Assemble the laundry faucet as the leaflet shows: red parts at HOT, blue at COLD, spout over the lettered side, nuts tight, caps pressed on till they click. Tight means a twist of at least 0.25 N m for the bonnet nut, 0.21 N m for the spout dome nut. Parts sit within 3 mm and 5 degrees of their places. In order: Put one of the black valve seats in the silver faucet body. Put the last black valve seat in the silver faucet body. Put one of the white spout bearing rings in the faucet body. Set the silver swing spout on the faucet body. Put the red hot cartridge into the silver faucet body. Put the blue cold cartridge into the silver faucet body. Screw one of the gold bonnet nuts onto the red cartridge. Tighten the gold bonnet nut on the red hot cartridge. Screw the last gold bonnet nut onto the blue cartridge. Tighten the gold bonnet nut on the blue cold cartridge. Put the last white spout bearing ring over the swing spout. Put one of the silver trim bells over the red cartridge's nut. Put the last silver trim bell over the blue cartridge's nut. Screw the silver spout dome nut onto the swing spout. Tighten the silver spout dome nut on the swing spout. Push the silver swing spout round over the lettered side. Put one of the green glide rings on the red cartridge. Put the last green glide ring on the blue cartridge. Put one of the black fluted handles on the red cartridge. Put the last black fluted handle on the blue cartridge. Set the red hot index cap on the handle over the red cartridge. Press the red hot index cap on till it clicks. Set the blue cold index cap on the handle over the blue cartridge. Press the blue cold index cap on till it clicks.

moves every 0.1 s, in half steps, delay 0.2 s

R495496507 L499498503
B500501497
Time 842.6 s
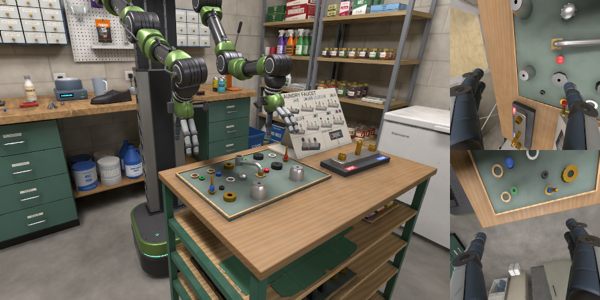C521 R467572448500600500546500411126t500425646i512574647m488574647e427485499 L549571475522588457460548578126t500575645i512426647m488426647e504516562

B500505490
B500510480
B501514471
B502519462
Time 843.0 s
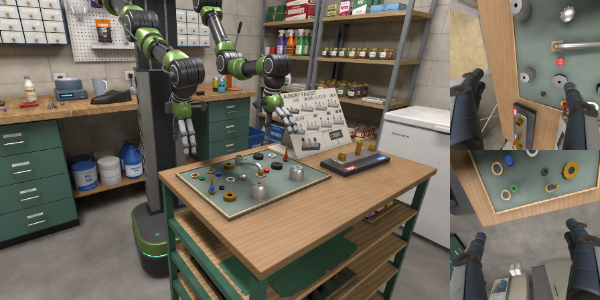C521 R464572447500600500543500410126t500425646i512574647m488574647e426484499 L547571472521588457462548579126t500575645i512426647m488426647e505516561

B502523453
B502527444
L499498503 B502530437
B503533432
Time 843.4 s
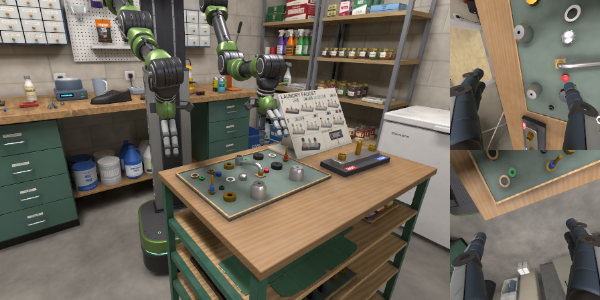C521 R450572446500600500530500405126t500425646i512574647m488574647e419484502 L536571459514588454473548584126t500575645i512426647m488426647e506516552

B504535427
B504537423
B504538421
B504538420
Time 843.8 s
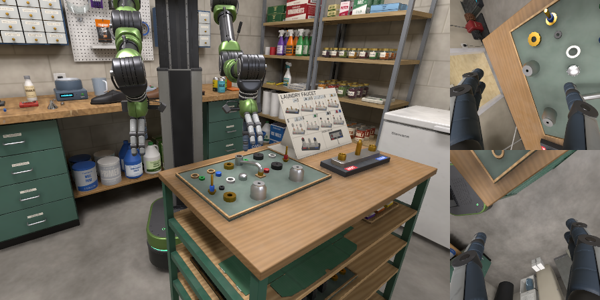C521 R428571448500600500509500400126t500425646i512574647m488574647e410484509 L514571442504588452492548587126t500575645i512426647m488426647e505516540

B504538419
B504538420
B504537423
B503535427
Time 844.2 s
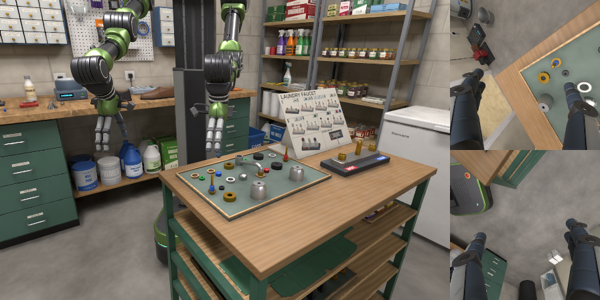C521 R404572455500600500484500401126t500425646i512574647m488574647e401484519 L486571429493588453514548587126t500575645i512426647m488426647e501516526

B503532432
B503530438
B502527444
B502523452
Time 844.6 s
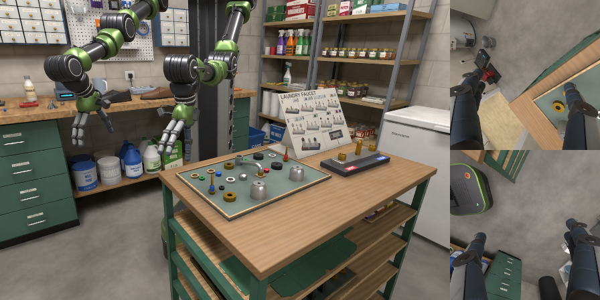C521 R385572466500600500464500407126t500425646i512574647m488574647e396484529 L460571423483588455531548582126t500575645i512426647m488426647e495516515

B501518461
B501514471
B500510480
B500505489
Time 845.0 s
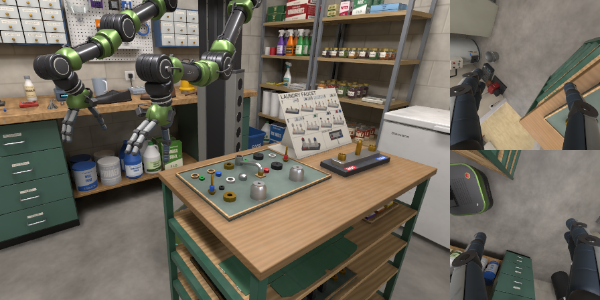C521 R376572474500600500453500412126t500425646i512574647m488574647e394484535 L445571422478588458541548578126t500575645i512426647m488426647e490516509

hold
hold
hold
hold
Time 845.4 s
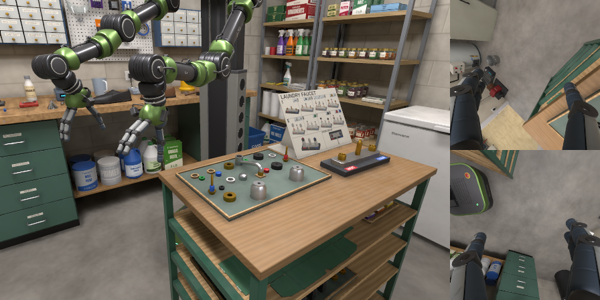C521 R374572476500600500451500413126t500425646i512574647m488574647e394484537 L442571423477588458543548577126t500575645i512426647m488426647e490516509

hold
hold
hold
hold
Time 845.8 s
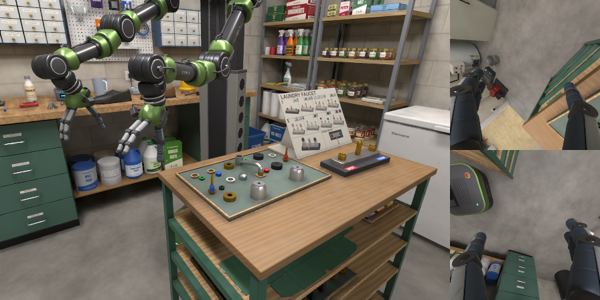C521 R374572476500600500451500413126t500425646i512574647m488574647e394484537 L442571423477588458543548577126t500575645i512426647m488426647e490516509

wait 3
L503498501t500499500i500501500m500501500
L513496498498502501500t500491500i500509500m500509500
L525494492497504499500t500488500i500512500m500512500
L547492483495508498500t500489500i500511500m500511500
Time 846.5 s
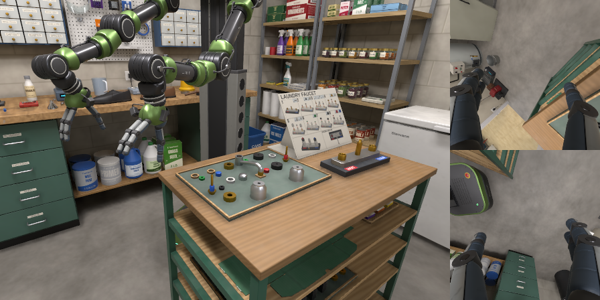C521 R374572476500600500451500413126t500425646i512574647m488574647e394484537 L442571422477588458543548577126t500574646i512427647m488427647e490516509

L570490474492510497500t500489500i500511500m500511500
L600488468489514496500t500489500i500511500m500511500
L622486466488518495500t500489500i500511500m500511500
L640488472489520492500t500489500i500511500m500511500
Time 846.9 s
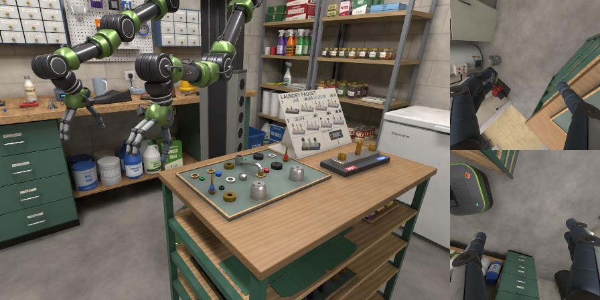C521 R374572476500600500451500413126t500425646i512574647m488574647e394484537 L450570419475587457547550573101t500560646i512441647m488441647e495518509

L648490482490522489500t500489498i500511497m500511497
L648496495491522487500t500489494i500511493m500511493
L647498507493520486500t500488488i500512487m500512487
L646500519495520485500t500488485i500512486m500512486
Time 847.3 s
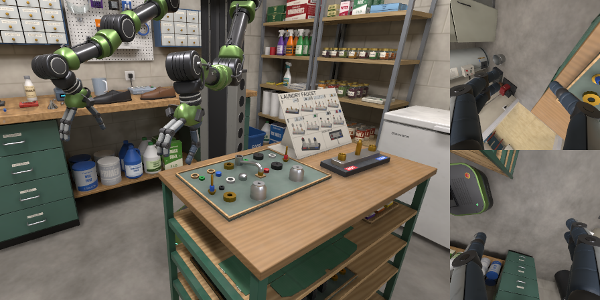C521 R374572476500600500451500413126t500425646i512574647m488574647e394484537 L474568414474585454557552564074t500546645i512455646m488455646e505523512

L645502530498520483500t500489489i500511490m500511490
L640506542500520482500t500489494i500511495m500511495
L636508553502520481500t500490498i500510499m500510499
L632510563504520480500t500494500i500505500m500505500
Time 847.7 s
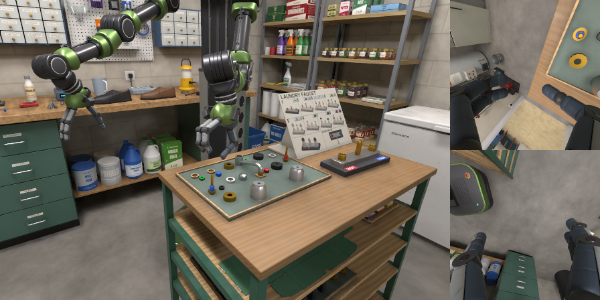C521 R374572476500600500451500413126t500425646i512574647m488574647e394484537 L499569417475586455569548555044t500532630i512470631m488470631e514529518

L628510572507518479500t500495500i500505500m500505500
L621510580510518479500t500498499i500502499m500502499
L615510588512518480500t500494497i500505498m500505498
L610512595512518480500t500498499i500501499m500501499
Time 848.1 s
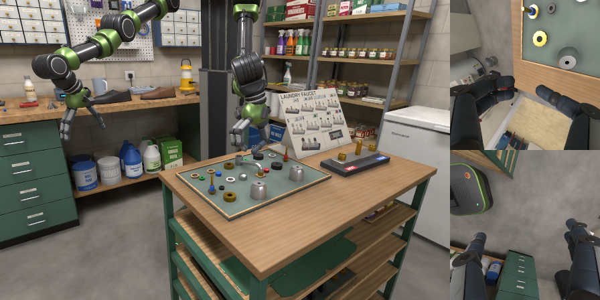C521 R374572476500600500451500413126t500425646i512574647m488574647e394484537 L521571428480590460580538547028t500523630i512478631m488478631e520533528

L605512602515518481500t500495498i500503499m500503499
L598510610517516480500t500500501i500500501m500500501
L590508616520516481500t500497499i500502500m500502500
L583508622522514482500t500502502i500499501m500499501
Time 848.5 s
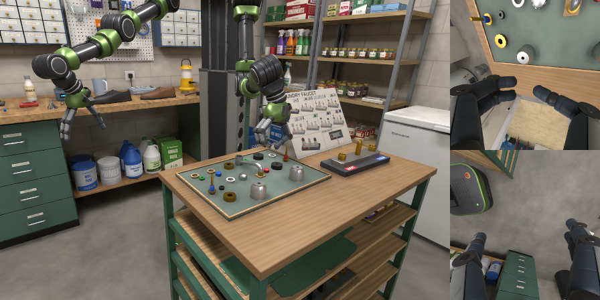C521 R374572476500600500451500413126t500425646i512574647m488574647e394484536 L540573444486594470588526540021t500519628i512481629m488481629e523537540

L576506625523514484500
L569504629526514485500
L562502628526514485500
L550500618525512487500
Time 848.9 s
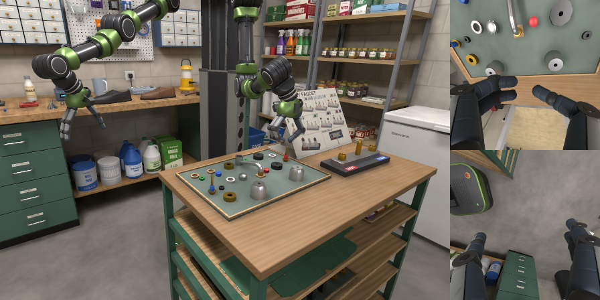C521 R374571476500600500451500413126t500425646i512574647m488574647e394484536 L554575465493598483593512535023t500520629i512480630m488480630e523540552

L540498603521510489500
L528496578517508494500
L516496555512506496500
L508496530
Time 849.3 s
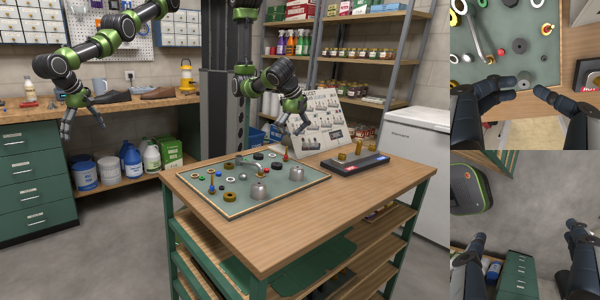C521 R374571476500600500451500413126t500425646i512574647m488574647e394484536 L562575485499600496596502529023t500521630i512480630m488480630e521541562

hold
hold
hold
hold
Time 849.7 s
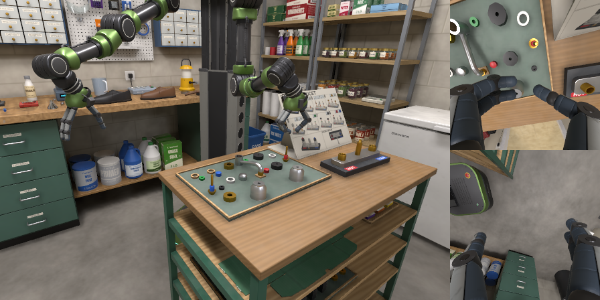C521 R374571476500600500451500413126t500425646i512574647m488574647e394484536 L564575490500600500596500527023t500521630i512480630m488480630e520541564

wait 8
L500498504
hold
hold
L502494504
L508494503
L518512500498500505500
L528536497497498508500
L537570497496498513500
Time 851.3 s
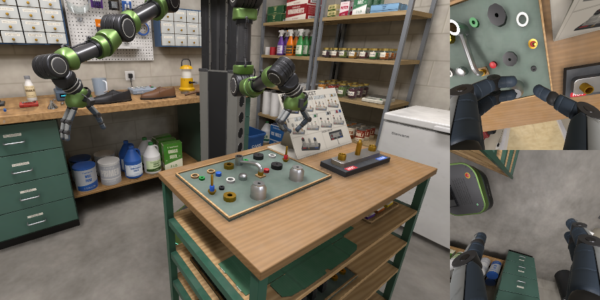C521 R374571476500600500451500413126t500425646i512574647m488574647e394484536 L565574490500600500596500527023t500521630i512480630m488480630e521541564

L541594497496498513500
L535606498496500511500
L524604499496500506500
L513582500497500504500
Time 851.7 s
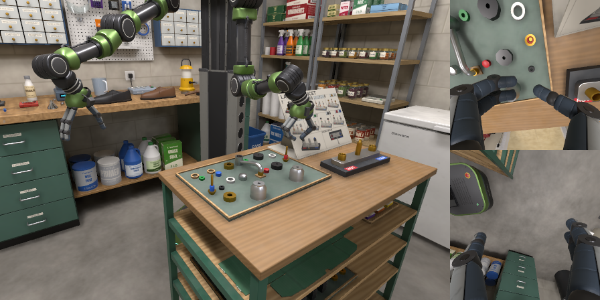C521 R374571476500600500451500413126t500425646i512574647m488574647e394484536 L571586489493600499596507528023t500521630i512480630m488480630e521541562

L505558502
L501530502
hold
hold
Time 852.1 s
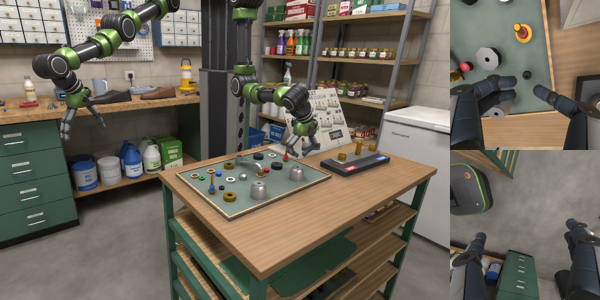C521 R374571476500600500451500413126t500425646i512574647m488574647e394484536 L573600489490599498595510528023t500521630i512480630m488480630e522541562

hold
hold
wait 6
L501512502
L503528501
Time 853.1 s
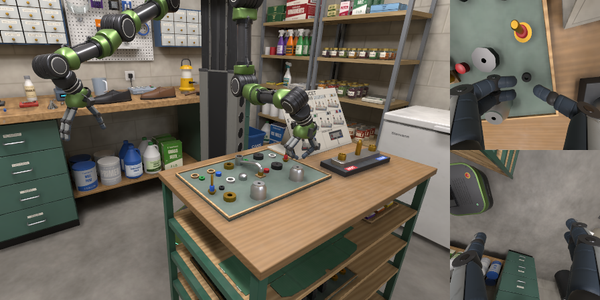C521 R374571476500600500451500413126t500425646i512574647m488574647e394484536 L573601489490599497596510528023t500521630i512480630m488480630e522541562

L502544499
L502552499
L500544500498500501500
L499532503
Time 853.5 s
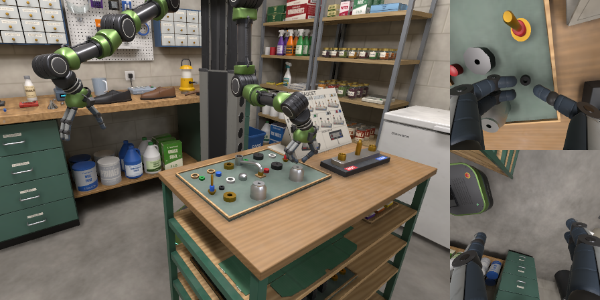C521 R374571476500600500451500413126t500425646i512574647m488574647e394484536 L573607488490599498595510528023t500521630i512480630m488480630e522541561

hold
L499506503
hold
hold
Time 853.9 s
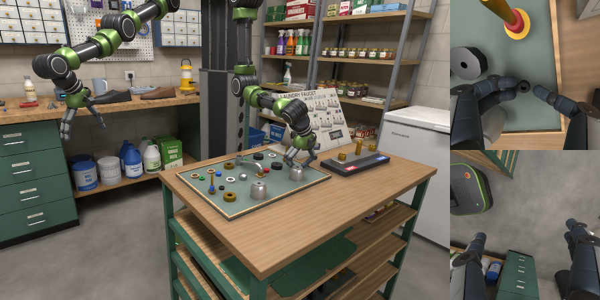C521 R374571476500600500451500413126t500425646i512574647m488574647e394484536 L573611488490599497595510528023t500520629i512480630m488480630e522541561

Lt500502501
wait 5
Lt500502502
hold
hold
Lt500496501i500505500m500505500
hold
Lt500495500
Lt500495500i500505500m500505500
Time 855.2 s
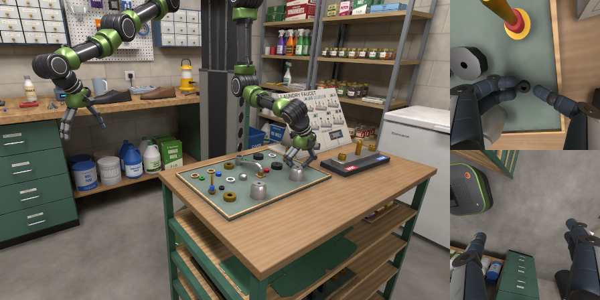C521 R374571476500600500451500413126t500425646i512574647m488574647e394484536 L573611488490599497596510528021t500520629i512482630m488482630e522541561

Lt500495500i500505500m500505500
Lt500495500
Lt500500501i500499500m500499500
Lt500499499i500501499m500501499
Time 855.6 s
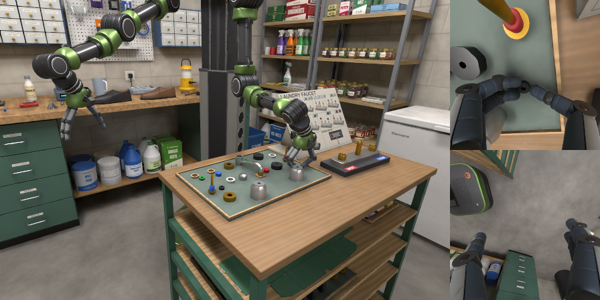C521 R374571476500600500451500413126t500425646i512574647m488574647e394484536 L574611488490599497595510528011t500515629i512487631m488487631e522541561

L497498504
L497492504t500498499i500503499m500503499
L501478497500498500500
L505464484
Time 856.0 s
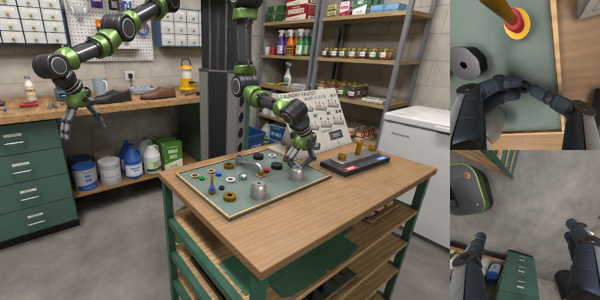C521 R374571476500600500451500413126t500425646i512574647m488574647e394484536 L573611488490599497595511528010t500515629i512487630m488487630e522541561

L515452459500494500500i500502499m500502499
L526448427498490501500
L542448401499484503500
L558452388499480503500
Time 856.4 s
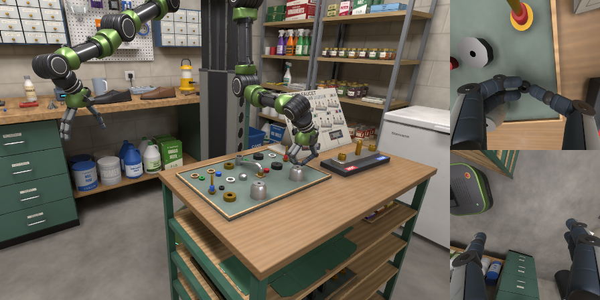C521 R374571476500600500451500413126t500425646i512574647m488574647e394484536 L575604482490599496595511531010t500514629i512487631m488487631e525540555

L574454393500478504500
L591454410497476504500
L607450437497478504500
L621446469497480504500
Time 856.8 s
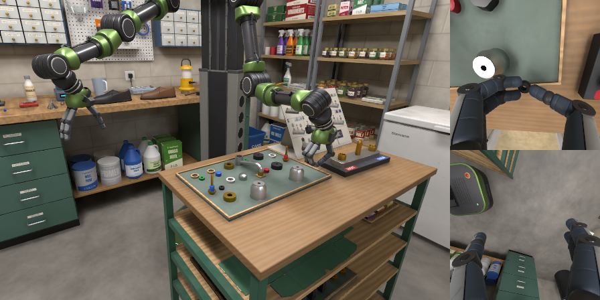C521 R374572476500600500451500413126t500425646i512574647m488574647e394484536 L587597464488599495590513542010t500514629i512487631m488487631e536535536

L627446503497482504500
L628448532497486504500
L622454555497492504500
L616456571497496504500
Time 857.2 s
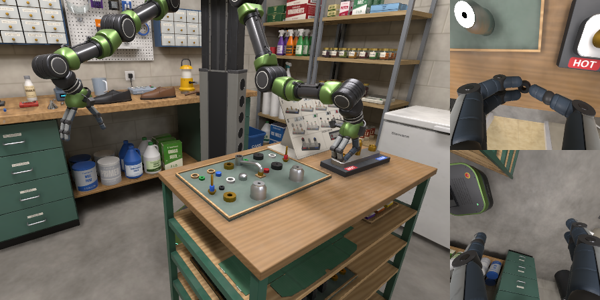C521 R374572476500600500451500413126t500425646i512574647m488574647e394484537 L608588461486599492584516551010t500514629i512487631m488487631e549528526

L609460584496500502500
L605462593496502502500
L601464599498506501500
L597466604499510503500
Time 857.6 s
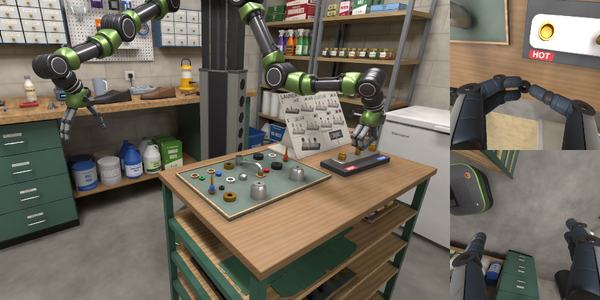C521 R374571476500600500451500413126t500425646i512574647m488574647e394484537 L627582474484598490583519552010t500514629i512487631m488487631e558526530

L592472608499514503500
L591476611499518503500
L589484614498520501500
L587494615498524501500
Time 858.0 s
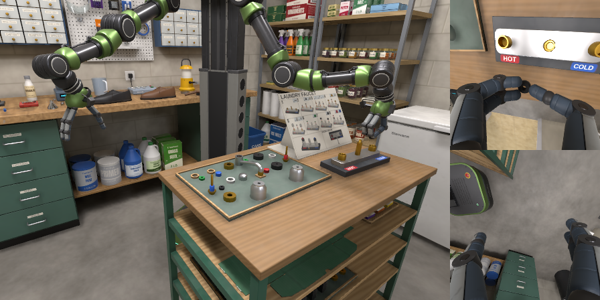C521 R374571476500600500451500413126t500425646i512574647m488574647e394484537 L643577492482598490587521546010t500514629i512487631m488487631e565524536

L577514609498526501500
L565538595499524503500
L547550571498520501500
L526552543500512500500
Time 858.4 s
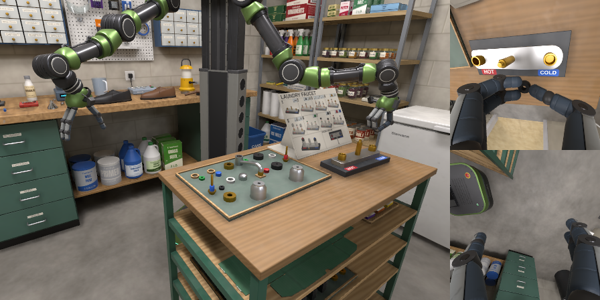C521 R374571476500600500451500413126t500425646i512574647m488574647e394484537 L657579510479597492592522533010t500514629i512487631m488487631e572522542

L512538519
hold
hold
L499500503
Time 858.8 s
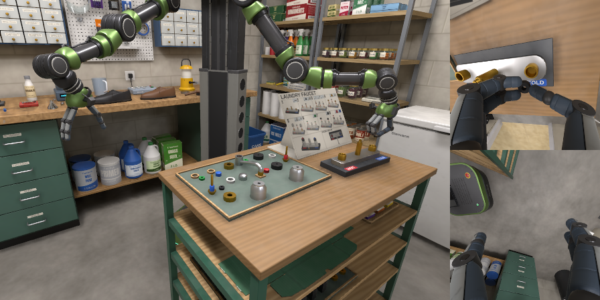C521 R375571476500600500451500413126t500425646i512574647m488574647e394484537 L660586515478597493593523528010t500514629i512487631m488487631e575521544

hold
hold
hold
hold
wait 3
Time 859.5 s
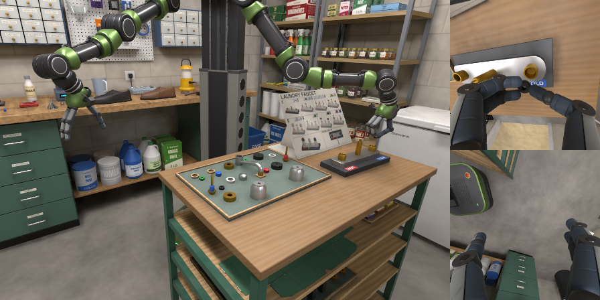C521 R374571476500600500451500413126t500425646i512574647m488574647e394484537 L660586515479597493593522528010t500514629i512487631m488487631e575521544

hold
L498506505
L499516507499500498500
L499528512498500496500
L497536513497500495500
L497538513
L497534508
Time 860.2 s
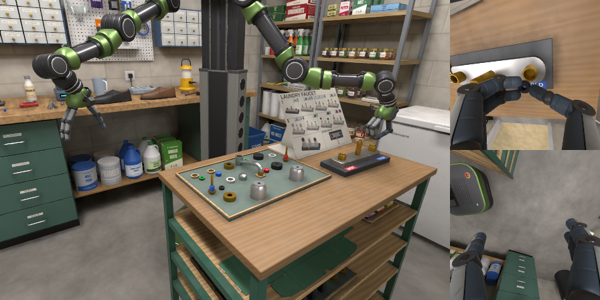C521 R374571476500600500451500413126t500425646i512574647m488574647e394484537 L660589516480598493594521528010t500514629i512487631m488487631e574522545

L498524505
L499516503
hold
hold
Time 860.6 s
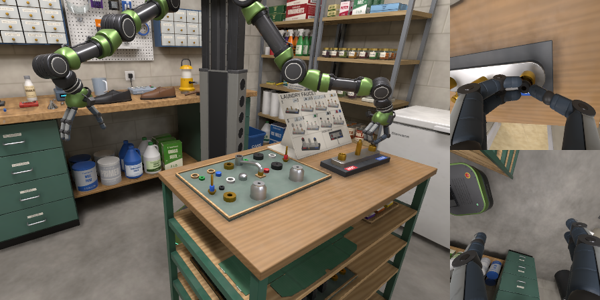C521 R374571476500600500451500413126t500425646i512574647m488574647e394484537 L660595517481598492594520528010t500514629i512487631m488487631e574522545

hold
Lt500499500
Li500501500m500501500
Lt500501500i500499500m500499500
L499500503t500502500i500498500m500498500
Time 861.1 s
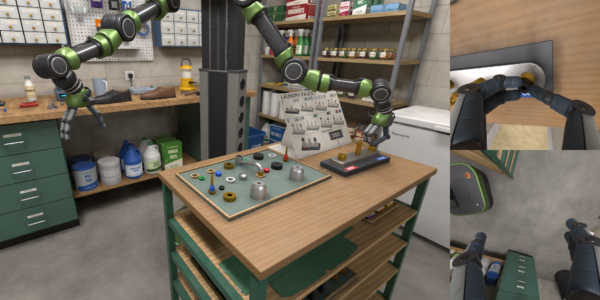C521 R374571476500600500451500413126t500425646i512574647m488574647e394484537 L660596517481598492594520528010t500514629i512487631m488487631e574522545

Lt500504500i500496500m500496500
Lt500505500i500496500m500496500
hold
Li500497500m500497500
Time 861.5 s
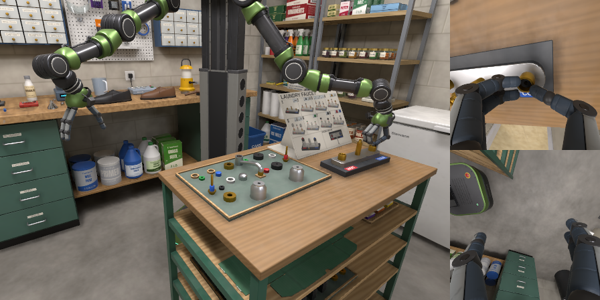C521 R374571476500600500451500413126t500425646i512574647m488574647e394484537 L660596517481598492594520528016t500517629i512484631m488484631e574522545

hold
Lt500500501
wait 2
L498484501t500502500i500499500m500499500
L496468497
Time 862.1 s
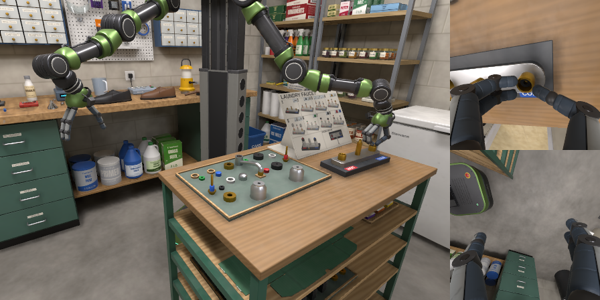C521 R374571476500600500451500413126t500425646i512574647m488574647e394484537 L660596517481598492594520528021t500519630i512481631m488481631e574522545

L487446479
L472430458500498500500
L456428430
L441436409499496498500
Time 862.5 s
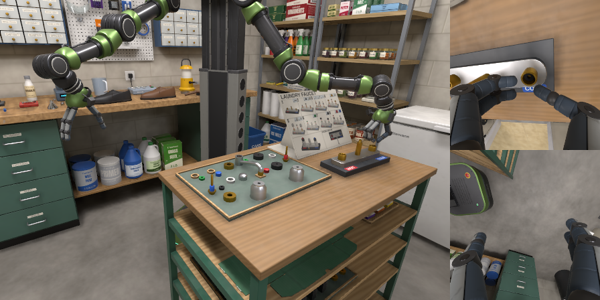C521 R375571476500600500451500413126t500425646i512574647m488574647e394484537 L658589514481598492594520528024t500521630i512480631m488480631e572523544

L429454395
L424468388
L419478388500500500500
L416486390
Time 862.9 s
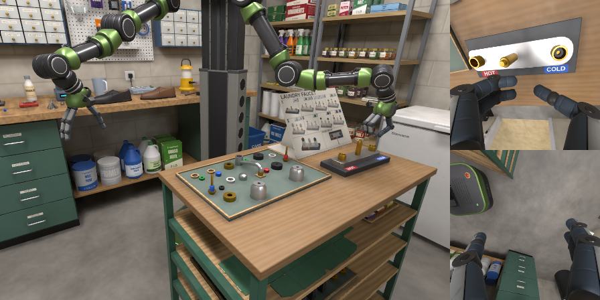C521 R374571476500600500451500413126t500425646i512574647m488574647e394484537 L648580497483598492594519529024t500521630i512480631m488480631e566525539

L409492394500502500500
L406494397500504500500
L399496401502506499500
L395498407501508497500
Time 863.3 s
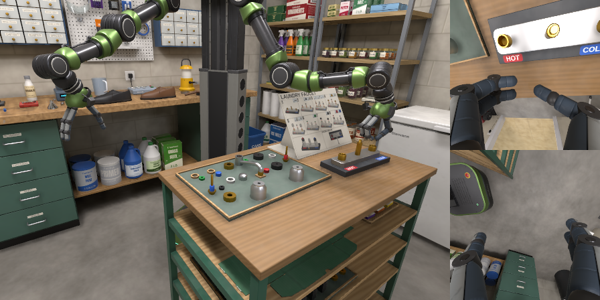C521 R374571476500600500451500413126t500425646i512574647m488574647e394484537 L633578478483598493594518529024t500521630i512480631m488480631e559526532

L388500415499510498500
L383500422499512498500
L376502432500514500500
L372502441500518500500
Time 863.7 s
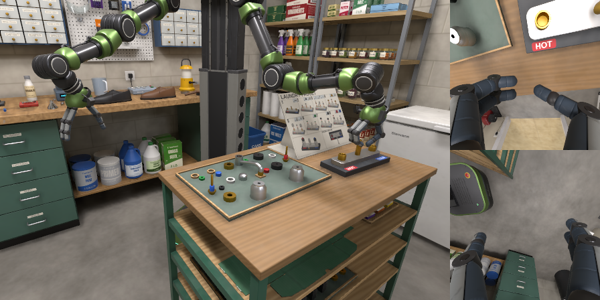C521 R374572476500600500451500413126t500425646i512574647m488574647e394484537 L615579462484599494596517524024t500521630i512480631m488480631e551528528

L367504453500520500500
L363506463501522497500
L361506473501524497500
L360508483501524497500
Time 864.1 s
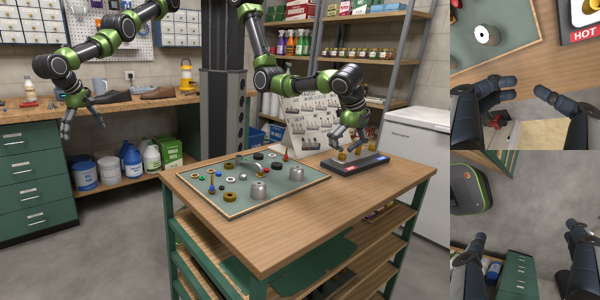C521 R374572476500600500451500413126t500425646i512574647m488574647e394484537 L593579452485599496598516513024t500521630i512480631m488480631e542530527

L359510490500526500500
L359510495499526498500
L359510499499526498500
L359508504499524498500
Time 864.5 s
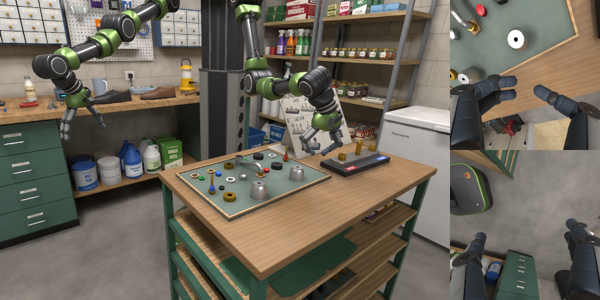C521 R374572476500600500451500413126t500425646i512574647m488574647e394484537 L569581449486599499599514498024t500521630i512480631m488480631e532534532

L358508506500524500500
L357508505500524500500
L357510505500522500500
L358508502500522500500
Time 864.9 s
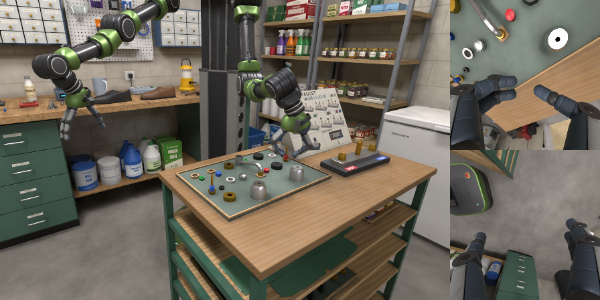C521 R374572476500600500451500413126t500425646i512574647m488574647e394484536 L545583449488599501598512484024t500521630i512480631m488480631e524537537

L359510499500520500500
L359512495499520498500
L361524491499518498500
L369536489500516500500
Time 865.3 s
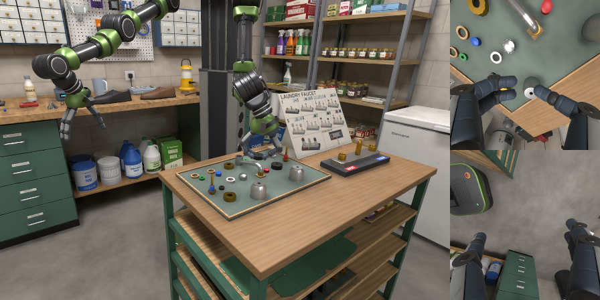C521 R374571476500600500451500413126t500425646i512574647m488574647e394484536 L521585448489599502595511472024t500521630i512480631m488480631e518537538

L389556489500512500500
L412570490500508500500
L444568495
L470554499
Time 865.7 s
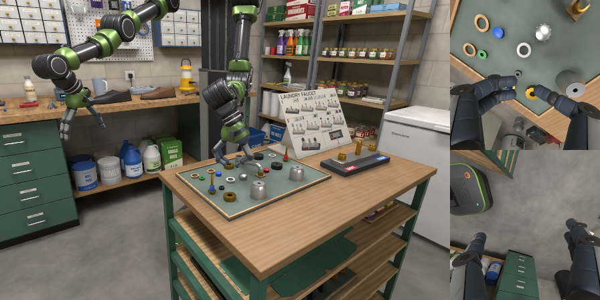C521 R374572476500600500451500413126t500425646i512574647m488574647e394484536 L501594446490599504593510465024t500521630i512480631m488480631e513535534

L489530501
hold
L501502502
hold
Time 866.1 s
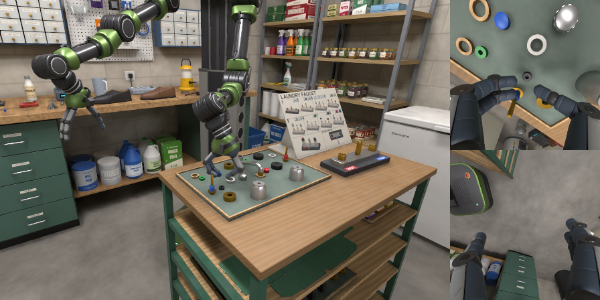C521 R374572476500600500451500413126t500425646i512574647m488574647e394484537 L497601445490599504593510464024t500521630i512480631m488480631e511535533

hold
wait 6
L501512502
L501526502500502500500
L501542502
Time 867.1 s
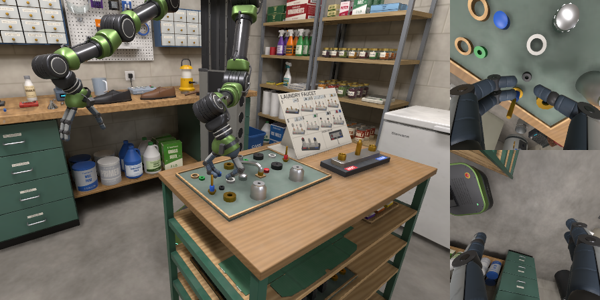C521 R374572476500600500451500413126t500425646i512574647m488574647e394484536 L498601445490599503593510464024t500521630i512480631m488480631e511535533

L500550500
L501544502
L500530500
L499516503
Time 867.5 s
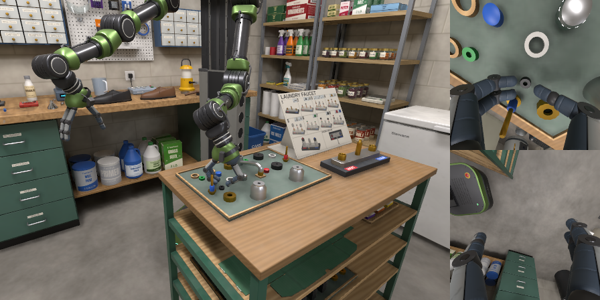C521 R374572476500600500451500413126t500425646i512574647m488574647e394484536 L498609445490599504593511464024t500521630i512480631m488480631e511534531

hold
hold
L499502503
Lt500500501
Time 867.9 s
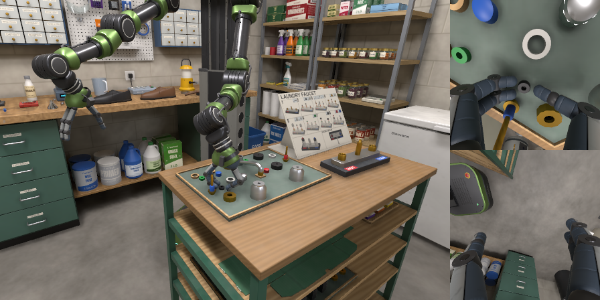C521 R374571476500600500451500413126t500425646i512574647m488574647e394484536 L498611445490599503593510463024t500521629i512480631m488480631e511534531

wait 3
Lt500501502
hold
hold
Lt500495501i500506500m500506500
Lt500495500
Lt500495500
Lt500495500i500506500m500506500
Lt500495500i500506499m500506499
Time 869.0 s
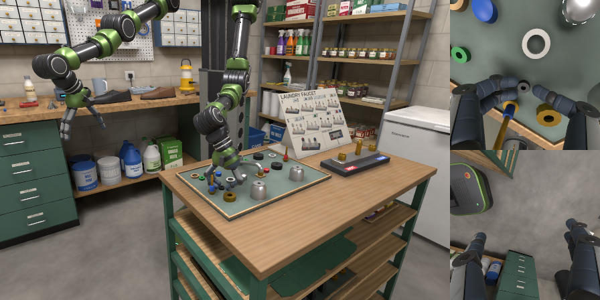C521 R374571476500600500451500413126t500425646i512574647m488574647e394484536 L498611445490599503593510464016t500518629i512485631m488485631e511534531

Lt500495500i500506499m500506499
Lt500499499i500501499m500501499
Lt500498498i500501498m500501498
L498500505
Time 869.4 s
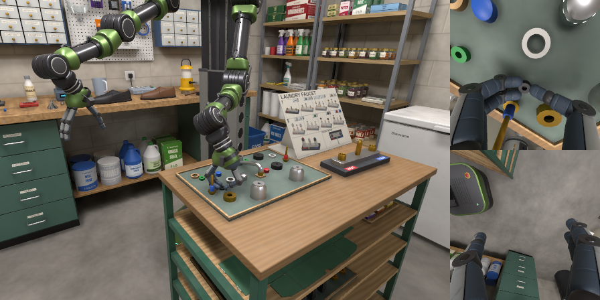C521 R374571476500600500451500413126t500425646i512574647m488574647e394484536 L498611445490599503593510463010t500515630i512488632m488488632e511534531

L500494504t500498499m500501499
L503482505
L507466505
L526456512
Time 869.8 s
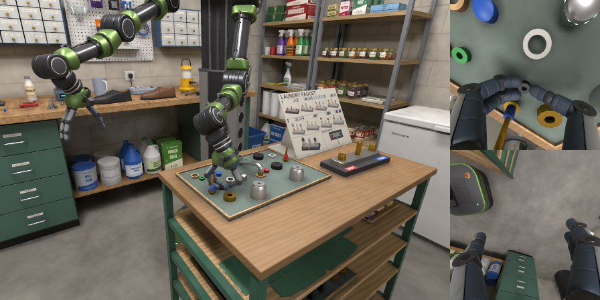C521 R374572476500600500451500413126t500425646i512574647m488574647e394484537 L498610445490599504592511463010t500515629i512488631m488488631e511534531

L555454521501498502500
L584460534
L605468539502496504500
L616474545502496504500
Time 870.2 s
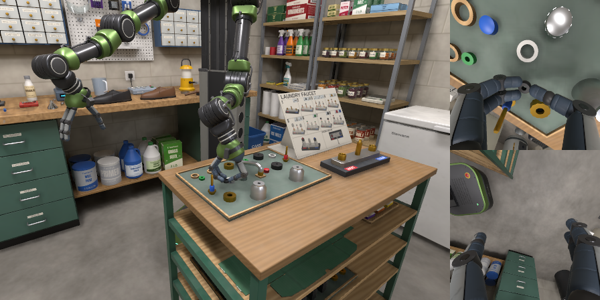C521 R374572476500600500451500413126t500425646i512574647m488574647e394484536 L505603448489599504593511464010t500515629i512488631m488488631e514536536

L622478546502496504500
L620480547501496502500
L620482547501496502500
L619482545501496502500
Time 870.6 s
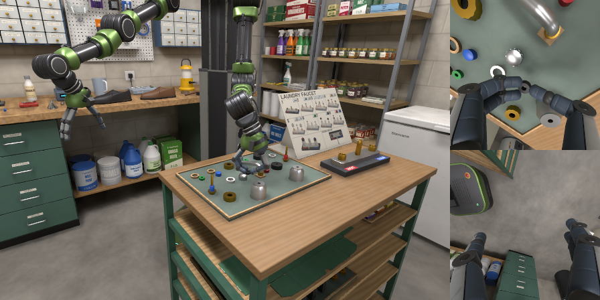C521 R374571476500600500451500413126t500425646i512574647m488574647e394484536 L525599455487599504593514466010t500515629i512488631m488488631e520539546

L622482546501496502500
L622480546501496502500
L622480546501496502500
L615482545501496502500
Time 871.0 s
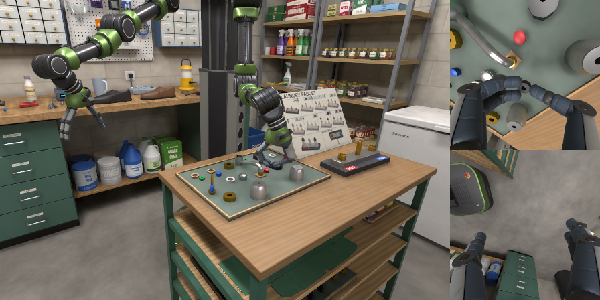C521 R374571476500600500451500413126t500425646i512574647m488574647e394484537 L546597463485599504594516469010t500515629i512488631m488488631e523540552

L606484541501496502500
L586486533
L562490525
L537494515500498500500
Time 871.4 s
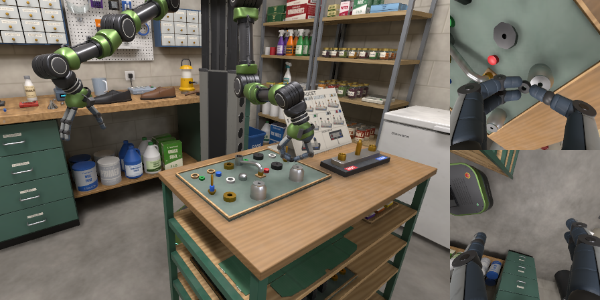C521 R374571476500600500451500413126t500425646i512574647m488574647e394484537 L564594470483598505594518471010t500515629i512488631m488488631e525540553

hold
hold
L500498504
hold
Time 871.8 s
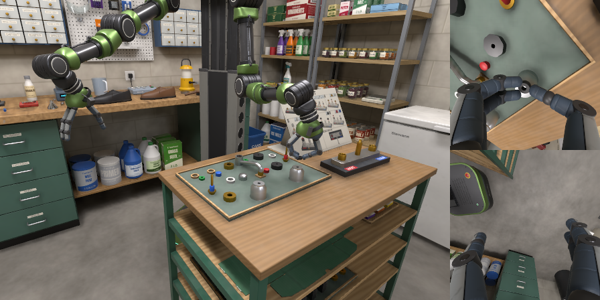C521 R374571476500600500451500413126t500425646i512574647m488574647e394484536 L568593472483598505594518472010t500515629i512488631m488488631e526540553

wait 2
R501496506
R501488506e500490500 L499488503e501490497
R501472506e500474500 L499474503e501476497
R501454506e501464502 L499454503e501460497
R502438508e502460504 L499440503e502450495
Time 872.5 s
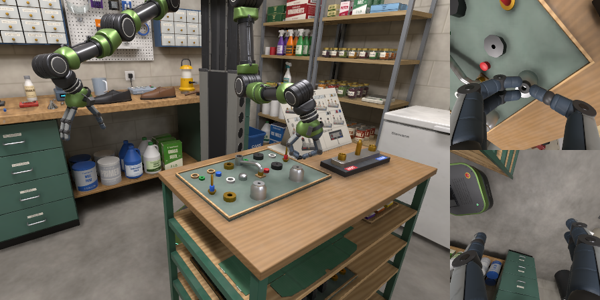C521 R374570476500600500451500413126t500425646i512574647m488574647e394482536 L568592472483598505594518472010t500515629i512488631m488488631e526539553

R502434508e502454504 L499434503e502444495
R502434508e500444500 L499434503e502442495
R502436508e499438498 L499438503e501442497
R500438509e499438498 L499440503e501442497
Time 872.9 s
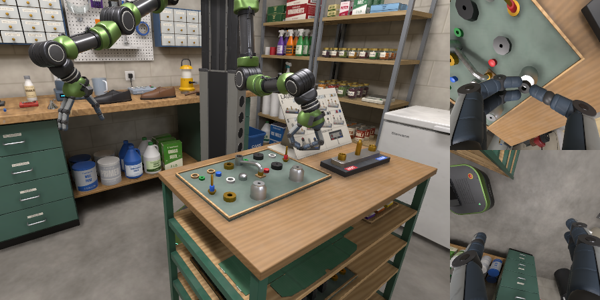C521 R374560476500600500451500413126t500425646i512574647m488574647e394475537 L568582472483598505594518472010t500515629i512488631m488488631e526529553

R499444507e499438498 L499448503e501442497
R500458509e497436495 L499460503e501450497
R502476508
hold
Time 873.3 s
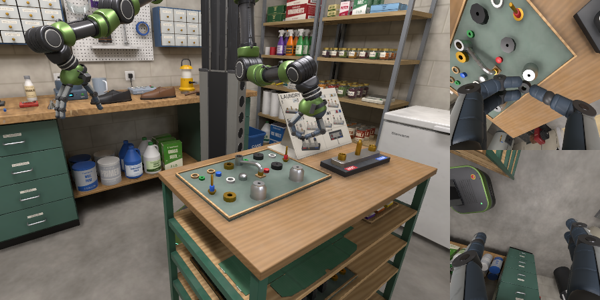C521 R374551476500600500451500413126t500425646i512574647m488574647e394465537 L568573472483598505594518472010t500515629i512488631m488488631e526520553

hold
hold
L506492504
L515490508
L537496515501500502500
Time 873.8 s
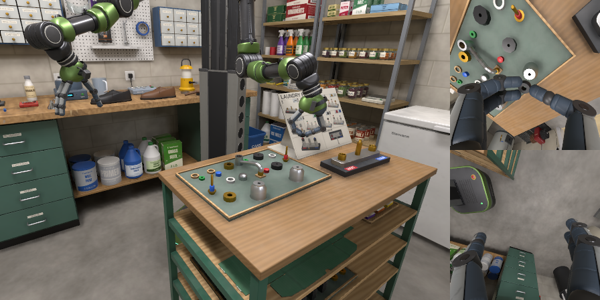C521 R374550476500600500451500413126t500425646i512574647m488574647e394462536 L568572472483598505594518472010t500515629i512488631m488488631e526518553

L557510525501498502500
L581524533501498502500
L600534539501496502500
L611538543501496502500
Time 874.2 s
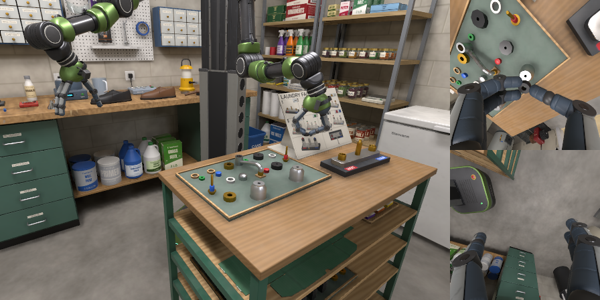C521 R374550476500600500451500413126t500425646i512574647m488574647e394462536 L575572474482598505594519472010t500515629i512488631m488488631e527518552

L615540543501496502500
L615540545501496502500
L614538544501496502500
L606534543
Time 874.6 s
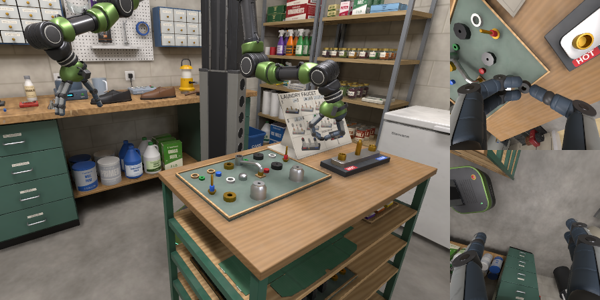C521 R374550476500600500451500413126t500425646i512574647m488574647e394462536 L593579481480598505594521474010t500515629i512488631m488488631e534517549

L595532537501498502500
L571524529
L548516521500498500500
L524508512
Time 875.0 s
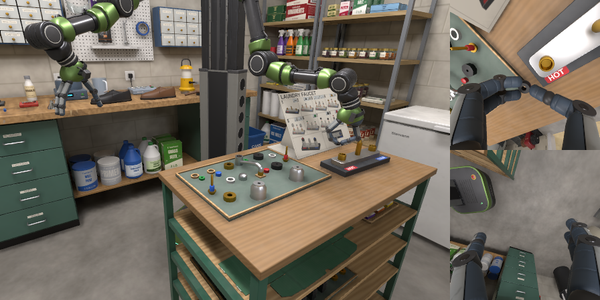C521 R375550476500600500451500413126t500425646i512574647m488574647e394462536 L611586488478597506594523476010t500515629i512488631m488488631e543514545

hold
hold
hold
hold
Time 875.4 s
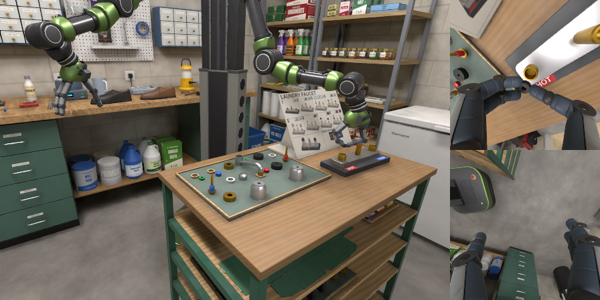C521 R374550476500600500451500413126t500425646i512574647m488574647e394462536 L616587489478597505595523477010t500515629i512488631m488488631e545514544

Lt500499500i500501500m500502499
hold
hold
hold
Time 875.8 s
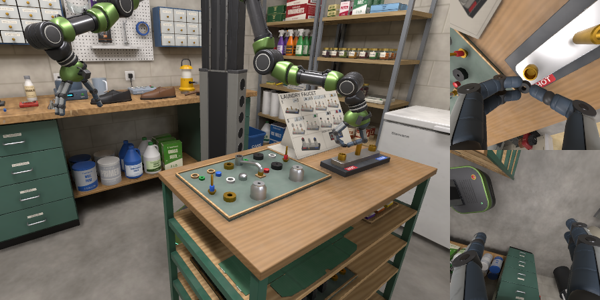C521 R374550476500600500451500413126t500425646i512574647m488574647e394462536 L616587489478597505595523477010t500515629i512487631m488488631e545514544

hold
hold
L501510506501500502500
L503522510501500506500
L505536511
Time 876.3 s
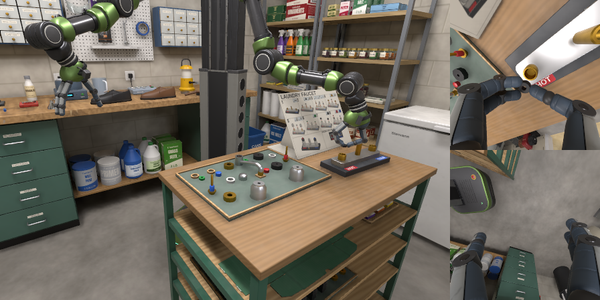C521 R374550476500600500451500413126t500425646i512574647m488574647e394462536 L616588489478597506595523477010t500515629i512488631m488488631e545514544

L505540511501500506500
L502534508500500504500
L500522504
L497512504
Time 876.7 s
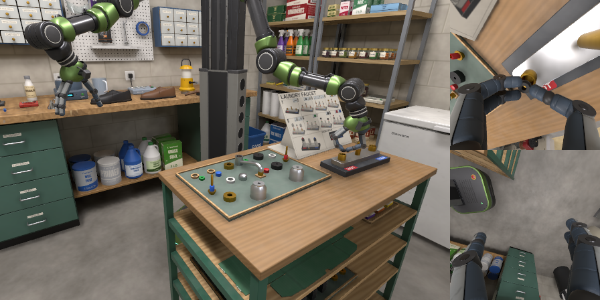C521 R375550476500600500451500413126t500425646i512574647m488574647e394462536 L616594491474596506594527477010t500515629i512488631m488488631e548512543

hold
hold
hold
hold
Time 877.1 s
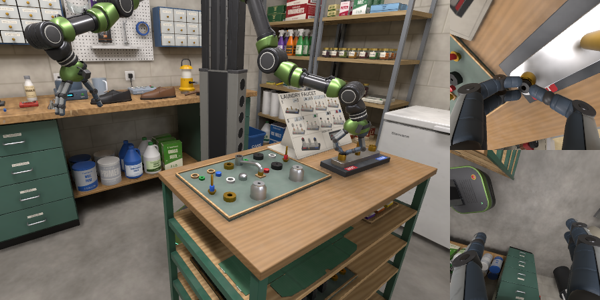C521 R374550476500600500451500413126t500425646i512574647m488574647e394462536 L616596491474596506594527477010t500514629i512487631m488488631e549512542

Lm500501499
Lt500500501i500501500m500501500
Lt500502500i500498500m500498500
Lt500504500i500497500m500497500
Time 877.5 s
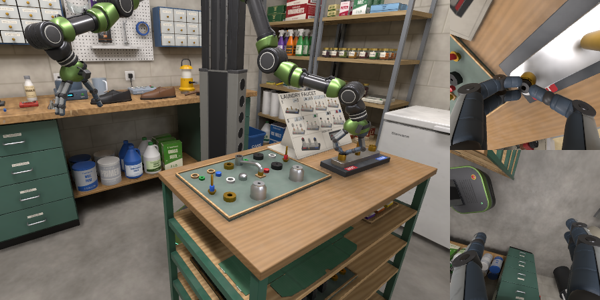C521 R375550476500600500451500413126t500425646i512574647m488574647e394462536 L616596491474596506594527477010t500514628i512487631m488487631e549512542

Lt500505500i500495500m500495500
Lt500505501m500496500
Lt500505501
Lt500502501i500498500m500498500
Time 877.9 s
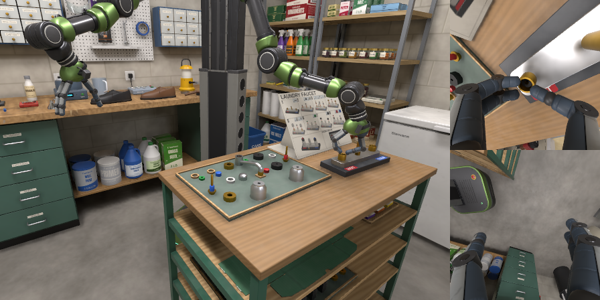C521 R374550476500600500451500413126t500425646i512574647m488574647e394462536 L616596491474596506594527477017t500518628i512483631m488483631e549512542

hold
hold
L499486503t500508500i500491499m500491499
L496472504500498500500
L487454506499490498500m500493500
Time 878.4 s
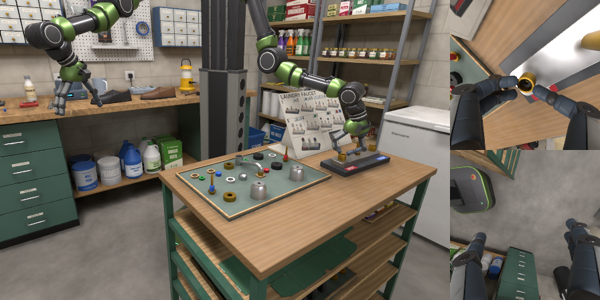C521 R375550476500600500451500413126t500425646i512574647m488574647e394462536 L616596491474596506594527477021t500520629i512481631m488481631e549512542

L474444511499480498500t500503500
L460448513500468496500
L444462517500460496500m500499500
L430480517500456496500
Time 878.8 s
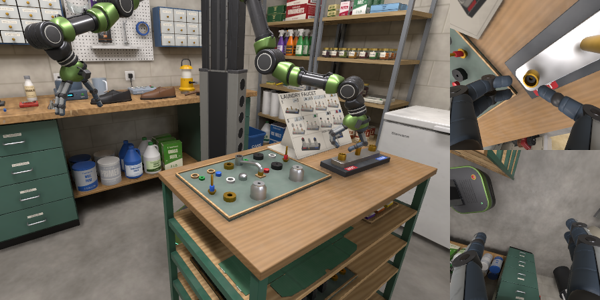C521 R375550476500600500451500413126t500425646i512574647m488574647e394462536 L614589492474597504595526484037t500528629i512473630m488474631e543514546

L420492515500454496500
L413500514502454495500
L406504514501454493500
L399506513501454493500
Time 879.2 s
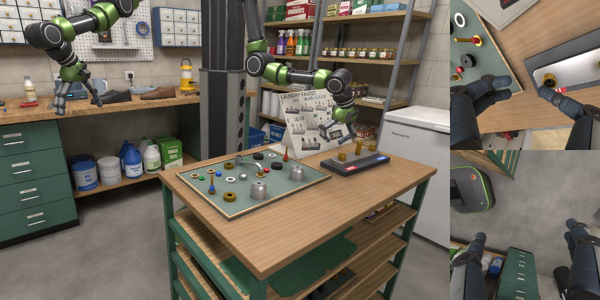C521 R374550476500600500451500413126t500425646i512574647m488574647e394462536 L602585493477597498597523508038t500528629i512473630m488473631e533517552

L393506514502454495500
L389506515504452494500
L390506517504452494500
L391508519504454494500
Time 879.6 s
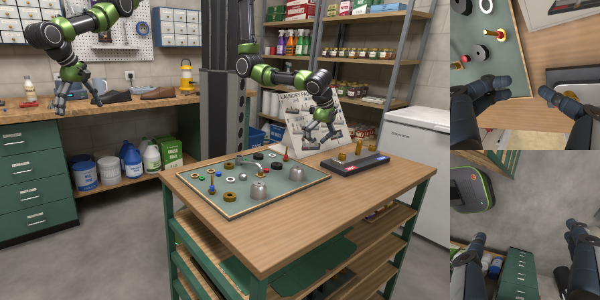C521 R374550476500600500451500413126t500425646i512574647m488574647e394462536 L585586495483598493592519535038t500528629i512473630m488473631e523519561

L395510523504454494500
L402510531504454494500
L412510539504454496500
L425510547504454496500
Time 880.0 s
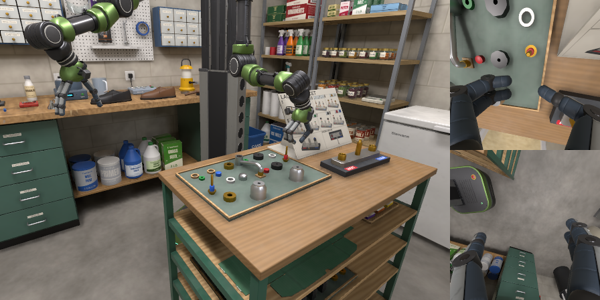C521 R374550476500600500451500413126t500425646i512574647m488574647e394462536 L567588498489599492580513559038t500528629i512473630m488473631e518519569

L440512555505454497500
L457514562507452496500
L473520567507454496500
L488534564505460497500
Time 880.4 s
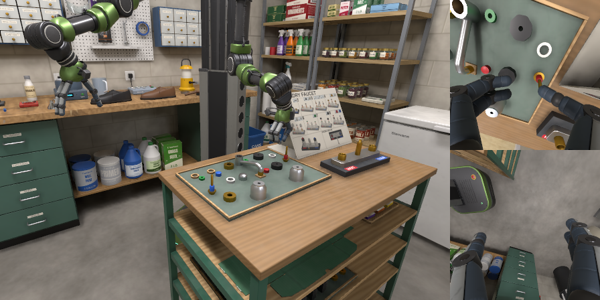C521 R374550476500600500451500413126t500425646i512574647m488574647e394462536 L554590505495600492561509578038t500528629i512473630m488473631e516518576

L498548559504466500500
L503550541503478501500
L504544525502488499500
L503528510
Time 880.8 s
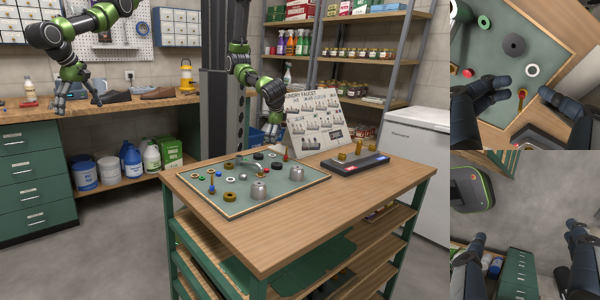C521 R374550476500600500451500413126t500425646i512574647m488574647e394462536 L552596516498600495542506591038t500528629i512473630m488473631e514517580

hold
hold
hold
L499498503
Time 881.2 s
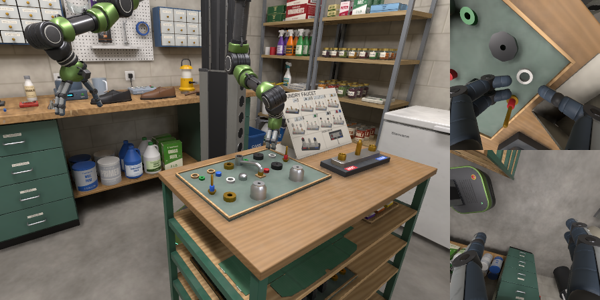C521 R374550476500600500451500413126t500425646i512574647m488574647e394462536 L552601517498600495539505592038t500528629i512473630m488473631e514518579

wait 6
L501512502
L500526500
L500544500
L500552500499498503500
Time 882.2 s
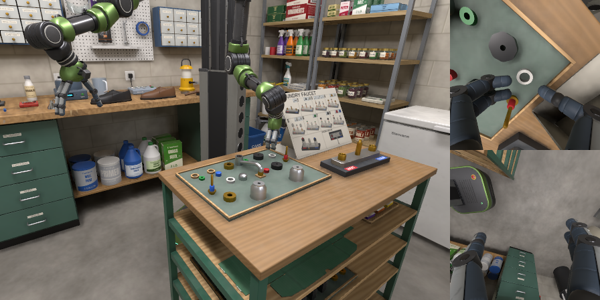C521 R374550476500600500451500413126t500425646i512574647m488574647e394462536 L552602517498600495539505592038t500528629i512473630m488473631e514518579

L500544500
L500530500
L499516503500500500500
hold
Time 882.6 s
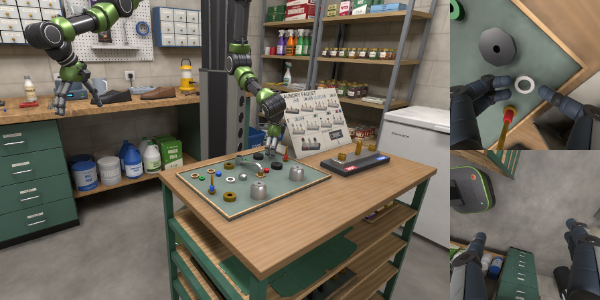C521 R374550476500600500451500413126t500425646i512574647m488574647e394462536 L552610517497600495538506592038t500528629i512473630m488473631e515518576

hold
Lt500501501
hold
Lt500501502
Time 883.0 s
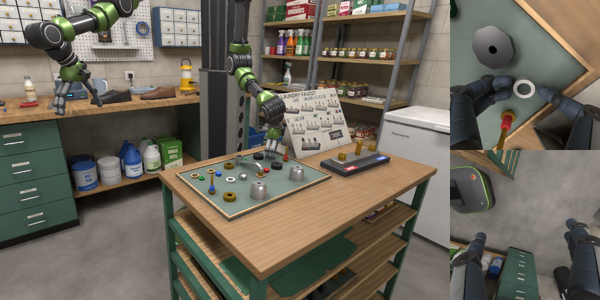C521 R374550476500600500451500413126t500425646i512574647m488574647e394462536 L552611517498600495538505592037t500527629i512473630m488473631e515518575

hold
hold
Lt500502502
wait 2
Lt500495500i500505500m500505500
hold
Li500505500m500505500
Lt500495500i500505500m500505500
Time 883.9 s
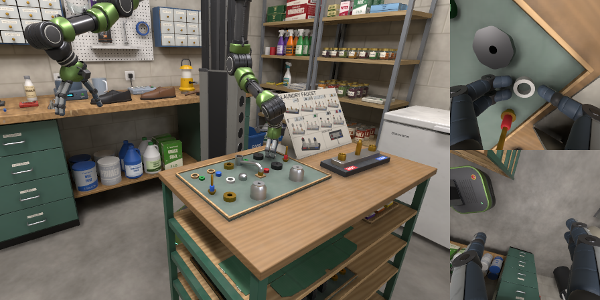C521 R374550476500600500451500413126t500425646i512574647m488574647e394462536 L552611517498600496538505592033t500526629i512476630m488476631e515518576

Lt500495500i500505500m500505500
Lt500495500i500505500m500505500
Lt500499500i500501500m500501500
Lt500498499i500501499m500501499
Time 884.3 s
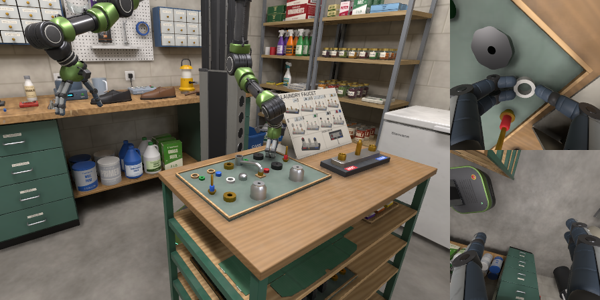C521 R374550476500600500451500413126t500425646i512574647m488574647e394462536 L552611517498600496538505592025t500523630i512481631m488480631e515518576

Lt500497498
Lt500496499i500502499m500502499
L500498500
L500492500
L500478500
L501460502
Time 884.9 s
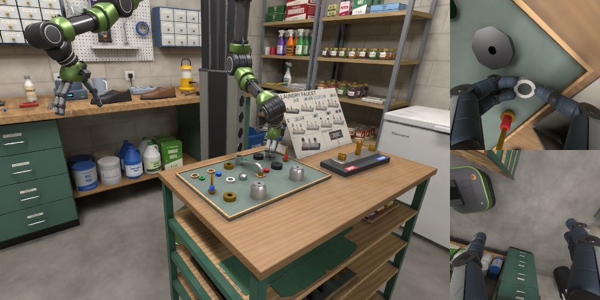C521 R374550476500600500451500413126t500425646i512574647m488574647e394462536 L552611517498600495538505592025t500522629i512480630m488480631e515518576

L501438502
L500412504
L502402499
L504408494500502500500
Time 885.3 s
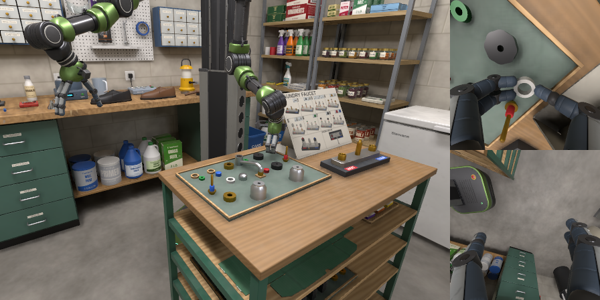C521 R374550476500600500451500413126t500425646i512574647m488574647e394462536 L552602517498600495538506592025t500522629i512480630m488480631e514518579

L517426476500506500500
L538444450500512500500
L567456433500516500500
L590464430500518500500
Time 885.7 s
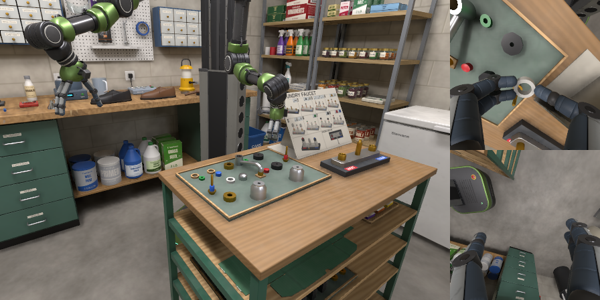C521 R374550476500600500451500413126t500425646i512574647m488574647e394462536 L555588513498600495541506591025t500522629i512480630m488480631e514518578

L611468444500518500500
L623470460500518500500
L631472479500518500500
L635474493501516497500
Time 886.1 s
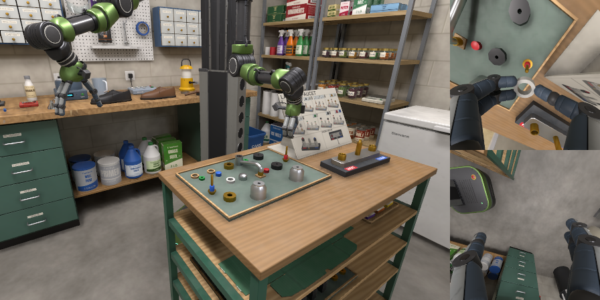C521 R374550476500600500451500413126t500425646i512574647m488574647e394462536 L572583503496600495550506586025t500522629i512480630m488480631e520519564

L635476502501516497500
L636478508499514498500
L635480511499514498500
L636480512499514498500
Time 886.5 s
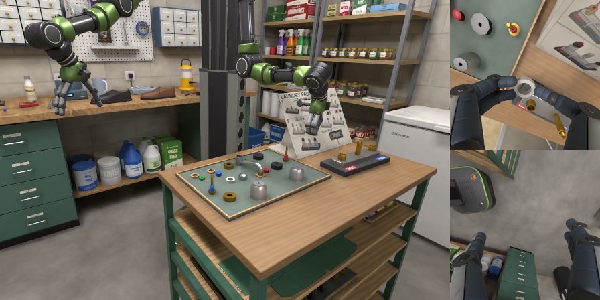C521 R374550476500600500451500413126t500425646i512574647m488574647e394462536 L594579502496600496558506581025t500522629i512480630m488480631e529518555

L635482511501514497500
L636482508501514497500
L632484505499514498500
L625486500499514498500
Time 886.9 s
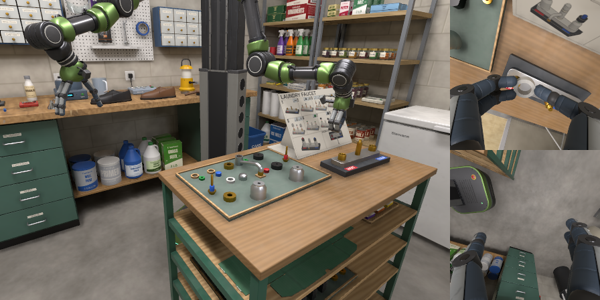C521 R374550476500600500451500413126t500425646i512574647m488574647e394462536 L618576504496600496565506576025t500522629i512480630m488480631e542515547

L604490497499512498500
L578496495499510498500
L547506496
L522516500
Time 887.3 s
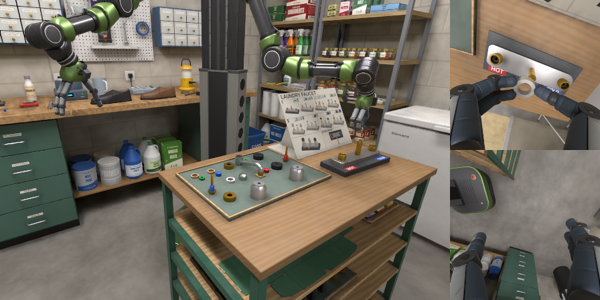C521 R375550476500600500451500413126t500425646i512574647m488574647e394462536 L637575503495600496570506571025t500522629i512480630m488480631e555509541

L505518502
L499512503
L499506503
hold
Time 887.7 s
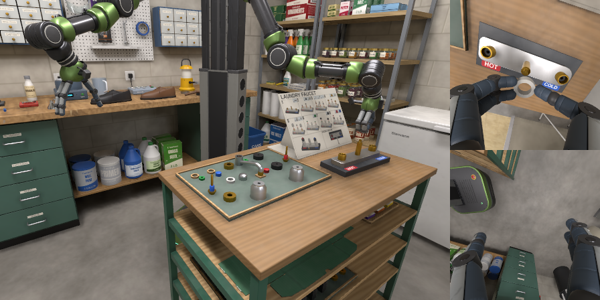C521 R374550476500600500451500413126t500425646i512574647m488574647e394462536 L639577503496600496571506570025t500522629i512480630m488480631e558508540

hold
hold
hold
hold
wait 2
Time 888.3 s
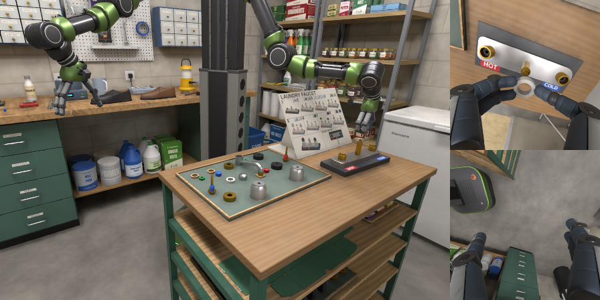C521 R374550476500600500451500413126t500425646i512574647m488574647e394462536 L639578503496600496571506570025t500522629i512480630m488480631e558508540

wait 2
L496508504
L493522508
L491538509
L491546509
L495544507
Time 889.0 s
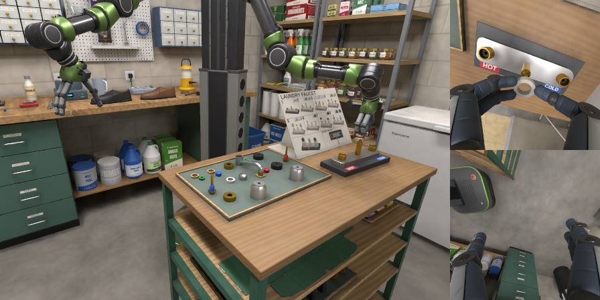C521 R374550476500600500451500413126t500425646i512574647m488574647e394462536 L639581503496600496571506570025t500522629i512480630m488480631e558508540

L496540504
L497540504
L499546503
L499554503
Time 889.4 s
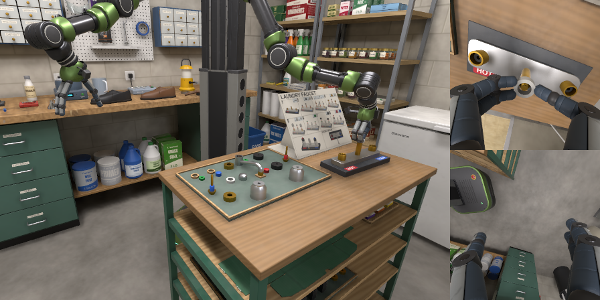C521 R374550476500600500451500413126t500425646i512574647m488574647e394462536 L638589504496600496571506570025t500522629i512480630m488480631e559507539

L499560503
L499552503
L499536503
L499518503
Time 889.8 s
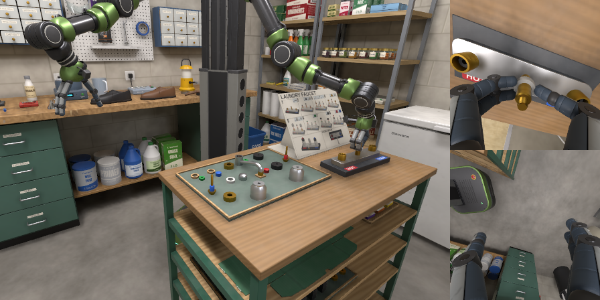C521 R374550476500600500451500413126t500425646i512574647m488574647e394462536 L638598504496600496571506570025t500522629i512480630m488480631e563504537

hold
hold
hold
L499498503t500498499i500501500
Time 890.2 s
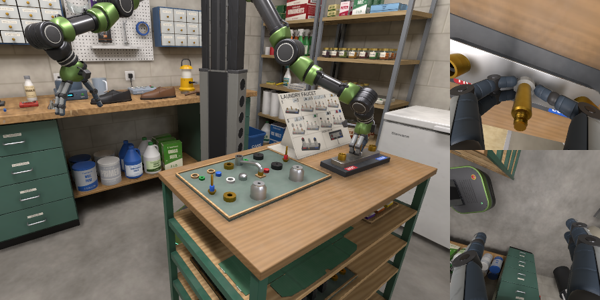C521 R374550476500600500451500413126t500425646i512574647m488574647e394462536 L638601504496600496571506570025t500522629i512480630m488480631e564503536

Lt500499500m500501500
Lt500501500i500499500m500499500
Lt500502500i500498500m500498500
Lt500504500i500496500m500496500
hold
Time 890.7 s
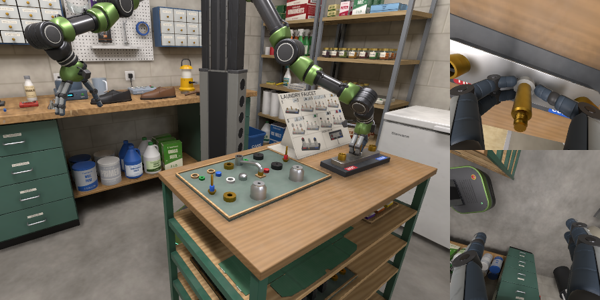C521 R374550476500600500451500413126t500425646i512574647m488574647e394462536 L638601504496600496571506570026t500523630i512480631m488479631e564503536

Lt500502500i500497500m500497500
hold
hold
hold
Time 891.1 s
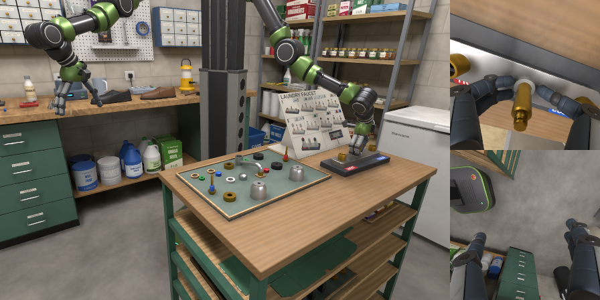C521 R374550476500600500451500413126t500425646i512574647m488574647e394462536 L638601504496600496571506570033t500526630i512476631m488475631e564503536

L499486503t500503500i500496500m500497500
L499468503
L499436503
L495410503
L480394501500504500500
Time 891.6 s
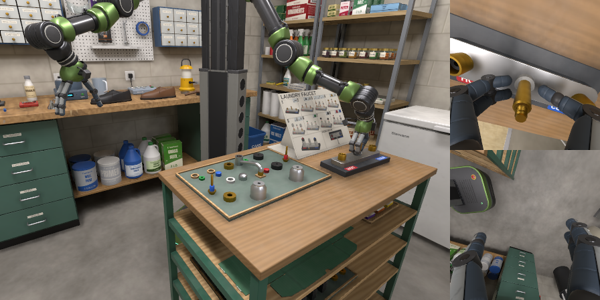C521 R375550476500600500451500413126t500425646i512574647m488574647e394462536 L638597504496600496571506570039t500529630i512472631m488473631e561505537

L458396501500508500500
L424420500500514500500
L394448497500518500500
L371480497500522500500
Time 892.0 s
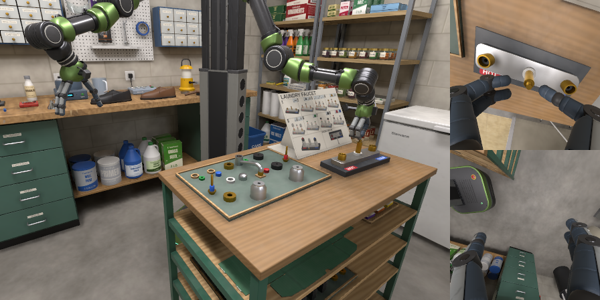C521 R374550476500600500451500413126t500425646i512574647m488574647e394462536 L633580504497600496573505568040t500529630i512472631m488473631e551511543

L361500496500524500500
L358514497501526502500
L360520497501526502500
L360522497500526500500
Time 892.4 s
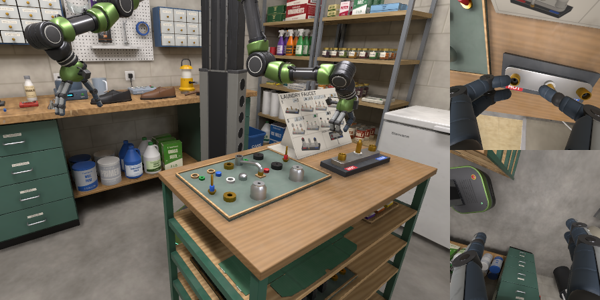C521 R374550476500600500451500413126t500425646i512574647m488574647e394462536 L610579502497600497582505557040t500529630i512472631m488473631e534517552

L361524496498526501500
L361524496498526501500
L362524497498524501500
L360524498500524500500
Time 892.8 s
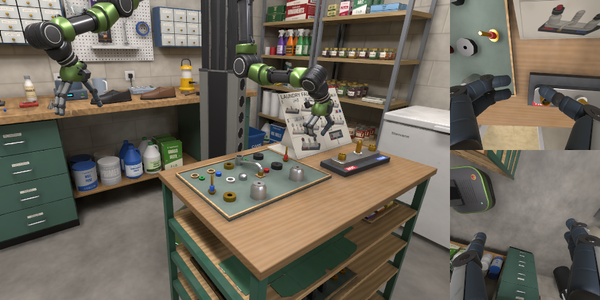C521 R374550476500600500451500413126t500425646i512574647m488574647e394462536 L587583501496600498590504544040t500529630i512472631m488473631e521519563

L360524498500524500500
L360524497501526502500
L361524496499526503500
L361524496499524503500
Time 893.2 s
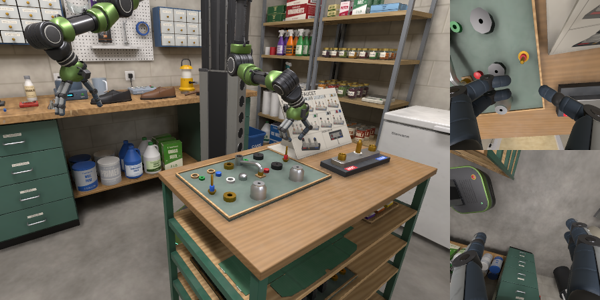C521 R374550476500600500451500413126t500425646i512574647m488574647e394462536 L563587500497600499595503531040t500529630i512472631m488473631e516518574

L361524496498524501500
L361524496498524501500
L363524495498526501500
L369522497501524502500
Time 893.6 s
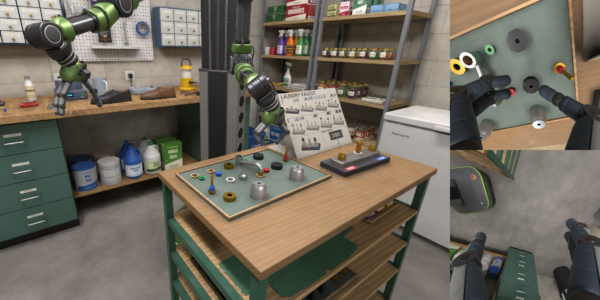C521 R374550476500600500451500413126t500425646i512574647m488574647e394462536 L540591498497600499599503517040t500529630i512472631m488473631e520518581

L380522497501522502500
L406516496501516502500
L436512497499510503500
L465506497499506503500
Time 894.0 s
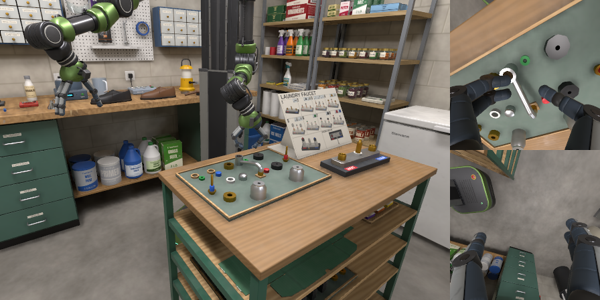C521 R374550476500600500451500413126t500425646i512574647m488574647e394462536 L519595497498600500600502503040t500529630i512472631m488473631e524518579

hold
L495500503
hold
hold
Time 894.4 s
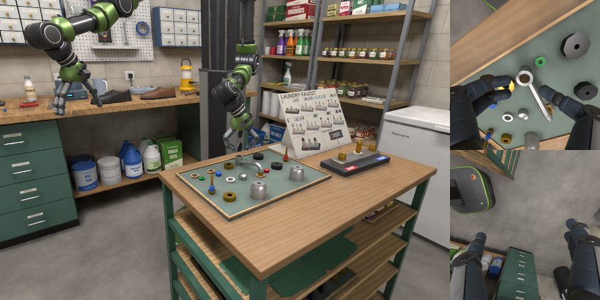C521 R374550476500600500451500413126t500425646i512574647m488574647e394462536 L515596497497600499600503501040t500529630i512472631m488473631e525518577

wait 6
L501508502
L501518502
L500534500
L500544500
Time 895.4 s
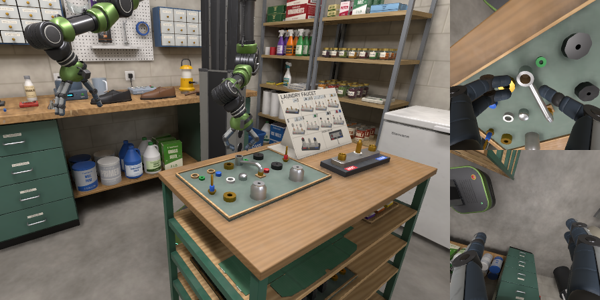C521 R374550476500600500451500413126t500425646i512574647m488574647e394462536 L515597497496600500600504501040t500529630i512472631m488473631e524518577

L500546500
L501540502500500500500
L501530502
L501520502
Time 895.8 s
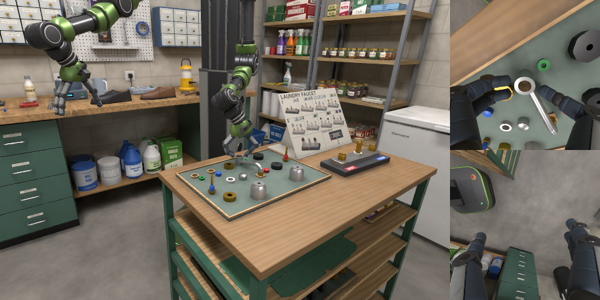C521 R374550476500600500451500413126t500425646i512574647m488574647e394462536 L515604496496600500600504501040t500529630i512472631m488473631e524518574

L501510502
hold
hold
hold
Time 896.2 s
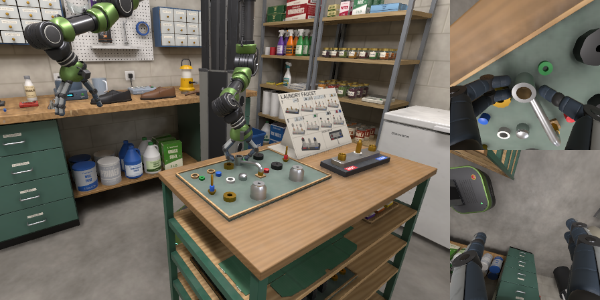C521 R374550476500600500451500413126t500425646i512574647m488574647e394462536 L515607496496600500600504501040t500529630i512472631m488473631e523519573

Lt500495500i500506500m500506500
hold
Lt500495500
Lt500495500i500506500m500506500
Lt500495500i500506500m500506500
Lt500499500m500501500
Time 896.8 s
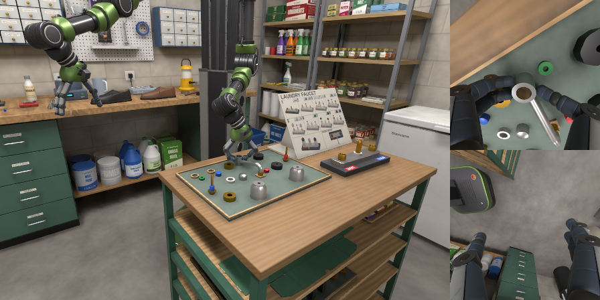C521 R374550476500600500451500413126t500425646i512574647m488574647e394462536 L515607496496600500600504501029t500524630i512477631m488478631e523519573

Lt500497498i500502498m500503498
Lt500491494i500506496m500507496
Lt500485491i500509494m500511494
Li500511495m500511495
L501494502t500486493
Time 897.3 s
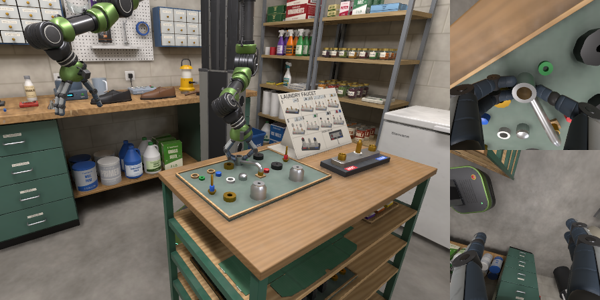C521 R374550476500600500451500413126t500425646i512574647m488574647e394462536 L515607497497600500600503501025t500522629i512480631m488480631e523519573

L501490502m500512495
L499476503t500487494
L500460504t500488494i500512494m500512494
L502434504
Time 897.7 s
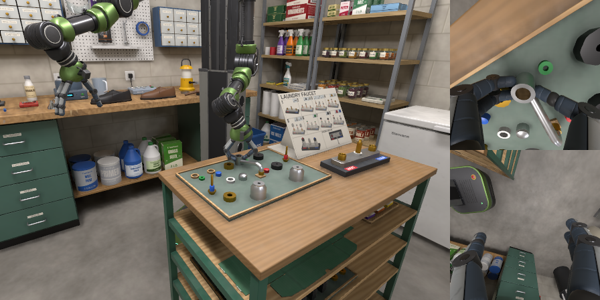C521 R374550476500600500451500413126t500425646i512574647m488574647e394462536 L515606496496600500600504501024t500520628i512479631m488480631e523518574

L504406503
L517388503500498500500
L541386502500496500500
L572402504500494500500
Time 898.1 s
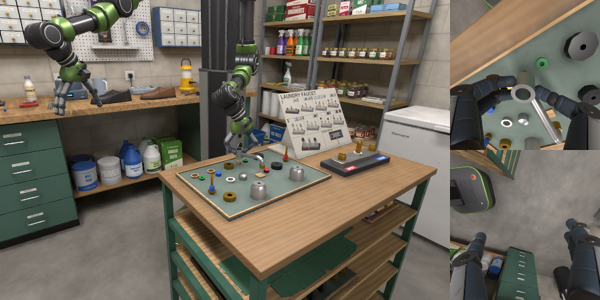C521 R374550476500600500451500413126t500425646i512574647m488574647e394462536 L515595496496600500600504501024t500520628i512479631m488480631e525518578

L601426505497492499500
L623452508497490499500
L631470508496490497500
L636484508496490497500
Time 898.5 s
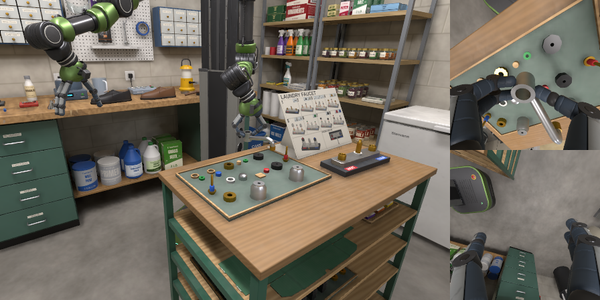C521 R374550476500600500451500413126t500425646i512574647m488574647e394462536 L527579497496600499600504504024t500520628i512479631m488480631e522517583

L638490507496490497500
L640492506496490497500
L640494506496490497500
L640494506496488497500
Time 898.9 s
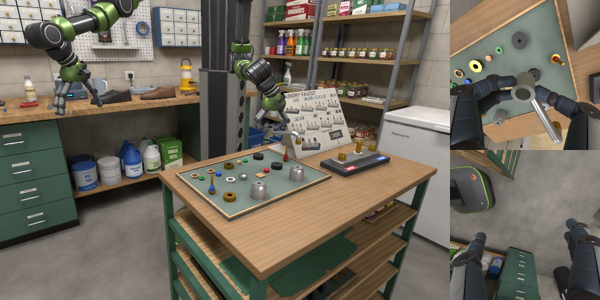C521 R374550476500600500451500413126t500425646i512574647m488574647e394462536 L550576498495600498599505510024t500520628i512479631m488480631e516517581

L640494506498488496500
L640492506498488496500
L640492506498490496500
L640494506496490497500t500488495m500512493
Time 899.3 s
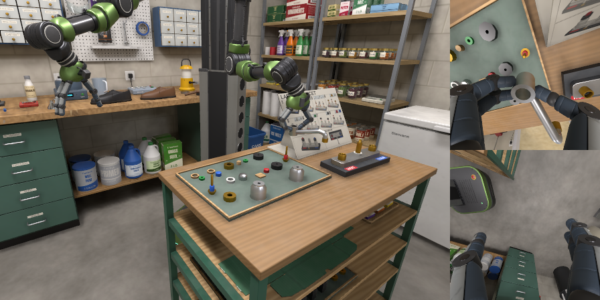C521 R374550476500600500451500413126t500425646i512574647m488574647e394462536 L574575499496600496598505517024t500520628i512479631m488480631e515519572

L640494506496490497500
L640492506496490497500
L640492506496490497500
L640490506496488497500
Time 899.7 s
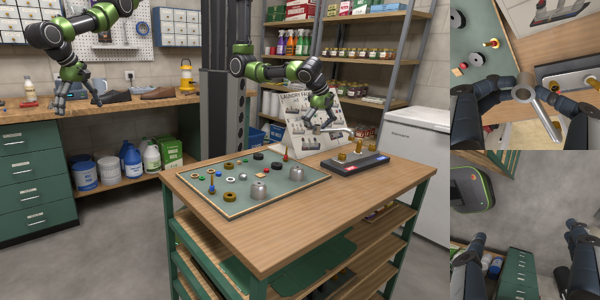C521 R374550476500600500451500413126t500425646i512574647m488574647e394462536 L597575500497600494597505523024t500521628i512479630m488480631e524519561

L638490507496488497500
L633490507498490496500
L623492508498490496500
L602492507498492496500
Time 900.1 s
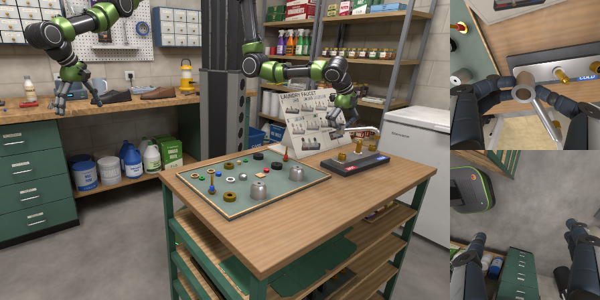C521 R375550476500600500451500413126t500425646i512574647m488574647e394462536 L621574501497600493596505529024t500521629i512479630m488480631e538516551

L572494506
L543496505499496498500
L520496504
hold
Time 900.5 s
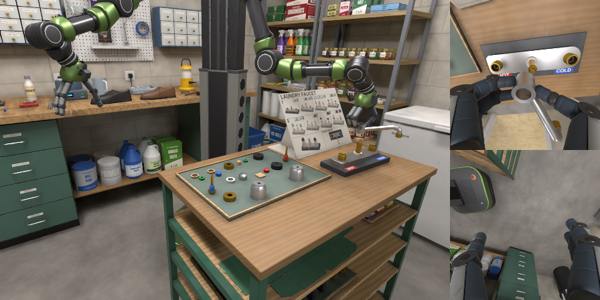C521 R375550476500600500451500413126t500425646i512574647m488574647e394462536 L637573502499600492594504533024t500521629i512479630m488480631e549513547

hold
hold
hold
hold
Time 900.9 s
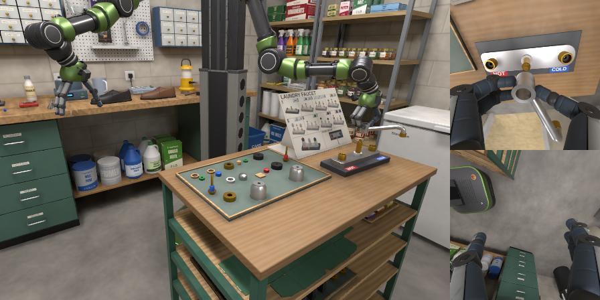C521 R374550476500600500451500413126t500425646i512574647m488574647e394462536 L639573502499600492594504534024t500521629i512479630m488480631e549513546

hold
hold
L499498503497500499500
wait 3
L498508505500502500500
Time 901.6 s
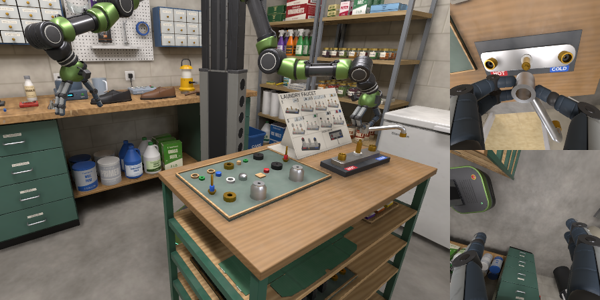C521 R374550476500600500451500413126t500425646i512574647m488574647e394462536 L639573502499600491594504534024t500521629i512479630m488480631e549513546

L496520509498504501500
L495534512497506504500t500488495m500513492
L496540513496508504500
L496542511
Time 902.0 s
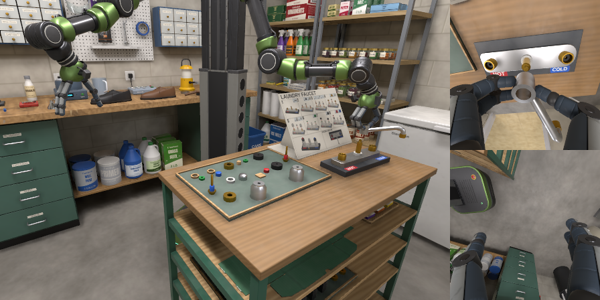C521 R375550476500600500451500413126t500425646i512574647m488574647e394462536 L639575502498600491595504532024t500521629i512479630m488480631e549513547

L497540508
L498532505
L499526503
L501526502
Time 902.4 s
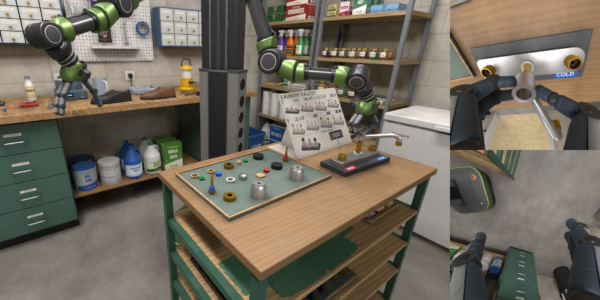C521 R375550476500600500451500413126t500425646i512574647m488574647e394462536 L638583504496599490595507529024t500521629i512480630m488481631e550513547

L499532503
L499538503
L499542503
L499538503
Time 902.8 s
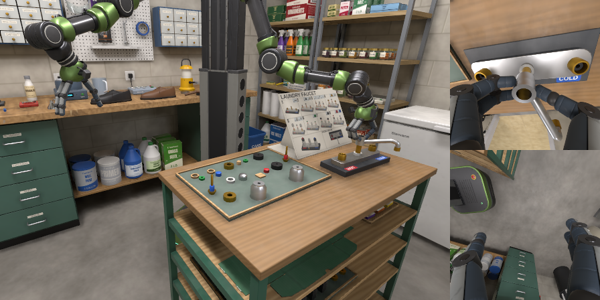C521 R374550476500600500451500413126t500425646i512574647m488574647e394462536 L638588504496599490595507529024t500521629i512480630m488481631e551512547

L499528503
L499516503
hold
hold
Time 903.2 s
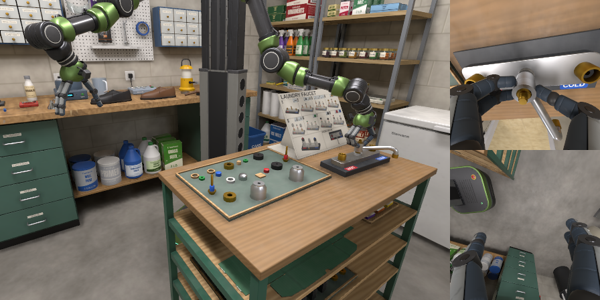C521 R374550476500600500451500413126t500425646i512574647m488574647e394462536 L638594504496599490595507529024t500521629i512480630m488481631e552512546

hold
L499498503500500500500t500490496i500509496m500509495
Lt500497499i500503499m500503499
Lt500501500i500499500m500499500
Lt500502500i500498500m500498500
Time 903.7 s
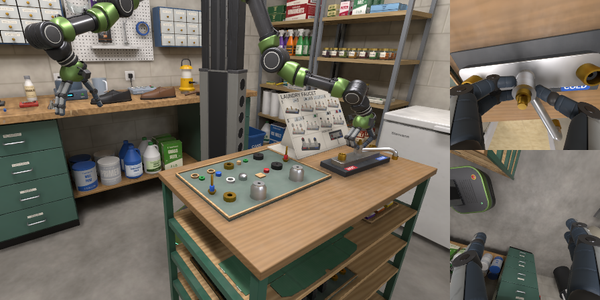C521 R374550476500600500451500413126t500425646i512574647m488574647e394462536 L638595504496599490595507529025t500522629i512479630m488480631e552511546

Lt500503500i500496500m500497500
Lt500503500m500497500
hold
Lm500498500
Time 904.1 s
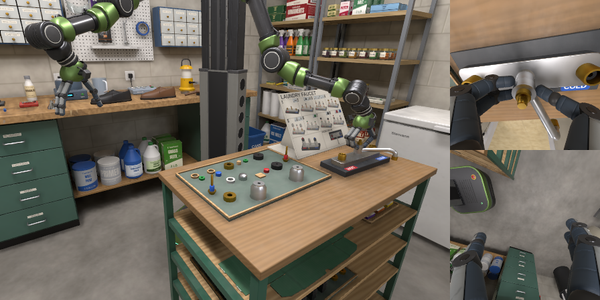C521 R374550476500600500451500413126t500425646i512574647m488574647e394462536 L638595504496599490595507529031t500525630i512476630m488477631e552511546

hold
Lm500499499
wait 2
L499486503
L499470503
L495442503
L486420503
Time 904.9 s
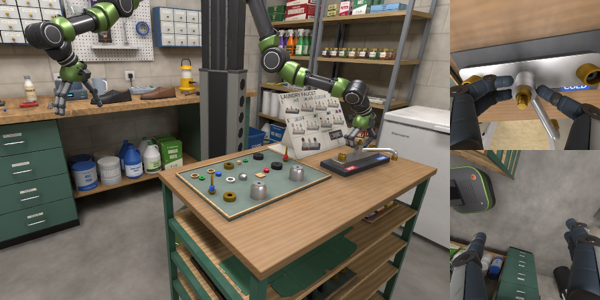C521 R375550476500600500451500413126t500425646i512574647m488574647e394462536 L638594504496599490595507529034t500526630i512475630m488475630e552512546

L460414505502498499500
L433422505502494499500
L401448507504490500500
L381470508504488500500
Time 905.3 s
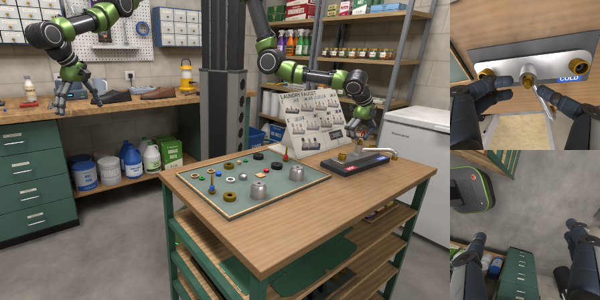C521 R375550476500600500451500413126t500425646i512574647m488574647e394462536 L635582504497599490595506530034t500526630i512475630m488475630e545515549

L368492508506488499500
L363506508506488499500
L363514508506488499500
L366518509504488500500
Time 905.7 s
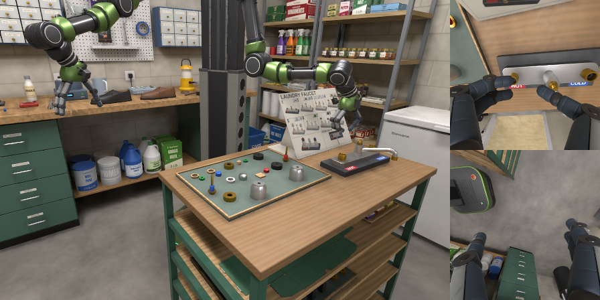C521 R374550476500600500451500413126t500425646i512574647m488574647e394462536 L615577504498600493593504536034t500526630i512475630m488475630e530518557

L366518509504488500500
L366518509504488500500
L366520509504490500500
L370526509504490500500
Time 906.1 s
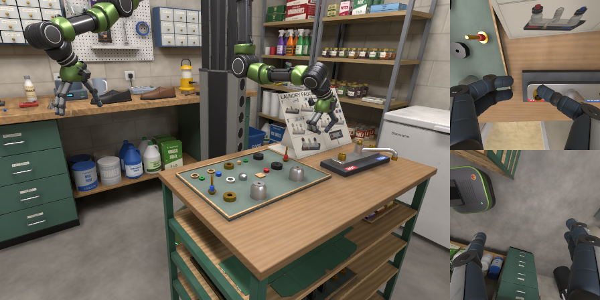C521 R374550476500600500451500413126t500425646i512574647m488574647e394462536 L592580505500600496590502543034t500526630i512475630m488475630e519519566

L386540508504490500500
L407552506504492500500
L440554505503494501500
L469544505
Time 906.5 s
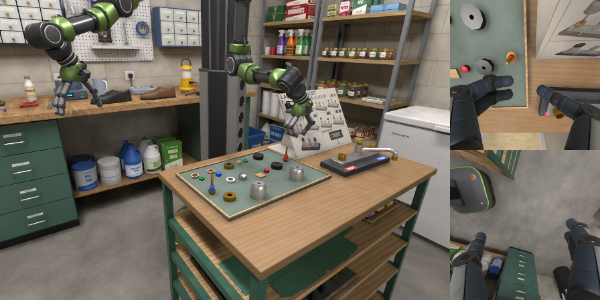C521 R374550476500600500451500413126t500425646i512574647m488574647e394462536 L571585506501600499587500549034t500526630i512475630m488475630e515518574

L487528502
hold
hold
hold
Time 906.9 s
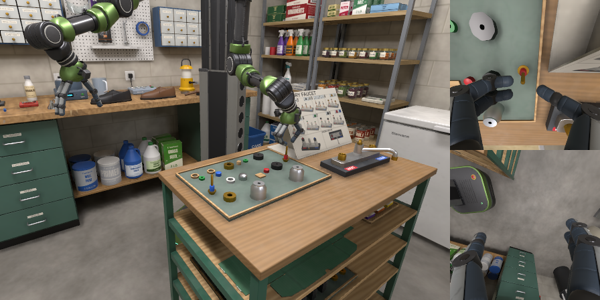C521 R374550476500600500451500413126t500425646i512574647m488574647e394462536 L565593506501600500586499550034t500526630i512475630m488475630e516518575

hold
hold
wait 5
L502508504t500495500i500505500m500505500
L502518504501500502500
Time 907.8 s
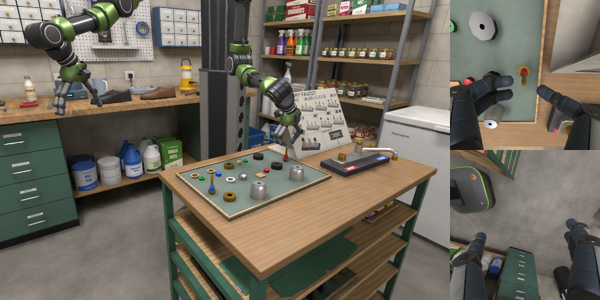C521 R374550476500600500451500413126t500425646i512574647m488574647e394462536 L565593506500600500586500550034t500526630i512475630m488475630e516518575

L502532504t500495500
L501542502t500499500i500501500m500501500
L501548502t500496498i500503499m500503499
L501548502t500498500i500502500m500502500
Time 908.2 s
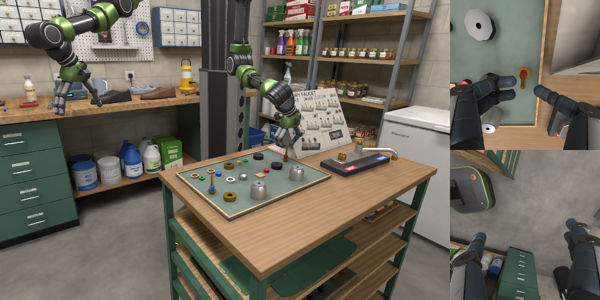C521 R374550476500600500451500413126t500425646i512574647m488574647e394462536 L565597506500600500587500550024t500521630i512480630m488480630e516518573

L501546502t500497498i500502499m500502499
L501540502t500494498i500504499m500504499
L499530503t500500501i500500501m500501501
L499520503i500500501m500500501
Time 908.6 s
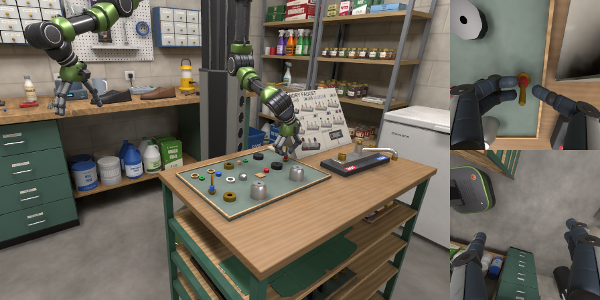C521 R374550476500600500451500413126t500425646i512574647m488574647e394462536 L565606506499600500586500550018t500517628i512482630m488482630e517519571

L499510503
hold
L501500502t500501500
hold
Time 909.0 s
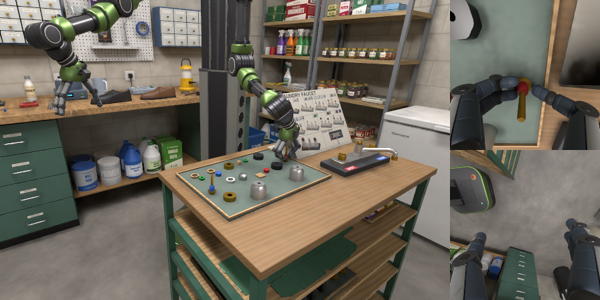C521 R374550476500600500451500413126t500425646i512574647m488574647e394462536 L565608506500600500586500550019t500519630i512482630m488482630e518519570

hold
Lt500495500i500505500m500505500
hold
Lt500495500i500505500m500505500
Lt500495500i500505500m500505500
Lt500495500i500505500m500505500
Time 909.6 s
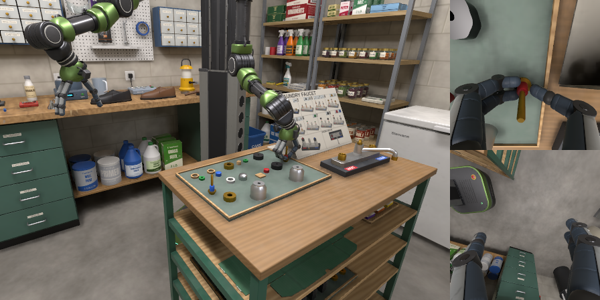C521 R374550476500600500451500413126t500425646i512574647m488574647e394462536 L565608506500600500586500550011t500514630i512487631m488486631e518519570

Lt500500499i500505500m500502500
Lt500498498i500501499m500501499
Lt500496497i500502498m500503498
L501496502t500495497
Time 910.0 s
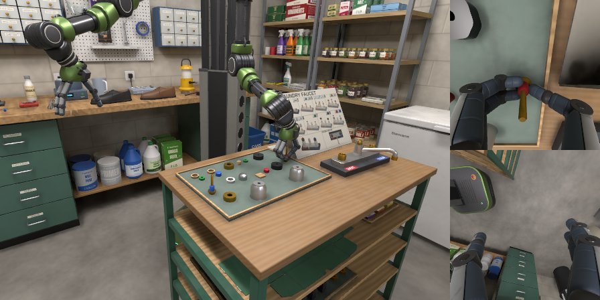C521 R374550476500600500451500413126t500425646i512574647m488574647e394462536 L565608506500600500586500550008t500514630i512489631m488488631e518519570

L501490502i500503498m500503498
L507482501t500496498
L516472496
L539464489
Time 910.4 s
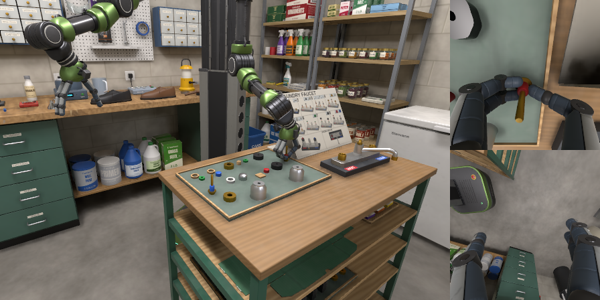C521 R374550476500600500451500413126t500425646i512574647m488574647e394462536 L565607506500600500587500550007t500512629i512489631m488488631e518519570

L570460478
L595456470
L611456467
L616454464
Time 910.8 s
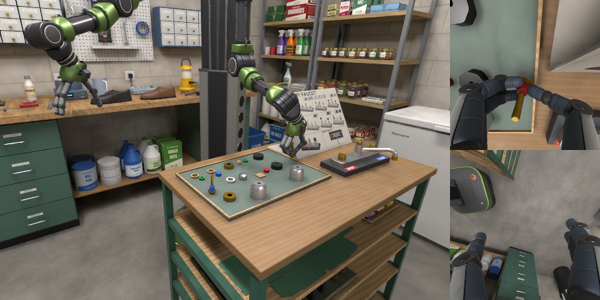C521 R374550476500600500451500413126t500425646i512574647m488574647e394462536 L575601503499600500586501550006t500512628i512489631m488488631e519519566

L620452462
L620452462
L619450465
L613452466
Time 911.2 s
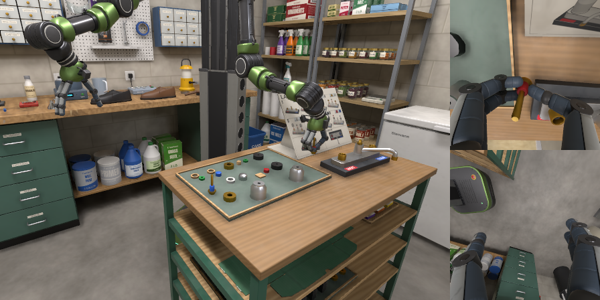C521 R374550476500600500451500413126t500425646i512574647m488574647e394462536 L595594496499600500587501550006t500512628i512489631m488488631e528518554

L605456468
L586464475
L561474483
L534484492
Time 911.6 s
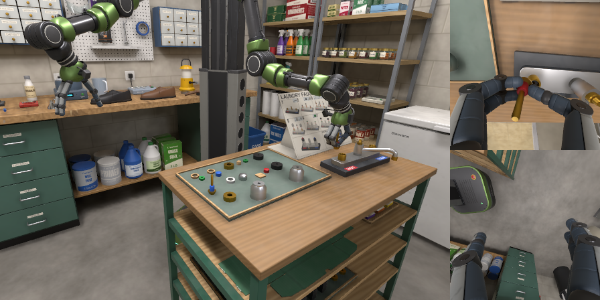C521 R375550476500600500451500413126t500425646i512574647m488574647e394462536 L613587491499600500587501550006t500512628i512489631m488488631e540515544

L514492497t500498500i500504498m500504498
hold
hold
L499498503
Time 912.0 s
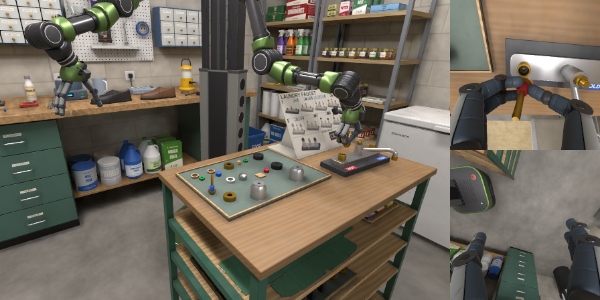C521 R374550476500600500451500413126t500425646i512574647m488574647e394462536 L618585489499600500586500550006t500512629i512489631m488489631e543513541

hold
hold
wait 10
L496508506497500504500
L494518510494500505500
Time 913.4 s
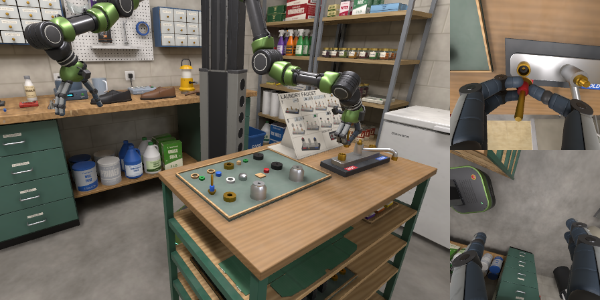C521 R374550476500600500451500413126t500425646i512574647m488574647e394462536 L618585489500600500586500550006t500512629i512489631m488489631e543513541

L491530513493500508500
L492536515491500509500
L495534512
L497530508
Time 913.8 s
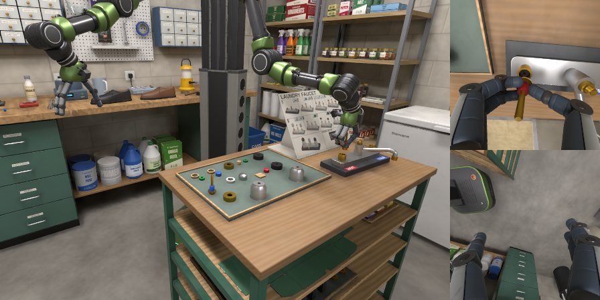C521 R374550476500600500451500413126t500425646i512574647m488574647e394462536 L617589491495600497586506550006t500512629i512489631m488489631e543514542

L499524503
L499518503
L499512503
L499506503
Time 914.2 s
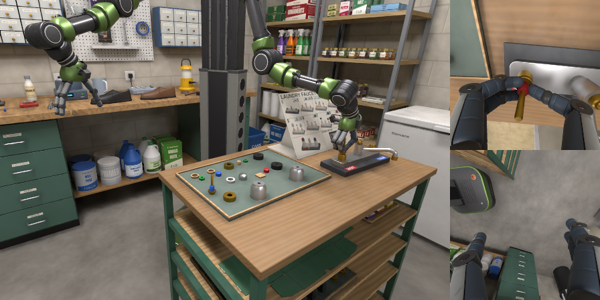C521 R374550476500600500451500413126t500425646i512574647m488574647e394462536 L617594491494600495586508550007t500512629i512489631m488489631e544513542

hold
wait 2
Lt500499500i500502499m500502499
Lt500501500i500501500m500501500
Lt500502500i500498500m500498500
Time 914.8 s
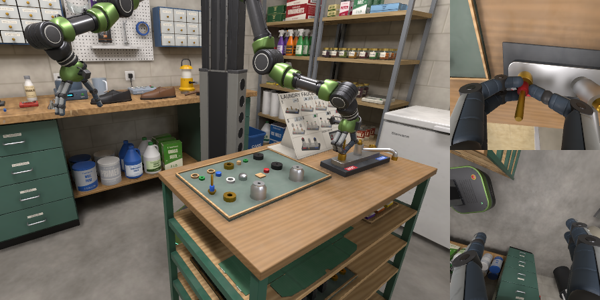C521 R374550476500600500451500413126t500425646i512574647m488574647e394462536 L617595491494600495586507550007t500512629i512489631m488489631e544513542

Lt500503500i500497500m500497500
Lt500504500i500495500m500495500
hold
Li500497500
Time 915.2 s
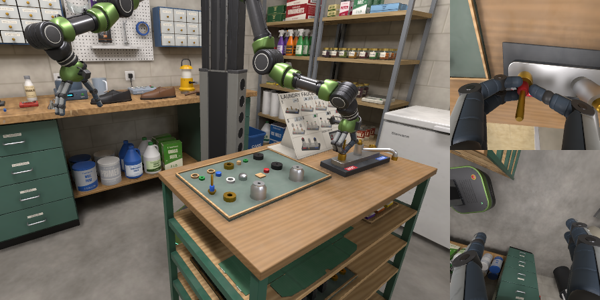C521 R374550476500600500451500413126t500425646i512574647m488574647e394462536 L617595491494600495586507550011t500515630i512487631m488487631e544513542

hold
Lt500501500
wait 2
L499486503t500501500i500499500m500499500
L499468503
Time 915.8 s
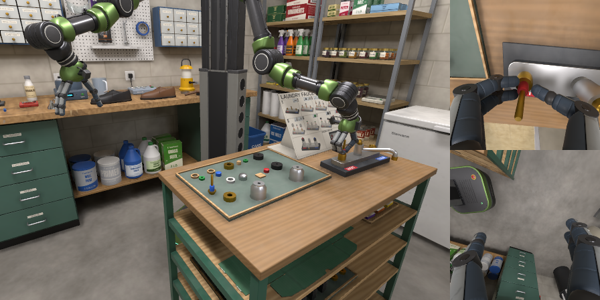C521 R374550476500600500451500413126t500425646i512574647m488574647e394462536 L617595491494600495586507550018t500518630i512483631m488483631e544513542

L499438503
L496410502
L485394496500506500500
L465394488501514502500
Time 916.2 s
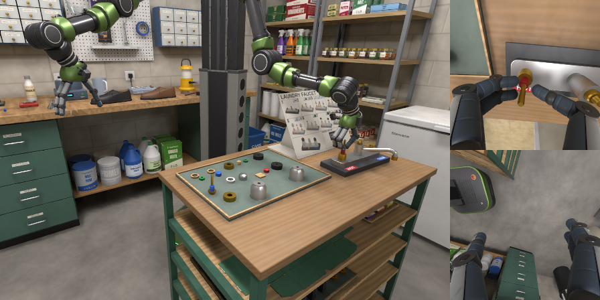C521 R374550476500600500451500413126t500425646i512574647m488574647e394462536 L617587491494600495586507550019t500519630i512483631m488483631e542514544

L437418478501526502500
L414446467500538500500
L397478460502544499500
L392498458502548499500
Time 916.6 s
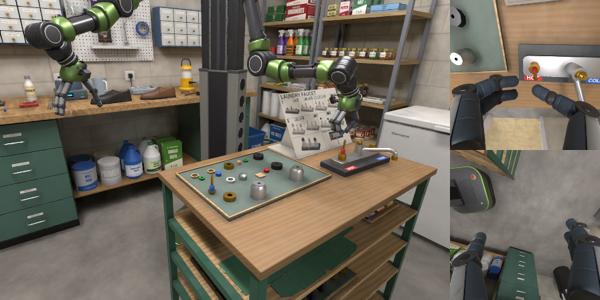C521 R374550476500600500451500413126t500425646i512574647m488574647e394462536 L608572487494600496592507539019t500519630i512483631m488483631e537516547

L389510457502548499500
L389516457499548498500
L389520457499548498500
L389520457499548498500
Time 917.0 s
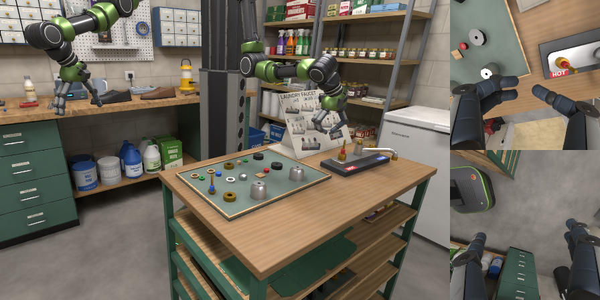C521 R374550476500600500451500413126t500425646i512574647m488574647e394462536 L589573480494600499599506512019t500519630i512482631m488483631e529518551

L388520455500548500500
L386520456498548501500
L388520455498548501500
L387520458498548501500
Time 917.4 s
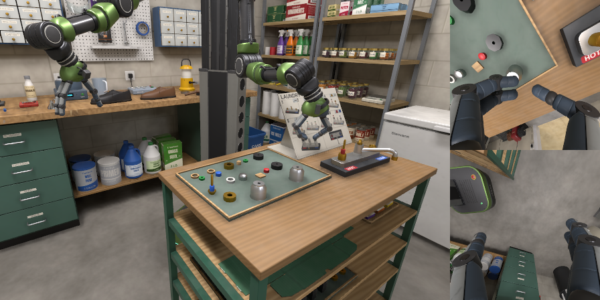C521 R374550476500600500451500413126t500425646i512574647m488574647e394462536 L571577471496600501599505484019t500519630i512482631m488483631e524518554

L389520457499548498500
L389520457499548498500
L388520455497548499500
L388520455498550501500
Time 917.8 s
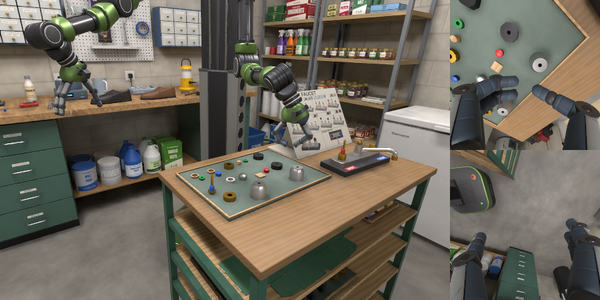C521 R374550476500600500451500413126t500425646i512574647m488574647e394462536 L552580463497600502590504457019t500519630i512482631m488483631e522519555

L388520455498548501500
L389520457498548501500
L387520458497548499500
L387520458497548499500
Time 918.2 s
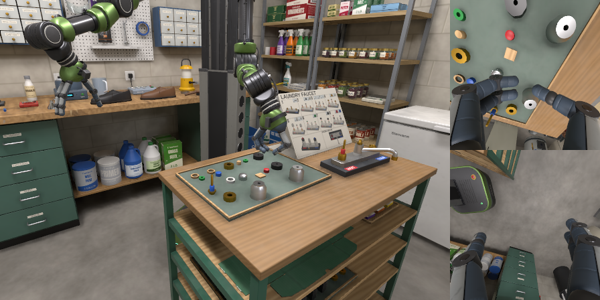C521 R374550476500600500451500413126t500425646i512574647m488574647e394462536 L533584455498600502574503433019t500519630i512482631m488483631e521518552

L389520457497548499500
L388518455498548501500
L389520457498548501500
L389518457498548501500
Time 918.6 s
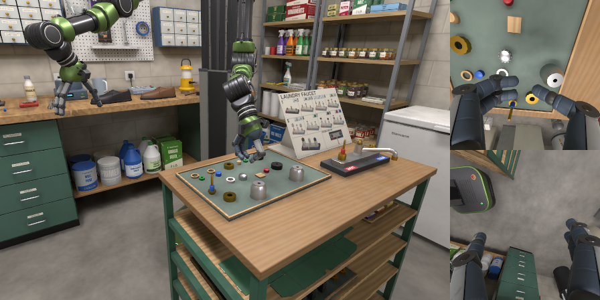C521 R374550476500600500451500413126t500425646i512574647m488574647e394462536 L514588447500600502552502415019t500519630i512482631m488483631e518517546

L396518458498546501500
L405516463498542501500
L428512473498532501500
R502496508 L451508482498522501500
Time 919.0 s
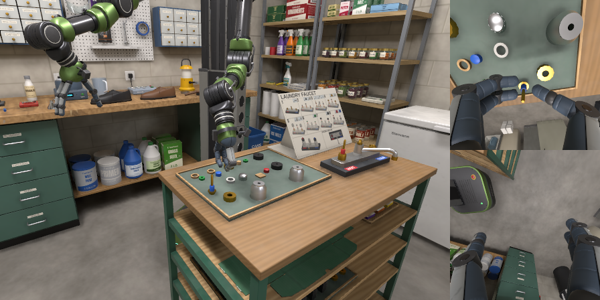C521 R374550476500600500451500413126t500425646i512574647m488574647e394462536 L497591439500600501527501404019t500519630i512483631m488483631e513515537

L474504493
hold
hold
hold
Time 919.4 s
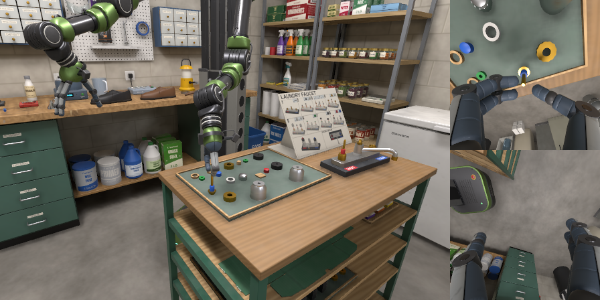C521 R374550476500600500451500413126t500425646i512574647m488574647e394462536 L490593437500600501518501402019t500519630i512482631m488483631e511514534

hold
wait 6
L499510503498502501500
L498526501
L500542500
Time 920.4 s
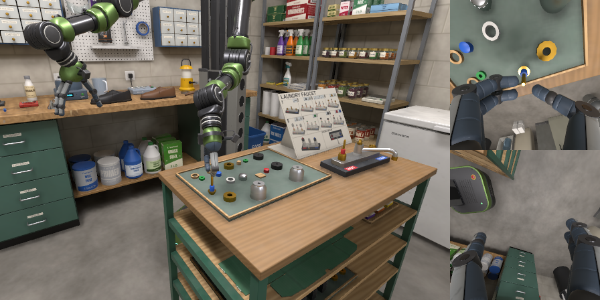C521 R374550476500600500451500413126t500425646i512574647m488574647e394462536 L490593437500600501518501402019t500519630i512482631m488483631e511514534

L501552502
L502558504
L500556504
L499544503
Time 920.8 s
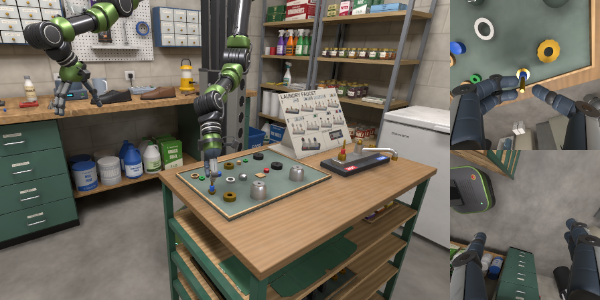C521 R374550476500600500451500413126t500425646i512574647m488574647e394462536 L490600437500600500517500401019t500519630i512482631m488483631e510512531

L500530504
L499514503
hold
hold
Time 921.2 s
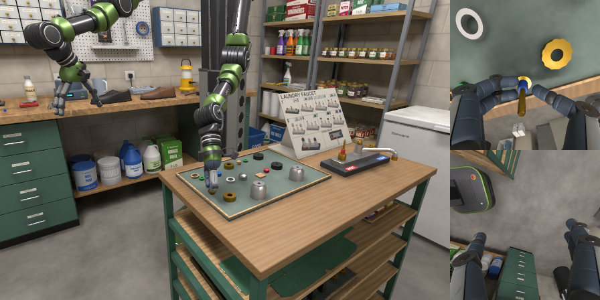C521 R374550476500600500451500413126t500425646i512574647m488574647e394462536 L490608437500600500517500401019t500519630i512482631m488483631e509511527

hold
Lt500495500i500505500m500505500
hold
Lt500495500i500506500m500506500
Lt500495500i500506500m500506500
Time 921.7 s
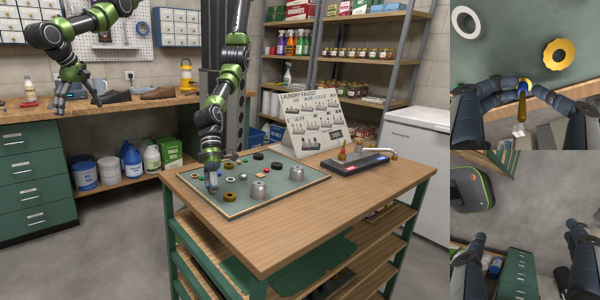C521 R374550476500600500451500413126t500425646i512574647m488574647e394462536 L490608437500600500517500401016t500517630i512484631m488484631e509511527

Lt500495500i500506500m500506500
Lt500499499i500501499m500501499
Lt500497498i500502498m500502498
Lt500495496i500504497m500503497
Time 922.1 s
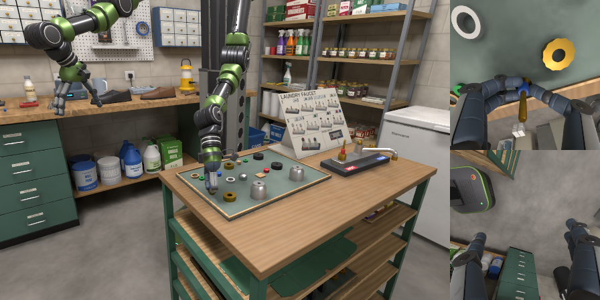C521 R374550476500600500451500413126t500425646i512574647m488574647e394462536 L490608437500600500517500401008t500513631i512489632m488489632e509511527

L501496502
L501490502
L501482502
L501466502
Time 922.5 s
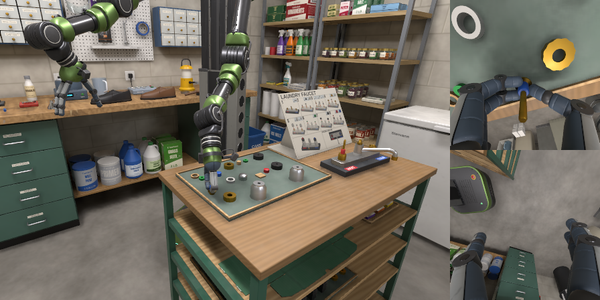C521 R374550476500600500451500413126t500425646i512574647m488574647e394462536 L490608437500600500517500401008t500513630i512488631m488489631e509511527

L503446505
L513418509500496500500
L530400516500492500500
L559402529500486500500
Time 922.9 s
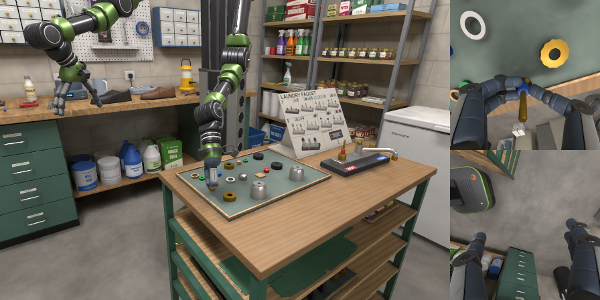C521 R374550476500600500451500413126t500425646i512574647m488574647e394462536 L490602437500600500517500402008t500513630i512488631m488489631e511513532

L586416542500480500500
L608440551500474500500
L620460556500472500500
L626474560499470498500
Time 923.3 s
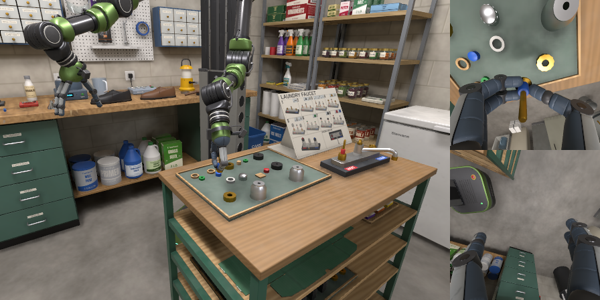C521 R374550476500600500451500413126t500425646i512574647m488574647e394462536 L500587441499600500526500403008t500513630i512488631m488489631e516517544

L628482559501470497500
L629486561501470497500
L628488559502470499500
L629488561500468500500
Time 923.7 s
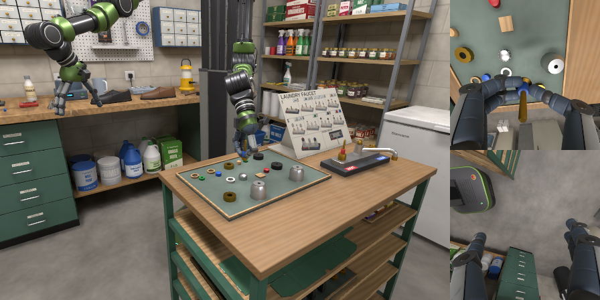C521 R374550476500600500451500413126t500425646i512574647m488574647e394462536 L522582451500600499542500409008t500513630i512488631m488489631e520519555

L629486561500468500500
L629486561499470498500
L629486561501470497500
L628486559501470497500
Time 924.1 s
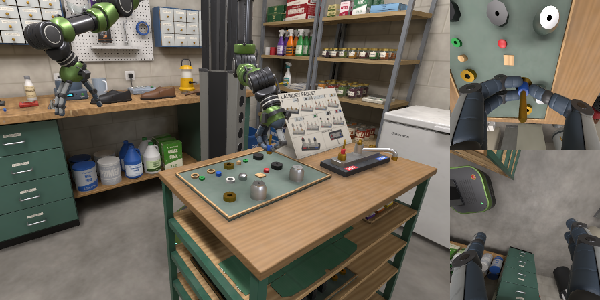C521 R374550476500600500451500413126t500425646i512574647m488574647e394462536 L544580461499600499558500419008t500513630i512488631m488489631e521519562

L629486561501470497500
L629486561501470497500
L628486559499468498500
L630486558502468499500
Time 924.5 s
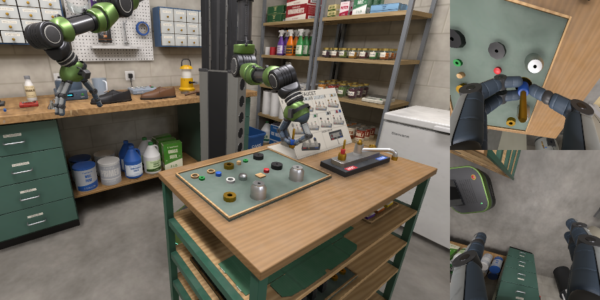C521 R374550476500600500451500413126t500425646i512574647m488574647e394462536 L565578471500600500571500430008t500513630i512488631m488489631e520519564

L630486558500468500500
L631488560502470499500
L629486561501470497500
L629486561501470497500
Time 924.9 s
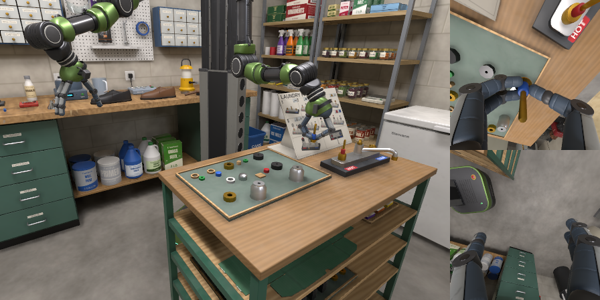C521 R374550476500600500451500413126t500425646i512574647m488574647e394462536 L587577481499600500583500445008t500513630i512488631m488489631e523519561

L629486561501470497500
L629486561501470497500
L629486561500470500500
L628486559500468500500
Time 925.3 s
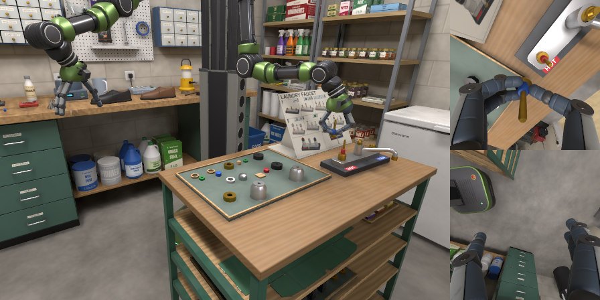C521 R374550476500600500451500413126t500425646i512574647m488574647e394462536 L609575491500600500592500460008t500513630i512488631m488489631e530518556

L629484561500468500500
L629486561501468497500
L629488561501470497500
L626500560501470497500
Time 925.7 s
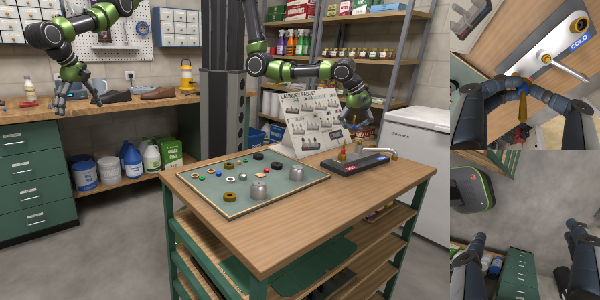C521 R374550476500600500451500413126t500425646i512574647m488574647e394462536 L631573501499600499597501478008t500513630i512488631m488489631e543515551

L623516557499472498500
L603540549502476499500
L578560539500482500500
L547562526501488497500
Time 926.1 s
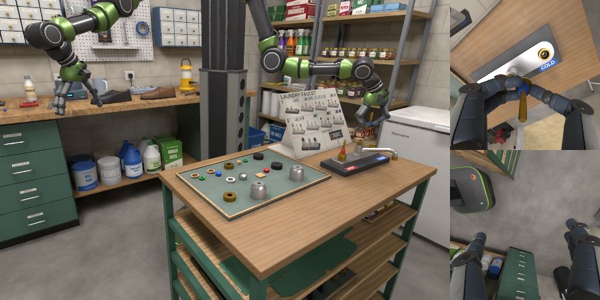C521 R374550476500600500451500413126t500425646i512574647m488574647e394462536 L652574511500600500600500495008t500513630i512488631m488489631e558509548

L522550513499494498500
L507530505
hold
hold
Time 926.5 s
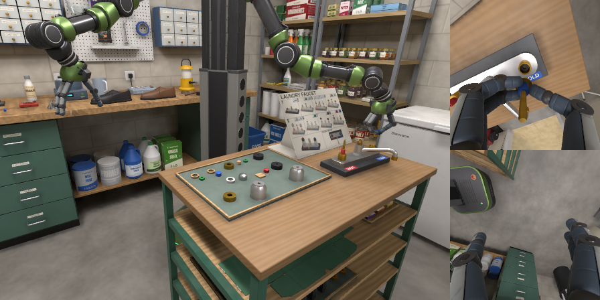C521 R375550476500600500451500413126t500425646i512574647m488574647e394462536 L661584515500600500600500501008t500513630i512488631m488489631e566506546

hold
hold
hold
hold
hold
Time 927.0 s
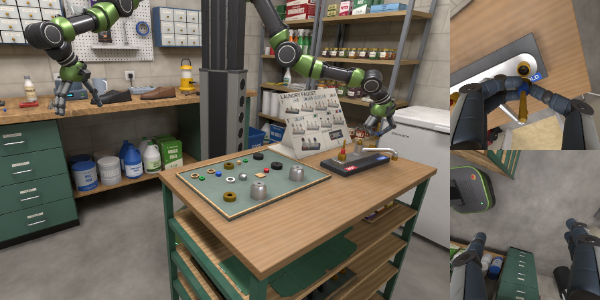C521 R375550476500600500451500413126t500425646i512574647m488574647e394462536 L661585515500600500600500502008t500513630i512488631m488489631e566505546

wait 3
L497508508
L497520513
L496532515
L498536514
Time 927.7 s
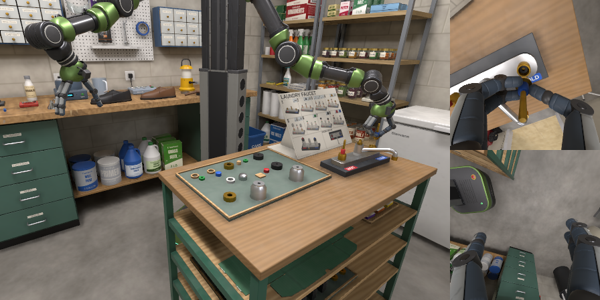C521 R374550476500600500451500413126t500425646i512574647m488574647e394462536 L660586515500600500600500502008t500513630i512488631m488489631e566505546

L497534513
L499528507
L500522504
L499518503
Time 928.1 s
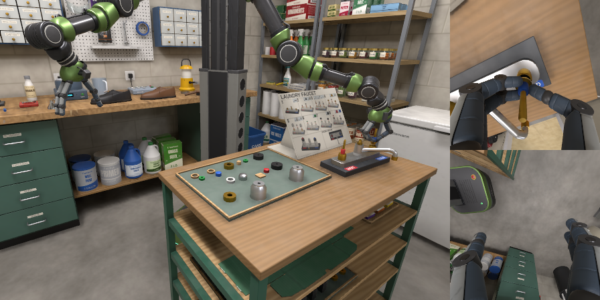C521 R374550476500600500451500413126t500425646i512574647m488574647e394462536 L660592517500600500600500502008t500513630i512488631m488489631e568504546

L499512503
L497506504t500496497i500504497m500502499
Lt500497498
Li500503498
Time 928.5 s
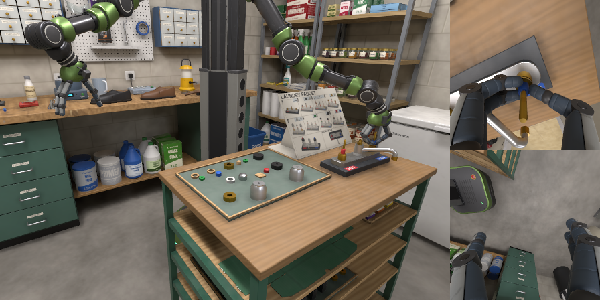C521 R374550476500600500451500413126t500425646i512574647m488574647e394462536 L660595517500600500600500502008t500514630i512488631m488489631e569503546

hold
Lt500496498m500501500
hold
hold
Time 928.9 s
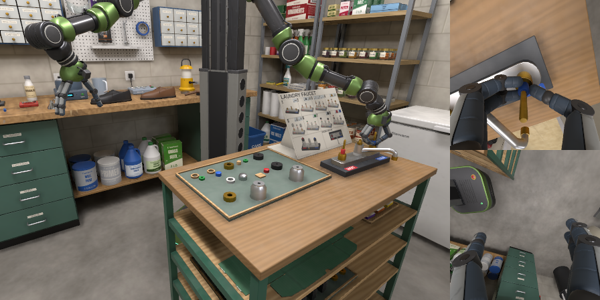C521 R374550476500600500451500413126t500425646i512574647m488574647e394462536 L660595517500600500600500502008t500514630i512489631m488489631e569503546

Lt500498499i500502499
Lt500501500i500501500m500500499
Lt500502500i500498500m500498500
Lt500503500i500497500m500497500
Lt500504500i500495500m500495500
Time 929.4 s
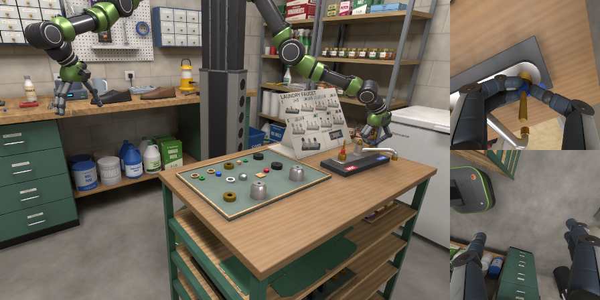C521 R374550476500600500451500413126t500425646i512574647m488574647e394462536 L660595517500600500600500502009t500514630i512489631m488489631e569503546

hold
Li500497500m500497500
hold
hold
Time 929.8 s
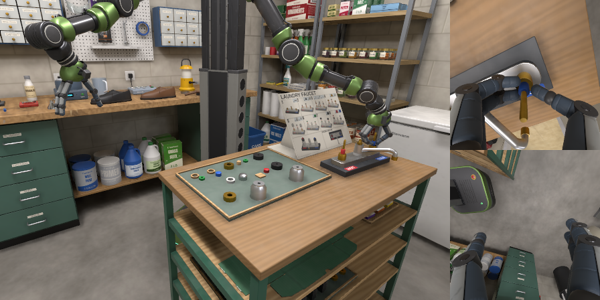C521 R374550476500600500451500413126t500425646i512574647m488574647e394462536 L660595517500600500600500502017t500518630i512484631m488484631e569503546

hold
L499486503t500508500i500492500m500492500
L499468503t500514500i500485500m500485500
L499436503
L495410503
L482394500
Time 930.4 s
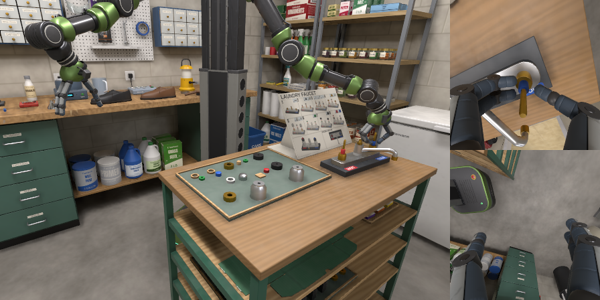C521 R375550476500600500451500413126t500425646i512574647m488574647e394462536 L660592517500600500600500502036t500528630i512474631m488475631e567505546

L458398496
L425422488501498502500
L394452484
L374484480
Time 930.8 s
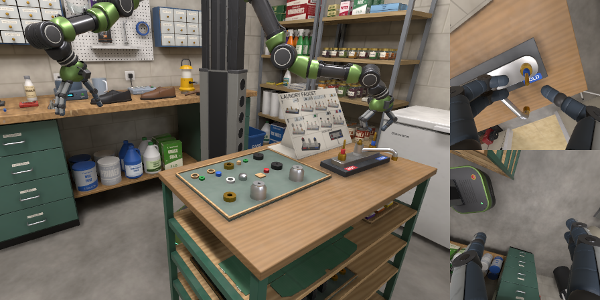C521 R374550476500600500451500413126t500425646i512574647m488574647e394462536 L656576517501600500600499502047t500533630i512468631m488469631e557510549

L364506479501498502500
L361520478
L362526480501498502500
L362528480
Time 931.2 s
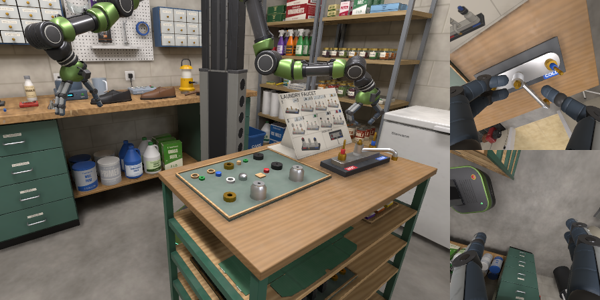C521 R374550476500600500451500413126t500425646i512574647m488574647e394462536 L636573512500600500600500503047t500533630i512468631m488468631e540516553

L362528480499498503500
L364528479
L364526479499498503500
L364528479499498503500
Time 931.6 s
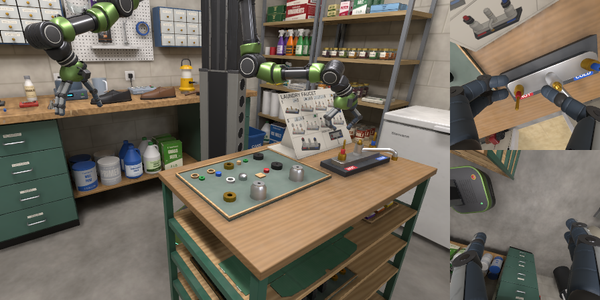C521 R374550476500600500451500413126t500425646i512574647m488574647e394462536 L612578508500600501600500504047t500533630i512468631m488468631e525519561

L362528480
L363528481499498503500
L365528480
L365528480499498503500
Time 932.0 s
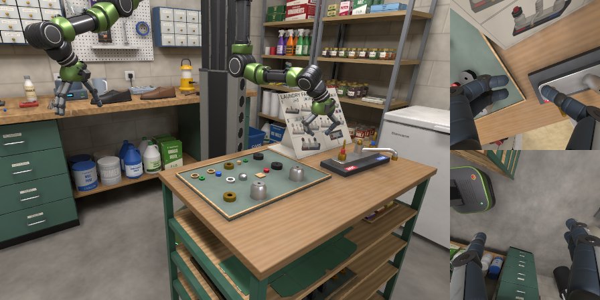C521 R374550476500600500451500413126t500425646i512574647m488574647e394462536 L589583504499600500600501505047t500533630i512468631m488468631e516519570

L364528479
L364528479499498503500
L363528477499498503500
L364528479
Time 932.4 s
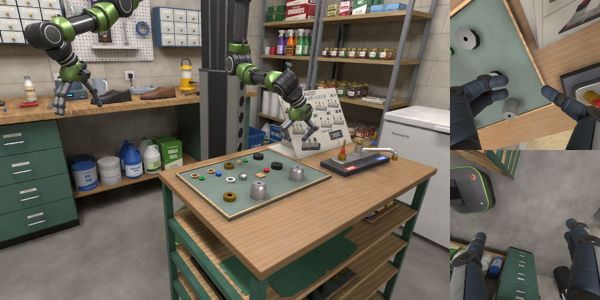C521 R374550476500600500451500413126t500425646i512574647m488574647e394462536 L566588499499600500600501506047t500533630i512468631m488468631e515518577

L364528479499498503500
L363528477
L363528477500498504500
L361528478
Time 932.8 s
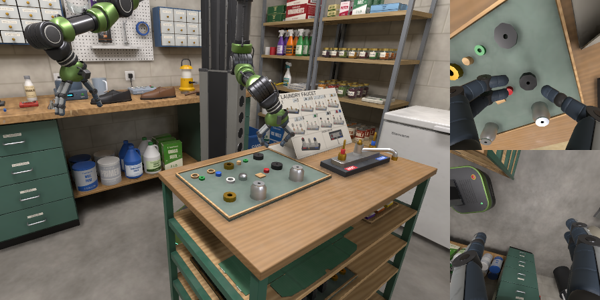C521 R374550476500600500451500413126t500425646i512574647m488574647e394462536 L543592495499600500600501507047t500533630i512468631m488468631e520518578

L363528477500496504500
L370526478
L380522480
L407518484
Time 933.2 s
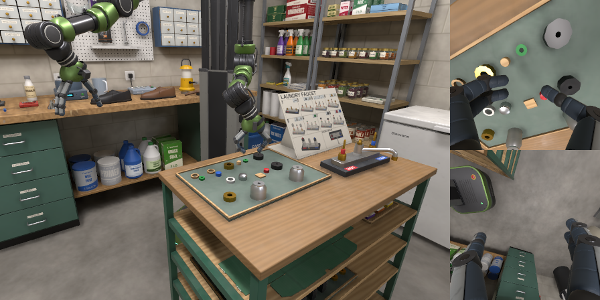C521 R374550476500600500451500413126t500425646i512574647m488574647e394462536 L520597491498600500600502509047t500533630i512468631m488468631e522519570

L435512490
L466508495
hold
L496500502
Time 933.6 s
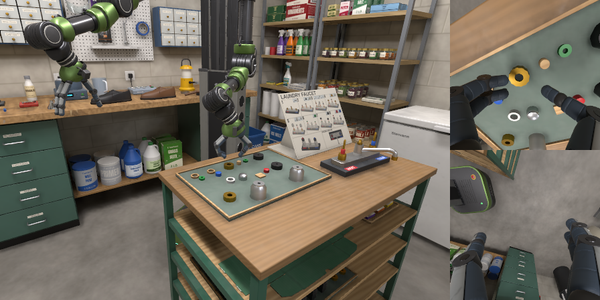C521 R374550476500600500451500413126t500425646i512574647m488574647e394462536 L505601488498600500600502509047t500533630i512468631m488468631e520519563

hold
hold
hold
hold
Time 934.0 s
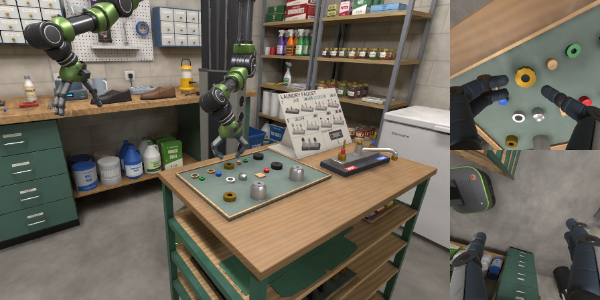C521 R374550476500600500451500413126t500425646i512574647m488574647e394462536 L504601488497600500600503509047t500533630i512468631m488468631e520519563

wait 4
L501512502
L501526502
L501542502
L501548502
L501542502
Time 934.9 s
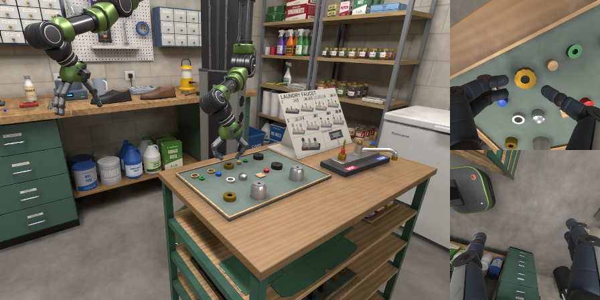C521 R374550476500600500451500413126t500425646i512574647m488574647e394462536 L504604488497600500600503509047t500533630i512468631m488468631e519519562

L501530502
L501516502
hold
hold
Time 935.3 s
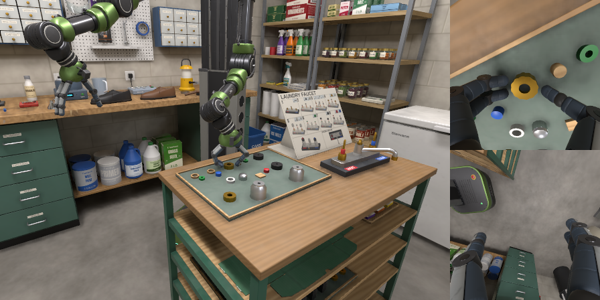C521 R374550476500600500451500413126t500425646i512574647m488574647e394462536 L504611488497600500600503509047t500533630i512468631m488468631e519519560

hold
Lt500495500i500504500m500504500
hold
Lt500495500i500505500m500505500
Lt500495500i500505500m500505500
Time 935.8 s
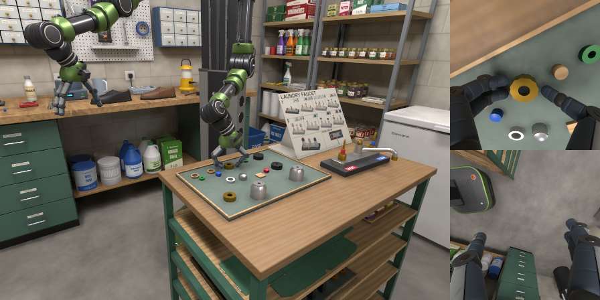C521 R374550476500600500451500413126t500425646i512574647m488574647e394462536 L504611488497600500600503509044t500531630i512470631m488470631e519519559

Lt500495500i500506500m500505500
Lt500495500i500505500m500505500
Lt500499499i500501499m500501499
Lt500496498i500502498m500502498
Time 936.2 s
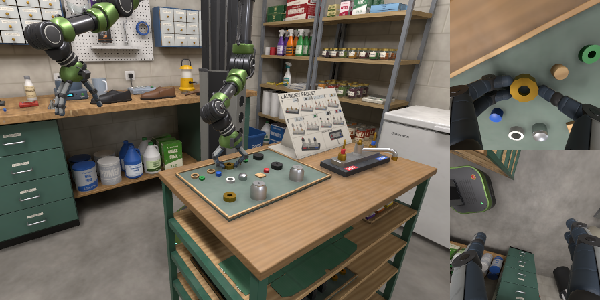C521 R374550476500600500451500413126t500425646i512574647m488574647e394462536 L504611488497600500600503509034t500526630i512475631m488475631e519519559

Lt500493496i500504497m500504497
Lt500492497i500505498m500505498
L501496502i500505498
L501490502
L504478503
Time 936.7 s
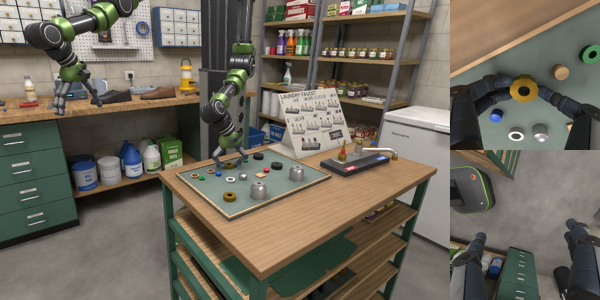C521 R374550476500600500451500413126t500425646i512574647m488574647e394462536 L504611488497600500600503509033t500525629i512475630m488475630e519519559

L511462504500498500500m500506498
L533452504500496500500
L566446503500494500500
L597448501498492501500
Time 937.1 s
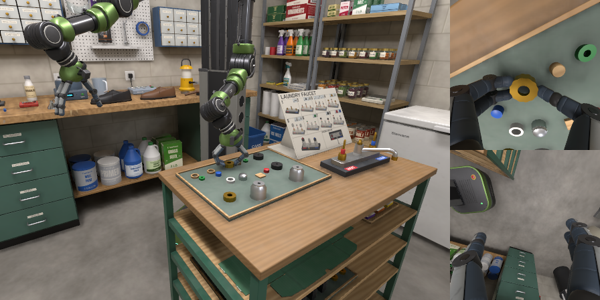C521 R374550476500600500451500413126t500425646i512574647m488574647e394462536 L505607488497600500599503510032t500525629i512475630m488475630e520519562

L617454502500490500500
L629460503500488500500
L633462503500488500500
L632464501499488498500
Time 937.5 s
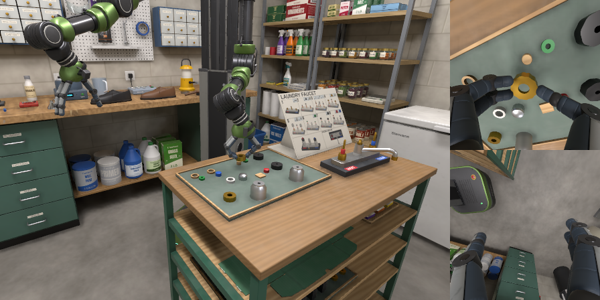C521 R374550476500600500451500413126t500425646i512574647m488574647e394462536 L521599488496600500599504515032t500524629i512475630m488476630e521519568

L632464501499490498500
L633464503499490498500
L635464502499490498500
L635464502499488498500
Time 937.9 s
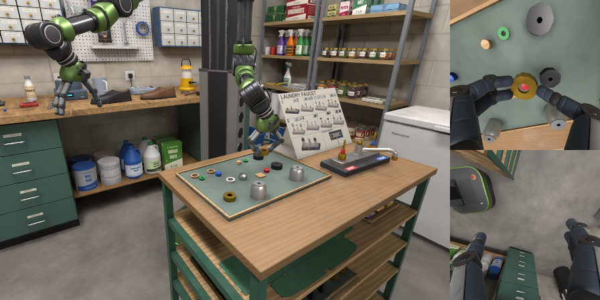C521 R374550476500600500451500413126t500425646i512574647m488574647e394462536 L544593488495600499598505521032t500524629i512475630m488476630e520519569

L634464500499488498500
L634464500499488498500
L635464502502488499500
L635462502502488499500
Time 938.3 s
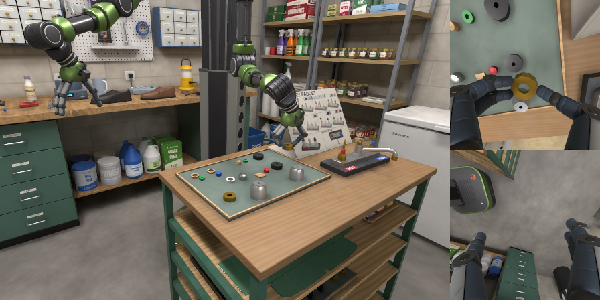C521 R374550476500600500451500413126t500425646i512574647m488574647e394462536 L566587488495600498596505528032t500524629i512475630m488476630e521519563

L634462500499488498500
L632462501499490498500
L632462501499490498500
L627464503499490498500
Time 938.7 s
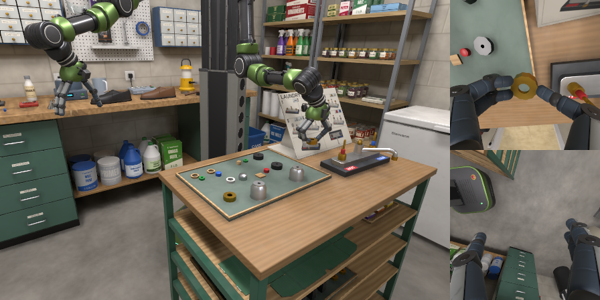C521 R374550476500600500451500413126t500425646i512574647m488574647e394462536 L589581488495600498594505534032t500524629i512475630m488476630e528518554

L618466503500490500500
L596472503500492500500
L571480503500494500500
L541488502
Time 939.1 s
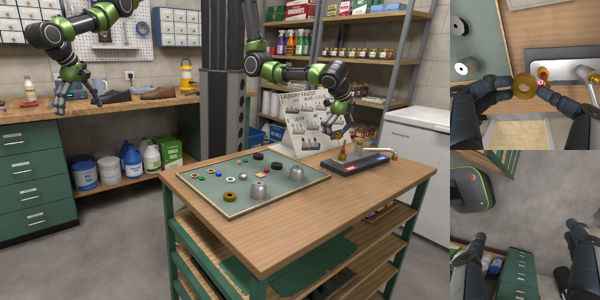C521 R374550476500600500451500413126t500425646i512574647m488574647e394462536 L610576489495600498592506540032t500524629i512475630m488476630e539515545

L519492502499498498500
hold
hold
hold
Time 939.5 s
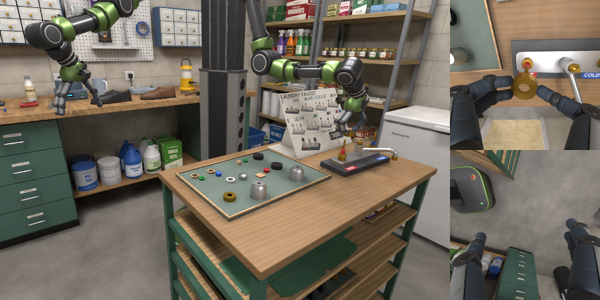C521 R374550476500600500451500413126t500425646i512574647m488574647e394462536 L618574489495600498591506541032t500524629i512475630m488476630e542514543

hold
hold
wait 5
L497508508499500503500
L496520511497500504500
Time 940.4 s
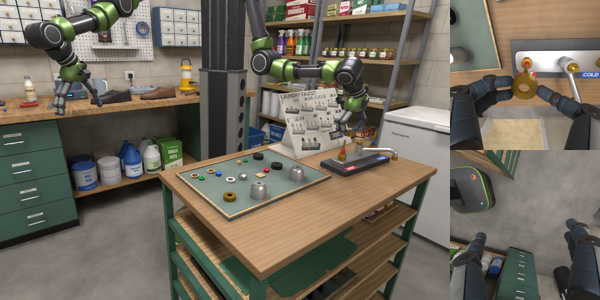C521 R374550476500600500451500413126t500425646i512574647m488574647e394462536 L618574489495600498591505542032t500524629i512475630m488476630e542514543

L495536516495500507500
L493550517495500507500
L494562514496500506500
L496568509
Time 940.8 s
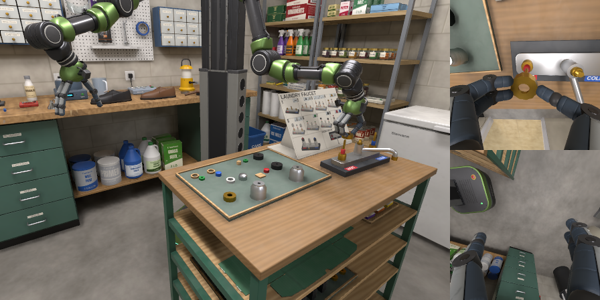C521 R374550476500600500451500413126t500425646i512574647m488574647e394462536 L617579490492600496591509541032t500524629i512475630m488476630e542514544

L498560505
L499550503
L499536503
L499526503
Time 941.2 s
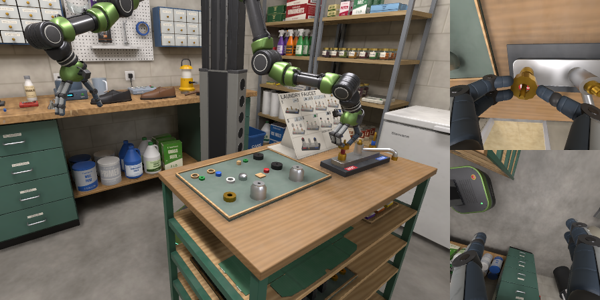C521 R374550476500600500451500413126t500425646i512574647m488574647e394462536 L616590491490599495590511541032t500524629i512475630m488476630e543514543

L499518503
L499514503
L499508503500508500500
L499504503500516500500
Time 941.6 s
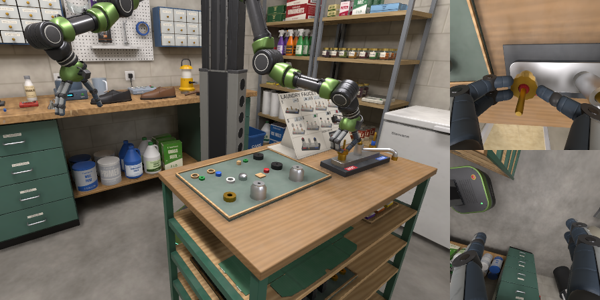C521 R374550476500600500451500413126t500425646i512574647m488574647e394462536 L616595491490599495590511541032t500524629i512475630m488476630e544513543

L499500503500528500500
L499500503500538500500
L499500503500544500500
L499500503499548498500
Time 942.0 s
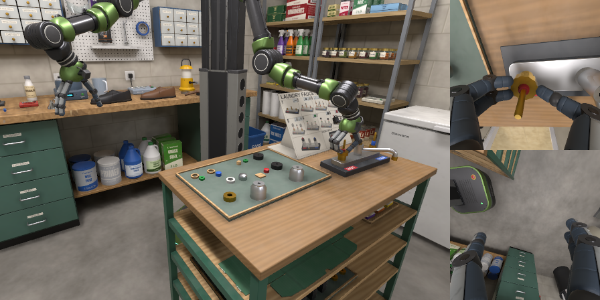C521 R374550476500600500451500413126t500425646i512574647m488574647e394462536 L616595491489599496595511529032t500525629i512475630m488476630e544514543

L499500503499548498500
L499500503499548498500
L499500503500544500500
L499500503500538500500
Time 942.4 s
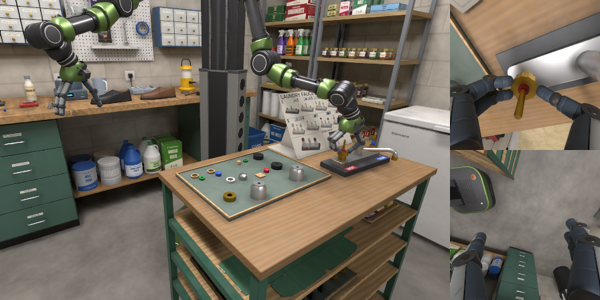C521 R374550476500600500451500413126t500425646i512574647m488574647e394462536 L616595491489599499599511502032t500525629i512475630m488476630e542515546

L499500503498526501500
hold
hold
hold
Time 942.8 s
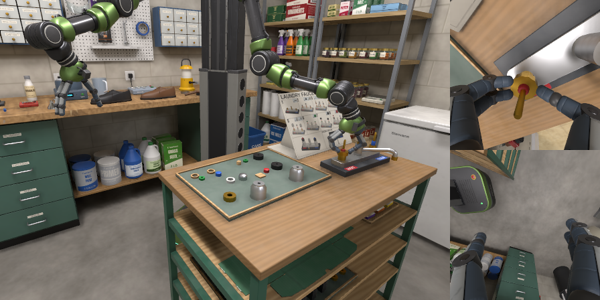C521 R374550476500600500451500413126t500425646i512574647m488574647e394462536 L616595491489599501598511484032t500524629i512475630m488476630e541515547

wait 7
Lt500497499i500503499m500503499
Lt500500499i500501500m500501500
Lt500502500i500498500m500498500
Lt500503500i500497500m500497500
Lt500504500i500496500m500496500
Lt500503500
L499498503m500498500
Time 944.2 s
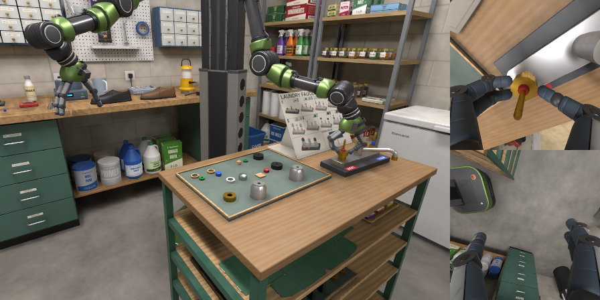C521 R374550476500600500451500413126t500425646i512574647m488574647e394462536 L616595491488599501598512484038t500528629i512473630m488473630e541515547

Lt500501500
L493502499501498493500m500499500
L480508492499494480500
L466512481499492476500t500501501
L455506469497492481500
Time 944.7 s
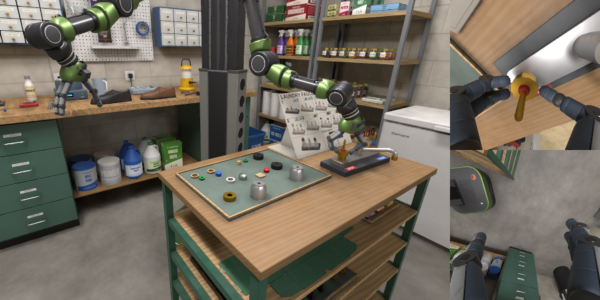C521 R374550476500600500451500413126t500425646i512574647m488574647e394462536 L615596490492600501599508485042t500530629i512471630m488471630e540516547

L478504473498490492500
L530502492499490498500t500496499
L562500525500488500500t500495499
L556498559500490500500
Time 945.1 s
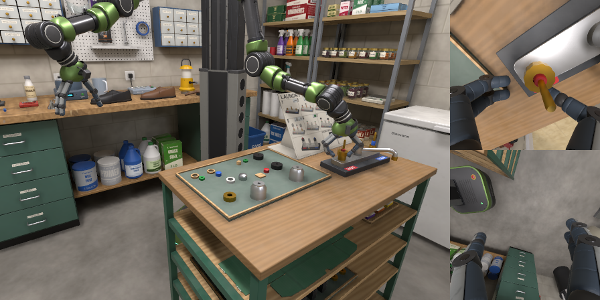C521 R374550476500600500451500413126t500425646i512574647m488574647e394462536 L613597486500600500600500490044t500532630i512471630m488471630e537516547

L509498572500490500500t500499500
L453498562500490500500t500501500i500504500
L440498532500490500500t500501500
L470498497500490500500
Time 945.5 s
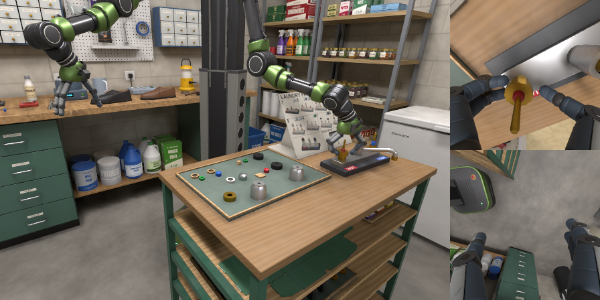C521 R374550476500600500451500413126t500425646i512574647m488574647e394462536 L616597495500600500600500497043t500530629i512470630m488469631e536517550

L503498470500490500500
L512500452500490500500
L500500442500490500500t500497499
L478498439500490500500
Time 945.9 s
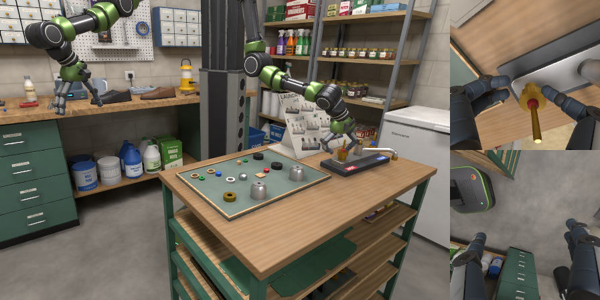C521 R375550476500600500452500413126t500425646i512574647m488574647e394462536 L614597493500600500600500503046t500534630i512470631m488470631e536517549

L491498460500490500500t500494499
L530498494500490500500t500493498
L555496535500490500500t500493498
L544496570500490500500t500497499
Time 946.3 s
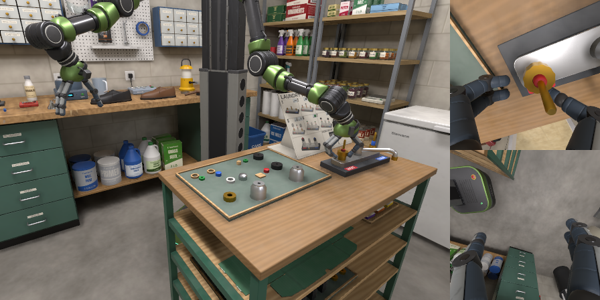C521 R374550476500600500451500413126t500425646i512574647m488574647e394462536 L614597485500600501600500509043t500531630i512470631m488470631e540515544

L498498572500490500500t500501501
L444500553499490498500t500503501
L437500521499490498500
L469498491500490500500
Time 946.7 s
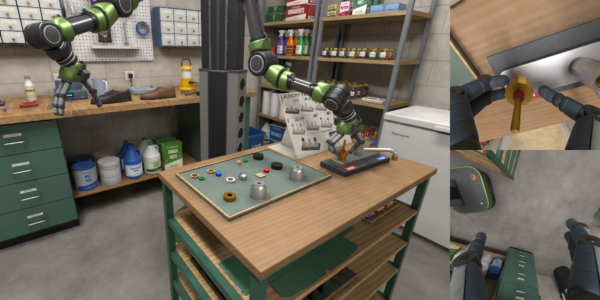C521 R374550476500600500451500413126t500425646i512574647m488574647e394462536 L616597495500600500599500515043t500529629i512470631m488469631e537516548

L507498470500490500500
L520498454500490500500
L512498443500490500500t500497500
L491498437500490500500t500496499
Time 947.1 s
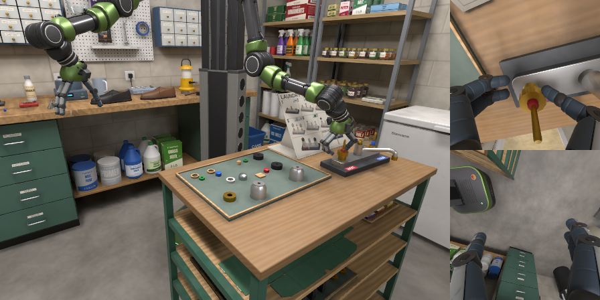C521 R375550476500600500452500413126t500425646i512574647m488574647e394462536 L613597493500600500598500522047t500534630i512470631m488470631e538516547

L499498458500490500500t500494499
L533498499500490500500t500493498
L549498545500490500500t500493498
L531496576498490501500t500497499
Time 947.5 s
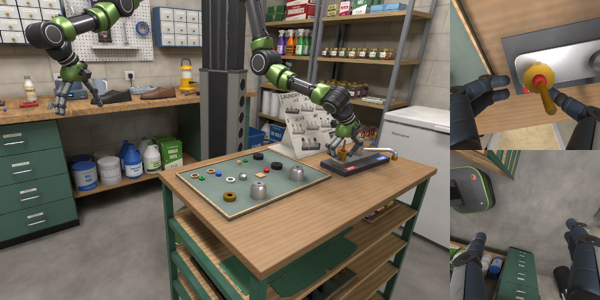C521 R375550476500600500451500413126t500425646i512574647m488574647e394462536 L615598485500600501596500527044t500531630i512470631m488470631e542513541

L483498573498490501500t500501500
L434500542500490500500
L433500509500490500500t500502501
L472498485500490500500
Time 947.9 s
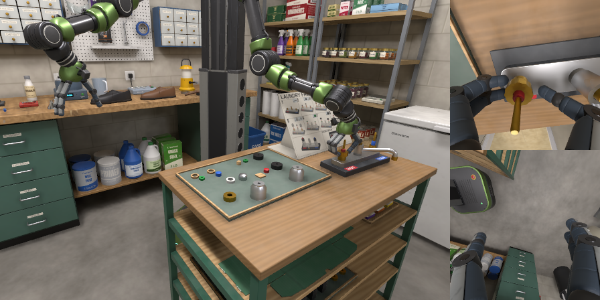C521 R374550476500600500451500413126t500425646i512574647m488574647e394462536 L615597495500600500594500533043t500529629i512470631m488469631e539516547

L514498470500490500500t500501500
L530498458500490500500
L521498445500490500500
L502498436500490500500t500496499
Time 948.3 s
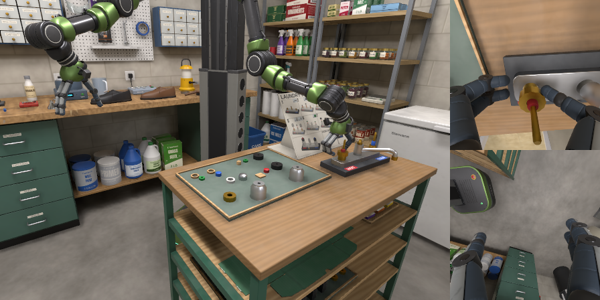C521 R375550476500600500452500413126t500425646i512574647m488574647e394462536 L613597492500600500592500539046t500534630i512470631m488470631e540515544

L506498459500490500500
L534498505500490500500t500493499
L540498554500490500500t500494499
L519496582500490500500
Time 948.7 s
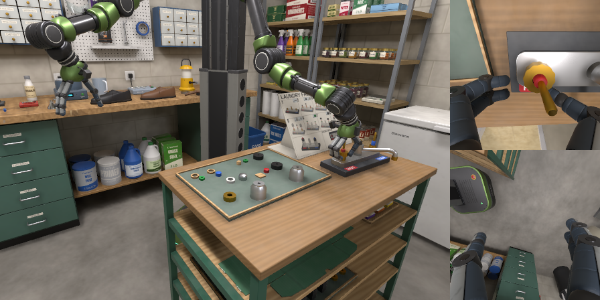C521 R375550476500600500451500413126t500425646i512574647m488574647e394462536 L616598485500600500589500545044t500531629i512470631m488470631e545512537

L471498568500490500500t500501500
L429498529500490500500
L434500497500490500500
L477498480500490500500
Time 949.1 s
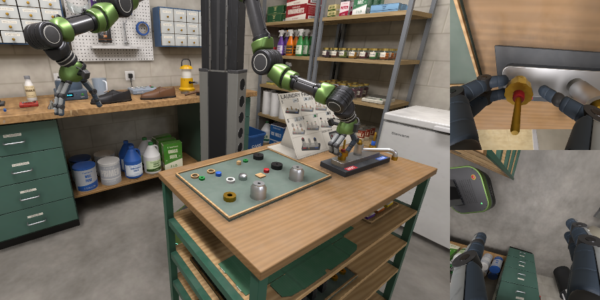C521 R374550476500600500451500413126t500425646i512574647m488574647e394462536 L614597495500600500587500550043t500530629i512470631m488469631e541515544

L519498475500490500500
L534500465500490500500
L529498452500490500500
L514498439500490500500
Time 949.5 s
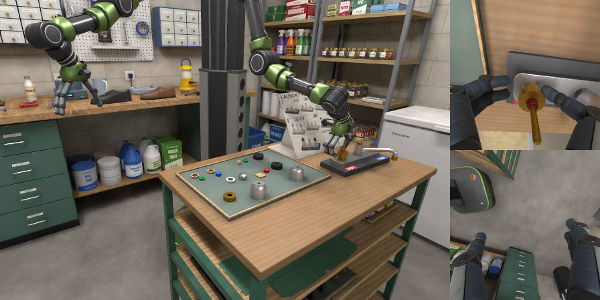C521 R375550476500600500452500413126t500425646i512574647m488574647e394462536 L613598492500600501583499556046t500533630i512470631m488470631e543513541

L516498461500490500500t500495499
L533498512500490500500t500493499
L530496559500490500500t500493499
L502496584498490501500t500497499
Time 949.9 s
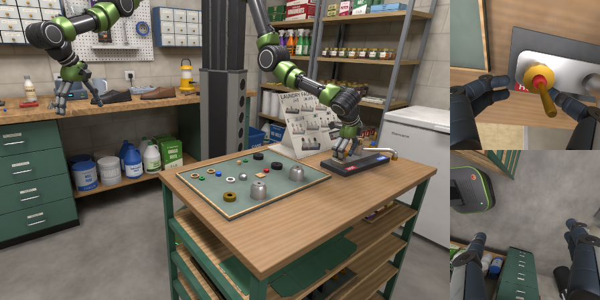C521 R375550476500600500451500413126t500425646i512574647m488574647e394462536 L617598485500600501580499561044t500531630i512470631m488470631e549509533

L459496561498490501500t500501500
L426498517500490500500
L436500485500490500500
L481500476500490500500
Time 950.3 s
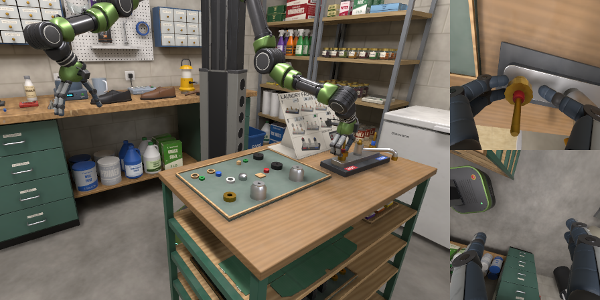C521 R374550476500600500451500413126t500425646i512574647m488574647e394462536 L613597494500600500576500565043t500529629i512470631m488469631e543513541

L524500477500490500500
L544498471500490500500
L541498457500490500500
L527498442500490500500
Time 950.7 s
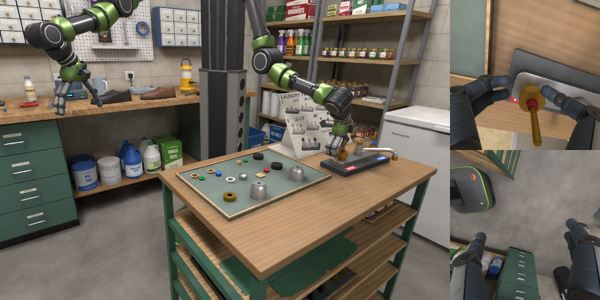C521 R374550476500600500452500413126t500425646i512574647m488574647e394462536 L613598491500600501571500570046t500533630i512470631m488470631e546512537

L522498464500490500500t500495499
L530496519500490500500
L518496567500490500500t500494498
L487496585497490499500t500498499
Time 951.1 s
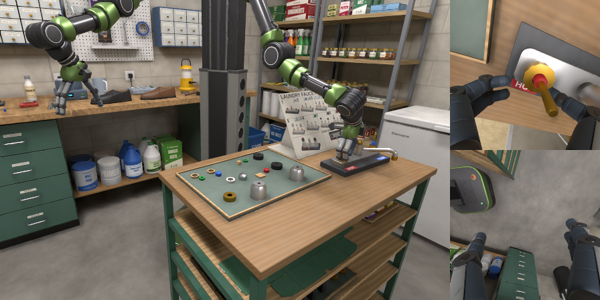C521 R375550476500600500451500413126t500425646i512574647m488574647e394462536 L618598485500600501567499574044t500531630i512470631m488470631e553506530

L449498555497490499500t500501500
L423500503500490500500
L440500474503490501500m500505499
L488498472500490500500
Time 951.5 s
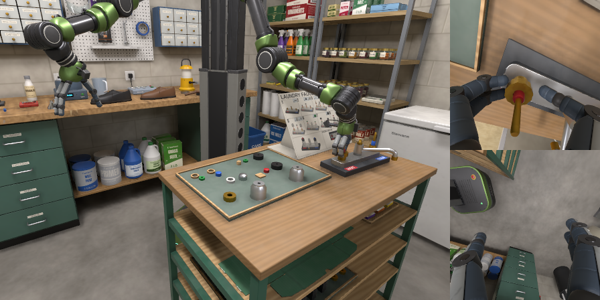C521 R374550476500600500451500413126t500425646i512574647m488574647e394462536 L613598494500600500562500578044t500530629i512470631m488468631e545512539

L527500491500492500500m500501500
L546498502
L538496505
L524496504t500498500
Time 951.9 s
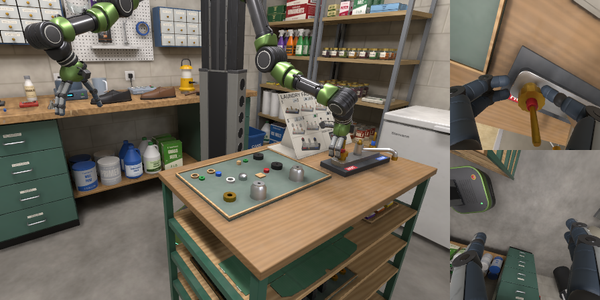C521 R374550476500600500451500413126t500425646i512574647m488574647e394462536 L613598491500600501558499581044t500532630i512470631m488471631e548510535

Lt500499500
hold
hold
hold
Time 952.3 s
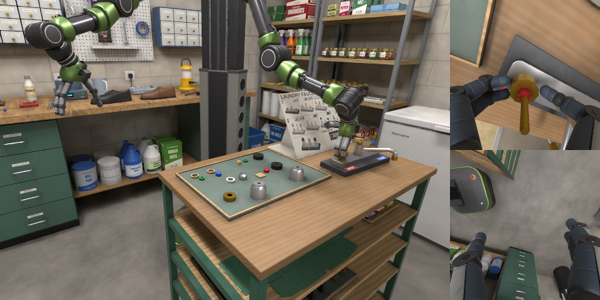C521 R374550476500600500451500413126t500425646i512574647m488574647e394462536 L616598491500600500558500581043t500530630i512470631m488471631e550509534

hold
L501498488
L504498471
L506498454
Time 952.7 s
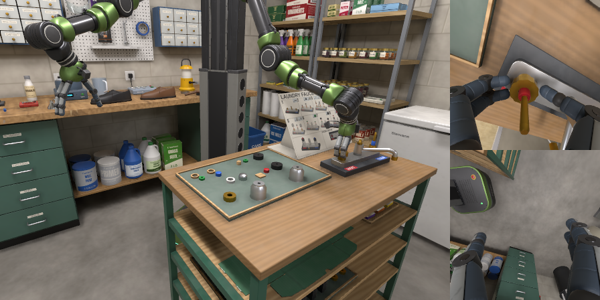C521 R374550476500600500451500413126t500425646i512574647m488574647e394462536 L616598491500600500558499581043t500530630i512470631m488471631e550509534

L510498453
L520498495
L523498546t500496499
L497498580t500497499
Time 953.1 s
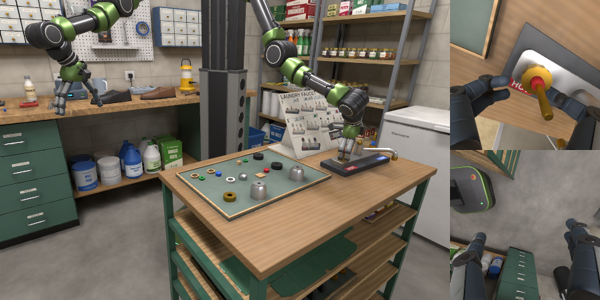C521 R375550476500600500451500413126t500425646i512574647m488574647e394462536 L619598484500600500558500581045t500533630i512470631m488471631e555504527

L461496573t500499500
L428498527
L424500482i500506498
L462500470t500501500i500502499
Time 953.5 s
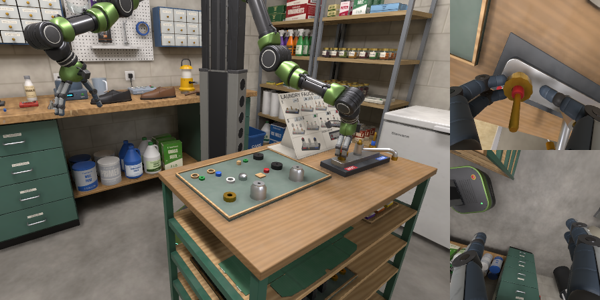C521 R374550476500600500451500413126t500425646i512574647m488574647e393462536 L615598494500600500558500581045t500530630i512469631m488467632e547511537

L510498479
L541498484
L550498475
L540498455t500497499
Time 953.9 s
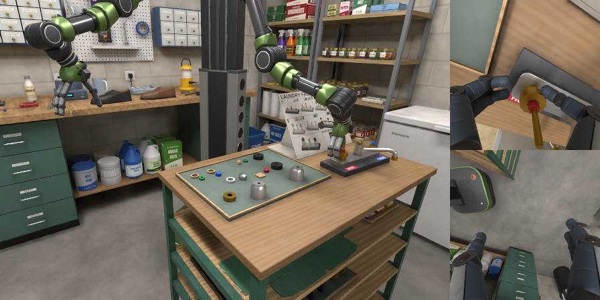C521 R374550476500600500451500413126t500425646i512574647m488574647e394462536 L612598491500600501558499581045t500533630i512471630m488470631e548510535

L528498453t500495499
L526496494t500494499
L523496546
L497496578t500495499
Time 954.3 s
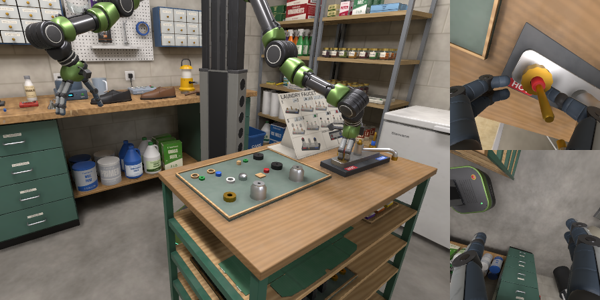C521 R375550476500600500451500413126t500425646i512574647m488574647e394462536 L619598484500600501558500581044t500532630i512471630m488470631e555504527

L461496573t500500499
L430498526t500501500i500502500
L427500483t500502500i500505499
L462500470i500502500
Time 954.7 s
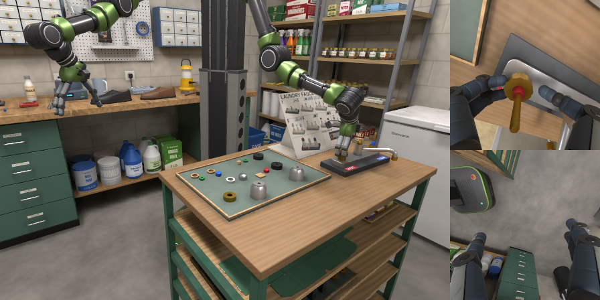C521 R374550476500600500451500413126t500425646i512574647m488574647e393462536 L614598494500600500558500581044t500529629i512469631m488467632e547511537

L510500479
L539498485
L549498473t500499500i500499500
L540496455
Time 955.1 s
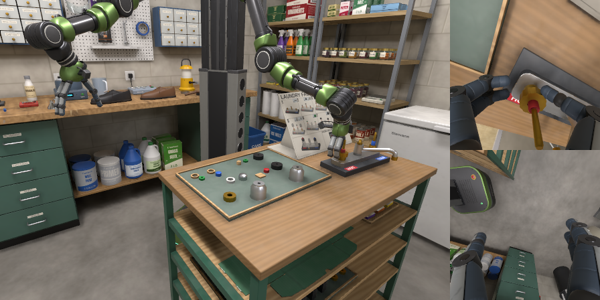C521 R374550476500600500451500413126t500425646i512574647m488574647e394462536 L612598491500600501558499581045t500533630i512471630m488470631e548510535

L529498450t500496499
L526496494t500494499
L523498546t500493499
L497496580
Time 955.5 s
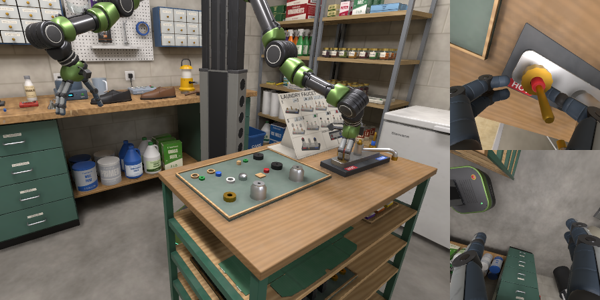C521 R375550476500600500451500413126t500425646i512574647m488574647e394462536 L618598484500600500558500581045t500533630i512470630m488470631e555504527

L463496572t500499500
L432496525t500502500
L426500481i500505499
L462500470i500502500
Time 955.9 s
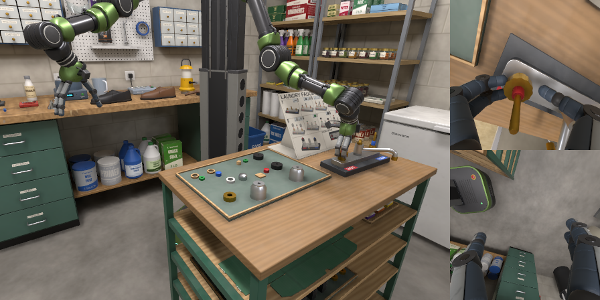C521 R374550476500600500451500413126t500425646i512574647m488574647e393462536 L614598494500600500558500581044t500529629i512469631m488467632e547511537

L510500479
L541498484
L550498475
L540496455t500497500
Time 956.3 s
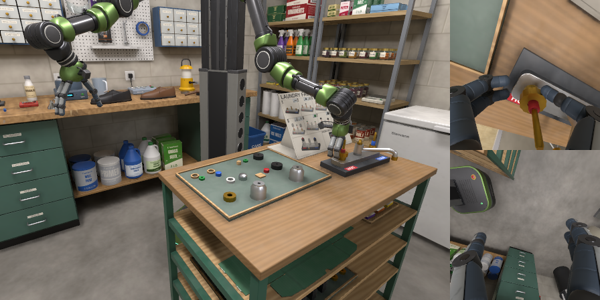C521 R374550476500600500451500413126t500425646i512574647m488574647e394462536 L612598491500600501558499581045t500533630i512471631m488470631e548510535

L529498450t500495499
L525496492t500494499
L523496546t500493498
L497496580
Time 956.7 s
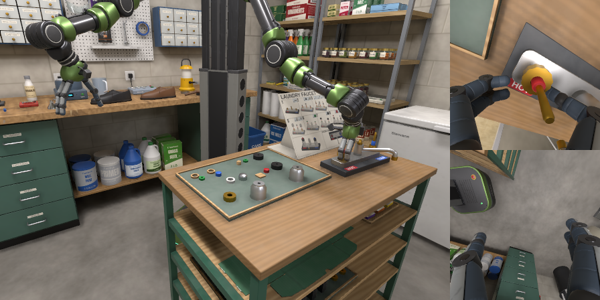C521 R375550476500600500451500413126t500425646i512574647m488574647e394462536 L619598484500600500558500581045t500532630i512471631m488470631e555504527

L461496573t500500499
L430498526t500502500
L427500483i500505499
L464500469i500502500m500504499
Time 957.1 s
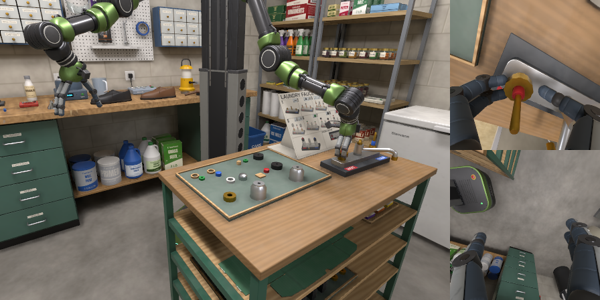C521 R374550476500600500451500413126t500425646i512574647m488574647e393462536 L614598494500600500558500581044t500529629i512469631m488467631e547511537

L510498479
L541498484
L548498476t500499500i500499500
L540498455t500497500
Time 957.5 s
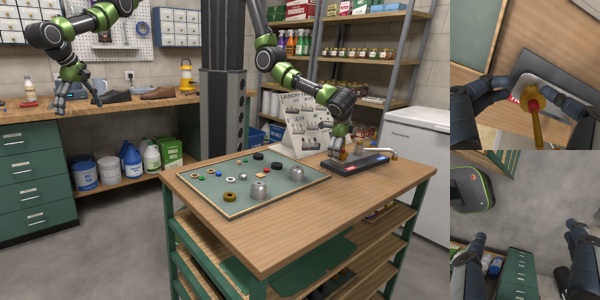C521 R374550476500600500451500413126t500425646i512574647m488574647e394462536 L612598491500600501558499581045t500533630i512471631m488471631e548510535

L529498450
L527496491t500494499
L525496546t500493499
L497496580
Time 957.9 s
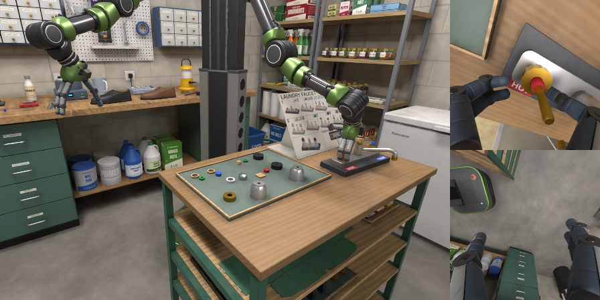C521 R375550476500600500451500413126t500425646i512574647m488574647e394462536 L619598484500600500558500581045t500532630i512470631m488471631e555504527

L461496573t500500499
L430498526t500502500i500502499
L426500481i500505498
L462500470i500502499
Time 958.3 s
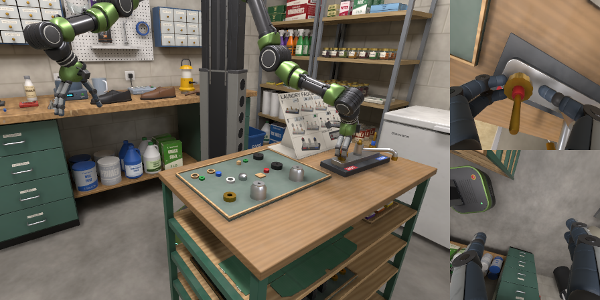C521 R374550476500600500451500413126t500425646i512574647m488574647e393462536 L614598494500600500558500581044t500529629i512469631m488467631e547511537

L510498479i500501500
L540498487
L550498475
L542498454
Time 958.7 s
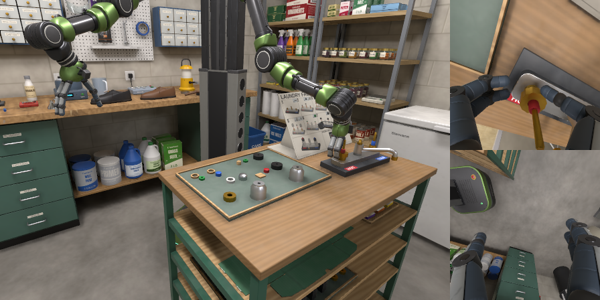C521 R374550476500600500451500413126t500425646i512574647m488574647e394462536 L612598491500600501558499581045t500533630i512471630m488471631e547510535

L530498449t500496499
L527496491t500494498
L523496546t500493498
L496496581
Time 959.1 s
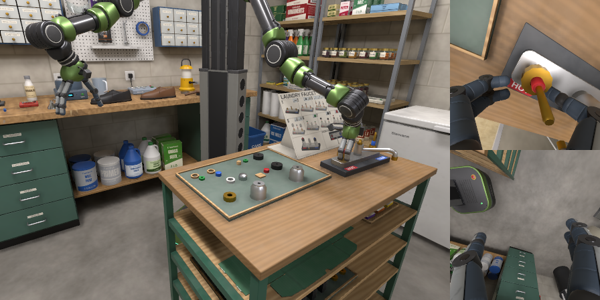C521 R375550476500600500451500413126t500425646i512574647m488574647e394462536 L619599484500600500558500581044t500532630i512471630m488471631e555504527

L461496573t500500501
L432498525
L426500481t500502501
L464500469t500501500
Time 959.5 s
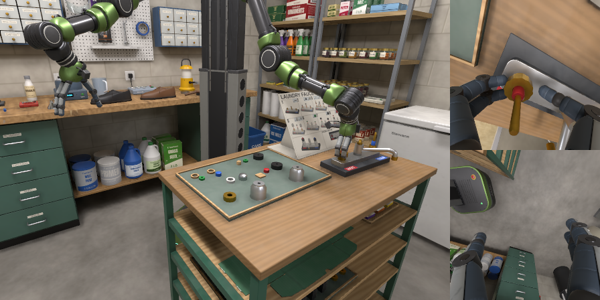C521 R374550476500600500451500413126t500425646i512574647m488574647e393462536 L614598494500600500558500581044t500530630i512469631m488467631e547511537

L509498482
L540498500
L547498504
L533498504
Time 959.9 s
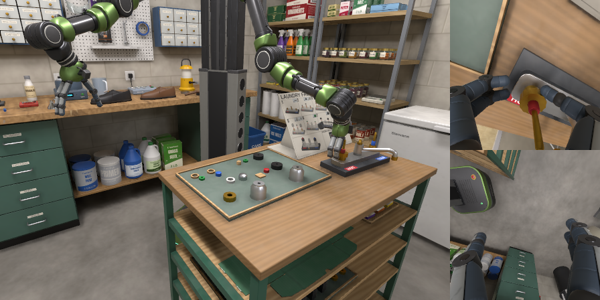C521 R374550476500600500451500413126t500425646i512574647m488574647e394462536 L612598491500600501558499581044t500532630i512471631m488471631e547510535

hold
hold
L500496504
hold
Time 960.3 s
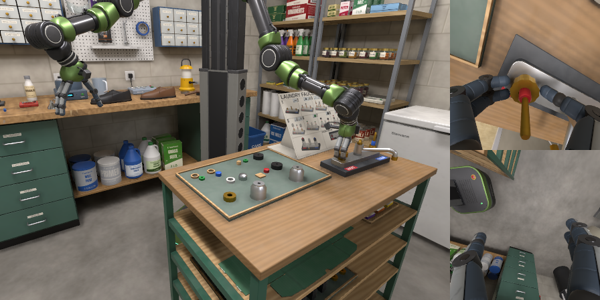C521 R375550476500600500451500413126t500425646i512574647m488574647e394462536 L616599491500600500558500581043t500531630i512471631m488471631e550509534

hold
hold
hold
Lt500495500i500505500m500505500
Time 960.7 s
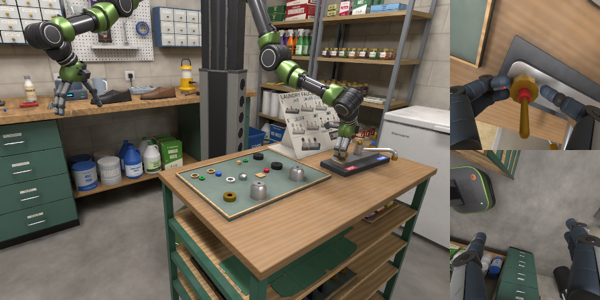C521 R374550476500600500451500413126t500425646i512574647m488574647e394462536 L616598491500600500558500581043t500531630i512471631m488471631e550509534

hold
Lt500495500i500505500m500505500
Lt500495500i500505500m500502500
Lt500497499i500502499m500502499
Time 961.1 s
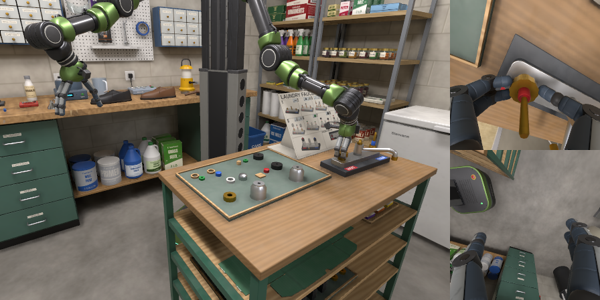C521 R374550476500600500451500413126t500425646i512574647m488574647e394462536 L616598491500600500558500581035t500527630i512475631m488474631e550509534

Lt500492496i500505498m500506498
Lt500487493i500509496m500510496
Lt500490495i500508497m500508497
L499496503500512500500t500490495i500508497m500509497
L499496503500534500500
L499496503500556500500t500489495i500509497
L499496503500572500500t500488494i500510496m500510496
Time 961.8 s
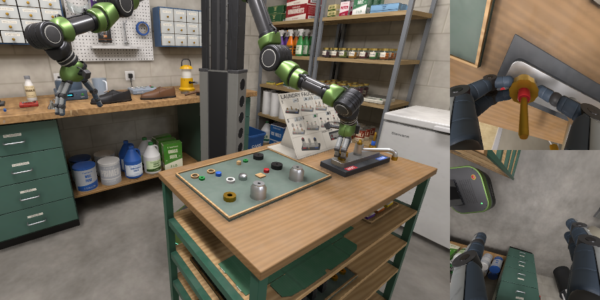C521 R374550476500600500451500413126t500425646i512574647m488574647e394462536 L616599491500600500561500579032t500525629i512476630m488475630e549510535

L497496504500574500500t500486493i500511496m500511496
L497496504499566498500m500512495
L497496504499550498500
hold
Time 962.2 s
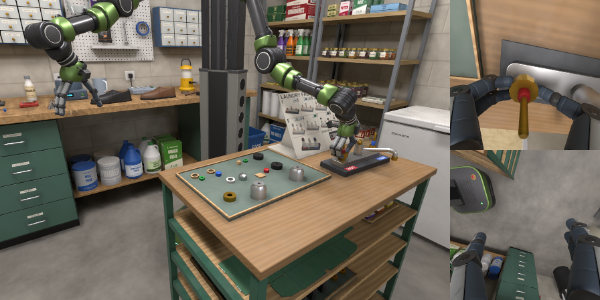C521 R374550476500600500451500413126t500425646i512574647m488574647e394462536 L616599491500600501586500551032t500525629i512476630m488476630e544513541

hold
hold
L500496500500504500500
hold
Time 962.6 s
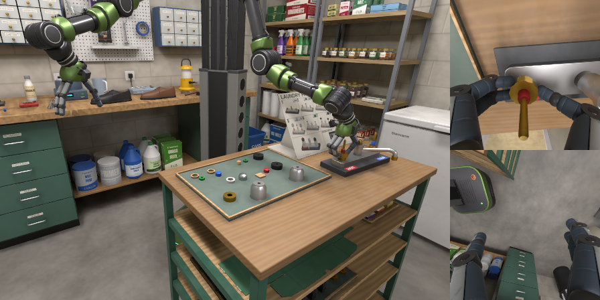C521 R374550476500600500451500413126t500425646i512574647m488574647e394462536 L616599492500600500593500536031t500525629i512477630m488475630e542514543

hold
L500496500500520500500
L500496500500534500500
L499496498499532498500
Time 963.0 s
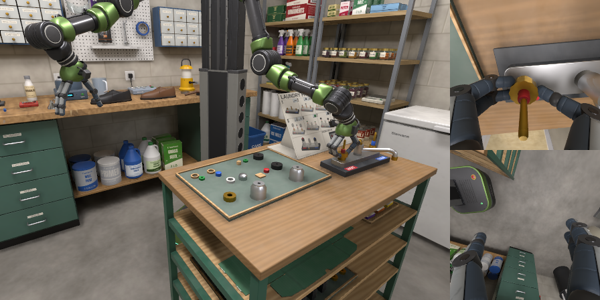C521 R374550476500600500451500413126t500425646i512574647m488574647e394462536 L616599492500600501594500535031t500525629i512477630m488475630e542514543

hold
hold
hold
hold
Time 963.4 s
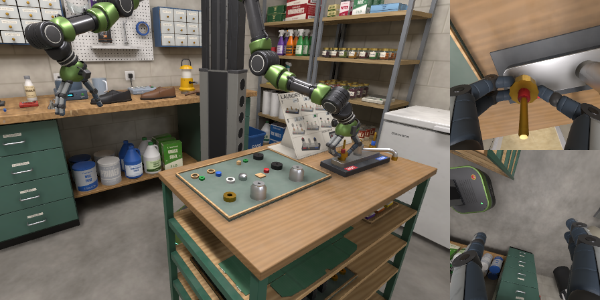C521 R375550476500600500451500413126t500425646i512574647m488574647e394462536 L616599491501600500598499521031t500525629i512477630m488476630e540515545

L497498504501544502500
L497498504501580502500
L498496505500576500500
L499496507499546498500
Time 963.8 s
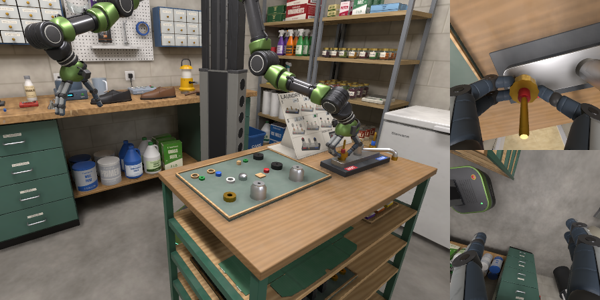C521 R375550476500600500451500413126t500425646i512574647m488574647e394462536 L616599491500600500600500509031t500525629i512476630m488477630e539516547

Li500512495m500510496
hold
hold
hold
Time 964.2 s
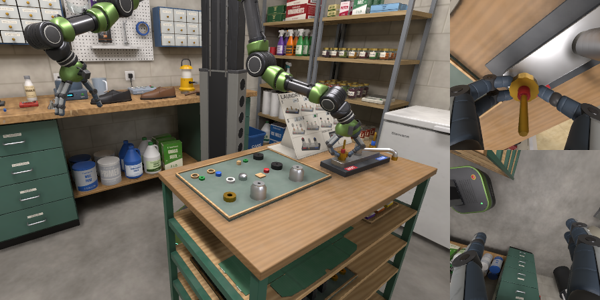C521 R374550476500600500451500413126t500425646i512574647m488574647e394462536 L616599490500600500598500483031t500525629i512475631m488478630e537516549

Lt500493497i500507498m500504498
Lt500501500i500501500m500499500
Lt500502500i500499500m500498500
Lt500503500i500498500m500497500
Lt500503500i500496500m500497500
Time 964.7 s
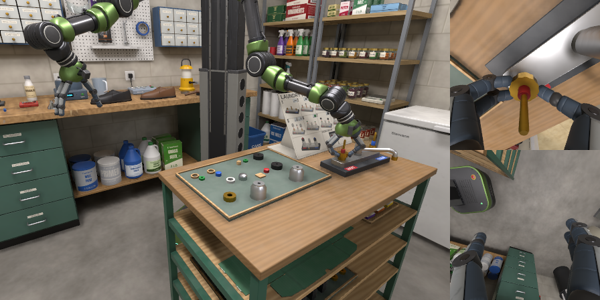C521 R374550476500600500451500413126t500425646i512574647m488574647e394462536 L616598490501600500598500482033t500526629i512474631m488477631e537516549

Lt500504500i500495500m500494500
Li500497500m500494499
Lm500496499
hold
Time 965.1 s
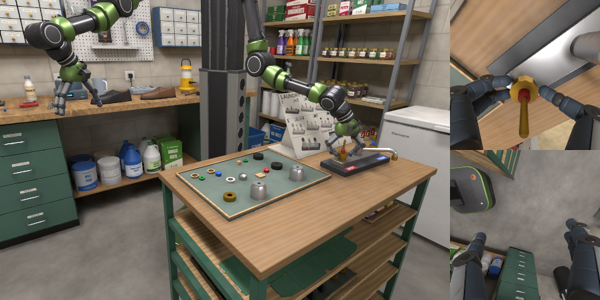C521 R374550476500600500451500413126t500425646i512574647m488574647e394462536 L616598491500600500598500482042t500530629i512470631m488471631e537516549

Lm500501500
Lm500501500
hold
hold
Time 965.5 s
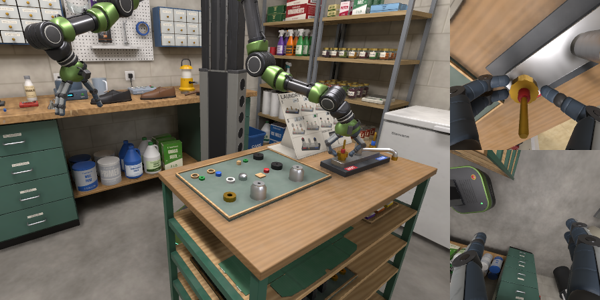C521 R374550476500600500451500413126t500425646i512574647m488574647e394462536 L616598491500600500598500482045t500531629i512470631m488470630e537516549

L499486503t500501500i500499499m500499500
L498470501
L498440501
L496414502i500499500
L485398496500504500500
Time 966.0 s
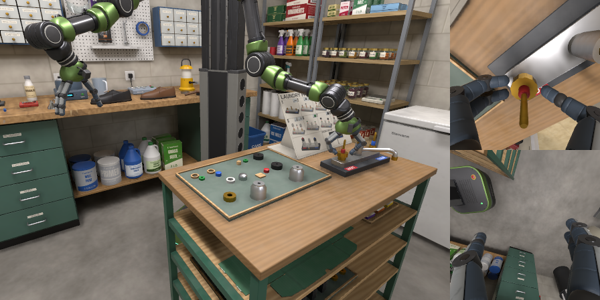C521 R374550476500600500451500413126t500425646i512574647m488574647e394462536 L616594491500600500598500482046t500532629i512469630m488469630e536517550

L467398488500510500500
L438418471501520502500
L413446456501528502500
L393478444501534502500
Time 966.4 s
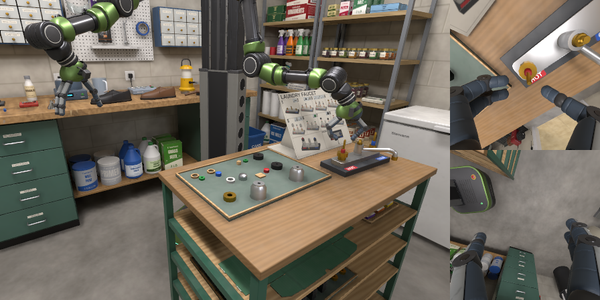C521 R374550476500600500451500413126t500425646i512574647m488574647e394462536 L612578489501600500597499477046t500532629i512469630m488469630e532518553

L383502440499536503500
L380516439499536503500
L380522439499536503500
L380524439499538503500
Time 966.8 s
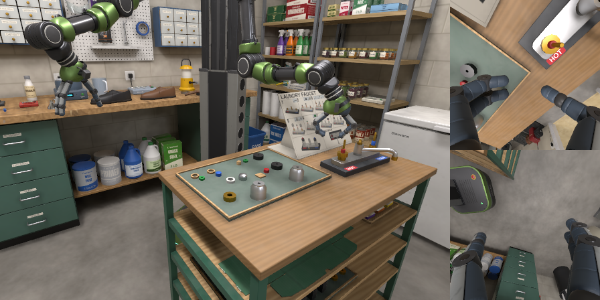C521 R374550476500600500451500413126t500425646i512574647m488574647e394462536 L593577478500600501591500458046t500532629i512469630m488469630e527518556

L380526439499538503500
L380526439499538503500
L380526439501536502500
L380526439501536502500
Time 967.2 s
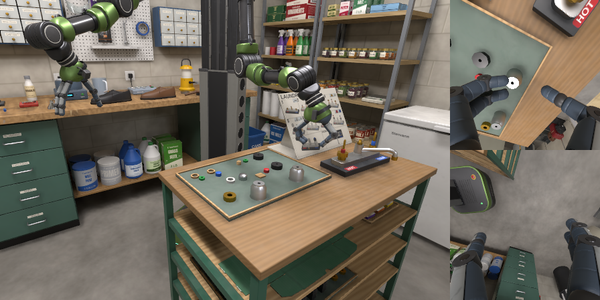C521 R374550476500600500451500413126t500425646i512574647m488574647e394462536 L573581467499600501579501439046t500532629i512469630m488469630e524519556

L382526438499538503500
L382526438499538503500
L382526438499538503500
L380524439499538503500
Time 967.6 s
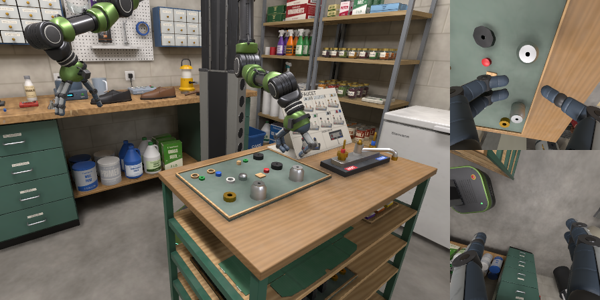C521 R374550476500600500451500413126t500425646i512574647m488574647e394462536 L553586456499600502564502423046t500532629i512469630m488469630e523518553

L380526439499538503500
L380526439501536502500
L380526439501536502500
L380524439501536502500
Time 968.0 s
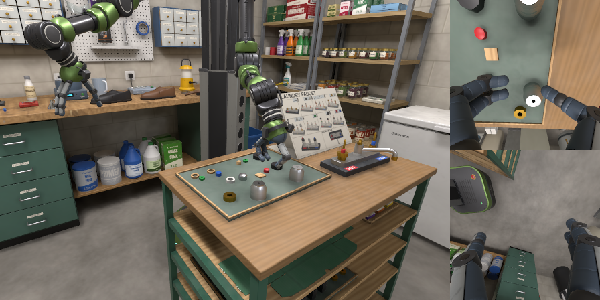C521 R374550476500600500451500413126t500425646i512574647m488574647e394462536 L533591445499600503545503411046t500532629i512469630m488469630e521517544

L383524440499536503500
L389526444499536503500
L402530451498532501500
L429530466500522500500
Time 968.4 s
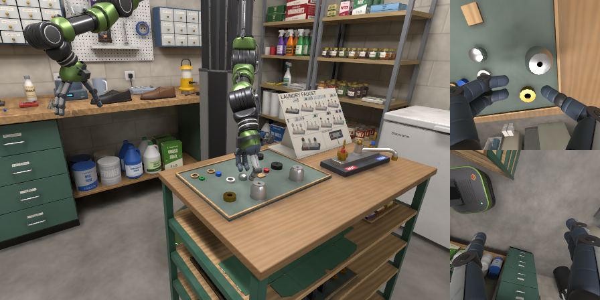C521 R374550476500600500451500413126t500425646i512574647m488574647e394462536 L513596434499600504526504403046t500532629i512469630m488469630e517513532

L460528482500512500500
L484518495
L496508500
L499502503
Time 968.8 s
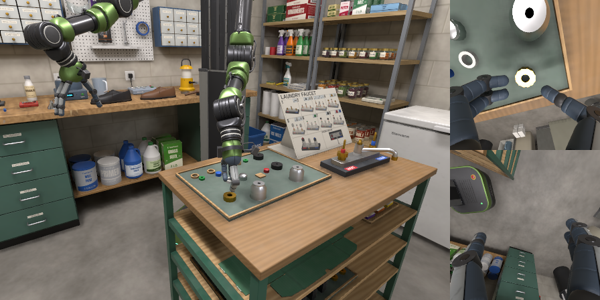C521 R374550476500600500451500413126t500425646i512574647m488574647e394462536 L504601429500600504516504401046t500532629i512469630m488469630e514509523

hold
hold
hold
hold
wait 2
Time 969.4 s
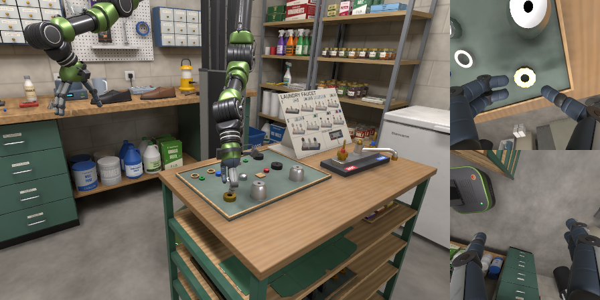C521 R374550476500600500451500413126t500425646i512574647m488574647e394462536 L504601429500600504516504401046t500532629i512469630m488469630e514509523

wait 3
L502510504
L502522504498500501500
L502538504
L501546502
L500540504
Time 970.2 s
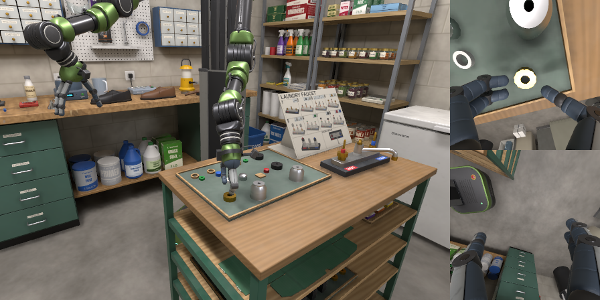C521 R374550476500600500451500413126t500425646i512574647m488574647e394462536 L504604429500600504516504401046t500532629i512469630m488469630e514508521

L500528504
L500514504500502500500
hold
L500498504
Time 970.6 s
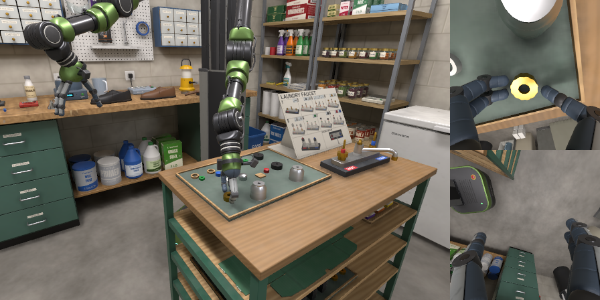C521 R374550476500600500451500413126t500425646i512574647m488574647e394462536 L504611429499600503516503401046t500532629i512469630m488469630e513506516

hold
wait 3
Lt500501501
L500496504
hold
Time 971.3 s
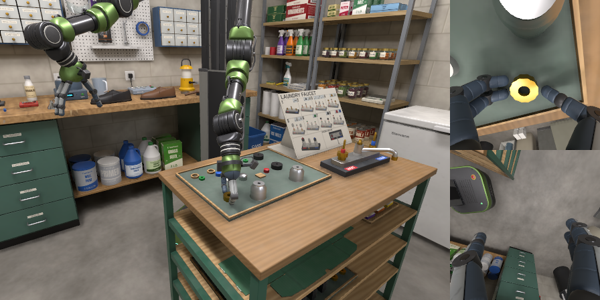C521 R374550476500600500451500413126t500425646i512574647m488574647e394462536 L504611429499600503515503401047t500532629i512469630m488469630e513505516

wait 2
Lt500496500i500504500m500504500
Lt500495500i500505500m500505500
hold
Lt500495499i500505500m500505500
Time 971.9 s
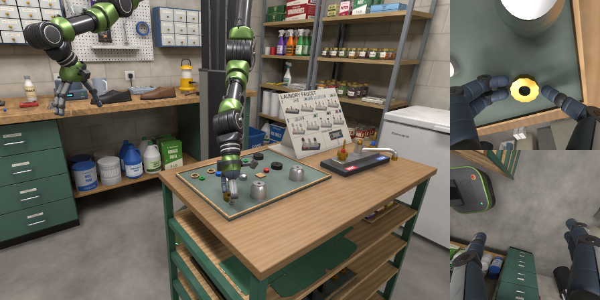C521 R374550476500600500451500413126t500425646i512574647m488574647e394462536 L504611429499600503515503401044t500532630i512470630m488470630e513506516

Lt500495500i500505501m500505501
Lt500495500
Lt500499500i500500501m500501500
Lt500497498i500501498m500502498
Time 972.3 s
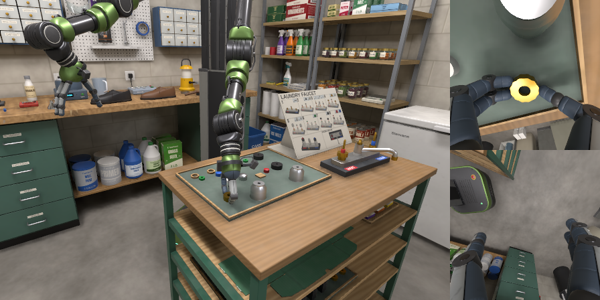C521 R374550476500600500451500413126t500425646i512574647m488574647e394462536 L504611429499600503515503401035t500527630i512475631m488475631e513506516

Lt500494497i500504498m500504498
Lt500492496i500505497m500505497
Lm500505498
L501490502i500505498m500506498
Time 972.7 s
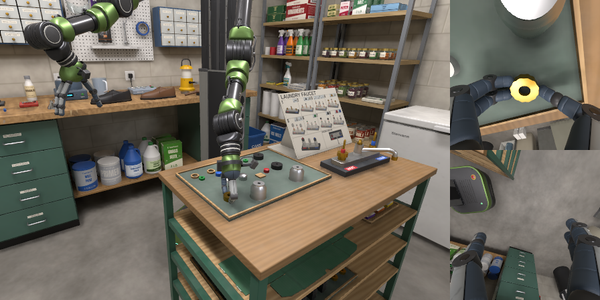C521 R374550476500600500451500413126t500425646i512574647m488574647e394462536 L504611429499600503515504401034t500526629i512476630m488475630e513506516

L501480502
L503462505500498500500
L508442507500496500500
L529420517500488500500
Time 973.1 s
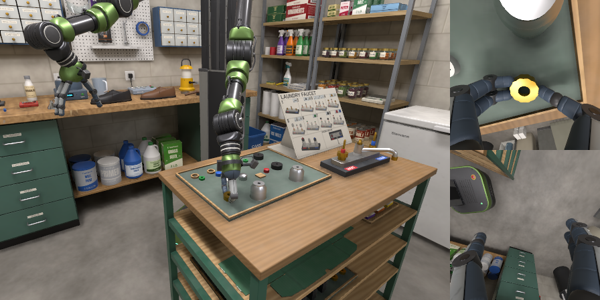C521 R374550476500600500451500413126t500425646i512574647m488574647e394462536 L504610429499600503515504401033t500526629i512476630m488475630e513507518

L554408531500478500500
L581416546500468500500
L602432556500460500500
L616450562500454500500
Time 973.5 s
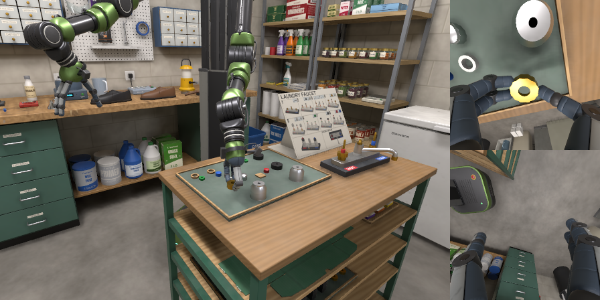C521 R374550476500600500451500413126t500425646i512574647m488574647e394462536 L510597432499600503523503403033t500526629i512476630m488475630e517513531

L622464564500450500500
L623474566502450499500
L622478564502450499500
L624478565502450499500
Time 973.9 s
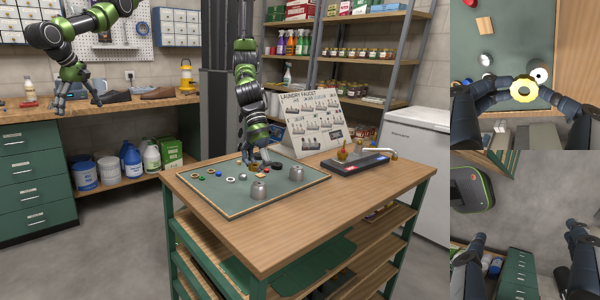C521 R374550476500600500451500413126t500425646i512574647m488574647e394462536 L529589442497600503548503412033t500526629i512476630m488475630e521517543

L624478563500450500500
L623478566502450499500
L623478566502450499500
L623478566502450499500
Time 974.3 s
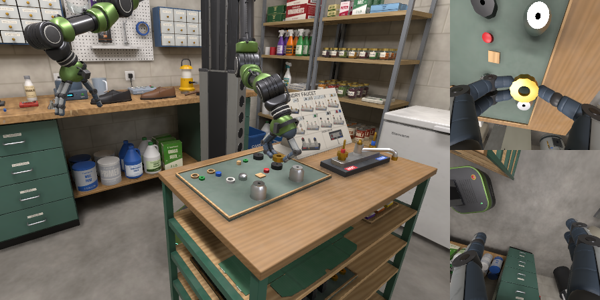C521 R374550476500600500451500413126t500425646i512574647m488574647e394462536 L550585453496600502571504430033t500526629i512476630m488475630e524518550

L622478564501450497500
L622478564501450497500
L623478566501452497500
L623478566500452500500
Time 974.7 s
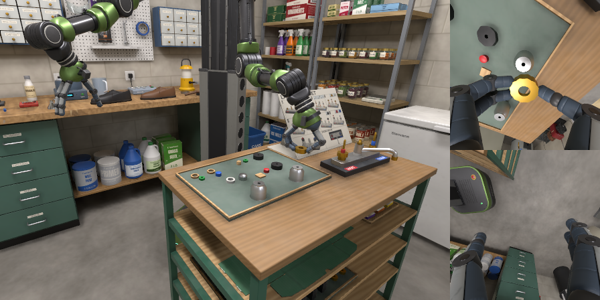C521 R374550476500600500451500413126t500425646i512574647m488574647e394462536 L570582464496600501588505454033t500526629i512476630m488475630e526518552

L623478566500452500500
L622478564500450500500
L623478566502450499500
L623478566502450499500
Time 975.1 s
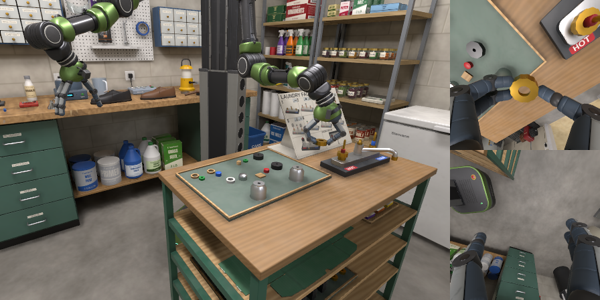C521 R374550476500600500451500413126t500425646i512574647m488574647e394462536 L591579475495600500598505480033t500526629i512476630m488475630e530518550

L623476566502450499500
L622476564502450499500
L622476564502450499500
L623478566499450498500
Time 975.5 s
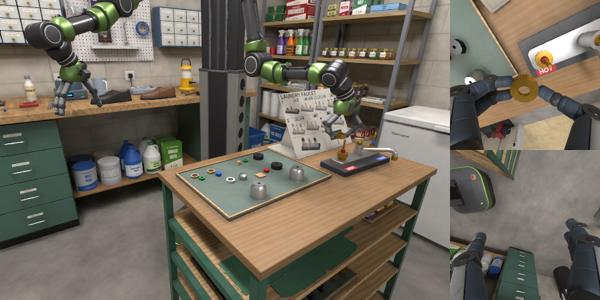C521 R374550476500600500451500413126t500425646i512574647m488574647e394462536 L612575486495600499599505510033t500526629i512476630m488475630e539516546

L620478565499452498500
L612482562499456498500
L598488554502460499500
L569502539502472499500
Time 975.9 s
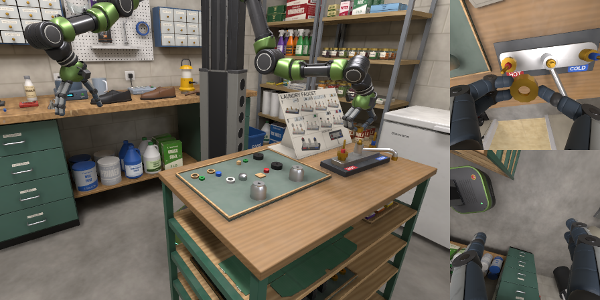C521 R374550476500600500451500413126t500425646i512574647m488574647e394462536 L633572497495600497592505538033t500526629i512476630m488475630e551511543

L541512524502482499500
L518514513
hold
hold
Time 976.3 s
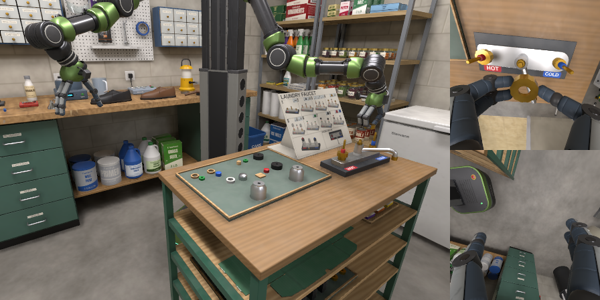C521 R375550476500600500451500413126t500425646i512574647m488574647e394462536 L644573503496600497585505552033t500526629i512476630m488475630e559508541

hold
hold
hold
hold
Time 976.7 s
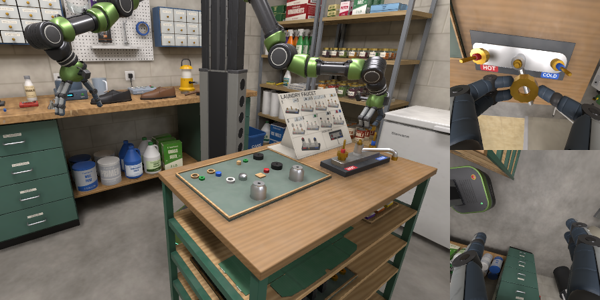C521 R374550476500600500451500413126t500425646i512574647m488574647e394462536 L645574503496600498585505553033t500526629i512476630m488475630e559508541

L500498500
hold
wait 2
B499501499
B491505499
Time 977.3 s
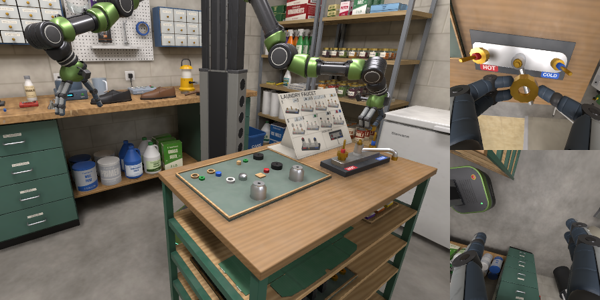C521 R374550476500600500451500413126t500425646i512574647m488574647e394462536 L645574503496600498585505553033t500526629i512476630m488475630e559507540

B478511500
L505500506498500501500 B466517500
B461519500
Lt500494498i500506498 B465517500
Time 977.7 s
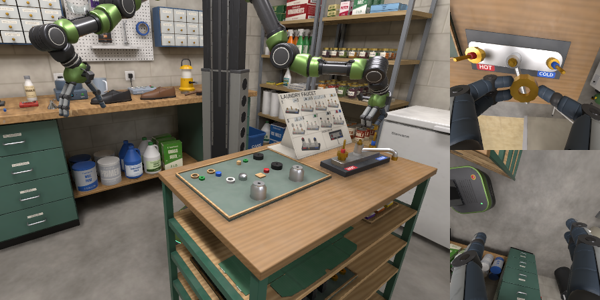C521 R380551480501600501451501413126t500425646i512574647m488574647e401462542 L651573507497600498585504553033t500526629i512476630m488475630e567507545

B478511500
hold
hold
L479490488
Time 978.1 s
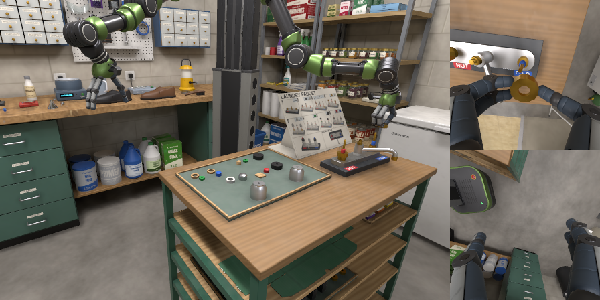C521 R394548490499600499451499413126t500425646i512574647m488574647e411462548 L664575516495600496585506553033t500526629i512476630m488476630e576508552

hold
hold
hold
hold
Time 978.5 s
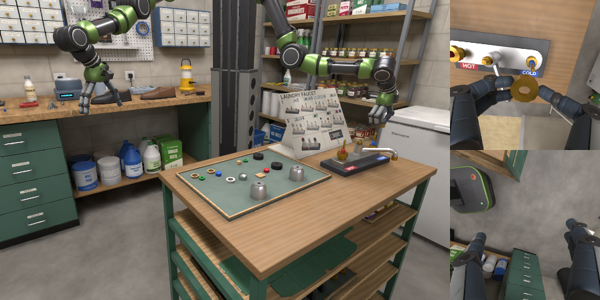C521 R389551486501600501451501413126t500425646i512574647m488574647e410462548 L659573512496600498585504553033t500526629i512476630m488476630e575507551

hold
hold
hold
hold
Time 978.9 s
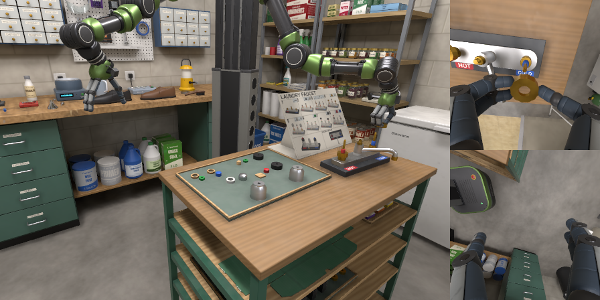C521 R392549488500600500451500413126t500425646i512574647m488574647e410462548 L662574514496600497585505553033t500526629i512476630m488476630e576507552

hold
hold
R504494509
hold
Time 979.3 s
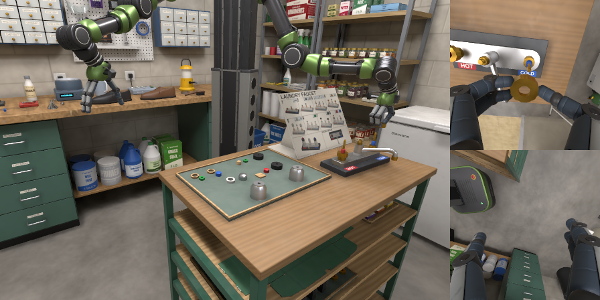C521 R390550487500600500451500413126t500425646i512574647m488574647e410462548 L661574513496600497585505553033t500526629i512476630m488476630e576507552

hold
hold
hold
hold
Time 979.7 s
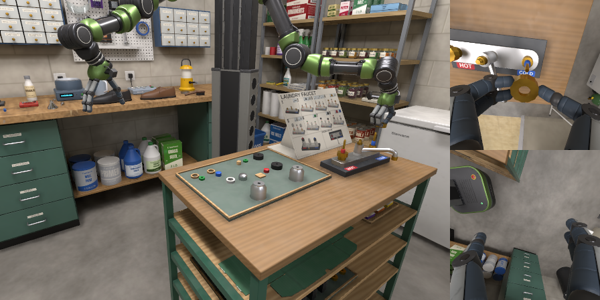C521 R391550488500600500451500413126t500425646i512574647m488574647e410462548 L661574514496600497585505553033t500526629i512476630m488476630e576507552

L499498503
hold
hold
hold
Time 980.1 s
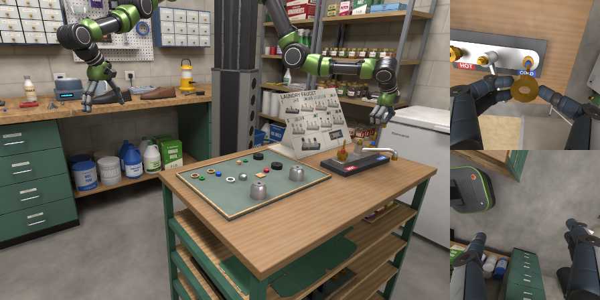C521 R391550488500600500451500413126t500425646i512574647m488574647e410462548 L661574514496600497585505553033t500526629i512476630m488476630e576507552

L496508506
L495520512
L493538521499500498500
L493552526
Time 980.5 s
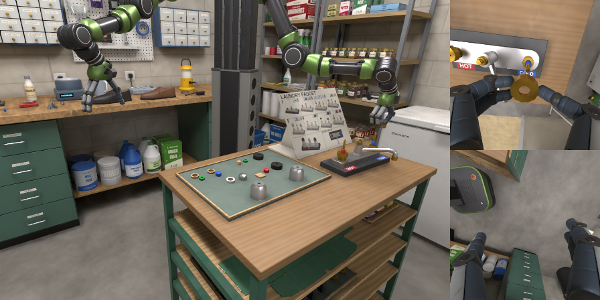C521 R391550488500600500451500413126t500425646i512574647m488574647e410462548 L661575514496600497585505553033t500526629i512476630m488476630e575508552

L493566521501500497500
L496570513
L496566506
L497556504
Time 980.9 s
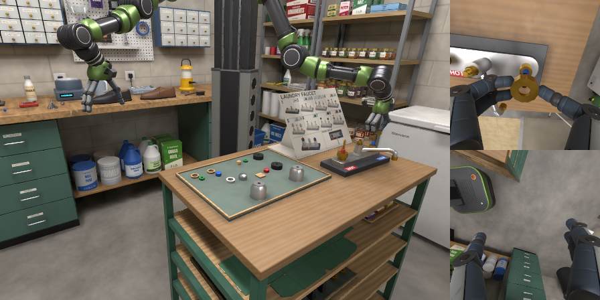C521 R391550488500600500451500413126t500425646i512574647m488574647e410462548 L660586517497600497585504553033t500526629i512476630m488476630e575508553

L498542501
L499530503
L499522503
L499516503
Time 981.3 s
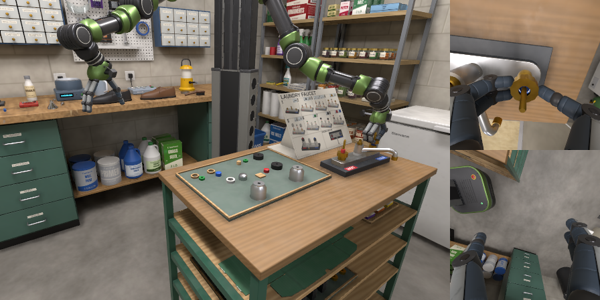C521 R391550488500600500451500413126t500425646i512574647m488574647e410462548 L660594517497600498585504553033t500526629i512476630m488476630e577506551

L499508503500508500500
L499502503500516500500
L499500503500530500500
L499500503497538499500
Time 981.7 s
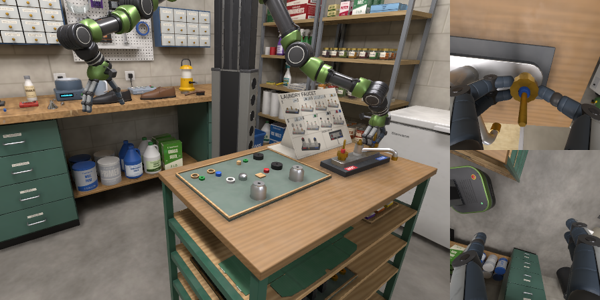C521 R391550488500600500451500413126t500425646i512574647m488574647e410462548 L660596517497600498587504550033t500526629i512476630m488475630e578506551

L499498503497544499500
L499498503500546500500
L499498503500548500500
L499500503500548500500
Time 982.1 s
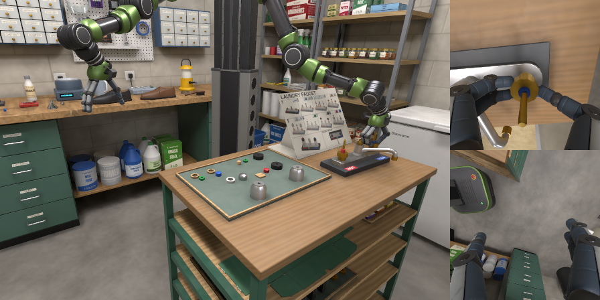C521 R391550488500600500451500413126t500425646i512574647m488574647e410462548 L660596517497600498596504528033t500526629i512476630m488475630e575508554

L499500503499544498500
L499498503499538498500
L499498503500526500500
hold
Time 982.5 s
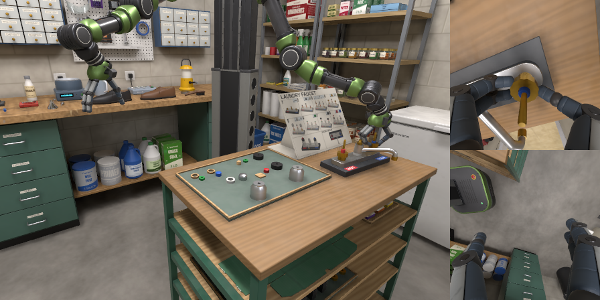C521 R391550488500600500451500413126t500425646i512574647m488574647e410462548 L660596517497600499600503502033t500526629i512476630m488476630e573510556

hold
hold
hold
hold
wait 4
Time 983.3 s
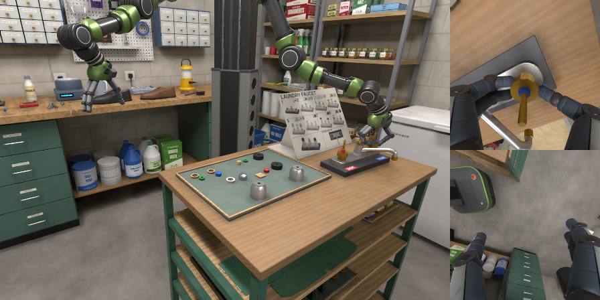C521 R391550488500600500451500413126t500425646i512574647m488574647e410462548 L660596517496600500600504496033t500526629i512477630m488476630e573510556

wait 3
L500500504
L498500505
hold
hold
Lt500496499i500504498m500505498
Lt500499500i500501500m500502500
Lt500501500i500499500m500499500
Lt500502500i500498500m500498500
Lt500503500i500496500m500496500
hold
Lt500502500
Lt500501500i500497500
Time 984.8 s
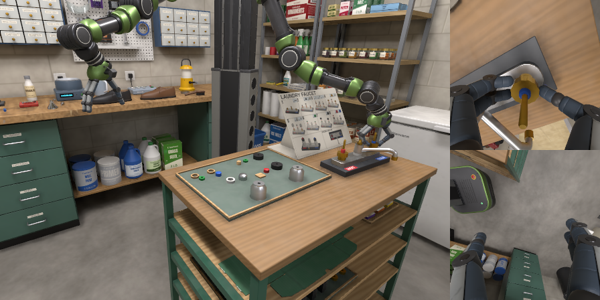C521 R391550488500600500451500413126t500425646i512574647m488574647e410462548 L660597518496600500600504496038t500529629i512474630m488473630e573510557

L497498499m500499500
L487500493500506496500
L476502483500512491500
L462500472
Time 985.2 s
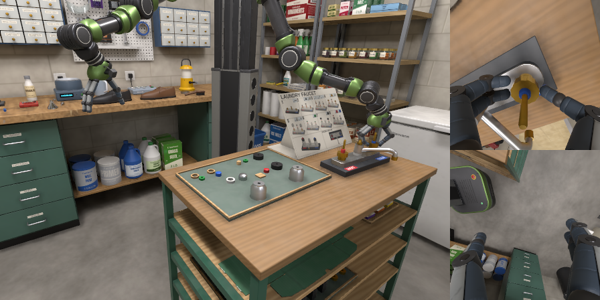C521 R391550488500600500451500413126t500425646i512574647m488574647e410462548 L659597517497600500600503495042t500530629i512471630m488471630e572510557

L459500467
L500502482t500496499
L547502505500502500500
L564498542t500495499
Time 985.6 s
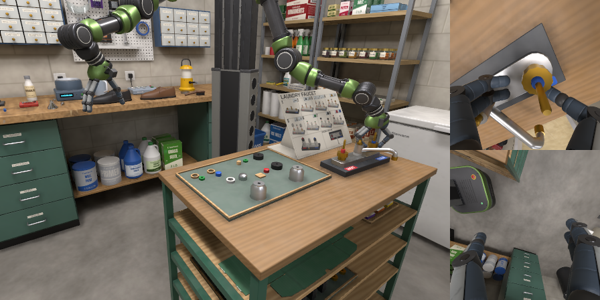C521 R391550488500600500451500413126t500425646i512574647m488574647e410462548 L655597512500600500600500491046t500534630i512471630m488471630e568512556

L541496569t500498499
R504496507 L483498573t500500501i500502500
L443498556t500501501i500504500
L451498518t500501500m500504499
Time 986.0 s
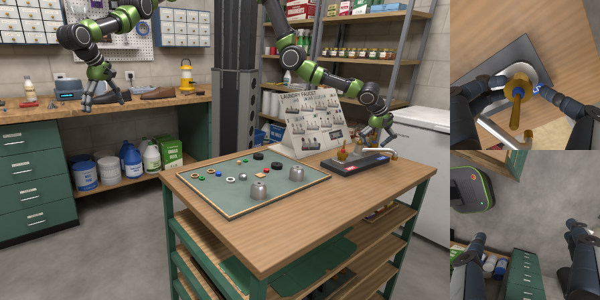C521 R391550488500600500451500413126t500425646i512574647m488574647e410462548 L661597520500600500600500490044t500529629i512469630m488467631e572511558

L485498483
L506498459
L504498445
L480500443
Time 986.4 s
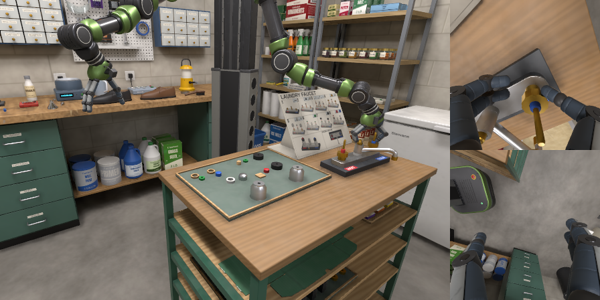C521 R391550488500600500451500413126t500425646i512574647m488574647e410462548 L657597521500600500600500491046t500533630i512471631m488471630e567513560

L469500451t500494499
L501498475
L547498504t500492498
L562496543
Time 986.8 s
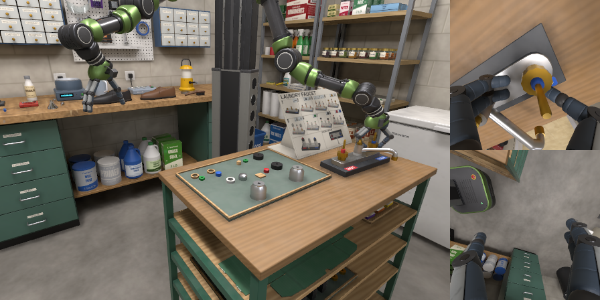C521 R391550488500600500451500413126t500425646i512574647m488574647e410462548 L655597512500600500600500490045t500533630i512471631m488471630e568512556

L541498569t500499499
L484500571t500502500
L444498553t500503501i500503499m500502500
L451498518m500504500
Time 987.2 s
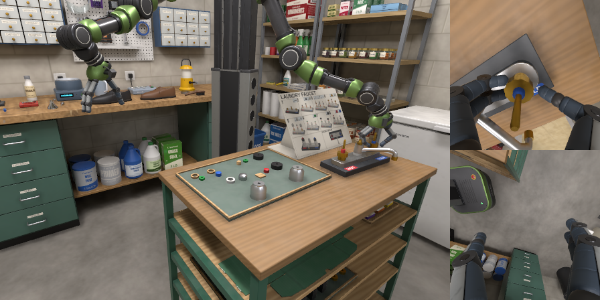C521 R391550488500600500451500413126t500425646i512574647m488574647e410462548 L661597520500600500600500490043t500529628i512470631m488467631e572511558

L485496483m500501500
L506498459
L502500445
L480500443t500496499
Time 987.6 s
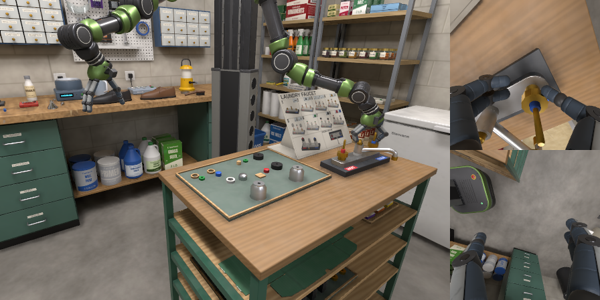C521 R391550488500600500451500413126t500425646i512574647m488574647e410462548 L657597521500600500600500491046t500534630i512471631m488471631e567513560

L469500451
L501500475t500493498
L547498504t500492498
L562496543
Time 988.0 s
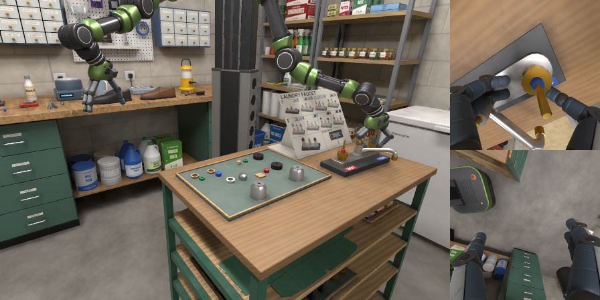C521 R391550488500600500451500413126t500425646i512574647m488574647e410462548 L655598512500600500600500490045t500533630i512471631m488471631e568512556

L541496569t500498500
L484500571t500502501
L444498553
L450498516m500504499
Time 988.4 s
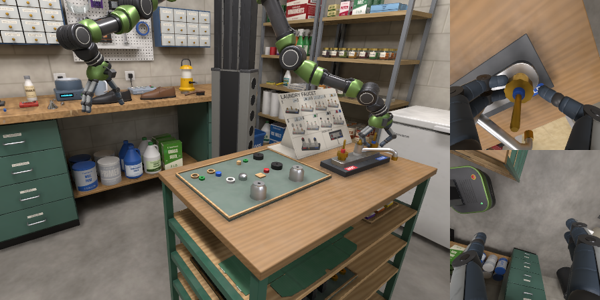C521 R391550488500600500451500413126t500425646i512574647m488574647e410462548 L661597520500600500600500490043t500528629i512470631m488467631e572511558

L485498483
L506498459
L502500445t500498499
L480500443
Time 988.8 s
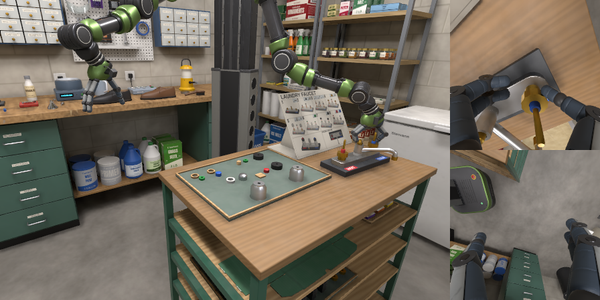C521 R391550488500600500451500413126t500425646i512574647m488574647e410462548 L657597521500600500600500491045t500533631i512471631m488471631e567513560

L467500452t500495498
L501500475t500493498
L547498504t500492497
L564496542t500493498
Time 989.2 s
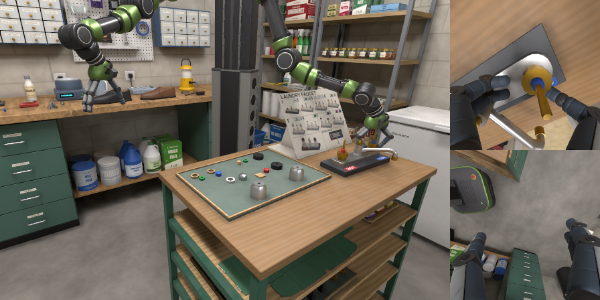C521 R391550488500600500451500413126t500425646i512574647m488574647e410462548 L655598512500600500600500490046t500533630i512471631m488471631e568512557

L541496569t500498500
L484500571t500502501
L444498553m500502500
L450498516m500504499
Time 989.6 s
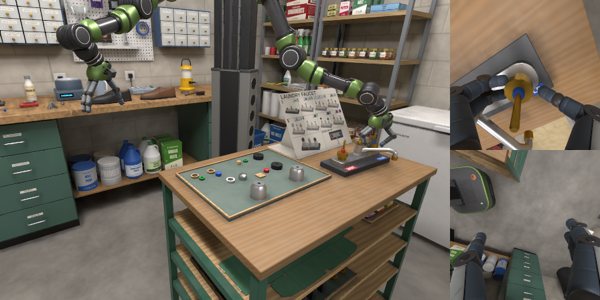C521 R391550488500600500451500413126t500425646i512574647m488574647e410462548 L661597520500600500600500490042t500528629i512470631m488467631e572511558

L485498483m500501500
L506498459
L502500445
L480500443
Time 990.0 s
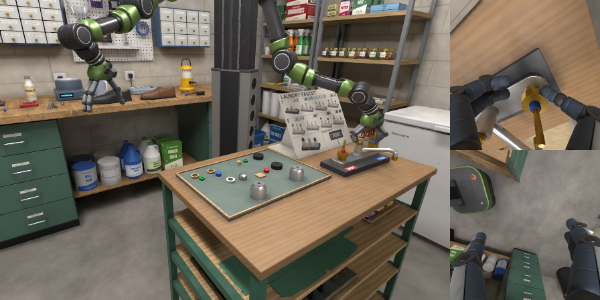C521 R391550488500600500451500413126t500425646i512574647m488574647e410462548 L657597521500600500600500491045t500533630i512471631m488471631e567513560

L467500452t500495499
L501500475t500493499
L547498504t500493498
L562496543t500494498
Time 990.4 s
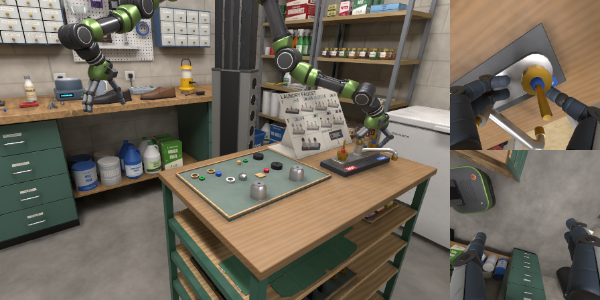C521 R391550488500600500451500413126t500425646i512574647m488574647e410462548 L655598512500600500600500490046t500533630i512471631m488471631e568512556

L541498569t500499499
L484500571t500501501
L444498553t500502501
L450498516t500502501m500504499
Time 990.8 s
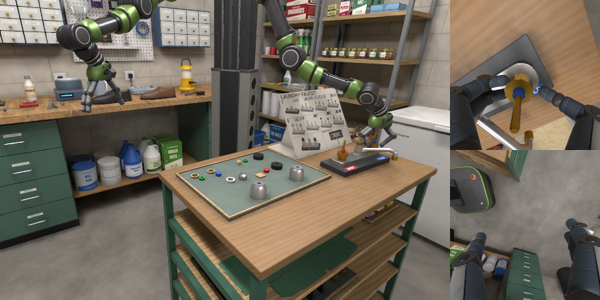C521 R391550488500600500451500413126t500425646i512574647m488574647e410462548 L661598520500600500600500490043t500529629i512470631m488467631e572511558

L485498483
L506498459
L504498445
L480500443t500497499
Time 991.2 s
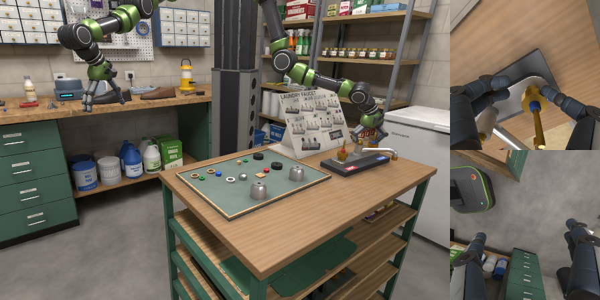C521 R391550488500600500451500413126t500425646i512574647m488574647e410462548 L657598521500600500600500491046t500533630i512471631m488471631e567513560

L469500451t500495498
L501500475t500493498
L547498504t500492498
L562496543
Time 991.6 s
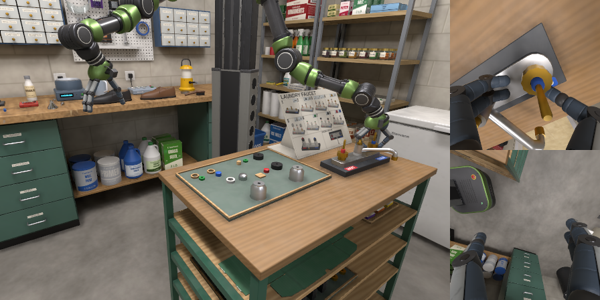C521 R391550488500600500451500413126t500425646i512574647m488574647e410462548 L655598512500600500600500490045t500533630i512471631m488471630e568512556

L541498569t500499500
L484500571t500502500
L444498553t500503501m500502500
L450498516
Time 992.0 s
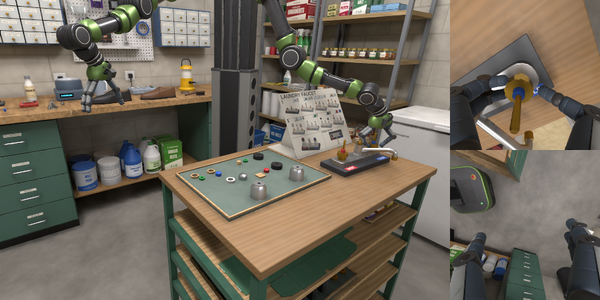C521 R390550488500600500451500413126t500425646i512574647m488574647e410462548 L661598520500600500600500490043t500529629i512470631m488467631e572511558

L486498485
L517498467
L526498462t500498499
L518498473t500497499
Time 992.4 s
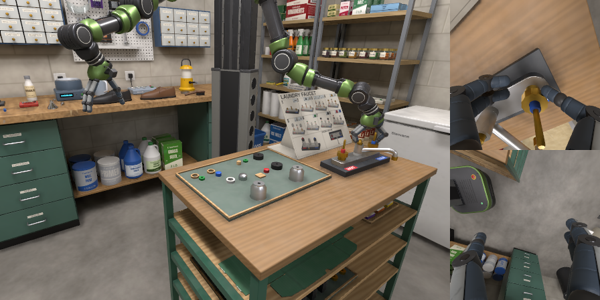C521 R391550488500600500451500413126t500425646i512574647m488574647e410462548 L657598521500600500600500491045t500533630i512471631m488470631e568513560

L509498487
Lt500499500
hold
hold
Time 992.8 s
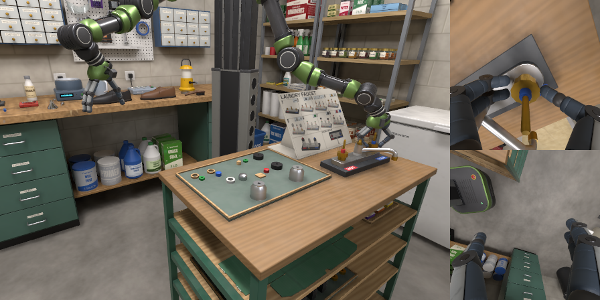C521 R391550487500600500451500413126t500425646i512574647m488574647e410462548 L660598517500600500600500490042t500530629i512471631m488470631e571511557

hold
hold
hold
hold
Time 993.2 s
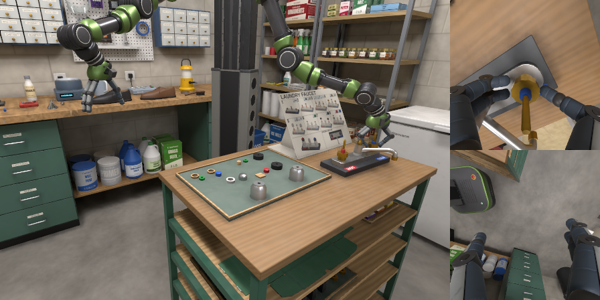C521 R391550488500600500451500413126t500425646i512574647m488574647e410462548 L660598517500600500600500490043t500530629i512471631m488470631e571511557

hold
L487498496
L475500486
L462502472
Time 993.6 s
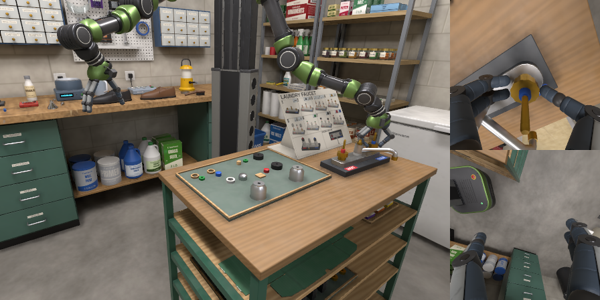C521 R391550488500600500451500413126t500425646i512574647m488574647e410462548 L659598517500600500600500490043t500530629i512471631m488470631e571511557

L462502468
L502502481
L547502505t500495499
L561498541t500495499
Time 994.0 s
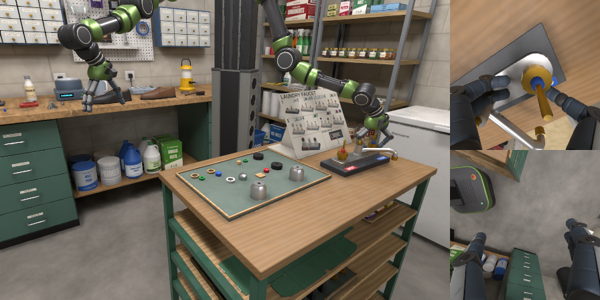C521 R391550488500600500451500413126t500425646i512574647m488574647e410462548 L655598512500600500599500490046t500534630i512471631m488470631e569512556

L539498568t500499499
L483498573
L445496555t500501500
L451498518m500504499
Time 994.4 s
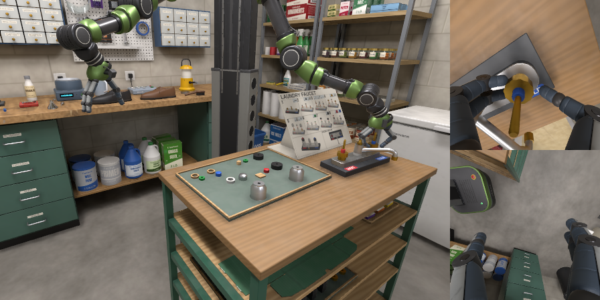C521 R391550488500600500451500413126t500425646i512574647m488574647e410462548 L661598520500600500600500490044t500530629i512470631m488467632e572510558

L485498483
L506498459
L502500445
L480500443
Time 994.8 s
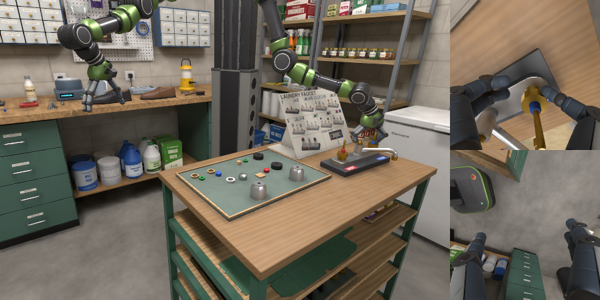C521 R391550488500600500451500413126t500425646i512574647m488574647e410462548 L657598521500600500600500491046t500533630i512471631m488471631e568513560

L467500452t500495499
L501500475t500493499
L547498504t500492498
L564496542
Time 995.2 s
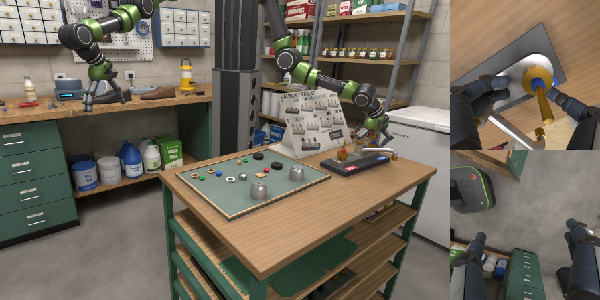C521 R391550488500600500451500413126t500425646i512574647m488574647e410462548 L655599512500600500600500490045t500533630i512471631m488471631e568512556

L541498569t500499499
L485500572t500502501
L444498553m500501500
L450498516i500501500m500504499
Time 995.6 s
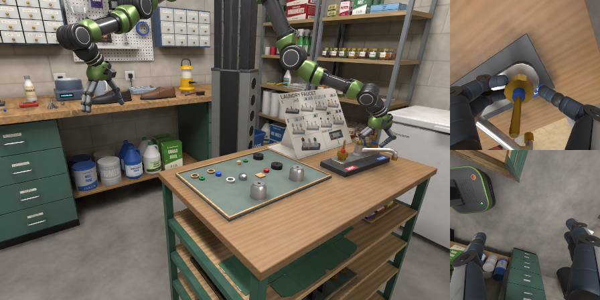C521 R391550488500600500451500413126t500425646i512574647m488574647e410462548 L661598520500600500600500490043t500529629i512470631m488467631e572510558

L483496484t500501500m500501500
L506498459
L504498445
L482500442
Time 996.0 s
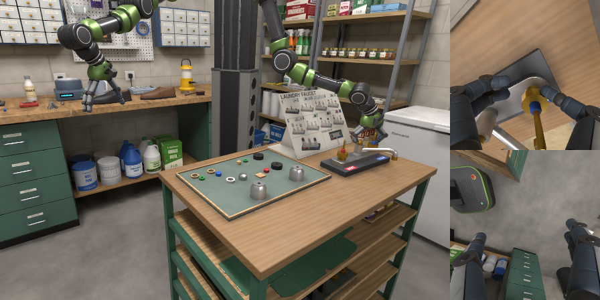C521 R391550488500600500451500413126t500425646i512574647m488574647e410462548 L657598521500600500600500491046t500533630i512471631m488471631e567513560

L469500451t500495498
L501498475t500493498
L547498504t500493498
L562496543t500494498
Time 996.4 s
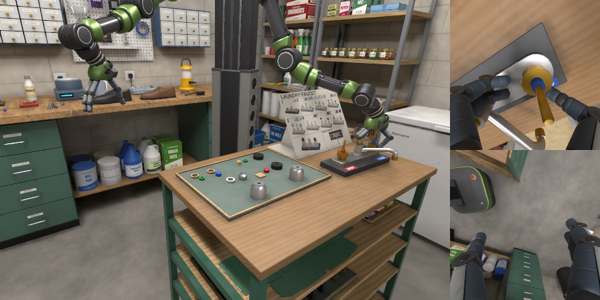C521 R391550488500600500451500413126t500425646i512574647m488574647e410462548 L655599512500600500600500490046t500533630i512471631m488471631e568512556

L541498569t500499500
L484500571t500501501
L446496552t500502501i500503499m500502499
L450498516
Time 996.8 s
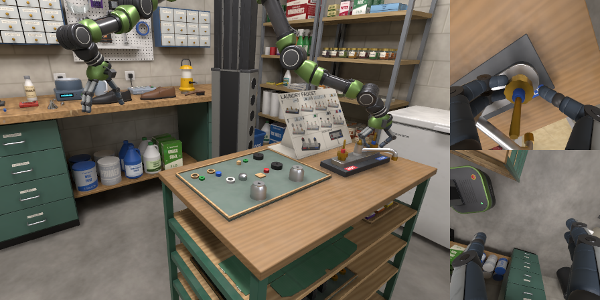C521 R391550488500600500451500413126t500425646i512574647m488574647e410462548 L661599520500600500600500490043t500529629i512470631m488467632e572510558

L483498484
L504498460
L502498445
L480500443
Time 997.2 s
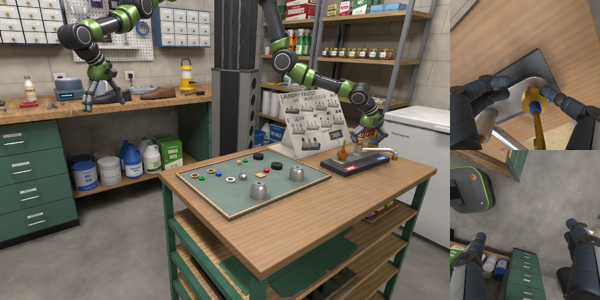C521 R391550488500600500451500413126t500425646i512574647m488574647e410462548 L657598521500600500600500491046t500533630i512471630m488470630e568513560

L469500451t500495498
L503500474t500493498
L547498504t500492498
L561496541
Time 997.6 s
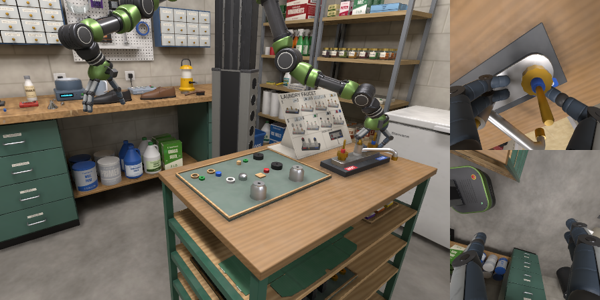C521 R391550488500600500451500413126t500425646i512574647m488574647e410462548 L655599512500600500600500490046t500533630i512471630m488470630e568512556

L541498569t500499500
L485500572t500502501
L446498552
L450498516m500504499
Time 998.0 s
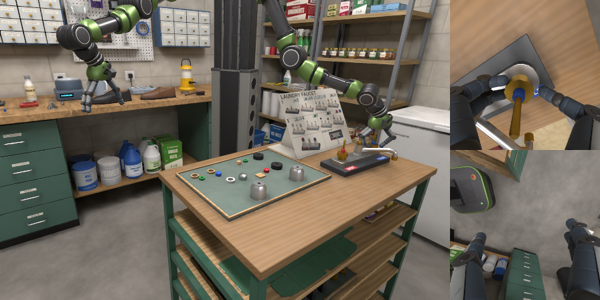C521 R391550488500600500451500413126t500425646i512574647m488574647e410462548 L662599520500600500600500490043t500529629i512470631m488467631e572510558

L483498484
L506498459
L502498445
L480500443
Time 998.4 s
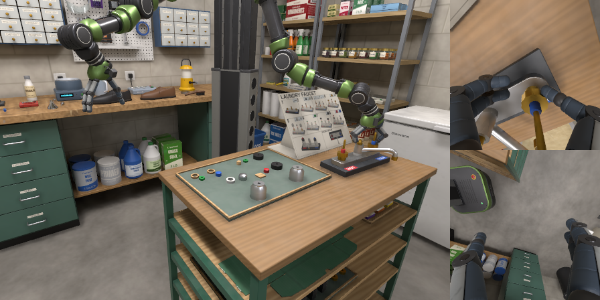C521 R391550488500600500451500413126t500425646i512574647m488574647e410462548 L657598521500600500600500491046t500533631i512471630m488471630e568513560

L469500451t500495498
L502500472t500493497
L547498504t500492497
L561496541t500493498
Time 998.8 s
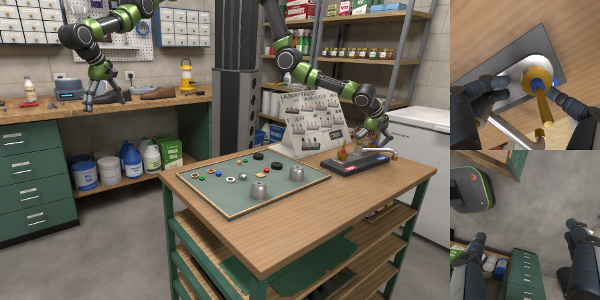C521 R391550488500600500451500413126t500425646i512574647m488574647e410462548 L655599512500600500600500490045t500533630i512471630m488471630e569512556

L541498569t500499500
L485500572t500502501
L446498552m500501500
L450498516t500502501m500504499
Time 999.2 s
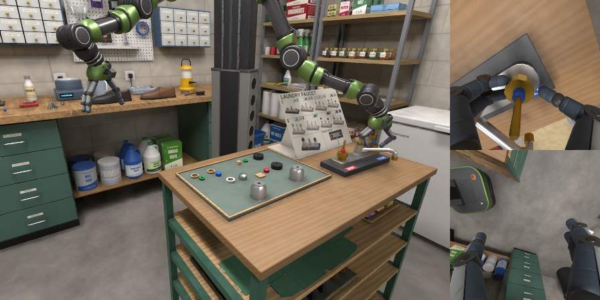C521 R390550488500600500451500413126t500425646i512574647m488574647e410462548 L661599520500600500600500490043t500528628i512470631m488467631e572510558

L486496485m500501500
L516496470
L525496465500494500500
L518498473500464500500
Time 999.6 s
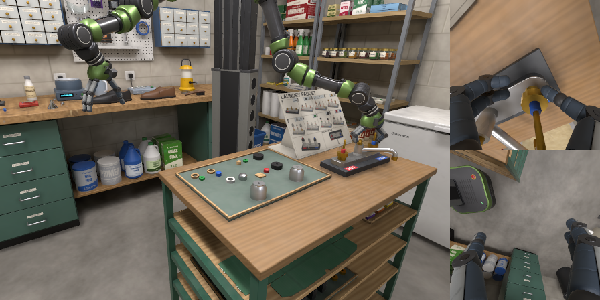C521 R391550488500600500451500413126t500425646i512574647m488574647e410462548 L657599521500600500600500491045t500532630i512471630m488471630e568512560

L509498487501430502500t500498499
L504496498500402500500t500499500
L501494502499386498500
L502496504501376497500
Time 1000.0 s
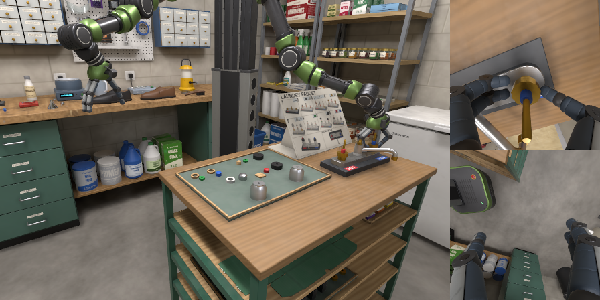C521 R391550488500600500451500413126t500425646i512574647m488574647e410462548 L659599517499600500597501522043t500530629i512471630m488470630e574509554

L501496502502374499500
L504496503502402499500
L502494504502442499500
hold
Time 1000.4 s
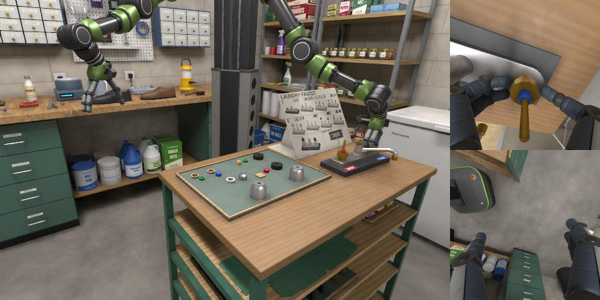C521 R391550488500600500451500413126t500425646i512574647m488574647e410462548 L660599517500600499561500579043t500530630i512471630m488470630e586499544

hold
hold
hold
hold
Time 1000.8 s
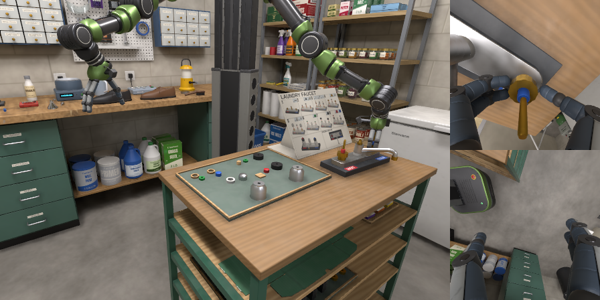C521 R391550488500600500451500413126t500425646i512574647m488574647e410462548 L660598518500600500552500585043t500530630i512471630m488470630e589496542

hold
hold
hold
Lt500495500i500505500m500505500
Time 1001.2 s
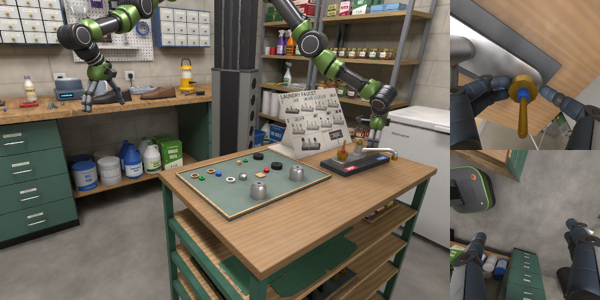C521 R391550488500600500451500413126t500425646i512574647m488574647e410462548 L660598517500600500552500585043t500530630i512471630m488470630e589496542

hold
Lt500495500i500505500m500505500
Lt500495500i500499500m500499500
Lt500496498i500503499m500503499
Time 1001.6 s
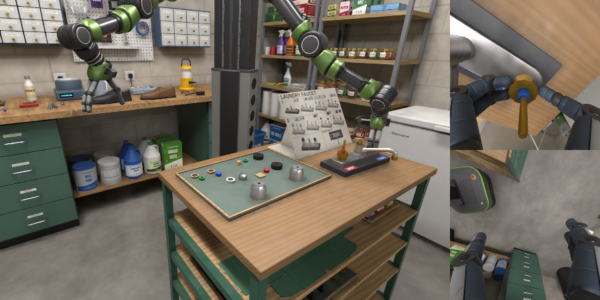C521 R391550488500600500451500413126t500425646i512574647m488574647e410462548 L660598517500600500552500585035t500526630i512474631m488474631e589496542

Lt500491495i500507497m500507497
Lt500486492i500512495m500512495
Lm500512495
L498496501500508500500t500486493i500512496m500513496
L498496501500534500500t500489495i500510497m500510497
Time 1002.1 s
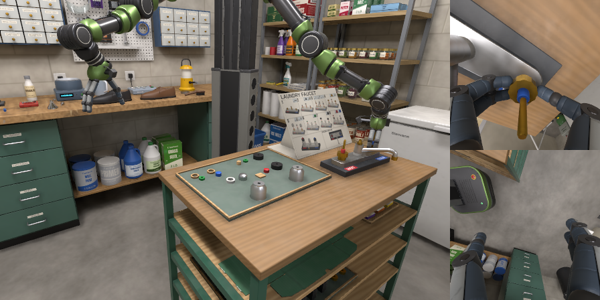C521 R391550488500600500451500413126t500425646i512574647m488574647e410462548 L660599518500600500552500585032t500524628i512475630m488474630e589496542

L498496501500562500500t500490496i500508498m500509498
L496496502499584498500t500489495i500510497m500510497
L497498504499592498500t500487493i500511496m500510496
L496498504499586498500t500486493m500510496
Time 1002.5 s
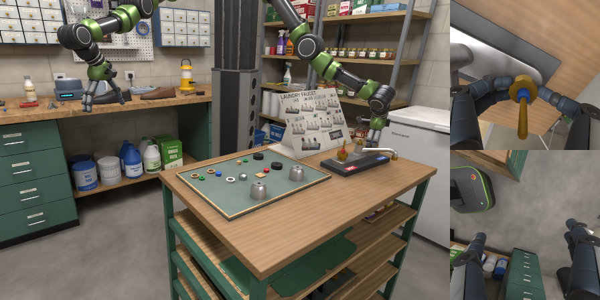C521 R391550488500600500451500413126t500425646i512574647m488574647e410462548 L660599517500600500569500572032t500524629i512475630m488475630e582502547

L496496506500570500500
L496496506500544500500
hold
hold
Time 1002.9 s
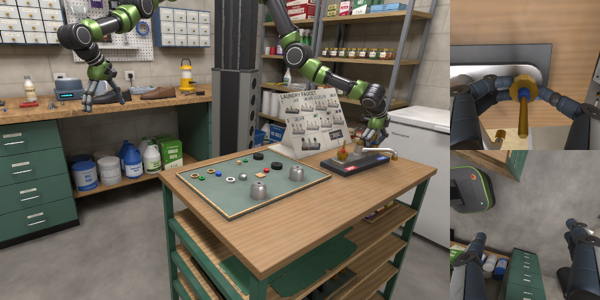C521 R391550488500600500451500413126t500425646i512574647m488574647e410462548 L660599517500600500594501534031t500524629i512476630m488476630e575508553

hold
hold
L496498504500530500500
L496498506500554500500
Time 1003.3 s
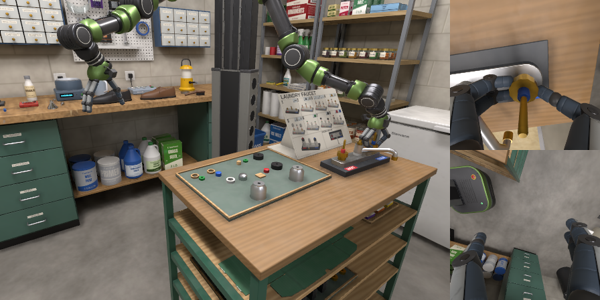C521 R391550488500600500451500413126t500425646i512574647m488574647e410462548 L660599517500600500596500530031t500524629i512476630m488476631e575508553

L495496507499552498500
hold
hold
hold
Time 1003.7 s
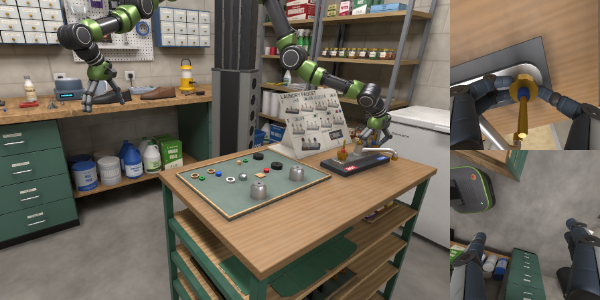C521 R391550488500600500451500413126t500425646i512574647m488574647e410462548 L660598517500600500600500508032t500524629i512475631m488476631e572510556

L496498504500504500500
hold
hold
L496498504500530500500
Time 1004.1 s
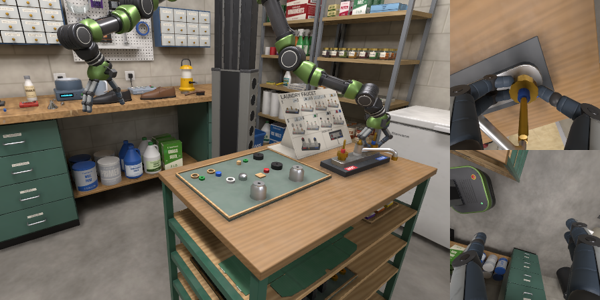C521 R391550488500600500451500413126t500425646i512574647m488574647e410462548 L660598517500600500600500505032t500524629i512476631m488475631e572510556

L496498504500552500500
L497498504500550500500i500510495m500511495
hold
hold
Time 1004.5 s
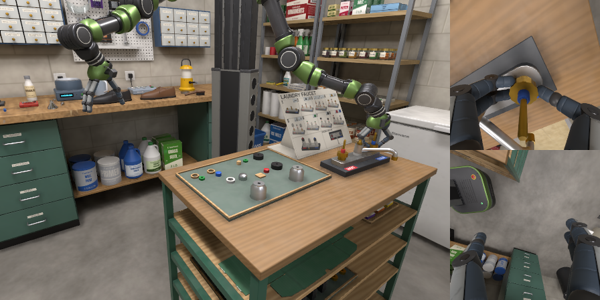C521 R391550488500600500451500413126t500425646i512574647m488574647e410462548 L660599518500600500599500486031t500524629i512477630m488475631e571511558

hold
hold
hold
L495496503500512500500
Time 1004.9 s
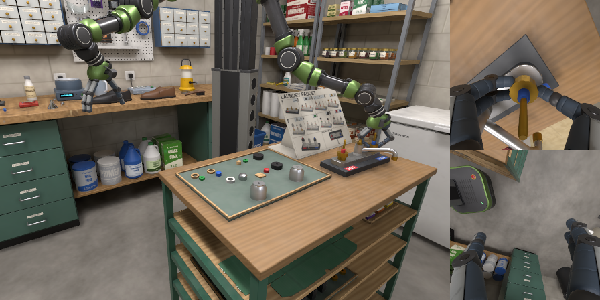C521 R391550488500600500451500413126t500425646i512574647m488574647e410462548 L660599517500600500598500481031t500524629i512477630m488475630e571511558

L495496503500520500500
L496496504500518500500
hold
hold
hold
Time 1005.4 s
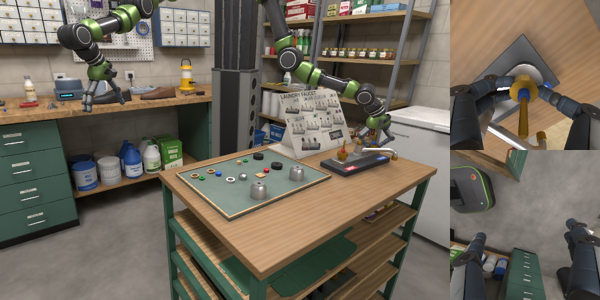C521 R391550488500600500451500413126t500425646i512574647m488574647e410462548 L660599517500600500596500473031t500524629i512477630m488476630e571511559

hold
Lt500493497i500505498m500505498
Lt500501500i500501500m500501500
Lt500502500i500499500m500499500
Lt500502500i500497500m500497500
Lt500502500i500495500m500496500
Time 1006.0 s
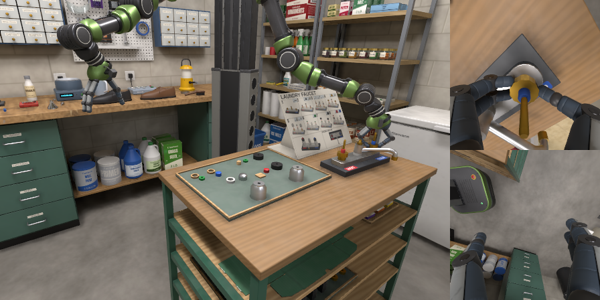C521 R391550488500600500451500413126t500425646i512574647m488574647e410462548 L660598517500600500596500472034t500527629i512476631m488475631e571511559

Lt500502500m500496500
Lt500502499
hold
L498500501500484500500i500499500
L496500502500454500500t500500501
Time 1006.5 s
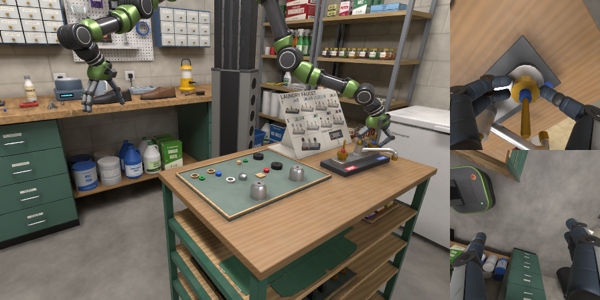C521 R391550488500600500451500413126t500425646i512574647m488574647e410462548 L660598518500600500596500472041t500530629i512472631m488471631e571511559

L498498501500424500500t500500501
L499498503500404500500
L504496503500394500500
L503496501499390498500
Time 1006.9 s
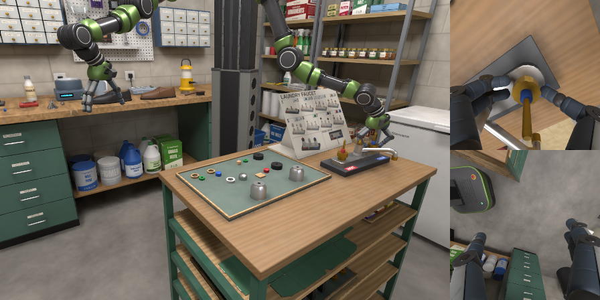C521 R391550488500600500451500413126t500425646i512574647m488574647e410462548 L659599517499600500600501499043t500531629i512471631m488471631e572510556

L503496501501388497500
L501496502501388497500
L501496502502398499500
L499496503502430499500
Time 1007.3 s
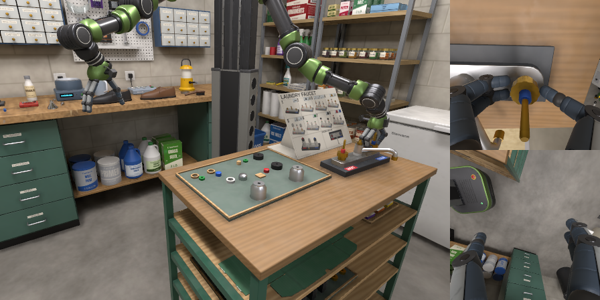C521 R391550488500600500451500413126t500425646i512574647m488574647e410462548 L659599517500600499581501559043t500530629i512471631m488471631e581503548

L499494503
hold
hold
hold
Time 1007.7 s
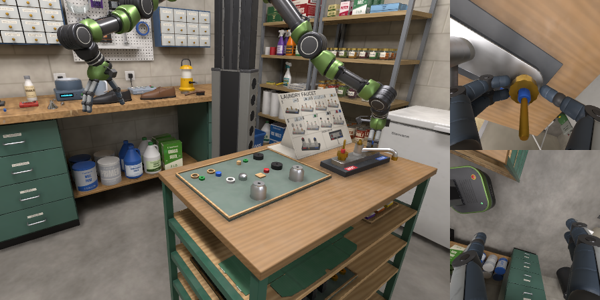C521 R391550488500600500451500413126t500425646i512574647m488574647e410462548 L660599517500600500553499585042t500530629i512471631m488471631e589496542

hold
L499498503
Lt500498500i500502500m500502500
Lt500495500i500505500m500505500
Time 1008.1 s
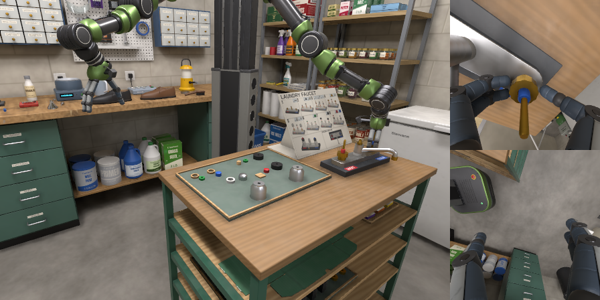C521 R391550488500600500451500413126t500425646i512574647m488574647e410462548 L660598517500600500552500585042t500530629i512471631m488471631e589496542

Lm500505500
Lt500495500i500505500m500505500
Lt500499500i500501500m500501500
Lt500493497i500505498m500505498
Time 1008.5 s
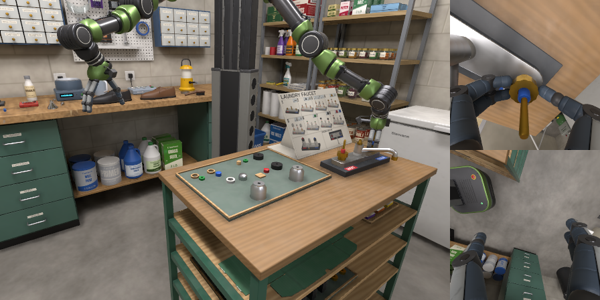C521 R391550488500600500451500413126t500425646i512574647m488574647e410462548 L660598517500600500552500585035t500527630i512475631m488474631e589496542

Lt500488493i500509496m500509496
Lt500485491i500511495m500511495
Lt500486492
L499496503498510501500t500486493i500511496m500512496
L499496503500522500500
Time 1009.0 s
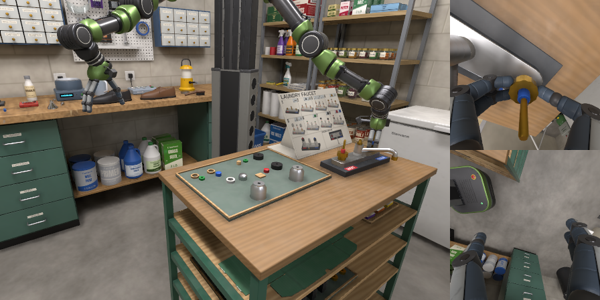C521 R391550488500600500451500413126t500425646i512574647m488574647e410462548 L660599517500600500552500585032t500524628i512476630m488475630e589496542

L499494503500536500500
L497496504500542500500
L497496504500542500500
L497496504499538498500
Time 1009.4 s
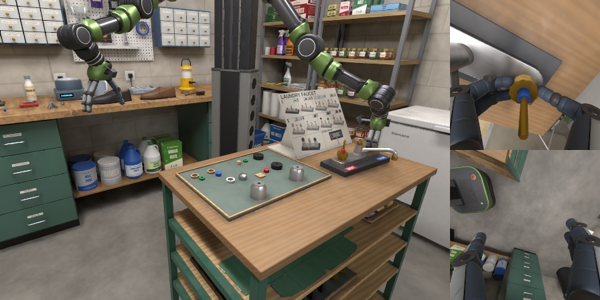C521 R391550488500600500451500413126t500425646i512574647m488574647e410462548 L660599517500600500566500575031t500524628i512476630m488476630e585500545

L496496504499528498500
hold
hold
hold
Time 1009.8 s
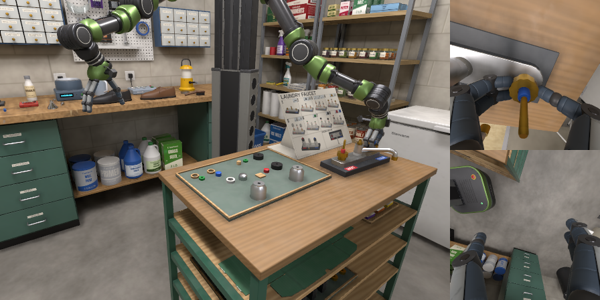C521 R391550488500600500451500413126t500425646i512574647m488574647e410462548 L660599517500600500577500564031t500524628i512476630m488476631e581504548

hold
L496498504500530500500
L496498504500554500500
L496496506500552500500
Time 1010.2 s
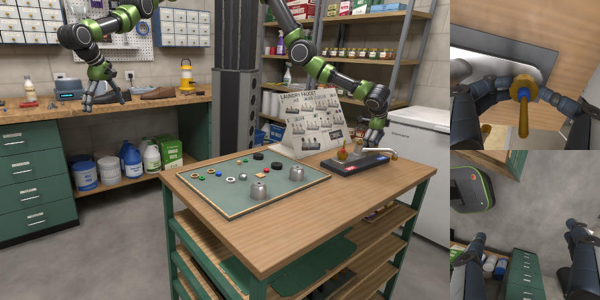C521 R391550488500600500451500413126t500425646i512574647m488574647e410462548 L660599517500600499579500561031t500524628i512475630m488476631e580504548

L495498507502532499500
Lt500487494i500513494m500508495
hold
hold
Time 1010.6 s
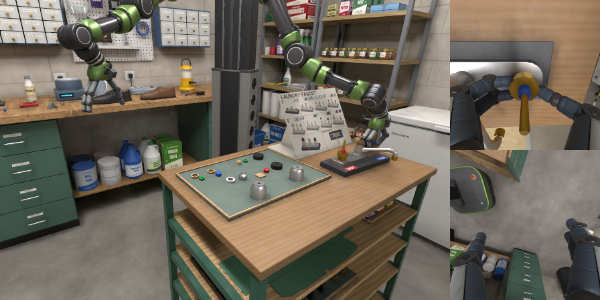C521 R391550487500600500451500413126t500425646i512574647m488574647e410462548 L660598516500600500591500543031t500524628i512475631m488478631e577507551

Lt500490496i500510496m500506497
Lt500497499i500504499m500502499
Lt500501500i500499500m500499500
Lt500502500i500498500m500498500
Lt500503500i500497500m500498500
Lt500503500i500496500m500497500
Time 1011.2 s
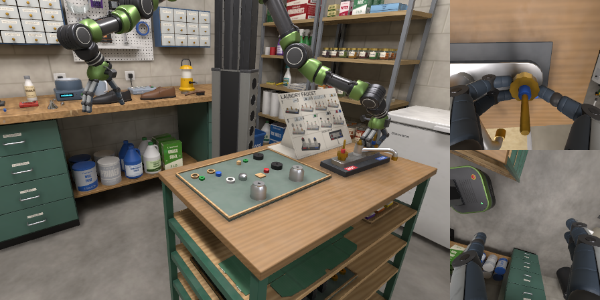C521 R391550488500600500451500413126t500425646i512574647m488574647e410462548 L660598517501600500591499542034t500526629i512474631m488476631e576507551

L498500505t500505500m500493499
Lm500493499
Lt500502501m500496500
Lm500499500
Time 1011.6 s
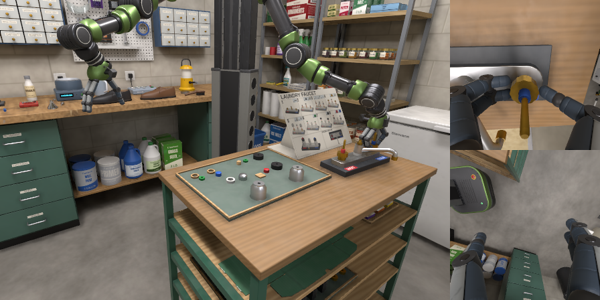C521 R391550488500600500451500413126t500425646i512574647m488574647e410462548 L660598518500600500591500541043t500531629i512470631m488471631e576507552

hold
Lm500501500
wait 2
L499484503t500498500i500501500m500501500
L499466503t500494498i500504499m500504499
L499434503t500498500i500501500m500501500
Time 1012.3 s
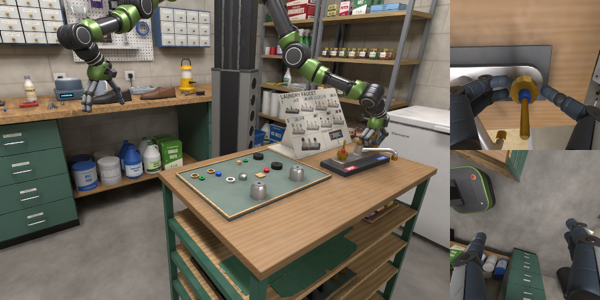C521 R391550488500600500451500413126t500425646i512574647m488574647e410462548 L660598517500600500591500541045t500532630i512470631m488469631e576507552

L499406503t500494498i500505499m500505499
L496390502t500500501i500501501m500502501
L488390499498502501500t500497499i500503499m500502499
L463412489499510503500t500502501i500499500m500500501
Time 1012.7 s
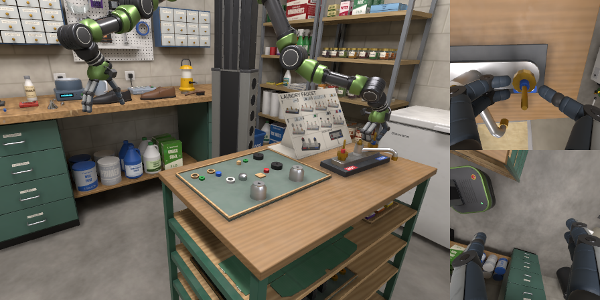C521 R391550488500600500451500413126t500425646i512574647m488574647e410462548 L660587517501600500591499541037t500527629i512473630m488473630e571510555

L436442479499516503500
L405478467501524502500i500499501
L384502460501530502500
L371518457501532502500
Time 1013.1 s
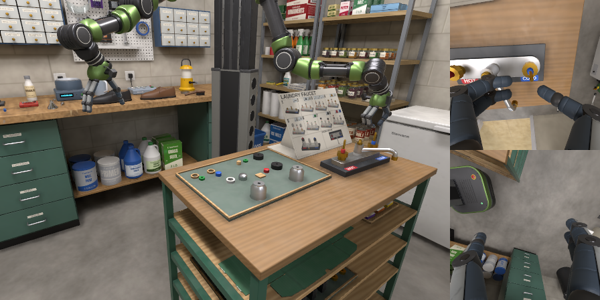C521 R391550488500600500451500413126t500425646i512574647m488574647e410462548 L653574515500600499593500536037t500528629i512473630m488473631e563514557

L366522455499534503500
L368524455499534503500
L368524455499534503500
L368524455499532503500
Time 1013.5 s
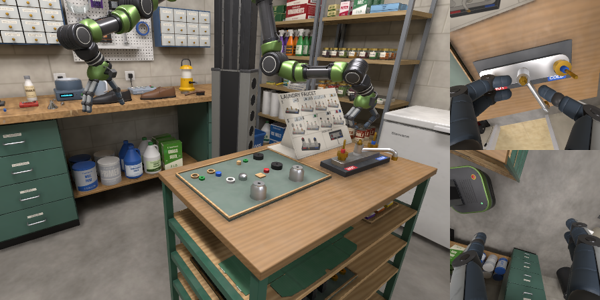C521 R391550488500600500451500413126t500425646i512574647m488574647e410462548 L632576507499600500598501518038t500528629i512473631m488473631e550517563

L368524455499532503500
L368524455499534503500
L368524455499534503500
L368524455499534503500
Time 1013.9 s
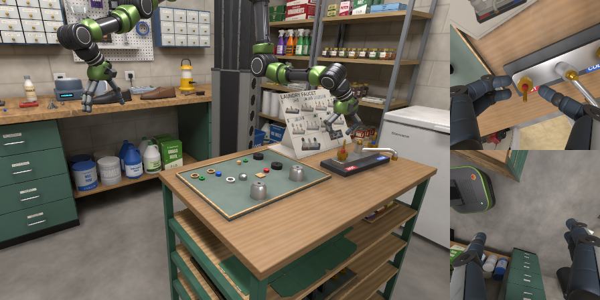C521 R391550488500600500451500413126t500425646i512574647m488574647e410462548 L609581498499600501600501499038t500528629i512473631m488473631e541519569

L368524455499532503500
L368524455499534503500
L368526455499534503500
L368524455499534503500
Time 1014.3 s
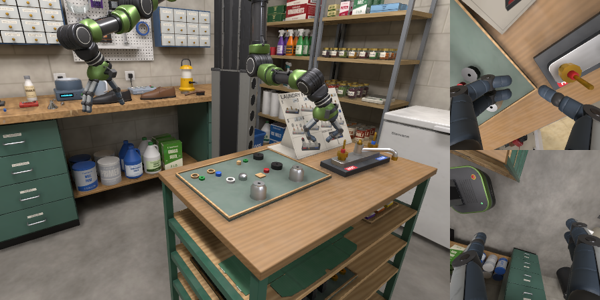C521 R391550488500600500451500413126t500425646i512574647m488574647e410462548 L587585490498600501598502479038t500528629i512473631m488473631e538519573

L367524453499532503500
L367524453500532504500
L367524453500534504500
L367524453500534504500
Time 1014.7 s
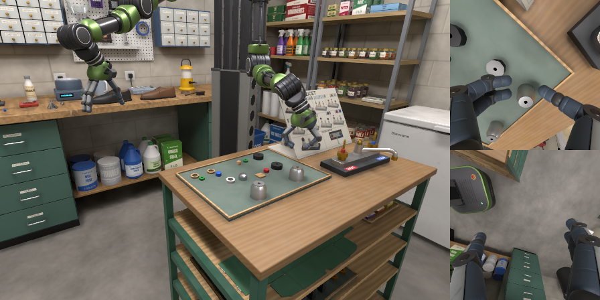C521 R391550488500600500451500413126t500425646i512574647m488574647e410462548 L565589481498600502592503460038t500528629i512473631m488473631e537519572

L368524452499534503500
L368524452499534503500
L367522453499534503500
L367522453499534503500
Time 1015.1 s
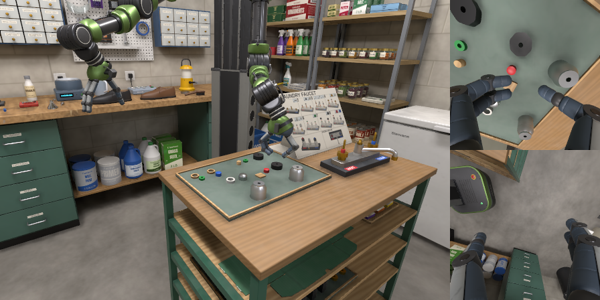C521 R391550488500600500451500413126t500425646i512574647m488574647e410462548 L542594473497600503582504443038t500528629i512473631m488473631e536518565

L368522455501532502500
L376522457501530502500
L389518462501528502500
L417514472499522503500
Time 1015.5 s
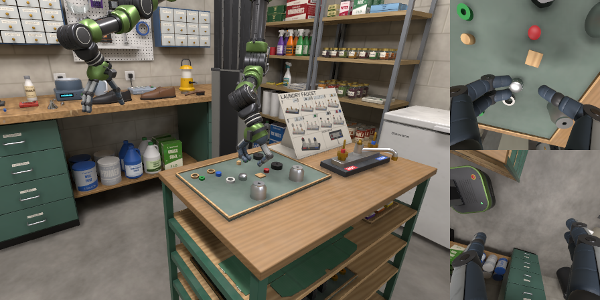C521 R391550488500600500451500413126t500425646i512574647m488574647e410462548 L520598464497600504569505428038t500528629i512473631m488473631e531516553

L446510482499514503500
L472504494
hold
hold
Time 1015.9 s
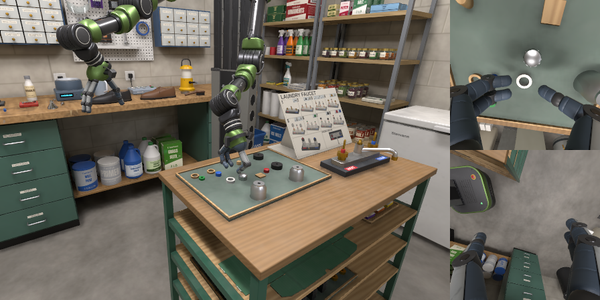C521 R390550487500600500451500413126t500425646i512574647m488574647e410462548 L506601459497600504560505420038t500528629i512473631m488473631e526514547

hold
hold
hold
hold
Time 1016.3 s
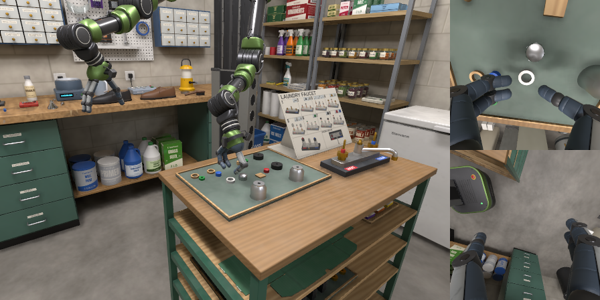C521 R391550488500600500451500413126t500425646i512574647m488574647e410462548 L506601459497600504560505420038t500528629i512473631m488473631e526514547

hold
L501498502
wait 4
L501498502
hold
hold
L501512502
L501526502
L500542500
L500550500
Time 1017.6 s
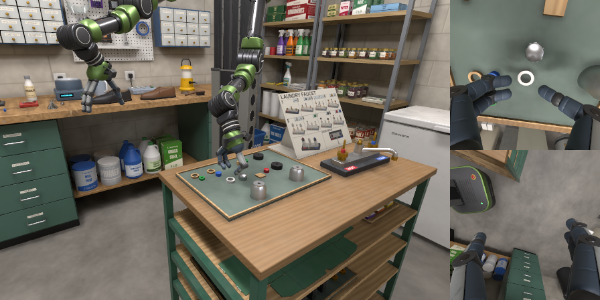C521 R391550488500600500451500413126t500425646i512574647m488574647e410462548 L506603459497600504560506420038t500528629i512473631m488473631e526514546

L500544500
L501530502
hold
hold
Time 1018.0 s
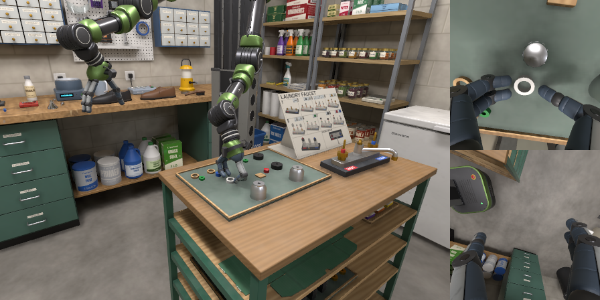C521 R390550487500600500451500413126t500425646i512574647m488574647e410462548 L506611458497600504560506420038t500528629i512473631m488473631e524512541

hold
hold
hold
Lt500496501i500505500m500505500
hold
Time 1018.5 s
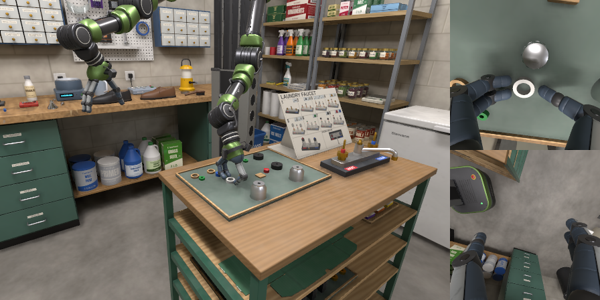C521 R391550488500600500451500413126t500425646i512574647m488574647e410462548 L506611458497600504560505420038t500528629i512473631m488473631e524511541

Lt500496501i500505500m500505500
Lt500495500i500505500m500505500
Lt500495500i500505500m500505500
Lt500495500i500505500m500505500
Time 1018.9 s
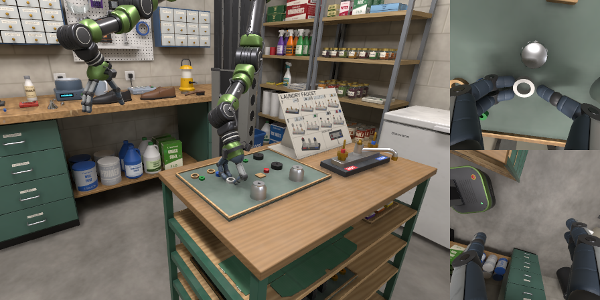C521 R391550488500600500451500413126t500425646i512574647m488574647e410462548 L506611458497600504560505420029t500525630i512478631m488478631e524511541

Lt500499500i500501500m500501500
Lt500497499i500501499m500501499
Lt500496498i500502498m500502498
hold
L500498504
L500492504
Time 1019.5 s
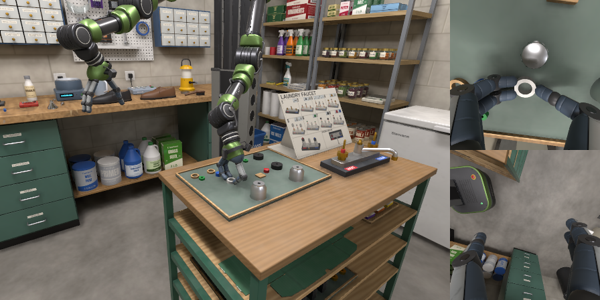C521 R391550488500600500451500413126t500425646i512574647m488574647e410462548 L506611458497600504560505420025t500523629i512481630m488481630e524511541

L500476504
L504456503
L520432508500498500500
L545414518500494500500
L574412528500490500500
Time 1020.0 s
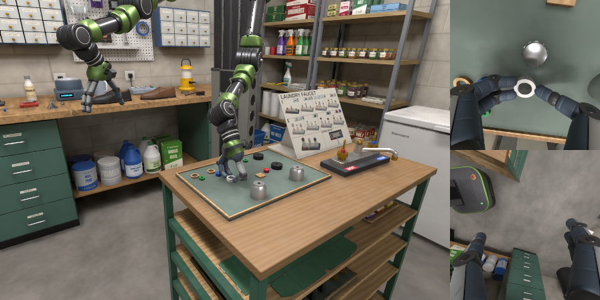C521 R390550487500600500451500413126t500425646i512574647m488574647e410462548 L506607458497600504560505420025t500523629i512480630m488481630e526513545

L601424537500486500500
L622444542502484499500
L632460544502482499500
L634470545502480499500
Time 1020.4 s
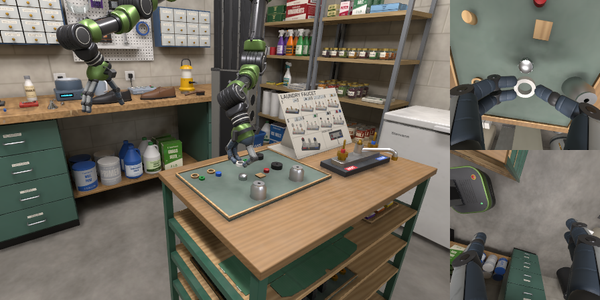C521 R391550488500600500451500413126t500425646i512574647m488574647e410462548 L519593462496600504564505424025t500523629i512480630m488481630e533517557

L635476546500480500500
L635478546500480500500
L635478546499480498500
L635478546499480498500
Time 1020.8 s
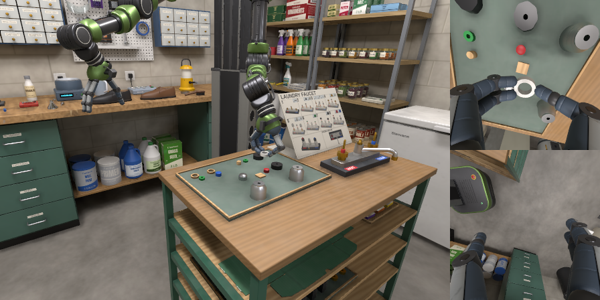C521 R391550488500600500451500413126t500425646i512574647m488574647e410462548 L541588470495600504573506431025t500523629i512480630m488481630e537519567

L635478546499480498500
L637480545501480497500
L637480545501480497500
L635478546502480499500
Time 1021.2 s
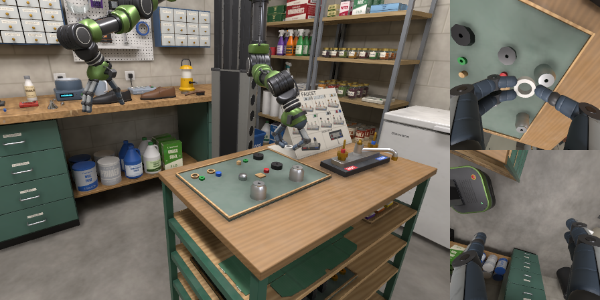C521 R391550488500600500451500413126t500425646i512574647m488574647e410462548 L564585478495600503580506440025t500523629i512480630m488481630e538519572

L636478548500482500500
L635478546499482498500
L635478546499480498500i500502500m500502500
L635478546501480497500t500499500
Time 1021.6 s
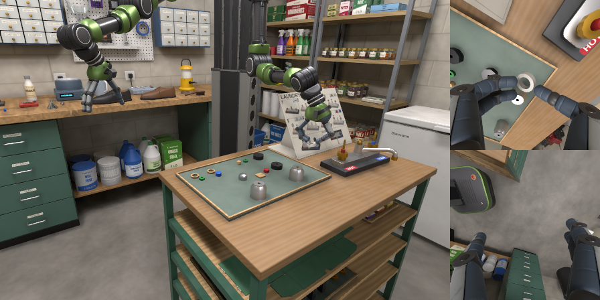C521 R391550488500600500451500413126t500425646i512574647m488574647e410462548 L587581485494600503586506450021t500520628i512482630m488482630e539519571

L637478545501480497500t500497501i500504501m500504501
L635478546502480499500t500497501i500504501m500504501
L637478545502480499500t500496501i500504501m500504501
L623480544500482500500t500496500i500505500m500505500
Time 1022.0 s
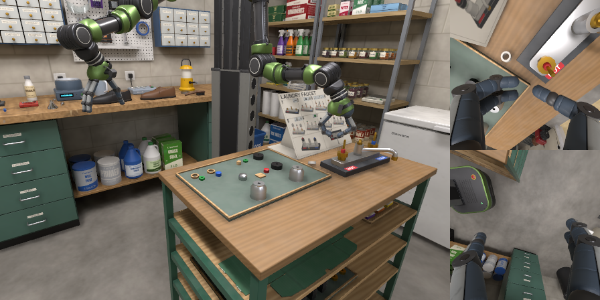C521 R391550488500600500451500413126t500425646i512574647m488574647e410462548 L610578493494600502592506460017t500518629i512484630m488485630e545518566

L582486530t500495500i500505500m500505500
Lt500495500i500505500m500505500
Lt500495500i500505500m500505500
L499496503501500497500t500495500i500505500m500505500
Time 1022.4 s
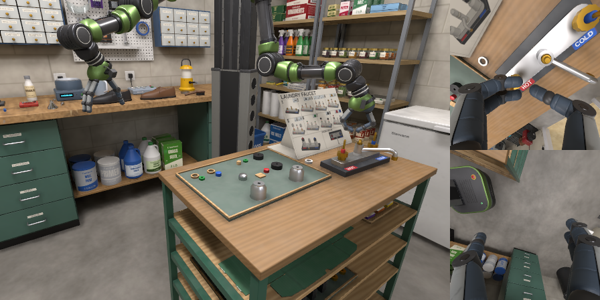C521 R391550488500600500451500413126t500425646i512574647m488574647e410462548 L629576499494600501595507469007t500514629i512490631m488490631e552517562

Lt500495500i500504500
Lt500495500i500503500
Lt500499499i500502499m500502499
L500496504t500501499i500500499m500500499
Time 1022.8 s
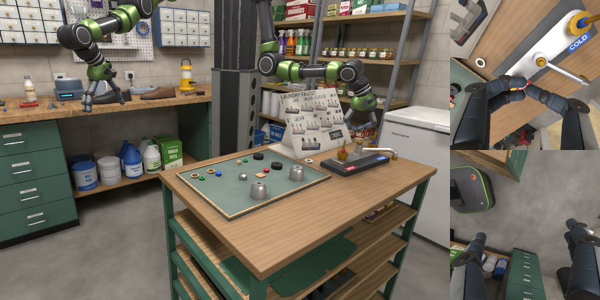C521 R391550488500600500451500413126t500425646i512574647m488574647e410462548 L629575499495600502595506469000t500508629i512495631m488495631e552517562

L498488505500496500500t500509500i500491500m500492500
L495486507500492500500t500514501i500485500m500485500
L492492511500482500500t500519501i500481501m500480501
L488500517500474500500i500484500m500485500
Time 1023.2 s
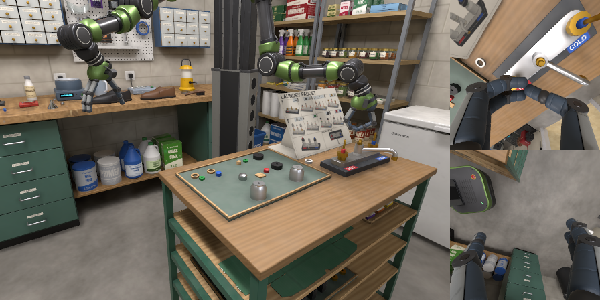C521 R391550488500600500451500413126t500425646i512574647m488574647e410462548 L629574499495600502595506470002t500511629i512492630m488492630e551517562

L486506521500464500500m500489500
L483508524500458500500
L482510527500454500500
L480510528499454498500m500499500
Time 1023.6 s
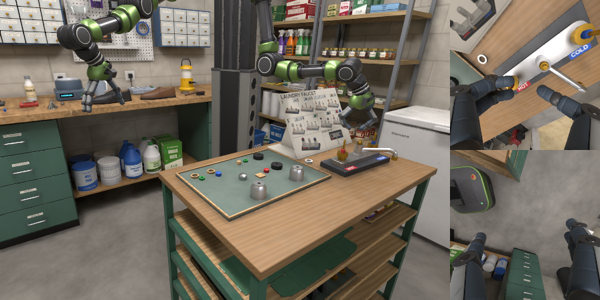C521 R391550488500600500451500413126t500425646i512574647m488574647e410462548 L627575502494600501599506486035t500527630i512475631m488475631e550517563

L480512528499454498500
L480512528500454500500
L480512528500454500500
L479510526500454500500
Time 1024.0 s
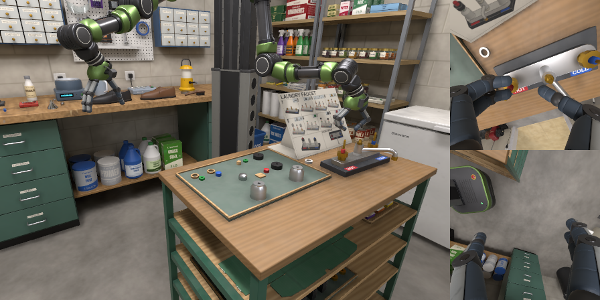C521 R391550488500600500451500413126t500425646i512574647m488574647e410462548 L624577506495600499599505513037t500528630i512473630m488473631e548518565

L479510526500454500500
L481510525500454500500
L482512527500454500500
L480512528500454500500
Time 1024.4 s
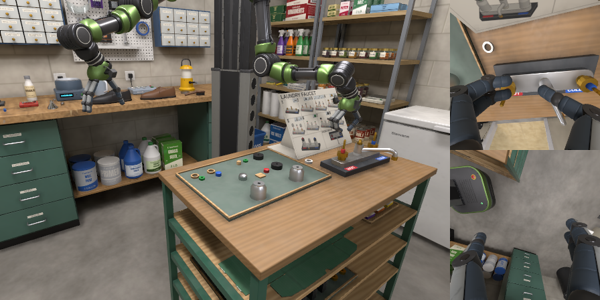C521 R391550488500600500451500413126t500425646i512574647m488574647e410462548 L621579510495600497592505539037t500528630i512473630m488473631e546518566

L480512528501454502500
L480510528501454502500
L480510528500454500500
L480510528502454499500
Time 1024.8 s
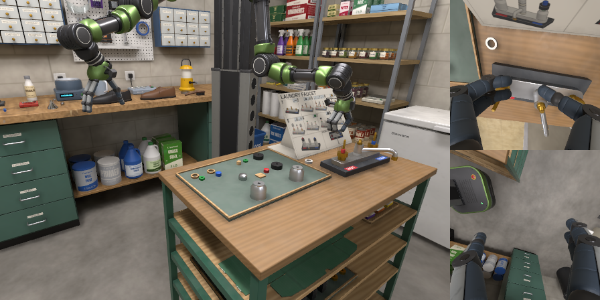C521 R391550488500600500451500413126t500425646i512574647m488574647e410462548 L618581514496600496578506562037t500528630i512473630m488473631e546518567

L479512526502454499500
L481510525500454500500
L481510525500454500500
L481512525500458500500
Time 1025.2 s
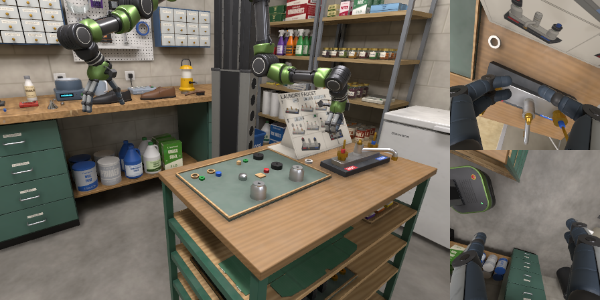C521 R391550488500600500451500413126t500425646i512574647m488574647e410462548 L614583518497600496558505581037t500528630i512473630m488473631e545518568

L484516521501464502500
L487520518501472502500
L491524513500480500500
L496522509
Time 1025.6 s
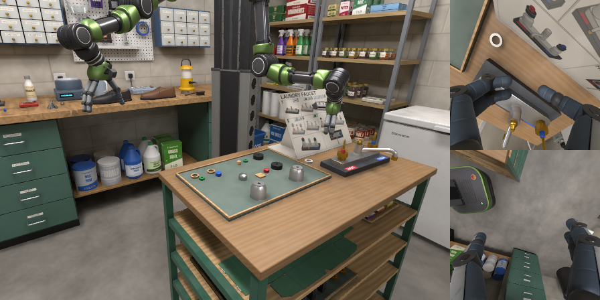C521 R391550488500600500451500413126t500425646i512574647m488574647e410462548 L611586521498600495538505593037t500528630i512473630m488473631e545518568

hold
L499506503
hold
hold
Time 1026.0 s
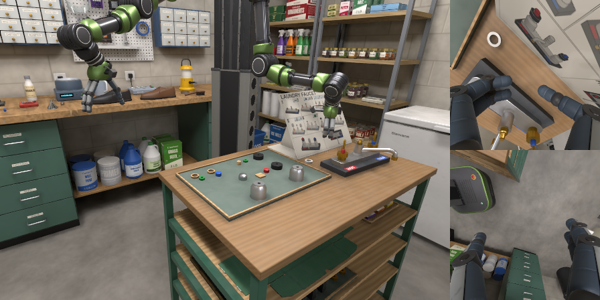C521 R391550488500600500451500413126t500425646i512574647m488574647e410462548 L611589523499600495531505595037t500528630i512473630m488473631e545518568

hold
B503499500
B511494500
B524488500
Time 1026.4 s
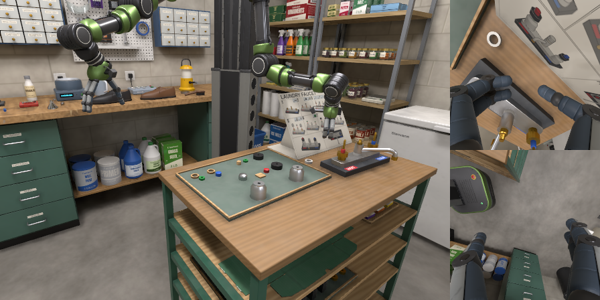C521 R391550488500600500451500413126t500425646i512574647m488574647e410462548 L610589522499600495531505595037t500528630i512473630m488473631e544518568

B534483500
B540481499
B539481499
B532485500
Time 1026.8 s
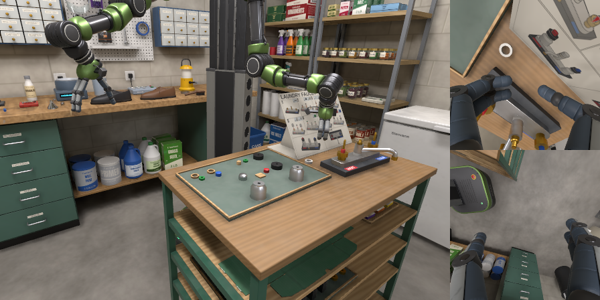C521 R379549480500600500451500413126t500425646i512574647m488574647e398462540 L599589514499600495531505595037t500528630i512473630m488473631e532518560

B520491500
hold
hold
hold
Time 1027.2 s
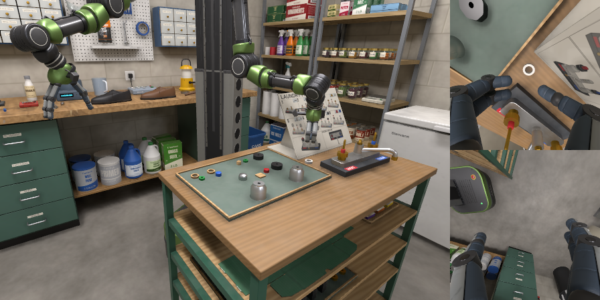C521 R367551471501600501451501413126t500425646i512574647m488574647e389462533 L588589507500600496532504595037t500528630i512473630m488473631e523518553

L501500502
L491498496500500500500
hold
hold
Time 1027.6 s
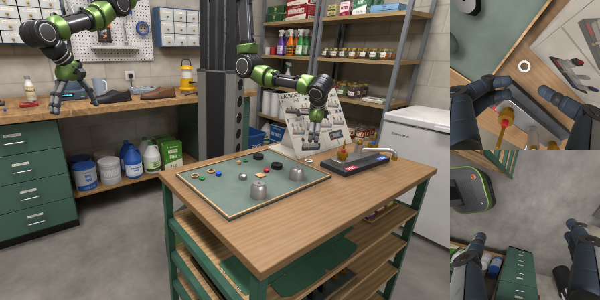C521 R371549474500600500451500413126t500425646i512574647m488574647e390462534 L591590509498600495531505595037t500528630i512473630m488473631e524518554

hold
hold
hold
hold
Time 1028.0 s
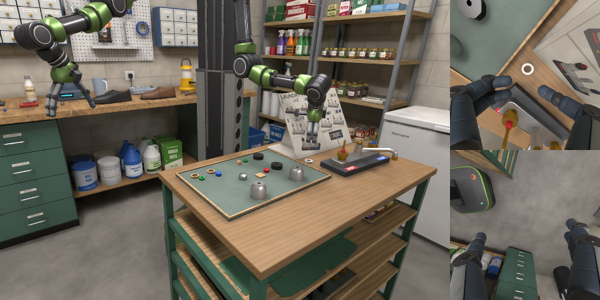C521 R369550473500600500451500413126t500425646i512574647m488574647e389462534 L589589508499600495532505595037t500528630i512473630m488473631e524518553

hold
hold
hold
hold
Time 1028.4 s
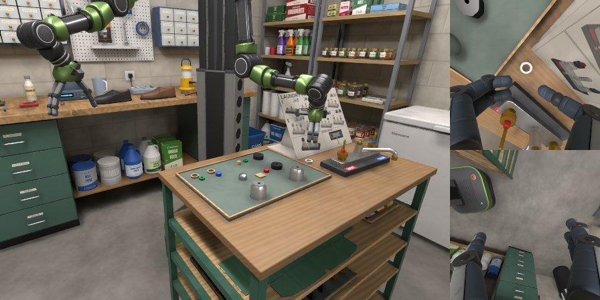C521 R370550474500600500451500413126t500425646i512574647m488574647e390462534 L590589508499600495531505595037t500528630i512473630m488473631e524518554

hold
hold
hold
hold
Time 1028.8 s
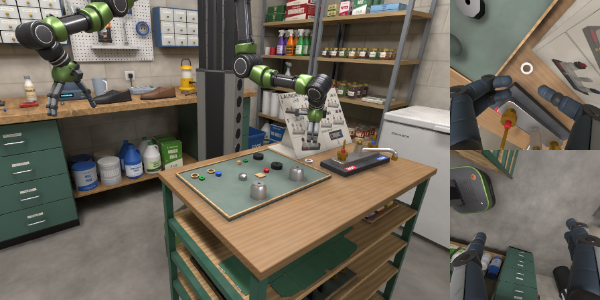C521 R370550473500600500451500413126t500425646i512574647m488574647e390462534 L590589508499600495531505595037t500528630i512473630m488473631e524518554

hold
hold
hold
hold
L500510504
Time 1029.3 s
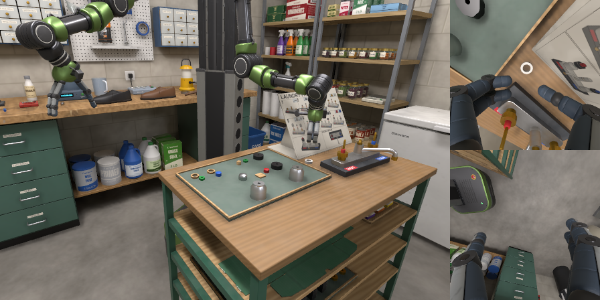C521 R370550473500600500451500413126t500425646i512574647m488574647e390462534 L590589508499600495531505595037t500528630i512473630m488473631e524518554

L500524504
L499548503
L499566503
L498580501
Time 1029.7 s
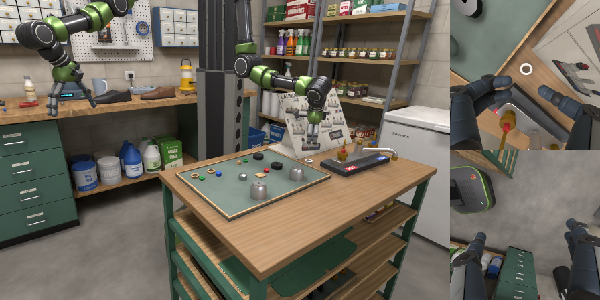C521 R370550473500600500451500413126t500425646i512574647m488574647e390462534 L590593508499600495531505595037t500528630i512473630m488473631e524518553

L497582504
L497574504
L497562504
L499544503
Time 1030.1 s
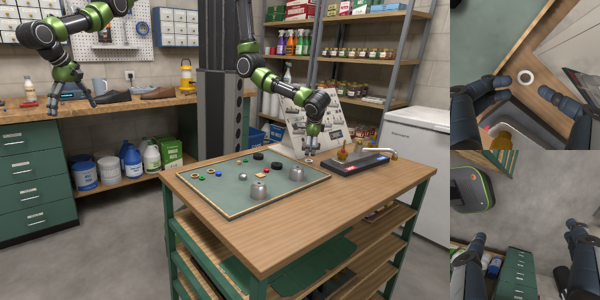C521 R370550473500600500451500413126t500425646i512574647m488574647e390462534 L590607508498600495531505595037t500528630i512473630m488473631e528518550

L499528503
hold
L499504503
hold
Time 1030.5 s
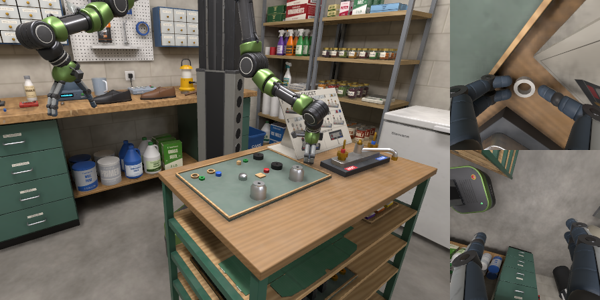C521 R370550473500600500451500413126t500425646i512574647m488574647e390462534 L590613508499600495532505595037t500528630i512474630m488473631e530517548

hold
Lt500501500
Li500499501
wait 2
Lt500495500i500504501m500505500
hold
Li500505500m500505500
Lt500495500i500505500m500505500
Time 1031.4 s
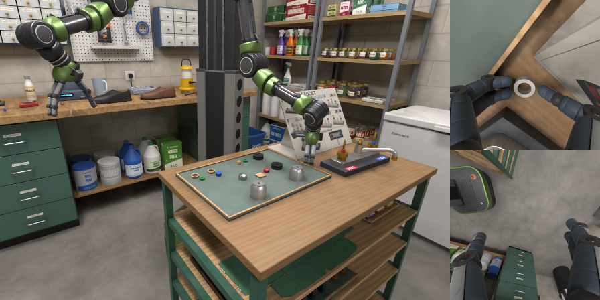C521 R370550474500600500451500413126t500425646i512574647m488574647e390462534 L590613508498600494532506595035t500526629i512474631m488475631e530517548

Lt500495500i500505500m500505500
Lt500495500i500505500m500505500
Lt500499500i500501500m500501500
L497502504t500498499i500501499m500502499
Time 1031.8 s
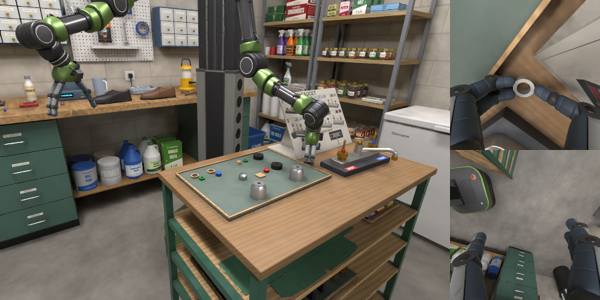C521 R370550473500600500451500413126t500425646i512574647m488574647e390462534 L590613508498600494531506595025t500521630i512478631m488479631e530517548

L497500504
L497494504
L497482504
L499466503
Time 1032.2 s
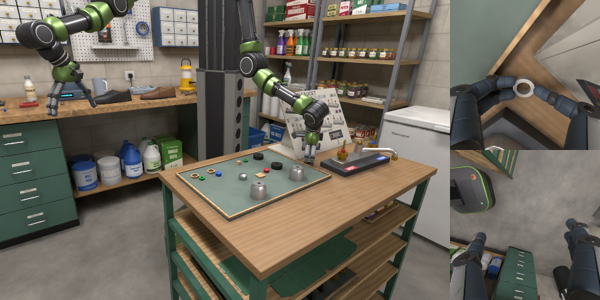C521 R370550473500600500451500413126t500425646i512574647m488574647e390462534 L590613508499600495531505595025t500521629i512478630m488479631e530517548

L510444502
L524420499
L546406497
L567404495
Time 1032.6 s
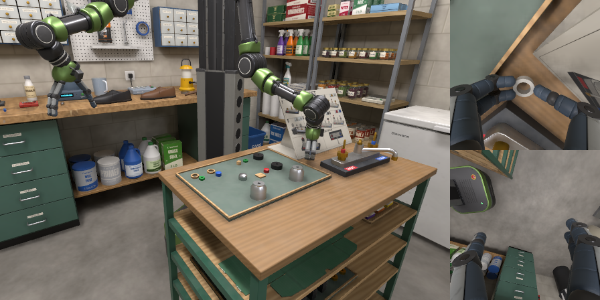C521 R370550473500600500451500413126t500425646i512574647m488574647e390462534 L591605508499600495531505595025t500521629i512478630m488479631e528518550

L589414494
L603424491
L612434491
L616440491
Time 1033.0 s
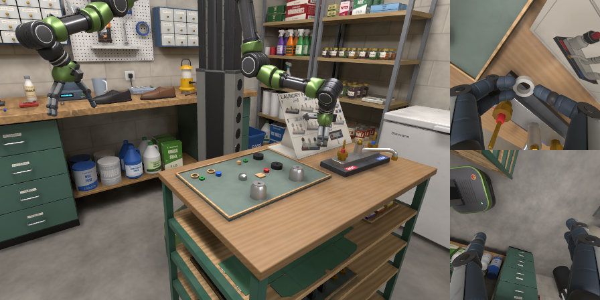C521 R370550473500600500451500413126t500425646i512574647m488574647e390462534 L604590507499600495531506595025t500521629i512478630m488479631e534516547

L618444490
L618444490
L610450492
L595462493
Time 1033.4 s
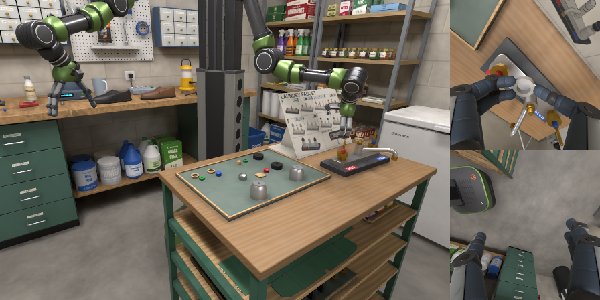C521 R370550473500600500451500413126t500425646i512574647m488574647e390462534 L624581505498600495531505595025t500521629i512478630m488479631e549510539

L572480495
L546498497
L522508500
hold
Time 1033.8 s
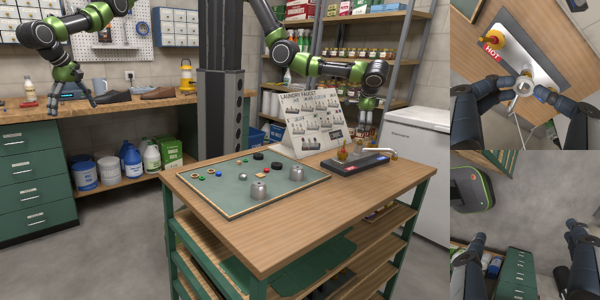C521 R370550473500600500451500413126t500425646i512574647m488574647e389462534 L638576503498600495531505595025t500521629i512478630m488479631e561503534

hold
hold
hold
hold
hold
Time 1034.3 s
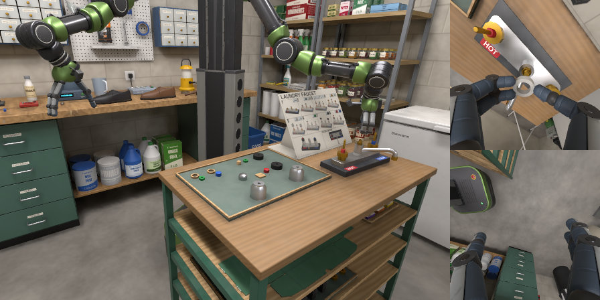C521 R370550473500600500451500413126t500425646i512574647m488574647e389462534 L639578503499600495531505595025t500521629i512478630m488479631e562502533

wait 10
L498508505
L496520506496500497500
L496534509496500496500
L494542510
L495542507498500496500
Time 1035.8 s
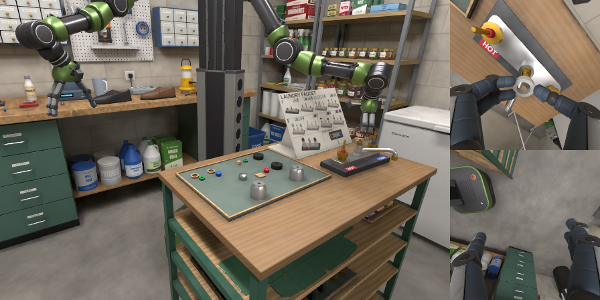C521 R370550473500600500451500413126t500425646i512574647m488574647e389462534 L639580504499600494531506595025t500521629i512478630m488479631e562503534

L496538504
L499530503
L499522503
L499512503
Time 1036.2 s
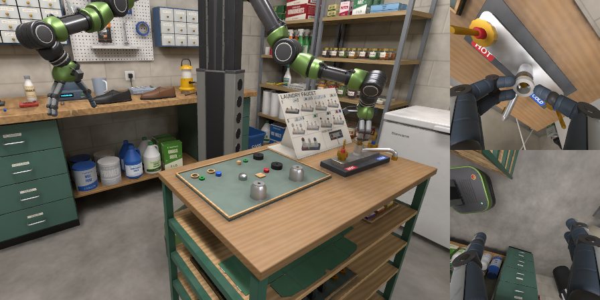C521 R370550473500600500451500413126t500425646i512574647m488574647e389462534 L638587504501600493532506595025t500521629i512478630m488479631e562503534

hold
L499500503
Lt500497499i500502500m500503499
hold
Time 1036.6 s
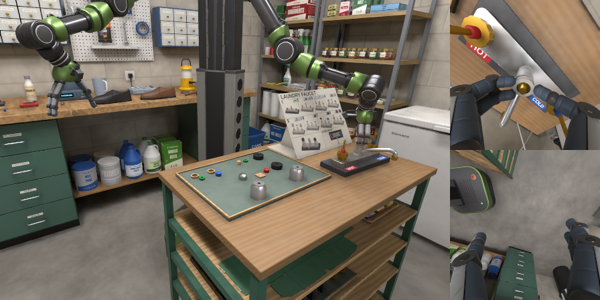C521 R370550473500600500451500413126t500425646i512574647m488574647e389462534 L638589504501600493532506595025t500521629i512478630m488479631e563502533

hold
Lt500499499i500501499m500501499
Lt500501500i500500499m500501500
Lt500502500i500498500m500498500
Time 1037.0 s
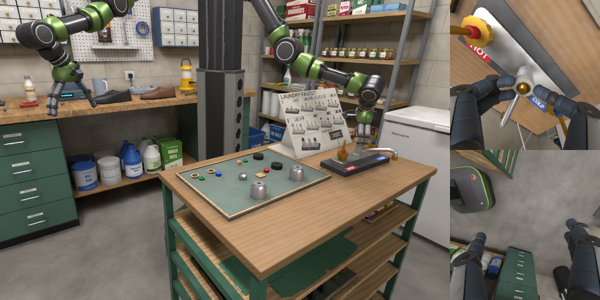C521 R370550473500600500451500413126t500425646i512574647m488574647e389462534 L638590504501600493532506595025t500521629i512478631m488479631e563502533

Lt500503500i500497500m500497500
Lt500504500i500496500m500496500
Li500497500
Li500499500
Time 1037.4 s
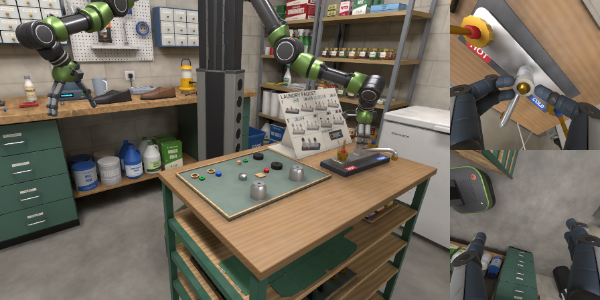C521 R370550473500600500451500413126t500425646i512574647m488574647e389462534 L638589504501600493532506595029t500523629i512476631m488477631e563502533

hold
Li500501500
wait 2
L499484503t500508501i500492501m500492501
L496468500t500512506i500489506m500488506
L481444494500506500500
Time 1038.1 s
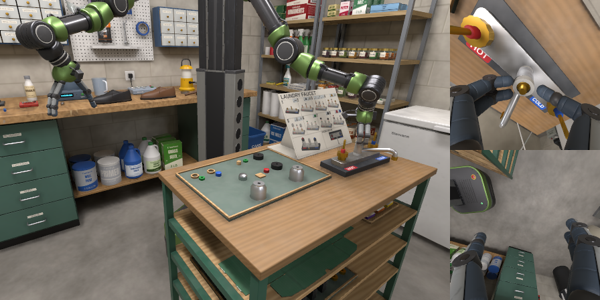C521 R370550473500600500451500413126t500425646i512574647m488574647e389462534 L638589504501600493532506595036t500527630i512474631m488474631e563502533

L461426484500512500500i500494504m500494504
L430428468500522500500
L403444455503532501500
L382470443503538501500
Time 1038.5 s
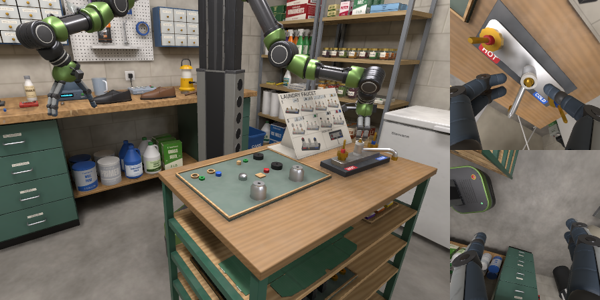C521 R370550473500600500451500413126t500425646i512574647m488574647e389462534 L633579501501600493537506593057t500538635i512464636m488464637e555507536

L373488438504540500500
L370502438503540501500
L372508437503542501500
L373510438503542501500
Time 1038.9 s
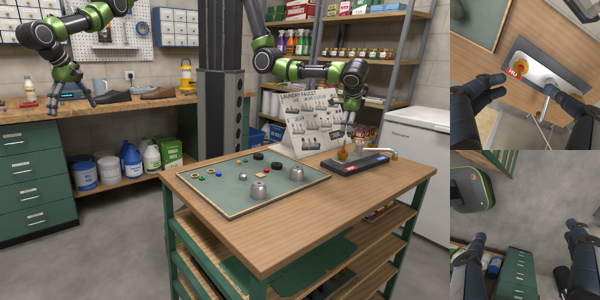C521 R370550473500600500451500413126t500425646i512574647m488574647e390462534 L613575491500600496557504582057t500538635i512464636m488464637e540513538

L373508438502542499500
L373510438502540499500
L371514439502540499500
L374524440503540501500
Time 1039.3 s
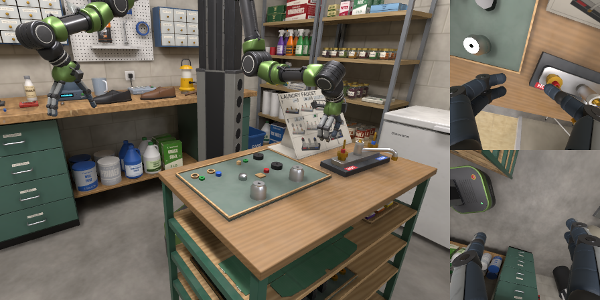C521 R370550473500600500451500413126t500425646i512574647m488574647e390462534 L591577479500600498575502566057t500538635i512464636m488464637e530516541

L379538442503538501500
L400560452502532499500
L421576463500524500500
L452570479500516500500
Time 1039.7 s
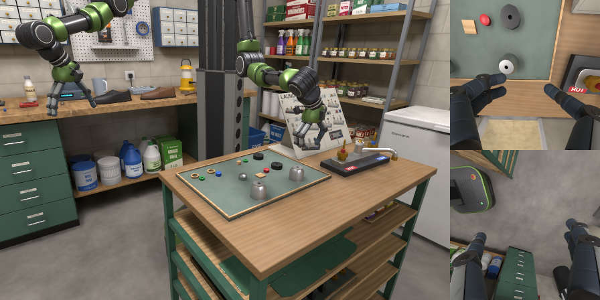C521 R370550473500600500451500413126t500425646i512574647m488574647e390462534 L571583469500600500588500548057t500538635i512464636m488464637e524517541

L475554490
L492530497
L498514501
L499502503498500501500
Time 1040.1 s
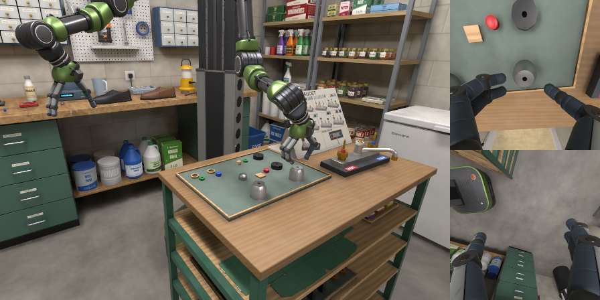C521 R370550473500600500451500413126t500425646i512574647m488574647e390462534 L565594466500600500591500542057t500538635i512464636m488464637e524516538

hold
L499498503
hold
hold
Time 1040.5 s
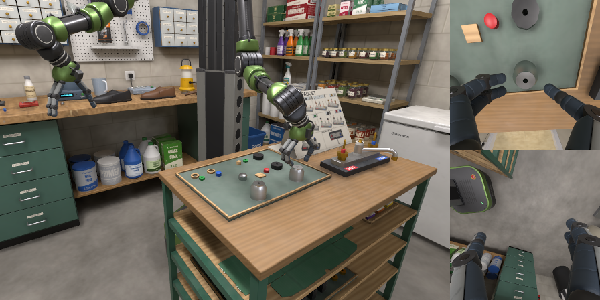C521 R370550473500600500451500413126t500425646i512574647m488574647e390462534 L565595466500600500591500541057t500538635i512464636m488464637e524516539

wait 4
L499508503
L502518504
L502534504
L502544504
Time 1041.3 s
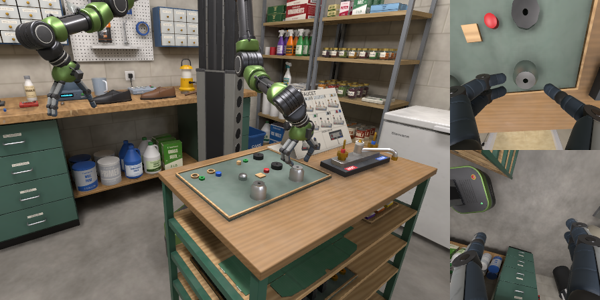C521 R370550473500600500451500413126t500425646i512574647m488574647e390462534 L565595466500600500591500542057t500538635i512464636m488464637e524516538

L501548502
L501544502
L499534503
L497522504
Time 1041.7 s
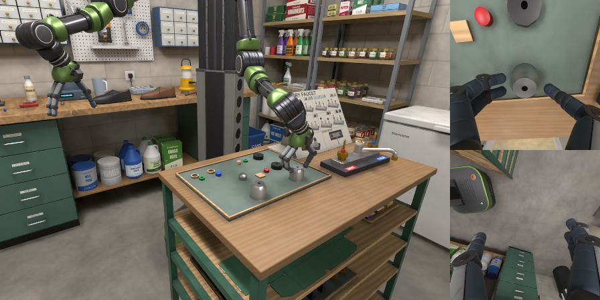C521 R370550473500600500451500413126t500425646i512574647m488574647e390462534 L566603466500600500591500542057t500538635i512464636m488464637e525515535

L499510503
hold
hold
hold
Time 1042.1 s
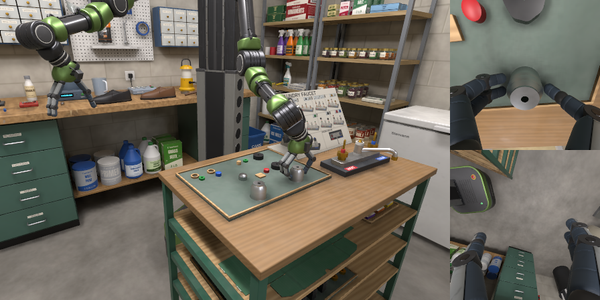C521 R370550473500600500451500413126t500425646i512574647m488574647e390462534 L565607466500600500591500542057t500538635i512464636m488464637e525515534

Lt500495494i500505494m500505494
hold
Lt500495495i500505495
Lt500495498i500504498m500504498
Li500505499m500504499
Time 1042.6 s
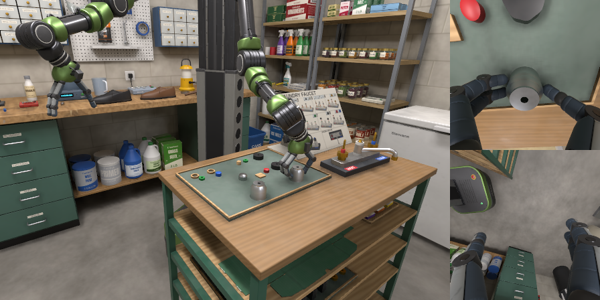C521 R370550473500600500451500413126t500425646i512574647m488574647e390462534 L566607466500600500591500542048t500534631i512468631m488469632e525515534

Lt500501500i500502500m500501500
Lt500499499m500502499
L499498503t500496498i500502499m500503499
Lt500493498i500503499m500504499
Lt500494498m500504499
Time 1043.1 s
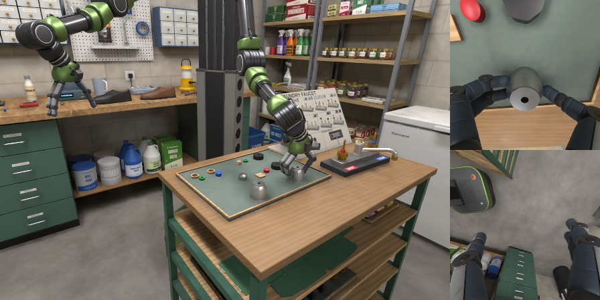C521 R370550473500600500451500413126t500425646i512574647m488574647e390462534 L566607466500600500591500542045t500533630i512470631m488470631e525515534

L499494503t500494498i500505499m500505499
L499490503
L501478502
L502464504
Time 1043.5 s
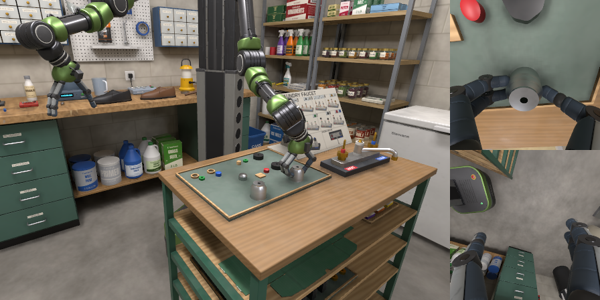C521 R370550473500600500451500413126t500425646i512574647m488574647e390462534 L566607466500600500591500542044t500531629i512471631m488470631e525515534

L515446508
L533426517
L559418524
L581418533
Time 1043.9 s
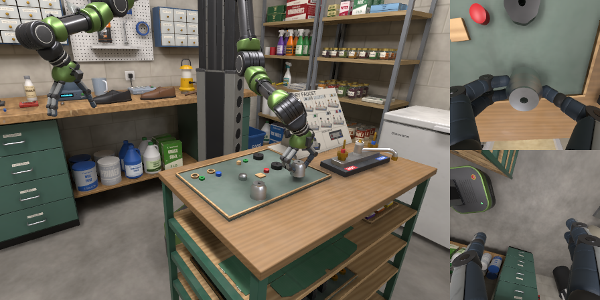C521 R370550473500600500451500413126t500425646i512574647m488574647e390462534 L568599466500600500591500541044t500531629i512471631m488470631e525516537

L598428538
L606436543
L610444545
L612446545
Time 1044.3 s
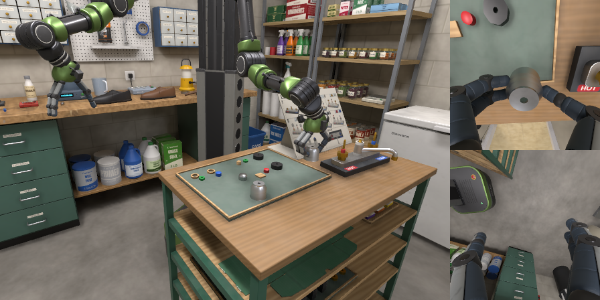C521 R370550473500600500451500413126t500425646i512574647m488574647e390462534 L583586472499600500591501541044t500531629i512471631m488470631e527516541

L614446544
L614446544
L607448545
L598452540
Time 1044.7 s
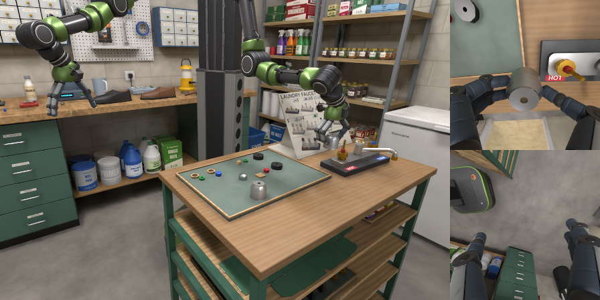C521 R370550473500600500451500413126t500425646i512574647m488574647e390462534 L602578480499600500591501542044t500531629i512471631m488470631e533515540

L577462533
L555474524
L532486515
L515492508
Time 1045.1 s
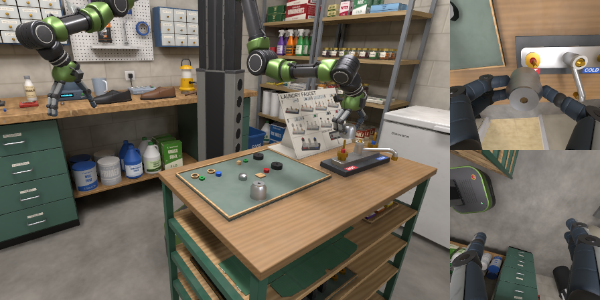C521 R370550473500600500451500413126t500425646i512574647m488574647e390462534 L616571485499600500591501541044t500531629i512471631m488470631e539514539

hold
hold
hold
hold
hold
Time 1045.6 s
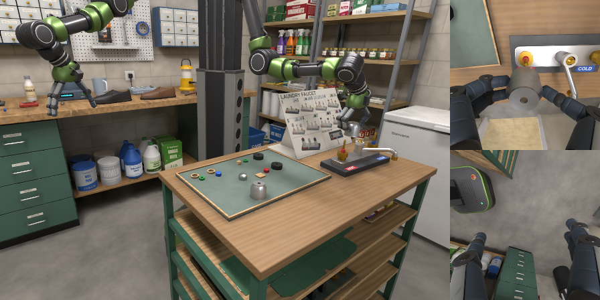C521 R370550473500600500451500413126t500425646i512574647m488574647e390462534 L618570486500600500591500541044t500531629i512471631m488470631e540513539

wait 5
L497508508
L496522513
L492542524501500502500
L488558530
L489568528
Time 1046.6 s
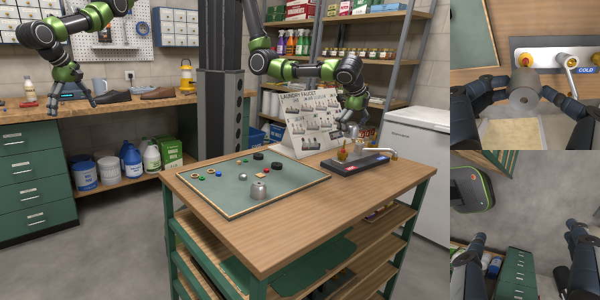C521 R370550473500600500451500413126t500425646i512574647m488574647e390462534 L618574487500600500591500541044t500531629i512471631m488470631e539514540

L491568522498500501500
L494558514
L496544509
L497532504
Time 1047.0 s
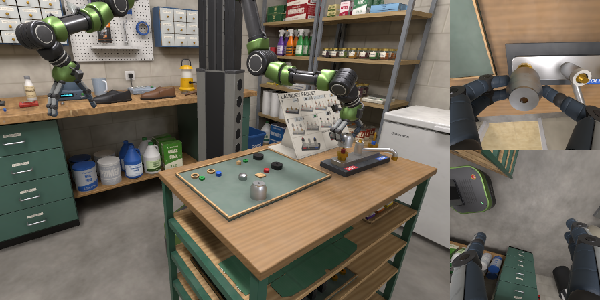C521 R370550473500600500451500413126t500425646i512574647m488574647e390462534 L616585491499600500591501541044t500531629i512471631m488470631e538514541

L499526503500500500500
L501530502
L499536503
L499536503
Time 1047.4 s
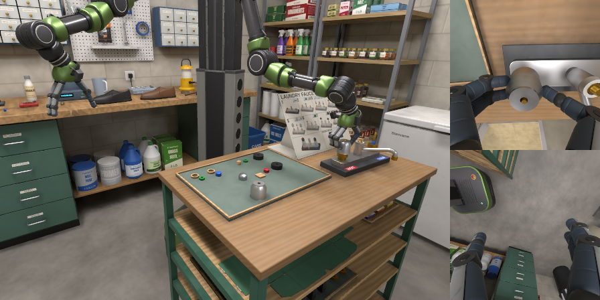C521 R370550473500600500451500413126t500425646i512574647m488574647e390462534 L616591491498600500591501542044t500531629i512471631m488470631e539514541

L499532503
hold
L499508503
hold
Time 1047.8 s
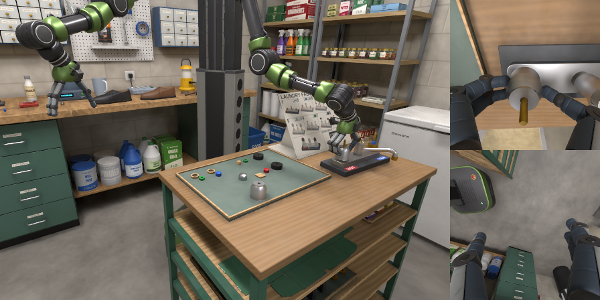C521 R370550473500600500451500413126t500425646i512574647m488574647e390462534 L616597491498600500591501542044t500531629i512471631m488470631e540513539

hold
Lt500495499i500505498m500506498
hold
hold
Lt500497499i500502499m500503499
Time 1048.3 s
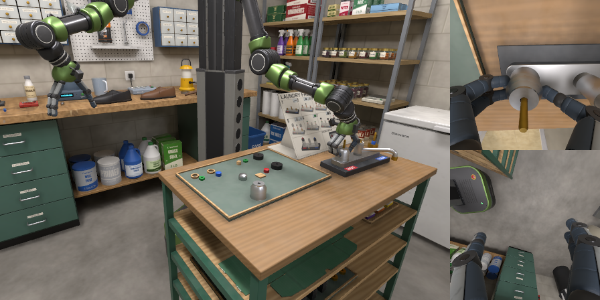C521 R370550473500600500451500413126t500425646i512574647m488574647e390462534 L616597491499600500591501542044t500531629i512471630m488470631e540513539

Lt500500499i500500501m500499500
Lt500501500i500498501m500498501
Lt500502502i500497501m500497501
Lt500503503i500497501m500497502
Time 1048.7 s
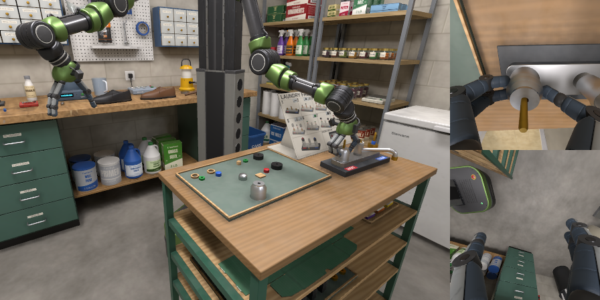C521 R370550473500600500451500413126t500425646i512574647m488574647e390462534 L616597491498600500591501542045t500533629i512471631m488470631e540513539

Lt500502503
Lt500501501i500497502m500498502
hold
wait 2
L499486503t500502503i500497503m500498503
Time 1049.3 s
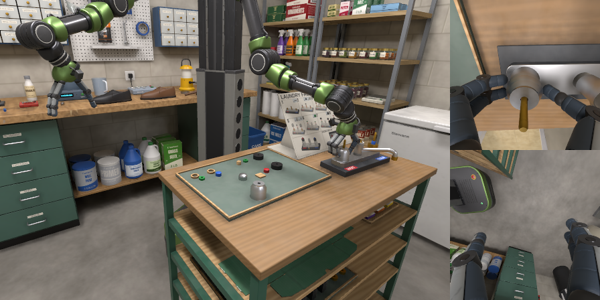C521 R370550473500600500451500413126t500425646i512574647m488574647e390462534 L616597491498600500591501542052t500535632i512466633m488466634e540513539

L499470503
L499440503t500502503i500498503
L498414501
L488398495500504500500
L470400486500510500500
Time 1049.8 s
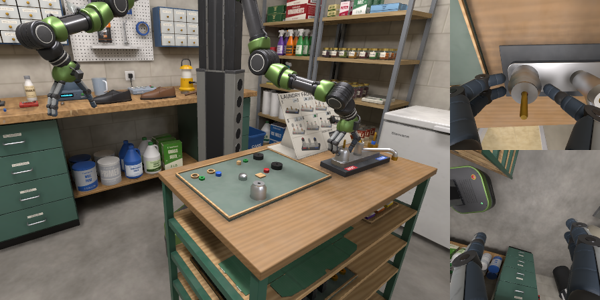C521 R370550473500600500451500413126t500425646i512574647m488574647e390462534 L616591491499600500591501542057t500537635i512463636m488464636e538514541

L443420466500520500500
L416448453500528500500
L398480439500534500500
L389504435500538500500
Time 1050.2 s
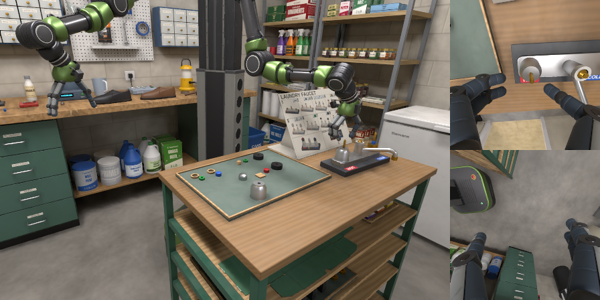C521 R370550473500600500451500413126t500425646i512574647m488574647e390462534 L610576487499600500594501535057t500538636i512463637m488464636e533516543

L385518432500540500500
L385526432500540500500
L385528432498540501500
L386530434498540501500
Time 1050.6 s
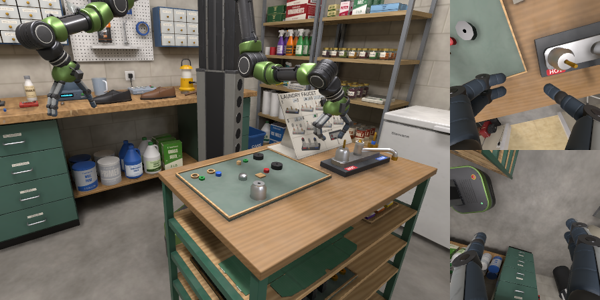C521 R370550473500600500451500413126t500425646i512574647m488574647e390462534 L592576476500600501599500514057t500538636i512463637m488464636e526517545

L386528434498540501500
L385528432498538501500
L385528432498538501500
L385528432498538501500
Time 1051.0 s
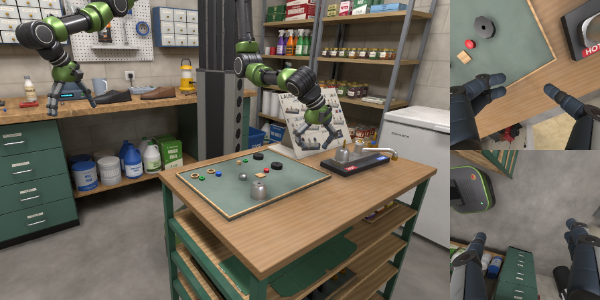C521 R370550473500600500451500413126t500425646i512574647m488574647e390462534 L573582464500600501600500490057t500538636i512463637m488464636e523517545

L385528432498540501500
L385528432498540501500
L385528432498540501500
L388528433498540501500
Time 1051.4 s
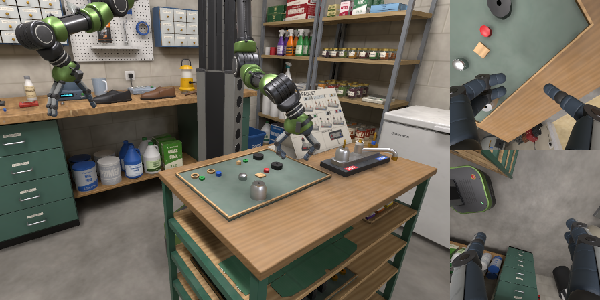C521 R370550473500600500451500413126t500425646i512574647m488574647e390462534 L554587451500600500595500468057t500538636i512463637m488464636e520517540

L394526437499536503500
L405524445499532503500
L425518457498526501500
L448512472498518501500
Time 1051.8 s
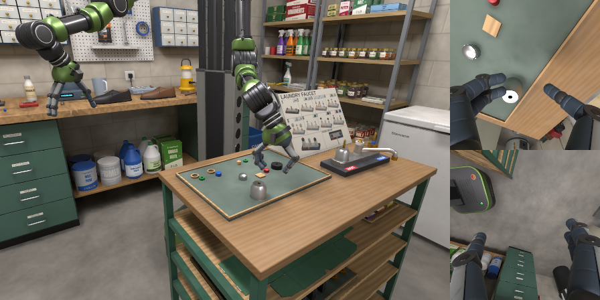C521 R370550473500600500451500413126t500425646i512574647m488574647e390462534 L535592439500600500585500447057t500538636i512463637m488464636e517514532

L471506488
hold
hold
hold
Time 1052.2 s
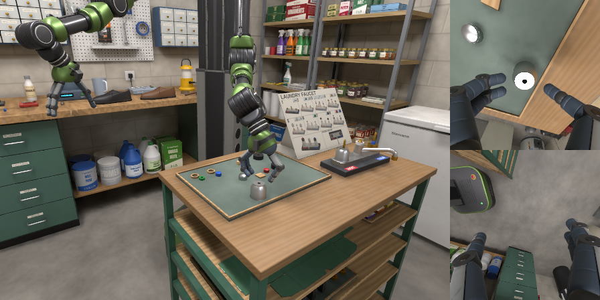C521 R370550473500600500451500413126t500425646i512574647m488574647e390462534 L527594434500600500579500439057t500538636i512463637m488464636e515513528

hold
hold
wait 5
L501508502
L501518502502502499500
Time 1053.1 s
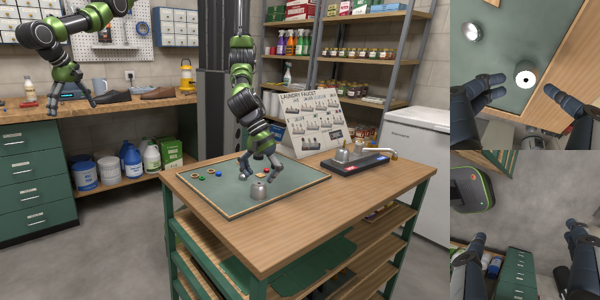C521 R370550473500600500451500413126t500425646i512574647m488574647e390462534 L527595434500600500579500439057t500538636i512463637m488464636e516513528

L503534501
L502544504
L501548502
L501544502
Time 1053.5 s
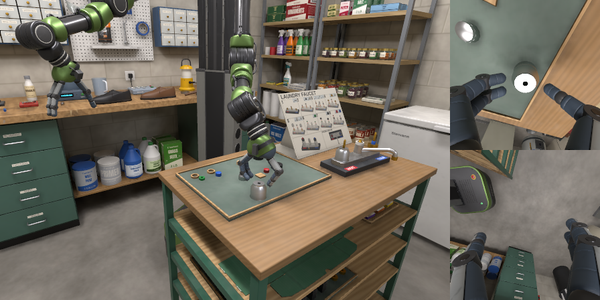C521 R370550473500600500451500413126t500425646i512574647m488574647e390462534 L527600434500600501579501439057t500538636i512463637m488464636e515512526

L499532503
L499520503
L500510504
hold
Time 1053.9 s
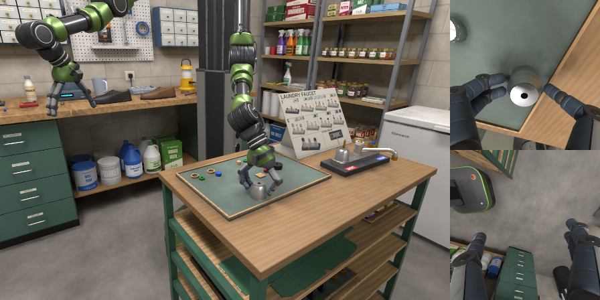C521 R370550473500600500451500413126t500425646i512574647m488574647e390462534 L527606434500600501579501438057t500538636i512463637m488464636e515511522

hold
hold
Lt500496494i500504494m500504494
Lt500495494i500505494m500505494
Lt500495495i500505495
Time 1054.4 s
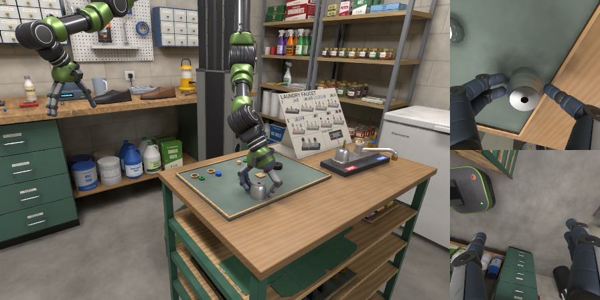C521 R370550473500600500451500413126t500425646i512574647m488574647e390462534 L527607434500600501579501439055t500537635i512464636m488465636e515510522

Lt500495498i500505498m500504498
Lt500496499i500504499m500504499
Lt500501500i500501500m500505500
Lt500498499i500501499m500501500
Lt500495498i500503499m500502499
Lt500492497i500504499m500503499
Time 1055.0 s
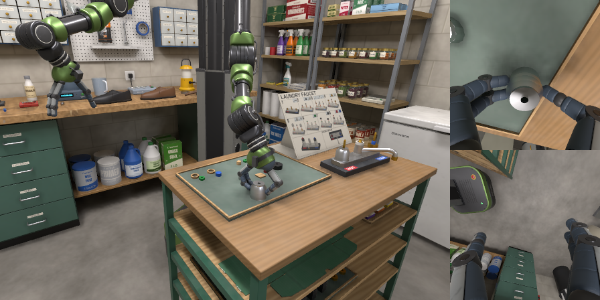C521 R370550473500600500451500413126t500425646i512574647m488574647e390462534 L527607434500600501579501439046t500533630i512470631m488471631e515511522

Li500504499
L499496503i500505499m500504499
L499490503m500505498
L500482504
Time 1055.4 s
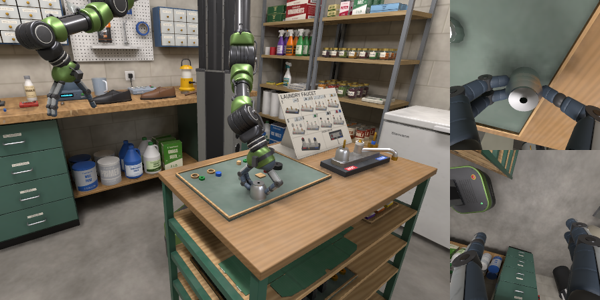C521 R370550473500600500451500413126t500425646i512574647m488574647e390462534 L527607434500600501579501439043t500530629i512470631m488470631e515511522

L508468507499498498500
L521454514
L548446529500492500500
L579444546500488500500
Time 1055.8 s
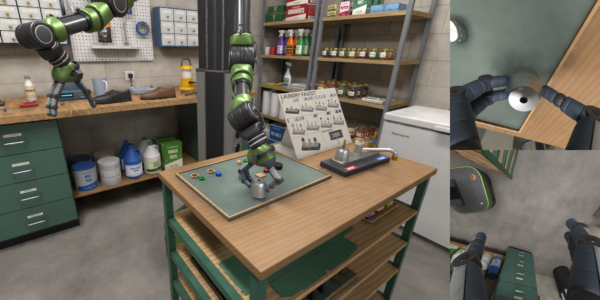C521 R370550473500600500451500413126t500425646i512574647m488574647e390462534 L528603435500600500579500439043t500531629i512470631m488470630e516512525

L601450559500484500500
L614456566500484500500
L619460568500484500500
L620462570500484500500
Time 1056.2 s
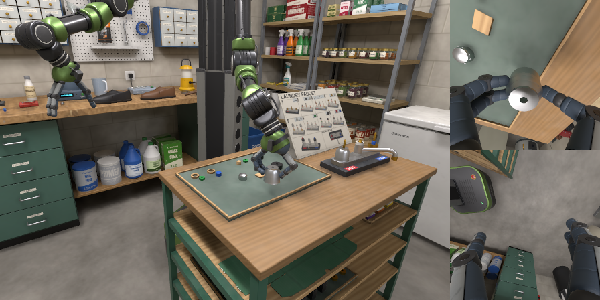C521 R370550473500600500451500413126t500425646i512574647m488574647e390462534 L543594443500600500584500445043t500531629i512470631m488470630e519516536

L620464570499482498500
L620464570499482498500
L619462568499482498500
L622462569502482499500
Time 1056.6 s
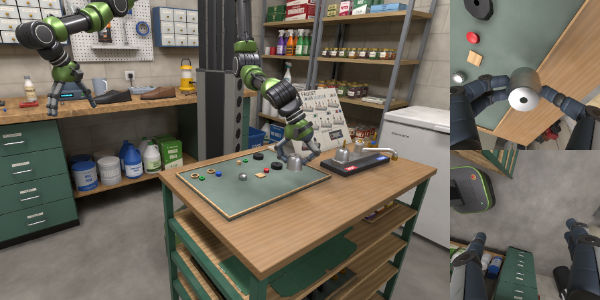C521 R370550473500600500451500413126t500425646i512574647m488574647e390462534 L564589455500600500589500454043t500531629i512470631m488470630e522517544

L622462569502482499500
L620464570502482499500
L620464570499484498500
L620464570499484498500
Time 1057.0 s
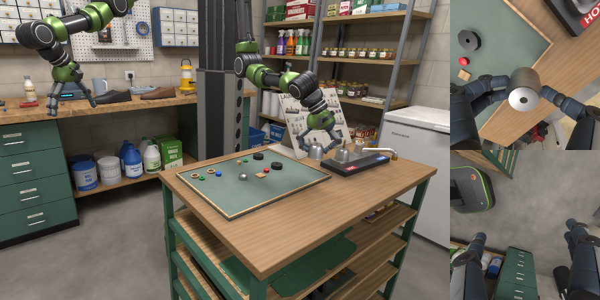C521 R370550473500600500451500413126t500425646i512574647m488574647e390462534 L584583466500600500593500464043t500531629i512470631m488470630e525518547

L622462569499484498500
L619462568502482499500
L619462568502482499500
L620464570502482499500
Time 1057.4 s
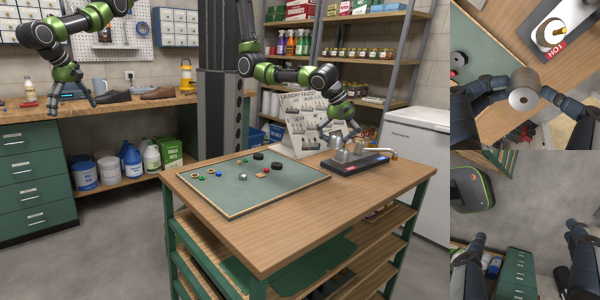C521 R370550473500600500451500413126t500425646i512574647m488574647e390462534 L605577477500600500596500473043t500531629i512470631m488470630e530517546

L620462570500482500500
L619462568499482498500
L610468563499484498500
L595478555501486497500
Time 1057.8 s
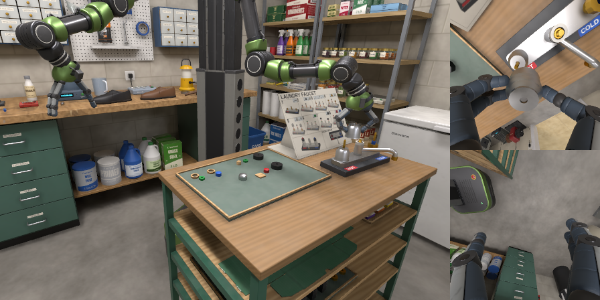C521 R370550473500600500451500413126t500425646i512574647m488574647e390462534 L625571489499600500599501483043t500531629i512470631m488470630e539515544

L568494542502490499500
L540508527
L518512513
hold
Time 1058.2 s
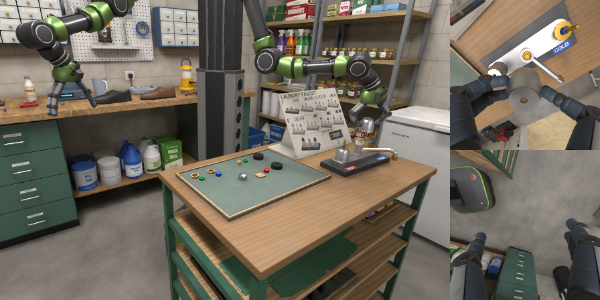C521 R370550474500600500451500413126t500425646i512574647m488574647e390462534 L638569497500600500599500490043t500531629i512470631m488470630e547512543

hold
hold
B499500500
B491504500
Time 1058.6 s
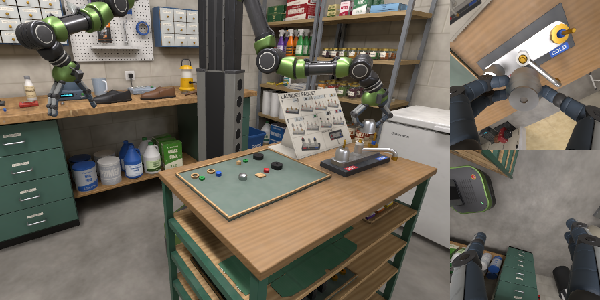C521 R370550473500600500451500413126t500425646i512574647m488574647e389462534 L639570497500600501599500490043t500531629i512470631m488470630e547512543

B478510500
B465517500
B457520500
B457520500
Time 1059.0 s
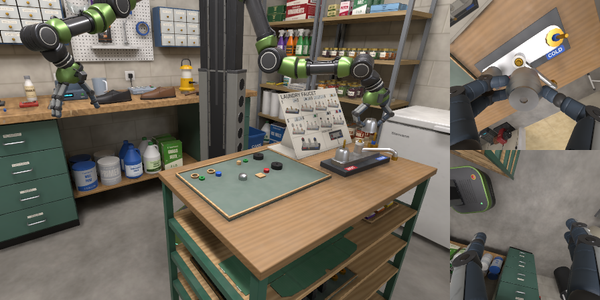C521 R376551477501600501451501413126t500425646i512574647m488574647e397462539 L645570501501600501599499490043t500531629i512470631m488470630e555512548

Lt500495499i500505498 B466516500
B481509500
hold
L479492488501500497500
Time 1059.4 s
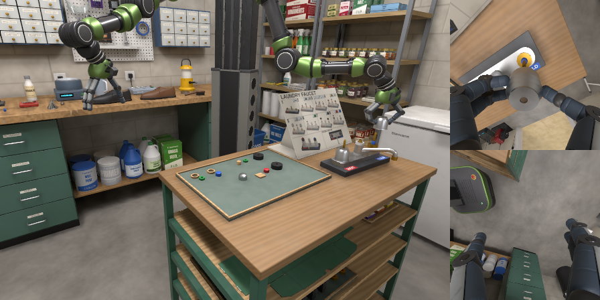C521 R394548490499600499451499413126t500425646i512574647m488574647e410462549 L662571514499600500600501490043t500531629i512470630m488471630e568512558

hold
L498498501
hold
hold
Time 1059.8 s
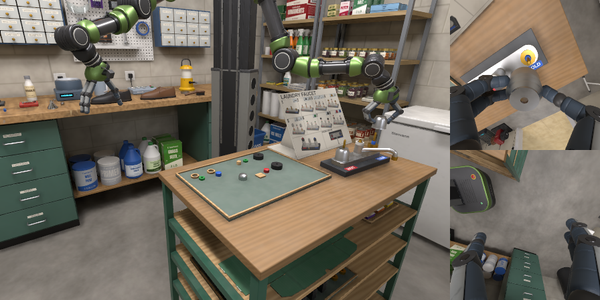C521 R388551487501600501451501413126t500425646i512574647m488574647e409462548 L657570510501600501599499490043t500531629i512470630m488471630e567512557

hold
hold
hold
hold
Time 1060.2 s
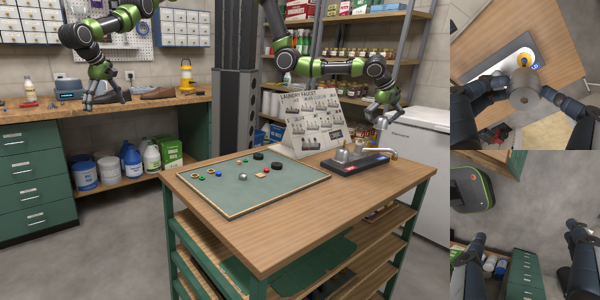C521 R391549489500600500451500413126t500425646i512574647m488574647e410462548 L660571512500600500600500490043t500531629i512471630m488471630e568512558

hold
hold
hold
hold
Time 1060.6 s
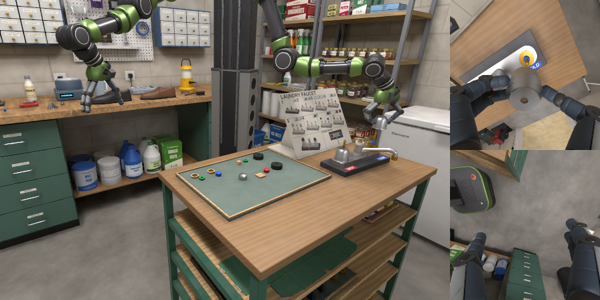C521 R390550488500600500451500413126t500425646i512574647m488574647e410462548 L659570511500600500600500490043t500531629i512471630m488471630e567512557

L499498503
hold
hold
hold
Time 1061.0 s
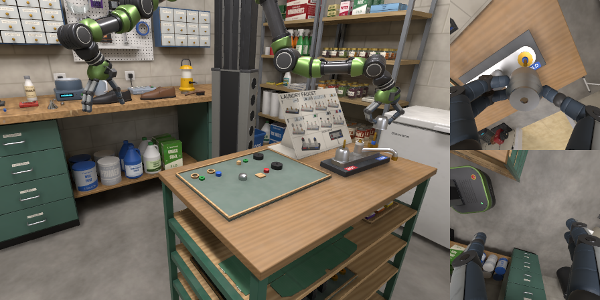C521 R391550488500600500451500413126t500425646i512574647m488574647e410462548 L659571512500600500600500490043t500531629i512471630m488471630e567512557

hold
hold
hold
hold
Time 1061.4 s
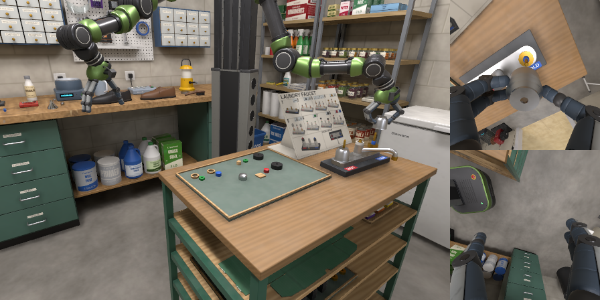C521 R390550488500600500451500413126t500425646i512574647m488574647e410462548 L659571511500600500600500490043t500531629i512471630m488471630e567512557

R499498507
L498502505
L499514512
L501532520
L504550530
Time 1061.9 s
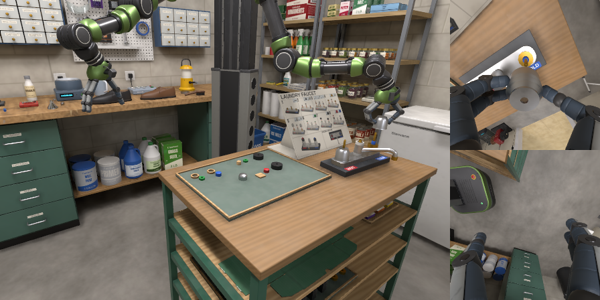C521 R390550488500600500451500413126t500425646i512574647m488574647e410462548 L659571512500600500600500490043t500531629i512471630m488471630e567512558

L505564533
L505570529
L503562519500500500500
L501550511
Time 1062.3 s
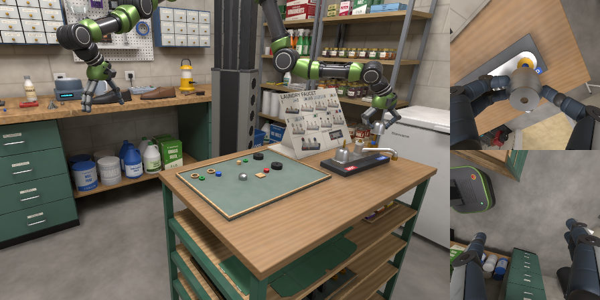C521 R390550488500600500451500413126t500425646i512574647m488574647e410462548 L660580516500600500600500490043t500531629i512471630m488471630e567512559

L498536505
L499528503
L499526503
L499534503
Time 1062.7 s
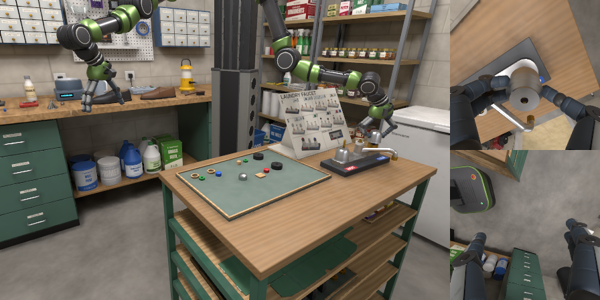C521 R390550488500600500451500413126t500425646i512574647m488574647e410462548 L660589517500600501600500490043t500531629i512471630m488471630e569512558

L499538503
L499536503
L499526503
L499514503
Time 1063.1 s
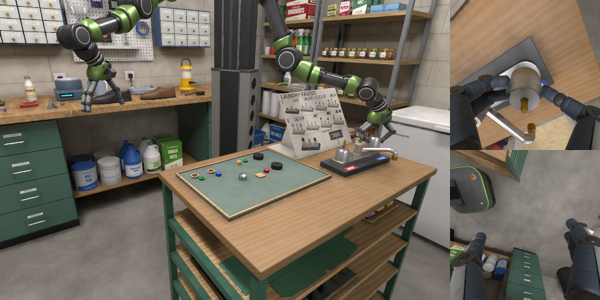C521 R390550488500600500451500413126t500425646i512574647m488574647e410462548 L660595517500600501600500490043t500531629i512471630m488471630e571511557

hold
hold
hold
Lt500497499i500502499m500502499
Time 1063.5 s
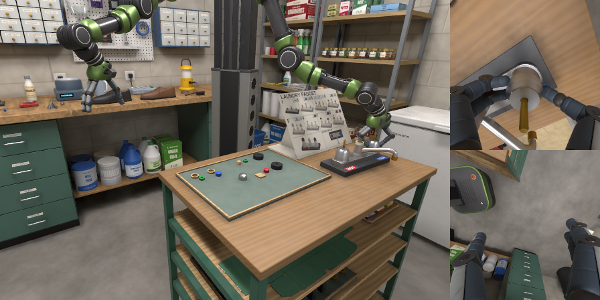C521 R390550488500600500451500413126t500425646i512574647m488574647e410462548 L660597517500600501600500490043t500531629i512470630m488471630e571510557

Lt500501500i500501500m500501500
Lt500502500i500499500m500498500
Lt500503502i500497502m500497502
Lt500502502m500497502
Lt500502502i500497502
Lm500498501
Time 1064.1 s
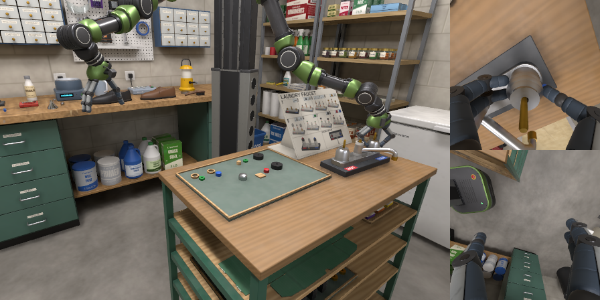C521 R390550488500600500451500413126t500425646i512574647m488574647e410462548 L660597517500600501600500490050t500535631i512467632m488468632e571510557

Li500499501m500499501
Lm500499501
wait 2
L499486503
L499468503
L499438503
L496412502
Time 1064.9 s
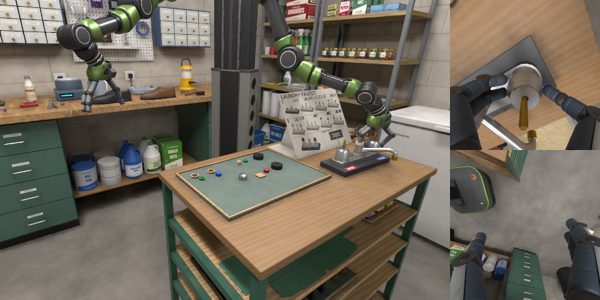C521 R390550488500600500451500413126t500425646i512574647m488574647e410462548 L660596517500600501600500490052t500535632i512466633m488466633e571511557

L483396497
L463394489499502503500
L431416479499504503500
L402444469501506502500
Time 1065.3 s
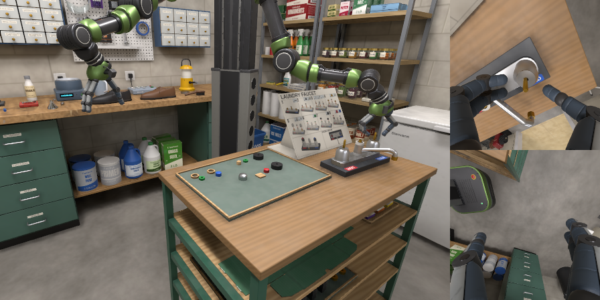C521 R390550488500600500451500413126t500425646i512574647m488574647e410462548 L658580516500600500600500490052t500535632i512466633m488466633e565513560

L382474461501506502500
L371496457501506502500
L368510456499506503500
L368516456499506503500
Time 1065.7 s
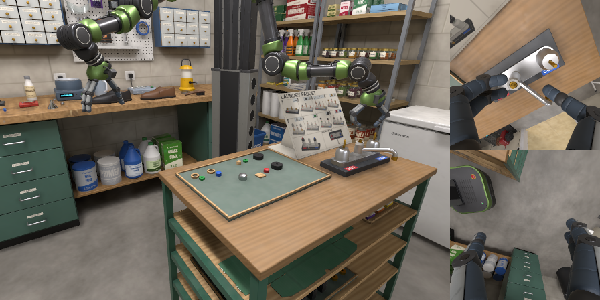C521 R390550488500600500451500413126t500425646i512574647m488574647e410462548 L640573510499600501599501487052t500535632i512466633m488466633e553517563

L370518455499508503500
L371518457
L369520458498506501500
L368520456498506501500
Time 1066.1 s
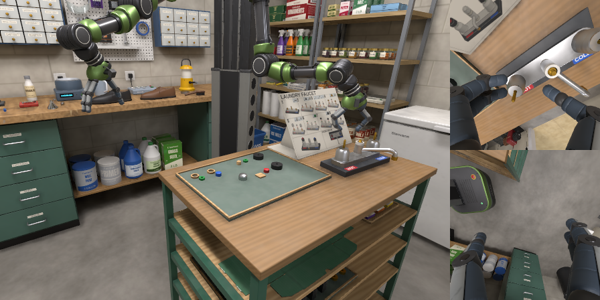C521 R390550488500600500451500413126t500425646i512574647m488574647e410462548 L618576502499600501598501483052t500535632i512466633m488466633e543519568

L370518455499508503500
L370518455499508503500
L371518457499508503500
L368520456499506503500
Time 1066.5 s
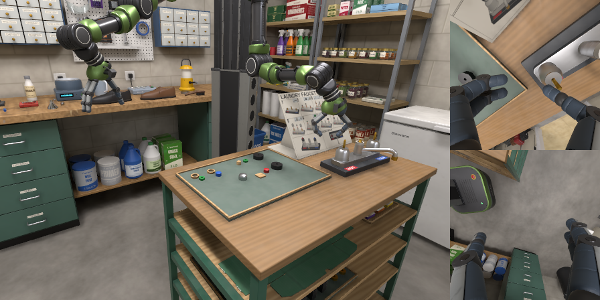C521 R390550488500600500451500413126t500425646i512574647m488574647e410462548 L596580493499600501598502479052t500535632i512466633m488466633e538519573

L368520456501506502500
L370520455501506502500
L370518455499506503500
L370518455499508503500
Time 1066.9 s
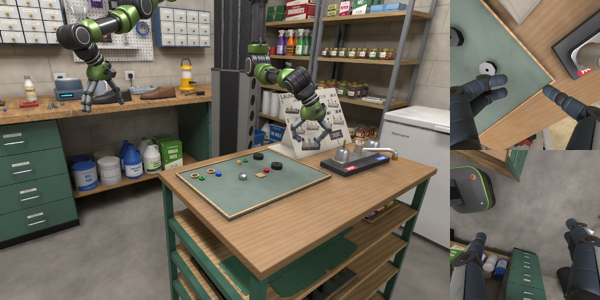C521 R390550488500600500451500413126t500425646i512574647m488574647e410462548 L574584485498600501597502475052t500535632i512466633m488466633e537519573

L368518456499508503500
L371518457499508503500
L370518455499506503500
L370518455499506503500
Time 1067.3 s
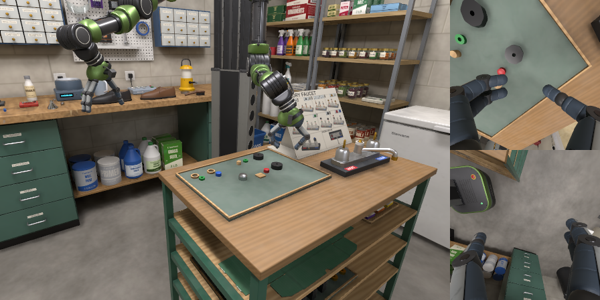C521 R390550488500600500451500413126t500425646i512574647m488574647e410462548 L552587477498600501596502471052t500535632i512466633m488466633e537519568

L370520455499506503500
L373524456499506503500
L387538463501506502500
L407550471501506502500
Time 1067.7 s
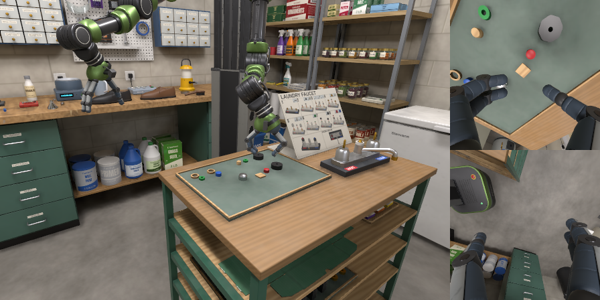C521 R390550488500600500451500413126t500425646i512574647m488574647e410462548 L530591469497600501595503468052t500535632i512466633m488466633e533517557

L439552481
L469544491
L488526499
L496512502
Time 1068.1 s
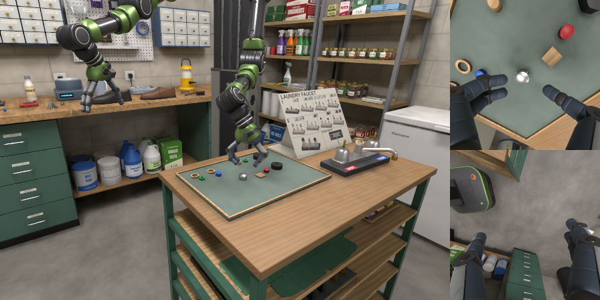C521 R390550488500600500451500413126t500425646i512574647m488574647e410462548 L518599464497600502594503465052t500535632i512466633m488466633e528515548

hold
hold
hold
hold
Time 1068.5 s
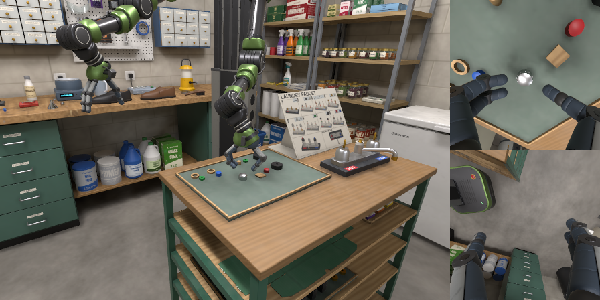C521 R390550488500600500451500413126t500425646i512574647m488574647e410462548 L517601464496600501594504465052t500535632i512466633m488466633e528514547

L501498502
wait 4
L499510503t500494498i500505498m500505498
L498524501
L498540501
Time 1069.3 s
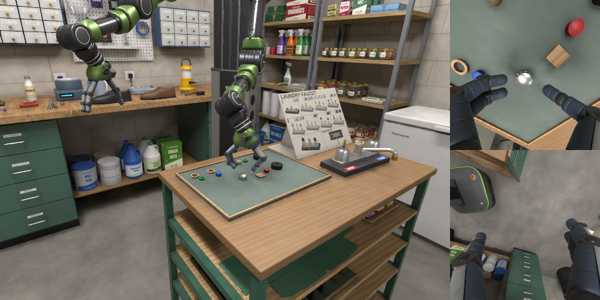C521 R390550488500600500451500413126t500425646i512574647m488574647e410462548 L517601464496600501594504465050t500535632i512467633m488467633e528514547

L499548503i500503499m500503499
L499540503t500498499
L501528502t500496499i500503499m500503499
L501514502t500498499i500501499m500501499
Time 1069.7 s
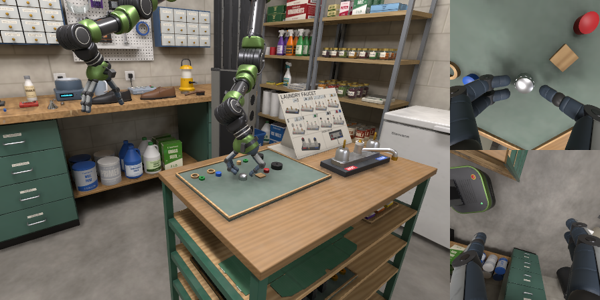C521 R390550488500600500451500413126t500425646i512574647m488574647e410462548 L517609464496600502594504465041t500529630i512472631m488472631e526513543

Lt500497499i500503499m500503499
Lt500500501i500501500m500501500
Lt500501501
hold
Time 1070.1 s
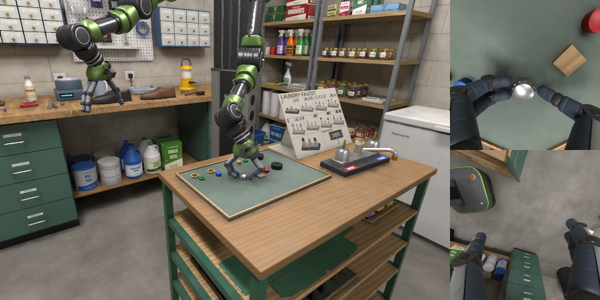C521 R390550488500600500451500413126t500425646i512574647m488574647e410462548 L517611464496600501594504465036t500527629i512474630m488474630e526512542

hold
Lt500495500i500505500m500505500
hold
Lt500495500
Lt500495500i500505500m500505500
Lt500497500i500505500m500502500
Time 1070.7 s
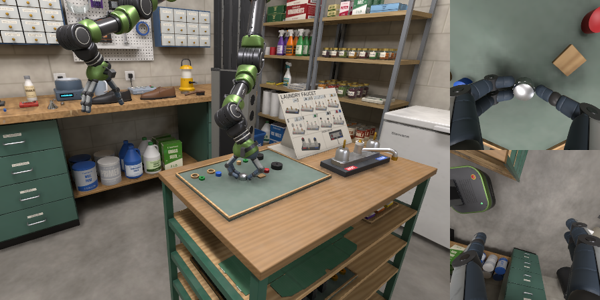C521 R390550488500600500451500413126t500425646i512574647m488574647e410462548 L517611464496600501594504465028t500523630i512478630m488478630e526512542

Lt500500499i500502500m500499500
Lt500498498i500500499m500501499
Lt500495497i500501498m500503498
Lt500496498i500501499m500503499
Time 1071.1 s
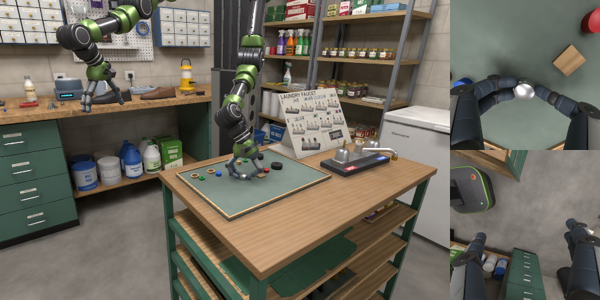C521 R390550488500600500451500413126t500425646i512574647m488574647e410462548 L517611464496600501594504465026t500523629i512480631m488478631e526512542

hold
L501494502
L499488503t500497499i500502499m500503499
L504478503
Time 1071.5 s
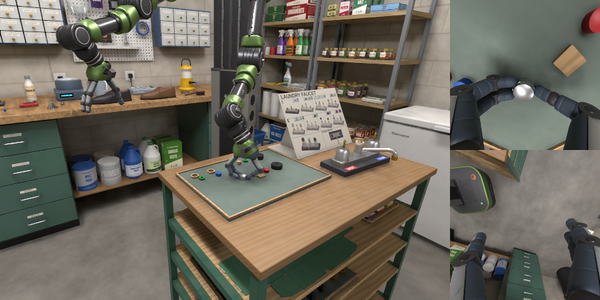C521 R390550488500600500451500413126t500425646i512574647m488574647e410462548 L517611464496600501594504465025t500521629i512479630m488478630e526512542

L509464504499498498500
L530452510499494498500
L559444520500488500500
L589446529500484500500t500496499i500503499m500504499
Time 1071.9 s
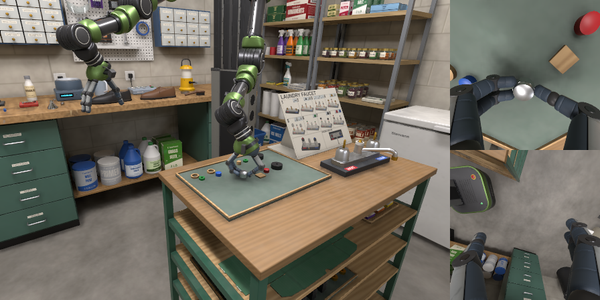C521 R390550488500600500451500413126t500425646i512574647m488574647e410462548 L519606464497600501594503466025t500521629i512479630m488478630e527514545

L610452537500480500500
L621460540500480500500t500495498i500504499m500505498
L623462541500478500500
L623464541500478500500
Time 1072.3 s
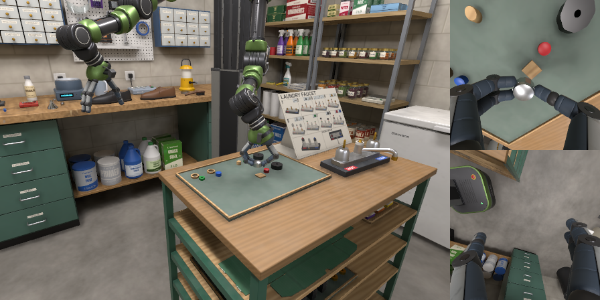C521 R390550488500600500451500413126t500425646i512574647m488574647e410462548 L535598470496600501597504476025t500521629i512480630m488479630e534517556

L623464539499478498500
L623464541499478498500
L625464540499478498500
L623464541502478499500
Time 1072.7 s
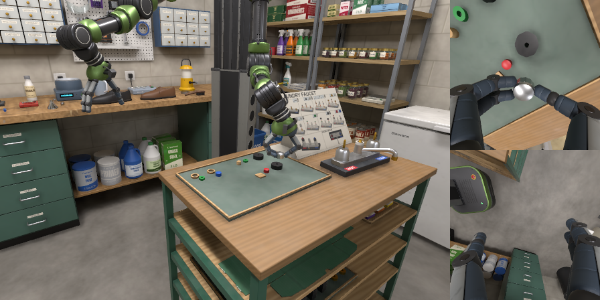C521 R390550488500600500451500413126t500425646i512574647m488574647e410462548 L556592476496600500599504489024t500521629i512480630m488479630e537518563

L624462538502478499500
L623462541501478497500
L625462540499478498500
L623464541499478498500
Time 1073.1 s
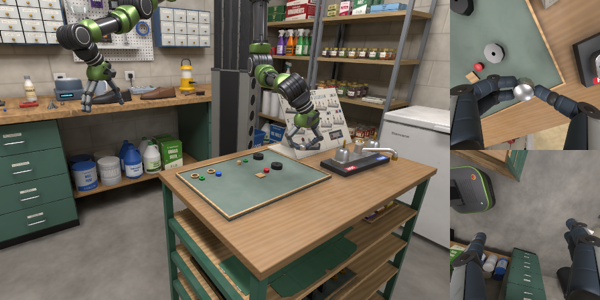C521 R390550488500600500451500413126t500425646i512574647m488574647e410462548 L577586483496600500600504502024t500521629i512480630m488479630e539518566

L623464541499478498500
L623462541501478497500
L624462538501478497500
L624462538502478499500
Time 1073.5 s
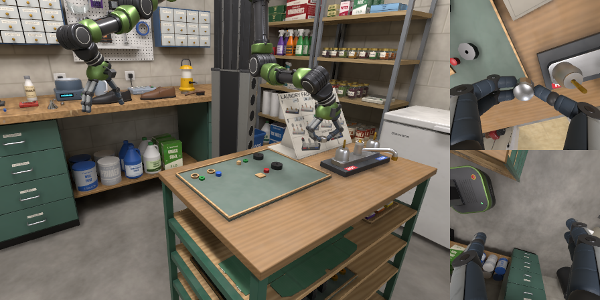C521 R390550488500600500451500413126t500425646i512574647m488574647e410462548 L598580490496600499599504515024t500521629i512480630m488479630e543518564

L624462538500478500500
L623464541500478500500
L623468541501478497500
L614480539501480497500
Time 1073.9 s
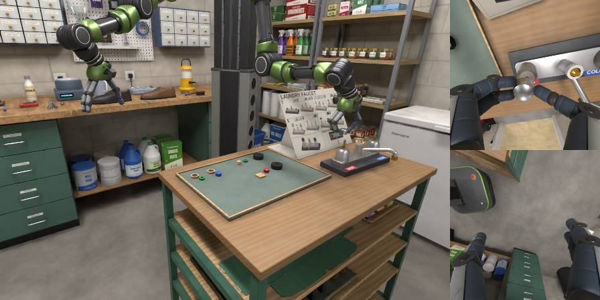C521 R390550488500600500451500413126t500425646i512574647m488574647e410462548 L620574496496600499596504527024t500521629i512480630m488479630e550517559

L598502534501482497500
L571520525500488500500
L541530515500492500500
L518526509
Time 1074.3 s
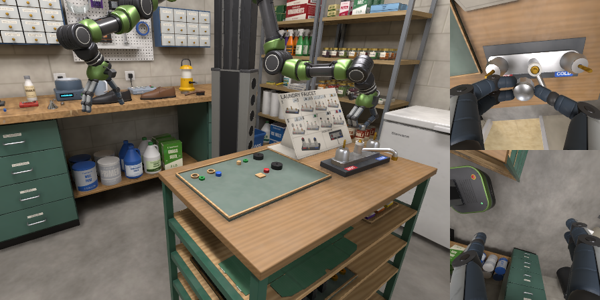C521 R390550488500600500451500413126t500425646i512574647m488574647e410462548 L637574501497600498593504538024t500521629i512480630m488479630e559514555

L504514504
hold
L497500504499500498500
hold
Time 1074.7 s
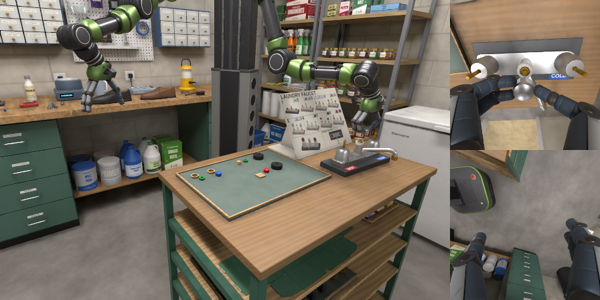C521 R390550488500600500451500413126t500425646i512574647m488574647e410462548 L639577502496600499592504539024t500521629i512480630m488479630e561513554

L499498503
hold
hold
hold
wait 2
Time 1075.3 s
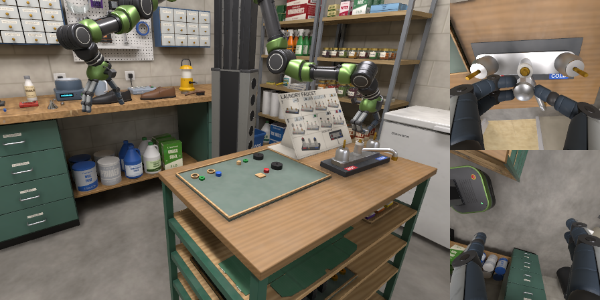C521 R390550488500600500451500413126t500425646i512574647m488574647e410462548 L639578502497600498592503539024t500521629i512480630m488479630e561513554

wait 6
L498506505
L496516509501500502500
L494528514499500503500
L494534514499500503500
L495532512
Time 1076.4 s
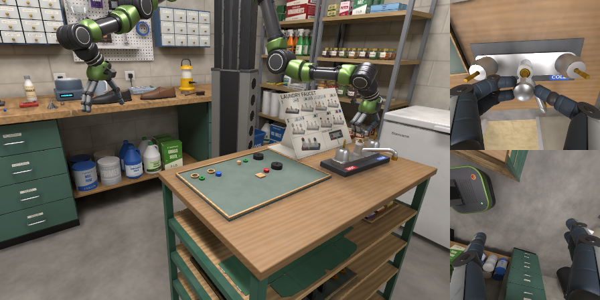C521 R390550488500600500451500413126t500425646i512574647m488574647e410462548 L639580503496600499592504539024t500521629i512480630m488479630e561513554

L496526506
L498516505
L499510503500502500500
L499504503500508500500
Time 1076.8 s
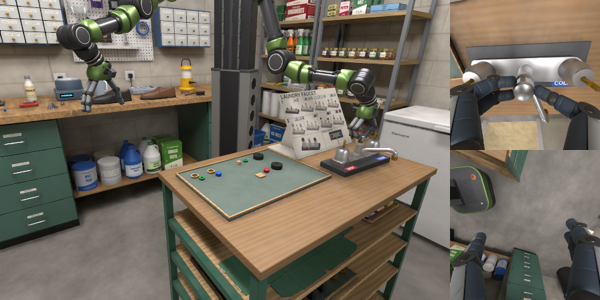C521 R390550488500600500451500413126t500425646i512574647m488574647e410462548 L638585504495600498592505539024t500521629i512480630m488479630e560514555

L501500502500516500500
L501500502500528500500
L501500502500538500500
L501500502500544500500
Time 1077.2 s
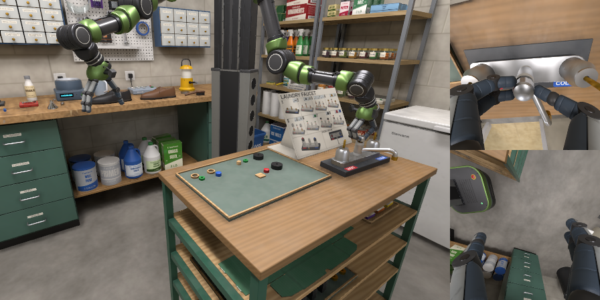C521 R390550488500600500451500413126t500425646i512574647m488574647e410462548 L638586504495600499595505531024t500521629i512480630m488479630e560514555

L501498502500548500500
L501498502498548501500
L501498502497548499500
L499500503497544499500
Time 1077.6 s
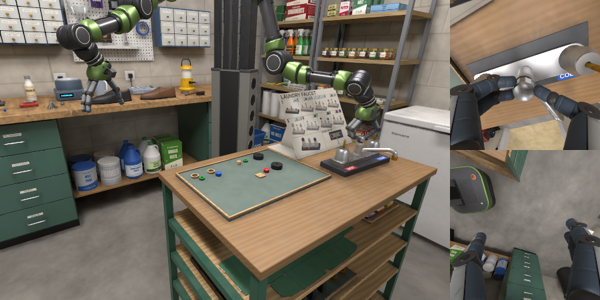C521 R390550488500600500451500413126t500425646i512574647m488574647e410462548 L638586504495600500600505505024t500521629i512480630m488479630e558515558

L499498503499538498500t500496499i500505498m500505498
L499498503500524500500
L501498502500512500500
hold
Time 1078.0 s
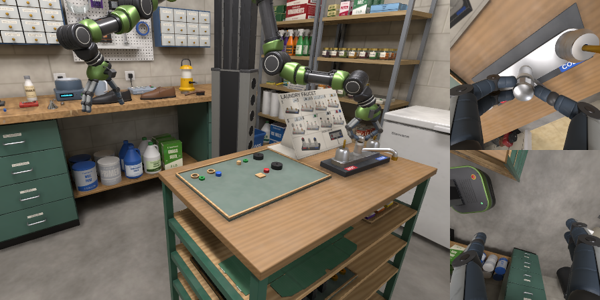C521 R390550488500600500451500413126t500425646i512574647m488574647e410462548 L638586504495600501598505483024t500521629i512480630m488479630e557516560

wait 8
L499500503t500498499i500502499m500503499
Lt500501500i500501500m500501500
Lt500502500i500498500m500498500
Lt500503500i500497500m500497500
Lt500503500i500496500m500496500
hold
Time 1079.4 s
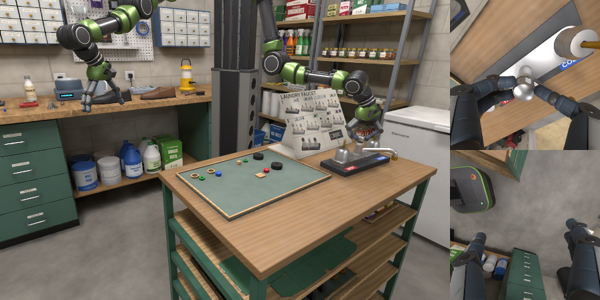C521 R390550488500600500451500413126t500425646i512574647m488574647e410462548 L638586504495600501598505481028t500523629i512478630m488477630e557516560

Lt500502500m500499500
hold
L492498497499498498500
L480500492498496492500
L467500483497492490500
L456500475498490492500
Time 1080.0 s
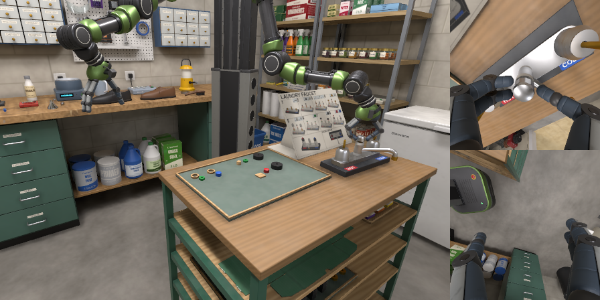C521 R390550488500600500451500413126t500425646i512574647m488574647e410462548 L638586504496600501598504482033t500526629i512476630m488475630e556516560

L479500477500490496500
L530500492500490500500
L561498519500490500500t500496499
L557496552500490500500
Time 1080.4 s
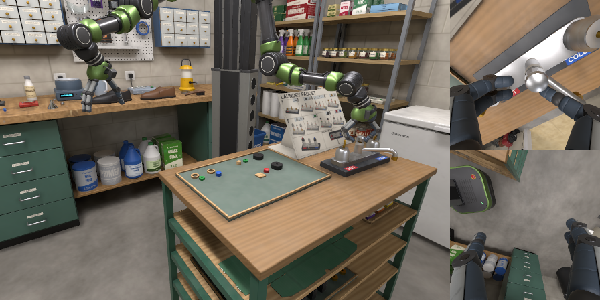C521 R390550488500600500451500413126t500425646i512574647m488574647e410462548 L634587499500600500599500487036t500528630i512476630m488475630e554516559

L511498566500490500500
L456498560499490498500t500501500
L441500534499490498500t500501500
L469498500500490500500
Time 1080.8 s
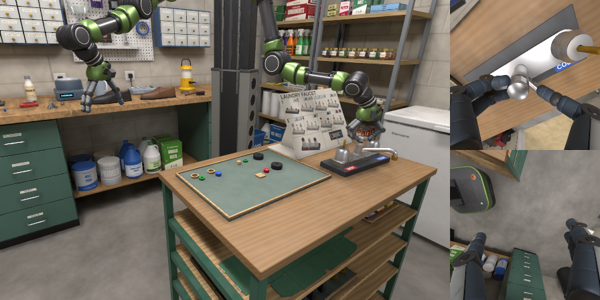C521 R390550488500600500451500413126t500425646i512574647m488574647e410462549 L640586506500600500600500493036t500526629i512474631m488472631e554516562

L502498472500488500500
L511500454500488500500
L496500448500490500500t500498499
L476500447500490500500t500496499
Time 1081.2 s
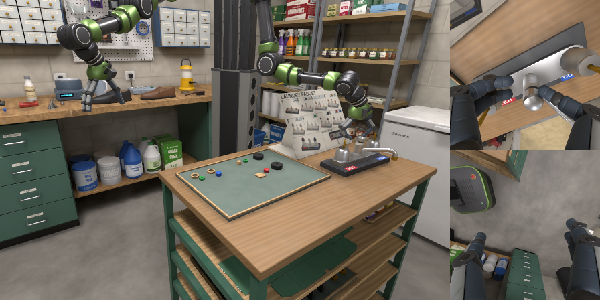C521 R390550489500600500451500413126t500425646i512574647m488574647e410462548 L635586507500600500600500500036t500528630i512475630m488475630e553516561

L489498465500490500500t500494499
L532498493500490500500
L555496530500490500500t500494498
L547496562500490500500t500497499
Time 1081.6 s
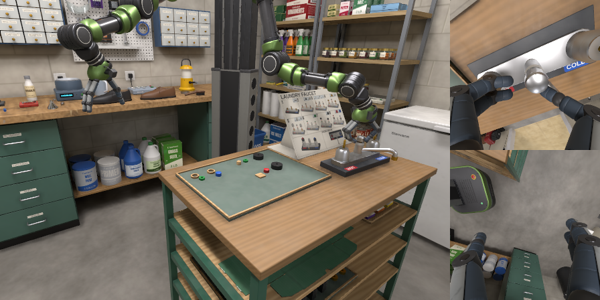C521 R390550488500600500451500413126t500425646i512574647m488574647e410462548 L634587499500600500600500505035t500528630i512475630m488475630e556515557

L500500567500490500500t500501500
L446500549500490500500
L437500522500490500500
L470498493500490500500
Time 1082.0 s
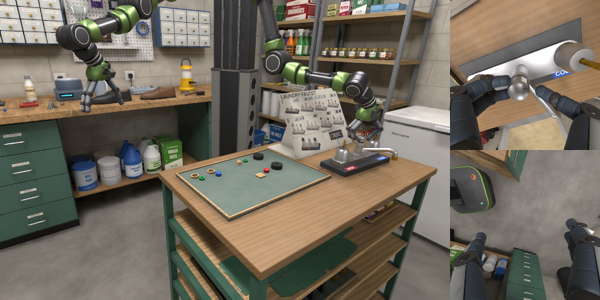C521 R390550488500600500451500413126t500425646i512574647m488574647e410462549 L639587506500600500599500511034t500524629i512474631m488472631e555516560

L506498472500490500500t500501500
L519498457500490500500
L507498447500490500500
L487500444500490500500t500497499
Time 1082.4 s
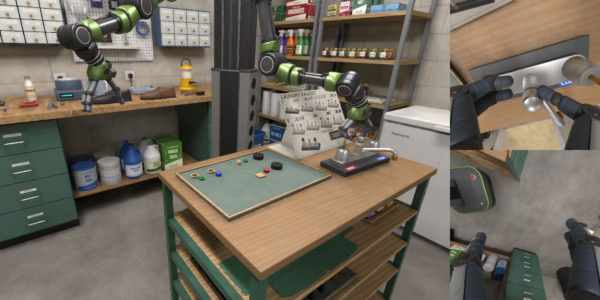C521 R390550489500600500451500413126t500425646i512574647m488574647e410462548 L635587507500600500598500518036t500528630i512475630m488475630e555516559

L496500462500490500500t500495499
L533498499500490500500t500494498
L551496539500490500500t500494498
L535496570498490501500t500498499
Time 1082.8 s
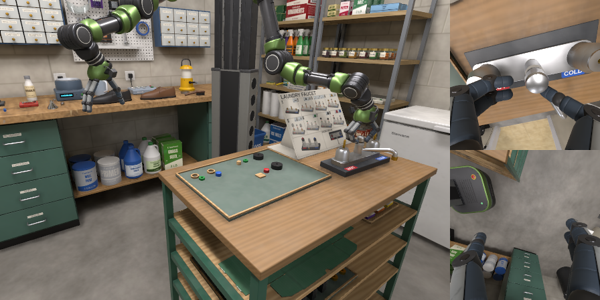C521 R390550488500600500451500413126t500425646i512574647m488574647e410462549 L635587498500600501597500524036t500528630i512475630m488475630e559514554

L488498566498490501500t500500501
L439500539500490500500t500502501
L434500511502490499500
L471498488500490500500
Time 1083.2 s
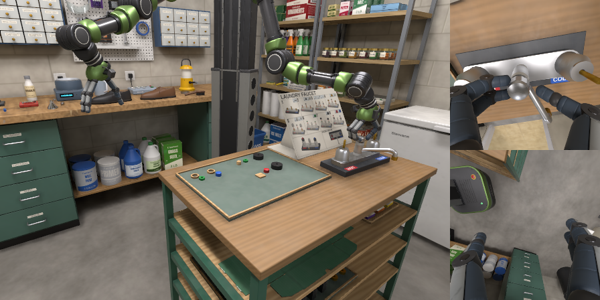C521 R390550488500600500451500413126t500425646i512574647m488574647e410462549 L639587507500600500596500530035t500525629i512474631m488472631e556515558

L510498475500490500500
L526498462500490500500
L518500451500490500500t500498499
L500500442500492500500
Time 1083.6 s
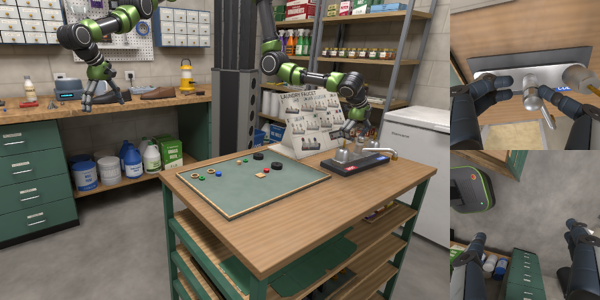C521 R390550488500600500451500413126t500425646i512574647m488574647e410462548 L634587506500600500593500536036t500528630i512475630m488475630e557515557

L504498462500492500500t500495498
L534498505500490500500t500494498
L542496548500490500500t500494498
L522496574498490501500t500497500
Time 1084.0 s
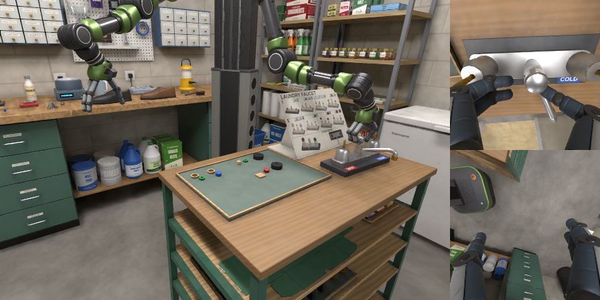C521 R390550488500600500451500413126t500425646i512574647m488574647e410462549 L637587498500600501591500541036t500528630i512475630m488475630e561512551

L476498564498490501500t500501500
L434500529500490500500t500502501
L435500499502490499500
L476498483500490500500
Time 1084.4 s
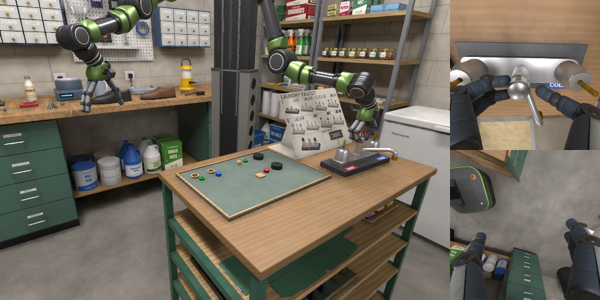C521 R390550488500600500451500413126t500425646i512574647m488574647e410462549 L638587507500600500589500546034t500525629i512474631m488472631e558515556

L515498477500488500500
L533500468500490500500
L526498453500490500500
L510498444500490500500t500497499
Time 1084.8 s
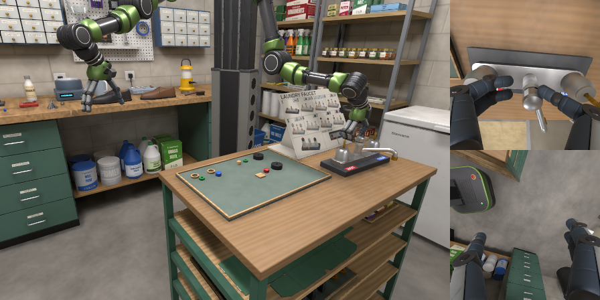C521 R390550488500600500451500413126t500425646i512574647m488574647e410462548 L634587505500600500585500552036t500528630i512475630m488475630e559514554

L512498465500490500500t500495498
L533498512500490500500t500494498
L533498557500490500500t500494498
L508496579500490500500t500498500
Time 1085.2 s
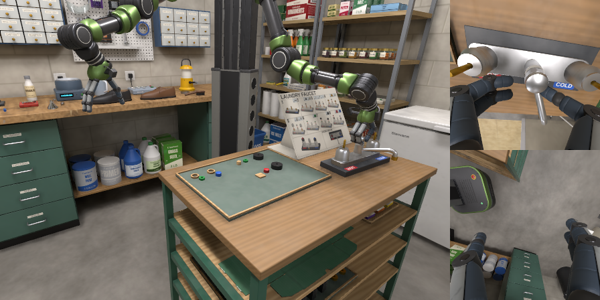C521 R391550488500600500451500413126t500425646i512574647m488574647e410462549 L638587498500600501582500557035t500528630i512475630m488475630e565510548

L466498557499490498500t500501500
L429498515500490500500t500502501
L436500488500490500500
L480498479500490500500
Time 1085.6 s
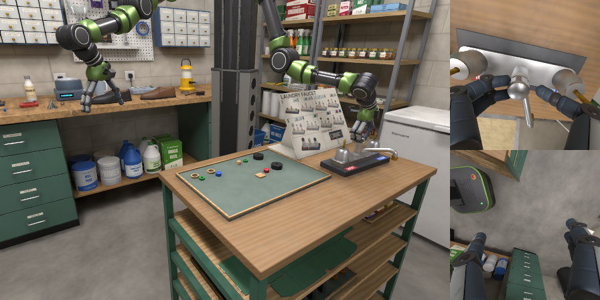C521 R390550488500600500451500413126t500425646i512574647m488574647e410462549 L637587507500600500578500562035t500525629i512474631m488472631e560513554

L521500480500490500500
L538500474500490500500
L534498461498490501500
L520498445498490501500t500497499
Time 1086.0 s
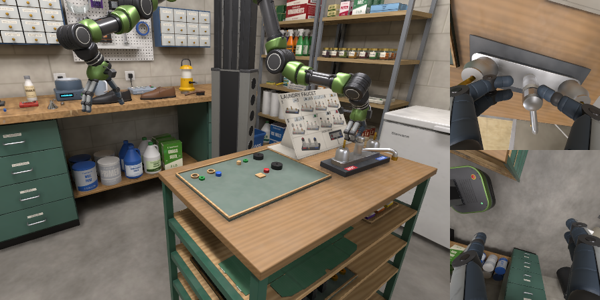C521 R390550488500600500451500413126t500425646i512574647m488574647e410462548 L634587505500600501574499567036t500528630i512475630m488475630e562512551

L519498466500490500500t500495498
L531498518500490500500t500494498
L524496562500490500500t500494498
L493496580500490500500t500498499
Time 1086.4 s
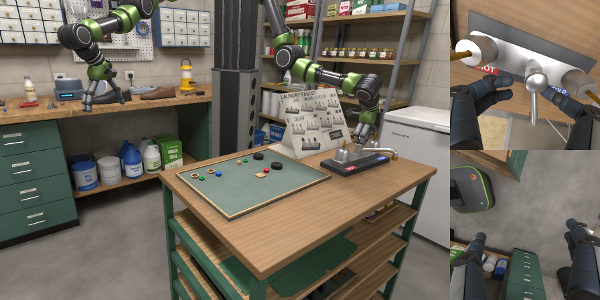C521 R391550488500600500451500413126t500425646i512574647m488574647e410462549 L639587498500600500570500571036t500528630i512475630m488475630e568508545

L456496551500490500500t500501500
L428498503500490500500t500502501
L441500476500490500500
L485500474500490500500
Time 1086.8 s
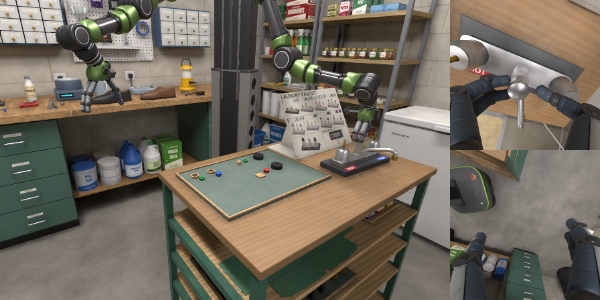C521 R390550488500600500451500413126t500425646i512574647m488574647e410462549 L637587507500600500566500575035t500525629i512474631m488472631e562512551

L525500492500492500500
L541498502
L538496504
hold
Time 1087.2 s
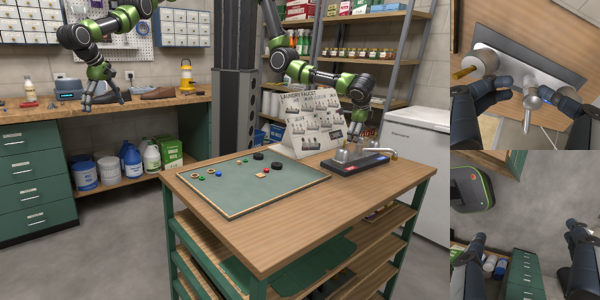C521 R390550488500600500451500413126t500425646i512574647m488574647e410462548 L634587504500600501561499579035t500527630i512475630m488475630e564511549

L509496504
hold
hold
hold
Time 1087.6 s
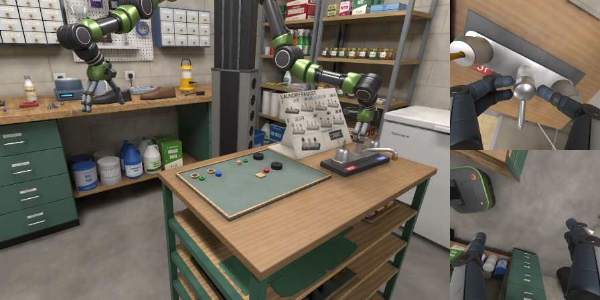C521 R390550488500600500451500413126t500425646i512574647m488574647e410462549 L638587504500600500561500579034t500526630i512475630m488475630e566510548

hold
hold
L501500488
L500500473
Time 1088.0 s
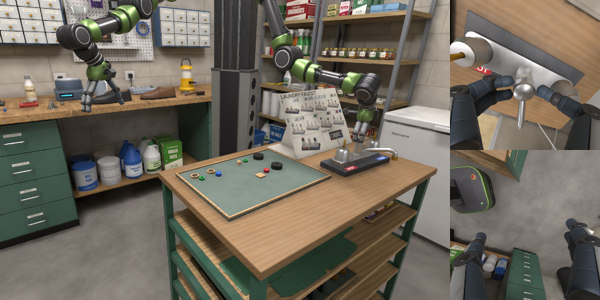C521 R390550488500600500451500413126t500425646i512574647m488574647e410462549 L638587504500600500561500579034t500526630i512475630m488475630e566510548

L501500457
L504498455
L518498496t500497499
L527498545
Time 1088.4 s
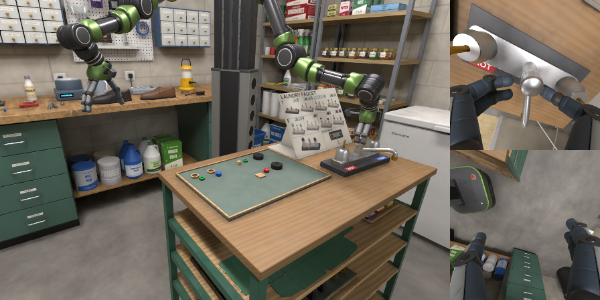C521 R390550488500600500451500413126t500425646i512574647m488574647e410462548 L639587499500600500561500579037t500529631i512475630m488475630e569507543

L505498576t500496498
L470498569t500499499
L437498525t500501500
L427500483t500501501i500505499
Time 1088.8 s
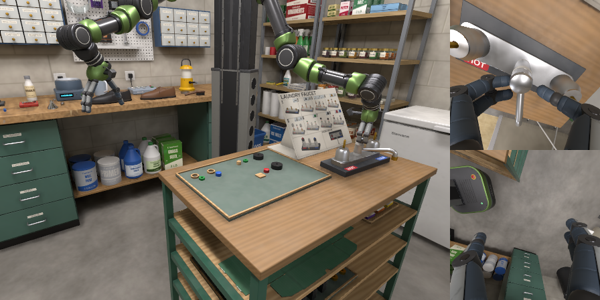C521 R390550488500600500451500413126t500425646i512574647m488574647e410462549 L640587505500600500561500579036t500525629i512471631m488473631e567510548

L462500472m500504499
L506498481m500501500
L538498486i500499500
L544498476i500499500
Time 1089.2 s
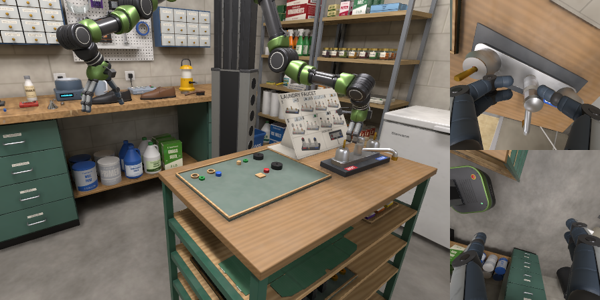C521 R390550488500600500451500413126t500425646i512574647m488574647e410462548 L632587504500600501561499579035t500527630i512476630m488475630e563512549

L535498458
L523498453t500496498
L524498495t500494498
L527496545
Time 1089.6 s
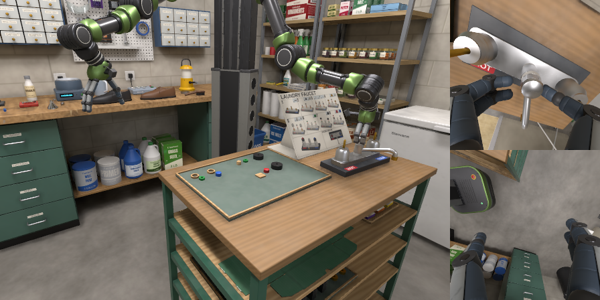C521 R391550488500600500451500413126t500425646i512574647m488574647e410462548 L639588499500600500561500579038t500530631i512475630m488475631e569507543

L505496576t500496499
L470496569t500499500
L437498525t500501500
L428500482i500505499
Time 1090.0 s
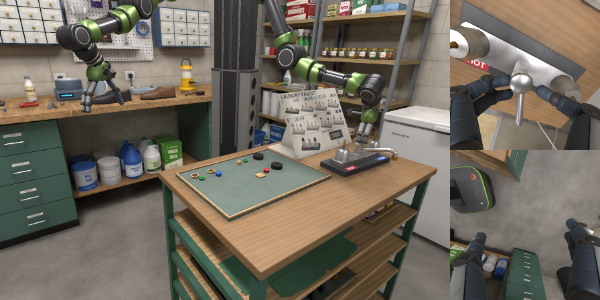C521 R390550488500600500451500413126t500425646i512574647m488574647e410462549 L640587505500600500561500579035t500524629i512471632m488473631e567510548

L462500472m500504499
L508498480i500501500
L536500487
L544498476t500499500
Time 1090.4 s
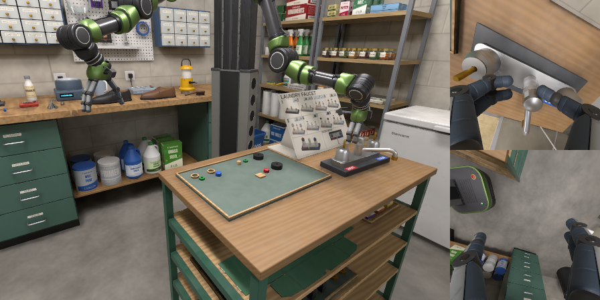C521 R390550488500600500451500413126t500425646i512574647m488574647e410462548 L632588504500600501561499579035t500527629i512475631m488475631e563512549

L534498456
L523496453
L525498492t500495499
L527498545t500494499
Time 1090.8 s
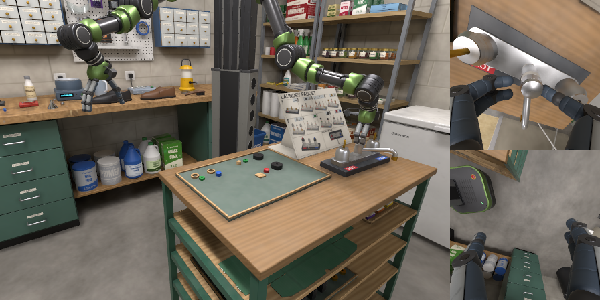C521 R391550488500600500451500413126t500425646i512574647m488574647e410462548 L639588499500600500561500579038t500530631i512475631m488475631e569507543

L504496574t500496499
L469496572t500499500
L437496525t500501500
L428500482i500505498
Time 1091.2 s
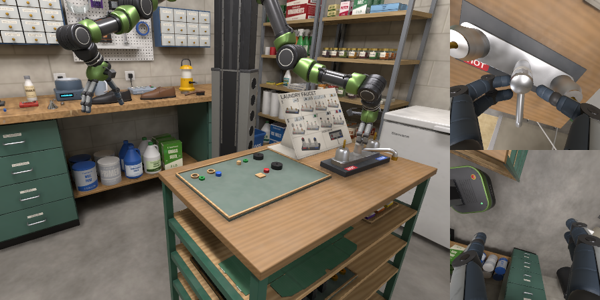C521 R390550488500600500451500413126t500425646i512574647m488574647e410462549 L640588505500600500561500579035t500525629i512471632m488474631e567510548

L463500471i500502500
L508500480t500501500
L536500487
L544498476
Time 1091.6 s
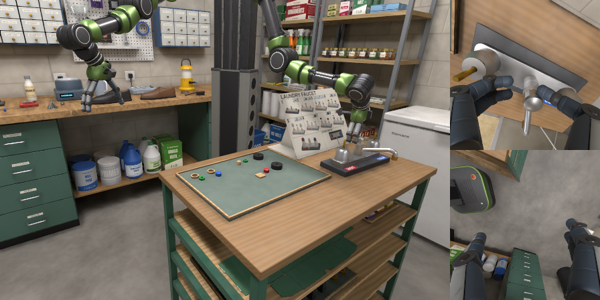C521 R390550488500600500451500413126t500425646i512574647m488574647e410462548 L632588504500600501561499579035t500527630i512475631m488475631e563512549

L535496458t500498499
L523496453t500496499
L525496492t500494498
L527498545
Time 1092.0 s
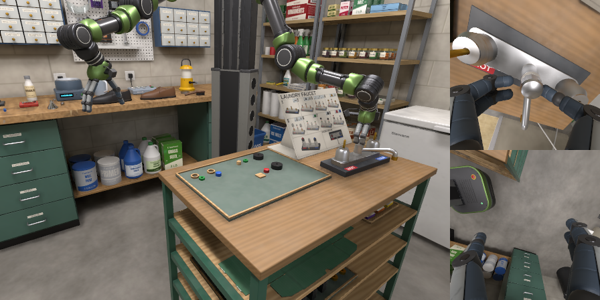C521 R391550488500600500451500413126t500425646i512574647m488574647e410462548 L639588499500600500561500579038t500530631i512475631m488475631e569507543

L504498574t500496499
L471496571t500500501
L438496524t500501501i500502499
L428498482i500505498
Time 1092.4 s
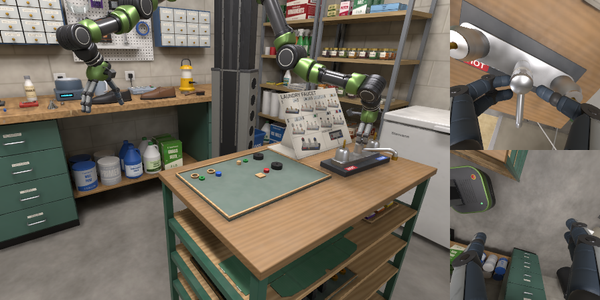C521 R390550488500600500451500413126t500425646i512574647m488574647e410462549 L639588505500600500561500579035t500524629i512471632m488474631e567510548

L462500472t500501500i500501499
L506500481
L536500487
L544498476
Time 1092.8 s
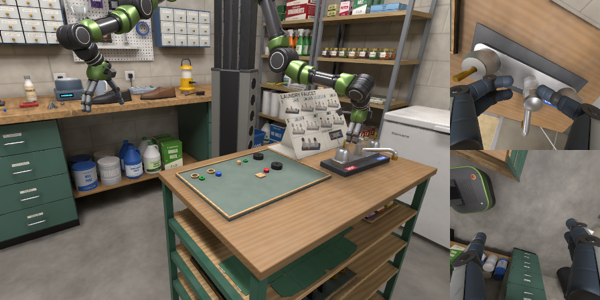C521 R390550488500600500451500413126t500425646i512574647m488574647e410462548 L632588504500600501561499579035t500527630i512475631m488475631e563512549

L535496458t500498499
L525496452
L525498492t500494498
L528498542
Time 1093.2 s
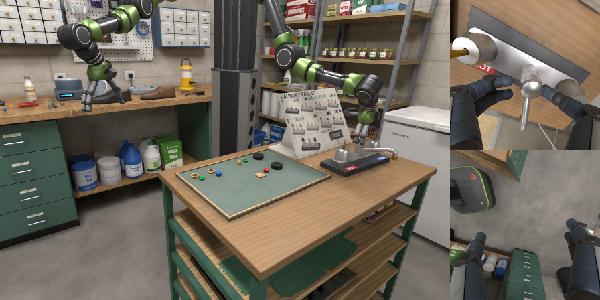C521 R391550488500600500451500413126t500425646i512574647m488574647e410462548 L639588499500600500561500579038t500530631i512475631m488475631e569507543

L504498574
L471496571t500500501
L437496525t500501501
L428498482i500505499
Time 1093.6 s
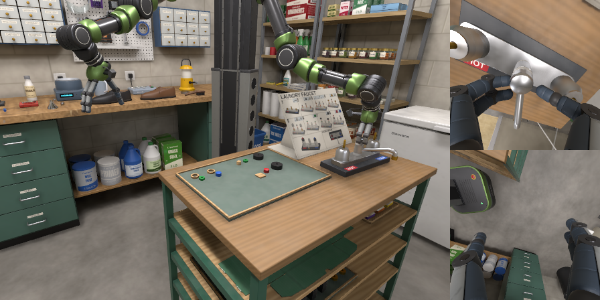C521 R390550488500600500451500413126t500425646i512574647m488574647e410462549 L640588505500600500561500579035t500525629i512471632m488474631e567510548

L462500472t500501500i500502500
L508500480
L538500486
L544498476
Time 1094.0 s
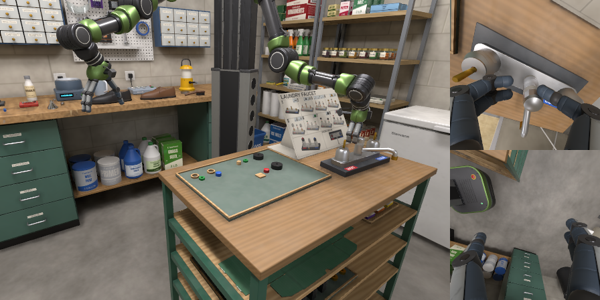C521 R390550488500600500451500413126t500425646i512574647m488574647e410462548 L632588504500600501561499579035t500527630i512475631m488475631e563511549

L535496458t500498499
L525496452t500496498
L525496492t500494498
L527496545t500493498
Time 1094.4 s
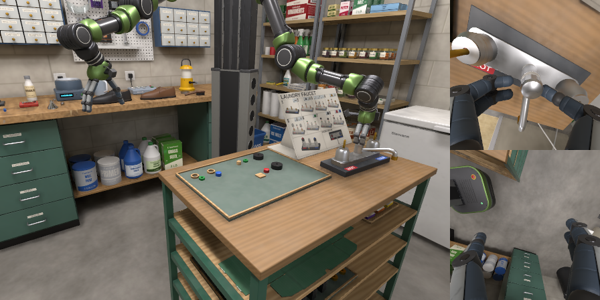C521 R390550488500600500451500413126t500425646i512574647m488574647e410462548 L639588499500600500561500579038t500530630i512475631m488475631e569507543

L504496574
L471496571t500500501
L437498525t500502501
L427500483i500505498
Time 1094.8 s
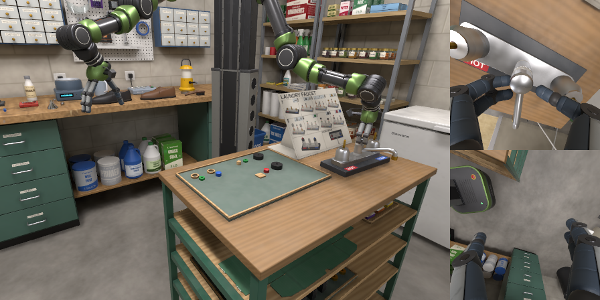C521 R390550488500600500451500413126t500425646i512574647m488574647e410462549 L640588505500600500561500579035t500524629i512471632m488474631e567510548

L462500472i500502499
L507500483
L538500499
L544498503
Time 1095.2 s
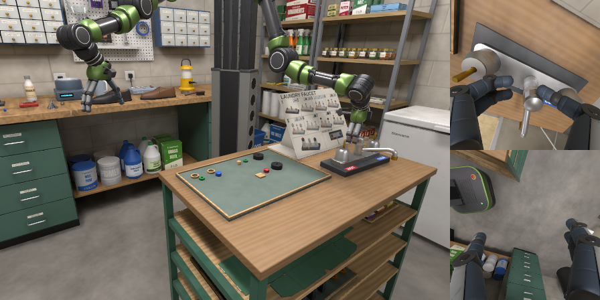C521 R390550488500600500451500413126t500425646i512574647m488574647e410462548 L632588504500600501561499579035t500527630i512475630m488475631e563512549

L531498504
hold
hold
hold
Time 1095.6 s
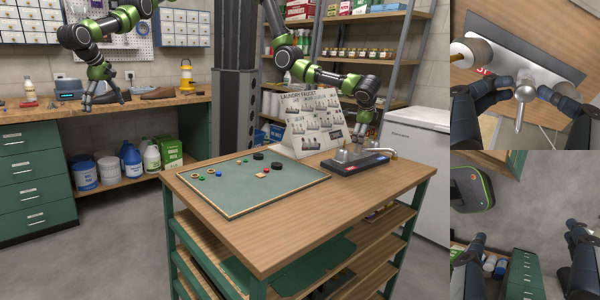C521 R390550488500600500451500413126t500425646i512574647m488574647e410462548 L638588504500600500561500579034t500526630i512475630m488475631e566510548

hold
hold
L501498502
hold
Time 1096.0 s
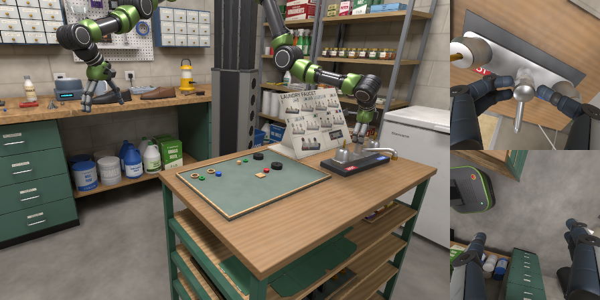C521 R390550488500600500451500413126t500425646i512574647m488574647e410462549 L638588504500600500561500579034t500526630i512475630m488475631e566510548

hold
hold
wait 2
L497498504
hold
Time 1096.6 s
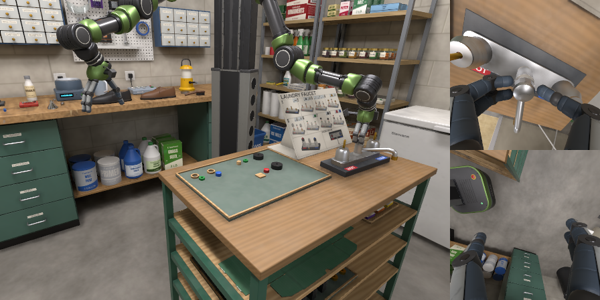C521 R390550488500600500451500413126t500425646i512574647m488574647e410462549 L638588504500600500561500579034t500526630i512475630m488475631e566510548

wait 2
Lt500495500i500505500m500505500
hold
Lt500495500i500505500m500505500
Lt500495500i500505500m500501500
Lt500499499i500501500
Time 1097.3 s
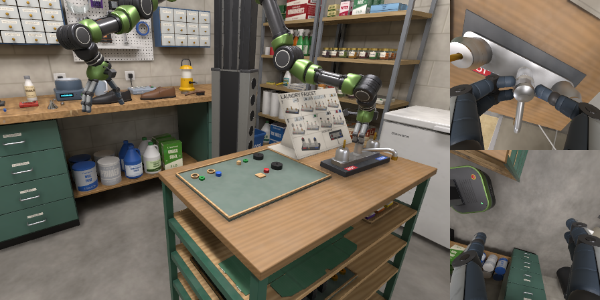C521 R390550488500600500451500413126t500425646i512574647m488574647e410462549 L638588504500600500561500579026t500522630i512480631m488479631e566510548

Lt500494496i500504498m500505498
Lt500489493i500507496m500509496
hold
L499496503500510500500t500490495i500507497
L499496503500530500500
L499496503500550500500t500490495i500508497m500509497
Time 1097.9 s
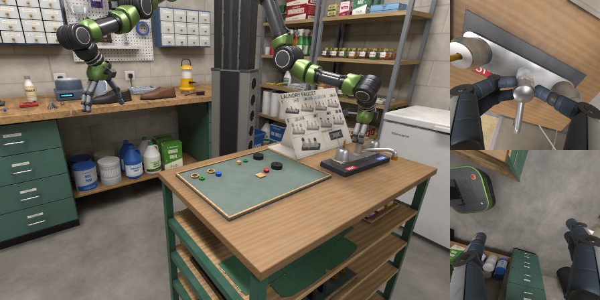C521 R390550488500600500451500413126t500425646i512574647m488574647e410462549 L638588504500600500561500579023t500520629i512481630m488480630e566510548

L499496503500562500500t500488494i500509496m500510496
L499496503499564498500t500487493m500511495
L497496504499558498500t500486493i500511495m500511495
L496496506500544500500
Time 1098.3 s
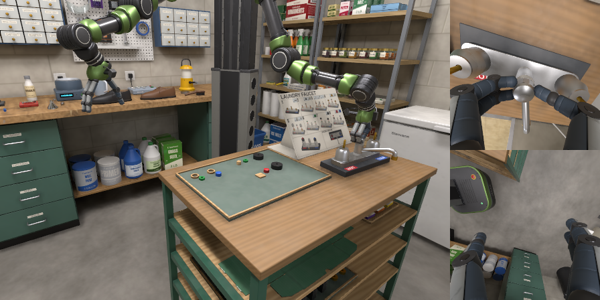C521 R390550488500600500451500413126t500425646i512574647m488574647e410462549 L638588504500600500580500559023t500520629i512480631m488480631e562512552

L496498506500526500500i500512494
hold
hold
hold
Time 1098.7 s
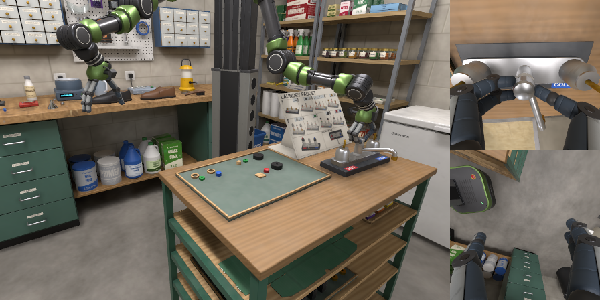C521 R390550488500600500451500413126t500425646i512574647m488574647e410462549 L638588503500600500592500540023t500520629i512479631m488482631e560514554

L496498509502520499500
L494498510502534499500
L494498510502532499500
hold
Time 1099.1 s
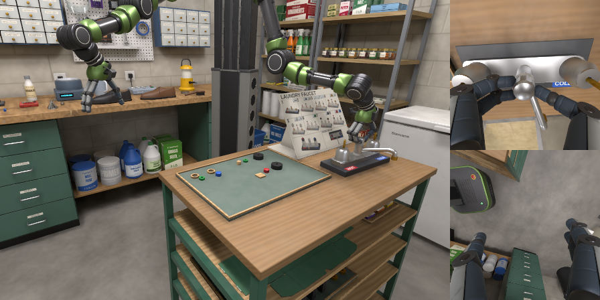C521 R390550488500600500451500413126t500425646i512574647m488574647e410462549 L639588503500600500594500534022t500520629i512479631m488482631e559514555

hold
Lt500487493i500514493m500507495
L496498513500502500500
hold
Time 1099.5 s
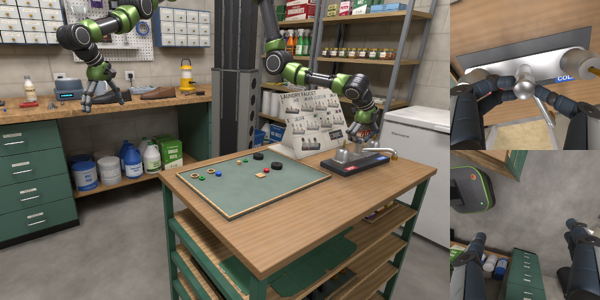C521 R390550488500600500451500413126t500425646i512574647m488574647e410462549 L638588503500600500597500524022t500520628i512479631m488483630e558515556

hold
Lt500494497i500508497m500503498
Lt500501500i500501500m500499500
Lt500502500i500499500m500498500
Lt500503500i500497500m500497500
Lt500503500i500496500m500495500
L496498509t500505500i500495500m500492500
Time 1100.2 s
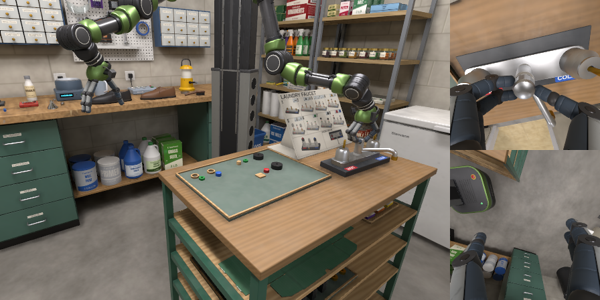C521 R390550488500600500451500413126t500425646i512574647m488574647e410462549 L638588503501600500597499523026t500522629i512477631m488481631e558515557

Lt500505500i500498500m500493499
Lt500503500
Lm500498499
hold
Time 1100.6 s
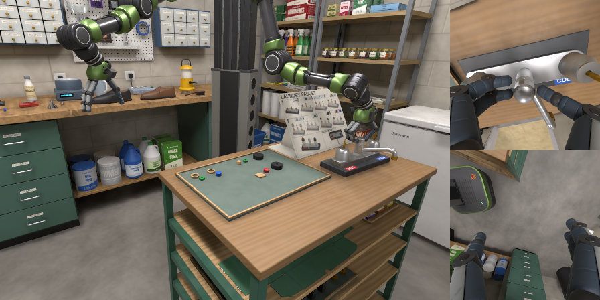C521 R390550488500600500451500413126t500425646i512574647m488574647e410462549 L638588505500600500597500523037t500527629i512473631m488474631e558515557

Lm500501500
hold
hold
L499486503
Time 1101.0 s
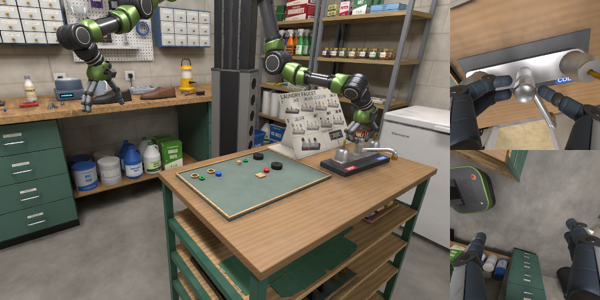C521 R390550488500600500451500413126t500425646i512574647m488574647e410462548 L638588504500600500597500523037t500528629i512474631m488474630e557515557

L501474502
L507452496500498500500
L514438488500496500500
L531442473500492500500
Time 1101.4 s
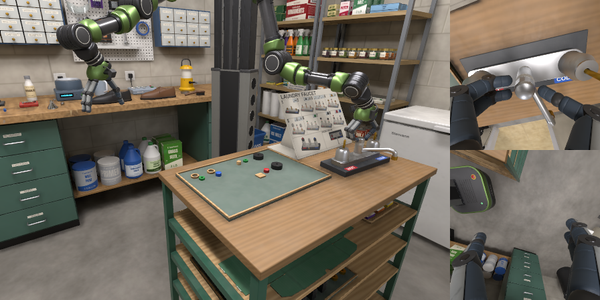C521 R390550488500600500451500413126t500425646i512574647m488574647e410462548 L638585504500600500597500523037t500528629i512474631m488474630e557515557

L548462458498490501500
L568496444498486501500
L576526437500484500500
L568552444500486500500
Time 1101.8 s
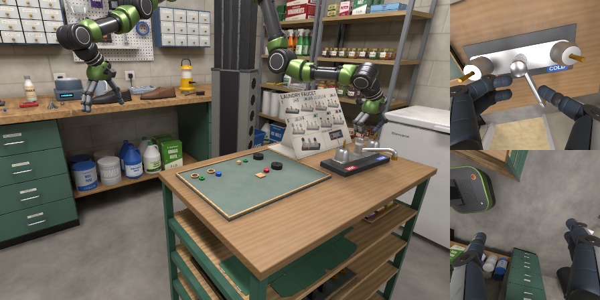C521 R390550488500600500451500413126t500425646i512574647m488574647e410462548 L645578498500600500596500529037t500528629i512474631m488474630e565511550

L550564457500490500500
L527560478
L510544493
L498524501499502498500
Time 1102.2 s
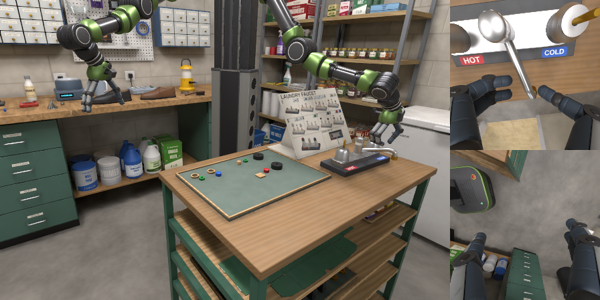C521 R390550488500600500451500413126t500425646i512574647m488574647e410462549 L656588489499600500594500535037t500528629i512474631m488474630e580499537

L494508501499506498500
L492500497500510500500
L491498496500512500500
L493498495498514501500
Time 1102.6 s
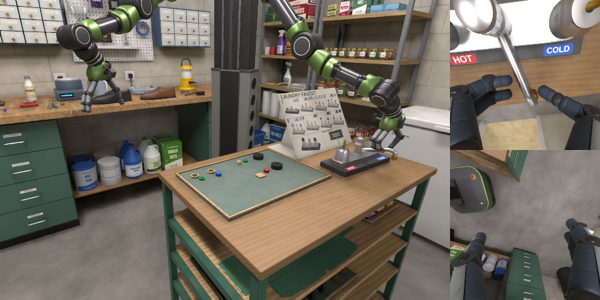C521 R390550488500600500451500413126t500425646i512574647m488574647e410462549 L655591488500600500595500533037t500528629i512474631m488474630e581498535

L491498496498514501500
L491498496500514500500
L489498496500514500500
L488498495500514500500t500499500
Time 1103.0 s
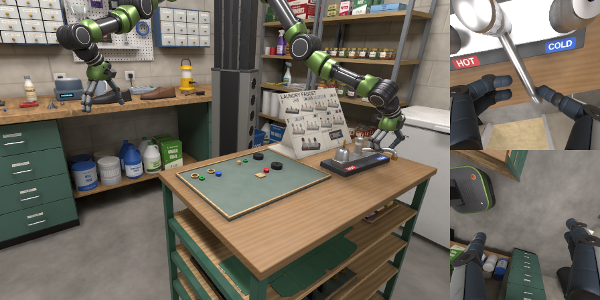C521 R390550488500600500451500413126t500425646i512574647m488574647e410462549 L654591487500600500597500525037t500528629i512474631m488474630e579499537

L487498493500514500500
L487498493500514500500t500497500
L487498493500514500500
L487498493498514501500t500496500
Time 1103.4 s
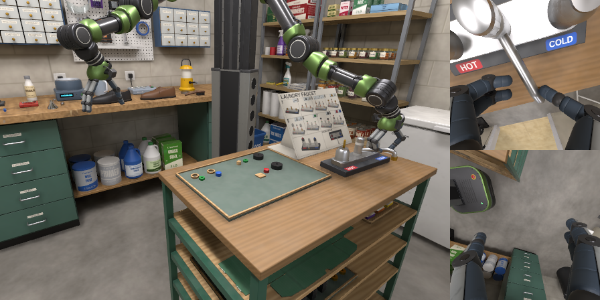C521 R390550488500600500451500413126t500425646i512574647m488574647e410462548 L653591486500600500598500517039t500530630i512474631m488474630e578501537

L487498493498516501500t500496500
L487498493500516500500
L487500496500514500500
L487500496500514500500t500496499
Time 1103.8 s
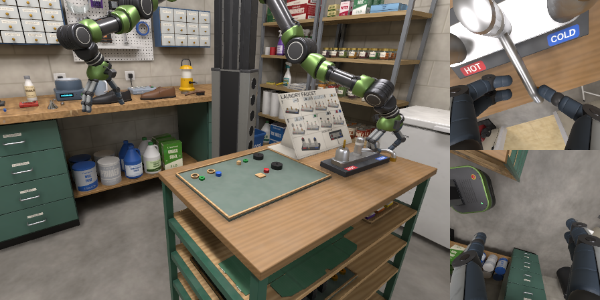C521 R390550488500600500451500413126t500425646i512574647m488574647e410462549 L651591485500600500600500509037t500528630i512474631m488474630e576502539

L486500494500514500500
L487500496500514500500
L487500496500512500500
L487498497498510501500t500497498
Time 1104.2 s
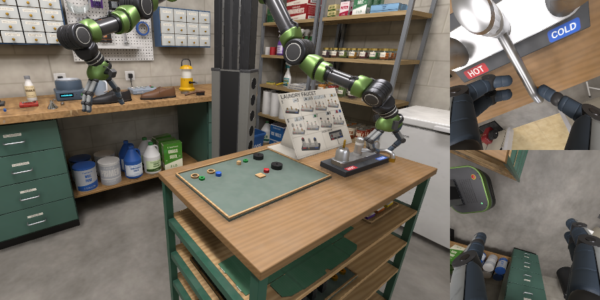C521 R390550488500600500451500413126t500425646i512574647m488574647e410462549 L650591484500600500600500501036t500527630i512474631m488474630e574503539

L487498497498510501500
L488500499500510500500
L489500496500508500500
L489498496500506500500t500495498
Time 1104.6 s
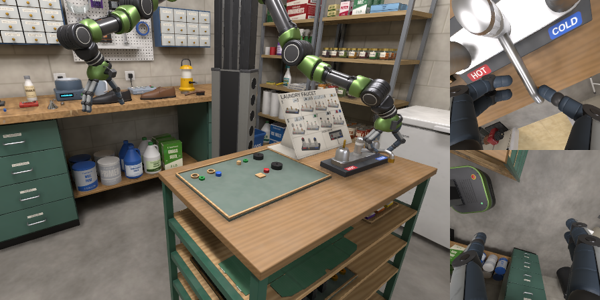C521 R390550488500600500451500413126t500425646i512574647m488574647e410462548 L649591484500600500600500496038t500529630i512474631m488474630e573505541

L492498497t500494498
hold
hold
Lt500494498
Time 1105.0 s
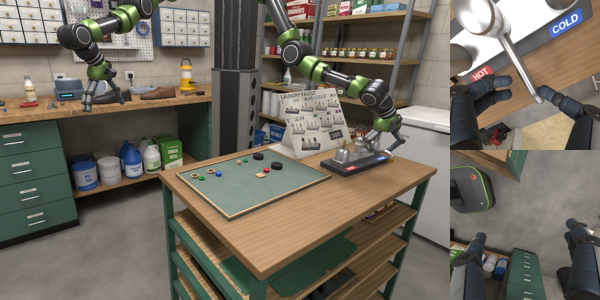C521 R390550488500600500451500413126t500425646i512574647m488574647e410462549 L648591483500600500600500493038t500528630i512474631m488474630e573505541

Lt500494498
Lt500494498
Lt500494498
Lt500494498
Lt500494498
Lt500494498
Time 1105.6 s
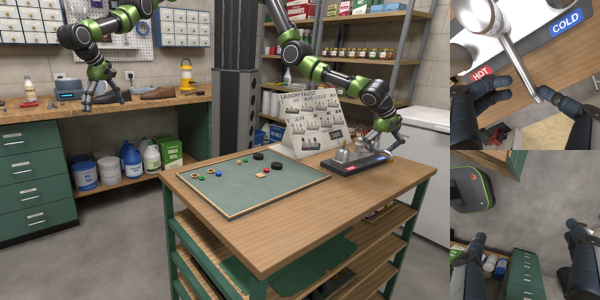C521 R390550488500600500451500413126t500425646i512574647m488574647e410462549 L648591483499600500600501493037t500527630i512474631m488474630e572505541

hold
hold
L491498500500508500500
L486498498499514498500
L486498498
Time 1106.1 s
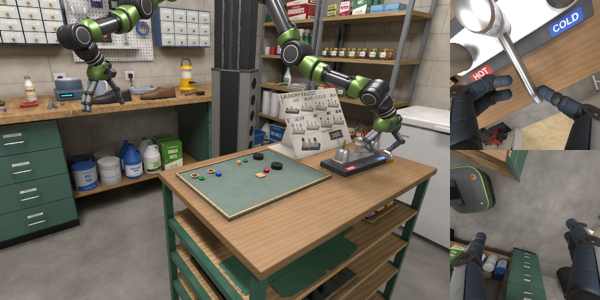C521 R390550488500600500451500413126t500425646i512574647m488574647e410462549 L648591483499600500600501493036t500527629i512474631m488474630e572505541

hold
hold
hold
hold
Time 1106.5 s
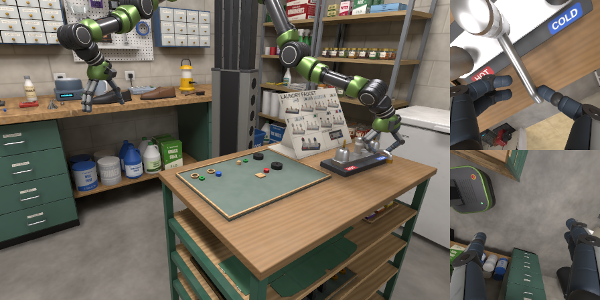C521 R390550488500600500451500413126t500425646i512574647m488574647e410462549 L647591483500600500599500487036t500527630i512474631m488474630e571506542

hold
hold
hold
L503498505500490500500
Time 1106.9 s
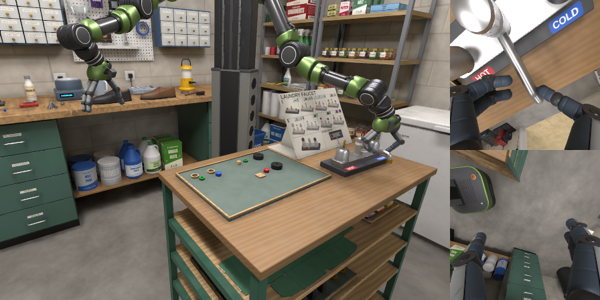C521 R390550488500600500451500413126t500425646i512574647m488574647e410462549 L647591482500600500599500487036t500527630i512474631m488474630e571506542

L509498509500482500500
L511498508500482500500
Lt500498499
hold
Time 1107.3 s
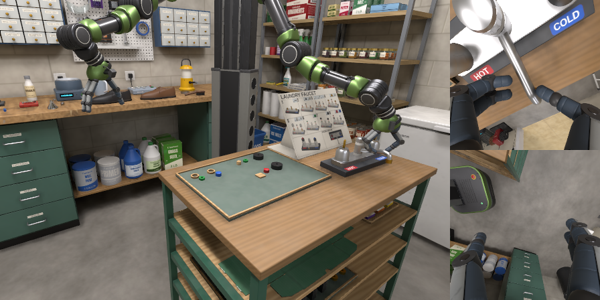C521 R390550488500600500451500413126t500425646i512574647m488574647e410462549 L648591483500600500600500494032t500523628i512474631m488474630e572505541

Lt500503501
Lt500504501
hold
Lt500503501
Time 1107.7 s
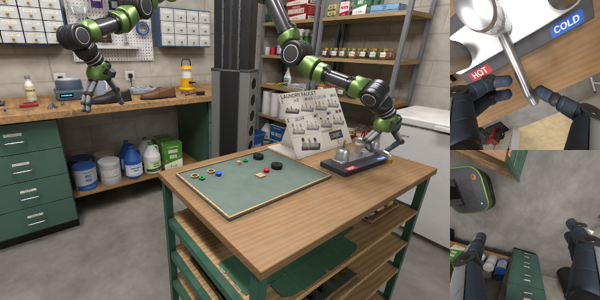C521 R390550488500600500451500413126t500425646i512574647m488574647e410462549 L648591483500600500600500496033t500524628i512474631m488474630e573505541

hold
hold
L505496493
L513498482
L518498473
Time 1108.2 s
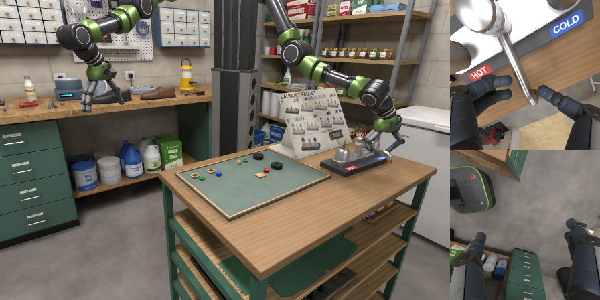C521 R390550488500600500451500413126t500425646i512574647m488574647e410462549 L649591483500600500600500496036t500527629i512474631m488474630e573504540

L517498471
L514496479
L512496492
L509496504
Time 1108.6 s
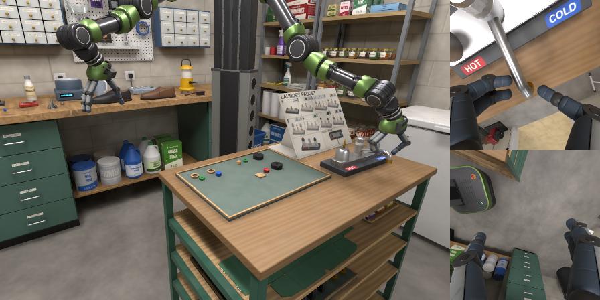C521 R390550488500600500451500413126t500425646i512574647m488574647e410462549 L652591478500600500600500496036t500527629i512474631m488474630e579498534

L508496507
L506496508i500501499
hold
Li500503498
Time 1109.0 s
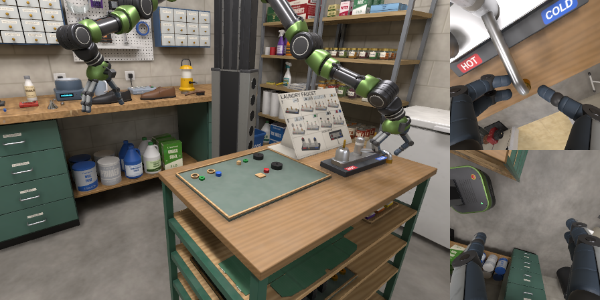C521 R390550488500600500451500413126t500425646i512574647m488574647e410462549 L653591478500600500600500496037t500527629i512472632m488474630e580497533

Li500504498
hold
Li500505498
hold
Li500506498
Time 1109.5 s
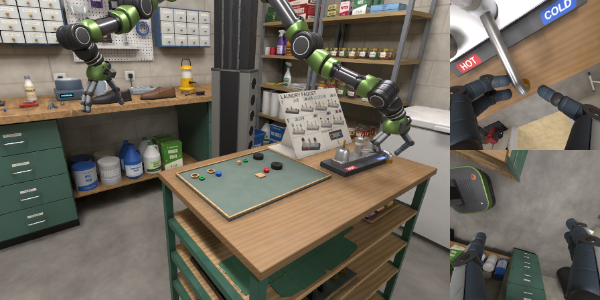C521 R390550488500600500451500413126t500425646i512574647m488574647e410462549 L653591478500600500600500496037t500527629i512472631m488474630e580497533

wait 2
L504498507i500506498
L506498508
Li500506498
hold
Li500507498
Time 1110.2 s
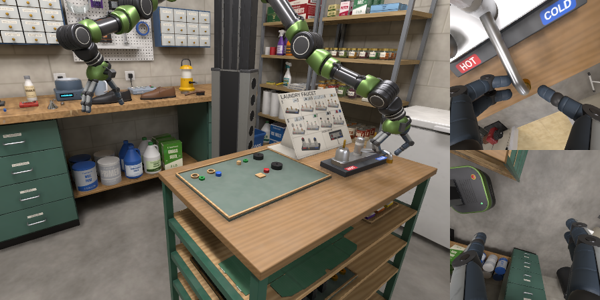C521 R390550488500600500451500413126t500425646i512574647m488574647e410462549 L654592478500600500600500496037t500527629i512472631m488474630e581497533

L504496507
Li500508498
hold
hold
L495498503i500508498
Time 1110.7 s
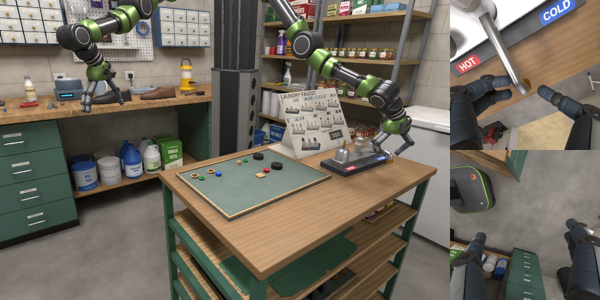C521 R390550488500600500451500413126t500425646i512574647m488574647e410462549 L654591478500600500600500497037t500527629i512473631m488474630e581497533

L487498497i500509498
L487498497i500508498
hold
Li500503499
Li500502499
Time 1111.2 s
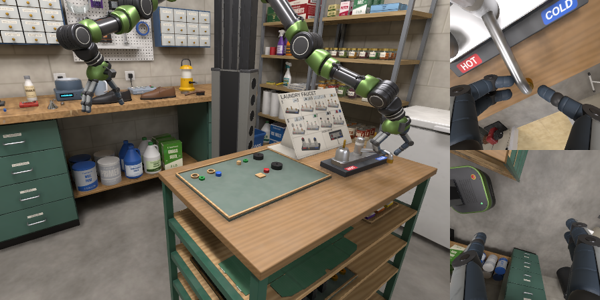C521 R390550488500600500451500413126t500425646i512574647m488574647e410462548 L653592478500600500600500496034t500527629i512478630m488474630e580497533

Li500500499
Li500499500
hold
Li500498501
Li500497501
L497496504i500496501
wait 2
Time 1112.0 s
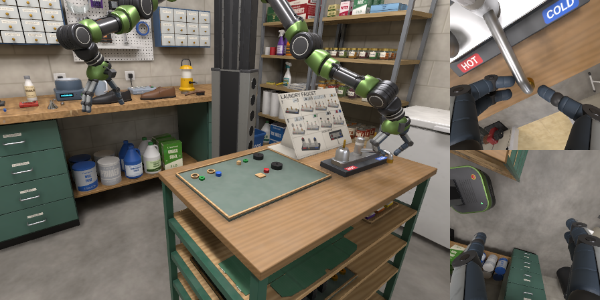C521 R390550488500600500451500413126t500425646i512574647m488574647e410462549 L652592478500600500600500496035t500527629i512476630m488474630e580497533

hold
L499484503
L499470503
L496442504
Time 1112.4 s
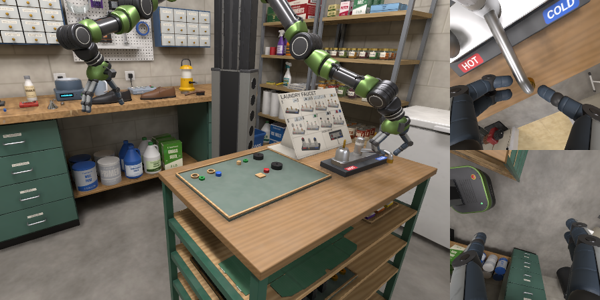C521 R390550488500600500451500413126t500425646i512574647m488574647e410462549 L652591477500600500600500496036t500527629i512474630m488474630e579498534

L487422506
L462416513
L433426518501502502500
L403454524500504504500
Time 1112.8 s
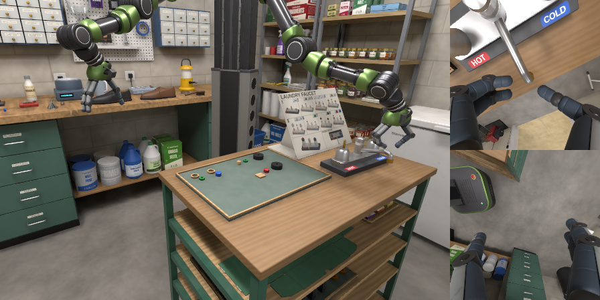C521 R390550488500600500451500413126t500425646i512574647m488574647e410462549 L651580478500600500600500496036t500527629i512474630m488474630e573503539

L384480527
L372506531500504504500
L369518530501504502500
L370526531501504502500
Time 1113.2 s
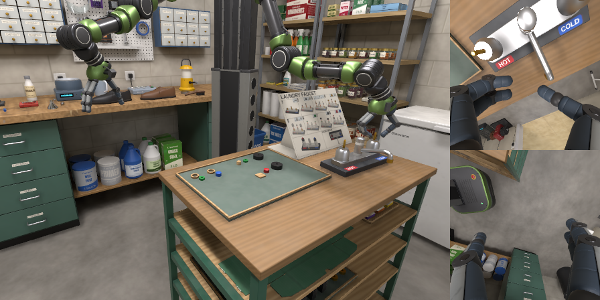C521 R390550488500600500451500413126t500425646i512574647m488574647e410462549 L633575481499600500600501494036t500527629i512474630m488474630e560512549

L370528531502504504500
L370530531500504504500
L370530531500504504500
L370530531499504503500
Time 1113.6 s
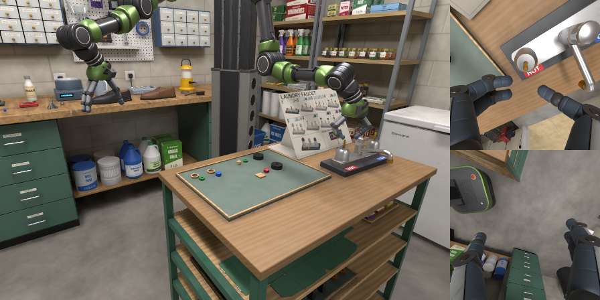C521 R390550488500600500451500413126t500425646i512574647m488574647e410462548 L611580486498600500600502492036t500527629i512474630m488474630e547517560

L370528531499504503500
L370528531500504504500
L372528531502504504500
L371530529502504504500
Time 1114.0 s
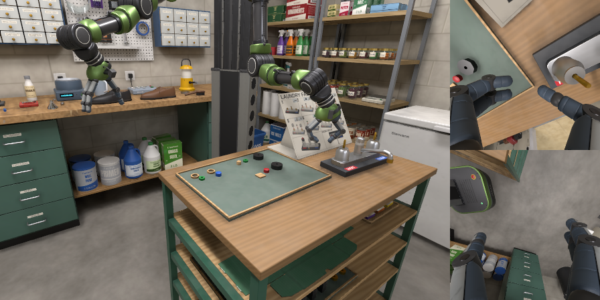C521 R390550488500600500451500413126t500425646i512574647m488574647e410462548 L588585491497600500599503489036t500527629i512474630m488474630e538519571

L371530529500504504500
L372530531500504504500
L370530531500504504500
L372528531499504503500
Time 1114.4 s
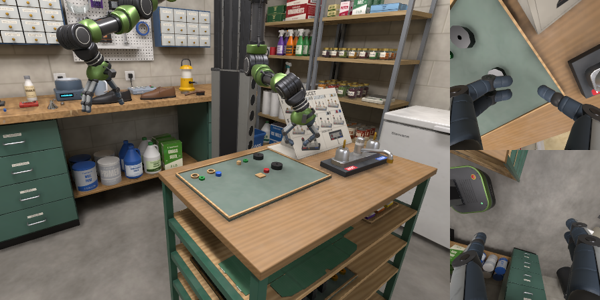C521 R390550488500600500451500413126t500425646i512574647m488574647e410462548 L566590495495600501599505487036t500527629i512474630m488474630e536519581

L371528529499504503500
L372528531500504504500
L371528529500504504500
L380528529502504504500
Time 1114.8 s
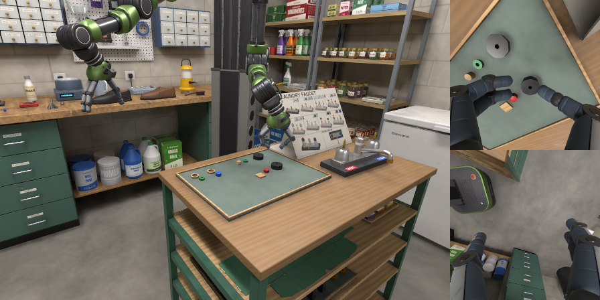C521 R390550488500600500451500413126t500425646i512574647m488574647e410462548 L544595499494600501599506485036t500527629i512474630m488474630e538518586

L392526525502504504500
L418520519
L442514513500502504500
L468508507
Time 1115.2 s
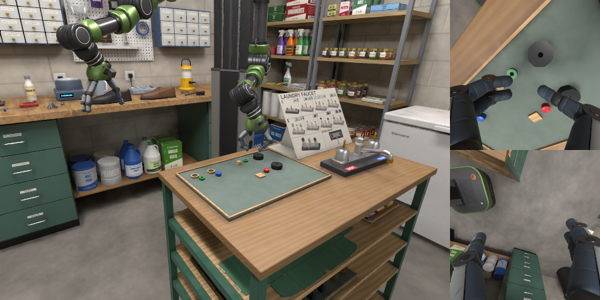C521 R390550488500600500451500413126t500425646i512574647m488574647e410462548 L526600503493600501598507483036t500527629i512474630m488474630e540519584

hold
L496500502
hold
L501498502
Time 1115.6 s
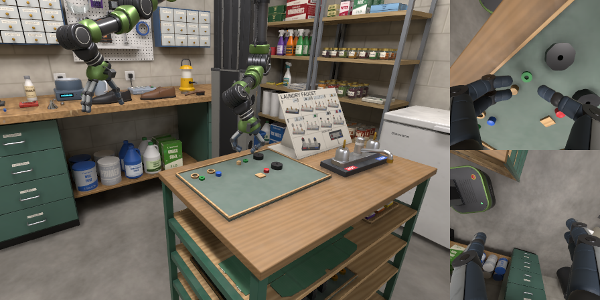C521 R390550488500600500451500413126t500425646i512574647m488574647e410462548 L522601504492600501598508482036t500527629i512474630m488474630e540519583

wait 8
L503500501
hold
hold
hold
L500512500t500496500i500504500m500504500
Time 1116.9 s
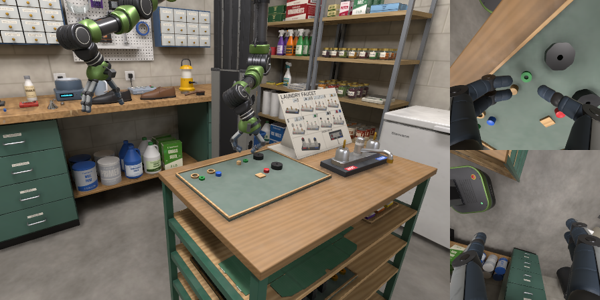C521 R390550488500600500451500413126t500425646i512574647m488574647e410462548 L522601504492600501598508482036t500527629i512474630m488474630e540519584

L500526500t500495500i500505500m500505500
L503544501
L503552501t500497498i500503499
L503544501501500497500t500499500i500501500
L500530500
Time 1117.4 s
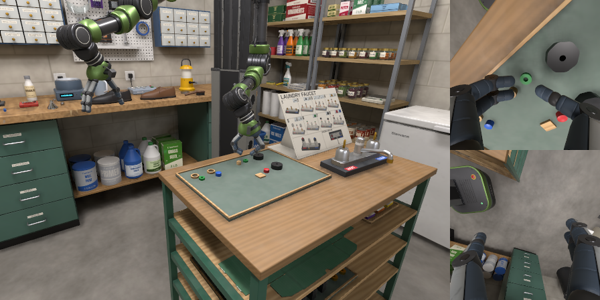C521 R390550488500600500451500413126t500425646i512574647m488574647e410462548 L522606504492600501598508482027t500523629i512478630m488478630e539519581

hold
L499506503
hold
hold
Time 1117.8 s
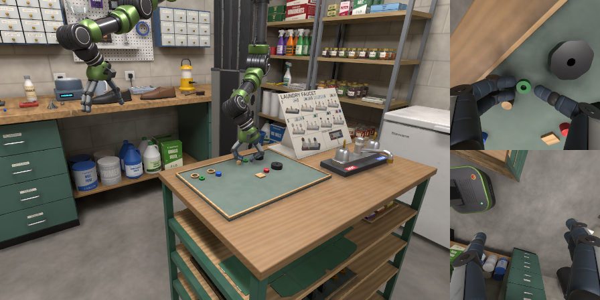C521 R390550488500600500451500413126t500425646i512574647m488574647e410462548 L522611503493600502598507482026t500522629i512479630m488479630e538519579

Lt500497500i500504500m500504500
Lt500496500i500505500
Lm500505500
Lt500496501i500505500m500505500
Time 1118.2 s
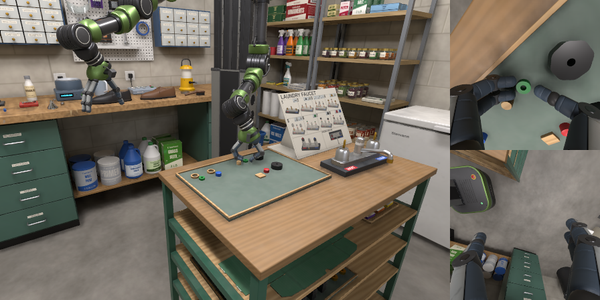C521 R390550488500600500451500413126t500425646i512574647m488574647e410462548 L522611503493600502598507482022t500520629i512481630m488481630e538519579

Lt500496501i500505500m500504500
Lt500496501i500505500m500505500
Lt500495500i500505500m500505500
Lt500501500i500499500m500502500
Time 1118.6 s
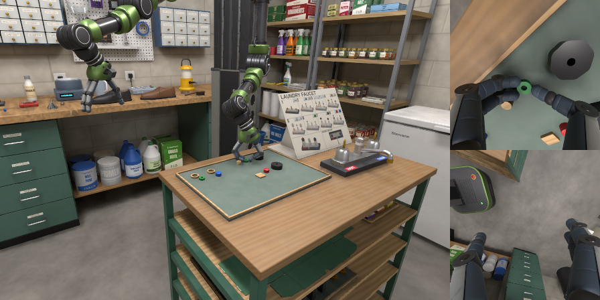C521 R390550488500600500451500413126t500425646i512574647m488574647e410462548 L522611503493600502598507482014t500517629i512486631m488486630e538519579

Lt500498499i500502499m500501499
hold
Lm500500499
L502496504
L504488503
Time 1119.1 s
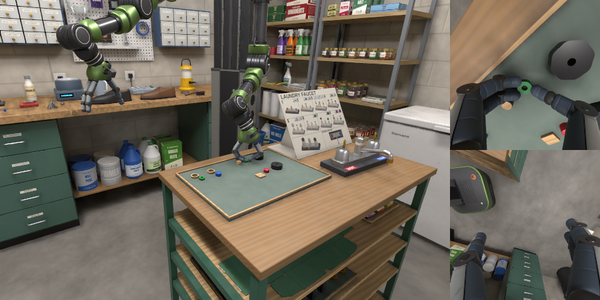C521 R390550488500600500451500413126t500425646i512574647m488574647e410462548 L522611503493600502598507482013t500517629i512487631m488487630e538519579

L516476501
L534466496499500503500
L568458493
L597454489500500504500
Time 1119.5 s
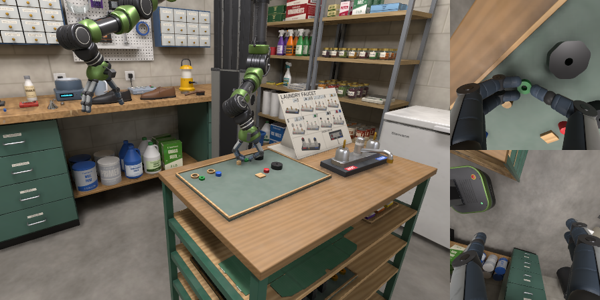C521 R390550488500600500451500413126t500425646i512574647m488574647e410462548 L524609503493600502598507482013t500516629i512486631m488486630e539519581

L620452485
L629452485501500502500
L632450483501500502500
L634450482501500502500
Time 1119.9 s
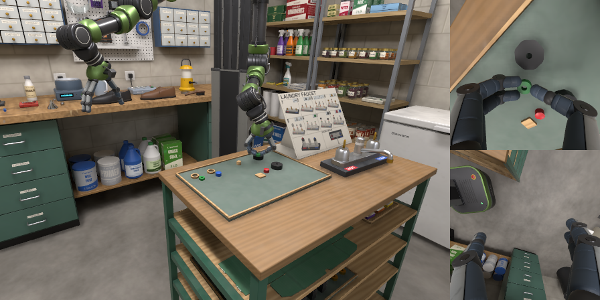C521 R390550488500600500451500413126t500425646i512574647m488574647e410462548 L540601501490599502598510482013t500516629i512486631m488486630e537518586

L634450482499500503500
L634450482
L634450482501500502500
L634450482501500502500
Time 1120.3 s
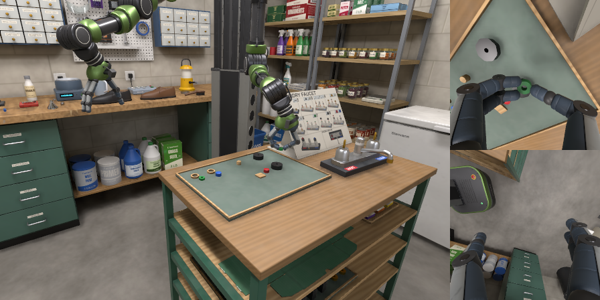C521 R390550488500600500451500413126t500425646i512574647m488574647e410462548 L562593498488599502598513482013t500516629i512486631m488486630e535519583

L634448482501500502500
L632450483501500502500
L632450483501500502500
L632450483501500502500
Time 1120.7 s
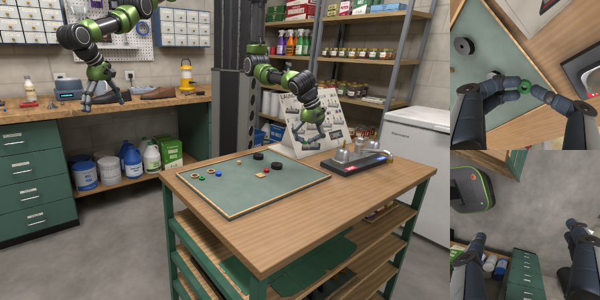C521 R390550488500600500451500413126t500425646i512574647m488574647e410462548 L585585495486599503597515482013t500516629i512486631m488486630e538519573

L624452485501500502500
L612456486501500502500
L583466492
L556478496500500500500
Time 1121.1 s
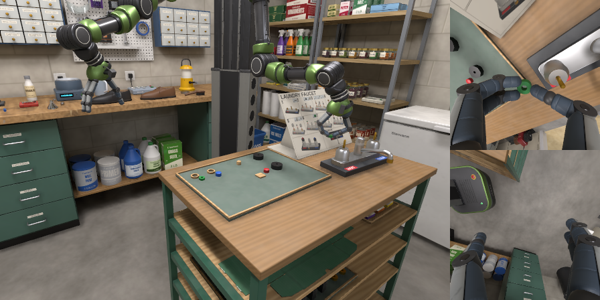C521 R390550488500600500451500413126t500425646i512574647m488574647e410462548 L606577492484599503597516483013t500516629i512486631m488486630e548517561

L529488499
hold
hold
hold
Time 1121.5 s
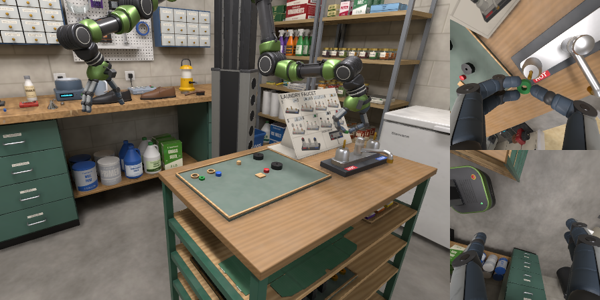C521 R390550488500600500451500413126t500425646i512574647m488574647e410462548 L616574491483599504597517483013t500516629i512486631m488486630e552516558

hold
hold
hold
hold
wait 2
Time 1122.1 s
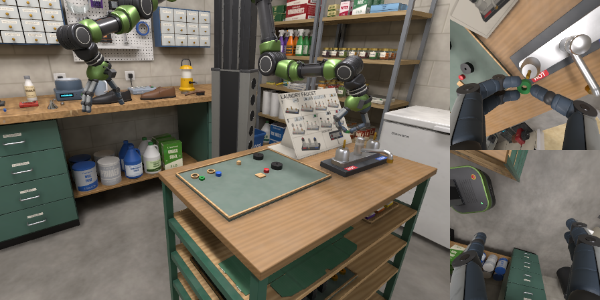C521 R390550488500600500451500413126t500425646i512574647m488574647e410462548 L616574491484599503597517483013t500516629i512486631m488486630e552516558

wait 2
L499506503499500498500
L499516503499500494500
L499526503498500492500i500503498m500501500
L499532503497500490500
L497532504
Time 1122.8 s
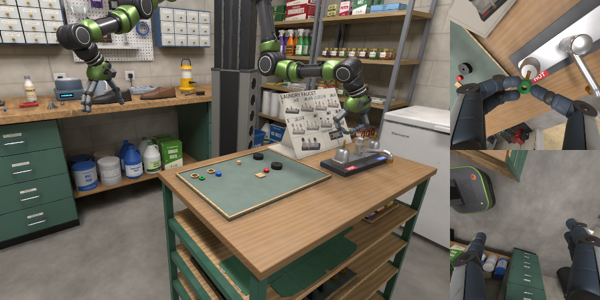C521 R390550488500600500451500413126t500425646i512574647m488574647e410462548 L616576491486599503597514483013t500516629i512486631m488486630e551516558

L497528504
L499524503
L499522503
L501526502
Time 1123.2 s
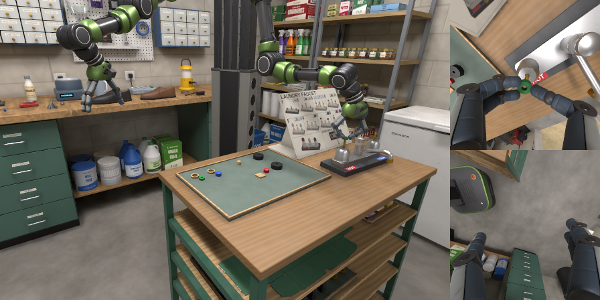C521 R390550488500600500451500413126t500425646i512574647m488574647e410462548 L616581491489599502598512482013t500516629i512487631m488486630e550517559

L499530503
L499530503
L499526503
L499518503
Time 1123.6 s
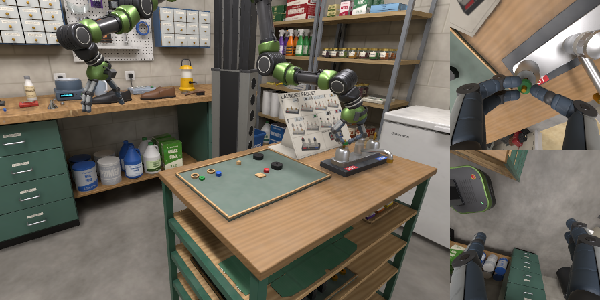C521 R390550488500600500451500413126t500425646i512574647m488574647e410462548 L616586491489599502598511482013t500516629i512487631m488486630e551516559

hold
hold
hold
hold
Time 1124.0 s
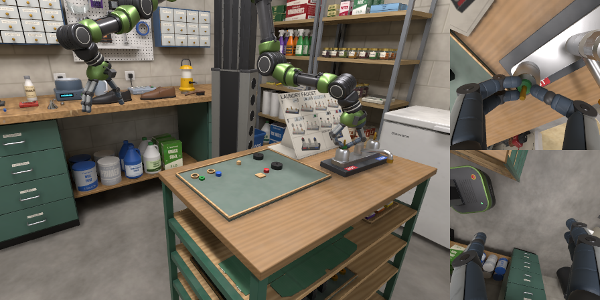C521 R390550488500600500451500413126t500425646i512574647m488574647e410462548 L616589491489599502598511482013t500516629i512487631m488486630e551516558

Lt500499500i500501499
Lt500501500i500501500
Lt500502500i500498500m500498500
Lt500503500i500497500m500497500
Lt500504500i500496500m500496500
Lt500502500i500496500m500496500
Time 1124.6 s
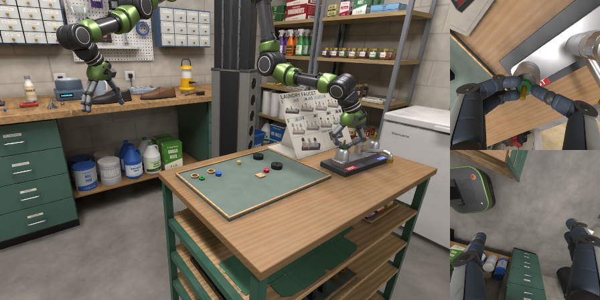C521 R390550488500600500451500413126t500425646i512574647m488574647e410462548 L616589491489599502598511482015t500518630i512486631m488486630e551516558

Li500497500
hold
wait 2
L499484503t500502500i500498500m500498500
L499468503
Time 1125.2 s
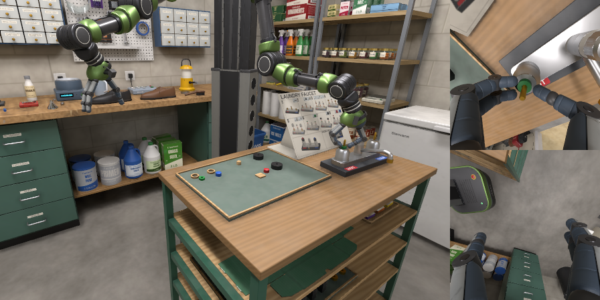C521 R390550488500600500451500413126t500425646i512574647m488574647e410462548 L616589491489599502598511482022t500520630i512481631m488481631e551516558

L494440501500502500500m500498500
L484418499500506500500
L457416495500516500500
L426430490500526500500
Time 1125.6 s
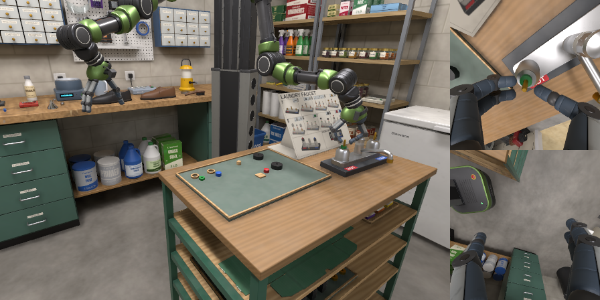C521 R390550488500600500451500413126t500425646i512574647m488574647e410462548 L615581490489599502598511481026t500522630i512480631m488479631e550517560

L395460483500536500500
L375486478500542500500
L368510477500546500500
L365522476500546500500
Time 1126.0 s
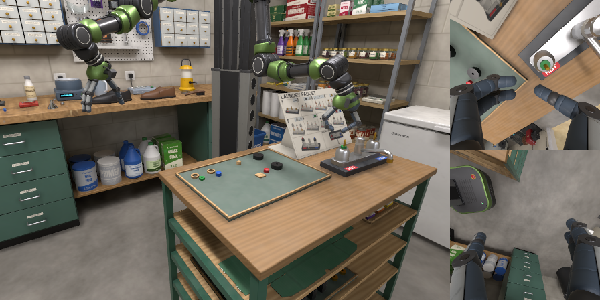C521 R390550488500600500451500413126t500425646i512574647m488574647e410462548 L600573487490599504593511464026t500522630i512479631m488479631e543518565

L365528476498546501500
L365530476498546501500
L366532478498546501500
L365532476498546501500
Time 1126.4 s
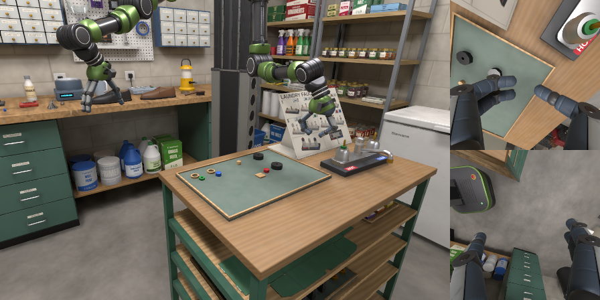C521 R390550488500600500451500413126t500425646i512574647m488574647e410462548 L577577483493599507580510440026t500522630i512479631m488479631e538519571

L363532477498546501500
L365532476498548501500
L365530476498548501500
L365530476498548501500
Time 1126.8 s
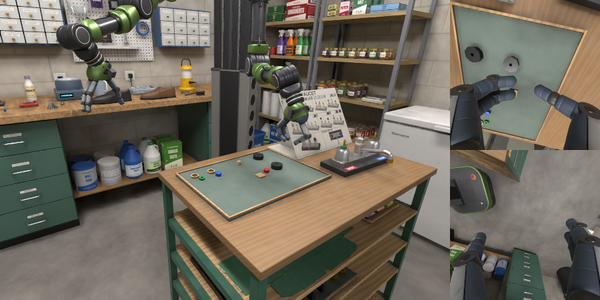C521 R390550488500600500451500413126t500425646i512574647m488574647e410462548 L555582478495600508560510421026t500522630i512479631m488479631e537519573

L365530476498546501500
L364532474499546503500
L365532476499546503500
L364530474497546504500
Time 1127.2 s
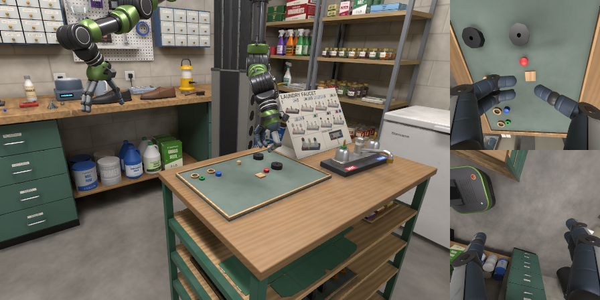C521 R390550488500600500451500413126t500425646i512574647m488574647e410462548 L532588473498600509536509407026t500522630i512479631m488479631e536519570

L365530476496546502500
L364530474496546502500
L365530476498546501500
L367530475499546503500
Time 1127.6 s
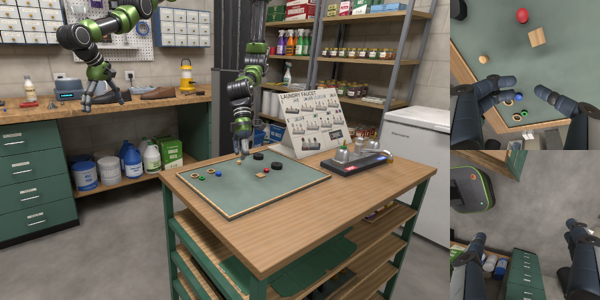C521 R390550488500600500451500413126t500425646i512574647m488574647e410462548 L509594468500600508510508401026t500522630i512479631m488479631e533518562

L374528476499544503500
L385526480499540503500
L411520484499532503500
L439514490499522503500
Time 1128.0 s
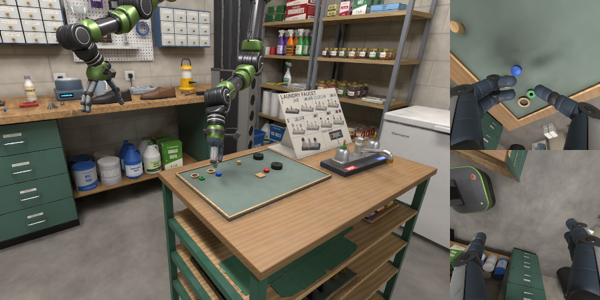C521 R390550488500600500451500413126t500425646i512574647m488574647e410462548 L487599464502600508484508402026t500522630i512479631m488479631e525515551

L469506496
hold
L496498502
hold
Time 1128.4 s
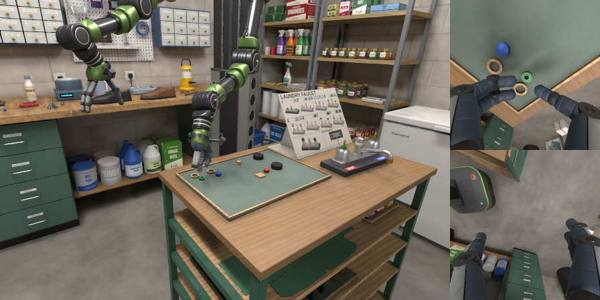C521 R390550488500600500451500413126t500425646i512574647m488574647e410462548 L479601462502600508474508404026t500522630i512479631m488479631e521513547

hold
hold
hold
hold
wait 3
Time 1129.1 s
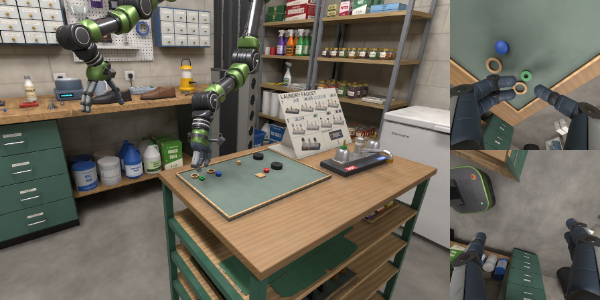C521 R390550488500600500451500413126t500425646i512574647m488574647e410462548 L479601462502600507474508404026t500522630i512479631m488479631e521513547

L504512503
L505526502
L507542501499500498500
L506548499
L504542500
L503530501
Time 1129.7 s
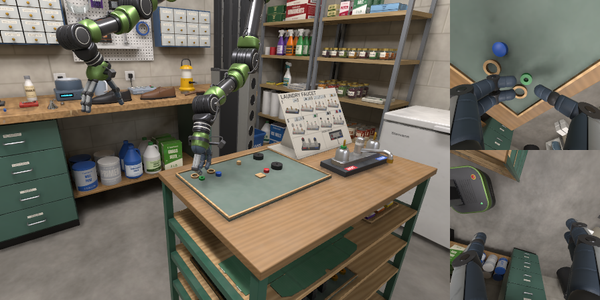C521 R390550488500600500451500413126t500425646i512574647m488574647e410462548 L480606462502600507474508404026t500522630i512479631m488479631e520512544

hold
hold
hold
hold
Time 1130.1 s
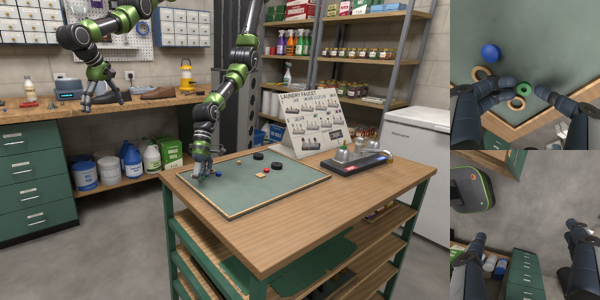C521 R390550488500600500451500413126t500425646i512574647m488574647e410462548 L480611462502600507475507404025t500522629i512479631m488479631e519511542

L502500504t500495500i500505500m500505500
hold
Li500505500m500505500
L502500504t500495501i500505500m500505500
Li500505500m500505500
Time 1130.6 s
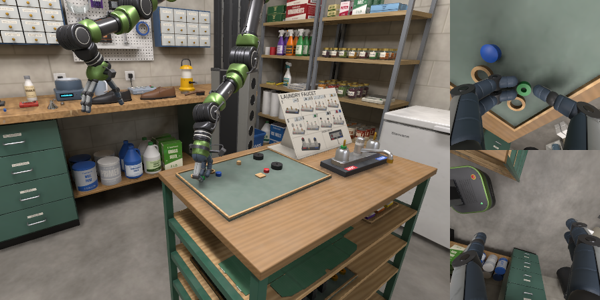C521 R390550488500600500451500413126t500425646i512574647m488574647e410462548 L480611462502600507475507404018t500518629i512483631m488483631e519511542

Lt500501500i500505500m500501500
Lt500501500i500506500
Li500506499m500499499
Li500501500m500501500
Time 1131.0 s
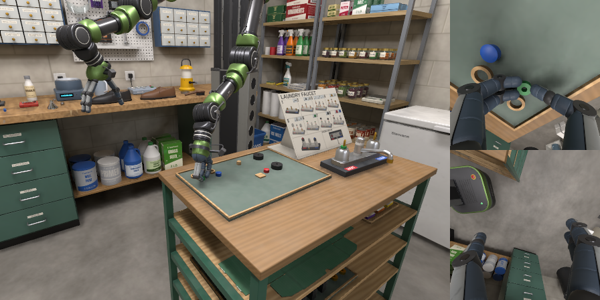C521 R390550488500600500451500413126t500425646i512574647m488574647e410462548 L480611462502600507475507404013t500517630i512488631m488485631e519511542

Lt500498499i500500499m500503499
L501496502i500500499m500503499
L501492502t500497499i500501499
L506478504
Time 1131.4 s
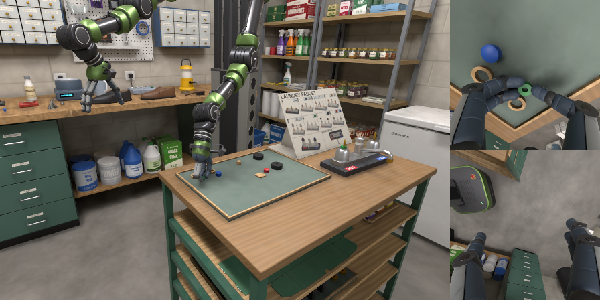C521 R390550488500600500451500413126t500425646i512574647m488574647e410462549 L480611462502600507475507404012t500517629i512490631m488486631e519511542

L512462505500498500500
L536452513502490499500
L567450522502480499500
L598458531502472499500
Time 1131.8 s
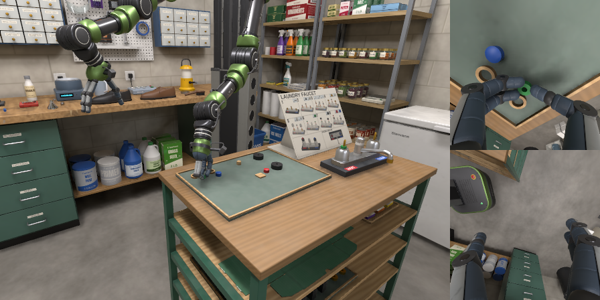C521 R390550488500600500451500413126t500425646i512574647m488574647e410462548 L482607462502600507475508403011t500516629i512491630m488485631e522513546

L619466537502466499500
L630472540502464499500
L632476541502462499500
L632476541502462499500
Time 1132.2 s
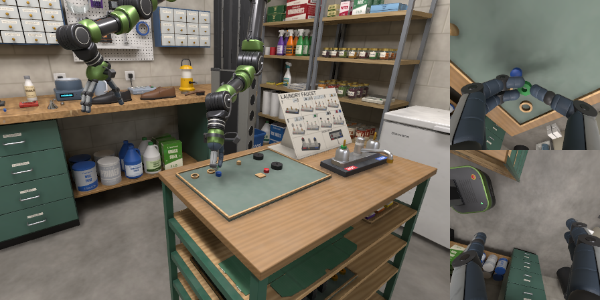C521 R390550488500600500451500413126t500425646i512574647m488574647e410462548 L498601467501600509491509401011t500516629i512491630m488485631e530517559

L632478541502462499500
L631476542502462499500
L631478542502462499500
L631476542502462499500
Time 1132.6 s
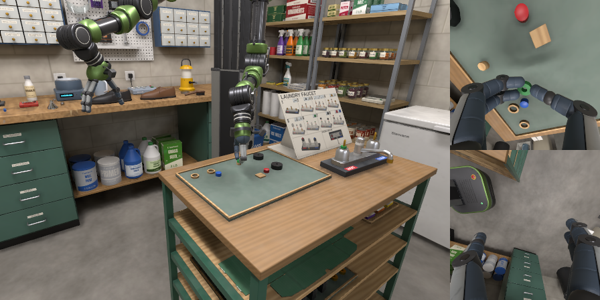C521 R390550488500600500451500413126t500425646i512574647m488574647e410462548 L520597474499600510513510401011t500516629i512491630m488485631e536519570

L632478541504462498500
L632476541504462498500
L632478541502462499500
L632476541502462499500
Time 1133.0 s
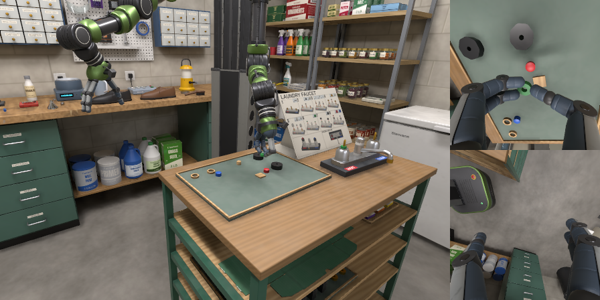C521 R390550488500600500451500413126t500425646i512574647m488574647e410462548 L542593481496599510535511407011t500516629i512491630m488485631e537519577

L632478541503462501500
L632476541502462499500
L632476541502462499500
L632476541502462499500
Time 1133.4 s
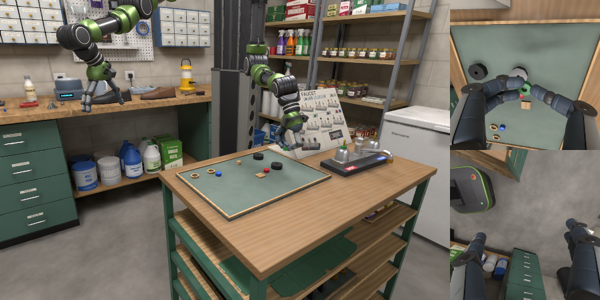C521 R390550488500600500451500413126t500425646i512574647m488574647e410462548 L565589488493599510555513417011t500516629i512491630m488485631e535519579

L634476540502464499500
L634476540503464501500
L634478540503462501500
L634476540503462501500
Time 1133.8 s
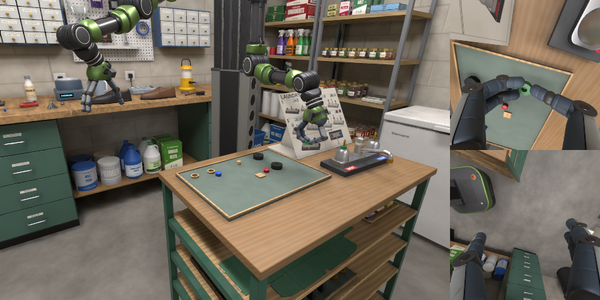C521 R390550488500600500451500413126t500425646i512574647m488574647e410462548 L587585495490599509572514432011t500516629i512491630m488485631e537519576

L632476541502462499500
L632476541502462499500
L632476541502462499500
L632476541502462499500
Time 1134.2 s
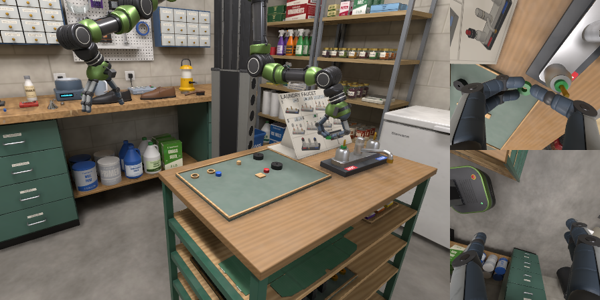C521 R390550488500600500451500413126t500425646i512574647m488574647e410462548 L609582502487599507585515449011t500516629i512491630m488485631e543519569

L632476541503462501500t500499500m500503498
L632476544503462501500
L632474544501462502500
L626476542500464500500
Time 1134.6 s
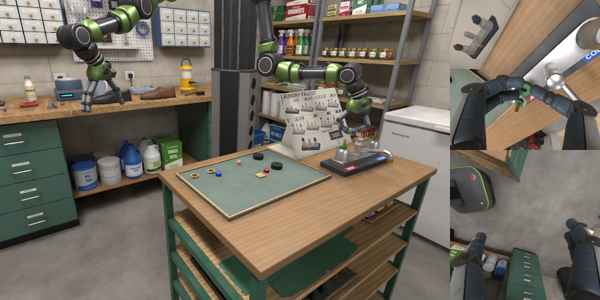C521 R390550488500600500451500413126t500425646i512574647m488574647e410462548 L631578508484599505594517470011t500516629i512491630m488485631e556516562

L618476539500466500500
L597482532502472499500
L571486525502480499500
L541492515500488500500
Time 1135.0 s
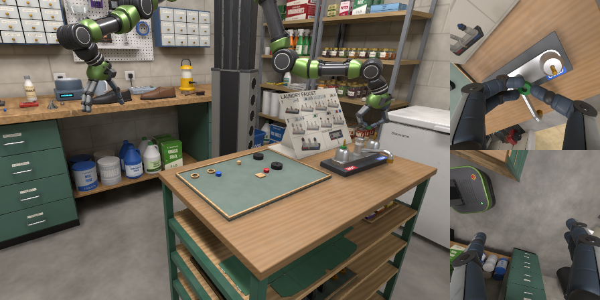C521 R390550488500600500451500413126t500425646i512574647m488574647e410462549 L653575515482598502598518490011t500516629i512491630m488485631e571511557

hold
hold
hold
hold
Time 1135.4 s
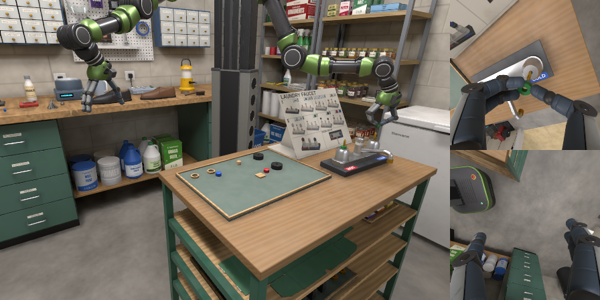C521 R390550488500600500451500413126t500425646i512574647m488574647e410462549 L660574517482598501598518497011t500516629i512491630m488485631e575509556

hold
hold
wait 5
L500510504496500502500
L499522507494500501500
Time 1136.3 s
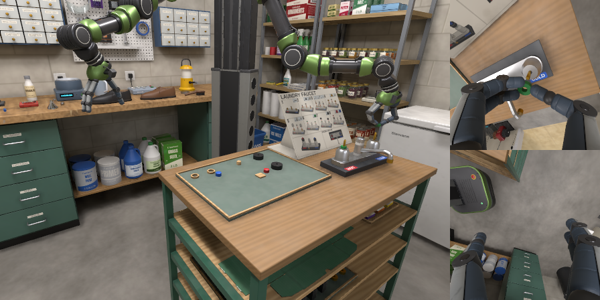C521 R390550488500600500451500413126t500425646i512574647m488574647e410462549 L660574517482598501598518497011t500516629i512491630m488485631e575509556

L499534507492500502500
L498538505
L499532503
L499528503
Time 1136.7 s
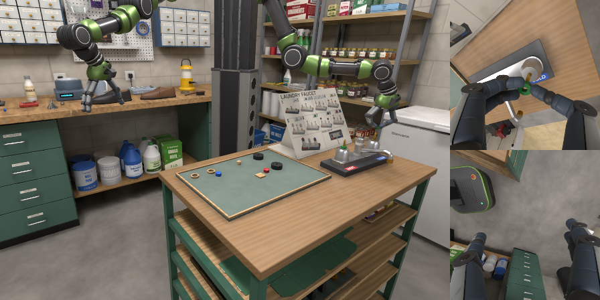C521 R390550488500600500451500413126t500425646i512574647m488574647e410462549 L660579518481598498598519497011t500516629i512491630m488485631e576509557

L499530503
L499534503
L497536504
L499532503
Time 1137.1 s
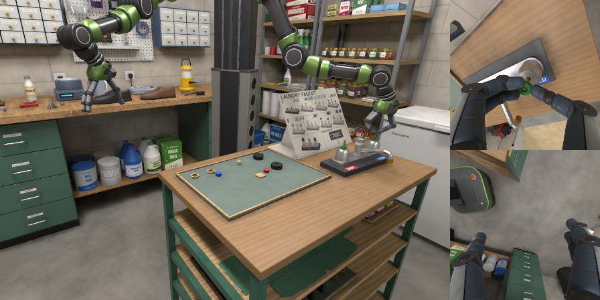C521 R390550488500600500451500413126t500425646i512574647m488574647e410462549 L660584518481598497598519497011t500516629i512491630m488485631e577508557

L499520503
hold
hold
hold
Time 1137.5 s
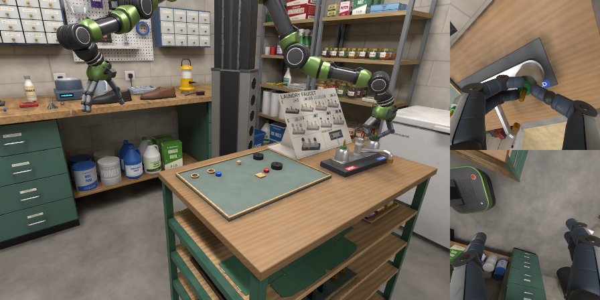C521 R390550488500600500451500413126t500425646i512574647m488574647e410462549 L660589518481598497598519497011t500516629i512491630m488485631e578507556

Lt500499500
Lm500501500
Lt500501500i500499500m500499500
Lt500502500i500497500m500498500
Lt500504500i500496500m500496500
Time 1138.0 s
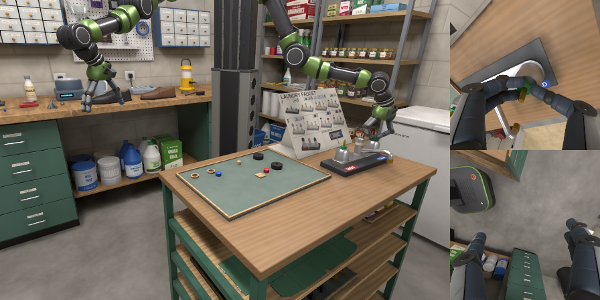C521 R390550488500600500451500413126t500425646i512574647m488574647e410462549 L660589518481598497598519497011t500517630i512491630m488485631e577508556

Lt500504500i500494500m500496500
Lt500502500i500492500
hold
hold
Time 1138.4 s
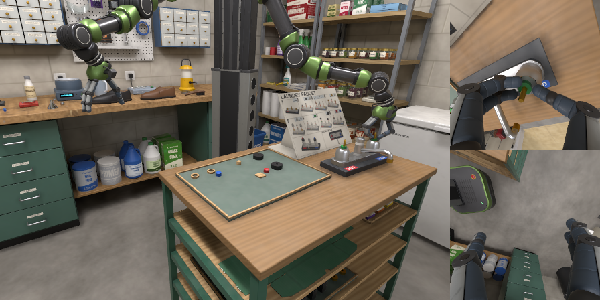C521 R390550488500600500451500413126t500425646i512574647m488574647e410462549 L660589518481598497598519497020t500520630i512485630m488481631e577508556

hold
hold
L499486503t500508500i500491501m500492500
L499470503t500513500i500487501m500487500
L495442503
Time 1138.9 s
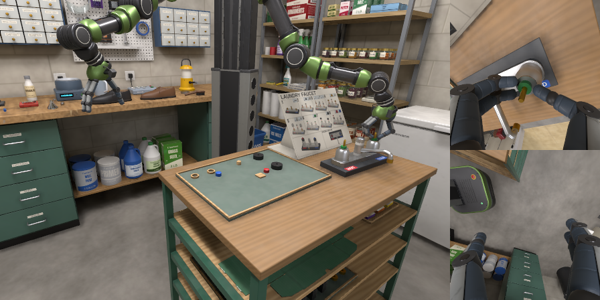C521 R390550488500600500451500413126t500425646i512574647m488574647e410462549 L660588518481598497598519497025t500522630i512480630m488480631e577508556

L485420501500498500500i500493500
L457416499500496500500
L425428497499496498500
L394456495501494497500
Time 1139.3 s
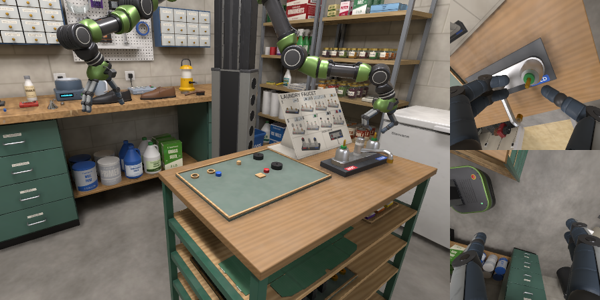C521 R390550488500600500451500413126t500425646i512574647m488574647e410462549 L657577517482598497598518498047t500533630i512469631m488468631e573510558

L375482491500492496500
L365504485500490496500
L362518484501490497500
L363524481503490496500
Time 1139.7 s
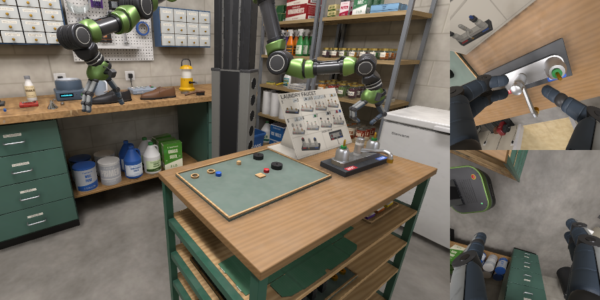C521 R390550488500600500451500413126t500425646i512574647m488574647e410462549 L638572515485599496599515502048t500533630i512468631m488468631e556516563

L365526480503490496500
L365526480500490496500
L365524480500488496500
L364526483500488496500
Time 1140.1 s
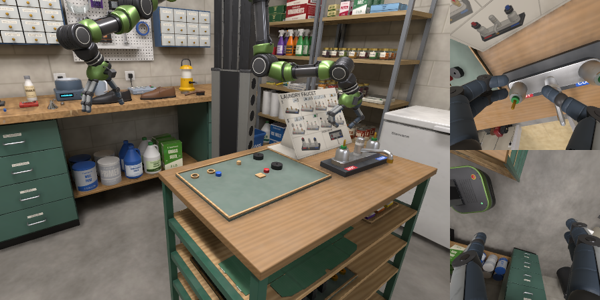C521 R390550488500600500451500413126t500425646i512574647m488574647e410462548 L615577511488599497599512508048t500533630i512468631m488468631e542519571

L364526483500488496500
L364530488501490497500
L365532489503490496500
L368534495503492496500
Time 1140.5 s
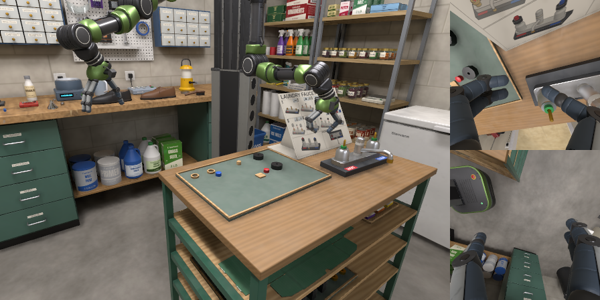C521 R390550488500600500451500413126t500425646i512574647m488574647e410462548 L592581508491600497598509515048t500533630i512468631m488468631e534519580

L367536497503492496500
L368540504501492497500
L369542510501492497500
L370546518501494497500
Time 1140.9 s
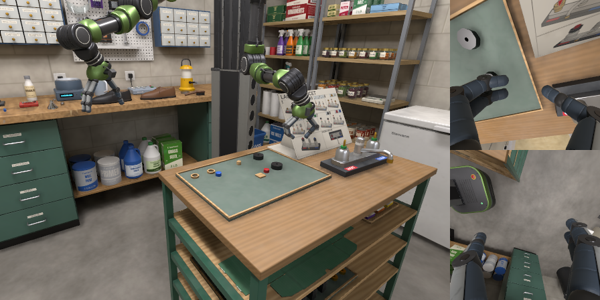C521 R390550488500600500451500413126t500425646i512574647m488574647e410462548 L570587506495600498598506520048t500533630i512468631m488468631e534518587

L373548523501496497500
L380548529501498497500
L395546532502498499500
L420536529502498499500
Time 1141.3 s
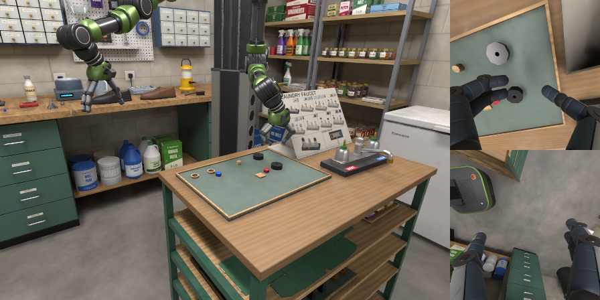C521 R390550488500600500451500413126t500425646i512574647m488574647e410462548 L548595509498600498597502523048t500533630i512468631m488468631e538518590

L445526521
L470514511
L487506506
L497502504
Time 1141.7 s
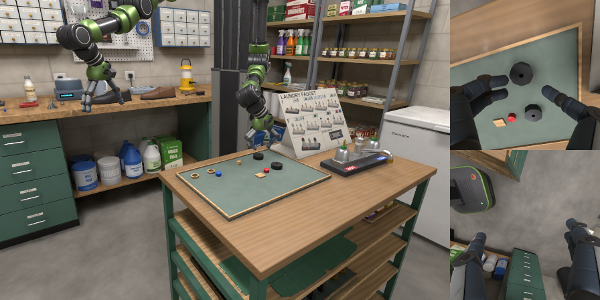C521 R390550488500600500451500413126t500425646i512574647m488574647e410462548 L537601513499600499597501523048t500533630i512468631m488468631e540518589

hold
hold
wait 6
L499512503500502500500
L499526503
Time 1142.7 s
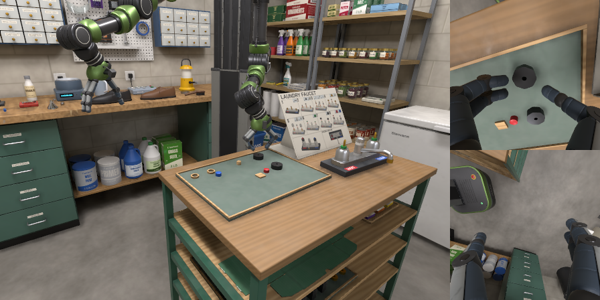C521 R390550488500600500451500413126t500425646i512574647m488574647e410462548 L537601513498600499597502523048t500533630i512468631m488468631e540518589

L499542503
L498548501
L498542501
L498530501500500500500
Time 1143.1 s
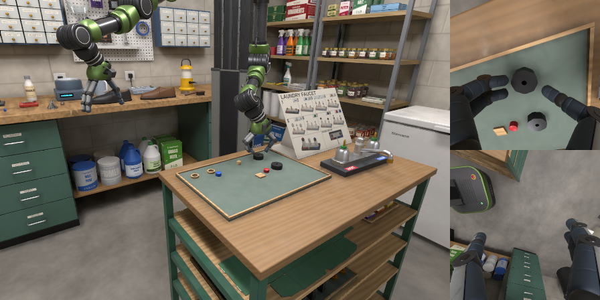C521 R390550488500600500451500413126t500425646i512574647m488574647e410462548 L537607513498600499597502523048t500533630i512468631m488468631e540518587

L501516502
hold
hold
hold
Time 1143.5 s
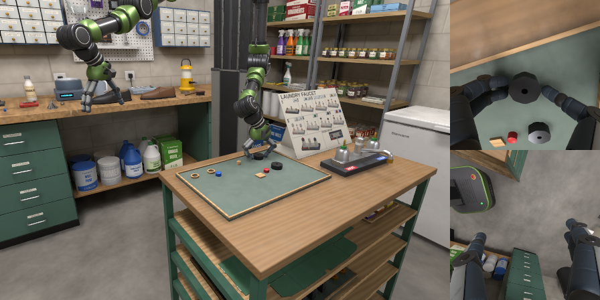C521 R390550488500600500451500413126t500425646i512574647m488574647e410462548 L537611513498600500597502523048t500533630i512468631m488468631e539518586

Lt500495500i500504500m500505500
hold
Lt500495500i500505500
Lt500495500i500505500m500506500
Lt500500499i500500499
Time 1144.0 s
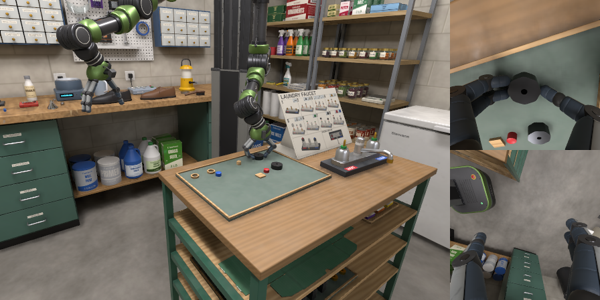C521 R390550488500600500451500413126t500425646i512574647m488574647e410462548 L537611513499600499597502523040t500529630i512472631m488472631e539518585

L499500503t500498499i500501499m500501499
Lt500495497i500503498m500502498
Lt500493498i500504499m500502498
L501496502t500495498
L501490502t500496499
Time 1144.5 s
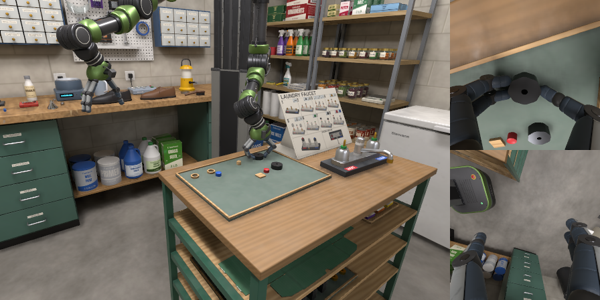C521 R390550488500600500451500413126t500425646i512574647m488574647e410462548 L536611513498600499597502523039t500528629i512472631m488473631e539518585

L507480501
L516472496
L538464490
L566458480
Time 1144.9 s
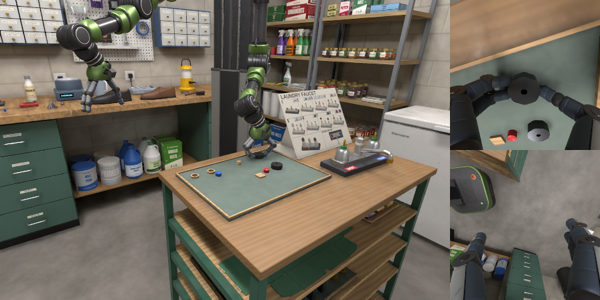C521 R390550488500600500451500413126t500425646i512574647m488574647e410462548 L537609513498600499597502523039t500528629i512472631m488473631e539518587

L591454472
L606452467
L614450465t500495499i500505499m500504499
L616448464t500494498
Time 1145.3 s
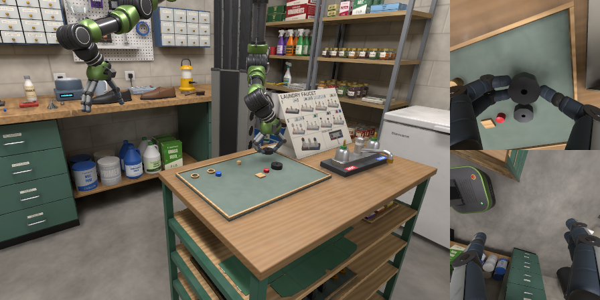C521 R390550488500600500451500413126t500425646i512574647m488574647e410462548 L550601508498600500597502523039t500528629i512472631m488473631e537518587

L617448466
L616448464
L618448463i500505498
L618446463
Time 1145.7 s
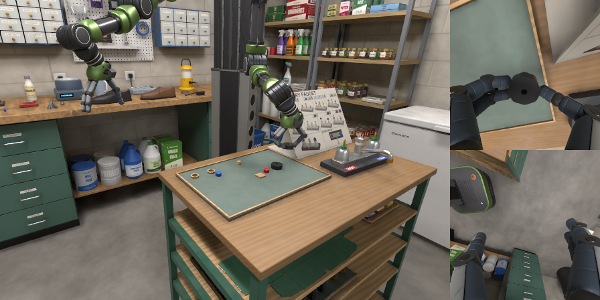C521 R390550488500600500451500413126t500425646i512574647m488574647e410462548 L570593502498600499597503523038t500528629i512472631m488473631e535519581

L619446465
L617448466
L617448466
L614448465
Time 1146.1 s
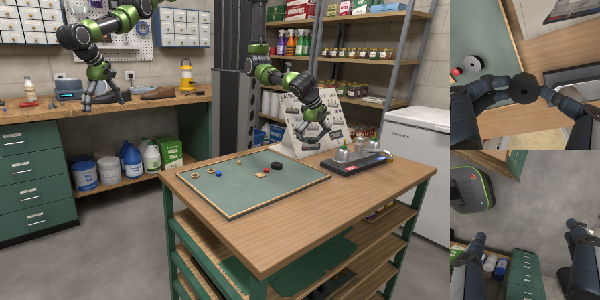C521 R390550488500600500451500413126t500425646i512574647m488574647e410462548 L590584496498600499597502523038t500528629i512472631m488473631e539519571

L611450467
L601454469
L582462477
L557472485
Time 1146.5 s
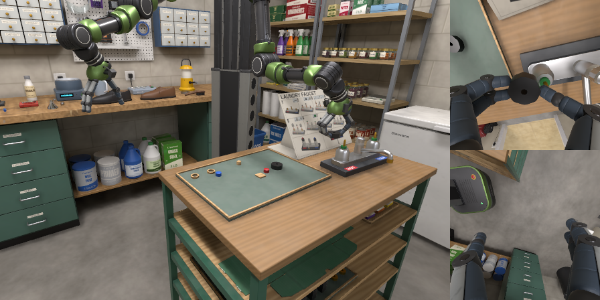C521 R390550488500600500451500413126t500425646i512574647m488574647e410462548 L609576490498600500597502523038t500528629i512472631m488473631e547517560

L532484493
L514490497
hold
hold
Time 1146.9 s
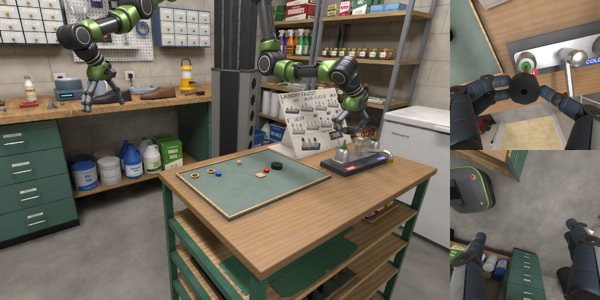C521 R390550488500600500451500413126t500425646i512574647m488574647e410462548 L617573488498600500597502523038t500528629i512472631m488473631e551516555

hold
hold
hold
hold
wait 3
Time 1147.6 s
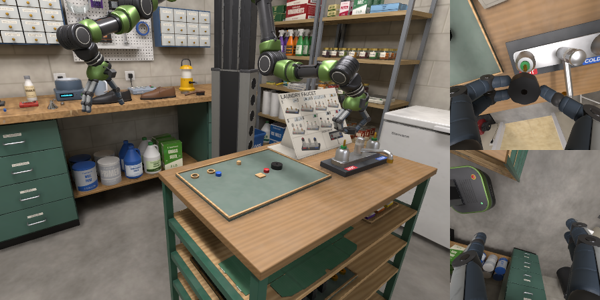C521 R390550488500600500451500413126t500425646i512574647m488574647e410462548 L617573488498600499597502523038t500528629i512472631m488473631e551516555

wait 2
L498508510
L496520515501500502500
L495532521
L495538521
L496534515
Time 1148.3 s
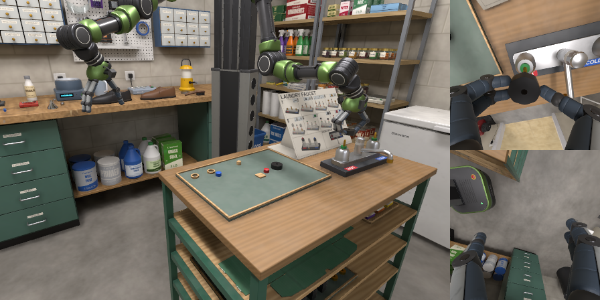C521 R390550488500600500451500413126t500425646i512574647m488574647e410462548 L617576489498600500597502523038t500528629i512472631m488473631e551516556

L498530510
L498528505
L499530503
L499530503
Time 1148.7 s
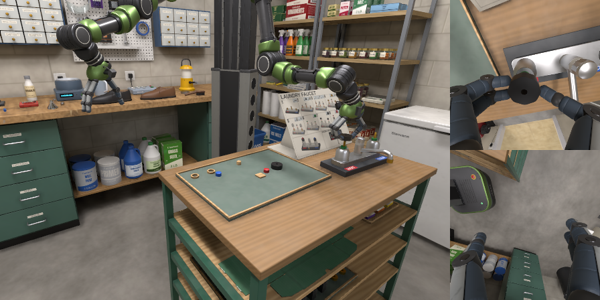C521 R390550488500600500451500413126t500425646i512574647m488574647e410462548 L616582491498600500597502523038t500528629i512472631m488473631e550516557

L499528503
L499520503
hold
hold
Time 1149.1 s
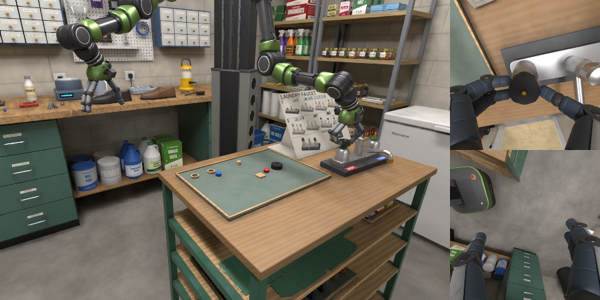C521 R390550488500600500451500413126t500425646i512574647m488574647e410462548 L616587491497600500597502523038t500528629i512472631m488473631e551516556

hold
Lt500496499i500504499m500503499
Lt500499500i500501500m500501500
Lt500501500i500499500m500499500
Lt500502500i500498500m500498500
Lt500503500i500497500m500496500
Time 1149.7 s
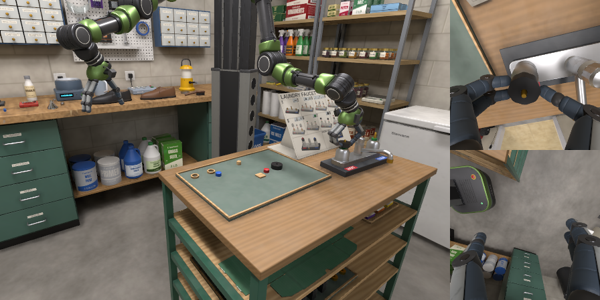C521 R390550488500600500451500413126t500425646i512574647m488574647e410462548 L616588491498600500597502523039t500529630i512472631m488473631e551516556

Lt500504500i500496501m500496500
hold
Li500498500
hold
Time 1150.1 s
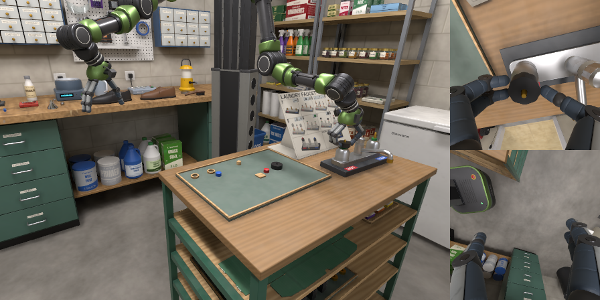C521 R390550488500600500451500413126t500425646i512574647m488574647e410462548 L616588491498600500597502523046t500532630i512468631m488469631e551516556

hold
L499486503i500501499
L499472503
L496446502
L490426503500502500500
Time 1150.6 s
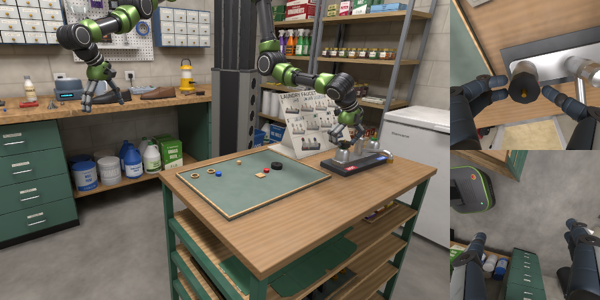C521 R390550488500600500451500413126t500425646i512574647m488574647e410462548 L616586491498600500597502523048t500533630i512468631m488468631e550516557

L470422502
L445436501500504500500
L413466501500506500500
L391492501500508500500
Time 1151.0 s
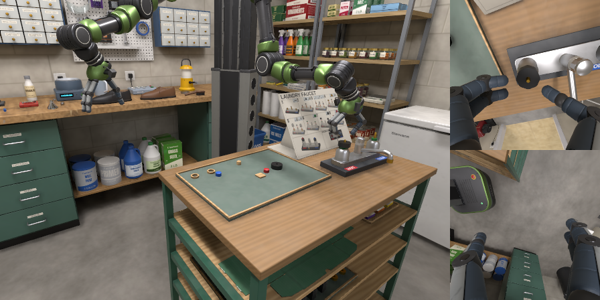C521 R390550488500600500451500413126t500425646i512574647m488574647e410462548 L612574491498600500598502522048t500533630i512468630m488468631e548517559

L380518502501510502500
L377534501501510502500
L377544501500510500500
L377548501500508500500
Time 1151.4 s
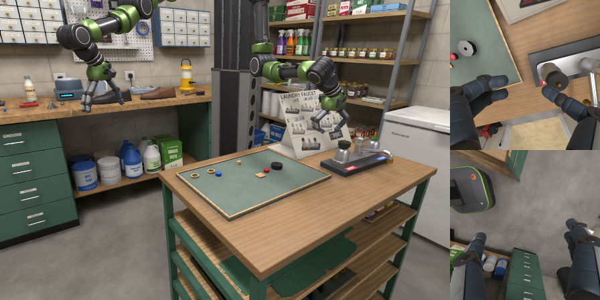C521 R390550488500600500451500413126t500425646i512574647m488574647e410462548 L593576490498600500599502516048t500533630i512468630m488468631e541518566

L378548503498508501500
L380548502498510501500
L380550502499510503500
L385556502499508503500
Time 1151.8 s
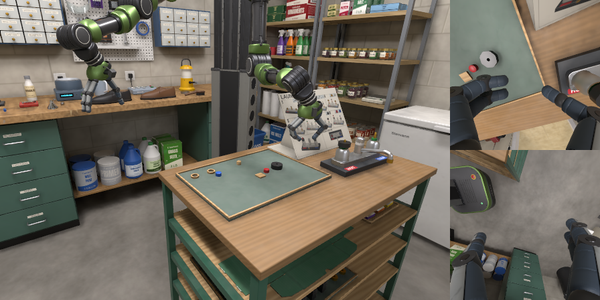C521 R390550488500600500451500413126t500425646i512574647m488574647e410462548 L573584490499600500599501511048t500533630i512468630m488468631e537519572

L402564500501506502500
L424570500500506500500
L453560501
L475546504
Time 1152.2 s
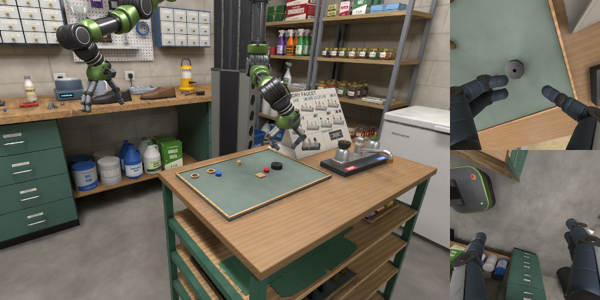C521 R390550488500600500451500413126t500425646i512574647m488574647e410462548 L555594489499600501600501507048t500533630i512468630m488468631e537519572

L490526503
hold
hold
hold
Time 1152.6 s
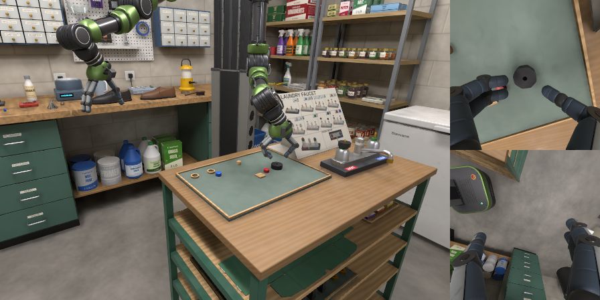C521 R390550488500600500451500413126t500425646i512574647m488574647e410462548 L552601489499600501600501506048t500533630i512468630m488468631e537519571

hold
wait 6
L501512502498500501500
L501526502
L501542502
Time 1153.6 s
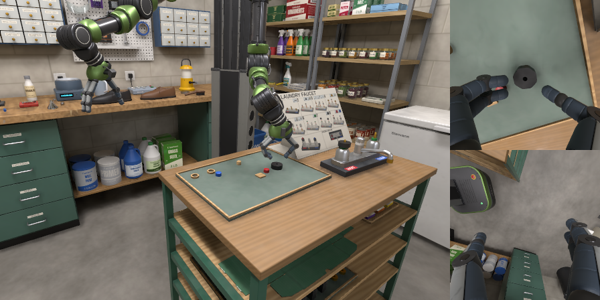C521 R390550488500600500451500413126t500425646i512574647m488574647e410462548 L552601489498600500600502506048t500533630i512468630m488468631e537519571

L501550502
L501544502
L501530502
L501514502
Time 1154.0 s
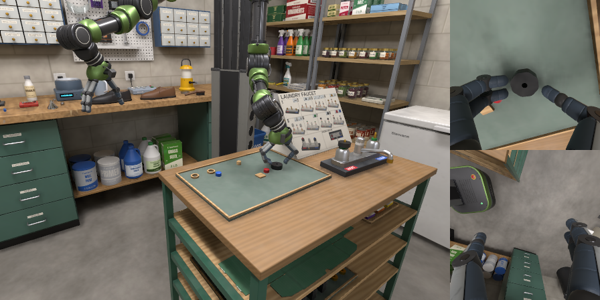C521 R390550488500600500451500413126t500425646i512574647m488574647e410462548 L552609489498600500600502506048t500533630i512468630m488468631e537519568

hold
hold
hold
L499500503t500495500i500505500m500505500
hold
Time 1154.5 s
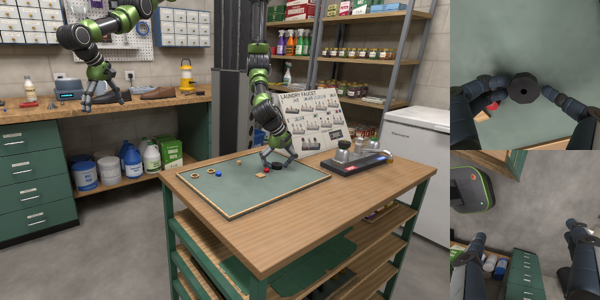C521 R390550488500600500451500413126t500425646i512574647m488574647e410462548 L552611489498600500600502506048t500533630i512468630m488468631e537519567

Lt500495500i500505500m500505500
Lt500495500i500505500m500505500
Lt500500499i500499500m500505500
Lt500498499i500501499m500501499
Lt500495498i500503499m500502499
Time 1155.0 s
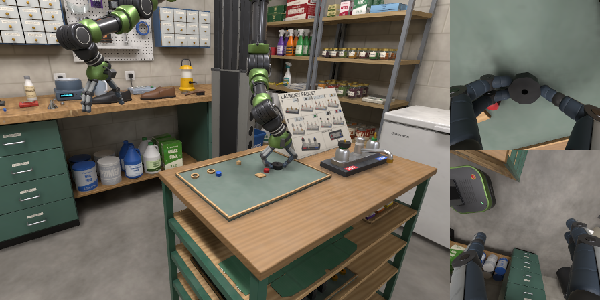C521 R390550488500600500451500413126t500425646i512574647m488574647e410462548 L552611489498600500600502506040t500530630i512473631m488474631e537519567

Lt500493498i500504499m500502498
L501494502t500495498i500503499
L501488502
L502474504
L504456503
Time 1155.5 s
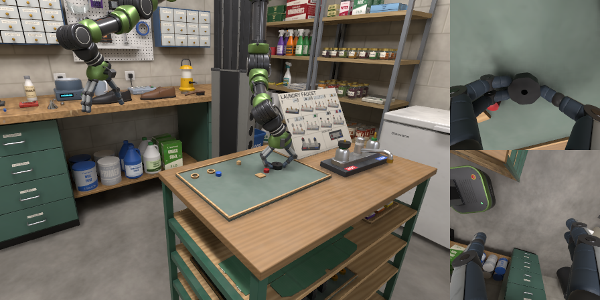C521 R390550488500600500451500413126t500425646i512574647m488574647e410462548 L552611489498600500600502506039t500529629i512472630m488473630e537519567

L517436507
L539416512t500496499
L569410517
L597416523i500504499m500504499
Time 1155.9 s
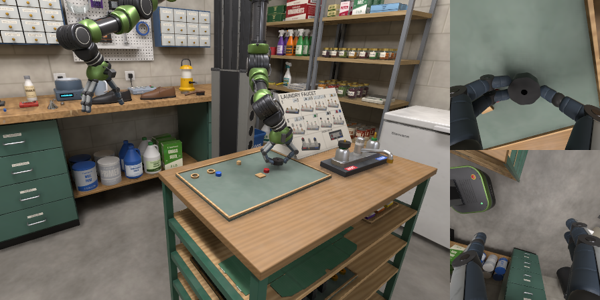C521 R390550488500600500451500413126t500425646i512574647m488574647e410462548 L554603489498600500600502506039t500529629i512472630m488473630e537519572

L616434527t500495499
L627450530t500495498
L632460532t500494498i500505499m500504499
L634466531
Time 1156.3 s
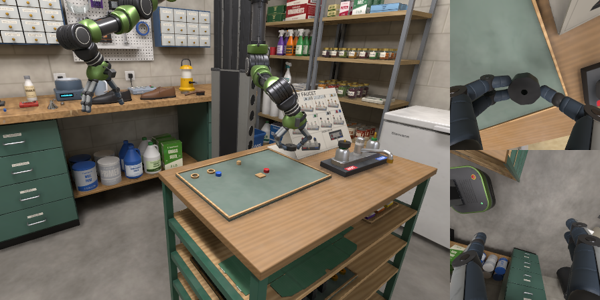C521 R390550488500600500451500413126t500425646i512574647m488574647e410462548 L570590493497600500600503506039t500529629i512472630m488473630e537519576

L636468530
L637468532
L637468532
L637468532
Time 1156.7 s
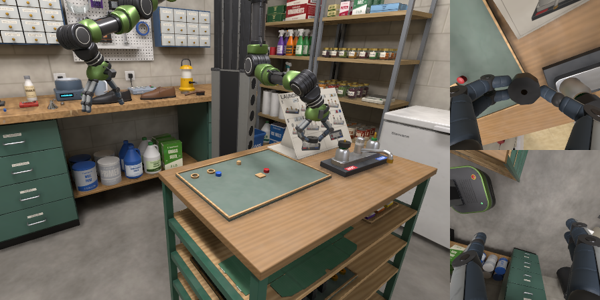C521 R390550488500600500451500413126t500425646i512574647m488574647e410462548 L592584498497600500600503506038t500528629i512473631m488473630e538519573

L637468532
L637468532
L636468530
L634468531
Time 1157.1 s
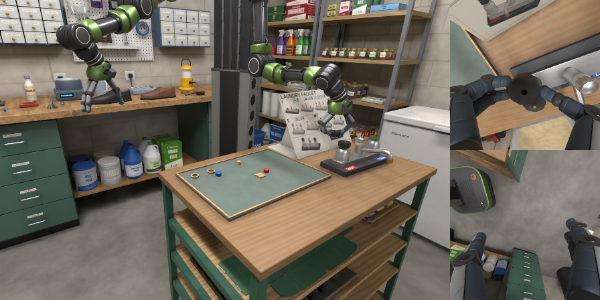C521 R390550488500600500451500413126t500425646i512574647m488574647e410462548 L616579503497600500600503506038t500528629i512473631m488473630e544518567

L635468533
L635466533
L630470531
L617476528
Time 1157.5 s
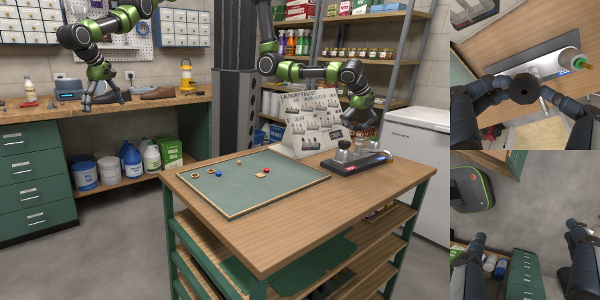C521 R390550488500600500451500413126t500425646i512574647m488574647e410462548 L639574508497600500600503506038t500528629i512473631m488473630e556516561

L592488523
L560504517
L530512510
L512510505
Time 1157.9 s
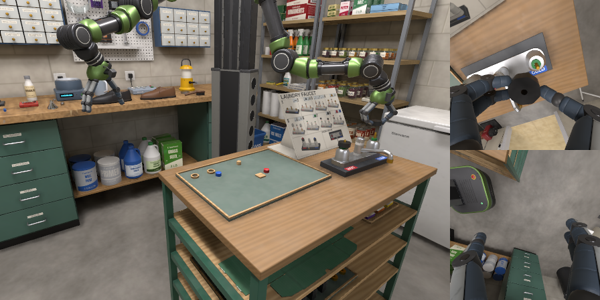C521 R390550488500600500451500413126t500425646i512574647m488574647e410462549 L658571513497600500600503506038t500528629i512473631m488473630e568512557

hold
hold
hold
hold
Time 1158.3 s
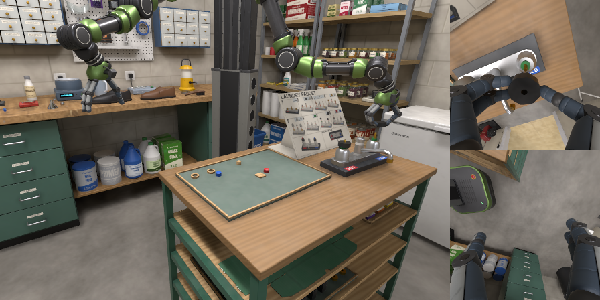C521 R390550488500600500451500413126t500425646i512574647m488574647e410462549 L660573513498600500600502506038t500528629i512473631m488473630e569511556

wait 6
L498508510
L497520517501500502500
L496532522502500504500
L497536521504500503500
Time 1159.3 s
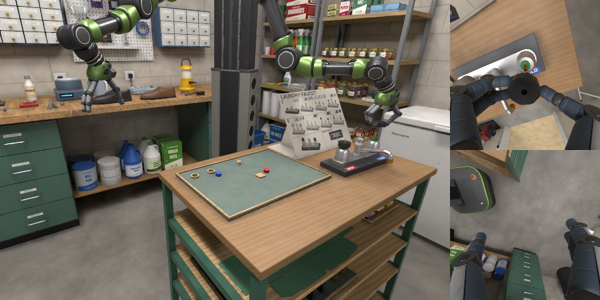C521 R390550488500600500451500413126t500425646i512574647m488574647e410462549 L660574514498600500600502506038t500528629i512473631m488473630e569511557

L497534517
L498530510t500495499i500505498
L498528505
L499530503
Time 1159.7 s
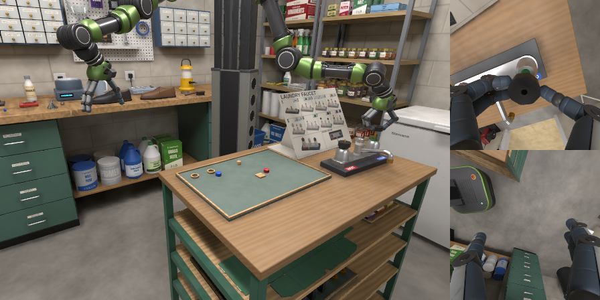C521 R390550488500600500451500413126t500425646i512574647m488574647e410462549 L660580517496600502600504506038t500528629i512473631m488473630e570511557

L499532503
L499530503
L499520503
hold
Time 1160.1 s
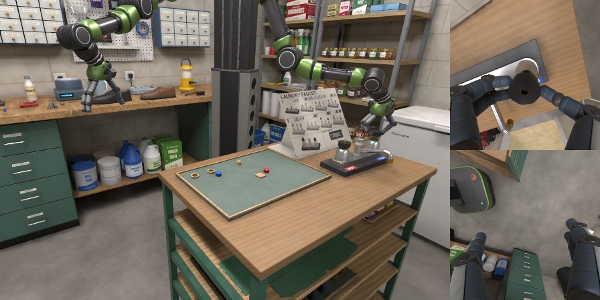C521 R390550488500600500451500413126t500425646i512574647m488574647e410462549 L660585517496600502600503506038t500529629i512473630m488473630e571511557

hold
hold
Lt500496498i500504498m500503499
Lt500499500i500501500m500501500
Lt500501500i500499500m500499500
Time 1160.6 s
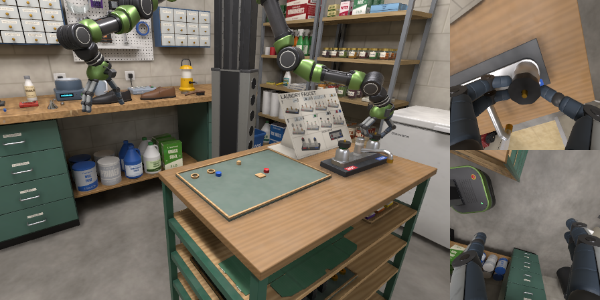C521 R390550488500600500451500413126t500425646i512574647m488574647e410462549 L660588517497600502600503506038t500529629i512473630m488473630e571511556

Lt500502500i500498500m500498500
Lt500503500i500497500m500496500
Lt500504501i500496501m500496500
Lt500503501
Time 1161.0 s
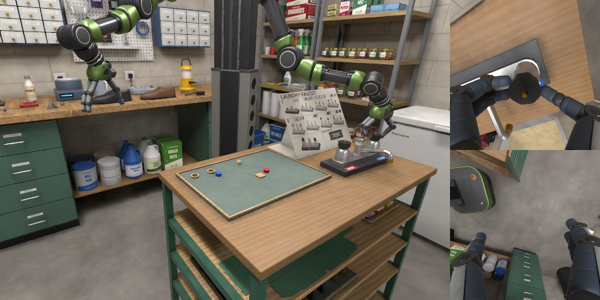C521 R390550488500600500451500413126t500425646i512574647m488574647e410462549 L660587517497600502600503506042t500531630i512471630m488472631e571511556

hold
Lm500498501
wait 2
L499484503
L499468503
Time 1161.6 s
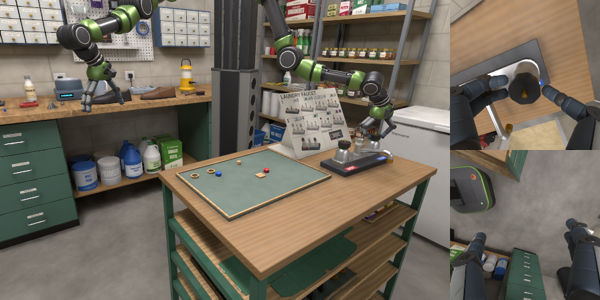C521 R390550488500600500451500413126t500425646i512574647m488574647e410462549 L660587517497600502600503506049t500534631i512468631m488468631e571511556

L494440501
L483418497500502500500
L454414489498506501500
L426428481498510501500
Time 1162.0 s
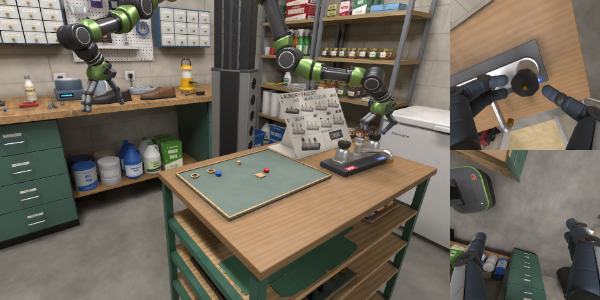C521 R390550488500600500451500413126t500425646i512574647m488574647e410462549 L659579517497600502600503506049t500534631i512468631m488467632e569512557

L394458472499512503500
L377486465500514500500
L369508463500514500500
L367520462500516500500
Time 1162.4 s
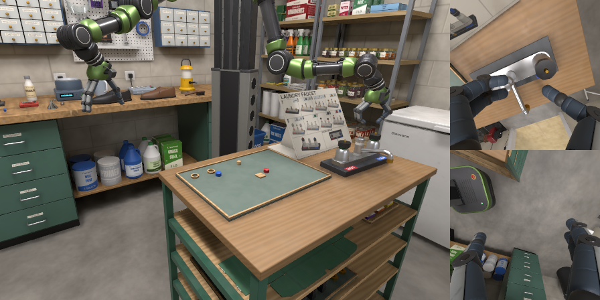C521 R390550488500600500451500413126t500425646i512574647m488574647e410462549 L644571512497600501600503499049t500534631i512468631m488467632e557516561

L368526463499516503500
L366528464499516503500
L366528464499514503500
L366528464498514501500
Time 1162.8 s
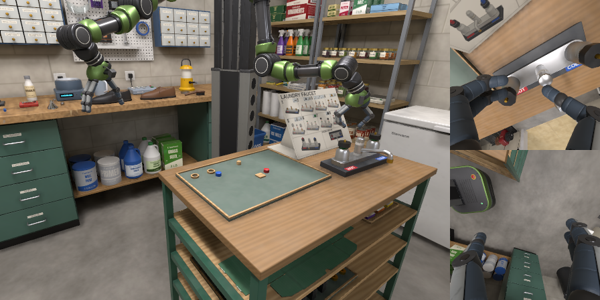C521 R390550488500600500451500413126t500425646i512574647m488574647e410462548 L621575505497600502599503490049t500534631i512468631m488467632e545518567

L367528462498516501500
L367528462498516501500
L367526462498516501500
L368526463498516501500
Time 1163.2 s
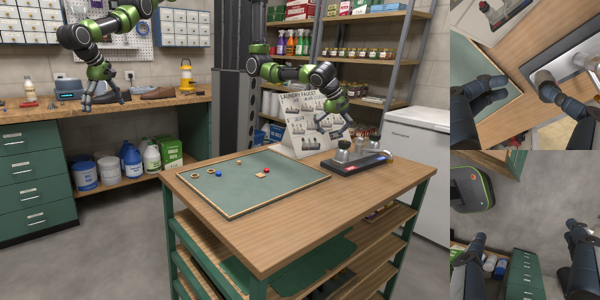C521 R390550488500600500451500413126t500425646i512574647m488574647e410462548 L599580498497600502598503481049t500534631i512468631m488467632e538519574

L366528464499516503500
L367528462499516503500
L367528462499514503500
L367528462499514503500
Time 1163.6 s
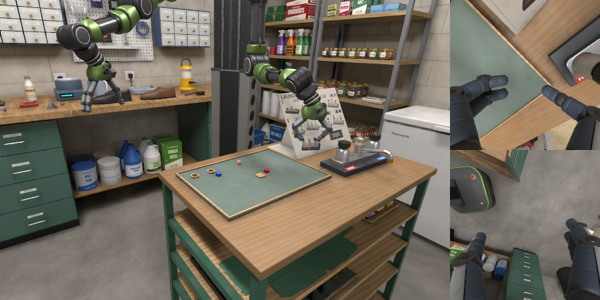C521 R390550488500600500451500413126t500425646i512574647m488574647e410462548 L576584490497600502596503472049t500534631i512468631m488467632e536519577

L367530462499516503500
L369534463498516501500
L385546466498514501500
L404558474499510503500
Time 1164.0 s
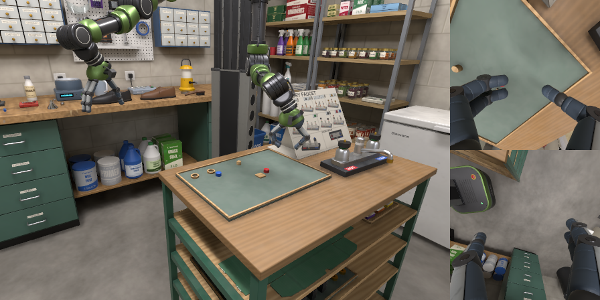C521 R390550488500600500451500413126t500425646i512574647m488574647e410462548 L554590483497600502593503464049t500534631i512468631m488467632e537519574

L438556484499506503500
L465548493499504503500
L487528497
hold
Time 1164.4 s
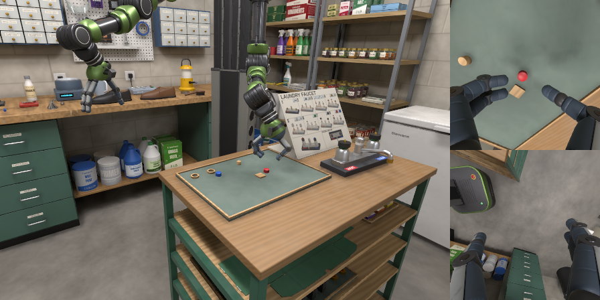C521 R390550488500600500451500413126t500425646i512574647m488574647e410462548 L541599479497600502591503459049t500534631i512468631m488467632e536519569

hold
hold
hold
hold
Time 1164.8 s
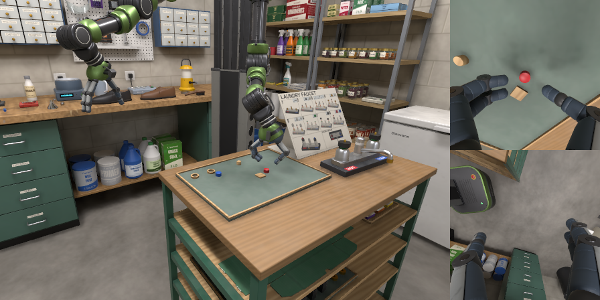C521 R390550488500600500451500413126t500425646i512574647m488574647e410462548 L541601479496600501591504459049t500534631i512468631m488467632e536519568

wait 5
L499512503t500492499i500508499m500508499
L499526503t500499500i500501500m500501500
L499542503t500497499i500501499m500502499
L499550503t500497499i500505499m500504499
L499544503499500498500t500494499m500506499
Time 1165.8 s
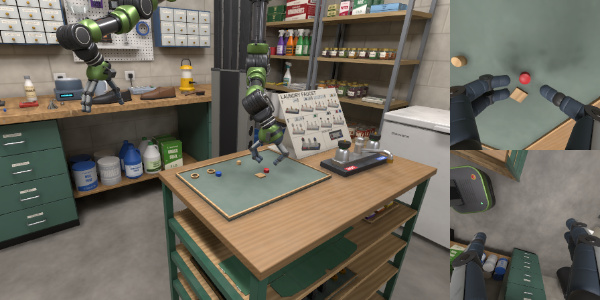C521 R390550488500600500451500413126t500425646i512574647m488574647e410462548 L541604479496600501591504459042t500530630i512471631m488471631e536519567

L499530503i500505500m500505500
L501514502t500495500i500505500m500505500
Lt500499500i500501500m500501500
Lt500497498i500502499m500502499
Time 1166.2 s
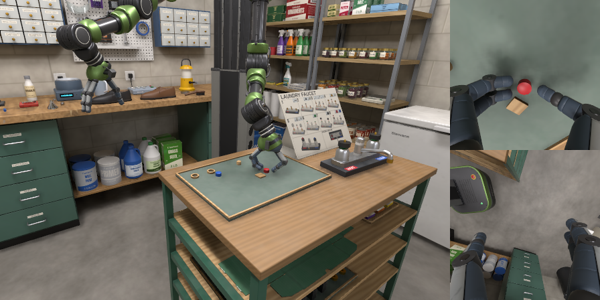C521 R390550488500600500451500413126t500425646i512574647m488574647e410462548 L541611479497600502591503459033t500526629i512476630m488475630e535518564

L499500503t500494498i500504499m500504499
Lt500494498i500504499m500504499
hold
Lt500502502i500499501m500500501
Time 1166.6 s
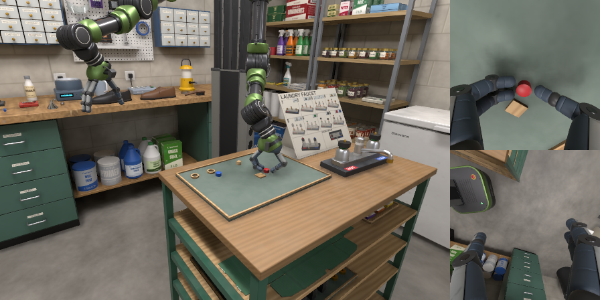C521 R390550488500600500451500413126t500425646i512574647m488574647e410462548 L541611479497600501591503459023t500520628i512480630m488479630e535518564

Lm500499501
Lt500501502i500500501m500501501
Lt500496501i500504501m500505501
Li500505500m500505500
Lt500495500i500505500m500505500
Lt500495500i500505500m500505500
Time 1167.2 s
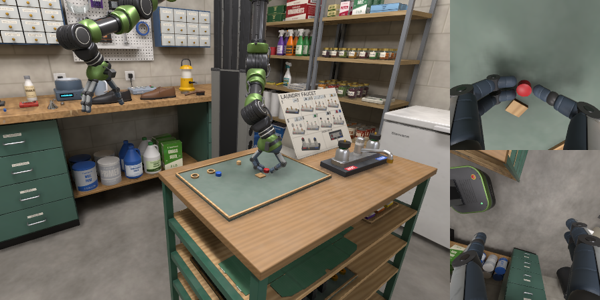C521 R390550488500600500451500413126t500425646i512574647m488574647e410462548 L541611479497600501591503459020t500519629i512481631m488482631e535518564

Lt500500499i500505500m500501500
Lt500499500i500501500
Lt500497498i500501499m500502498
Lt500495498i500501498m500503498
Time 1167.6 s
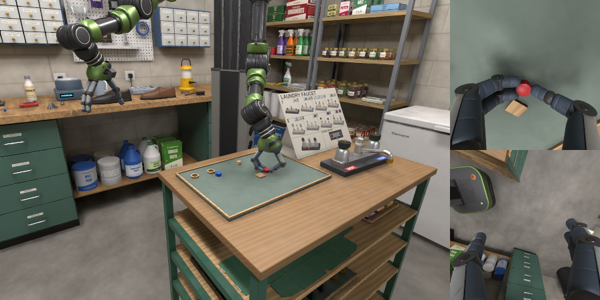C521 R390550488500600500451500413126t500425646i512574647m488574647e410462548 L541611479497600501591503459015t500517630i512486631m488484631e535518564

L501496502
L501488502i500502499
L508478503t500497499m500503499
L522468504
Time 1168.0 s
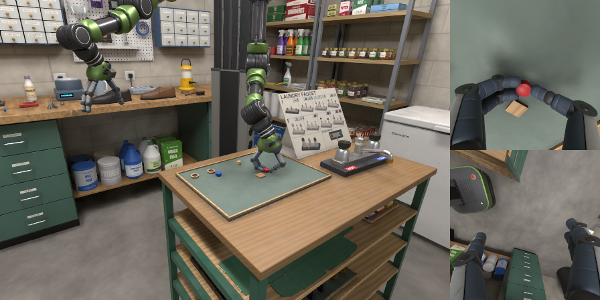C521 R390550488500600500451500413126t500425646i512574647m488574647e410462548 L541611479497600501591503459014t500516629i512485630m488485631e535518564

L550458511
L579452514
L603448518500498500500
L617446520
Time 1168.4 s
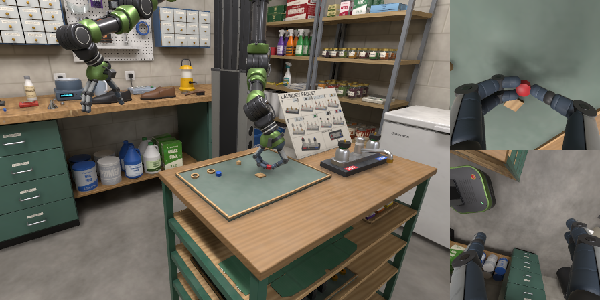C521 R390550488500600500451500413126t500425646i512574647m488574647e410462548 L546606480497600501591503459014t500516629i512485630m488485631e536519569

L622444520500498500500
L624442520
L624442520
L624442520
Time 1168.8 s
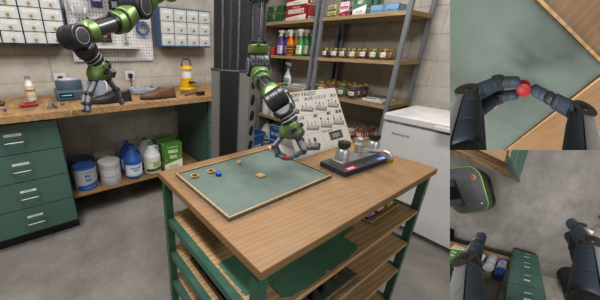C521 R390550488500600500451500413126t500425646i512574647m488574647e410462548 L565597483496600501591504460014t500516629i512485630m488485631e537519573

L623442519
L623442521500498500500
L623442521
L623442521
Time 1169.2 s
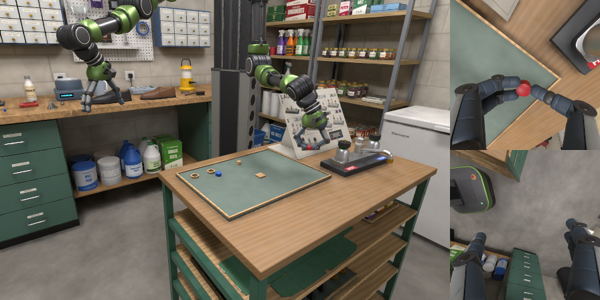C521 R390550488500600500451500413126t500425646i512574647m488574647e410462548 L586587486496600501592504460014t500516629i512485630m488485631e539519571

L617446520
L607450518
L583460514
L559472511
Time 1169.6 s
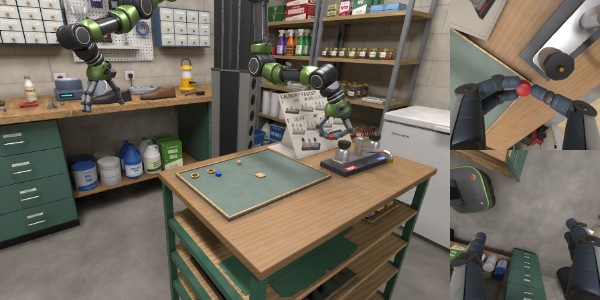C521 R390550488500600500451500413126t500425646i512574647m488574647e410462548 L606578489496600501592505461014t500516629i512485630m488485631e544518566

L531486509
hold
hold
hold
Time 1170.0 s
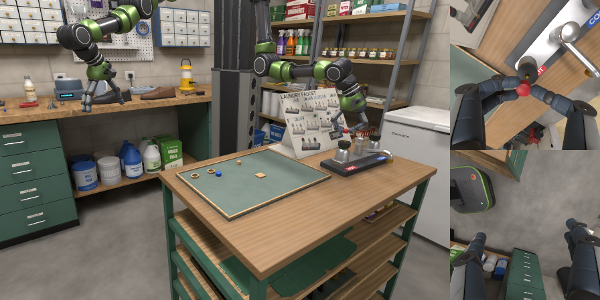C521 R390550488500600500451500413126t500425646i512574647m488574647e410462548 L616574491496600501592504461014t500516629i512485630m488485631e547518564

L499498503
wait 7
L501508502
L501518502
L501530502
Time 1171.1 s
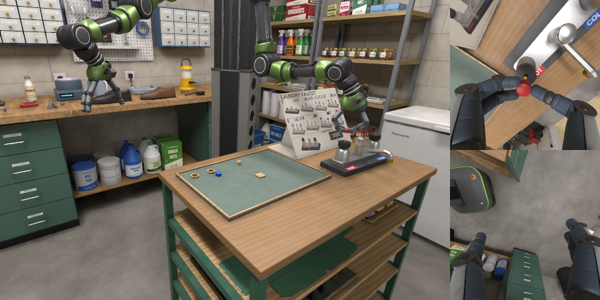C521 R390550488500600500451500413126t500425646i512574647m488574647e410462548 L616574491496600501592504461014t500516629i512485630m488485631e547518564

L501536502
L501534502
L499526503
L499518503499500498500
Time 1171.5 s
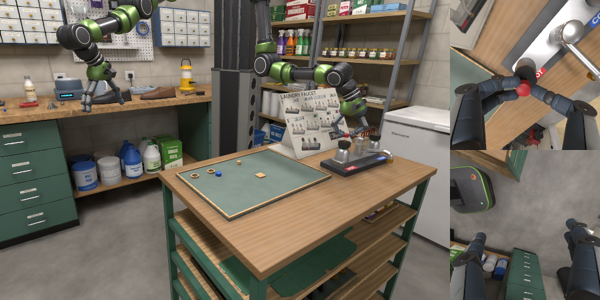C521 R390550488500600500451500413126t500425646i512574647m488574647e410462548 L617580491496600502592504461014t500516629i512485630m488485631e547518563

L499512503
hold
L499502503
hold
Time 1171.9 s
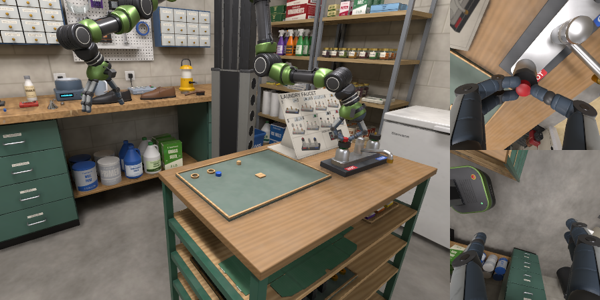C521 R390550488500600500451500413126t500425646i512574647m488574647e410462548 L617583491497600501592504461014t500516629i512485630m488485631e547518563

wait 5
Lt500498499i500501499m500502499
Lt500499500i500501500m500501500
Lt500502500i500498500m500498500
Lt500503500i500497500m500497500
Lt500503500i500497500m500497500
hold
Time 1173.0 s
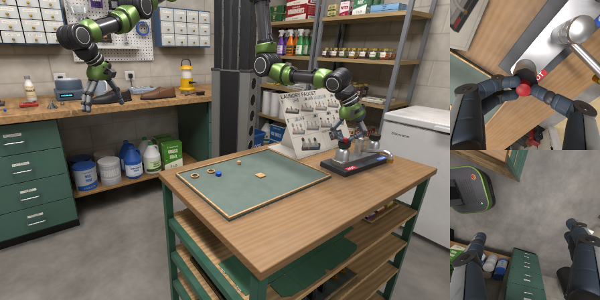C521 R390550488500600500451500413126t500425646i512574647m488574647e410462548 L617583491497600501592504461016t500517630i512484631m488483631e547518563

Li500498500
Lt500501500
L497492504
L496484504499498498500
L492476506498500496500
L492472506497500495500
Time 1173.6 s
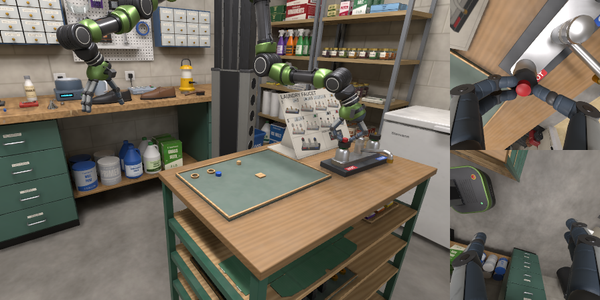C521 R390550488500600500451500413126t500425646i512574647m488574647e410462548 L616582491497600501592504461022t500520630i512481631m488481631e547518564

L492476506497500495500
L496484504
hold
hold
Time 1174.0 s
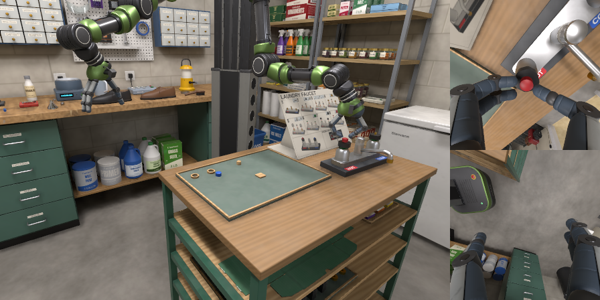C521 R390550488500600500451500413126t500425646i512574647m488574647e410462548 L615578491500600500592500461022t500520630i512481631m488481631e545518566

hold
Lt500495500i500505500m500506500
hold
Lt500495500i500505500
Lt500495500i500505500m500506499
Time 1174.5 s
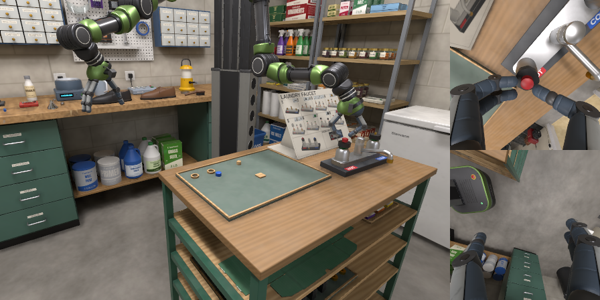C521 R390550488500600500451500413126t500425646i512574647m488574647e410462548 L615578491500600500592500461016t500517630i512484631m488485631e545518566

Lt500495500i500505500m500506500
Lt500495500i500505500
Lt500495500i500505500m500505500
Lt500495500i500505500m500505500
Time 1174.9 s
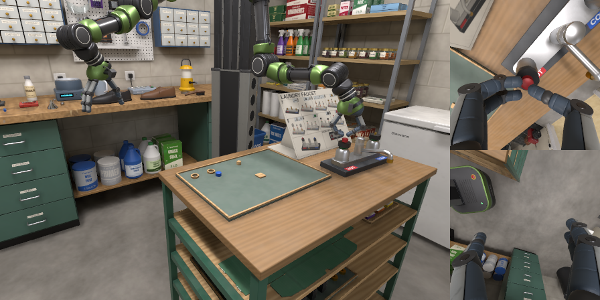C521 R390550488500600500451500413126t500425646i512574647m488574647e410462548 L615578491500600500592500461004t500511630i512489631m488491631e545518566

L499502503t500495500i500505500
L499508503t500498499i500501499m500502499
L499518503t500494496i500505497m500505497
L499524503t500489492i500508495m500509494
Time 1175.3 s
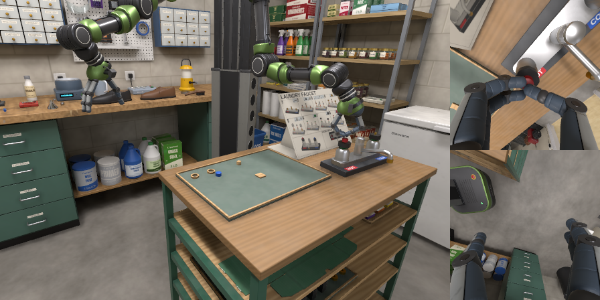C521 R390550488500600500451500413126t500425646i512574647m488574647e410462548 L615579491500600500592500461000t500506630i512494631m488495631e545518566

L499528503t500487490i500510494m500511493
L497534504t500490493
L497540504t500492495i500508496m500508496
L497544504i500507498m500507498
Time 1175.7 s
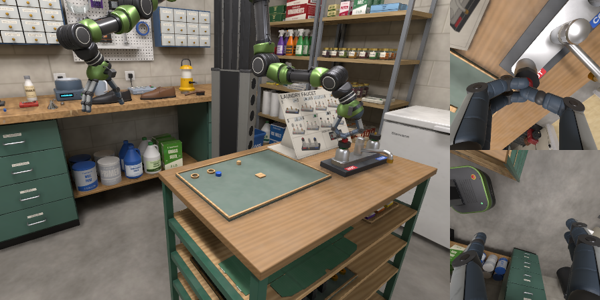C521 R390550489500600500451500413126t500425646i512574647m488574647e410462548 L615581491500600499592499461000t500501624i512497627m488498627e545518565

L497546504
Lt500493498
L499540503
L499530503t500494499
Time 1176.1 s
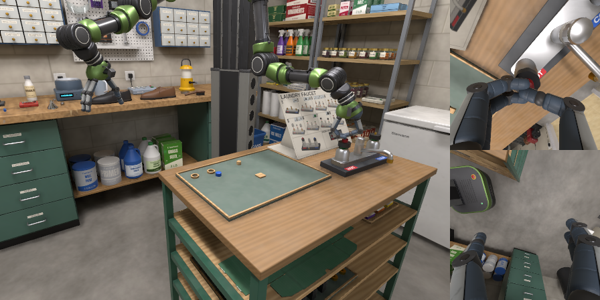C521 R389550490500600500451500413126t500425646i512574647m488574647e410462549 L615582491501600498592498461000t500500622i512498625m488499624e545518565

L499516503
L499498503504500503500
L499484503
L499476503
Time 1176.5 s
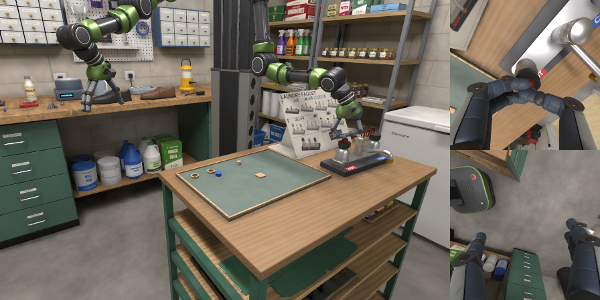C521 R390550489500600500451500413126t500425646i512574647m488574647e410462548 L615582491501600499592499461000t500500624i512498626m488499626e545518565

L500476504i500506497
L498480505t500496498i500503498m500504498
Lt500497499i500503499m500503499
hold
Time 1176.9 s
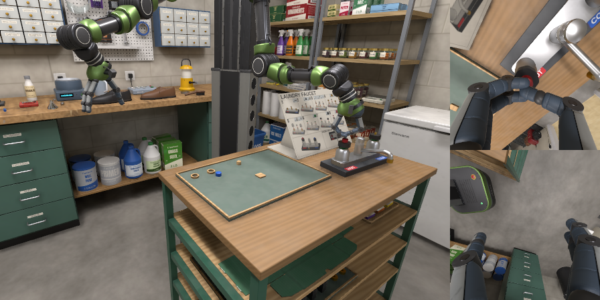C521 R390550488500600500451500413126t500425646i512574647m488574647e410462548 L615579491500600500592500461000t500501626i512498629m488499629e545518566

Lt500497499i500503499m500503499
Lt500499500i500502499m500502499
Li500501499m500501499
Lt500502501i500500501m500499500
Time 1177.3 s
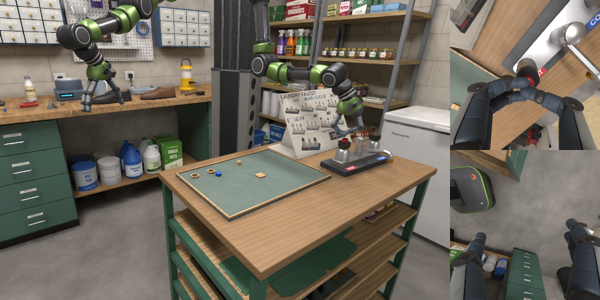C521 R390550488500600500451500413126t500425646i512574647m488574647e410462548 L615578491500600500592500461000t500502627i512497630m488498630e545518566

Lt500502501i500499500m500498500
Lt500504501i500497500m500497500
Lt500510502i500491501m500491501
Lt500516501i500486500m500489500
Lt500516501i500486501m500485501
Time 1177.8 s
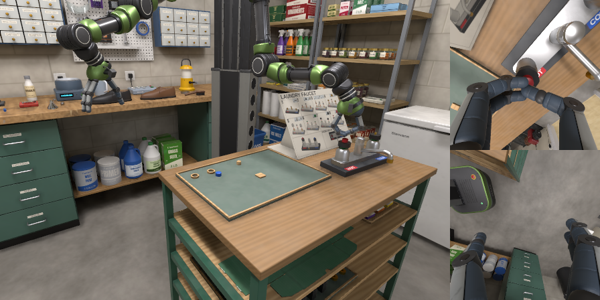C521 R390550488500600500451500413126t500425646i512574647m488574647e410462548 L615578491500600500592500461000t500504628i512495630m488496630e545518566

Lt500510500m500489500
Li500495500
hold
Li500500499m500500499
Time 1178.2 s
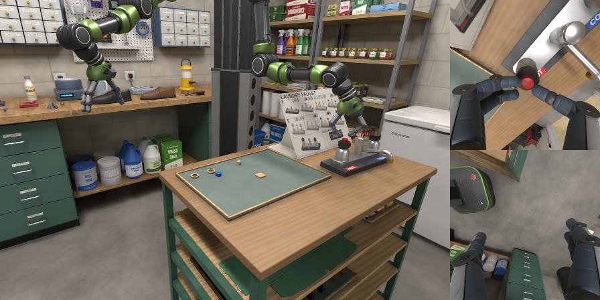C521 R390550488500600500451500413126t500425646i512574647m488574647e410462548 L615578491500600500592500461022t500521629i512481631m488481631e545518566

L501502502t500499500m500501500
L501506502
L503512501
L504518503
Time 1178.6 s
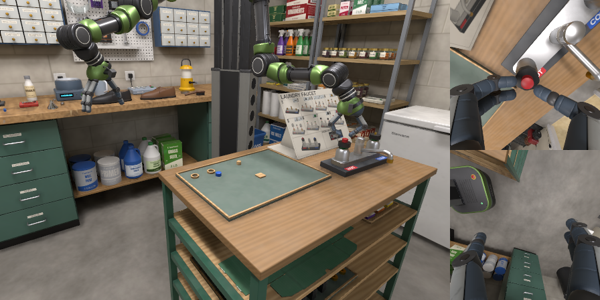C521 R390550488500600500451500413126t500425646i512574647m488574647e410462548 L615579491500600500592500461023t500521629i512480630m488481630e545518565

L504520500
L504518500
L503512501
hold
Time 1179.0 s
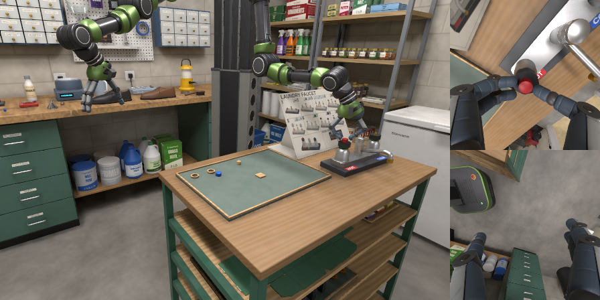C521 R390550488500600500451500413126t500425646i512574647m488574647e410462548 L616582491500600500592500461022t500520629i512480630m488481631e546518565

hold
hold
Lt500495500i500505500m500505500
hold
Lm500505500
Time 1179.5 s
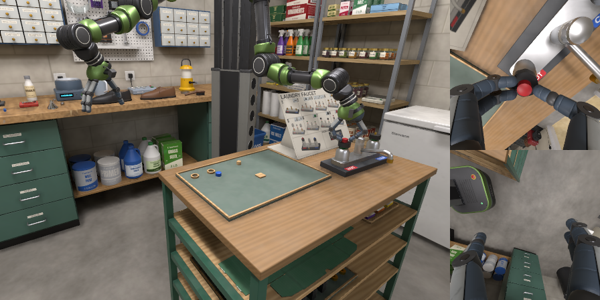C521 R390550488500600500451500413126t500425646i512574647m488574647e410462548 L616583491500600500592500461021t500519629i512481630m488482631e546518565

Lt500501500i500505500m500505500
Lm500500499
Lt500499499i500499500m500501499
Lt500496499i500500499m500502499
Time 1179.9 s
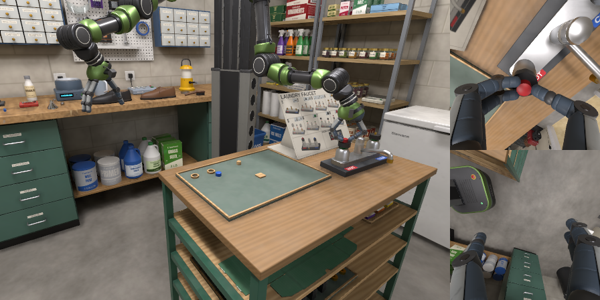C521 R390550488500600500451500413126t500425646i512574647m488574647e410462548 L616583491500600500592500461015t500518630i512486631m488485631e546518565

Lt500494498m500503499
Lt500496499m500502500
L499496503
L497494504i500502500m500503499
L497492504t500497498
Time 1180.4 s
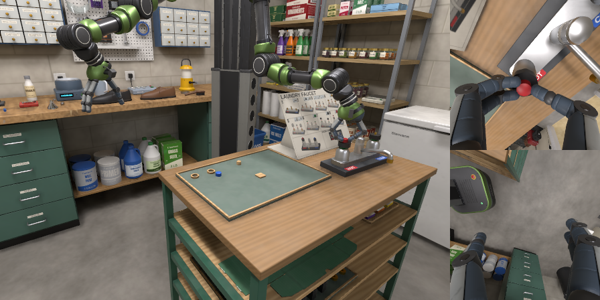C521 R390550488500600500451500413126t500425646i512574647m488574647e410462548 L616583491500600500592500461014t500517630i512485630m488485631e546518565

L499492503i500502499
L499492503t500496498
hold
Lt500495497i500502499m500503498
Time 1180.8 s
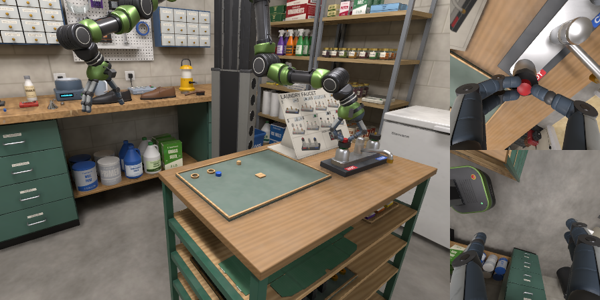C521 R390550488500600500451500413126t500425646i512574647m488574647e410462548 L616582491500600500592500461014t500517630i512486630m488486631e546518565

Lm500504498
hold
Lt500497499
hold
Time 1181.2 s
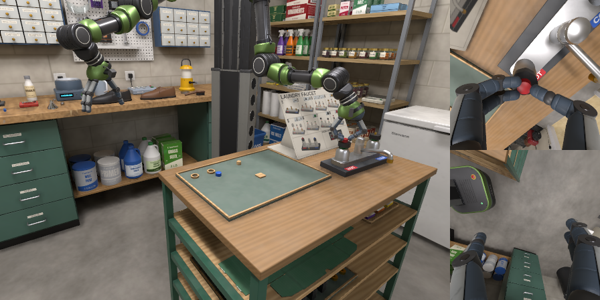C521 R390550488500600500451500413126t500425646i512574647m488574647e410462548 L616582491500600500592500461012t500515629i512486630m488486631e546518565

hold
Lt500498500m500502499
Lt500499500i500501500m500501500
Lt500501500i500499500m500499500
Lt500503500i500497500m500498500
Lt500504500i500496500m500496500
Lt500504500
Li500497500m500496500
Lt500501500
Li500498500
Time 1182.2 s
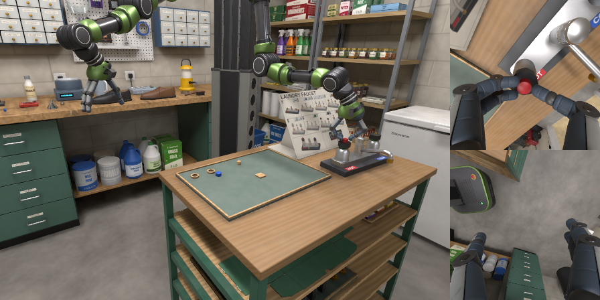C521 R390550488500600500451500413126t500425646i512574647m488574647e410462548 L616582491500600500592500461020t500519629i512483631m488482631e546518565

hold
Lt500501501
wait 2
L497486504t500502500i500498500m500499500
L492472502
L472458498500502500500t500501500
L445452494
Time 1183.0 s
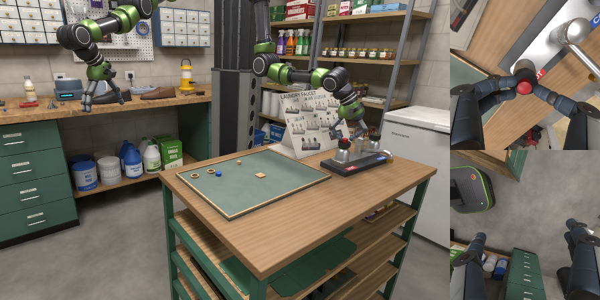C521 R390550488500600500451500413126t500425646i512574647m488574647e410462548 L616581491500600500592500461025t500522630i512480631m488480631e545518565

L412468490500504500500
L385490486501506502500
L371512484501508502500
L368522481499508503500
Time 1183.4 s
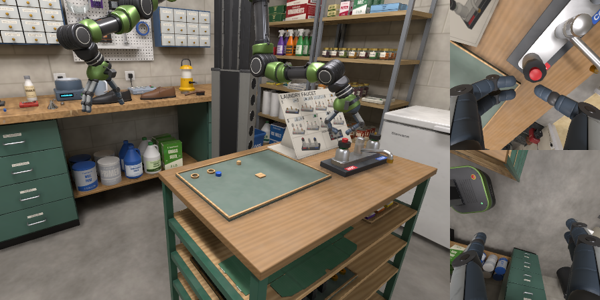C521 R390550488500600500451500413126t500425646i512574647m488574647e410462548 L606575489500600500592500460026t500522630i512479631m488479631e541519569

L366530482499508503500
L366532482499508503500
L366532482
L366532482501506502500
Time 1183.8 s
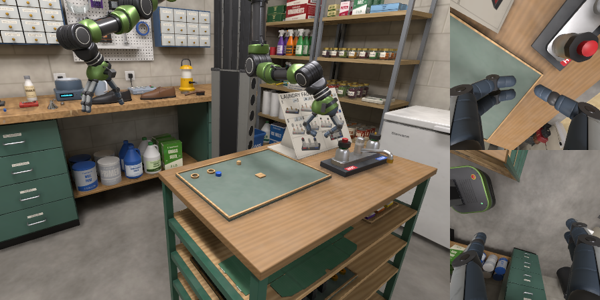C521 R390550488500600500451500413126t500425646i512574647m488574647e410462548 L584579485500600500590501455026t500522630i512479631m488479631e537519574

L365532480501508502500
L365532480499508503500
L367532480499508503500
L366532482499508503500
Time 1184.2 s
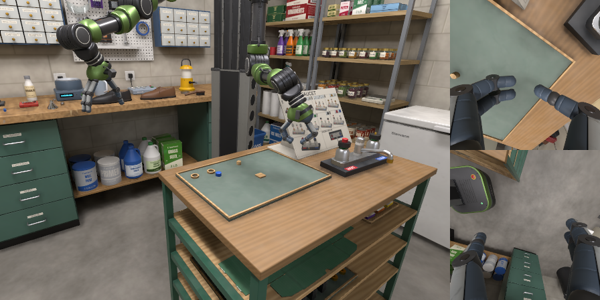C521 R390550488500600500451500413126t500425646i512574647m488574647e410462548 L561584482499600501588501452026t500522630i512479631m488479631e537519575

L366530482501508502500
L366530482501508502500
L367530480499506503500
L368532481500506504500
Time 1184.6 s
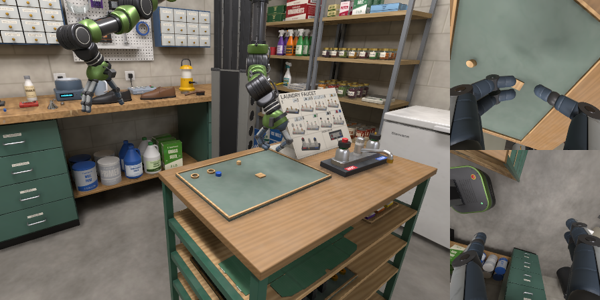C521 R390550488500600500451500413126t500425646i512574647m488574647e410462548 L538590478499600501585501448026t500522630i512479631m488479631e536519570

L368532481500508504500
L368530481501508502500
L373528483501508502500
L385526484501506502500
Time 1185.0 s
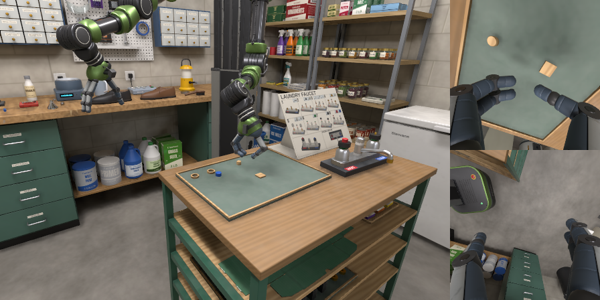C521 R390550488500600500451500413126t500425646i512574647m488574647e410462548 L516596474498600501583502444026t500522630i512479631m488479631e531518560

L411520488
L440514492
L468506498499502503500
hold
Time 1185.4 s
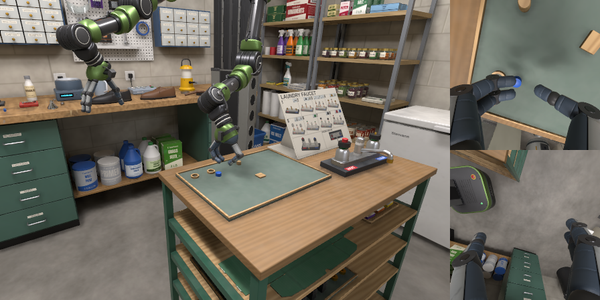C521 R390550488500600500451500413126t500425646i512574647m488574647e410462548 L497600471498600502581503442026t500522630i512479631m488479631e523515551

hold
L501498502500500500500
hold
hold
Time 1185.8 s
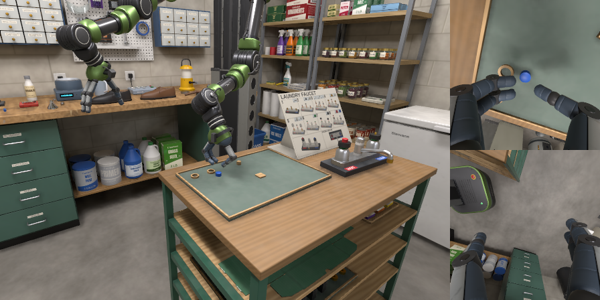C521 R390550488500600500451500413126t500425646i512574647m488574647e410462548 L494601470497600502581503441026t500522630i512479631m488479631e523515551

hold
hold
hold
hold
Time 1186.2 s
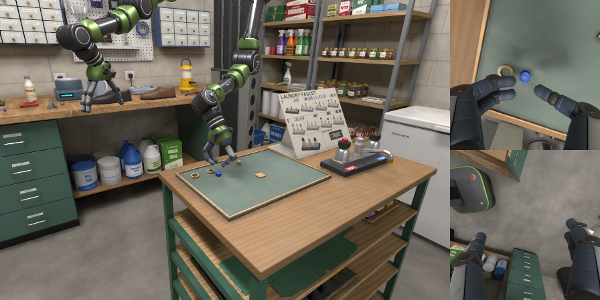C521 R390550488500600500451500413126t500425646i512574647m488574647e410462549 L495601470497600502581503441026t500522630i512479631m488479631e522515551

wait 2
L501512502
L501524502
L502540504
L502546504
L502542504
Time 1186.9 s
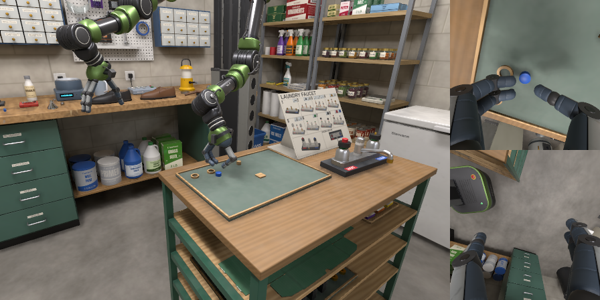C521 R390550488500600500451500413126t500425646i512574647m488574647e410462548 L495604470497600502581503441026t500522630i512479631m488479631e522514549

L501528502
L501514502
hold
Lm500500499
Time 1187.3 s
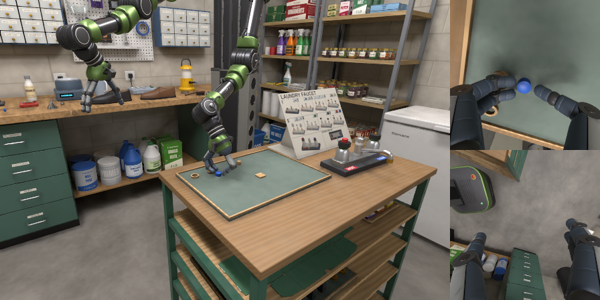C521 R390550488500600500451500413126t500425646i512574647m488574647e410462548 L495610470497600502581503441026t500522630i512479631m488479631e520513546

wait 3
Lt500496500i500504500m500504500
Lt500495500i500505500m500505500
Lt500495500
Lt500495500i500505500m500505500
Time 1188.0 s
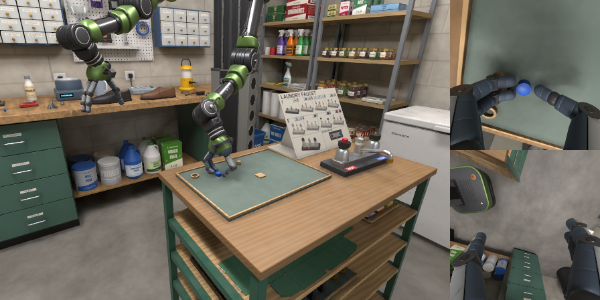C521 R390550488500600500451500413126t500425646i512574647m488574647e410462548 L495611470497600502581503441023t500520630i512481630m488481630e520513546

Lt500495500i500505500m500505500
Lt500500499m500499500
Lt500498499i500500499m500501500
Lt500496497i500501499m500503498
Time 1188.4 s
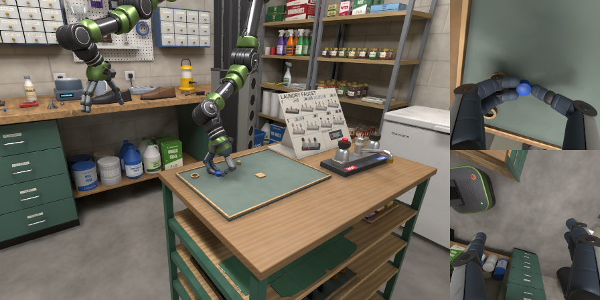C521 R390550488500600500451500413126t500425646i512574647m488574647e410462548 L495611470497600502581503441014t500516630i512485631m488485631e520513546

Lt500496498i500500499
L501492502m500503499
L504484503i500501499
L517476507
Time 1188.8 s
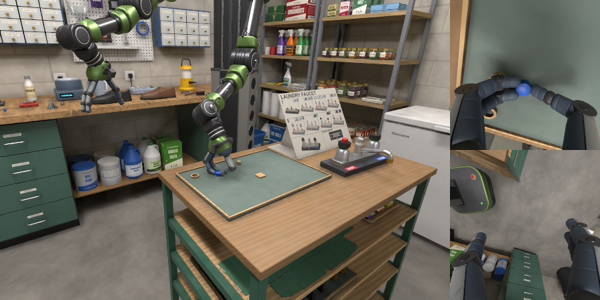C521 R390550488500600500451500413126t500425646i512574647m488574647e410462548 L495611470497600502581503441014t500516629i512485630m488484631e520513546

L538472514500498500500
L572470522500494500500
L602470529500490500500
L623470535500488500500
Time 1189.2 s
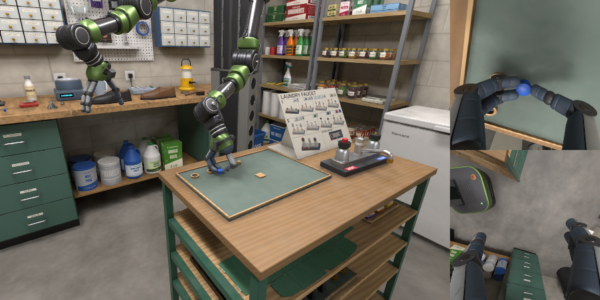C521 R390550488500600500451500413126t500425646i512574647m488574647e410462548 L498607471497600502581503442014t500516629i512485630m488484631e524515552

L631472537500488500500i500502499m500503498
L634472540500488500500
L636472539500488500500
L636470539500488500500
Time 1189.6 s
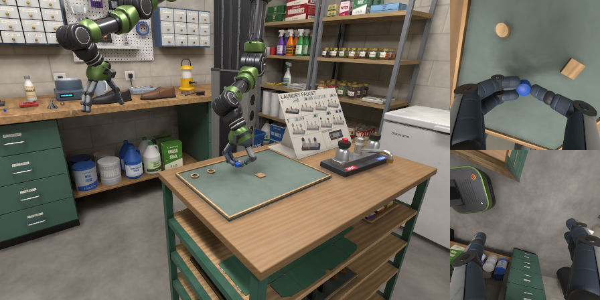C521 R390550488500600500451500413126t500425646i512574647m488574647e410462548 L518602477496600502585504447014t500516629i512485630m488484631e533518565

L636470539501486497500
L636470539501486497500
L636470539499488498500
L636472539499488498500
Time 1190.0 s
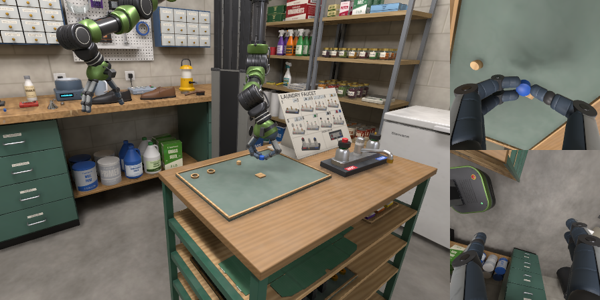C521 R390550488500600500451500413126t500425646i512574647m488574647e410462548 L542597484496600502589504454014t500516629i512485630m488484630e537519575

L636472539499488498500
L636472539501488497500
L635470537501488497500
L635470537501486497500
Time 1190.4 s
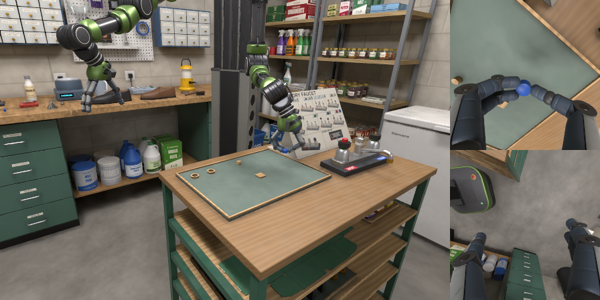C521 R390550488500600500451500413126t500425646i512574647m488574647e410462548 L565593490496600501592504460014t500516629i512485630m488484630e536519580

L635470537500486500500
L636470539500488500500
L636470539499488498500
L636470539501488497500
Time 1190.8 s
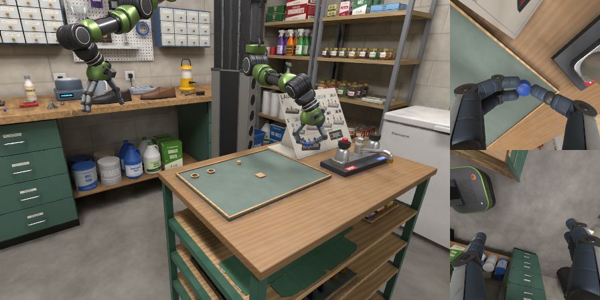C521 R390550488500600500451500413126t500425646i512574647m488574647e410462548 L587588496495600501594505468014t500516629i512485630m488484630e535519578

L636470539501488497500
L638470538499488498500
L636470539500486500500
L636470539500486500500
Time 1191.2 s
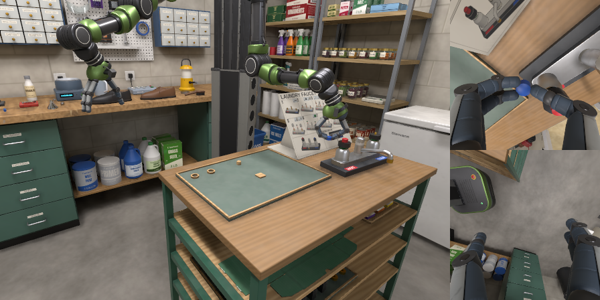C521 R390550488500600500451500413126t500425646i512574647m488574647e410462548 L610583503496600501597504474014t500516629i512485630m488484630e541519571

L634470540502488499500
L634470540501488497500
L634470540501488497500
L626470537499488498500
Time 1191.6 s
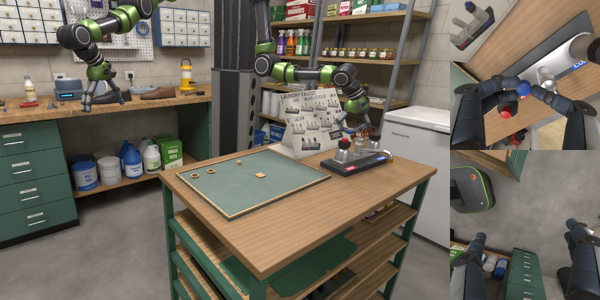C521 R390550488500600500451500413126t500425646i512574647m488574647e410462548 L633579509495600501598505482014t500516629i512485630m488484630e552517564

L615472534500490500500
L587480526500492500500
L559486520
L530492512501496497500
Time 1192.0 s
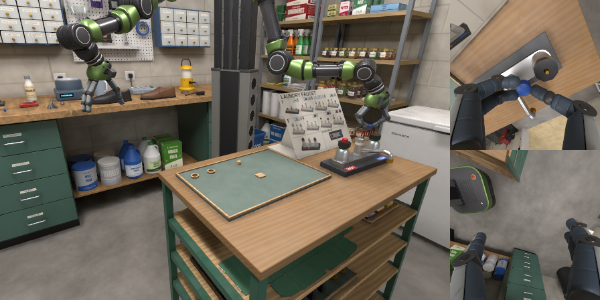C521 R390550488500600500451500413126t500425646i512574647m488574647e410462548 L654574515495600500599505488014t500516629i512485630m488484630e566513560

hold
hold
L499498503500500500500
hold
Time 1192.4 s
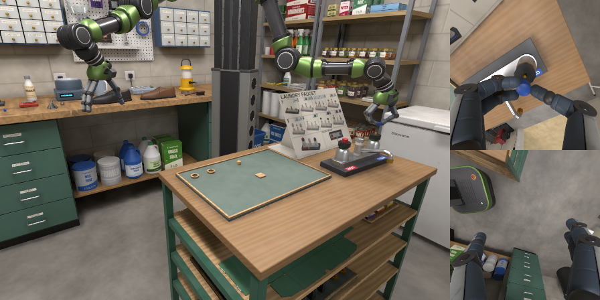C521 R390550488500600500451500413126t500425646i512574647m488574647e410462549 L660573517496600501599504490014t500516629i512485630m488484630e569512559

hold
hold
hold
hold
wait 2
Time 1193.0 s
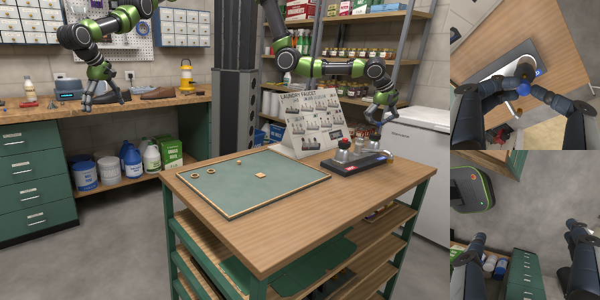C521 R390550488500600500451500413126t500425646i512574647m488574647e410462549 L660573517496600501599504490014t500516629i512485630m488484630e569512559

L499508503
L500520504
L500532504497500499500
L500536504
L497534504
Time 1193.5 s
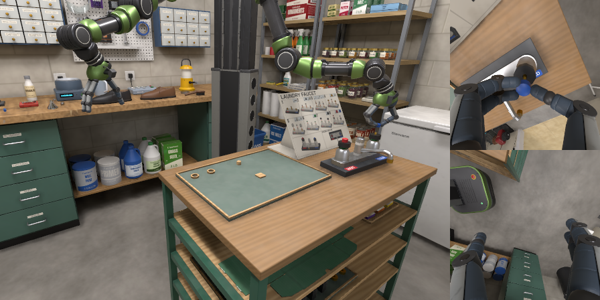C521 R390550488500600500451500413126t500425646i512574647m488574647e410462549 L660576517496600500599504490014t500516629i512485630m488484630e569512559

L497526504
L499518503
L499514503
hold
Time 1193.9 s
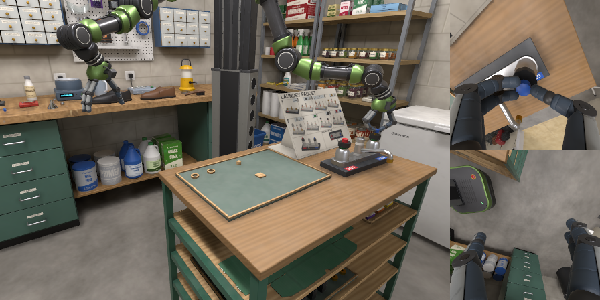C521 R390550488500600500451500413126t500425646i512574647m488574647e410462549 L660581517496600500599504490014t500516629i512485630m488484630e569512559

hold
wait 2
Lt500499500i500501500m500502499
Lt500501500i500501500m500501500
Lt500502500i500498500m500498500
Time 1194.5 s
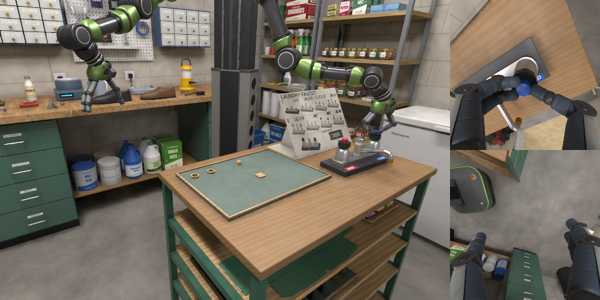C521 R390550488500600500451500413126t500425646i512574647m488574647e410462549 L660582517496600500599504490014t500516629i512485630m488484630e569512559

Lt500503500i500497500m500497500
Lm500497500
Li500498500
Lt500501500
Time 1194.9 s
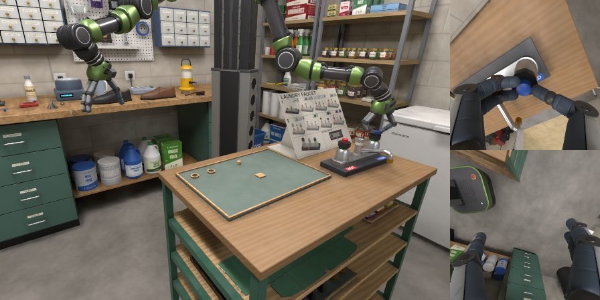C521 R390550488500600500451500413126t500425646i512574647m488574647e410462549 L660582517496600500599504490018t500518630i512483630m488483630e569512559

Li500499500
L499494503
L495486503501500497500
L493478504500500496500
L490474503501500493500
L493478504499500494500
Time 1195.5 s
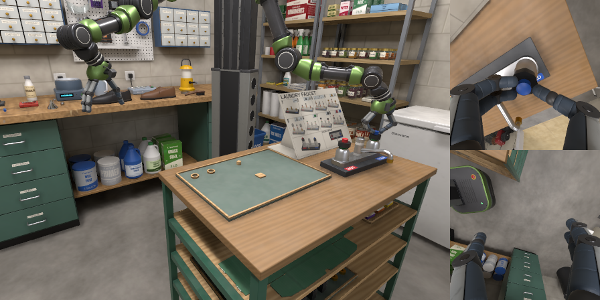C521 R390550488500600500451500413126t500425646i512574647m488574647e410462549 L660581517497600500599503490021t500520630i512482630m488481631e568512559

hold
L499492503
hold
hold
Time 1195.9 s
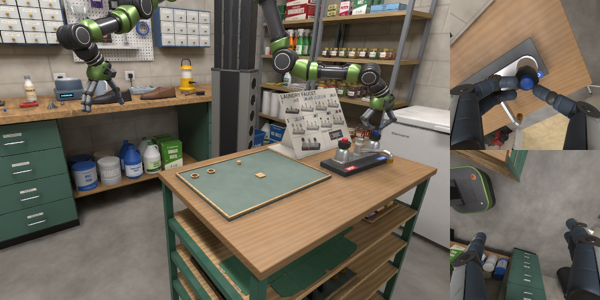C521 R390550488500600500451500413126t500425646i512574647m488574647e410462549 L659578517500600500600500490021t500520630i512482630m488481631e566513560

Lt500496500i500504501m500504500
Lt500495500m500505500
Lt500495500i500505500m500505500
Lt500495500i500505500m500505500
Lt500495500i500505500m500505500
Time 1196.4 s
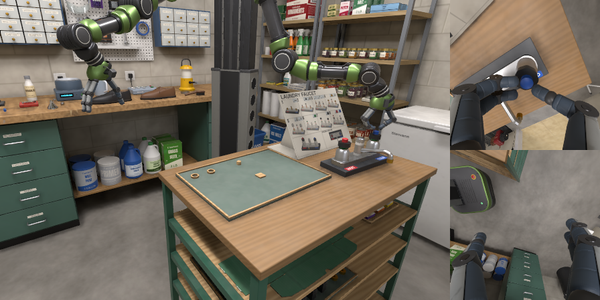C521 R390550488500600500451500413126t500425646i512574647m488574647e410462549 L659578517500600500600500490015t500516630i512484631m488485631e566513560

Lt500495500i500505500m500505500
Lt500495500i500505500m500505500
Lt500495500i500505500m500505500
L499500503t500495500i500505500m500505500
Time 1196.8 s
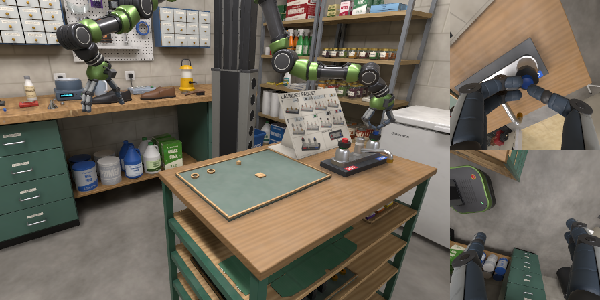C521 R390550488500600500451500413126t500425646i512574647m488574647e410462549 L659578517500600500600500490004t500511630i512490631m488490631e566513560

L499506503t500498499i500502499m500501499
L499514503t500494496i500505497m500505497
L499522503t500489492i500508495m500508495
L499526503t500487490i500510494m500510494
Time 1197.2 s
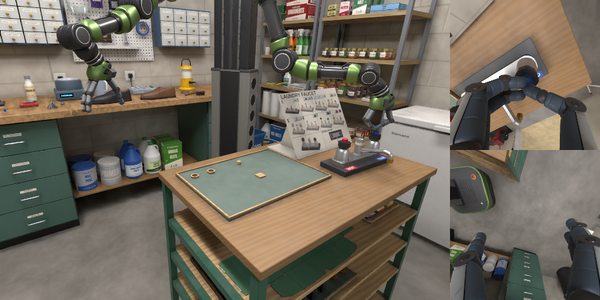C521 R390550488500600500451500413126t500425646i512574647m488574647e410462549 L659579517500600500600500490000t500506629i512494631m488494630e566513560

L497530504t500490493m500509495
L496538504m500508496
L496542504t500493496
L496548504i500507498m500507498
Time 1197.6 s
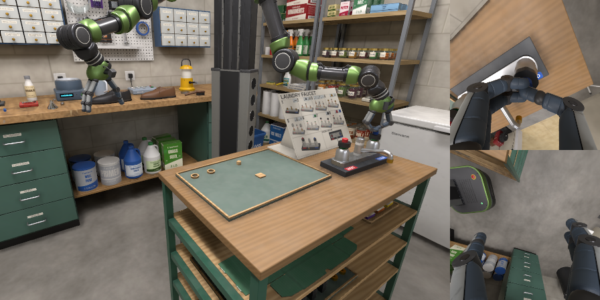C521 R390550489500600500451500413126t500425646i512574647m488574647e410462548 L659581517501600499600499490000t500501624i512498627m488497627e567513559

hold
Lt500493498
L496538504
L496526504
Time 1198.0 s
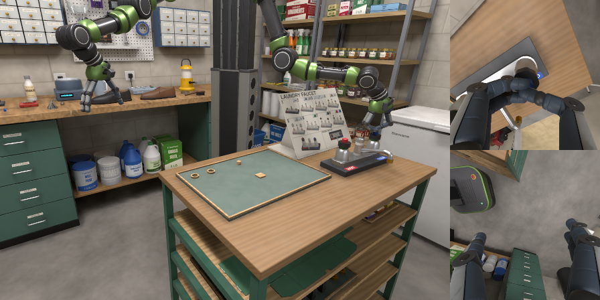C521 R389550489501600500451500413126t500425646i512574647m488574647e410462549 L659582517502600499599498490000t500500623i512498625m488498626e567512559

L496510504
L496492504
L496482504
L497476504t500493496
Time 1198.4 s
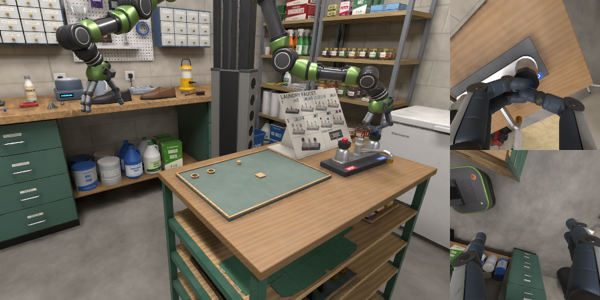C521 R390550489500600500451500413126t500425646i512574647m488574647e410462548 L659581517501600499600499490000t500500624i512498627m488498627e566513560

L497478504t500494496i500506497m500506497
Lt500496498i500505498m500505498
hold
Li500504498m500504498
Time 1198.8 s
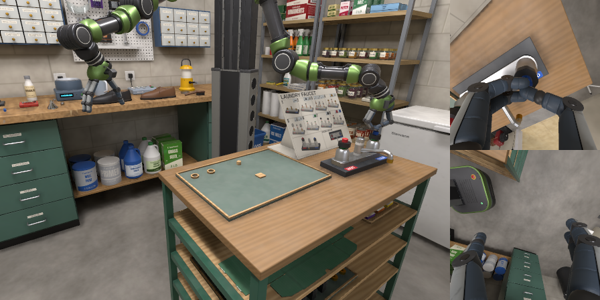C521 R390550488500600500451500413126t500425646i512574647m488574647e410462548 L659579517500600500600500490000t500501626i512497629m488497629e566513560

Lt500497498i500504498m500503498
Lt500498499i500503499m500503499
hold
Lt500498499m500502499
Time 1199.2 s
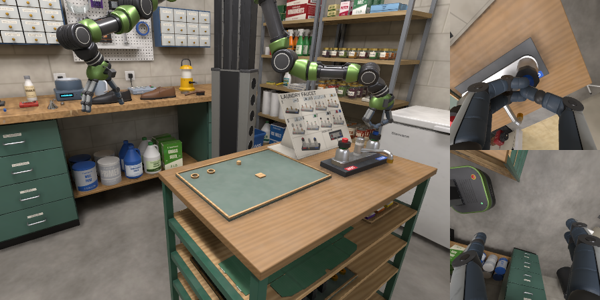C521 R390550488500600500451500413126t500425646i512574647m488574647e410462548 L659578517500600500600500490000t500502627i512497630m488497629e566513560

Lt500500499i500501499m500501499
Lt500506500i500495500m500494500
Lt500513501i500486501m500487501
Lt500517502i500487501m500487501
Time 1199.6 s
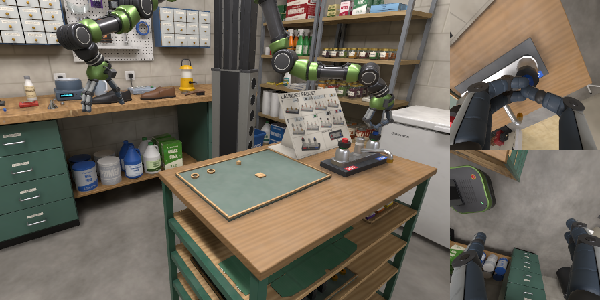C521 R390550488500600500451500413126t500425646i512574647m488574647e410462548 L659578517500600500600500490000t500504627i512496630m488496630e566513560

Lt500514502i500487501m500487501
hold
hold
Lt500501500i500499500m500499500
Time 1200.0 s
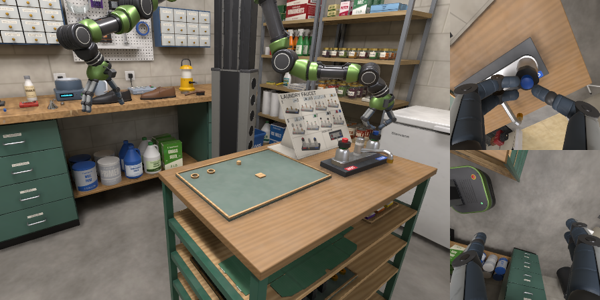C521 R390550488500600500451500413126t500425646i512574647m488574647e410462548 L659578517500600500600500490021t500520629i512482631m488482631e566513560

L499500503
L502504504t500499500
L504510503
L504516503
L504520503
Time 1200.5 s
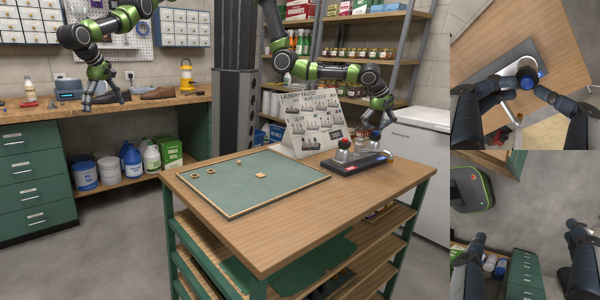C521 R390550488500600500451500413126t500425646i512574647m488574647e410462549 L659579517500600500600500490023t500521629i512481631m488480631e566513560

L504518503
L504514503
L503508501
hold
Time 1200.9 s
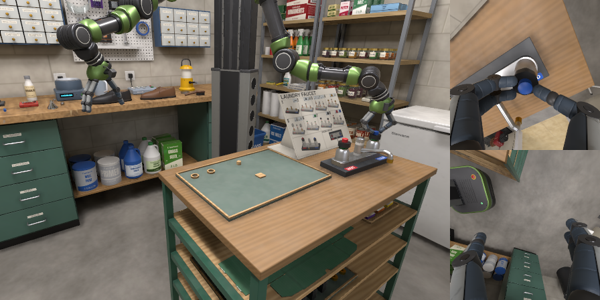C521 R390550488500600500451500413126t500425646i512574647m488574647e410462548 L660582517500600500600500490023t500520629i512481631m488480631e567513559

hold
L499498503
hold
Lt500498500i500503500m500503500
Lt500495500i500506500m500505500
Lm500505500
Lt500495500i500506500m500505500
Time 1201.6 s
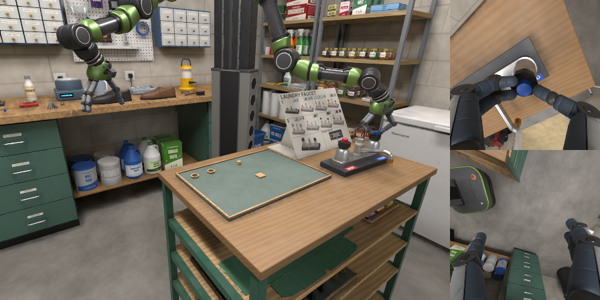C521 R390550488500600500451500413126t500425646i512574647m488574647e410462549 L660583517500600500600500490019t500519629i512483631m488482631e567512559

Lt500501500i500501500m500505500
Lt500498499i500502499m500501499
Lt500496497i500503497m500502498
Li500502498m500501498
Lt500496498
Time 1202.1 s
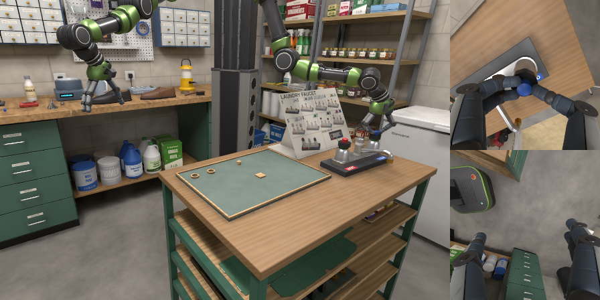C521 R390550488500600500451500413126t500425646i512574647m488574647e410462549 L660583517500600500600500490014t500517629i512486631m488485631e567512559

L499496503
L499494503m500502499
L499492503
L499490503i500503499
L499490503t500496498
Lm500503499
hold
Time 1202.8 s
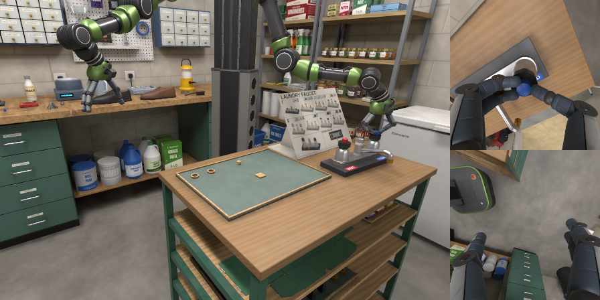C521 R390550488500600500451500413126t500425646i512574647m488574647e410462549 L660583517500600500600500490014t500517629i512486631m488485631e567513559

Lt500496498i500504498
hold
hold
Lt500497499i500502499m500502499
Lt500499500i500501500m500501500
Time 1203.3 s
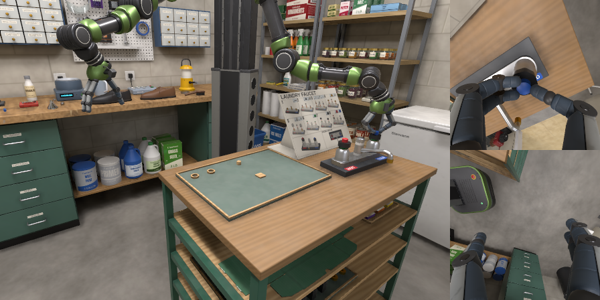C521 R390550488500600500451500413126t500425646i512574647m488574647e410462549 L660582517500600500600500490015t500517630i512485632m488485631e567513559

Lt500501500i500499500m500499500
Lt500503500i500497500m500497500
Lt500504500i500496500m500496500
hold
Li500497500m500497500
Li500498499
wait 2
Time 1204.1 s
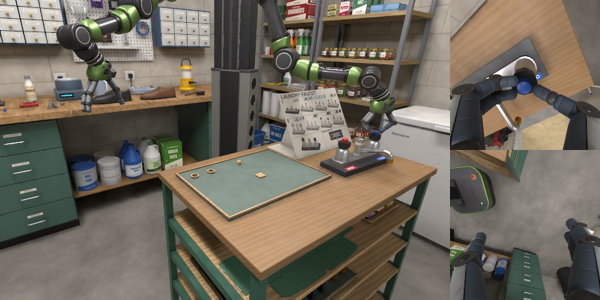C521 R390550488500600500451500413126t500425646i512574647m488574647e410462549 L660582517500600500600500490023t500521630i512480631m488480631e567512559

hold
L499484503t500506500i500494500m500494500
L497468504t500515503i500485503m500486503
L496442504t500517507i500482508m500483507
L490424507t500513507
L465422520
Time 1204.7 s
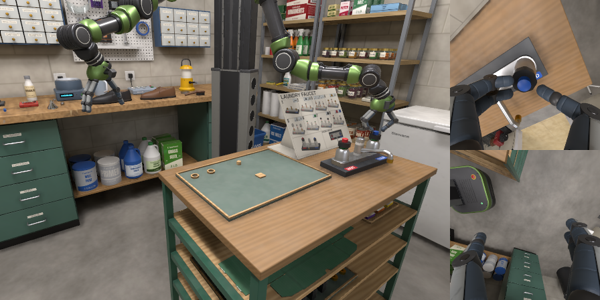C521 R390550488500600500451500413126t500425646i512574647m488574647e410462549 L660578517500600499600500490046t500532633i512469634m488469634e566513560

L437432534
L413452546m500499501
L404466550
L419478543
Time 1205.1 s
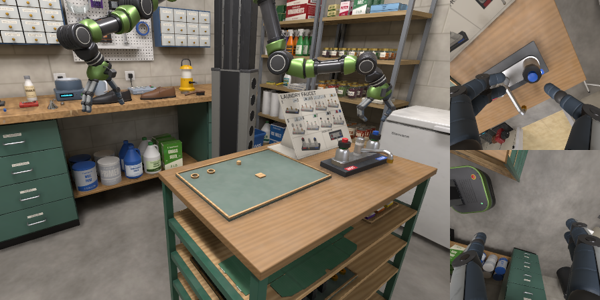C521 R390550488500600500451500413126t500425646i512574647m488574647e410462549 L652566521500600499600500490060t500539637i512462639m488463638e558516564

L442486531
L469494518
hold
hold
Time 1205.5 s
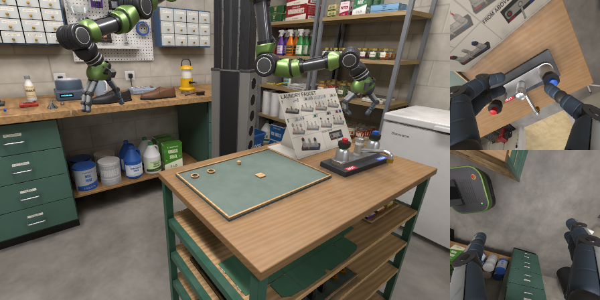C521 R390550488500600500451500413126t500425646i512574647m488574647e410462548 L640563527500600499600500490060t500539637i512462639m488462639e547518570

hold
hold
hold
hold
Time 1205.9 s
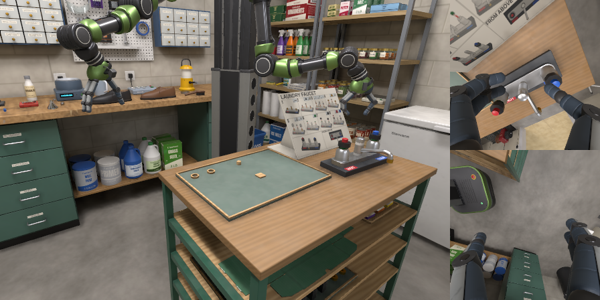C521 R390550488500600500451500413126t500425646i512574647m488574647e410462548 L640564527500600500600500490060t500539637i512462639m488462639e547518570

hold
hold
hold
hold
hold
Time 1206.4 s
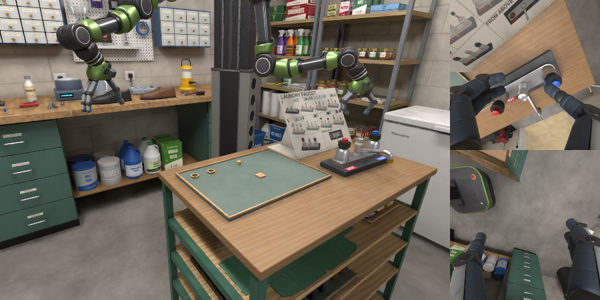C521 R390550488500600500451500413126t500425646i512574647m488574647e410462548 L640563527500600500600500490060t500539637i512462639m488462639e547518570

hold
hold
hold
L499498503
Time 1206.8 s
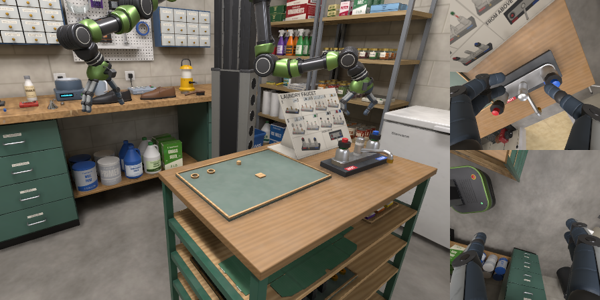C521 R390550488500600500451500413126t500425646i512574647m488574647e410462548 L640563527500600500600500490060t500539637i512462639m488462639e547518570

done
